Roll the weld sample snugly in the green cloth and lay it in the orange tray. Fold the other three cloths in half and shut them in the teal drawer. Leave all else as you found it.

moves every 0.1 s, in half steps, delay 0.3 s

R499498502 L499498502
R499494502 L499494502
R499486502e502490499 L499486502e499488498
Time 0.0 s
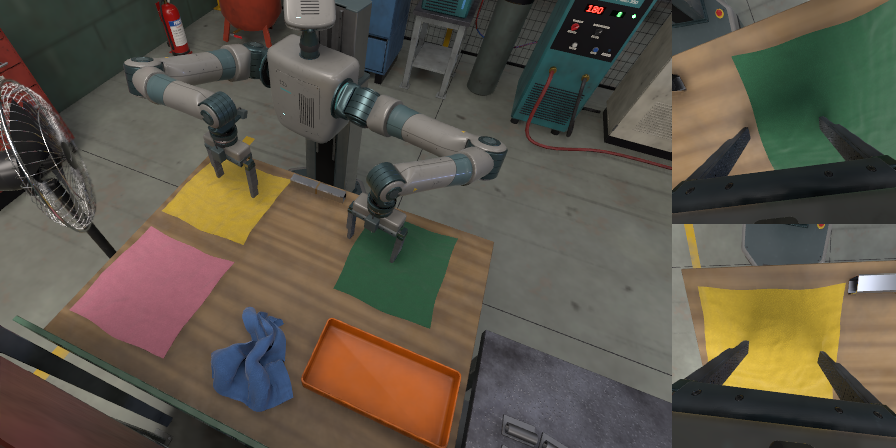C553 R432706441500600500583500445128e368651495 L533714392500600500583500444128e605663434

R499474504e501478498 L499474502e498476499
R501462504e501464498 L499460504e498460499
R501450504e501456498 L501448504e498452499
R499438502e502448499 L501436504e497446497
R499436502e502444499 L499436502e497444497
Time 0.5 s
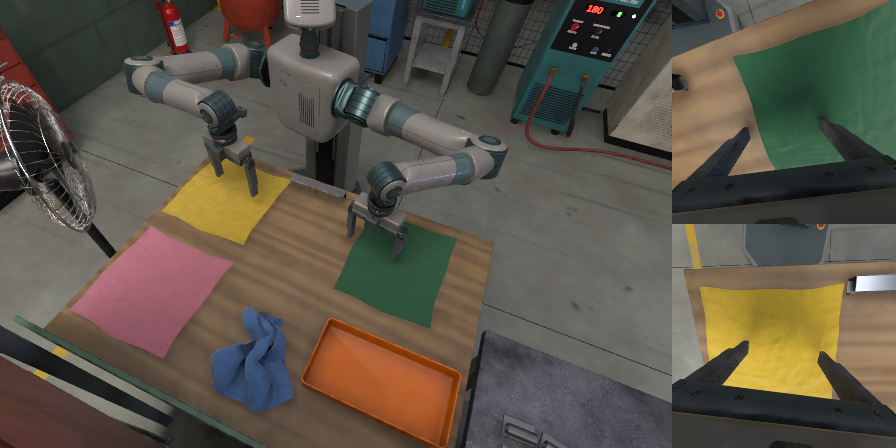C553 R432703441500600500583500445128e368648495 L533712392500600500583500444128e605660434

R499438502e502444499 L499438502e497442497
R499442502e502446499 L499442502e497442497
R499444502e502448499 L499442502e498444499
R499448502e502452499 L499446504e498448499
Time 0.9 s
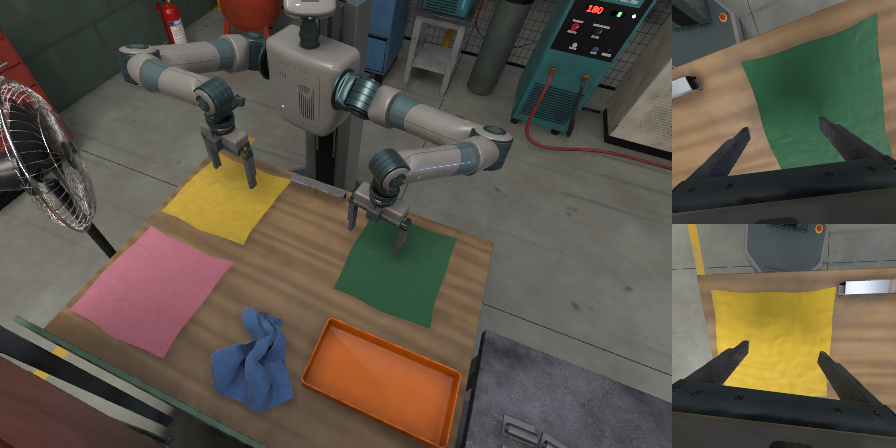C553 R432693441500600500583500445128e368638495 L533702392500600500583500444128e605651434

R499454504e501458498 L499452504e499454498
R499452504e501456496 L499452504e499452498
R499448504e501452496 L499448502e499448498
R501444502e501448496 L499444502e498444499
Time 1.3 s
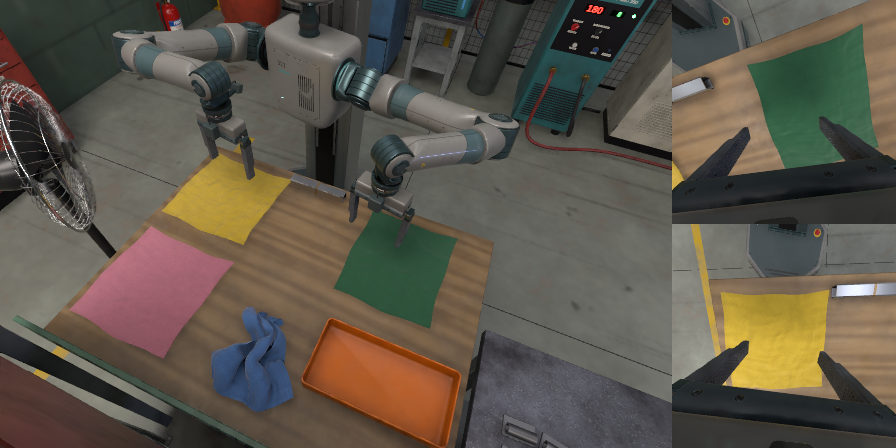C553 R432684441500600500583500445128e368630495 L533693392500600500583500444128e605642434

R501440502e502446499 L501440502e498442499
R501444502e502450499 L501444504e498446499
R499450504e501454498 L499450504e498450499
R499452504e501454498 L499450504e497450497
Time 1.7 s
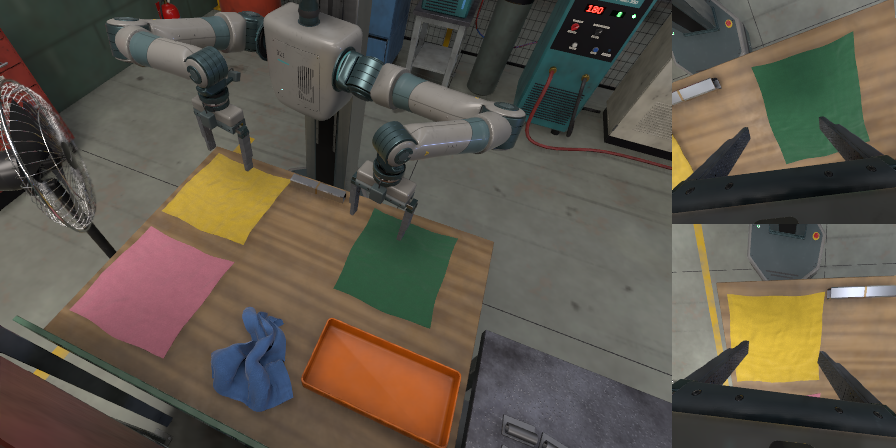C553 R432676441500600500583500445128e368621495 L533684392500600500583500444128e605633434

R499450504e501452498 L499448502e497448497
R499448502e501450496 L499446502e499448498
R499446502e501450496 L499446502e499446498
R499450502e501450496 L499448504e499444498
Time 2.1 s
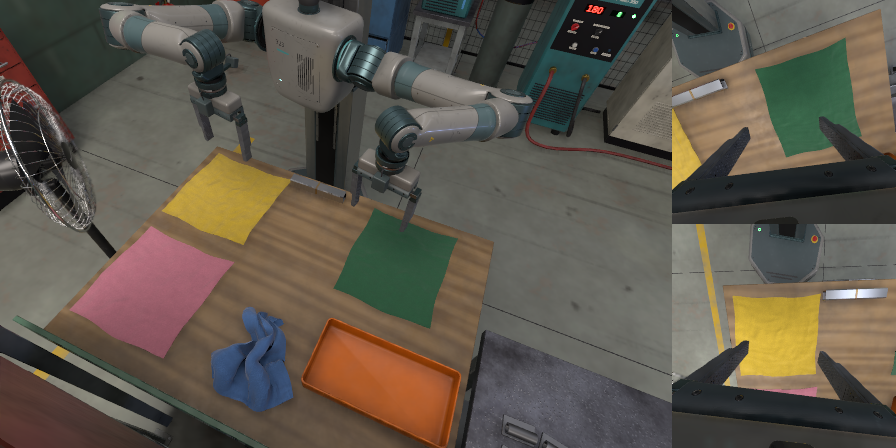C553 R432667441500600500583500445128e368612495 L533676392500600500583500444128e605625434

R499458504e501456498 L499456504e498450499
R499470504e501470498 L499470504e498464499
L501484502
hold
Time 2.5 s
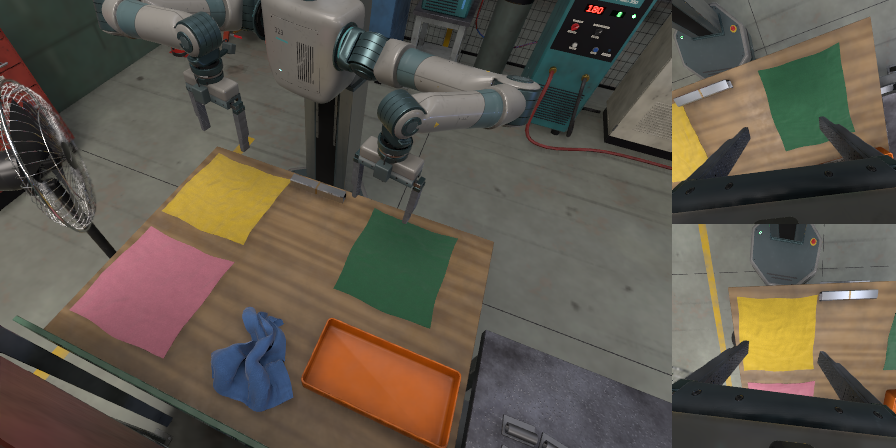C553 R432658441500600500583500445128e368603495 L533667392500600500583500444128e605616434

hold
hold
R501496504
hold
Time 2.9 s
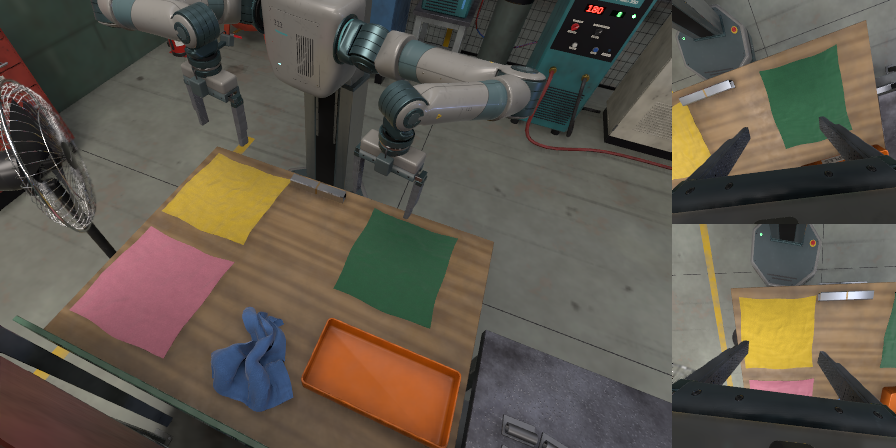C553 R432656441500600500583500445128e368602495 L533665392500600500583500444128e605614434

L499496504
B500502501
B499509502
B498518505
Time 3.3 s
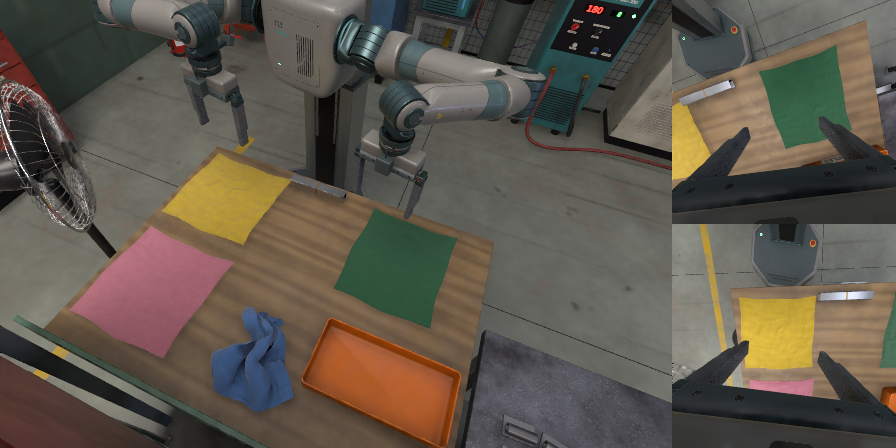C553 R432656441500600500583500445128e368601495 L533664392500600500583500444128e605614434

B497528507
B496536510
B495544511
B494550513
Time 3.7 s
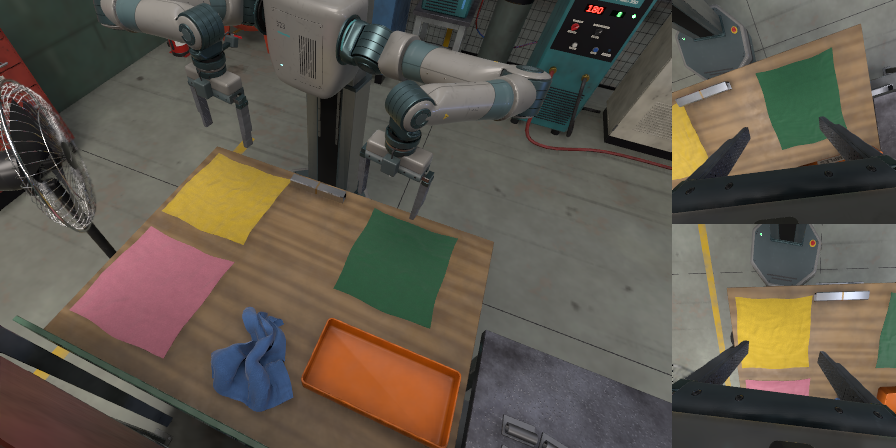C553 R439656437500600500584500446128e375601490 L540664390500600500584500446128e612614433

B494555514
B493560516
B493563517
B493565518
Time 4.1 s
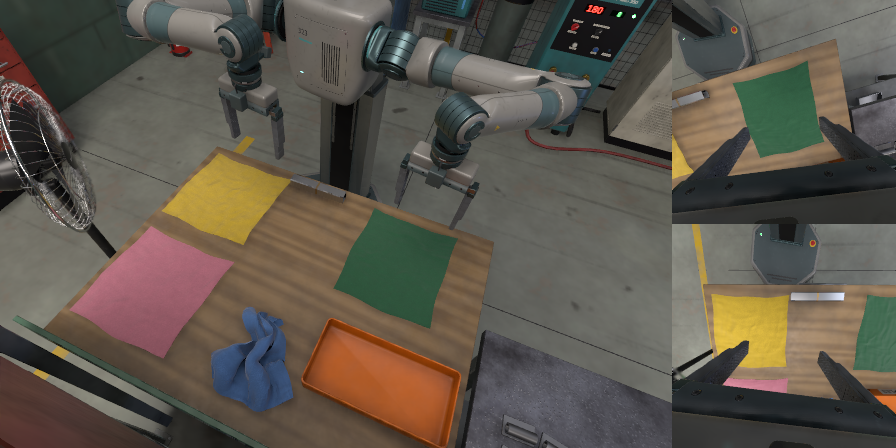C553 R462656426500600500586500449128e395601477 L565664382500600500586500449128e635614428

B493566518
B492566517
B492563516
B493560516
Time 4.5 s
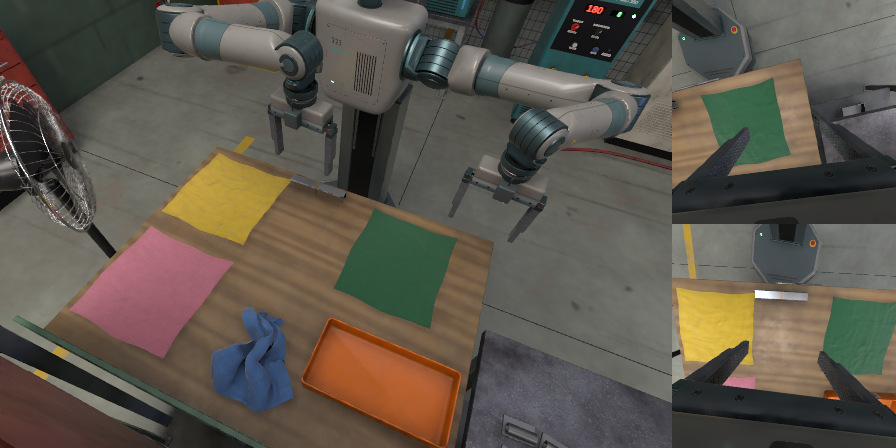C553 R493656412500600500588500453128e424601460 L598665374500600500588500453128e665614423

B494555515
B495550514
B495543512
B496536510
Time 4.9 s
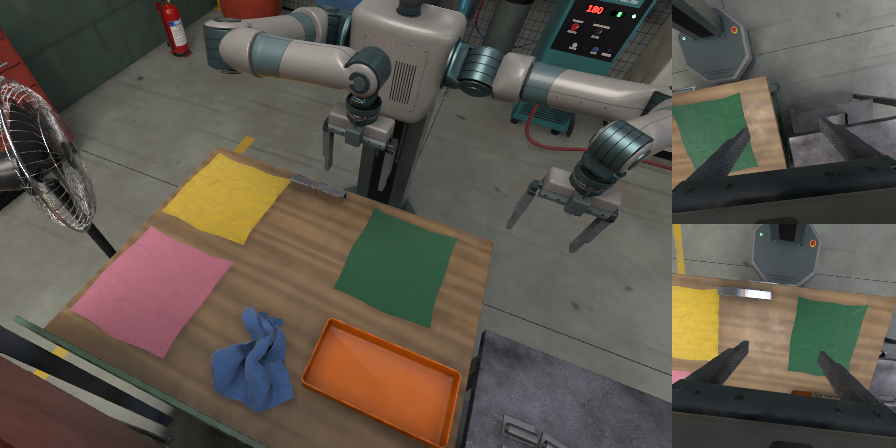C553 R523656401500600500590500457128e451601446 L629664368500600500590500457128e694613420

B497527507
B498518505
B499509502
hold
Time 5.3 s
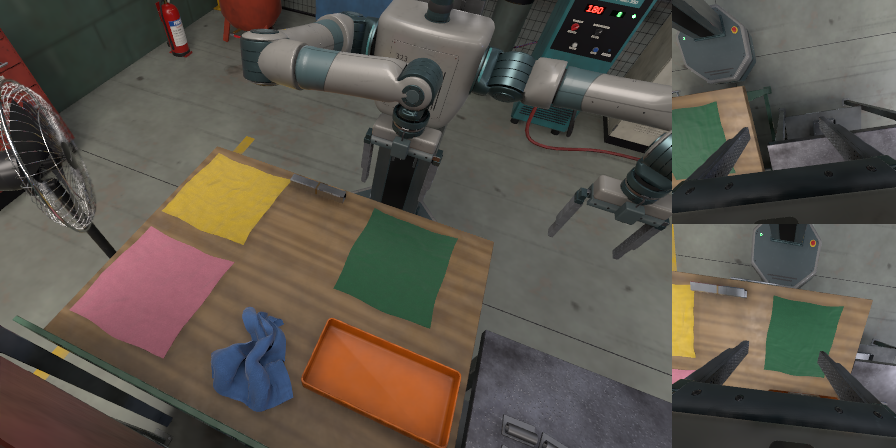C553 R542656395500600500592500460128e468601437 L649665365499600500592501460128e712613419

hold
hold
hold
hold
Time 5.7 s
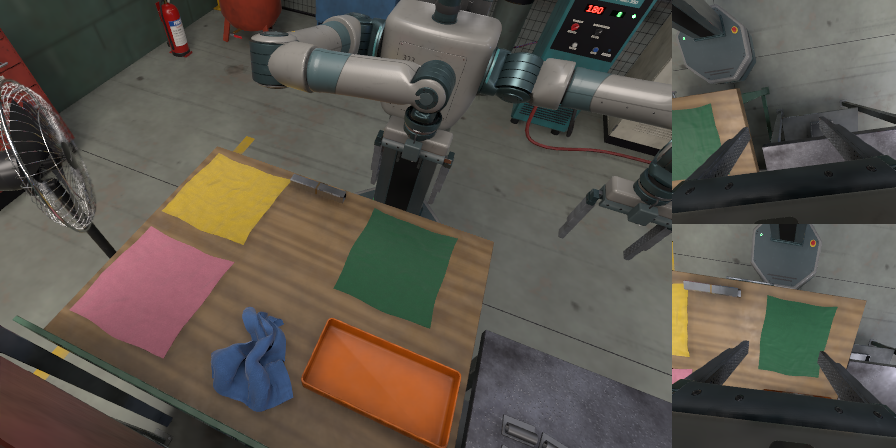C553 R543656394500600500592500460128e470601436 L651664365500600500592500460128e714613418

hold
hold
hold
R487504515500508500496 L491500502500506500495
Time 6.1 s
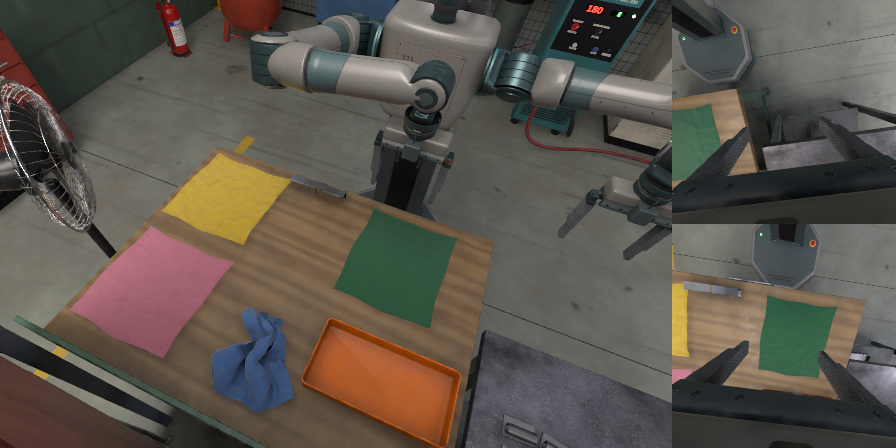C553 R544656394500600500592500460128e471601436 L651665364500600500592500460128e715614419

R477508527500516500492 L486504498500510500490
R463514539500524500500 L480506496500516500500
R457516546500528500496 L475506494500520500495
R451520550500532500500 L469508493500524500500
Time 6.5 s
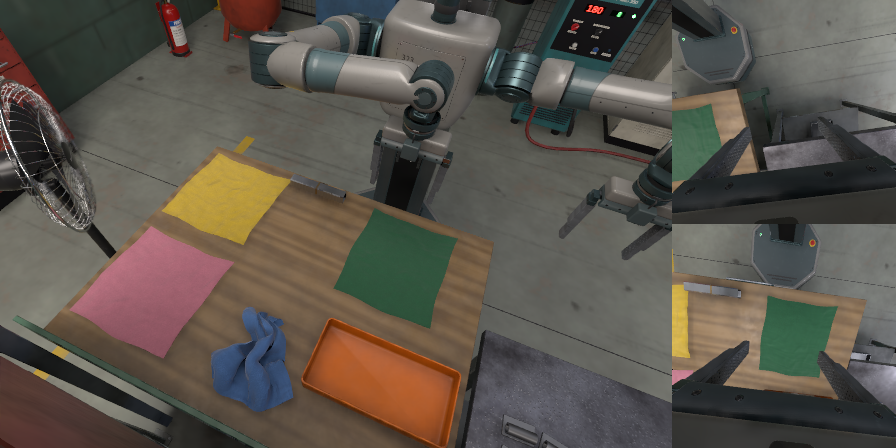C553 R542656396500600500590500457120e469602437 L650665364500600500591500458118e714613418

R448522553500534500496 L467510490500526500494
R446526555500536500500 L466512490500528500500
R445528559500538500496 L462512488498530499495
R442530560500540500500 L458512487498532499500
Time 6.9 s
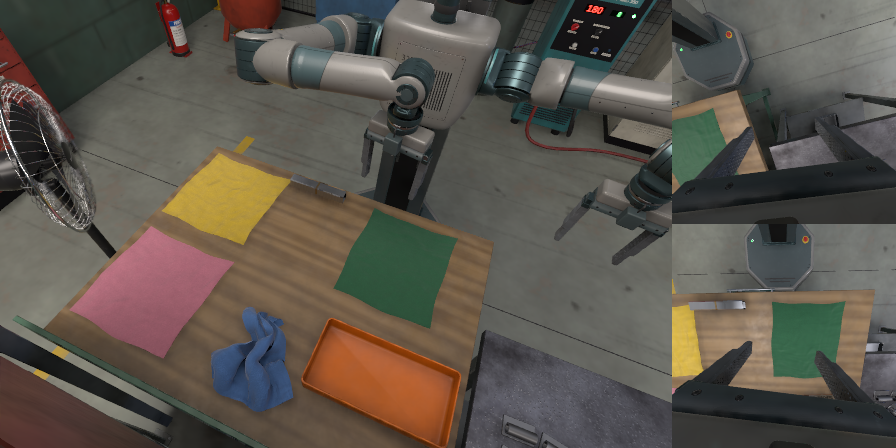C553 R535660403500600500581500442112e460603442 L646667362500600501584500446107e711611415

R441532564500542500497e438510552 L456514487498534501495
R441534564502544499500e440510555 L454514486499536502500
R441534566502544499496 L454516486499538502495
R441534564502546499500 L452516486500540500500e460478467
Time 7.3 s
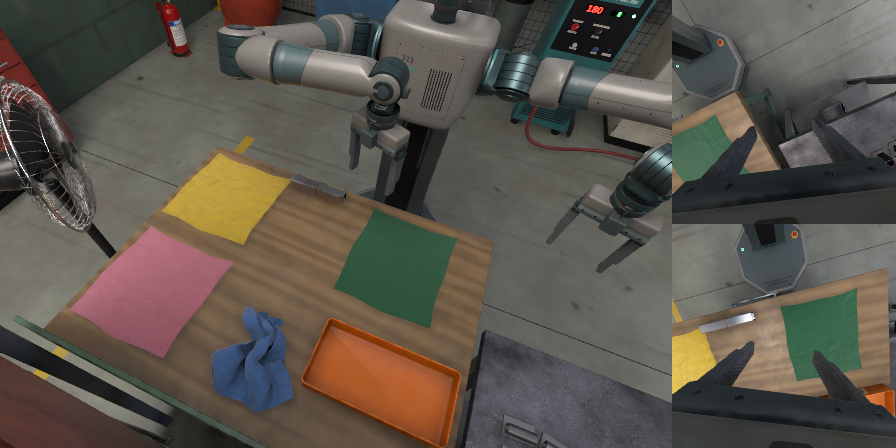C553 R525665413500600499565499424105e449605450 L639669360500600500573500432097e707608410

R439536563500546500496 L450518485500540500495
R442538560500546500500 L448518484500540500500
R445538559500544500496 L448518484500540500494
R449540558502544501500 L448516484498542501500
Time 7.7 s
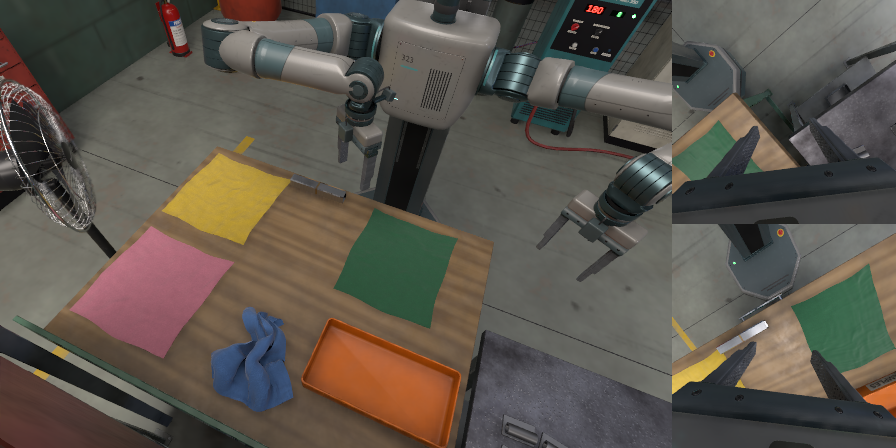C553 R515671423500600500543500410097e438607461 L631672357500600500555500417087e701605405

R452538555502542501496 L450518485498542499495
R456538549500540500500 L448518484498540501500
R459538546500540500496 L449518483500540500495e450492466
R465538542500538500500 L449516483500540500500e451492469
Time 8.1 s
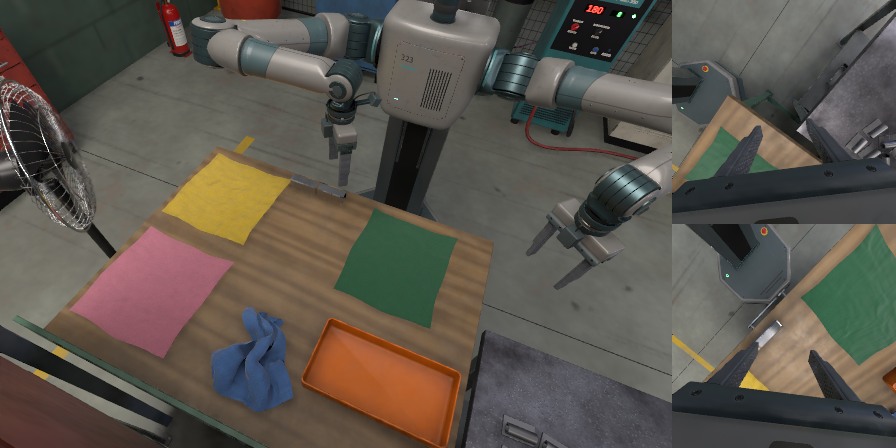C553 R505678432500600500518500402089e430611471 L623676353500600500534500406076e694604400

R470538537500536500496 L450516485500540500495e450492470
R476536532500534500500 L452516486499538502500
R479536527500532500496e483518530 L454516486499538502495
R482536526500534500500 L457516485498536499500
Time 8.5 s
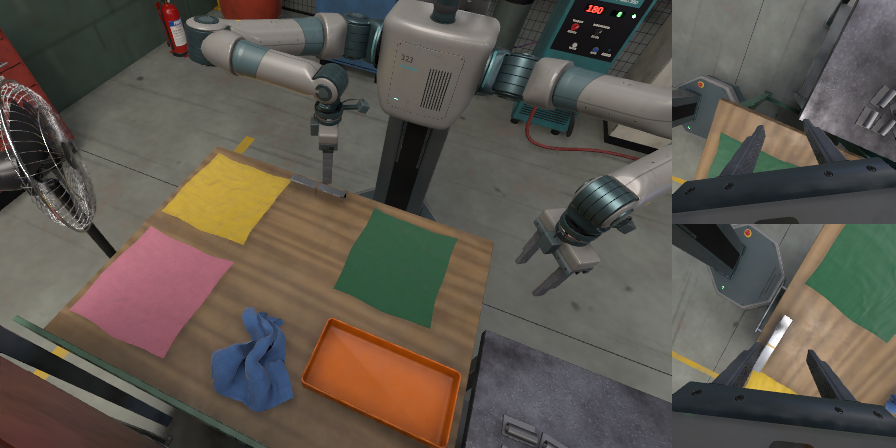C553 R499685439500600500495500400081e424615479 L614679350500600501510500401066e686602394

R482538524500532500497 L458514487498534499495
R485540523500532500500 L460514488498532499500
R487540521500528500496 L462512488499530502494
R491540516500522500500 L466512490499528502500
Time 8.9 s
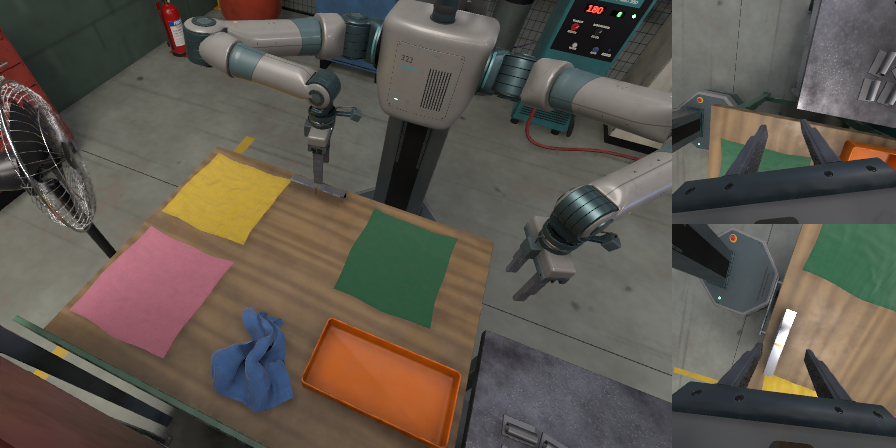C553 R496692443500600500475500403074e421618484 L606682347501600500489500401056e679603390

R494540513500516500500 L469510491500526500495
R496540507 L473508492500522500500
R499542504 L475508493500520500495
R499542502 L479506494499516502500
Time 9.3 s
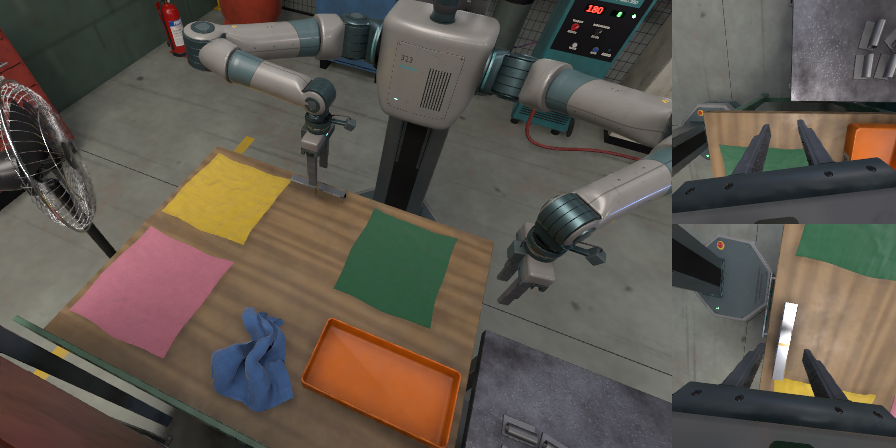C553 R494699445500600500462500408070e419623487 L600685345500600500472500404045e674604386

R501544502 L485504495498514501500
R501542502e502522494 L492502500
R501540502 L496500501500504500500
R500532500
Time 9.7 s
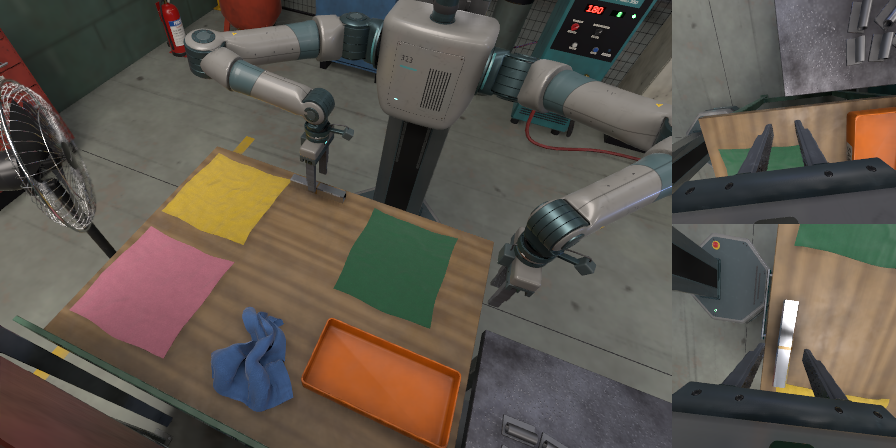C553 R493706446500600500460500408070e419628486 L596686343500600500462500408040e670605385

R499526502
R499514502
R501506502
hold
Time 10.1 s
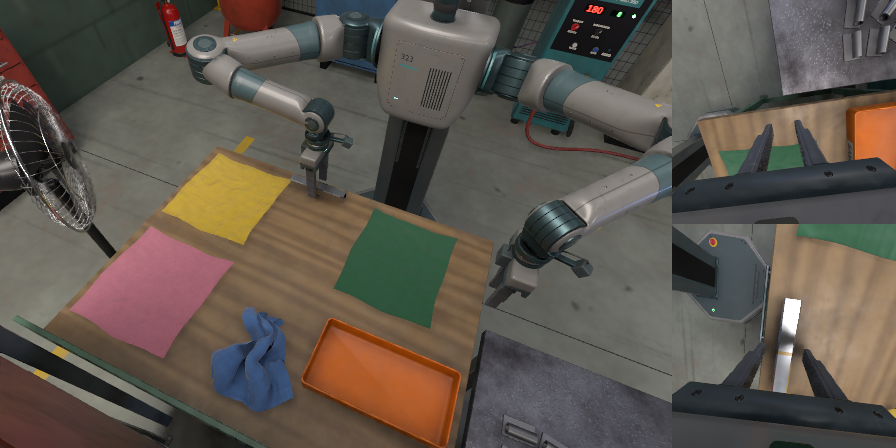C553 R493713446500600500460500408070e419632486 L596687343500600500460500408040e669605384

hold
hold
hold
hold
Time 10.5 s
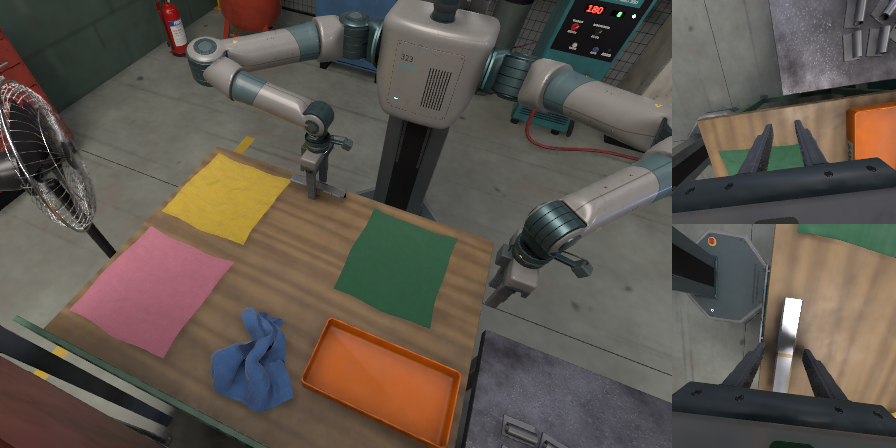C553 R493714446500600500460500408070e419632486 L596686343500600500460500408040e669605384

L501496504
R501496502
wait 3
R499498502500500500460 L501498502
R499498502500500500460
R499500502500500500460
hold
hold
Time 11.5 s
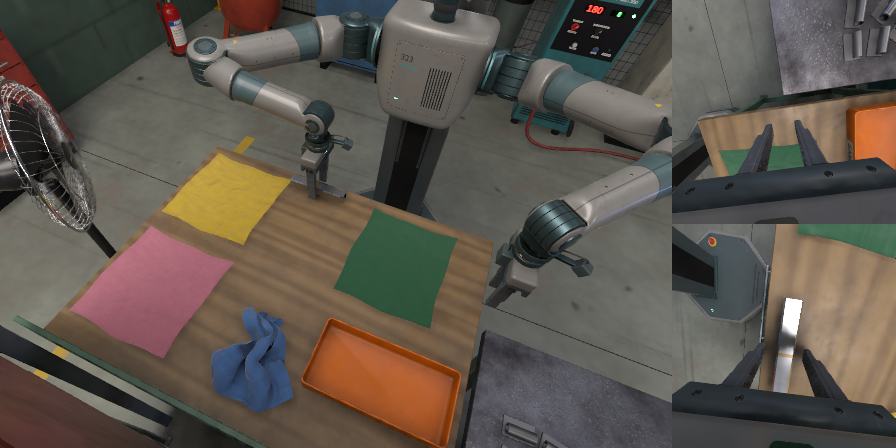C553 R493713446500600500460500408070e419632486 L596686343500600500460500408040e670604384

R501498502500500500468
hold
hold
hold
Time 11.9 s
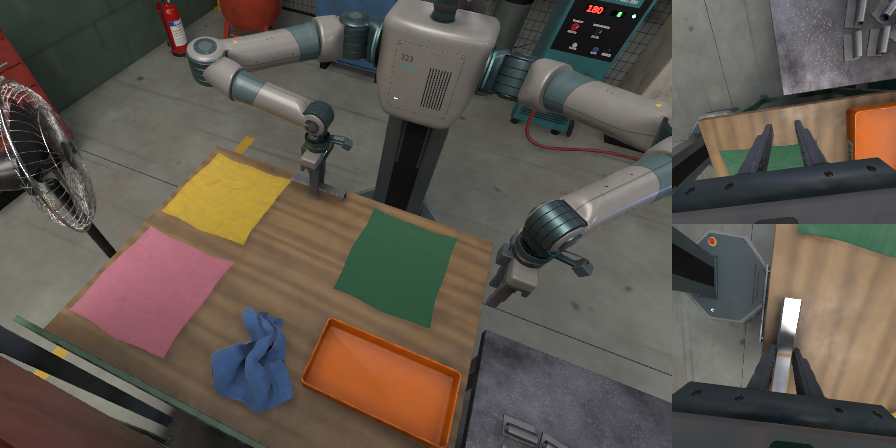C553 R493713446500600500460500408030e419632486 L596686343500600500460500408040e670604384

hold
R502484501
R502470499
R506456493
R507450492499500502500
R510452488
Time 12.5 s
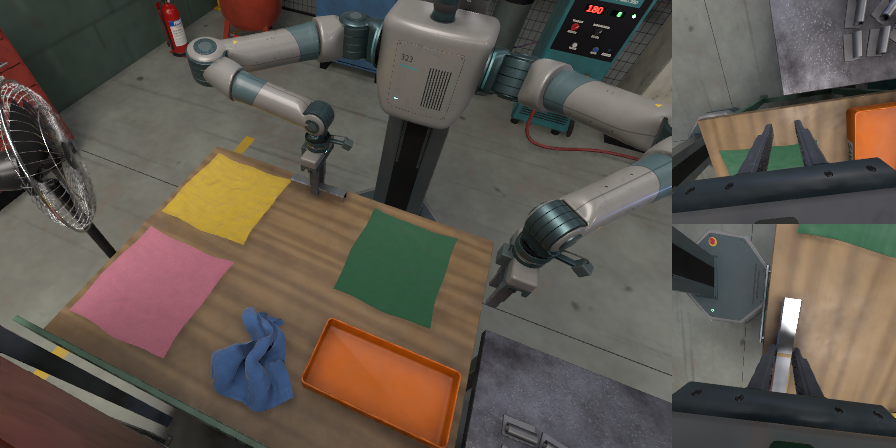C553 R494712446500600500460500408030e419631486 L596686343500600500460500408040e670604384

R512460487
R516472480
R520484475
R528492462e525492451
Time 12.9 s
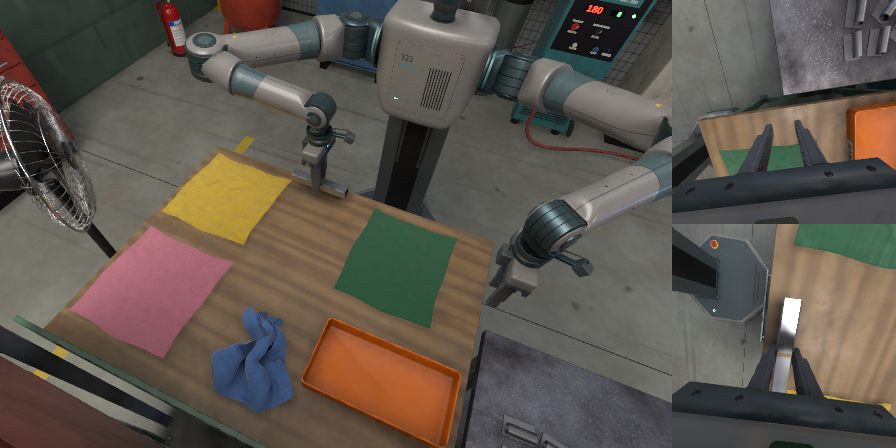C553 R495705444500600500460500408030e421627483 L596686343500600500460500408040e670604384

R539494455e531492440 Le492496500
R546494443e540494429
R553494435e546496422
R560496424e552498417
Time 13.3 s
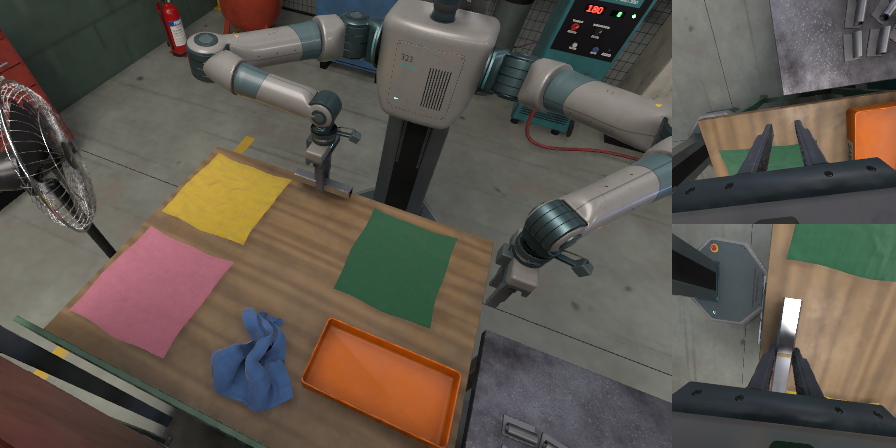C553 R499703439500600500460500408030e425625476 L596686343500600500460500408040e670605384

R566496420e559500415
R572496415e566502413
R573494411e572500415
R574496407
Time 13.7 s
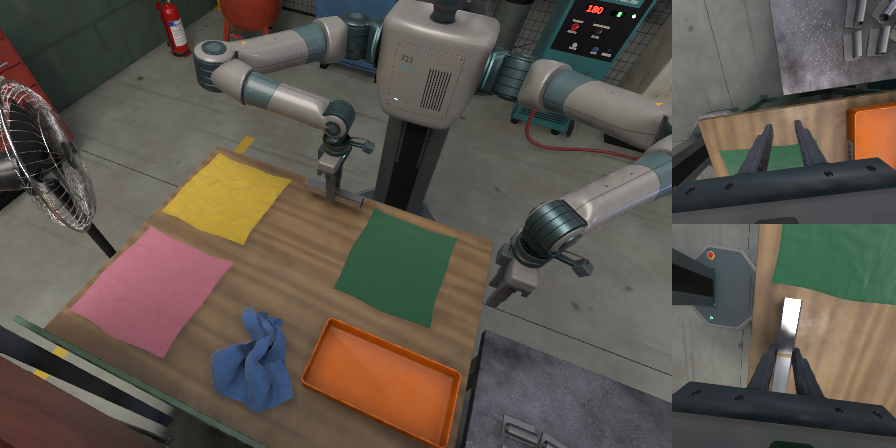C553 R508702428500600500460500408030e434624462 L596686343500600500460500408040e669604385

R574496407
R574496407
R573494411
R570496414
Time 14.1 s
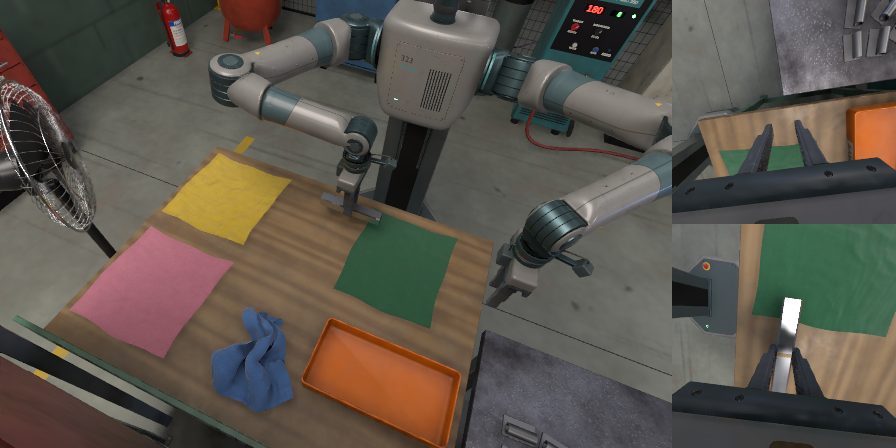C553 R521702412499600501460500408030e447624447 L596686343500600500460500408040e669604385

R565496417
R559496424
R552496430
R545496440
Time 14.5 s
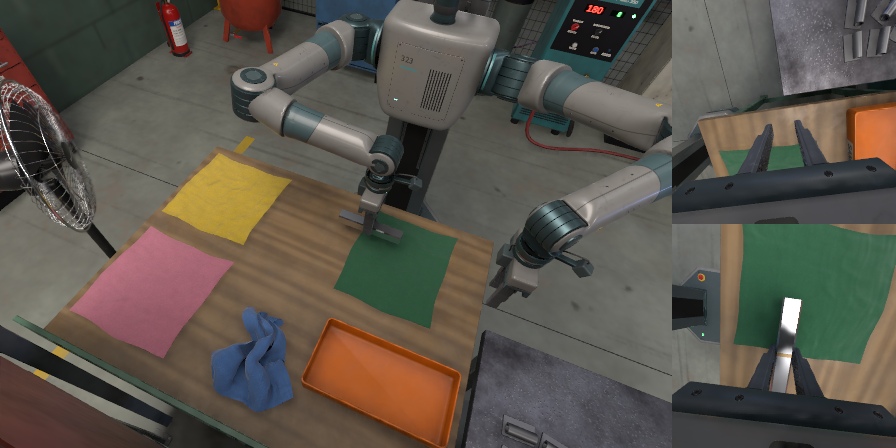C553 R533702397500600501460501408030e461625437 L596686343500600500460500408040e669604385

R538498449
R529504459
R523514465
R518524474
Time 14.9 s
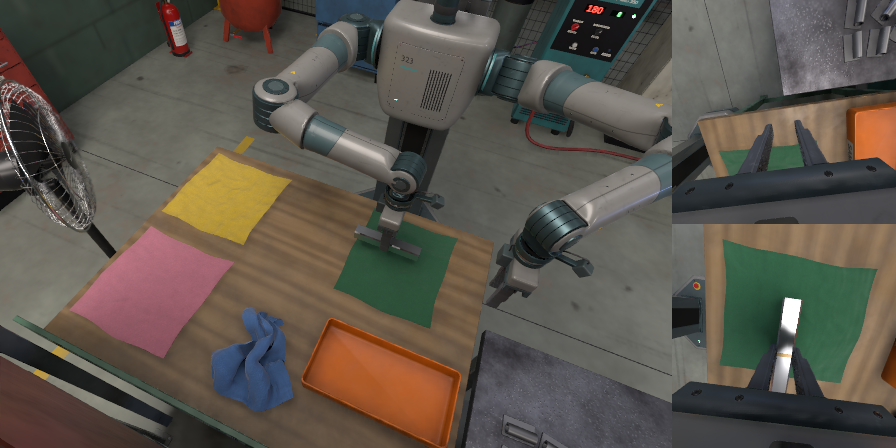C553 R543702385499600501460500408030e473626430 L596686343500600500460500408040e669604385

R512530481
R507530490498500499500
R503528497
R502522501
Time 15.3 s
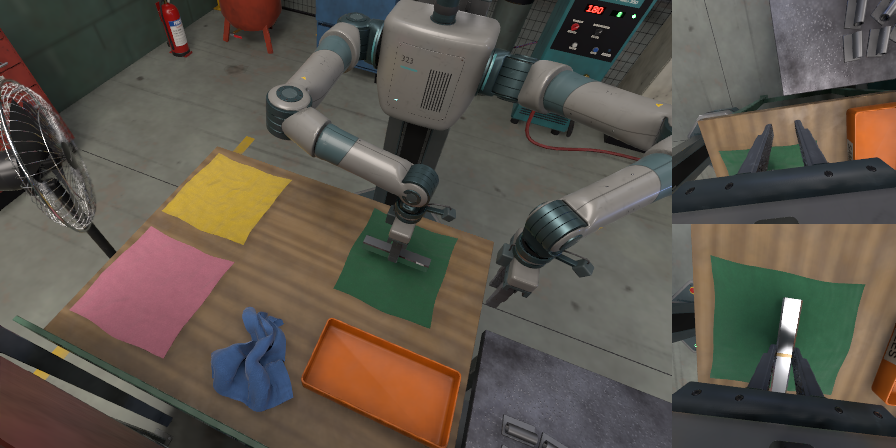C553 R547705379500600500460500408030e478629428 L596686343500600500460500408040e669604385

R499520502
R499516502
R499512504
hold
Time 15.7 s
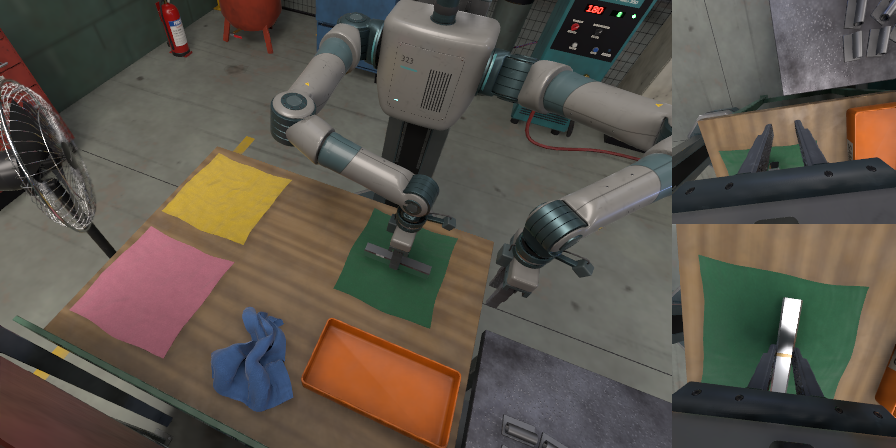C553 R548710378500600500460500408030e479632427 L596686343500600500460500408040e669604385

R499500504
hold
hold
hold
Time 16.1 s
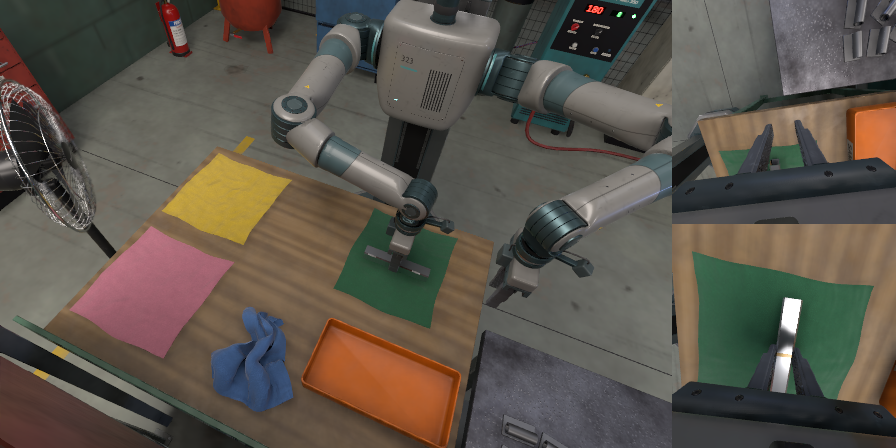C553 R548712378500600500460500408030e479633427 L596686343500600500460500408040e669604385

hold
hold
R497496503
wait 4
R501498502500500500531
hold
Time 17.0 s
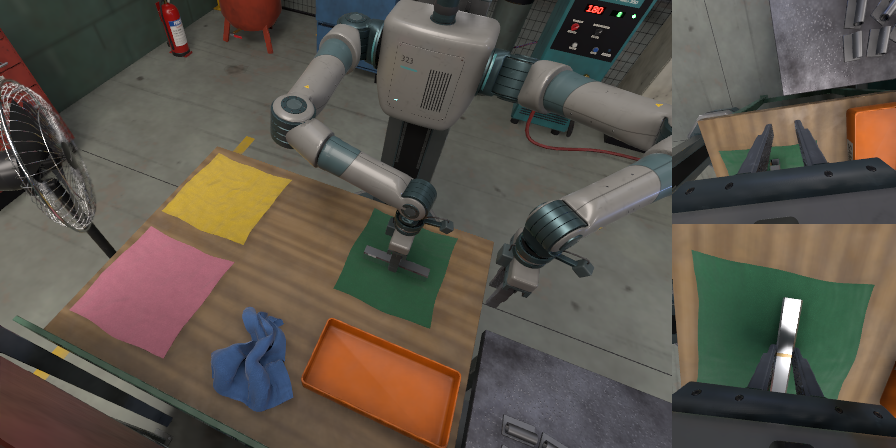C553 R548712378500600500460500408030e479633428 L596686343500600500460500408040e669604385

hold
R499496504
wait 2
R498492501
R498482501
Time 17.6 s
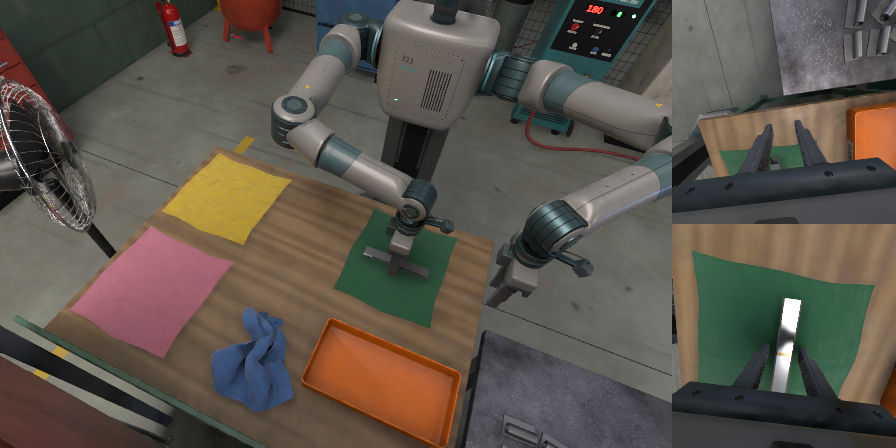C553 R548712378500600500460500408061e479633427 L596686343500600500460500408040e669604385

R496468501
R495454503
R493448502 L495498503
R491452502 L487500502
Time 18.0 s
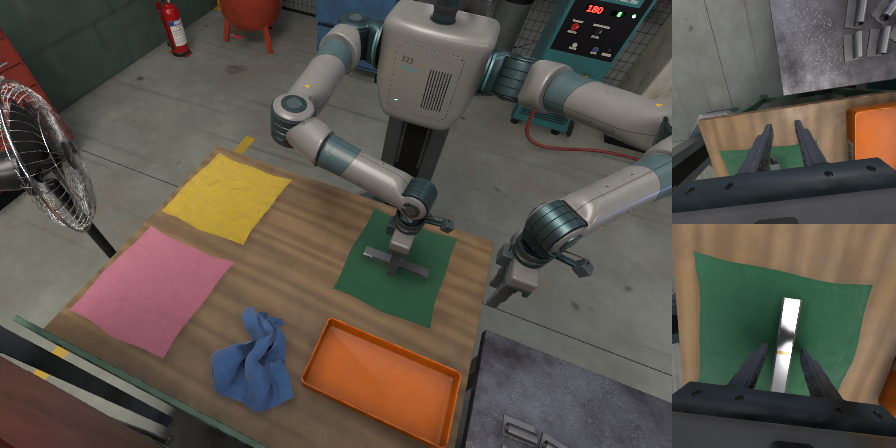C553 R548710378500600500460500408061e479632428 L596686343500600500460500408040e669604385

R484466499500500500495e495476503 L474506503
R475482493 L458514502
R459492483500500500495 L443520504498500499497
R442500476 L428528503
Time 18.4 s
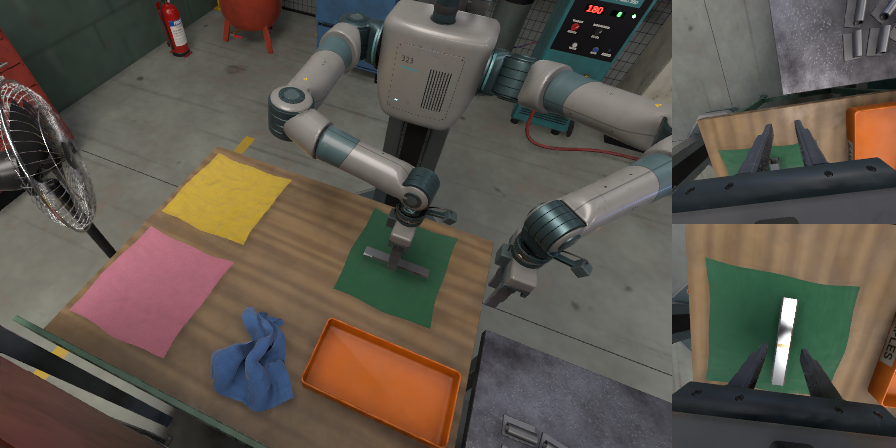C553 R546702378500600500460500408055e478627428 L595687343500600500460500408040e668604384

R426504467500500500495 L420530503
R415506462 L415534504
R412508461500500500495 L415536504
R413508461 L419540505e416520479
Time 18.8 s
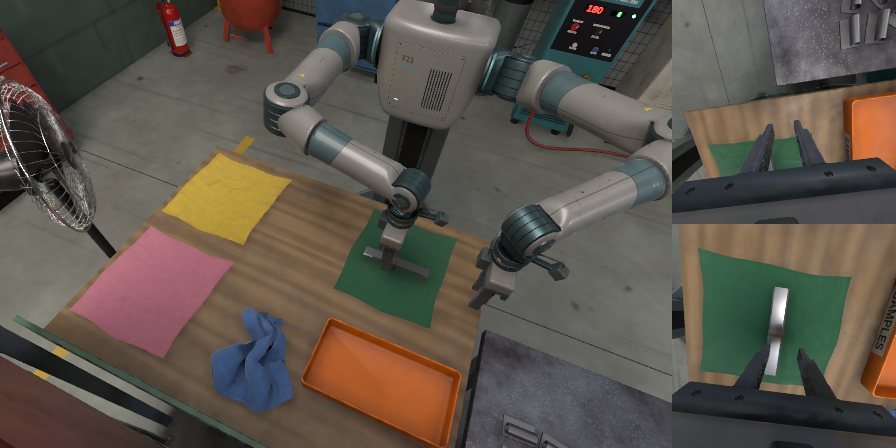C553 R538702373500600500460500408045e474627430 L584691343500600500460500408037e658605380

R422510466500500500496 L425542505
R439510475 L438542504
R455516484 L448544505
R471522491 L460546507
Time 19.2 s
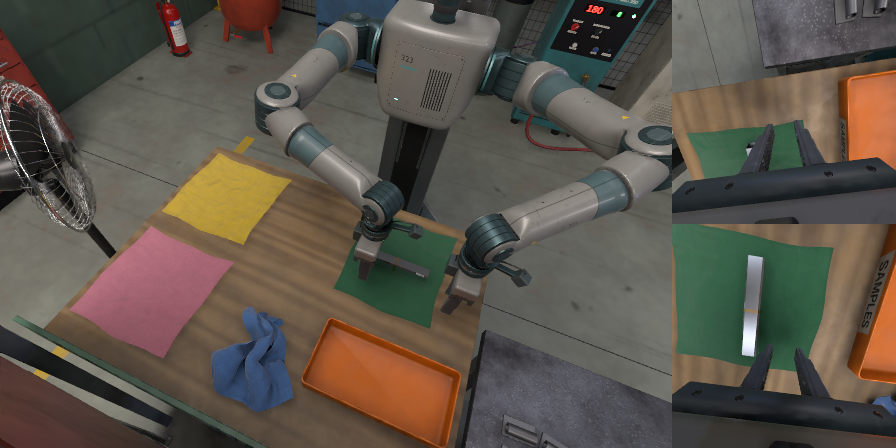C553 R524704366500600501460501408036e470628432 L570698343501600500460500408037e645608376

R482530497 L469548507
R490534499 L477548508
R494532500 L484542504e476526495
R498526501 L493532504e480518496
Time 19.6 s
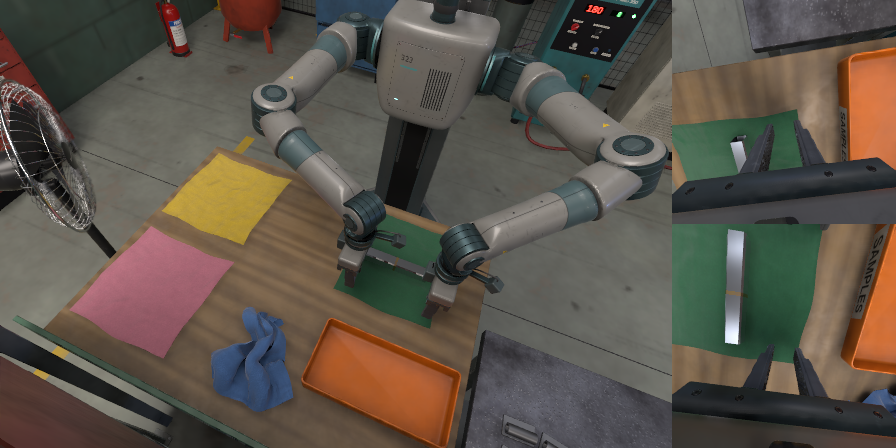C553 R517708363500600501460501408036e468631433 L562706343500600500460500408037e637613374

R499520502 L497522503
R499516504 L499516504
R499512504 L499512502
R499510504 L499508502
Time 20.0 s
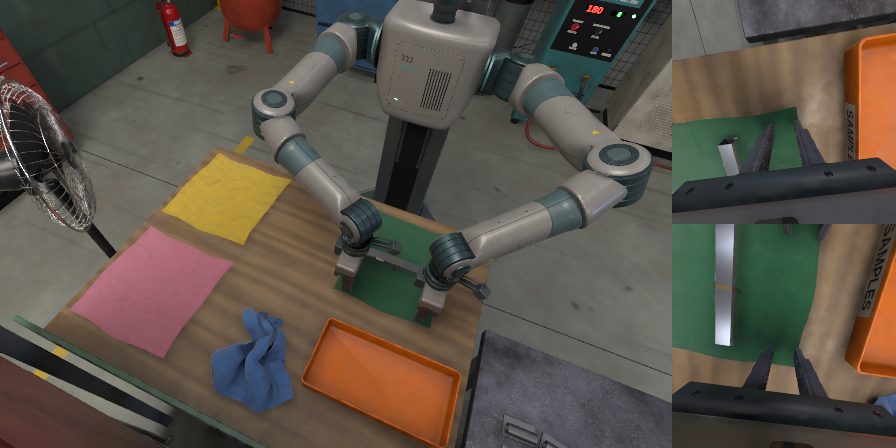C553 R517713363500600500460500408036e468634433 L560713343500600500460500408037e635616374

R499506502 L499504502
hold
hold
hold
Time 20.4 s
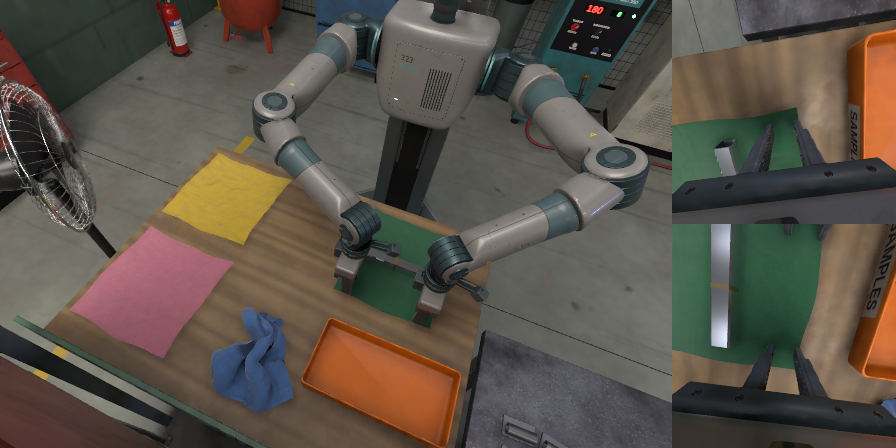C553 R517715363500600500460500408036e468635433 L560715343500600500460500408037e634617373

R499500502 L499500502
R499502502 L499502502
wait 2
R501502504500500500493 L501502504500500500492
R502502507500500500490 L502502507500500500490
R503502511500500500494 L503502509500500500490
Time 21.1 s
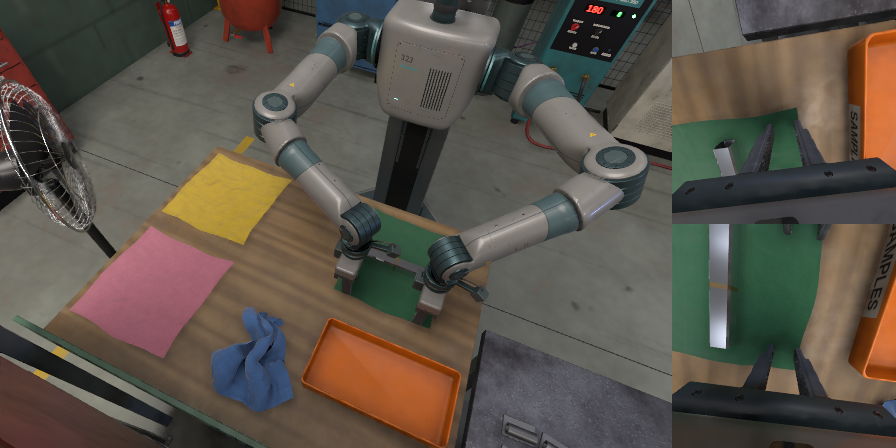C553 R517715363500600500460500408036e468635432 L560715343500600499460499408037e634617373

R503502511500500500490 L503502511500500500490
R503500511 L503502511
R503500511500500500495 L503502511501500498495
R503502511 L505502510
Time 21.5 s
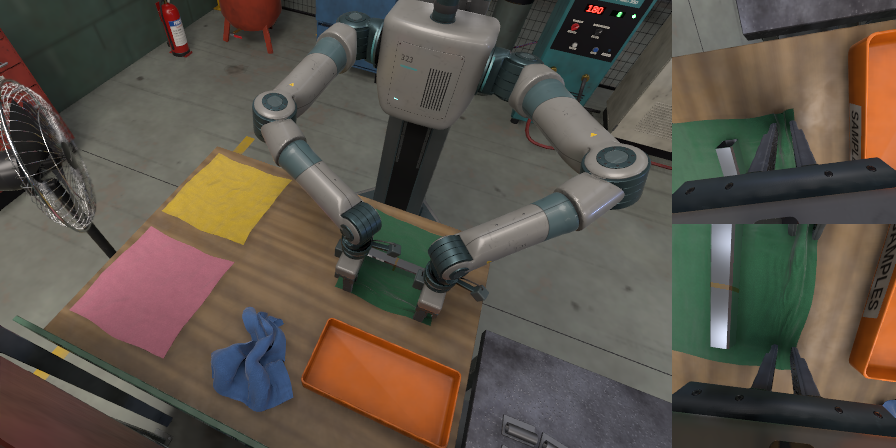C553 R517715364500600500460500408017e468635433 L560715344500600499460499408017e635617373

R503502511500500500496 L505502510501500498496
R503502511 L505502510500500500500
R505502512 L505502510
R503502511 L505502512
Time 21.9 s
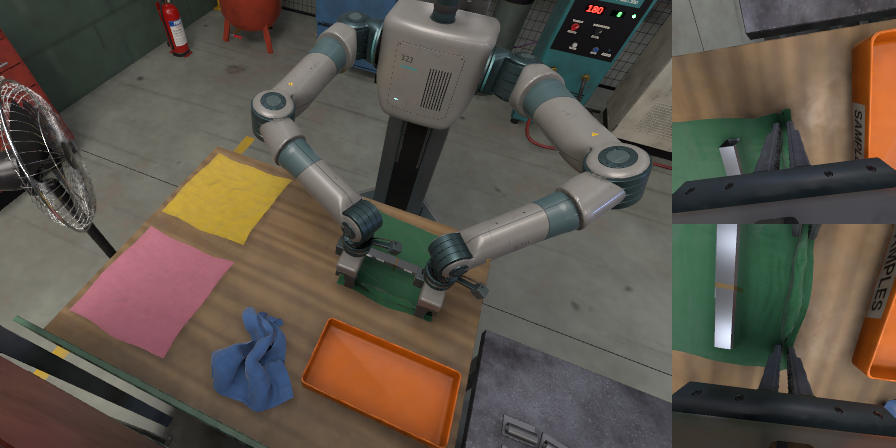C553 R517715365500600499460499408007e467635433 L561715345500600500460500408008e636617373

R503502511 L505502510
L504502507
hold
R501502504
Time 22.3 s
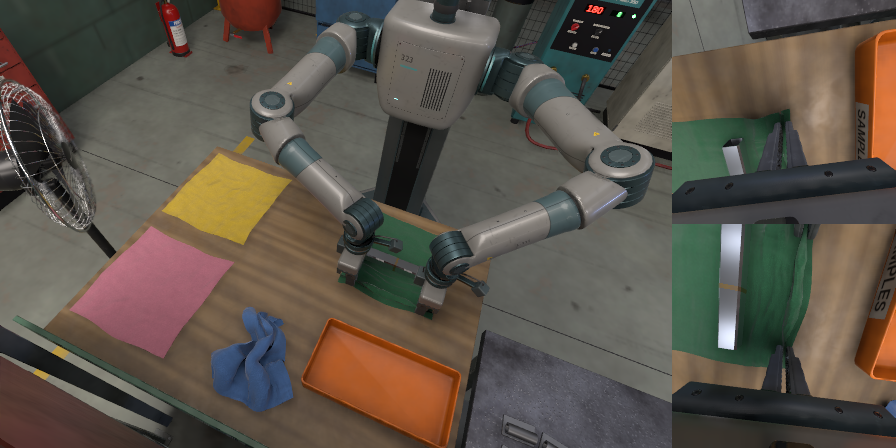C553 R518715366499600499460499408007e466635433 L561715347500600499460499408008e637617374

hold
hold
R502486507 L504486507
R503468511 L505468512
R506450516501500498495 L507450517
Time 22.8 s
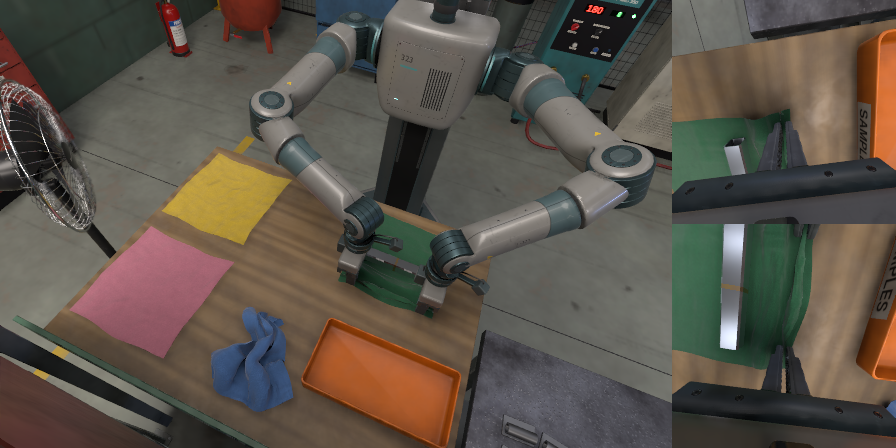C553 R518715367499600499460499408007e466635434 L561715347500600499460499408008e637617374

R508442521500500500500 L508440523e512462508
R510444528495500503500 L510440528495500503500e518458510
R514448531490500505500 L513446533491500503500e530460511
R514454536483500507500 L518456537483500507500
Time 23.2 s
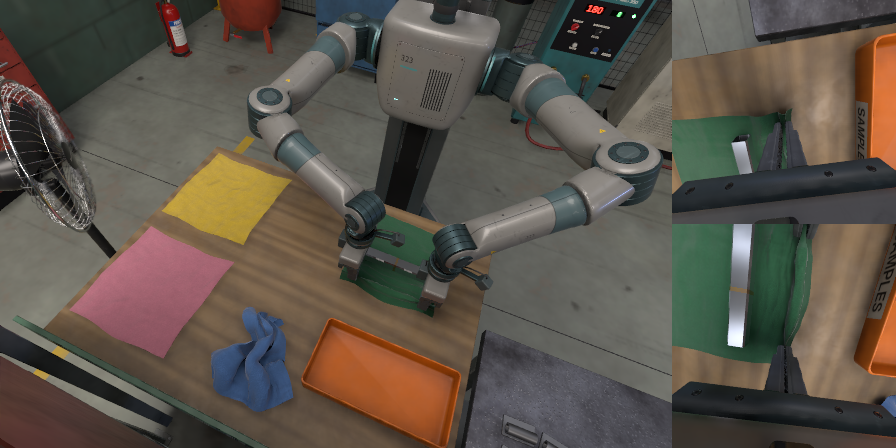C553 R519709369500600500460500408002e465631434 L563709349500600499460499408008e639613375

R517462541478500510500 L519462541476500510500
R520470544476500511500 L520470546474500511500
R520478546474500511500 L519476548474500511500
R518484545474500511500 L519484548476500511500
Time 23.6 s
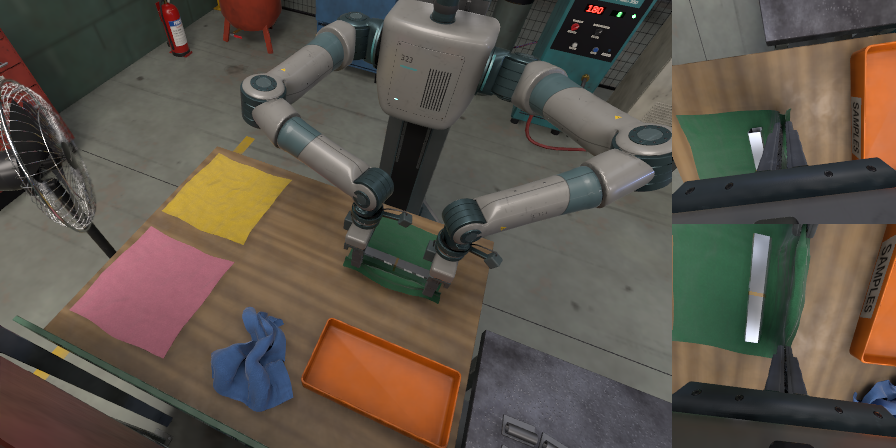C553 R521701374496600491460490409002e461625437 L565701354496599491460490409008e647606377

R518490545474500511500 L520488546473500513500
R518496543471500514500 L518496543471500514500
R517500541468500515500 L517502541468500515500e525508506
R516508536466500517500 L516508538466500515500
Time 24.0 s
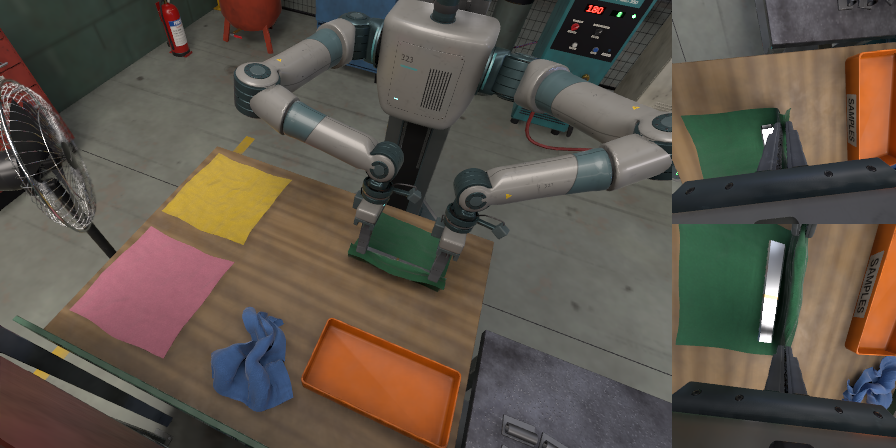C553 R525698381489596475462473412002e458621439 L568698362490596475462473412008e655602380

R514512531466500515500e521502485 L513512533466500515500
R511516526469500514500 L510514528469500514500
R508516521473500513500 L508516523473500513500
R507516517476500511500 L505518518476502511500
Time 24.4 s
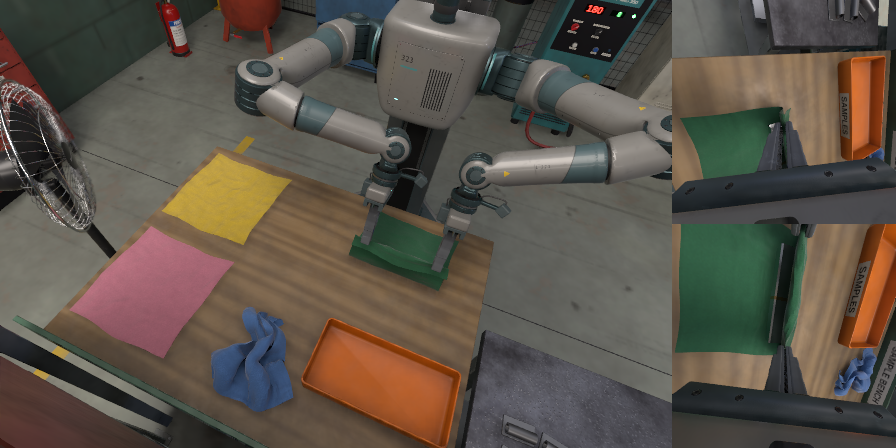C553 R527699388481588457465453419002e460620438 L571699368482588457465453419008e659605380

R506516514478500512500 L504518516478502510500
R503516511481500509500 L502518513481500509500
R503514509486500506500 L501514511485500508500
R500508506491500503500 L500508506491500503500
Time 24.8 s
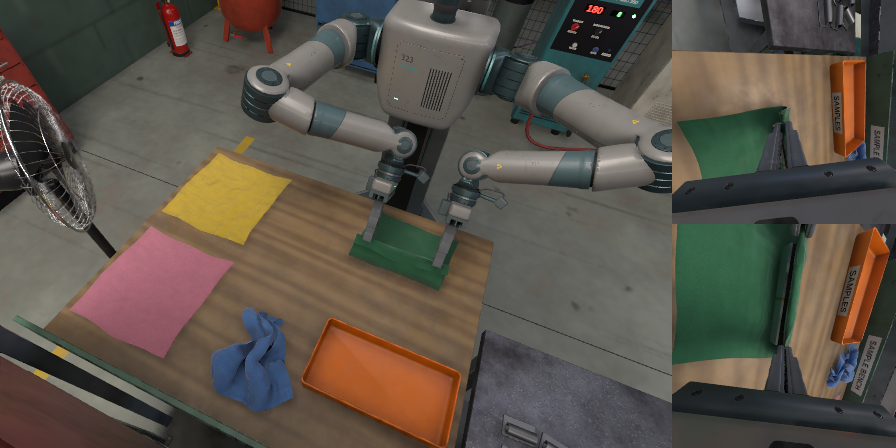C553 R529702390475579444469439427002e465623435 L573702372476579444468439428008e659613378

hold
L499498502498500499500
hold
hold
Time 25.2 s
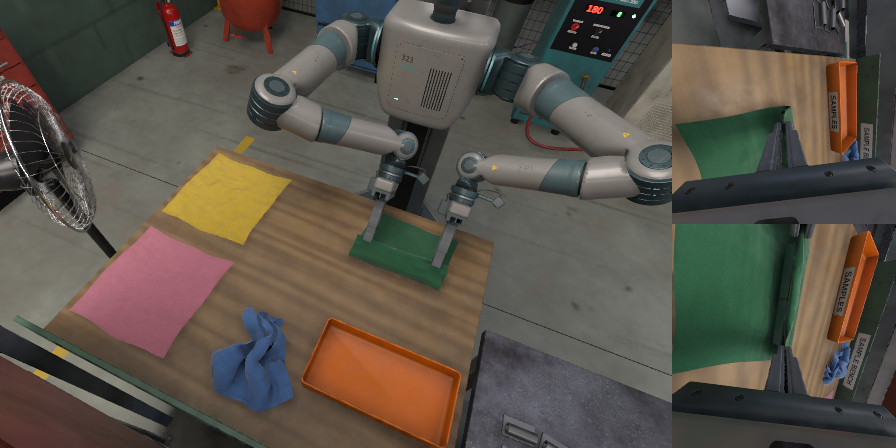C553 R529704391473575439470433432002e467625433 L573704372474574439470433432008e658618377

R502504507503500497500 L502504507505500497500
R503508511507500496500 L503508511509500497500
R504510514512500495500 L502510513512500495500
R502510513512500495528 L500508513512500495522
R502506509
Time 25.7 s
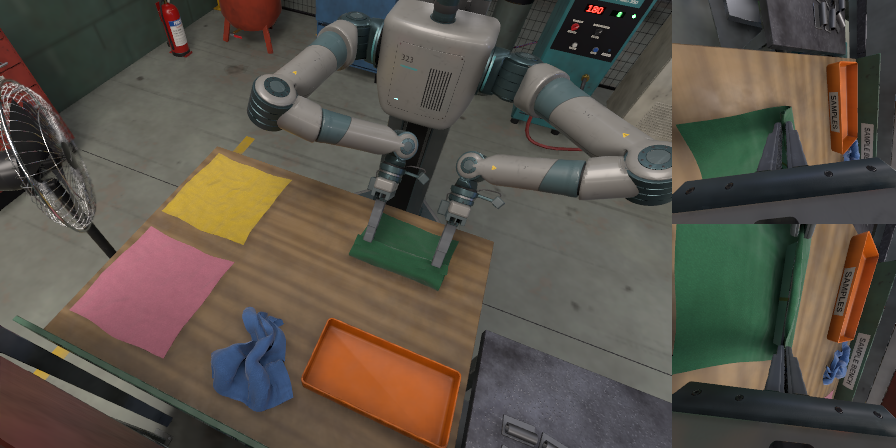C553 R529705392474576440470435430002e467626433 L573705373474576440470435430008e658618377

hold
R499500502501500498500
R499498502501500498503
R501494504505500497500 L501494504505500497500
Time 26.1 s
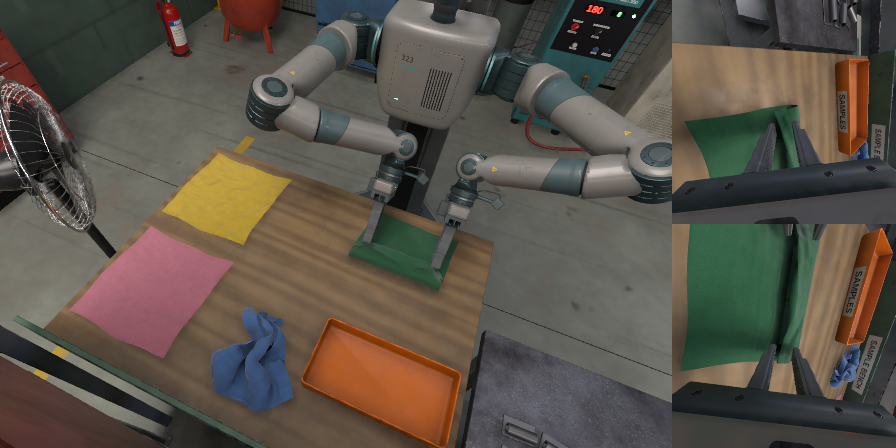C553 R530706393476579444469439427030e466626434 L573706374476579444468439427030e658617377

R502486509509500497500 L502488507509500497505e500470506
R503478511515500492500 L505478512517500493500e507454511
R504470516522500490505 L506470514522500490506
R505466518527500487500 L507464517527500487500
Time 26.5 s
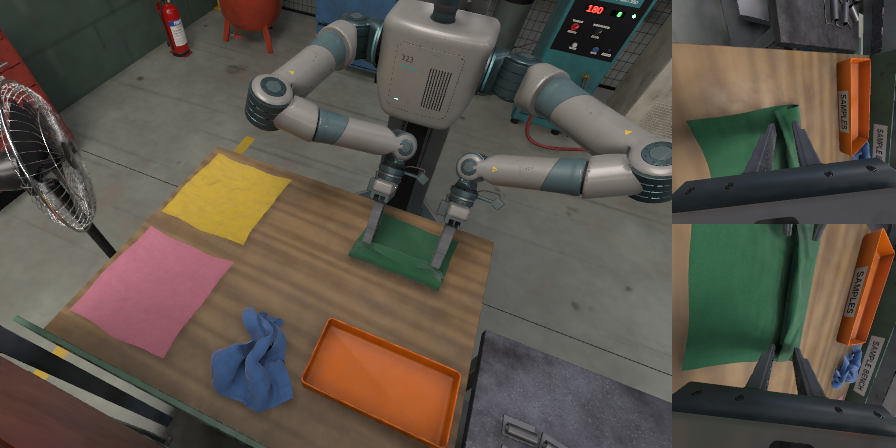C553 R530706393477581446468442426033e465625434 L573706375476581446468441426032e658615378

R507464519529500488500 L505462518529500486500
R507466517527500487500 L505466518527500487500
R506470514522500488500 L504470516522500490500
R503480511515500492500e489484509 L503480511514500494500
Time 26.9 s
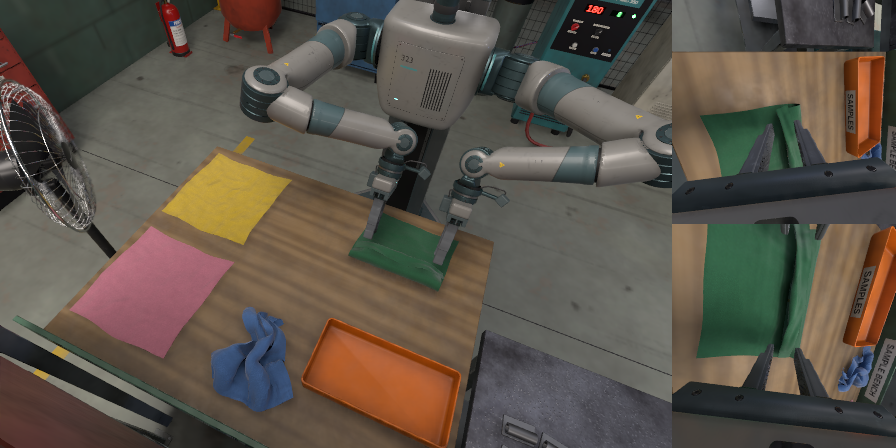C553 R531701396482589459465455418038e462621437 L575701377482589458464455418038e660605380

R500488508507500496503 L502488509507500496503
R501494504
hold
hold
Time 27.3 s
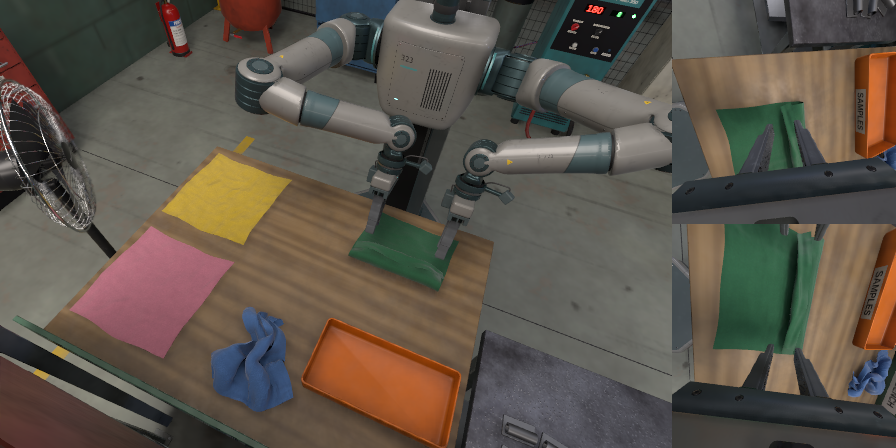C553 R531697398486594468463465414041e460617438 L575697379486594468463465414041e660600382

hold
L499498502
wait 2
L508500500504500501503
L519502499509500505507
L532504497515502507500
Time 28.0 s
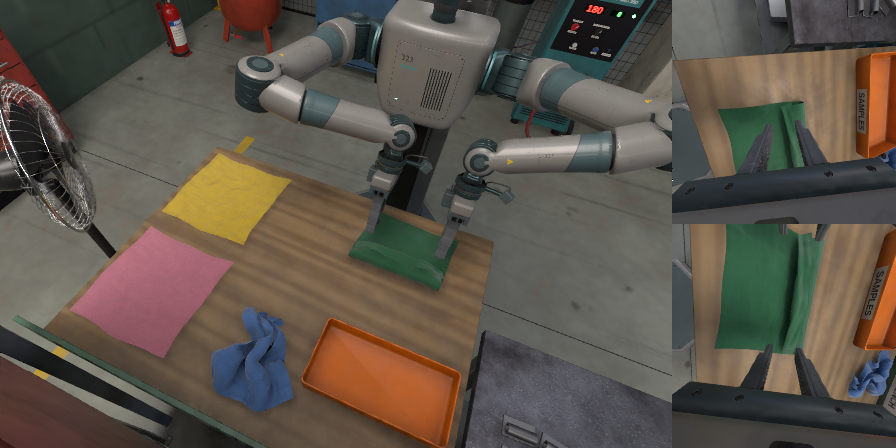C553 R532697398486594468463466414041e460617438 L575697379486594468462465414041e660600382

R502498501500500500509 L541504496516502509503
R507500496502500499500 L548504494520502510500
R516502488507500496510 L553506491522502509504
R528504475514500494500 L557506490524504509500
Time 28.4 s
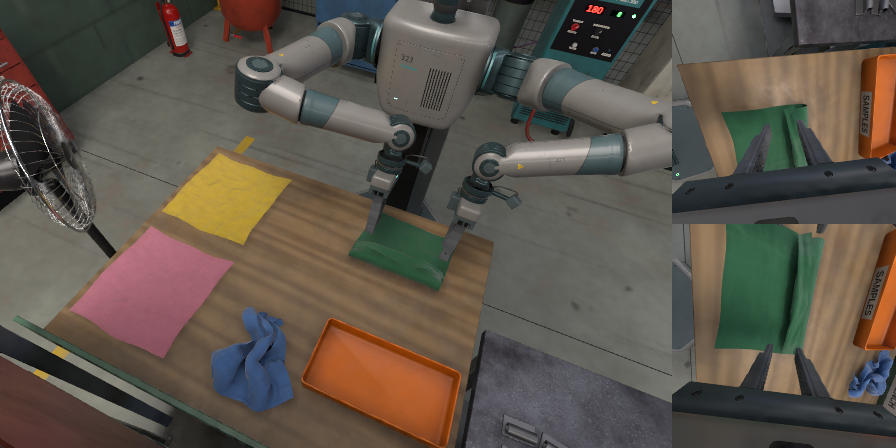C553 R532697398486594468463466414050e460617438 L580698378483595475463470412051e670603385

R541506462522500490510 L559506491526504510504
R552508453527500487500 L561506491526504512500
R559510449529500486510 L559506491526504512504
R560510447527500485500 L559506493524504511500
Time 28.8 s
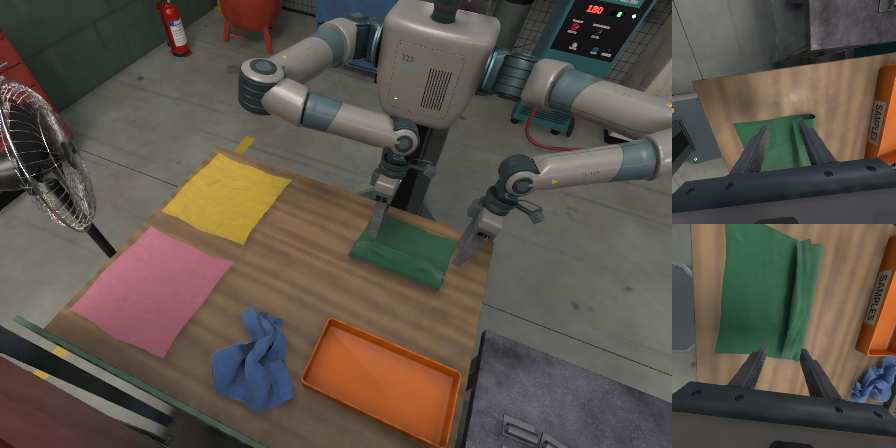C553 R536698394489596475462473412070e464619436 L589699376477597489463480409059e686608392

R554510452525500487510 L555504491524504509504
R543510463520500489500 L550502494522502509500
R531512474515500492500 L543502494519502508503
R517520486 L537500496515502507500
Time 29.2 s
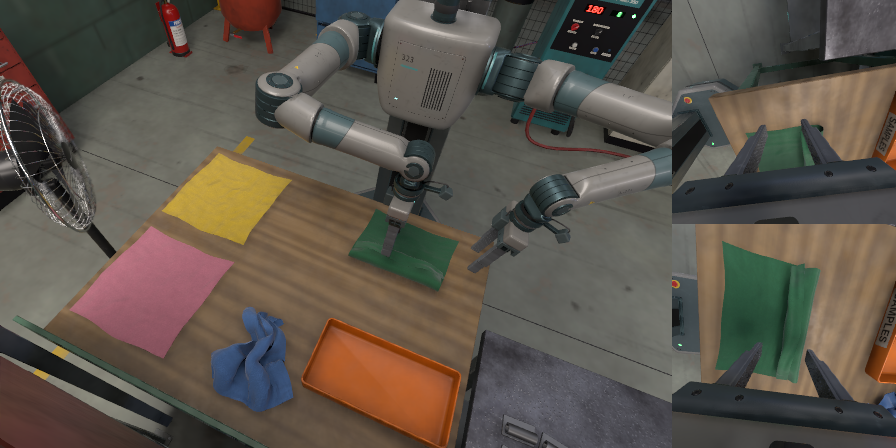C553 R546700385497600493460492409090e474624430 L600700375470595504462491408067e698615399

R509528497 L528500498511502505500
R501536502
R500542506
R500540508 L501498502
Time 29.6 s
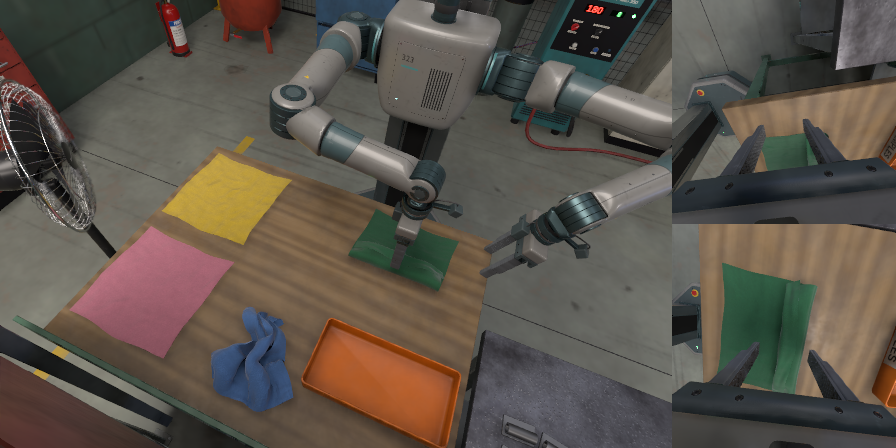C553 R550703381500600500460500408090e479628428 L607701374465593513461499408070e703619404

R500530506
R502516507
R503506511
R504498514
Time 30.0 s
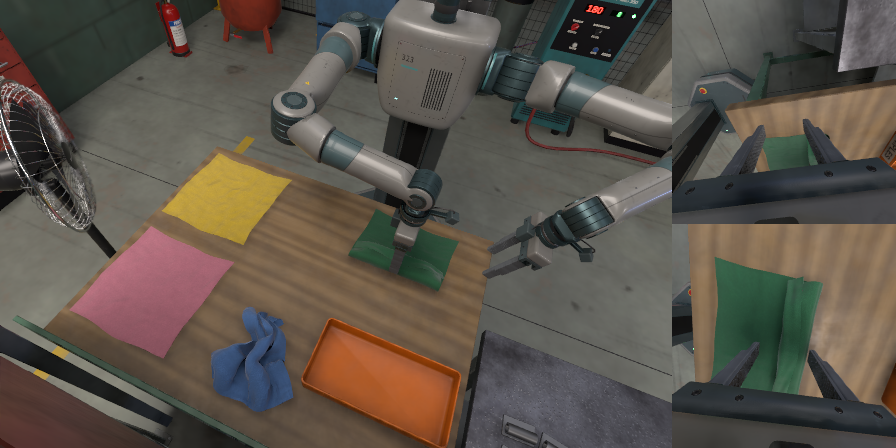C553 R551710382500600500460500408090e479632427 L607701373465592515460500408070e704620404

R504494514
R504490514
R504486514
R504484516
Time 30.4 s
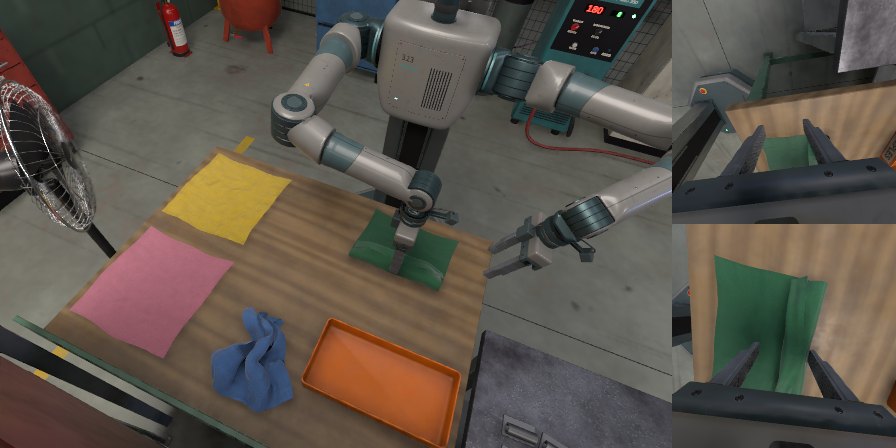C553 R551711383500600499460500408090e479632428 L607701373465593515461499408070e704620404

R506482516
R507482519
R508484521
R510486524
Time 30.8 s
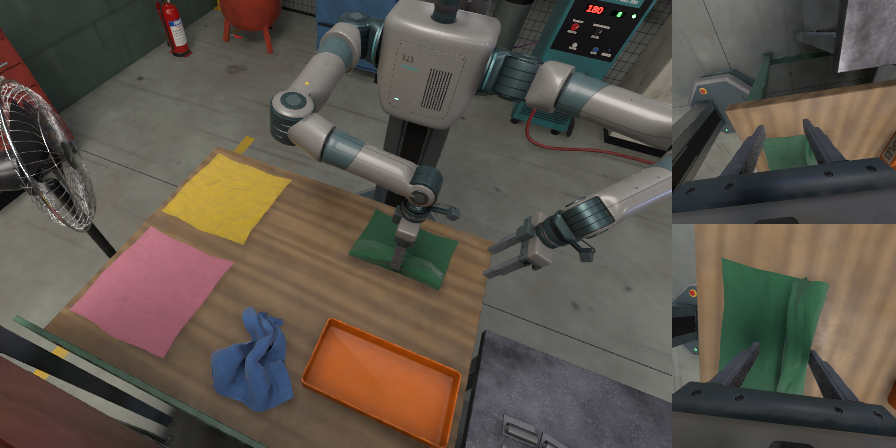C553 R552709385500600499460499408090e478631428 L607701373465593515461499408070e704620404

R510490524
R510492524
R510496524
R507496519
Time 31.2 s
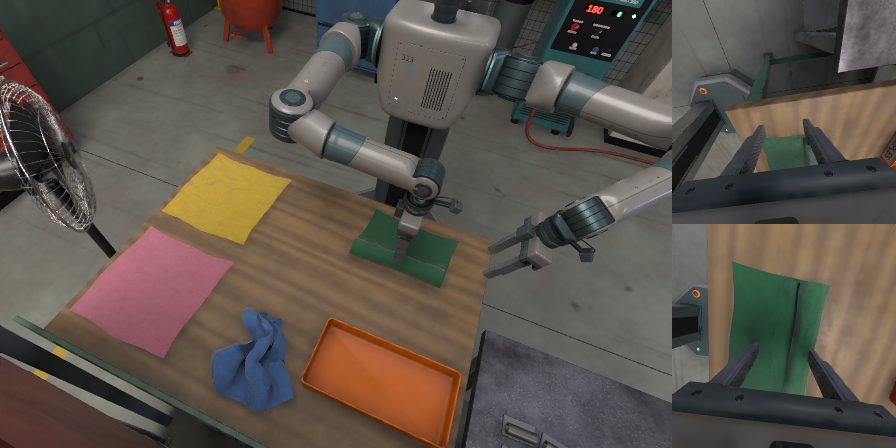C553 R554706389500600499460499408090e478629428 L607701373465593515460499408070e704620404

R503498511
hold
hold
hold
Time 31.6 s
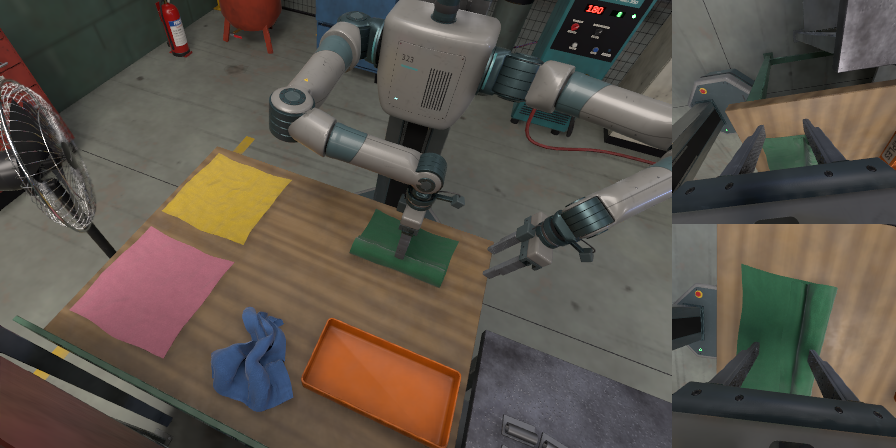C553 R555706392500600499460499408090e478629428 L607701373465593515461499408070e704620404

R498490501
R498482501502500501500
R496478499
R495480496502500501493
R491486487
R487492475500500500488
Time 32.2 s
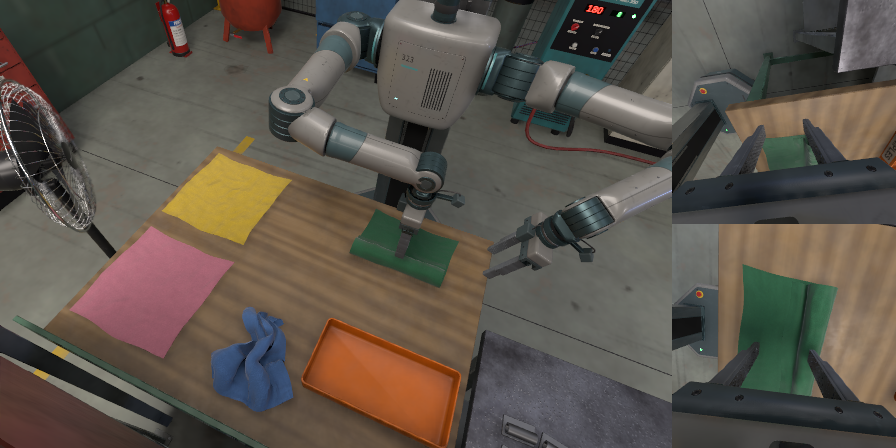C553 R555704391500600500460500408090e478628428 L607701373465593515460499408070e704620404

R482498463
R478502456498500499494
R479504458
R481506465
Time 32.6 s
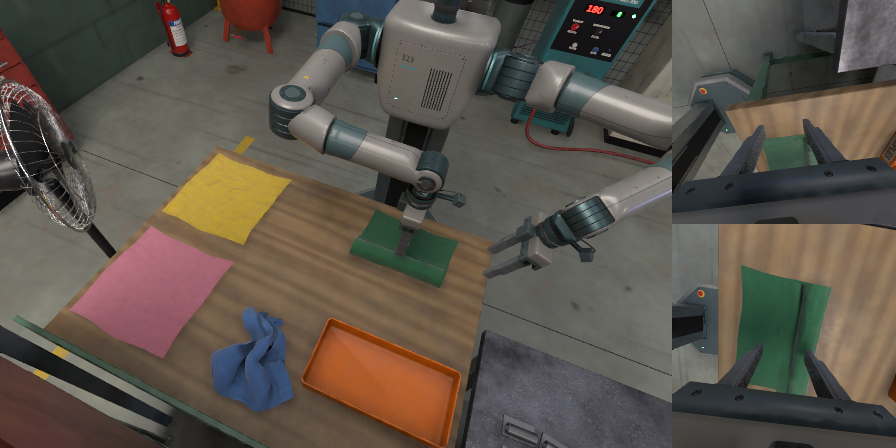C553 R553703389500600501460501408076e479627428 L607701373465593514461499408070e704620404

R489512480
R494518492500500500500
R498526499
R499528504
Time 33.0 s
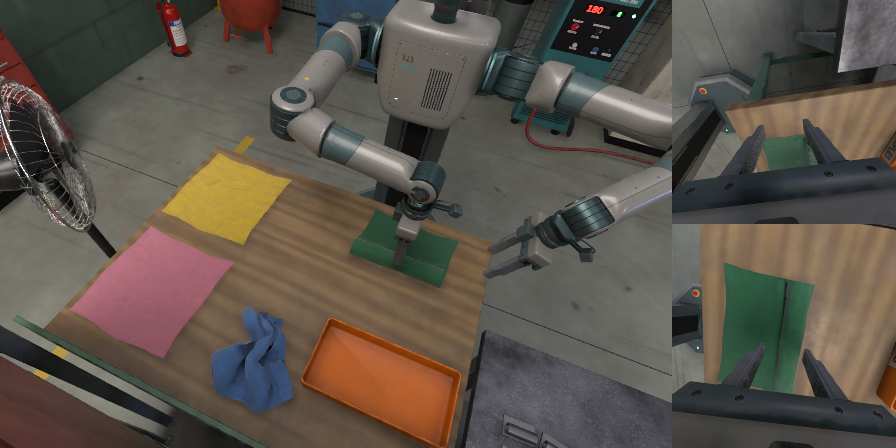C553 R550704381500600500460500408070e479629427 L607701373465593515461499408070e704620404

R499528504
R499522504
hold
R499504502
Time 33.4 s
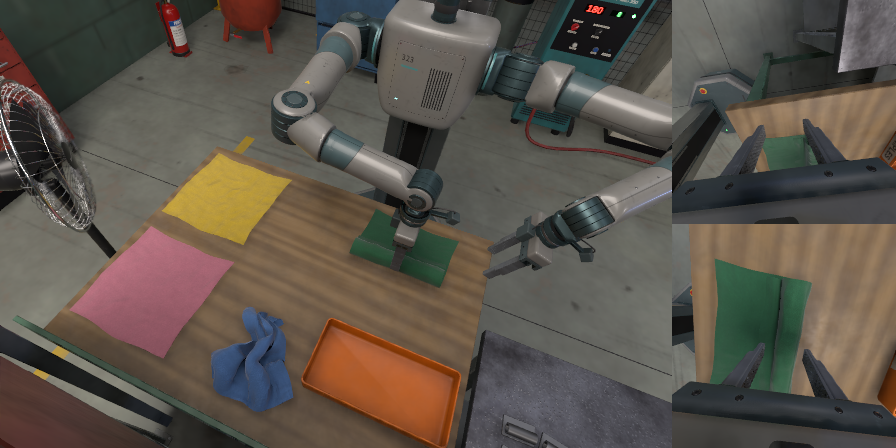C553 R550708381500600501460501408070e479631427 L607701373465593515461499408070e704620404

hold
R499498502500500500485
hold
hold
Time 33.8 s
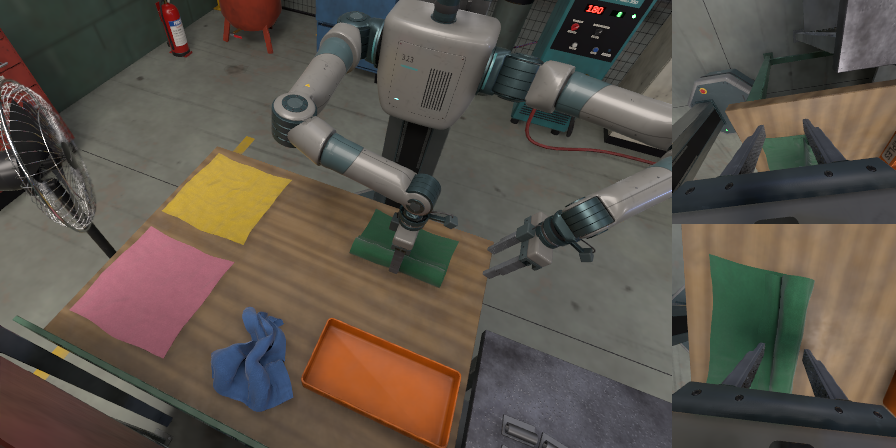C553 R550711381500600501460501408070e480633427 L607701373465593515461499408070e704620404

hold
R499498502498500499485
hold
hold
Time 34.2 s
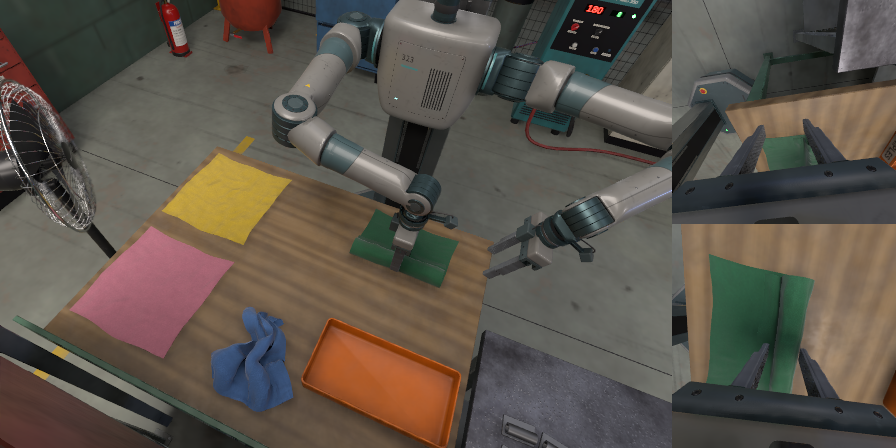C553 R550711381500600501460501408055e480633427 L607701373465593515461499408070e704620404

R499498504500500500500
R499498504500500500485
hold
hold
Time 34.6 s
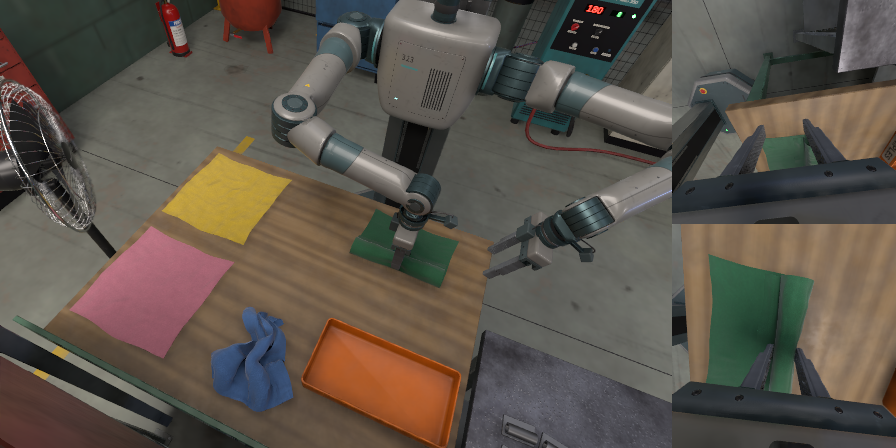C553 R550711380500600500460500408040e479633427 L607701373465593515461499408070e704620404

hold
R501496504493500504492
R501494504483500509500
R500492506471500514500
R500490506463500518500
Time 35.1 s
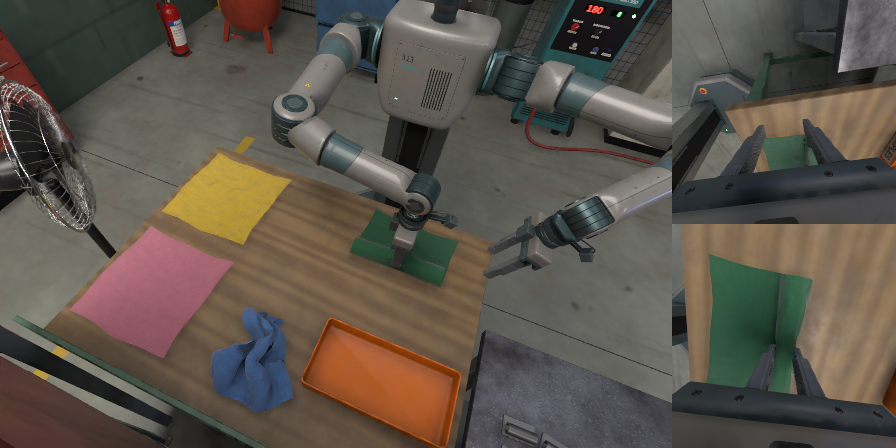C553 R550711381500600499460499408032e479632427 L607701373465593515461499408070e704620404

R500488506459500519500e511464497
R502488507457500518500 Le495498496
R504488507457498518500
R503488509459498519500
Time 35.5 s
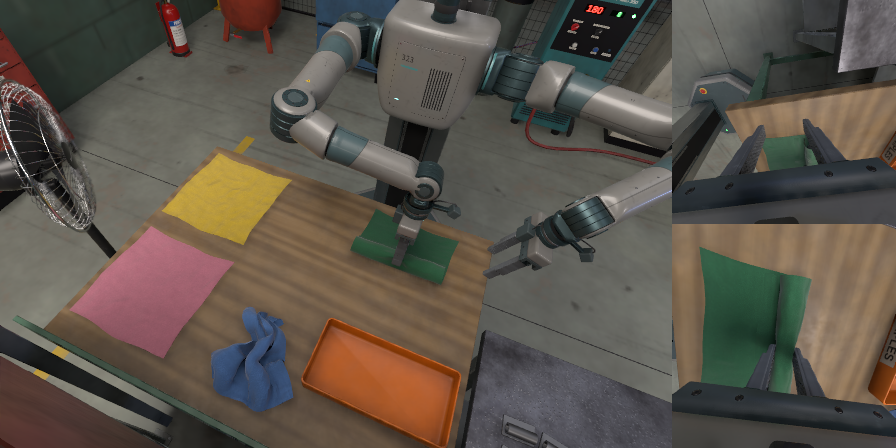C553 R550710381490597480461478411032e480628427 L607701373465593515460499408070e704620404

R502492509459500519500
R502496509458500521500
R503496509456500520500
R503496509456500520500
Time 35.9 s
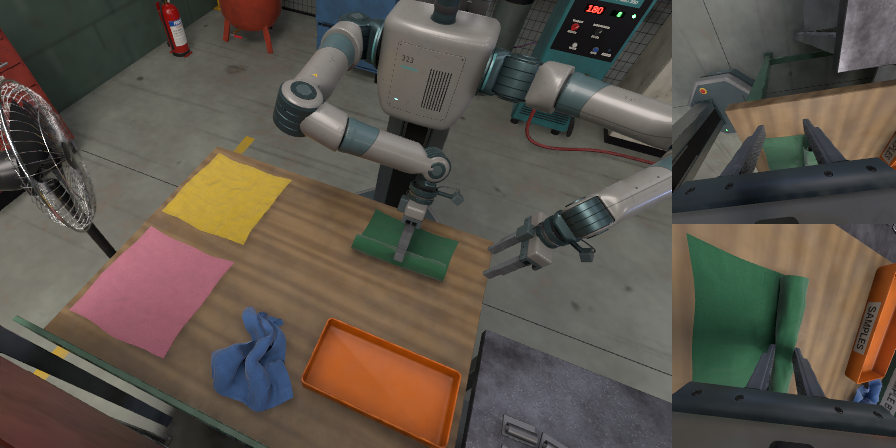C553 R551708382481588456465452419032e484623426 L607701373465593515460499408070e703619404

R502496509459500519500
R502498509461500518500
R502498507468500515500
R502498507474500511500
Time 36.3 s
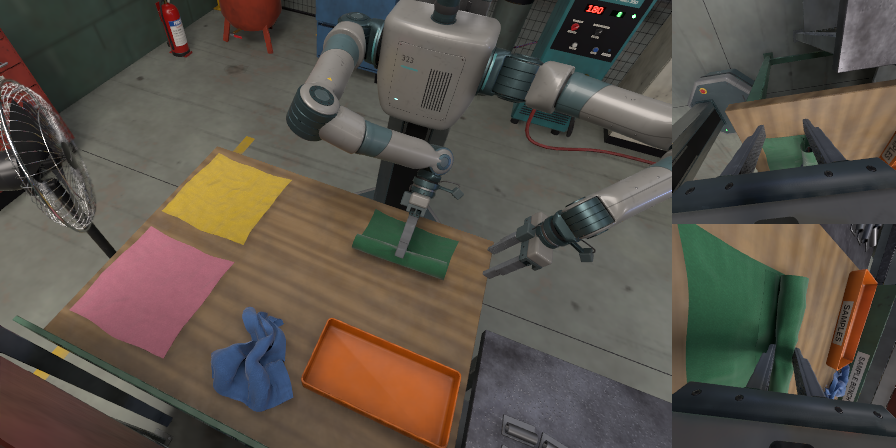C553 R551708383472571436472430435032e493625423 L608701373465593515461499408070e703619404

R501496504483500507500
hold
hold
hold
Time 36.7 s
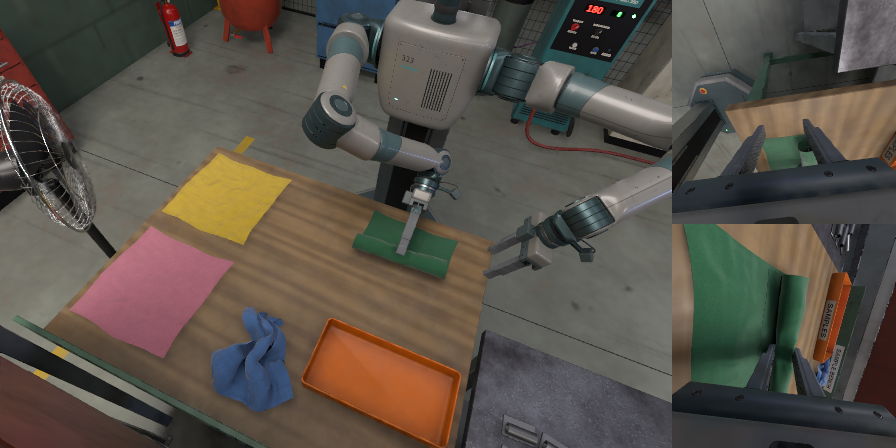C553 R552709384467557425477418447032e501628421 L607701373465593515461499408070e703619404

R499498502500500500510
R499498502500500500508
R499498504
R500498506
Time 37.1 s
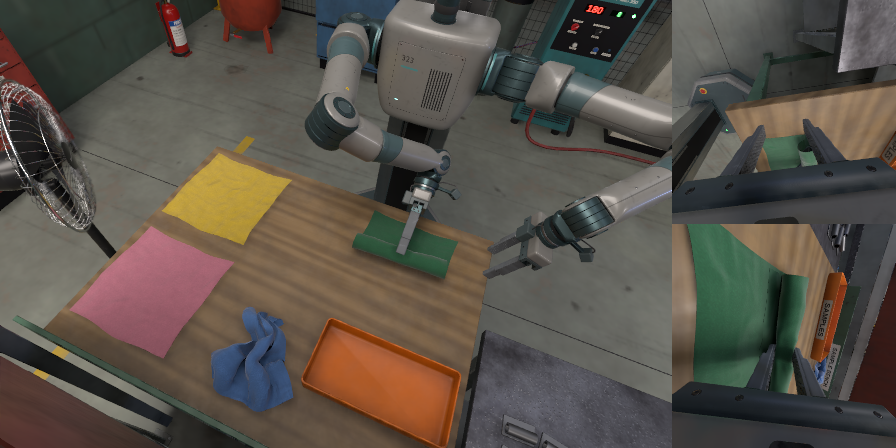C553 R552708384467556424478417448042e502628421 L607701373465593515460499408070e703619404

R502494513501500498503
R507492519
R510488524502500499500
R510486524504500499500
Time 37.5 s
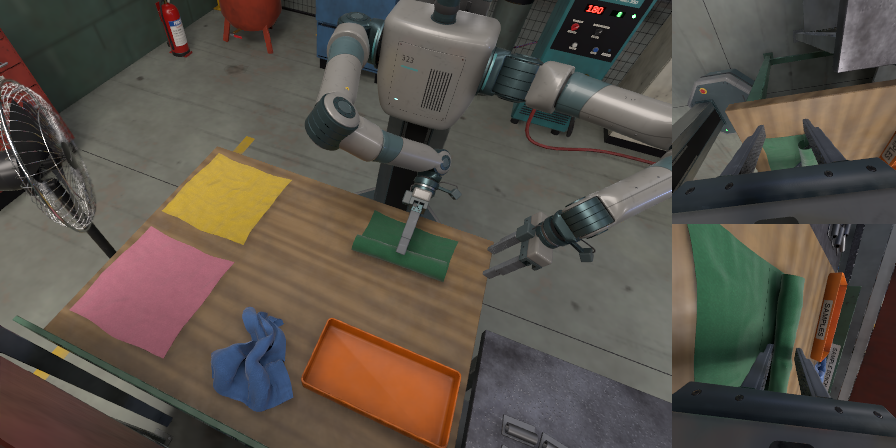C553 R552708384467557424478418448043e502628421 L607701373465593515461499408070e703619404

R507484519505500497506
R504480514510500495500
R502478509517500491506
R500476506529500486500
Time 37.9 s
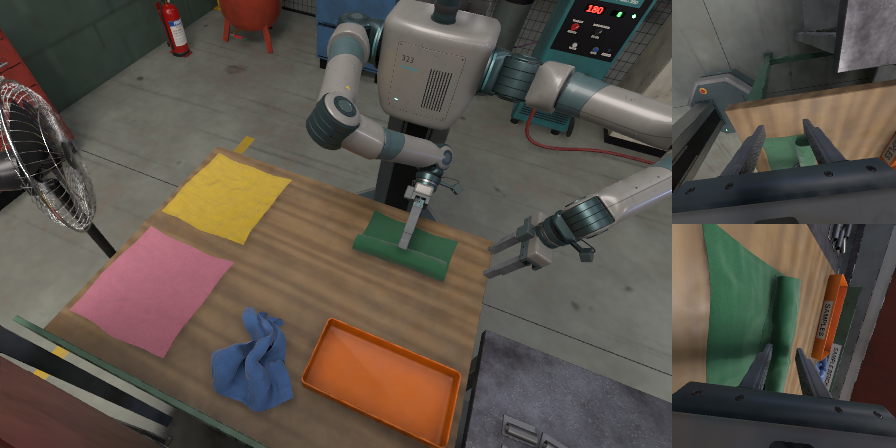C553 R553706388468558426477419446049e502627421 L607701373465593515460499408070e703619404

R499476504539502482505
R499478504541500481500
R501484504544500480500
R499492502542500479500
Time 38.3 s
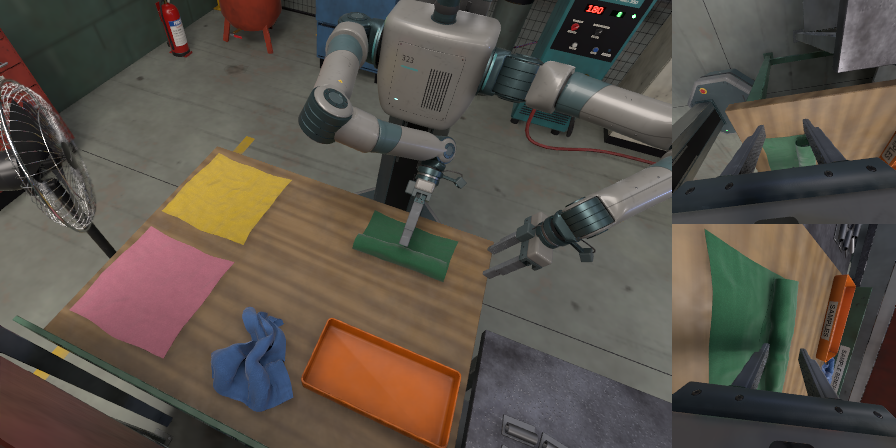C553 R554703389472571435472429435060e495623423 L607701373465593515461499408070e703619404

R500500500542500479504
R497504497542500479500
R497504497542500479500
R495502494541500481500
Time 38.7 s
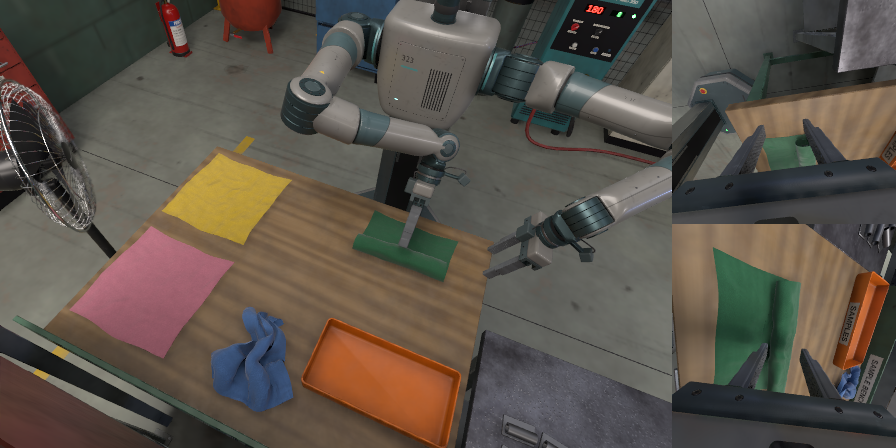C553 R554701389480587456465451420064e485621426 L607701373465593514461499408070e703619404

R495502494541500481504
R496502493539500482500
R496500493534500483500
R495500494527500485500
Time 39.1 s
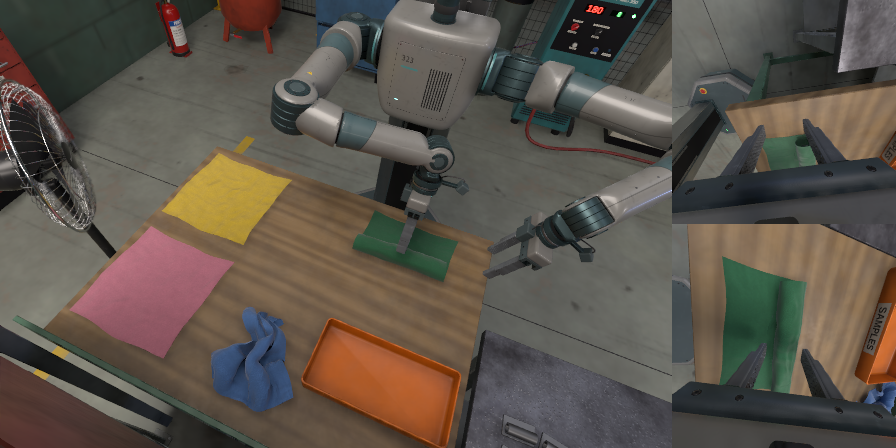C553 R553702388490597479461477411068e479624428 L607701373465593514461499408070e703619404

R495500496521500487500
R496498499512500493500
R498498501505500497503
R499498502
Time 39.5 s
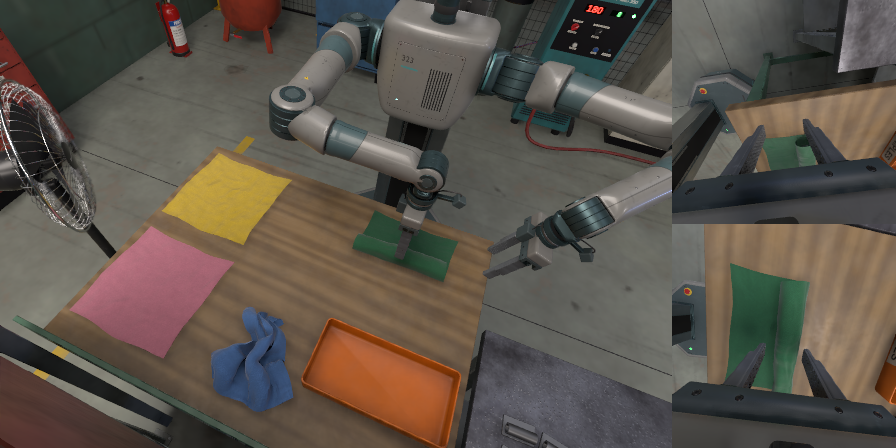C553 R553703386499600498460497408068e478628428 L607701373465593514461499408070e703619404

R499498502500500500500
hold
hold
hold
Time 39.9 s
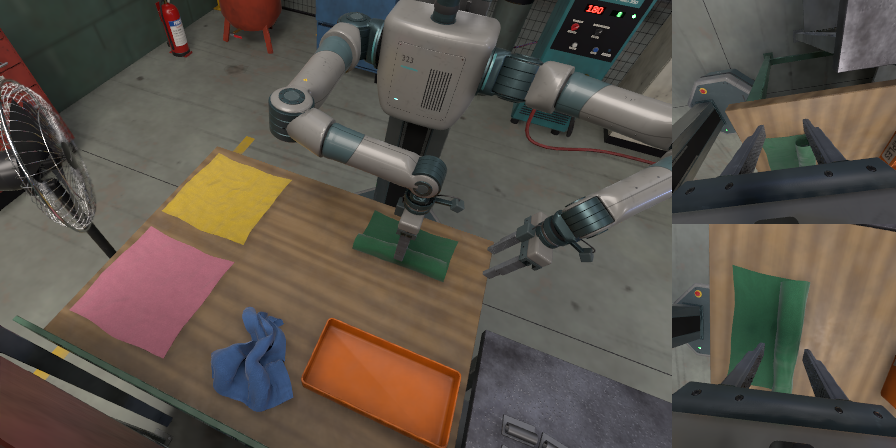C553 R552703386500600500460500408071e478629428 L607701373465593514460499408070e704619404

hold
R499510502e505502497
R498520501 Le497500497
R498532501
R496534499
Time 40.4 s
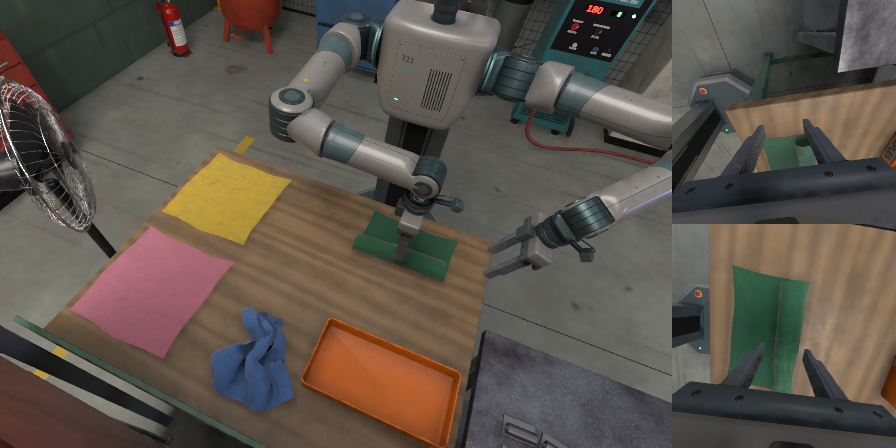C553 R552703386500600500460500408071e478629428 L607701373465593515461499408070e703619404

R499528498498500501500
R498522499
hold
hold
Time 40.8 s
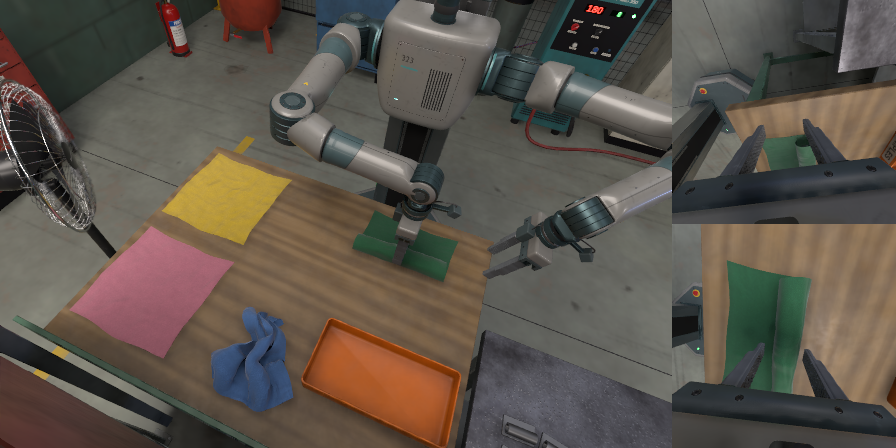C553 R552708385500600500460500408071e479632428 L607701373465593515461499408070e703619404

hold
R499500502500500500484
hold
hold
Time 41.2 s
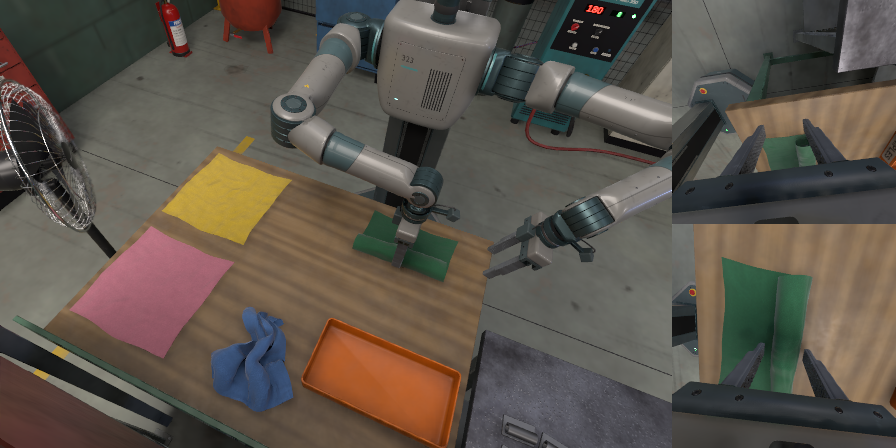C553 R552710385499600500460500408071e479633428 L607701373465593514461499408070e704619404

hold
R499496504500500500486
hold
R499496504500500500490
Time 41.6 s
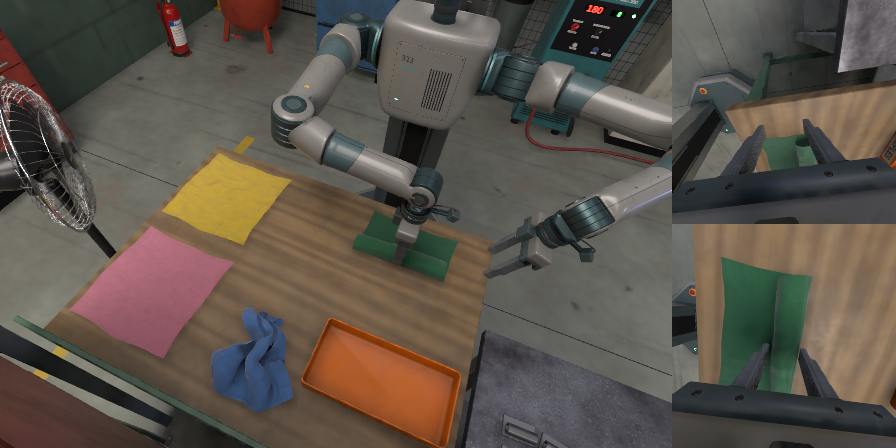C553 R552711385499600500460500408055e479633427 L607701373465593515461499408070e703619404

R499498502500500500490
R499498502500500500493
hold
hold
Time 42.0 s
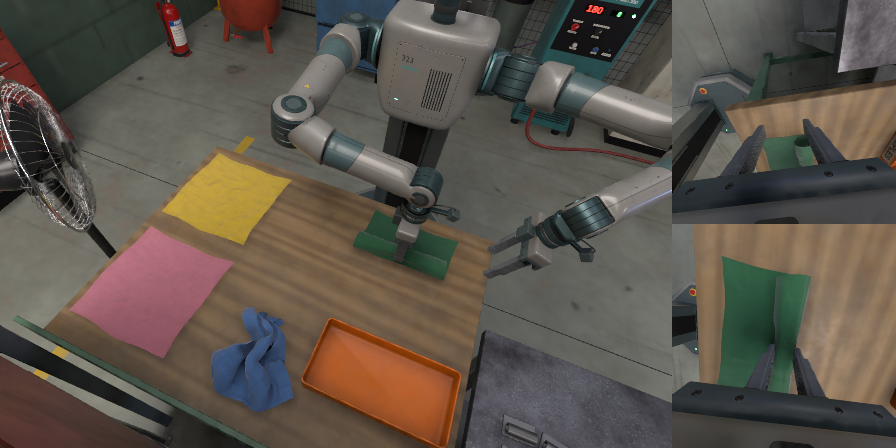C553 R552710385499600500460500408033e479633428 L607701373465593515461499408070e703619404

hold
R499496504491500503500
R499494504481500509500
R500492506469500514500
R500490506462500516500
R502490507459500519500
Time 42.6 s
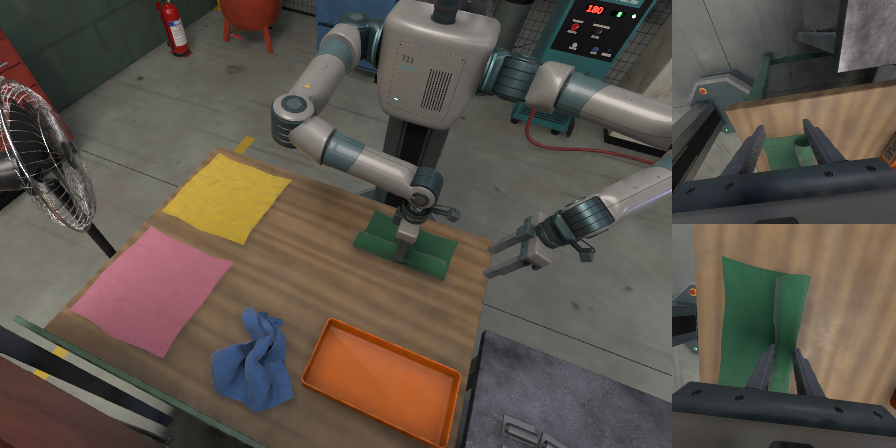C553 R552710385498600498460497408032e479632428 L607701373465593515460499408070e703619404

R502490507459500519500e526468491
R502492509459500519500
R502492509459500519500
R502492509457500518500
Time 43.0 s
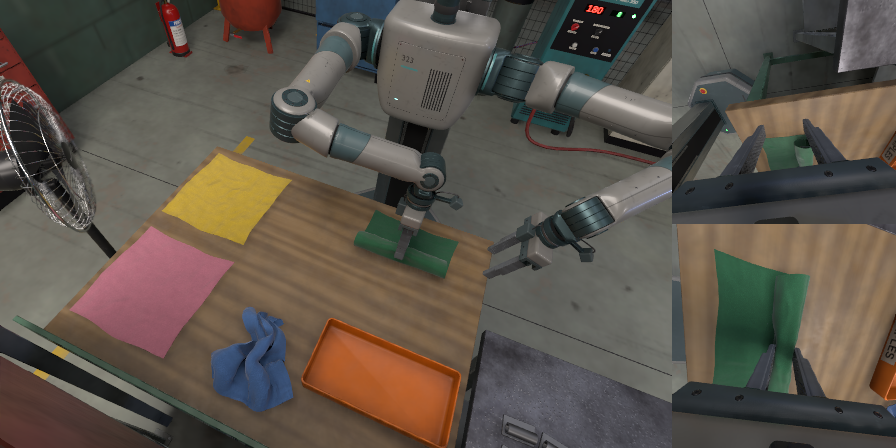C553 R552709386489596476462473412032e481627427 L607701373465593515460499408070e704619404

R504494507456500520500
R502494507456500520500
R504496507458500521500
R502496509459500519500
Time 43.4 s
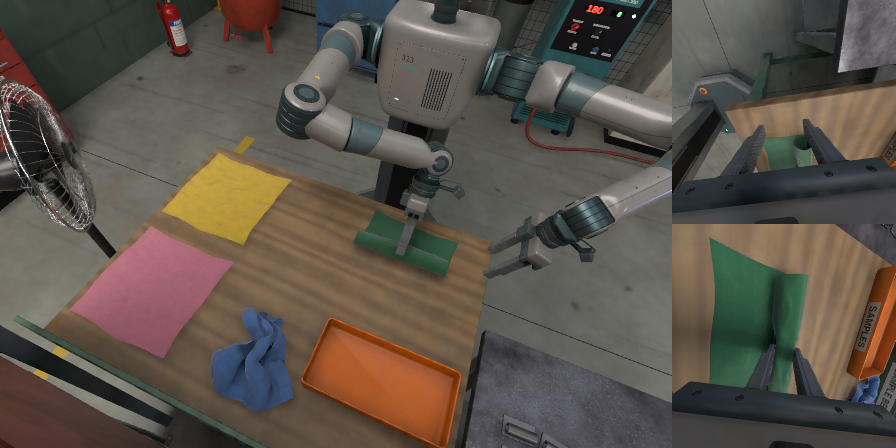C553 R553708387479586453466448421032e487625425 L607701373465593515460499408070e703619404

R502498509461500518500
R502498507466500515500
R502498507474500511500
R501496504483500507500
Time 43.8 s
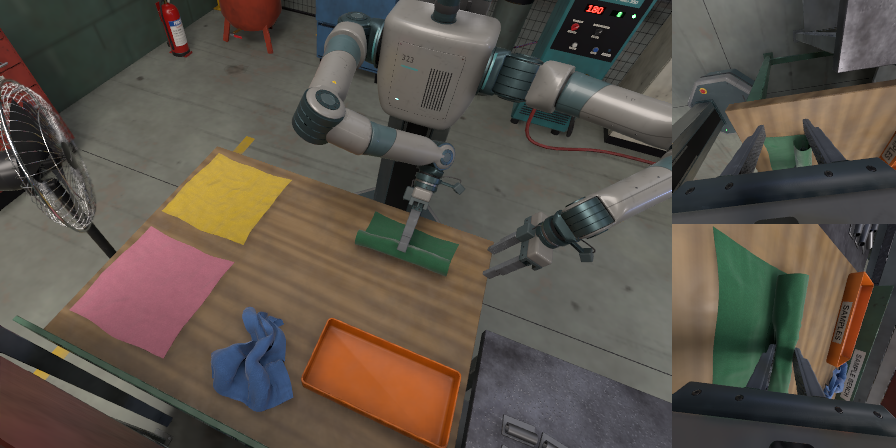C553 R553708388470569433473427437032e498627422 L608701373465593515461499408070e703619404

hold
hold
hold
R499498502500500500510
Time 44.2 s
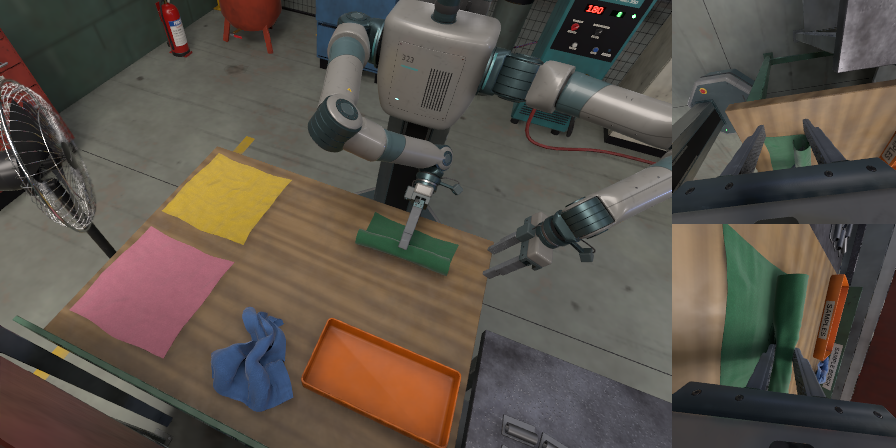C553 R554708388467556424478417449032e504630421 L607701373465593515461499408070e703619404

R499498502500500500508
hold
hold
R499498504
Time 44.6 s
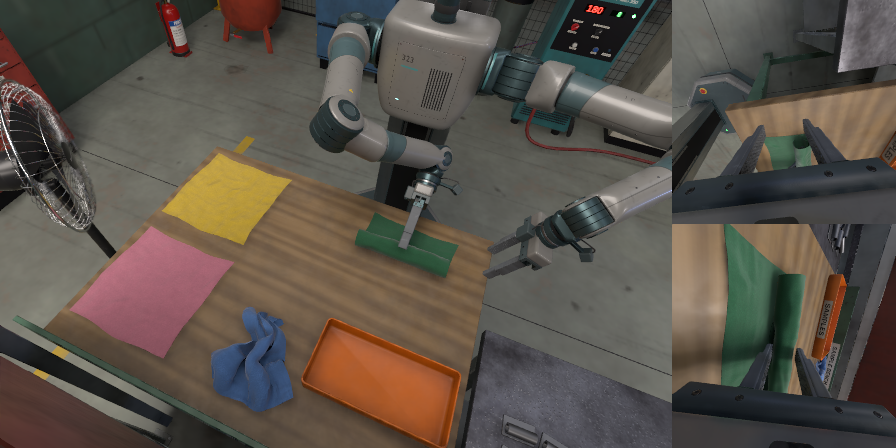C553 R553708388467556424478417449040e504630421 L607701373465593515460499408070e703619404

R502496509
R504494514
R507492519502500499503
R508488523502500499504
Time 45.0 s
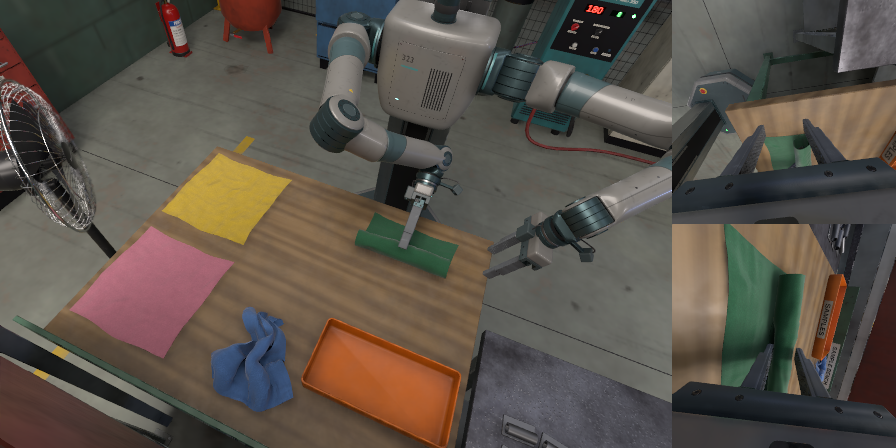C553 R553708388467556424478417449040e504630421 L607701373465593515461499408070e703619404

R508486523505500497500
R507484519505500497505
R507482512510500495500
R502480509519500491506
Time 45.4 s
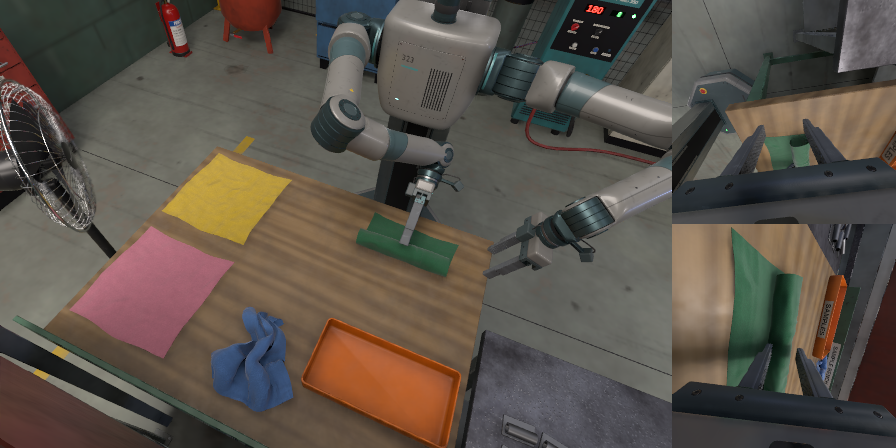C553 R555707392467557425478418447044e505629421 L607701373465593515460499408070e703619404

R500476506529500486500
R498474506537500482505
R499478504541500481500
R501484504544500480500
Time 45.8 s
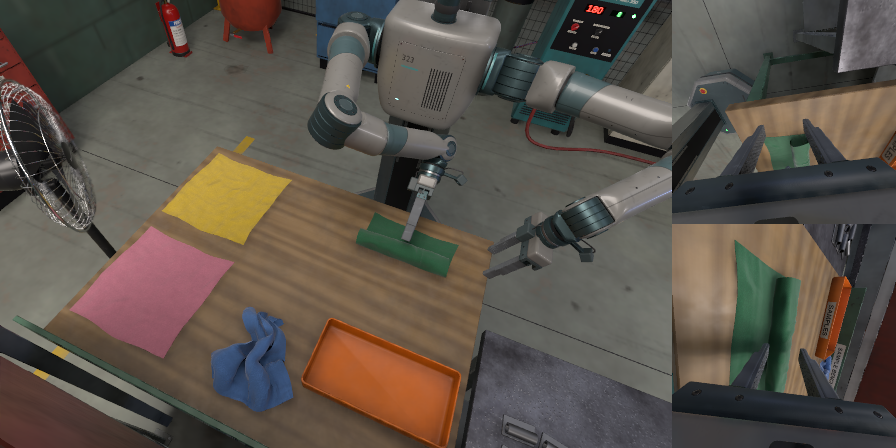C553 R556704393470566431474425440055e500626422 L608701373465593515461499408070e703619404

R499494502544500480500
R500500500542500479504
R499504498542500479500
R497504497542500479500
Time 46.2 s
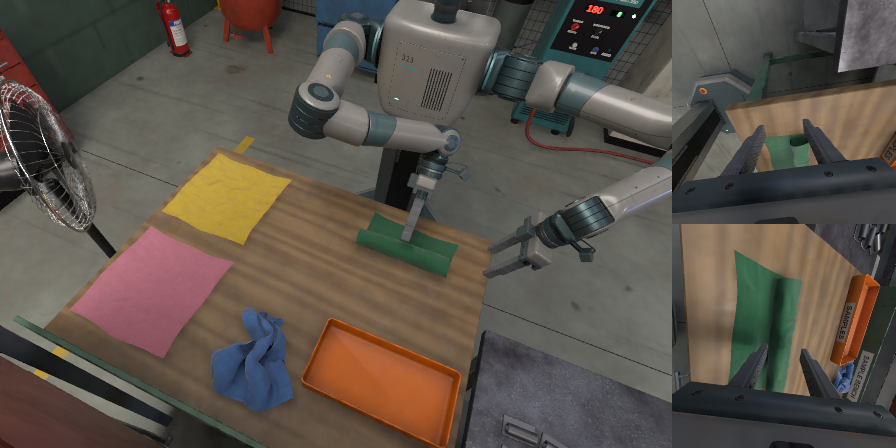C553 R555701393477584450467445423060e489623425 L607701373465593515461499408070e703619404

R495502494541500481500
R495502494539500480504
R495502494537500482500
R497502495534500483500
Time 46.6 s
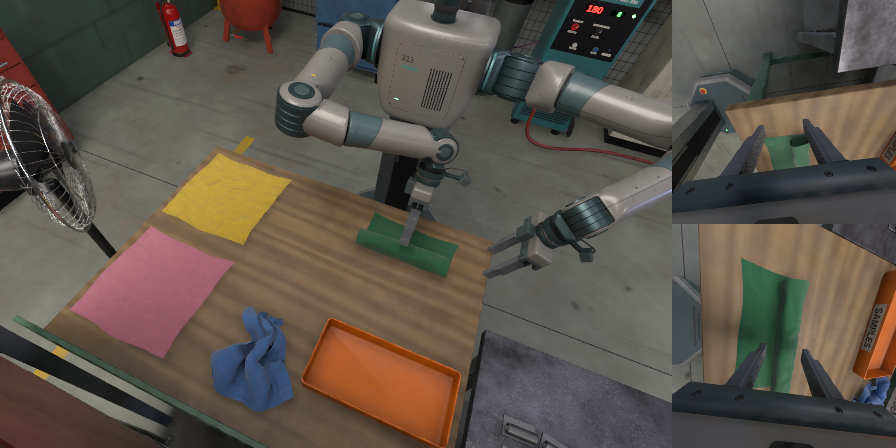C553 R555702392488595473462470412064e481625427 L607701373465593514461499408070e703619404

R495500494529500486500
R497498495522500488500
hold
R498498501505500497503
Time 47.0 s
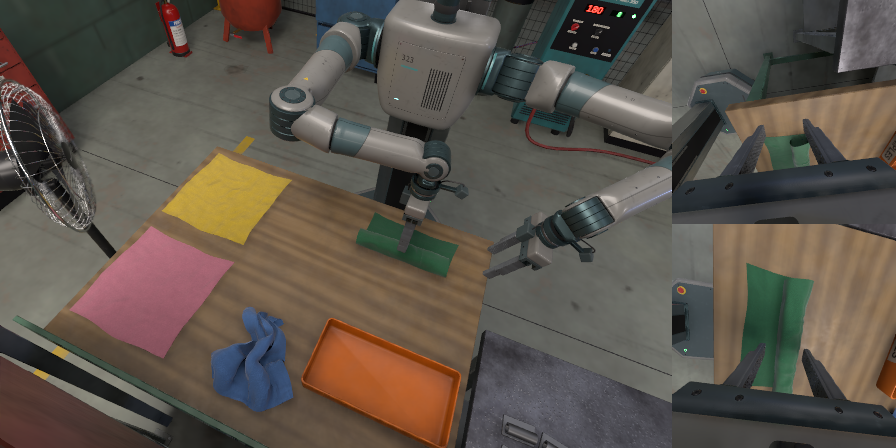C553 R555703391497600494460493408068e478629428 L607701373465593514461499408070e703619404

hold
hold
R499498502
hold
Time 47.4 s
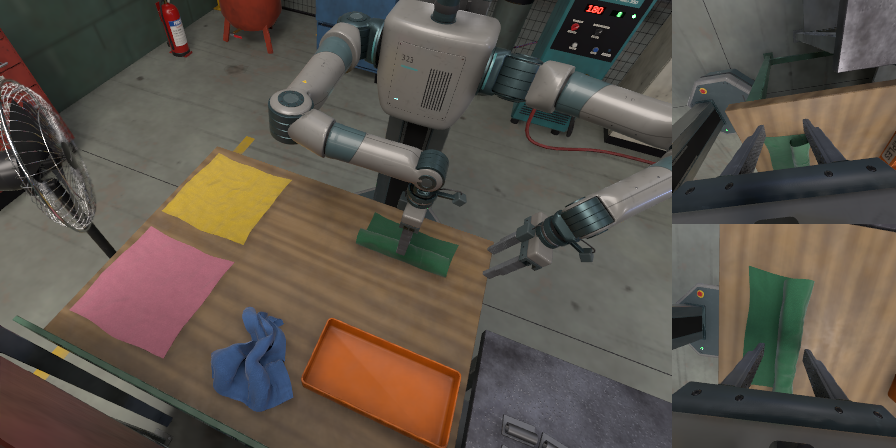C553 R554703391500600500460500408071e478631428 L607701373465593514460499408070e703619404

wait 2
R498508501
R496520499
R495532496e502514499
R495536494
R497530497
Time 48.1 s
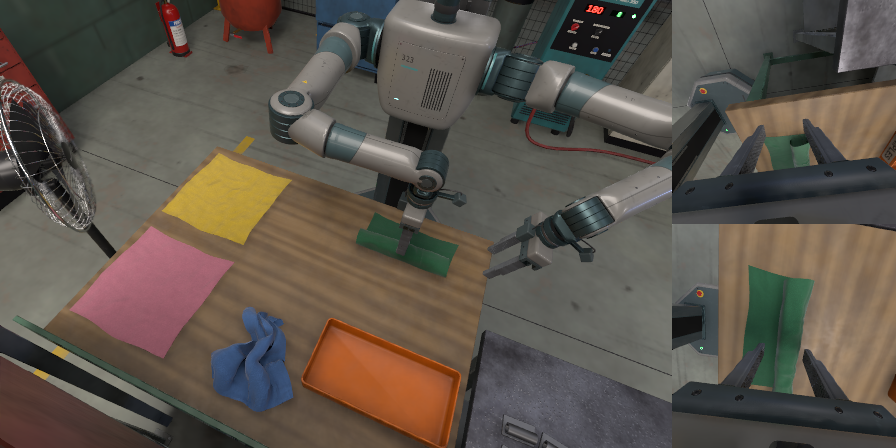C553 R554704390499600500460500408071e478631428 L607701373465593514461499408070e703619404

R499522498
R498512499
hold
hold
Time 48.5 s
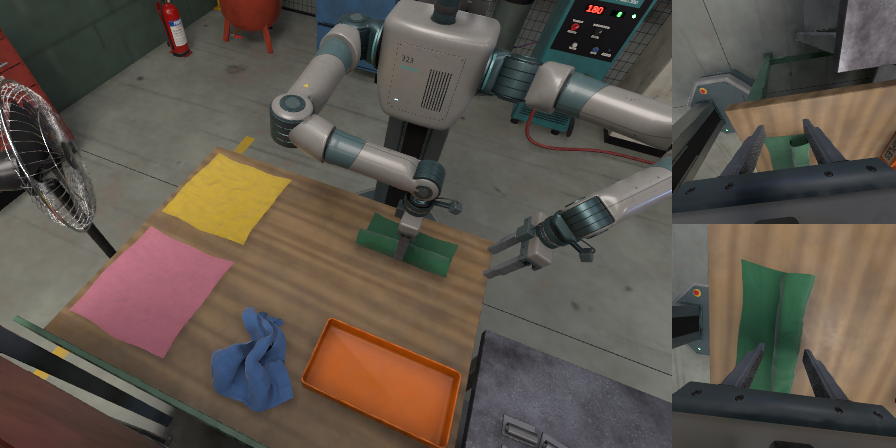C553 R554710389500600500460500408071e479634428 L607701373465593515461499408070e704619404

hold
R499498504500500500484
hold
hold
R499498502
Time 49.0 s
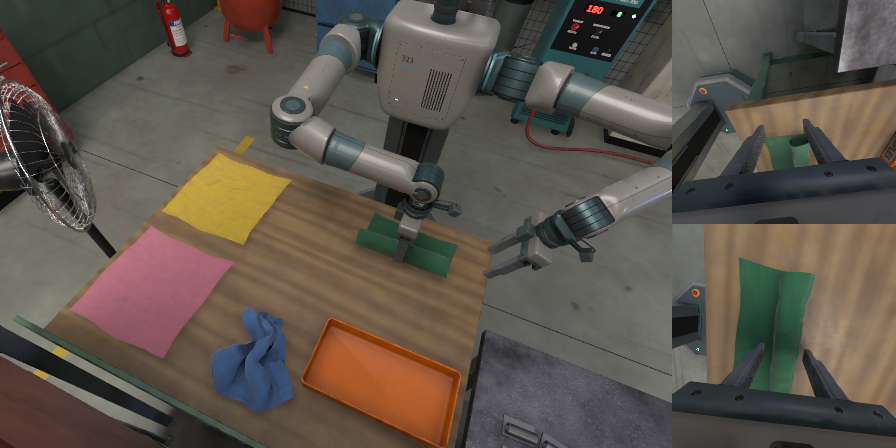C553 R554710389500600500460500408071e478634428 L607701373465593514461499408070e704619404

R499498502500500500486
hold
hold
hold
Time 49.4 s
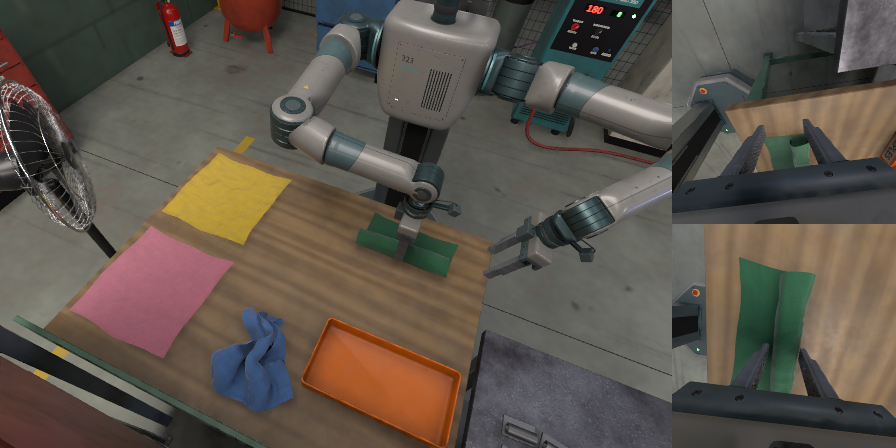C553 R554710389500600500460500408042e479634428 L607701373465593515461499408070e704619404

R499498502498500499485
hold
hold
hold
R499498504501500498493
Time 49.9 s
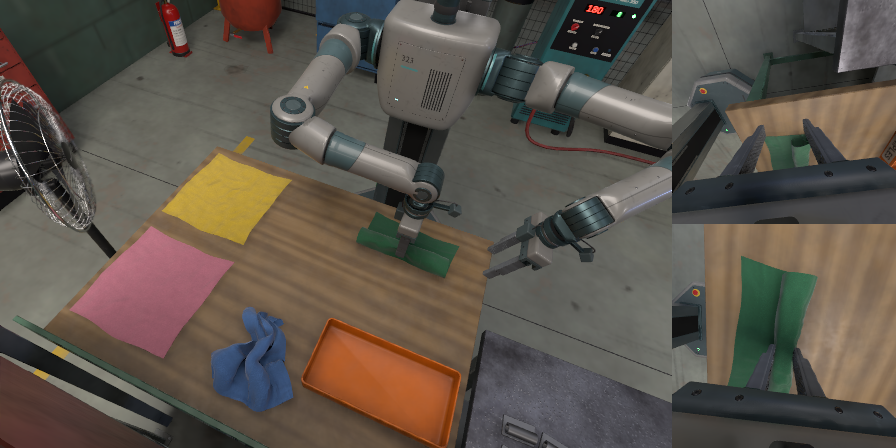C553 R554710389500600500460500408032e478634428 L607701373465593515461499408070e703619404

R499498504501500498504
hold
R499498502500500500500
hold
hold
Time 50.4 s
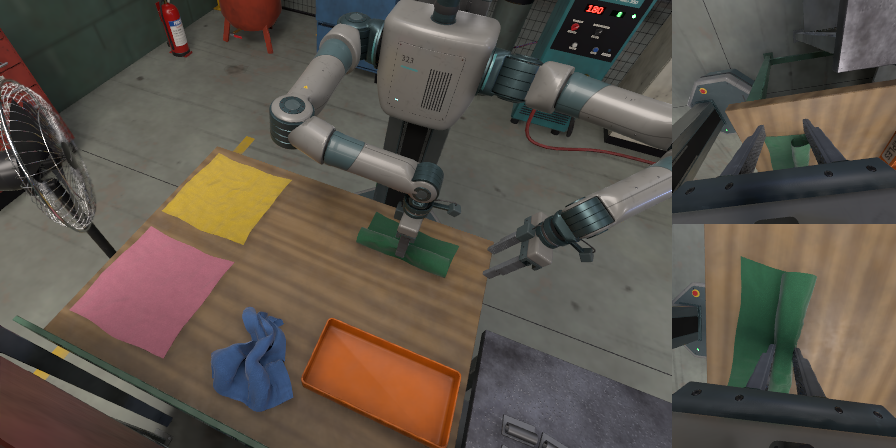C553 R554710389500600500460500408032e478634428 L607701373465593515461499408070e704619404

hold
hold
R499496504491500503500
R501494504481500509500
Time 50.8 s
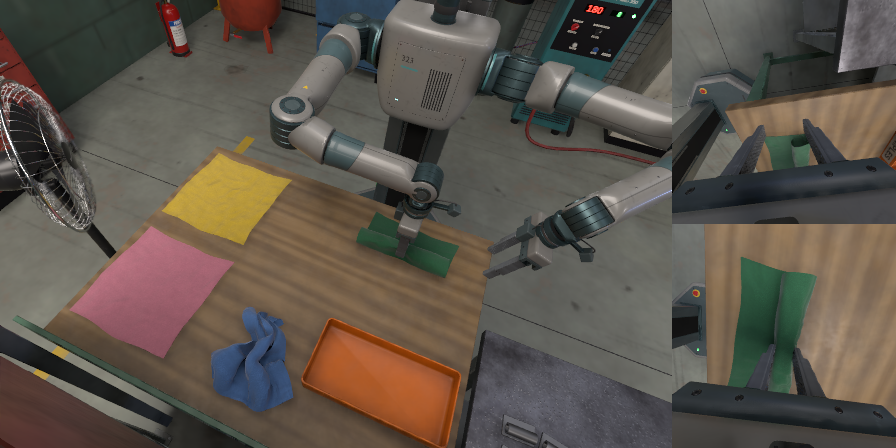C553 R554710389500600500460500408032e478634428 L607701373465593515460499408070e704619404

R500492506471500514500
R502490507463500518500
R502488507459500519500
R502488507457500518500
R502490509459500519500
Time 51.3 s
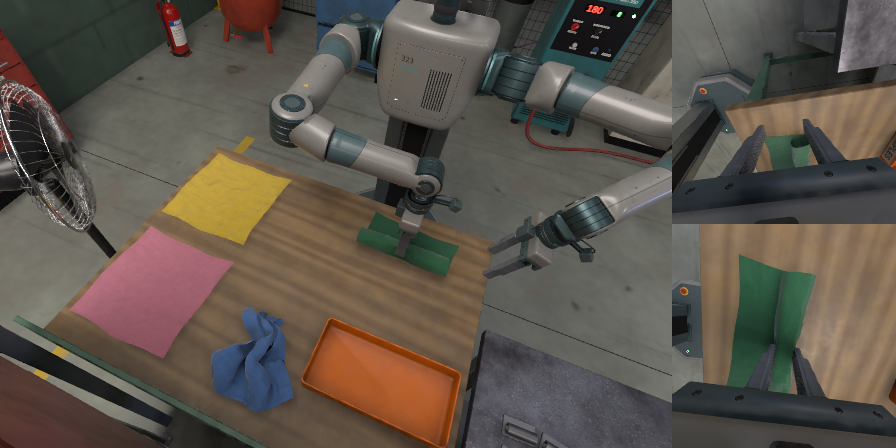C553 R554710389495599488461487409032e479631428 L607701373465593515460499408070e704619404

R502492509459500519500
R502492509458500521500
R503494509456500520500
R503496509456500520500
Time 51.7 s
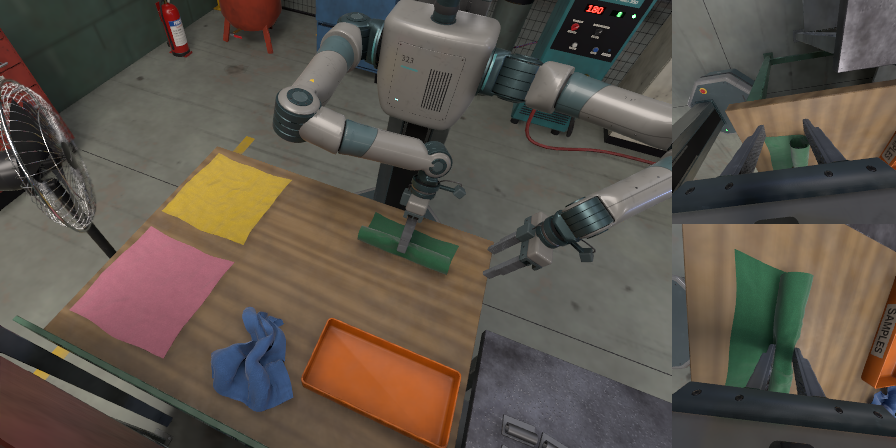C553 R554709390484592464463461416032e484627426 L607701373465593515460499408070e703619404

R502496507459500519500
R502496507461500518500
R502496507461500518500
R502498509466500515500
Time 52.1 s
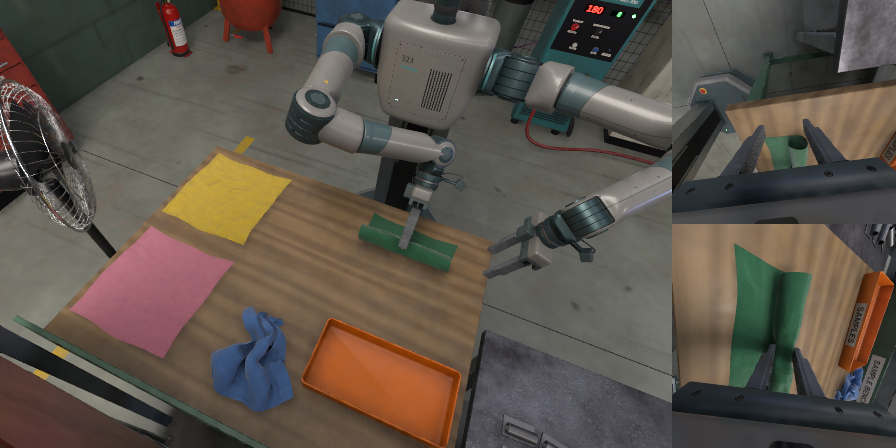C553 R555708391475577442469437429032e494627423 L607701373465593515460499408070e703619404

R502498507473500513500
hold
R499496504493500504500
hold
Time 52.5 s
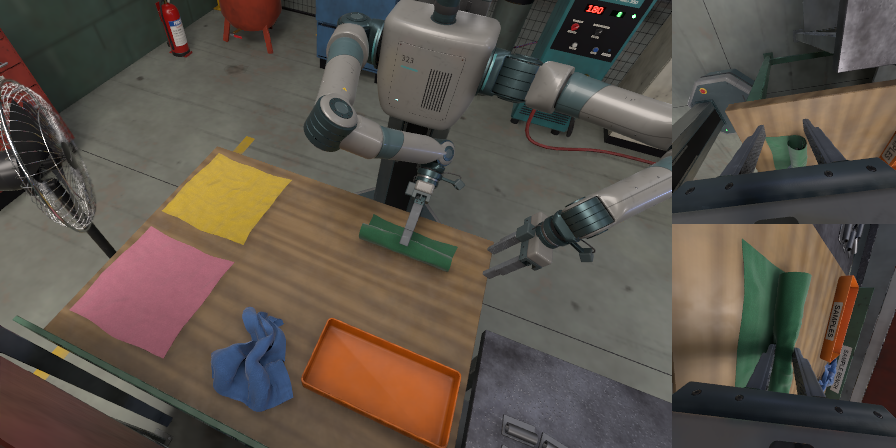C553 R555709392468560427476420444032e504631421 L607701373465593515460499408070e703619404

hold
hold
R499498502498500499510
R499498502498500499508
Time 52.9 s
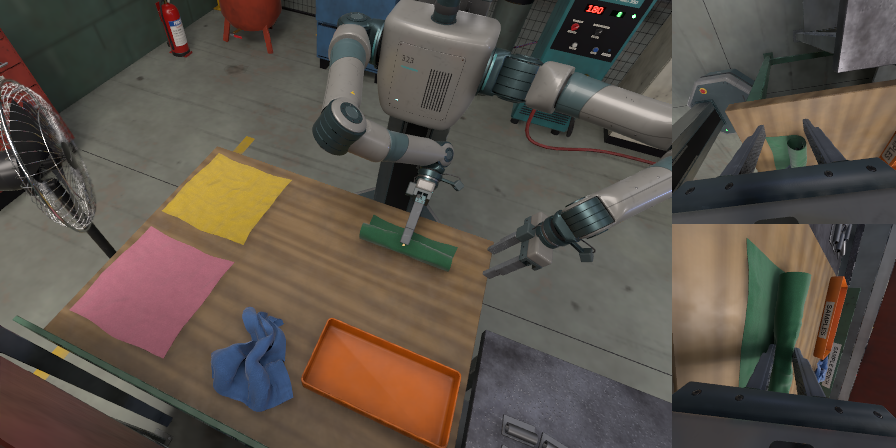C553 R555708392467556424478417448032e506631421 L607701373465593515461499408070e703619404

hold
R499500504500500500500
hold
R500498506
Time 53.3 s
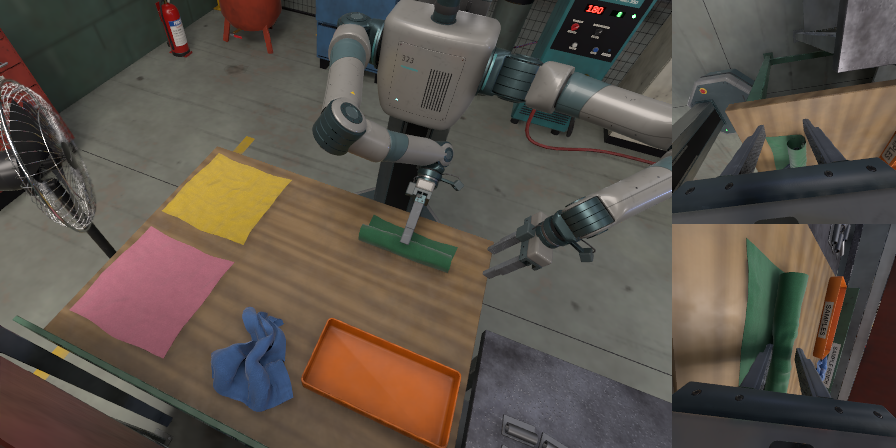C553 R555708392467556424478417449040e506631421 L607701373465593514460499408070e703619404

R503494511
R507490519502500499500e511486499
R510488524502500499504e513480498
R510484524505500497500e513478500
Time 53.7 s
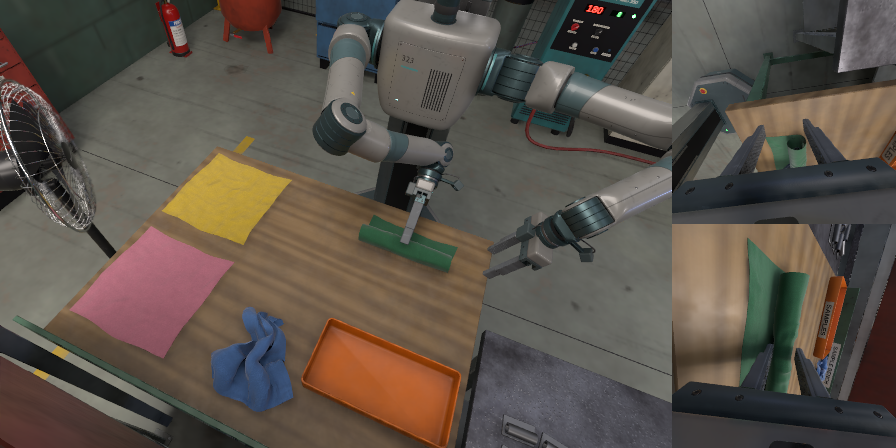C553 R555708393467556424478417449040e506632421 L607701373465593515461499408070e703619404

R506484521505500497505e500484500
R504480514512500495500e482482503
R502480509519500491506e467478507
R499476504529500488500e445466510
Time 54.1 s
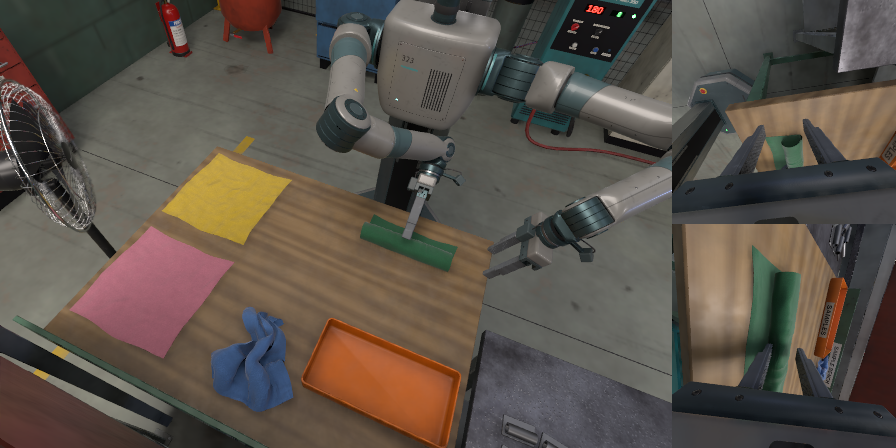C553 R557706396468558425477419447049e508628421 L608701373465593515461499408070e703619404

R499476504537500482505e428468516
R499478504542500479500
R501484504544500480500
R499492502542500479500
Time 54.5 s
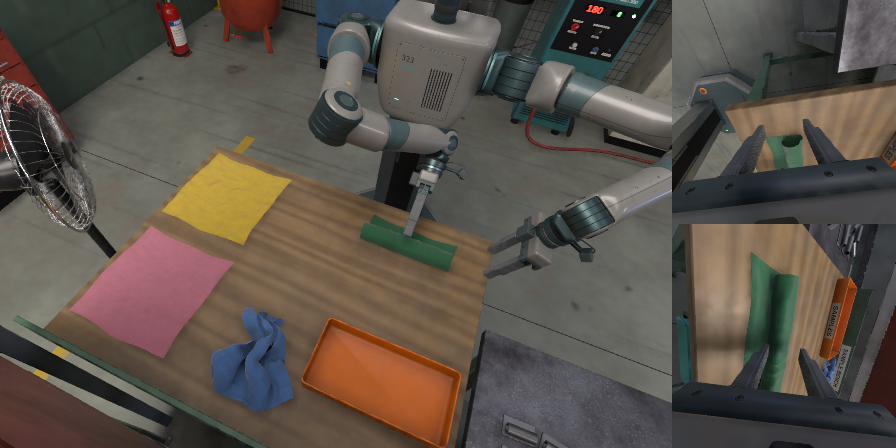C553 R557703397472570435472429435060e500623422 L607701373465593515460499408070e703619404

R499500502541500481504
R498504499542500479500
R497504497542500479500
R495504494542500479500
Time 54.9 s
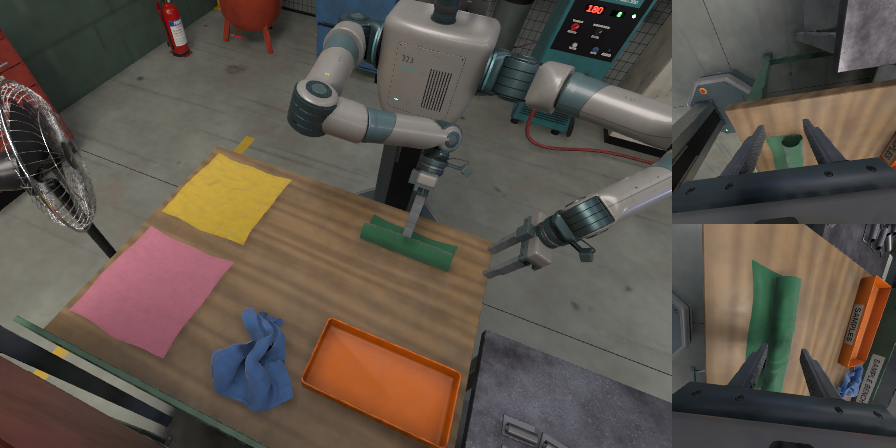C553 R557701397480587455465451420064e488622425 L607701373465593514461499408070e703619404

R494502492541500481504
R496500493539500482500
R496500493534500483500
R497500497527500485500
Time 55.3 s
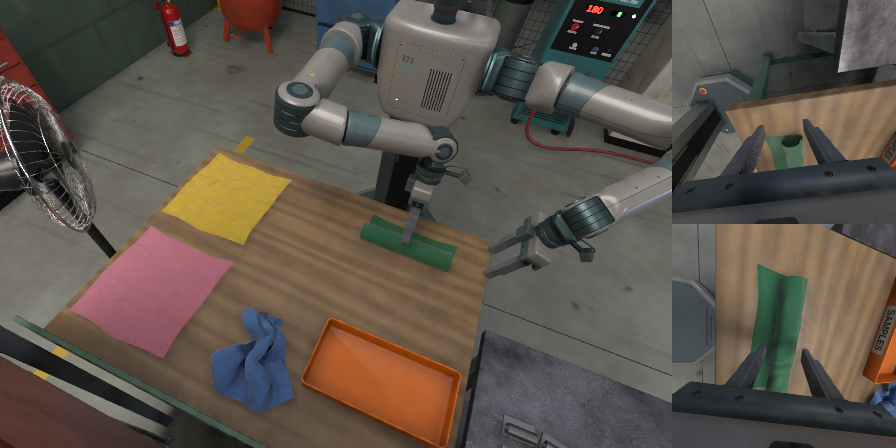C553 R557702396491597479461477411068e480625427 L607701373465593514461499408070e703619404

R497498497520500489500
R496498499512500493500
R498498499507500498503
R499498502
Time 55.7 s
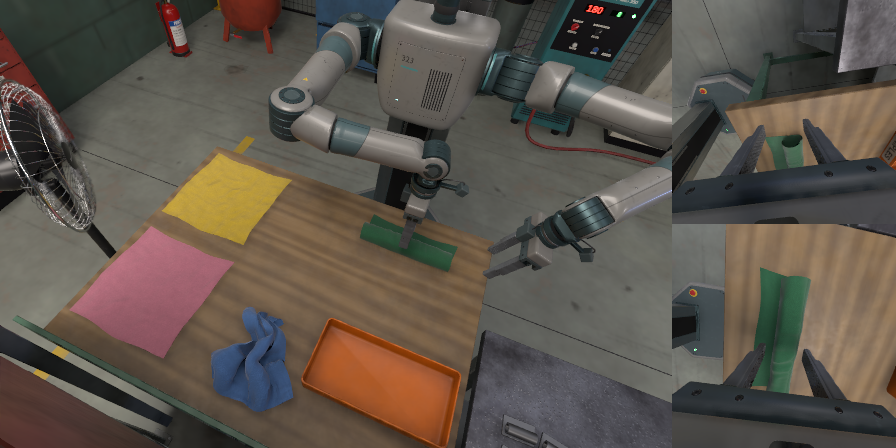C553 R556702394499600497460497408068e478629428 L607701373465593514461499408070e703619404

R499498502500500500500
hold
hold
R499498504
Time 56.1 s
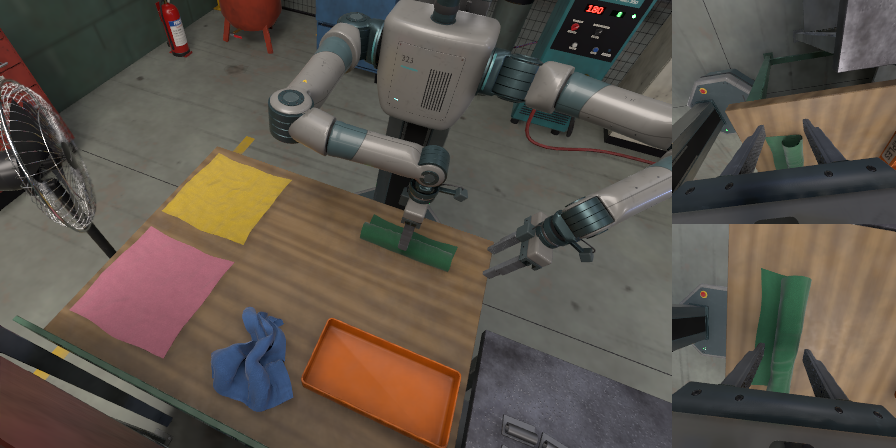C553 R556702394500600501460501408071e478630428 L607701373465593515460499408070e704619404

hold
hold
hold
R498510501
R498522499
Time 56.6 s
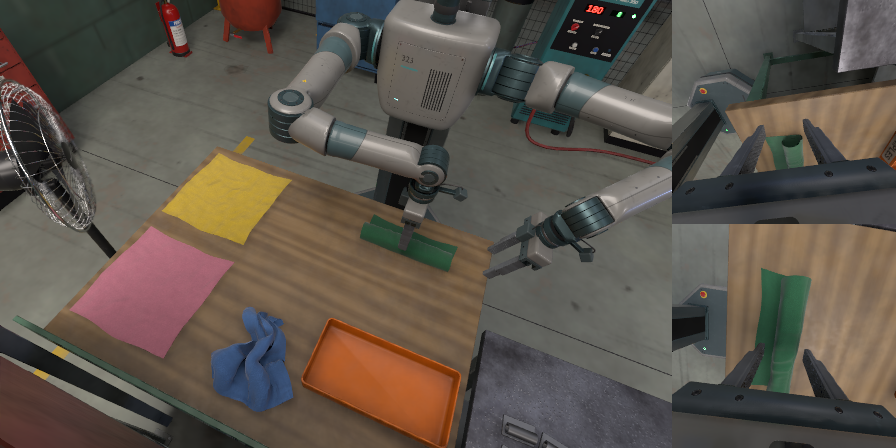C553 R556703394500600500460500408071e478630428 L607701373465593515460499408070e703619404

R499532498
R499534498
R498530499
R496524499
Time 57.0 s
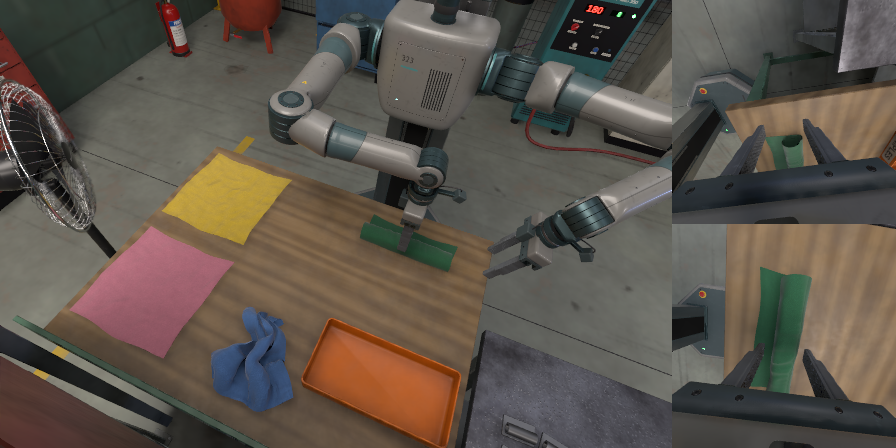C553 R556705394500600500460500408071e478632428 L607701373465593514461499408070e703619404

R498514501
hold
hold
R499498502
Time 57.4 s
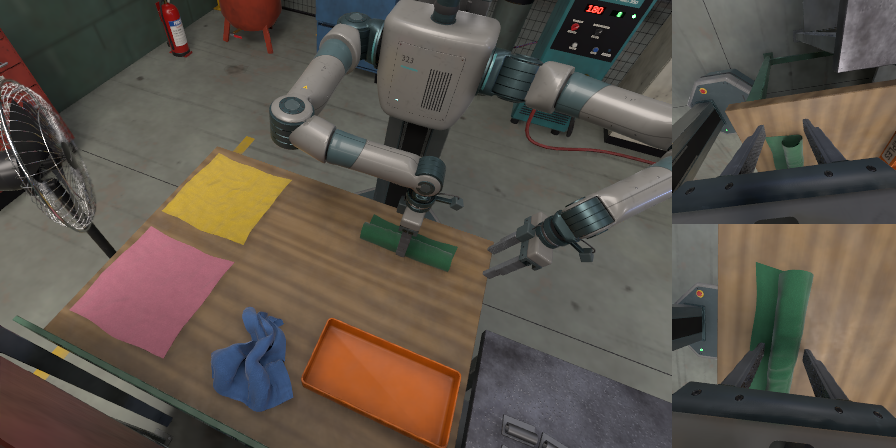C553 R556710393500600500460500408071e478635428 L607701373465593515461499408070e703619404

R499498502498500499484
hold
hold
hold
R499498502500500500486
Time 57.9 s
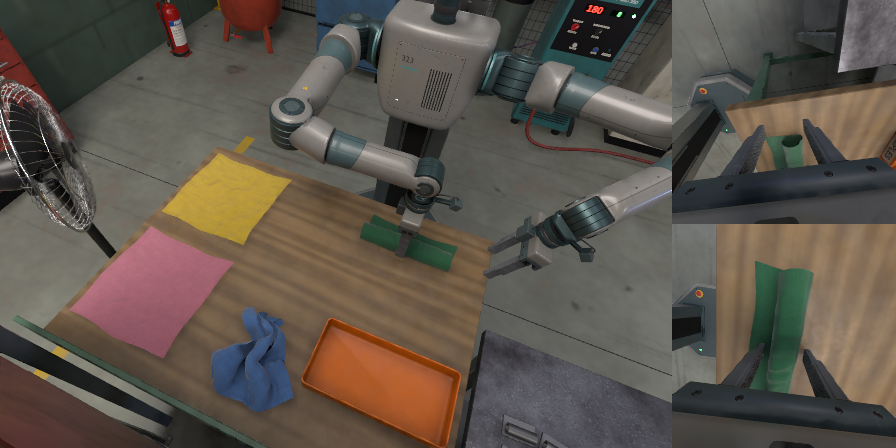C553 R556711393500600500460500408055e478635428 L607701373465593515460499408070e703619404

hold
hold
hold
hold
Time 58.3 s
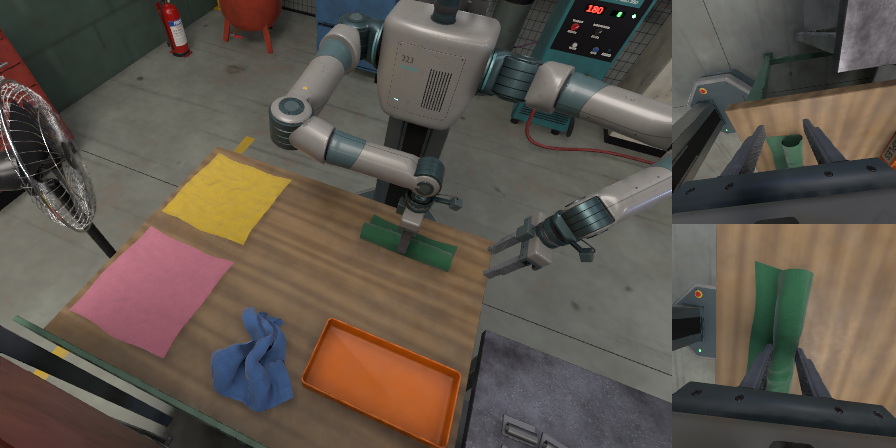C553 R556711393500600500460500408041e478635428 L607701373465593515461499408070e703619404

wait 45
R499498504500500500490
R499498504500500500490
R499498504500500500490
R499498502500500500493
hold
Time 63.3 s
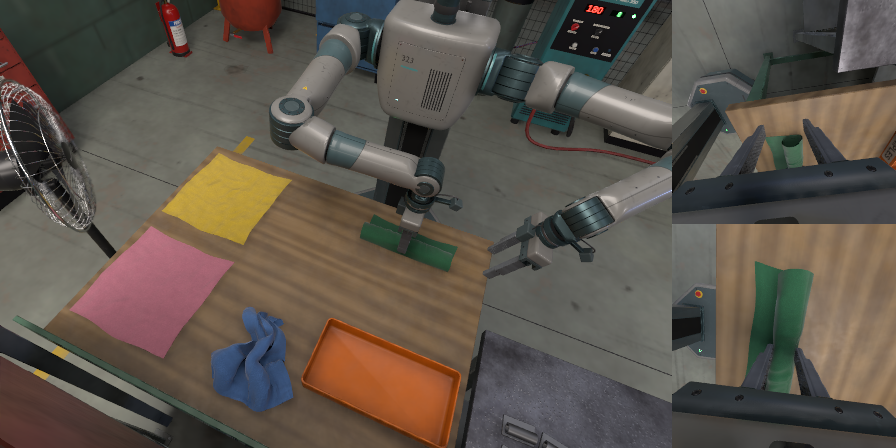C553 R556711393500600500460500408033e478635428 L607701373465593515461499408070e703619404

R499498502500500500493
R499498502500500500504
hold
hold
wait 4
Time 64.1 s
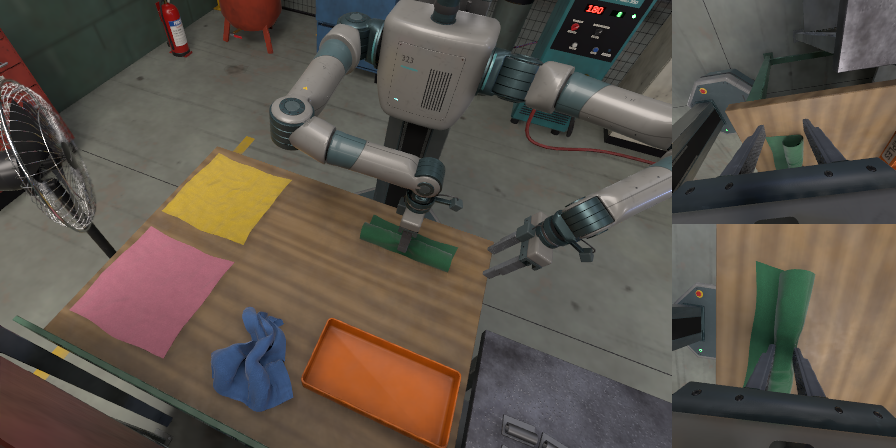C553 R556711393500600500460500408033e478635428 L607701373465593515461499408070e703619404

hold
R499496504490500505500
R499494504481500509500
R500492506469500514500
R500488506463500518500
R502488507459500519500
R502488507458500521500
R504490507459500519500
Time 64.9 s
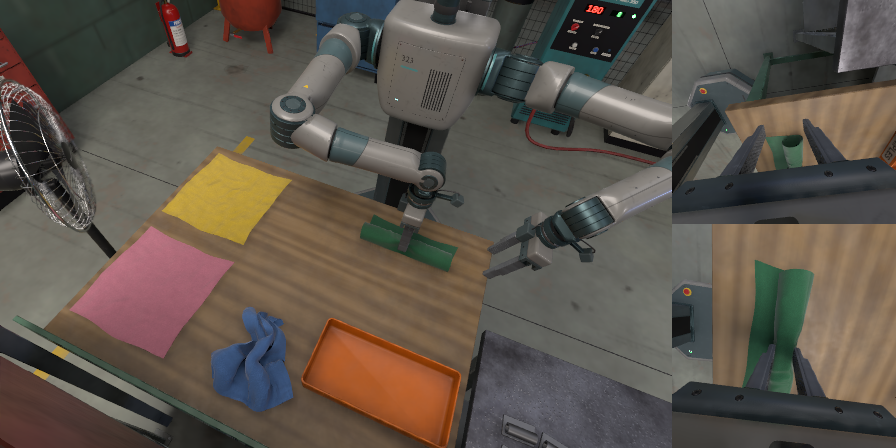C553 R556710394495599488461487409033e479632427 L607701373465593515460500408070e704619404

R502492509459500519500
R502494509459500519500
R502494509456500520500
R502494509456500520500e568498481
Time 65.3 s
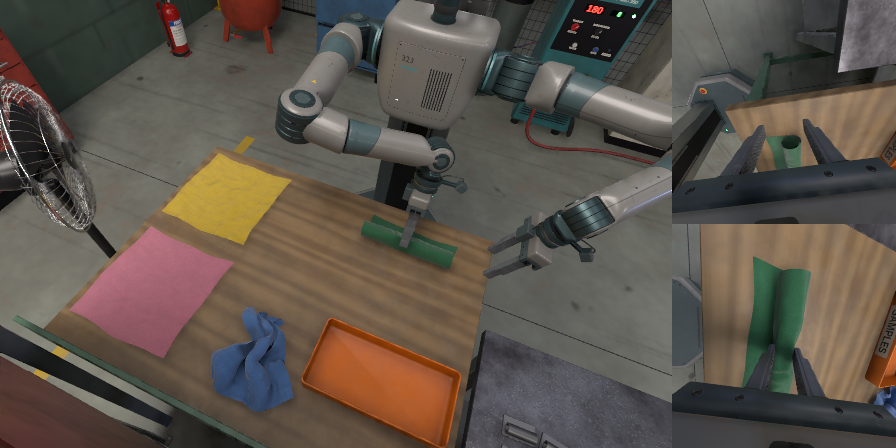C553 R556709394484592464464461416033e485628425 L607701373465593515460499408070e703619404

R503496509456500520500e575506481
R502496507459500519500e576512483
R502498507461500518500
R502498507468500515500
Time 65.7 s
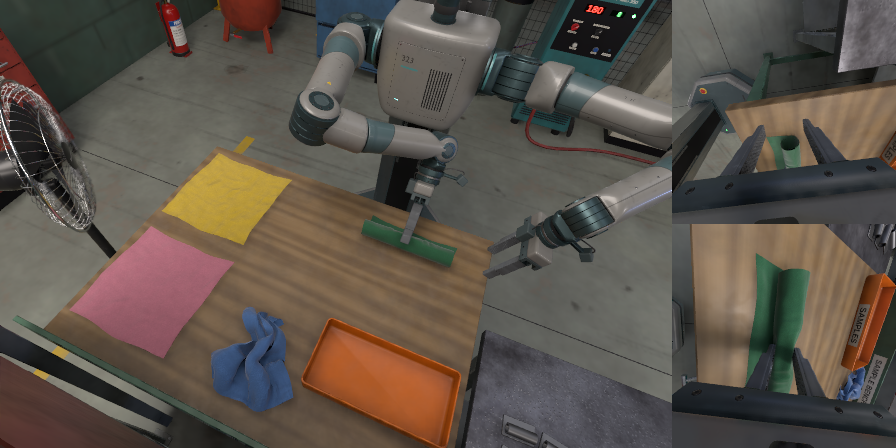C553 R556708395475578442469437429033e496627422 L607701373465593515460499408070e703620404

R502500509474500511500
R501496504483500507500
R499496504
hold
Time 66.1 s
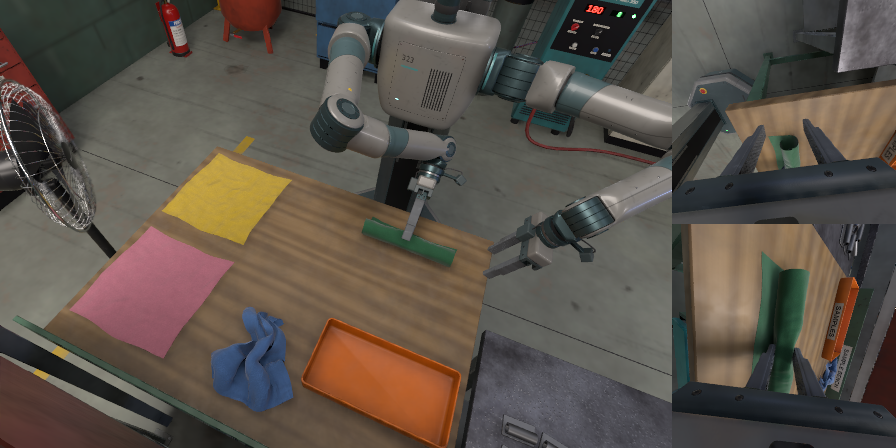C553 R557709396468561427476420444033e508631421 L607701373465593515460499408070e703619404

hold
hold
hold
hold
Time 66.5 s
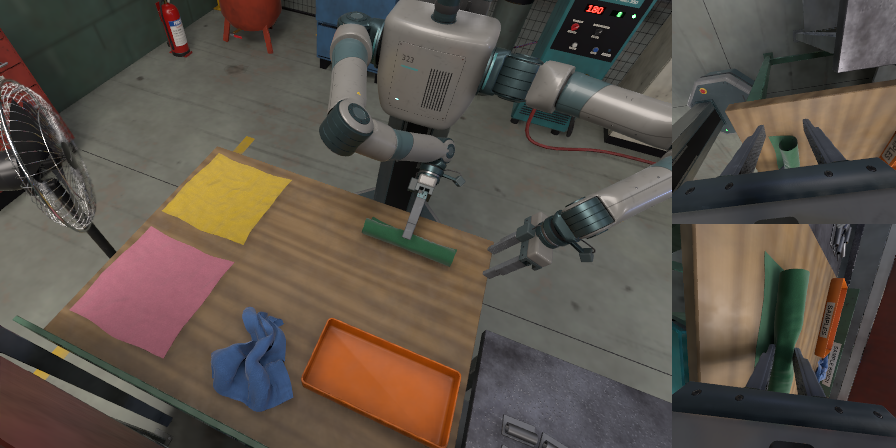C553 R557709396467556424478417449033e510631420 L607701373465593515460499408070e703619404

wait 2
R499498502498500499510
R499498502498500499508
hold
R499498504500500500500
R500498506
R502496509
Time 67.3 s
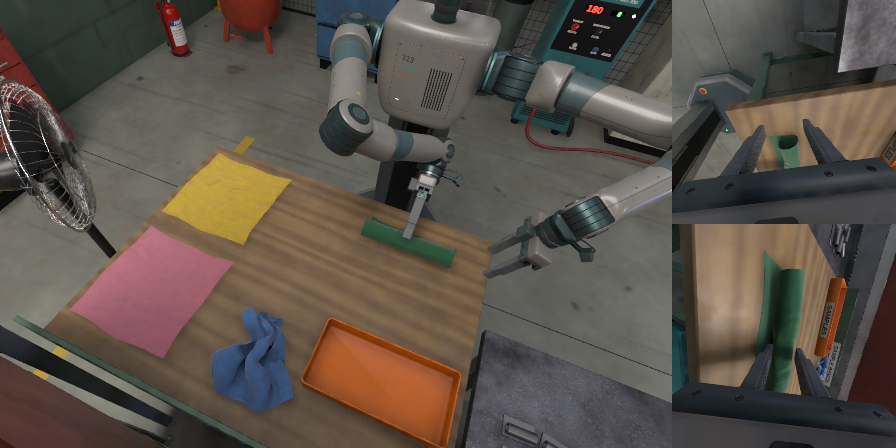C553 R557709396467556424478417449041e510632420 L607701373465593514460499408070e703619404

R506492514e511492499
R508490521502500499503e517480499
R510486524504500499504e515474498
R508484523505500497500
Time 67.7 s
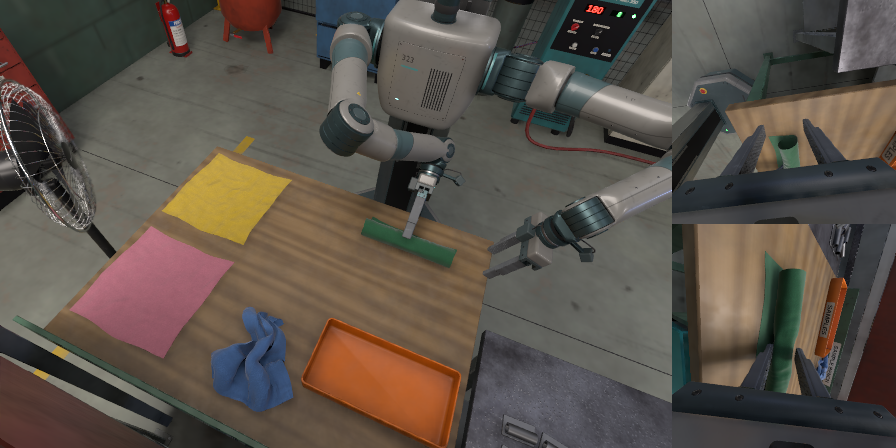C553 R557708397467556424478417449041e510631420 L607701373465593515461499408070e703619404

R505482518509500497505
R503480511514500494500
R500478506524500489505
R501476504532500485500
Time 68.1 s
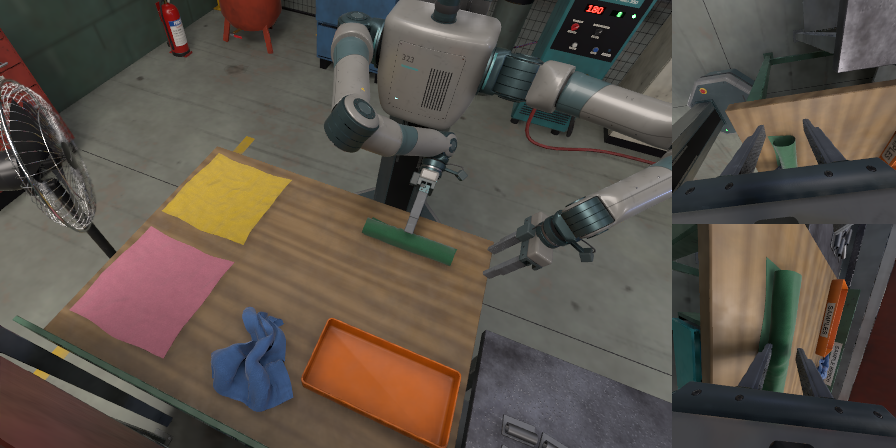C553 R559706401468558426477419446050e512628420 L608701373465593515460499408070e703619404

R499476504539500480505
R501480504542500479500
R499488502544500480500
R499496502541500481500
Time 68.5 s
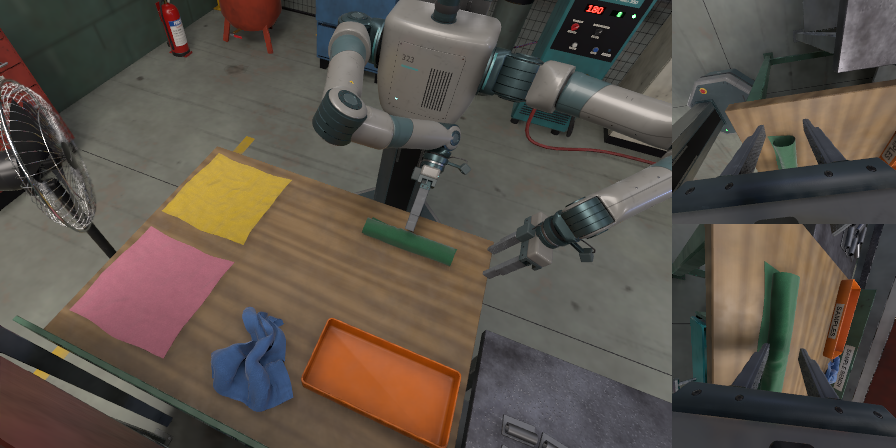C553 R559703401472573437471431433060e502623422 L607701373465593515461499408070e703619404

R498502499542500479504
R499504498542500479500
R495504494542500479500
R495504494541500481500
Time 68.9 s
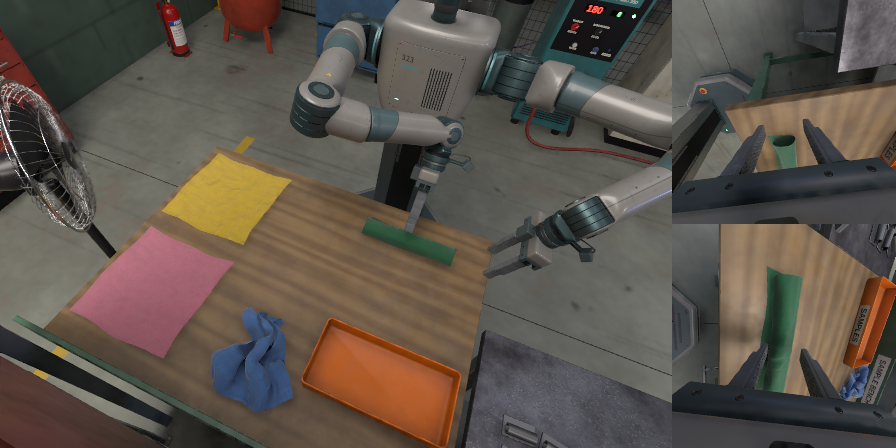C553 R559702401481589458465454419064e489622424 L607701373465593515461499408070e703619404

R495502494539500480504
R495500494537500482500
R495500494532500485500
R495498494525500487500
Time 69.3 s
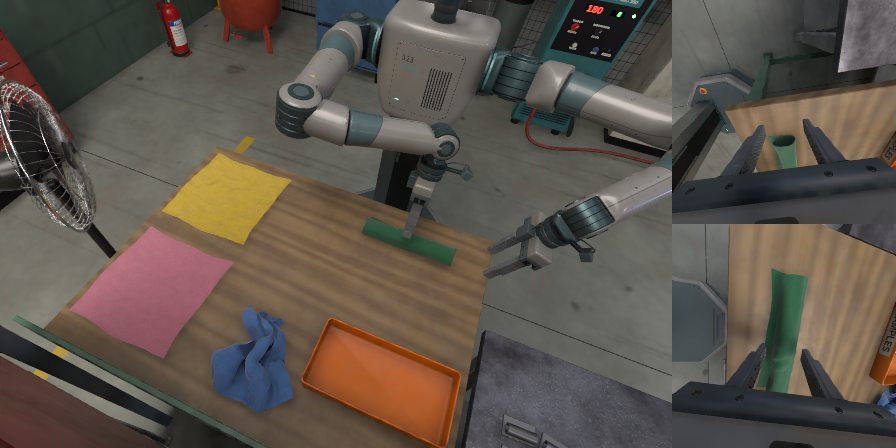C553 R559702400491598481461480410068e481626427 L607701373465593514461499408070e703619404

R499500498517500491500
R498498499
R499498502502500499503
hold
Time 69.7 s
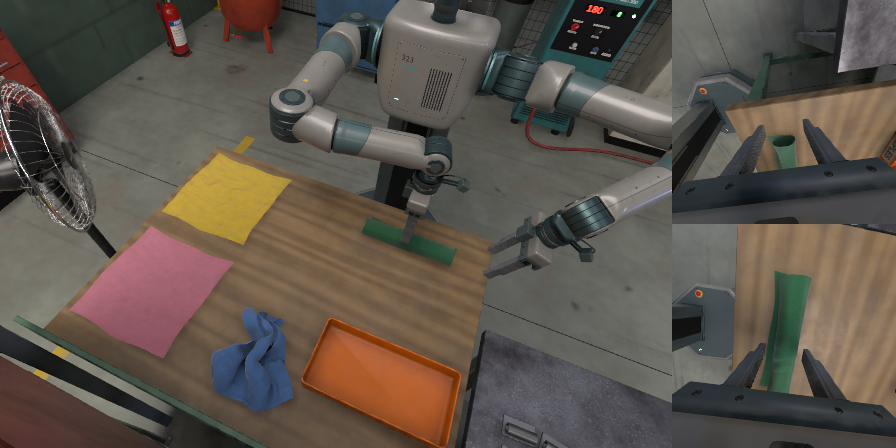C553 R558703399499600498460498408068e478630428 L607701373465593514461499408070e703619404

hold
hold
hold
R498510501
R498520499
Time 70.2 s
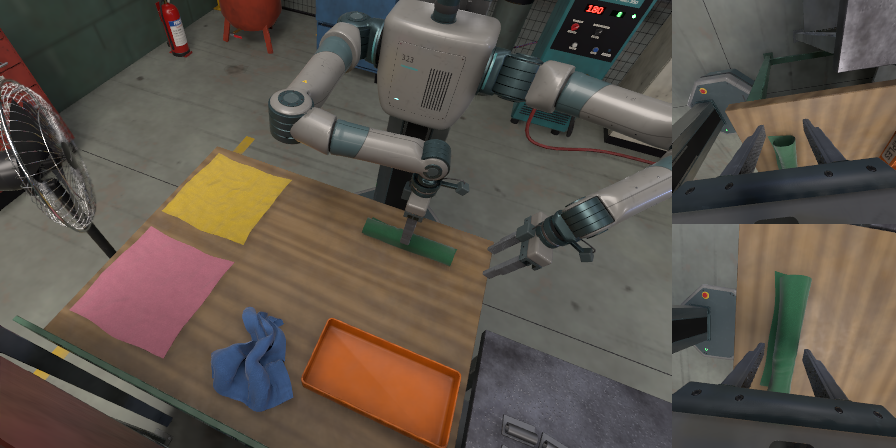C553 R558703399500600500460500408071e478630428 L607701373465593514461499408070e703619404

R496532499
R496534499
R496532499
R496524501
R498512501500500500500
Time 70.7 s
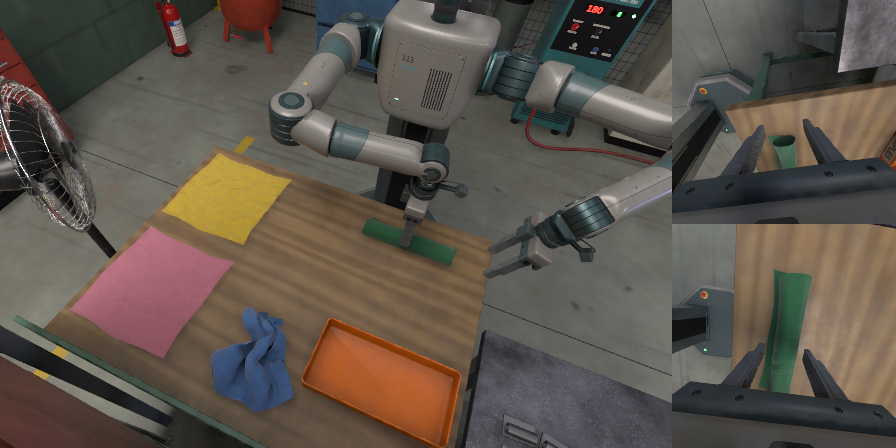C553 R558706398500600500460500408071e478633428 L607701373465593514461499408070e703619404

R499504502
hold
hold
R499498502500500500485
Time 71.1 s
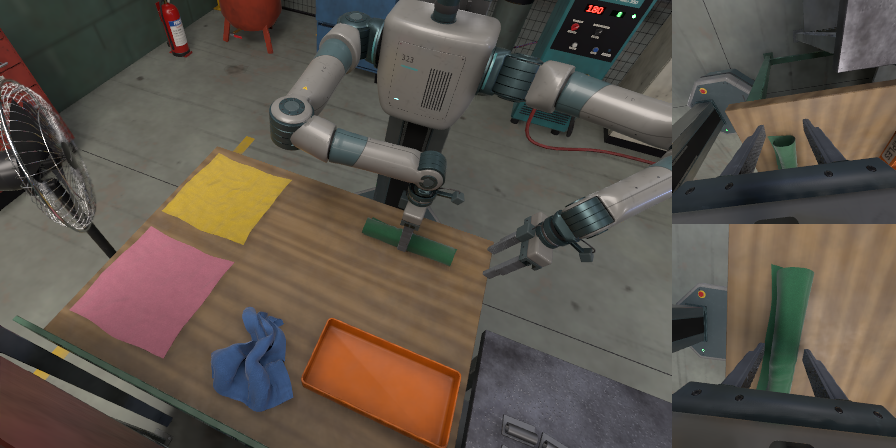C553 R557710398500600500460500408071e478635428 L607701373465593515460499408070e703619404

hold
hold
hold
R499498504500500500485
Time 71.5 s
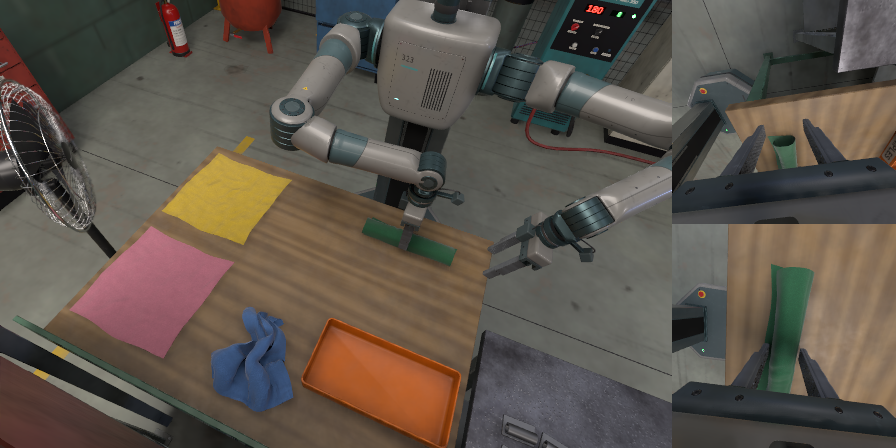C553 R558710398500600500460500408056e478635428 L607701373465593515461499408070e703619404

hold
R499498504500500500490
R499498502500500500490
R499498502500500500492
hold
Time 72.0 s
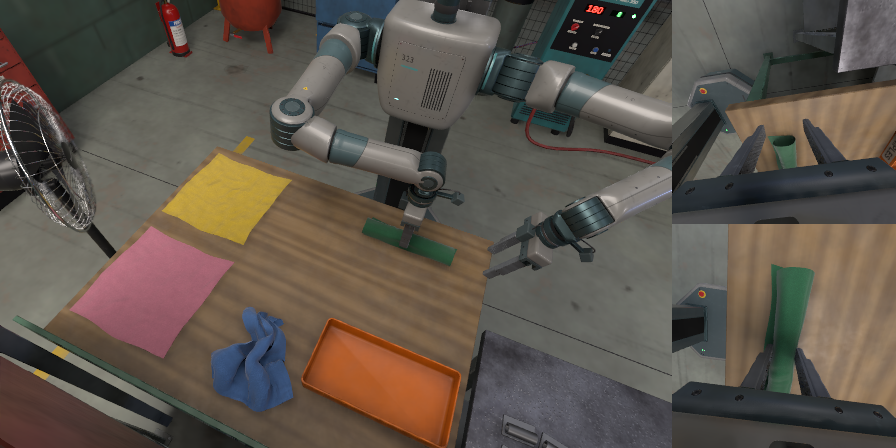C553 R558710398500600500460500408034e478635428 L607701373465593515461499408070e703619404

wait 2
R499496502491500503500
R499494504481500509500
R500492506469500514500
R502490507463500518500
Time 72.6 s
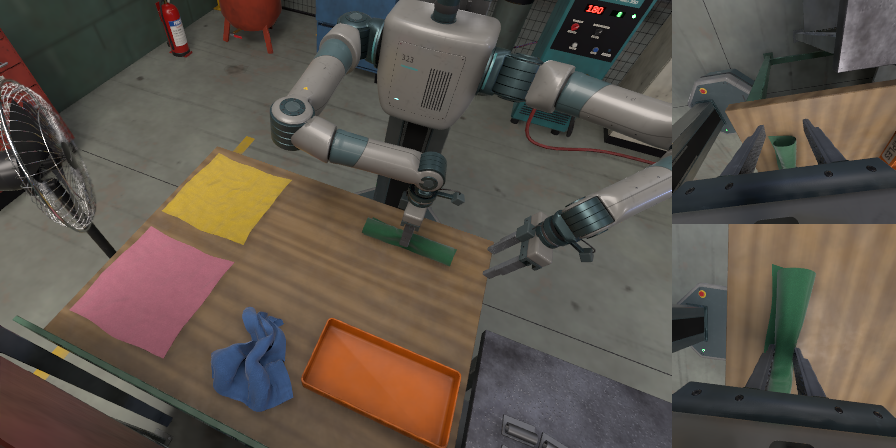C553 R558710398500600500460500408033e478635428 L607701373465593515461499408070e703619404

R502488507459500519500
R502490507459500519500
R502490509457500518500
R502492509456500520500
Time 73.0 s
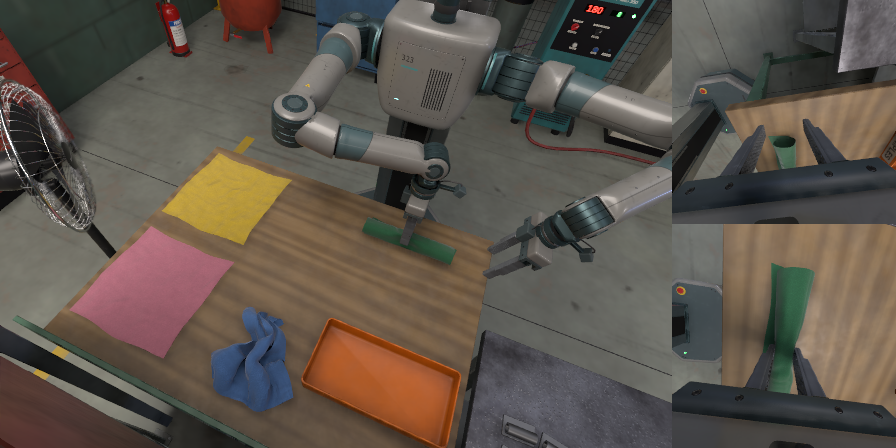C553 R558710398492598482461481410033e481631427 L607701373465593515460499408070e703619404

R502492509456500520500
R504494507458500521500
R504494507459500519500e577494481
R502496509459500519500
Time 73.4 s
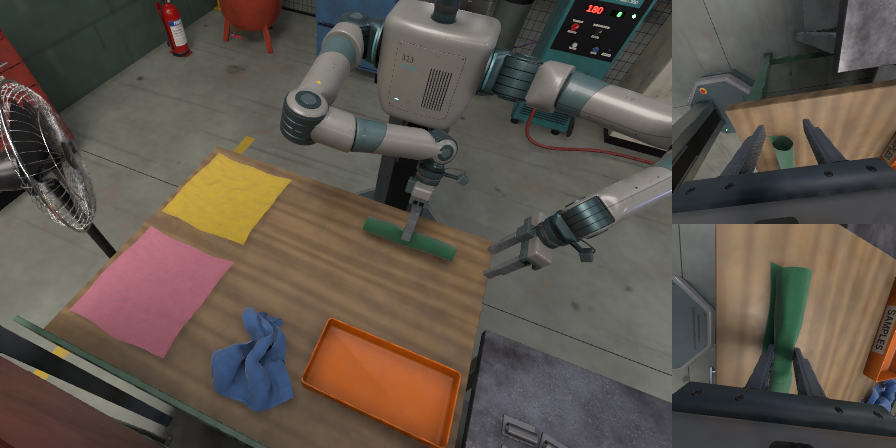C553 R558709399482589458464454418033e490628424 L607701373465593515460499408070e703619404

R502496509459500519500
R502498509461500518500
R502498507468500515500
R500498506473500513500
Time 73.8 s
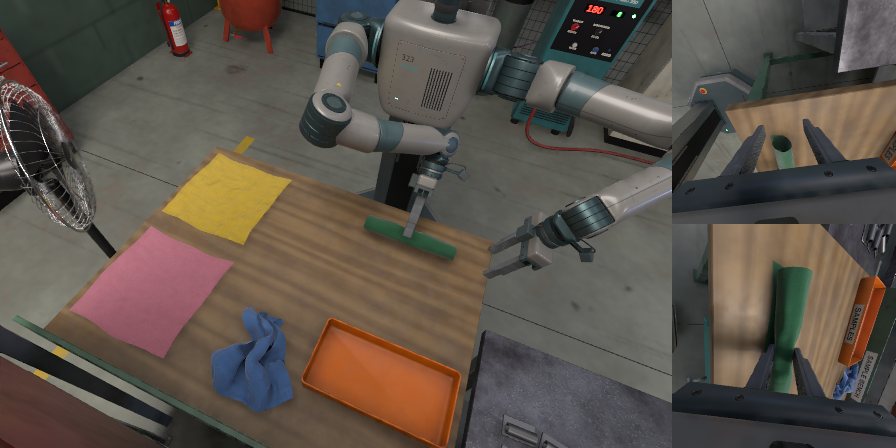C553 R559708400473573438471432433033e503628421 L607701373465593515460499408070e703619404

R501496504483500507500
hold
hold
R499498504
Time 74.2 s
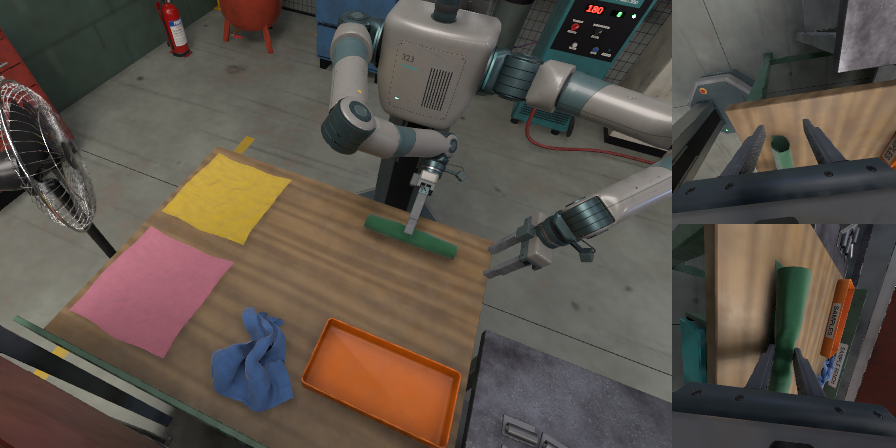C553 R559709401467558425477418447033e513631420 L608701373465593515461499408070e703619404

hold
hold
R499498502500500500510
R499498502500500500508
hold
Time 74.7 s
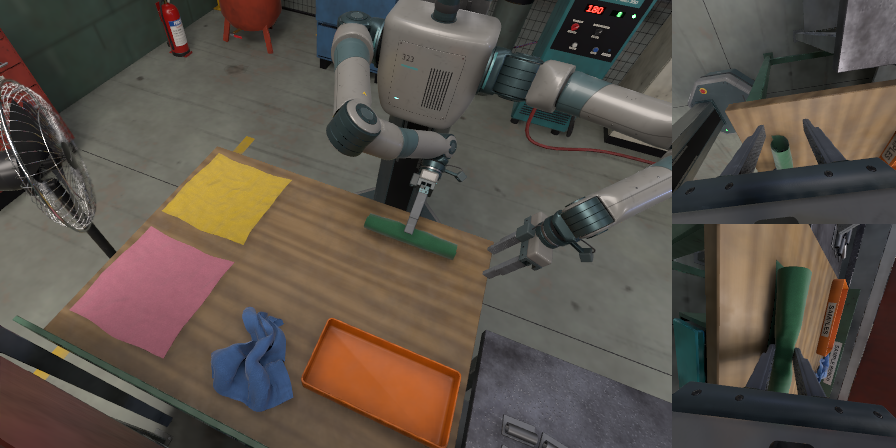C553 R559709401467556424478417448033e514631420 L607701373465593515460499408070e703619404

hold
R498498506
R502496509
R504492516500500500503
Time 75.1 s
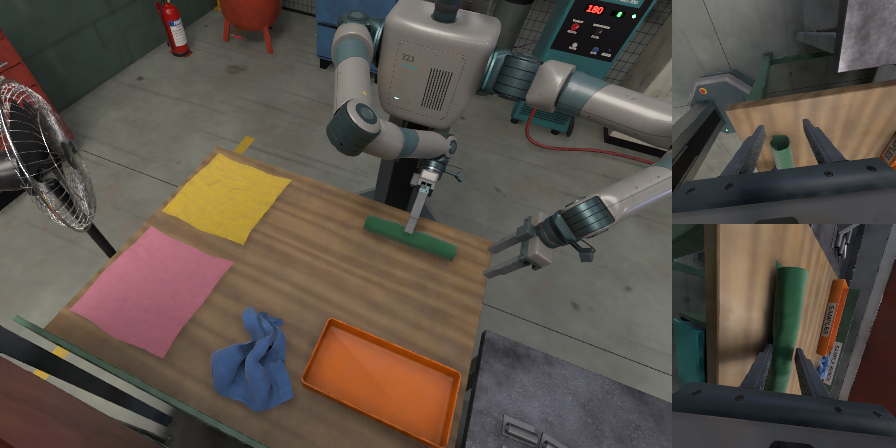C553 R559708401467556424478417448041e514631420 L607701373465593514461499408070e703619404

R508490521501500498500e513488500
R510488524502500499503e515478498
R508484521505500497500e508480500
R507482517509500497505
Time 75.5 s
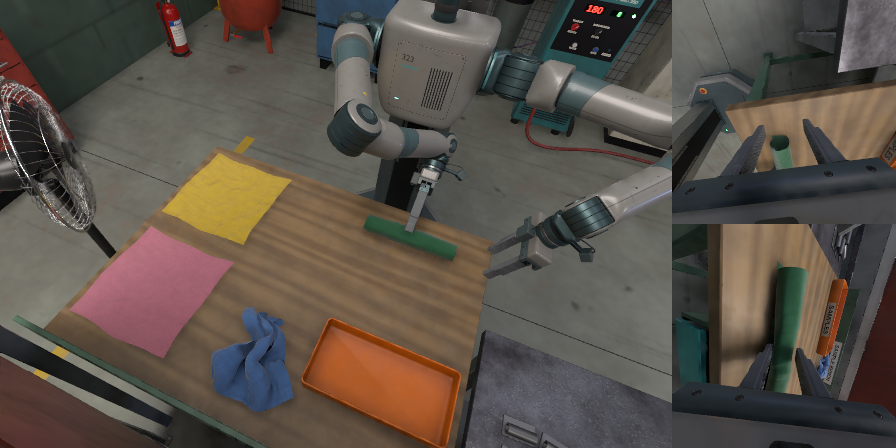C553 R560708403467557425477418448044e515631420 L607701373465593515460499408070e703619404

R503480511514500494500e476472503
R500478506522500490505e455458505
R499474504532500485500e434448510
R499476504539500480505e412458513
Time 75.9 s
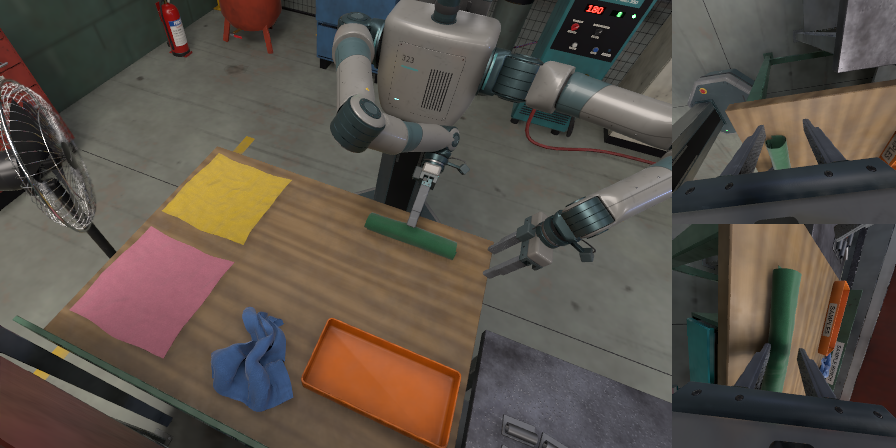C553 R561705406468561427476421444050e515627420 L608701373465593514461499408070e703619404

R501480504544500480500
R499490504544500480500
R499496502542500479500
R498502499542500479504
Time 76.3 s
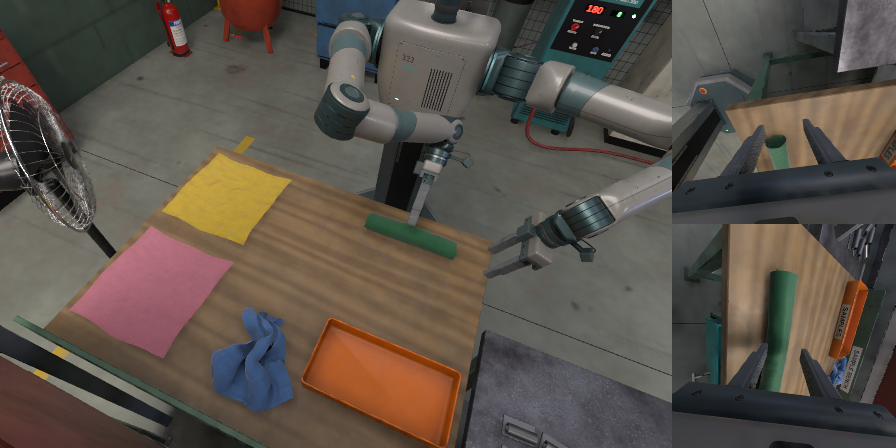C553 R561702406474577442469437429060e502620422 L607701373465593514460499408070e703619404

R499504498542500479500
R497504495542500479500
R495502494541500481500
R493502494539500480504
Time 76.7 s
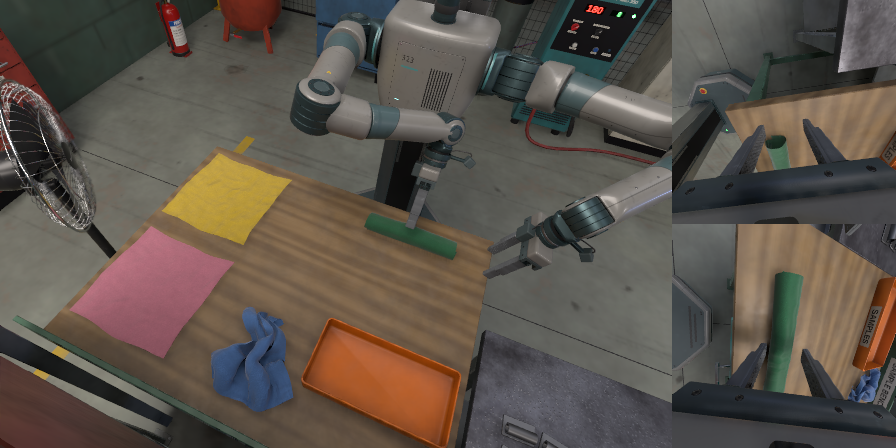C553 R561702406484592464463460416064e489621425 L607701373465593514461499408070e703619404

R495500494537500482500
R495500494532500485500
R497500495525500487500
R497500497517500491500
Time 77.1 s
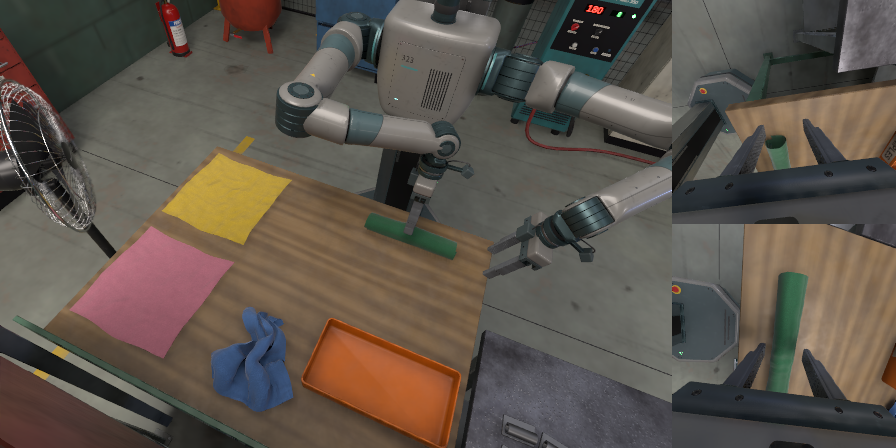C553 R560702404494599487460486409068e481626427 L607701373465593514461499408070e703619404

hold
R498498501502500499503
hold
R499498502
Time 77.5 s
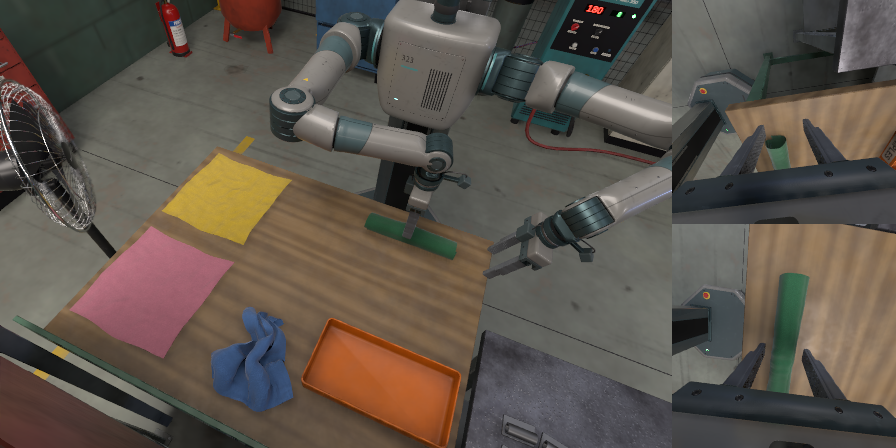C553 R560703403500600500460500408068e479629428 L607701373465593515461499408070e703619404

hold
hold
hold
R499512504
R499528504
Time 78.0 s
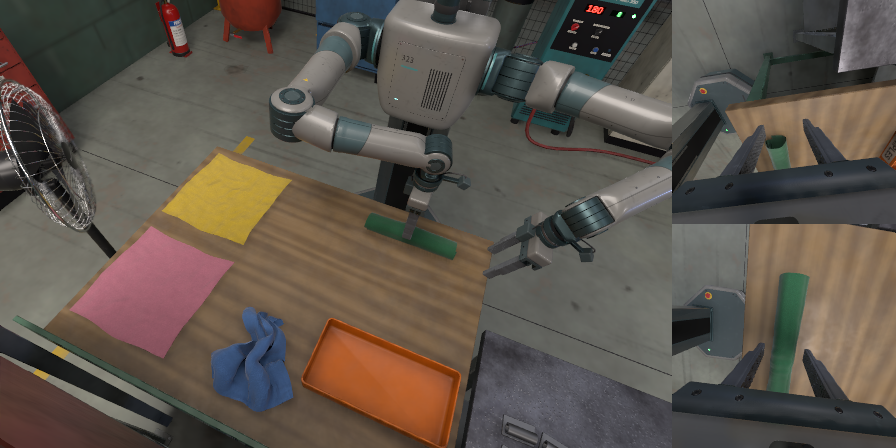C553 R560703403500600500460500408071e479629428 L607701373465593514461499408070e703619404

R497542503
R498546501
R498542501500500500500
R499532502
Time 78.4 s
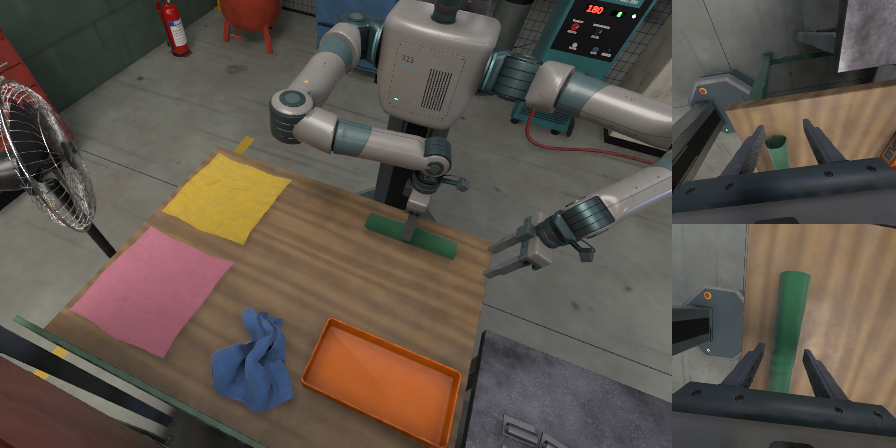C553 R560707403500600500460500408071e479632428 L607701373465593514461499408070e703619404

R499518502
hold
hold
hold
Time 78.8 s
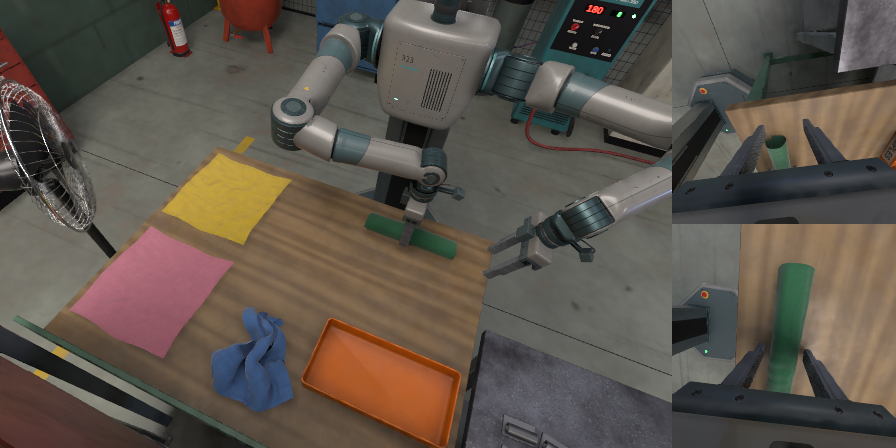C553 R560713403500600500460500408071e479636428 L607701373465593515460499408070e703619404

R499498504500500500484
hold
hold
R499498502
R499498502500500500484
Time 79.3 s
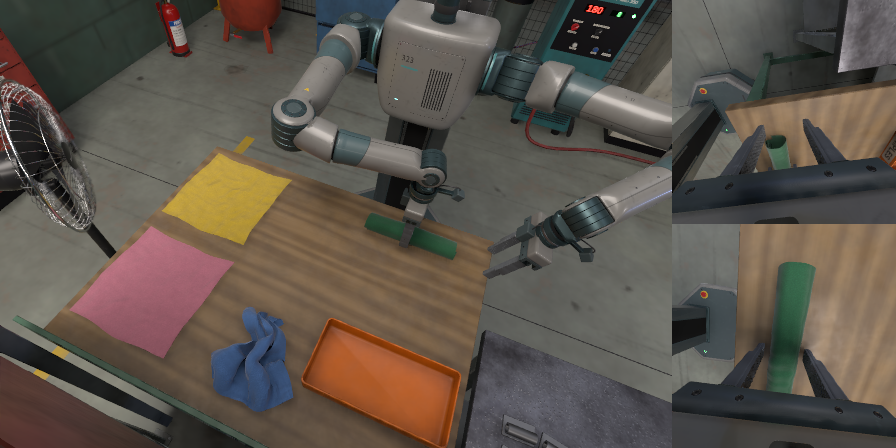C553 R560713403500600500460500408055e479636428 L607701373465593515460499408070e703619404

hold
hold
hold
R499498502500500500490
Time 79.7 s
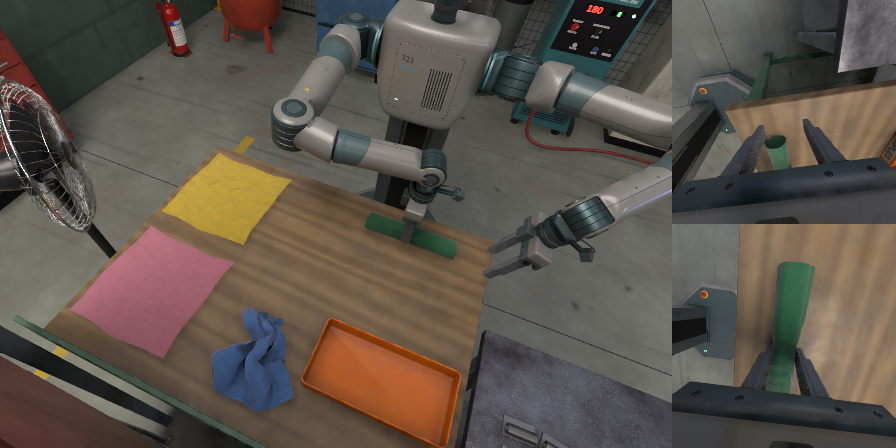C553 R560713403500600500460500408039e479636428 L607701373465593515461499408070e703619404

R499498502500500500490
R499502504500500500490
hold
hold
hold
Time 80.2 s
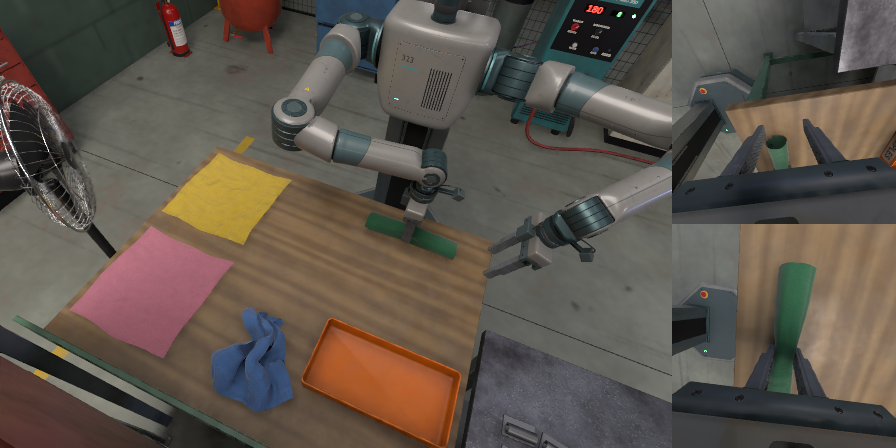C553 R560713403500600500460500408033e479636428 L607701373465593514461499408070e703619404

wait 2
R498490501
R496476499
R497460495
R496448493
R497442491
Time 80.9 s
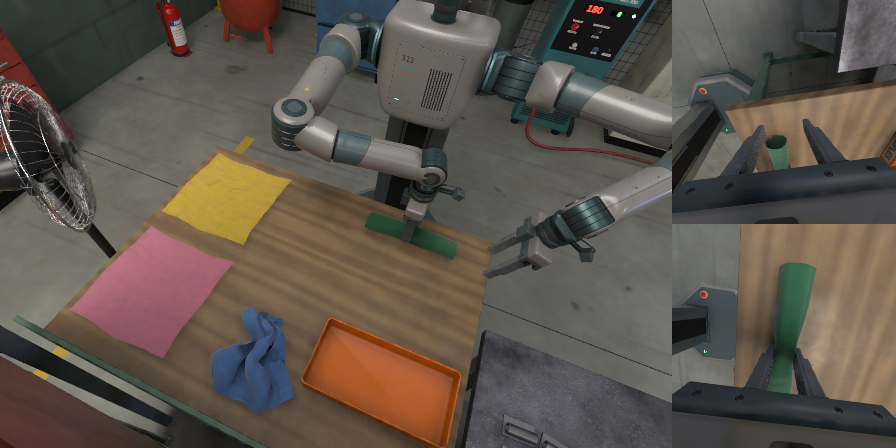C553 R560712403500600500460500408033e479635428 L607701373465593515461499408070e703619404

R495442488
R494448486 L501496502501500498500
R493456481 L504494501499500496500
R493466475 L508490502498500493500
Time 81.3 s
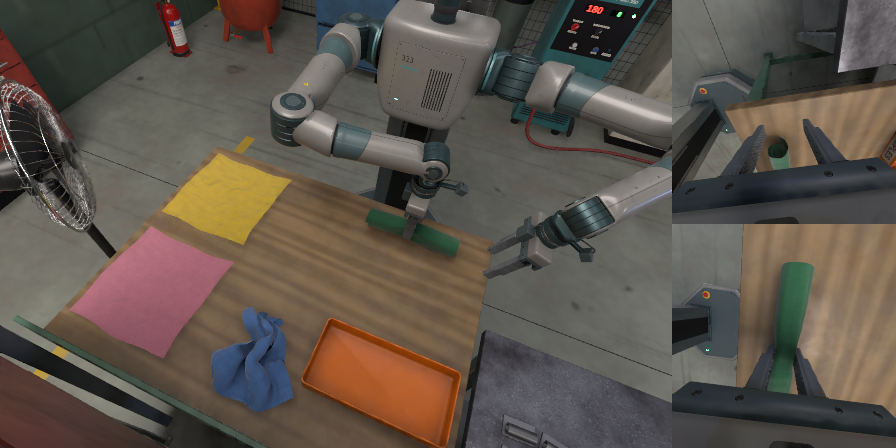C553 R559704401500600500460500408033e479630428 L607701373465593515460499408070e703619404

R493474467 L510484501495500490500
R491478453 L514480502493500488500
R489480438 L518476501493500483500
R488482423 L520474502493500481500
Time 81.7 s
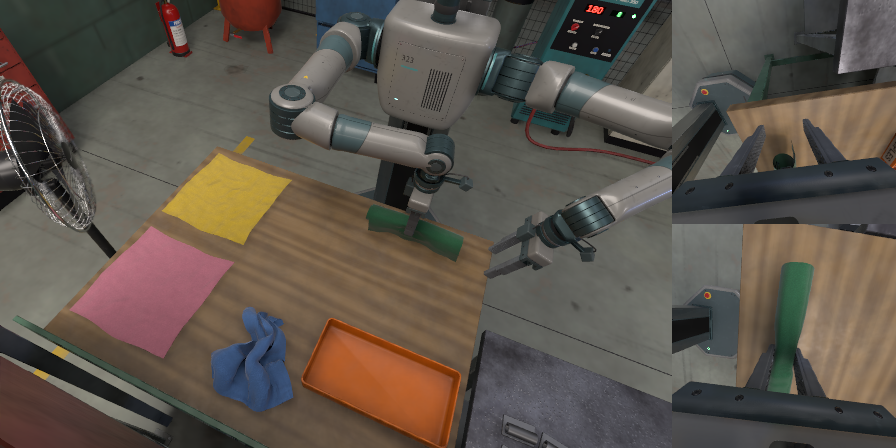C553 R558698397500600500460500408033e479626428 L608700373467593514461500408070e703618404

R487482412 L523472501491500481500
R486484406 L525470501491500481500
R485484404 L527468502490500478500
R485486404 L526468504492500479500
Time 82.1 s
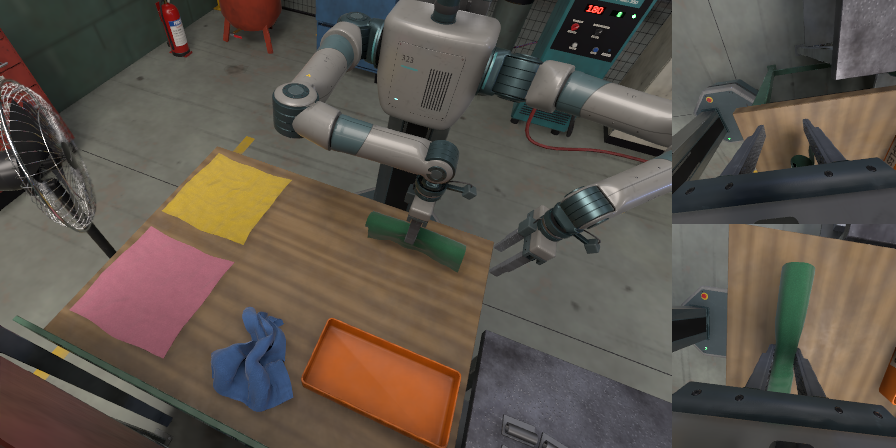C553 R557695386500600501460501408033e483625426 L612697373476597510461500408070e702615404

R485488404 L524468503492500479500
R486490408 L522470503493500481500
R489490417 L521472500493502483500
R492492431 L518476501494502486500
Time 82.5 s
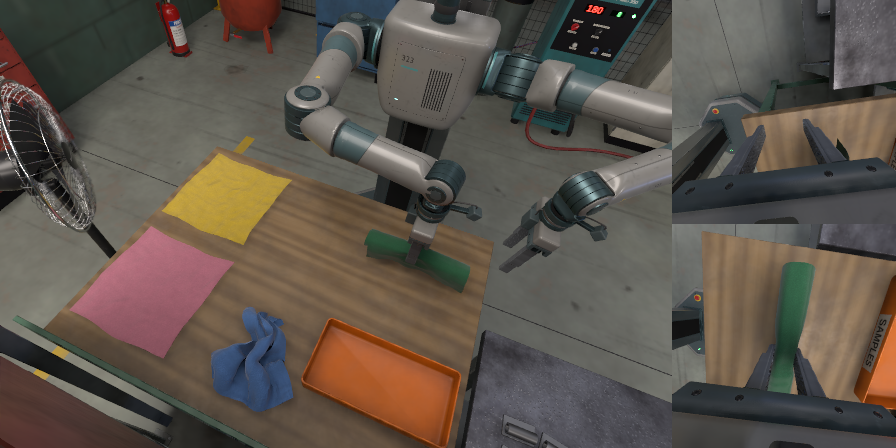C553 R555693369500600501460501408033e491625424 L616692373488599505461500408070e701612403

R491494445 L514482502493500488500
R493494467 L507486504
R496496486 L503492503
hold
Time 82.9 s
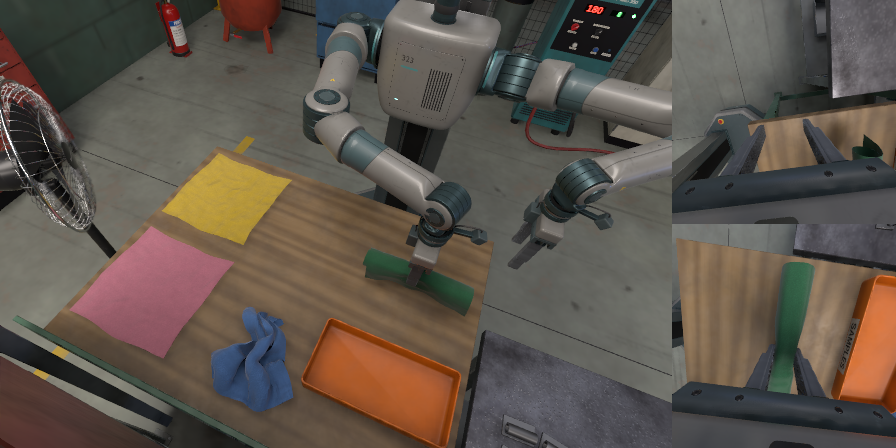C553 R554692355500600501460501408033e501625422 L620688373498600502460501408070e700609403

hold
hold
hold
hold
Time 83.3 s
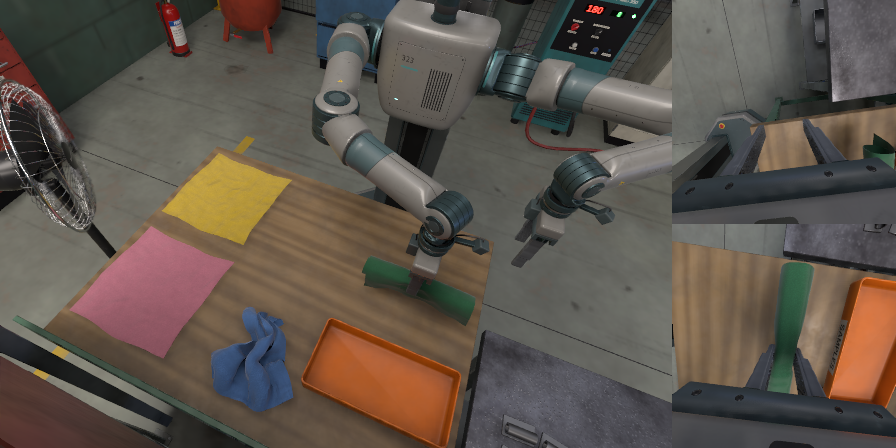C553 R553692352500600500460500408033e503625421 L620687373500600500461500408070e699608403

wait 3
B501500500
B503500500
B505500500
B506499500
B507499500
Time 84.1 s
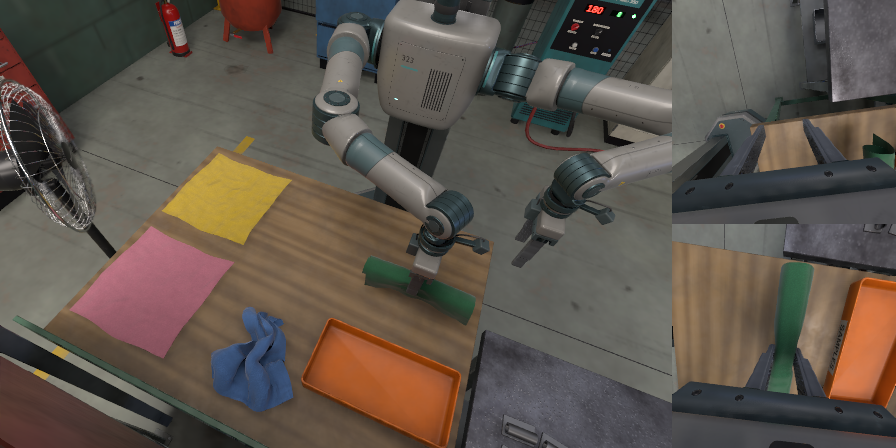C553 R553692352500600500460500408033e503625421 L620687373500600500461500408070e699608402

B509499501
B510500501
B510500500
B510500500
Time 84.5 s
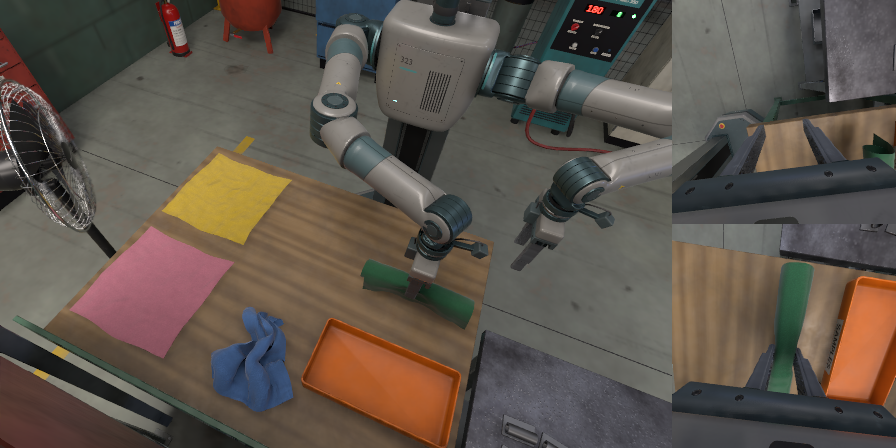C553 R552692349500600500460500408033e502625418 L619687370500600500461500408070e698608400

B511499500
B511499501
B510499500
B509499500
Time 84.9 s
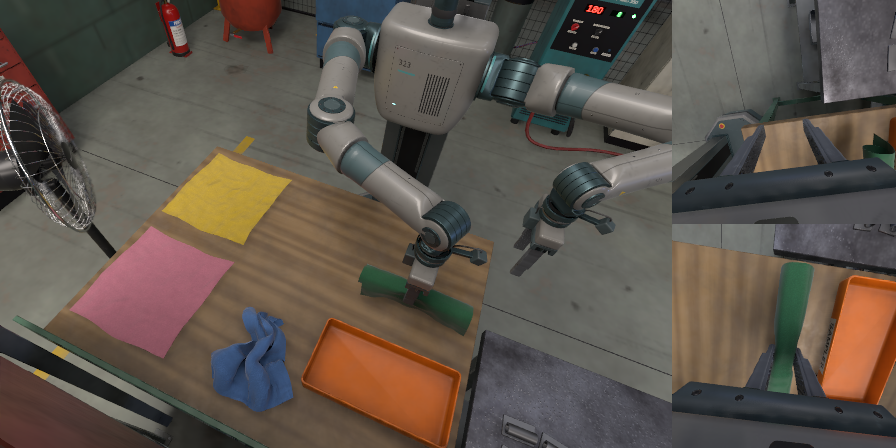C553 R550692345500600500460500408033e500625414 L617687366500600500461500408070e696608396

B509499500
B508500501
B506500500
B505500500
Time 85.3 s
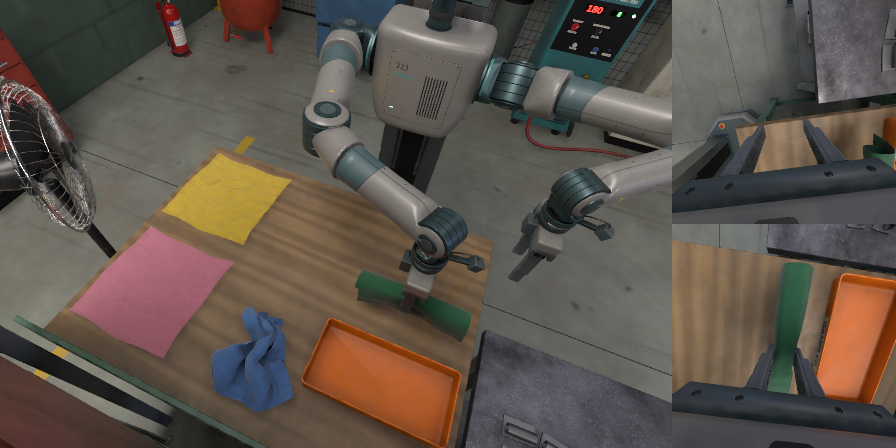C553 R548692341500600500460500408033e498625411 L615687363500600500461500408070e694608392

hold
B502500500
hold
B502500500
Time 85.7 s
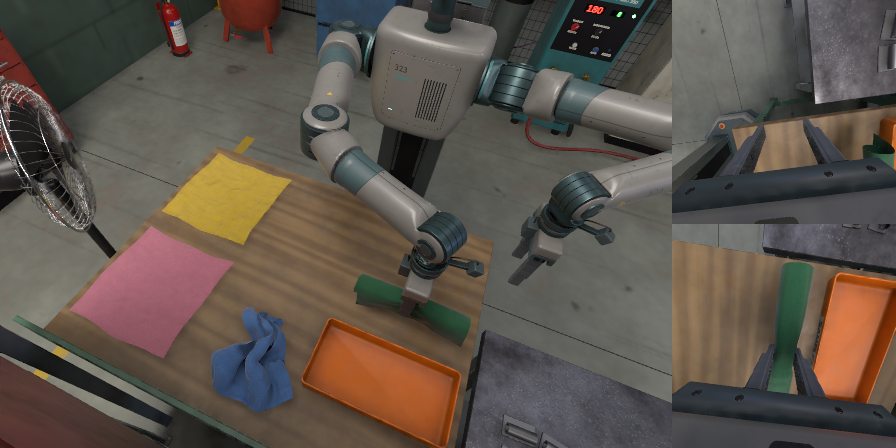C553 R547692339500600500460500408033e497625409 L615687360500600500461500408070e693608391

B503500500
B505500500
B507499500
B508499501
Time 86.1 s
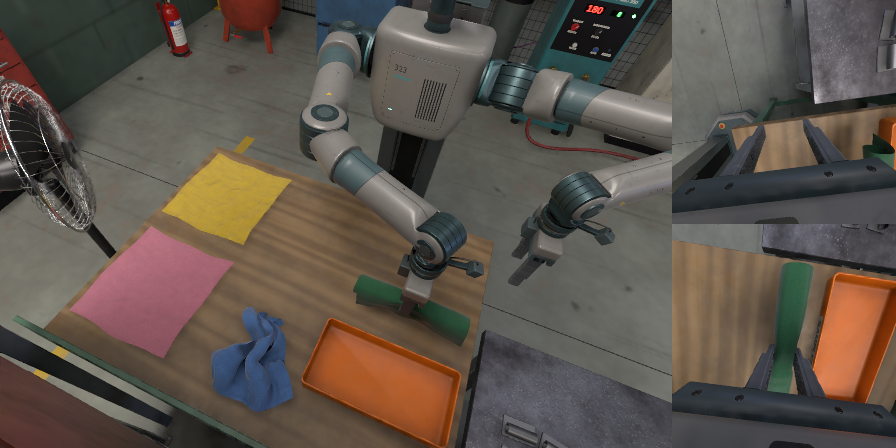C553 R547692339500600500460500408033e497625408 L614686360500600500461500408070e693608390

B509499501
B510500500
B510500500
B510499500
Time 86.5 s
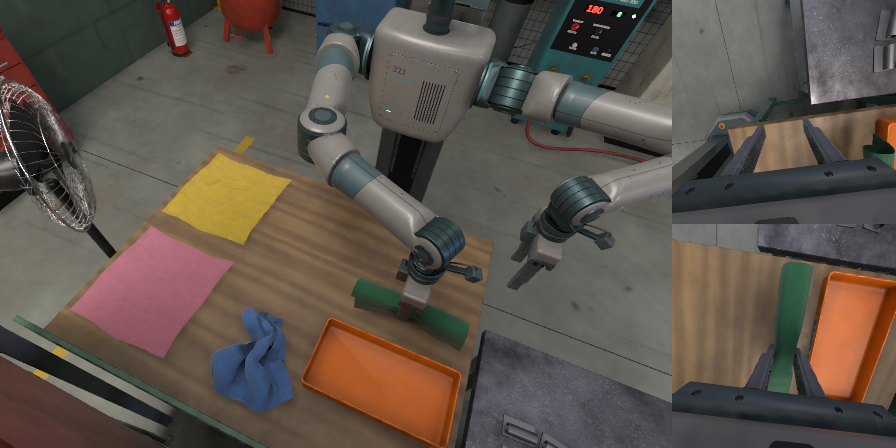C553 R546692336500600500460500408033e495625405 L613687357500600500461500408070e692608387

B510499501
B511499500
B510500500
B509499500
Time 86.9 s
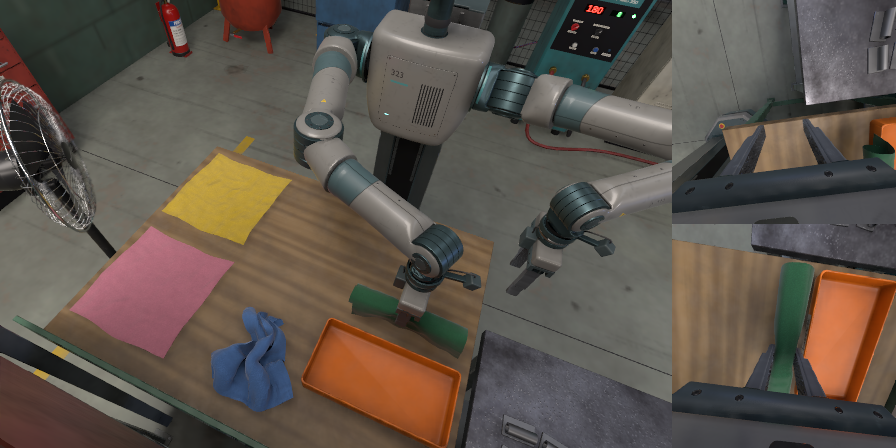C553 R544692332500600500460500408033e493625401 L611687353500600500461500408070e690608384

B508500501
B507500500
B505500500
hold
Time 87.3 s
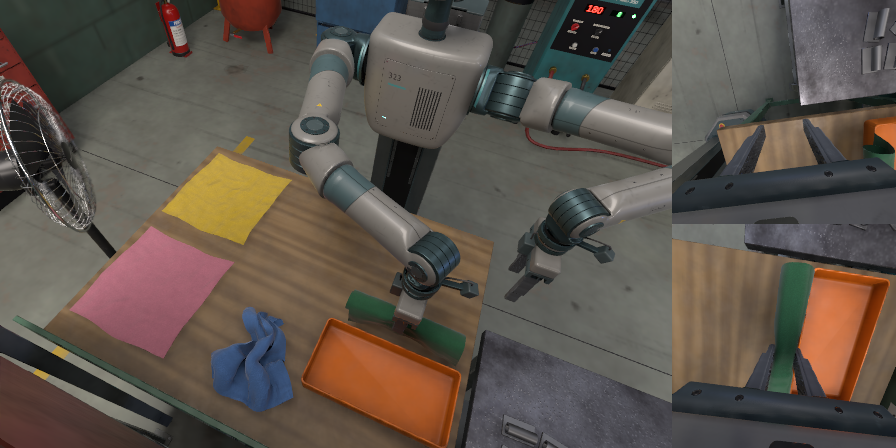C553 R542692328500600500460500408033e492625398 L610687350500600500461500408070e688608380

B501500500
B501500500
B502500500
B504499500
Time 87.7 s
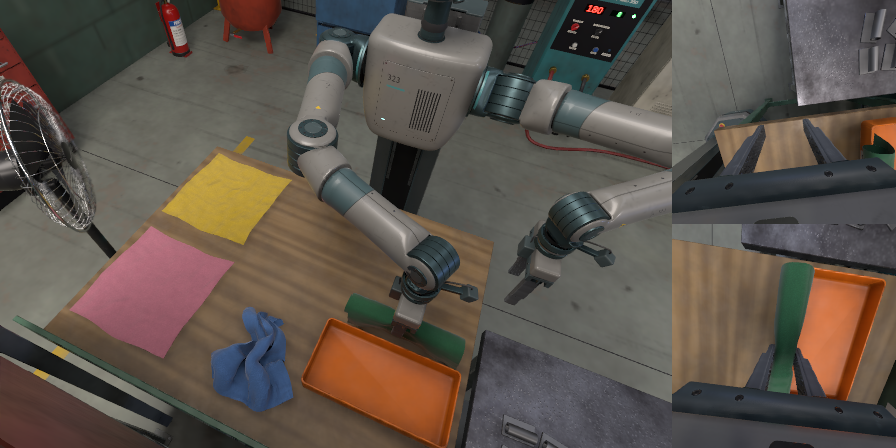C553 R542692327500600500460500408033e491625396 L609687349500600500461500408070e688608379

B505499500
B507500501
B508500500
B509500500
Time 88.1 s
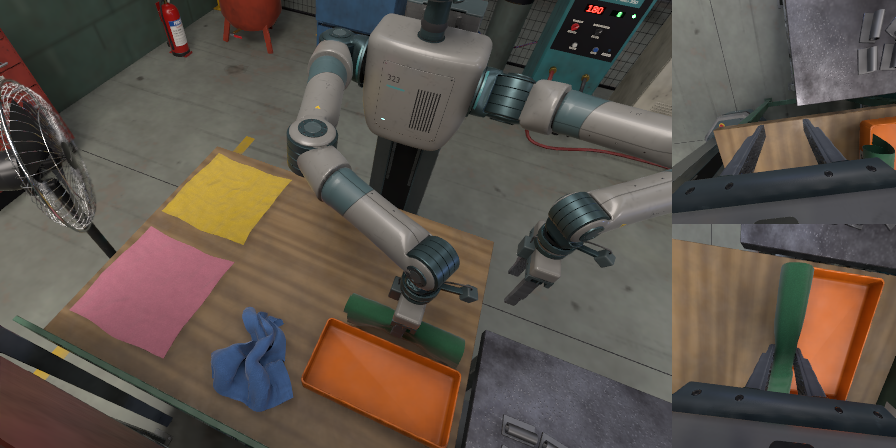C553 R541692326500600500460500408033e491625395 L608687347500600500461500408070e687608378

B509499500
B510499501
B511499500
B511499500
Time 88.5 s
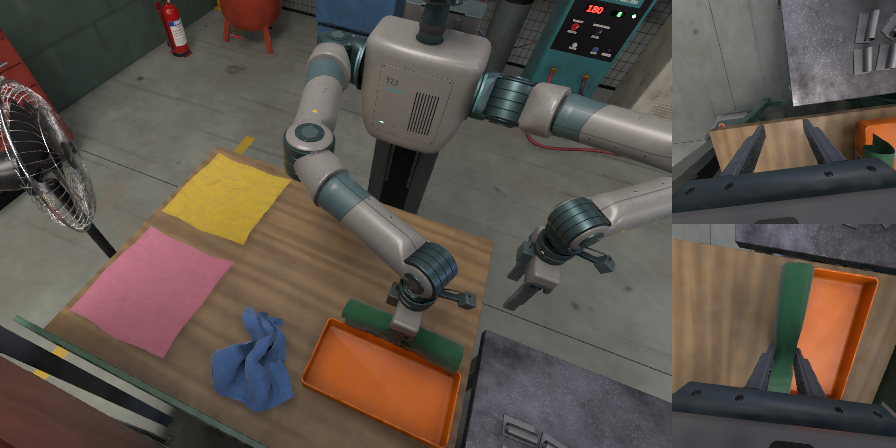C553 R540692323500600500461500408033e489625392 L607687344500600500461500408070e685608375

B510500500
B510500501
B509500500
B508499500
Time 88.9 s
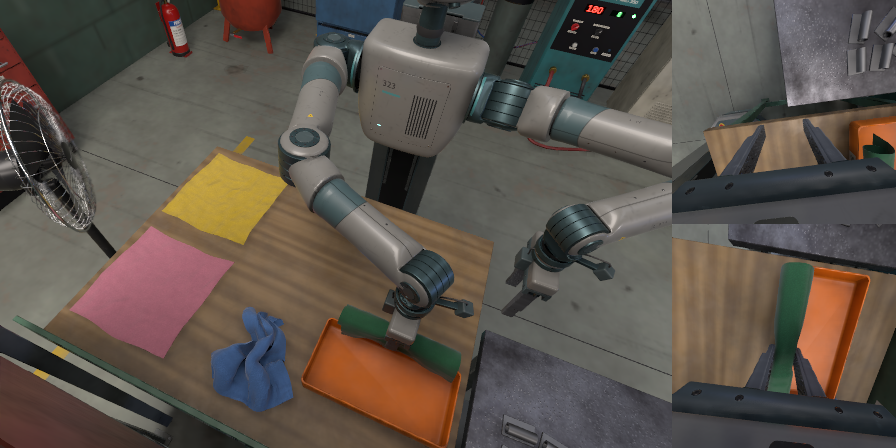C553 R538692319500600500461500408033e487625388 L605687340500600500461500408070e683608371

B507499500
B506499501
hold
B502500500
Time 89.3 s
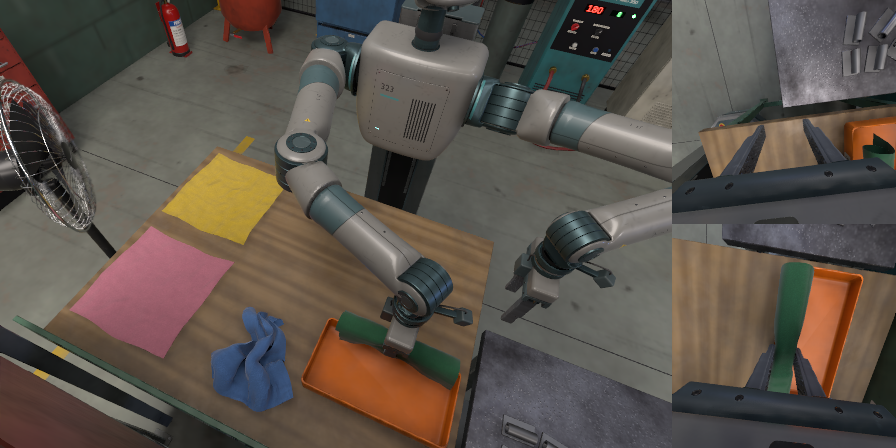C553 R536692316500600500461500408033e486625385 L604687337500600500461500408070e682608368

hold
B503500500
B505500500
B507500500
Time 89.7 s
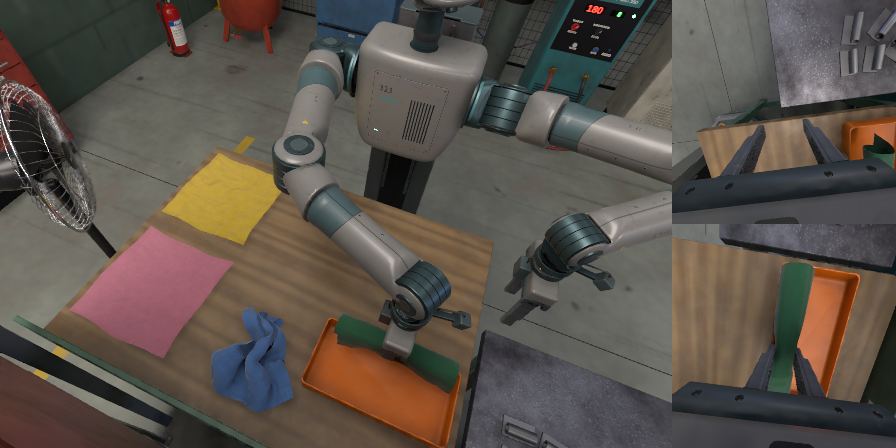C553 R536692315500600500461500408033e485625384 L603687336500600500461500408070e682608367

B506500500
hold
hold
hold
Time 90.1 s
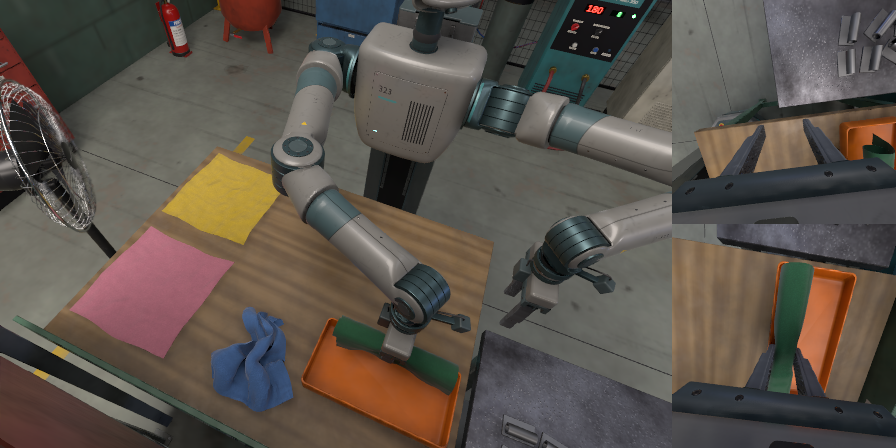C553 R535692312500600500461500408033e484625382 L602687334500600500461500408070e681608365

hold
hold
hold
hold
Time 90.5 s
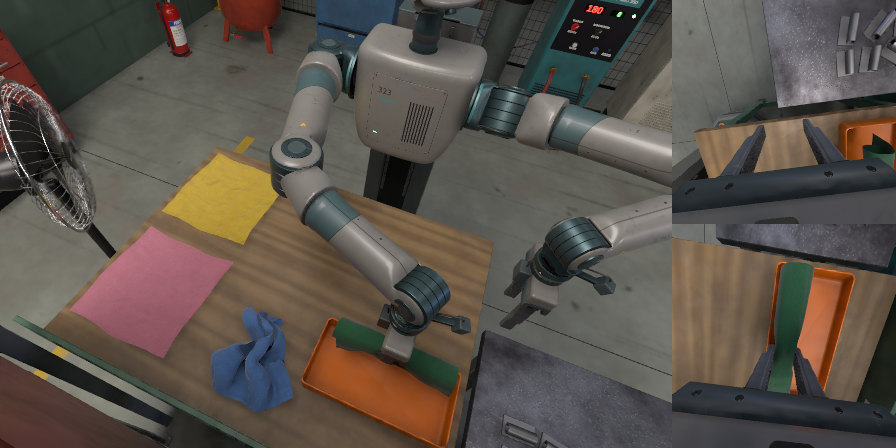C553 R535691313500600500461500408033e484625381 L602686334500600500461500408070e681608365

hold
hold
R499504504
R498516501
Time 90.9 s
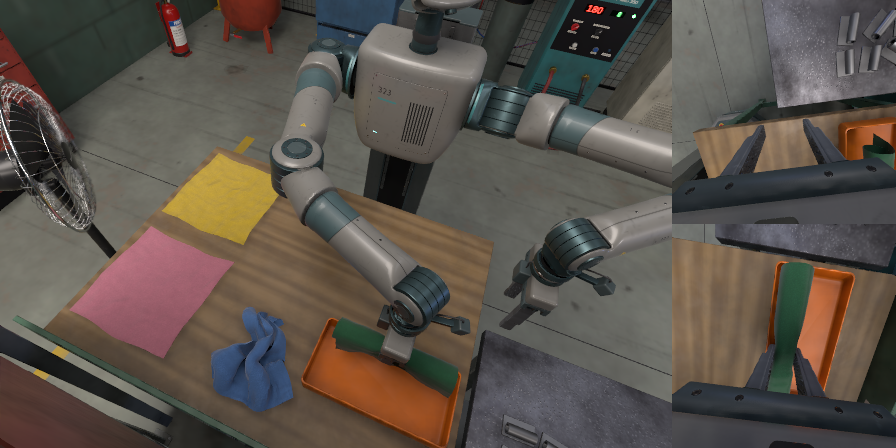C553 R535692312500600500461500408033e484625381 L602687334500600500461500408070e681608365

R498528501
R498534499
R496534499
R497534497
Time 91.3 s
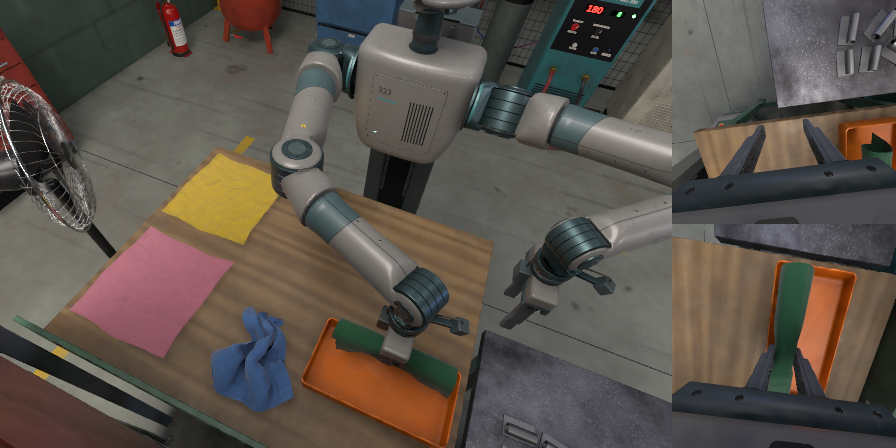C553 R535694312500600500461500408033e484627381 L602687334500600500461500408070e681608365

R493530494498502499500
R492528491
R489524486
R489524482
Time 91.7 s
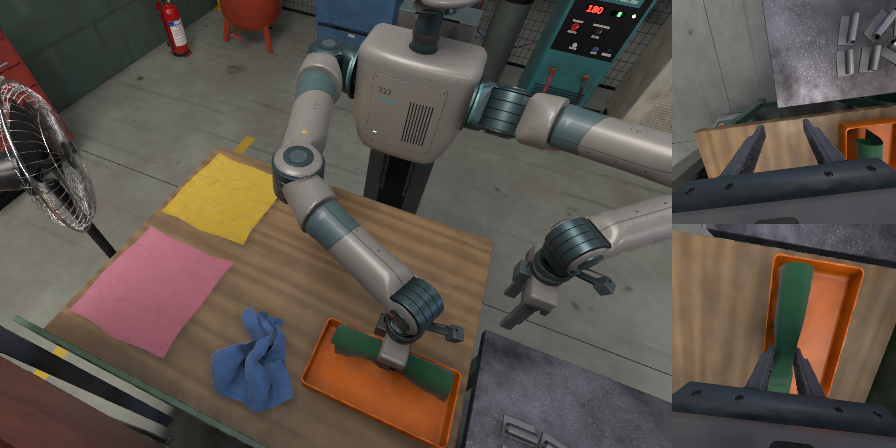C553 R535701311500600500461500408033e485630381 L602687334500600500461500408070e681608365

R488522478
R489520476
R488516478
R487516479
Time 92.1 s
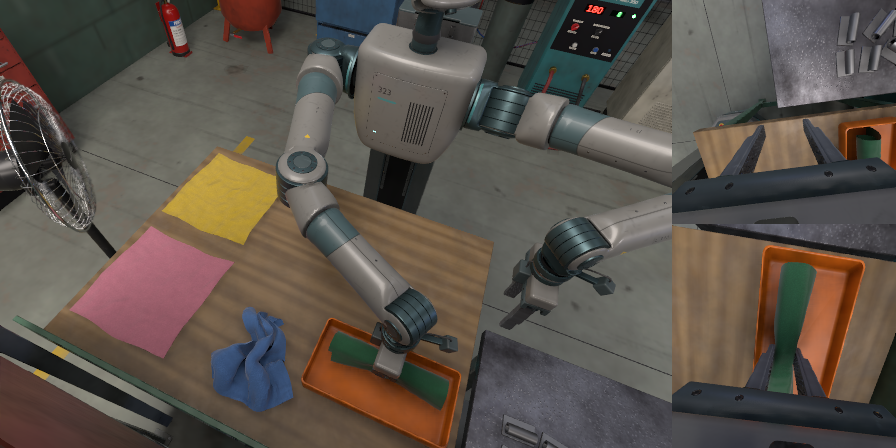C553 R533706308500600500460500408033e488634381 L602687334500600500461500408070e681608365

R489514482
R490514484
R491510489
R492508491
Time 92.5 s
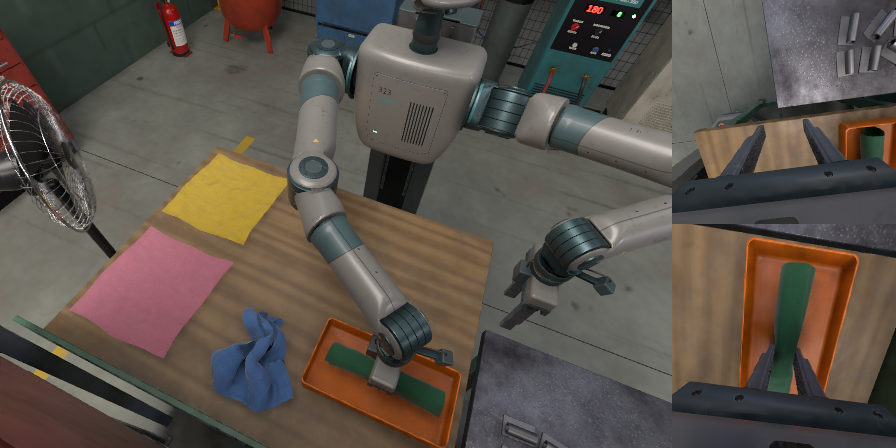C553 R531709303500600500460500408033e493636380 L602687334500600500461500408070e681608365

hold
hold
hold
hold
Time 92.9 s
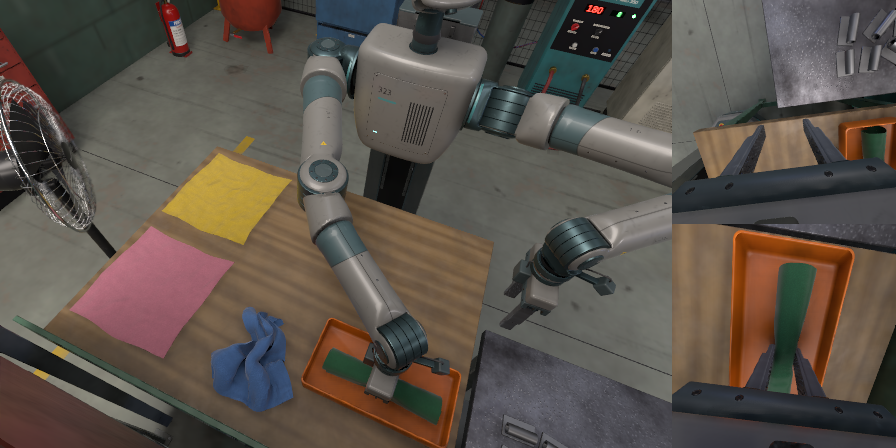C553 R530711301500600500460500408033e498637380 L602687334500600500461500408070e681608365

R498500506500500500533
hold
hold
hold
R501492504
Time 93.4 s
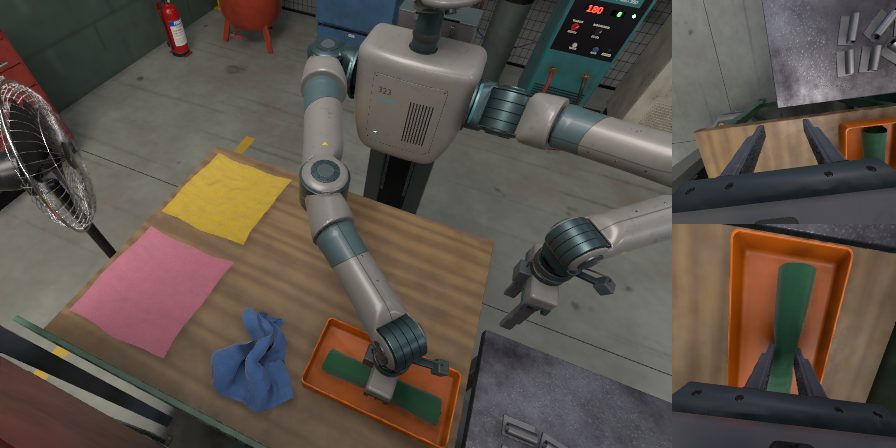C553 R530712301500600500460500408062e498637380 L602687334500600500461500408070e681608365

R498484506
R498470506
R496456507
R496444507
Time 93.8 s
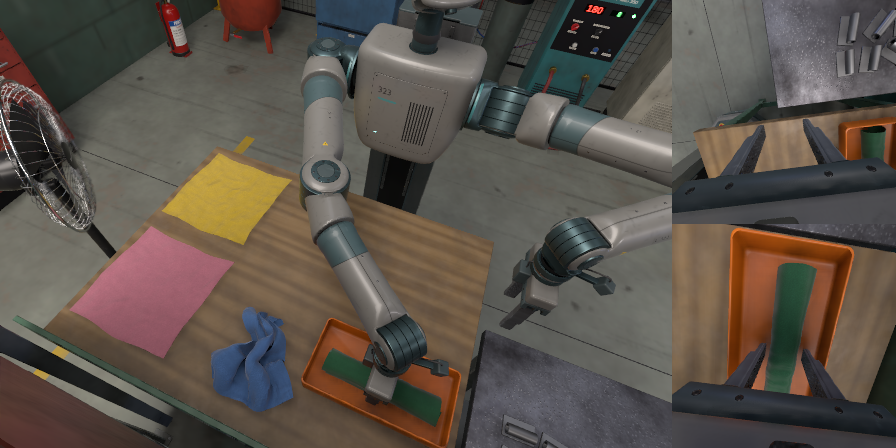C553 R530711301500600500460500408066e498637380 L602687334500600500461500408070e681608364

R494436507
R494438507
R494442507
R496458507
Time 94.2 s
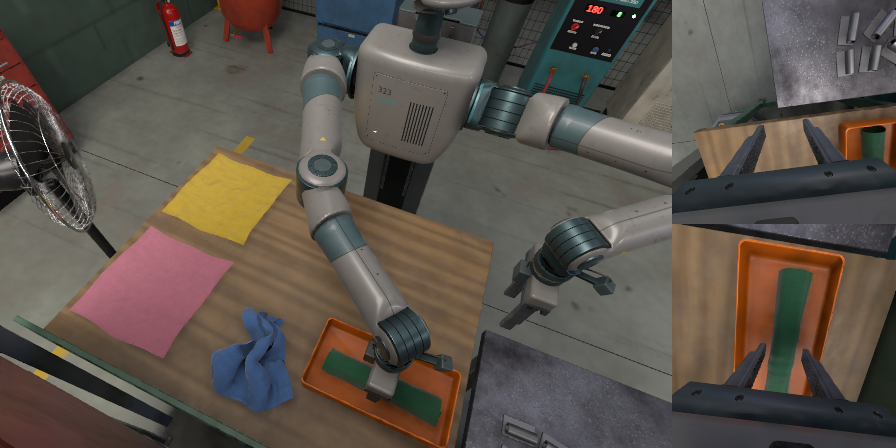C553 R530703301500600500460500408066e496632380 L602687334500600500461500408070e681608365

hold
R498490506
hold
hold
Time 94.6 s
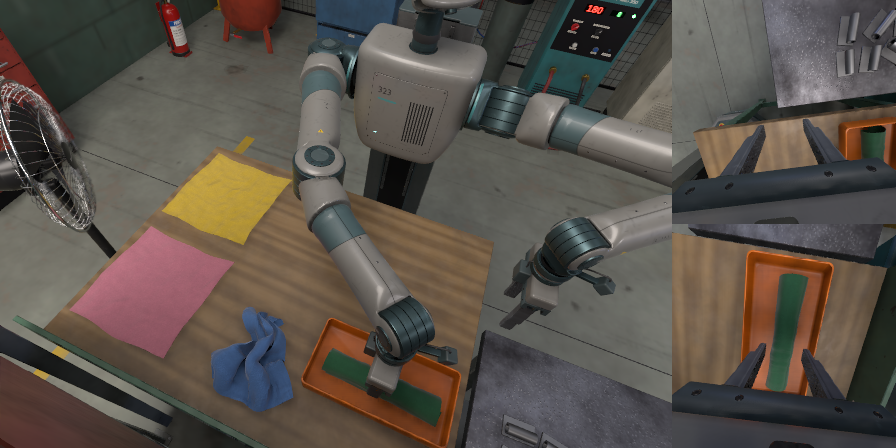C553 R529695301500600500460500408066e495628380 L602687334500600500461500408070e681608365

hold
hold
R498498506
hold
R498498506
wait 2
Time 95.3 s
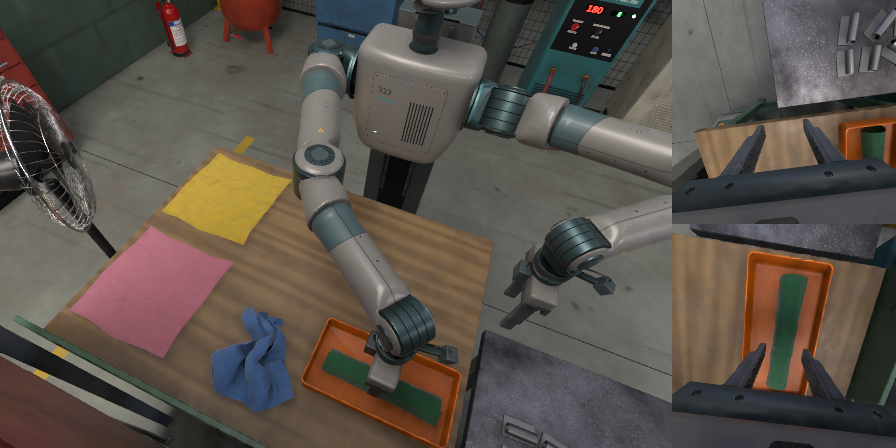C553 R529695301500600500460500408066e495628380 L602687334500600500461500408070e681608365

R482498511500500500506
R463498518500500500513
R440498526
R424498529500500500519
R413498532
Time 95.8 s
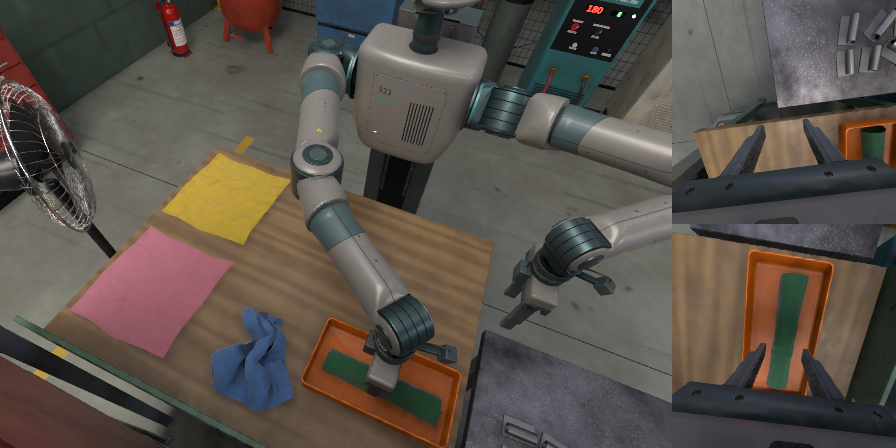C553 R527695302500600500460500408066e491628381 L602687334500600500461500408070e681608365

R406498534501500498506
R399498536
R397498538501500498506
R397498538
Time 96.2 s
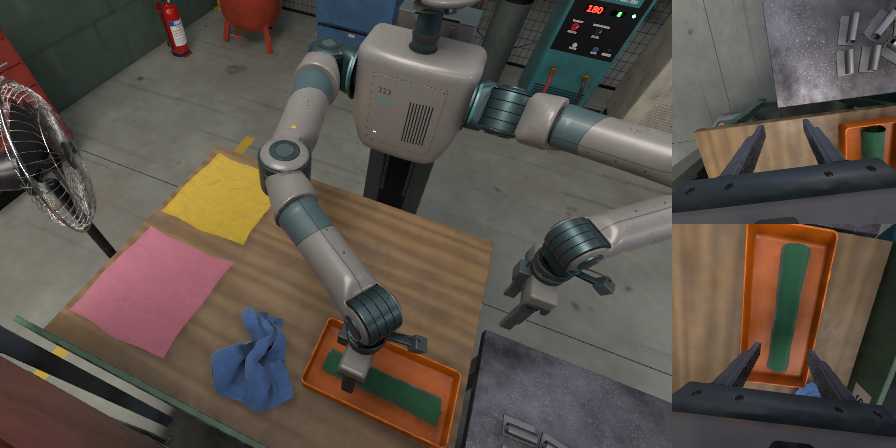C553 R513695307500600499460499408091e474627383 L602687334500600500461500408070e681608365

R401498537502500501507
R408498535
R417498532502500501506
R432498525
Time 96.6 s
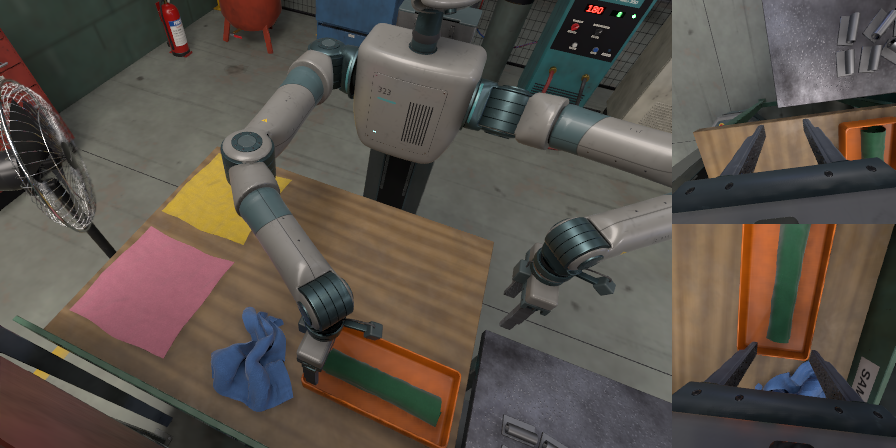C553 R496695312500600499460500408104e457627389 L602687334500600500461500408070e681608365

R448498520500500500500
R469498514
hold
hold
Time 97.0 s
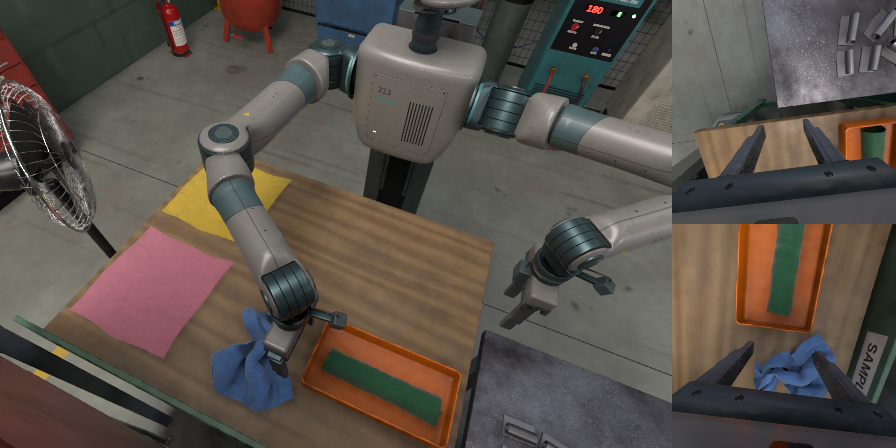C553 R483695316500600500460500408110e447627394 L602687334500600500461500408070e681608365

hold
hold
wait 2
R499498502
hold
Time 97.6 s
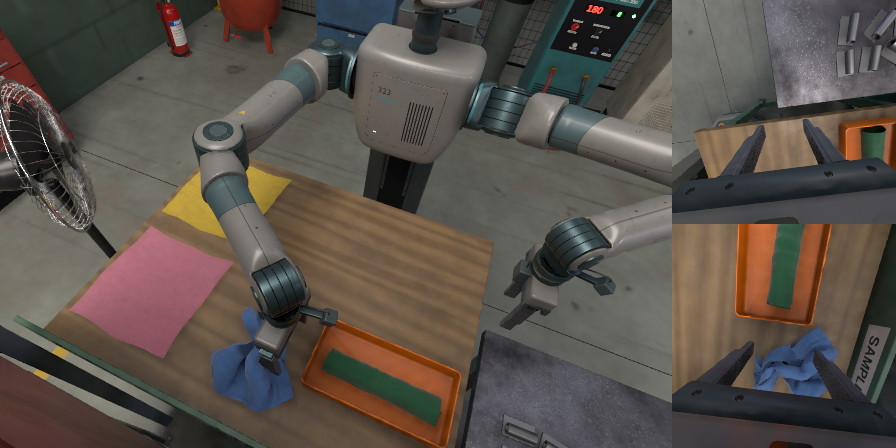C553 R481695317500600500460500408110e445627394 L602687334500600500461500408070e681608365

hold
R499498502
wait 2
R485500508
R467500513
R446502519
R432504523
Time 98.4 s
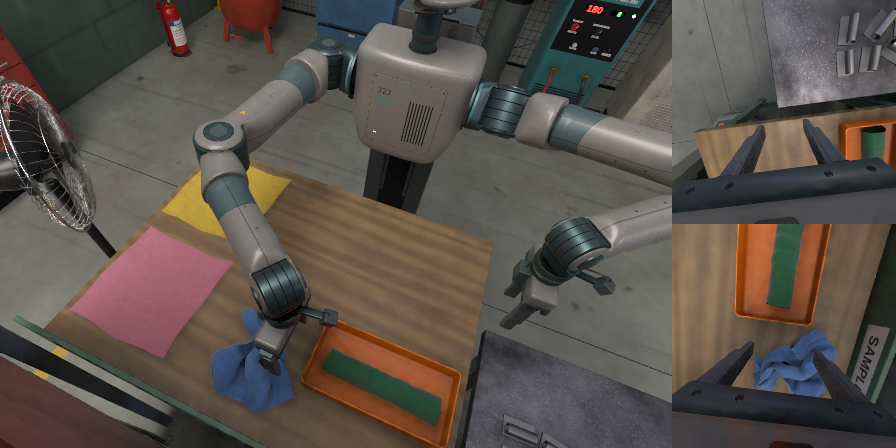C553 R481695316500600500460500408110e446627394 L602687334500600500461500408070e681608365

R425506526
R421506526
R421506526
R428504524
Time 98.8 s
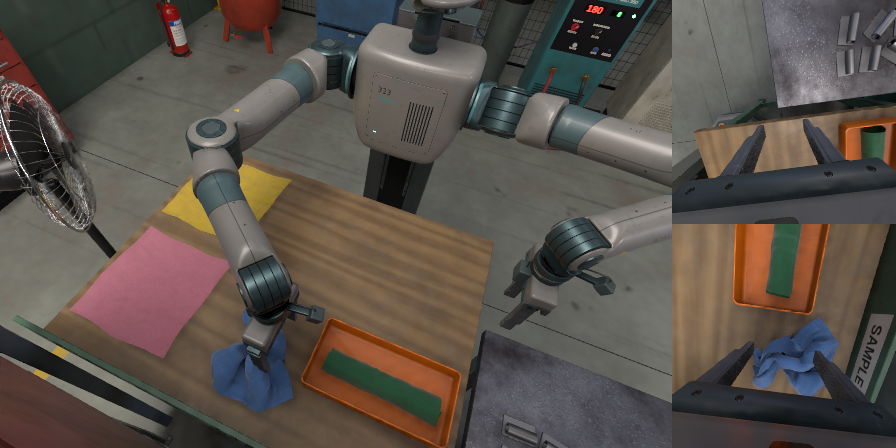C553 R473696319500600500460500408110e438628399 L602687334500600500461500408070e681608365

R437504521
R451502517
R471502512
hold
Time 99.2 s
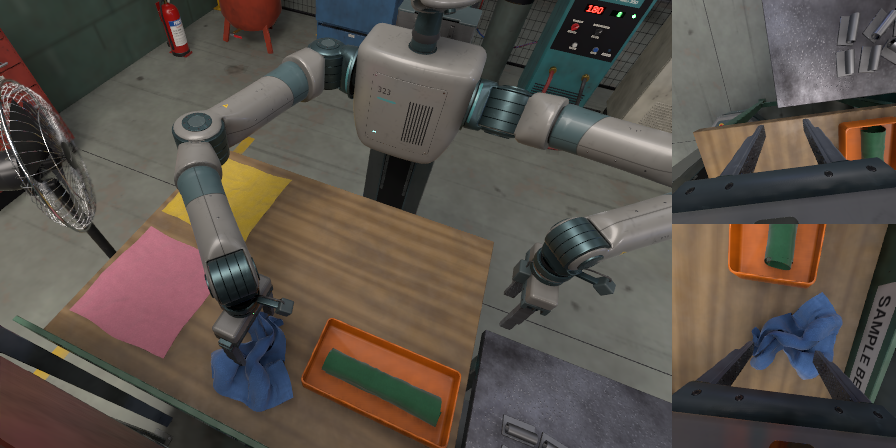C553 R460697322500600500460500408110e431629404 L602687334500600500461500408070e681608365

hold
hold
R509498490500500500488
R521498477500500500477
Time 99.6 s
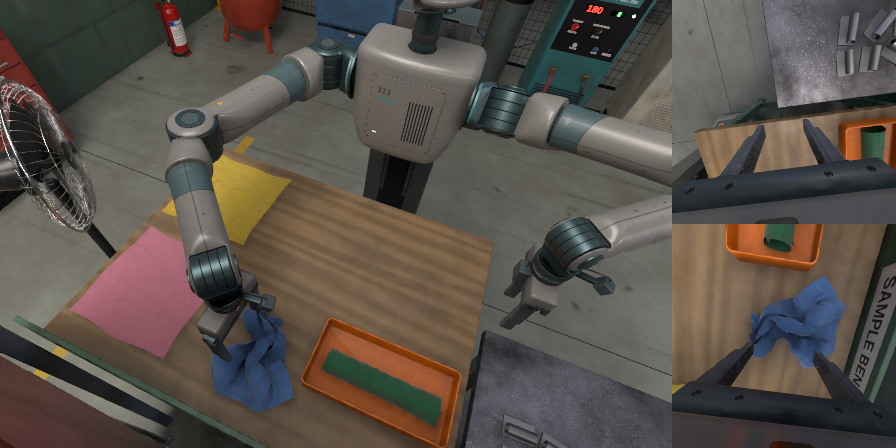C553 R455698324500600500460500408110e429629406 L602687334500600500461500408070e681608365

R534500462
R540502456500500500488
R544502451
R547502449498500501488
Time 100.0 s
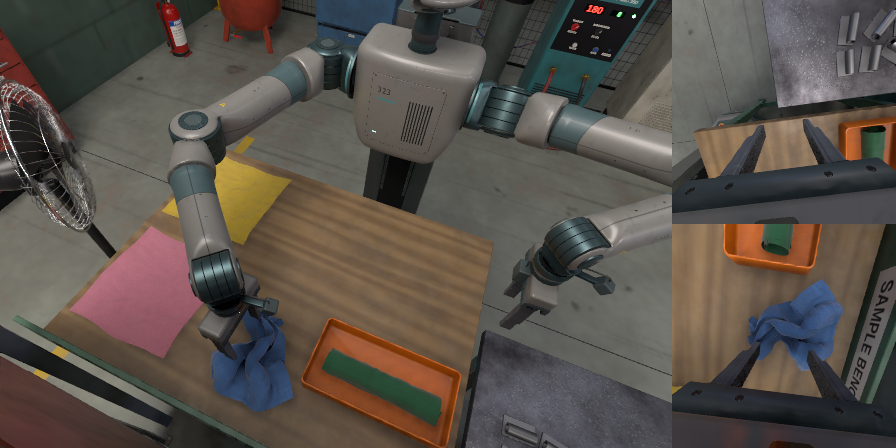C553 R458698320500600500460500408087e433629402 L602687334500600500461500408070e681608365

R549504448498500501500
R550506446498500501488
R547508447
R545508449500500500489
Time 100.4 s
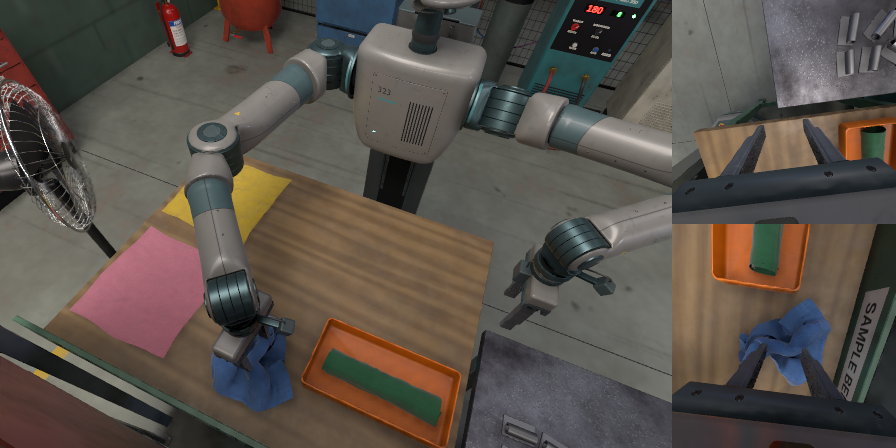C553 R466699312500600500460500408063e445630395 L602687334500600500461500408070e681608365

R540508456
R536508463498500501488
R530510471498500501500
R521512479
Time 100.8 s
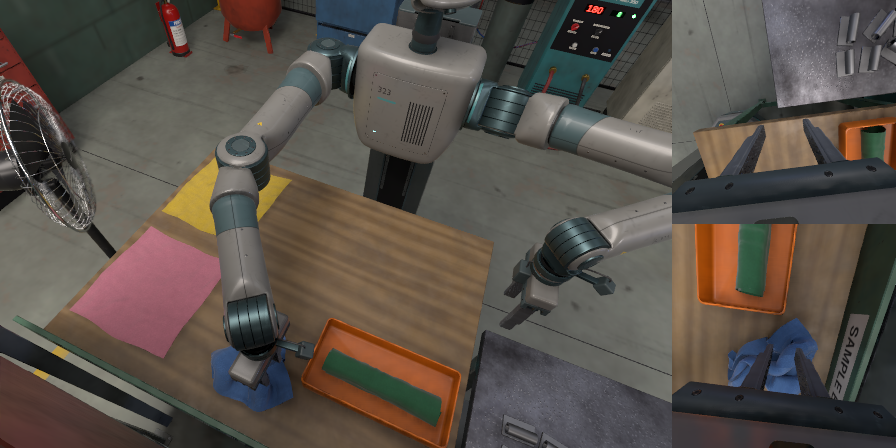C553 R474701302500600501460501408040e462631387 L602687334500600500461500408070e681608365

R514518488
R510526495
R506534500
R504540501
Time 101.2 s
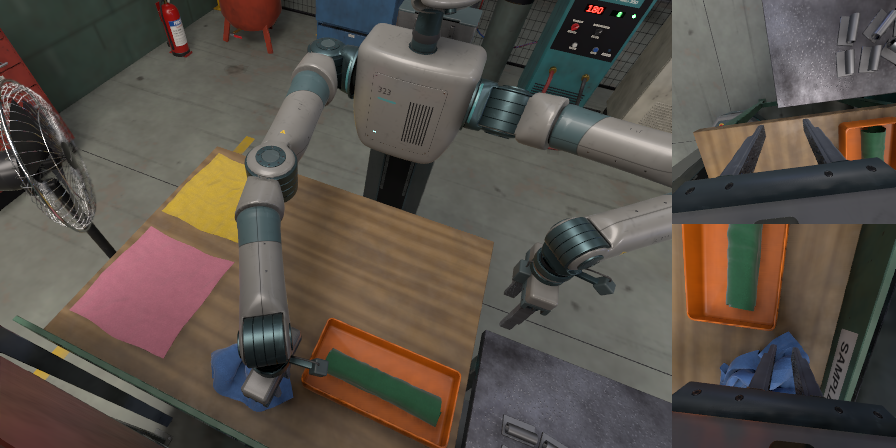C553 R478703297500600500460500408028e474633383 L602687334500600500461500408070e681608365

R503542503
R503540503e566528490
R502530507e565524492
R502522509e556518494
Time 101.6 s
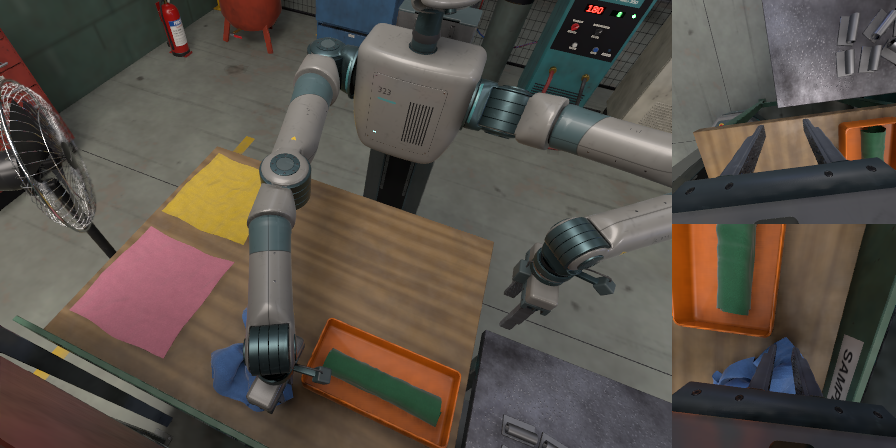C553 R479710296500600500460500408028e481637382 L602687334500600500461500408070e681608365

R501516511e511514499
R499510510e467508507
Re456504508
hold
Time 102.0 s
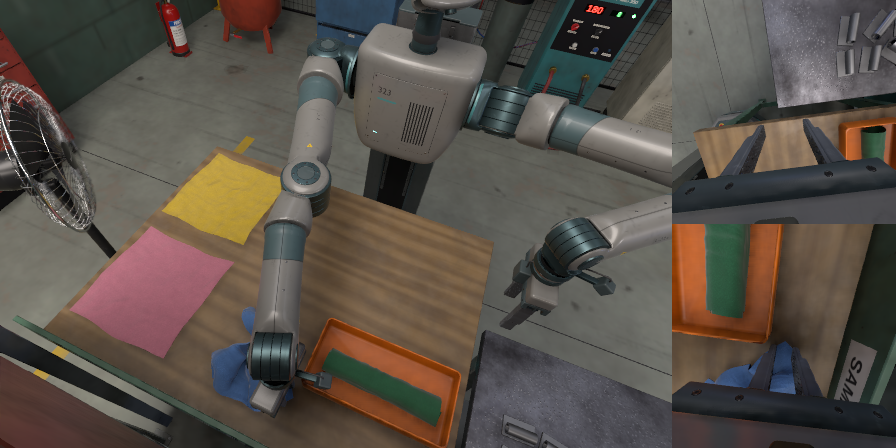C553 R480715296500600500460500408028e489640381 L602687334500600500461500408070e681608365

hold
hold
R501502511
hold
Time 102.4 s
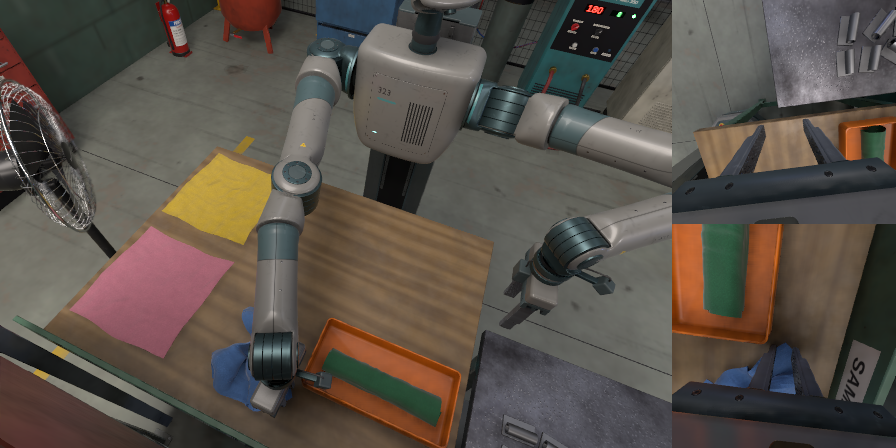C553 R479715296500600500460500408028e483640382 L602687334500600500461500408070e681609365

hold
hold
R502502509500500500494
hold
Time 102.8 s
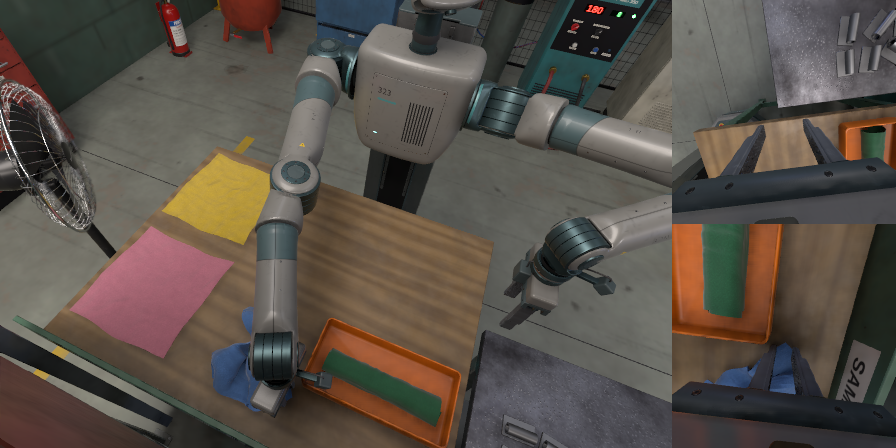C553 R479715296500600500460500408028e482640382 L602687334500600500461500408070e681609365

hold
hold
hold
R501502511501500498494
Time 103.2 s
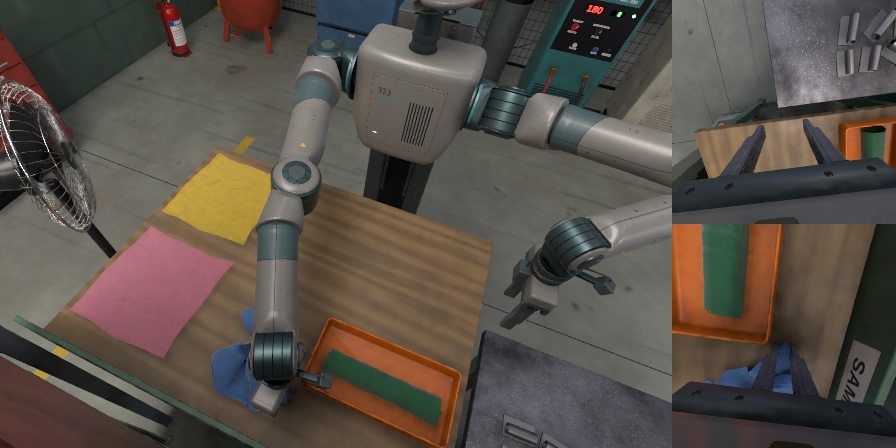C553 R479715296499600500460499408022e483640382 L602687334500600500461500408070e681609365

hold
hold
R502502509500500500500
hold
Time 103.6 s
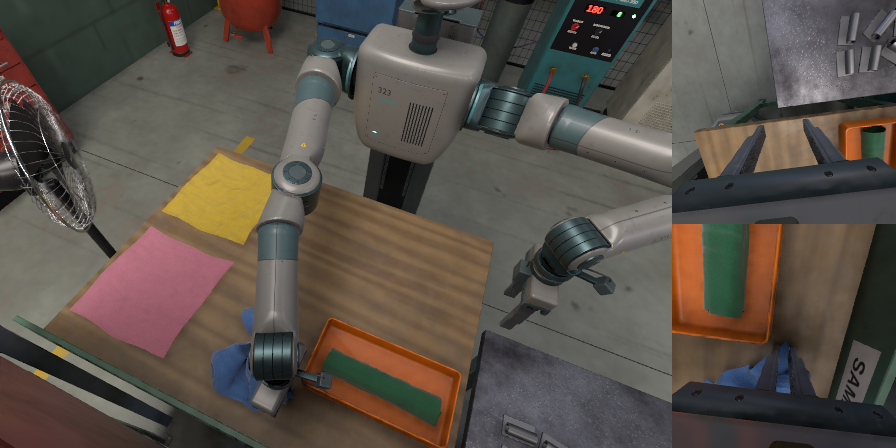C553 R479715296500600500460500408016e483640382 L602687334500600500461500408070e681609365

R501502511500500500494
hold
hold
hold
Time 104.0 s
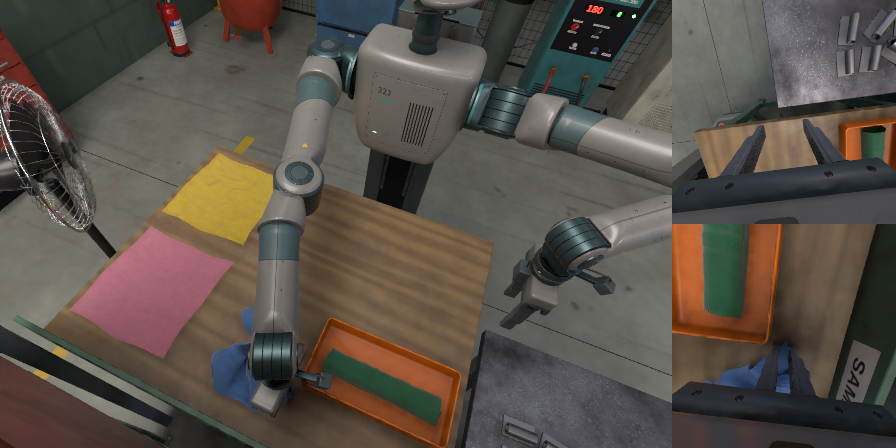C553 R480715296500600500460500408011e484640382 L602687334500600500461500408070e681609365

hold
R501502511500500500497
hold
hold
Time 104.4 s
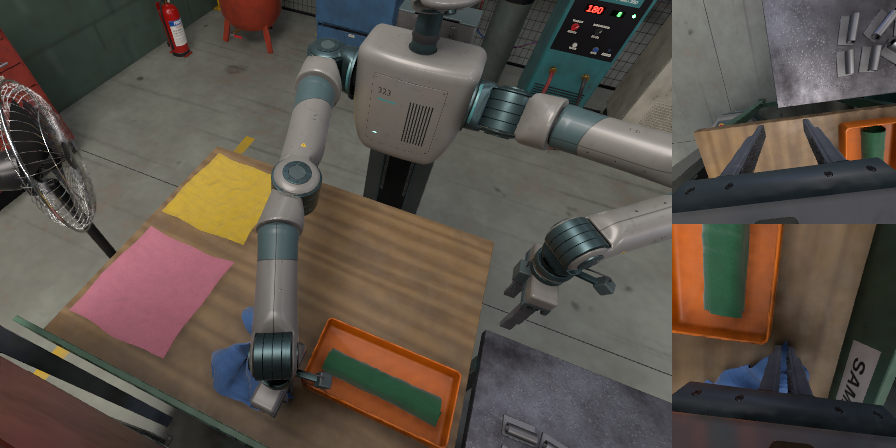C553 R479715296500600500460500408011e483640382 L602687334500600500461500408070e681609365

hold
hold
R500502508500500500495
hold
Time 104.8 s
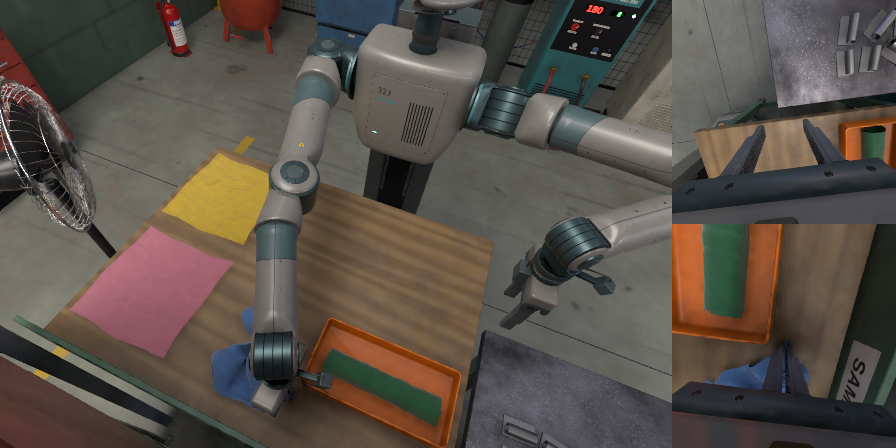C553 R480715296499600500460500408006e482640382 L602687334500600500461500408070e681609365

hold
hold
hold
R499494510
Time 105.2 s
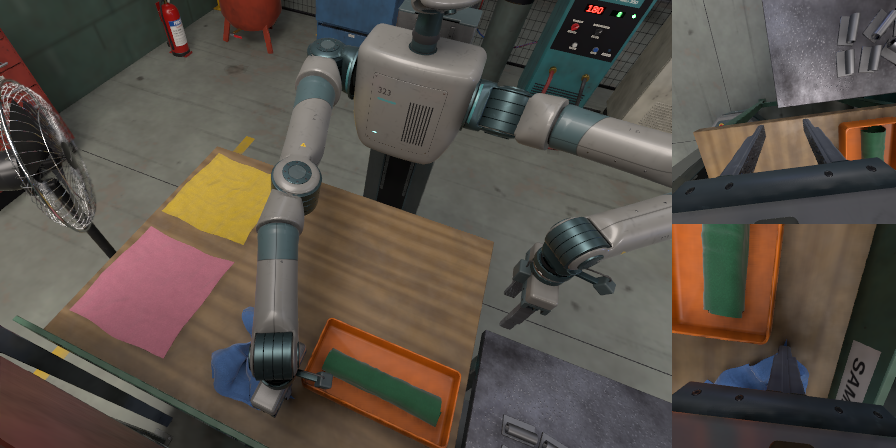C553 R479715296499600500460499408000e483640382 L602687334500600500461500408070e681609365

R499486510
R497474511
R493462515
R493450523
R489440528e432474519
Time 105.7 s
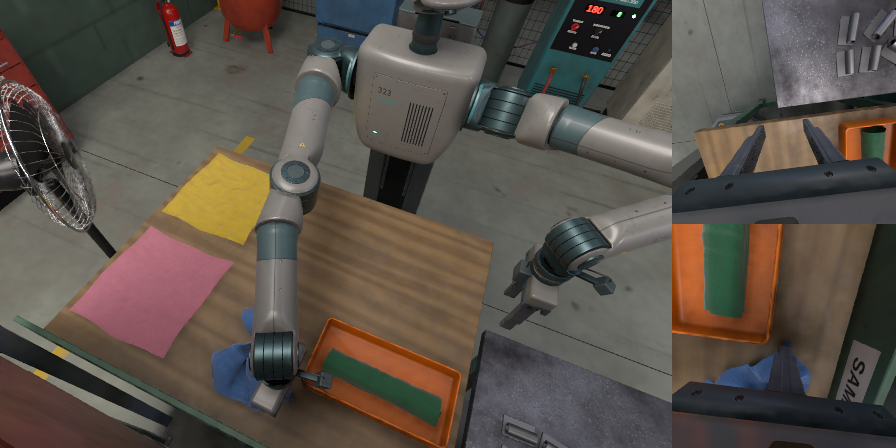C553 R479714296499600500460500408000e480639382 L602687334500600500461500408070e681609365

R487430536e425470521
R484420539e430462525
R483416543
R484416545
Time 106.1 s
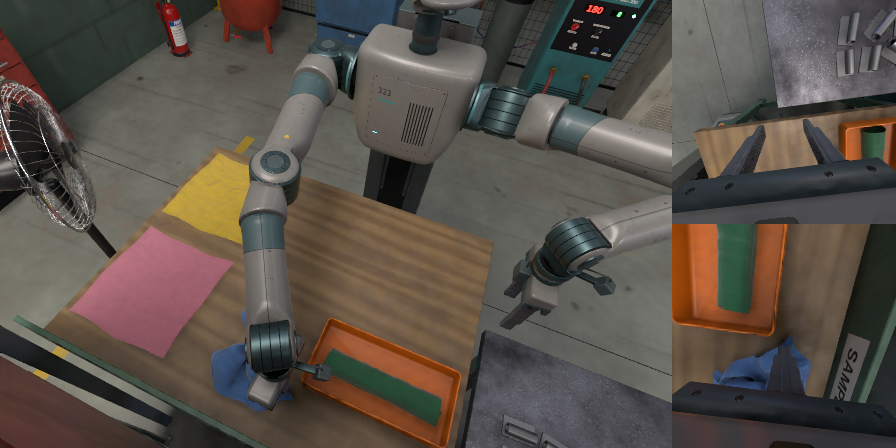C553 R478706299499600500460499408000e467633385 L602686334500600500461500408070e681608365

R488426540
R488440534
R491462522
hold
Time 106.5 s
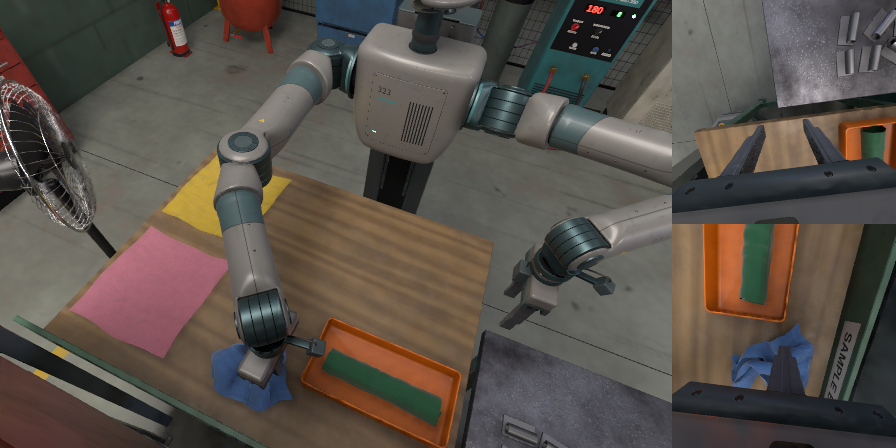C553 R475693305499600499460499408000e454625390 L602687334500600500461500408070e681608365

hold
hold
R502502499501490498510
R504506495501478498512
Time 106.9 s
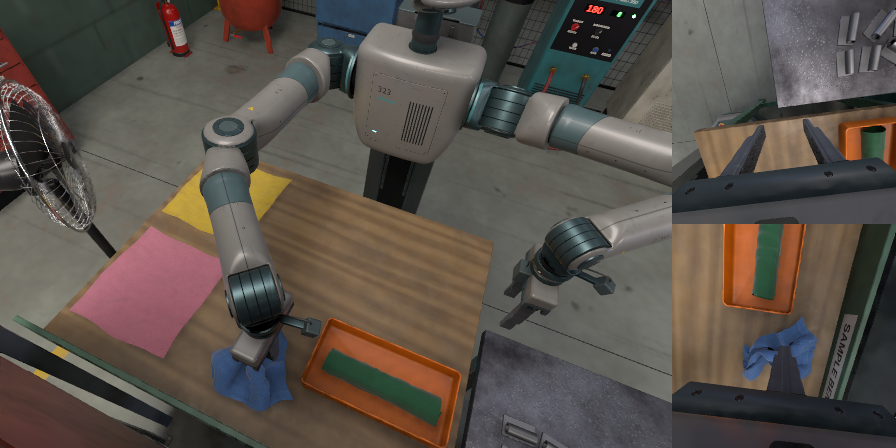C553 R474687309499600500460499408000e452623392 L602687334500600500461500408070e681608365

R505512491500468500500
R505516489500462500506
R503520489500458500500
R503522489500454500506
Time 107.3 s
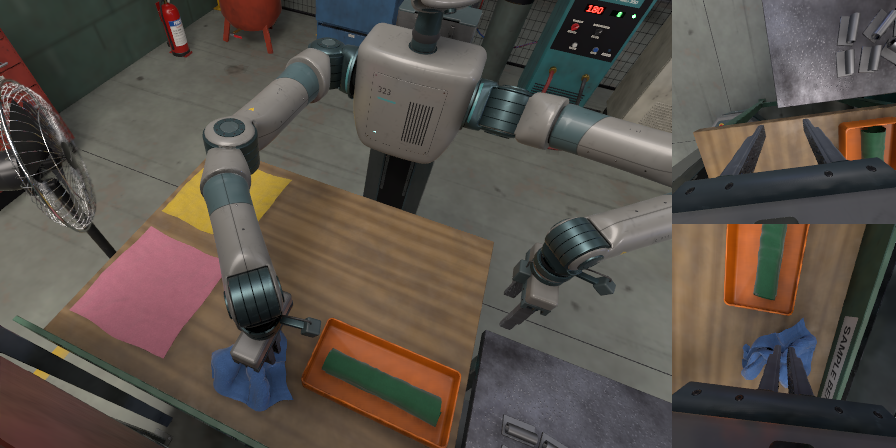C553 R474687308500600500467500406012e453623391 L602687334500600500461500408070e681608365

R506526487500452500500
R506528487500454500506
R506530487498456499500
R506530487498458499506
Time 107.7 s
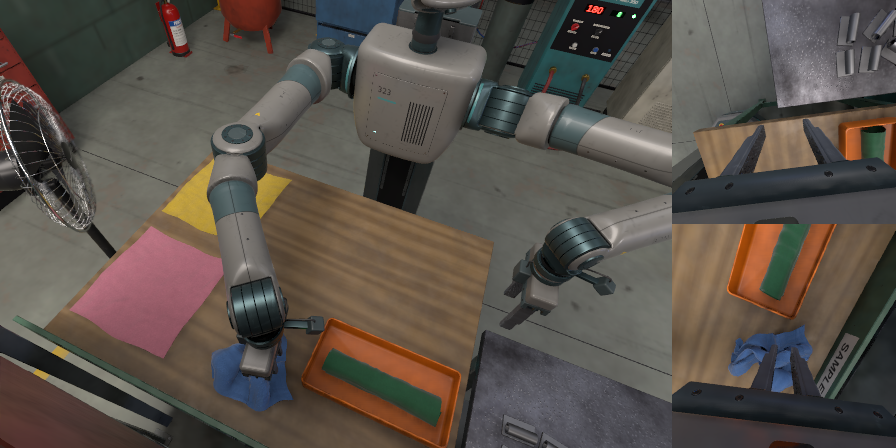C553 R475691305500600500492500400024e458626389 L602687334500600500461500408070e681608365

R503530489498462499500
R503532490500468500506
R504532493500476500500
R503532497500484500500
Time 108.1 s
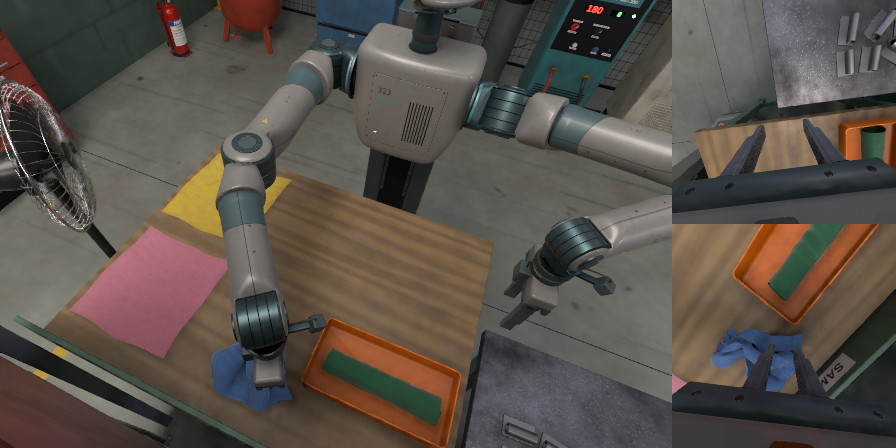C553 R476696302500600500518500402036e462629387 L602687334500600500461500408070e681608365

R502534499
R500538500
R500540500
R502542501
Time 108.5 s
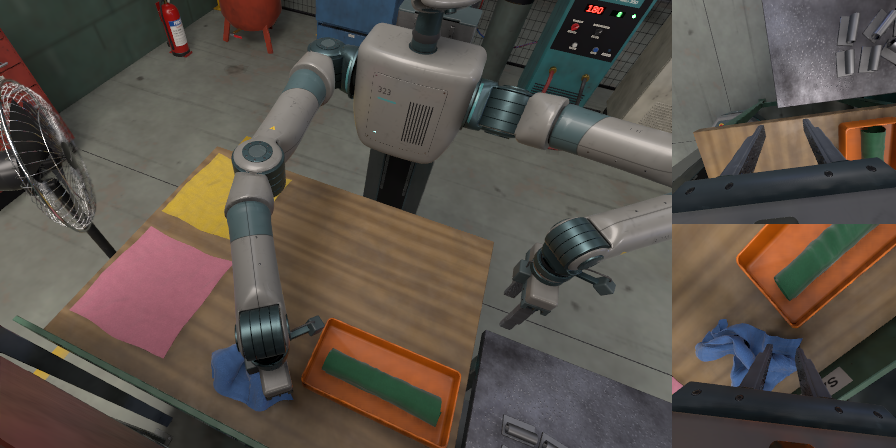C553 R477702300501600501531500405042e466633385 L602687334500600500461500408070e681608365

R501538502
R501534502
R499526504
R498522506
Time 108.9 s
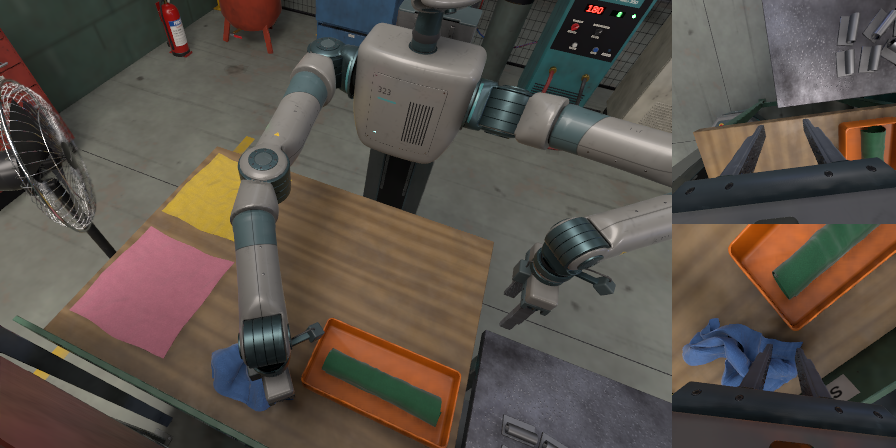C553 R477709300501600501532500405042e469637385 L602687334500600500461500408070e681608365

R498516506
R498512506
hold
R501502504
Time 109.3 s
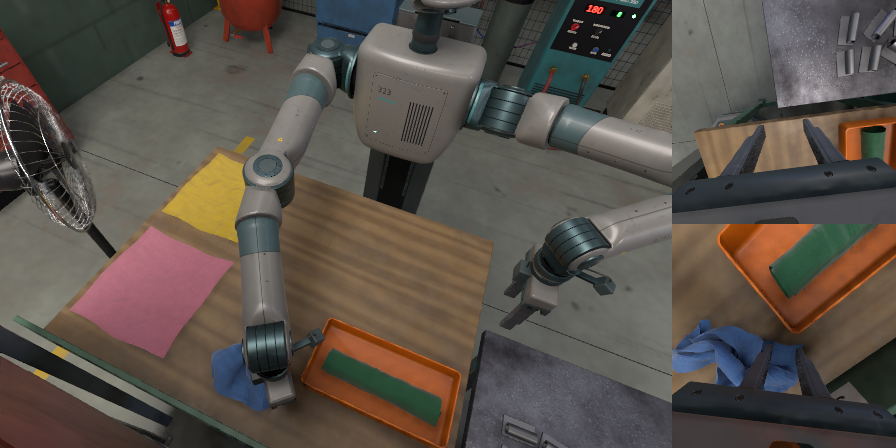C553 R477714300501600501532500405042e470639385 L602687334500600500461500408070e681608365

hold
hold
hold
R501502504500500500494
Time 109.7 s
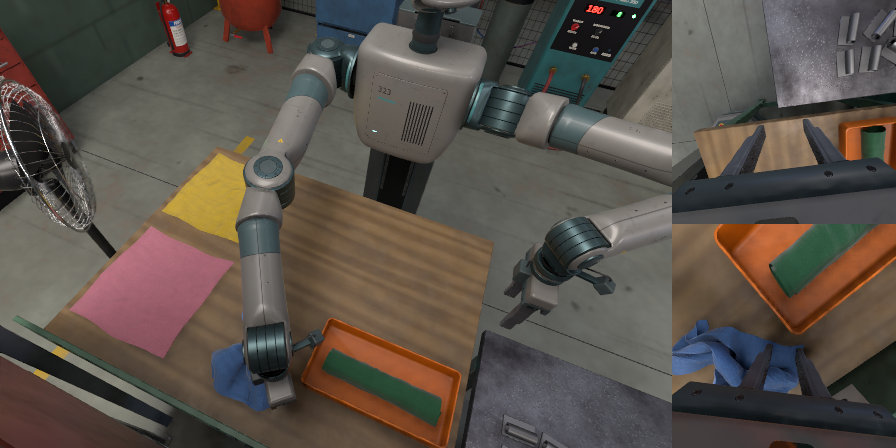C553 R477715300500600500532500405042e470640384 L602687334500600500461500408070e681608365

hold
R501502504500500500494
R500502506
R500502506500500500493
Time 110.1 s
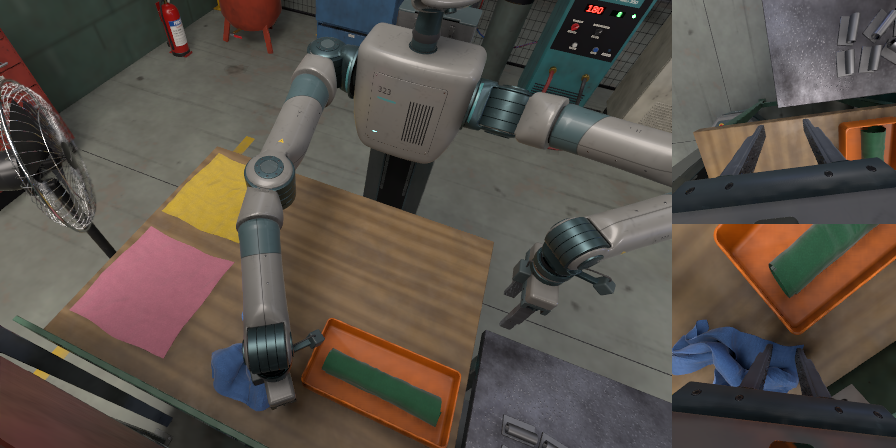C553 R477715299500600500532500405036e470640384 L602687334500600500461500408070e681608365

hold
hold
hold
R500502506500500500495
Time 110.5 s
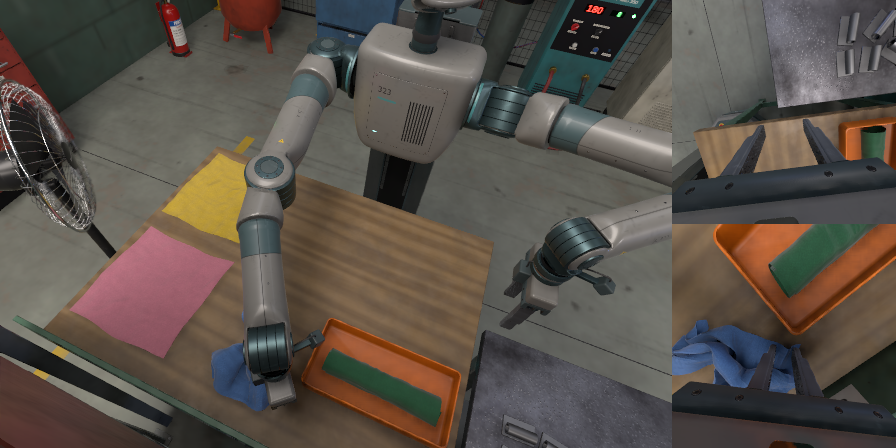C553 R477715299500600500532500405029e470640384 L602687334500600500461500408070e681608365

hold
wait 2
R500502506501500498493
hold
hold
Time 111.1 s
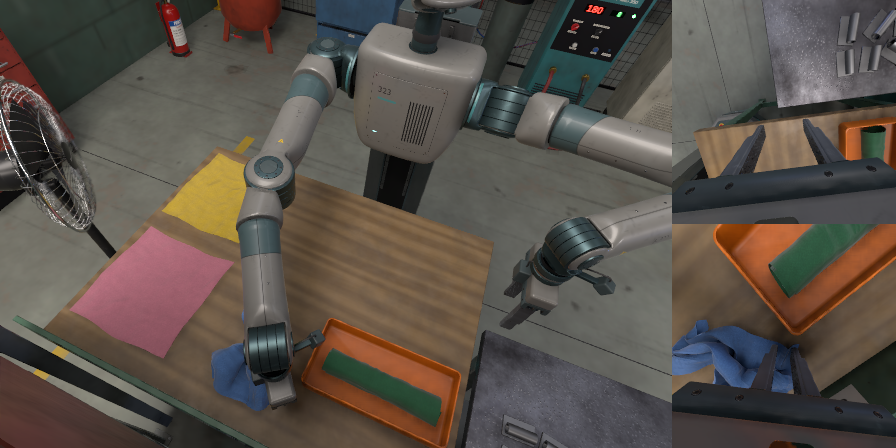C553 R477715299500600500532500405024e470640384 L602687334500600500461500408070e681608365

R500502506500500500500
R500502506500500500494
hold
hold
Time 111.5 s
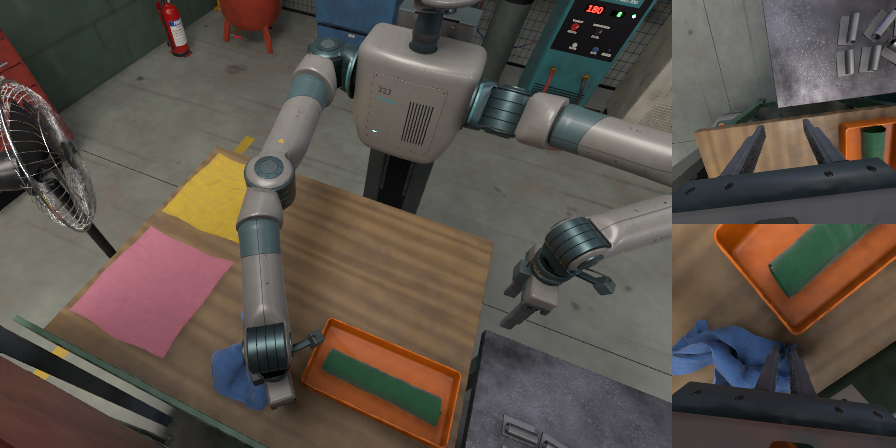C553 R477715300501600500532500405017e470640384 L602687334500600500461500408070e681608365

R498502506500500500496
hold
hold
hold
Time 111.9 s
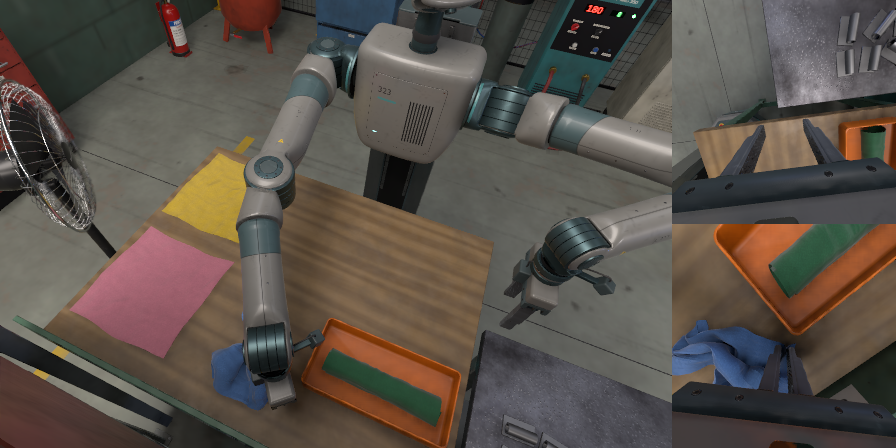C553 R478715300501600500532500405006e470640384 L602687334500600500461500408070e681608365

R500502506500500500495
hold
hold
hold
hold
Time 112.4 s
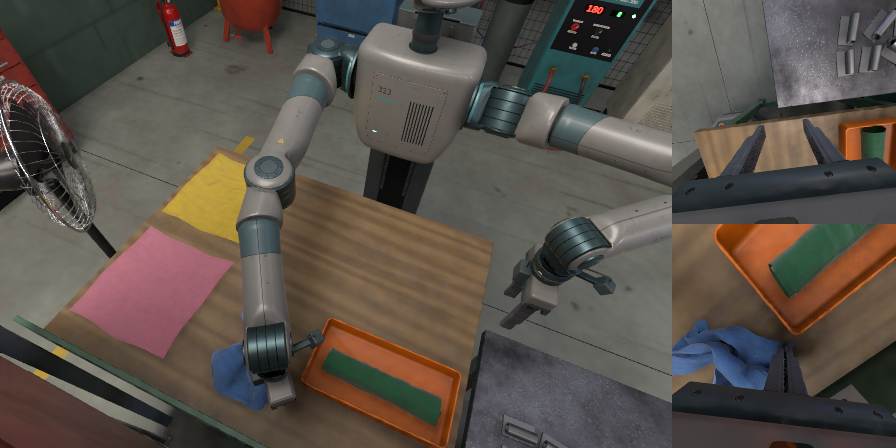C553 R477715300500600500532500405003e470640385 L602687334500600500461500408070e681608365

hold
R498492508
R497482511
R494468513
R493454517
R492446520500502500500
R488440526500504500500
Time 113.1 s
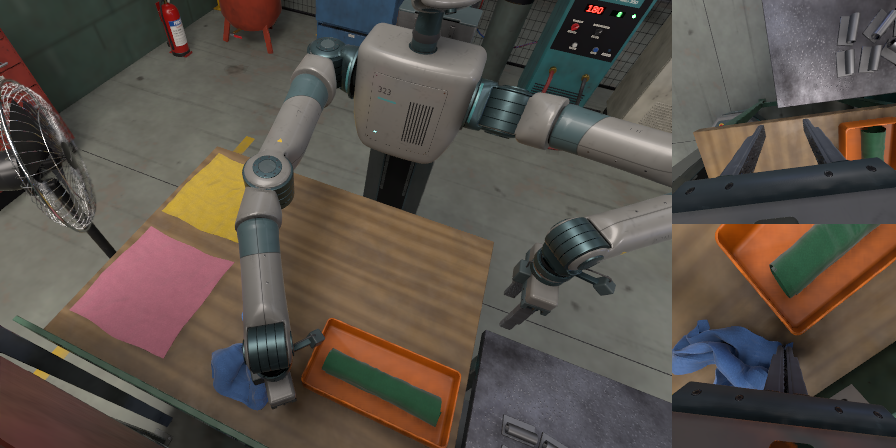C553 R477714300500600500532500405003e467638385 L602687334500600500461500408070e681608365

R487434529501508498500
R481428534501512498500
R480422538501516498500
R480418540500518500500
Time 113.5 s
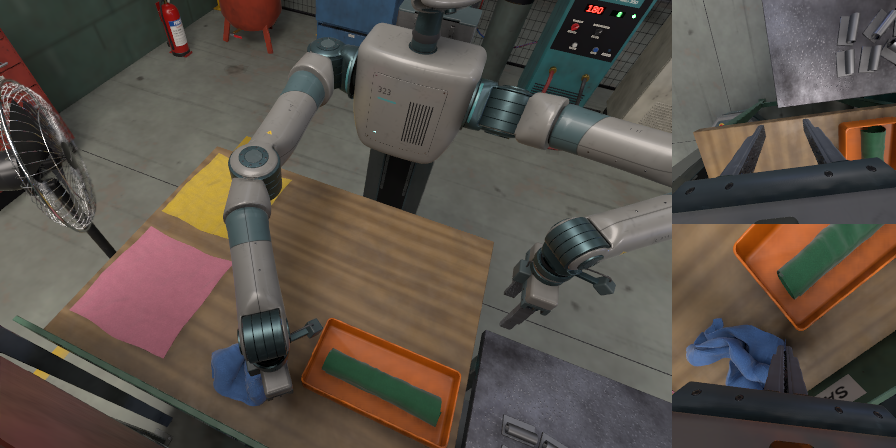C553 R476705303500600500531500405003e459633388 L602687334500600500461500408070e681608365

R481416542500520500500
R483414543500520500500
R487414542502522499500
R494418540502520499500
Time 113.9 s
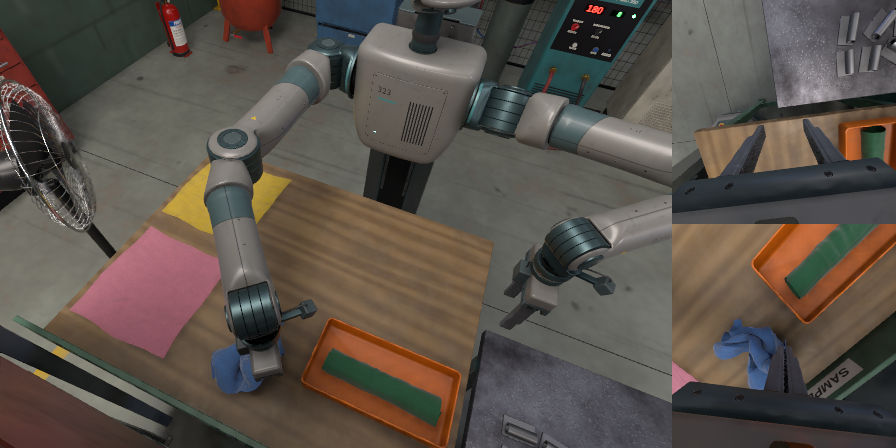C553 R472692308500600500522500402003e450625392 L602687334500600500461500408070e681608365

R501420538502520499500
R504422537500520500500
R507422540500522500500
R508422542500522500500
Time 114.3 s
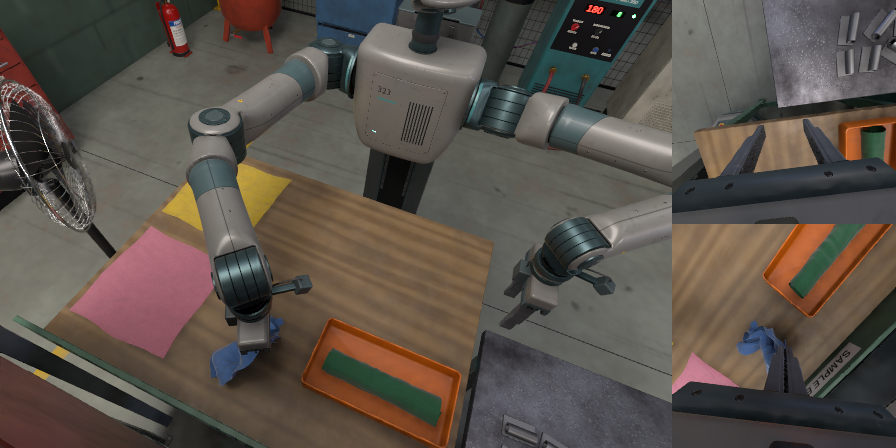C553 R470678315501600500510500400003e444617397 L602687334500600500461500408070e681608365

R510422545500522500500
R512422543500524500500
R513422546502524501500
R515424546502524499500
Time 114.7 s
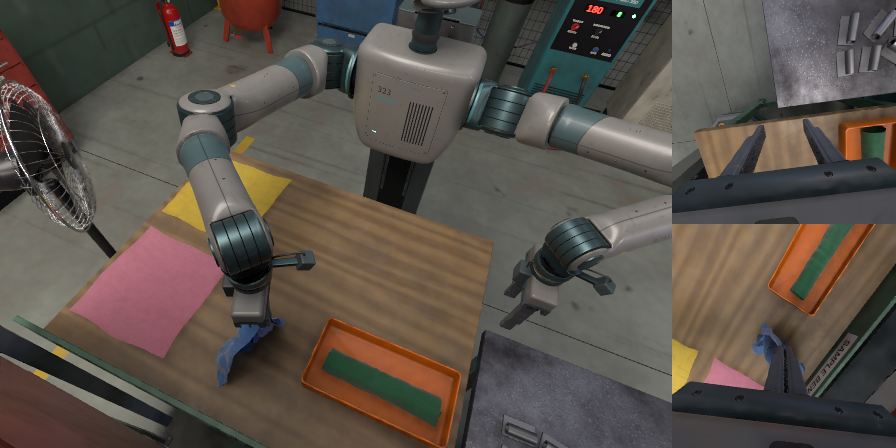C553 R471665321500600500497500400003e440610400 L602687334500600500461500408070e681608365

R517426549501524498500e494452521
R516426551500524500500e494440527
R516428551500522500500e495438530
R518430551500522500500e498442527
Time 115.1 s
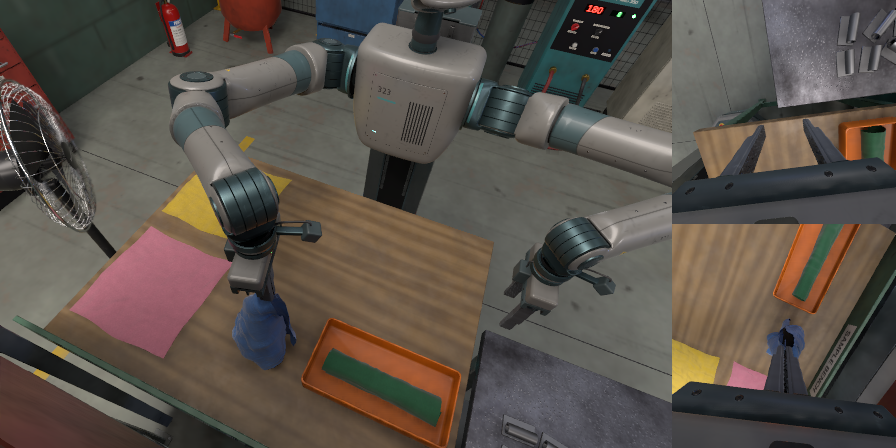C553 R474652328500600500483500401003e438603404 L602687334500600500461500408070e681608365

R520434552501520498500e502438528
R520436552501520498500e501440532
R523438555501518498500e501444532
R528440559500518500500
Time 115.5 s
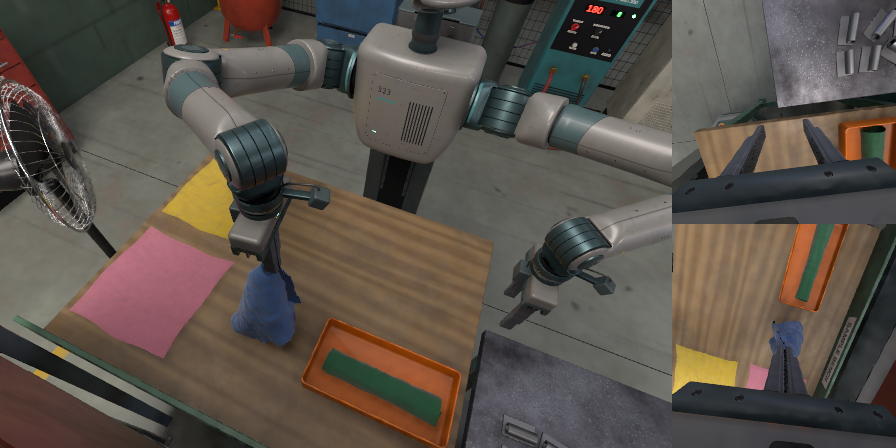C553 R477641336500600500470500404003e436592410 L602687334500600500461500408070e681608365

R536440561502518501500
R544438563502518501500
R549440565502518501500
R552442564500518500500
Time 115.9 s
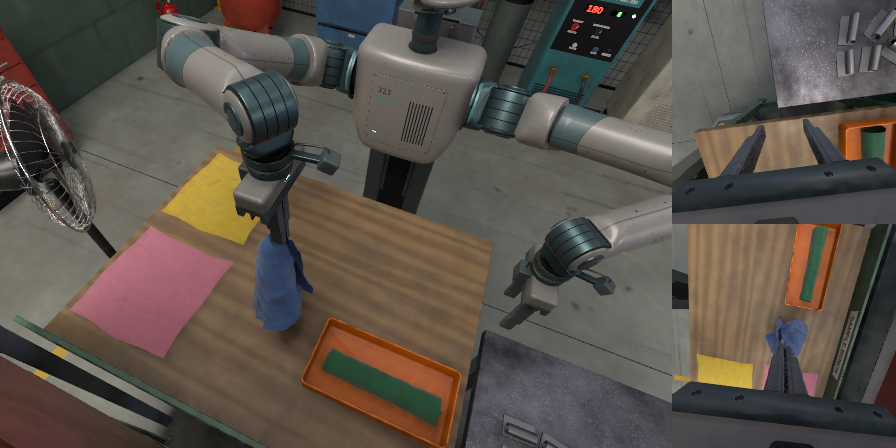C553 R481630345500600500460500408003e436582416 L602687334500600500461500408070e681608365

R551448561501516498500
R548454556501514498500
R540464548501510498500
R531470536500508500500
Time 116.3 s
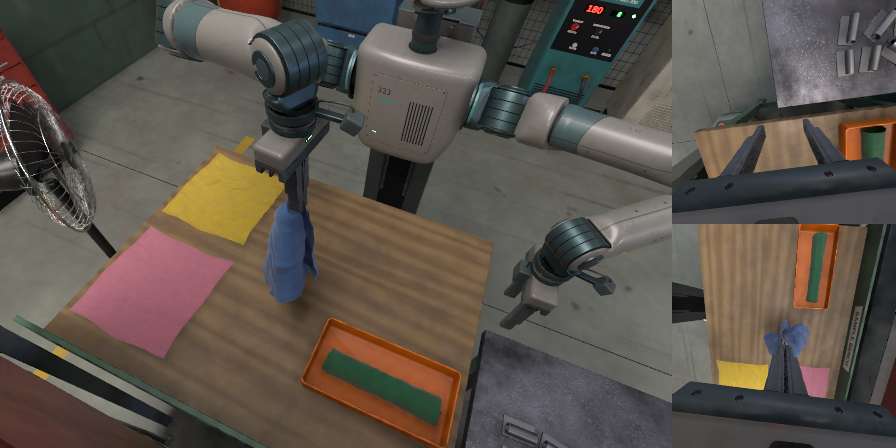C553 R489620356500600500451500413003e437575420 L602687334500600500461500408070e681608365

R518482522
R509490513
hold
hold
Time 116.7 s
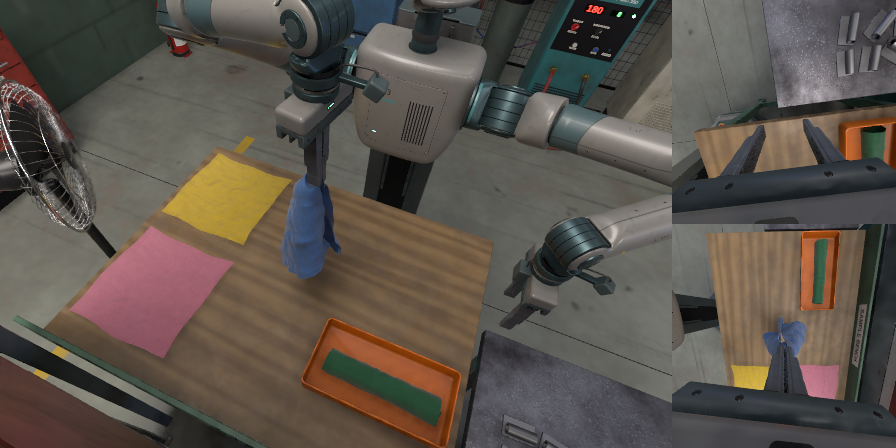C553 R496614363500600500446500416003e439571422 L602687334500600500461500408070e681608365

hold
hold
hold
hold
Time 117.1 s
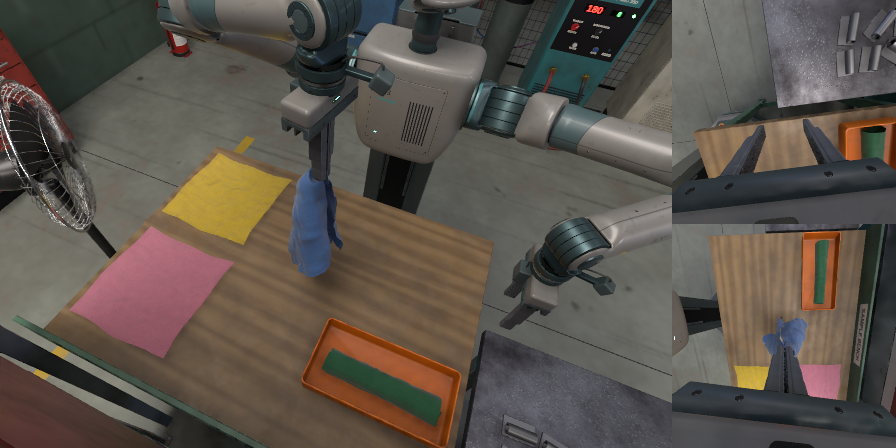C553 R496614364500600500445500416003e439571422 L602687334500600500461500408070e681608365

hold
hold
hold
hold
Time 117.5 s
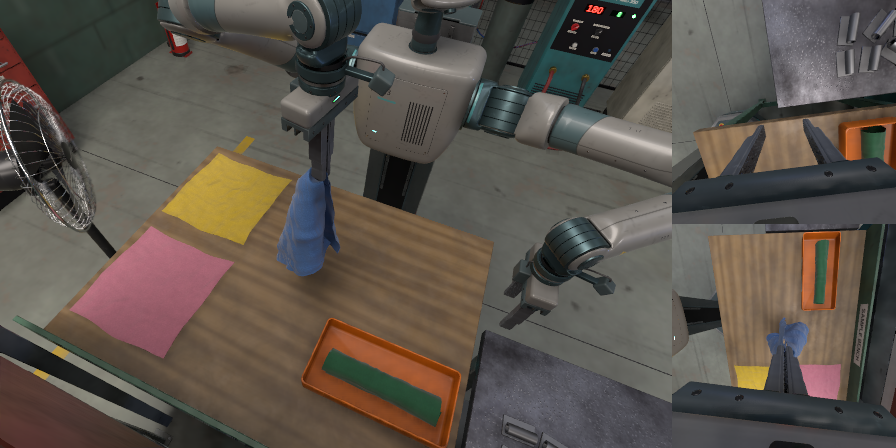C553 R497614364500600500445500416003e439571422 L602687334500600500461500408070e681608365

hold
hold
hold
hold
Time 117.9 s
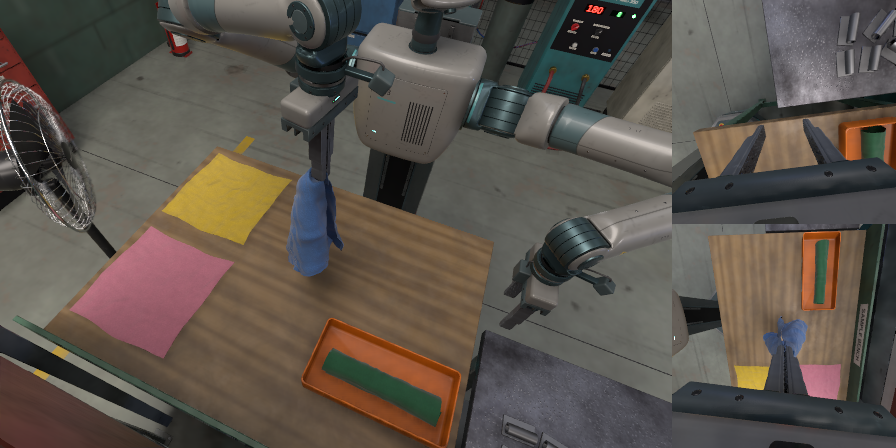C553 R496614364500600500445500416003e439571422 L602687334500600500461500408070e681608365

hold
hold
hold
hold
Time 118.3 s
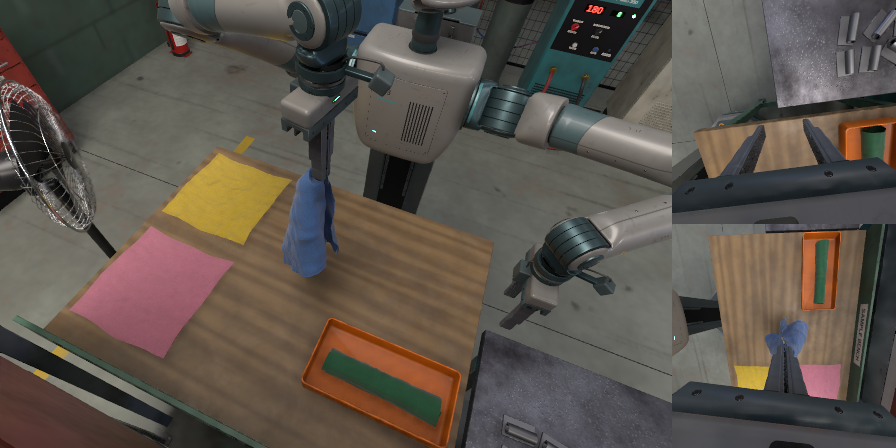C553 R496614364500600500445500416003e439571422 L602687334500600500461500408070e681608365

hold
hold
hold
hold
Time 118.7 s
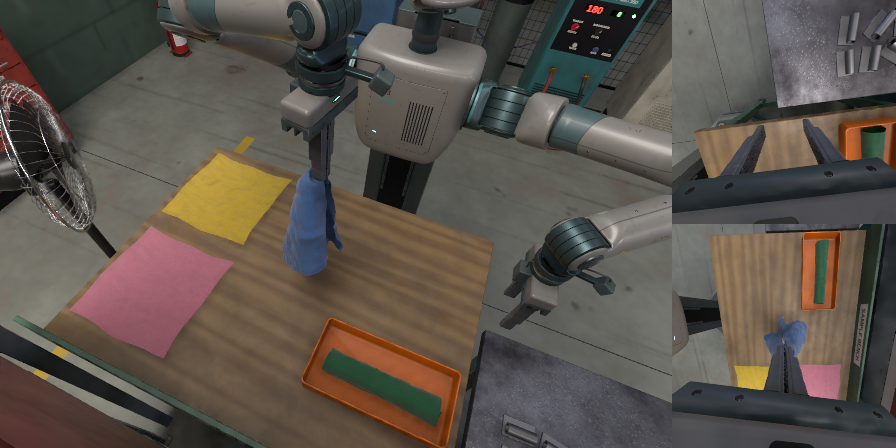C553 R496614364500600500445500416003e439571422 L602687334500600500461500408070e681608365

hold
hold
hold
hold
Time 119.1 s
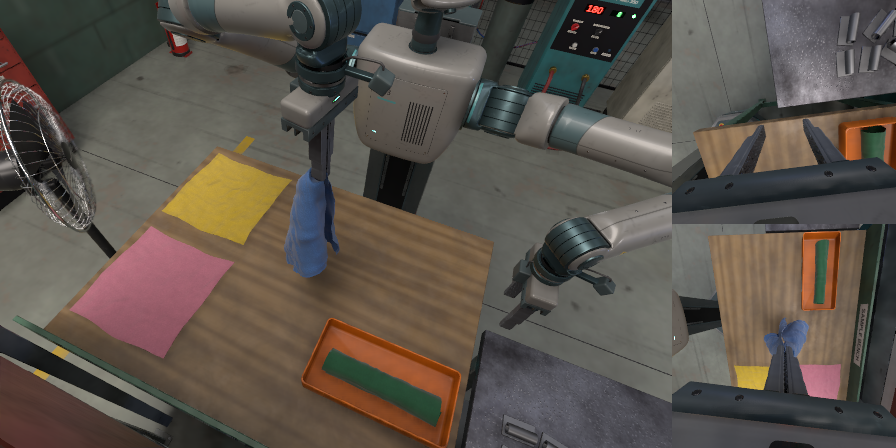C553 R496614364500600500445500416003e439571422 L602687334500600500461500408070e681608365

hold
hold
hold
hold
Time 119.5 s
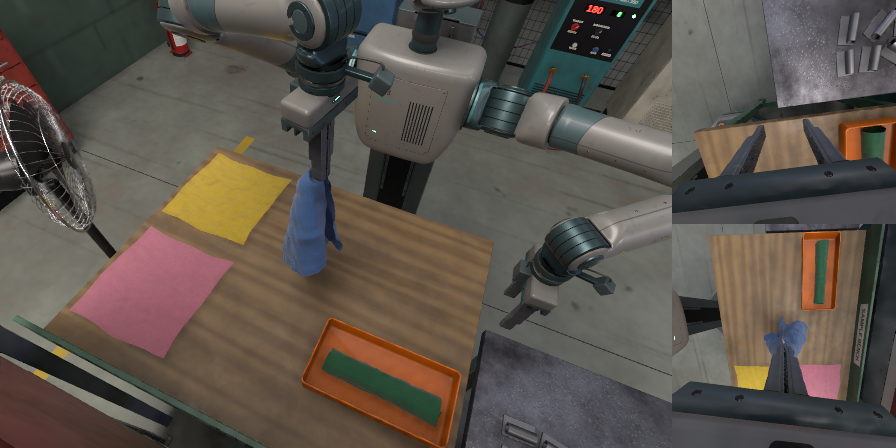C553 R496614364500600500445500416003e439571422 L602687334500600500461500408070e681608365

hold
hold
hold
hold
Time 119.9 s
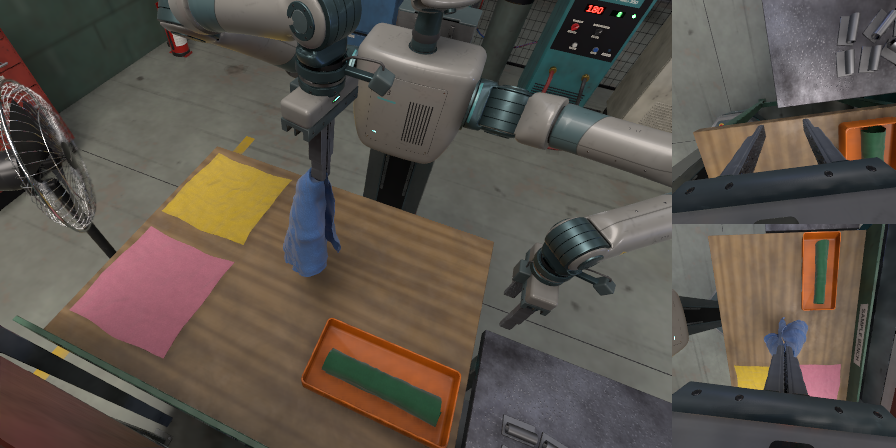C553 R496614364500600500445500416003e439571422 L602687334500600500461500408070e681608365

hold
hold
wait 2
L488496505503500505503
L477492508505500512506
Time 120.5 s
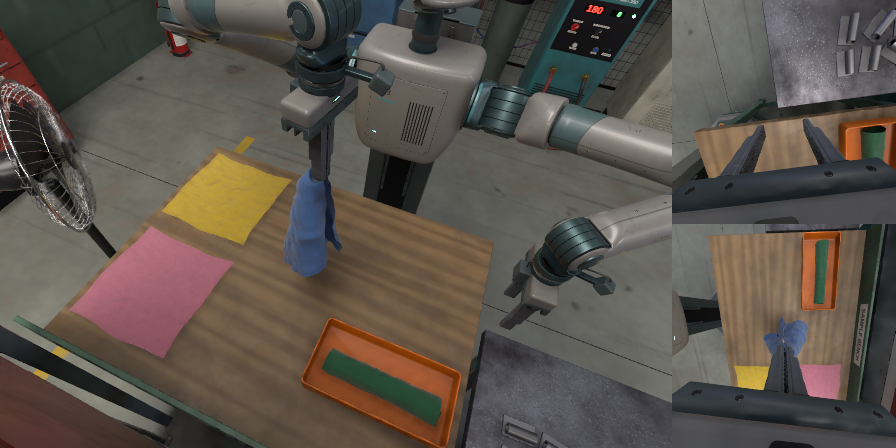C553 R496614364500600500445500416003e439571422 L602687334500600500461500408070e681608365

L465490512507500519500
L458488515510500524503
L451486517513500527500
L444484519514500529503
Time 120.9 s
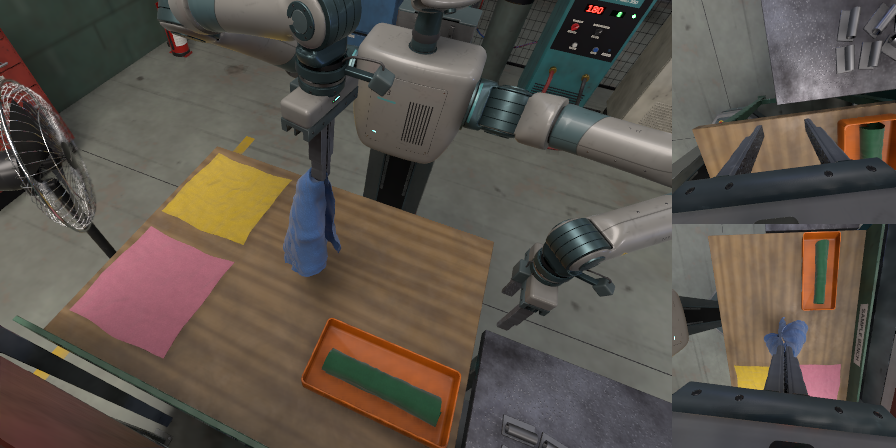C553 R496614364500600500445500416003e439571422 L599686335495600502461500408076e681609365

L439484521515500532500
L433482522514500536500
L430480523516500538500e506514502
L429478522517500541505
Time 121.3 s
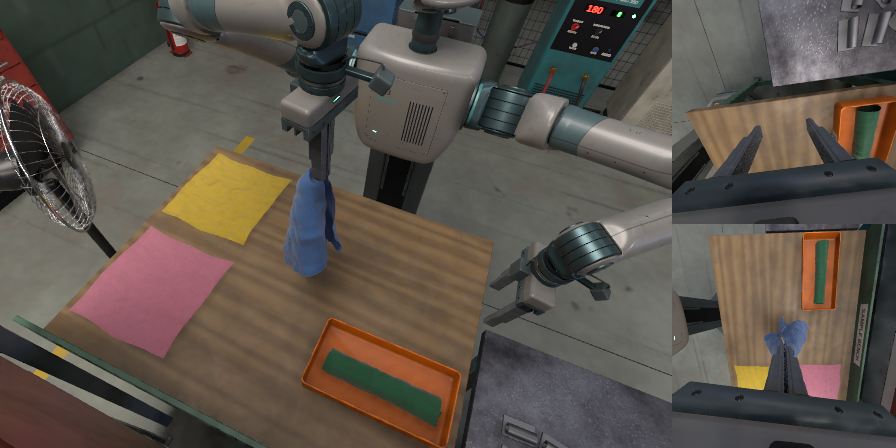C553 R497614364500600500445500416003e439571422 L590684337479597510461501408082e682612365

L427476522519500541500
L422474523518500543503
L422472523518500543500
L422472523520500546503
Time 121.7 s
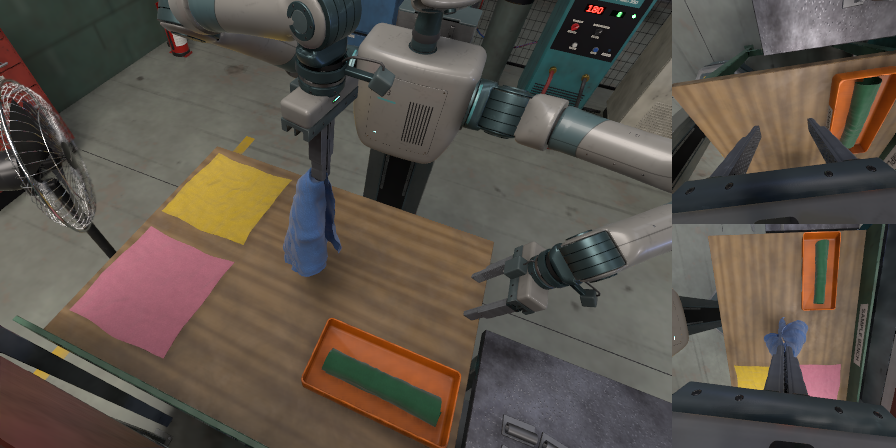C553 R496614364500600500445500416003e439571422 L578681340457588519461501408087e683614365

L422472523520500546500
L422472523520500546503e489528486
L424470523518500543500
L426470524518500543503
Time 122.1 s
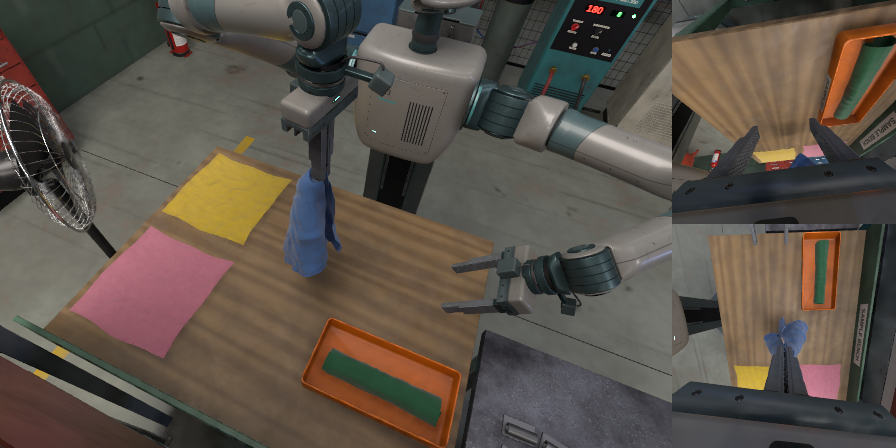C553 R496614364500600500445500416003e439571422 L565676343436572528461501408093e683620364

L429470522519500541500
L434470520517500541503
Re502502494 L436472518518500539500e479560481
Re502502494 L440474518516500536500e479568481
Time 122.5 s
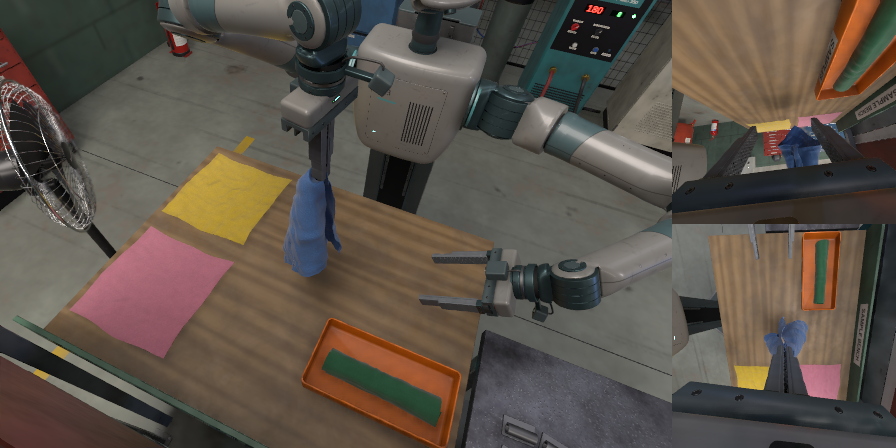C553 R496614364500600500445500416003e439571422 L552672347421551535460500408099e681625362

L445476517515500534500e481574486
L452476515514498531505e477572487
L456478514513498527500e476570489
L462482514510500524503e478568491
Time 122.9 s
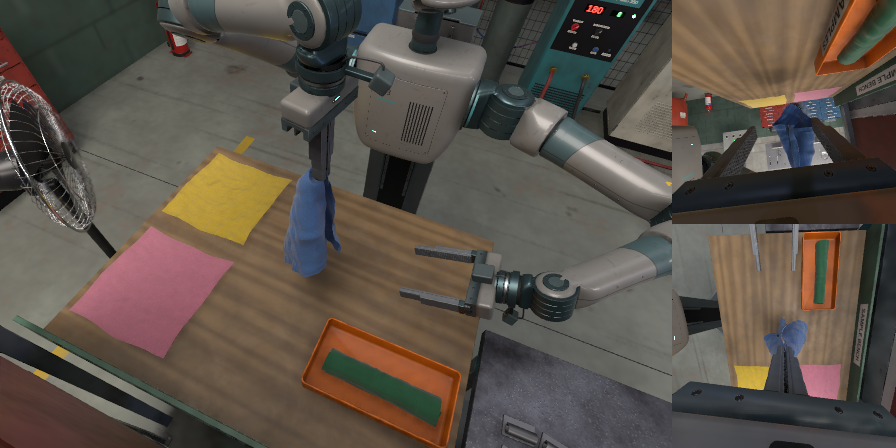C553 R497614364500600500445500416003e439571422 L542668349413529539460500408102e677635358

L468484509509500519500e479564494
L476486510506500516500e480556496
L486492506505500510500e488538498
L493494504e494524500
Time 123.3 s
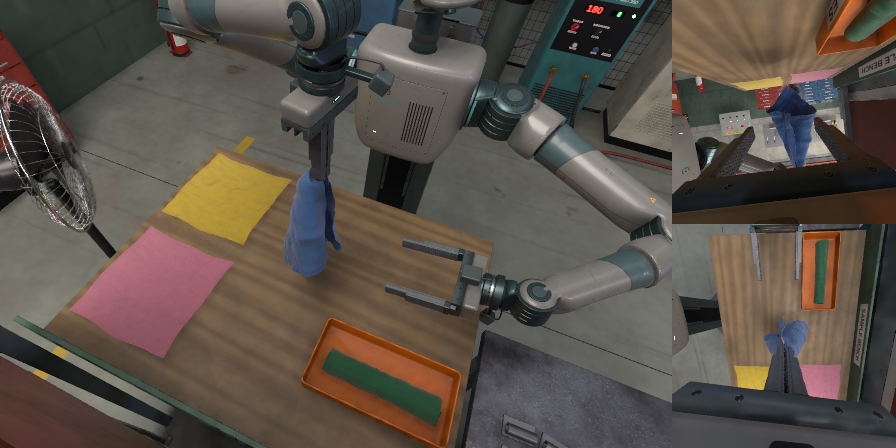C553 R496614364500600500445500416003e439571422 L535665351409514540460500408110e674646357

Le496510499
hold
hold
hold
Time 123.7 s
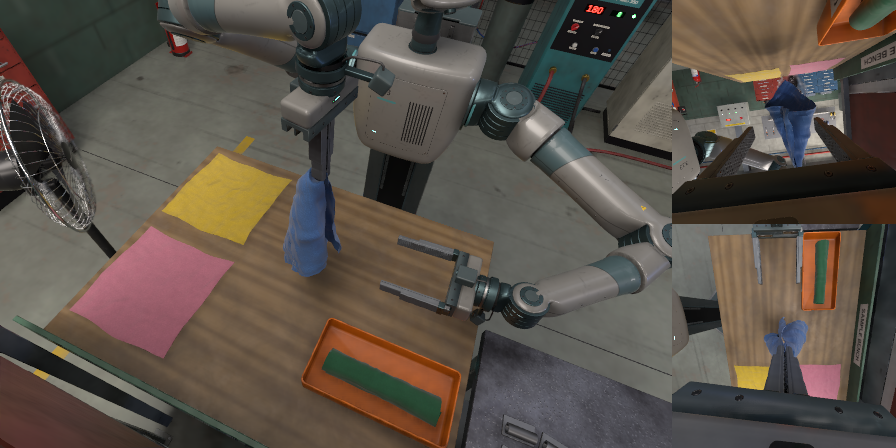C553 R497614364500600500445500416003e439571422 L534664351409509540460500408110e673651357

hold
L499498504
L498498506
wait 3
L483498509500500500484
L466500515499500502468e476524489
L449500524e462536482
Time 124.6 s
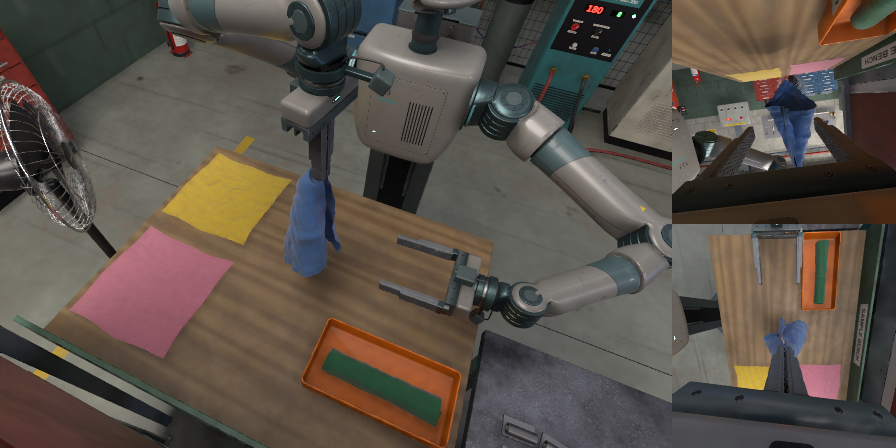C553 R496614364500600500445500416003e439571422 L533664351409509540460500408110e673651357

L439502528498498499484e455544482
L432502532e448546480
L432502532500498500484e443548481
L434500532e443544481
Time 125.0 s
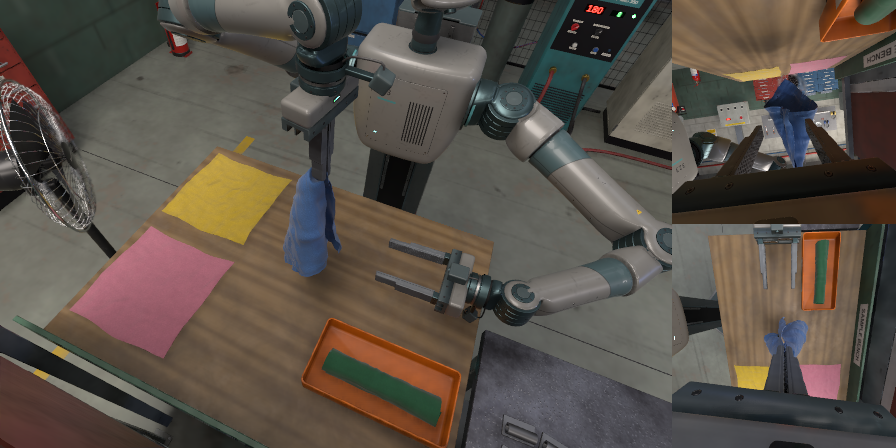C553 R496614364500600500445500416003e439571422 L528664353409508540460500408064e668656355

L439500530e444540483
L446500528e448534484
L451500525e452532488
L456500522
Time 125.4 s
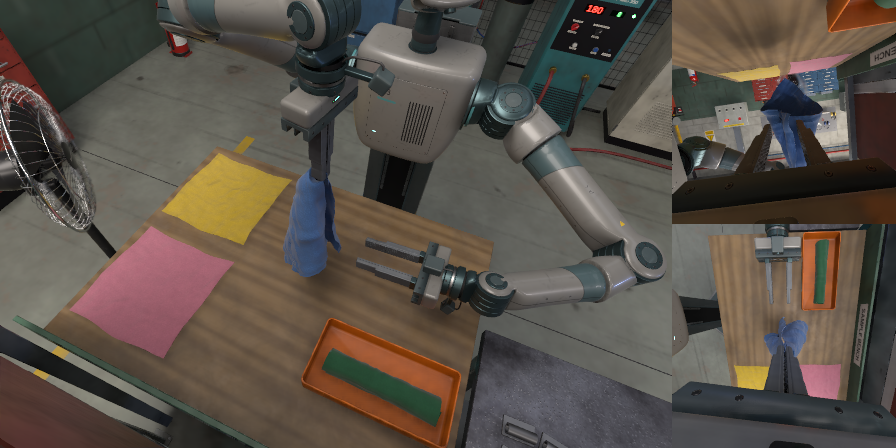C553 R496614364500600500445500416003e439571422 L516665358409508540460500408046e659663351

L460498521
L467498519
L475498515
L484498510
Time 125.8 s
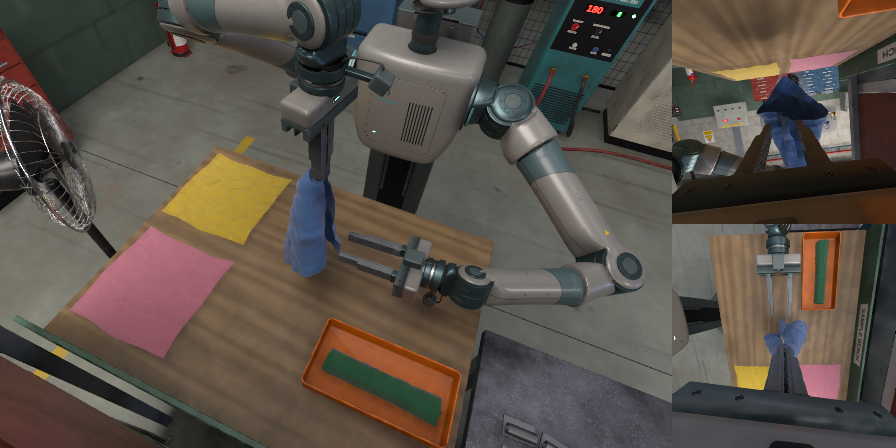C553 R496614364500600500445500416003e439571422 L508665362408508539460500408046e652667349

hold
hold
hold
L496500505
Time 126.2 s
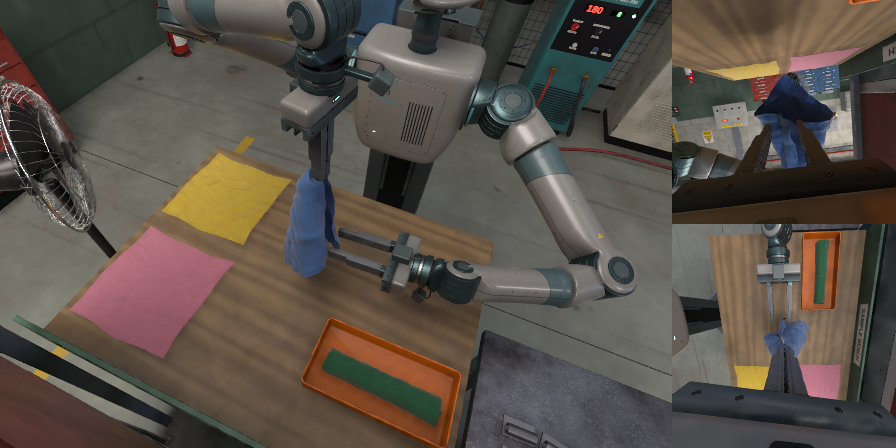C553 R496614364500600500445500416003e439571422 L504665364408508539461500408046e649667348

L494500507
hold
L494498507
hold
hold
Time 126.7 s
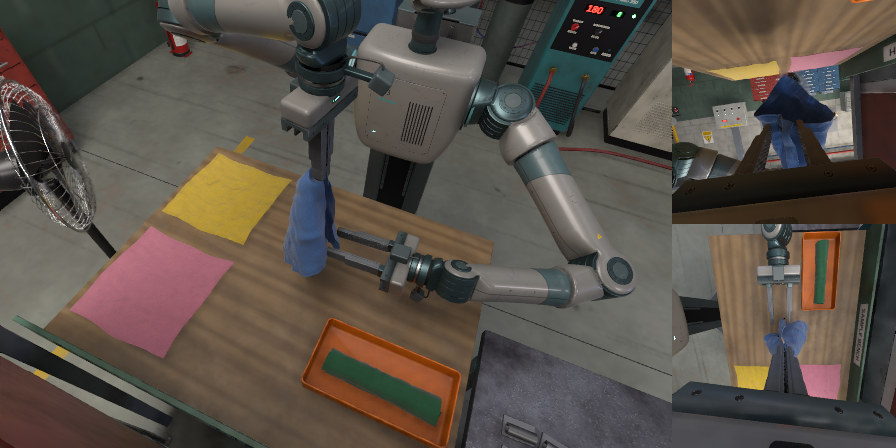C553 R496614364500600500445500416003e439571422 L503665364408508539461500408046e649667348

hold
L499500502498500499485
hold
hold
L499498504500500500500
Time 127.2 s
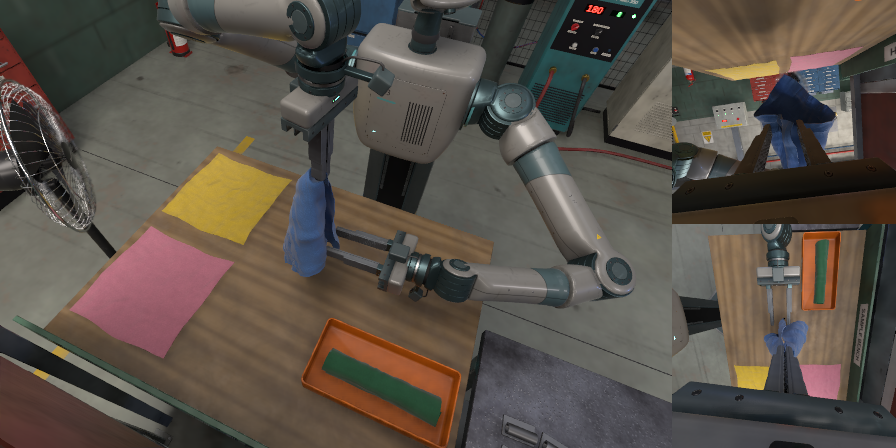C553 R496614364500600500445500416003e439571422 L503665364408508539461500408046e648667347

L499498504500500500485
hold
L501498502500500500492
L501498502500500500492
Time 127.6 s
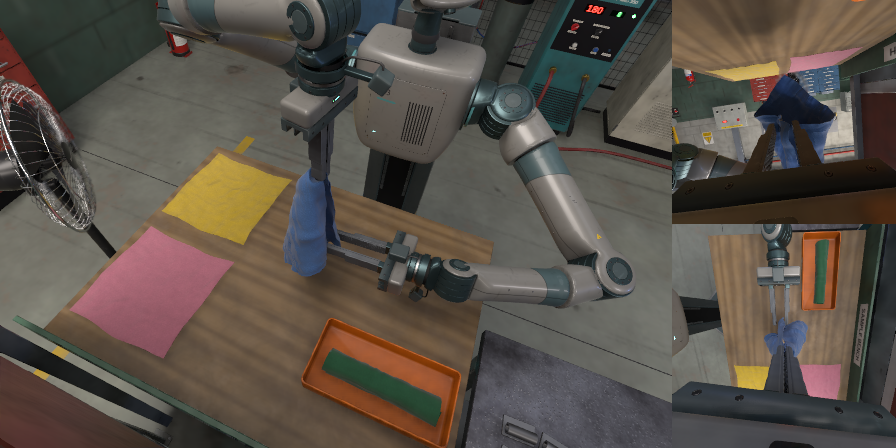C553 R496614364500600500445500416003e439571422 L503665364408509539461500408016e648666347

L499498502500500500495
hold
hold
hold
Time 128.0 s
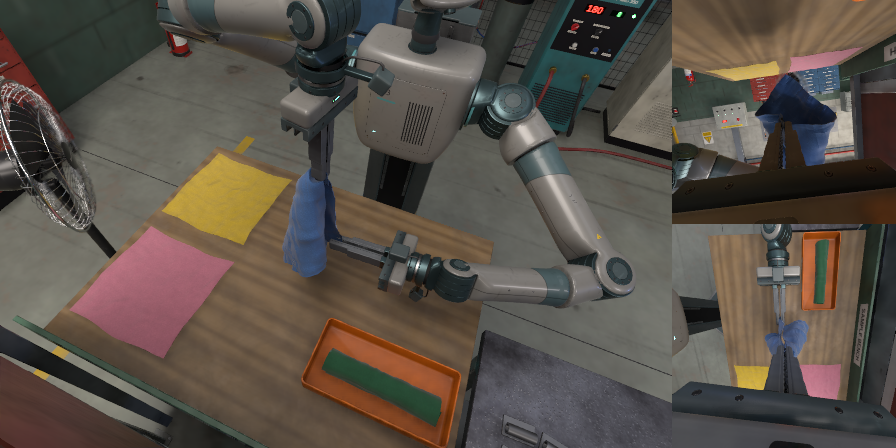C553 R496614364500600500445500416003e439571422 L503665364408509539461500408002e649667347

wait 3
R499498504500502500500 L501498502
R498502506500506500500 L508496500497500495500
R499506510500512500500 L520494498497500491500
R498510514500516500500e493496508 L528492496492500485500
R499512516500520500500 L535490494491500483500
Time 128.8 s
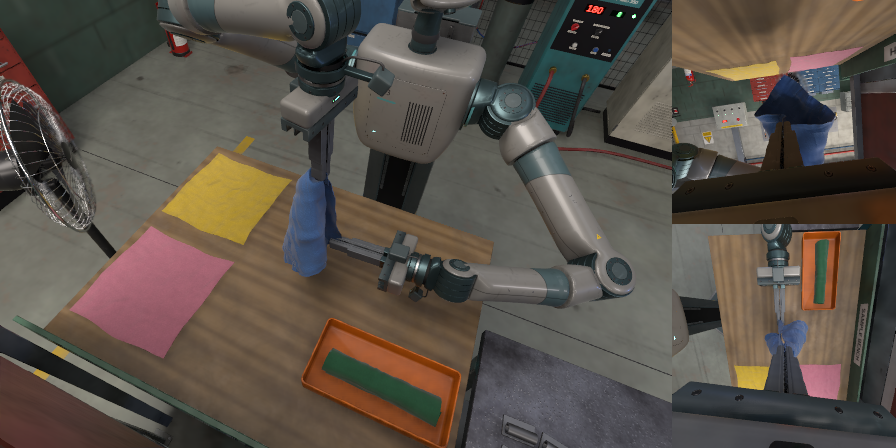C553 R496614364500600500444500417003e439571422 L503665364408509539461500408002e649666347

R499514518500524500500 L538490493490500478500
R498518520500528500500 L542488492489500476500e525418493
R497520522500530500500 L545488490487502473500e529412494
R497520522500532500500 L548486492488502471500
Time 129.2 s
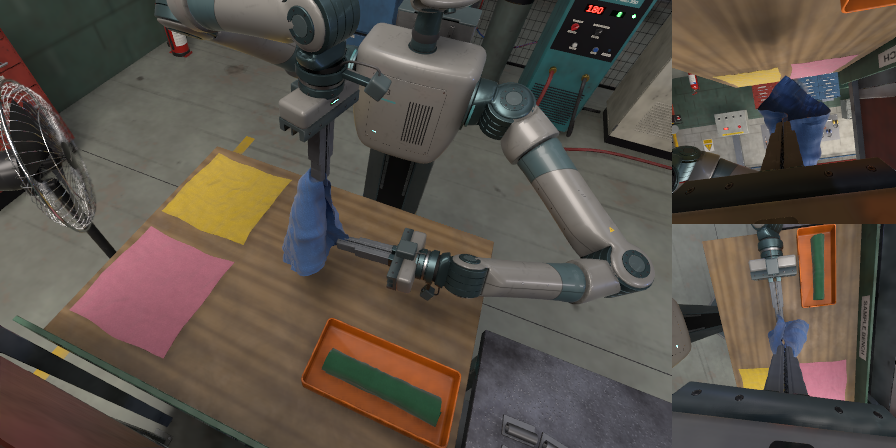C553 R496616366500600500436500423003e438570424 L508664363410519538461500408002e654656346

R497520524500532500500 L550486494486502469500
R497522524500534500500 L549484496485500468500
R496524526500534500500 L547484495485500466500
R498524527498536499500 L545484495485500466500
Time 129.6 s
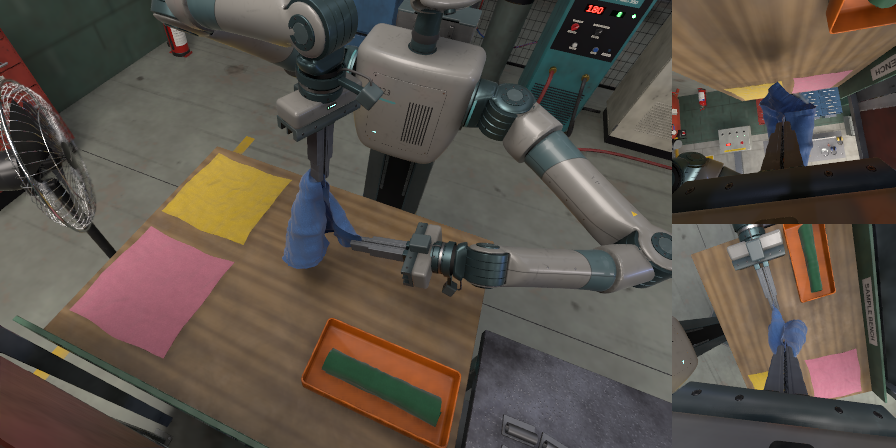C553 R496620369500600500423500436003e436569427 L517662361414536537460500408002e658641346

R498522527498536499500 L542482498485500466500
R498522527501534498500 L540482499485500468500
R499520525501534498500e491492516 L535482502485500468500
R499522525500532500500 L528484504485500468500
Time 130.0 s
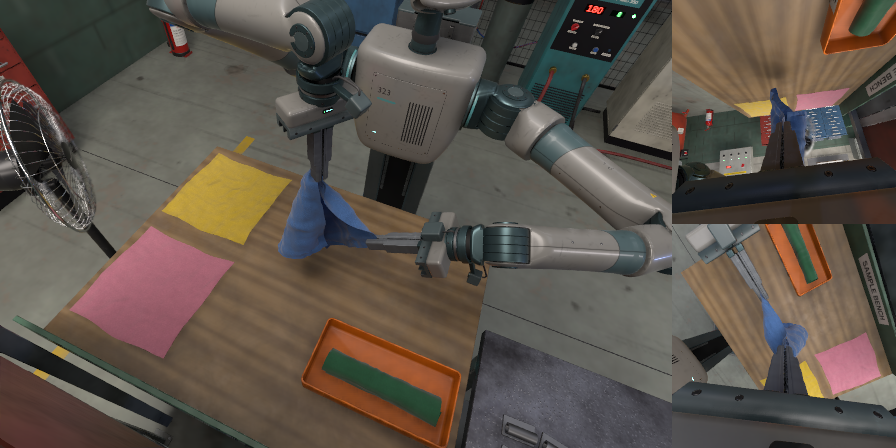C553 R496624373500600500411500454003e433569430 L525660360423555533460500408002e661629347

R499520525500532500500 L522482509486502469500
R499522525500532500500 L519480512485502468500e464430493
R500520527500532500500 L521478515485500466500
R500522527500534500500 L522476517483500466500
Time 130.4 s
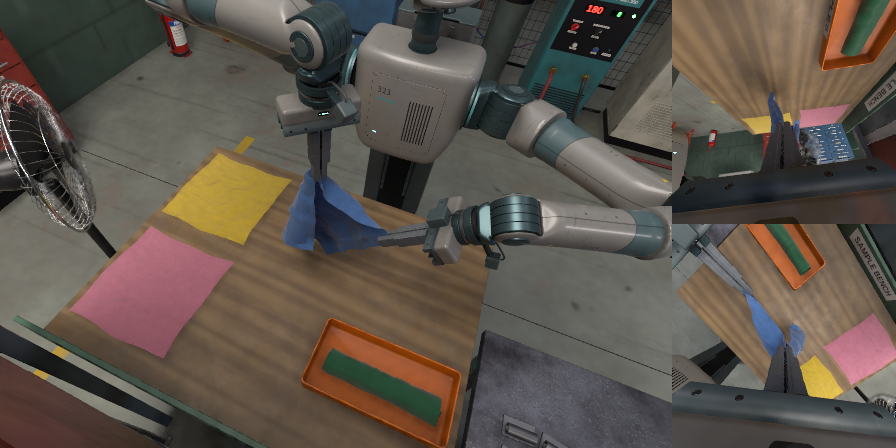C553 R495628377500600500404500472003e432567433 L530657361435571528460500408002e658618346

R502522530500536500500 L523474520484500464500
R502524530500536500500 L523474520482500463500
R502522530500536500500 L523472520482500461500
R502522530500536500500 L525472520482500461500
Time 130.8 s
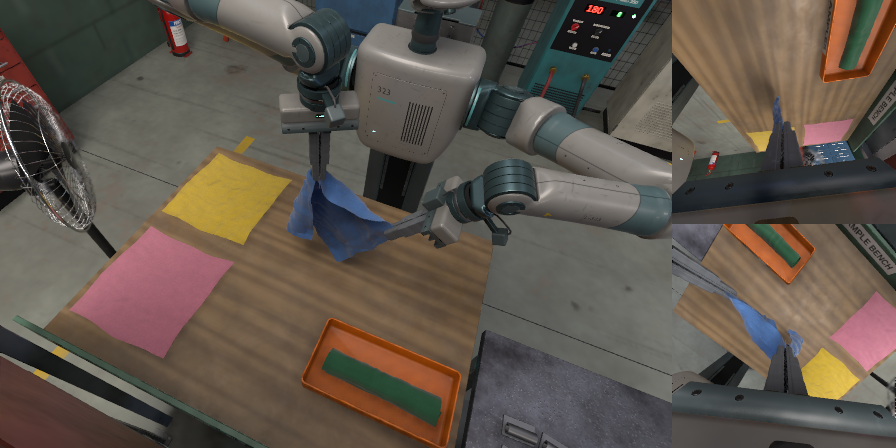C553 R495632381500600500400500491003e431566436 L534653363450584521460500408002e651606346

R500522527500536500500 L525470522484500464500
R502522528500534500500 L525472522484500464500e438426513
R503520526500532500500 L523472521485500466500e439430515
R503518524500530500500 L521474519486500469500e440434518
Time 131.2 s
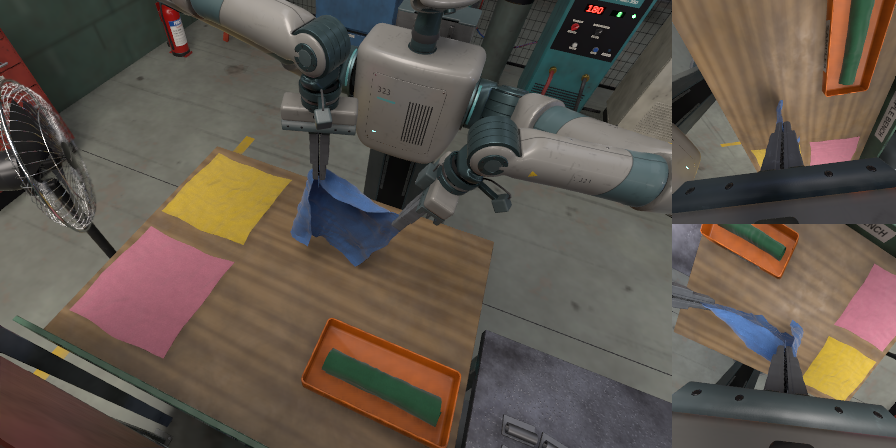C553 R496636386500600500401500513003e430565439 L538649366470595513460500408002e641593346

R502516521500526500500 L520476518488500471500
R502514520501524498500 L518478516489500476500
R501512517500520500500 L515482513489500480500
R502508515500516500500e502492509 L511484512492500485500
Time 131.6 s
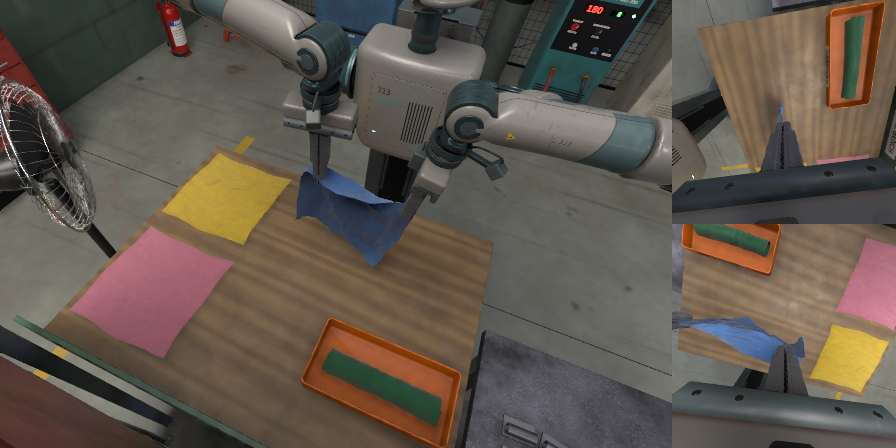C553 R496640389500600500405500530003e429564442 L541644369489599505460500408002e632581349

L508490509495500490500
L505494506
hold
hold
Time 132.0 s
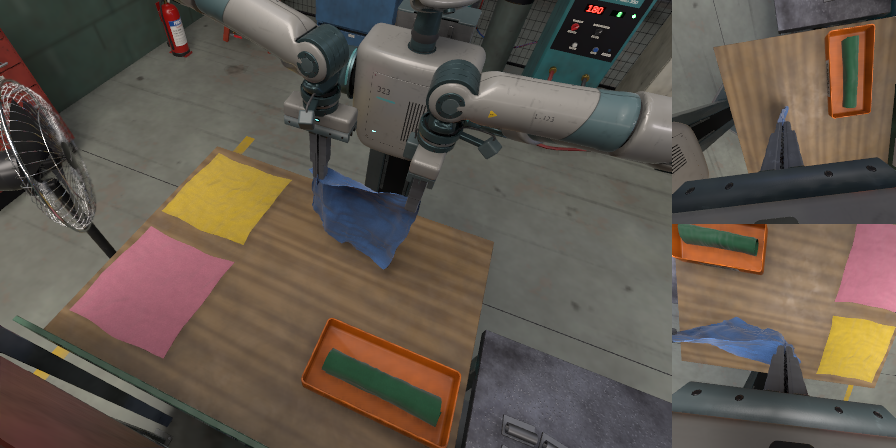C553 R496642392500600500408500540003e429562444 L543642371499600500460500408002e626575351

hold
hold
hold
hold
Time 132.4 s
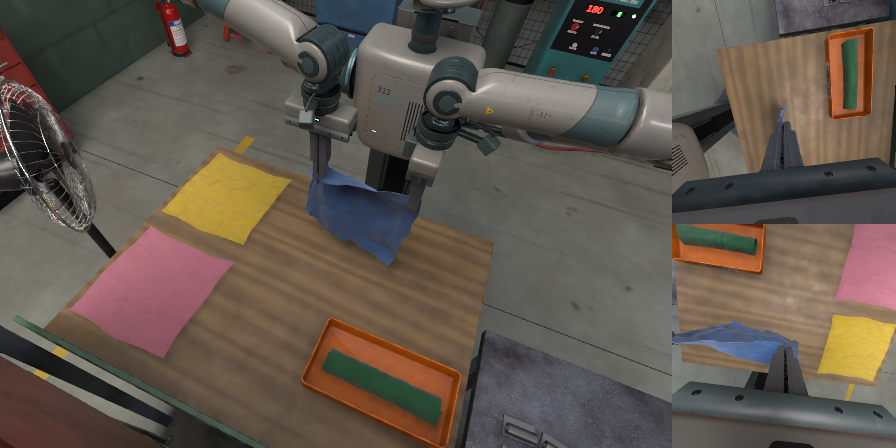C553 R496642392500600500408500540003e429562444 L543642371500600500460500408002e626575351

R502500501
L502500501
hold
R501498502
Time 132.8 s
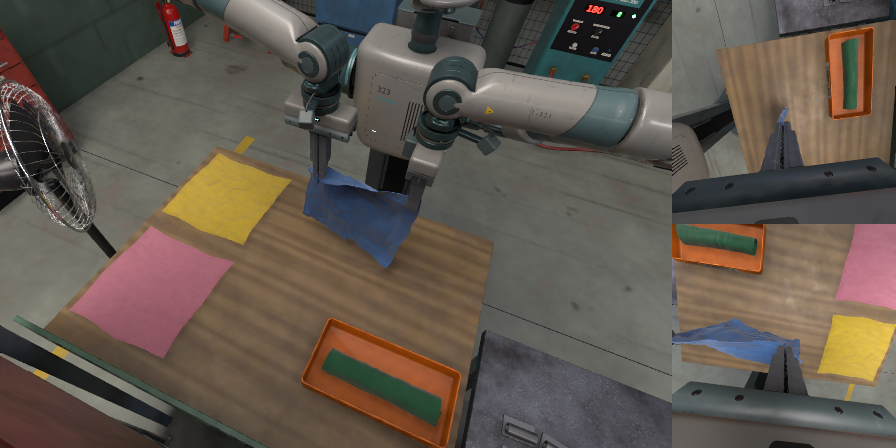C553 R496642392500600500408500540003e430562444 L543642371500600500460500408002e626575351

L501498502
hold
hold
hold
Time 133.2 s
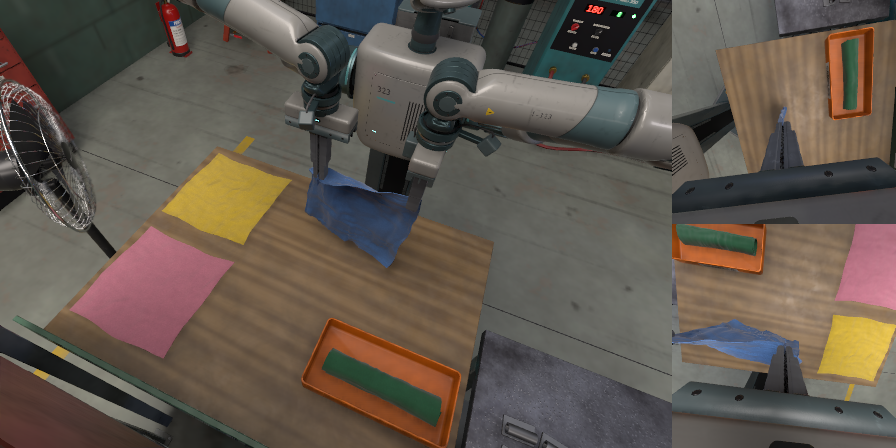C553 R496642392500600500408500540003e430562443 L544642371500600500460500408002e626575351

hold
hold
hold
hold
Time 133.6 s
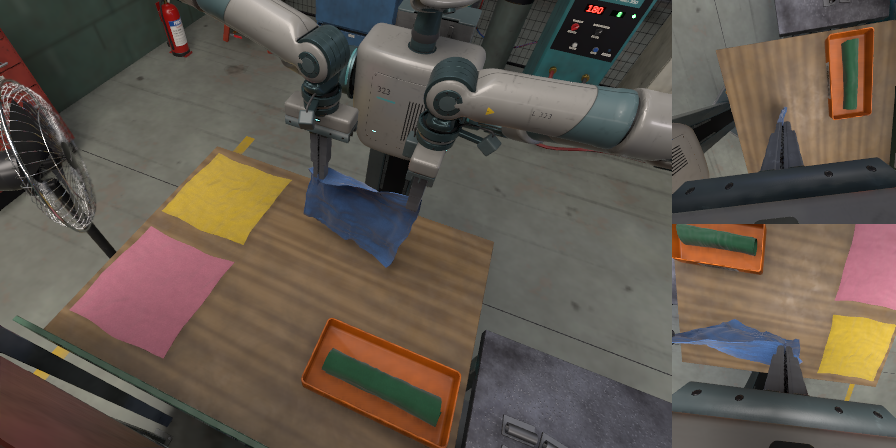C553 R496642392500600500408500540003e430562443 L544642371500600500460500408002e626575351

hold
hold
hold
hold
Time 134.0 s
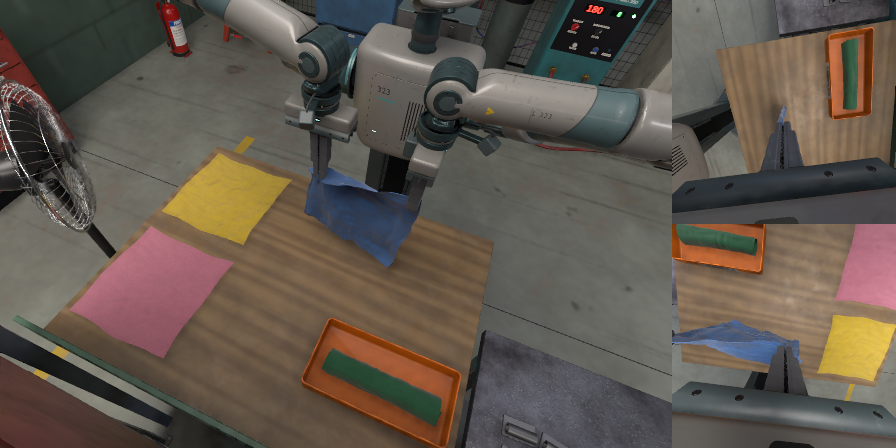C553 R496642392500600500408500540003e430562443 L544642371500600500460500408002e626575351

B498498500
B490493500
B478485500
B467477499
B458471499
B451467499
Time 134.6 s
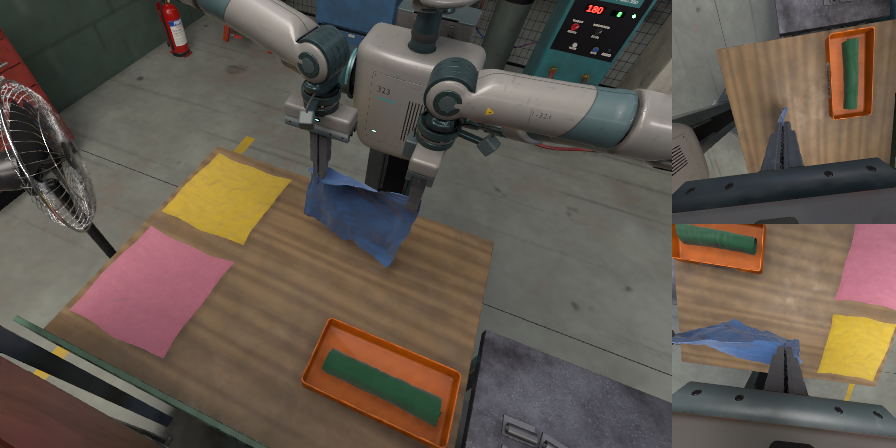C553 R496642393500600501408500540003e429562448 L543642373500600500460500408002e625575356

B448464499
B449464499
B453467500
B459472500
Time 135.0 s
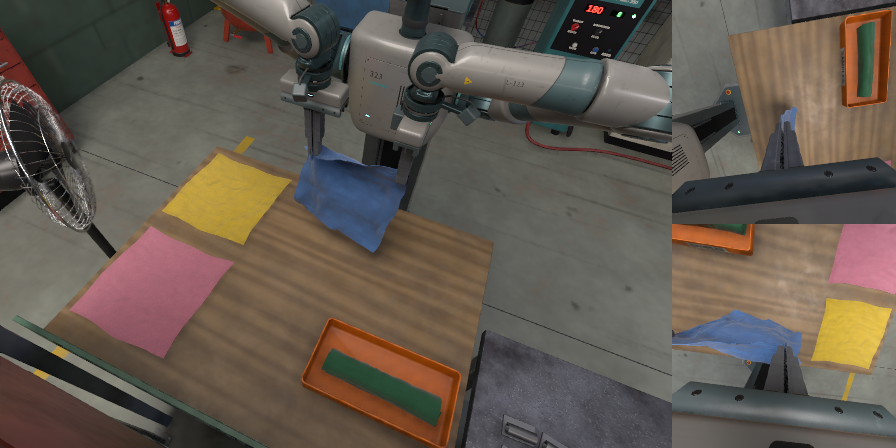C553 R491642417500600500408500540003e424562472 L538642396500600499460499408002e620575379

B468478499
B479486499
B491494500
hold
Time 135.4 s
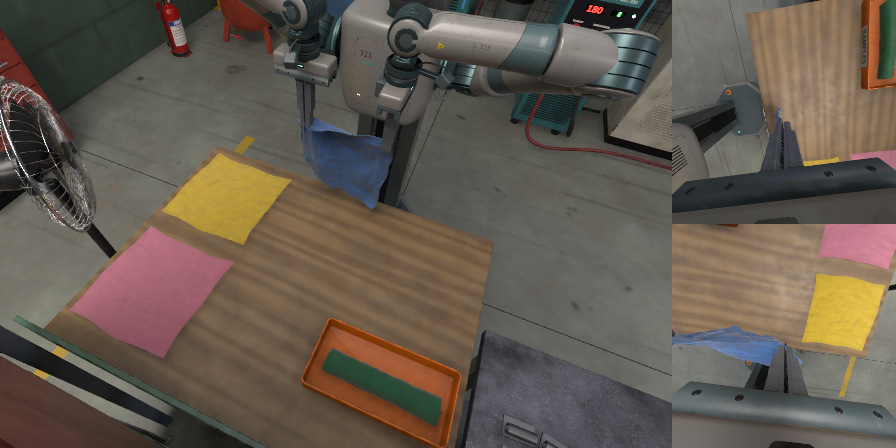C553 R486642440500600500408501540003e419563492 L533642419500600499460499408002e615575400

hold
hold
hold
hold
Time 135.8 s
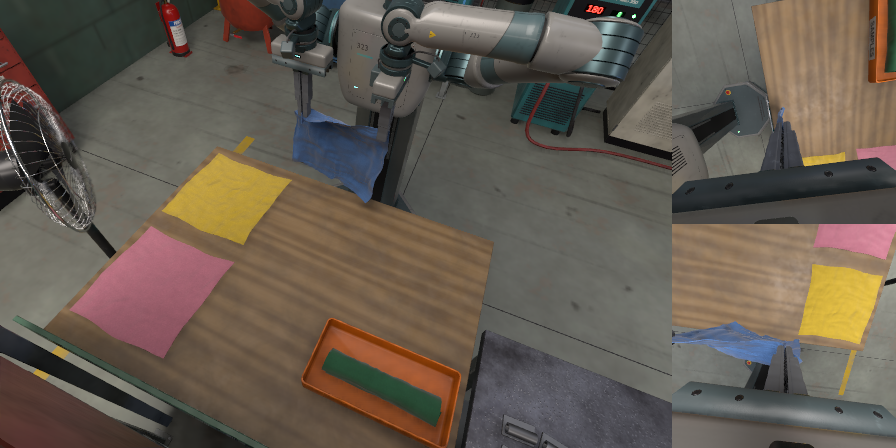C553 R485642443500600500408500540003e419563495 L532642422500600500460500408002e615576402

hold
hold
hold
hold
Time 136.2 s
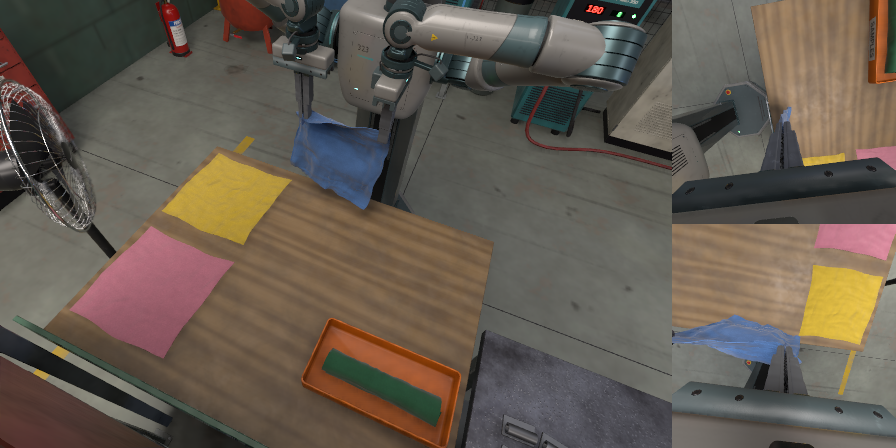C553 R485642444500600500408500540003e419562495 L533642423500600500460499408002e615575402

hold
hold
hold
hold
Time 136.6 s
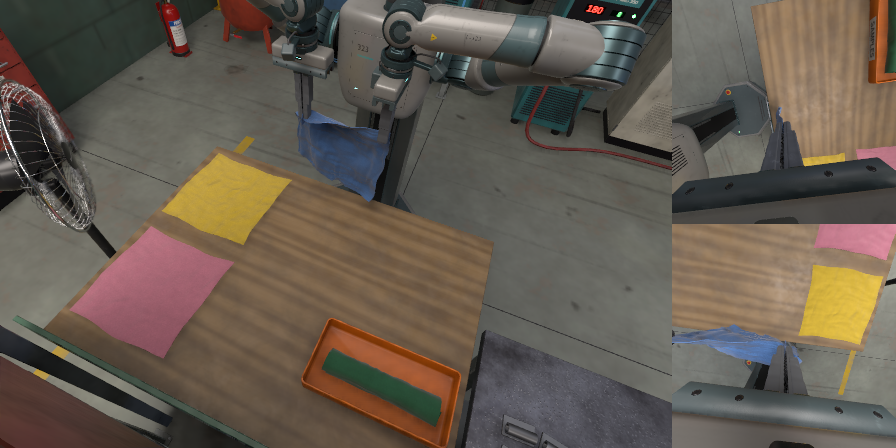C553 R485642443500600500408500540003e419562495 L533642422500600500460500408002e615575402

hold
hold
hold
hold
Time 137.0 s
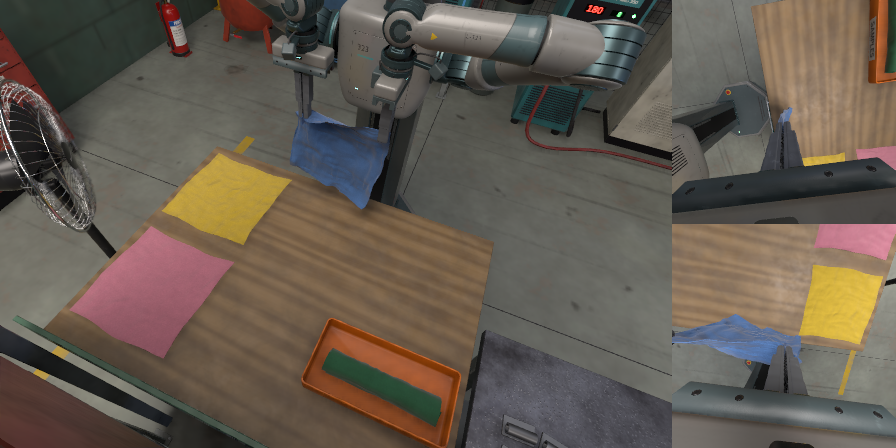C553 R485642443500600500408500540003e419562495 L533642422500600500460500408002e615575402

R506510514 L506506514
R509522526 L513514525
R514536538 L519524535
R513544539 L520530537
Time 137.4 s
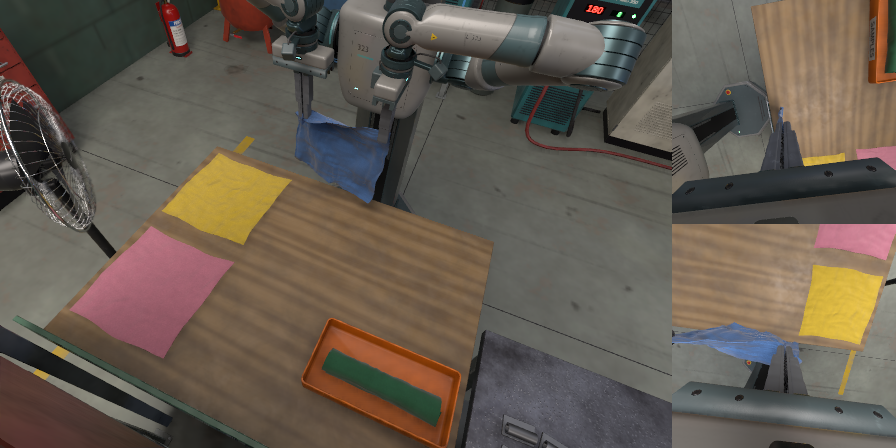C553 R485642443500600500408500540003e419562495 L533642422500600500460500408002e615575402

R512550535 L517536534
R509552526 L513538525
R502552509 L506542508502498499500
R495552494 L498544491
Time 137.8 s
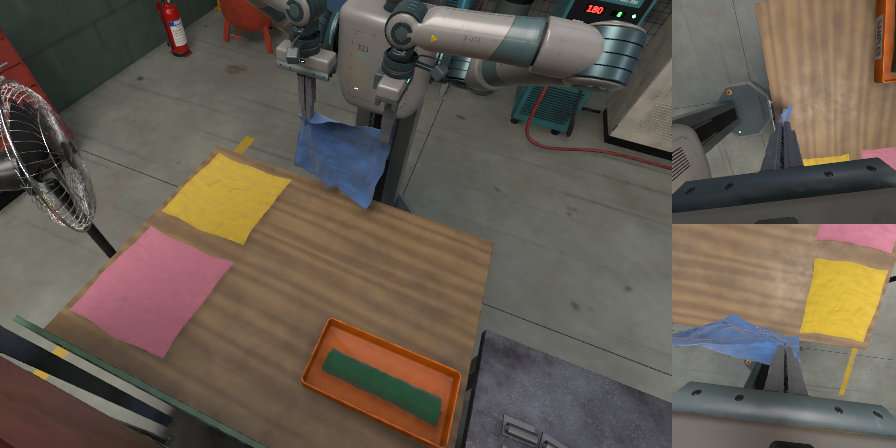C553 R487648449500600500408500540003e418563495 L535646428499600499460499409002e616576402

R487552475502500501500 L491550474503498497500e487532479
R481552465 L484552462505500497500e485536479
R478552456502500501500 L480554454505500497500
R475552451502500501500e497536461 L480556450505500497500
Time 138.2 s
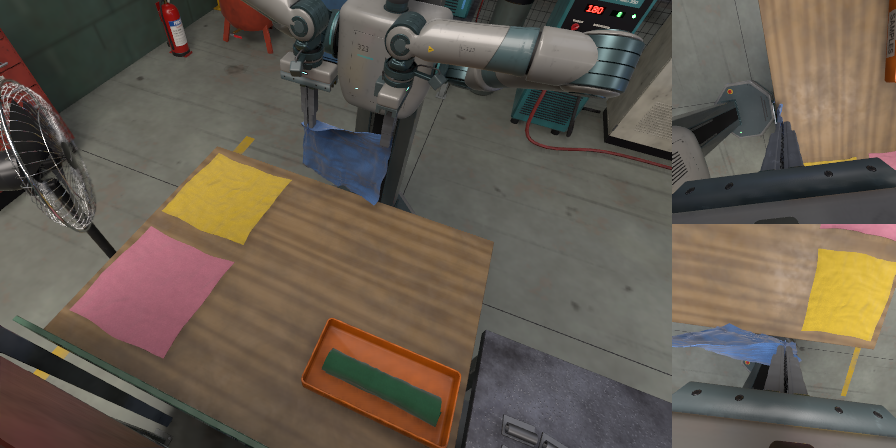C553 R488657450501600500408501540003e417567491 L536653429500600501460500408002e615580399

R473554450e497538461 L478558447505500497500
R474556448502500499500e498542460 L478560447507500496500
R472558446504500499500 L475562444507500496500
R472560441504500499500 L474562440510500495500
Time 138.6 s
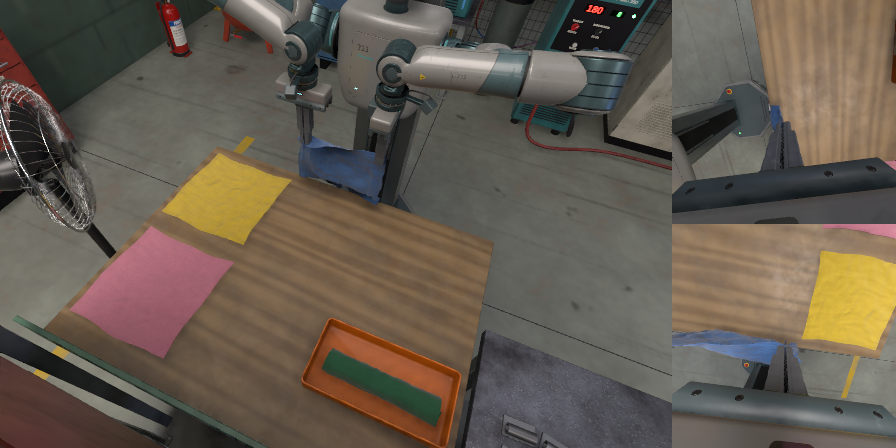C553 R484666442501600502408500540003e416573485 L532663421501600504460504408002e612587395

R468560438504500499500 L473562438510500495500
R468560438504500499500 L473564436510500495500
R468558438504500499500 L473564438510500495500
R468558438504500499500 L473562438512500493500
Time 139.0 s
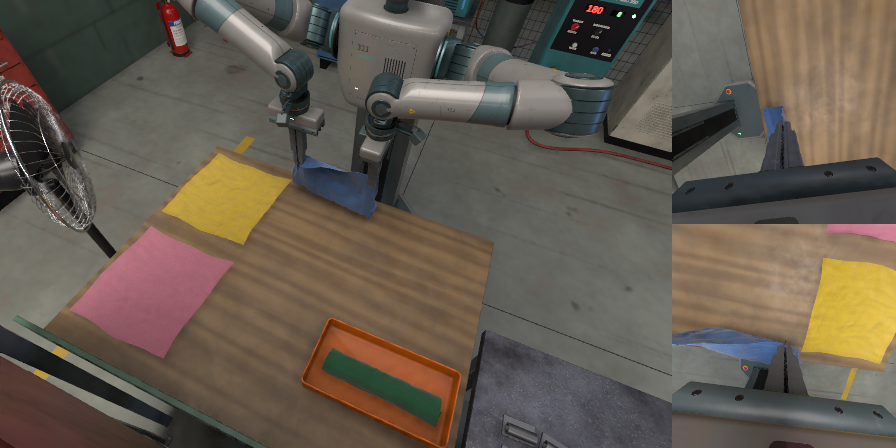C553 R480676432502600505408500540003e416581478 L528673412504599510460511409002e608596391

R468556438504500499500 L475560438512500493500e452552486
R470556439504500499500 L475560438512500493500
R470556441505500497500 L475562438512500493500
R470556441505500497500 L475562438515500492500
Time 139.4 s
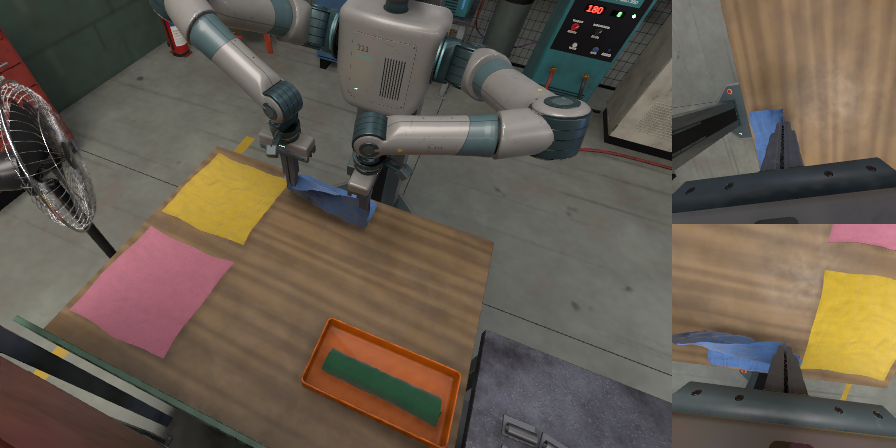C553 R475686422503600508408500540003e416590471 L523684401507598517461519410002e602606388

R470554441505502497500 L474560440515500492500
R471552443507502498500 L476556443515500492500
R472546446e523550459 L477552445512500493500
R475542451504500499500e524546461 L478546449512500493500
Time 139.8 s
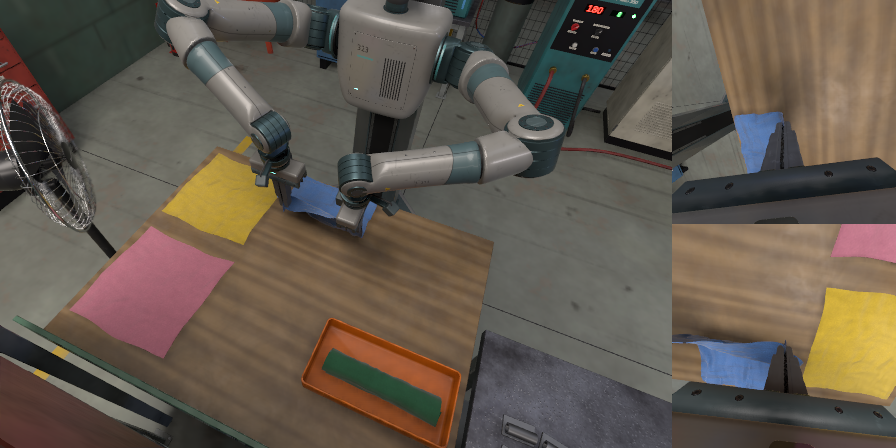C553 R471696411505599511408501540003e417600465 L519694390511596526462528412002e593615386

R476536453504500499500e525540466 L481540452510500495500
R478532456 L480534454510500495500
R478528456502500499500 L482532455507500496500
R479524458502500499500 L482528457507500496500
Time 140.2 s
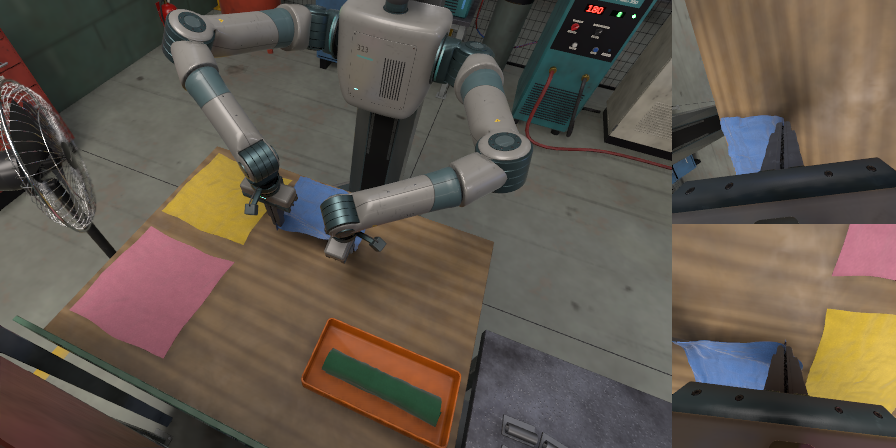C553 R467704402507599515408500540003e421607459 L515703381515593535463538415002e583624386

R480522461502500499500 L484526462507500496500
R483520466 L486522464506500495500
R485516473502500501500 L490518472505500497500
R489510480 L492512479503502497500
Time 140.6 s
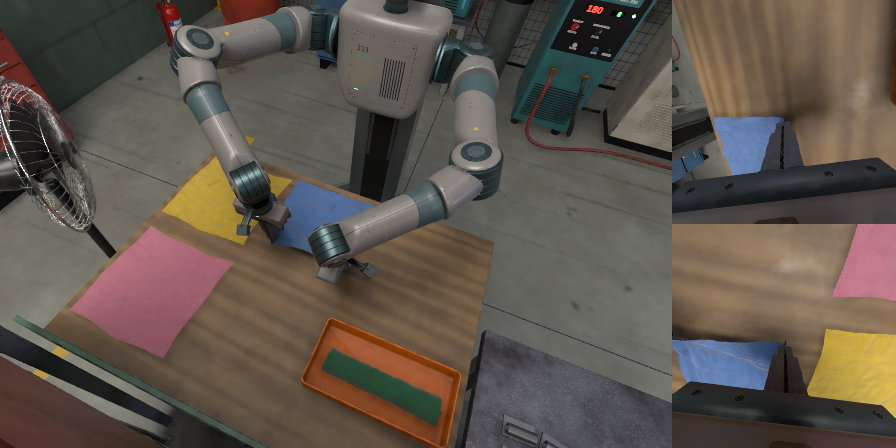C553 R463709394508598517408501540003e424614455 L511709373517590540464543417002e572631388

hold
R497500497
hold
hold
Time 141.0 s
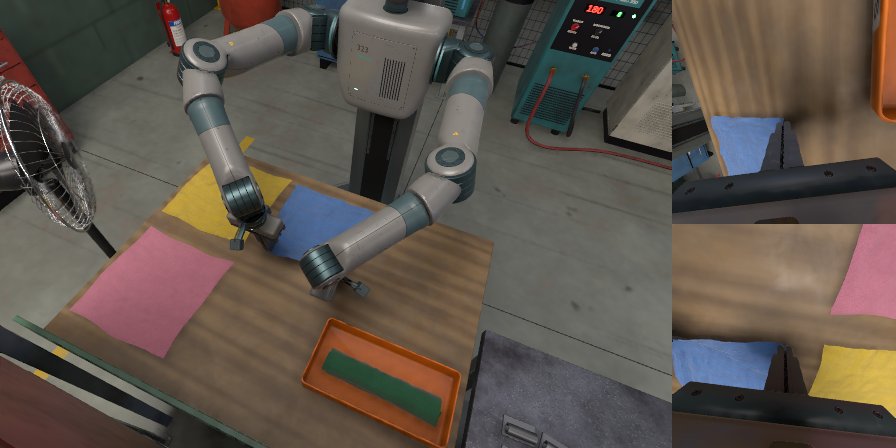C553 R461712389509598519408500540003e427617452 L509712368518588543465547419002e563636391

hold
hold
R499498502502500501532 L504498501500500500518
hold
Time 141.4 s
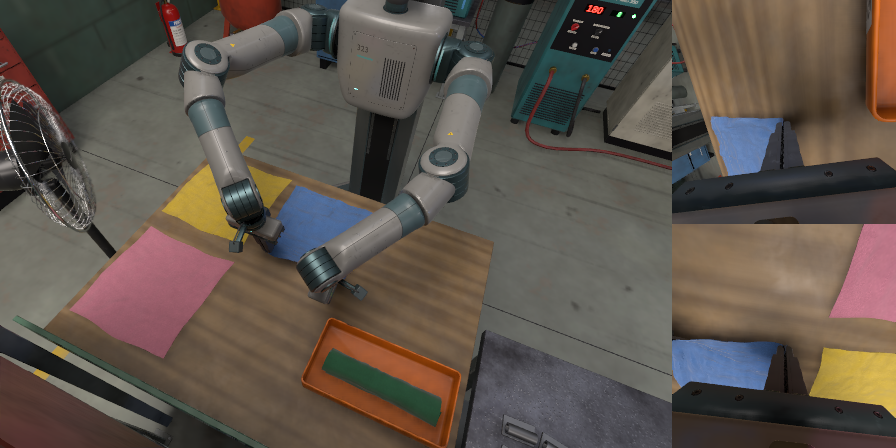C553 R461712389508598518408500540003e427617452 L509712367519588543465547419002e563636391

L501498502
L501498504
L499496502498500499503
R498496501 L499496496498500501500
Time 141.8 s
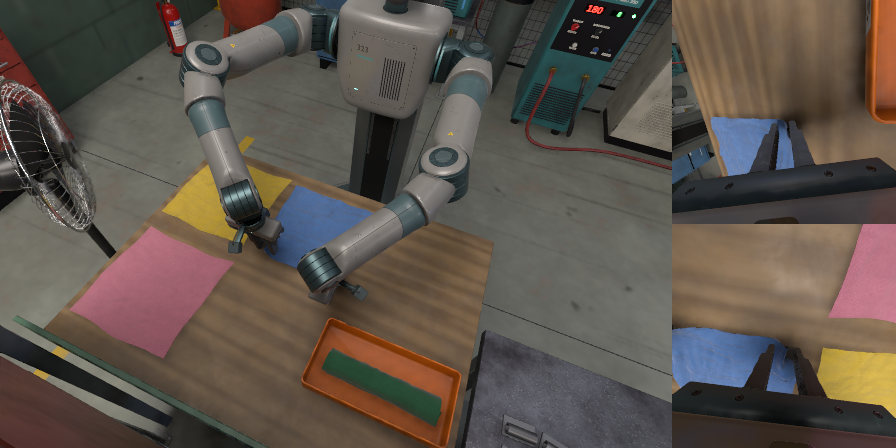C553 R461712388508598519408500540035e428618452 L509712367519588543465547419020e563636391

R494492500500498500504 L497492489495500503504
R488486498 L495490482491498503500e488486505
R485482500 L496484480488498505503e494480500
R485480500 L496482480486500506500e507476496
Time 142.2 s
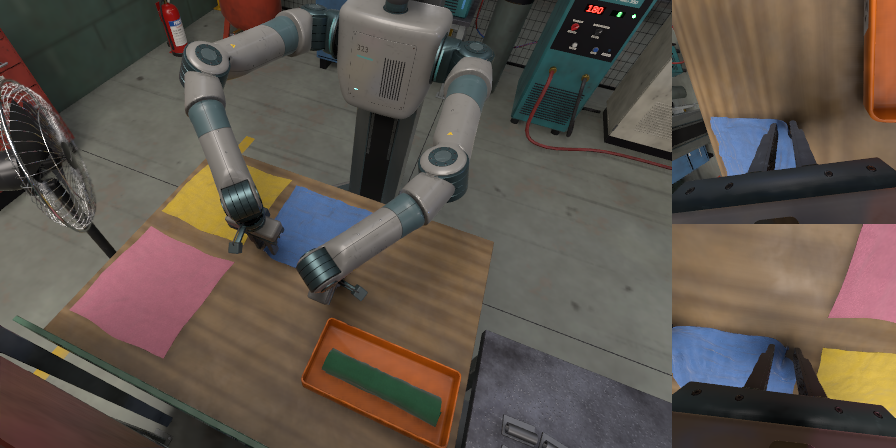C553 R460712388508598519408500540039e428617452 L509712366518589542464546419027e562636391

R489474503498498499505 L500476485485500508507
R492466506498492501500 L504470493485500508500
R495454509496484501503 L506456500483500507506
R498444512494478500500 L508446507481500509500
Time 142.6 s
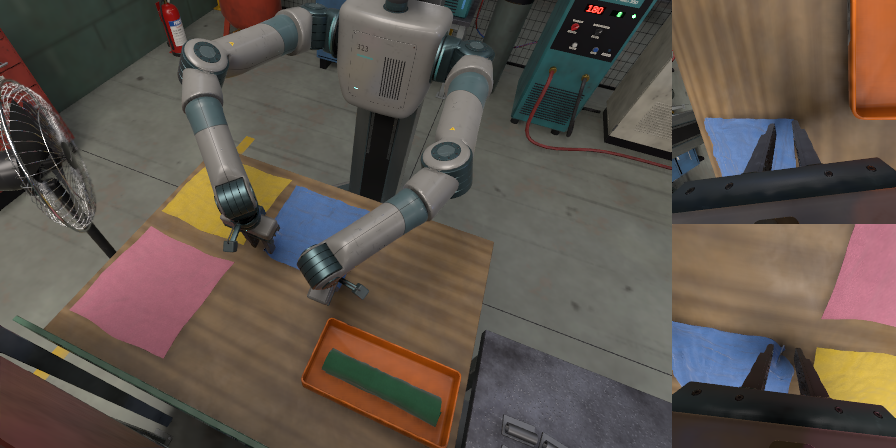C553 R458709388508598519408500539044e427616453 L508710362515592535464538415037e565631390

R498442514490472499504 L509440511481500509507
R497444516488468498500 L511440514483500509500
R499454518490466497500 L509446517485500508500
R498464520494466498500 L510452522488500507500e542460498
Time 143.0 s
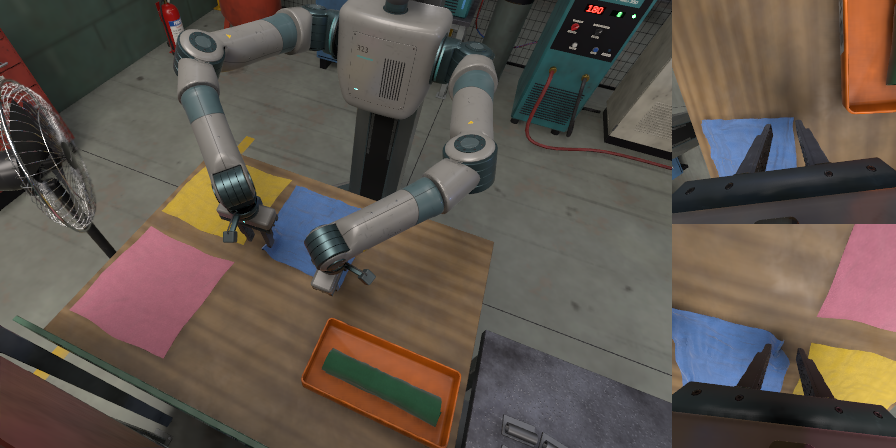C553 R457701389506598517404501529051e424611456 L509702362511596525462527412050e575622388

R497474522496464499503 L512458529488500505505e537458501
R499478525496464499500 L514464536490500505500
R498480529496462499500 L518464543490500505500
R497480532496460499500 L519464548490500505500
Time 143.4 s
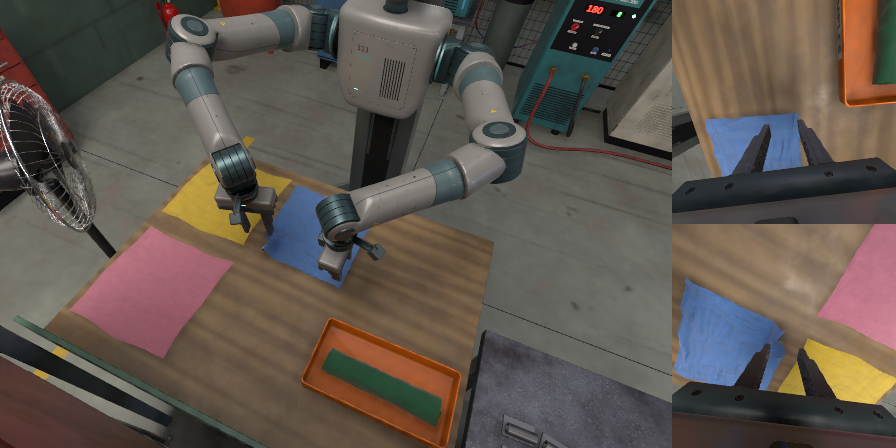C553 R456694392504599513400503508054e420606460 L510693366507598516461518410055e584614387

R498480535496458499503 L522466553490500505505
R499480537494456498500e478490525 L523466557490500505500
R499482537494454498500e477488529 L524470559491500503500
R499484539494454498500e477490527 L522470559493500504500
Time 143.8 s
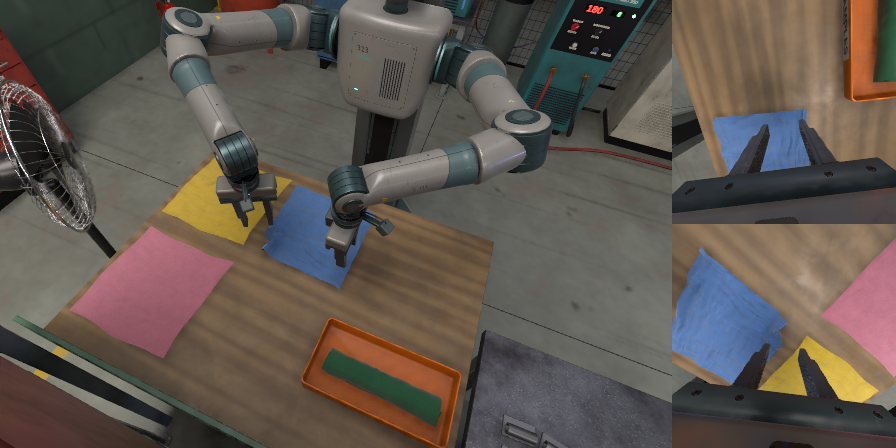C553 R456691397502599511401504485057e417604464 L513688373504599509461510409060e593607388

R498484541496454499503 L522474559493500502505
R498484541496456499500 L521476556495500503500
R500486542497456497500 L519480554495500503500
R498486541497456497500 L519482549495500503500e519480508
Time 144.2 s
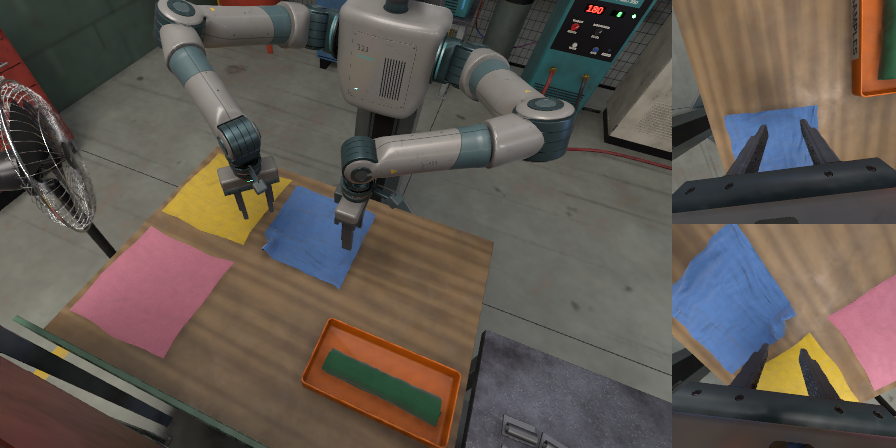C553 R455688403500600508409504459060e412602470 L517683383502600504461504408065e600602389

R500488542496456499504 L518484545498500501505e515482507
R500488542496456499500 L516488538498500501500
R501490540496458499500 L510492528
R499490537496462499500
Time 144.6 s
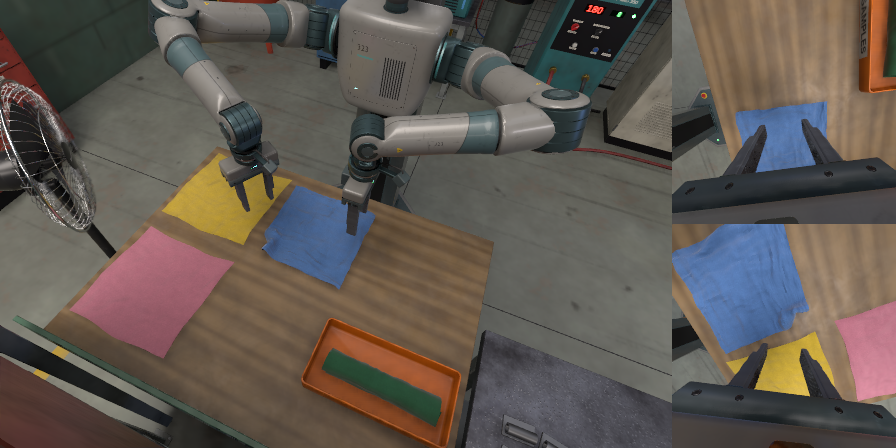C553 R455686410500600505423503436064e407601475 L520680391500600500460500408070e604598390

R500490535496464499503 L502498507
R500492535496466499500
R501492532498470499500e487498521
R502494530498472499500e487498521
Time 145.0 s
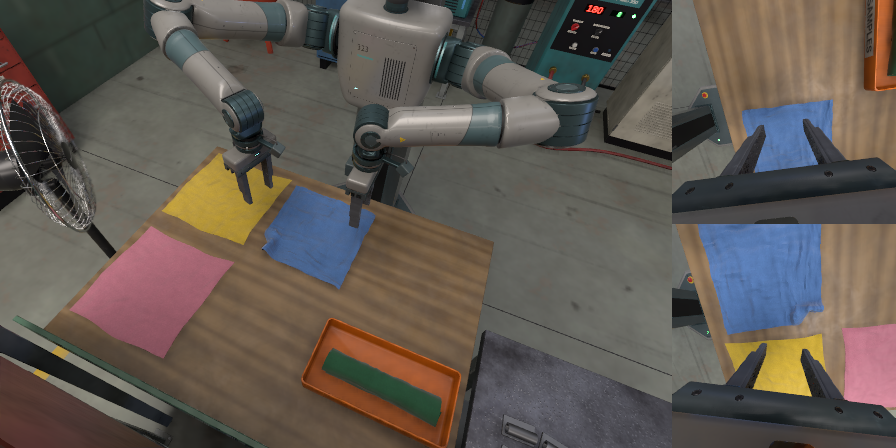C553 R454685416499600503440502420067e403601481 L521679395500600500461500408070e605597391

R501494525498476499503
R501498523498480499500
R501498517498486499500
hold
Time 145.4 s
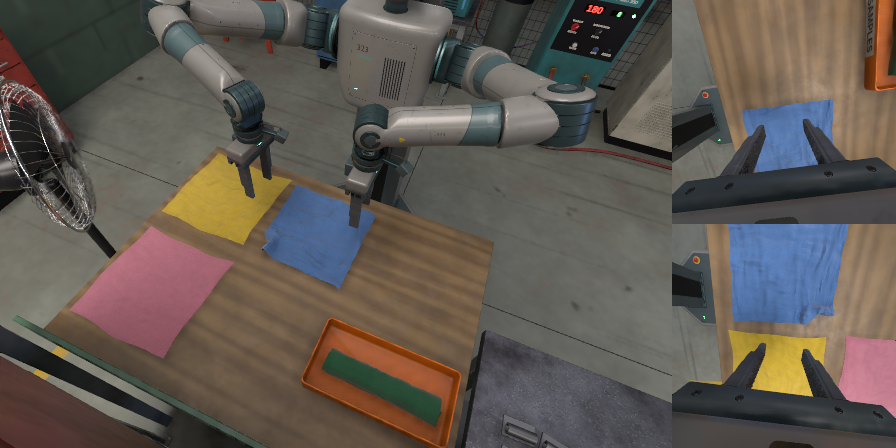C553 R454684421499600501455500411070e401600485 L521679395500600500461500408070e605597391

hold
hold
hold
hold
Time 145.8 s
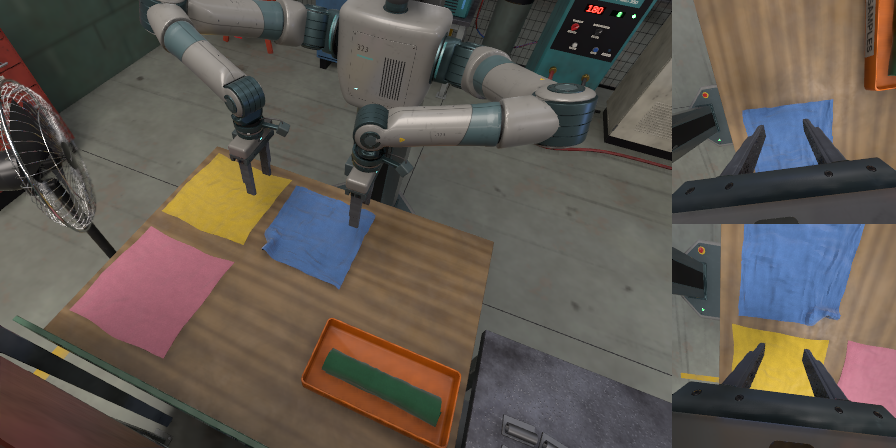C553 R454684423500600500461500408070e400601487 L521679395500600500461500408070e605597391

B497498500
B490493500
B478485500
R500494508500500500500 B467477500
B457471499
B451467499
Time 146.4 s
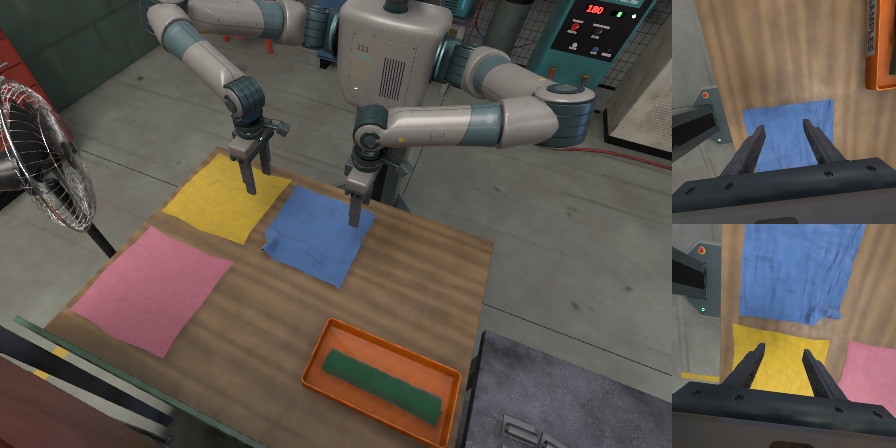C553 R454684425500600501461500408070e399601492 L520680397500600500461500408070e604597395

B447464499
B447463500
R501502498 B449465499
B454469499
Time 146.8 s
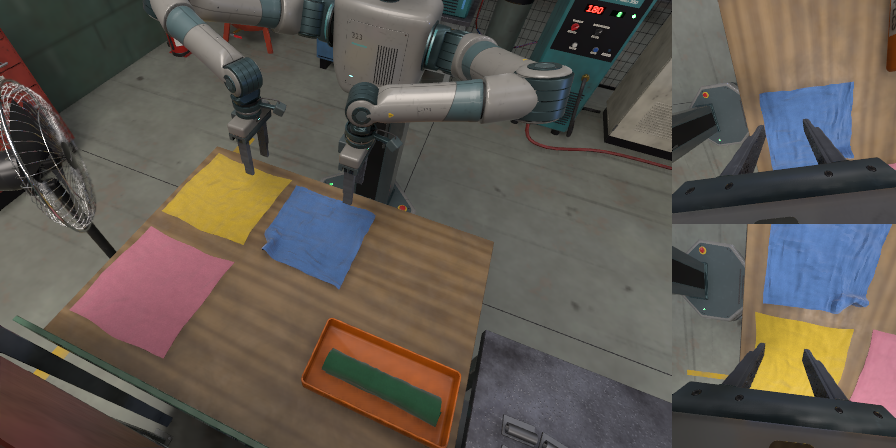C553 R449683448500600500460500408070e394601515 L516679420500600500460500408070e599597419

B461474499
B471480500
B482488500
hold
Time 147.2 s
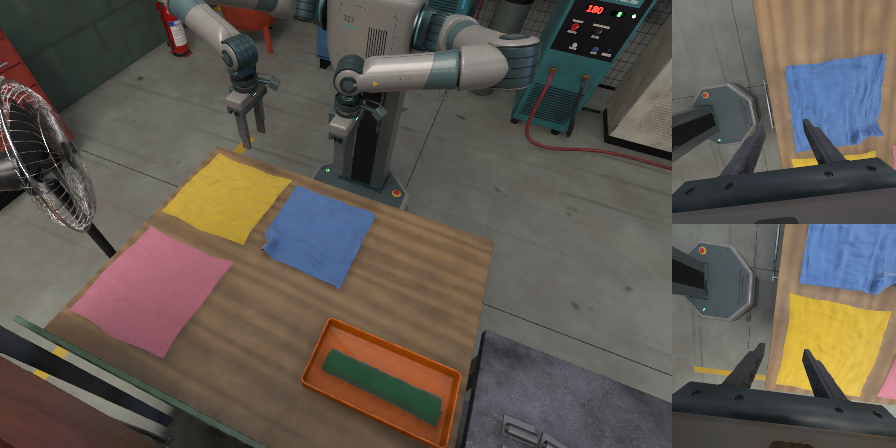C553 R444684473500600500460500408070e390601538 L510679444500600500460500408070e594597442

hold
hold
hold
hold
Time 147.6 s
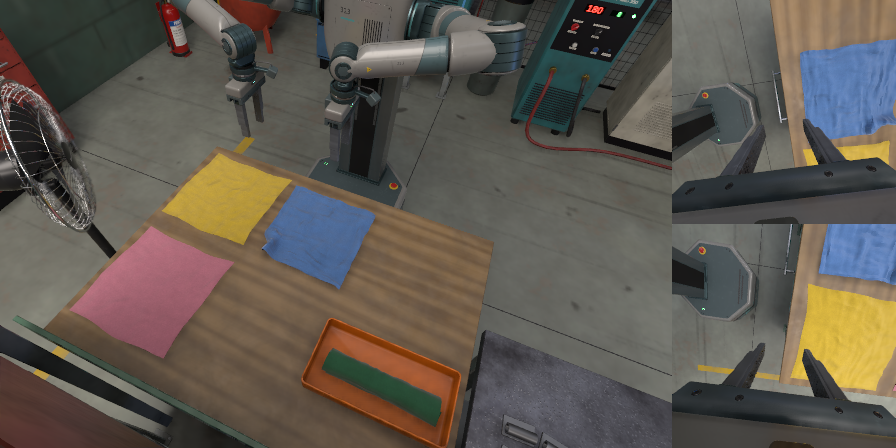C553 R442684481500600500460500408070e389601543 L509679452500600500460500408070e593597447

hold
hold
hold
hold
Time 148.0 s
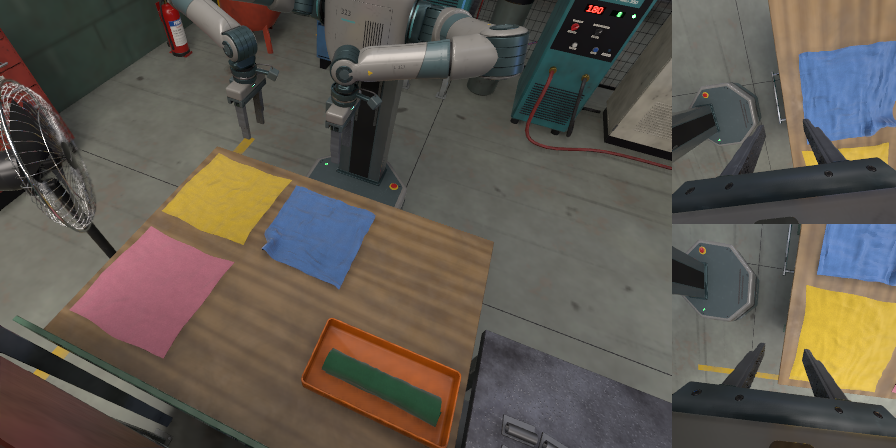C553 R443684480500600500460500408070e389601544 L509679451500600500460500408070e593597447

hold
hold
R511504503498500501497 L504500493500500500497
R524512505495500503500 L506502481
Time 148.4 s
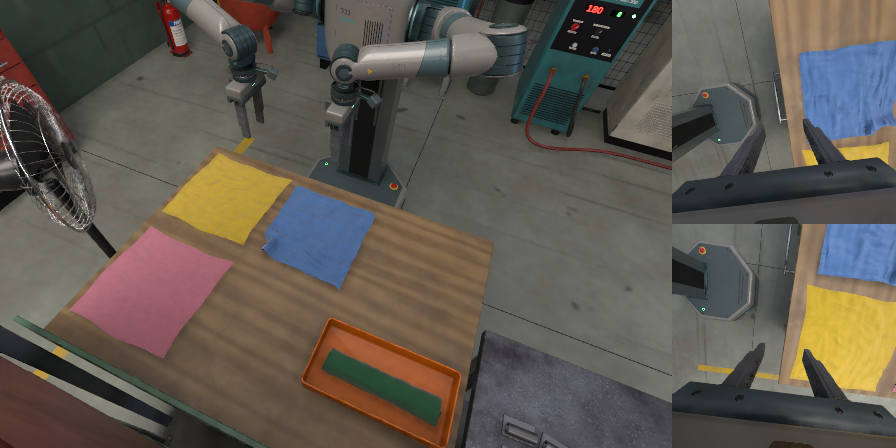C553 R443684480500600501460500408070e389601544 L509679451500600500460500408070e593597447

R536520505493500504500 L508504467500500500497
R546526506491500503495 L510506459500500500497
R553532505488500505500 L512508453
R559536505486500506497 L512508447500500500497
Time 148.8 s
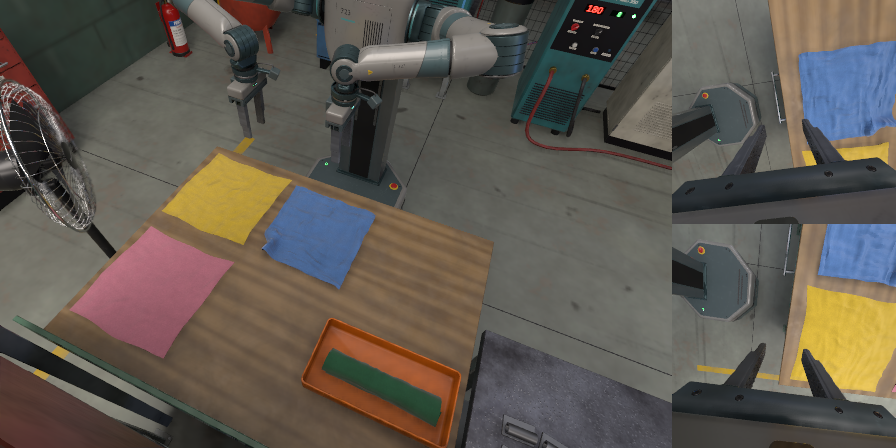C553 R445685481499600499460498408067e389601542 L510679449500600500460500408065e594598447

R565540505483500507500 L513508443
R570542502483500507497 L515508438
R572544503481500507500e539512441 L516510434e505514497
R573546501481500507497e544516436 L515510429498500501496
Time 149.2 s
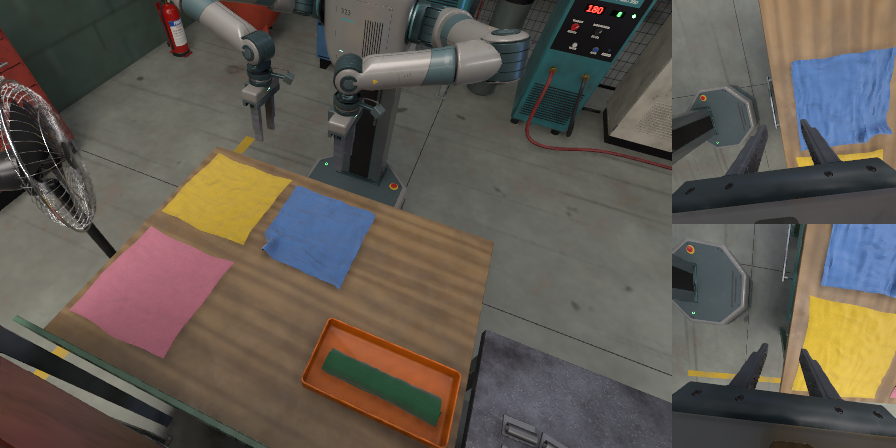C553 R453691481496600492460491409059e393602537 L512681441500600501460501408061e596601446

R573546499481500507500e550520431 L515510429
R573548499481500507500 L516510427
R573548495481498509500 L516512427
R571548492479498508495 L516512427500500500496
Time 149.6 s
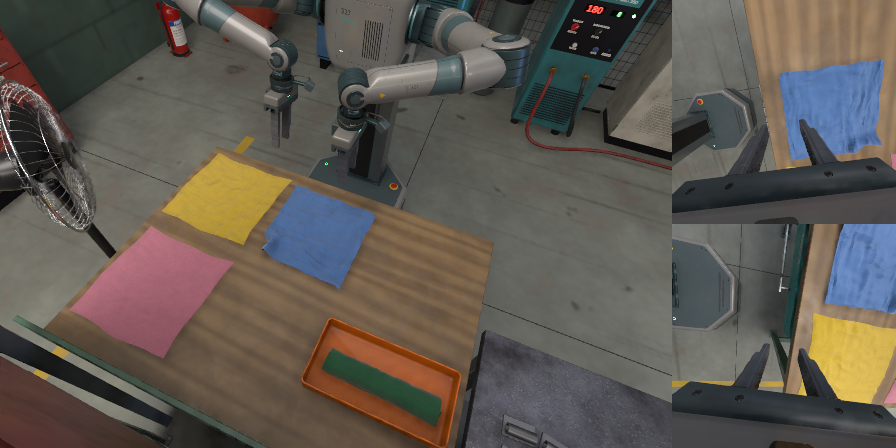C553 R465699481491598481461479410053e400604526 L514683429500600501460500408057e597603445

R572550490479500508500 L515512429
R572550490479500508500 L514510431
R575554487478500510500e593558421 L513510435
R578556484476500510495e602564424 L512508439498500499495
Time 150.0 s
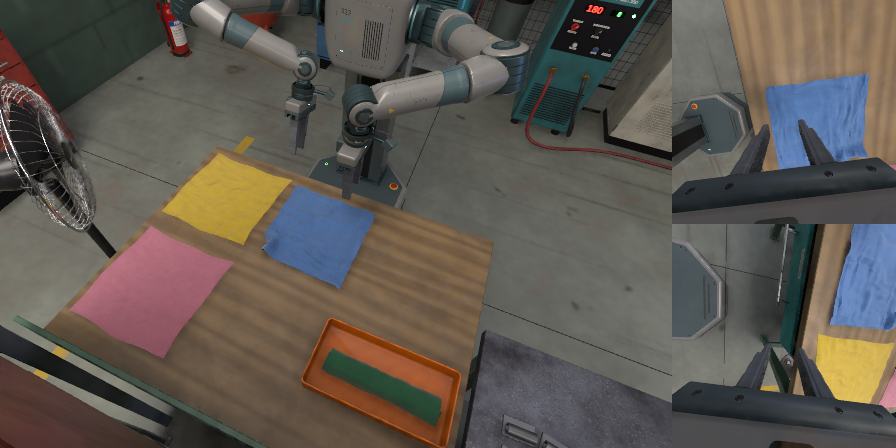C553 R478707480487594470463467413048e412611513 L517685417500600501460500408053e597607444

R583558481476500511500e614570426 L511508443
R583560481474500511500e622582434 L512508447
R583560481473500513500e624582441 L510506453
R579560480474500511496e622582455 L508504459498500499496
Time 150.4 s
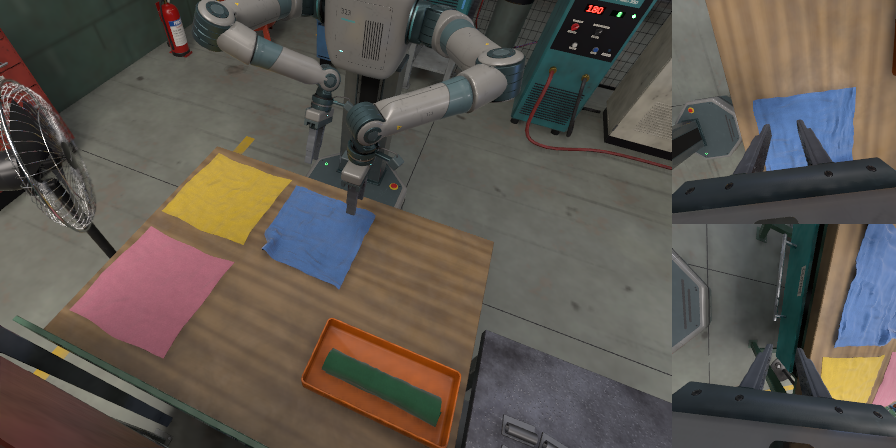C553 R490717478481589458464454419043e430622500 L520687405500600501460501408048e595610444

R575558479474498511500 L505502468
R569554479474498511500 L503502476
R560550482476498510500 L502502486
R551546482479500508500
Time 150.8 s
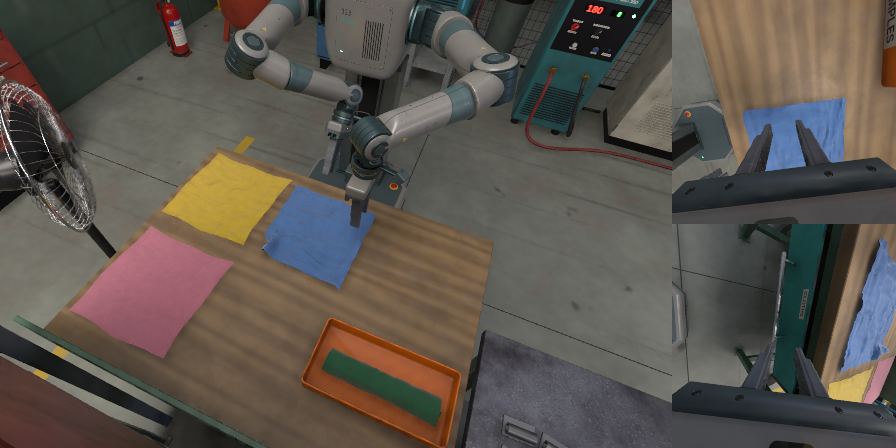C553 R505728474476580445468440427039e451636492 L522689397500600501460501408044e593612443

R539544480481500507500
R532542478483500507496
R525540474483500507500
R522538469486500506500e533552508
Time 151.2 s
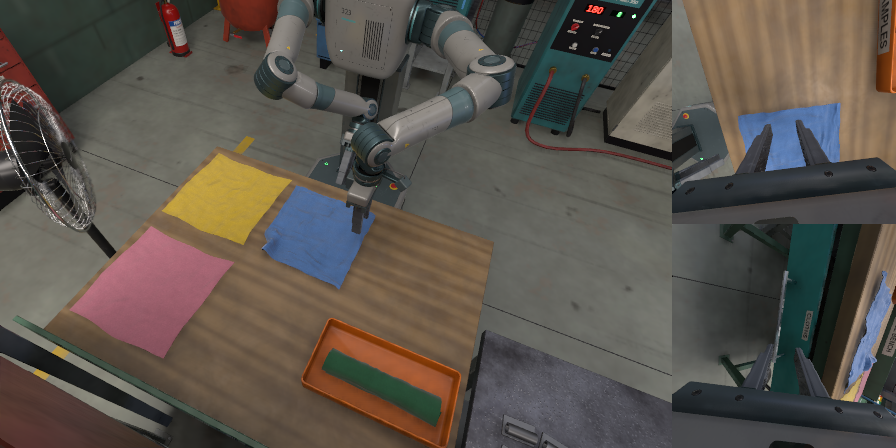C553 R515737471471570435472429435039e467647490 L522689394500600500460500408044e592613443

R516536467486498506500e517560512
R511532470488498505500e511554512
R506526475491498503500
R504518480493500502500
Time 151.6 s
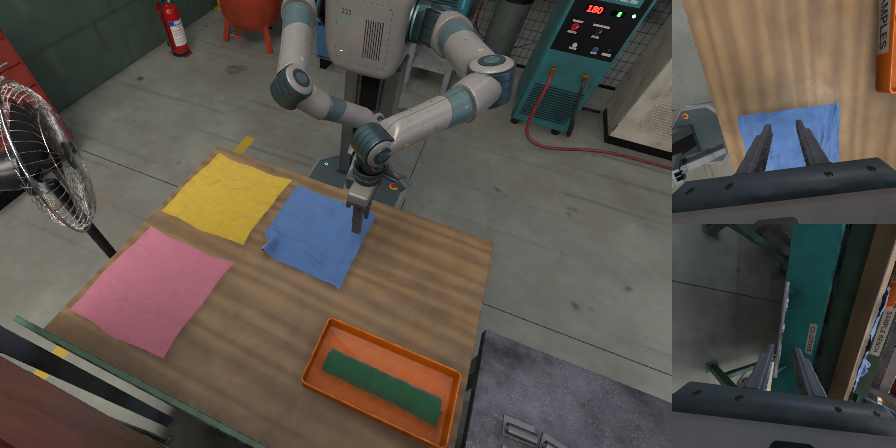C553 R520744466469563429475422442035e474656492 L522689394500600500460500408044e592613443

R502510488496500501500
hold
hold
hold
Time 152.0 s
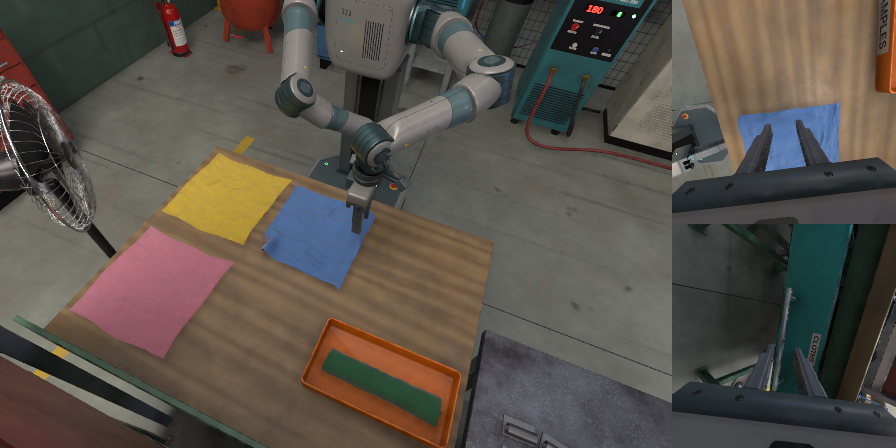C553 R521748461467558425477419447035e476661493 L522689394500600500460500408044e592613443

hold
R499498502
L499496504
L497496503
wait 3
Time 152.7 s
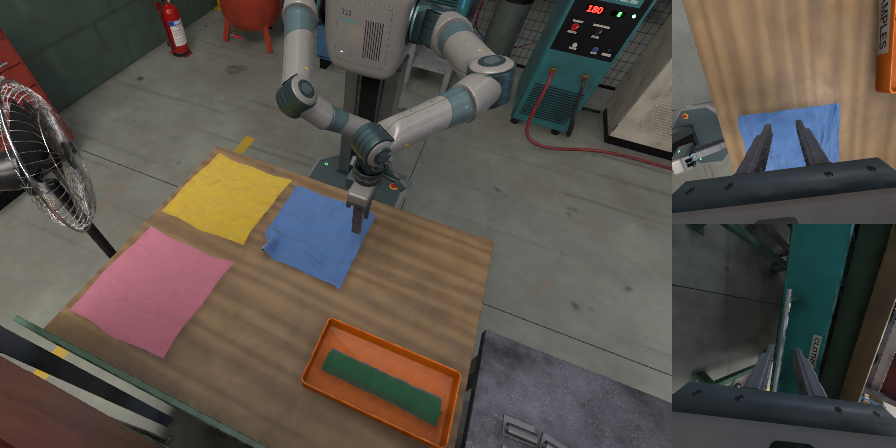C553 R521749461468558425477418447035e476661493 L522689394500600500460500408044e592613443

R495506494
R492514485
R486522477
R485524473e481524509
R485524473498500499500e473536513
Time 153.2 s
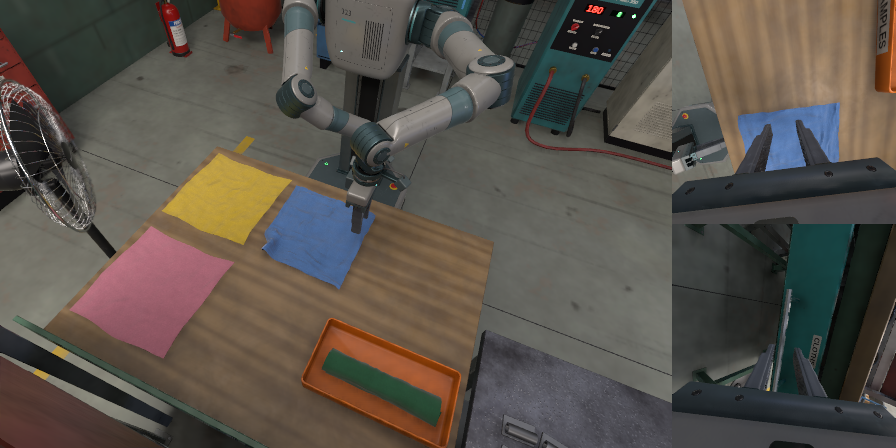C553 R521749460468558425477418447035e476662493 L522689394500600500460500408044e591613443

R487522475e475534513
R487518479e483524509
R492512485
R494506492
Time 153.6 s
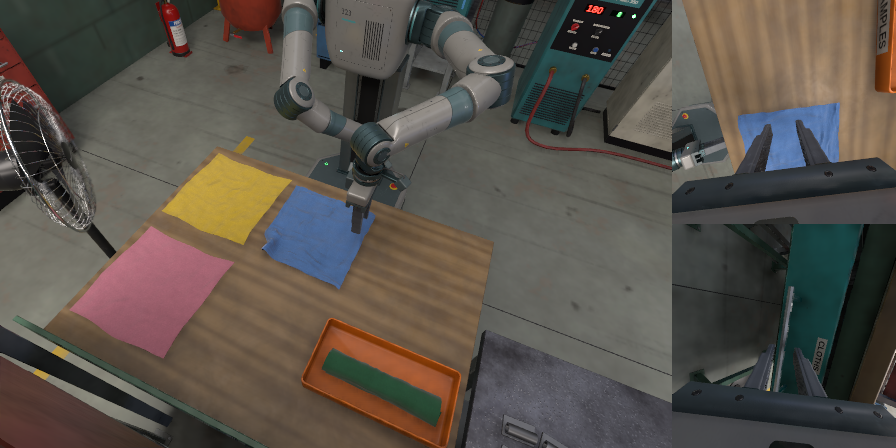C553 R519754455467557425477418448035e472666494 L522689394500600500460500408044e591613443

hold
R499500502
hold
R499498502500500500482
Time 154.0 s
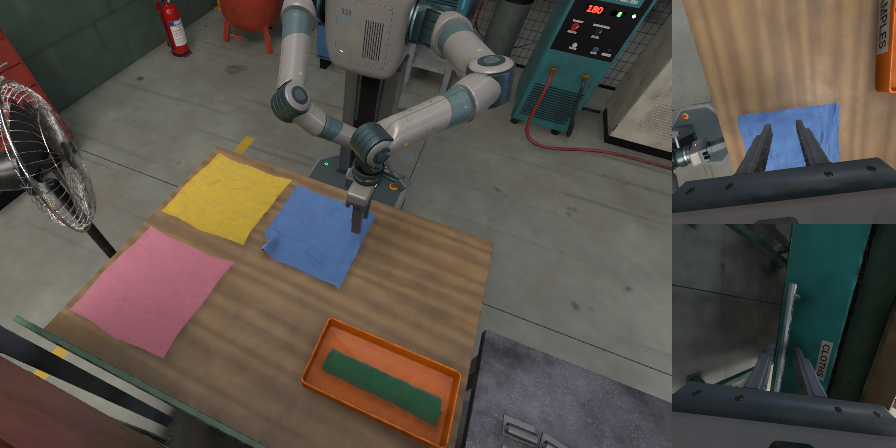C553 R517756453467557425477418448035e471668495 L522689394500600500460500408044e592613443

R499498502
hold
hold
R499498502500500500483
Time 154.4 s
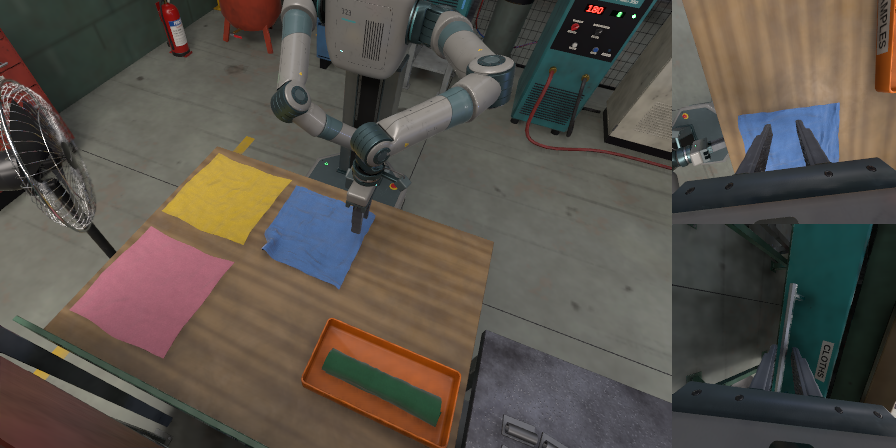C553 R517756453467557425477418448017e471668495 L522689394500600500460500408044e592613443

hold
hold
hold
hold
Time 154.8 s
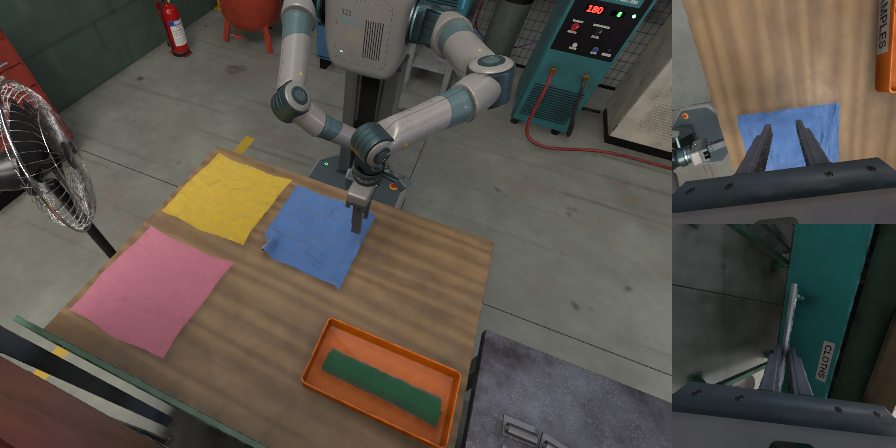C553 R517757453467558425477418447012e471668495 L522689394500600500460500408044e591613443

hold
R503496509
R507496519500500500500
R513496533
R519496548502500499500
R526496560
R526496560505500497500
R522496553
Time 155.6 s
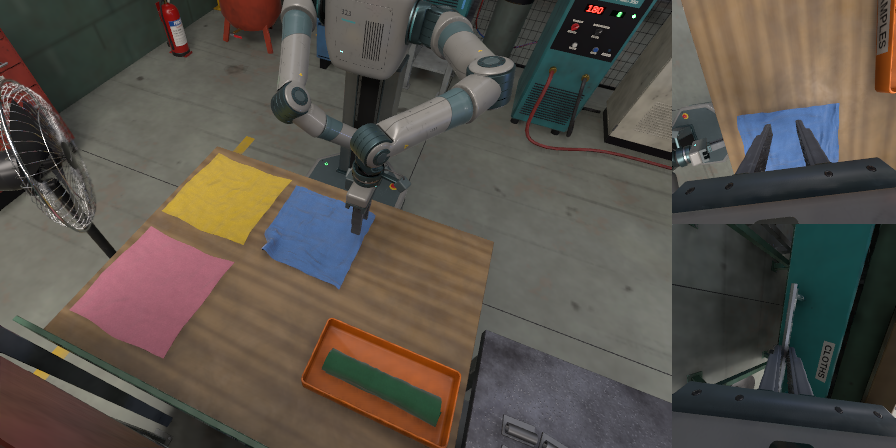C553 R518757455467557425477418447012e472668495 L522689393500600500460500408044e592613443

R518496543
R514496531
hold
hold
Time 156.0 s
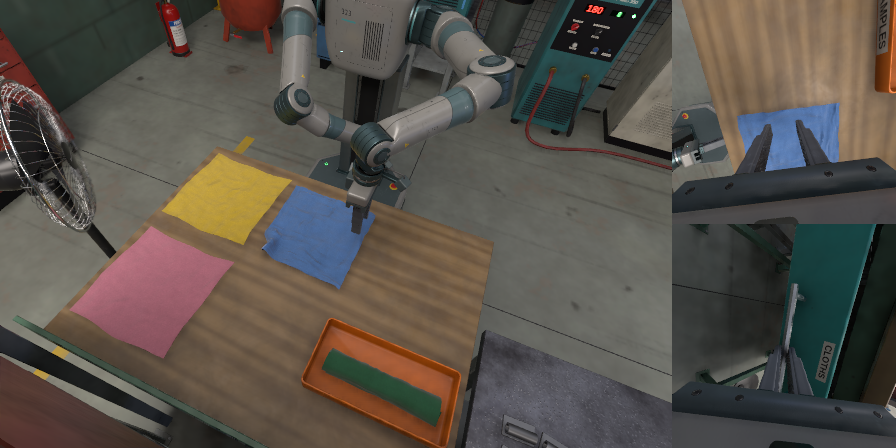C553 R521757461468559426477419446012e474670496 L522689394500600500460500408044e592612443

hold
R511496526505500497500
R517498541507500496500
R523498555512500495500
R528498565514500494500
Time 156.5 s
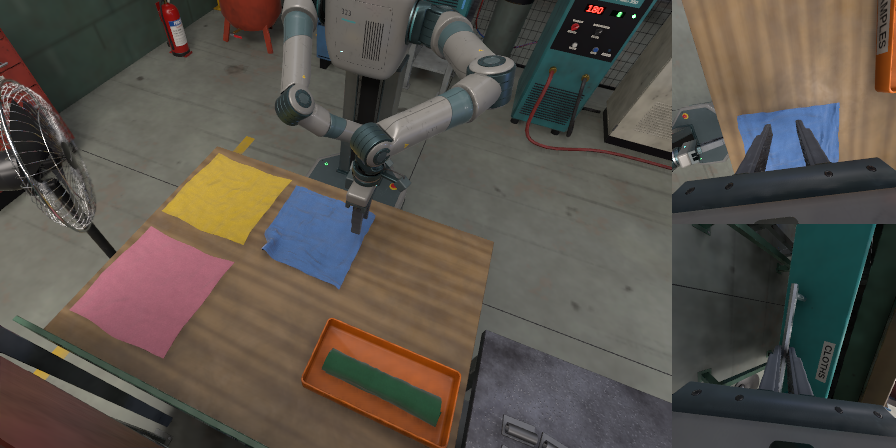C553 R521757463468559426477419446011e474671496 L522689394500600500460500408044e592613443

R532500574517500493500
R537500580517500491500
R539502587519500491500
R540502589520500489500
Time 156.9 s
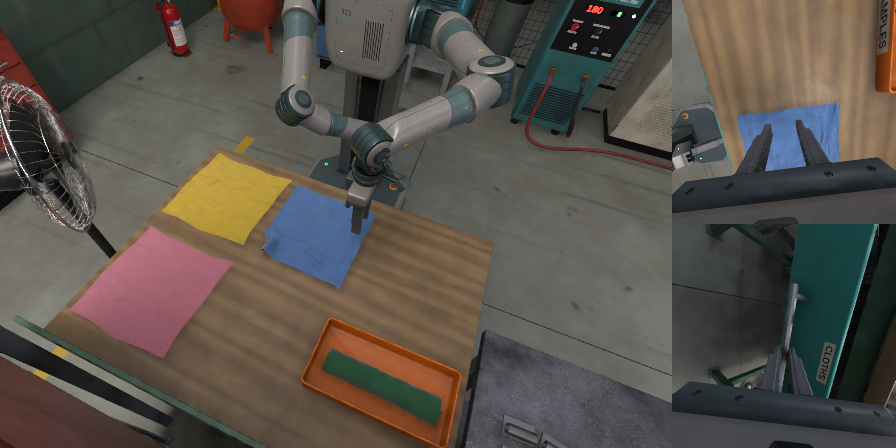C553 R525757470470565430474424440011e475672497 L522689394500600500460500408044e592613443

R541502594522500490500
R543504594522500488500
R543504594524500489500
R543504594524500489500
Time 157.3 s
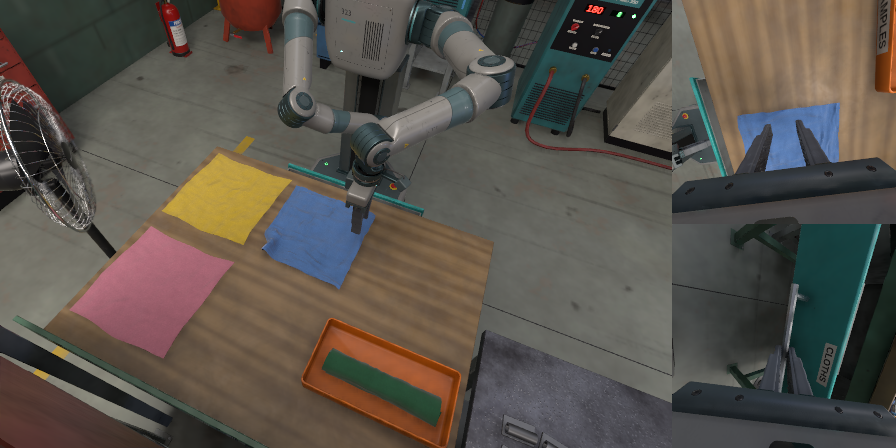C553 R530757483472572437471431433011e476675498 L522689394500600500460500408044e592613443

R540506589524500489500
R539506585522500488500
R535506577521500487500
R532506572518500489500
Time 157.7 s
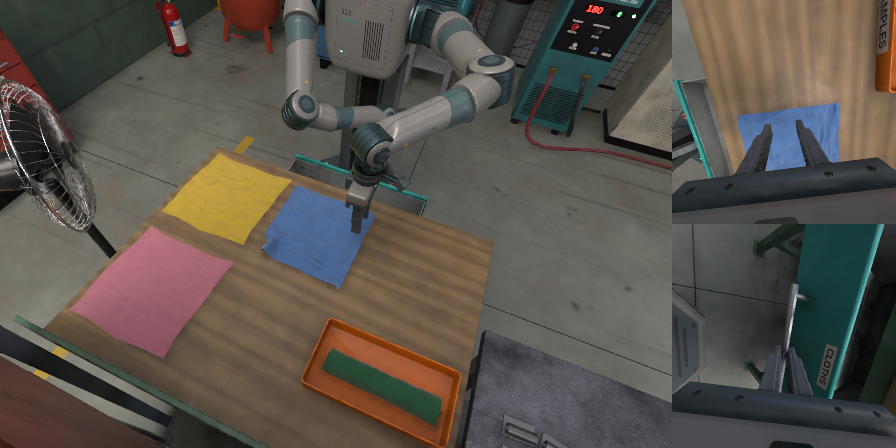C553 R536757496476580445468440426012e479679500 L522689394500600500460500408044e592613443

R528506561516500490500
R522506551513500491500
R516506536511500493500
Re496502501
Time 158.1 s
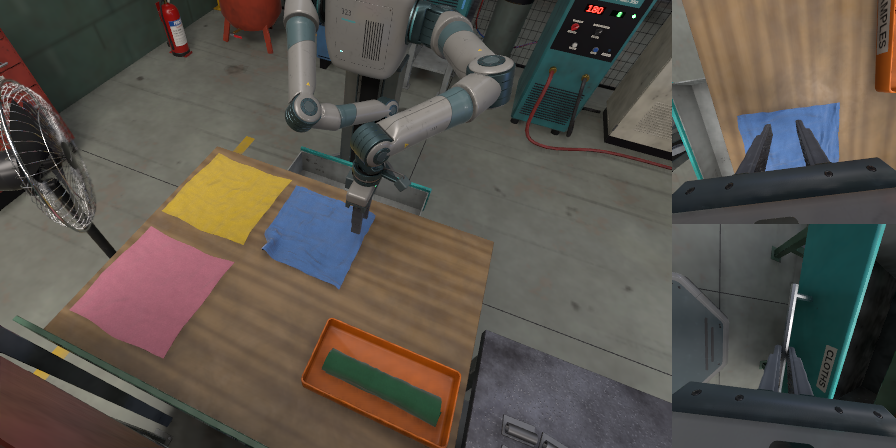C553 R540757506478585452466448422012e481682501 L522689394500600500460500408044e591613443

hold
hold
hold
Re495494496
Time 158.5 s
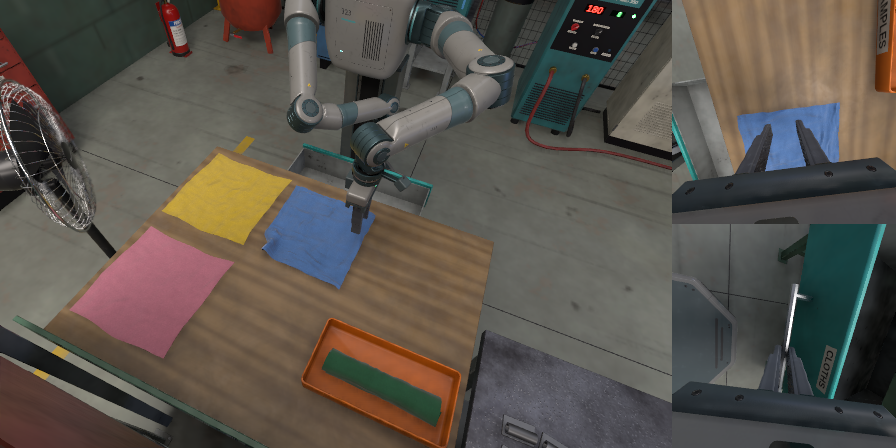C553 R541757508479587454466450420012e482683502 L522689394500600500460500408044e591613443

Re503478489
Re512464483
Re516458480
R510506524506500495500
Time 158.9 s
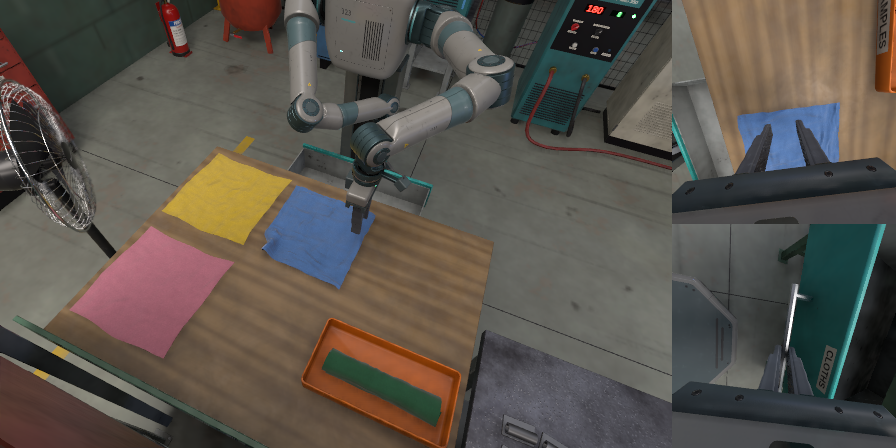C553 R541757508479587455466450420012e482681501 L522689394500600500460500408044e591613443

R517506534508500494500e503510505
R522506551510500495500e496542520
R528506561511500493500e492564533
R530508566511500493500e492574539
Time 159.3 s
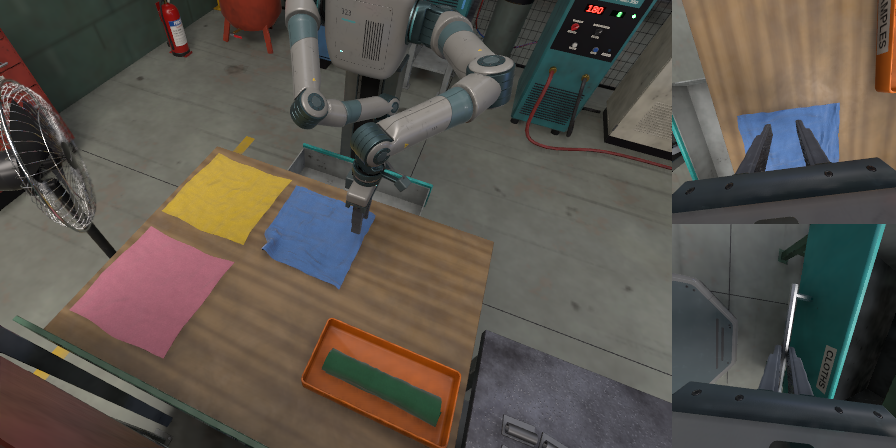C553 R542757510480587455465450420012e486676499 L522689394500600500460500408044e592613443

R530508567512500493500e493576544
R528508561512500493500e492568539
R524508553511500493500e494554534
R518508537e493536523
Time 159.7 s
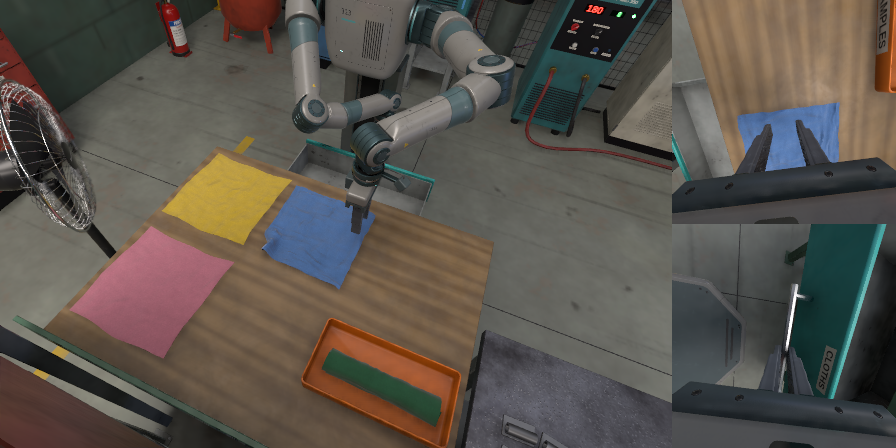C553 R545757517481589458465454419012e486687504 L522689394500600500460500408044e592613443

hold
R507508517
hold
hold
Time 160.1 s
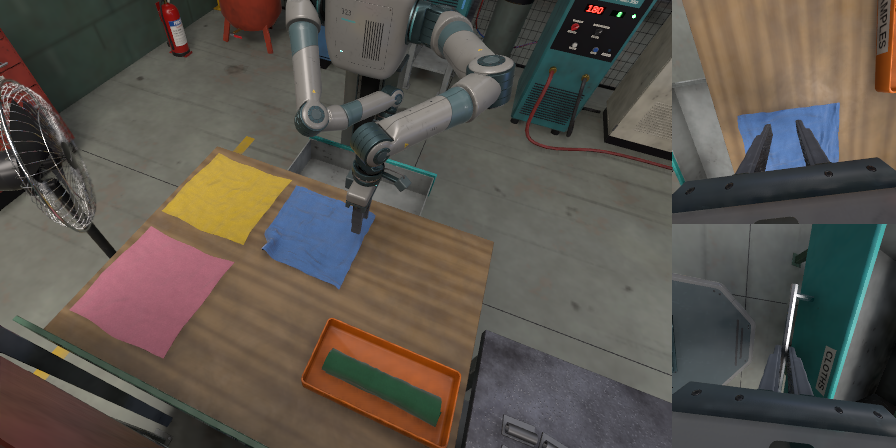C553 R547757523482590460464456418012e487693508 L522689394500600500460500408044e591613443

R503506509
R501504504506500495530
hold
hold
hold
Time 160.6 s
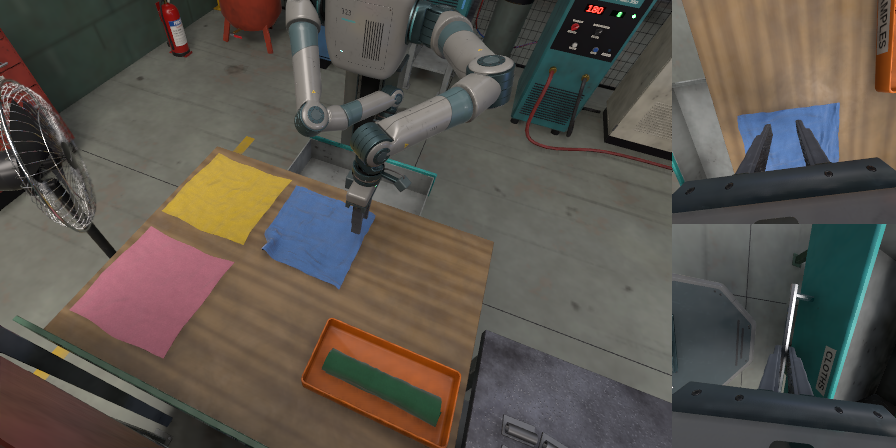C553 R547757523482590460464457417012e486693508 L522689394500600500460500408044e591613443

R499498502
hold
hold
hold
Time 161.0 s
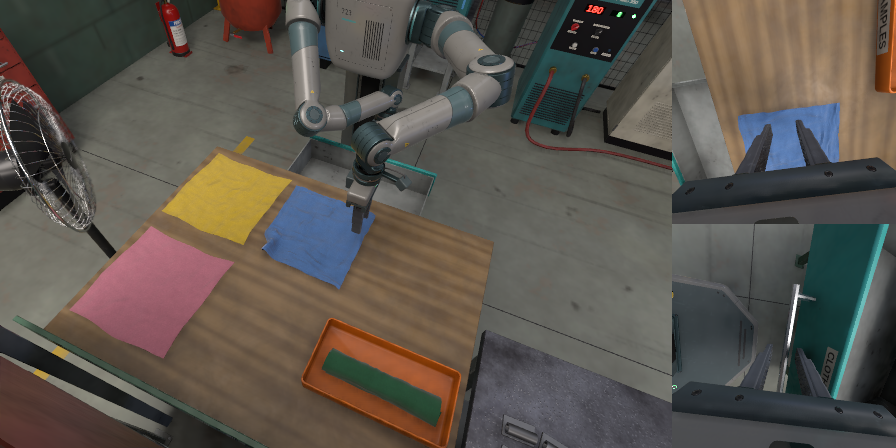C553 R548758523483591462464459417042e485693508 L522689394500600500460500408044e591613443

hold
R498500501
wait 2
R498494501 L499494504
R499484502e494484498 L499484504e496484501
R499468502e496468499 L499466504e496468501
R499450502e496452499 L499448502e496452501
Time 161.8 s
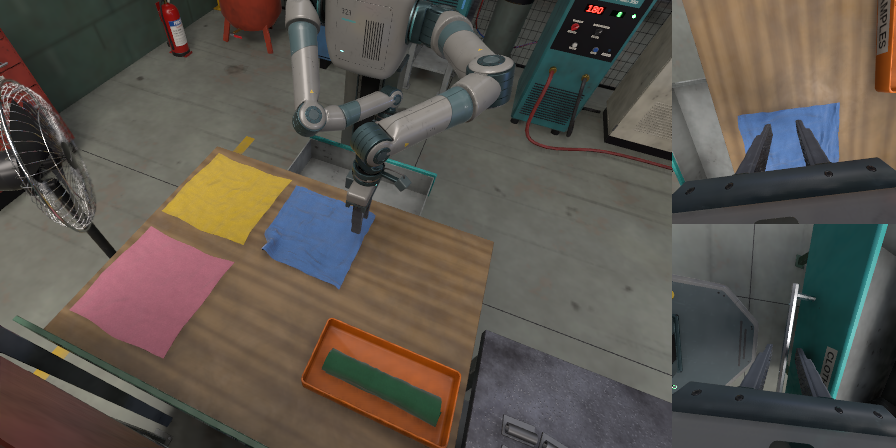C553 R547758523483591462464459416042e484693508 L522689394500600500460500408044e591613443

R499438502e497444497 L499434504e496448501
R499436502e497442497 L499434502e496446501
R499438502e497442497 L499436502e496448499
R499444502e496444499 L499444502e496450499
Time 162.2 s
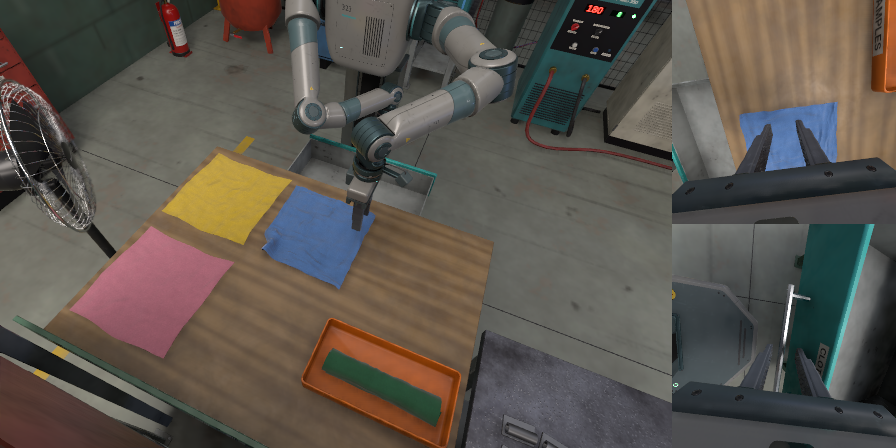C553 R547752523483591462464459416042e484687508 L522683394500600500460500408044e591605443

R499442502e496442499 L499442504e496448499
R499442502e496442499 L499442504e496448499
R499442502e496442499 L499442504e496446499
R499448502e496444499 L499446504e496450499
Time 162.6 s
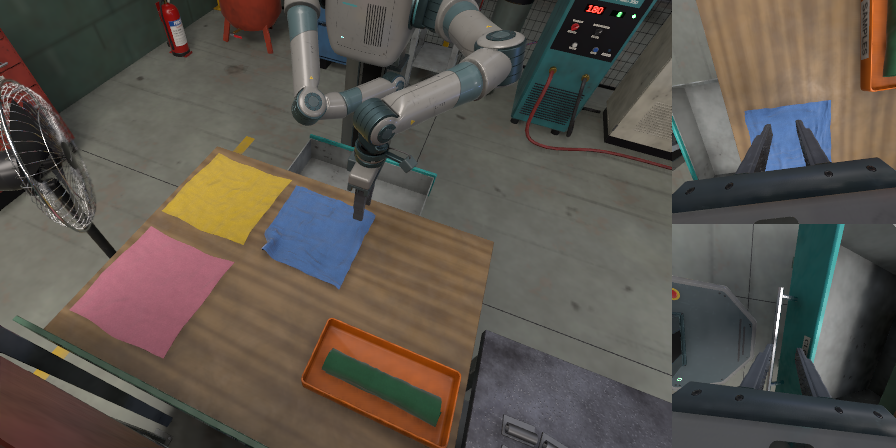C553 R547742523484591462464459416042e484677508 L522673394500600500460500408044e591596443

R499460502e496448501 L499458504e496456499
R499476502 L499474502e494474498
L499488502
hold
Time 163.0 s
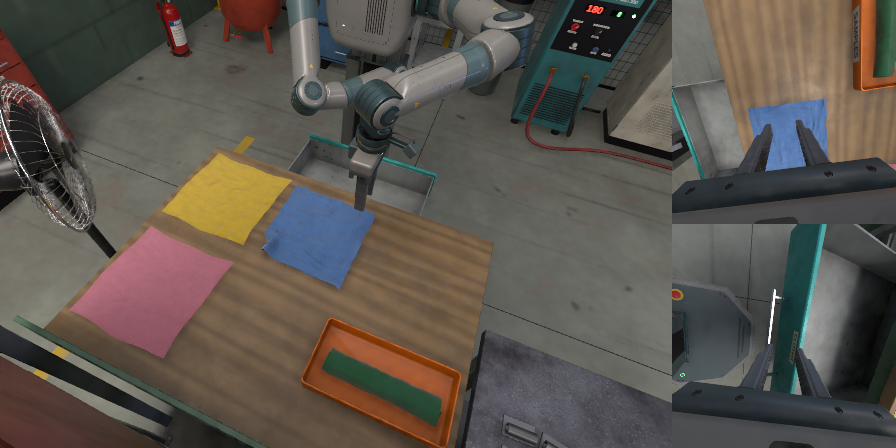C553 R547732523483591462464459416042e484668508 L522663394500600500460500408044e591587443

hold
hold
hold
hold
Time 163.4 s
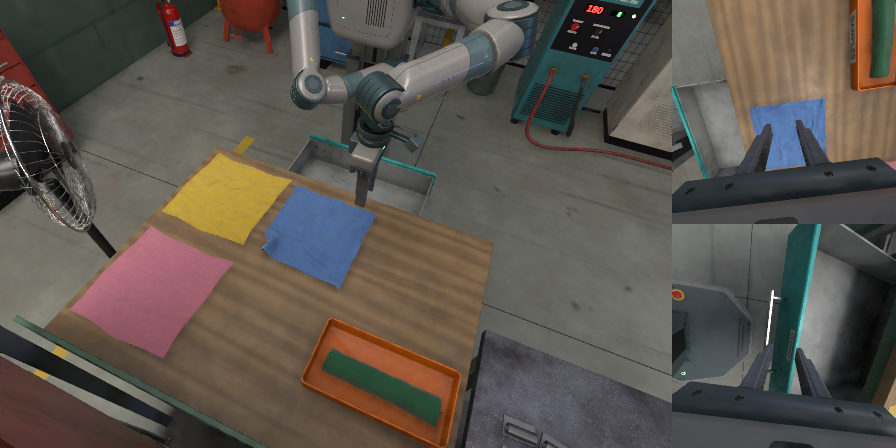C553 R547731523483591462464459416042e484666508 L522662394500600500460500408044e591585443

R492496491
R485496481502500499500
R476496468505500497500
R470496460506500495500
R464494452507500496500
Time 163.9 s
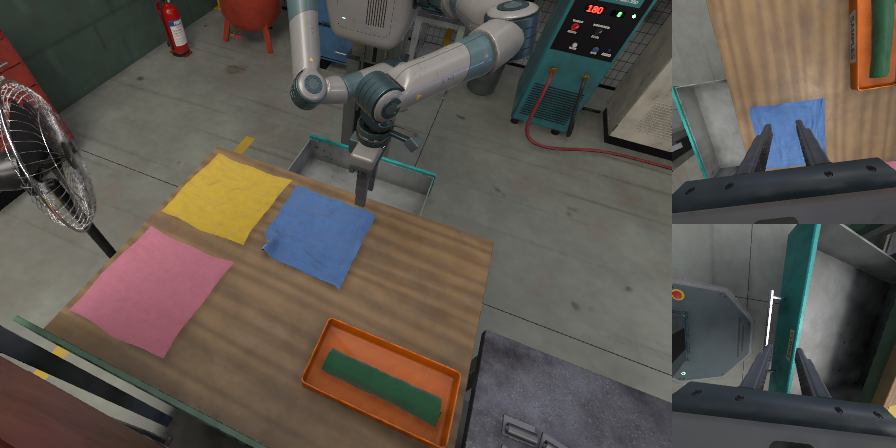C553 R547730522483591462464459416042e483665508 L522661394500600500460500408044e591585443

R462494447507500496500
R457492443507500496500
R455492441507498496500
R453492442510500495500
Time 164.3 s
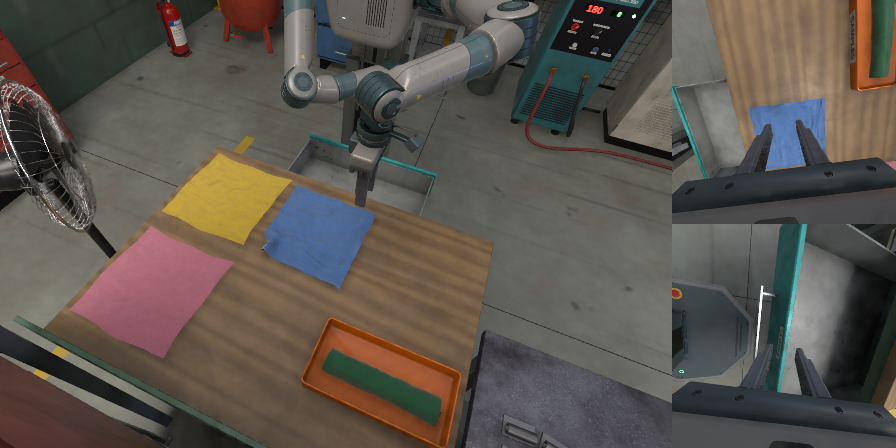C553 R542730514485593466463463415042e473660505 L522662394500600500460500408044e591585443

R451490441510500495500
R450490443510500495500
R452486446510500495500
R450478450510500495500
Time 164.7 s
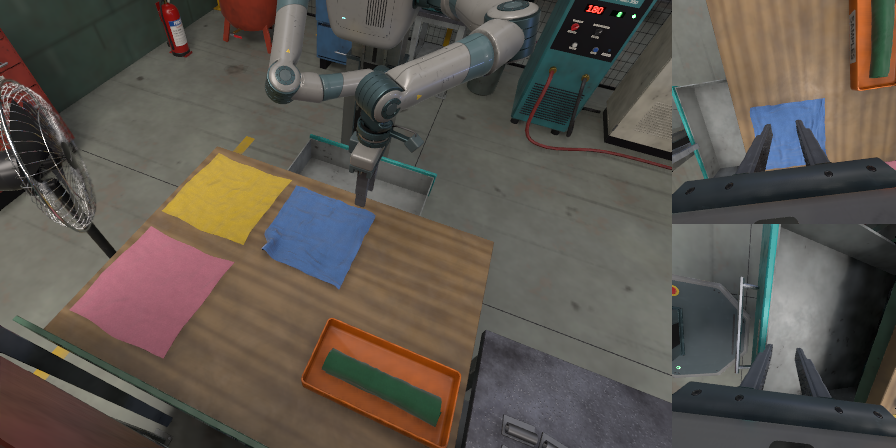C553 R535729504487595471462469413042e460654503 L522661394500600500460500408044e591585443

R448468451510500495500
R442454449512500493500
R438442450514500494500
R433428451515500492500
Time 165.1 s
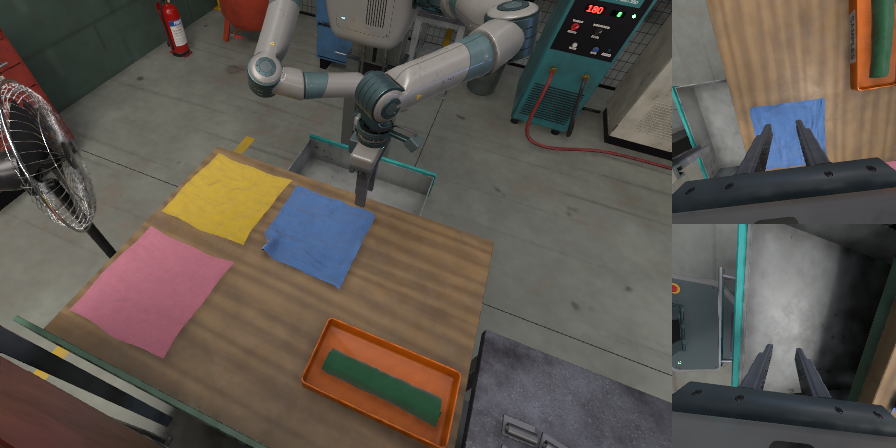C553 R527726494490597477461475411042e448648502 L522661394500600500460500408044e591585443

R434422455515500492500
R437420458514500494500
R442424464514500494500
R450432470512500495500
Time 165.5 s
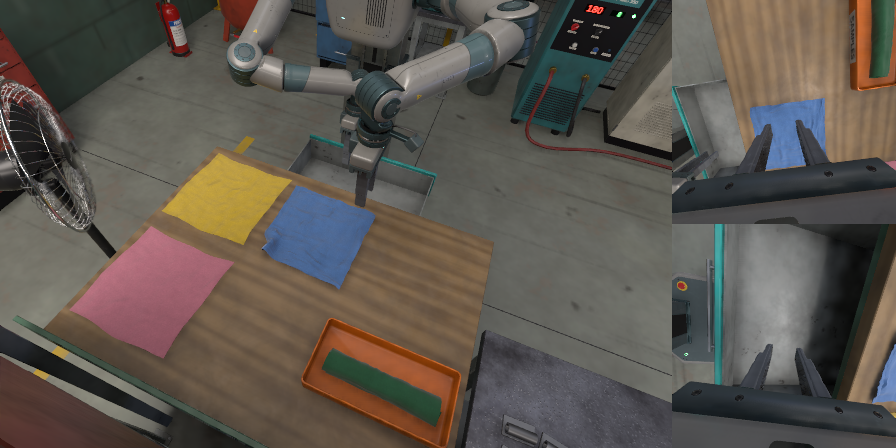C553 R516717485494599486461485409042e435637503 L522661394500600500460500408044e592585443

R461446478507500496500
R477466487505500497500
hold
R498494501
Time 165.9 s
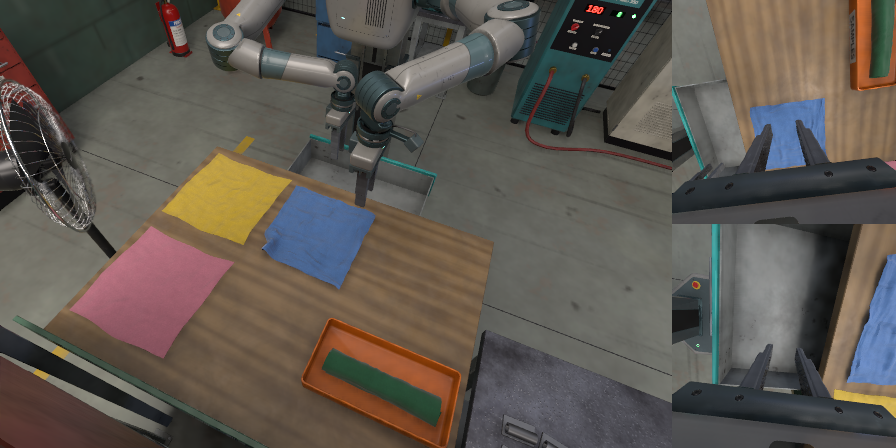C553 R507704479498600494460493408042e426628505 L522661394500600500460500408044e592585443

hold
hold
hold
R486498483 L499508504
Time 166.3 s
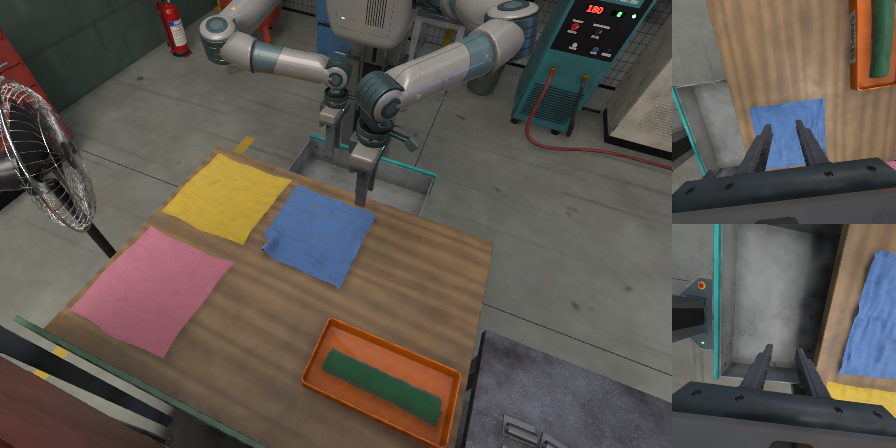C553 R505701477499600496460495408042e425627505 L522661394500600500460500408044e592585443

R472498460 L499520504
R460498440 L499532502
R452500429 L498538501
R448500424502500499500 L498542501
R443500418 L498546501
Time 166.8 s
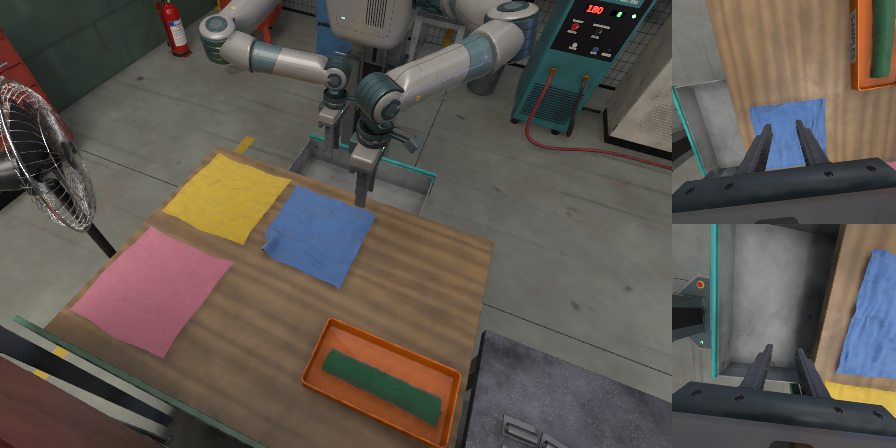C553 R503701473498600495460495408042e424626505 L522664394500600500460500408044e592586443

R442500414 L498550501
R442500409500500500500 L498552501e488528498
R440500409500500500500 L498554501500498500500
R440500409 L498556501
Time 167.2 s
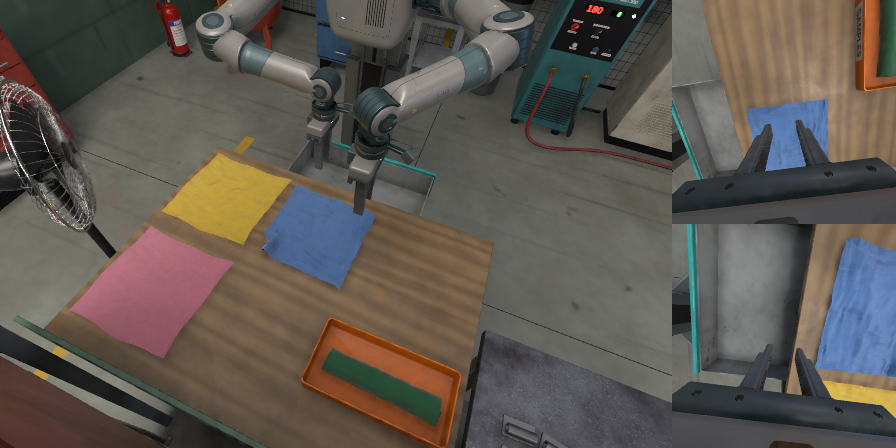C553 R494702460499600497460497408042e423624506 L522671394500600500460500408044e591591442

R440502409500500500500 L498556501
R443502412 L497558503
R444502414500500500500 L498558501
R447502419 L498558501
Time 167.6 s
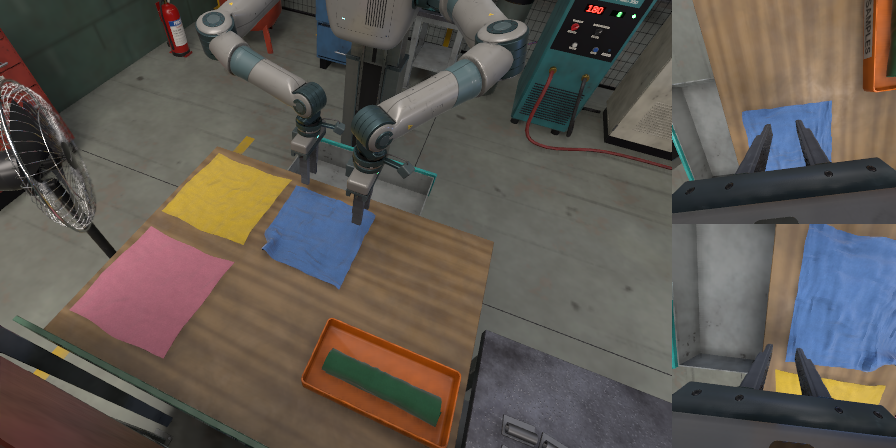C553 R484702443499600498460498408042e425623504 L521681393500600500461500408044e590596441

R453502427500500500500 L498556501e483534501
R457504435 L498554501e481530501
R462504445 L498550501498500501500
R470504455 L498548501
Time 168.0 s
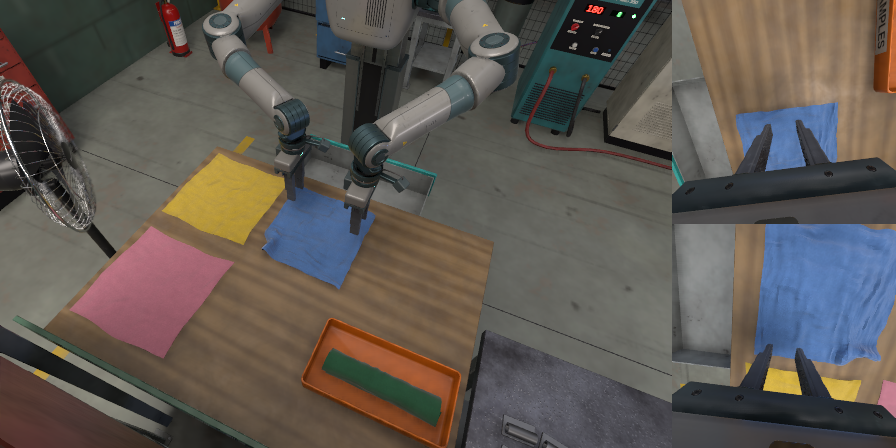C553 R475703428500600499460499408042e432623501 L521691393500600500461500408044e588602441

R476506470 L499546504
R485506481 L499542504
R490510491500500500500 L499536504
R497516497 L499534504
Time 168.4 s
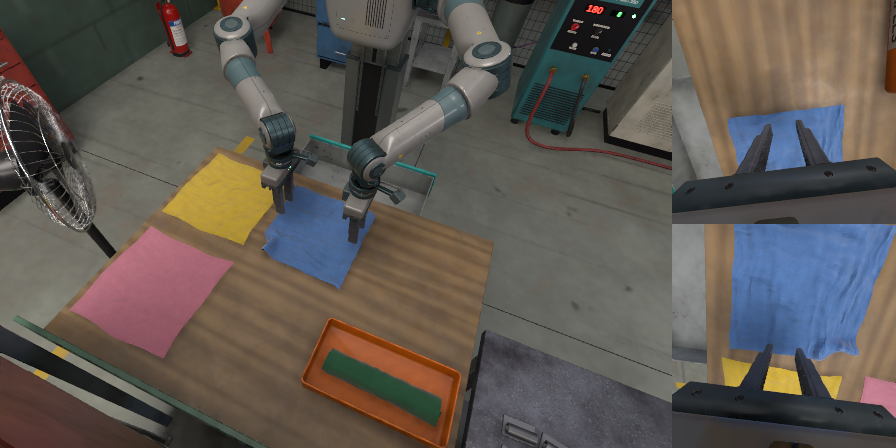C553 R469704418500600500460500408042e439623497 L521701393500600500461500408044e587607441

R499524502 L499530502
R499530502 L499530502
R499532504 L499526502
R499530504 L499524504
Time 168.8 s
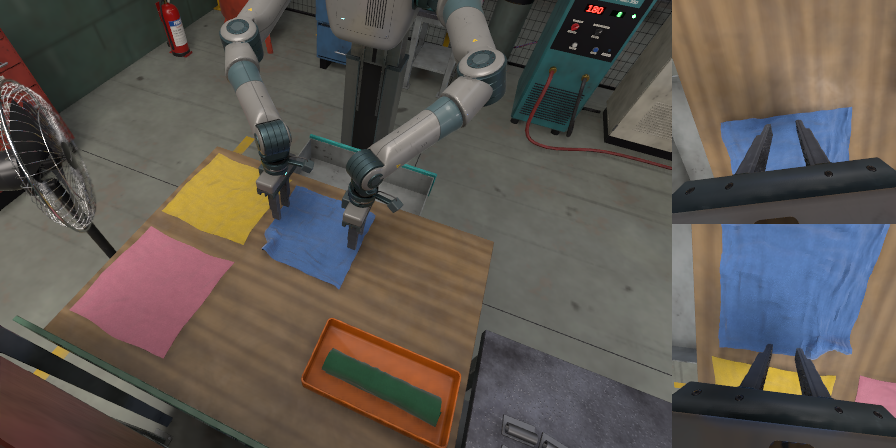C553 R468707416500600500460500408042e442625497 L520707393500600500461500408044e585611441

R499524504 L501520504
R501520504 L501518504
R501516504 L499514502
R499512504 L499510502
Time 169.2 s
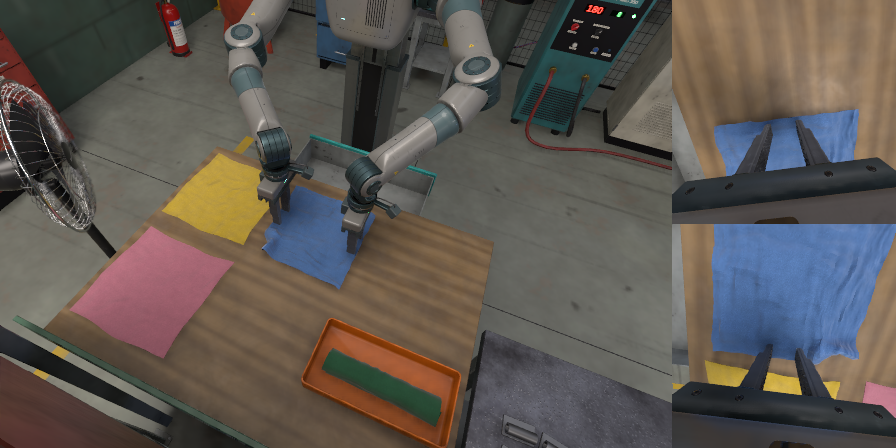C553 R468712416500600500460500408042e444628497 L520712393500600500461499408044e584614441

hold
hold
R499500504
hold
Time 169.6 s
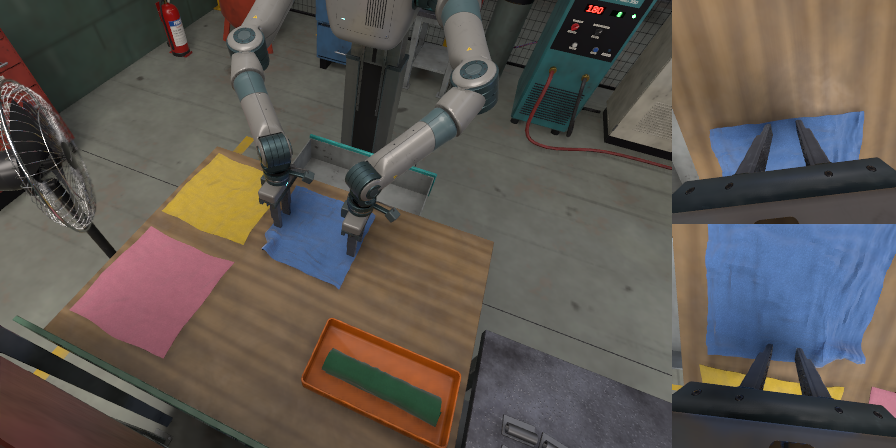C553 R468715416500600500460500408042e445629497 L520715393500600500461499408044e584615442

hold
R499500504498500499496 L499502504500500500493
hold
hold
R499500504500500500500
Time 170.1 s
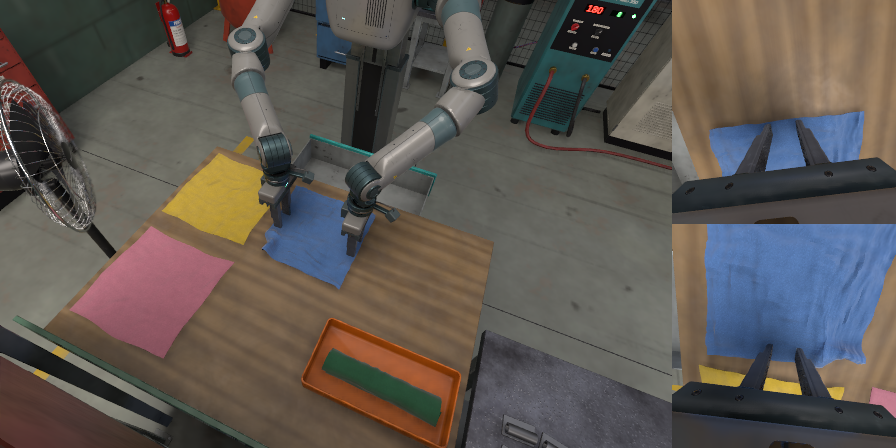C553 R468715416500600500460500408042e445629497 L520715393499600500461499408039e584616442

R499500504500500500493 L499502504500500500494
hold
hold
R499500504500500500494 L499502504500500500493
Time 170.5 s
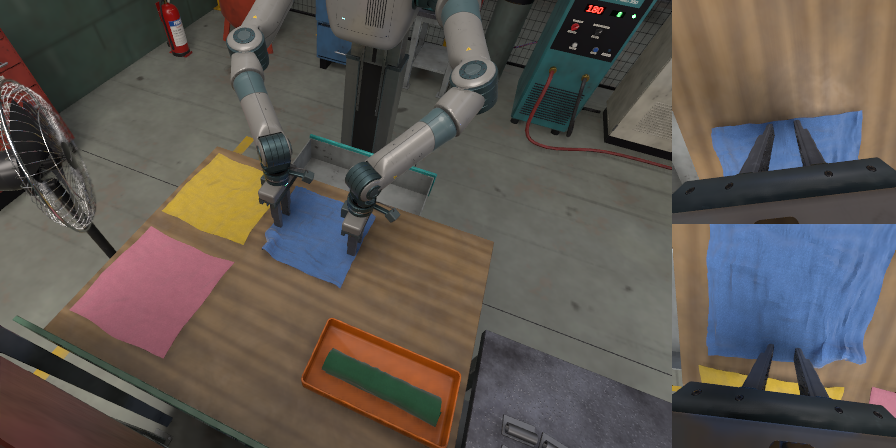C553 R468715416500600500460500408031e445629497 L520715393500600500461500408031e584616442

hold
hold
hold
R499500504500500500493 L501502504500500500494
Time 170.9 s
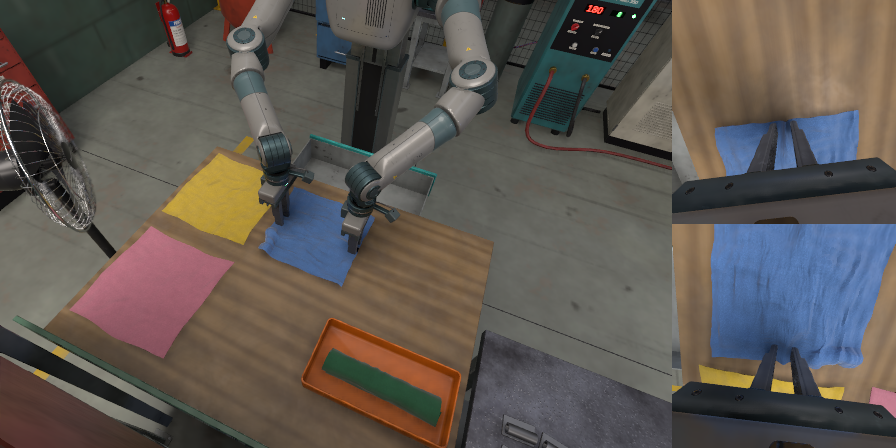C553 R468715416500600500460500408025e445629497 L520715393500600500461500408024e584616442

hold
hold
hold
R499500504500500500494 L499502504500500500494
hold
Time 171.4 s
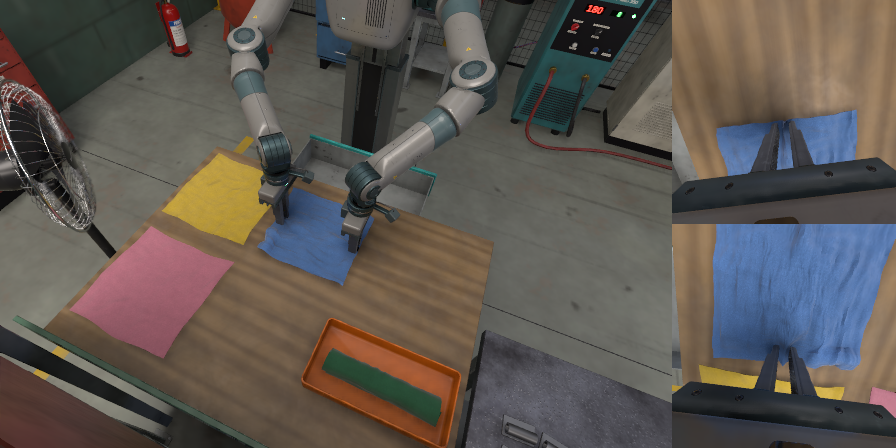C553 R468715416500600500460500408018e445629497 L520715393499600500461500408018e584616442

hold
hold
R499500504500500500496 L501502504500500500496
hold
L501502504500500500497
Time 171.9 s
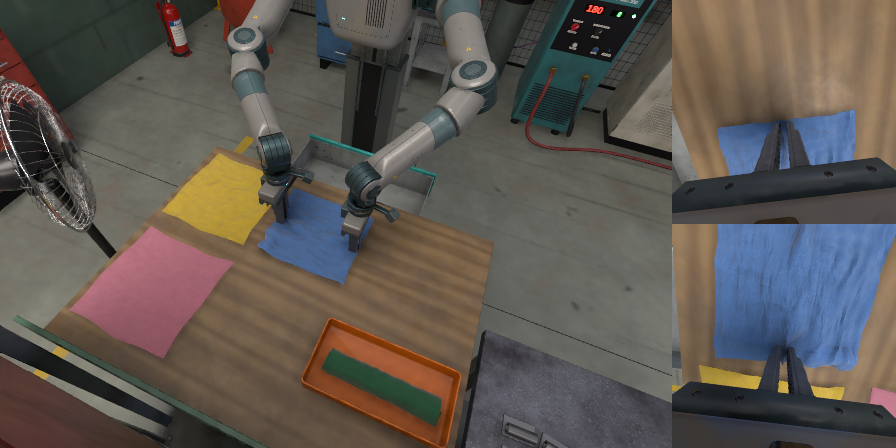C553 R468715416500600500460500408012e445629497 L520715393499600500461500408012e584616442

hold
L501502504501500498505
hold
hold
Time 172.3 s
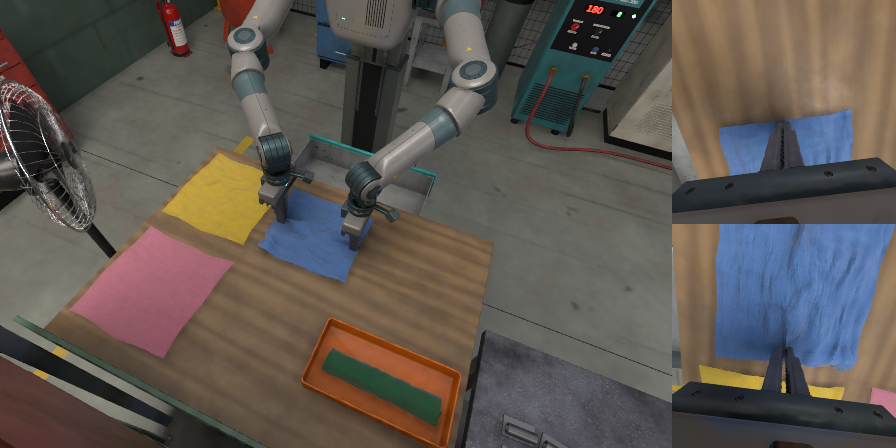C553 R468715416500600500460500408007e445629497 L520715393499600500461499408003e584616442

L499502504500500500500
hold
hold
hold
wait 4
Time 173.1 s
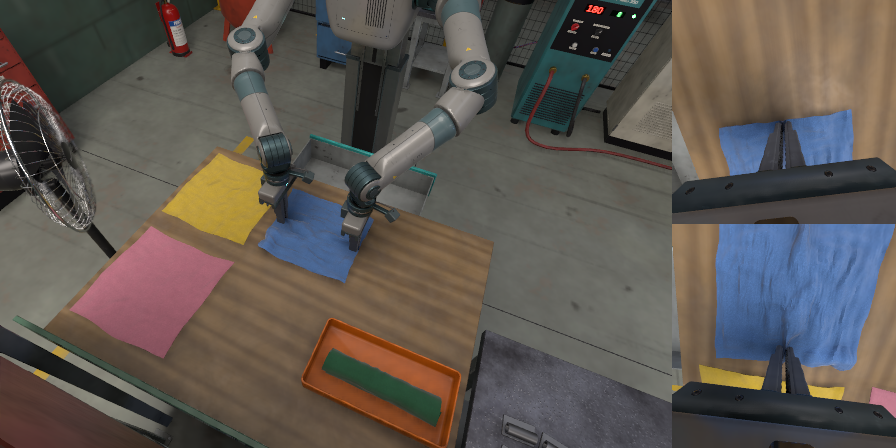C553 R468715416500600500460500408007e445629497 L520715393500600500461500408005e583616442

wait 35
R499500504500500500495 L501502504500500500495
hold
hold
hold
hold
hold
R499492504 L501494504e491494502
R497484503 L501484504
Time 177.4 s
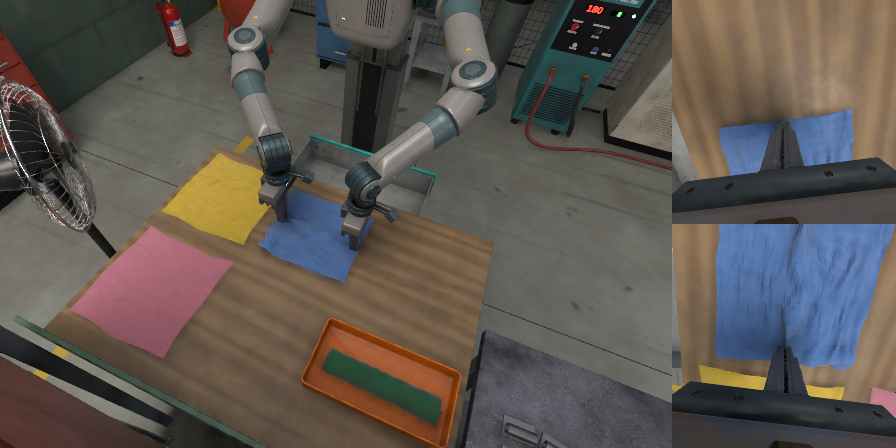C553 R468715416500600500460500408003e445629497 L520715393500600500461500408002e584616442

R497472503 L501472502
R498462506 L501462502
R500454506 L501452502
R500448506 L501448504
R500440506 L501440504
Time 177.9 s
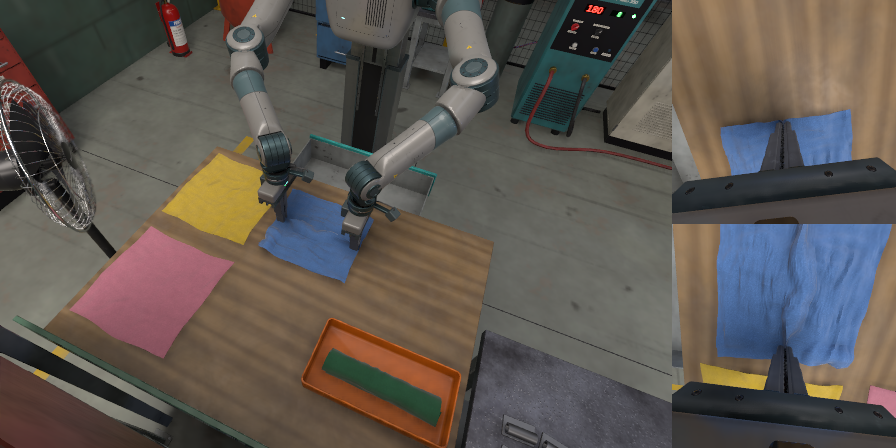C553 R468713416500600500460500408003e443627497 L521713393500600500461500408002e584613441

R500432506 L500432506
R502426509 L502426509
R502422509 L502422509
R503424511 L503424509e504456501
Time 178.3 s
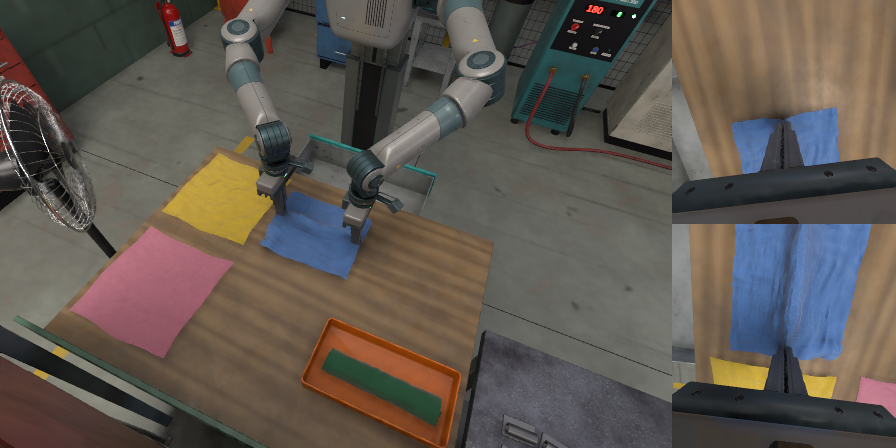C553 R468704416500600500460500408003e440622497 L521704393500600500461500408002e587607441

R503430511 L503430509
R502440513 L503440511
R502448513 L504448514
R508462521 L508460521
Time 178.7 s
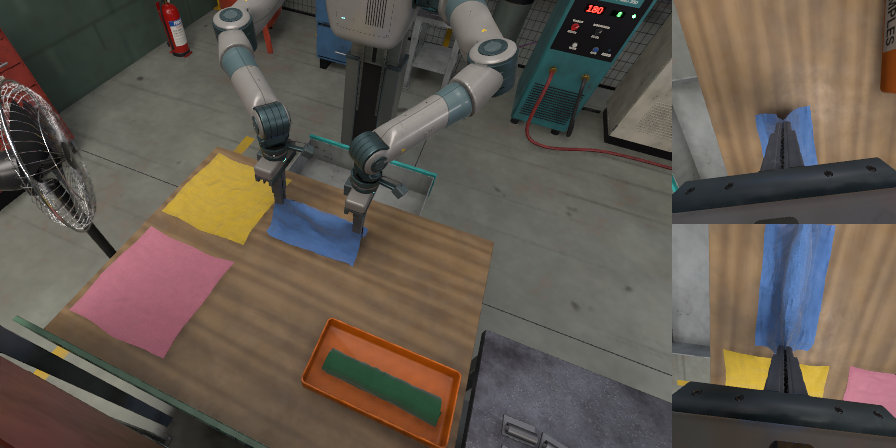C553 R468691417500600500460499408003e437616497 L521692394500600499461499408002e590600441

R514470531 L514468531
R519474548 L521474548
R525476562 L525478562
R532480574 L531478576e553480505
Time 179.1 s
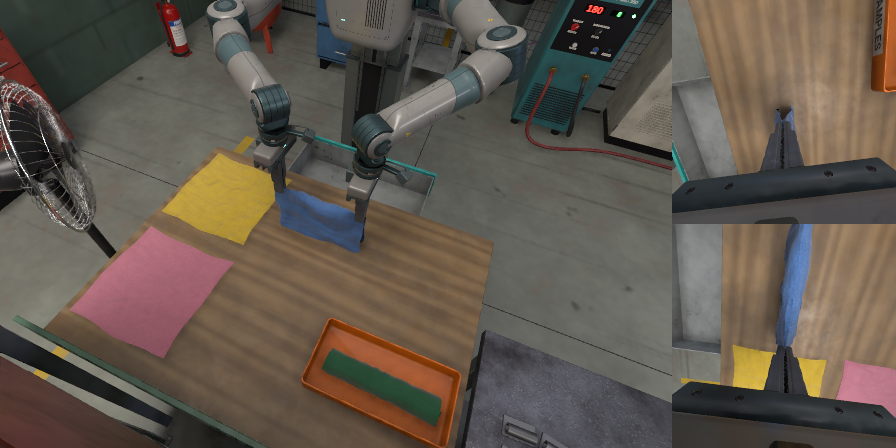C553 R469683419500600500460500408003e434612498 L522683396500600500461499408002e593595442

R534482581 L535480584e554476508
R534484581 L537484584
R533488579 L534488581
R530490567 L529490569
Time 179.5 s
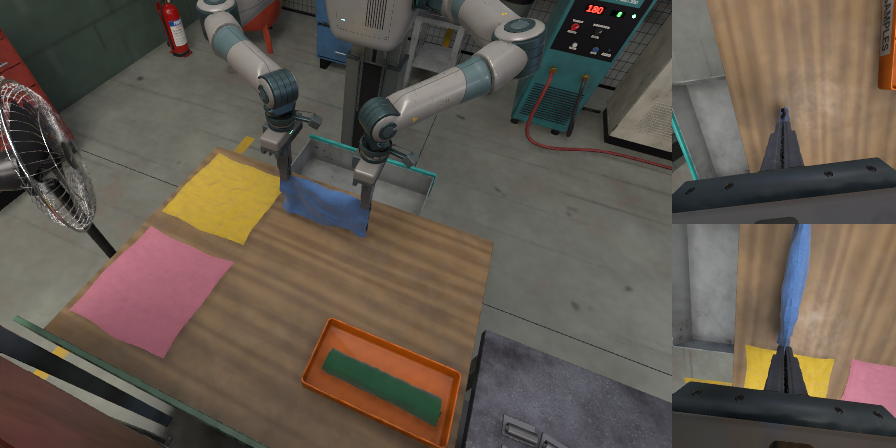C553 R473680429499600499460499408003e426610502 L527680406500600499461499408002e603591443

R523492555 L523492555
R514496536 L514494536
hold
hold
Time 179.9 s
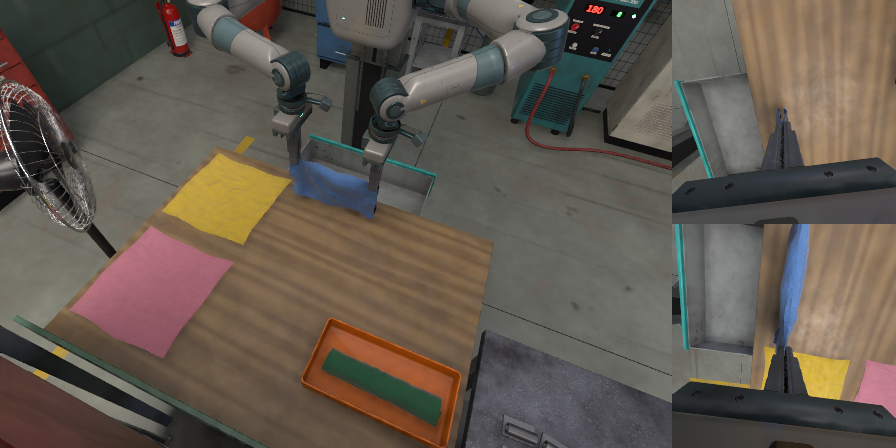C553 R479678442500600499460499408003e421609505 L532678419500600499461499408002e612588445

R499498504
hold
hold
hold
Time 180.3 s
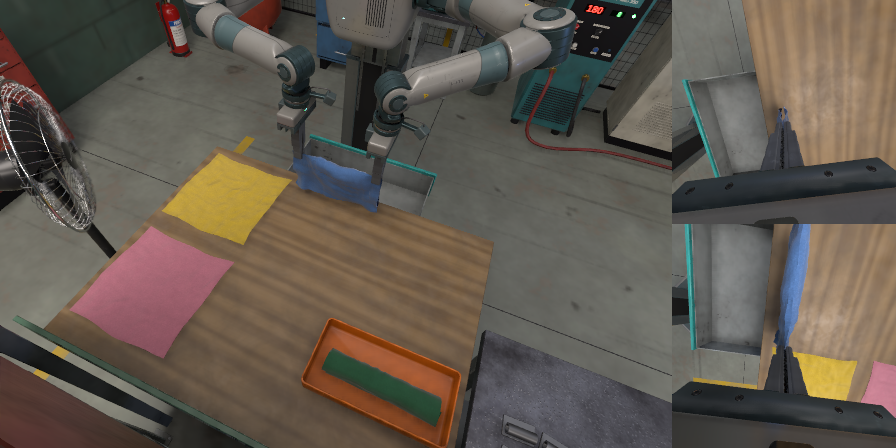C553 R480678445500600500460500408003e420609505 L533678422500600500461500408002e613588445

hold
R499498504
hold
hold
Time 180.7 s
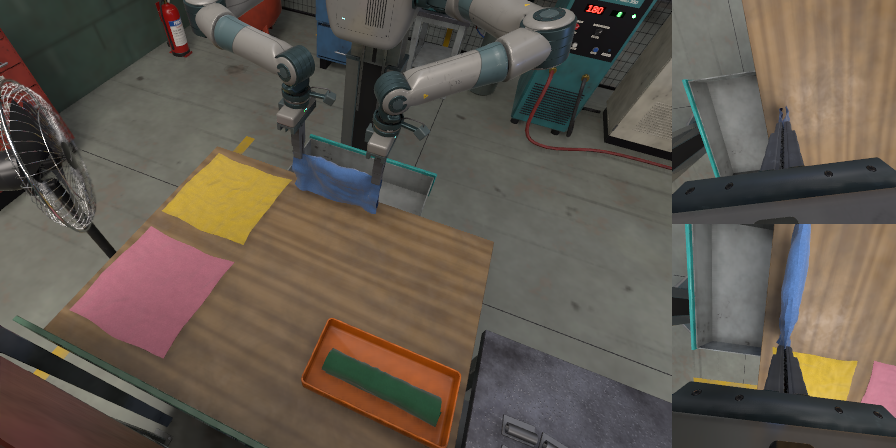C553 R480678445500600500460500408003e420609505 L533678422500600500461500408002e613588445

hold
hold
hold
hold
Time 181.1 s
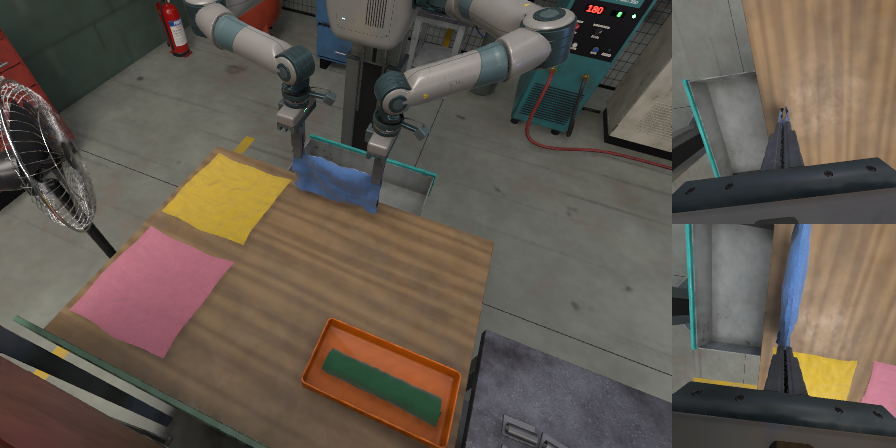C553 R480678445500600500460500408003e420609505 L533678422500600500461500408002e613588445

hold
hold
R506498521498500499500 L506500521
R514500538498500501500 L516500538498500501500
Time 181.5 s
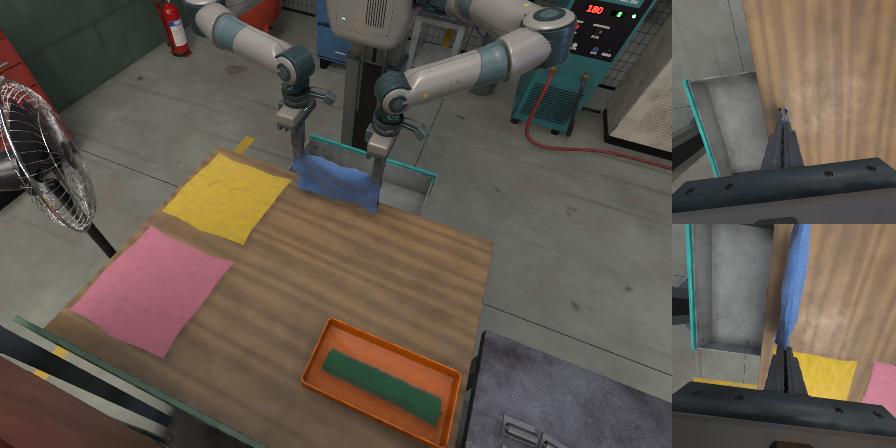C553 R480678445500600500460500408003e420609505 L533678422500600500461500408002e613588445

R523504557496500501500 L526504558496500501500e533498508
R527506569495500503500 L530504567495500503500e536494511
R530510574 L533508571495500503500
R529514571495500503500 L531512570495500503500
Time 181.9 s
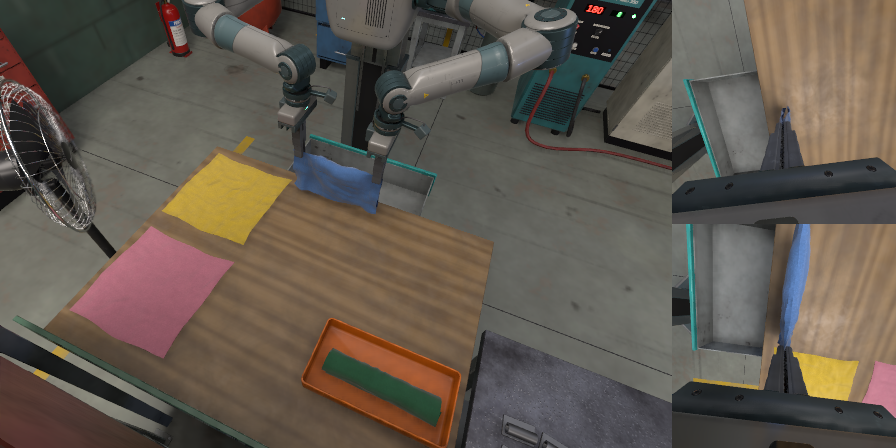C553 R481678448499600499460499408003e418609507 L535678425499600499461499408002e616588446

R523516561496500501500 L526514558495500503500
R519518548495500503500 L521518548495502503500
R513526533495500503500 L513526533493502502500
R508536521493500502500 L508536523493500502500
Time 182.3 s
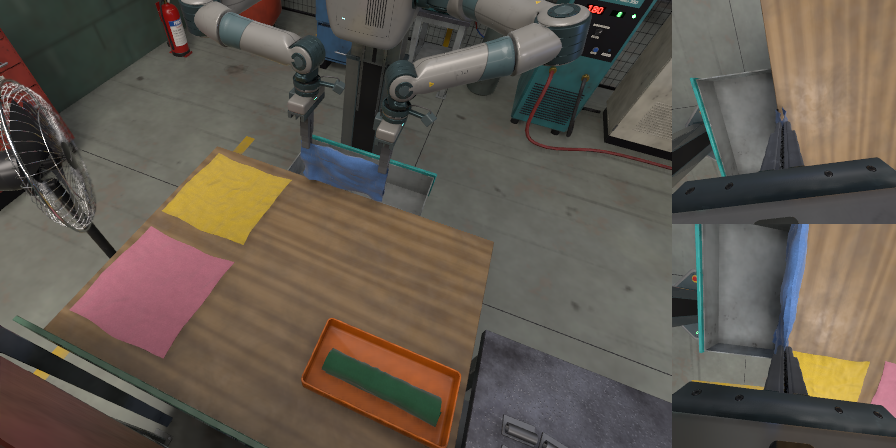C553 R486680460498600495460495408003e415611509 L540680437498600495461495408002e623588449

R504554514493500502500 L504554514493500502500
R502570509491500503500 L502568509493500504500
R500586506491500503500 L500584506490500505500e490548493
R501596504488500505500 L501596504490500505500
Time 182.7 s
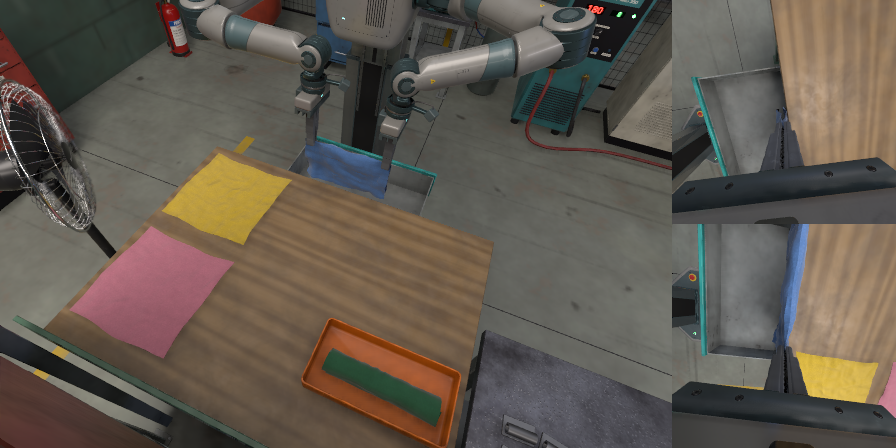C553 R488685465497600492461491409003e415615509 L542685442496600492460491409002e625592449

R501604504491500503500 L500604506490500505500
R500608506491500503500 L501608504491500503500
R500606506491500503500e514562508 L502606507491500503500
R502604507491500503500 L502604507493500504500
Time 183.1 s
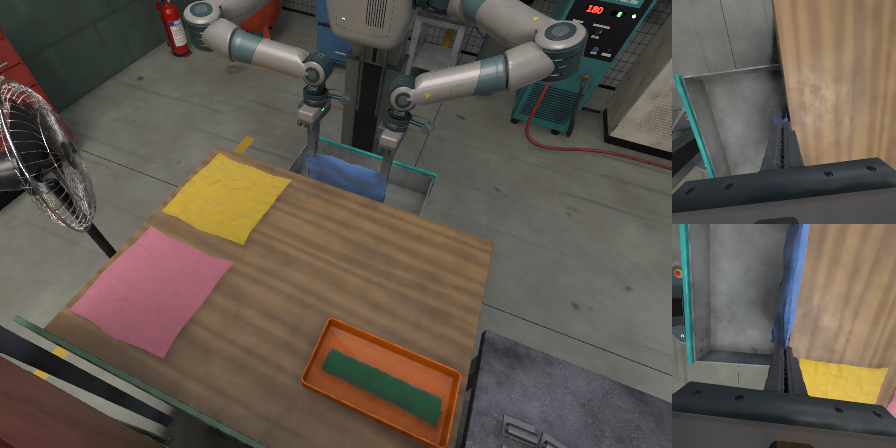C553 R489700466494599487461485409003e416625510 L543700442494599487461486409002e624601448

R502594509 L502594509493500504500
R504586514 L504586514e487556500
R507572519498500501500 L507572519
R511562526 L510562528
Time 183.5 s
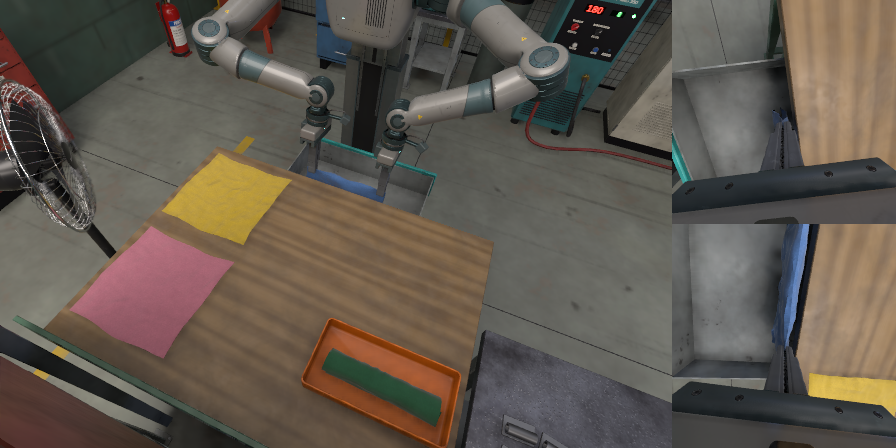C553 R489718466492598482461480410003e418635512 L543718443492598483461481410002e622613447

R514554536 L514554536
R518550545 L518550543
R520550550 L521548548
R522550551 L522548553
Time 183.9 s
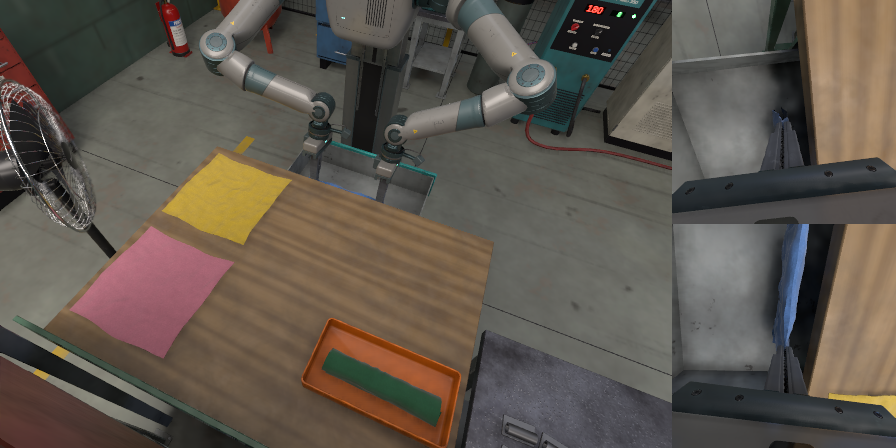C553 R490731469492598481461479410003e420643514 L544731446492598481461479410002e621621448

R522552553 L523550555
R523552555 L523552555
R523550555 L523550555
R524546553 L522546553e502542513
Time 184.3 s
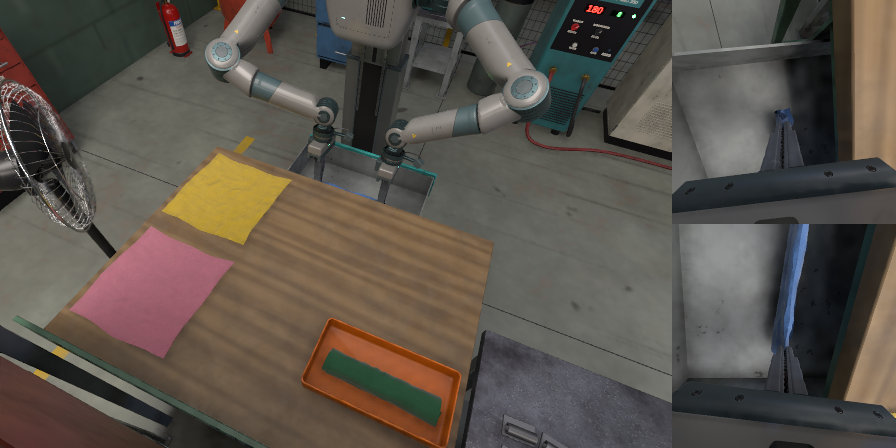C553 R494740477492598481461479410003e422651516 L548740454492598481461479410002e622629450

R521540548 L520540550e503536511
R520536546 L520536546
R516534543 L519532541
R516530538 L516528538
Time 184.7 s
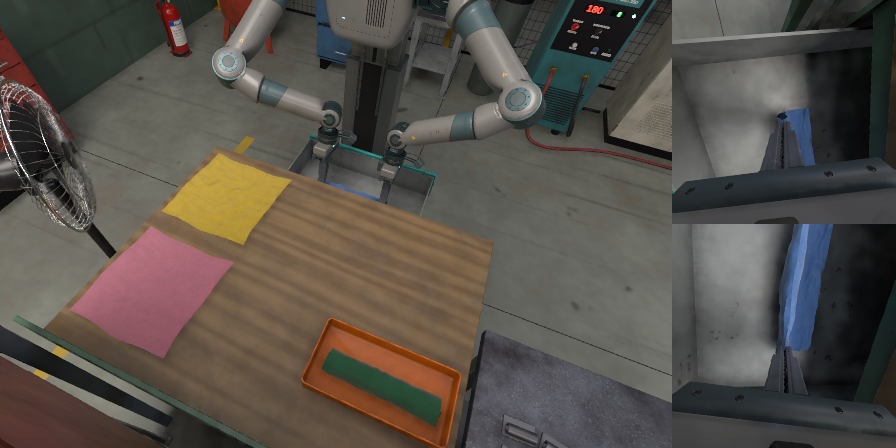C553 R498748486492598481461479410003e425658519 L552749463492598481461479410002e623636452

R516528538 L516526536
R516526536e512520508 L516526536
R516524538 L516524538
R516522536 L516522538
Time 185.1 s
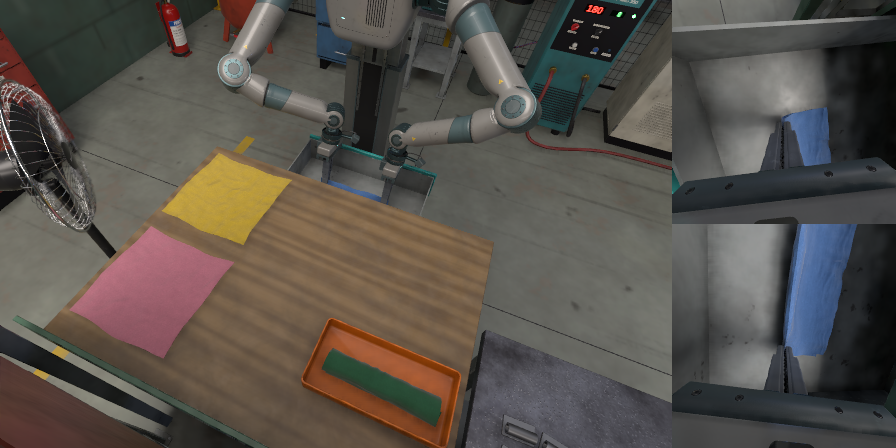C553 R500754493492598481461479410003e427663522 L555754470492598481461479410002e624642455

R514518536 L514518536
R512516531 L512514531
R508508521 L508508521
hold
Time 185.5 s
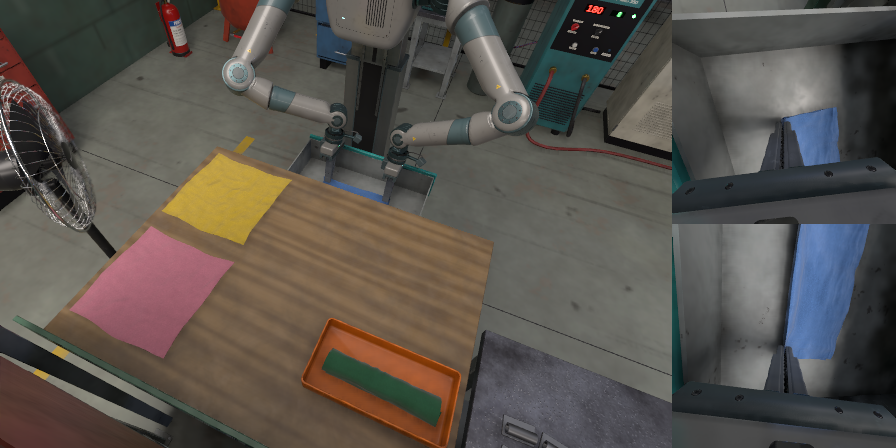C553 R503759499492598481461479410003e429667523 L557759476492598481461479410002e626646457

R501500504
hold
hold
hold
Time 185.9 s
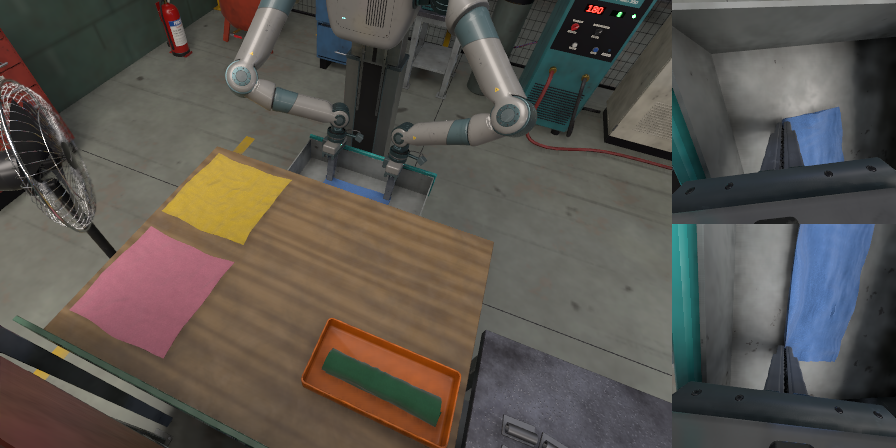C553 R505760502492598481461479410003e430669524 L559760479492598481461479410002e626648458

hold
hold
R498500499
hold
hold
R499498502
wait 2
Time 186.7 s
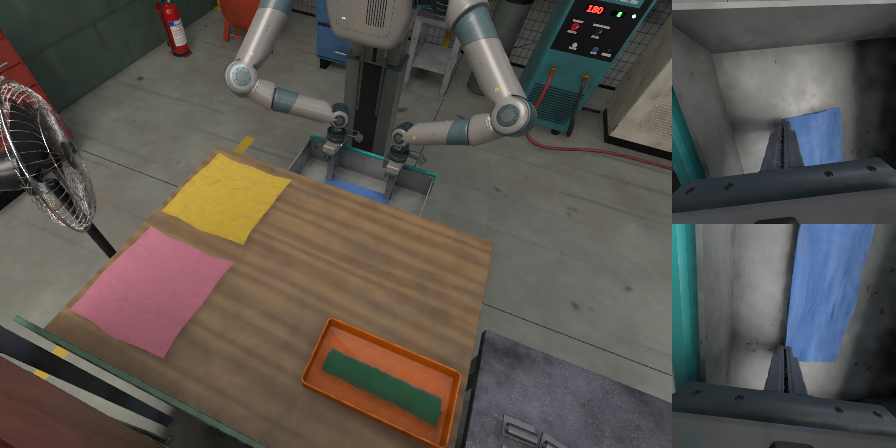C553 R504761502492598481461479410003e430669524 L559760479492598481461479410002e626648458

R499500502500500500522 L499498502500500500522
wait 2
R499498502
R501498504 L501498504
R505496512502500499500 L503498509502500499500
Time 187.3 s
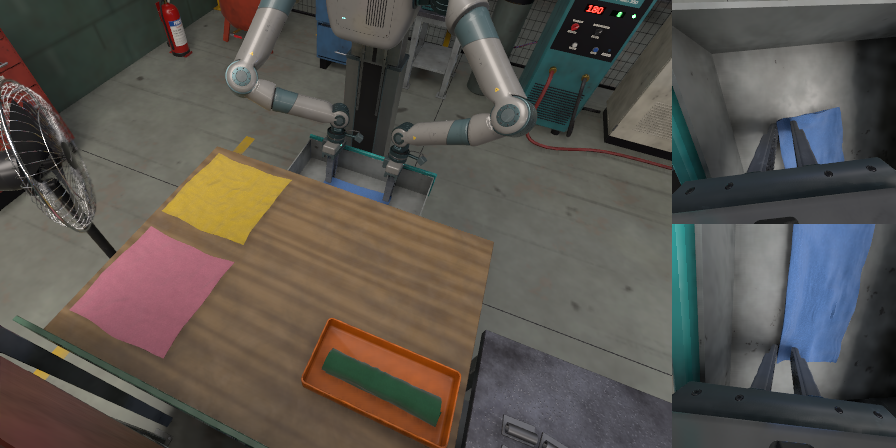C553 R504761502492598481461479410025e430669524 L559760479492598481461479410024e626648458

R509496519505500497500 L507496519505500497500e505502504
R513492527510500495500 L509494526510500495500e510504507
R514492529511500493500 L510492530512500493500e511502505
R512490529512500493500 L510490528512500493500
R508484521512500495505 L508484521512500495505
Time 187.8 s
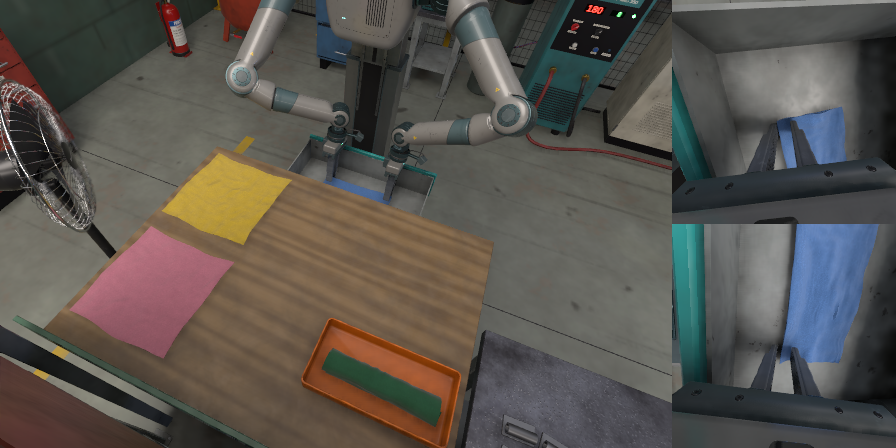C553 R506760505493598484461482410025e430669525 L559760481493598484461482410024e627648459

R505474512512500495500 L505476512510500495500
R501460504510500495506 L501462504510500495508
R499446502510500495500 L498446501510502495500
R497432497510500495505 L495430496510500495505
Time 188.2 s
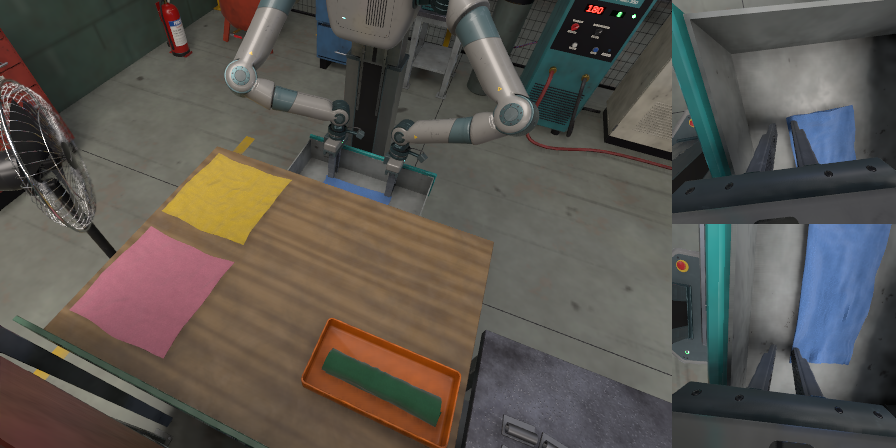C553 R507758508496599491460490409030e429668524 L561758485496599491461490409029e628647459

R495424494509500497500 L495422494510500495500
R494418492507500496505 L496418493507500496505e503438478
R494418492507500498500 L495416490507500498500
R489418486e482446476 L489418488
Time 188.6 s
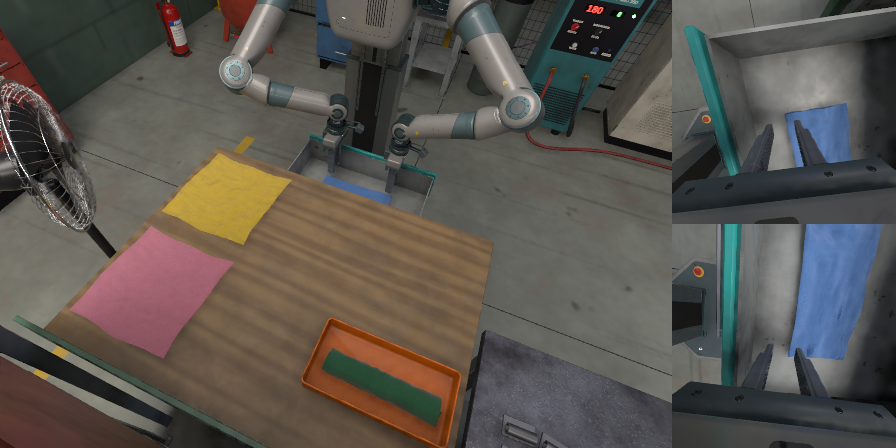C553 R507748508499600496460496408039e426662522 L560748484499600497460496408039e629639456

R484418483e480442477 L484418485502500499500
R473418477e472438481 L473418477
R463416470 L463416470
R452414465 L452414465
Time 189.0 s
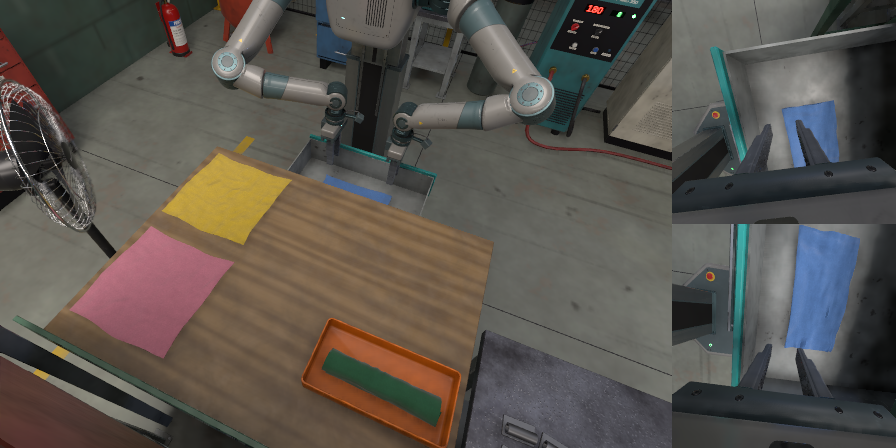C553 R506734505500600499460499408044e423654518 L559734482499600500460499408044e630629453

R445414460 L445414460
R443416462 L443416460
R443422462 L443422460
R448432465 L448432465
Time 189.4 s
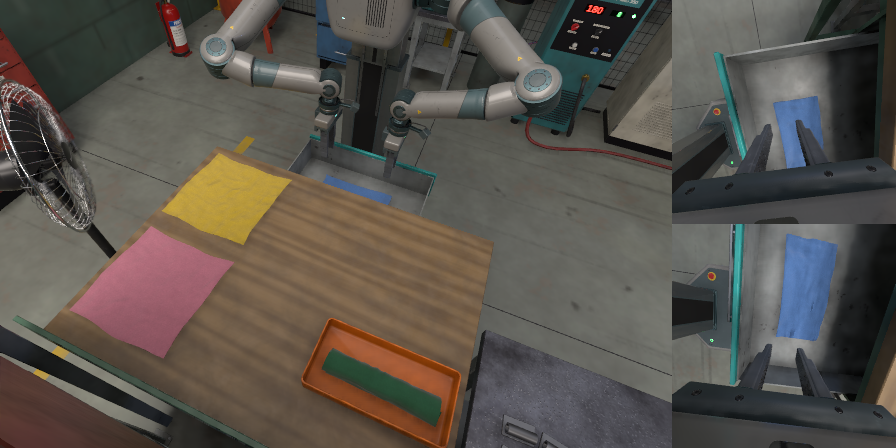C553 R499720499500600499460499408044e416643516 L552720476500600500460500408044e626620449

R454446472 L455446470
R468462480 L468462480
R482480490 L482478490
hold
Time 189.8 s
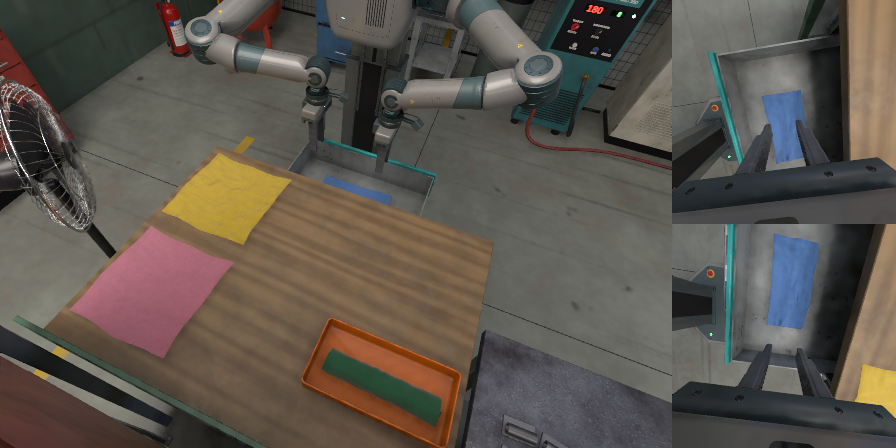C553 R490708493500600499460499408044e409632518 L543708469500600500460500408044e620612446

hold
hold
R485496495 L487496496
R468492488 L471492487e467490492
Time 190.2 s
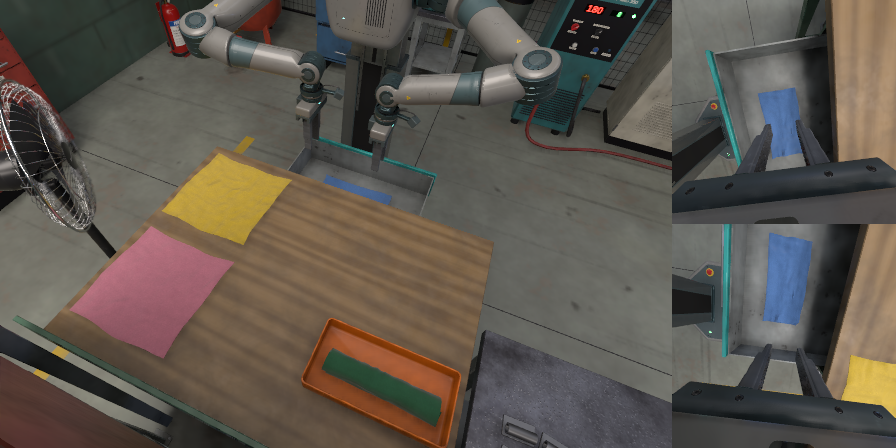C553 R488705491500600500460499408044e408630519 L541705467500600500460500408044e618610446

R448486480 L450486479
R433484473 L435484472
R422484468 L426484469
R414484466 L419484465
R408484464 L413484461
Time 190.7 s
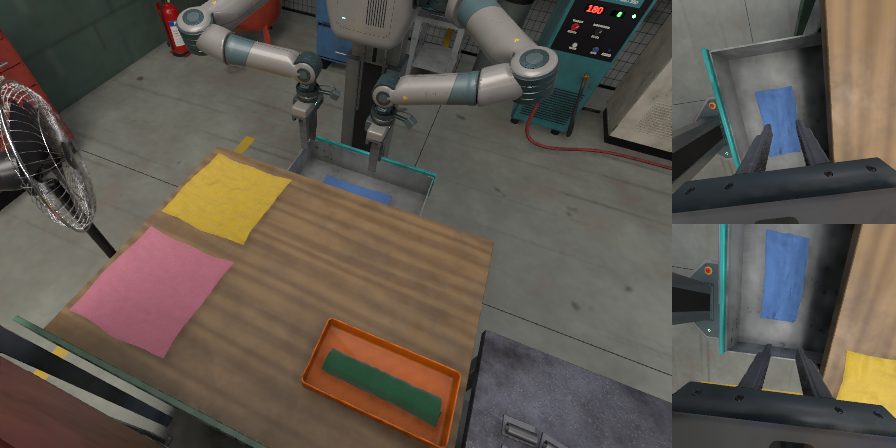C553 R482704488500600500460500408044e403628522 L536704465500600500460500408044e612608444

R405486461 L410484460
R405488461 L408488460
R405492461e469478534 L408490460
R403494462 L407496462e413500499
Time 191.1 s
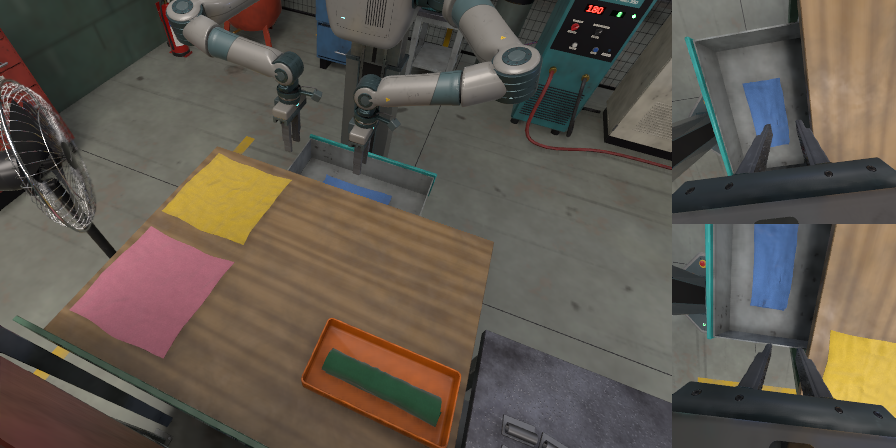C553 R468702482500600500460500408044e396624529 L522702458500600500460500408044e599608442

R401498462500500500500 L404498459
R393500459 L396500456
R384502457 L387500451
R376504452 L381502450
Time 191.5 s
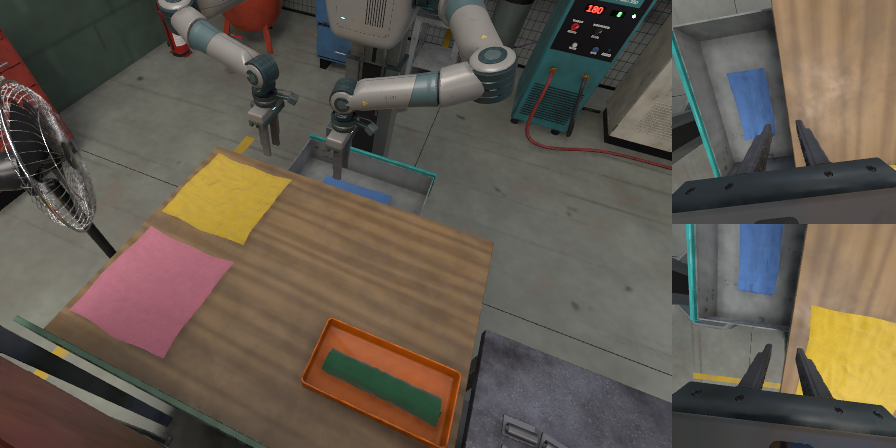C553 R451701475500600500460500408044e391621535 L507701451500600500460501408044e585607441

R373504451 L378504449
R375506452 L378506449e371522532
R376506454 L380508449
R384506457 L387508451
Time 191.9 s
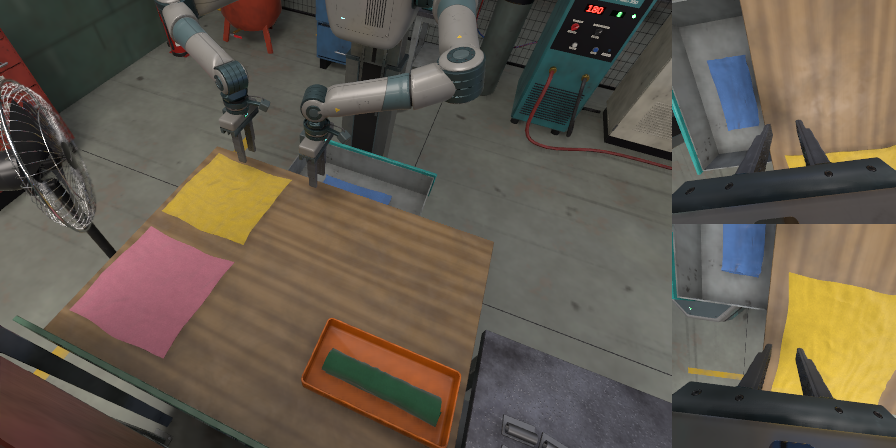C553 R431701466501600500460500408044e388620539 L487701442501600500460501408044e567610443

R391508461 L396510456
R407508464 L409510462
R421510470499500502500 L422510466
R444510477 L445512475
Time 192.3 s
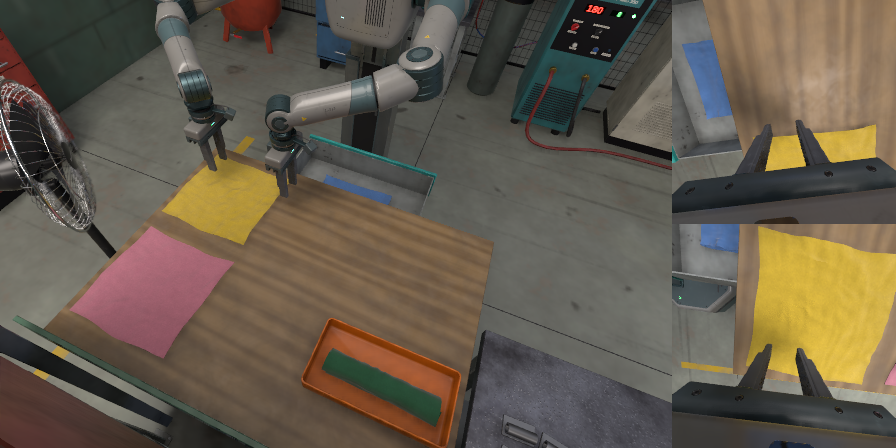C553 R410703458501600500460501408044e388619539 L467703433501600501460501408044e545614450

R460510486 L463512483
R481514492 L482514490
R494518498 L495520496
R502526501 L502524499
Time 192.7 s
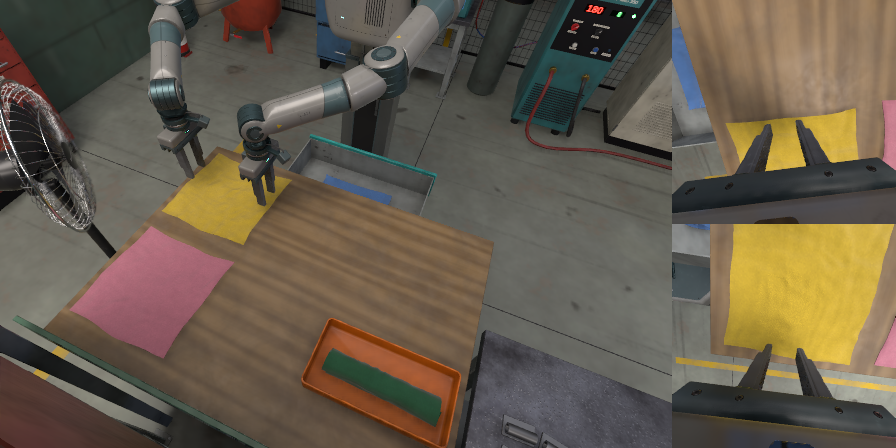C553 R397705452501600500460501408044e390621536 L454705427500600501460501408044e531618458

R502530501 L504530501
R502530501 L503530503
R502528501 L503530503
R501524502 L504524501
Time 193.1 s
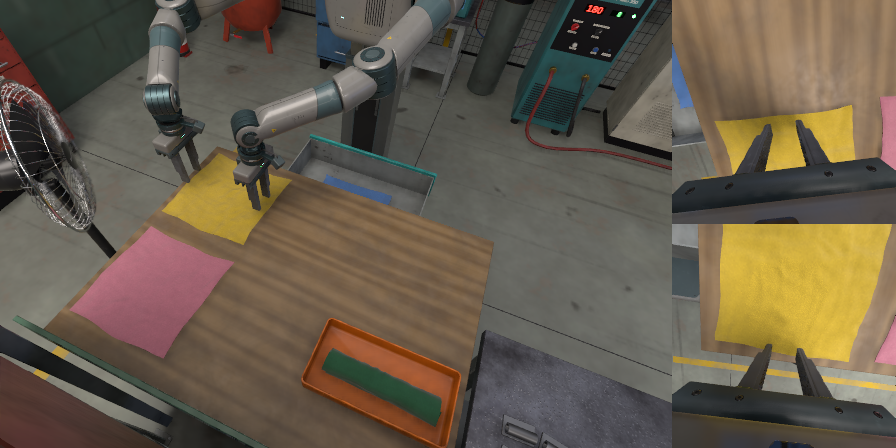C553 R395709452500600500460500408044e391623535 L452708426500600500460500408044e528621460

R503520503 L504520501
R504514501 L503514503
R504510501 L503510503
hold
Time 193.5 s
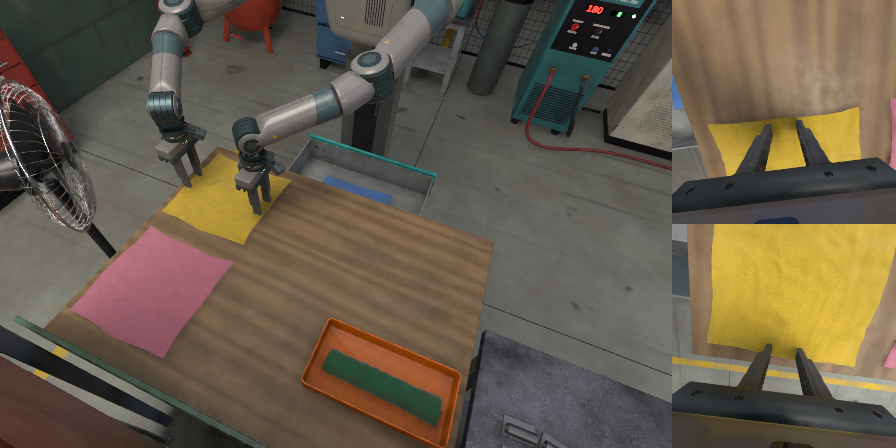C553 R395714452500600500460500408044e392625535 L452714426500600500460500408044e527625462

L504504501
hold
hold
R504506501500500500493 L503504503500500500493
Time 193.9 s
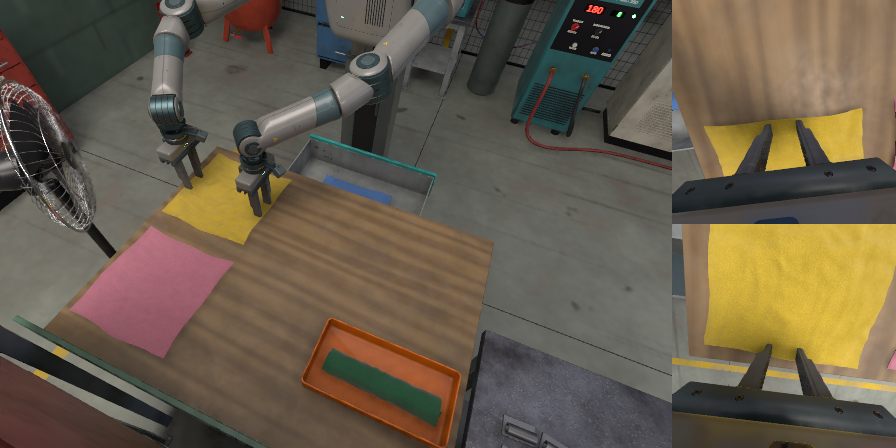C553 R395715452500600500460500408044e392626534 L452715426500600500460500408044e526626463

hold
hold
hold
R504506501500500500493 L504504501500500500494
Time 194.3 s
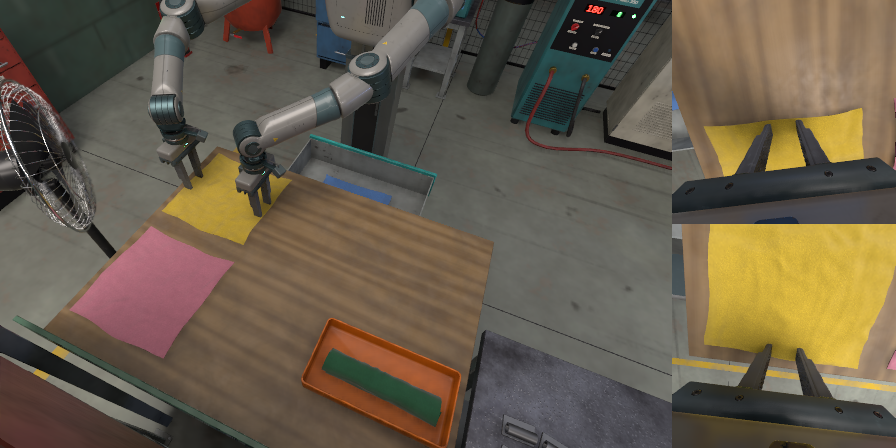C553 R395715452500600500460500408038e392626534 L452715426500600500460500408037e526626463

hold
R502506501500500500494 L504504501500500500493
hold
R501506502500500500493 L506504502500500500494
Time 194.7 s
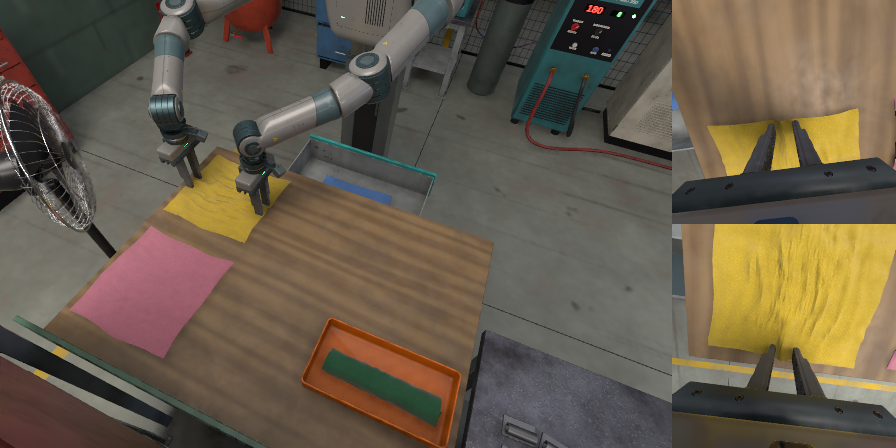C553 R395715451500600500460500408031e392626534 L452715426500600500460500408031e526626463

hold
R503506503500500500494 L506504502500500500493
hold
hold
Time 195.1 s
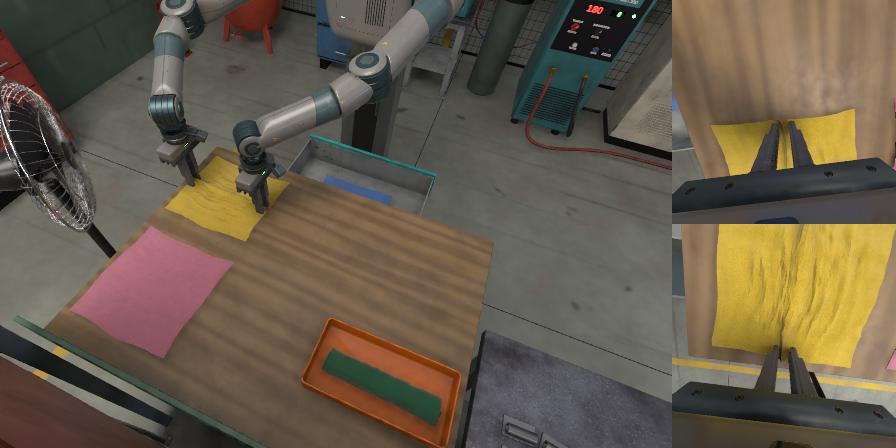C553 R395715451500600500460500408018e392626534 L452715426500600500460500408018e526626463

R503506503502500501496 L504504501500500500496
hold
R501506502502500501497
hold
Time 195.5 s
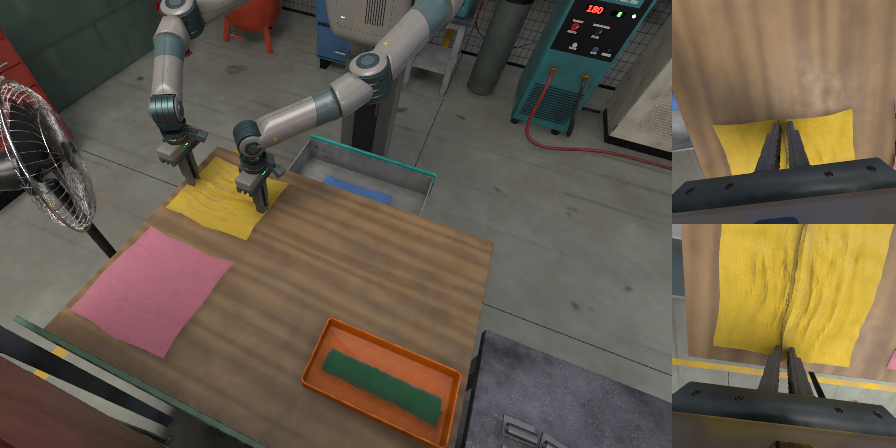C553 R395715451500600499460500408007e392626534 L452715426500600500460500408006e526626463

L503504503500500500495
hold
hold
R502506501500500500500
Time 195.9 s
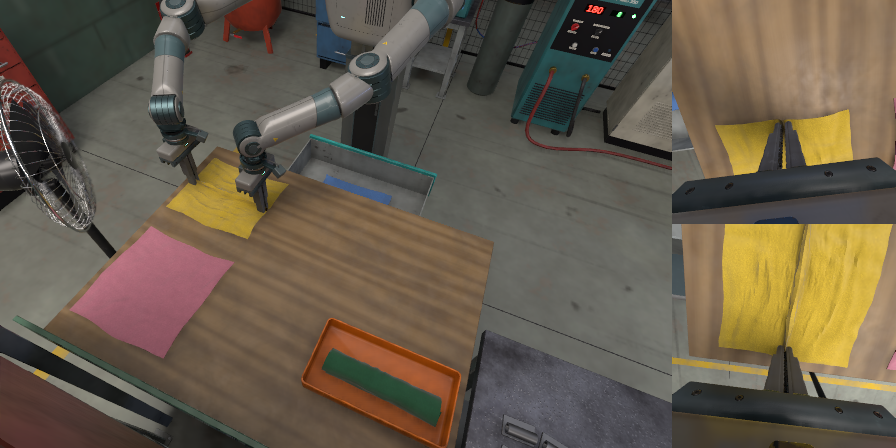C553 R395715451500600500460500408003e392626534 L452715426500600500460500408002e526626463

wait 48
R501498502 L503496503
R501490502 L503488503
R499478502 L503476503
R501464502 L503462503e495476494
R503450503 L505452504
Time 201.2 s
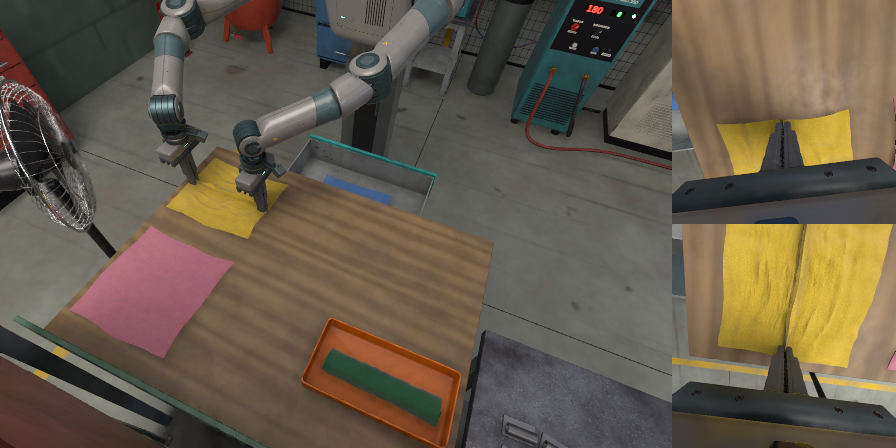C553 R395715452500600500460500408003e392626534 L452715426500600499460500408002e527625462

R505442506 L505444504
R503434505 L507434504
R505426504 L507426504
R505420504 L507420504
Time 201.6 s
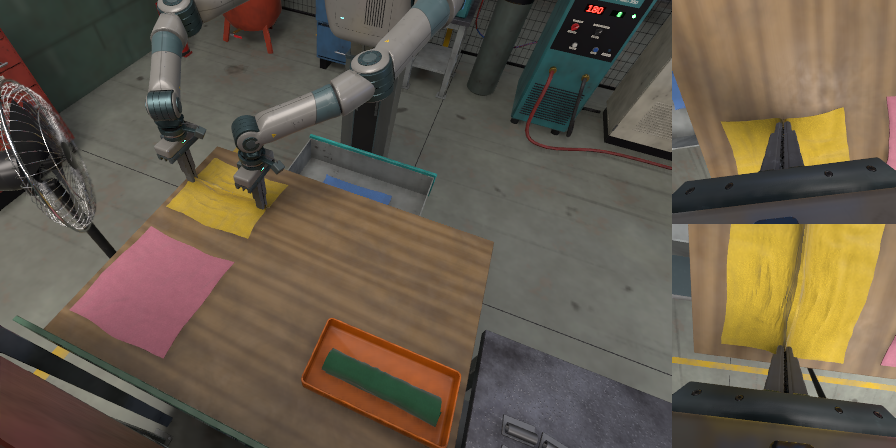C553 R395710452500600500460500408003e391622536 L452709426500600499460499408002e528620460

R507416504 L509418505
R508418507 L510420507e507454492
R508426507 L510426507e504458493
R510440509e498470501 L512438508e502464494
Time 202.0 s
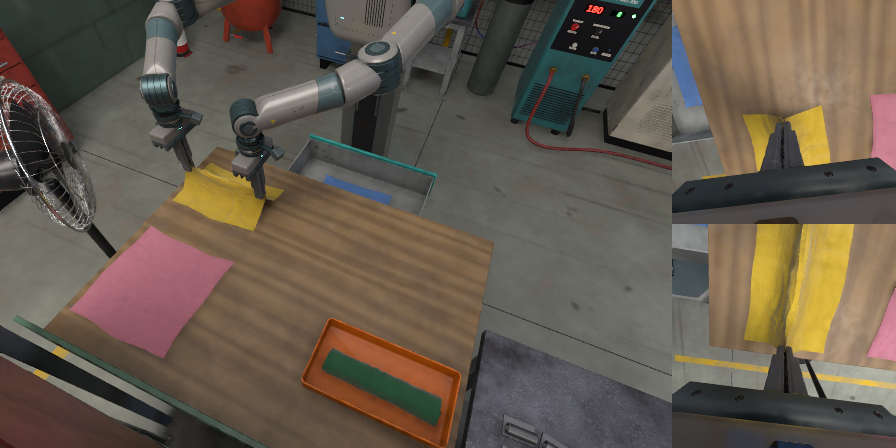C553 R395697452500600500460500408003e388616537 L452697426500600499460499408002e532613457

R512454508e500474500 L512454508
R519468508 L519468508
R527478506 L529480509
R544486507 L546486508
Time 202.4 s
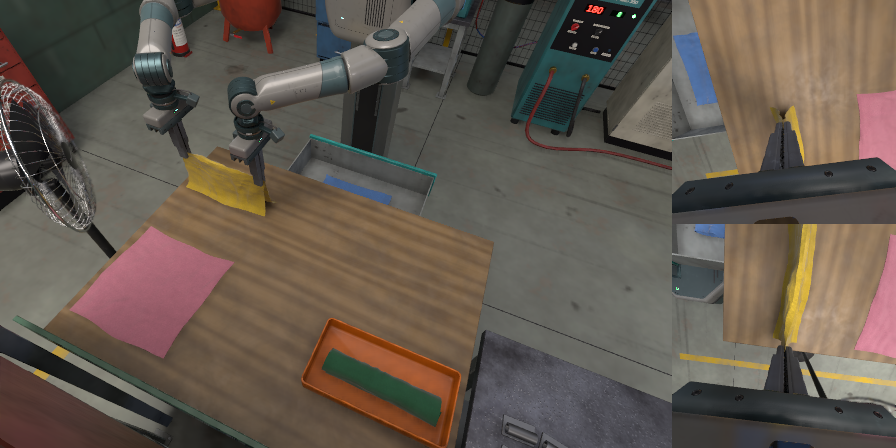C553 R396686453500600500460500408003e387610538 L453685427500600499460500408002e534605455

R561486506 L563488506
R580488503 L582488504
R593488503 L597488504
R608488501 L610488502
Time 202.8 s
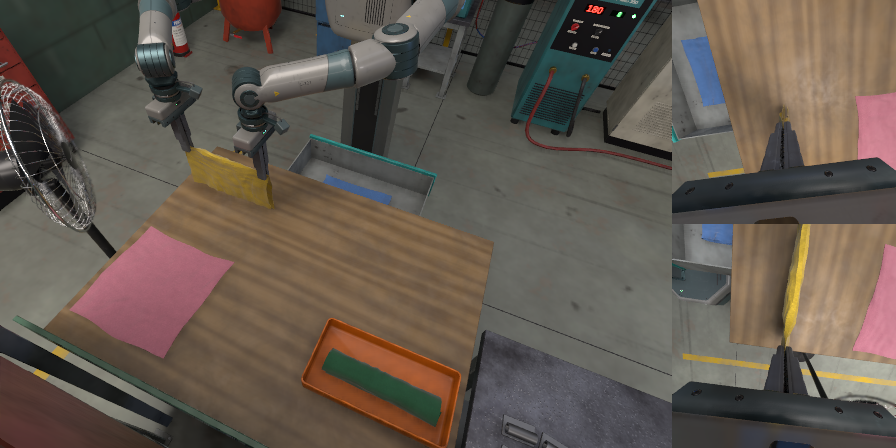C553 R401682454500600500460500408003e387608538 L458682428500600499460499408002e542602451

R616488502 L618490502e606484467
R625490502e530500457 L627490503
R631492502e533498452 L633492502
R635490501e542490444 L637490502
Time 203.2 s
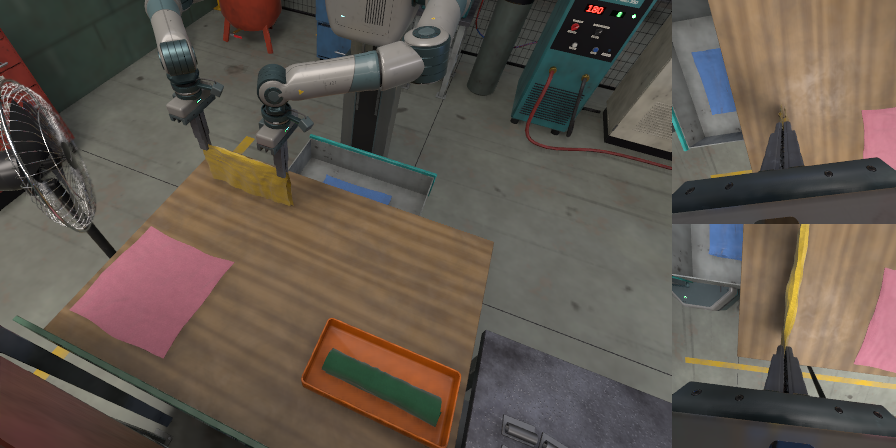C553 R417680455500600500460500408003e389608535 L474680429499600499460499408002e560600444

R637494502 L641494503
R636490499 L640492500
R634494501 L637494502
R627494501 L629496501
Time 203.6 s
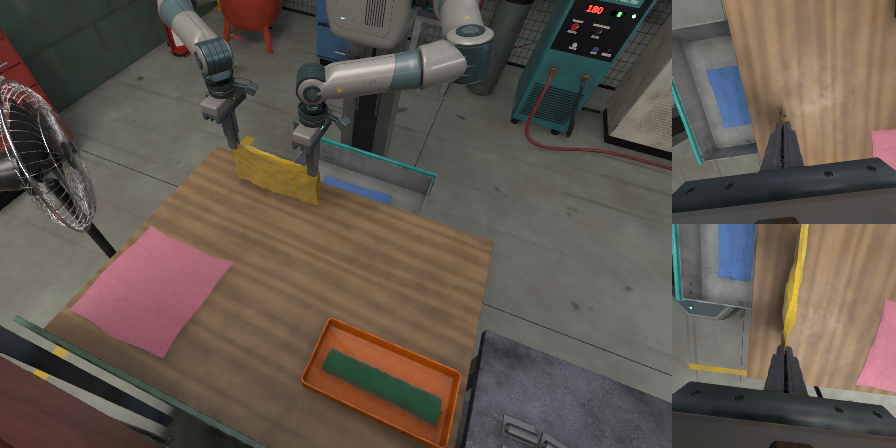C553 R439679455500600500460500408003e395607527 L496679430499600499460499408002e583596441

R621496501 L623494501
R610496502 L613496500
R598496500 L602496501e587498518
R584496500 L585496501
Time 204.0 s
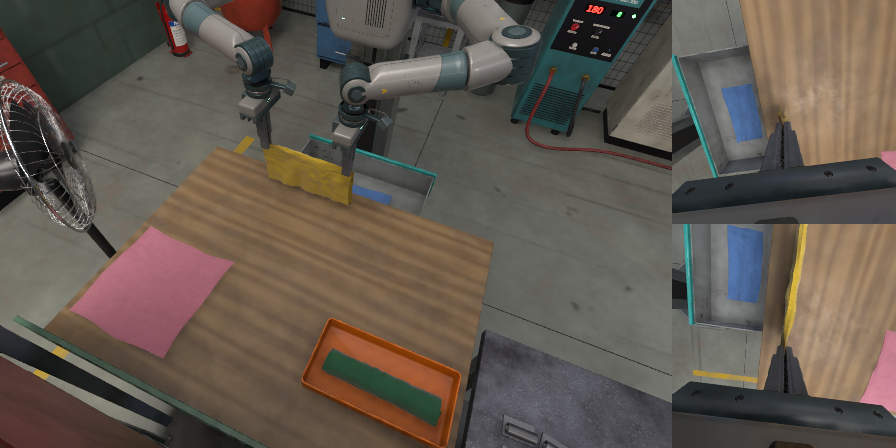C553 R461678455500600500460500408003e405607517 L519678430499600499460499408002e605596443

R566496501 L568496502
R541498502 L543496503501500498500
hold
hold
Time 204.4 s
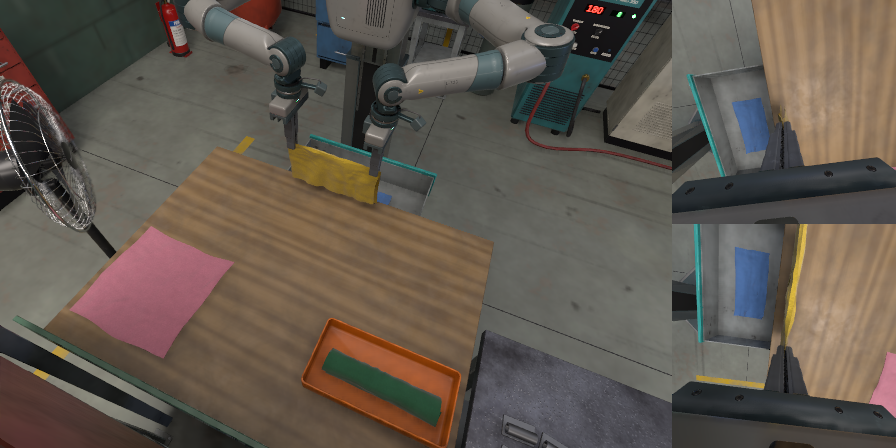C553 R478678455500600500460500408003e414608509 L536678430499600500460499408002e620596446

hold
hold
hold
hold
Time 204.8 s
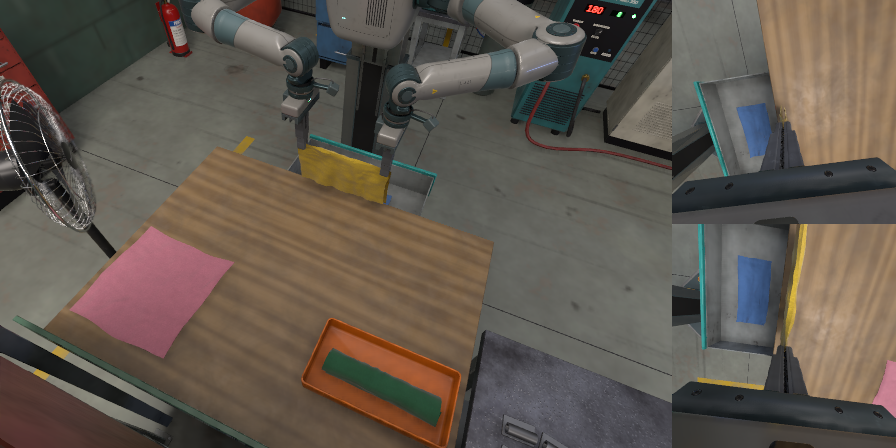C553 R482678455500600500460500408003e415608508 L540678430500600500460500408002e622596447

hold
hold
hold
hold
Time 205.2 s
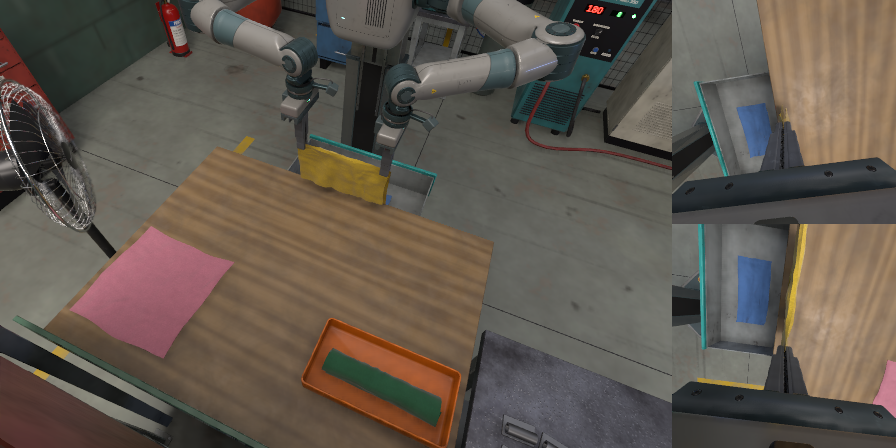C553 R482678455500600500460500408003e415608508 L540678430500600500460500408002e622596447

hold
hold
hold
hold
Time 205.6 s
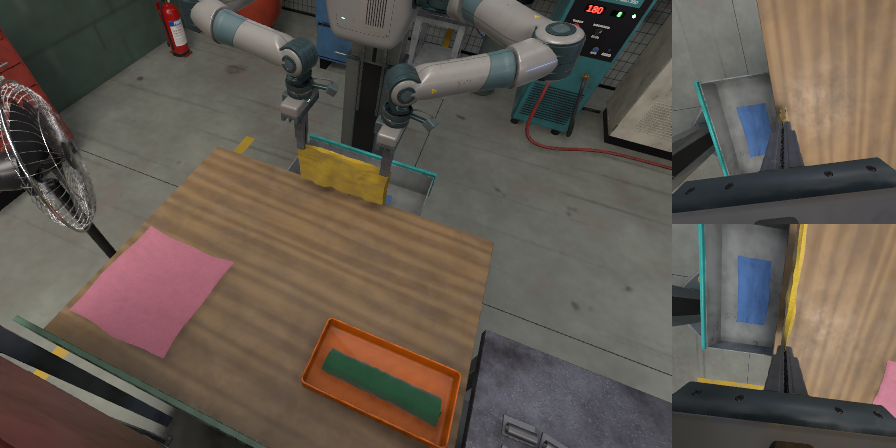C553 R482678455500600500460500408003e415608508 L540678430500600500460500408002e622596447

hold
hold
hold
R504500516498500499500 L506500514498500499500
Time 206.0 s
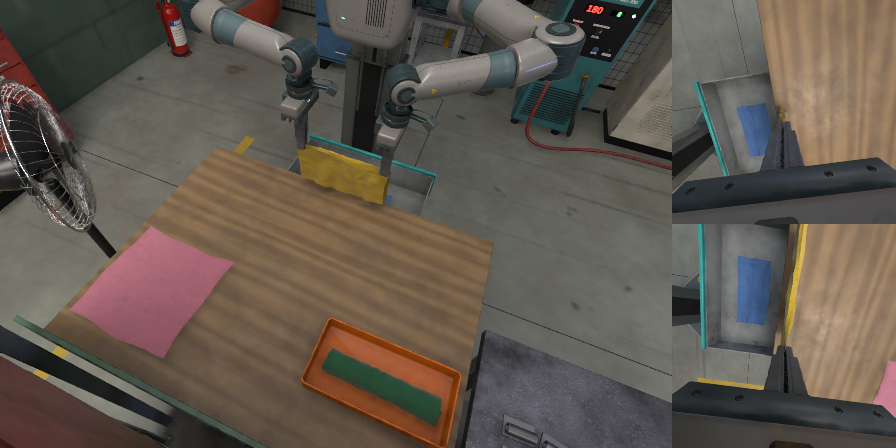C553 R482678455500600500460500408003e415608508 L540678430500600500460500408002e622596447

R510504530496500501500 L510504528496500501500
R514508544493500502500 L516508543493500502500
R517512549493500504500 L519510549493500502500
R517516547493500504500 L519514548493500502500
R515520540493500504500 L516520538493498502500
R510528528493500504500 L511530526493500504500
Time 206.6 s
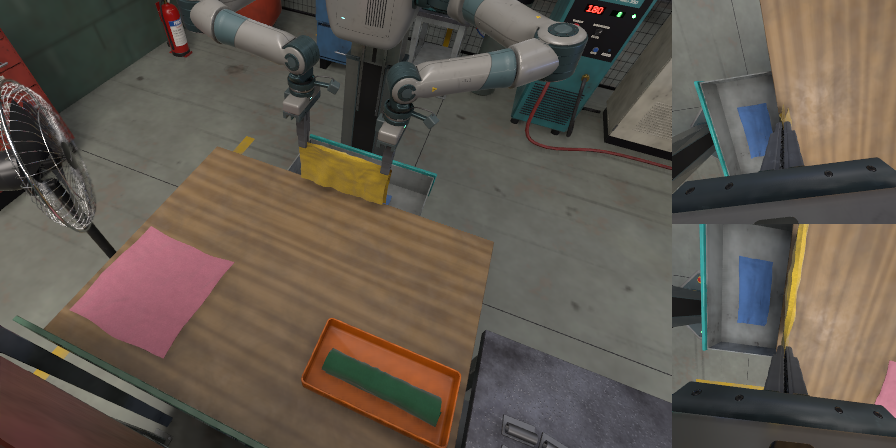C553 R484679459500600497460498408003e414609510 L541679434499600497460497408002e626597448

R505538518493500504500 L507538519493500504500e510518503
R502554513493500504500 L506554514491500503500e502526501
R501568511493500504500 L503566509491500503500e501534498
R502582509491500503500e504534501 L502580507491500503500e498546499
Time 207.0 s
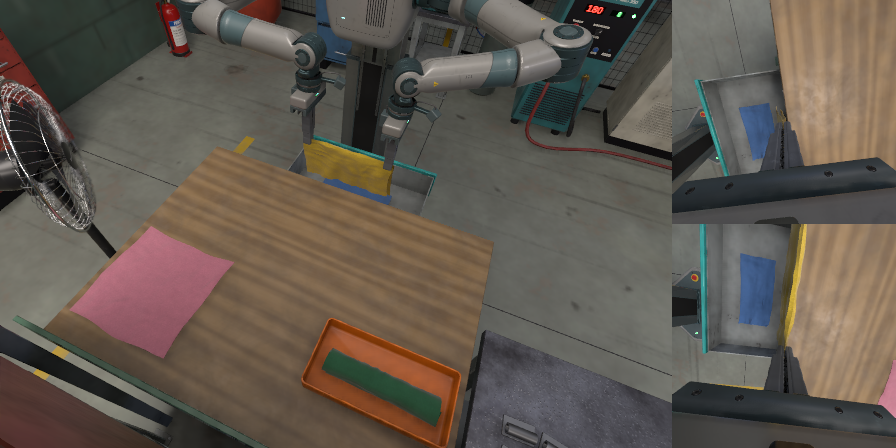C553 R486683465497600493460492409003e413611510 L544683440497600493460493409002e629600450

R500590506491500503500e508554502 L501590504491500503500e494552500
R501598504490500505500 L503598505491500503500e492560500
R500602506491500503500 L503602505491500503500e492560500
R498602506493500504500 L501600504491500503500
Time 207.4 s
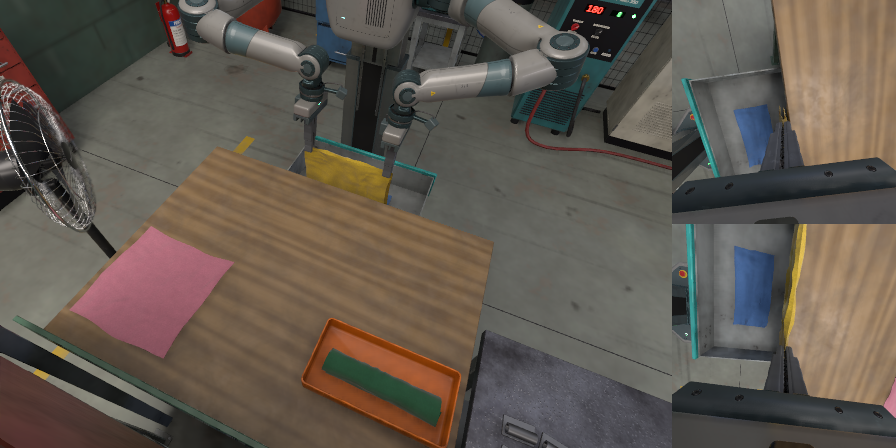C553 R487695467495599488460487409003e414617511 L544695442495599488461487409002e629606450

R500600506493500504500 L502600507493500504500
R502592509 L504590507493500502500
R502584513 L505582510
R507572519498500501500 L509570519496500501500
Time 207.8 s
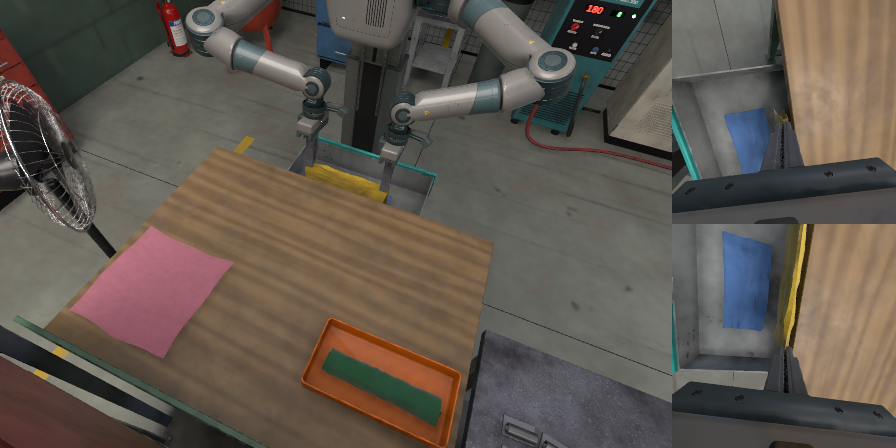C553 R487712467493598483461482410003e416629512 L545712442493598484461482410002e628616450

R510562528 L511562526
R514554538 L516554536
R516550543 L519552541
R519552548 L522552546e503534509
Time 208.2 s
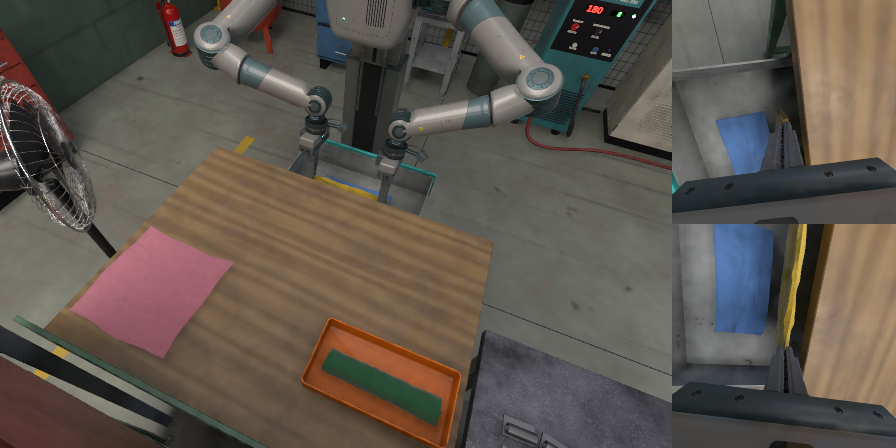C553 R488726469492598481461480410003e418638513 L546726444492598481461480410002e627625451

R520554550 L523554549e501536511
R520556550 L522554551
R522556553 L524554553
R522552553 L524552553
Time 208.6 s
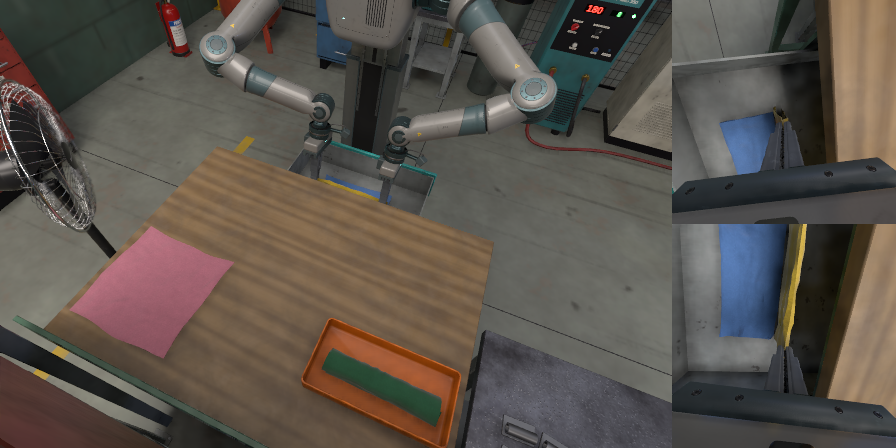C553 R491735476492598481461479410003e420646516 L549735451492598481461479410002e628631453

R520548552 L522548551
R519544548 L522544546
R518540545e514532510 L518540543
R517536541 L519536541
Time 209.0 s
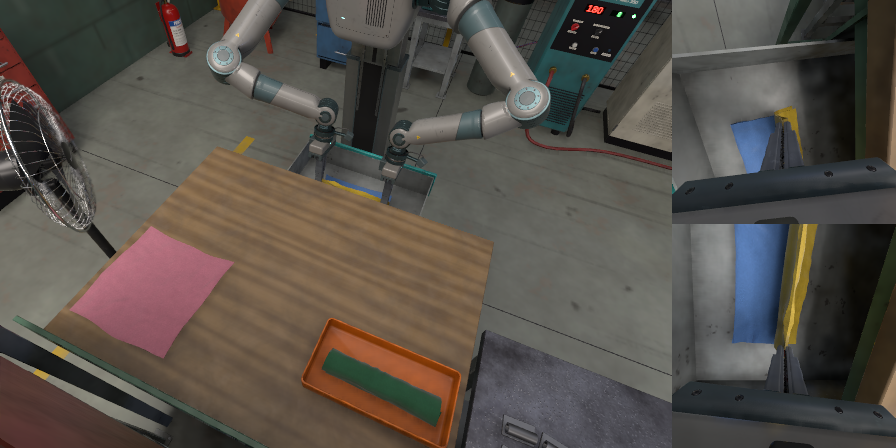C553 R495745484492598481461479410003e422654518 L552745460492598481461479410002e630638456

R515532540 L518530539
R516526538 L518526537
R514522538 L516522536
R514518538 L516518536
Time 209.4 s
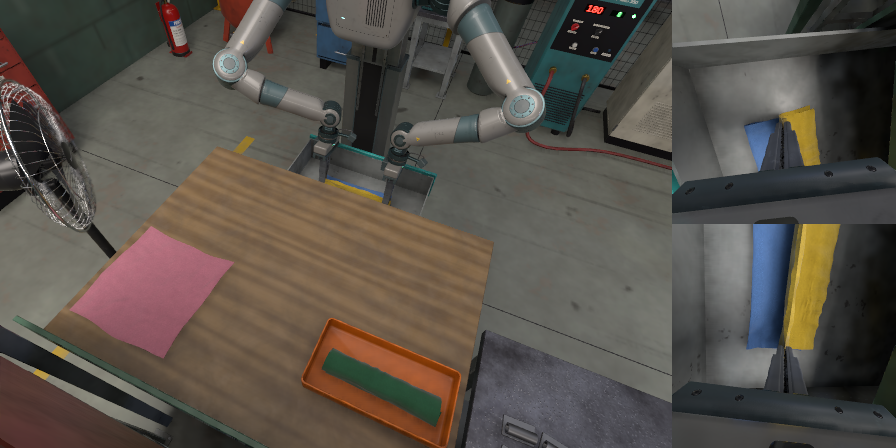C553 R498752492492598481461479410003e425659520 L556752467492598481461479410002e631644458

R516516538 L516514538e503514509
R514510536 L517510534e504510507
R512508531 L514506529
R506504521 L509504519
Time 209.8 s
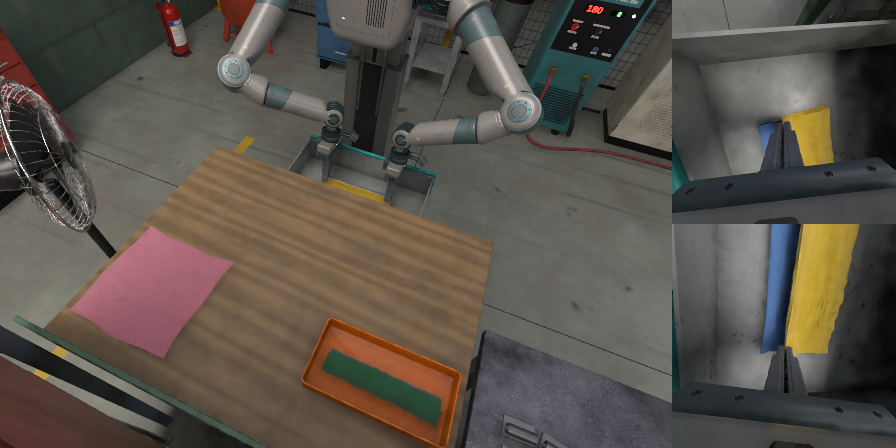C553 R500756498492598481461480410003e426664522 L558756473492598481461479410002e632647461

hold
hold
L501498502
L501498502500500500500
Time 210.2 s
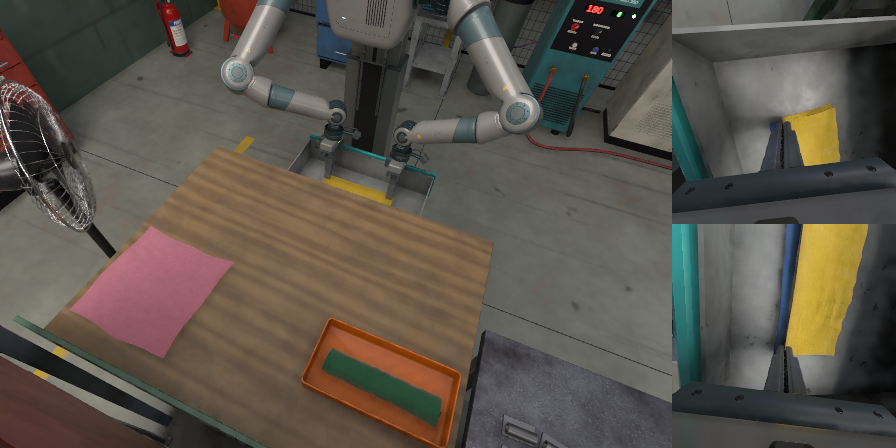C553 R502757502492598481461479410003e427666524 L560757477492598481461479410002e633649462

hold
hold
R499498504500500500521 L499498502500500500522
hold
hold
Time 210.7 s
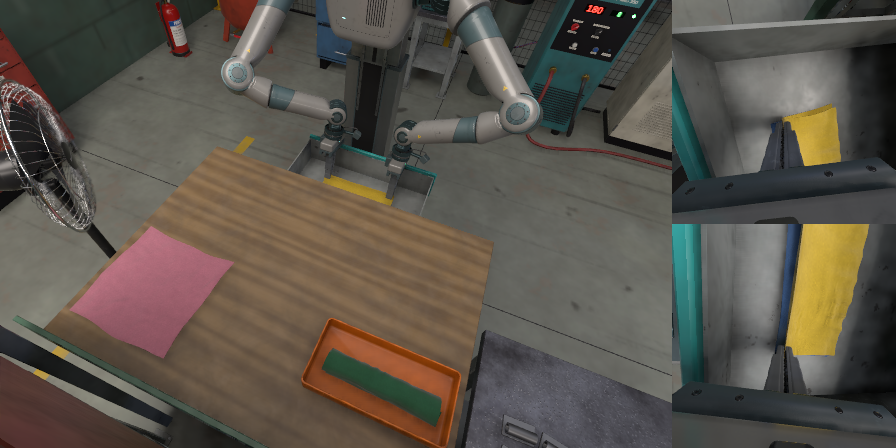C553 R502757502492598481461480410003e427666524 L560757478492598481461479410002e633649462

hold
R501498504 L501498504
R503498509502500499500 L503496509502500499500
R507496519505500497500 L507496519505500497500
R511494526509500497500 L511494526510500495500
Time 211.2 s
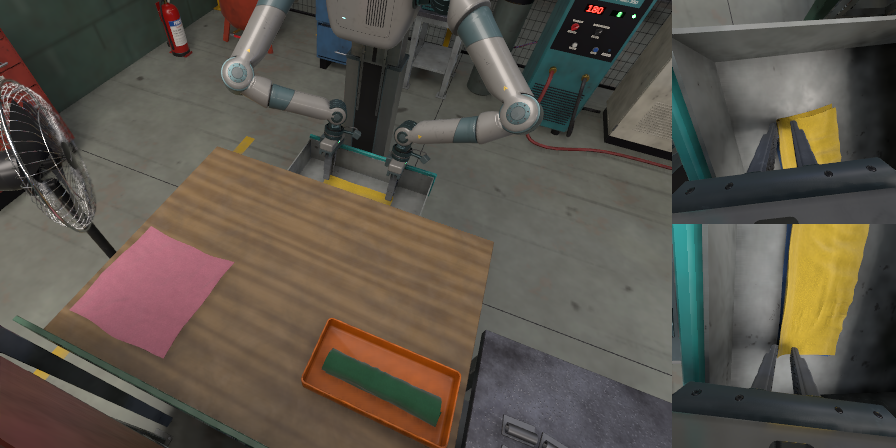C553 R502757503492598481461480410024e427666524 L560757478492598481461480410024e633649462

R512492531510500495500 L512492529512500495500
R510492528512500493500 L510490528512500493500
R508486521512500493505 L506484521512500495505
R505478512512500495500 L502476513510500495500
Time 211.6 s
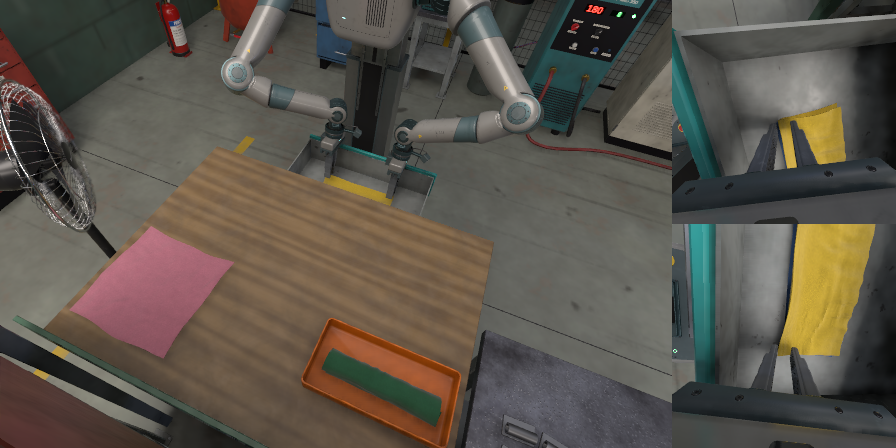C553 R504757506494599485461484409024e427666524 L562757481494599486461485409024e633648462

R501464504510500495509 L501464504510500495505
R498450499510500495500 L500450500510500495500
R497436497510500495505e484456478 L497436497510500495505
R495426494509500497500 L495426494510500495500
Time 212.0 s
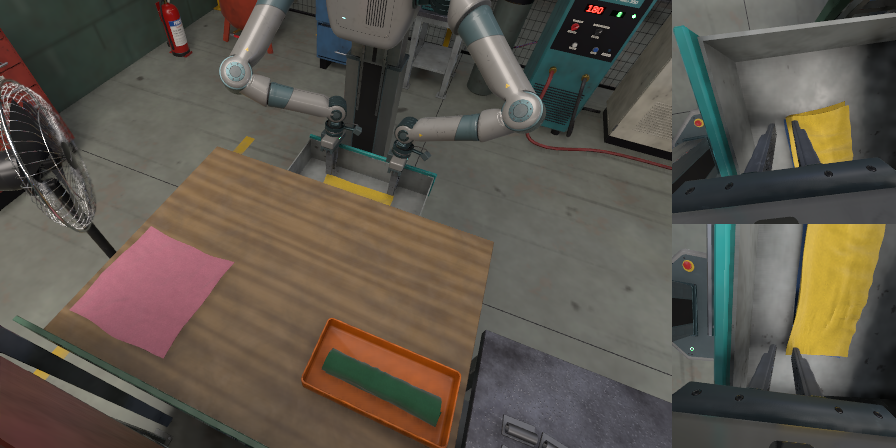C553 R505754509497600492460492409034e426664523 L563753483497600492460492409034e633645460

R496422493507500498505 L494422492509500497505e500442479
R495422490507500498500 L495422490
R491424489 L489424488505500497500
R484424483 L482424484
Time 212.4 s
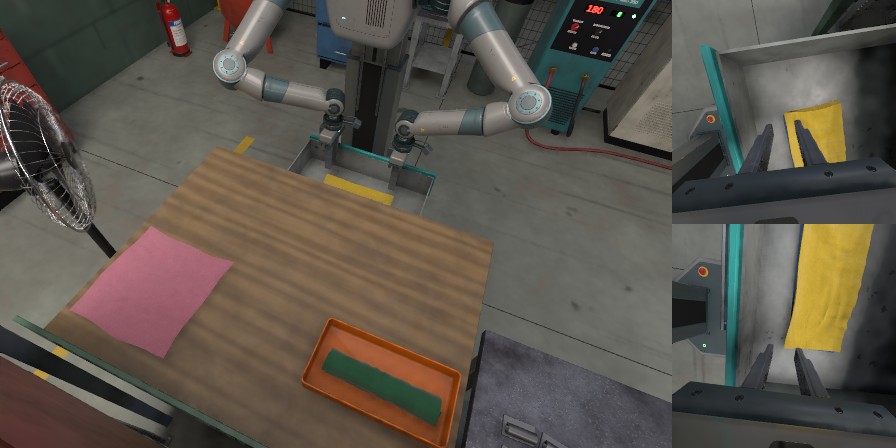C553 R504742507499600498460497408044e423657520 L562742482499600498460498408044e634637457

R475422478 L471422479
R466420469 L460420473
R457418464 L449418468
R451418460 L441418466
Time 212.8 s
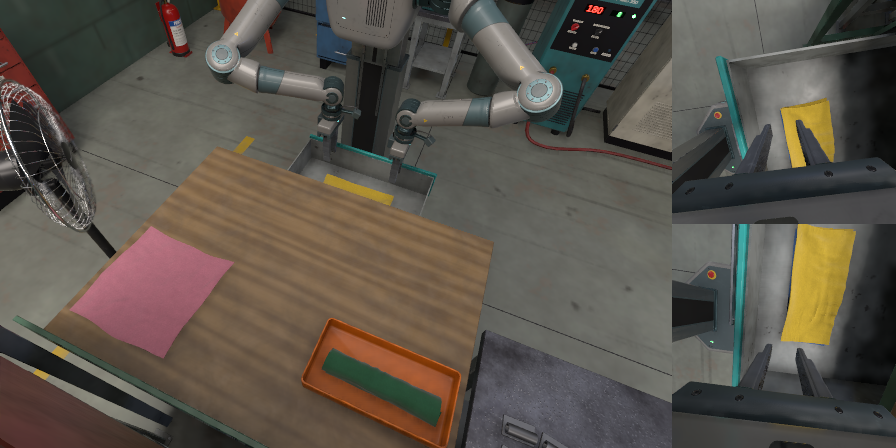C553 R502729505500600500460500408044e419648517 L560729479500600500460500408044e634629455

R449420460 L438420464e452448471
R451426460 L437426466e448448472
R455436463 L443436468e451456477
R463448470 L451448475
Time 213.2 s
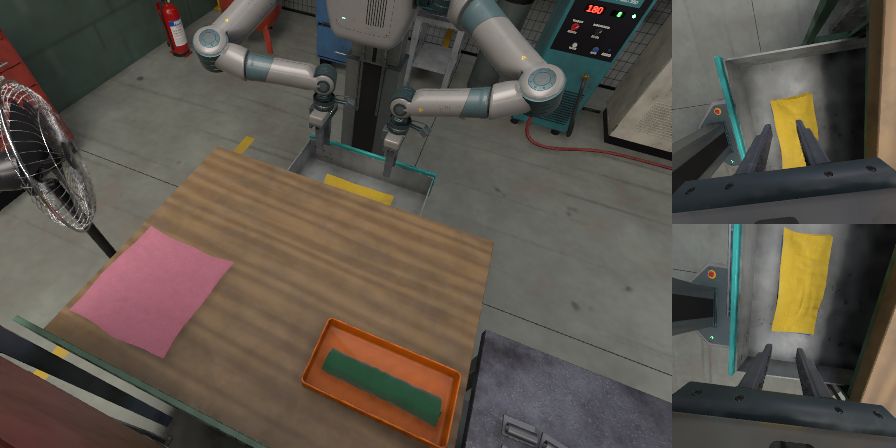C553 R495716498500600500460500408044e413637517 L551716473500600500460501408044e627621450

R473464479 L465462483
R484480489
L492492498
hold
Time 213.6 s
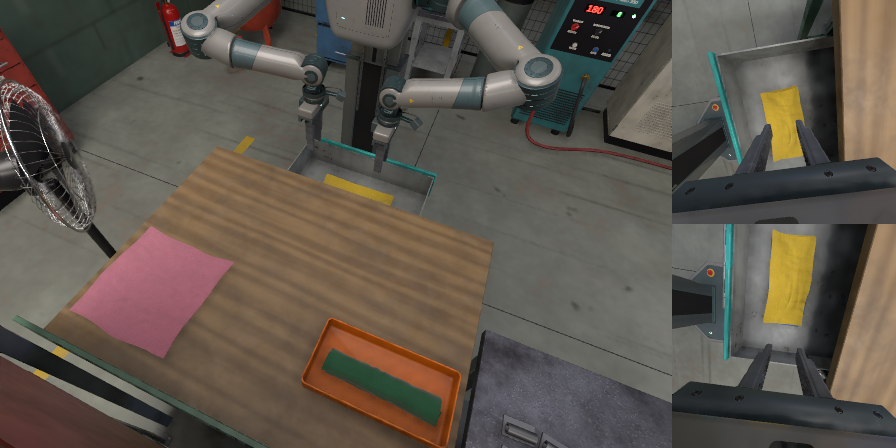C553 R488706492500600500460500408044e408629518 L542706468501600500460501408044e620614447

hold
hold
R488496492 L488494490
R473492477 L475492478
R459488463e479478513 L462486461
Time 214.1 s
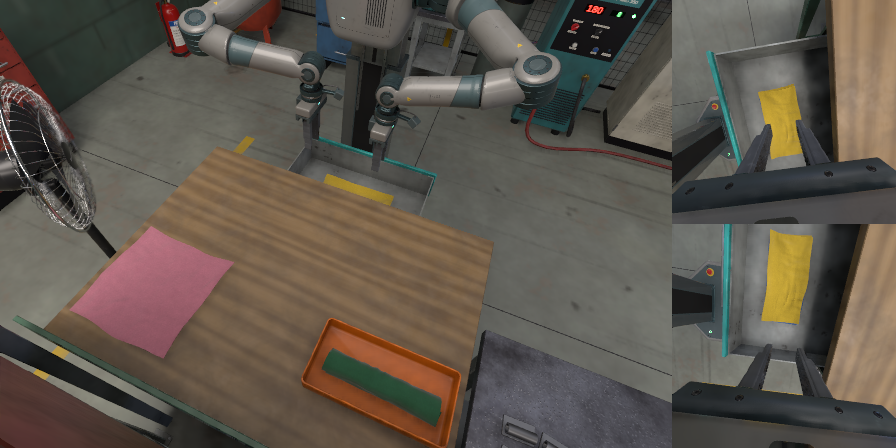C553 R487705491500600500460500408044e408628518 L541705467500600500460501408044e620614446

R449486453e477474514 L452486452
R439484446 L442482443
R433482438 L435482439498500501500
R427480432 L431478431
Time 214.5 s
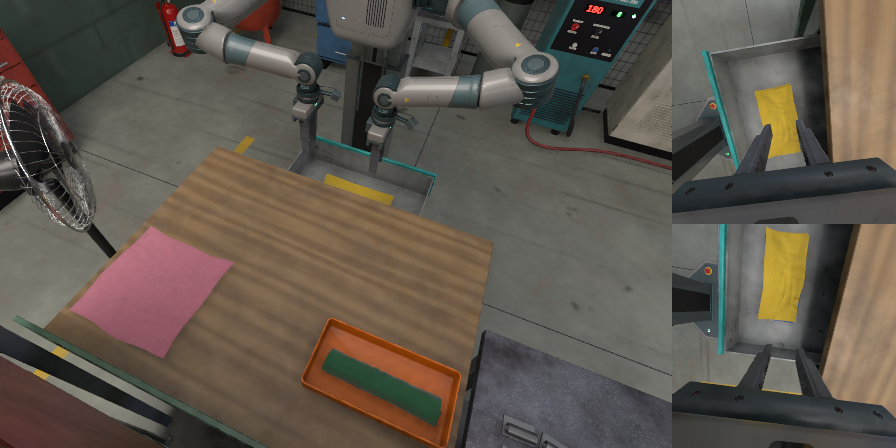C553 R483704486500600500460500408044e405626520 L537704463500600501460501408044e616612445

R424478427 L426478426
R417476423 L422476420e428486489
R413476420 L418476417e419486490
R412476417 L417474414e419486492
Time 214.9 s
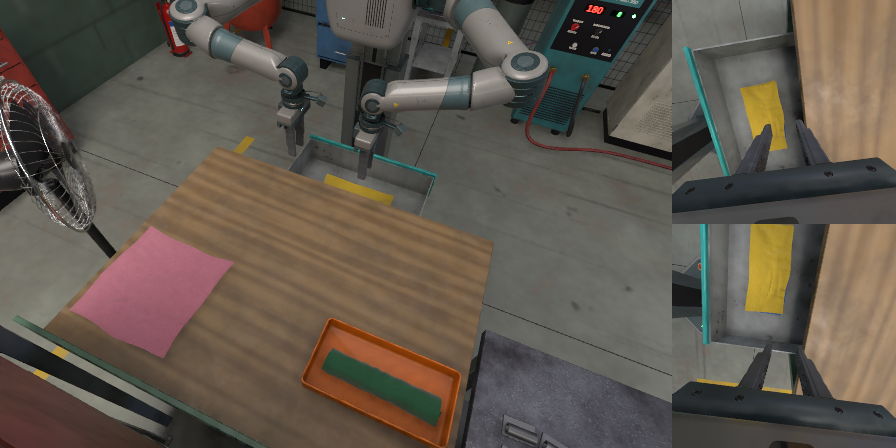C553 R472702475500600500460500408044e401622522 L527701451500600500460500408044e607611443

R411476415 L415474414
R411476415 L415474414
R411474415 L415474414
R412476417 L417474414
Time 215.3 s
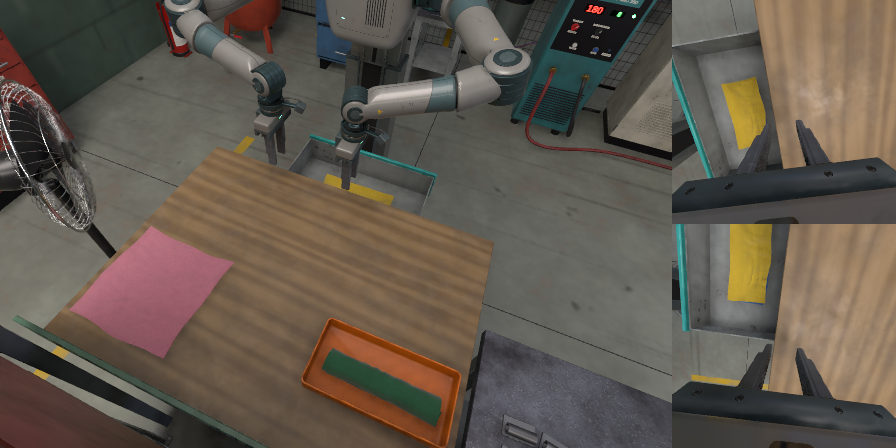C553 R458698461500600500460500408044e400618523 L513697437500600500460500408044e593608441

R413476420 L418476417
R417478423 L422476420e393500514
R420478426 L424478425e394500518
R427478432 L431478429e395504523
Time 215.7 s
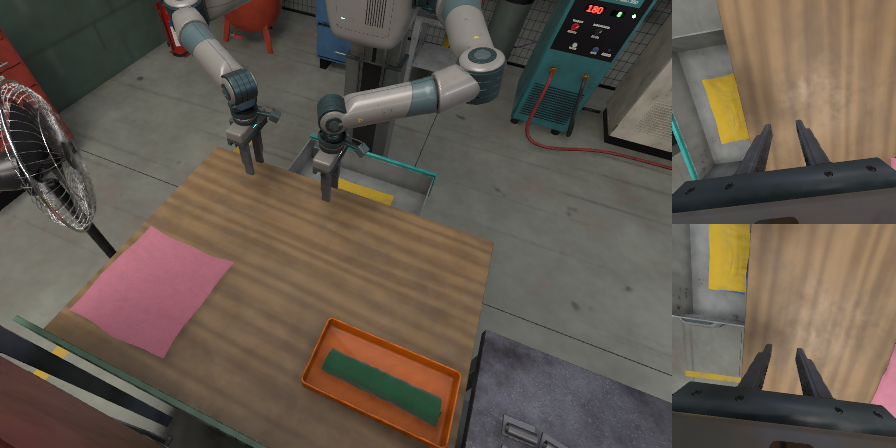C553 R443694446500600500460501408044e402615520 L499693421500600500460500408044e578608441

R433482438 L438482435e398512528
R442480443499502502500 L445480442e397510532
R450484450 L450484450e395508537
R460488461 L460488459
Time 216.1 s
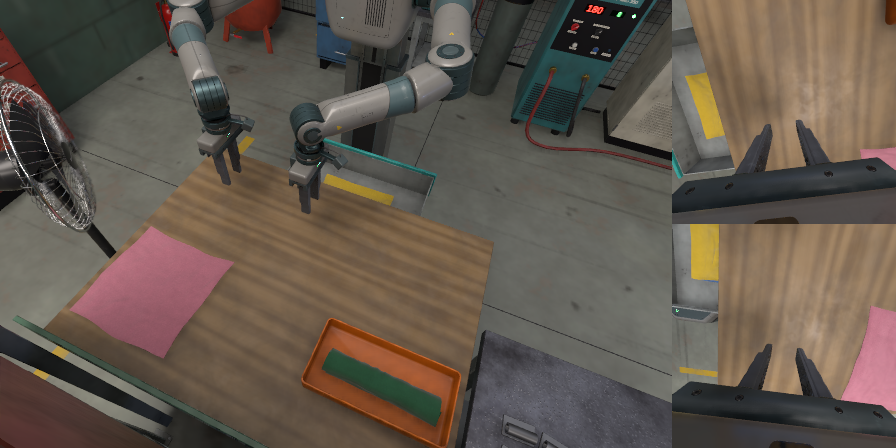C553 R429691433501600500460501408044e408614514 L486690408500600501460501408044e561608444

R467490469 L469490470
R482494484 L484494483
L493496494
hold
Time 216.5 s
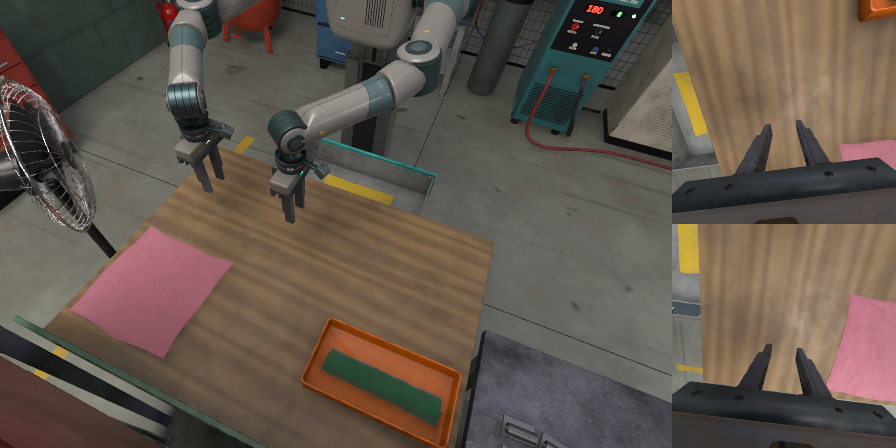C553 R421688424501600501460501408044e416612509 L478688399500600501460501408044e545609450

R501496502
hold
hold
hold
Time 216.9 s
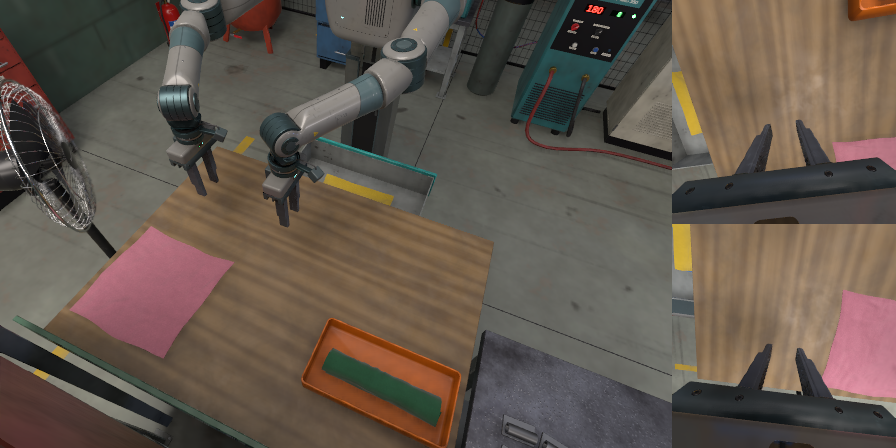C553 R419688422500600500460500408044e417612508 L476687397500600500460500408044e543609451

hold
R505496504 L507496504
hold
R505496504
hold
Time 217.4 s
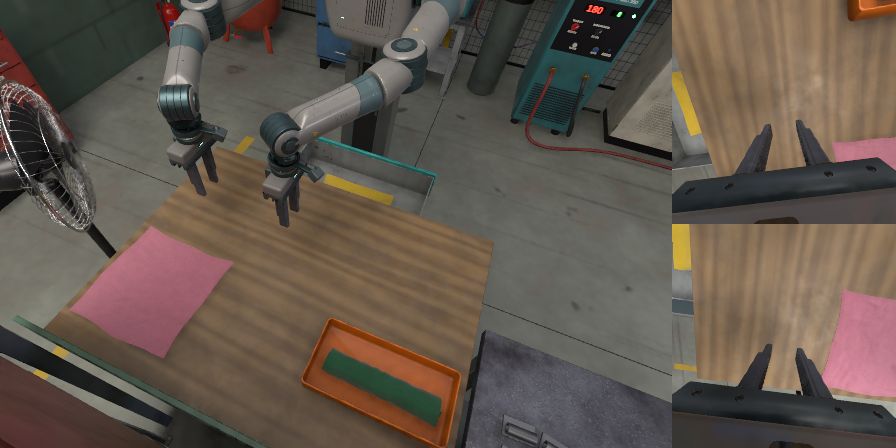C553 R419688422500600500460500408044e417612508 L476687397500600500460500408044e543609451

hold
hold
B501499500
B506497500
B513494500
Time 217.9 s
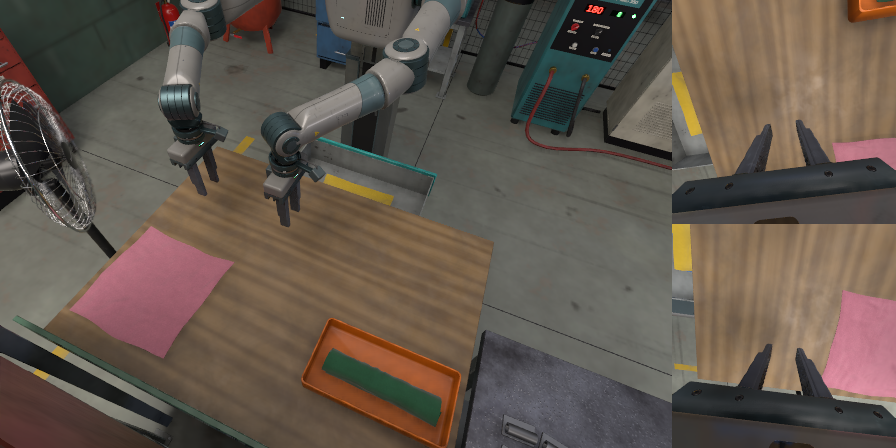C553 R419688422500600500460500408044e417612508 L477687397500600500460500408044e544609450

B521490500
B527487501
B533484501
B538481501
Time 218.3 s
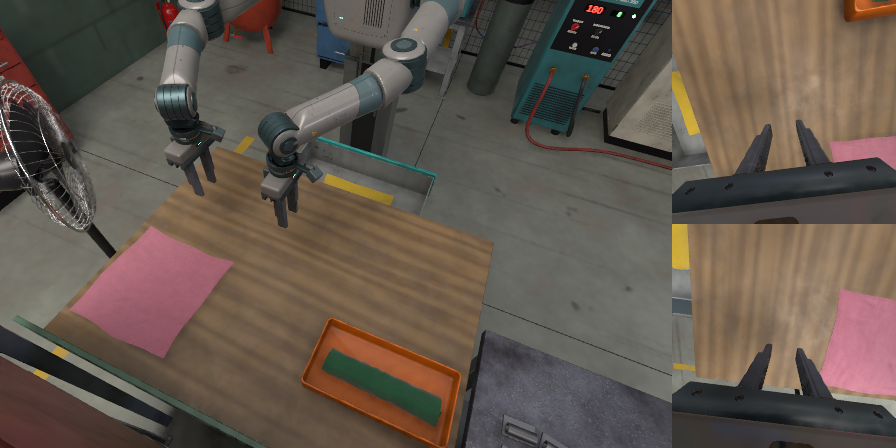C553 R416687419500600500460500409044e413612504 L473687394500600499460499408044e539609447

B542479500
B545478501
B547477501
B548476501
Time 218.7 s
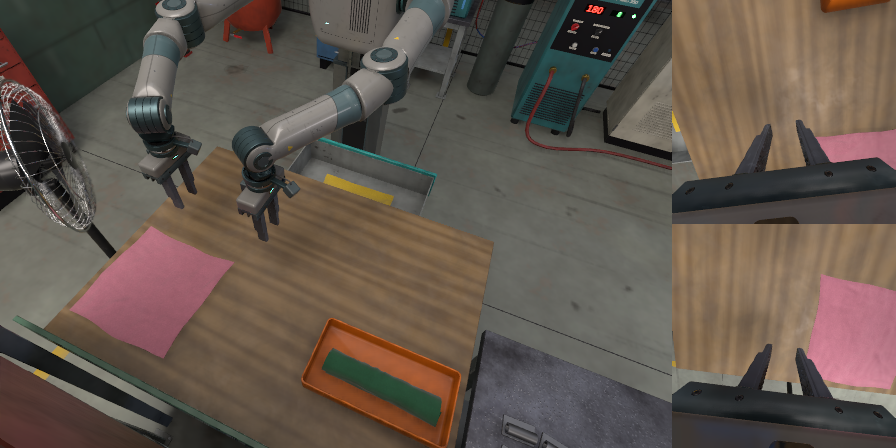C553 R403688407500600500460500408044e400612493 L460687382500600500460500408044e527609436

B548476500
B548477500
B546478501
B542480501
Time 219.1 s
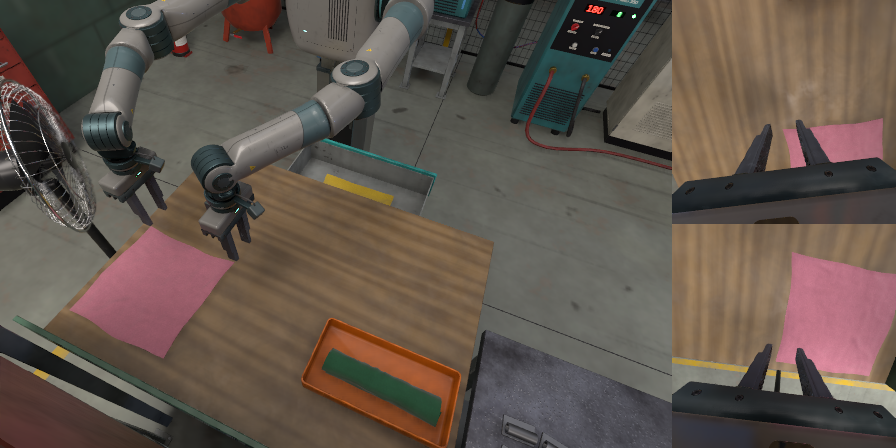C553 R386688393500600500460500408044e383612478 L444687368500600500461500408044e510609422

B537482501
B533484500
B527486500
B521489500
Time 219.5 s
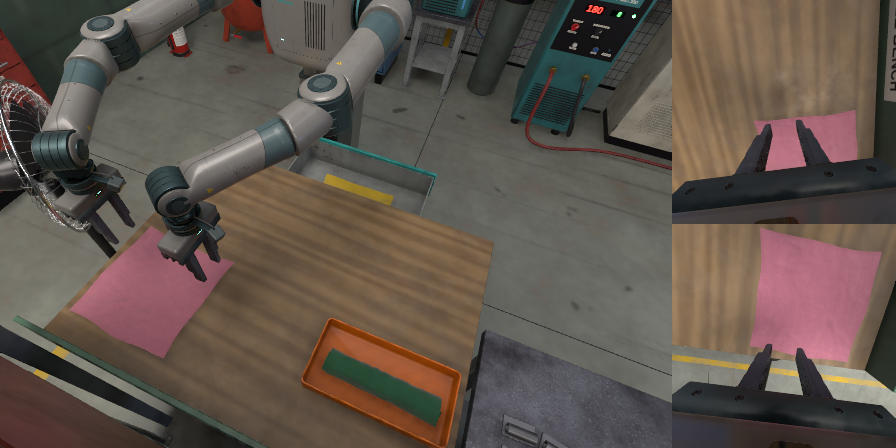C553 R371688379500600500460500408044e368612465 L429688355500600500461500408044e496609408

B514493500
B507497500
hold
hold
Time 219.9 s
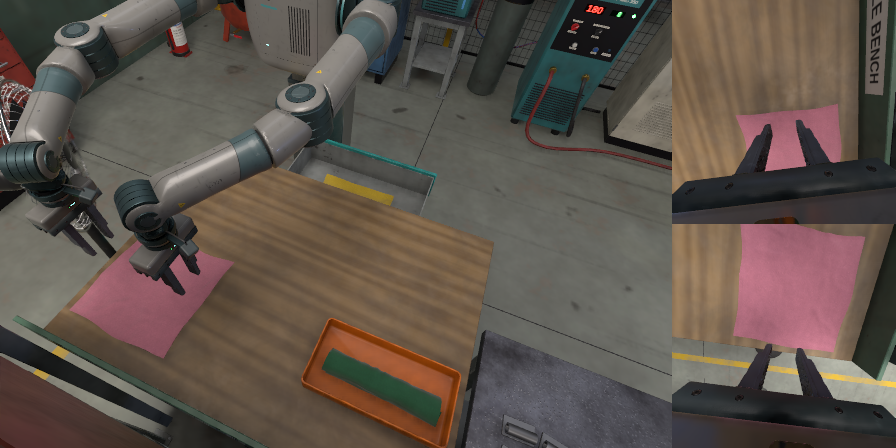C553 R363688373500600500460500408044e360612459 L421687348500600500461500408044e488609402

hold
hold
hold
hold
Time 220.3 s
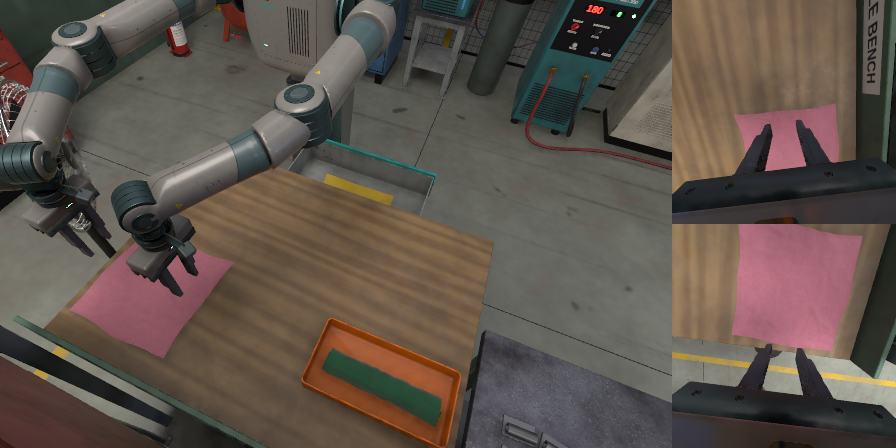C553 R363687373500600500460500408044e360612458 L421687348500600499461499408044e488609401

hold
hold
hold
hold
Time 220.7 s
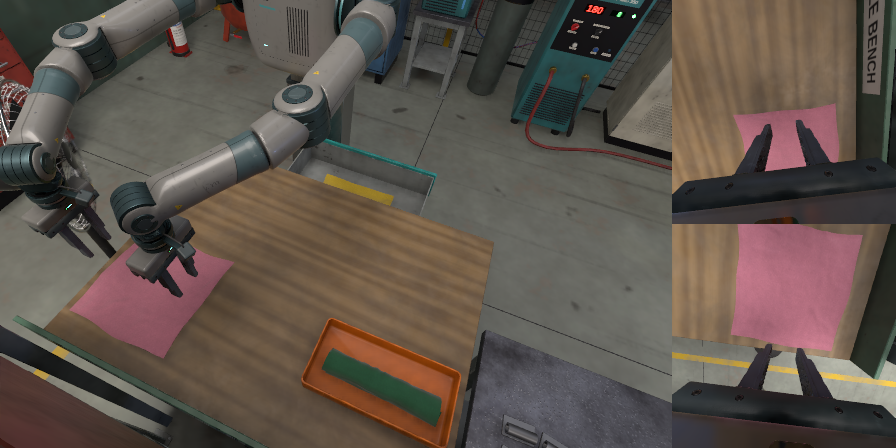C553 R363688372500600500460500408044e360612458 L421687348500600500461500408044e488609401

hold
R503500503 L503500505
R503510503e513516491 L503510505e486518506
R503526505e512534493 L503526503e486536506
R501546504e513550491 L503546503e485554508
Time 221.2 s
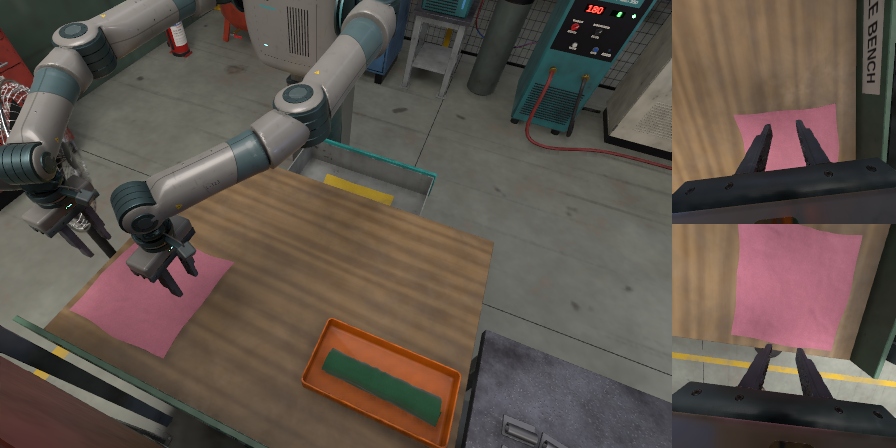C553 R363688372500600500460500408044e360612458 L421687348500600500461500408044e488609401

R501560502e515560492 L503560503e485564508
R501558502e513560491 L503558503e485562508
R503554503e513560491 L503554503e486560506
R503550505e511558493 L503550505e488560507
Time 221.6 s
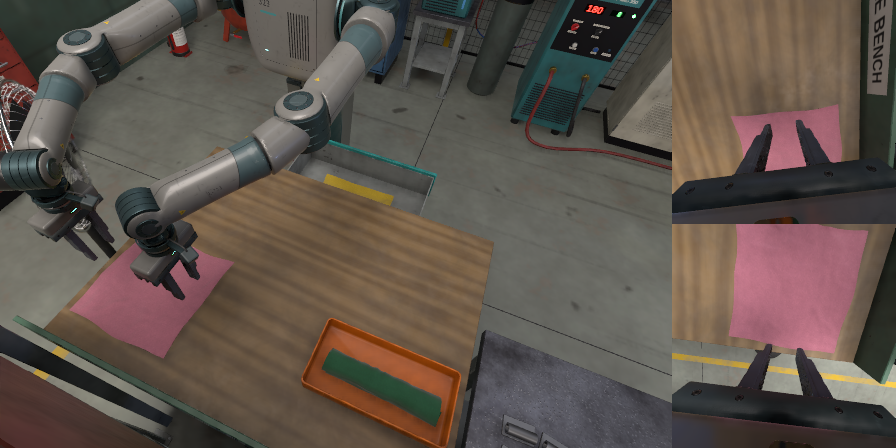C553 R363695372500600500460500408044e360618458 L421694348500600500461500408044e487616402

R503546505e511556493 L503546505e488558507
R501532502e511546493 L503534505e489548507
L503516503
hold
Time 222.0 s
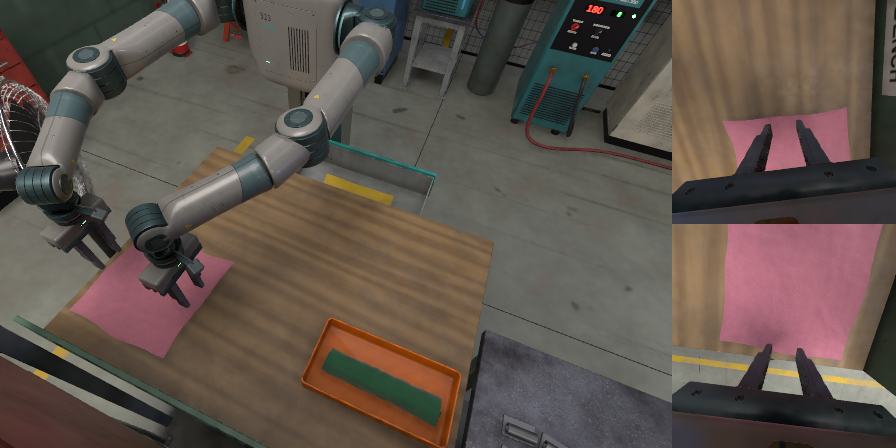C553 R363704373500600500460500408044e360628458 L421704348500600500461500408044e487625402

hold
R503498505
hold
hold
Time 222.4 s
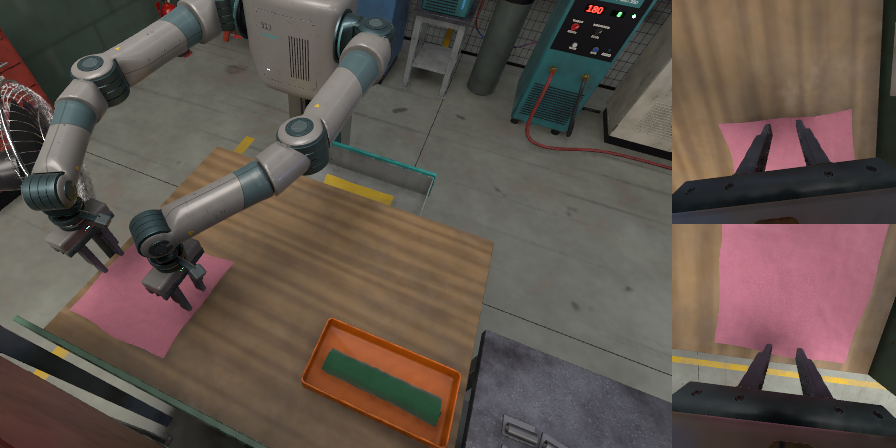C553 R363706372500600500460500408044e360631458 L421706348500600500461500408044e488628401

R499506504 L499506504
R498510506 L494514505
R496518507 L492522506
R496522507 L492526506500502500500
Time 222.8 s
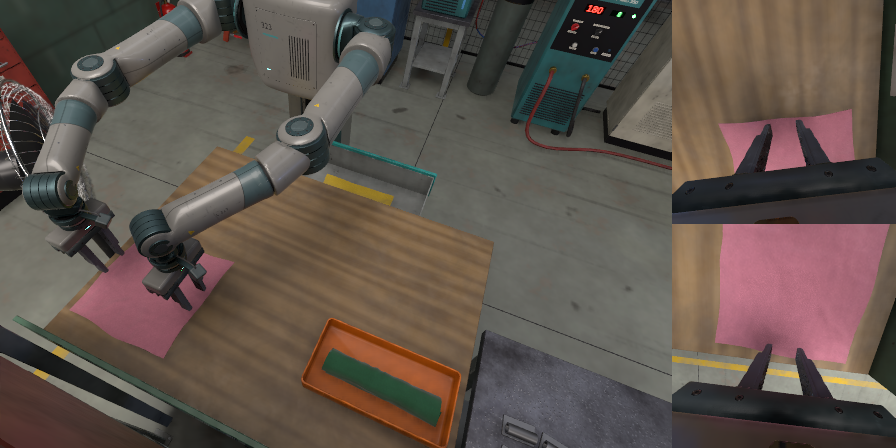C553 R363707372500600500460500408044e360631458 L421706348500600500461500408044e487628402

R498524506 L496526505
R501522504 L499526504
R503522503 L501522504
R503520503 L503520503
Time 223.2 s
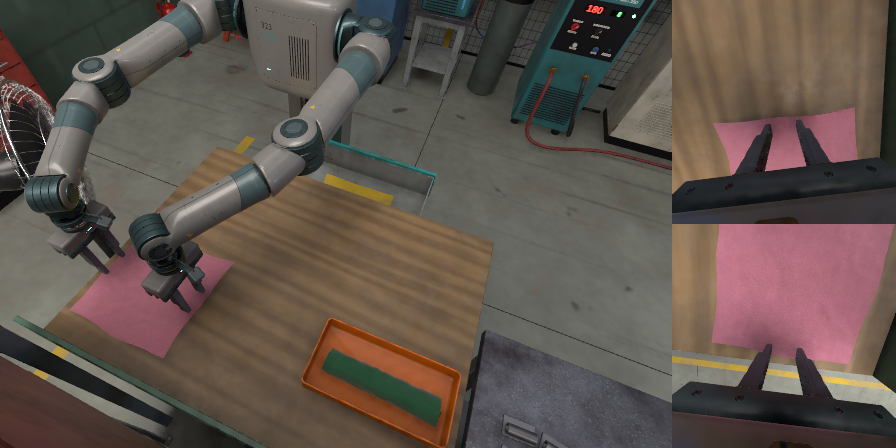C553 R362711373500600500460500408044e360633458 L419711348500600500460500408044e484631403

R503518503 L505518504
R501514502 L505514504
hold
L505504506
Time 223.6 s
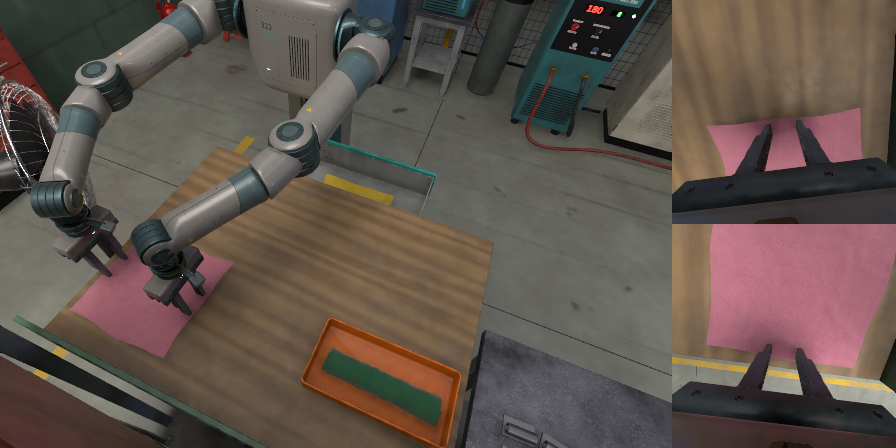C553 R362714373500600500460500408044e361635458 L419715348500600500460500408044e482634404

hold
hold
hold
R501504502500500500493 L503504503500500500493
hold
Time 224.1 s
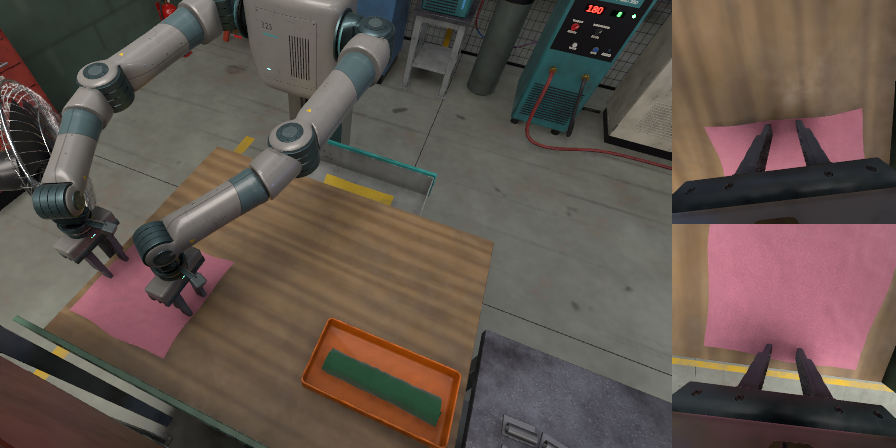C553 R362715373500600500460500408044e361636458 L419715348500600500460500408044e482634405

hold
hold
hold
R501504504500500500494 L503504505500500500493
hold
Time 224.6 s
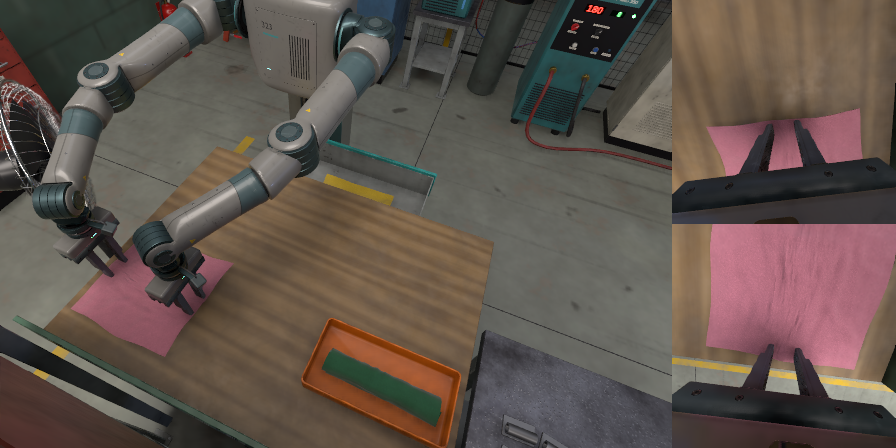C553 R362715373500600500460500408037e361636458 L419715348500600500460500408037e482634405

hold
hold
R503504503500500500493 L503504503500500500494
hold
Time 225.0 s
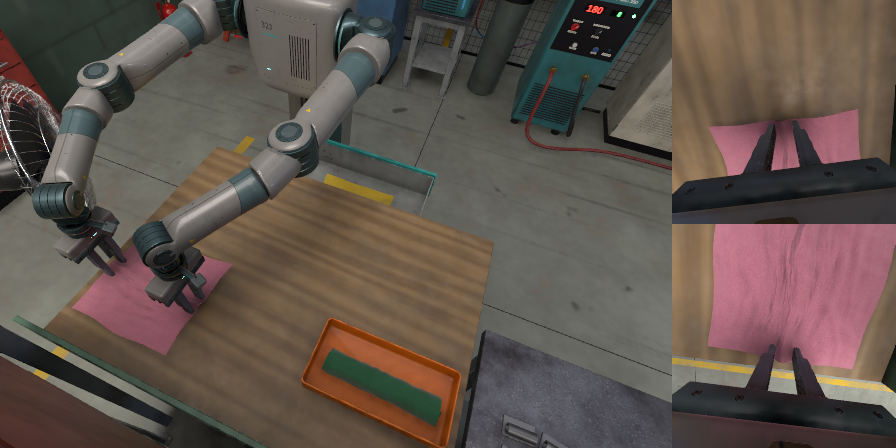C553 R362715373500600500461500408031e361636458 L419715348500600500460500408031e482634405

R501504502500500500494 L503504503500500500493
hold
hold
hold
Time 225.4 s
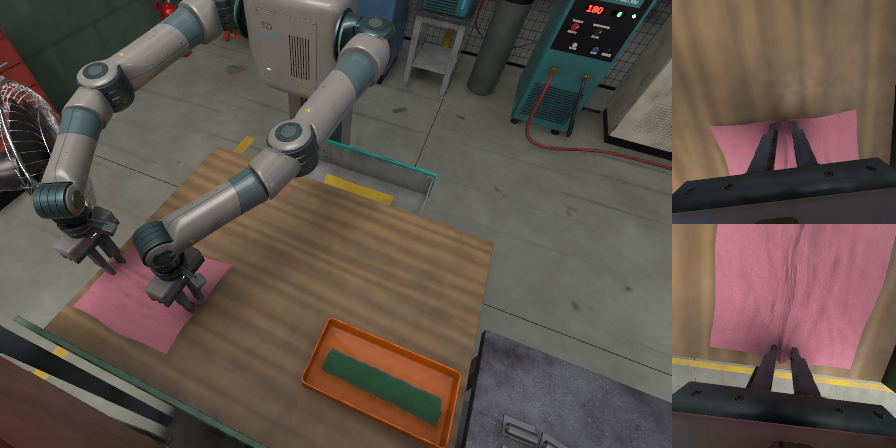C553 R362715373500600500461500408019e361636458 L419715348500600500460500408018e481634405

R501504504500502500493 L503504505500500500494
hold
hold
hold
hold
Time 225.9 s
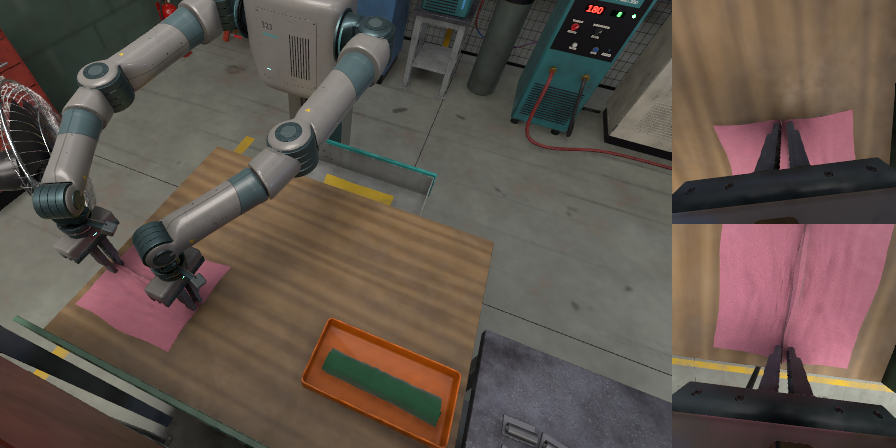C553 R362715373500600499460500408012e361636458 L419715348500600500460500408012e481634405

R501504502502500501496 L505504504500500500496
hold
hold
R501504502500500500500
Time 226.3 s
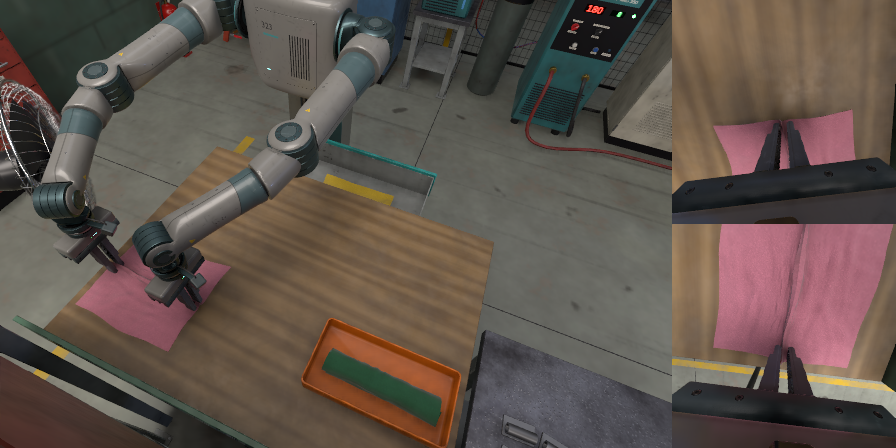C553 R362715373500600500460500408006e361636458 L419715348500600500460500408006e481634405

hold
R501504504500500500495 L503504505500500500495
hold
hold
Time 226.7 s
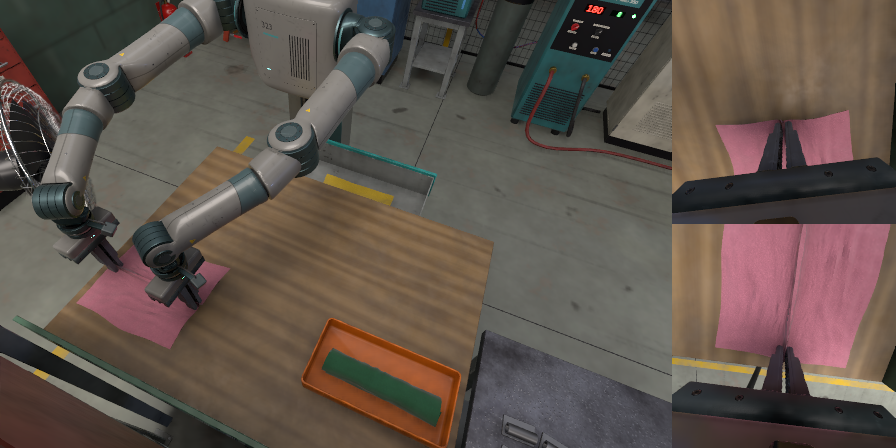C553 R362715373500600500460500408006e361636458 L419715348500600500460500408006e482634405

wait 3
R501500502 L505500504
R501492502e510494495 L505492504e489494507
R501476502e510480495 L505478504e488478507
R503458505e508464494 L503458505e488464507
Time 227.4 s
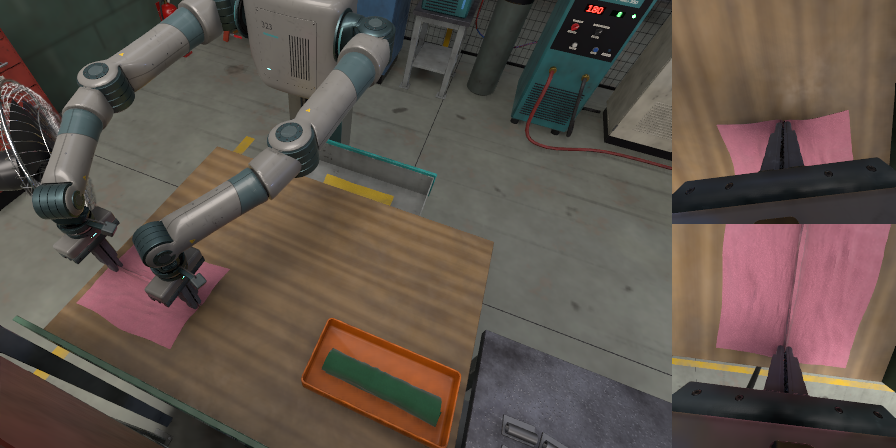C553 R362715373500600500460500408003e361636458 L419715348500600500460500408002e482634405

R503440505e508452494 L505438506e490454505
R503436505e508450494 L504436507e491454508
R503444503e512454493 L505444504e489458509
R501452502e513460491 L505452504e484460510
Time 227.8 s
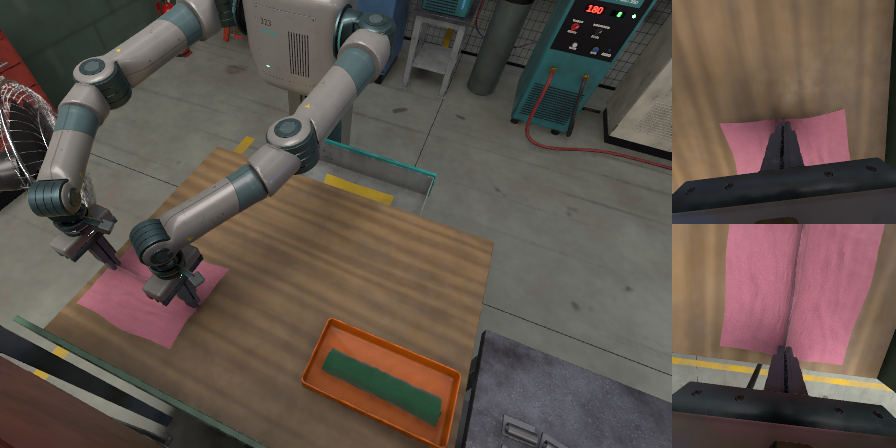C553 R362710373500600500460500408003e360630458 L418710348500600500460500408002e482628404

R501456502e514460494 L503456503e484462510
R501452502e512458493 L503452505e486458511
R503450505e512456493 L505452506e485458508
R503448505e513454491 L505448506e485456508
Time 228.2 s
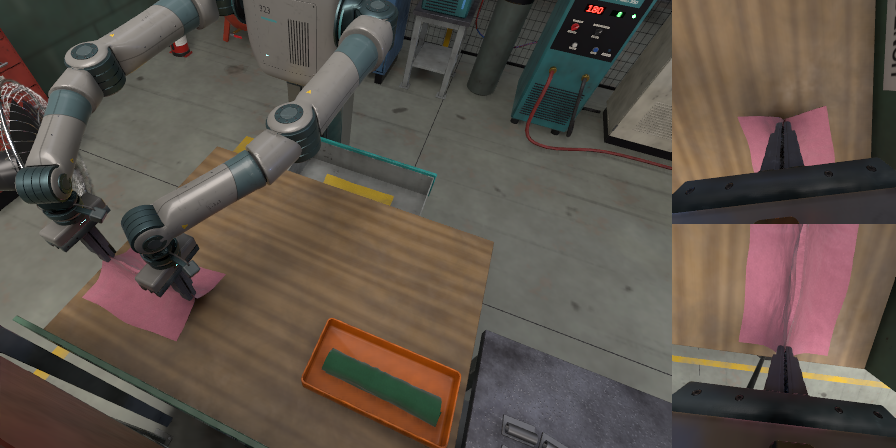C553 R362701373500600500460500408003e360622458 L419701348500600500460500408002e483620404

R503448503e513454491 L505448504e486458511
R501452502e513458491 L505450504e486462511
R501452502e513458491 L505452504e484460510
R501452502e513460491 L505454506e484460510
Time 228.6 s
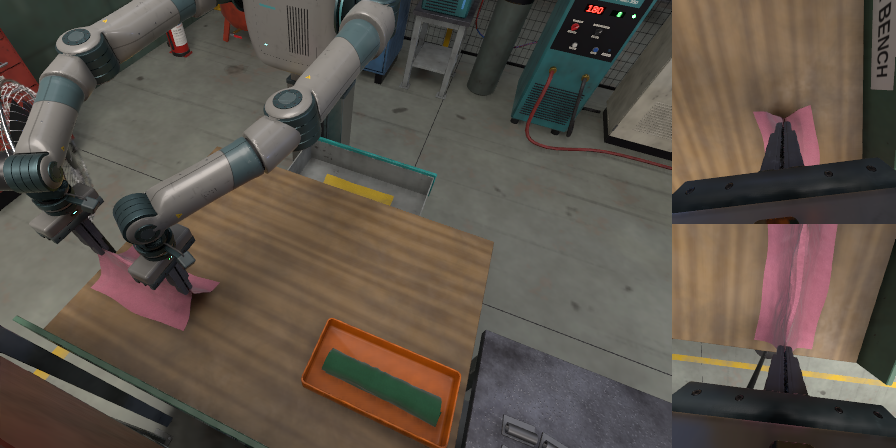C553 R362693373500600500460500408003e360613458 L419693348500600500460500408002e483612404

R503454503e513460491 L505454506e484462510
R503454505e513462491 L505454506e484462510
R503454505e515460492 L505454506e484462510
R503458503e516460490 L505460504e481464513
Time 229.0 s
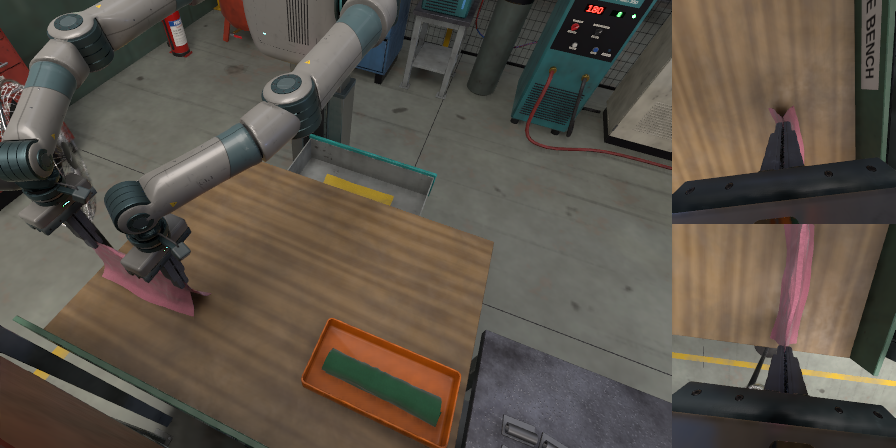C553 R362685373500600500460500408003e360606458 L419685348500600500460500408002e483604404

R501470502e516472490 L505470504e479476513
Le482490511
hold
L503496505
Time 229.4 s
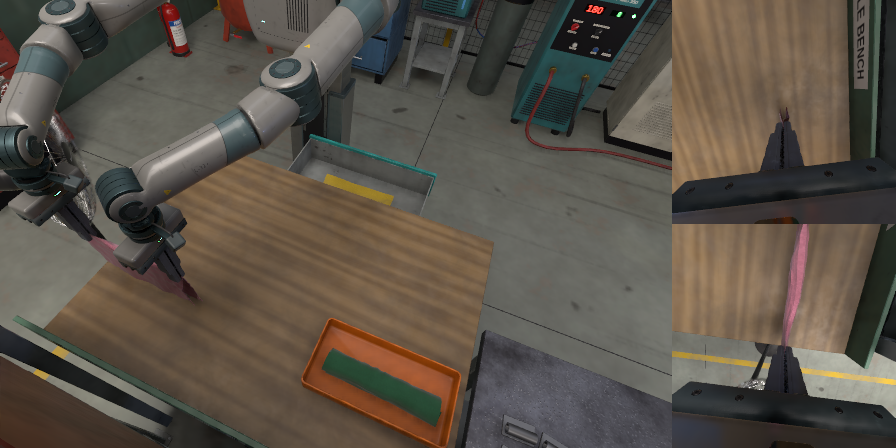C553 R362678373500600500460500408003e361598458 L419678348500600500460500408002e482597404

hold
hold
R503496505
hold
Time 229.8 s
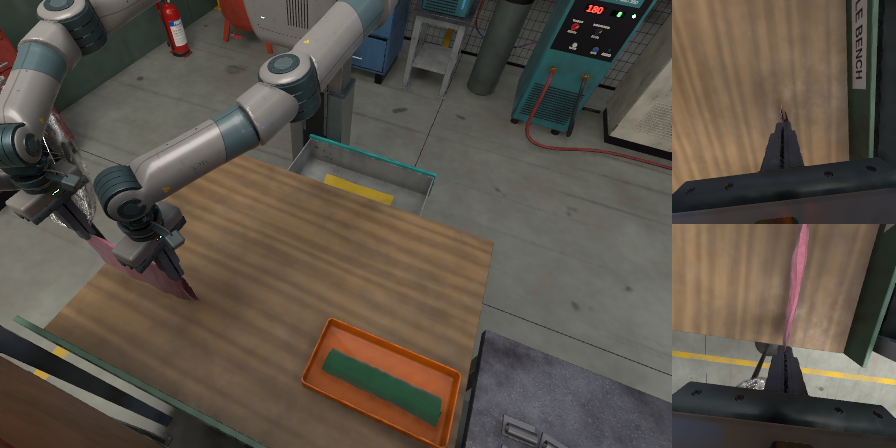C553 R362678373500600500460500408003e361598458 L419678348500600500460500408002e482596405

hold
hold
hold
hold
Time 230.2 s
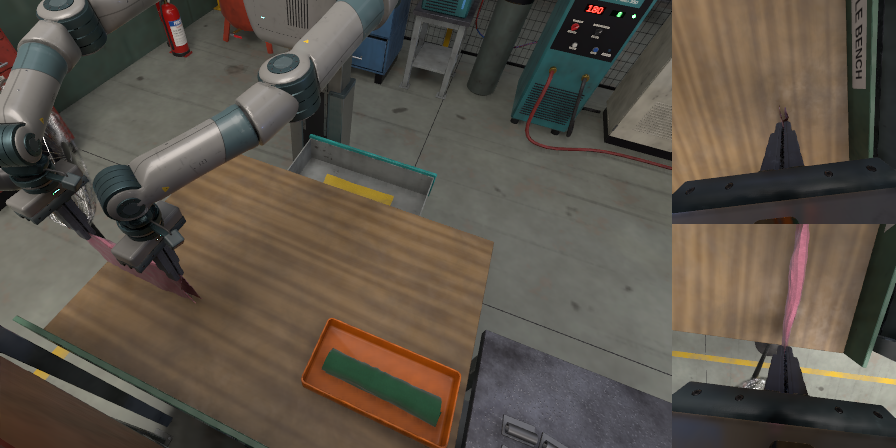C553 R362678373500600500460500408003e361598458 L419678348500600500460500408002e482596405

hold
hold
hold
hold
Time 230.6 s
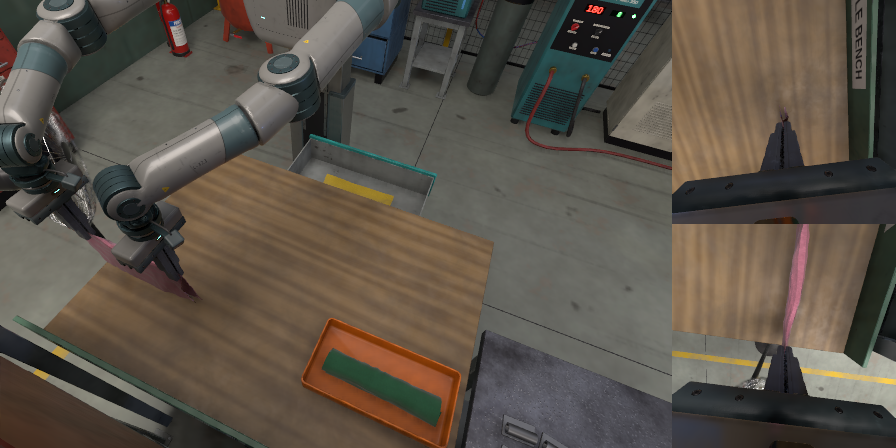C553 R362678373500600500460500408003e361598458 L418678348500600500460500408002e482596405

hold
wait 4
B499501500
B493504500
B484509500
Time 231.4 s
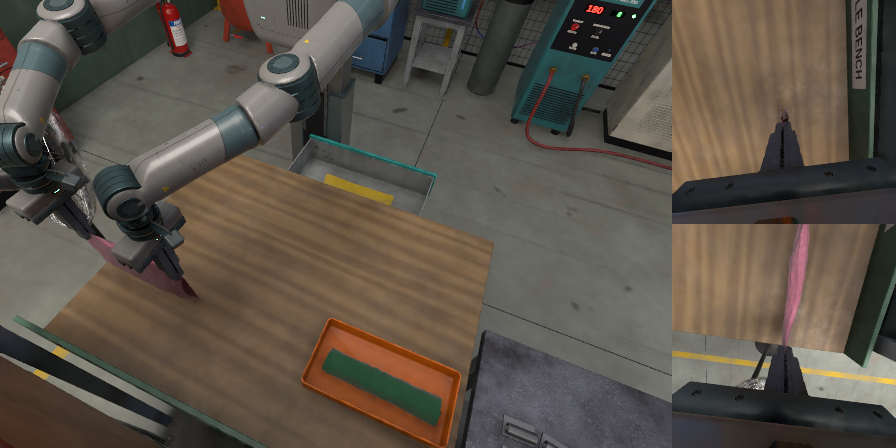C553 R362678373500600500460500408003e361598458 L418678348500600500460500408002e482596405

B472515500
B462520500
B454525500
L512492510 B448529500
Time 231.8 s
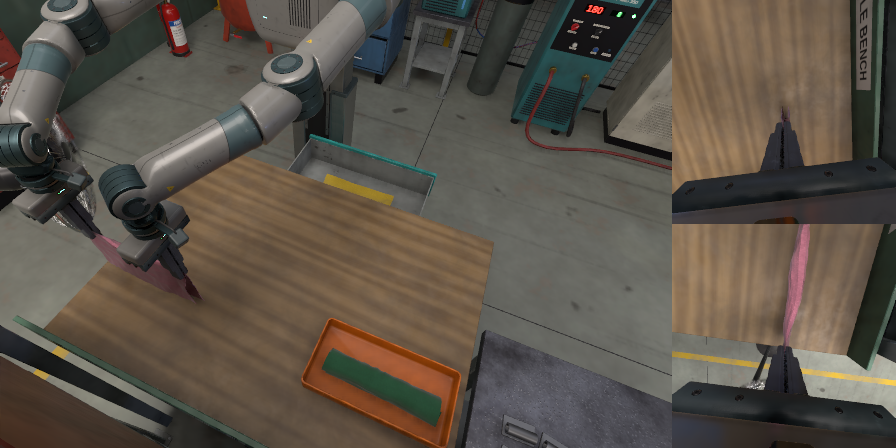C553 R366679377501600501460501408003e366598463 L423679351501600500460501408002e488596408

L508498507 B443532500
B441533500
B441533500
B442532500
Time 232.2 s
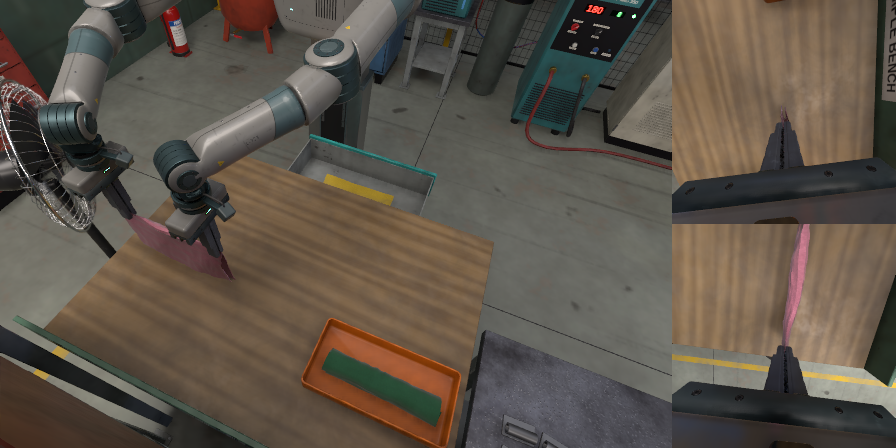C553 R386678392500600500460500408003e385598478 L443678367500600500460500408002e508596423

B445530500
L501498504 B450527500
B457524500
L499500502 B466519500
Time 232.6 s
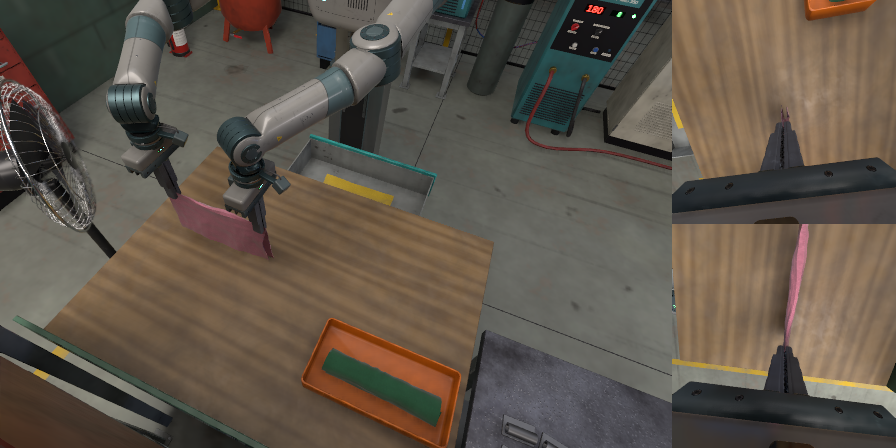C553 R409678409500600500460500408003e407598494 L465678384500600500460500408002e529596440

B476514500
B486507500
hold
hold
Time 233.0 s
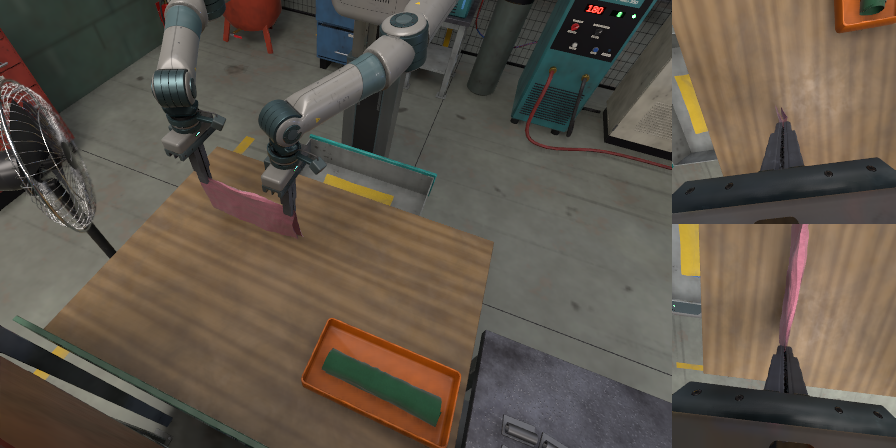C553 R422677420500600500460500408003e421598505 L479678395499600500460500408002e541597451

hold
hold
hold
hold
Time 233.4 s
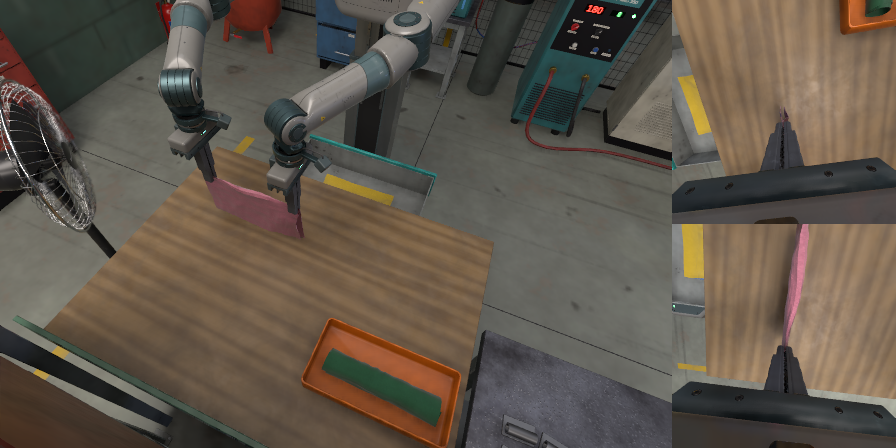C553 R422679420500600500460500408003e422598506 L479678395500600500460500408002e542596452

hold
hold
hold
hold
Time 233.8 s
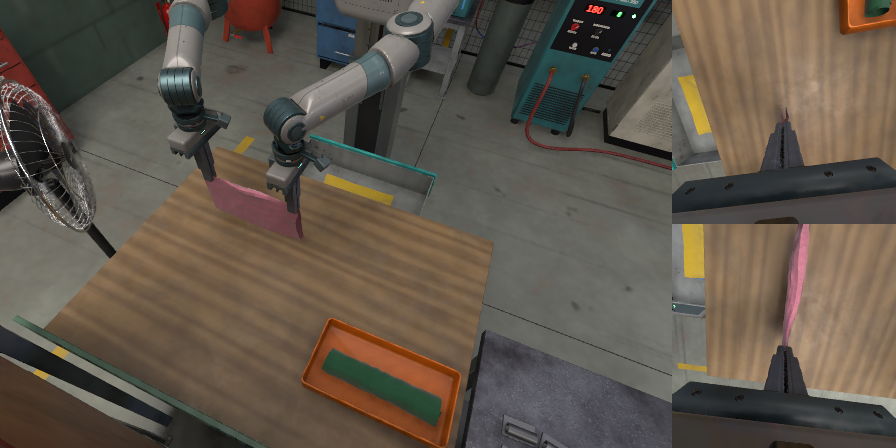C553 R423678421500600500460500408003e421598506 L479678396500600500460500408002e543596452

hold
hold
hold
hold
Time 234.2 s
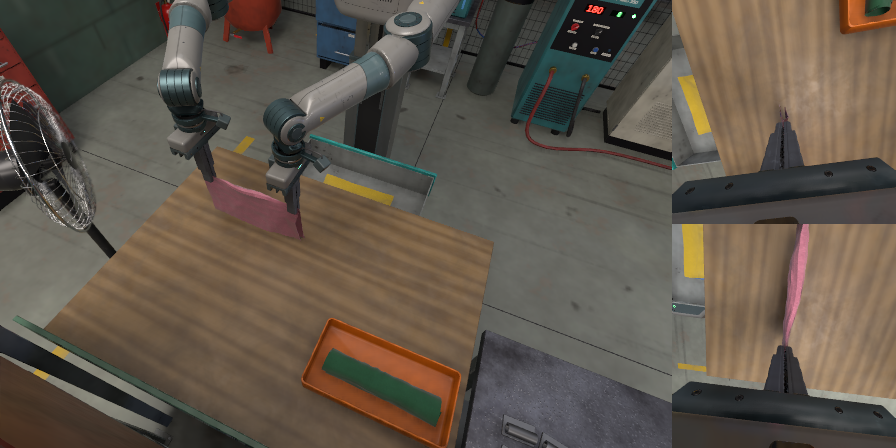C553 R423678421500600500460500408003e421598506 L479678396500600500460500408002e543596452

hold
hold
hold
hold
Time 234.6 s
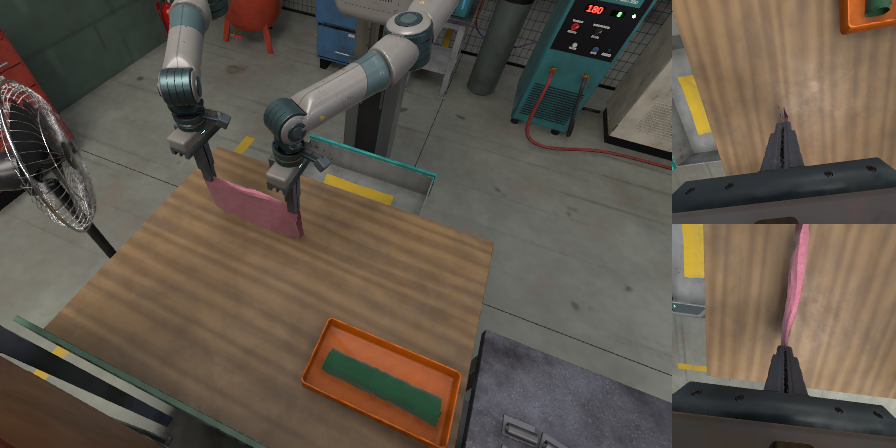C553 R423678421500600500460500408003e421598506 L479678396500600500460500408002e543596452

hold
hold
hold
hold
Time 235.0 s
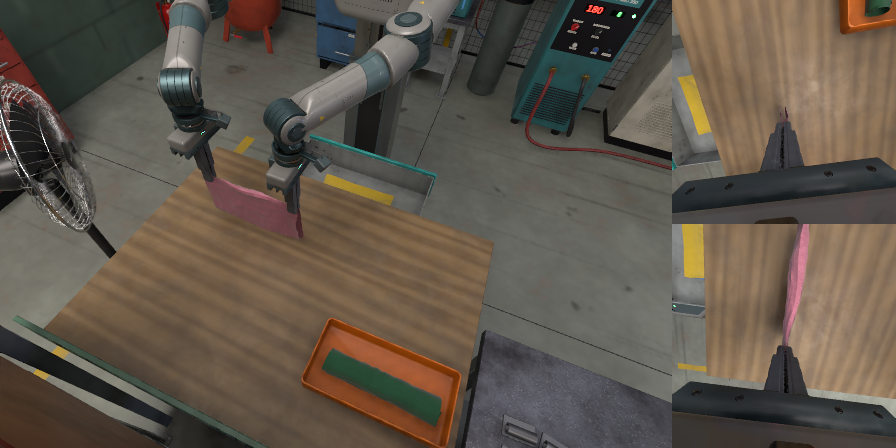C553 R423678421500600500460500408003e421598506 L479678396500600500460500408002e543596452

hold
hold
hold
R521496513 L523496513
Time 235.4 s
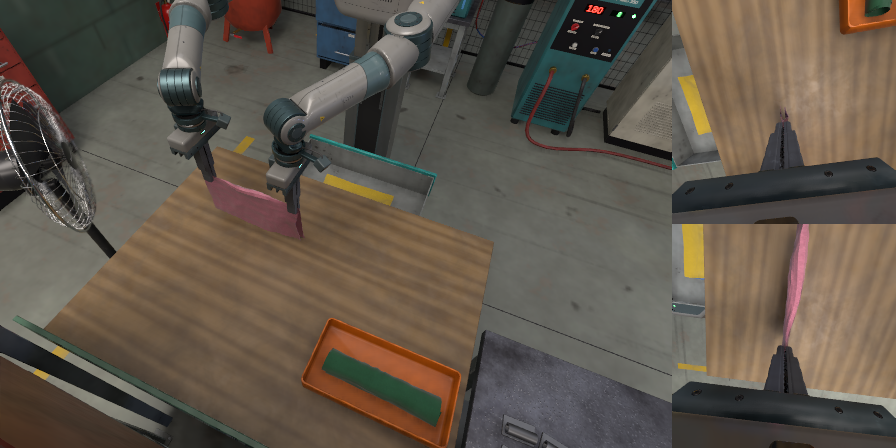C553 R423678421500600500460500408003e421598506 L479678396500600500460500408002e543596452

R539496522 L543496523
R561496533 L565496532
R572494538 L575496541
R581496543 L585496544
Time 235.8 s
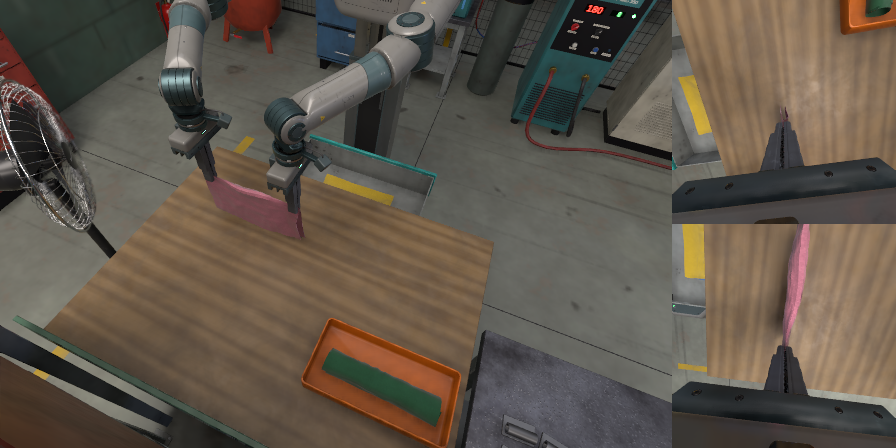C553 R425678422500600500460500408003e420598507 L481678397500600499460500408002e549595449

R586496547 L587496549e609488470
R591498550 L593496551e607486476
R595496554 L596496554e606486482
R596496556 L600496557
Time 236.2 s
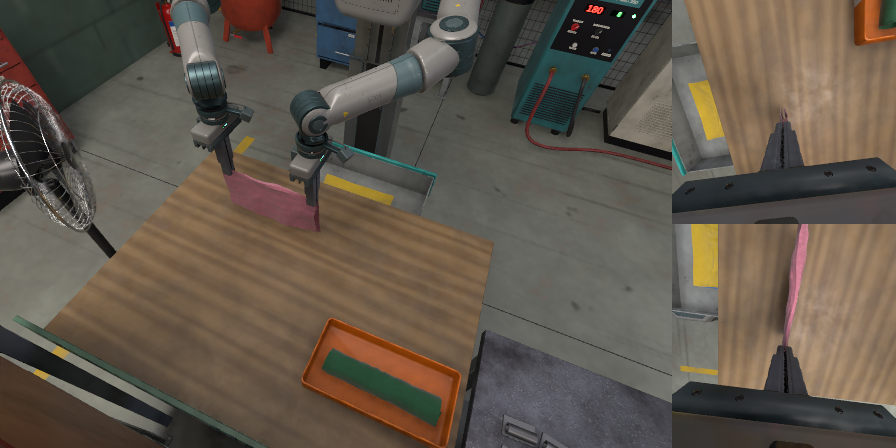C553 R438678429499600500460499408003e415597511 L494678404500600499460499408002e570593442

R597498559 L601498560
R595498560 L599498561
R593498559 L597498560
R587498558 L591498559e586494505
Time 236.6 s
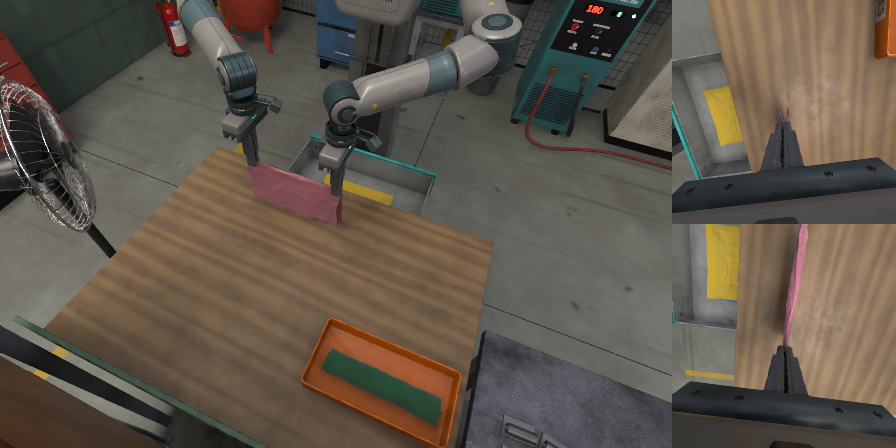C553 R453677438500600499460499408003e413597512 L510677413499600499460499408002e590590440

R583498558 L585496557e583492508
R575498556 L577496557e574492510
R567498556 L569498554e564498511
R559500553500500500500 L562502552e559500512
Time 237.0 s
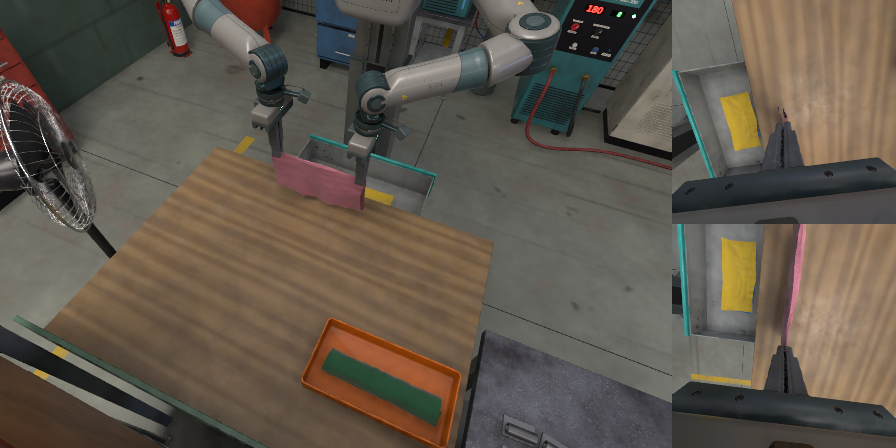C553 R469677448500600500460500408003e413598512 L526677423499600499460499408002e607589441

R555504552498500501500 L558504551498500499500e555502512
R551512551495500503500 L553510552496500501500e552508514
R546516547493500502500 L548514550493500502500e548510514
R537518543493500504500 L539520543493500502500e542514513
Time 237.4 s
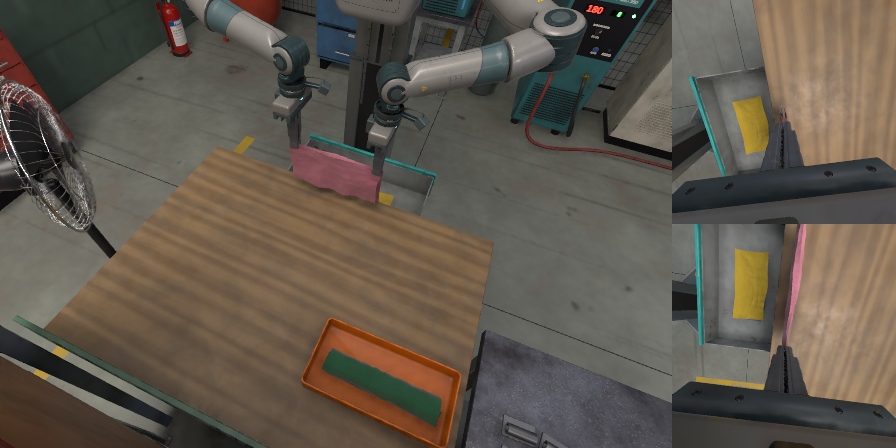C553 R479678457500600499460499408003e414599511 L536678432499600499460499408002e619588444

R529524536493500504500 L531526536491500503500e528516511
R517532526493500504500 L520532525491500503500
R507540517493500504500 L509538517491500503500
R503554511493500504500 L505554512493500504500
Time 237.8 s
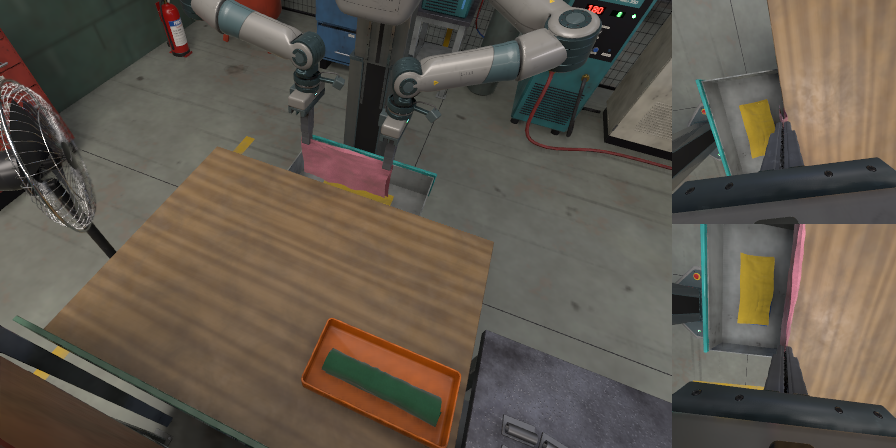C553 R486681464498600495460494409003e416601511 L544681439498600495460494409002e627590446

R500568508491500503500 L502566509491498503500
R500580506490500505500 L501578504491500503500
R500588506490500505500 L501586504491500503500
R500594506490500505500 L501594504491500503500
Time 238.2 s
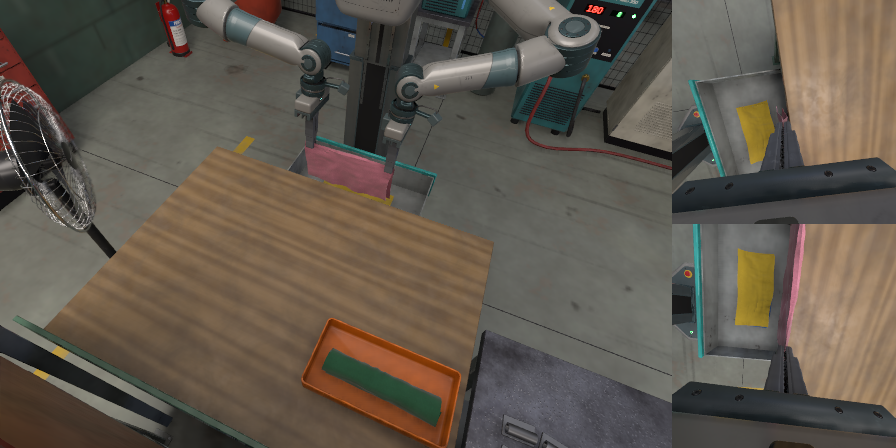C553 R488689466496599490460490409003e417607511 L545689442495599490460489409002e629595447

R500596506491500503500 L501598504490500505500e488558507
R499596504491500503500 L500598506491500503500
R500594506 L502594507491500503500
R502588509493500502500 L503588509
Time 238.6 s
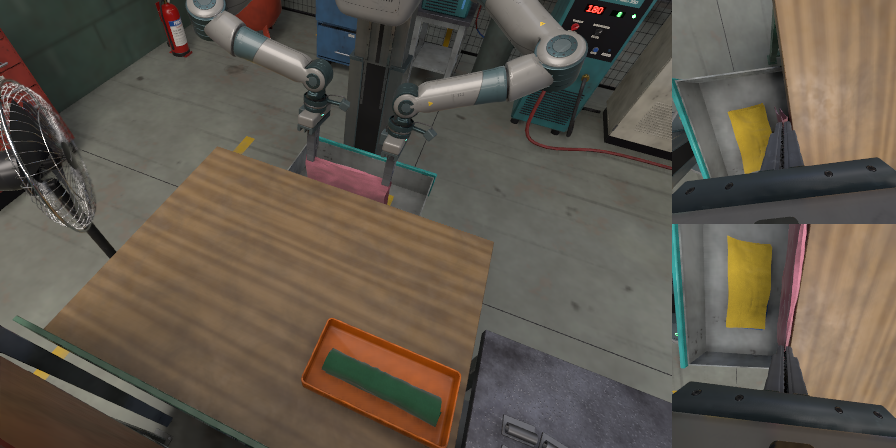C553 R488705467493599485460484410003e419617513 L545705442493599485461484410002e628605449

R502582513e518546510 L505580512
R505570518e516540509 L507570519498500501500
R508562528 L511560526
R514554536 L516552536
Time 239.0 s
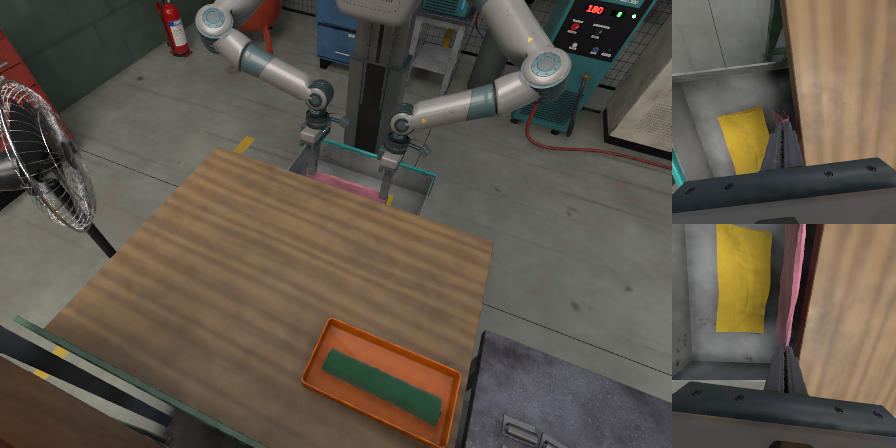C553 R489721468492598482460480410003e422627515 L546721443492598482461480410002e626614450

R518552545 L518550543
R519550548 L522550546
R521552548 L522552546
R520554550 L523554549
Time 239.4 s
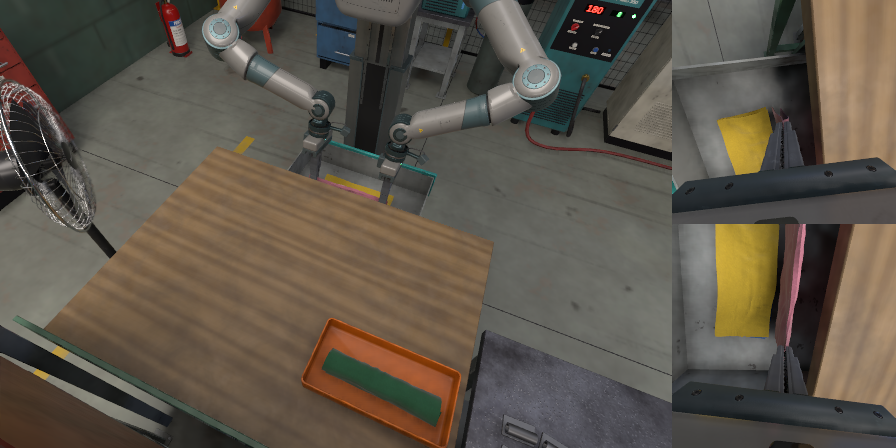C553 R491731473492598481460480410003e424633517 L548731448492598481461479410002e626621453

R520556550 L522554551e501538517
R520552550 L522552551
R520548550 L521548548
R517544547 L520544546
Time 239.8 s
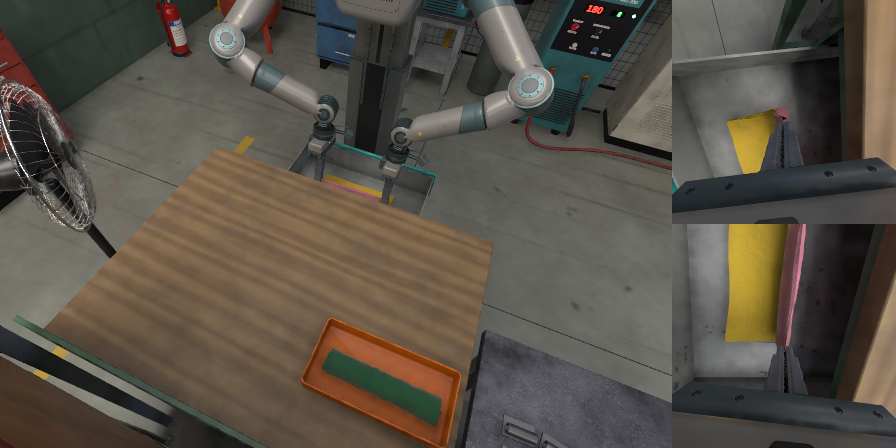C553 R494740481492598481460480410003e426641521 L551740456492598481461479410002e627628456

R518540545 L518540543
R515536540 L517536541
R516532538 L518532539
R514528538 L516526536
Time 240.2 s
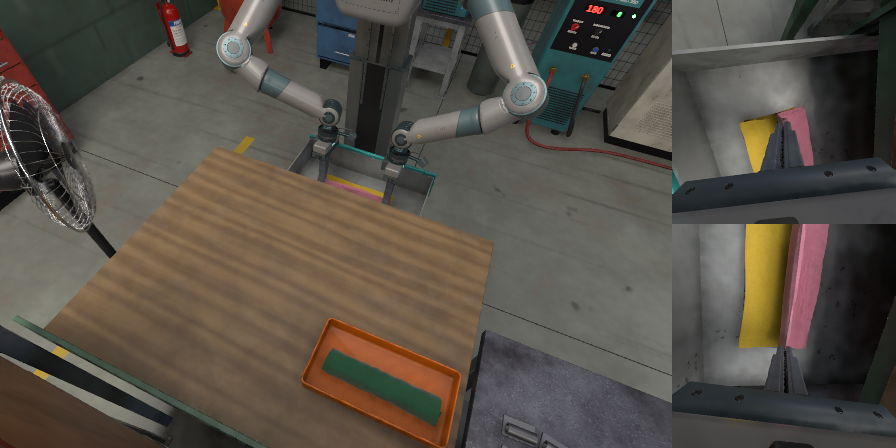C553 R497748489492598481461480410003e429647524 L555748464491598481461479410002e628634459

R516522538 L516520536
R516514538e512514508 L516514538
R516508538 L518508539
R515504534 L516504536
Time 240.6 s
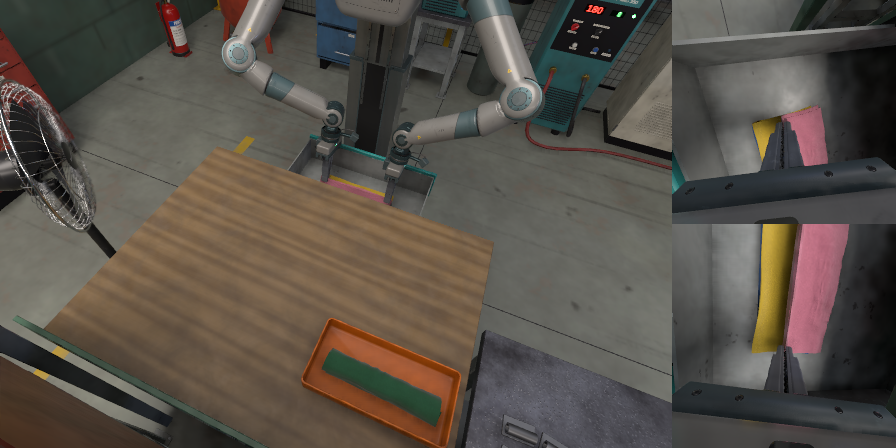C553 R500754495492598481461480410003e431652527 L557754470491598481461479410002e629639463

R512502531 L514502529
R508502521 L509500519
R503500511
hold
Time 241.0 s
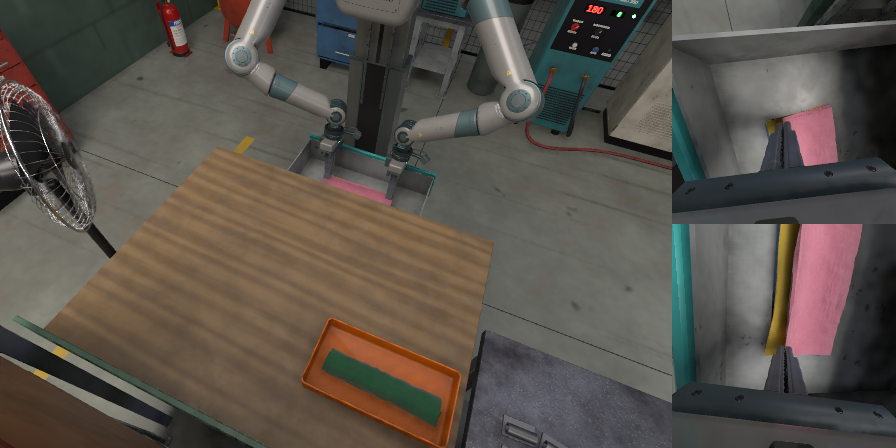C553 R503755501492598481461480410003e432654529 L560755476491598481461479410002e631641465

hold
hold
R499498502499500502522 L499498502500500500522
hold
R499498502 L499498502
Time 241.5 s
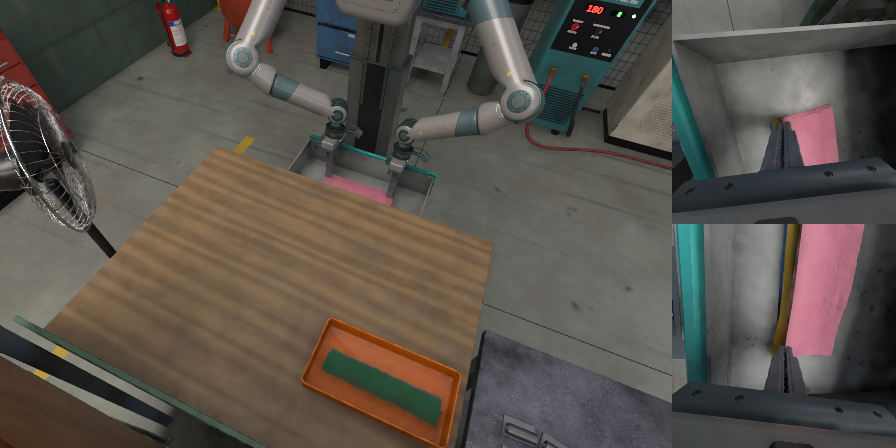C553 R503755502492598481461480410003e433655529 L560755477492598481461479410002e631641466

hold
hold
R502498509502500499500 L502496507501500498500
R504496514505500497500 L504496514503500497500
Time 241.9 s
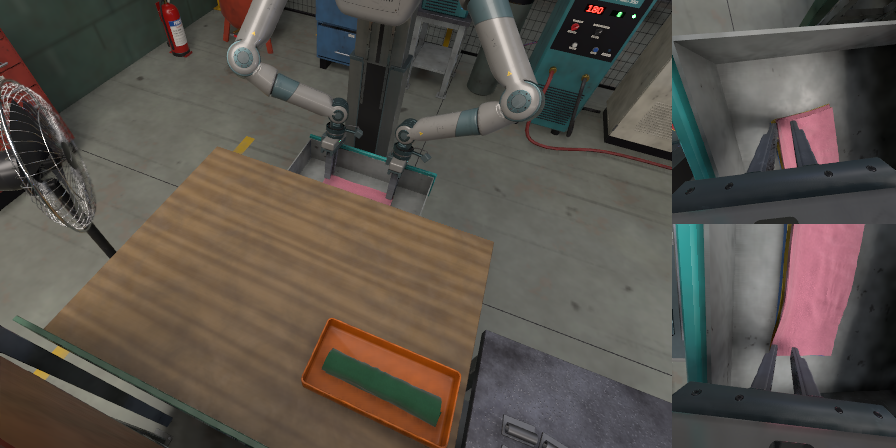C553 R503755502491598481461479410025e433655529 L561755477491598481461479410024e631641466

R508494523507498496500 L508494523507500496500
R508492528510498495500 L508494528510500495500e493490489
R510492530512498495500 L510490528512500493500
R510488524512500495505 L507488525512500493505
R506482516512500495500 L504480516512500495500
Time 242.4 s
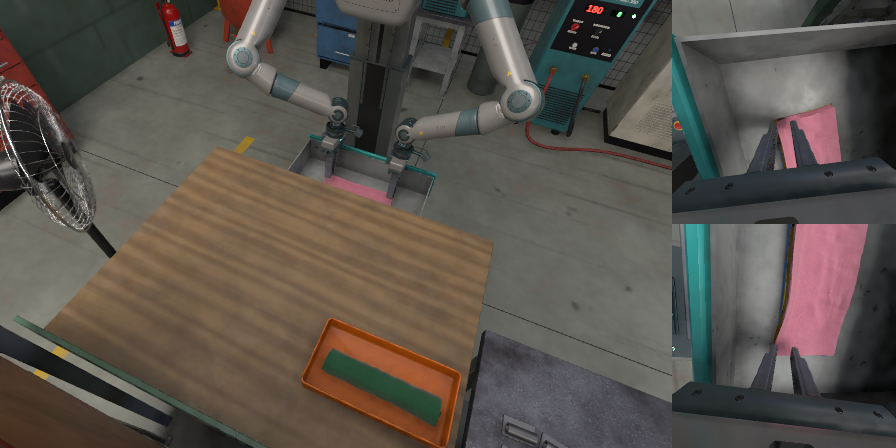C553 R504755504493598484461482410025e432655529 L561755479493598484461482410024e631640465

R502470507510500495504 L502472509512500495505
R496456499510500495500 L501458502512500495500
R495442494507500496505 L499446498510500495505
R495432490507500496500 L497436495510500495500
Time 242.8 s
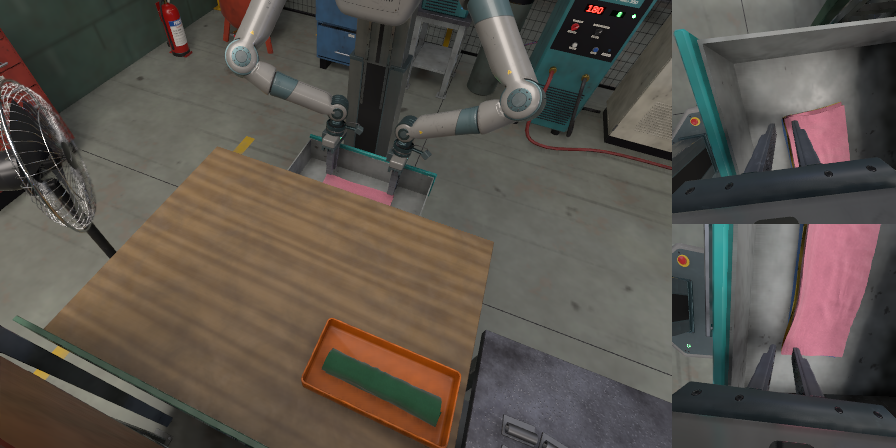C553 R505753508495599491461490409034e431653529 L563753483496600491460490409035e631638463

R494428492507500496505 L493428494507500496505
R494428492507500496500e481454473 L494424492507500496500
R499430498507500498500 L493424489505500497507
R504436501 L495426482e504448478
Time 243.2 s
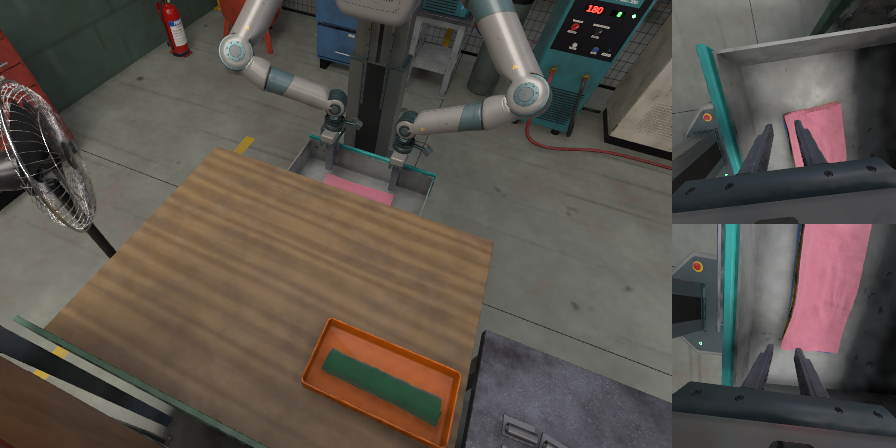C553 R505743506498600496461495408044e427647526 L563744482499600497460497408045e631631459

R509440505499500502500 L495424475501500498508
R519444508495500503500 L496420463
R526446512493500502500 L497416455500500500507
R531448514493500502500 L498414443
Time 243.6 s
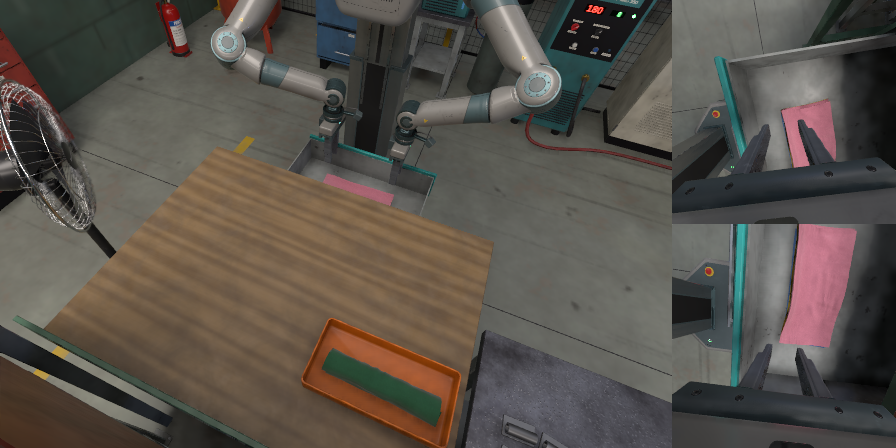C553 R505732505499600499461499408044e425641522 L562731479500600500460500408060e633623456

R533452516495500503500 L500414437500500500508
R531460516495500503500 L501414434
R525470514 L501418434500500500508
R514482508 L501422435
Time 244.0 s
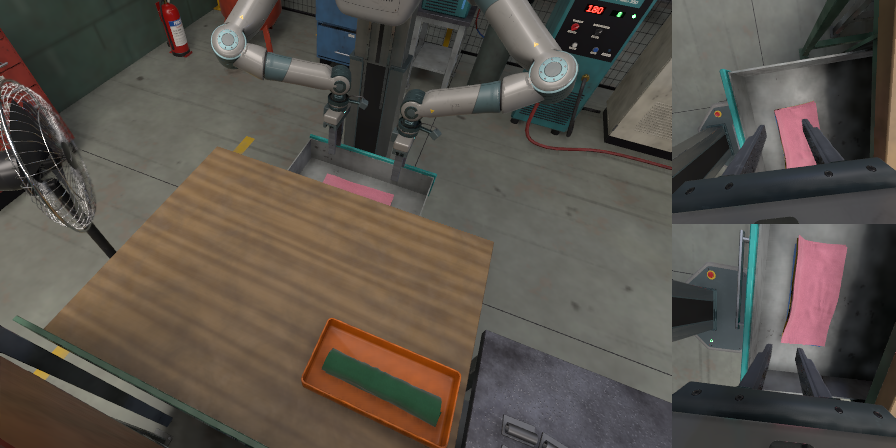C553 R509723507498600495461495408044e428639519 L561717471500600500460500408075e637612454

L501430440500500500507e512446495
L501442448
L499454460
L499472477
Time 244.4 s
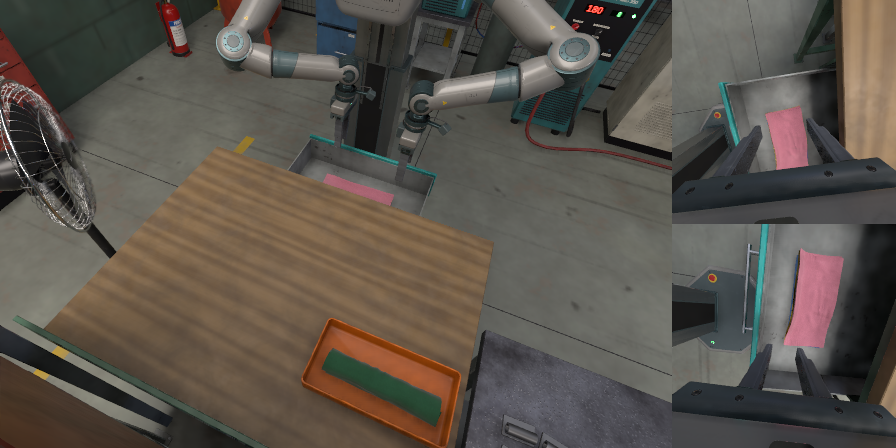C553 R513718509497600494461493408044e431639517 L562704460500600500460500408090e640602454

hold
L501496498
hold
hold
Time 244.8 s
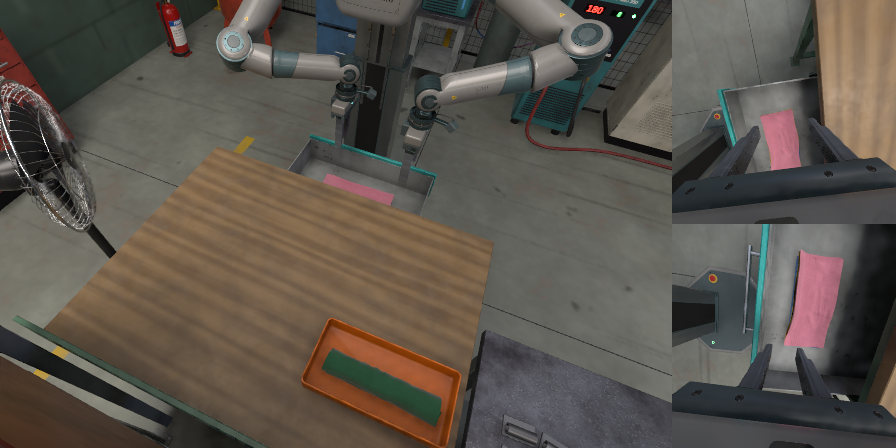C553 R513718509497600494461493408044e431639517 L562697453500600500460500408089e641598453

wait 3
R499500504 L495498503
R497500503
hold
hold
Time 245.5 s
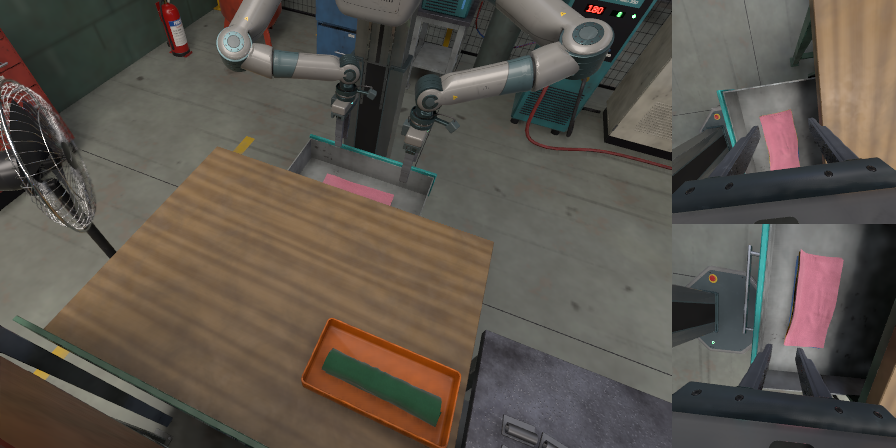C553 R513718509497600494461493408044e431640517 L562697453500600500460500408089e641598453

R499498502
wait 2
R519500512496500501492 L502494494500500500504
R539502522493500504483 L505488485500500500507
R562506536490500505500 L511482472
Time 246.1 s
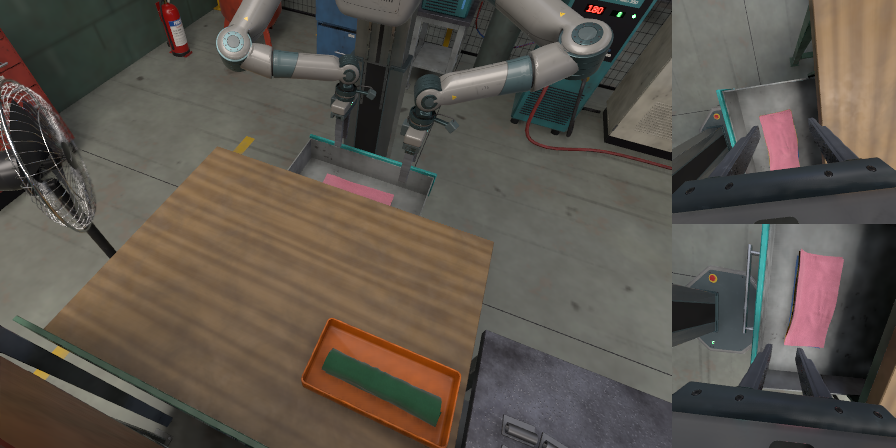C553 R513718509497600494461493408044e431640517 L562697453500600500460500408089e641598453

R573508541488500507491 L514478467500500500503
R581512543486500506500 L518474460
R585516544483500507492e610544487 L517470457500500500503
R583520542481500507500e620526478 L517468451
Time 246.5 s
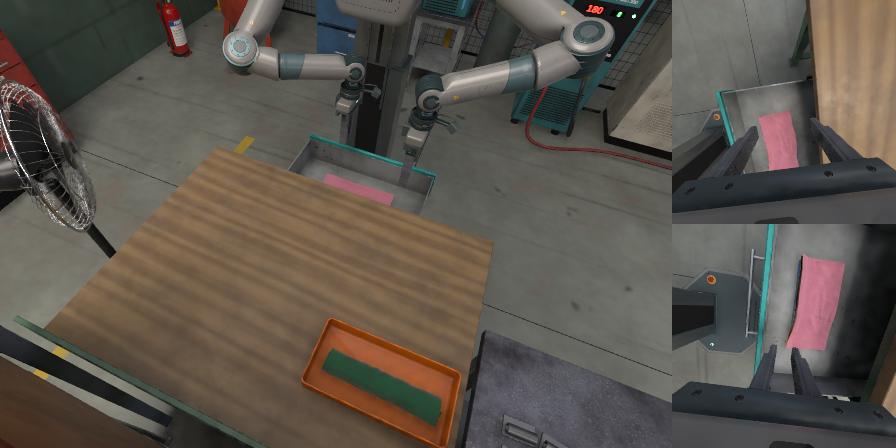C553 R520719512495599490461489409018e441645515 L563695449500600500460500408099e643596454

R579522536481500507491e620516476 L518466447499498498503
R567522527481500507500e604516487 L521464444
R555526519483500507500e587522501 L522464442498500499504
R541534508483500507500 L522462440500500500500
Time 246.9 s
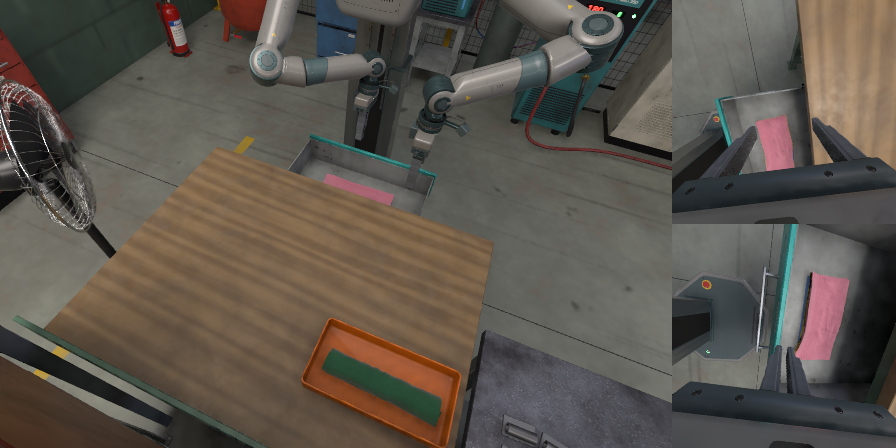C553 R534722520491598480462478410000e461651512 L566690442500600500460500408105e645593455

R532546503483500507500 L522462440
R523558499483500507500 L524462440500500500503
R520568498486500506500 L523462438500500500506
R516566496486500504500 L523462438
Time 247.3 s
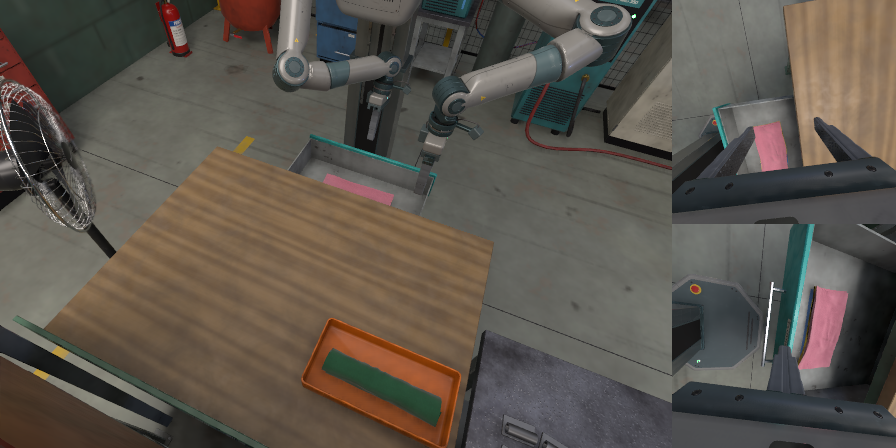C553 R543727523487595470463467413000e475655514 L571685431500600500460500408109e647589456

R510560495488500505500 L522464440498500499503
R504546493491500503500 L521464444
R495534488493500502500 L520466448498500499503
R489522480493500502500 L519468451e492486493
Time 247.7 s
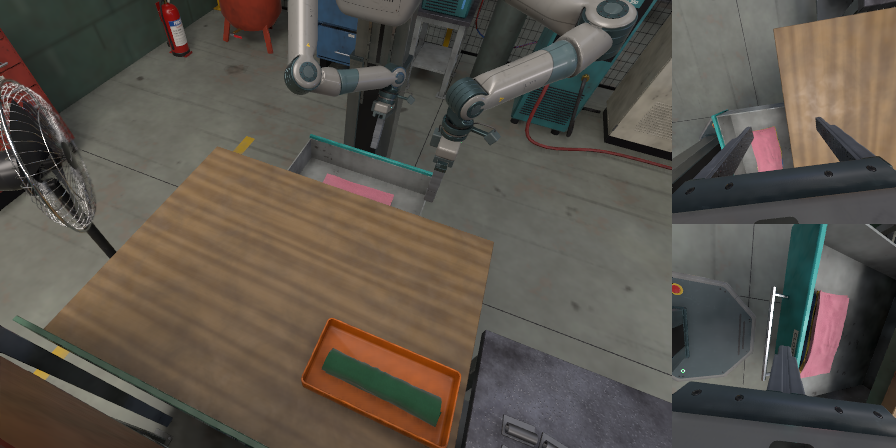C553 R546738522483591462464458417000e481660518 L575679420500600501460501408118e648587456

R485516475493500502500 L518472455500500500503e491484495
R483508468493500502500 L514474460
R481504465493500502500 L513476464498500499503
R479500458493500502500 L511480472
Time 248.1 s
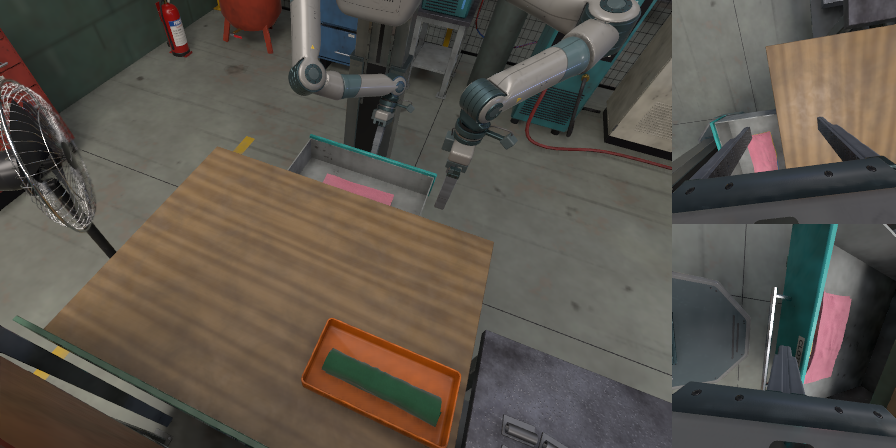C553 R546744519481589458465454419000e482661519 L579673411500600500460500408124e648585456

R473500444491500503500 L509484478
R469500436490500505500 L505490485
R468500432488502505500
R466500431488502505500
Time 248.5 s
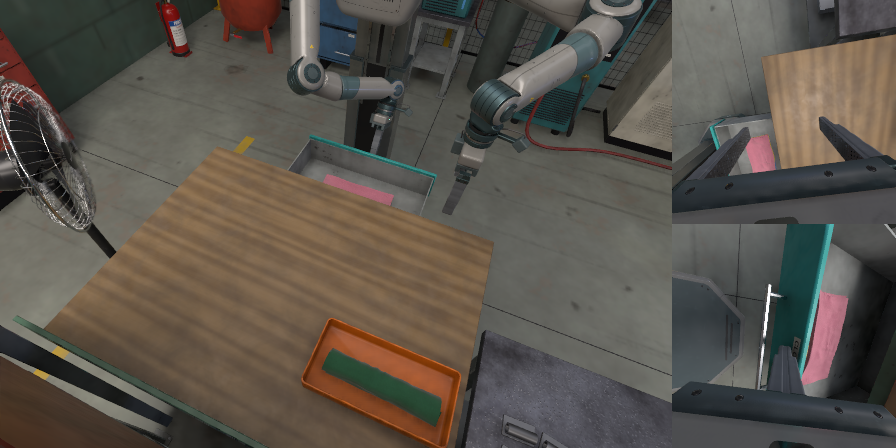C553 R544745515481587455466451420000e481660518 L581670405500600500460500408127e647583456

R466498431488500505500
R466498431488500505500
R466498431488500505500
R468498434488502505500
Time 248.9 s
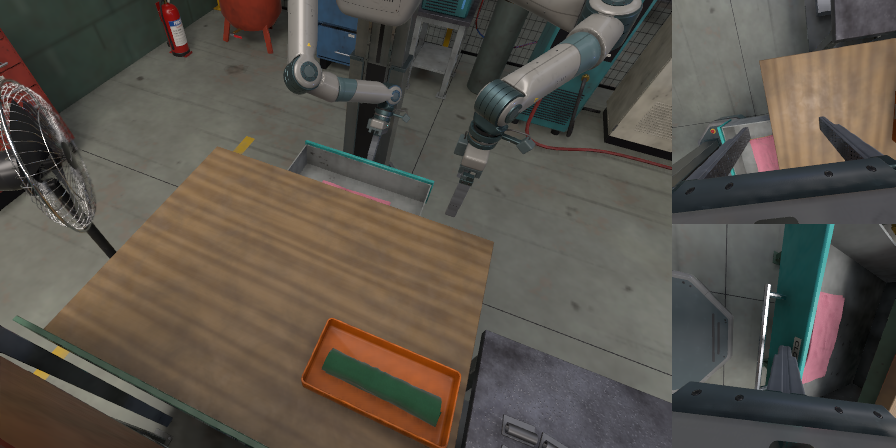C553 R540745505479585452466447422000e478657515 L582669404500600500460500408127e647583456

R469496436488502505500
R470496441
R472496446491500503500
R476496453491500503500
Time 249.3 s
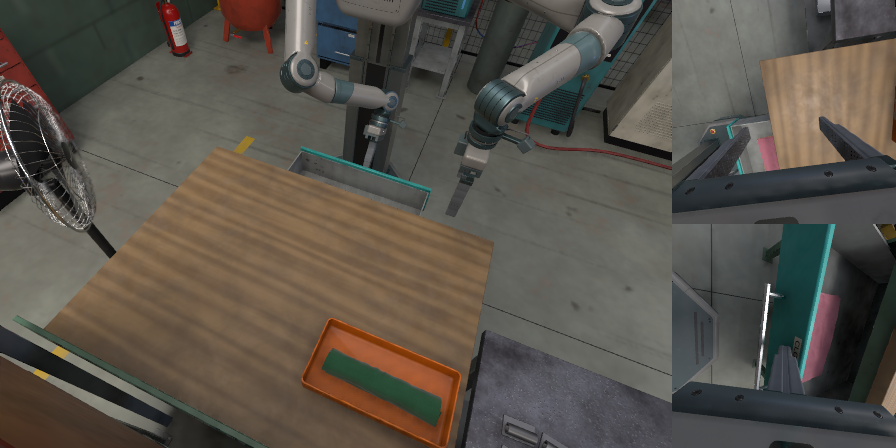C553 R536745496477582448468443424000e476654513 L582669404500600500460500408127e647583456

R479496460
R483494472
hold
R491494487
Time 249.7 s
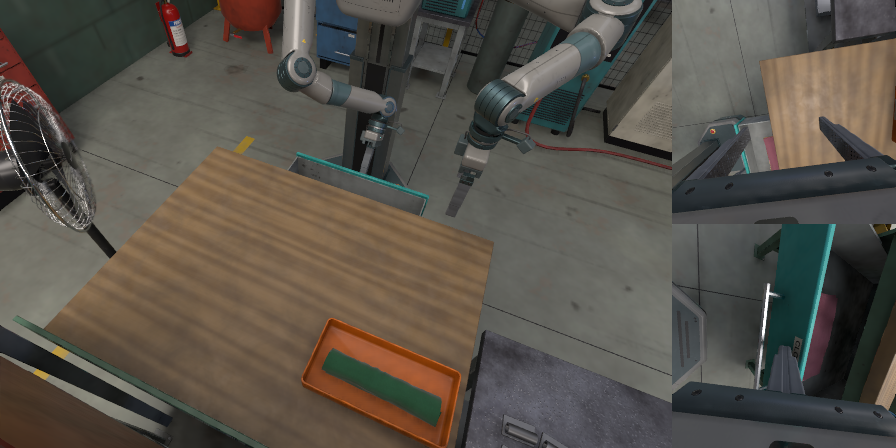C553 R533745489476580445468440426000e475653511 L582669404500600500460500408127e647583456

hold
hold
R485494473493502504500
R477494458491502503500
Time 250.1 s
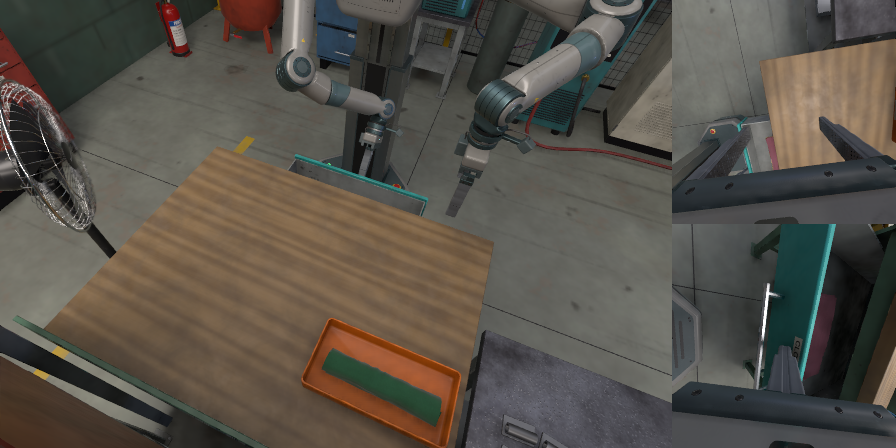C553 R532745487476580445469440426000e474652511 L582669404500600500460500408127e647583456

R468494438488500505500
R463494428486500506500
R461494421486502506500
R458494416486502506500
R459494415486502506500e498478485
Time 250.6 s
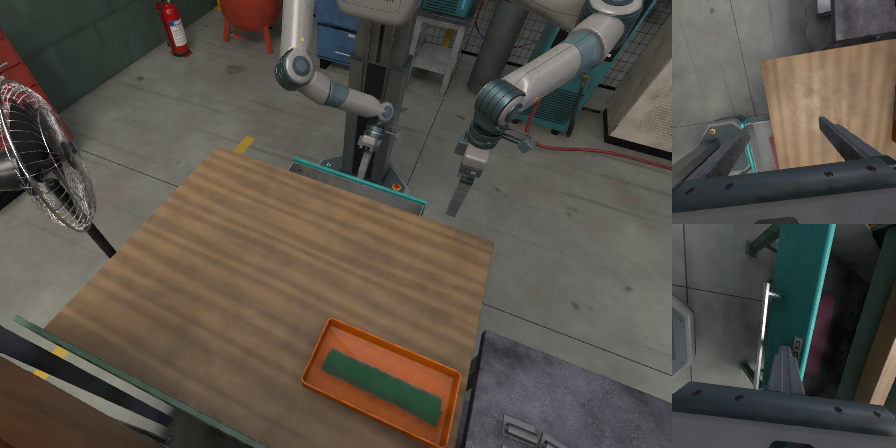C553 R529746480475578442469437428000e473651510 L582669404500600500460500408127e647583456

R457492414485500508500e501478484
R458492416486500506500e503478484
R460492419486502506500e504480487
R462492424486502506500e506482487
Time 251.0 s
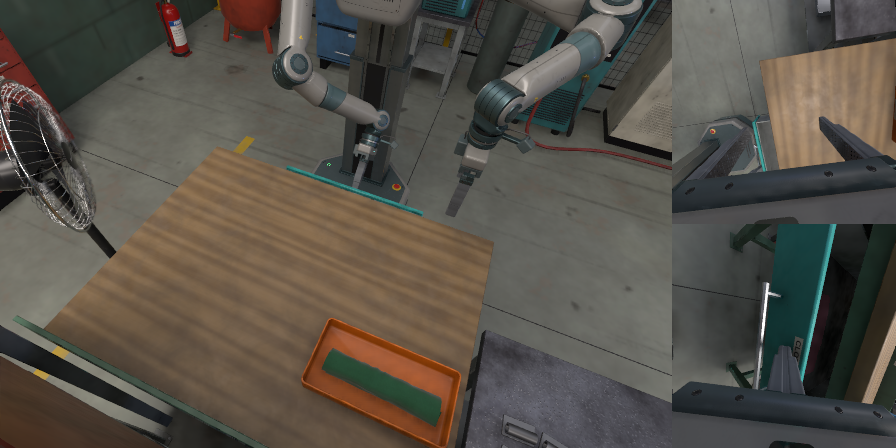C553 R524746468473574438471432432000e472648508 L582669404500600500460500408127e647583456

R464492431e505484489
R468492440490500505500
R472490448
R477490458
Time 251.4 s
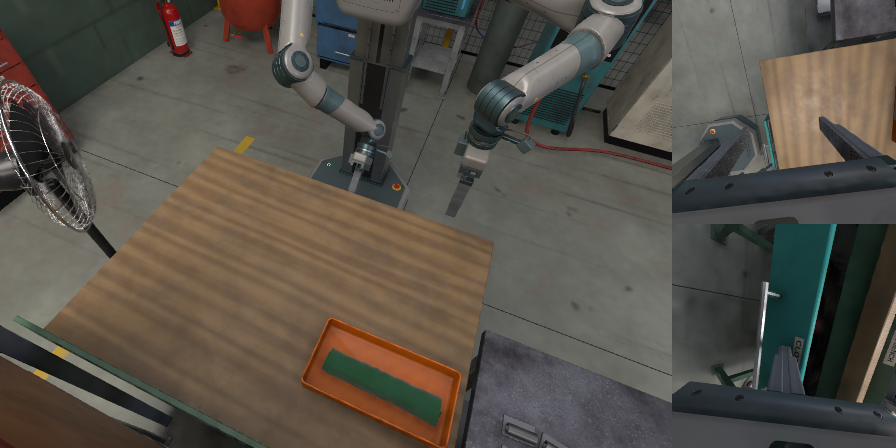C553 R519746457471569434473428436000e473645506 L582669404500600500460500408127e647583456

R479490465
R482490470
R483490472
R485490475
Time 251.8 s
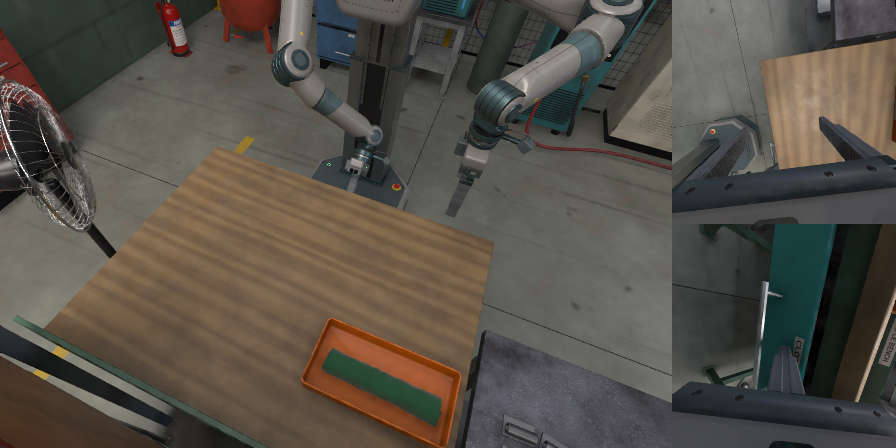C553 R517746451471569433473427437000e472644505 L582669404500600500460500408127e647583456

hold
R488490484
R489490486
hold
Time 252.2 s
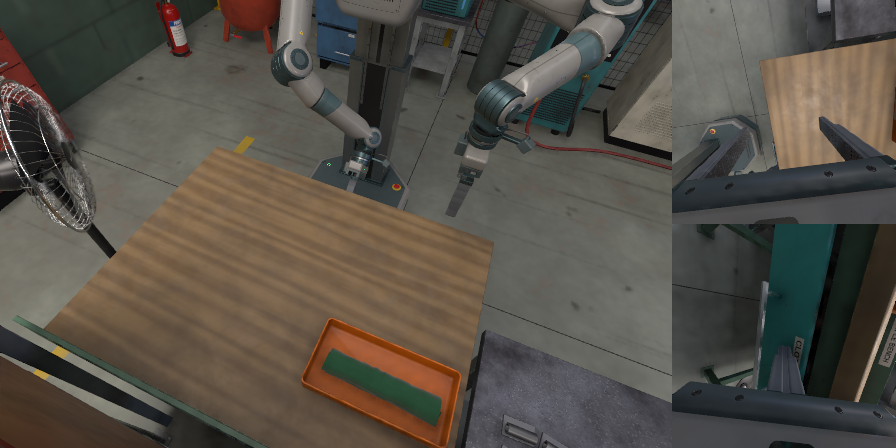C553 R516746448471569433473427437000e472643505 L582669404500600500460500408127e647583456

hold
R498482501
R505472518
R515460540
R527458562
R532456572
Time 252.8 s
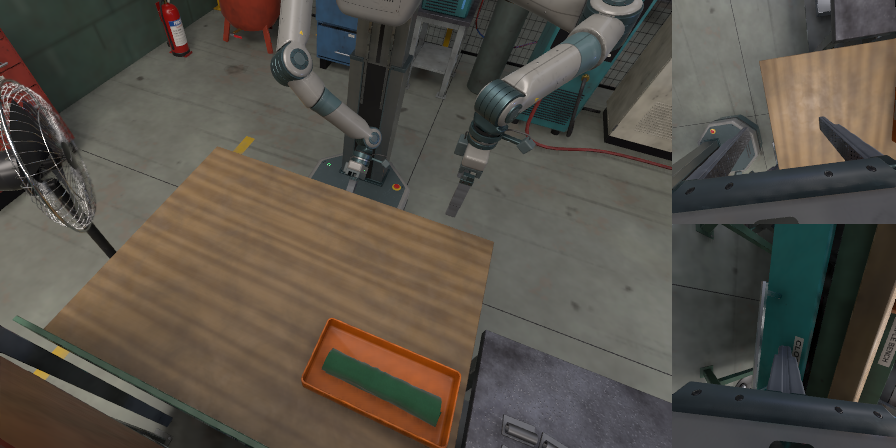C553 R515744448470568433473426438000e472643505 L582669403500600500460500408127e647583456

R534452575498502499532
R534450575500502500500
R534448575502500499540e511488491
R533444577505500497534
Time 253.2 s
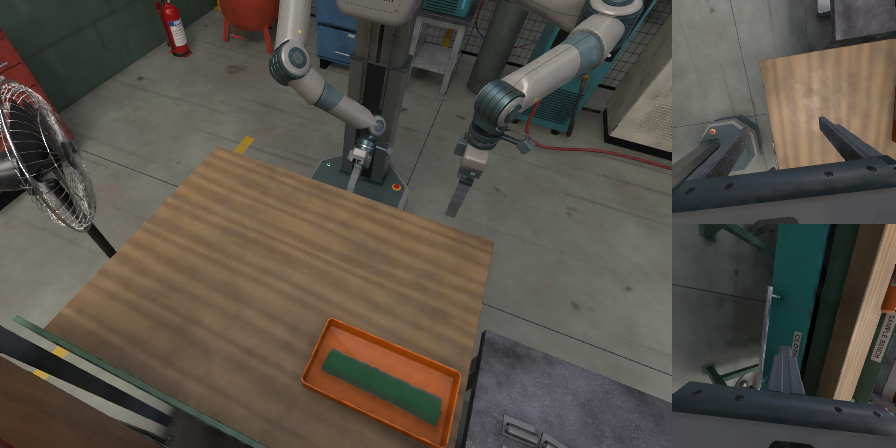C553 R520737459470567432474426438000e471642504 L582669403500600500460500408127e647583456

R535440579507500496540
R535440579509502497531
R532444574509502497540
R527452564509500497532
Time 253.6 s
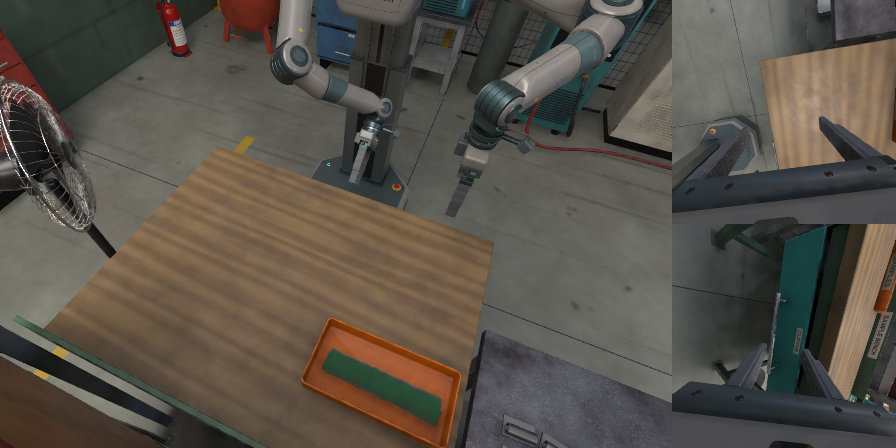C553 R526728472472569434472428437080e472640503 L582669403500600500460500408127e647583456

R520462550507500498500
R512476531504500499500
R506488516
hold
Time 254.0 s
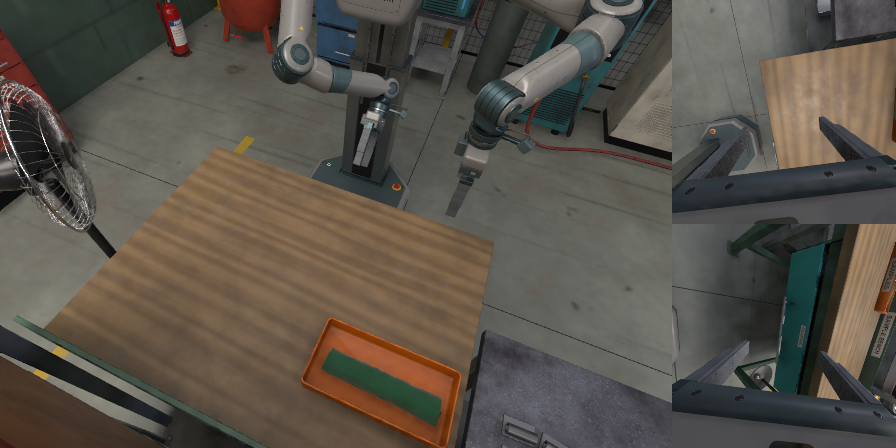C553 R531719484473573438471432433128e474639502 L582669404500600500460500408127e647583456

hold
R499498502
hold
hold
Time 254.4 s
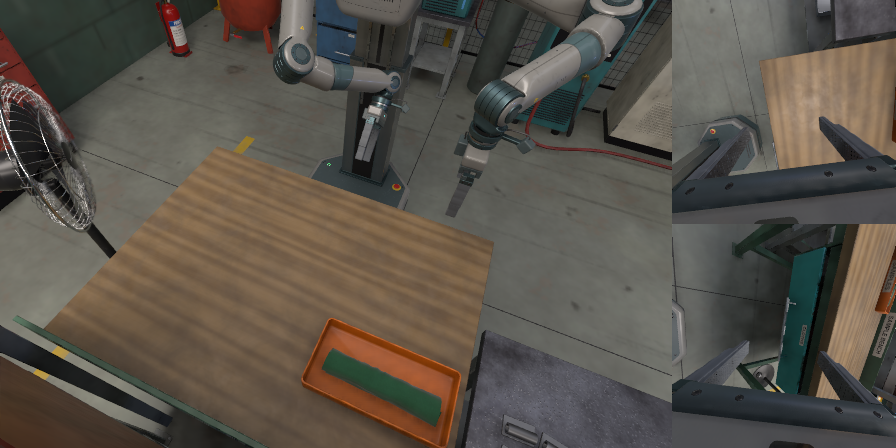C553 R531718485473574438471433432128e474639502 L582669403500600500460500408127e647583456

hold
hold
hold
hold
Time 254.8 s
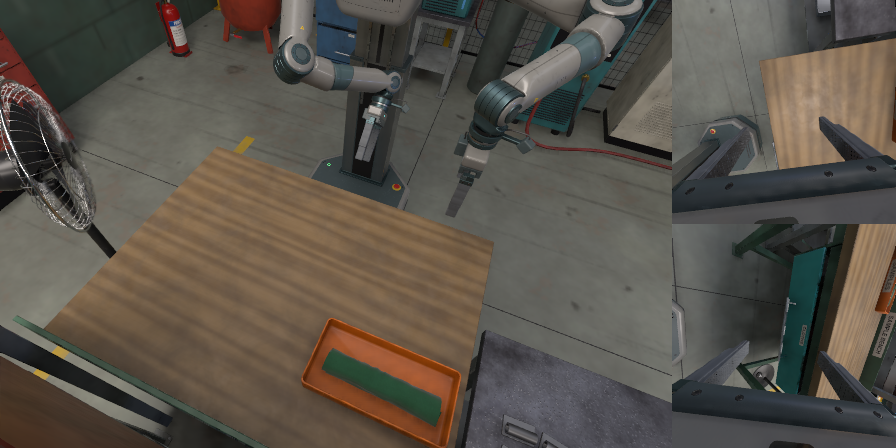C553 R531718485473574438471433432128e474639502 L582669403500600500460500408127e647583456

hold
hold
hold
hold
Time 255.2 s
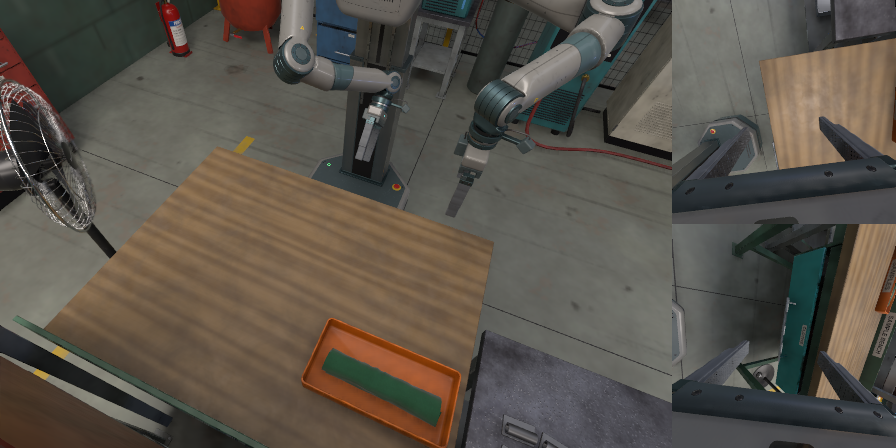C553 R531718485473574438471433432128e474639502 L582669403500600500460500408127e647583456

done
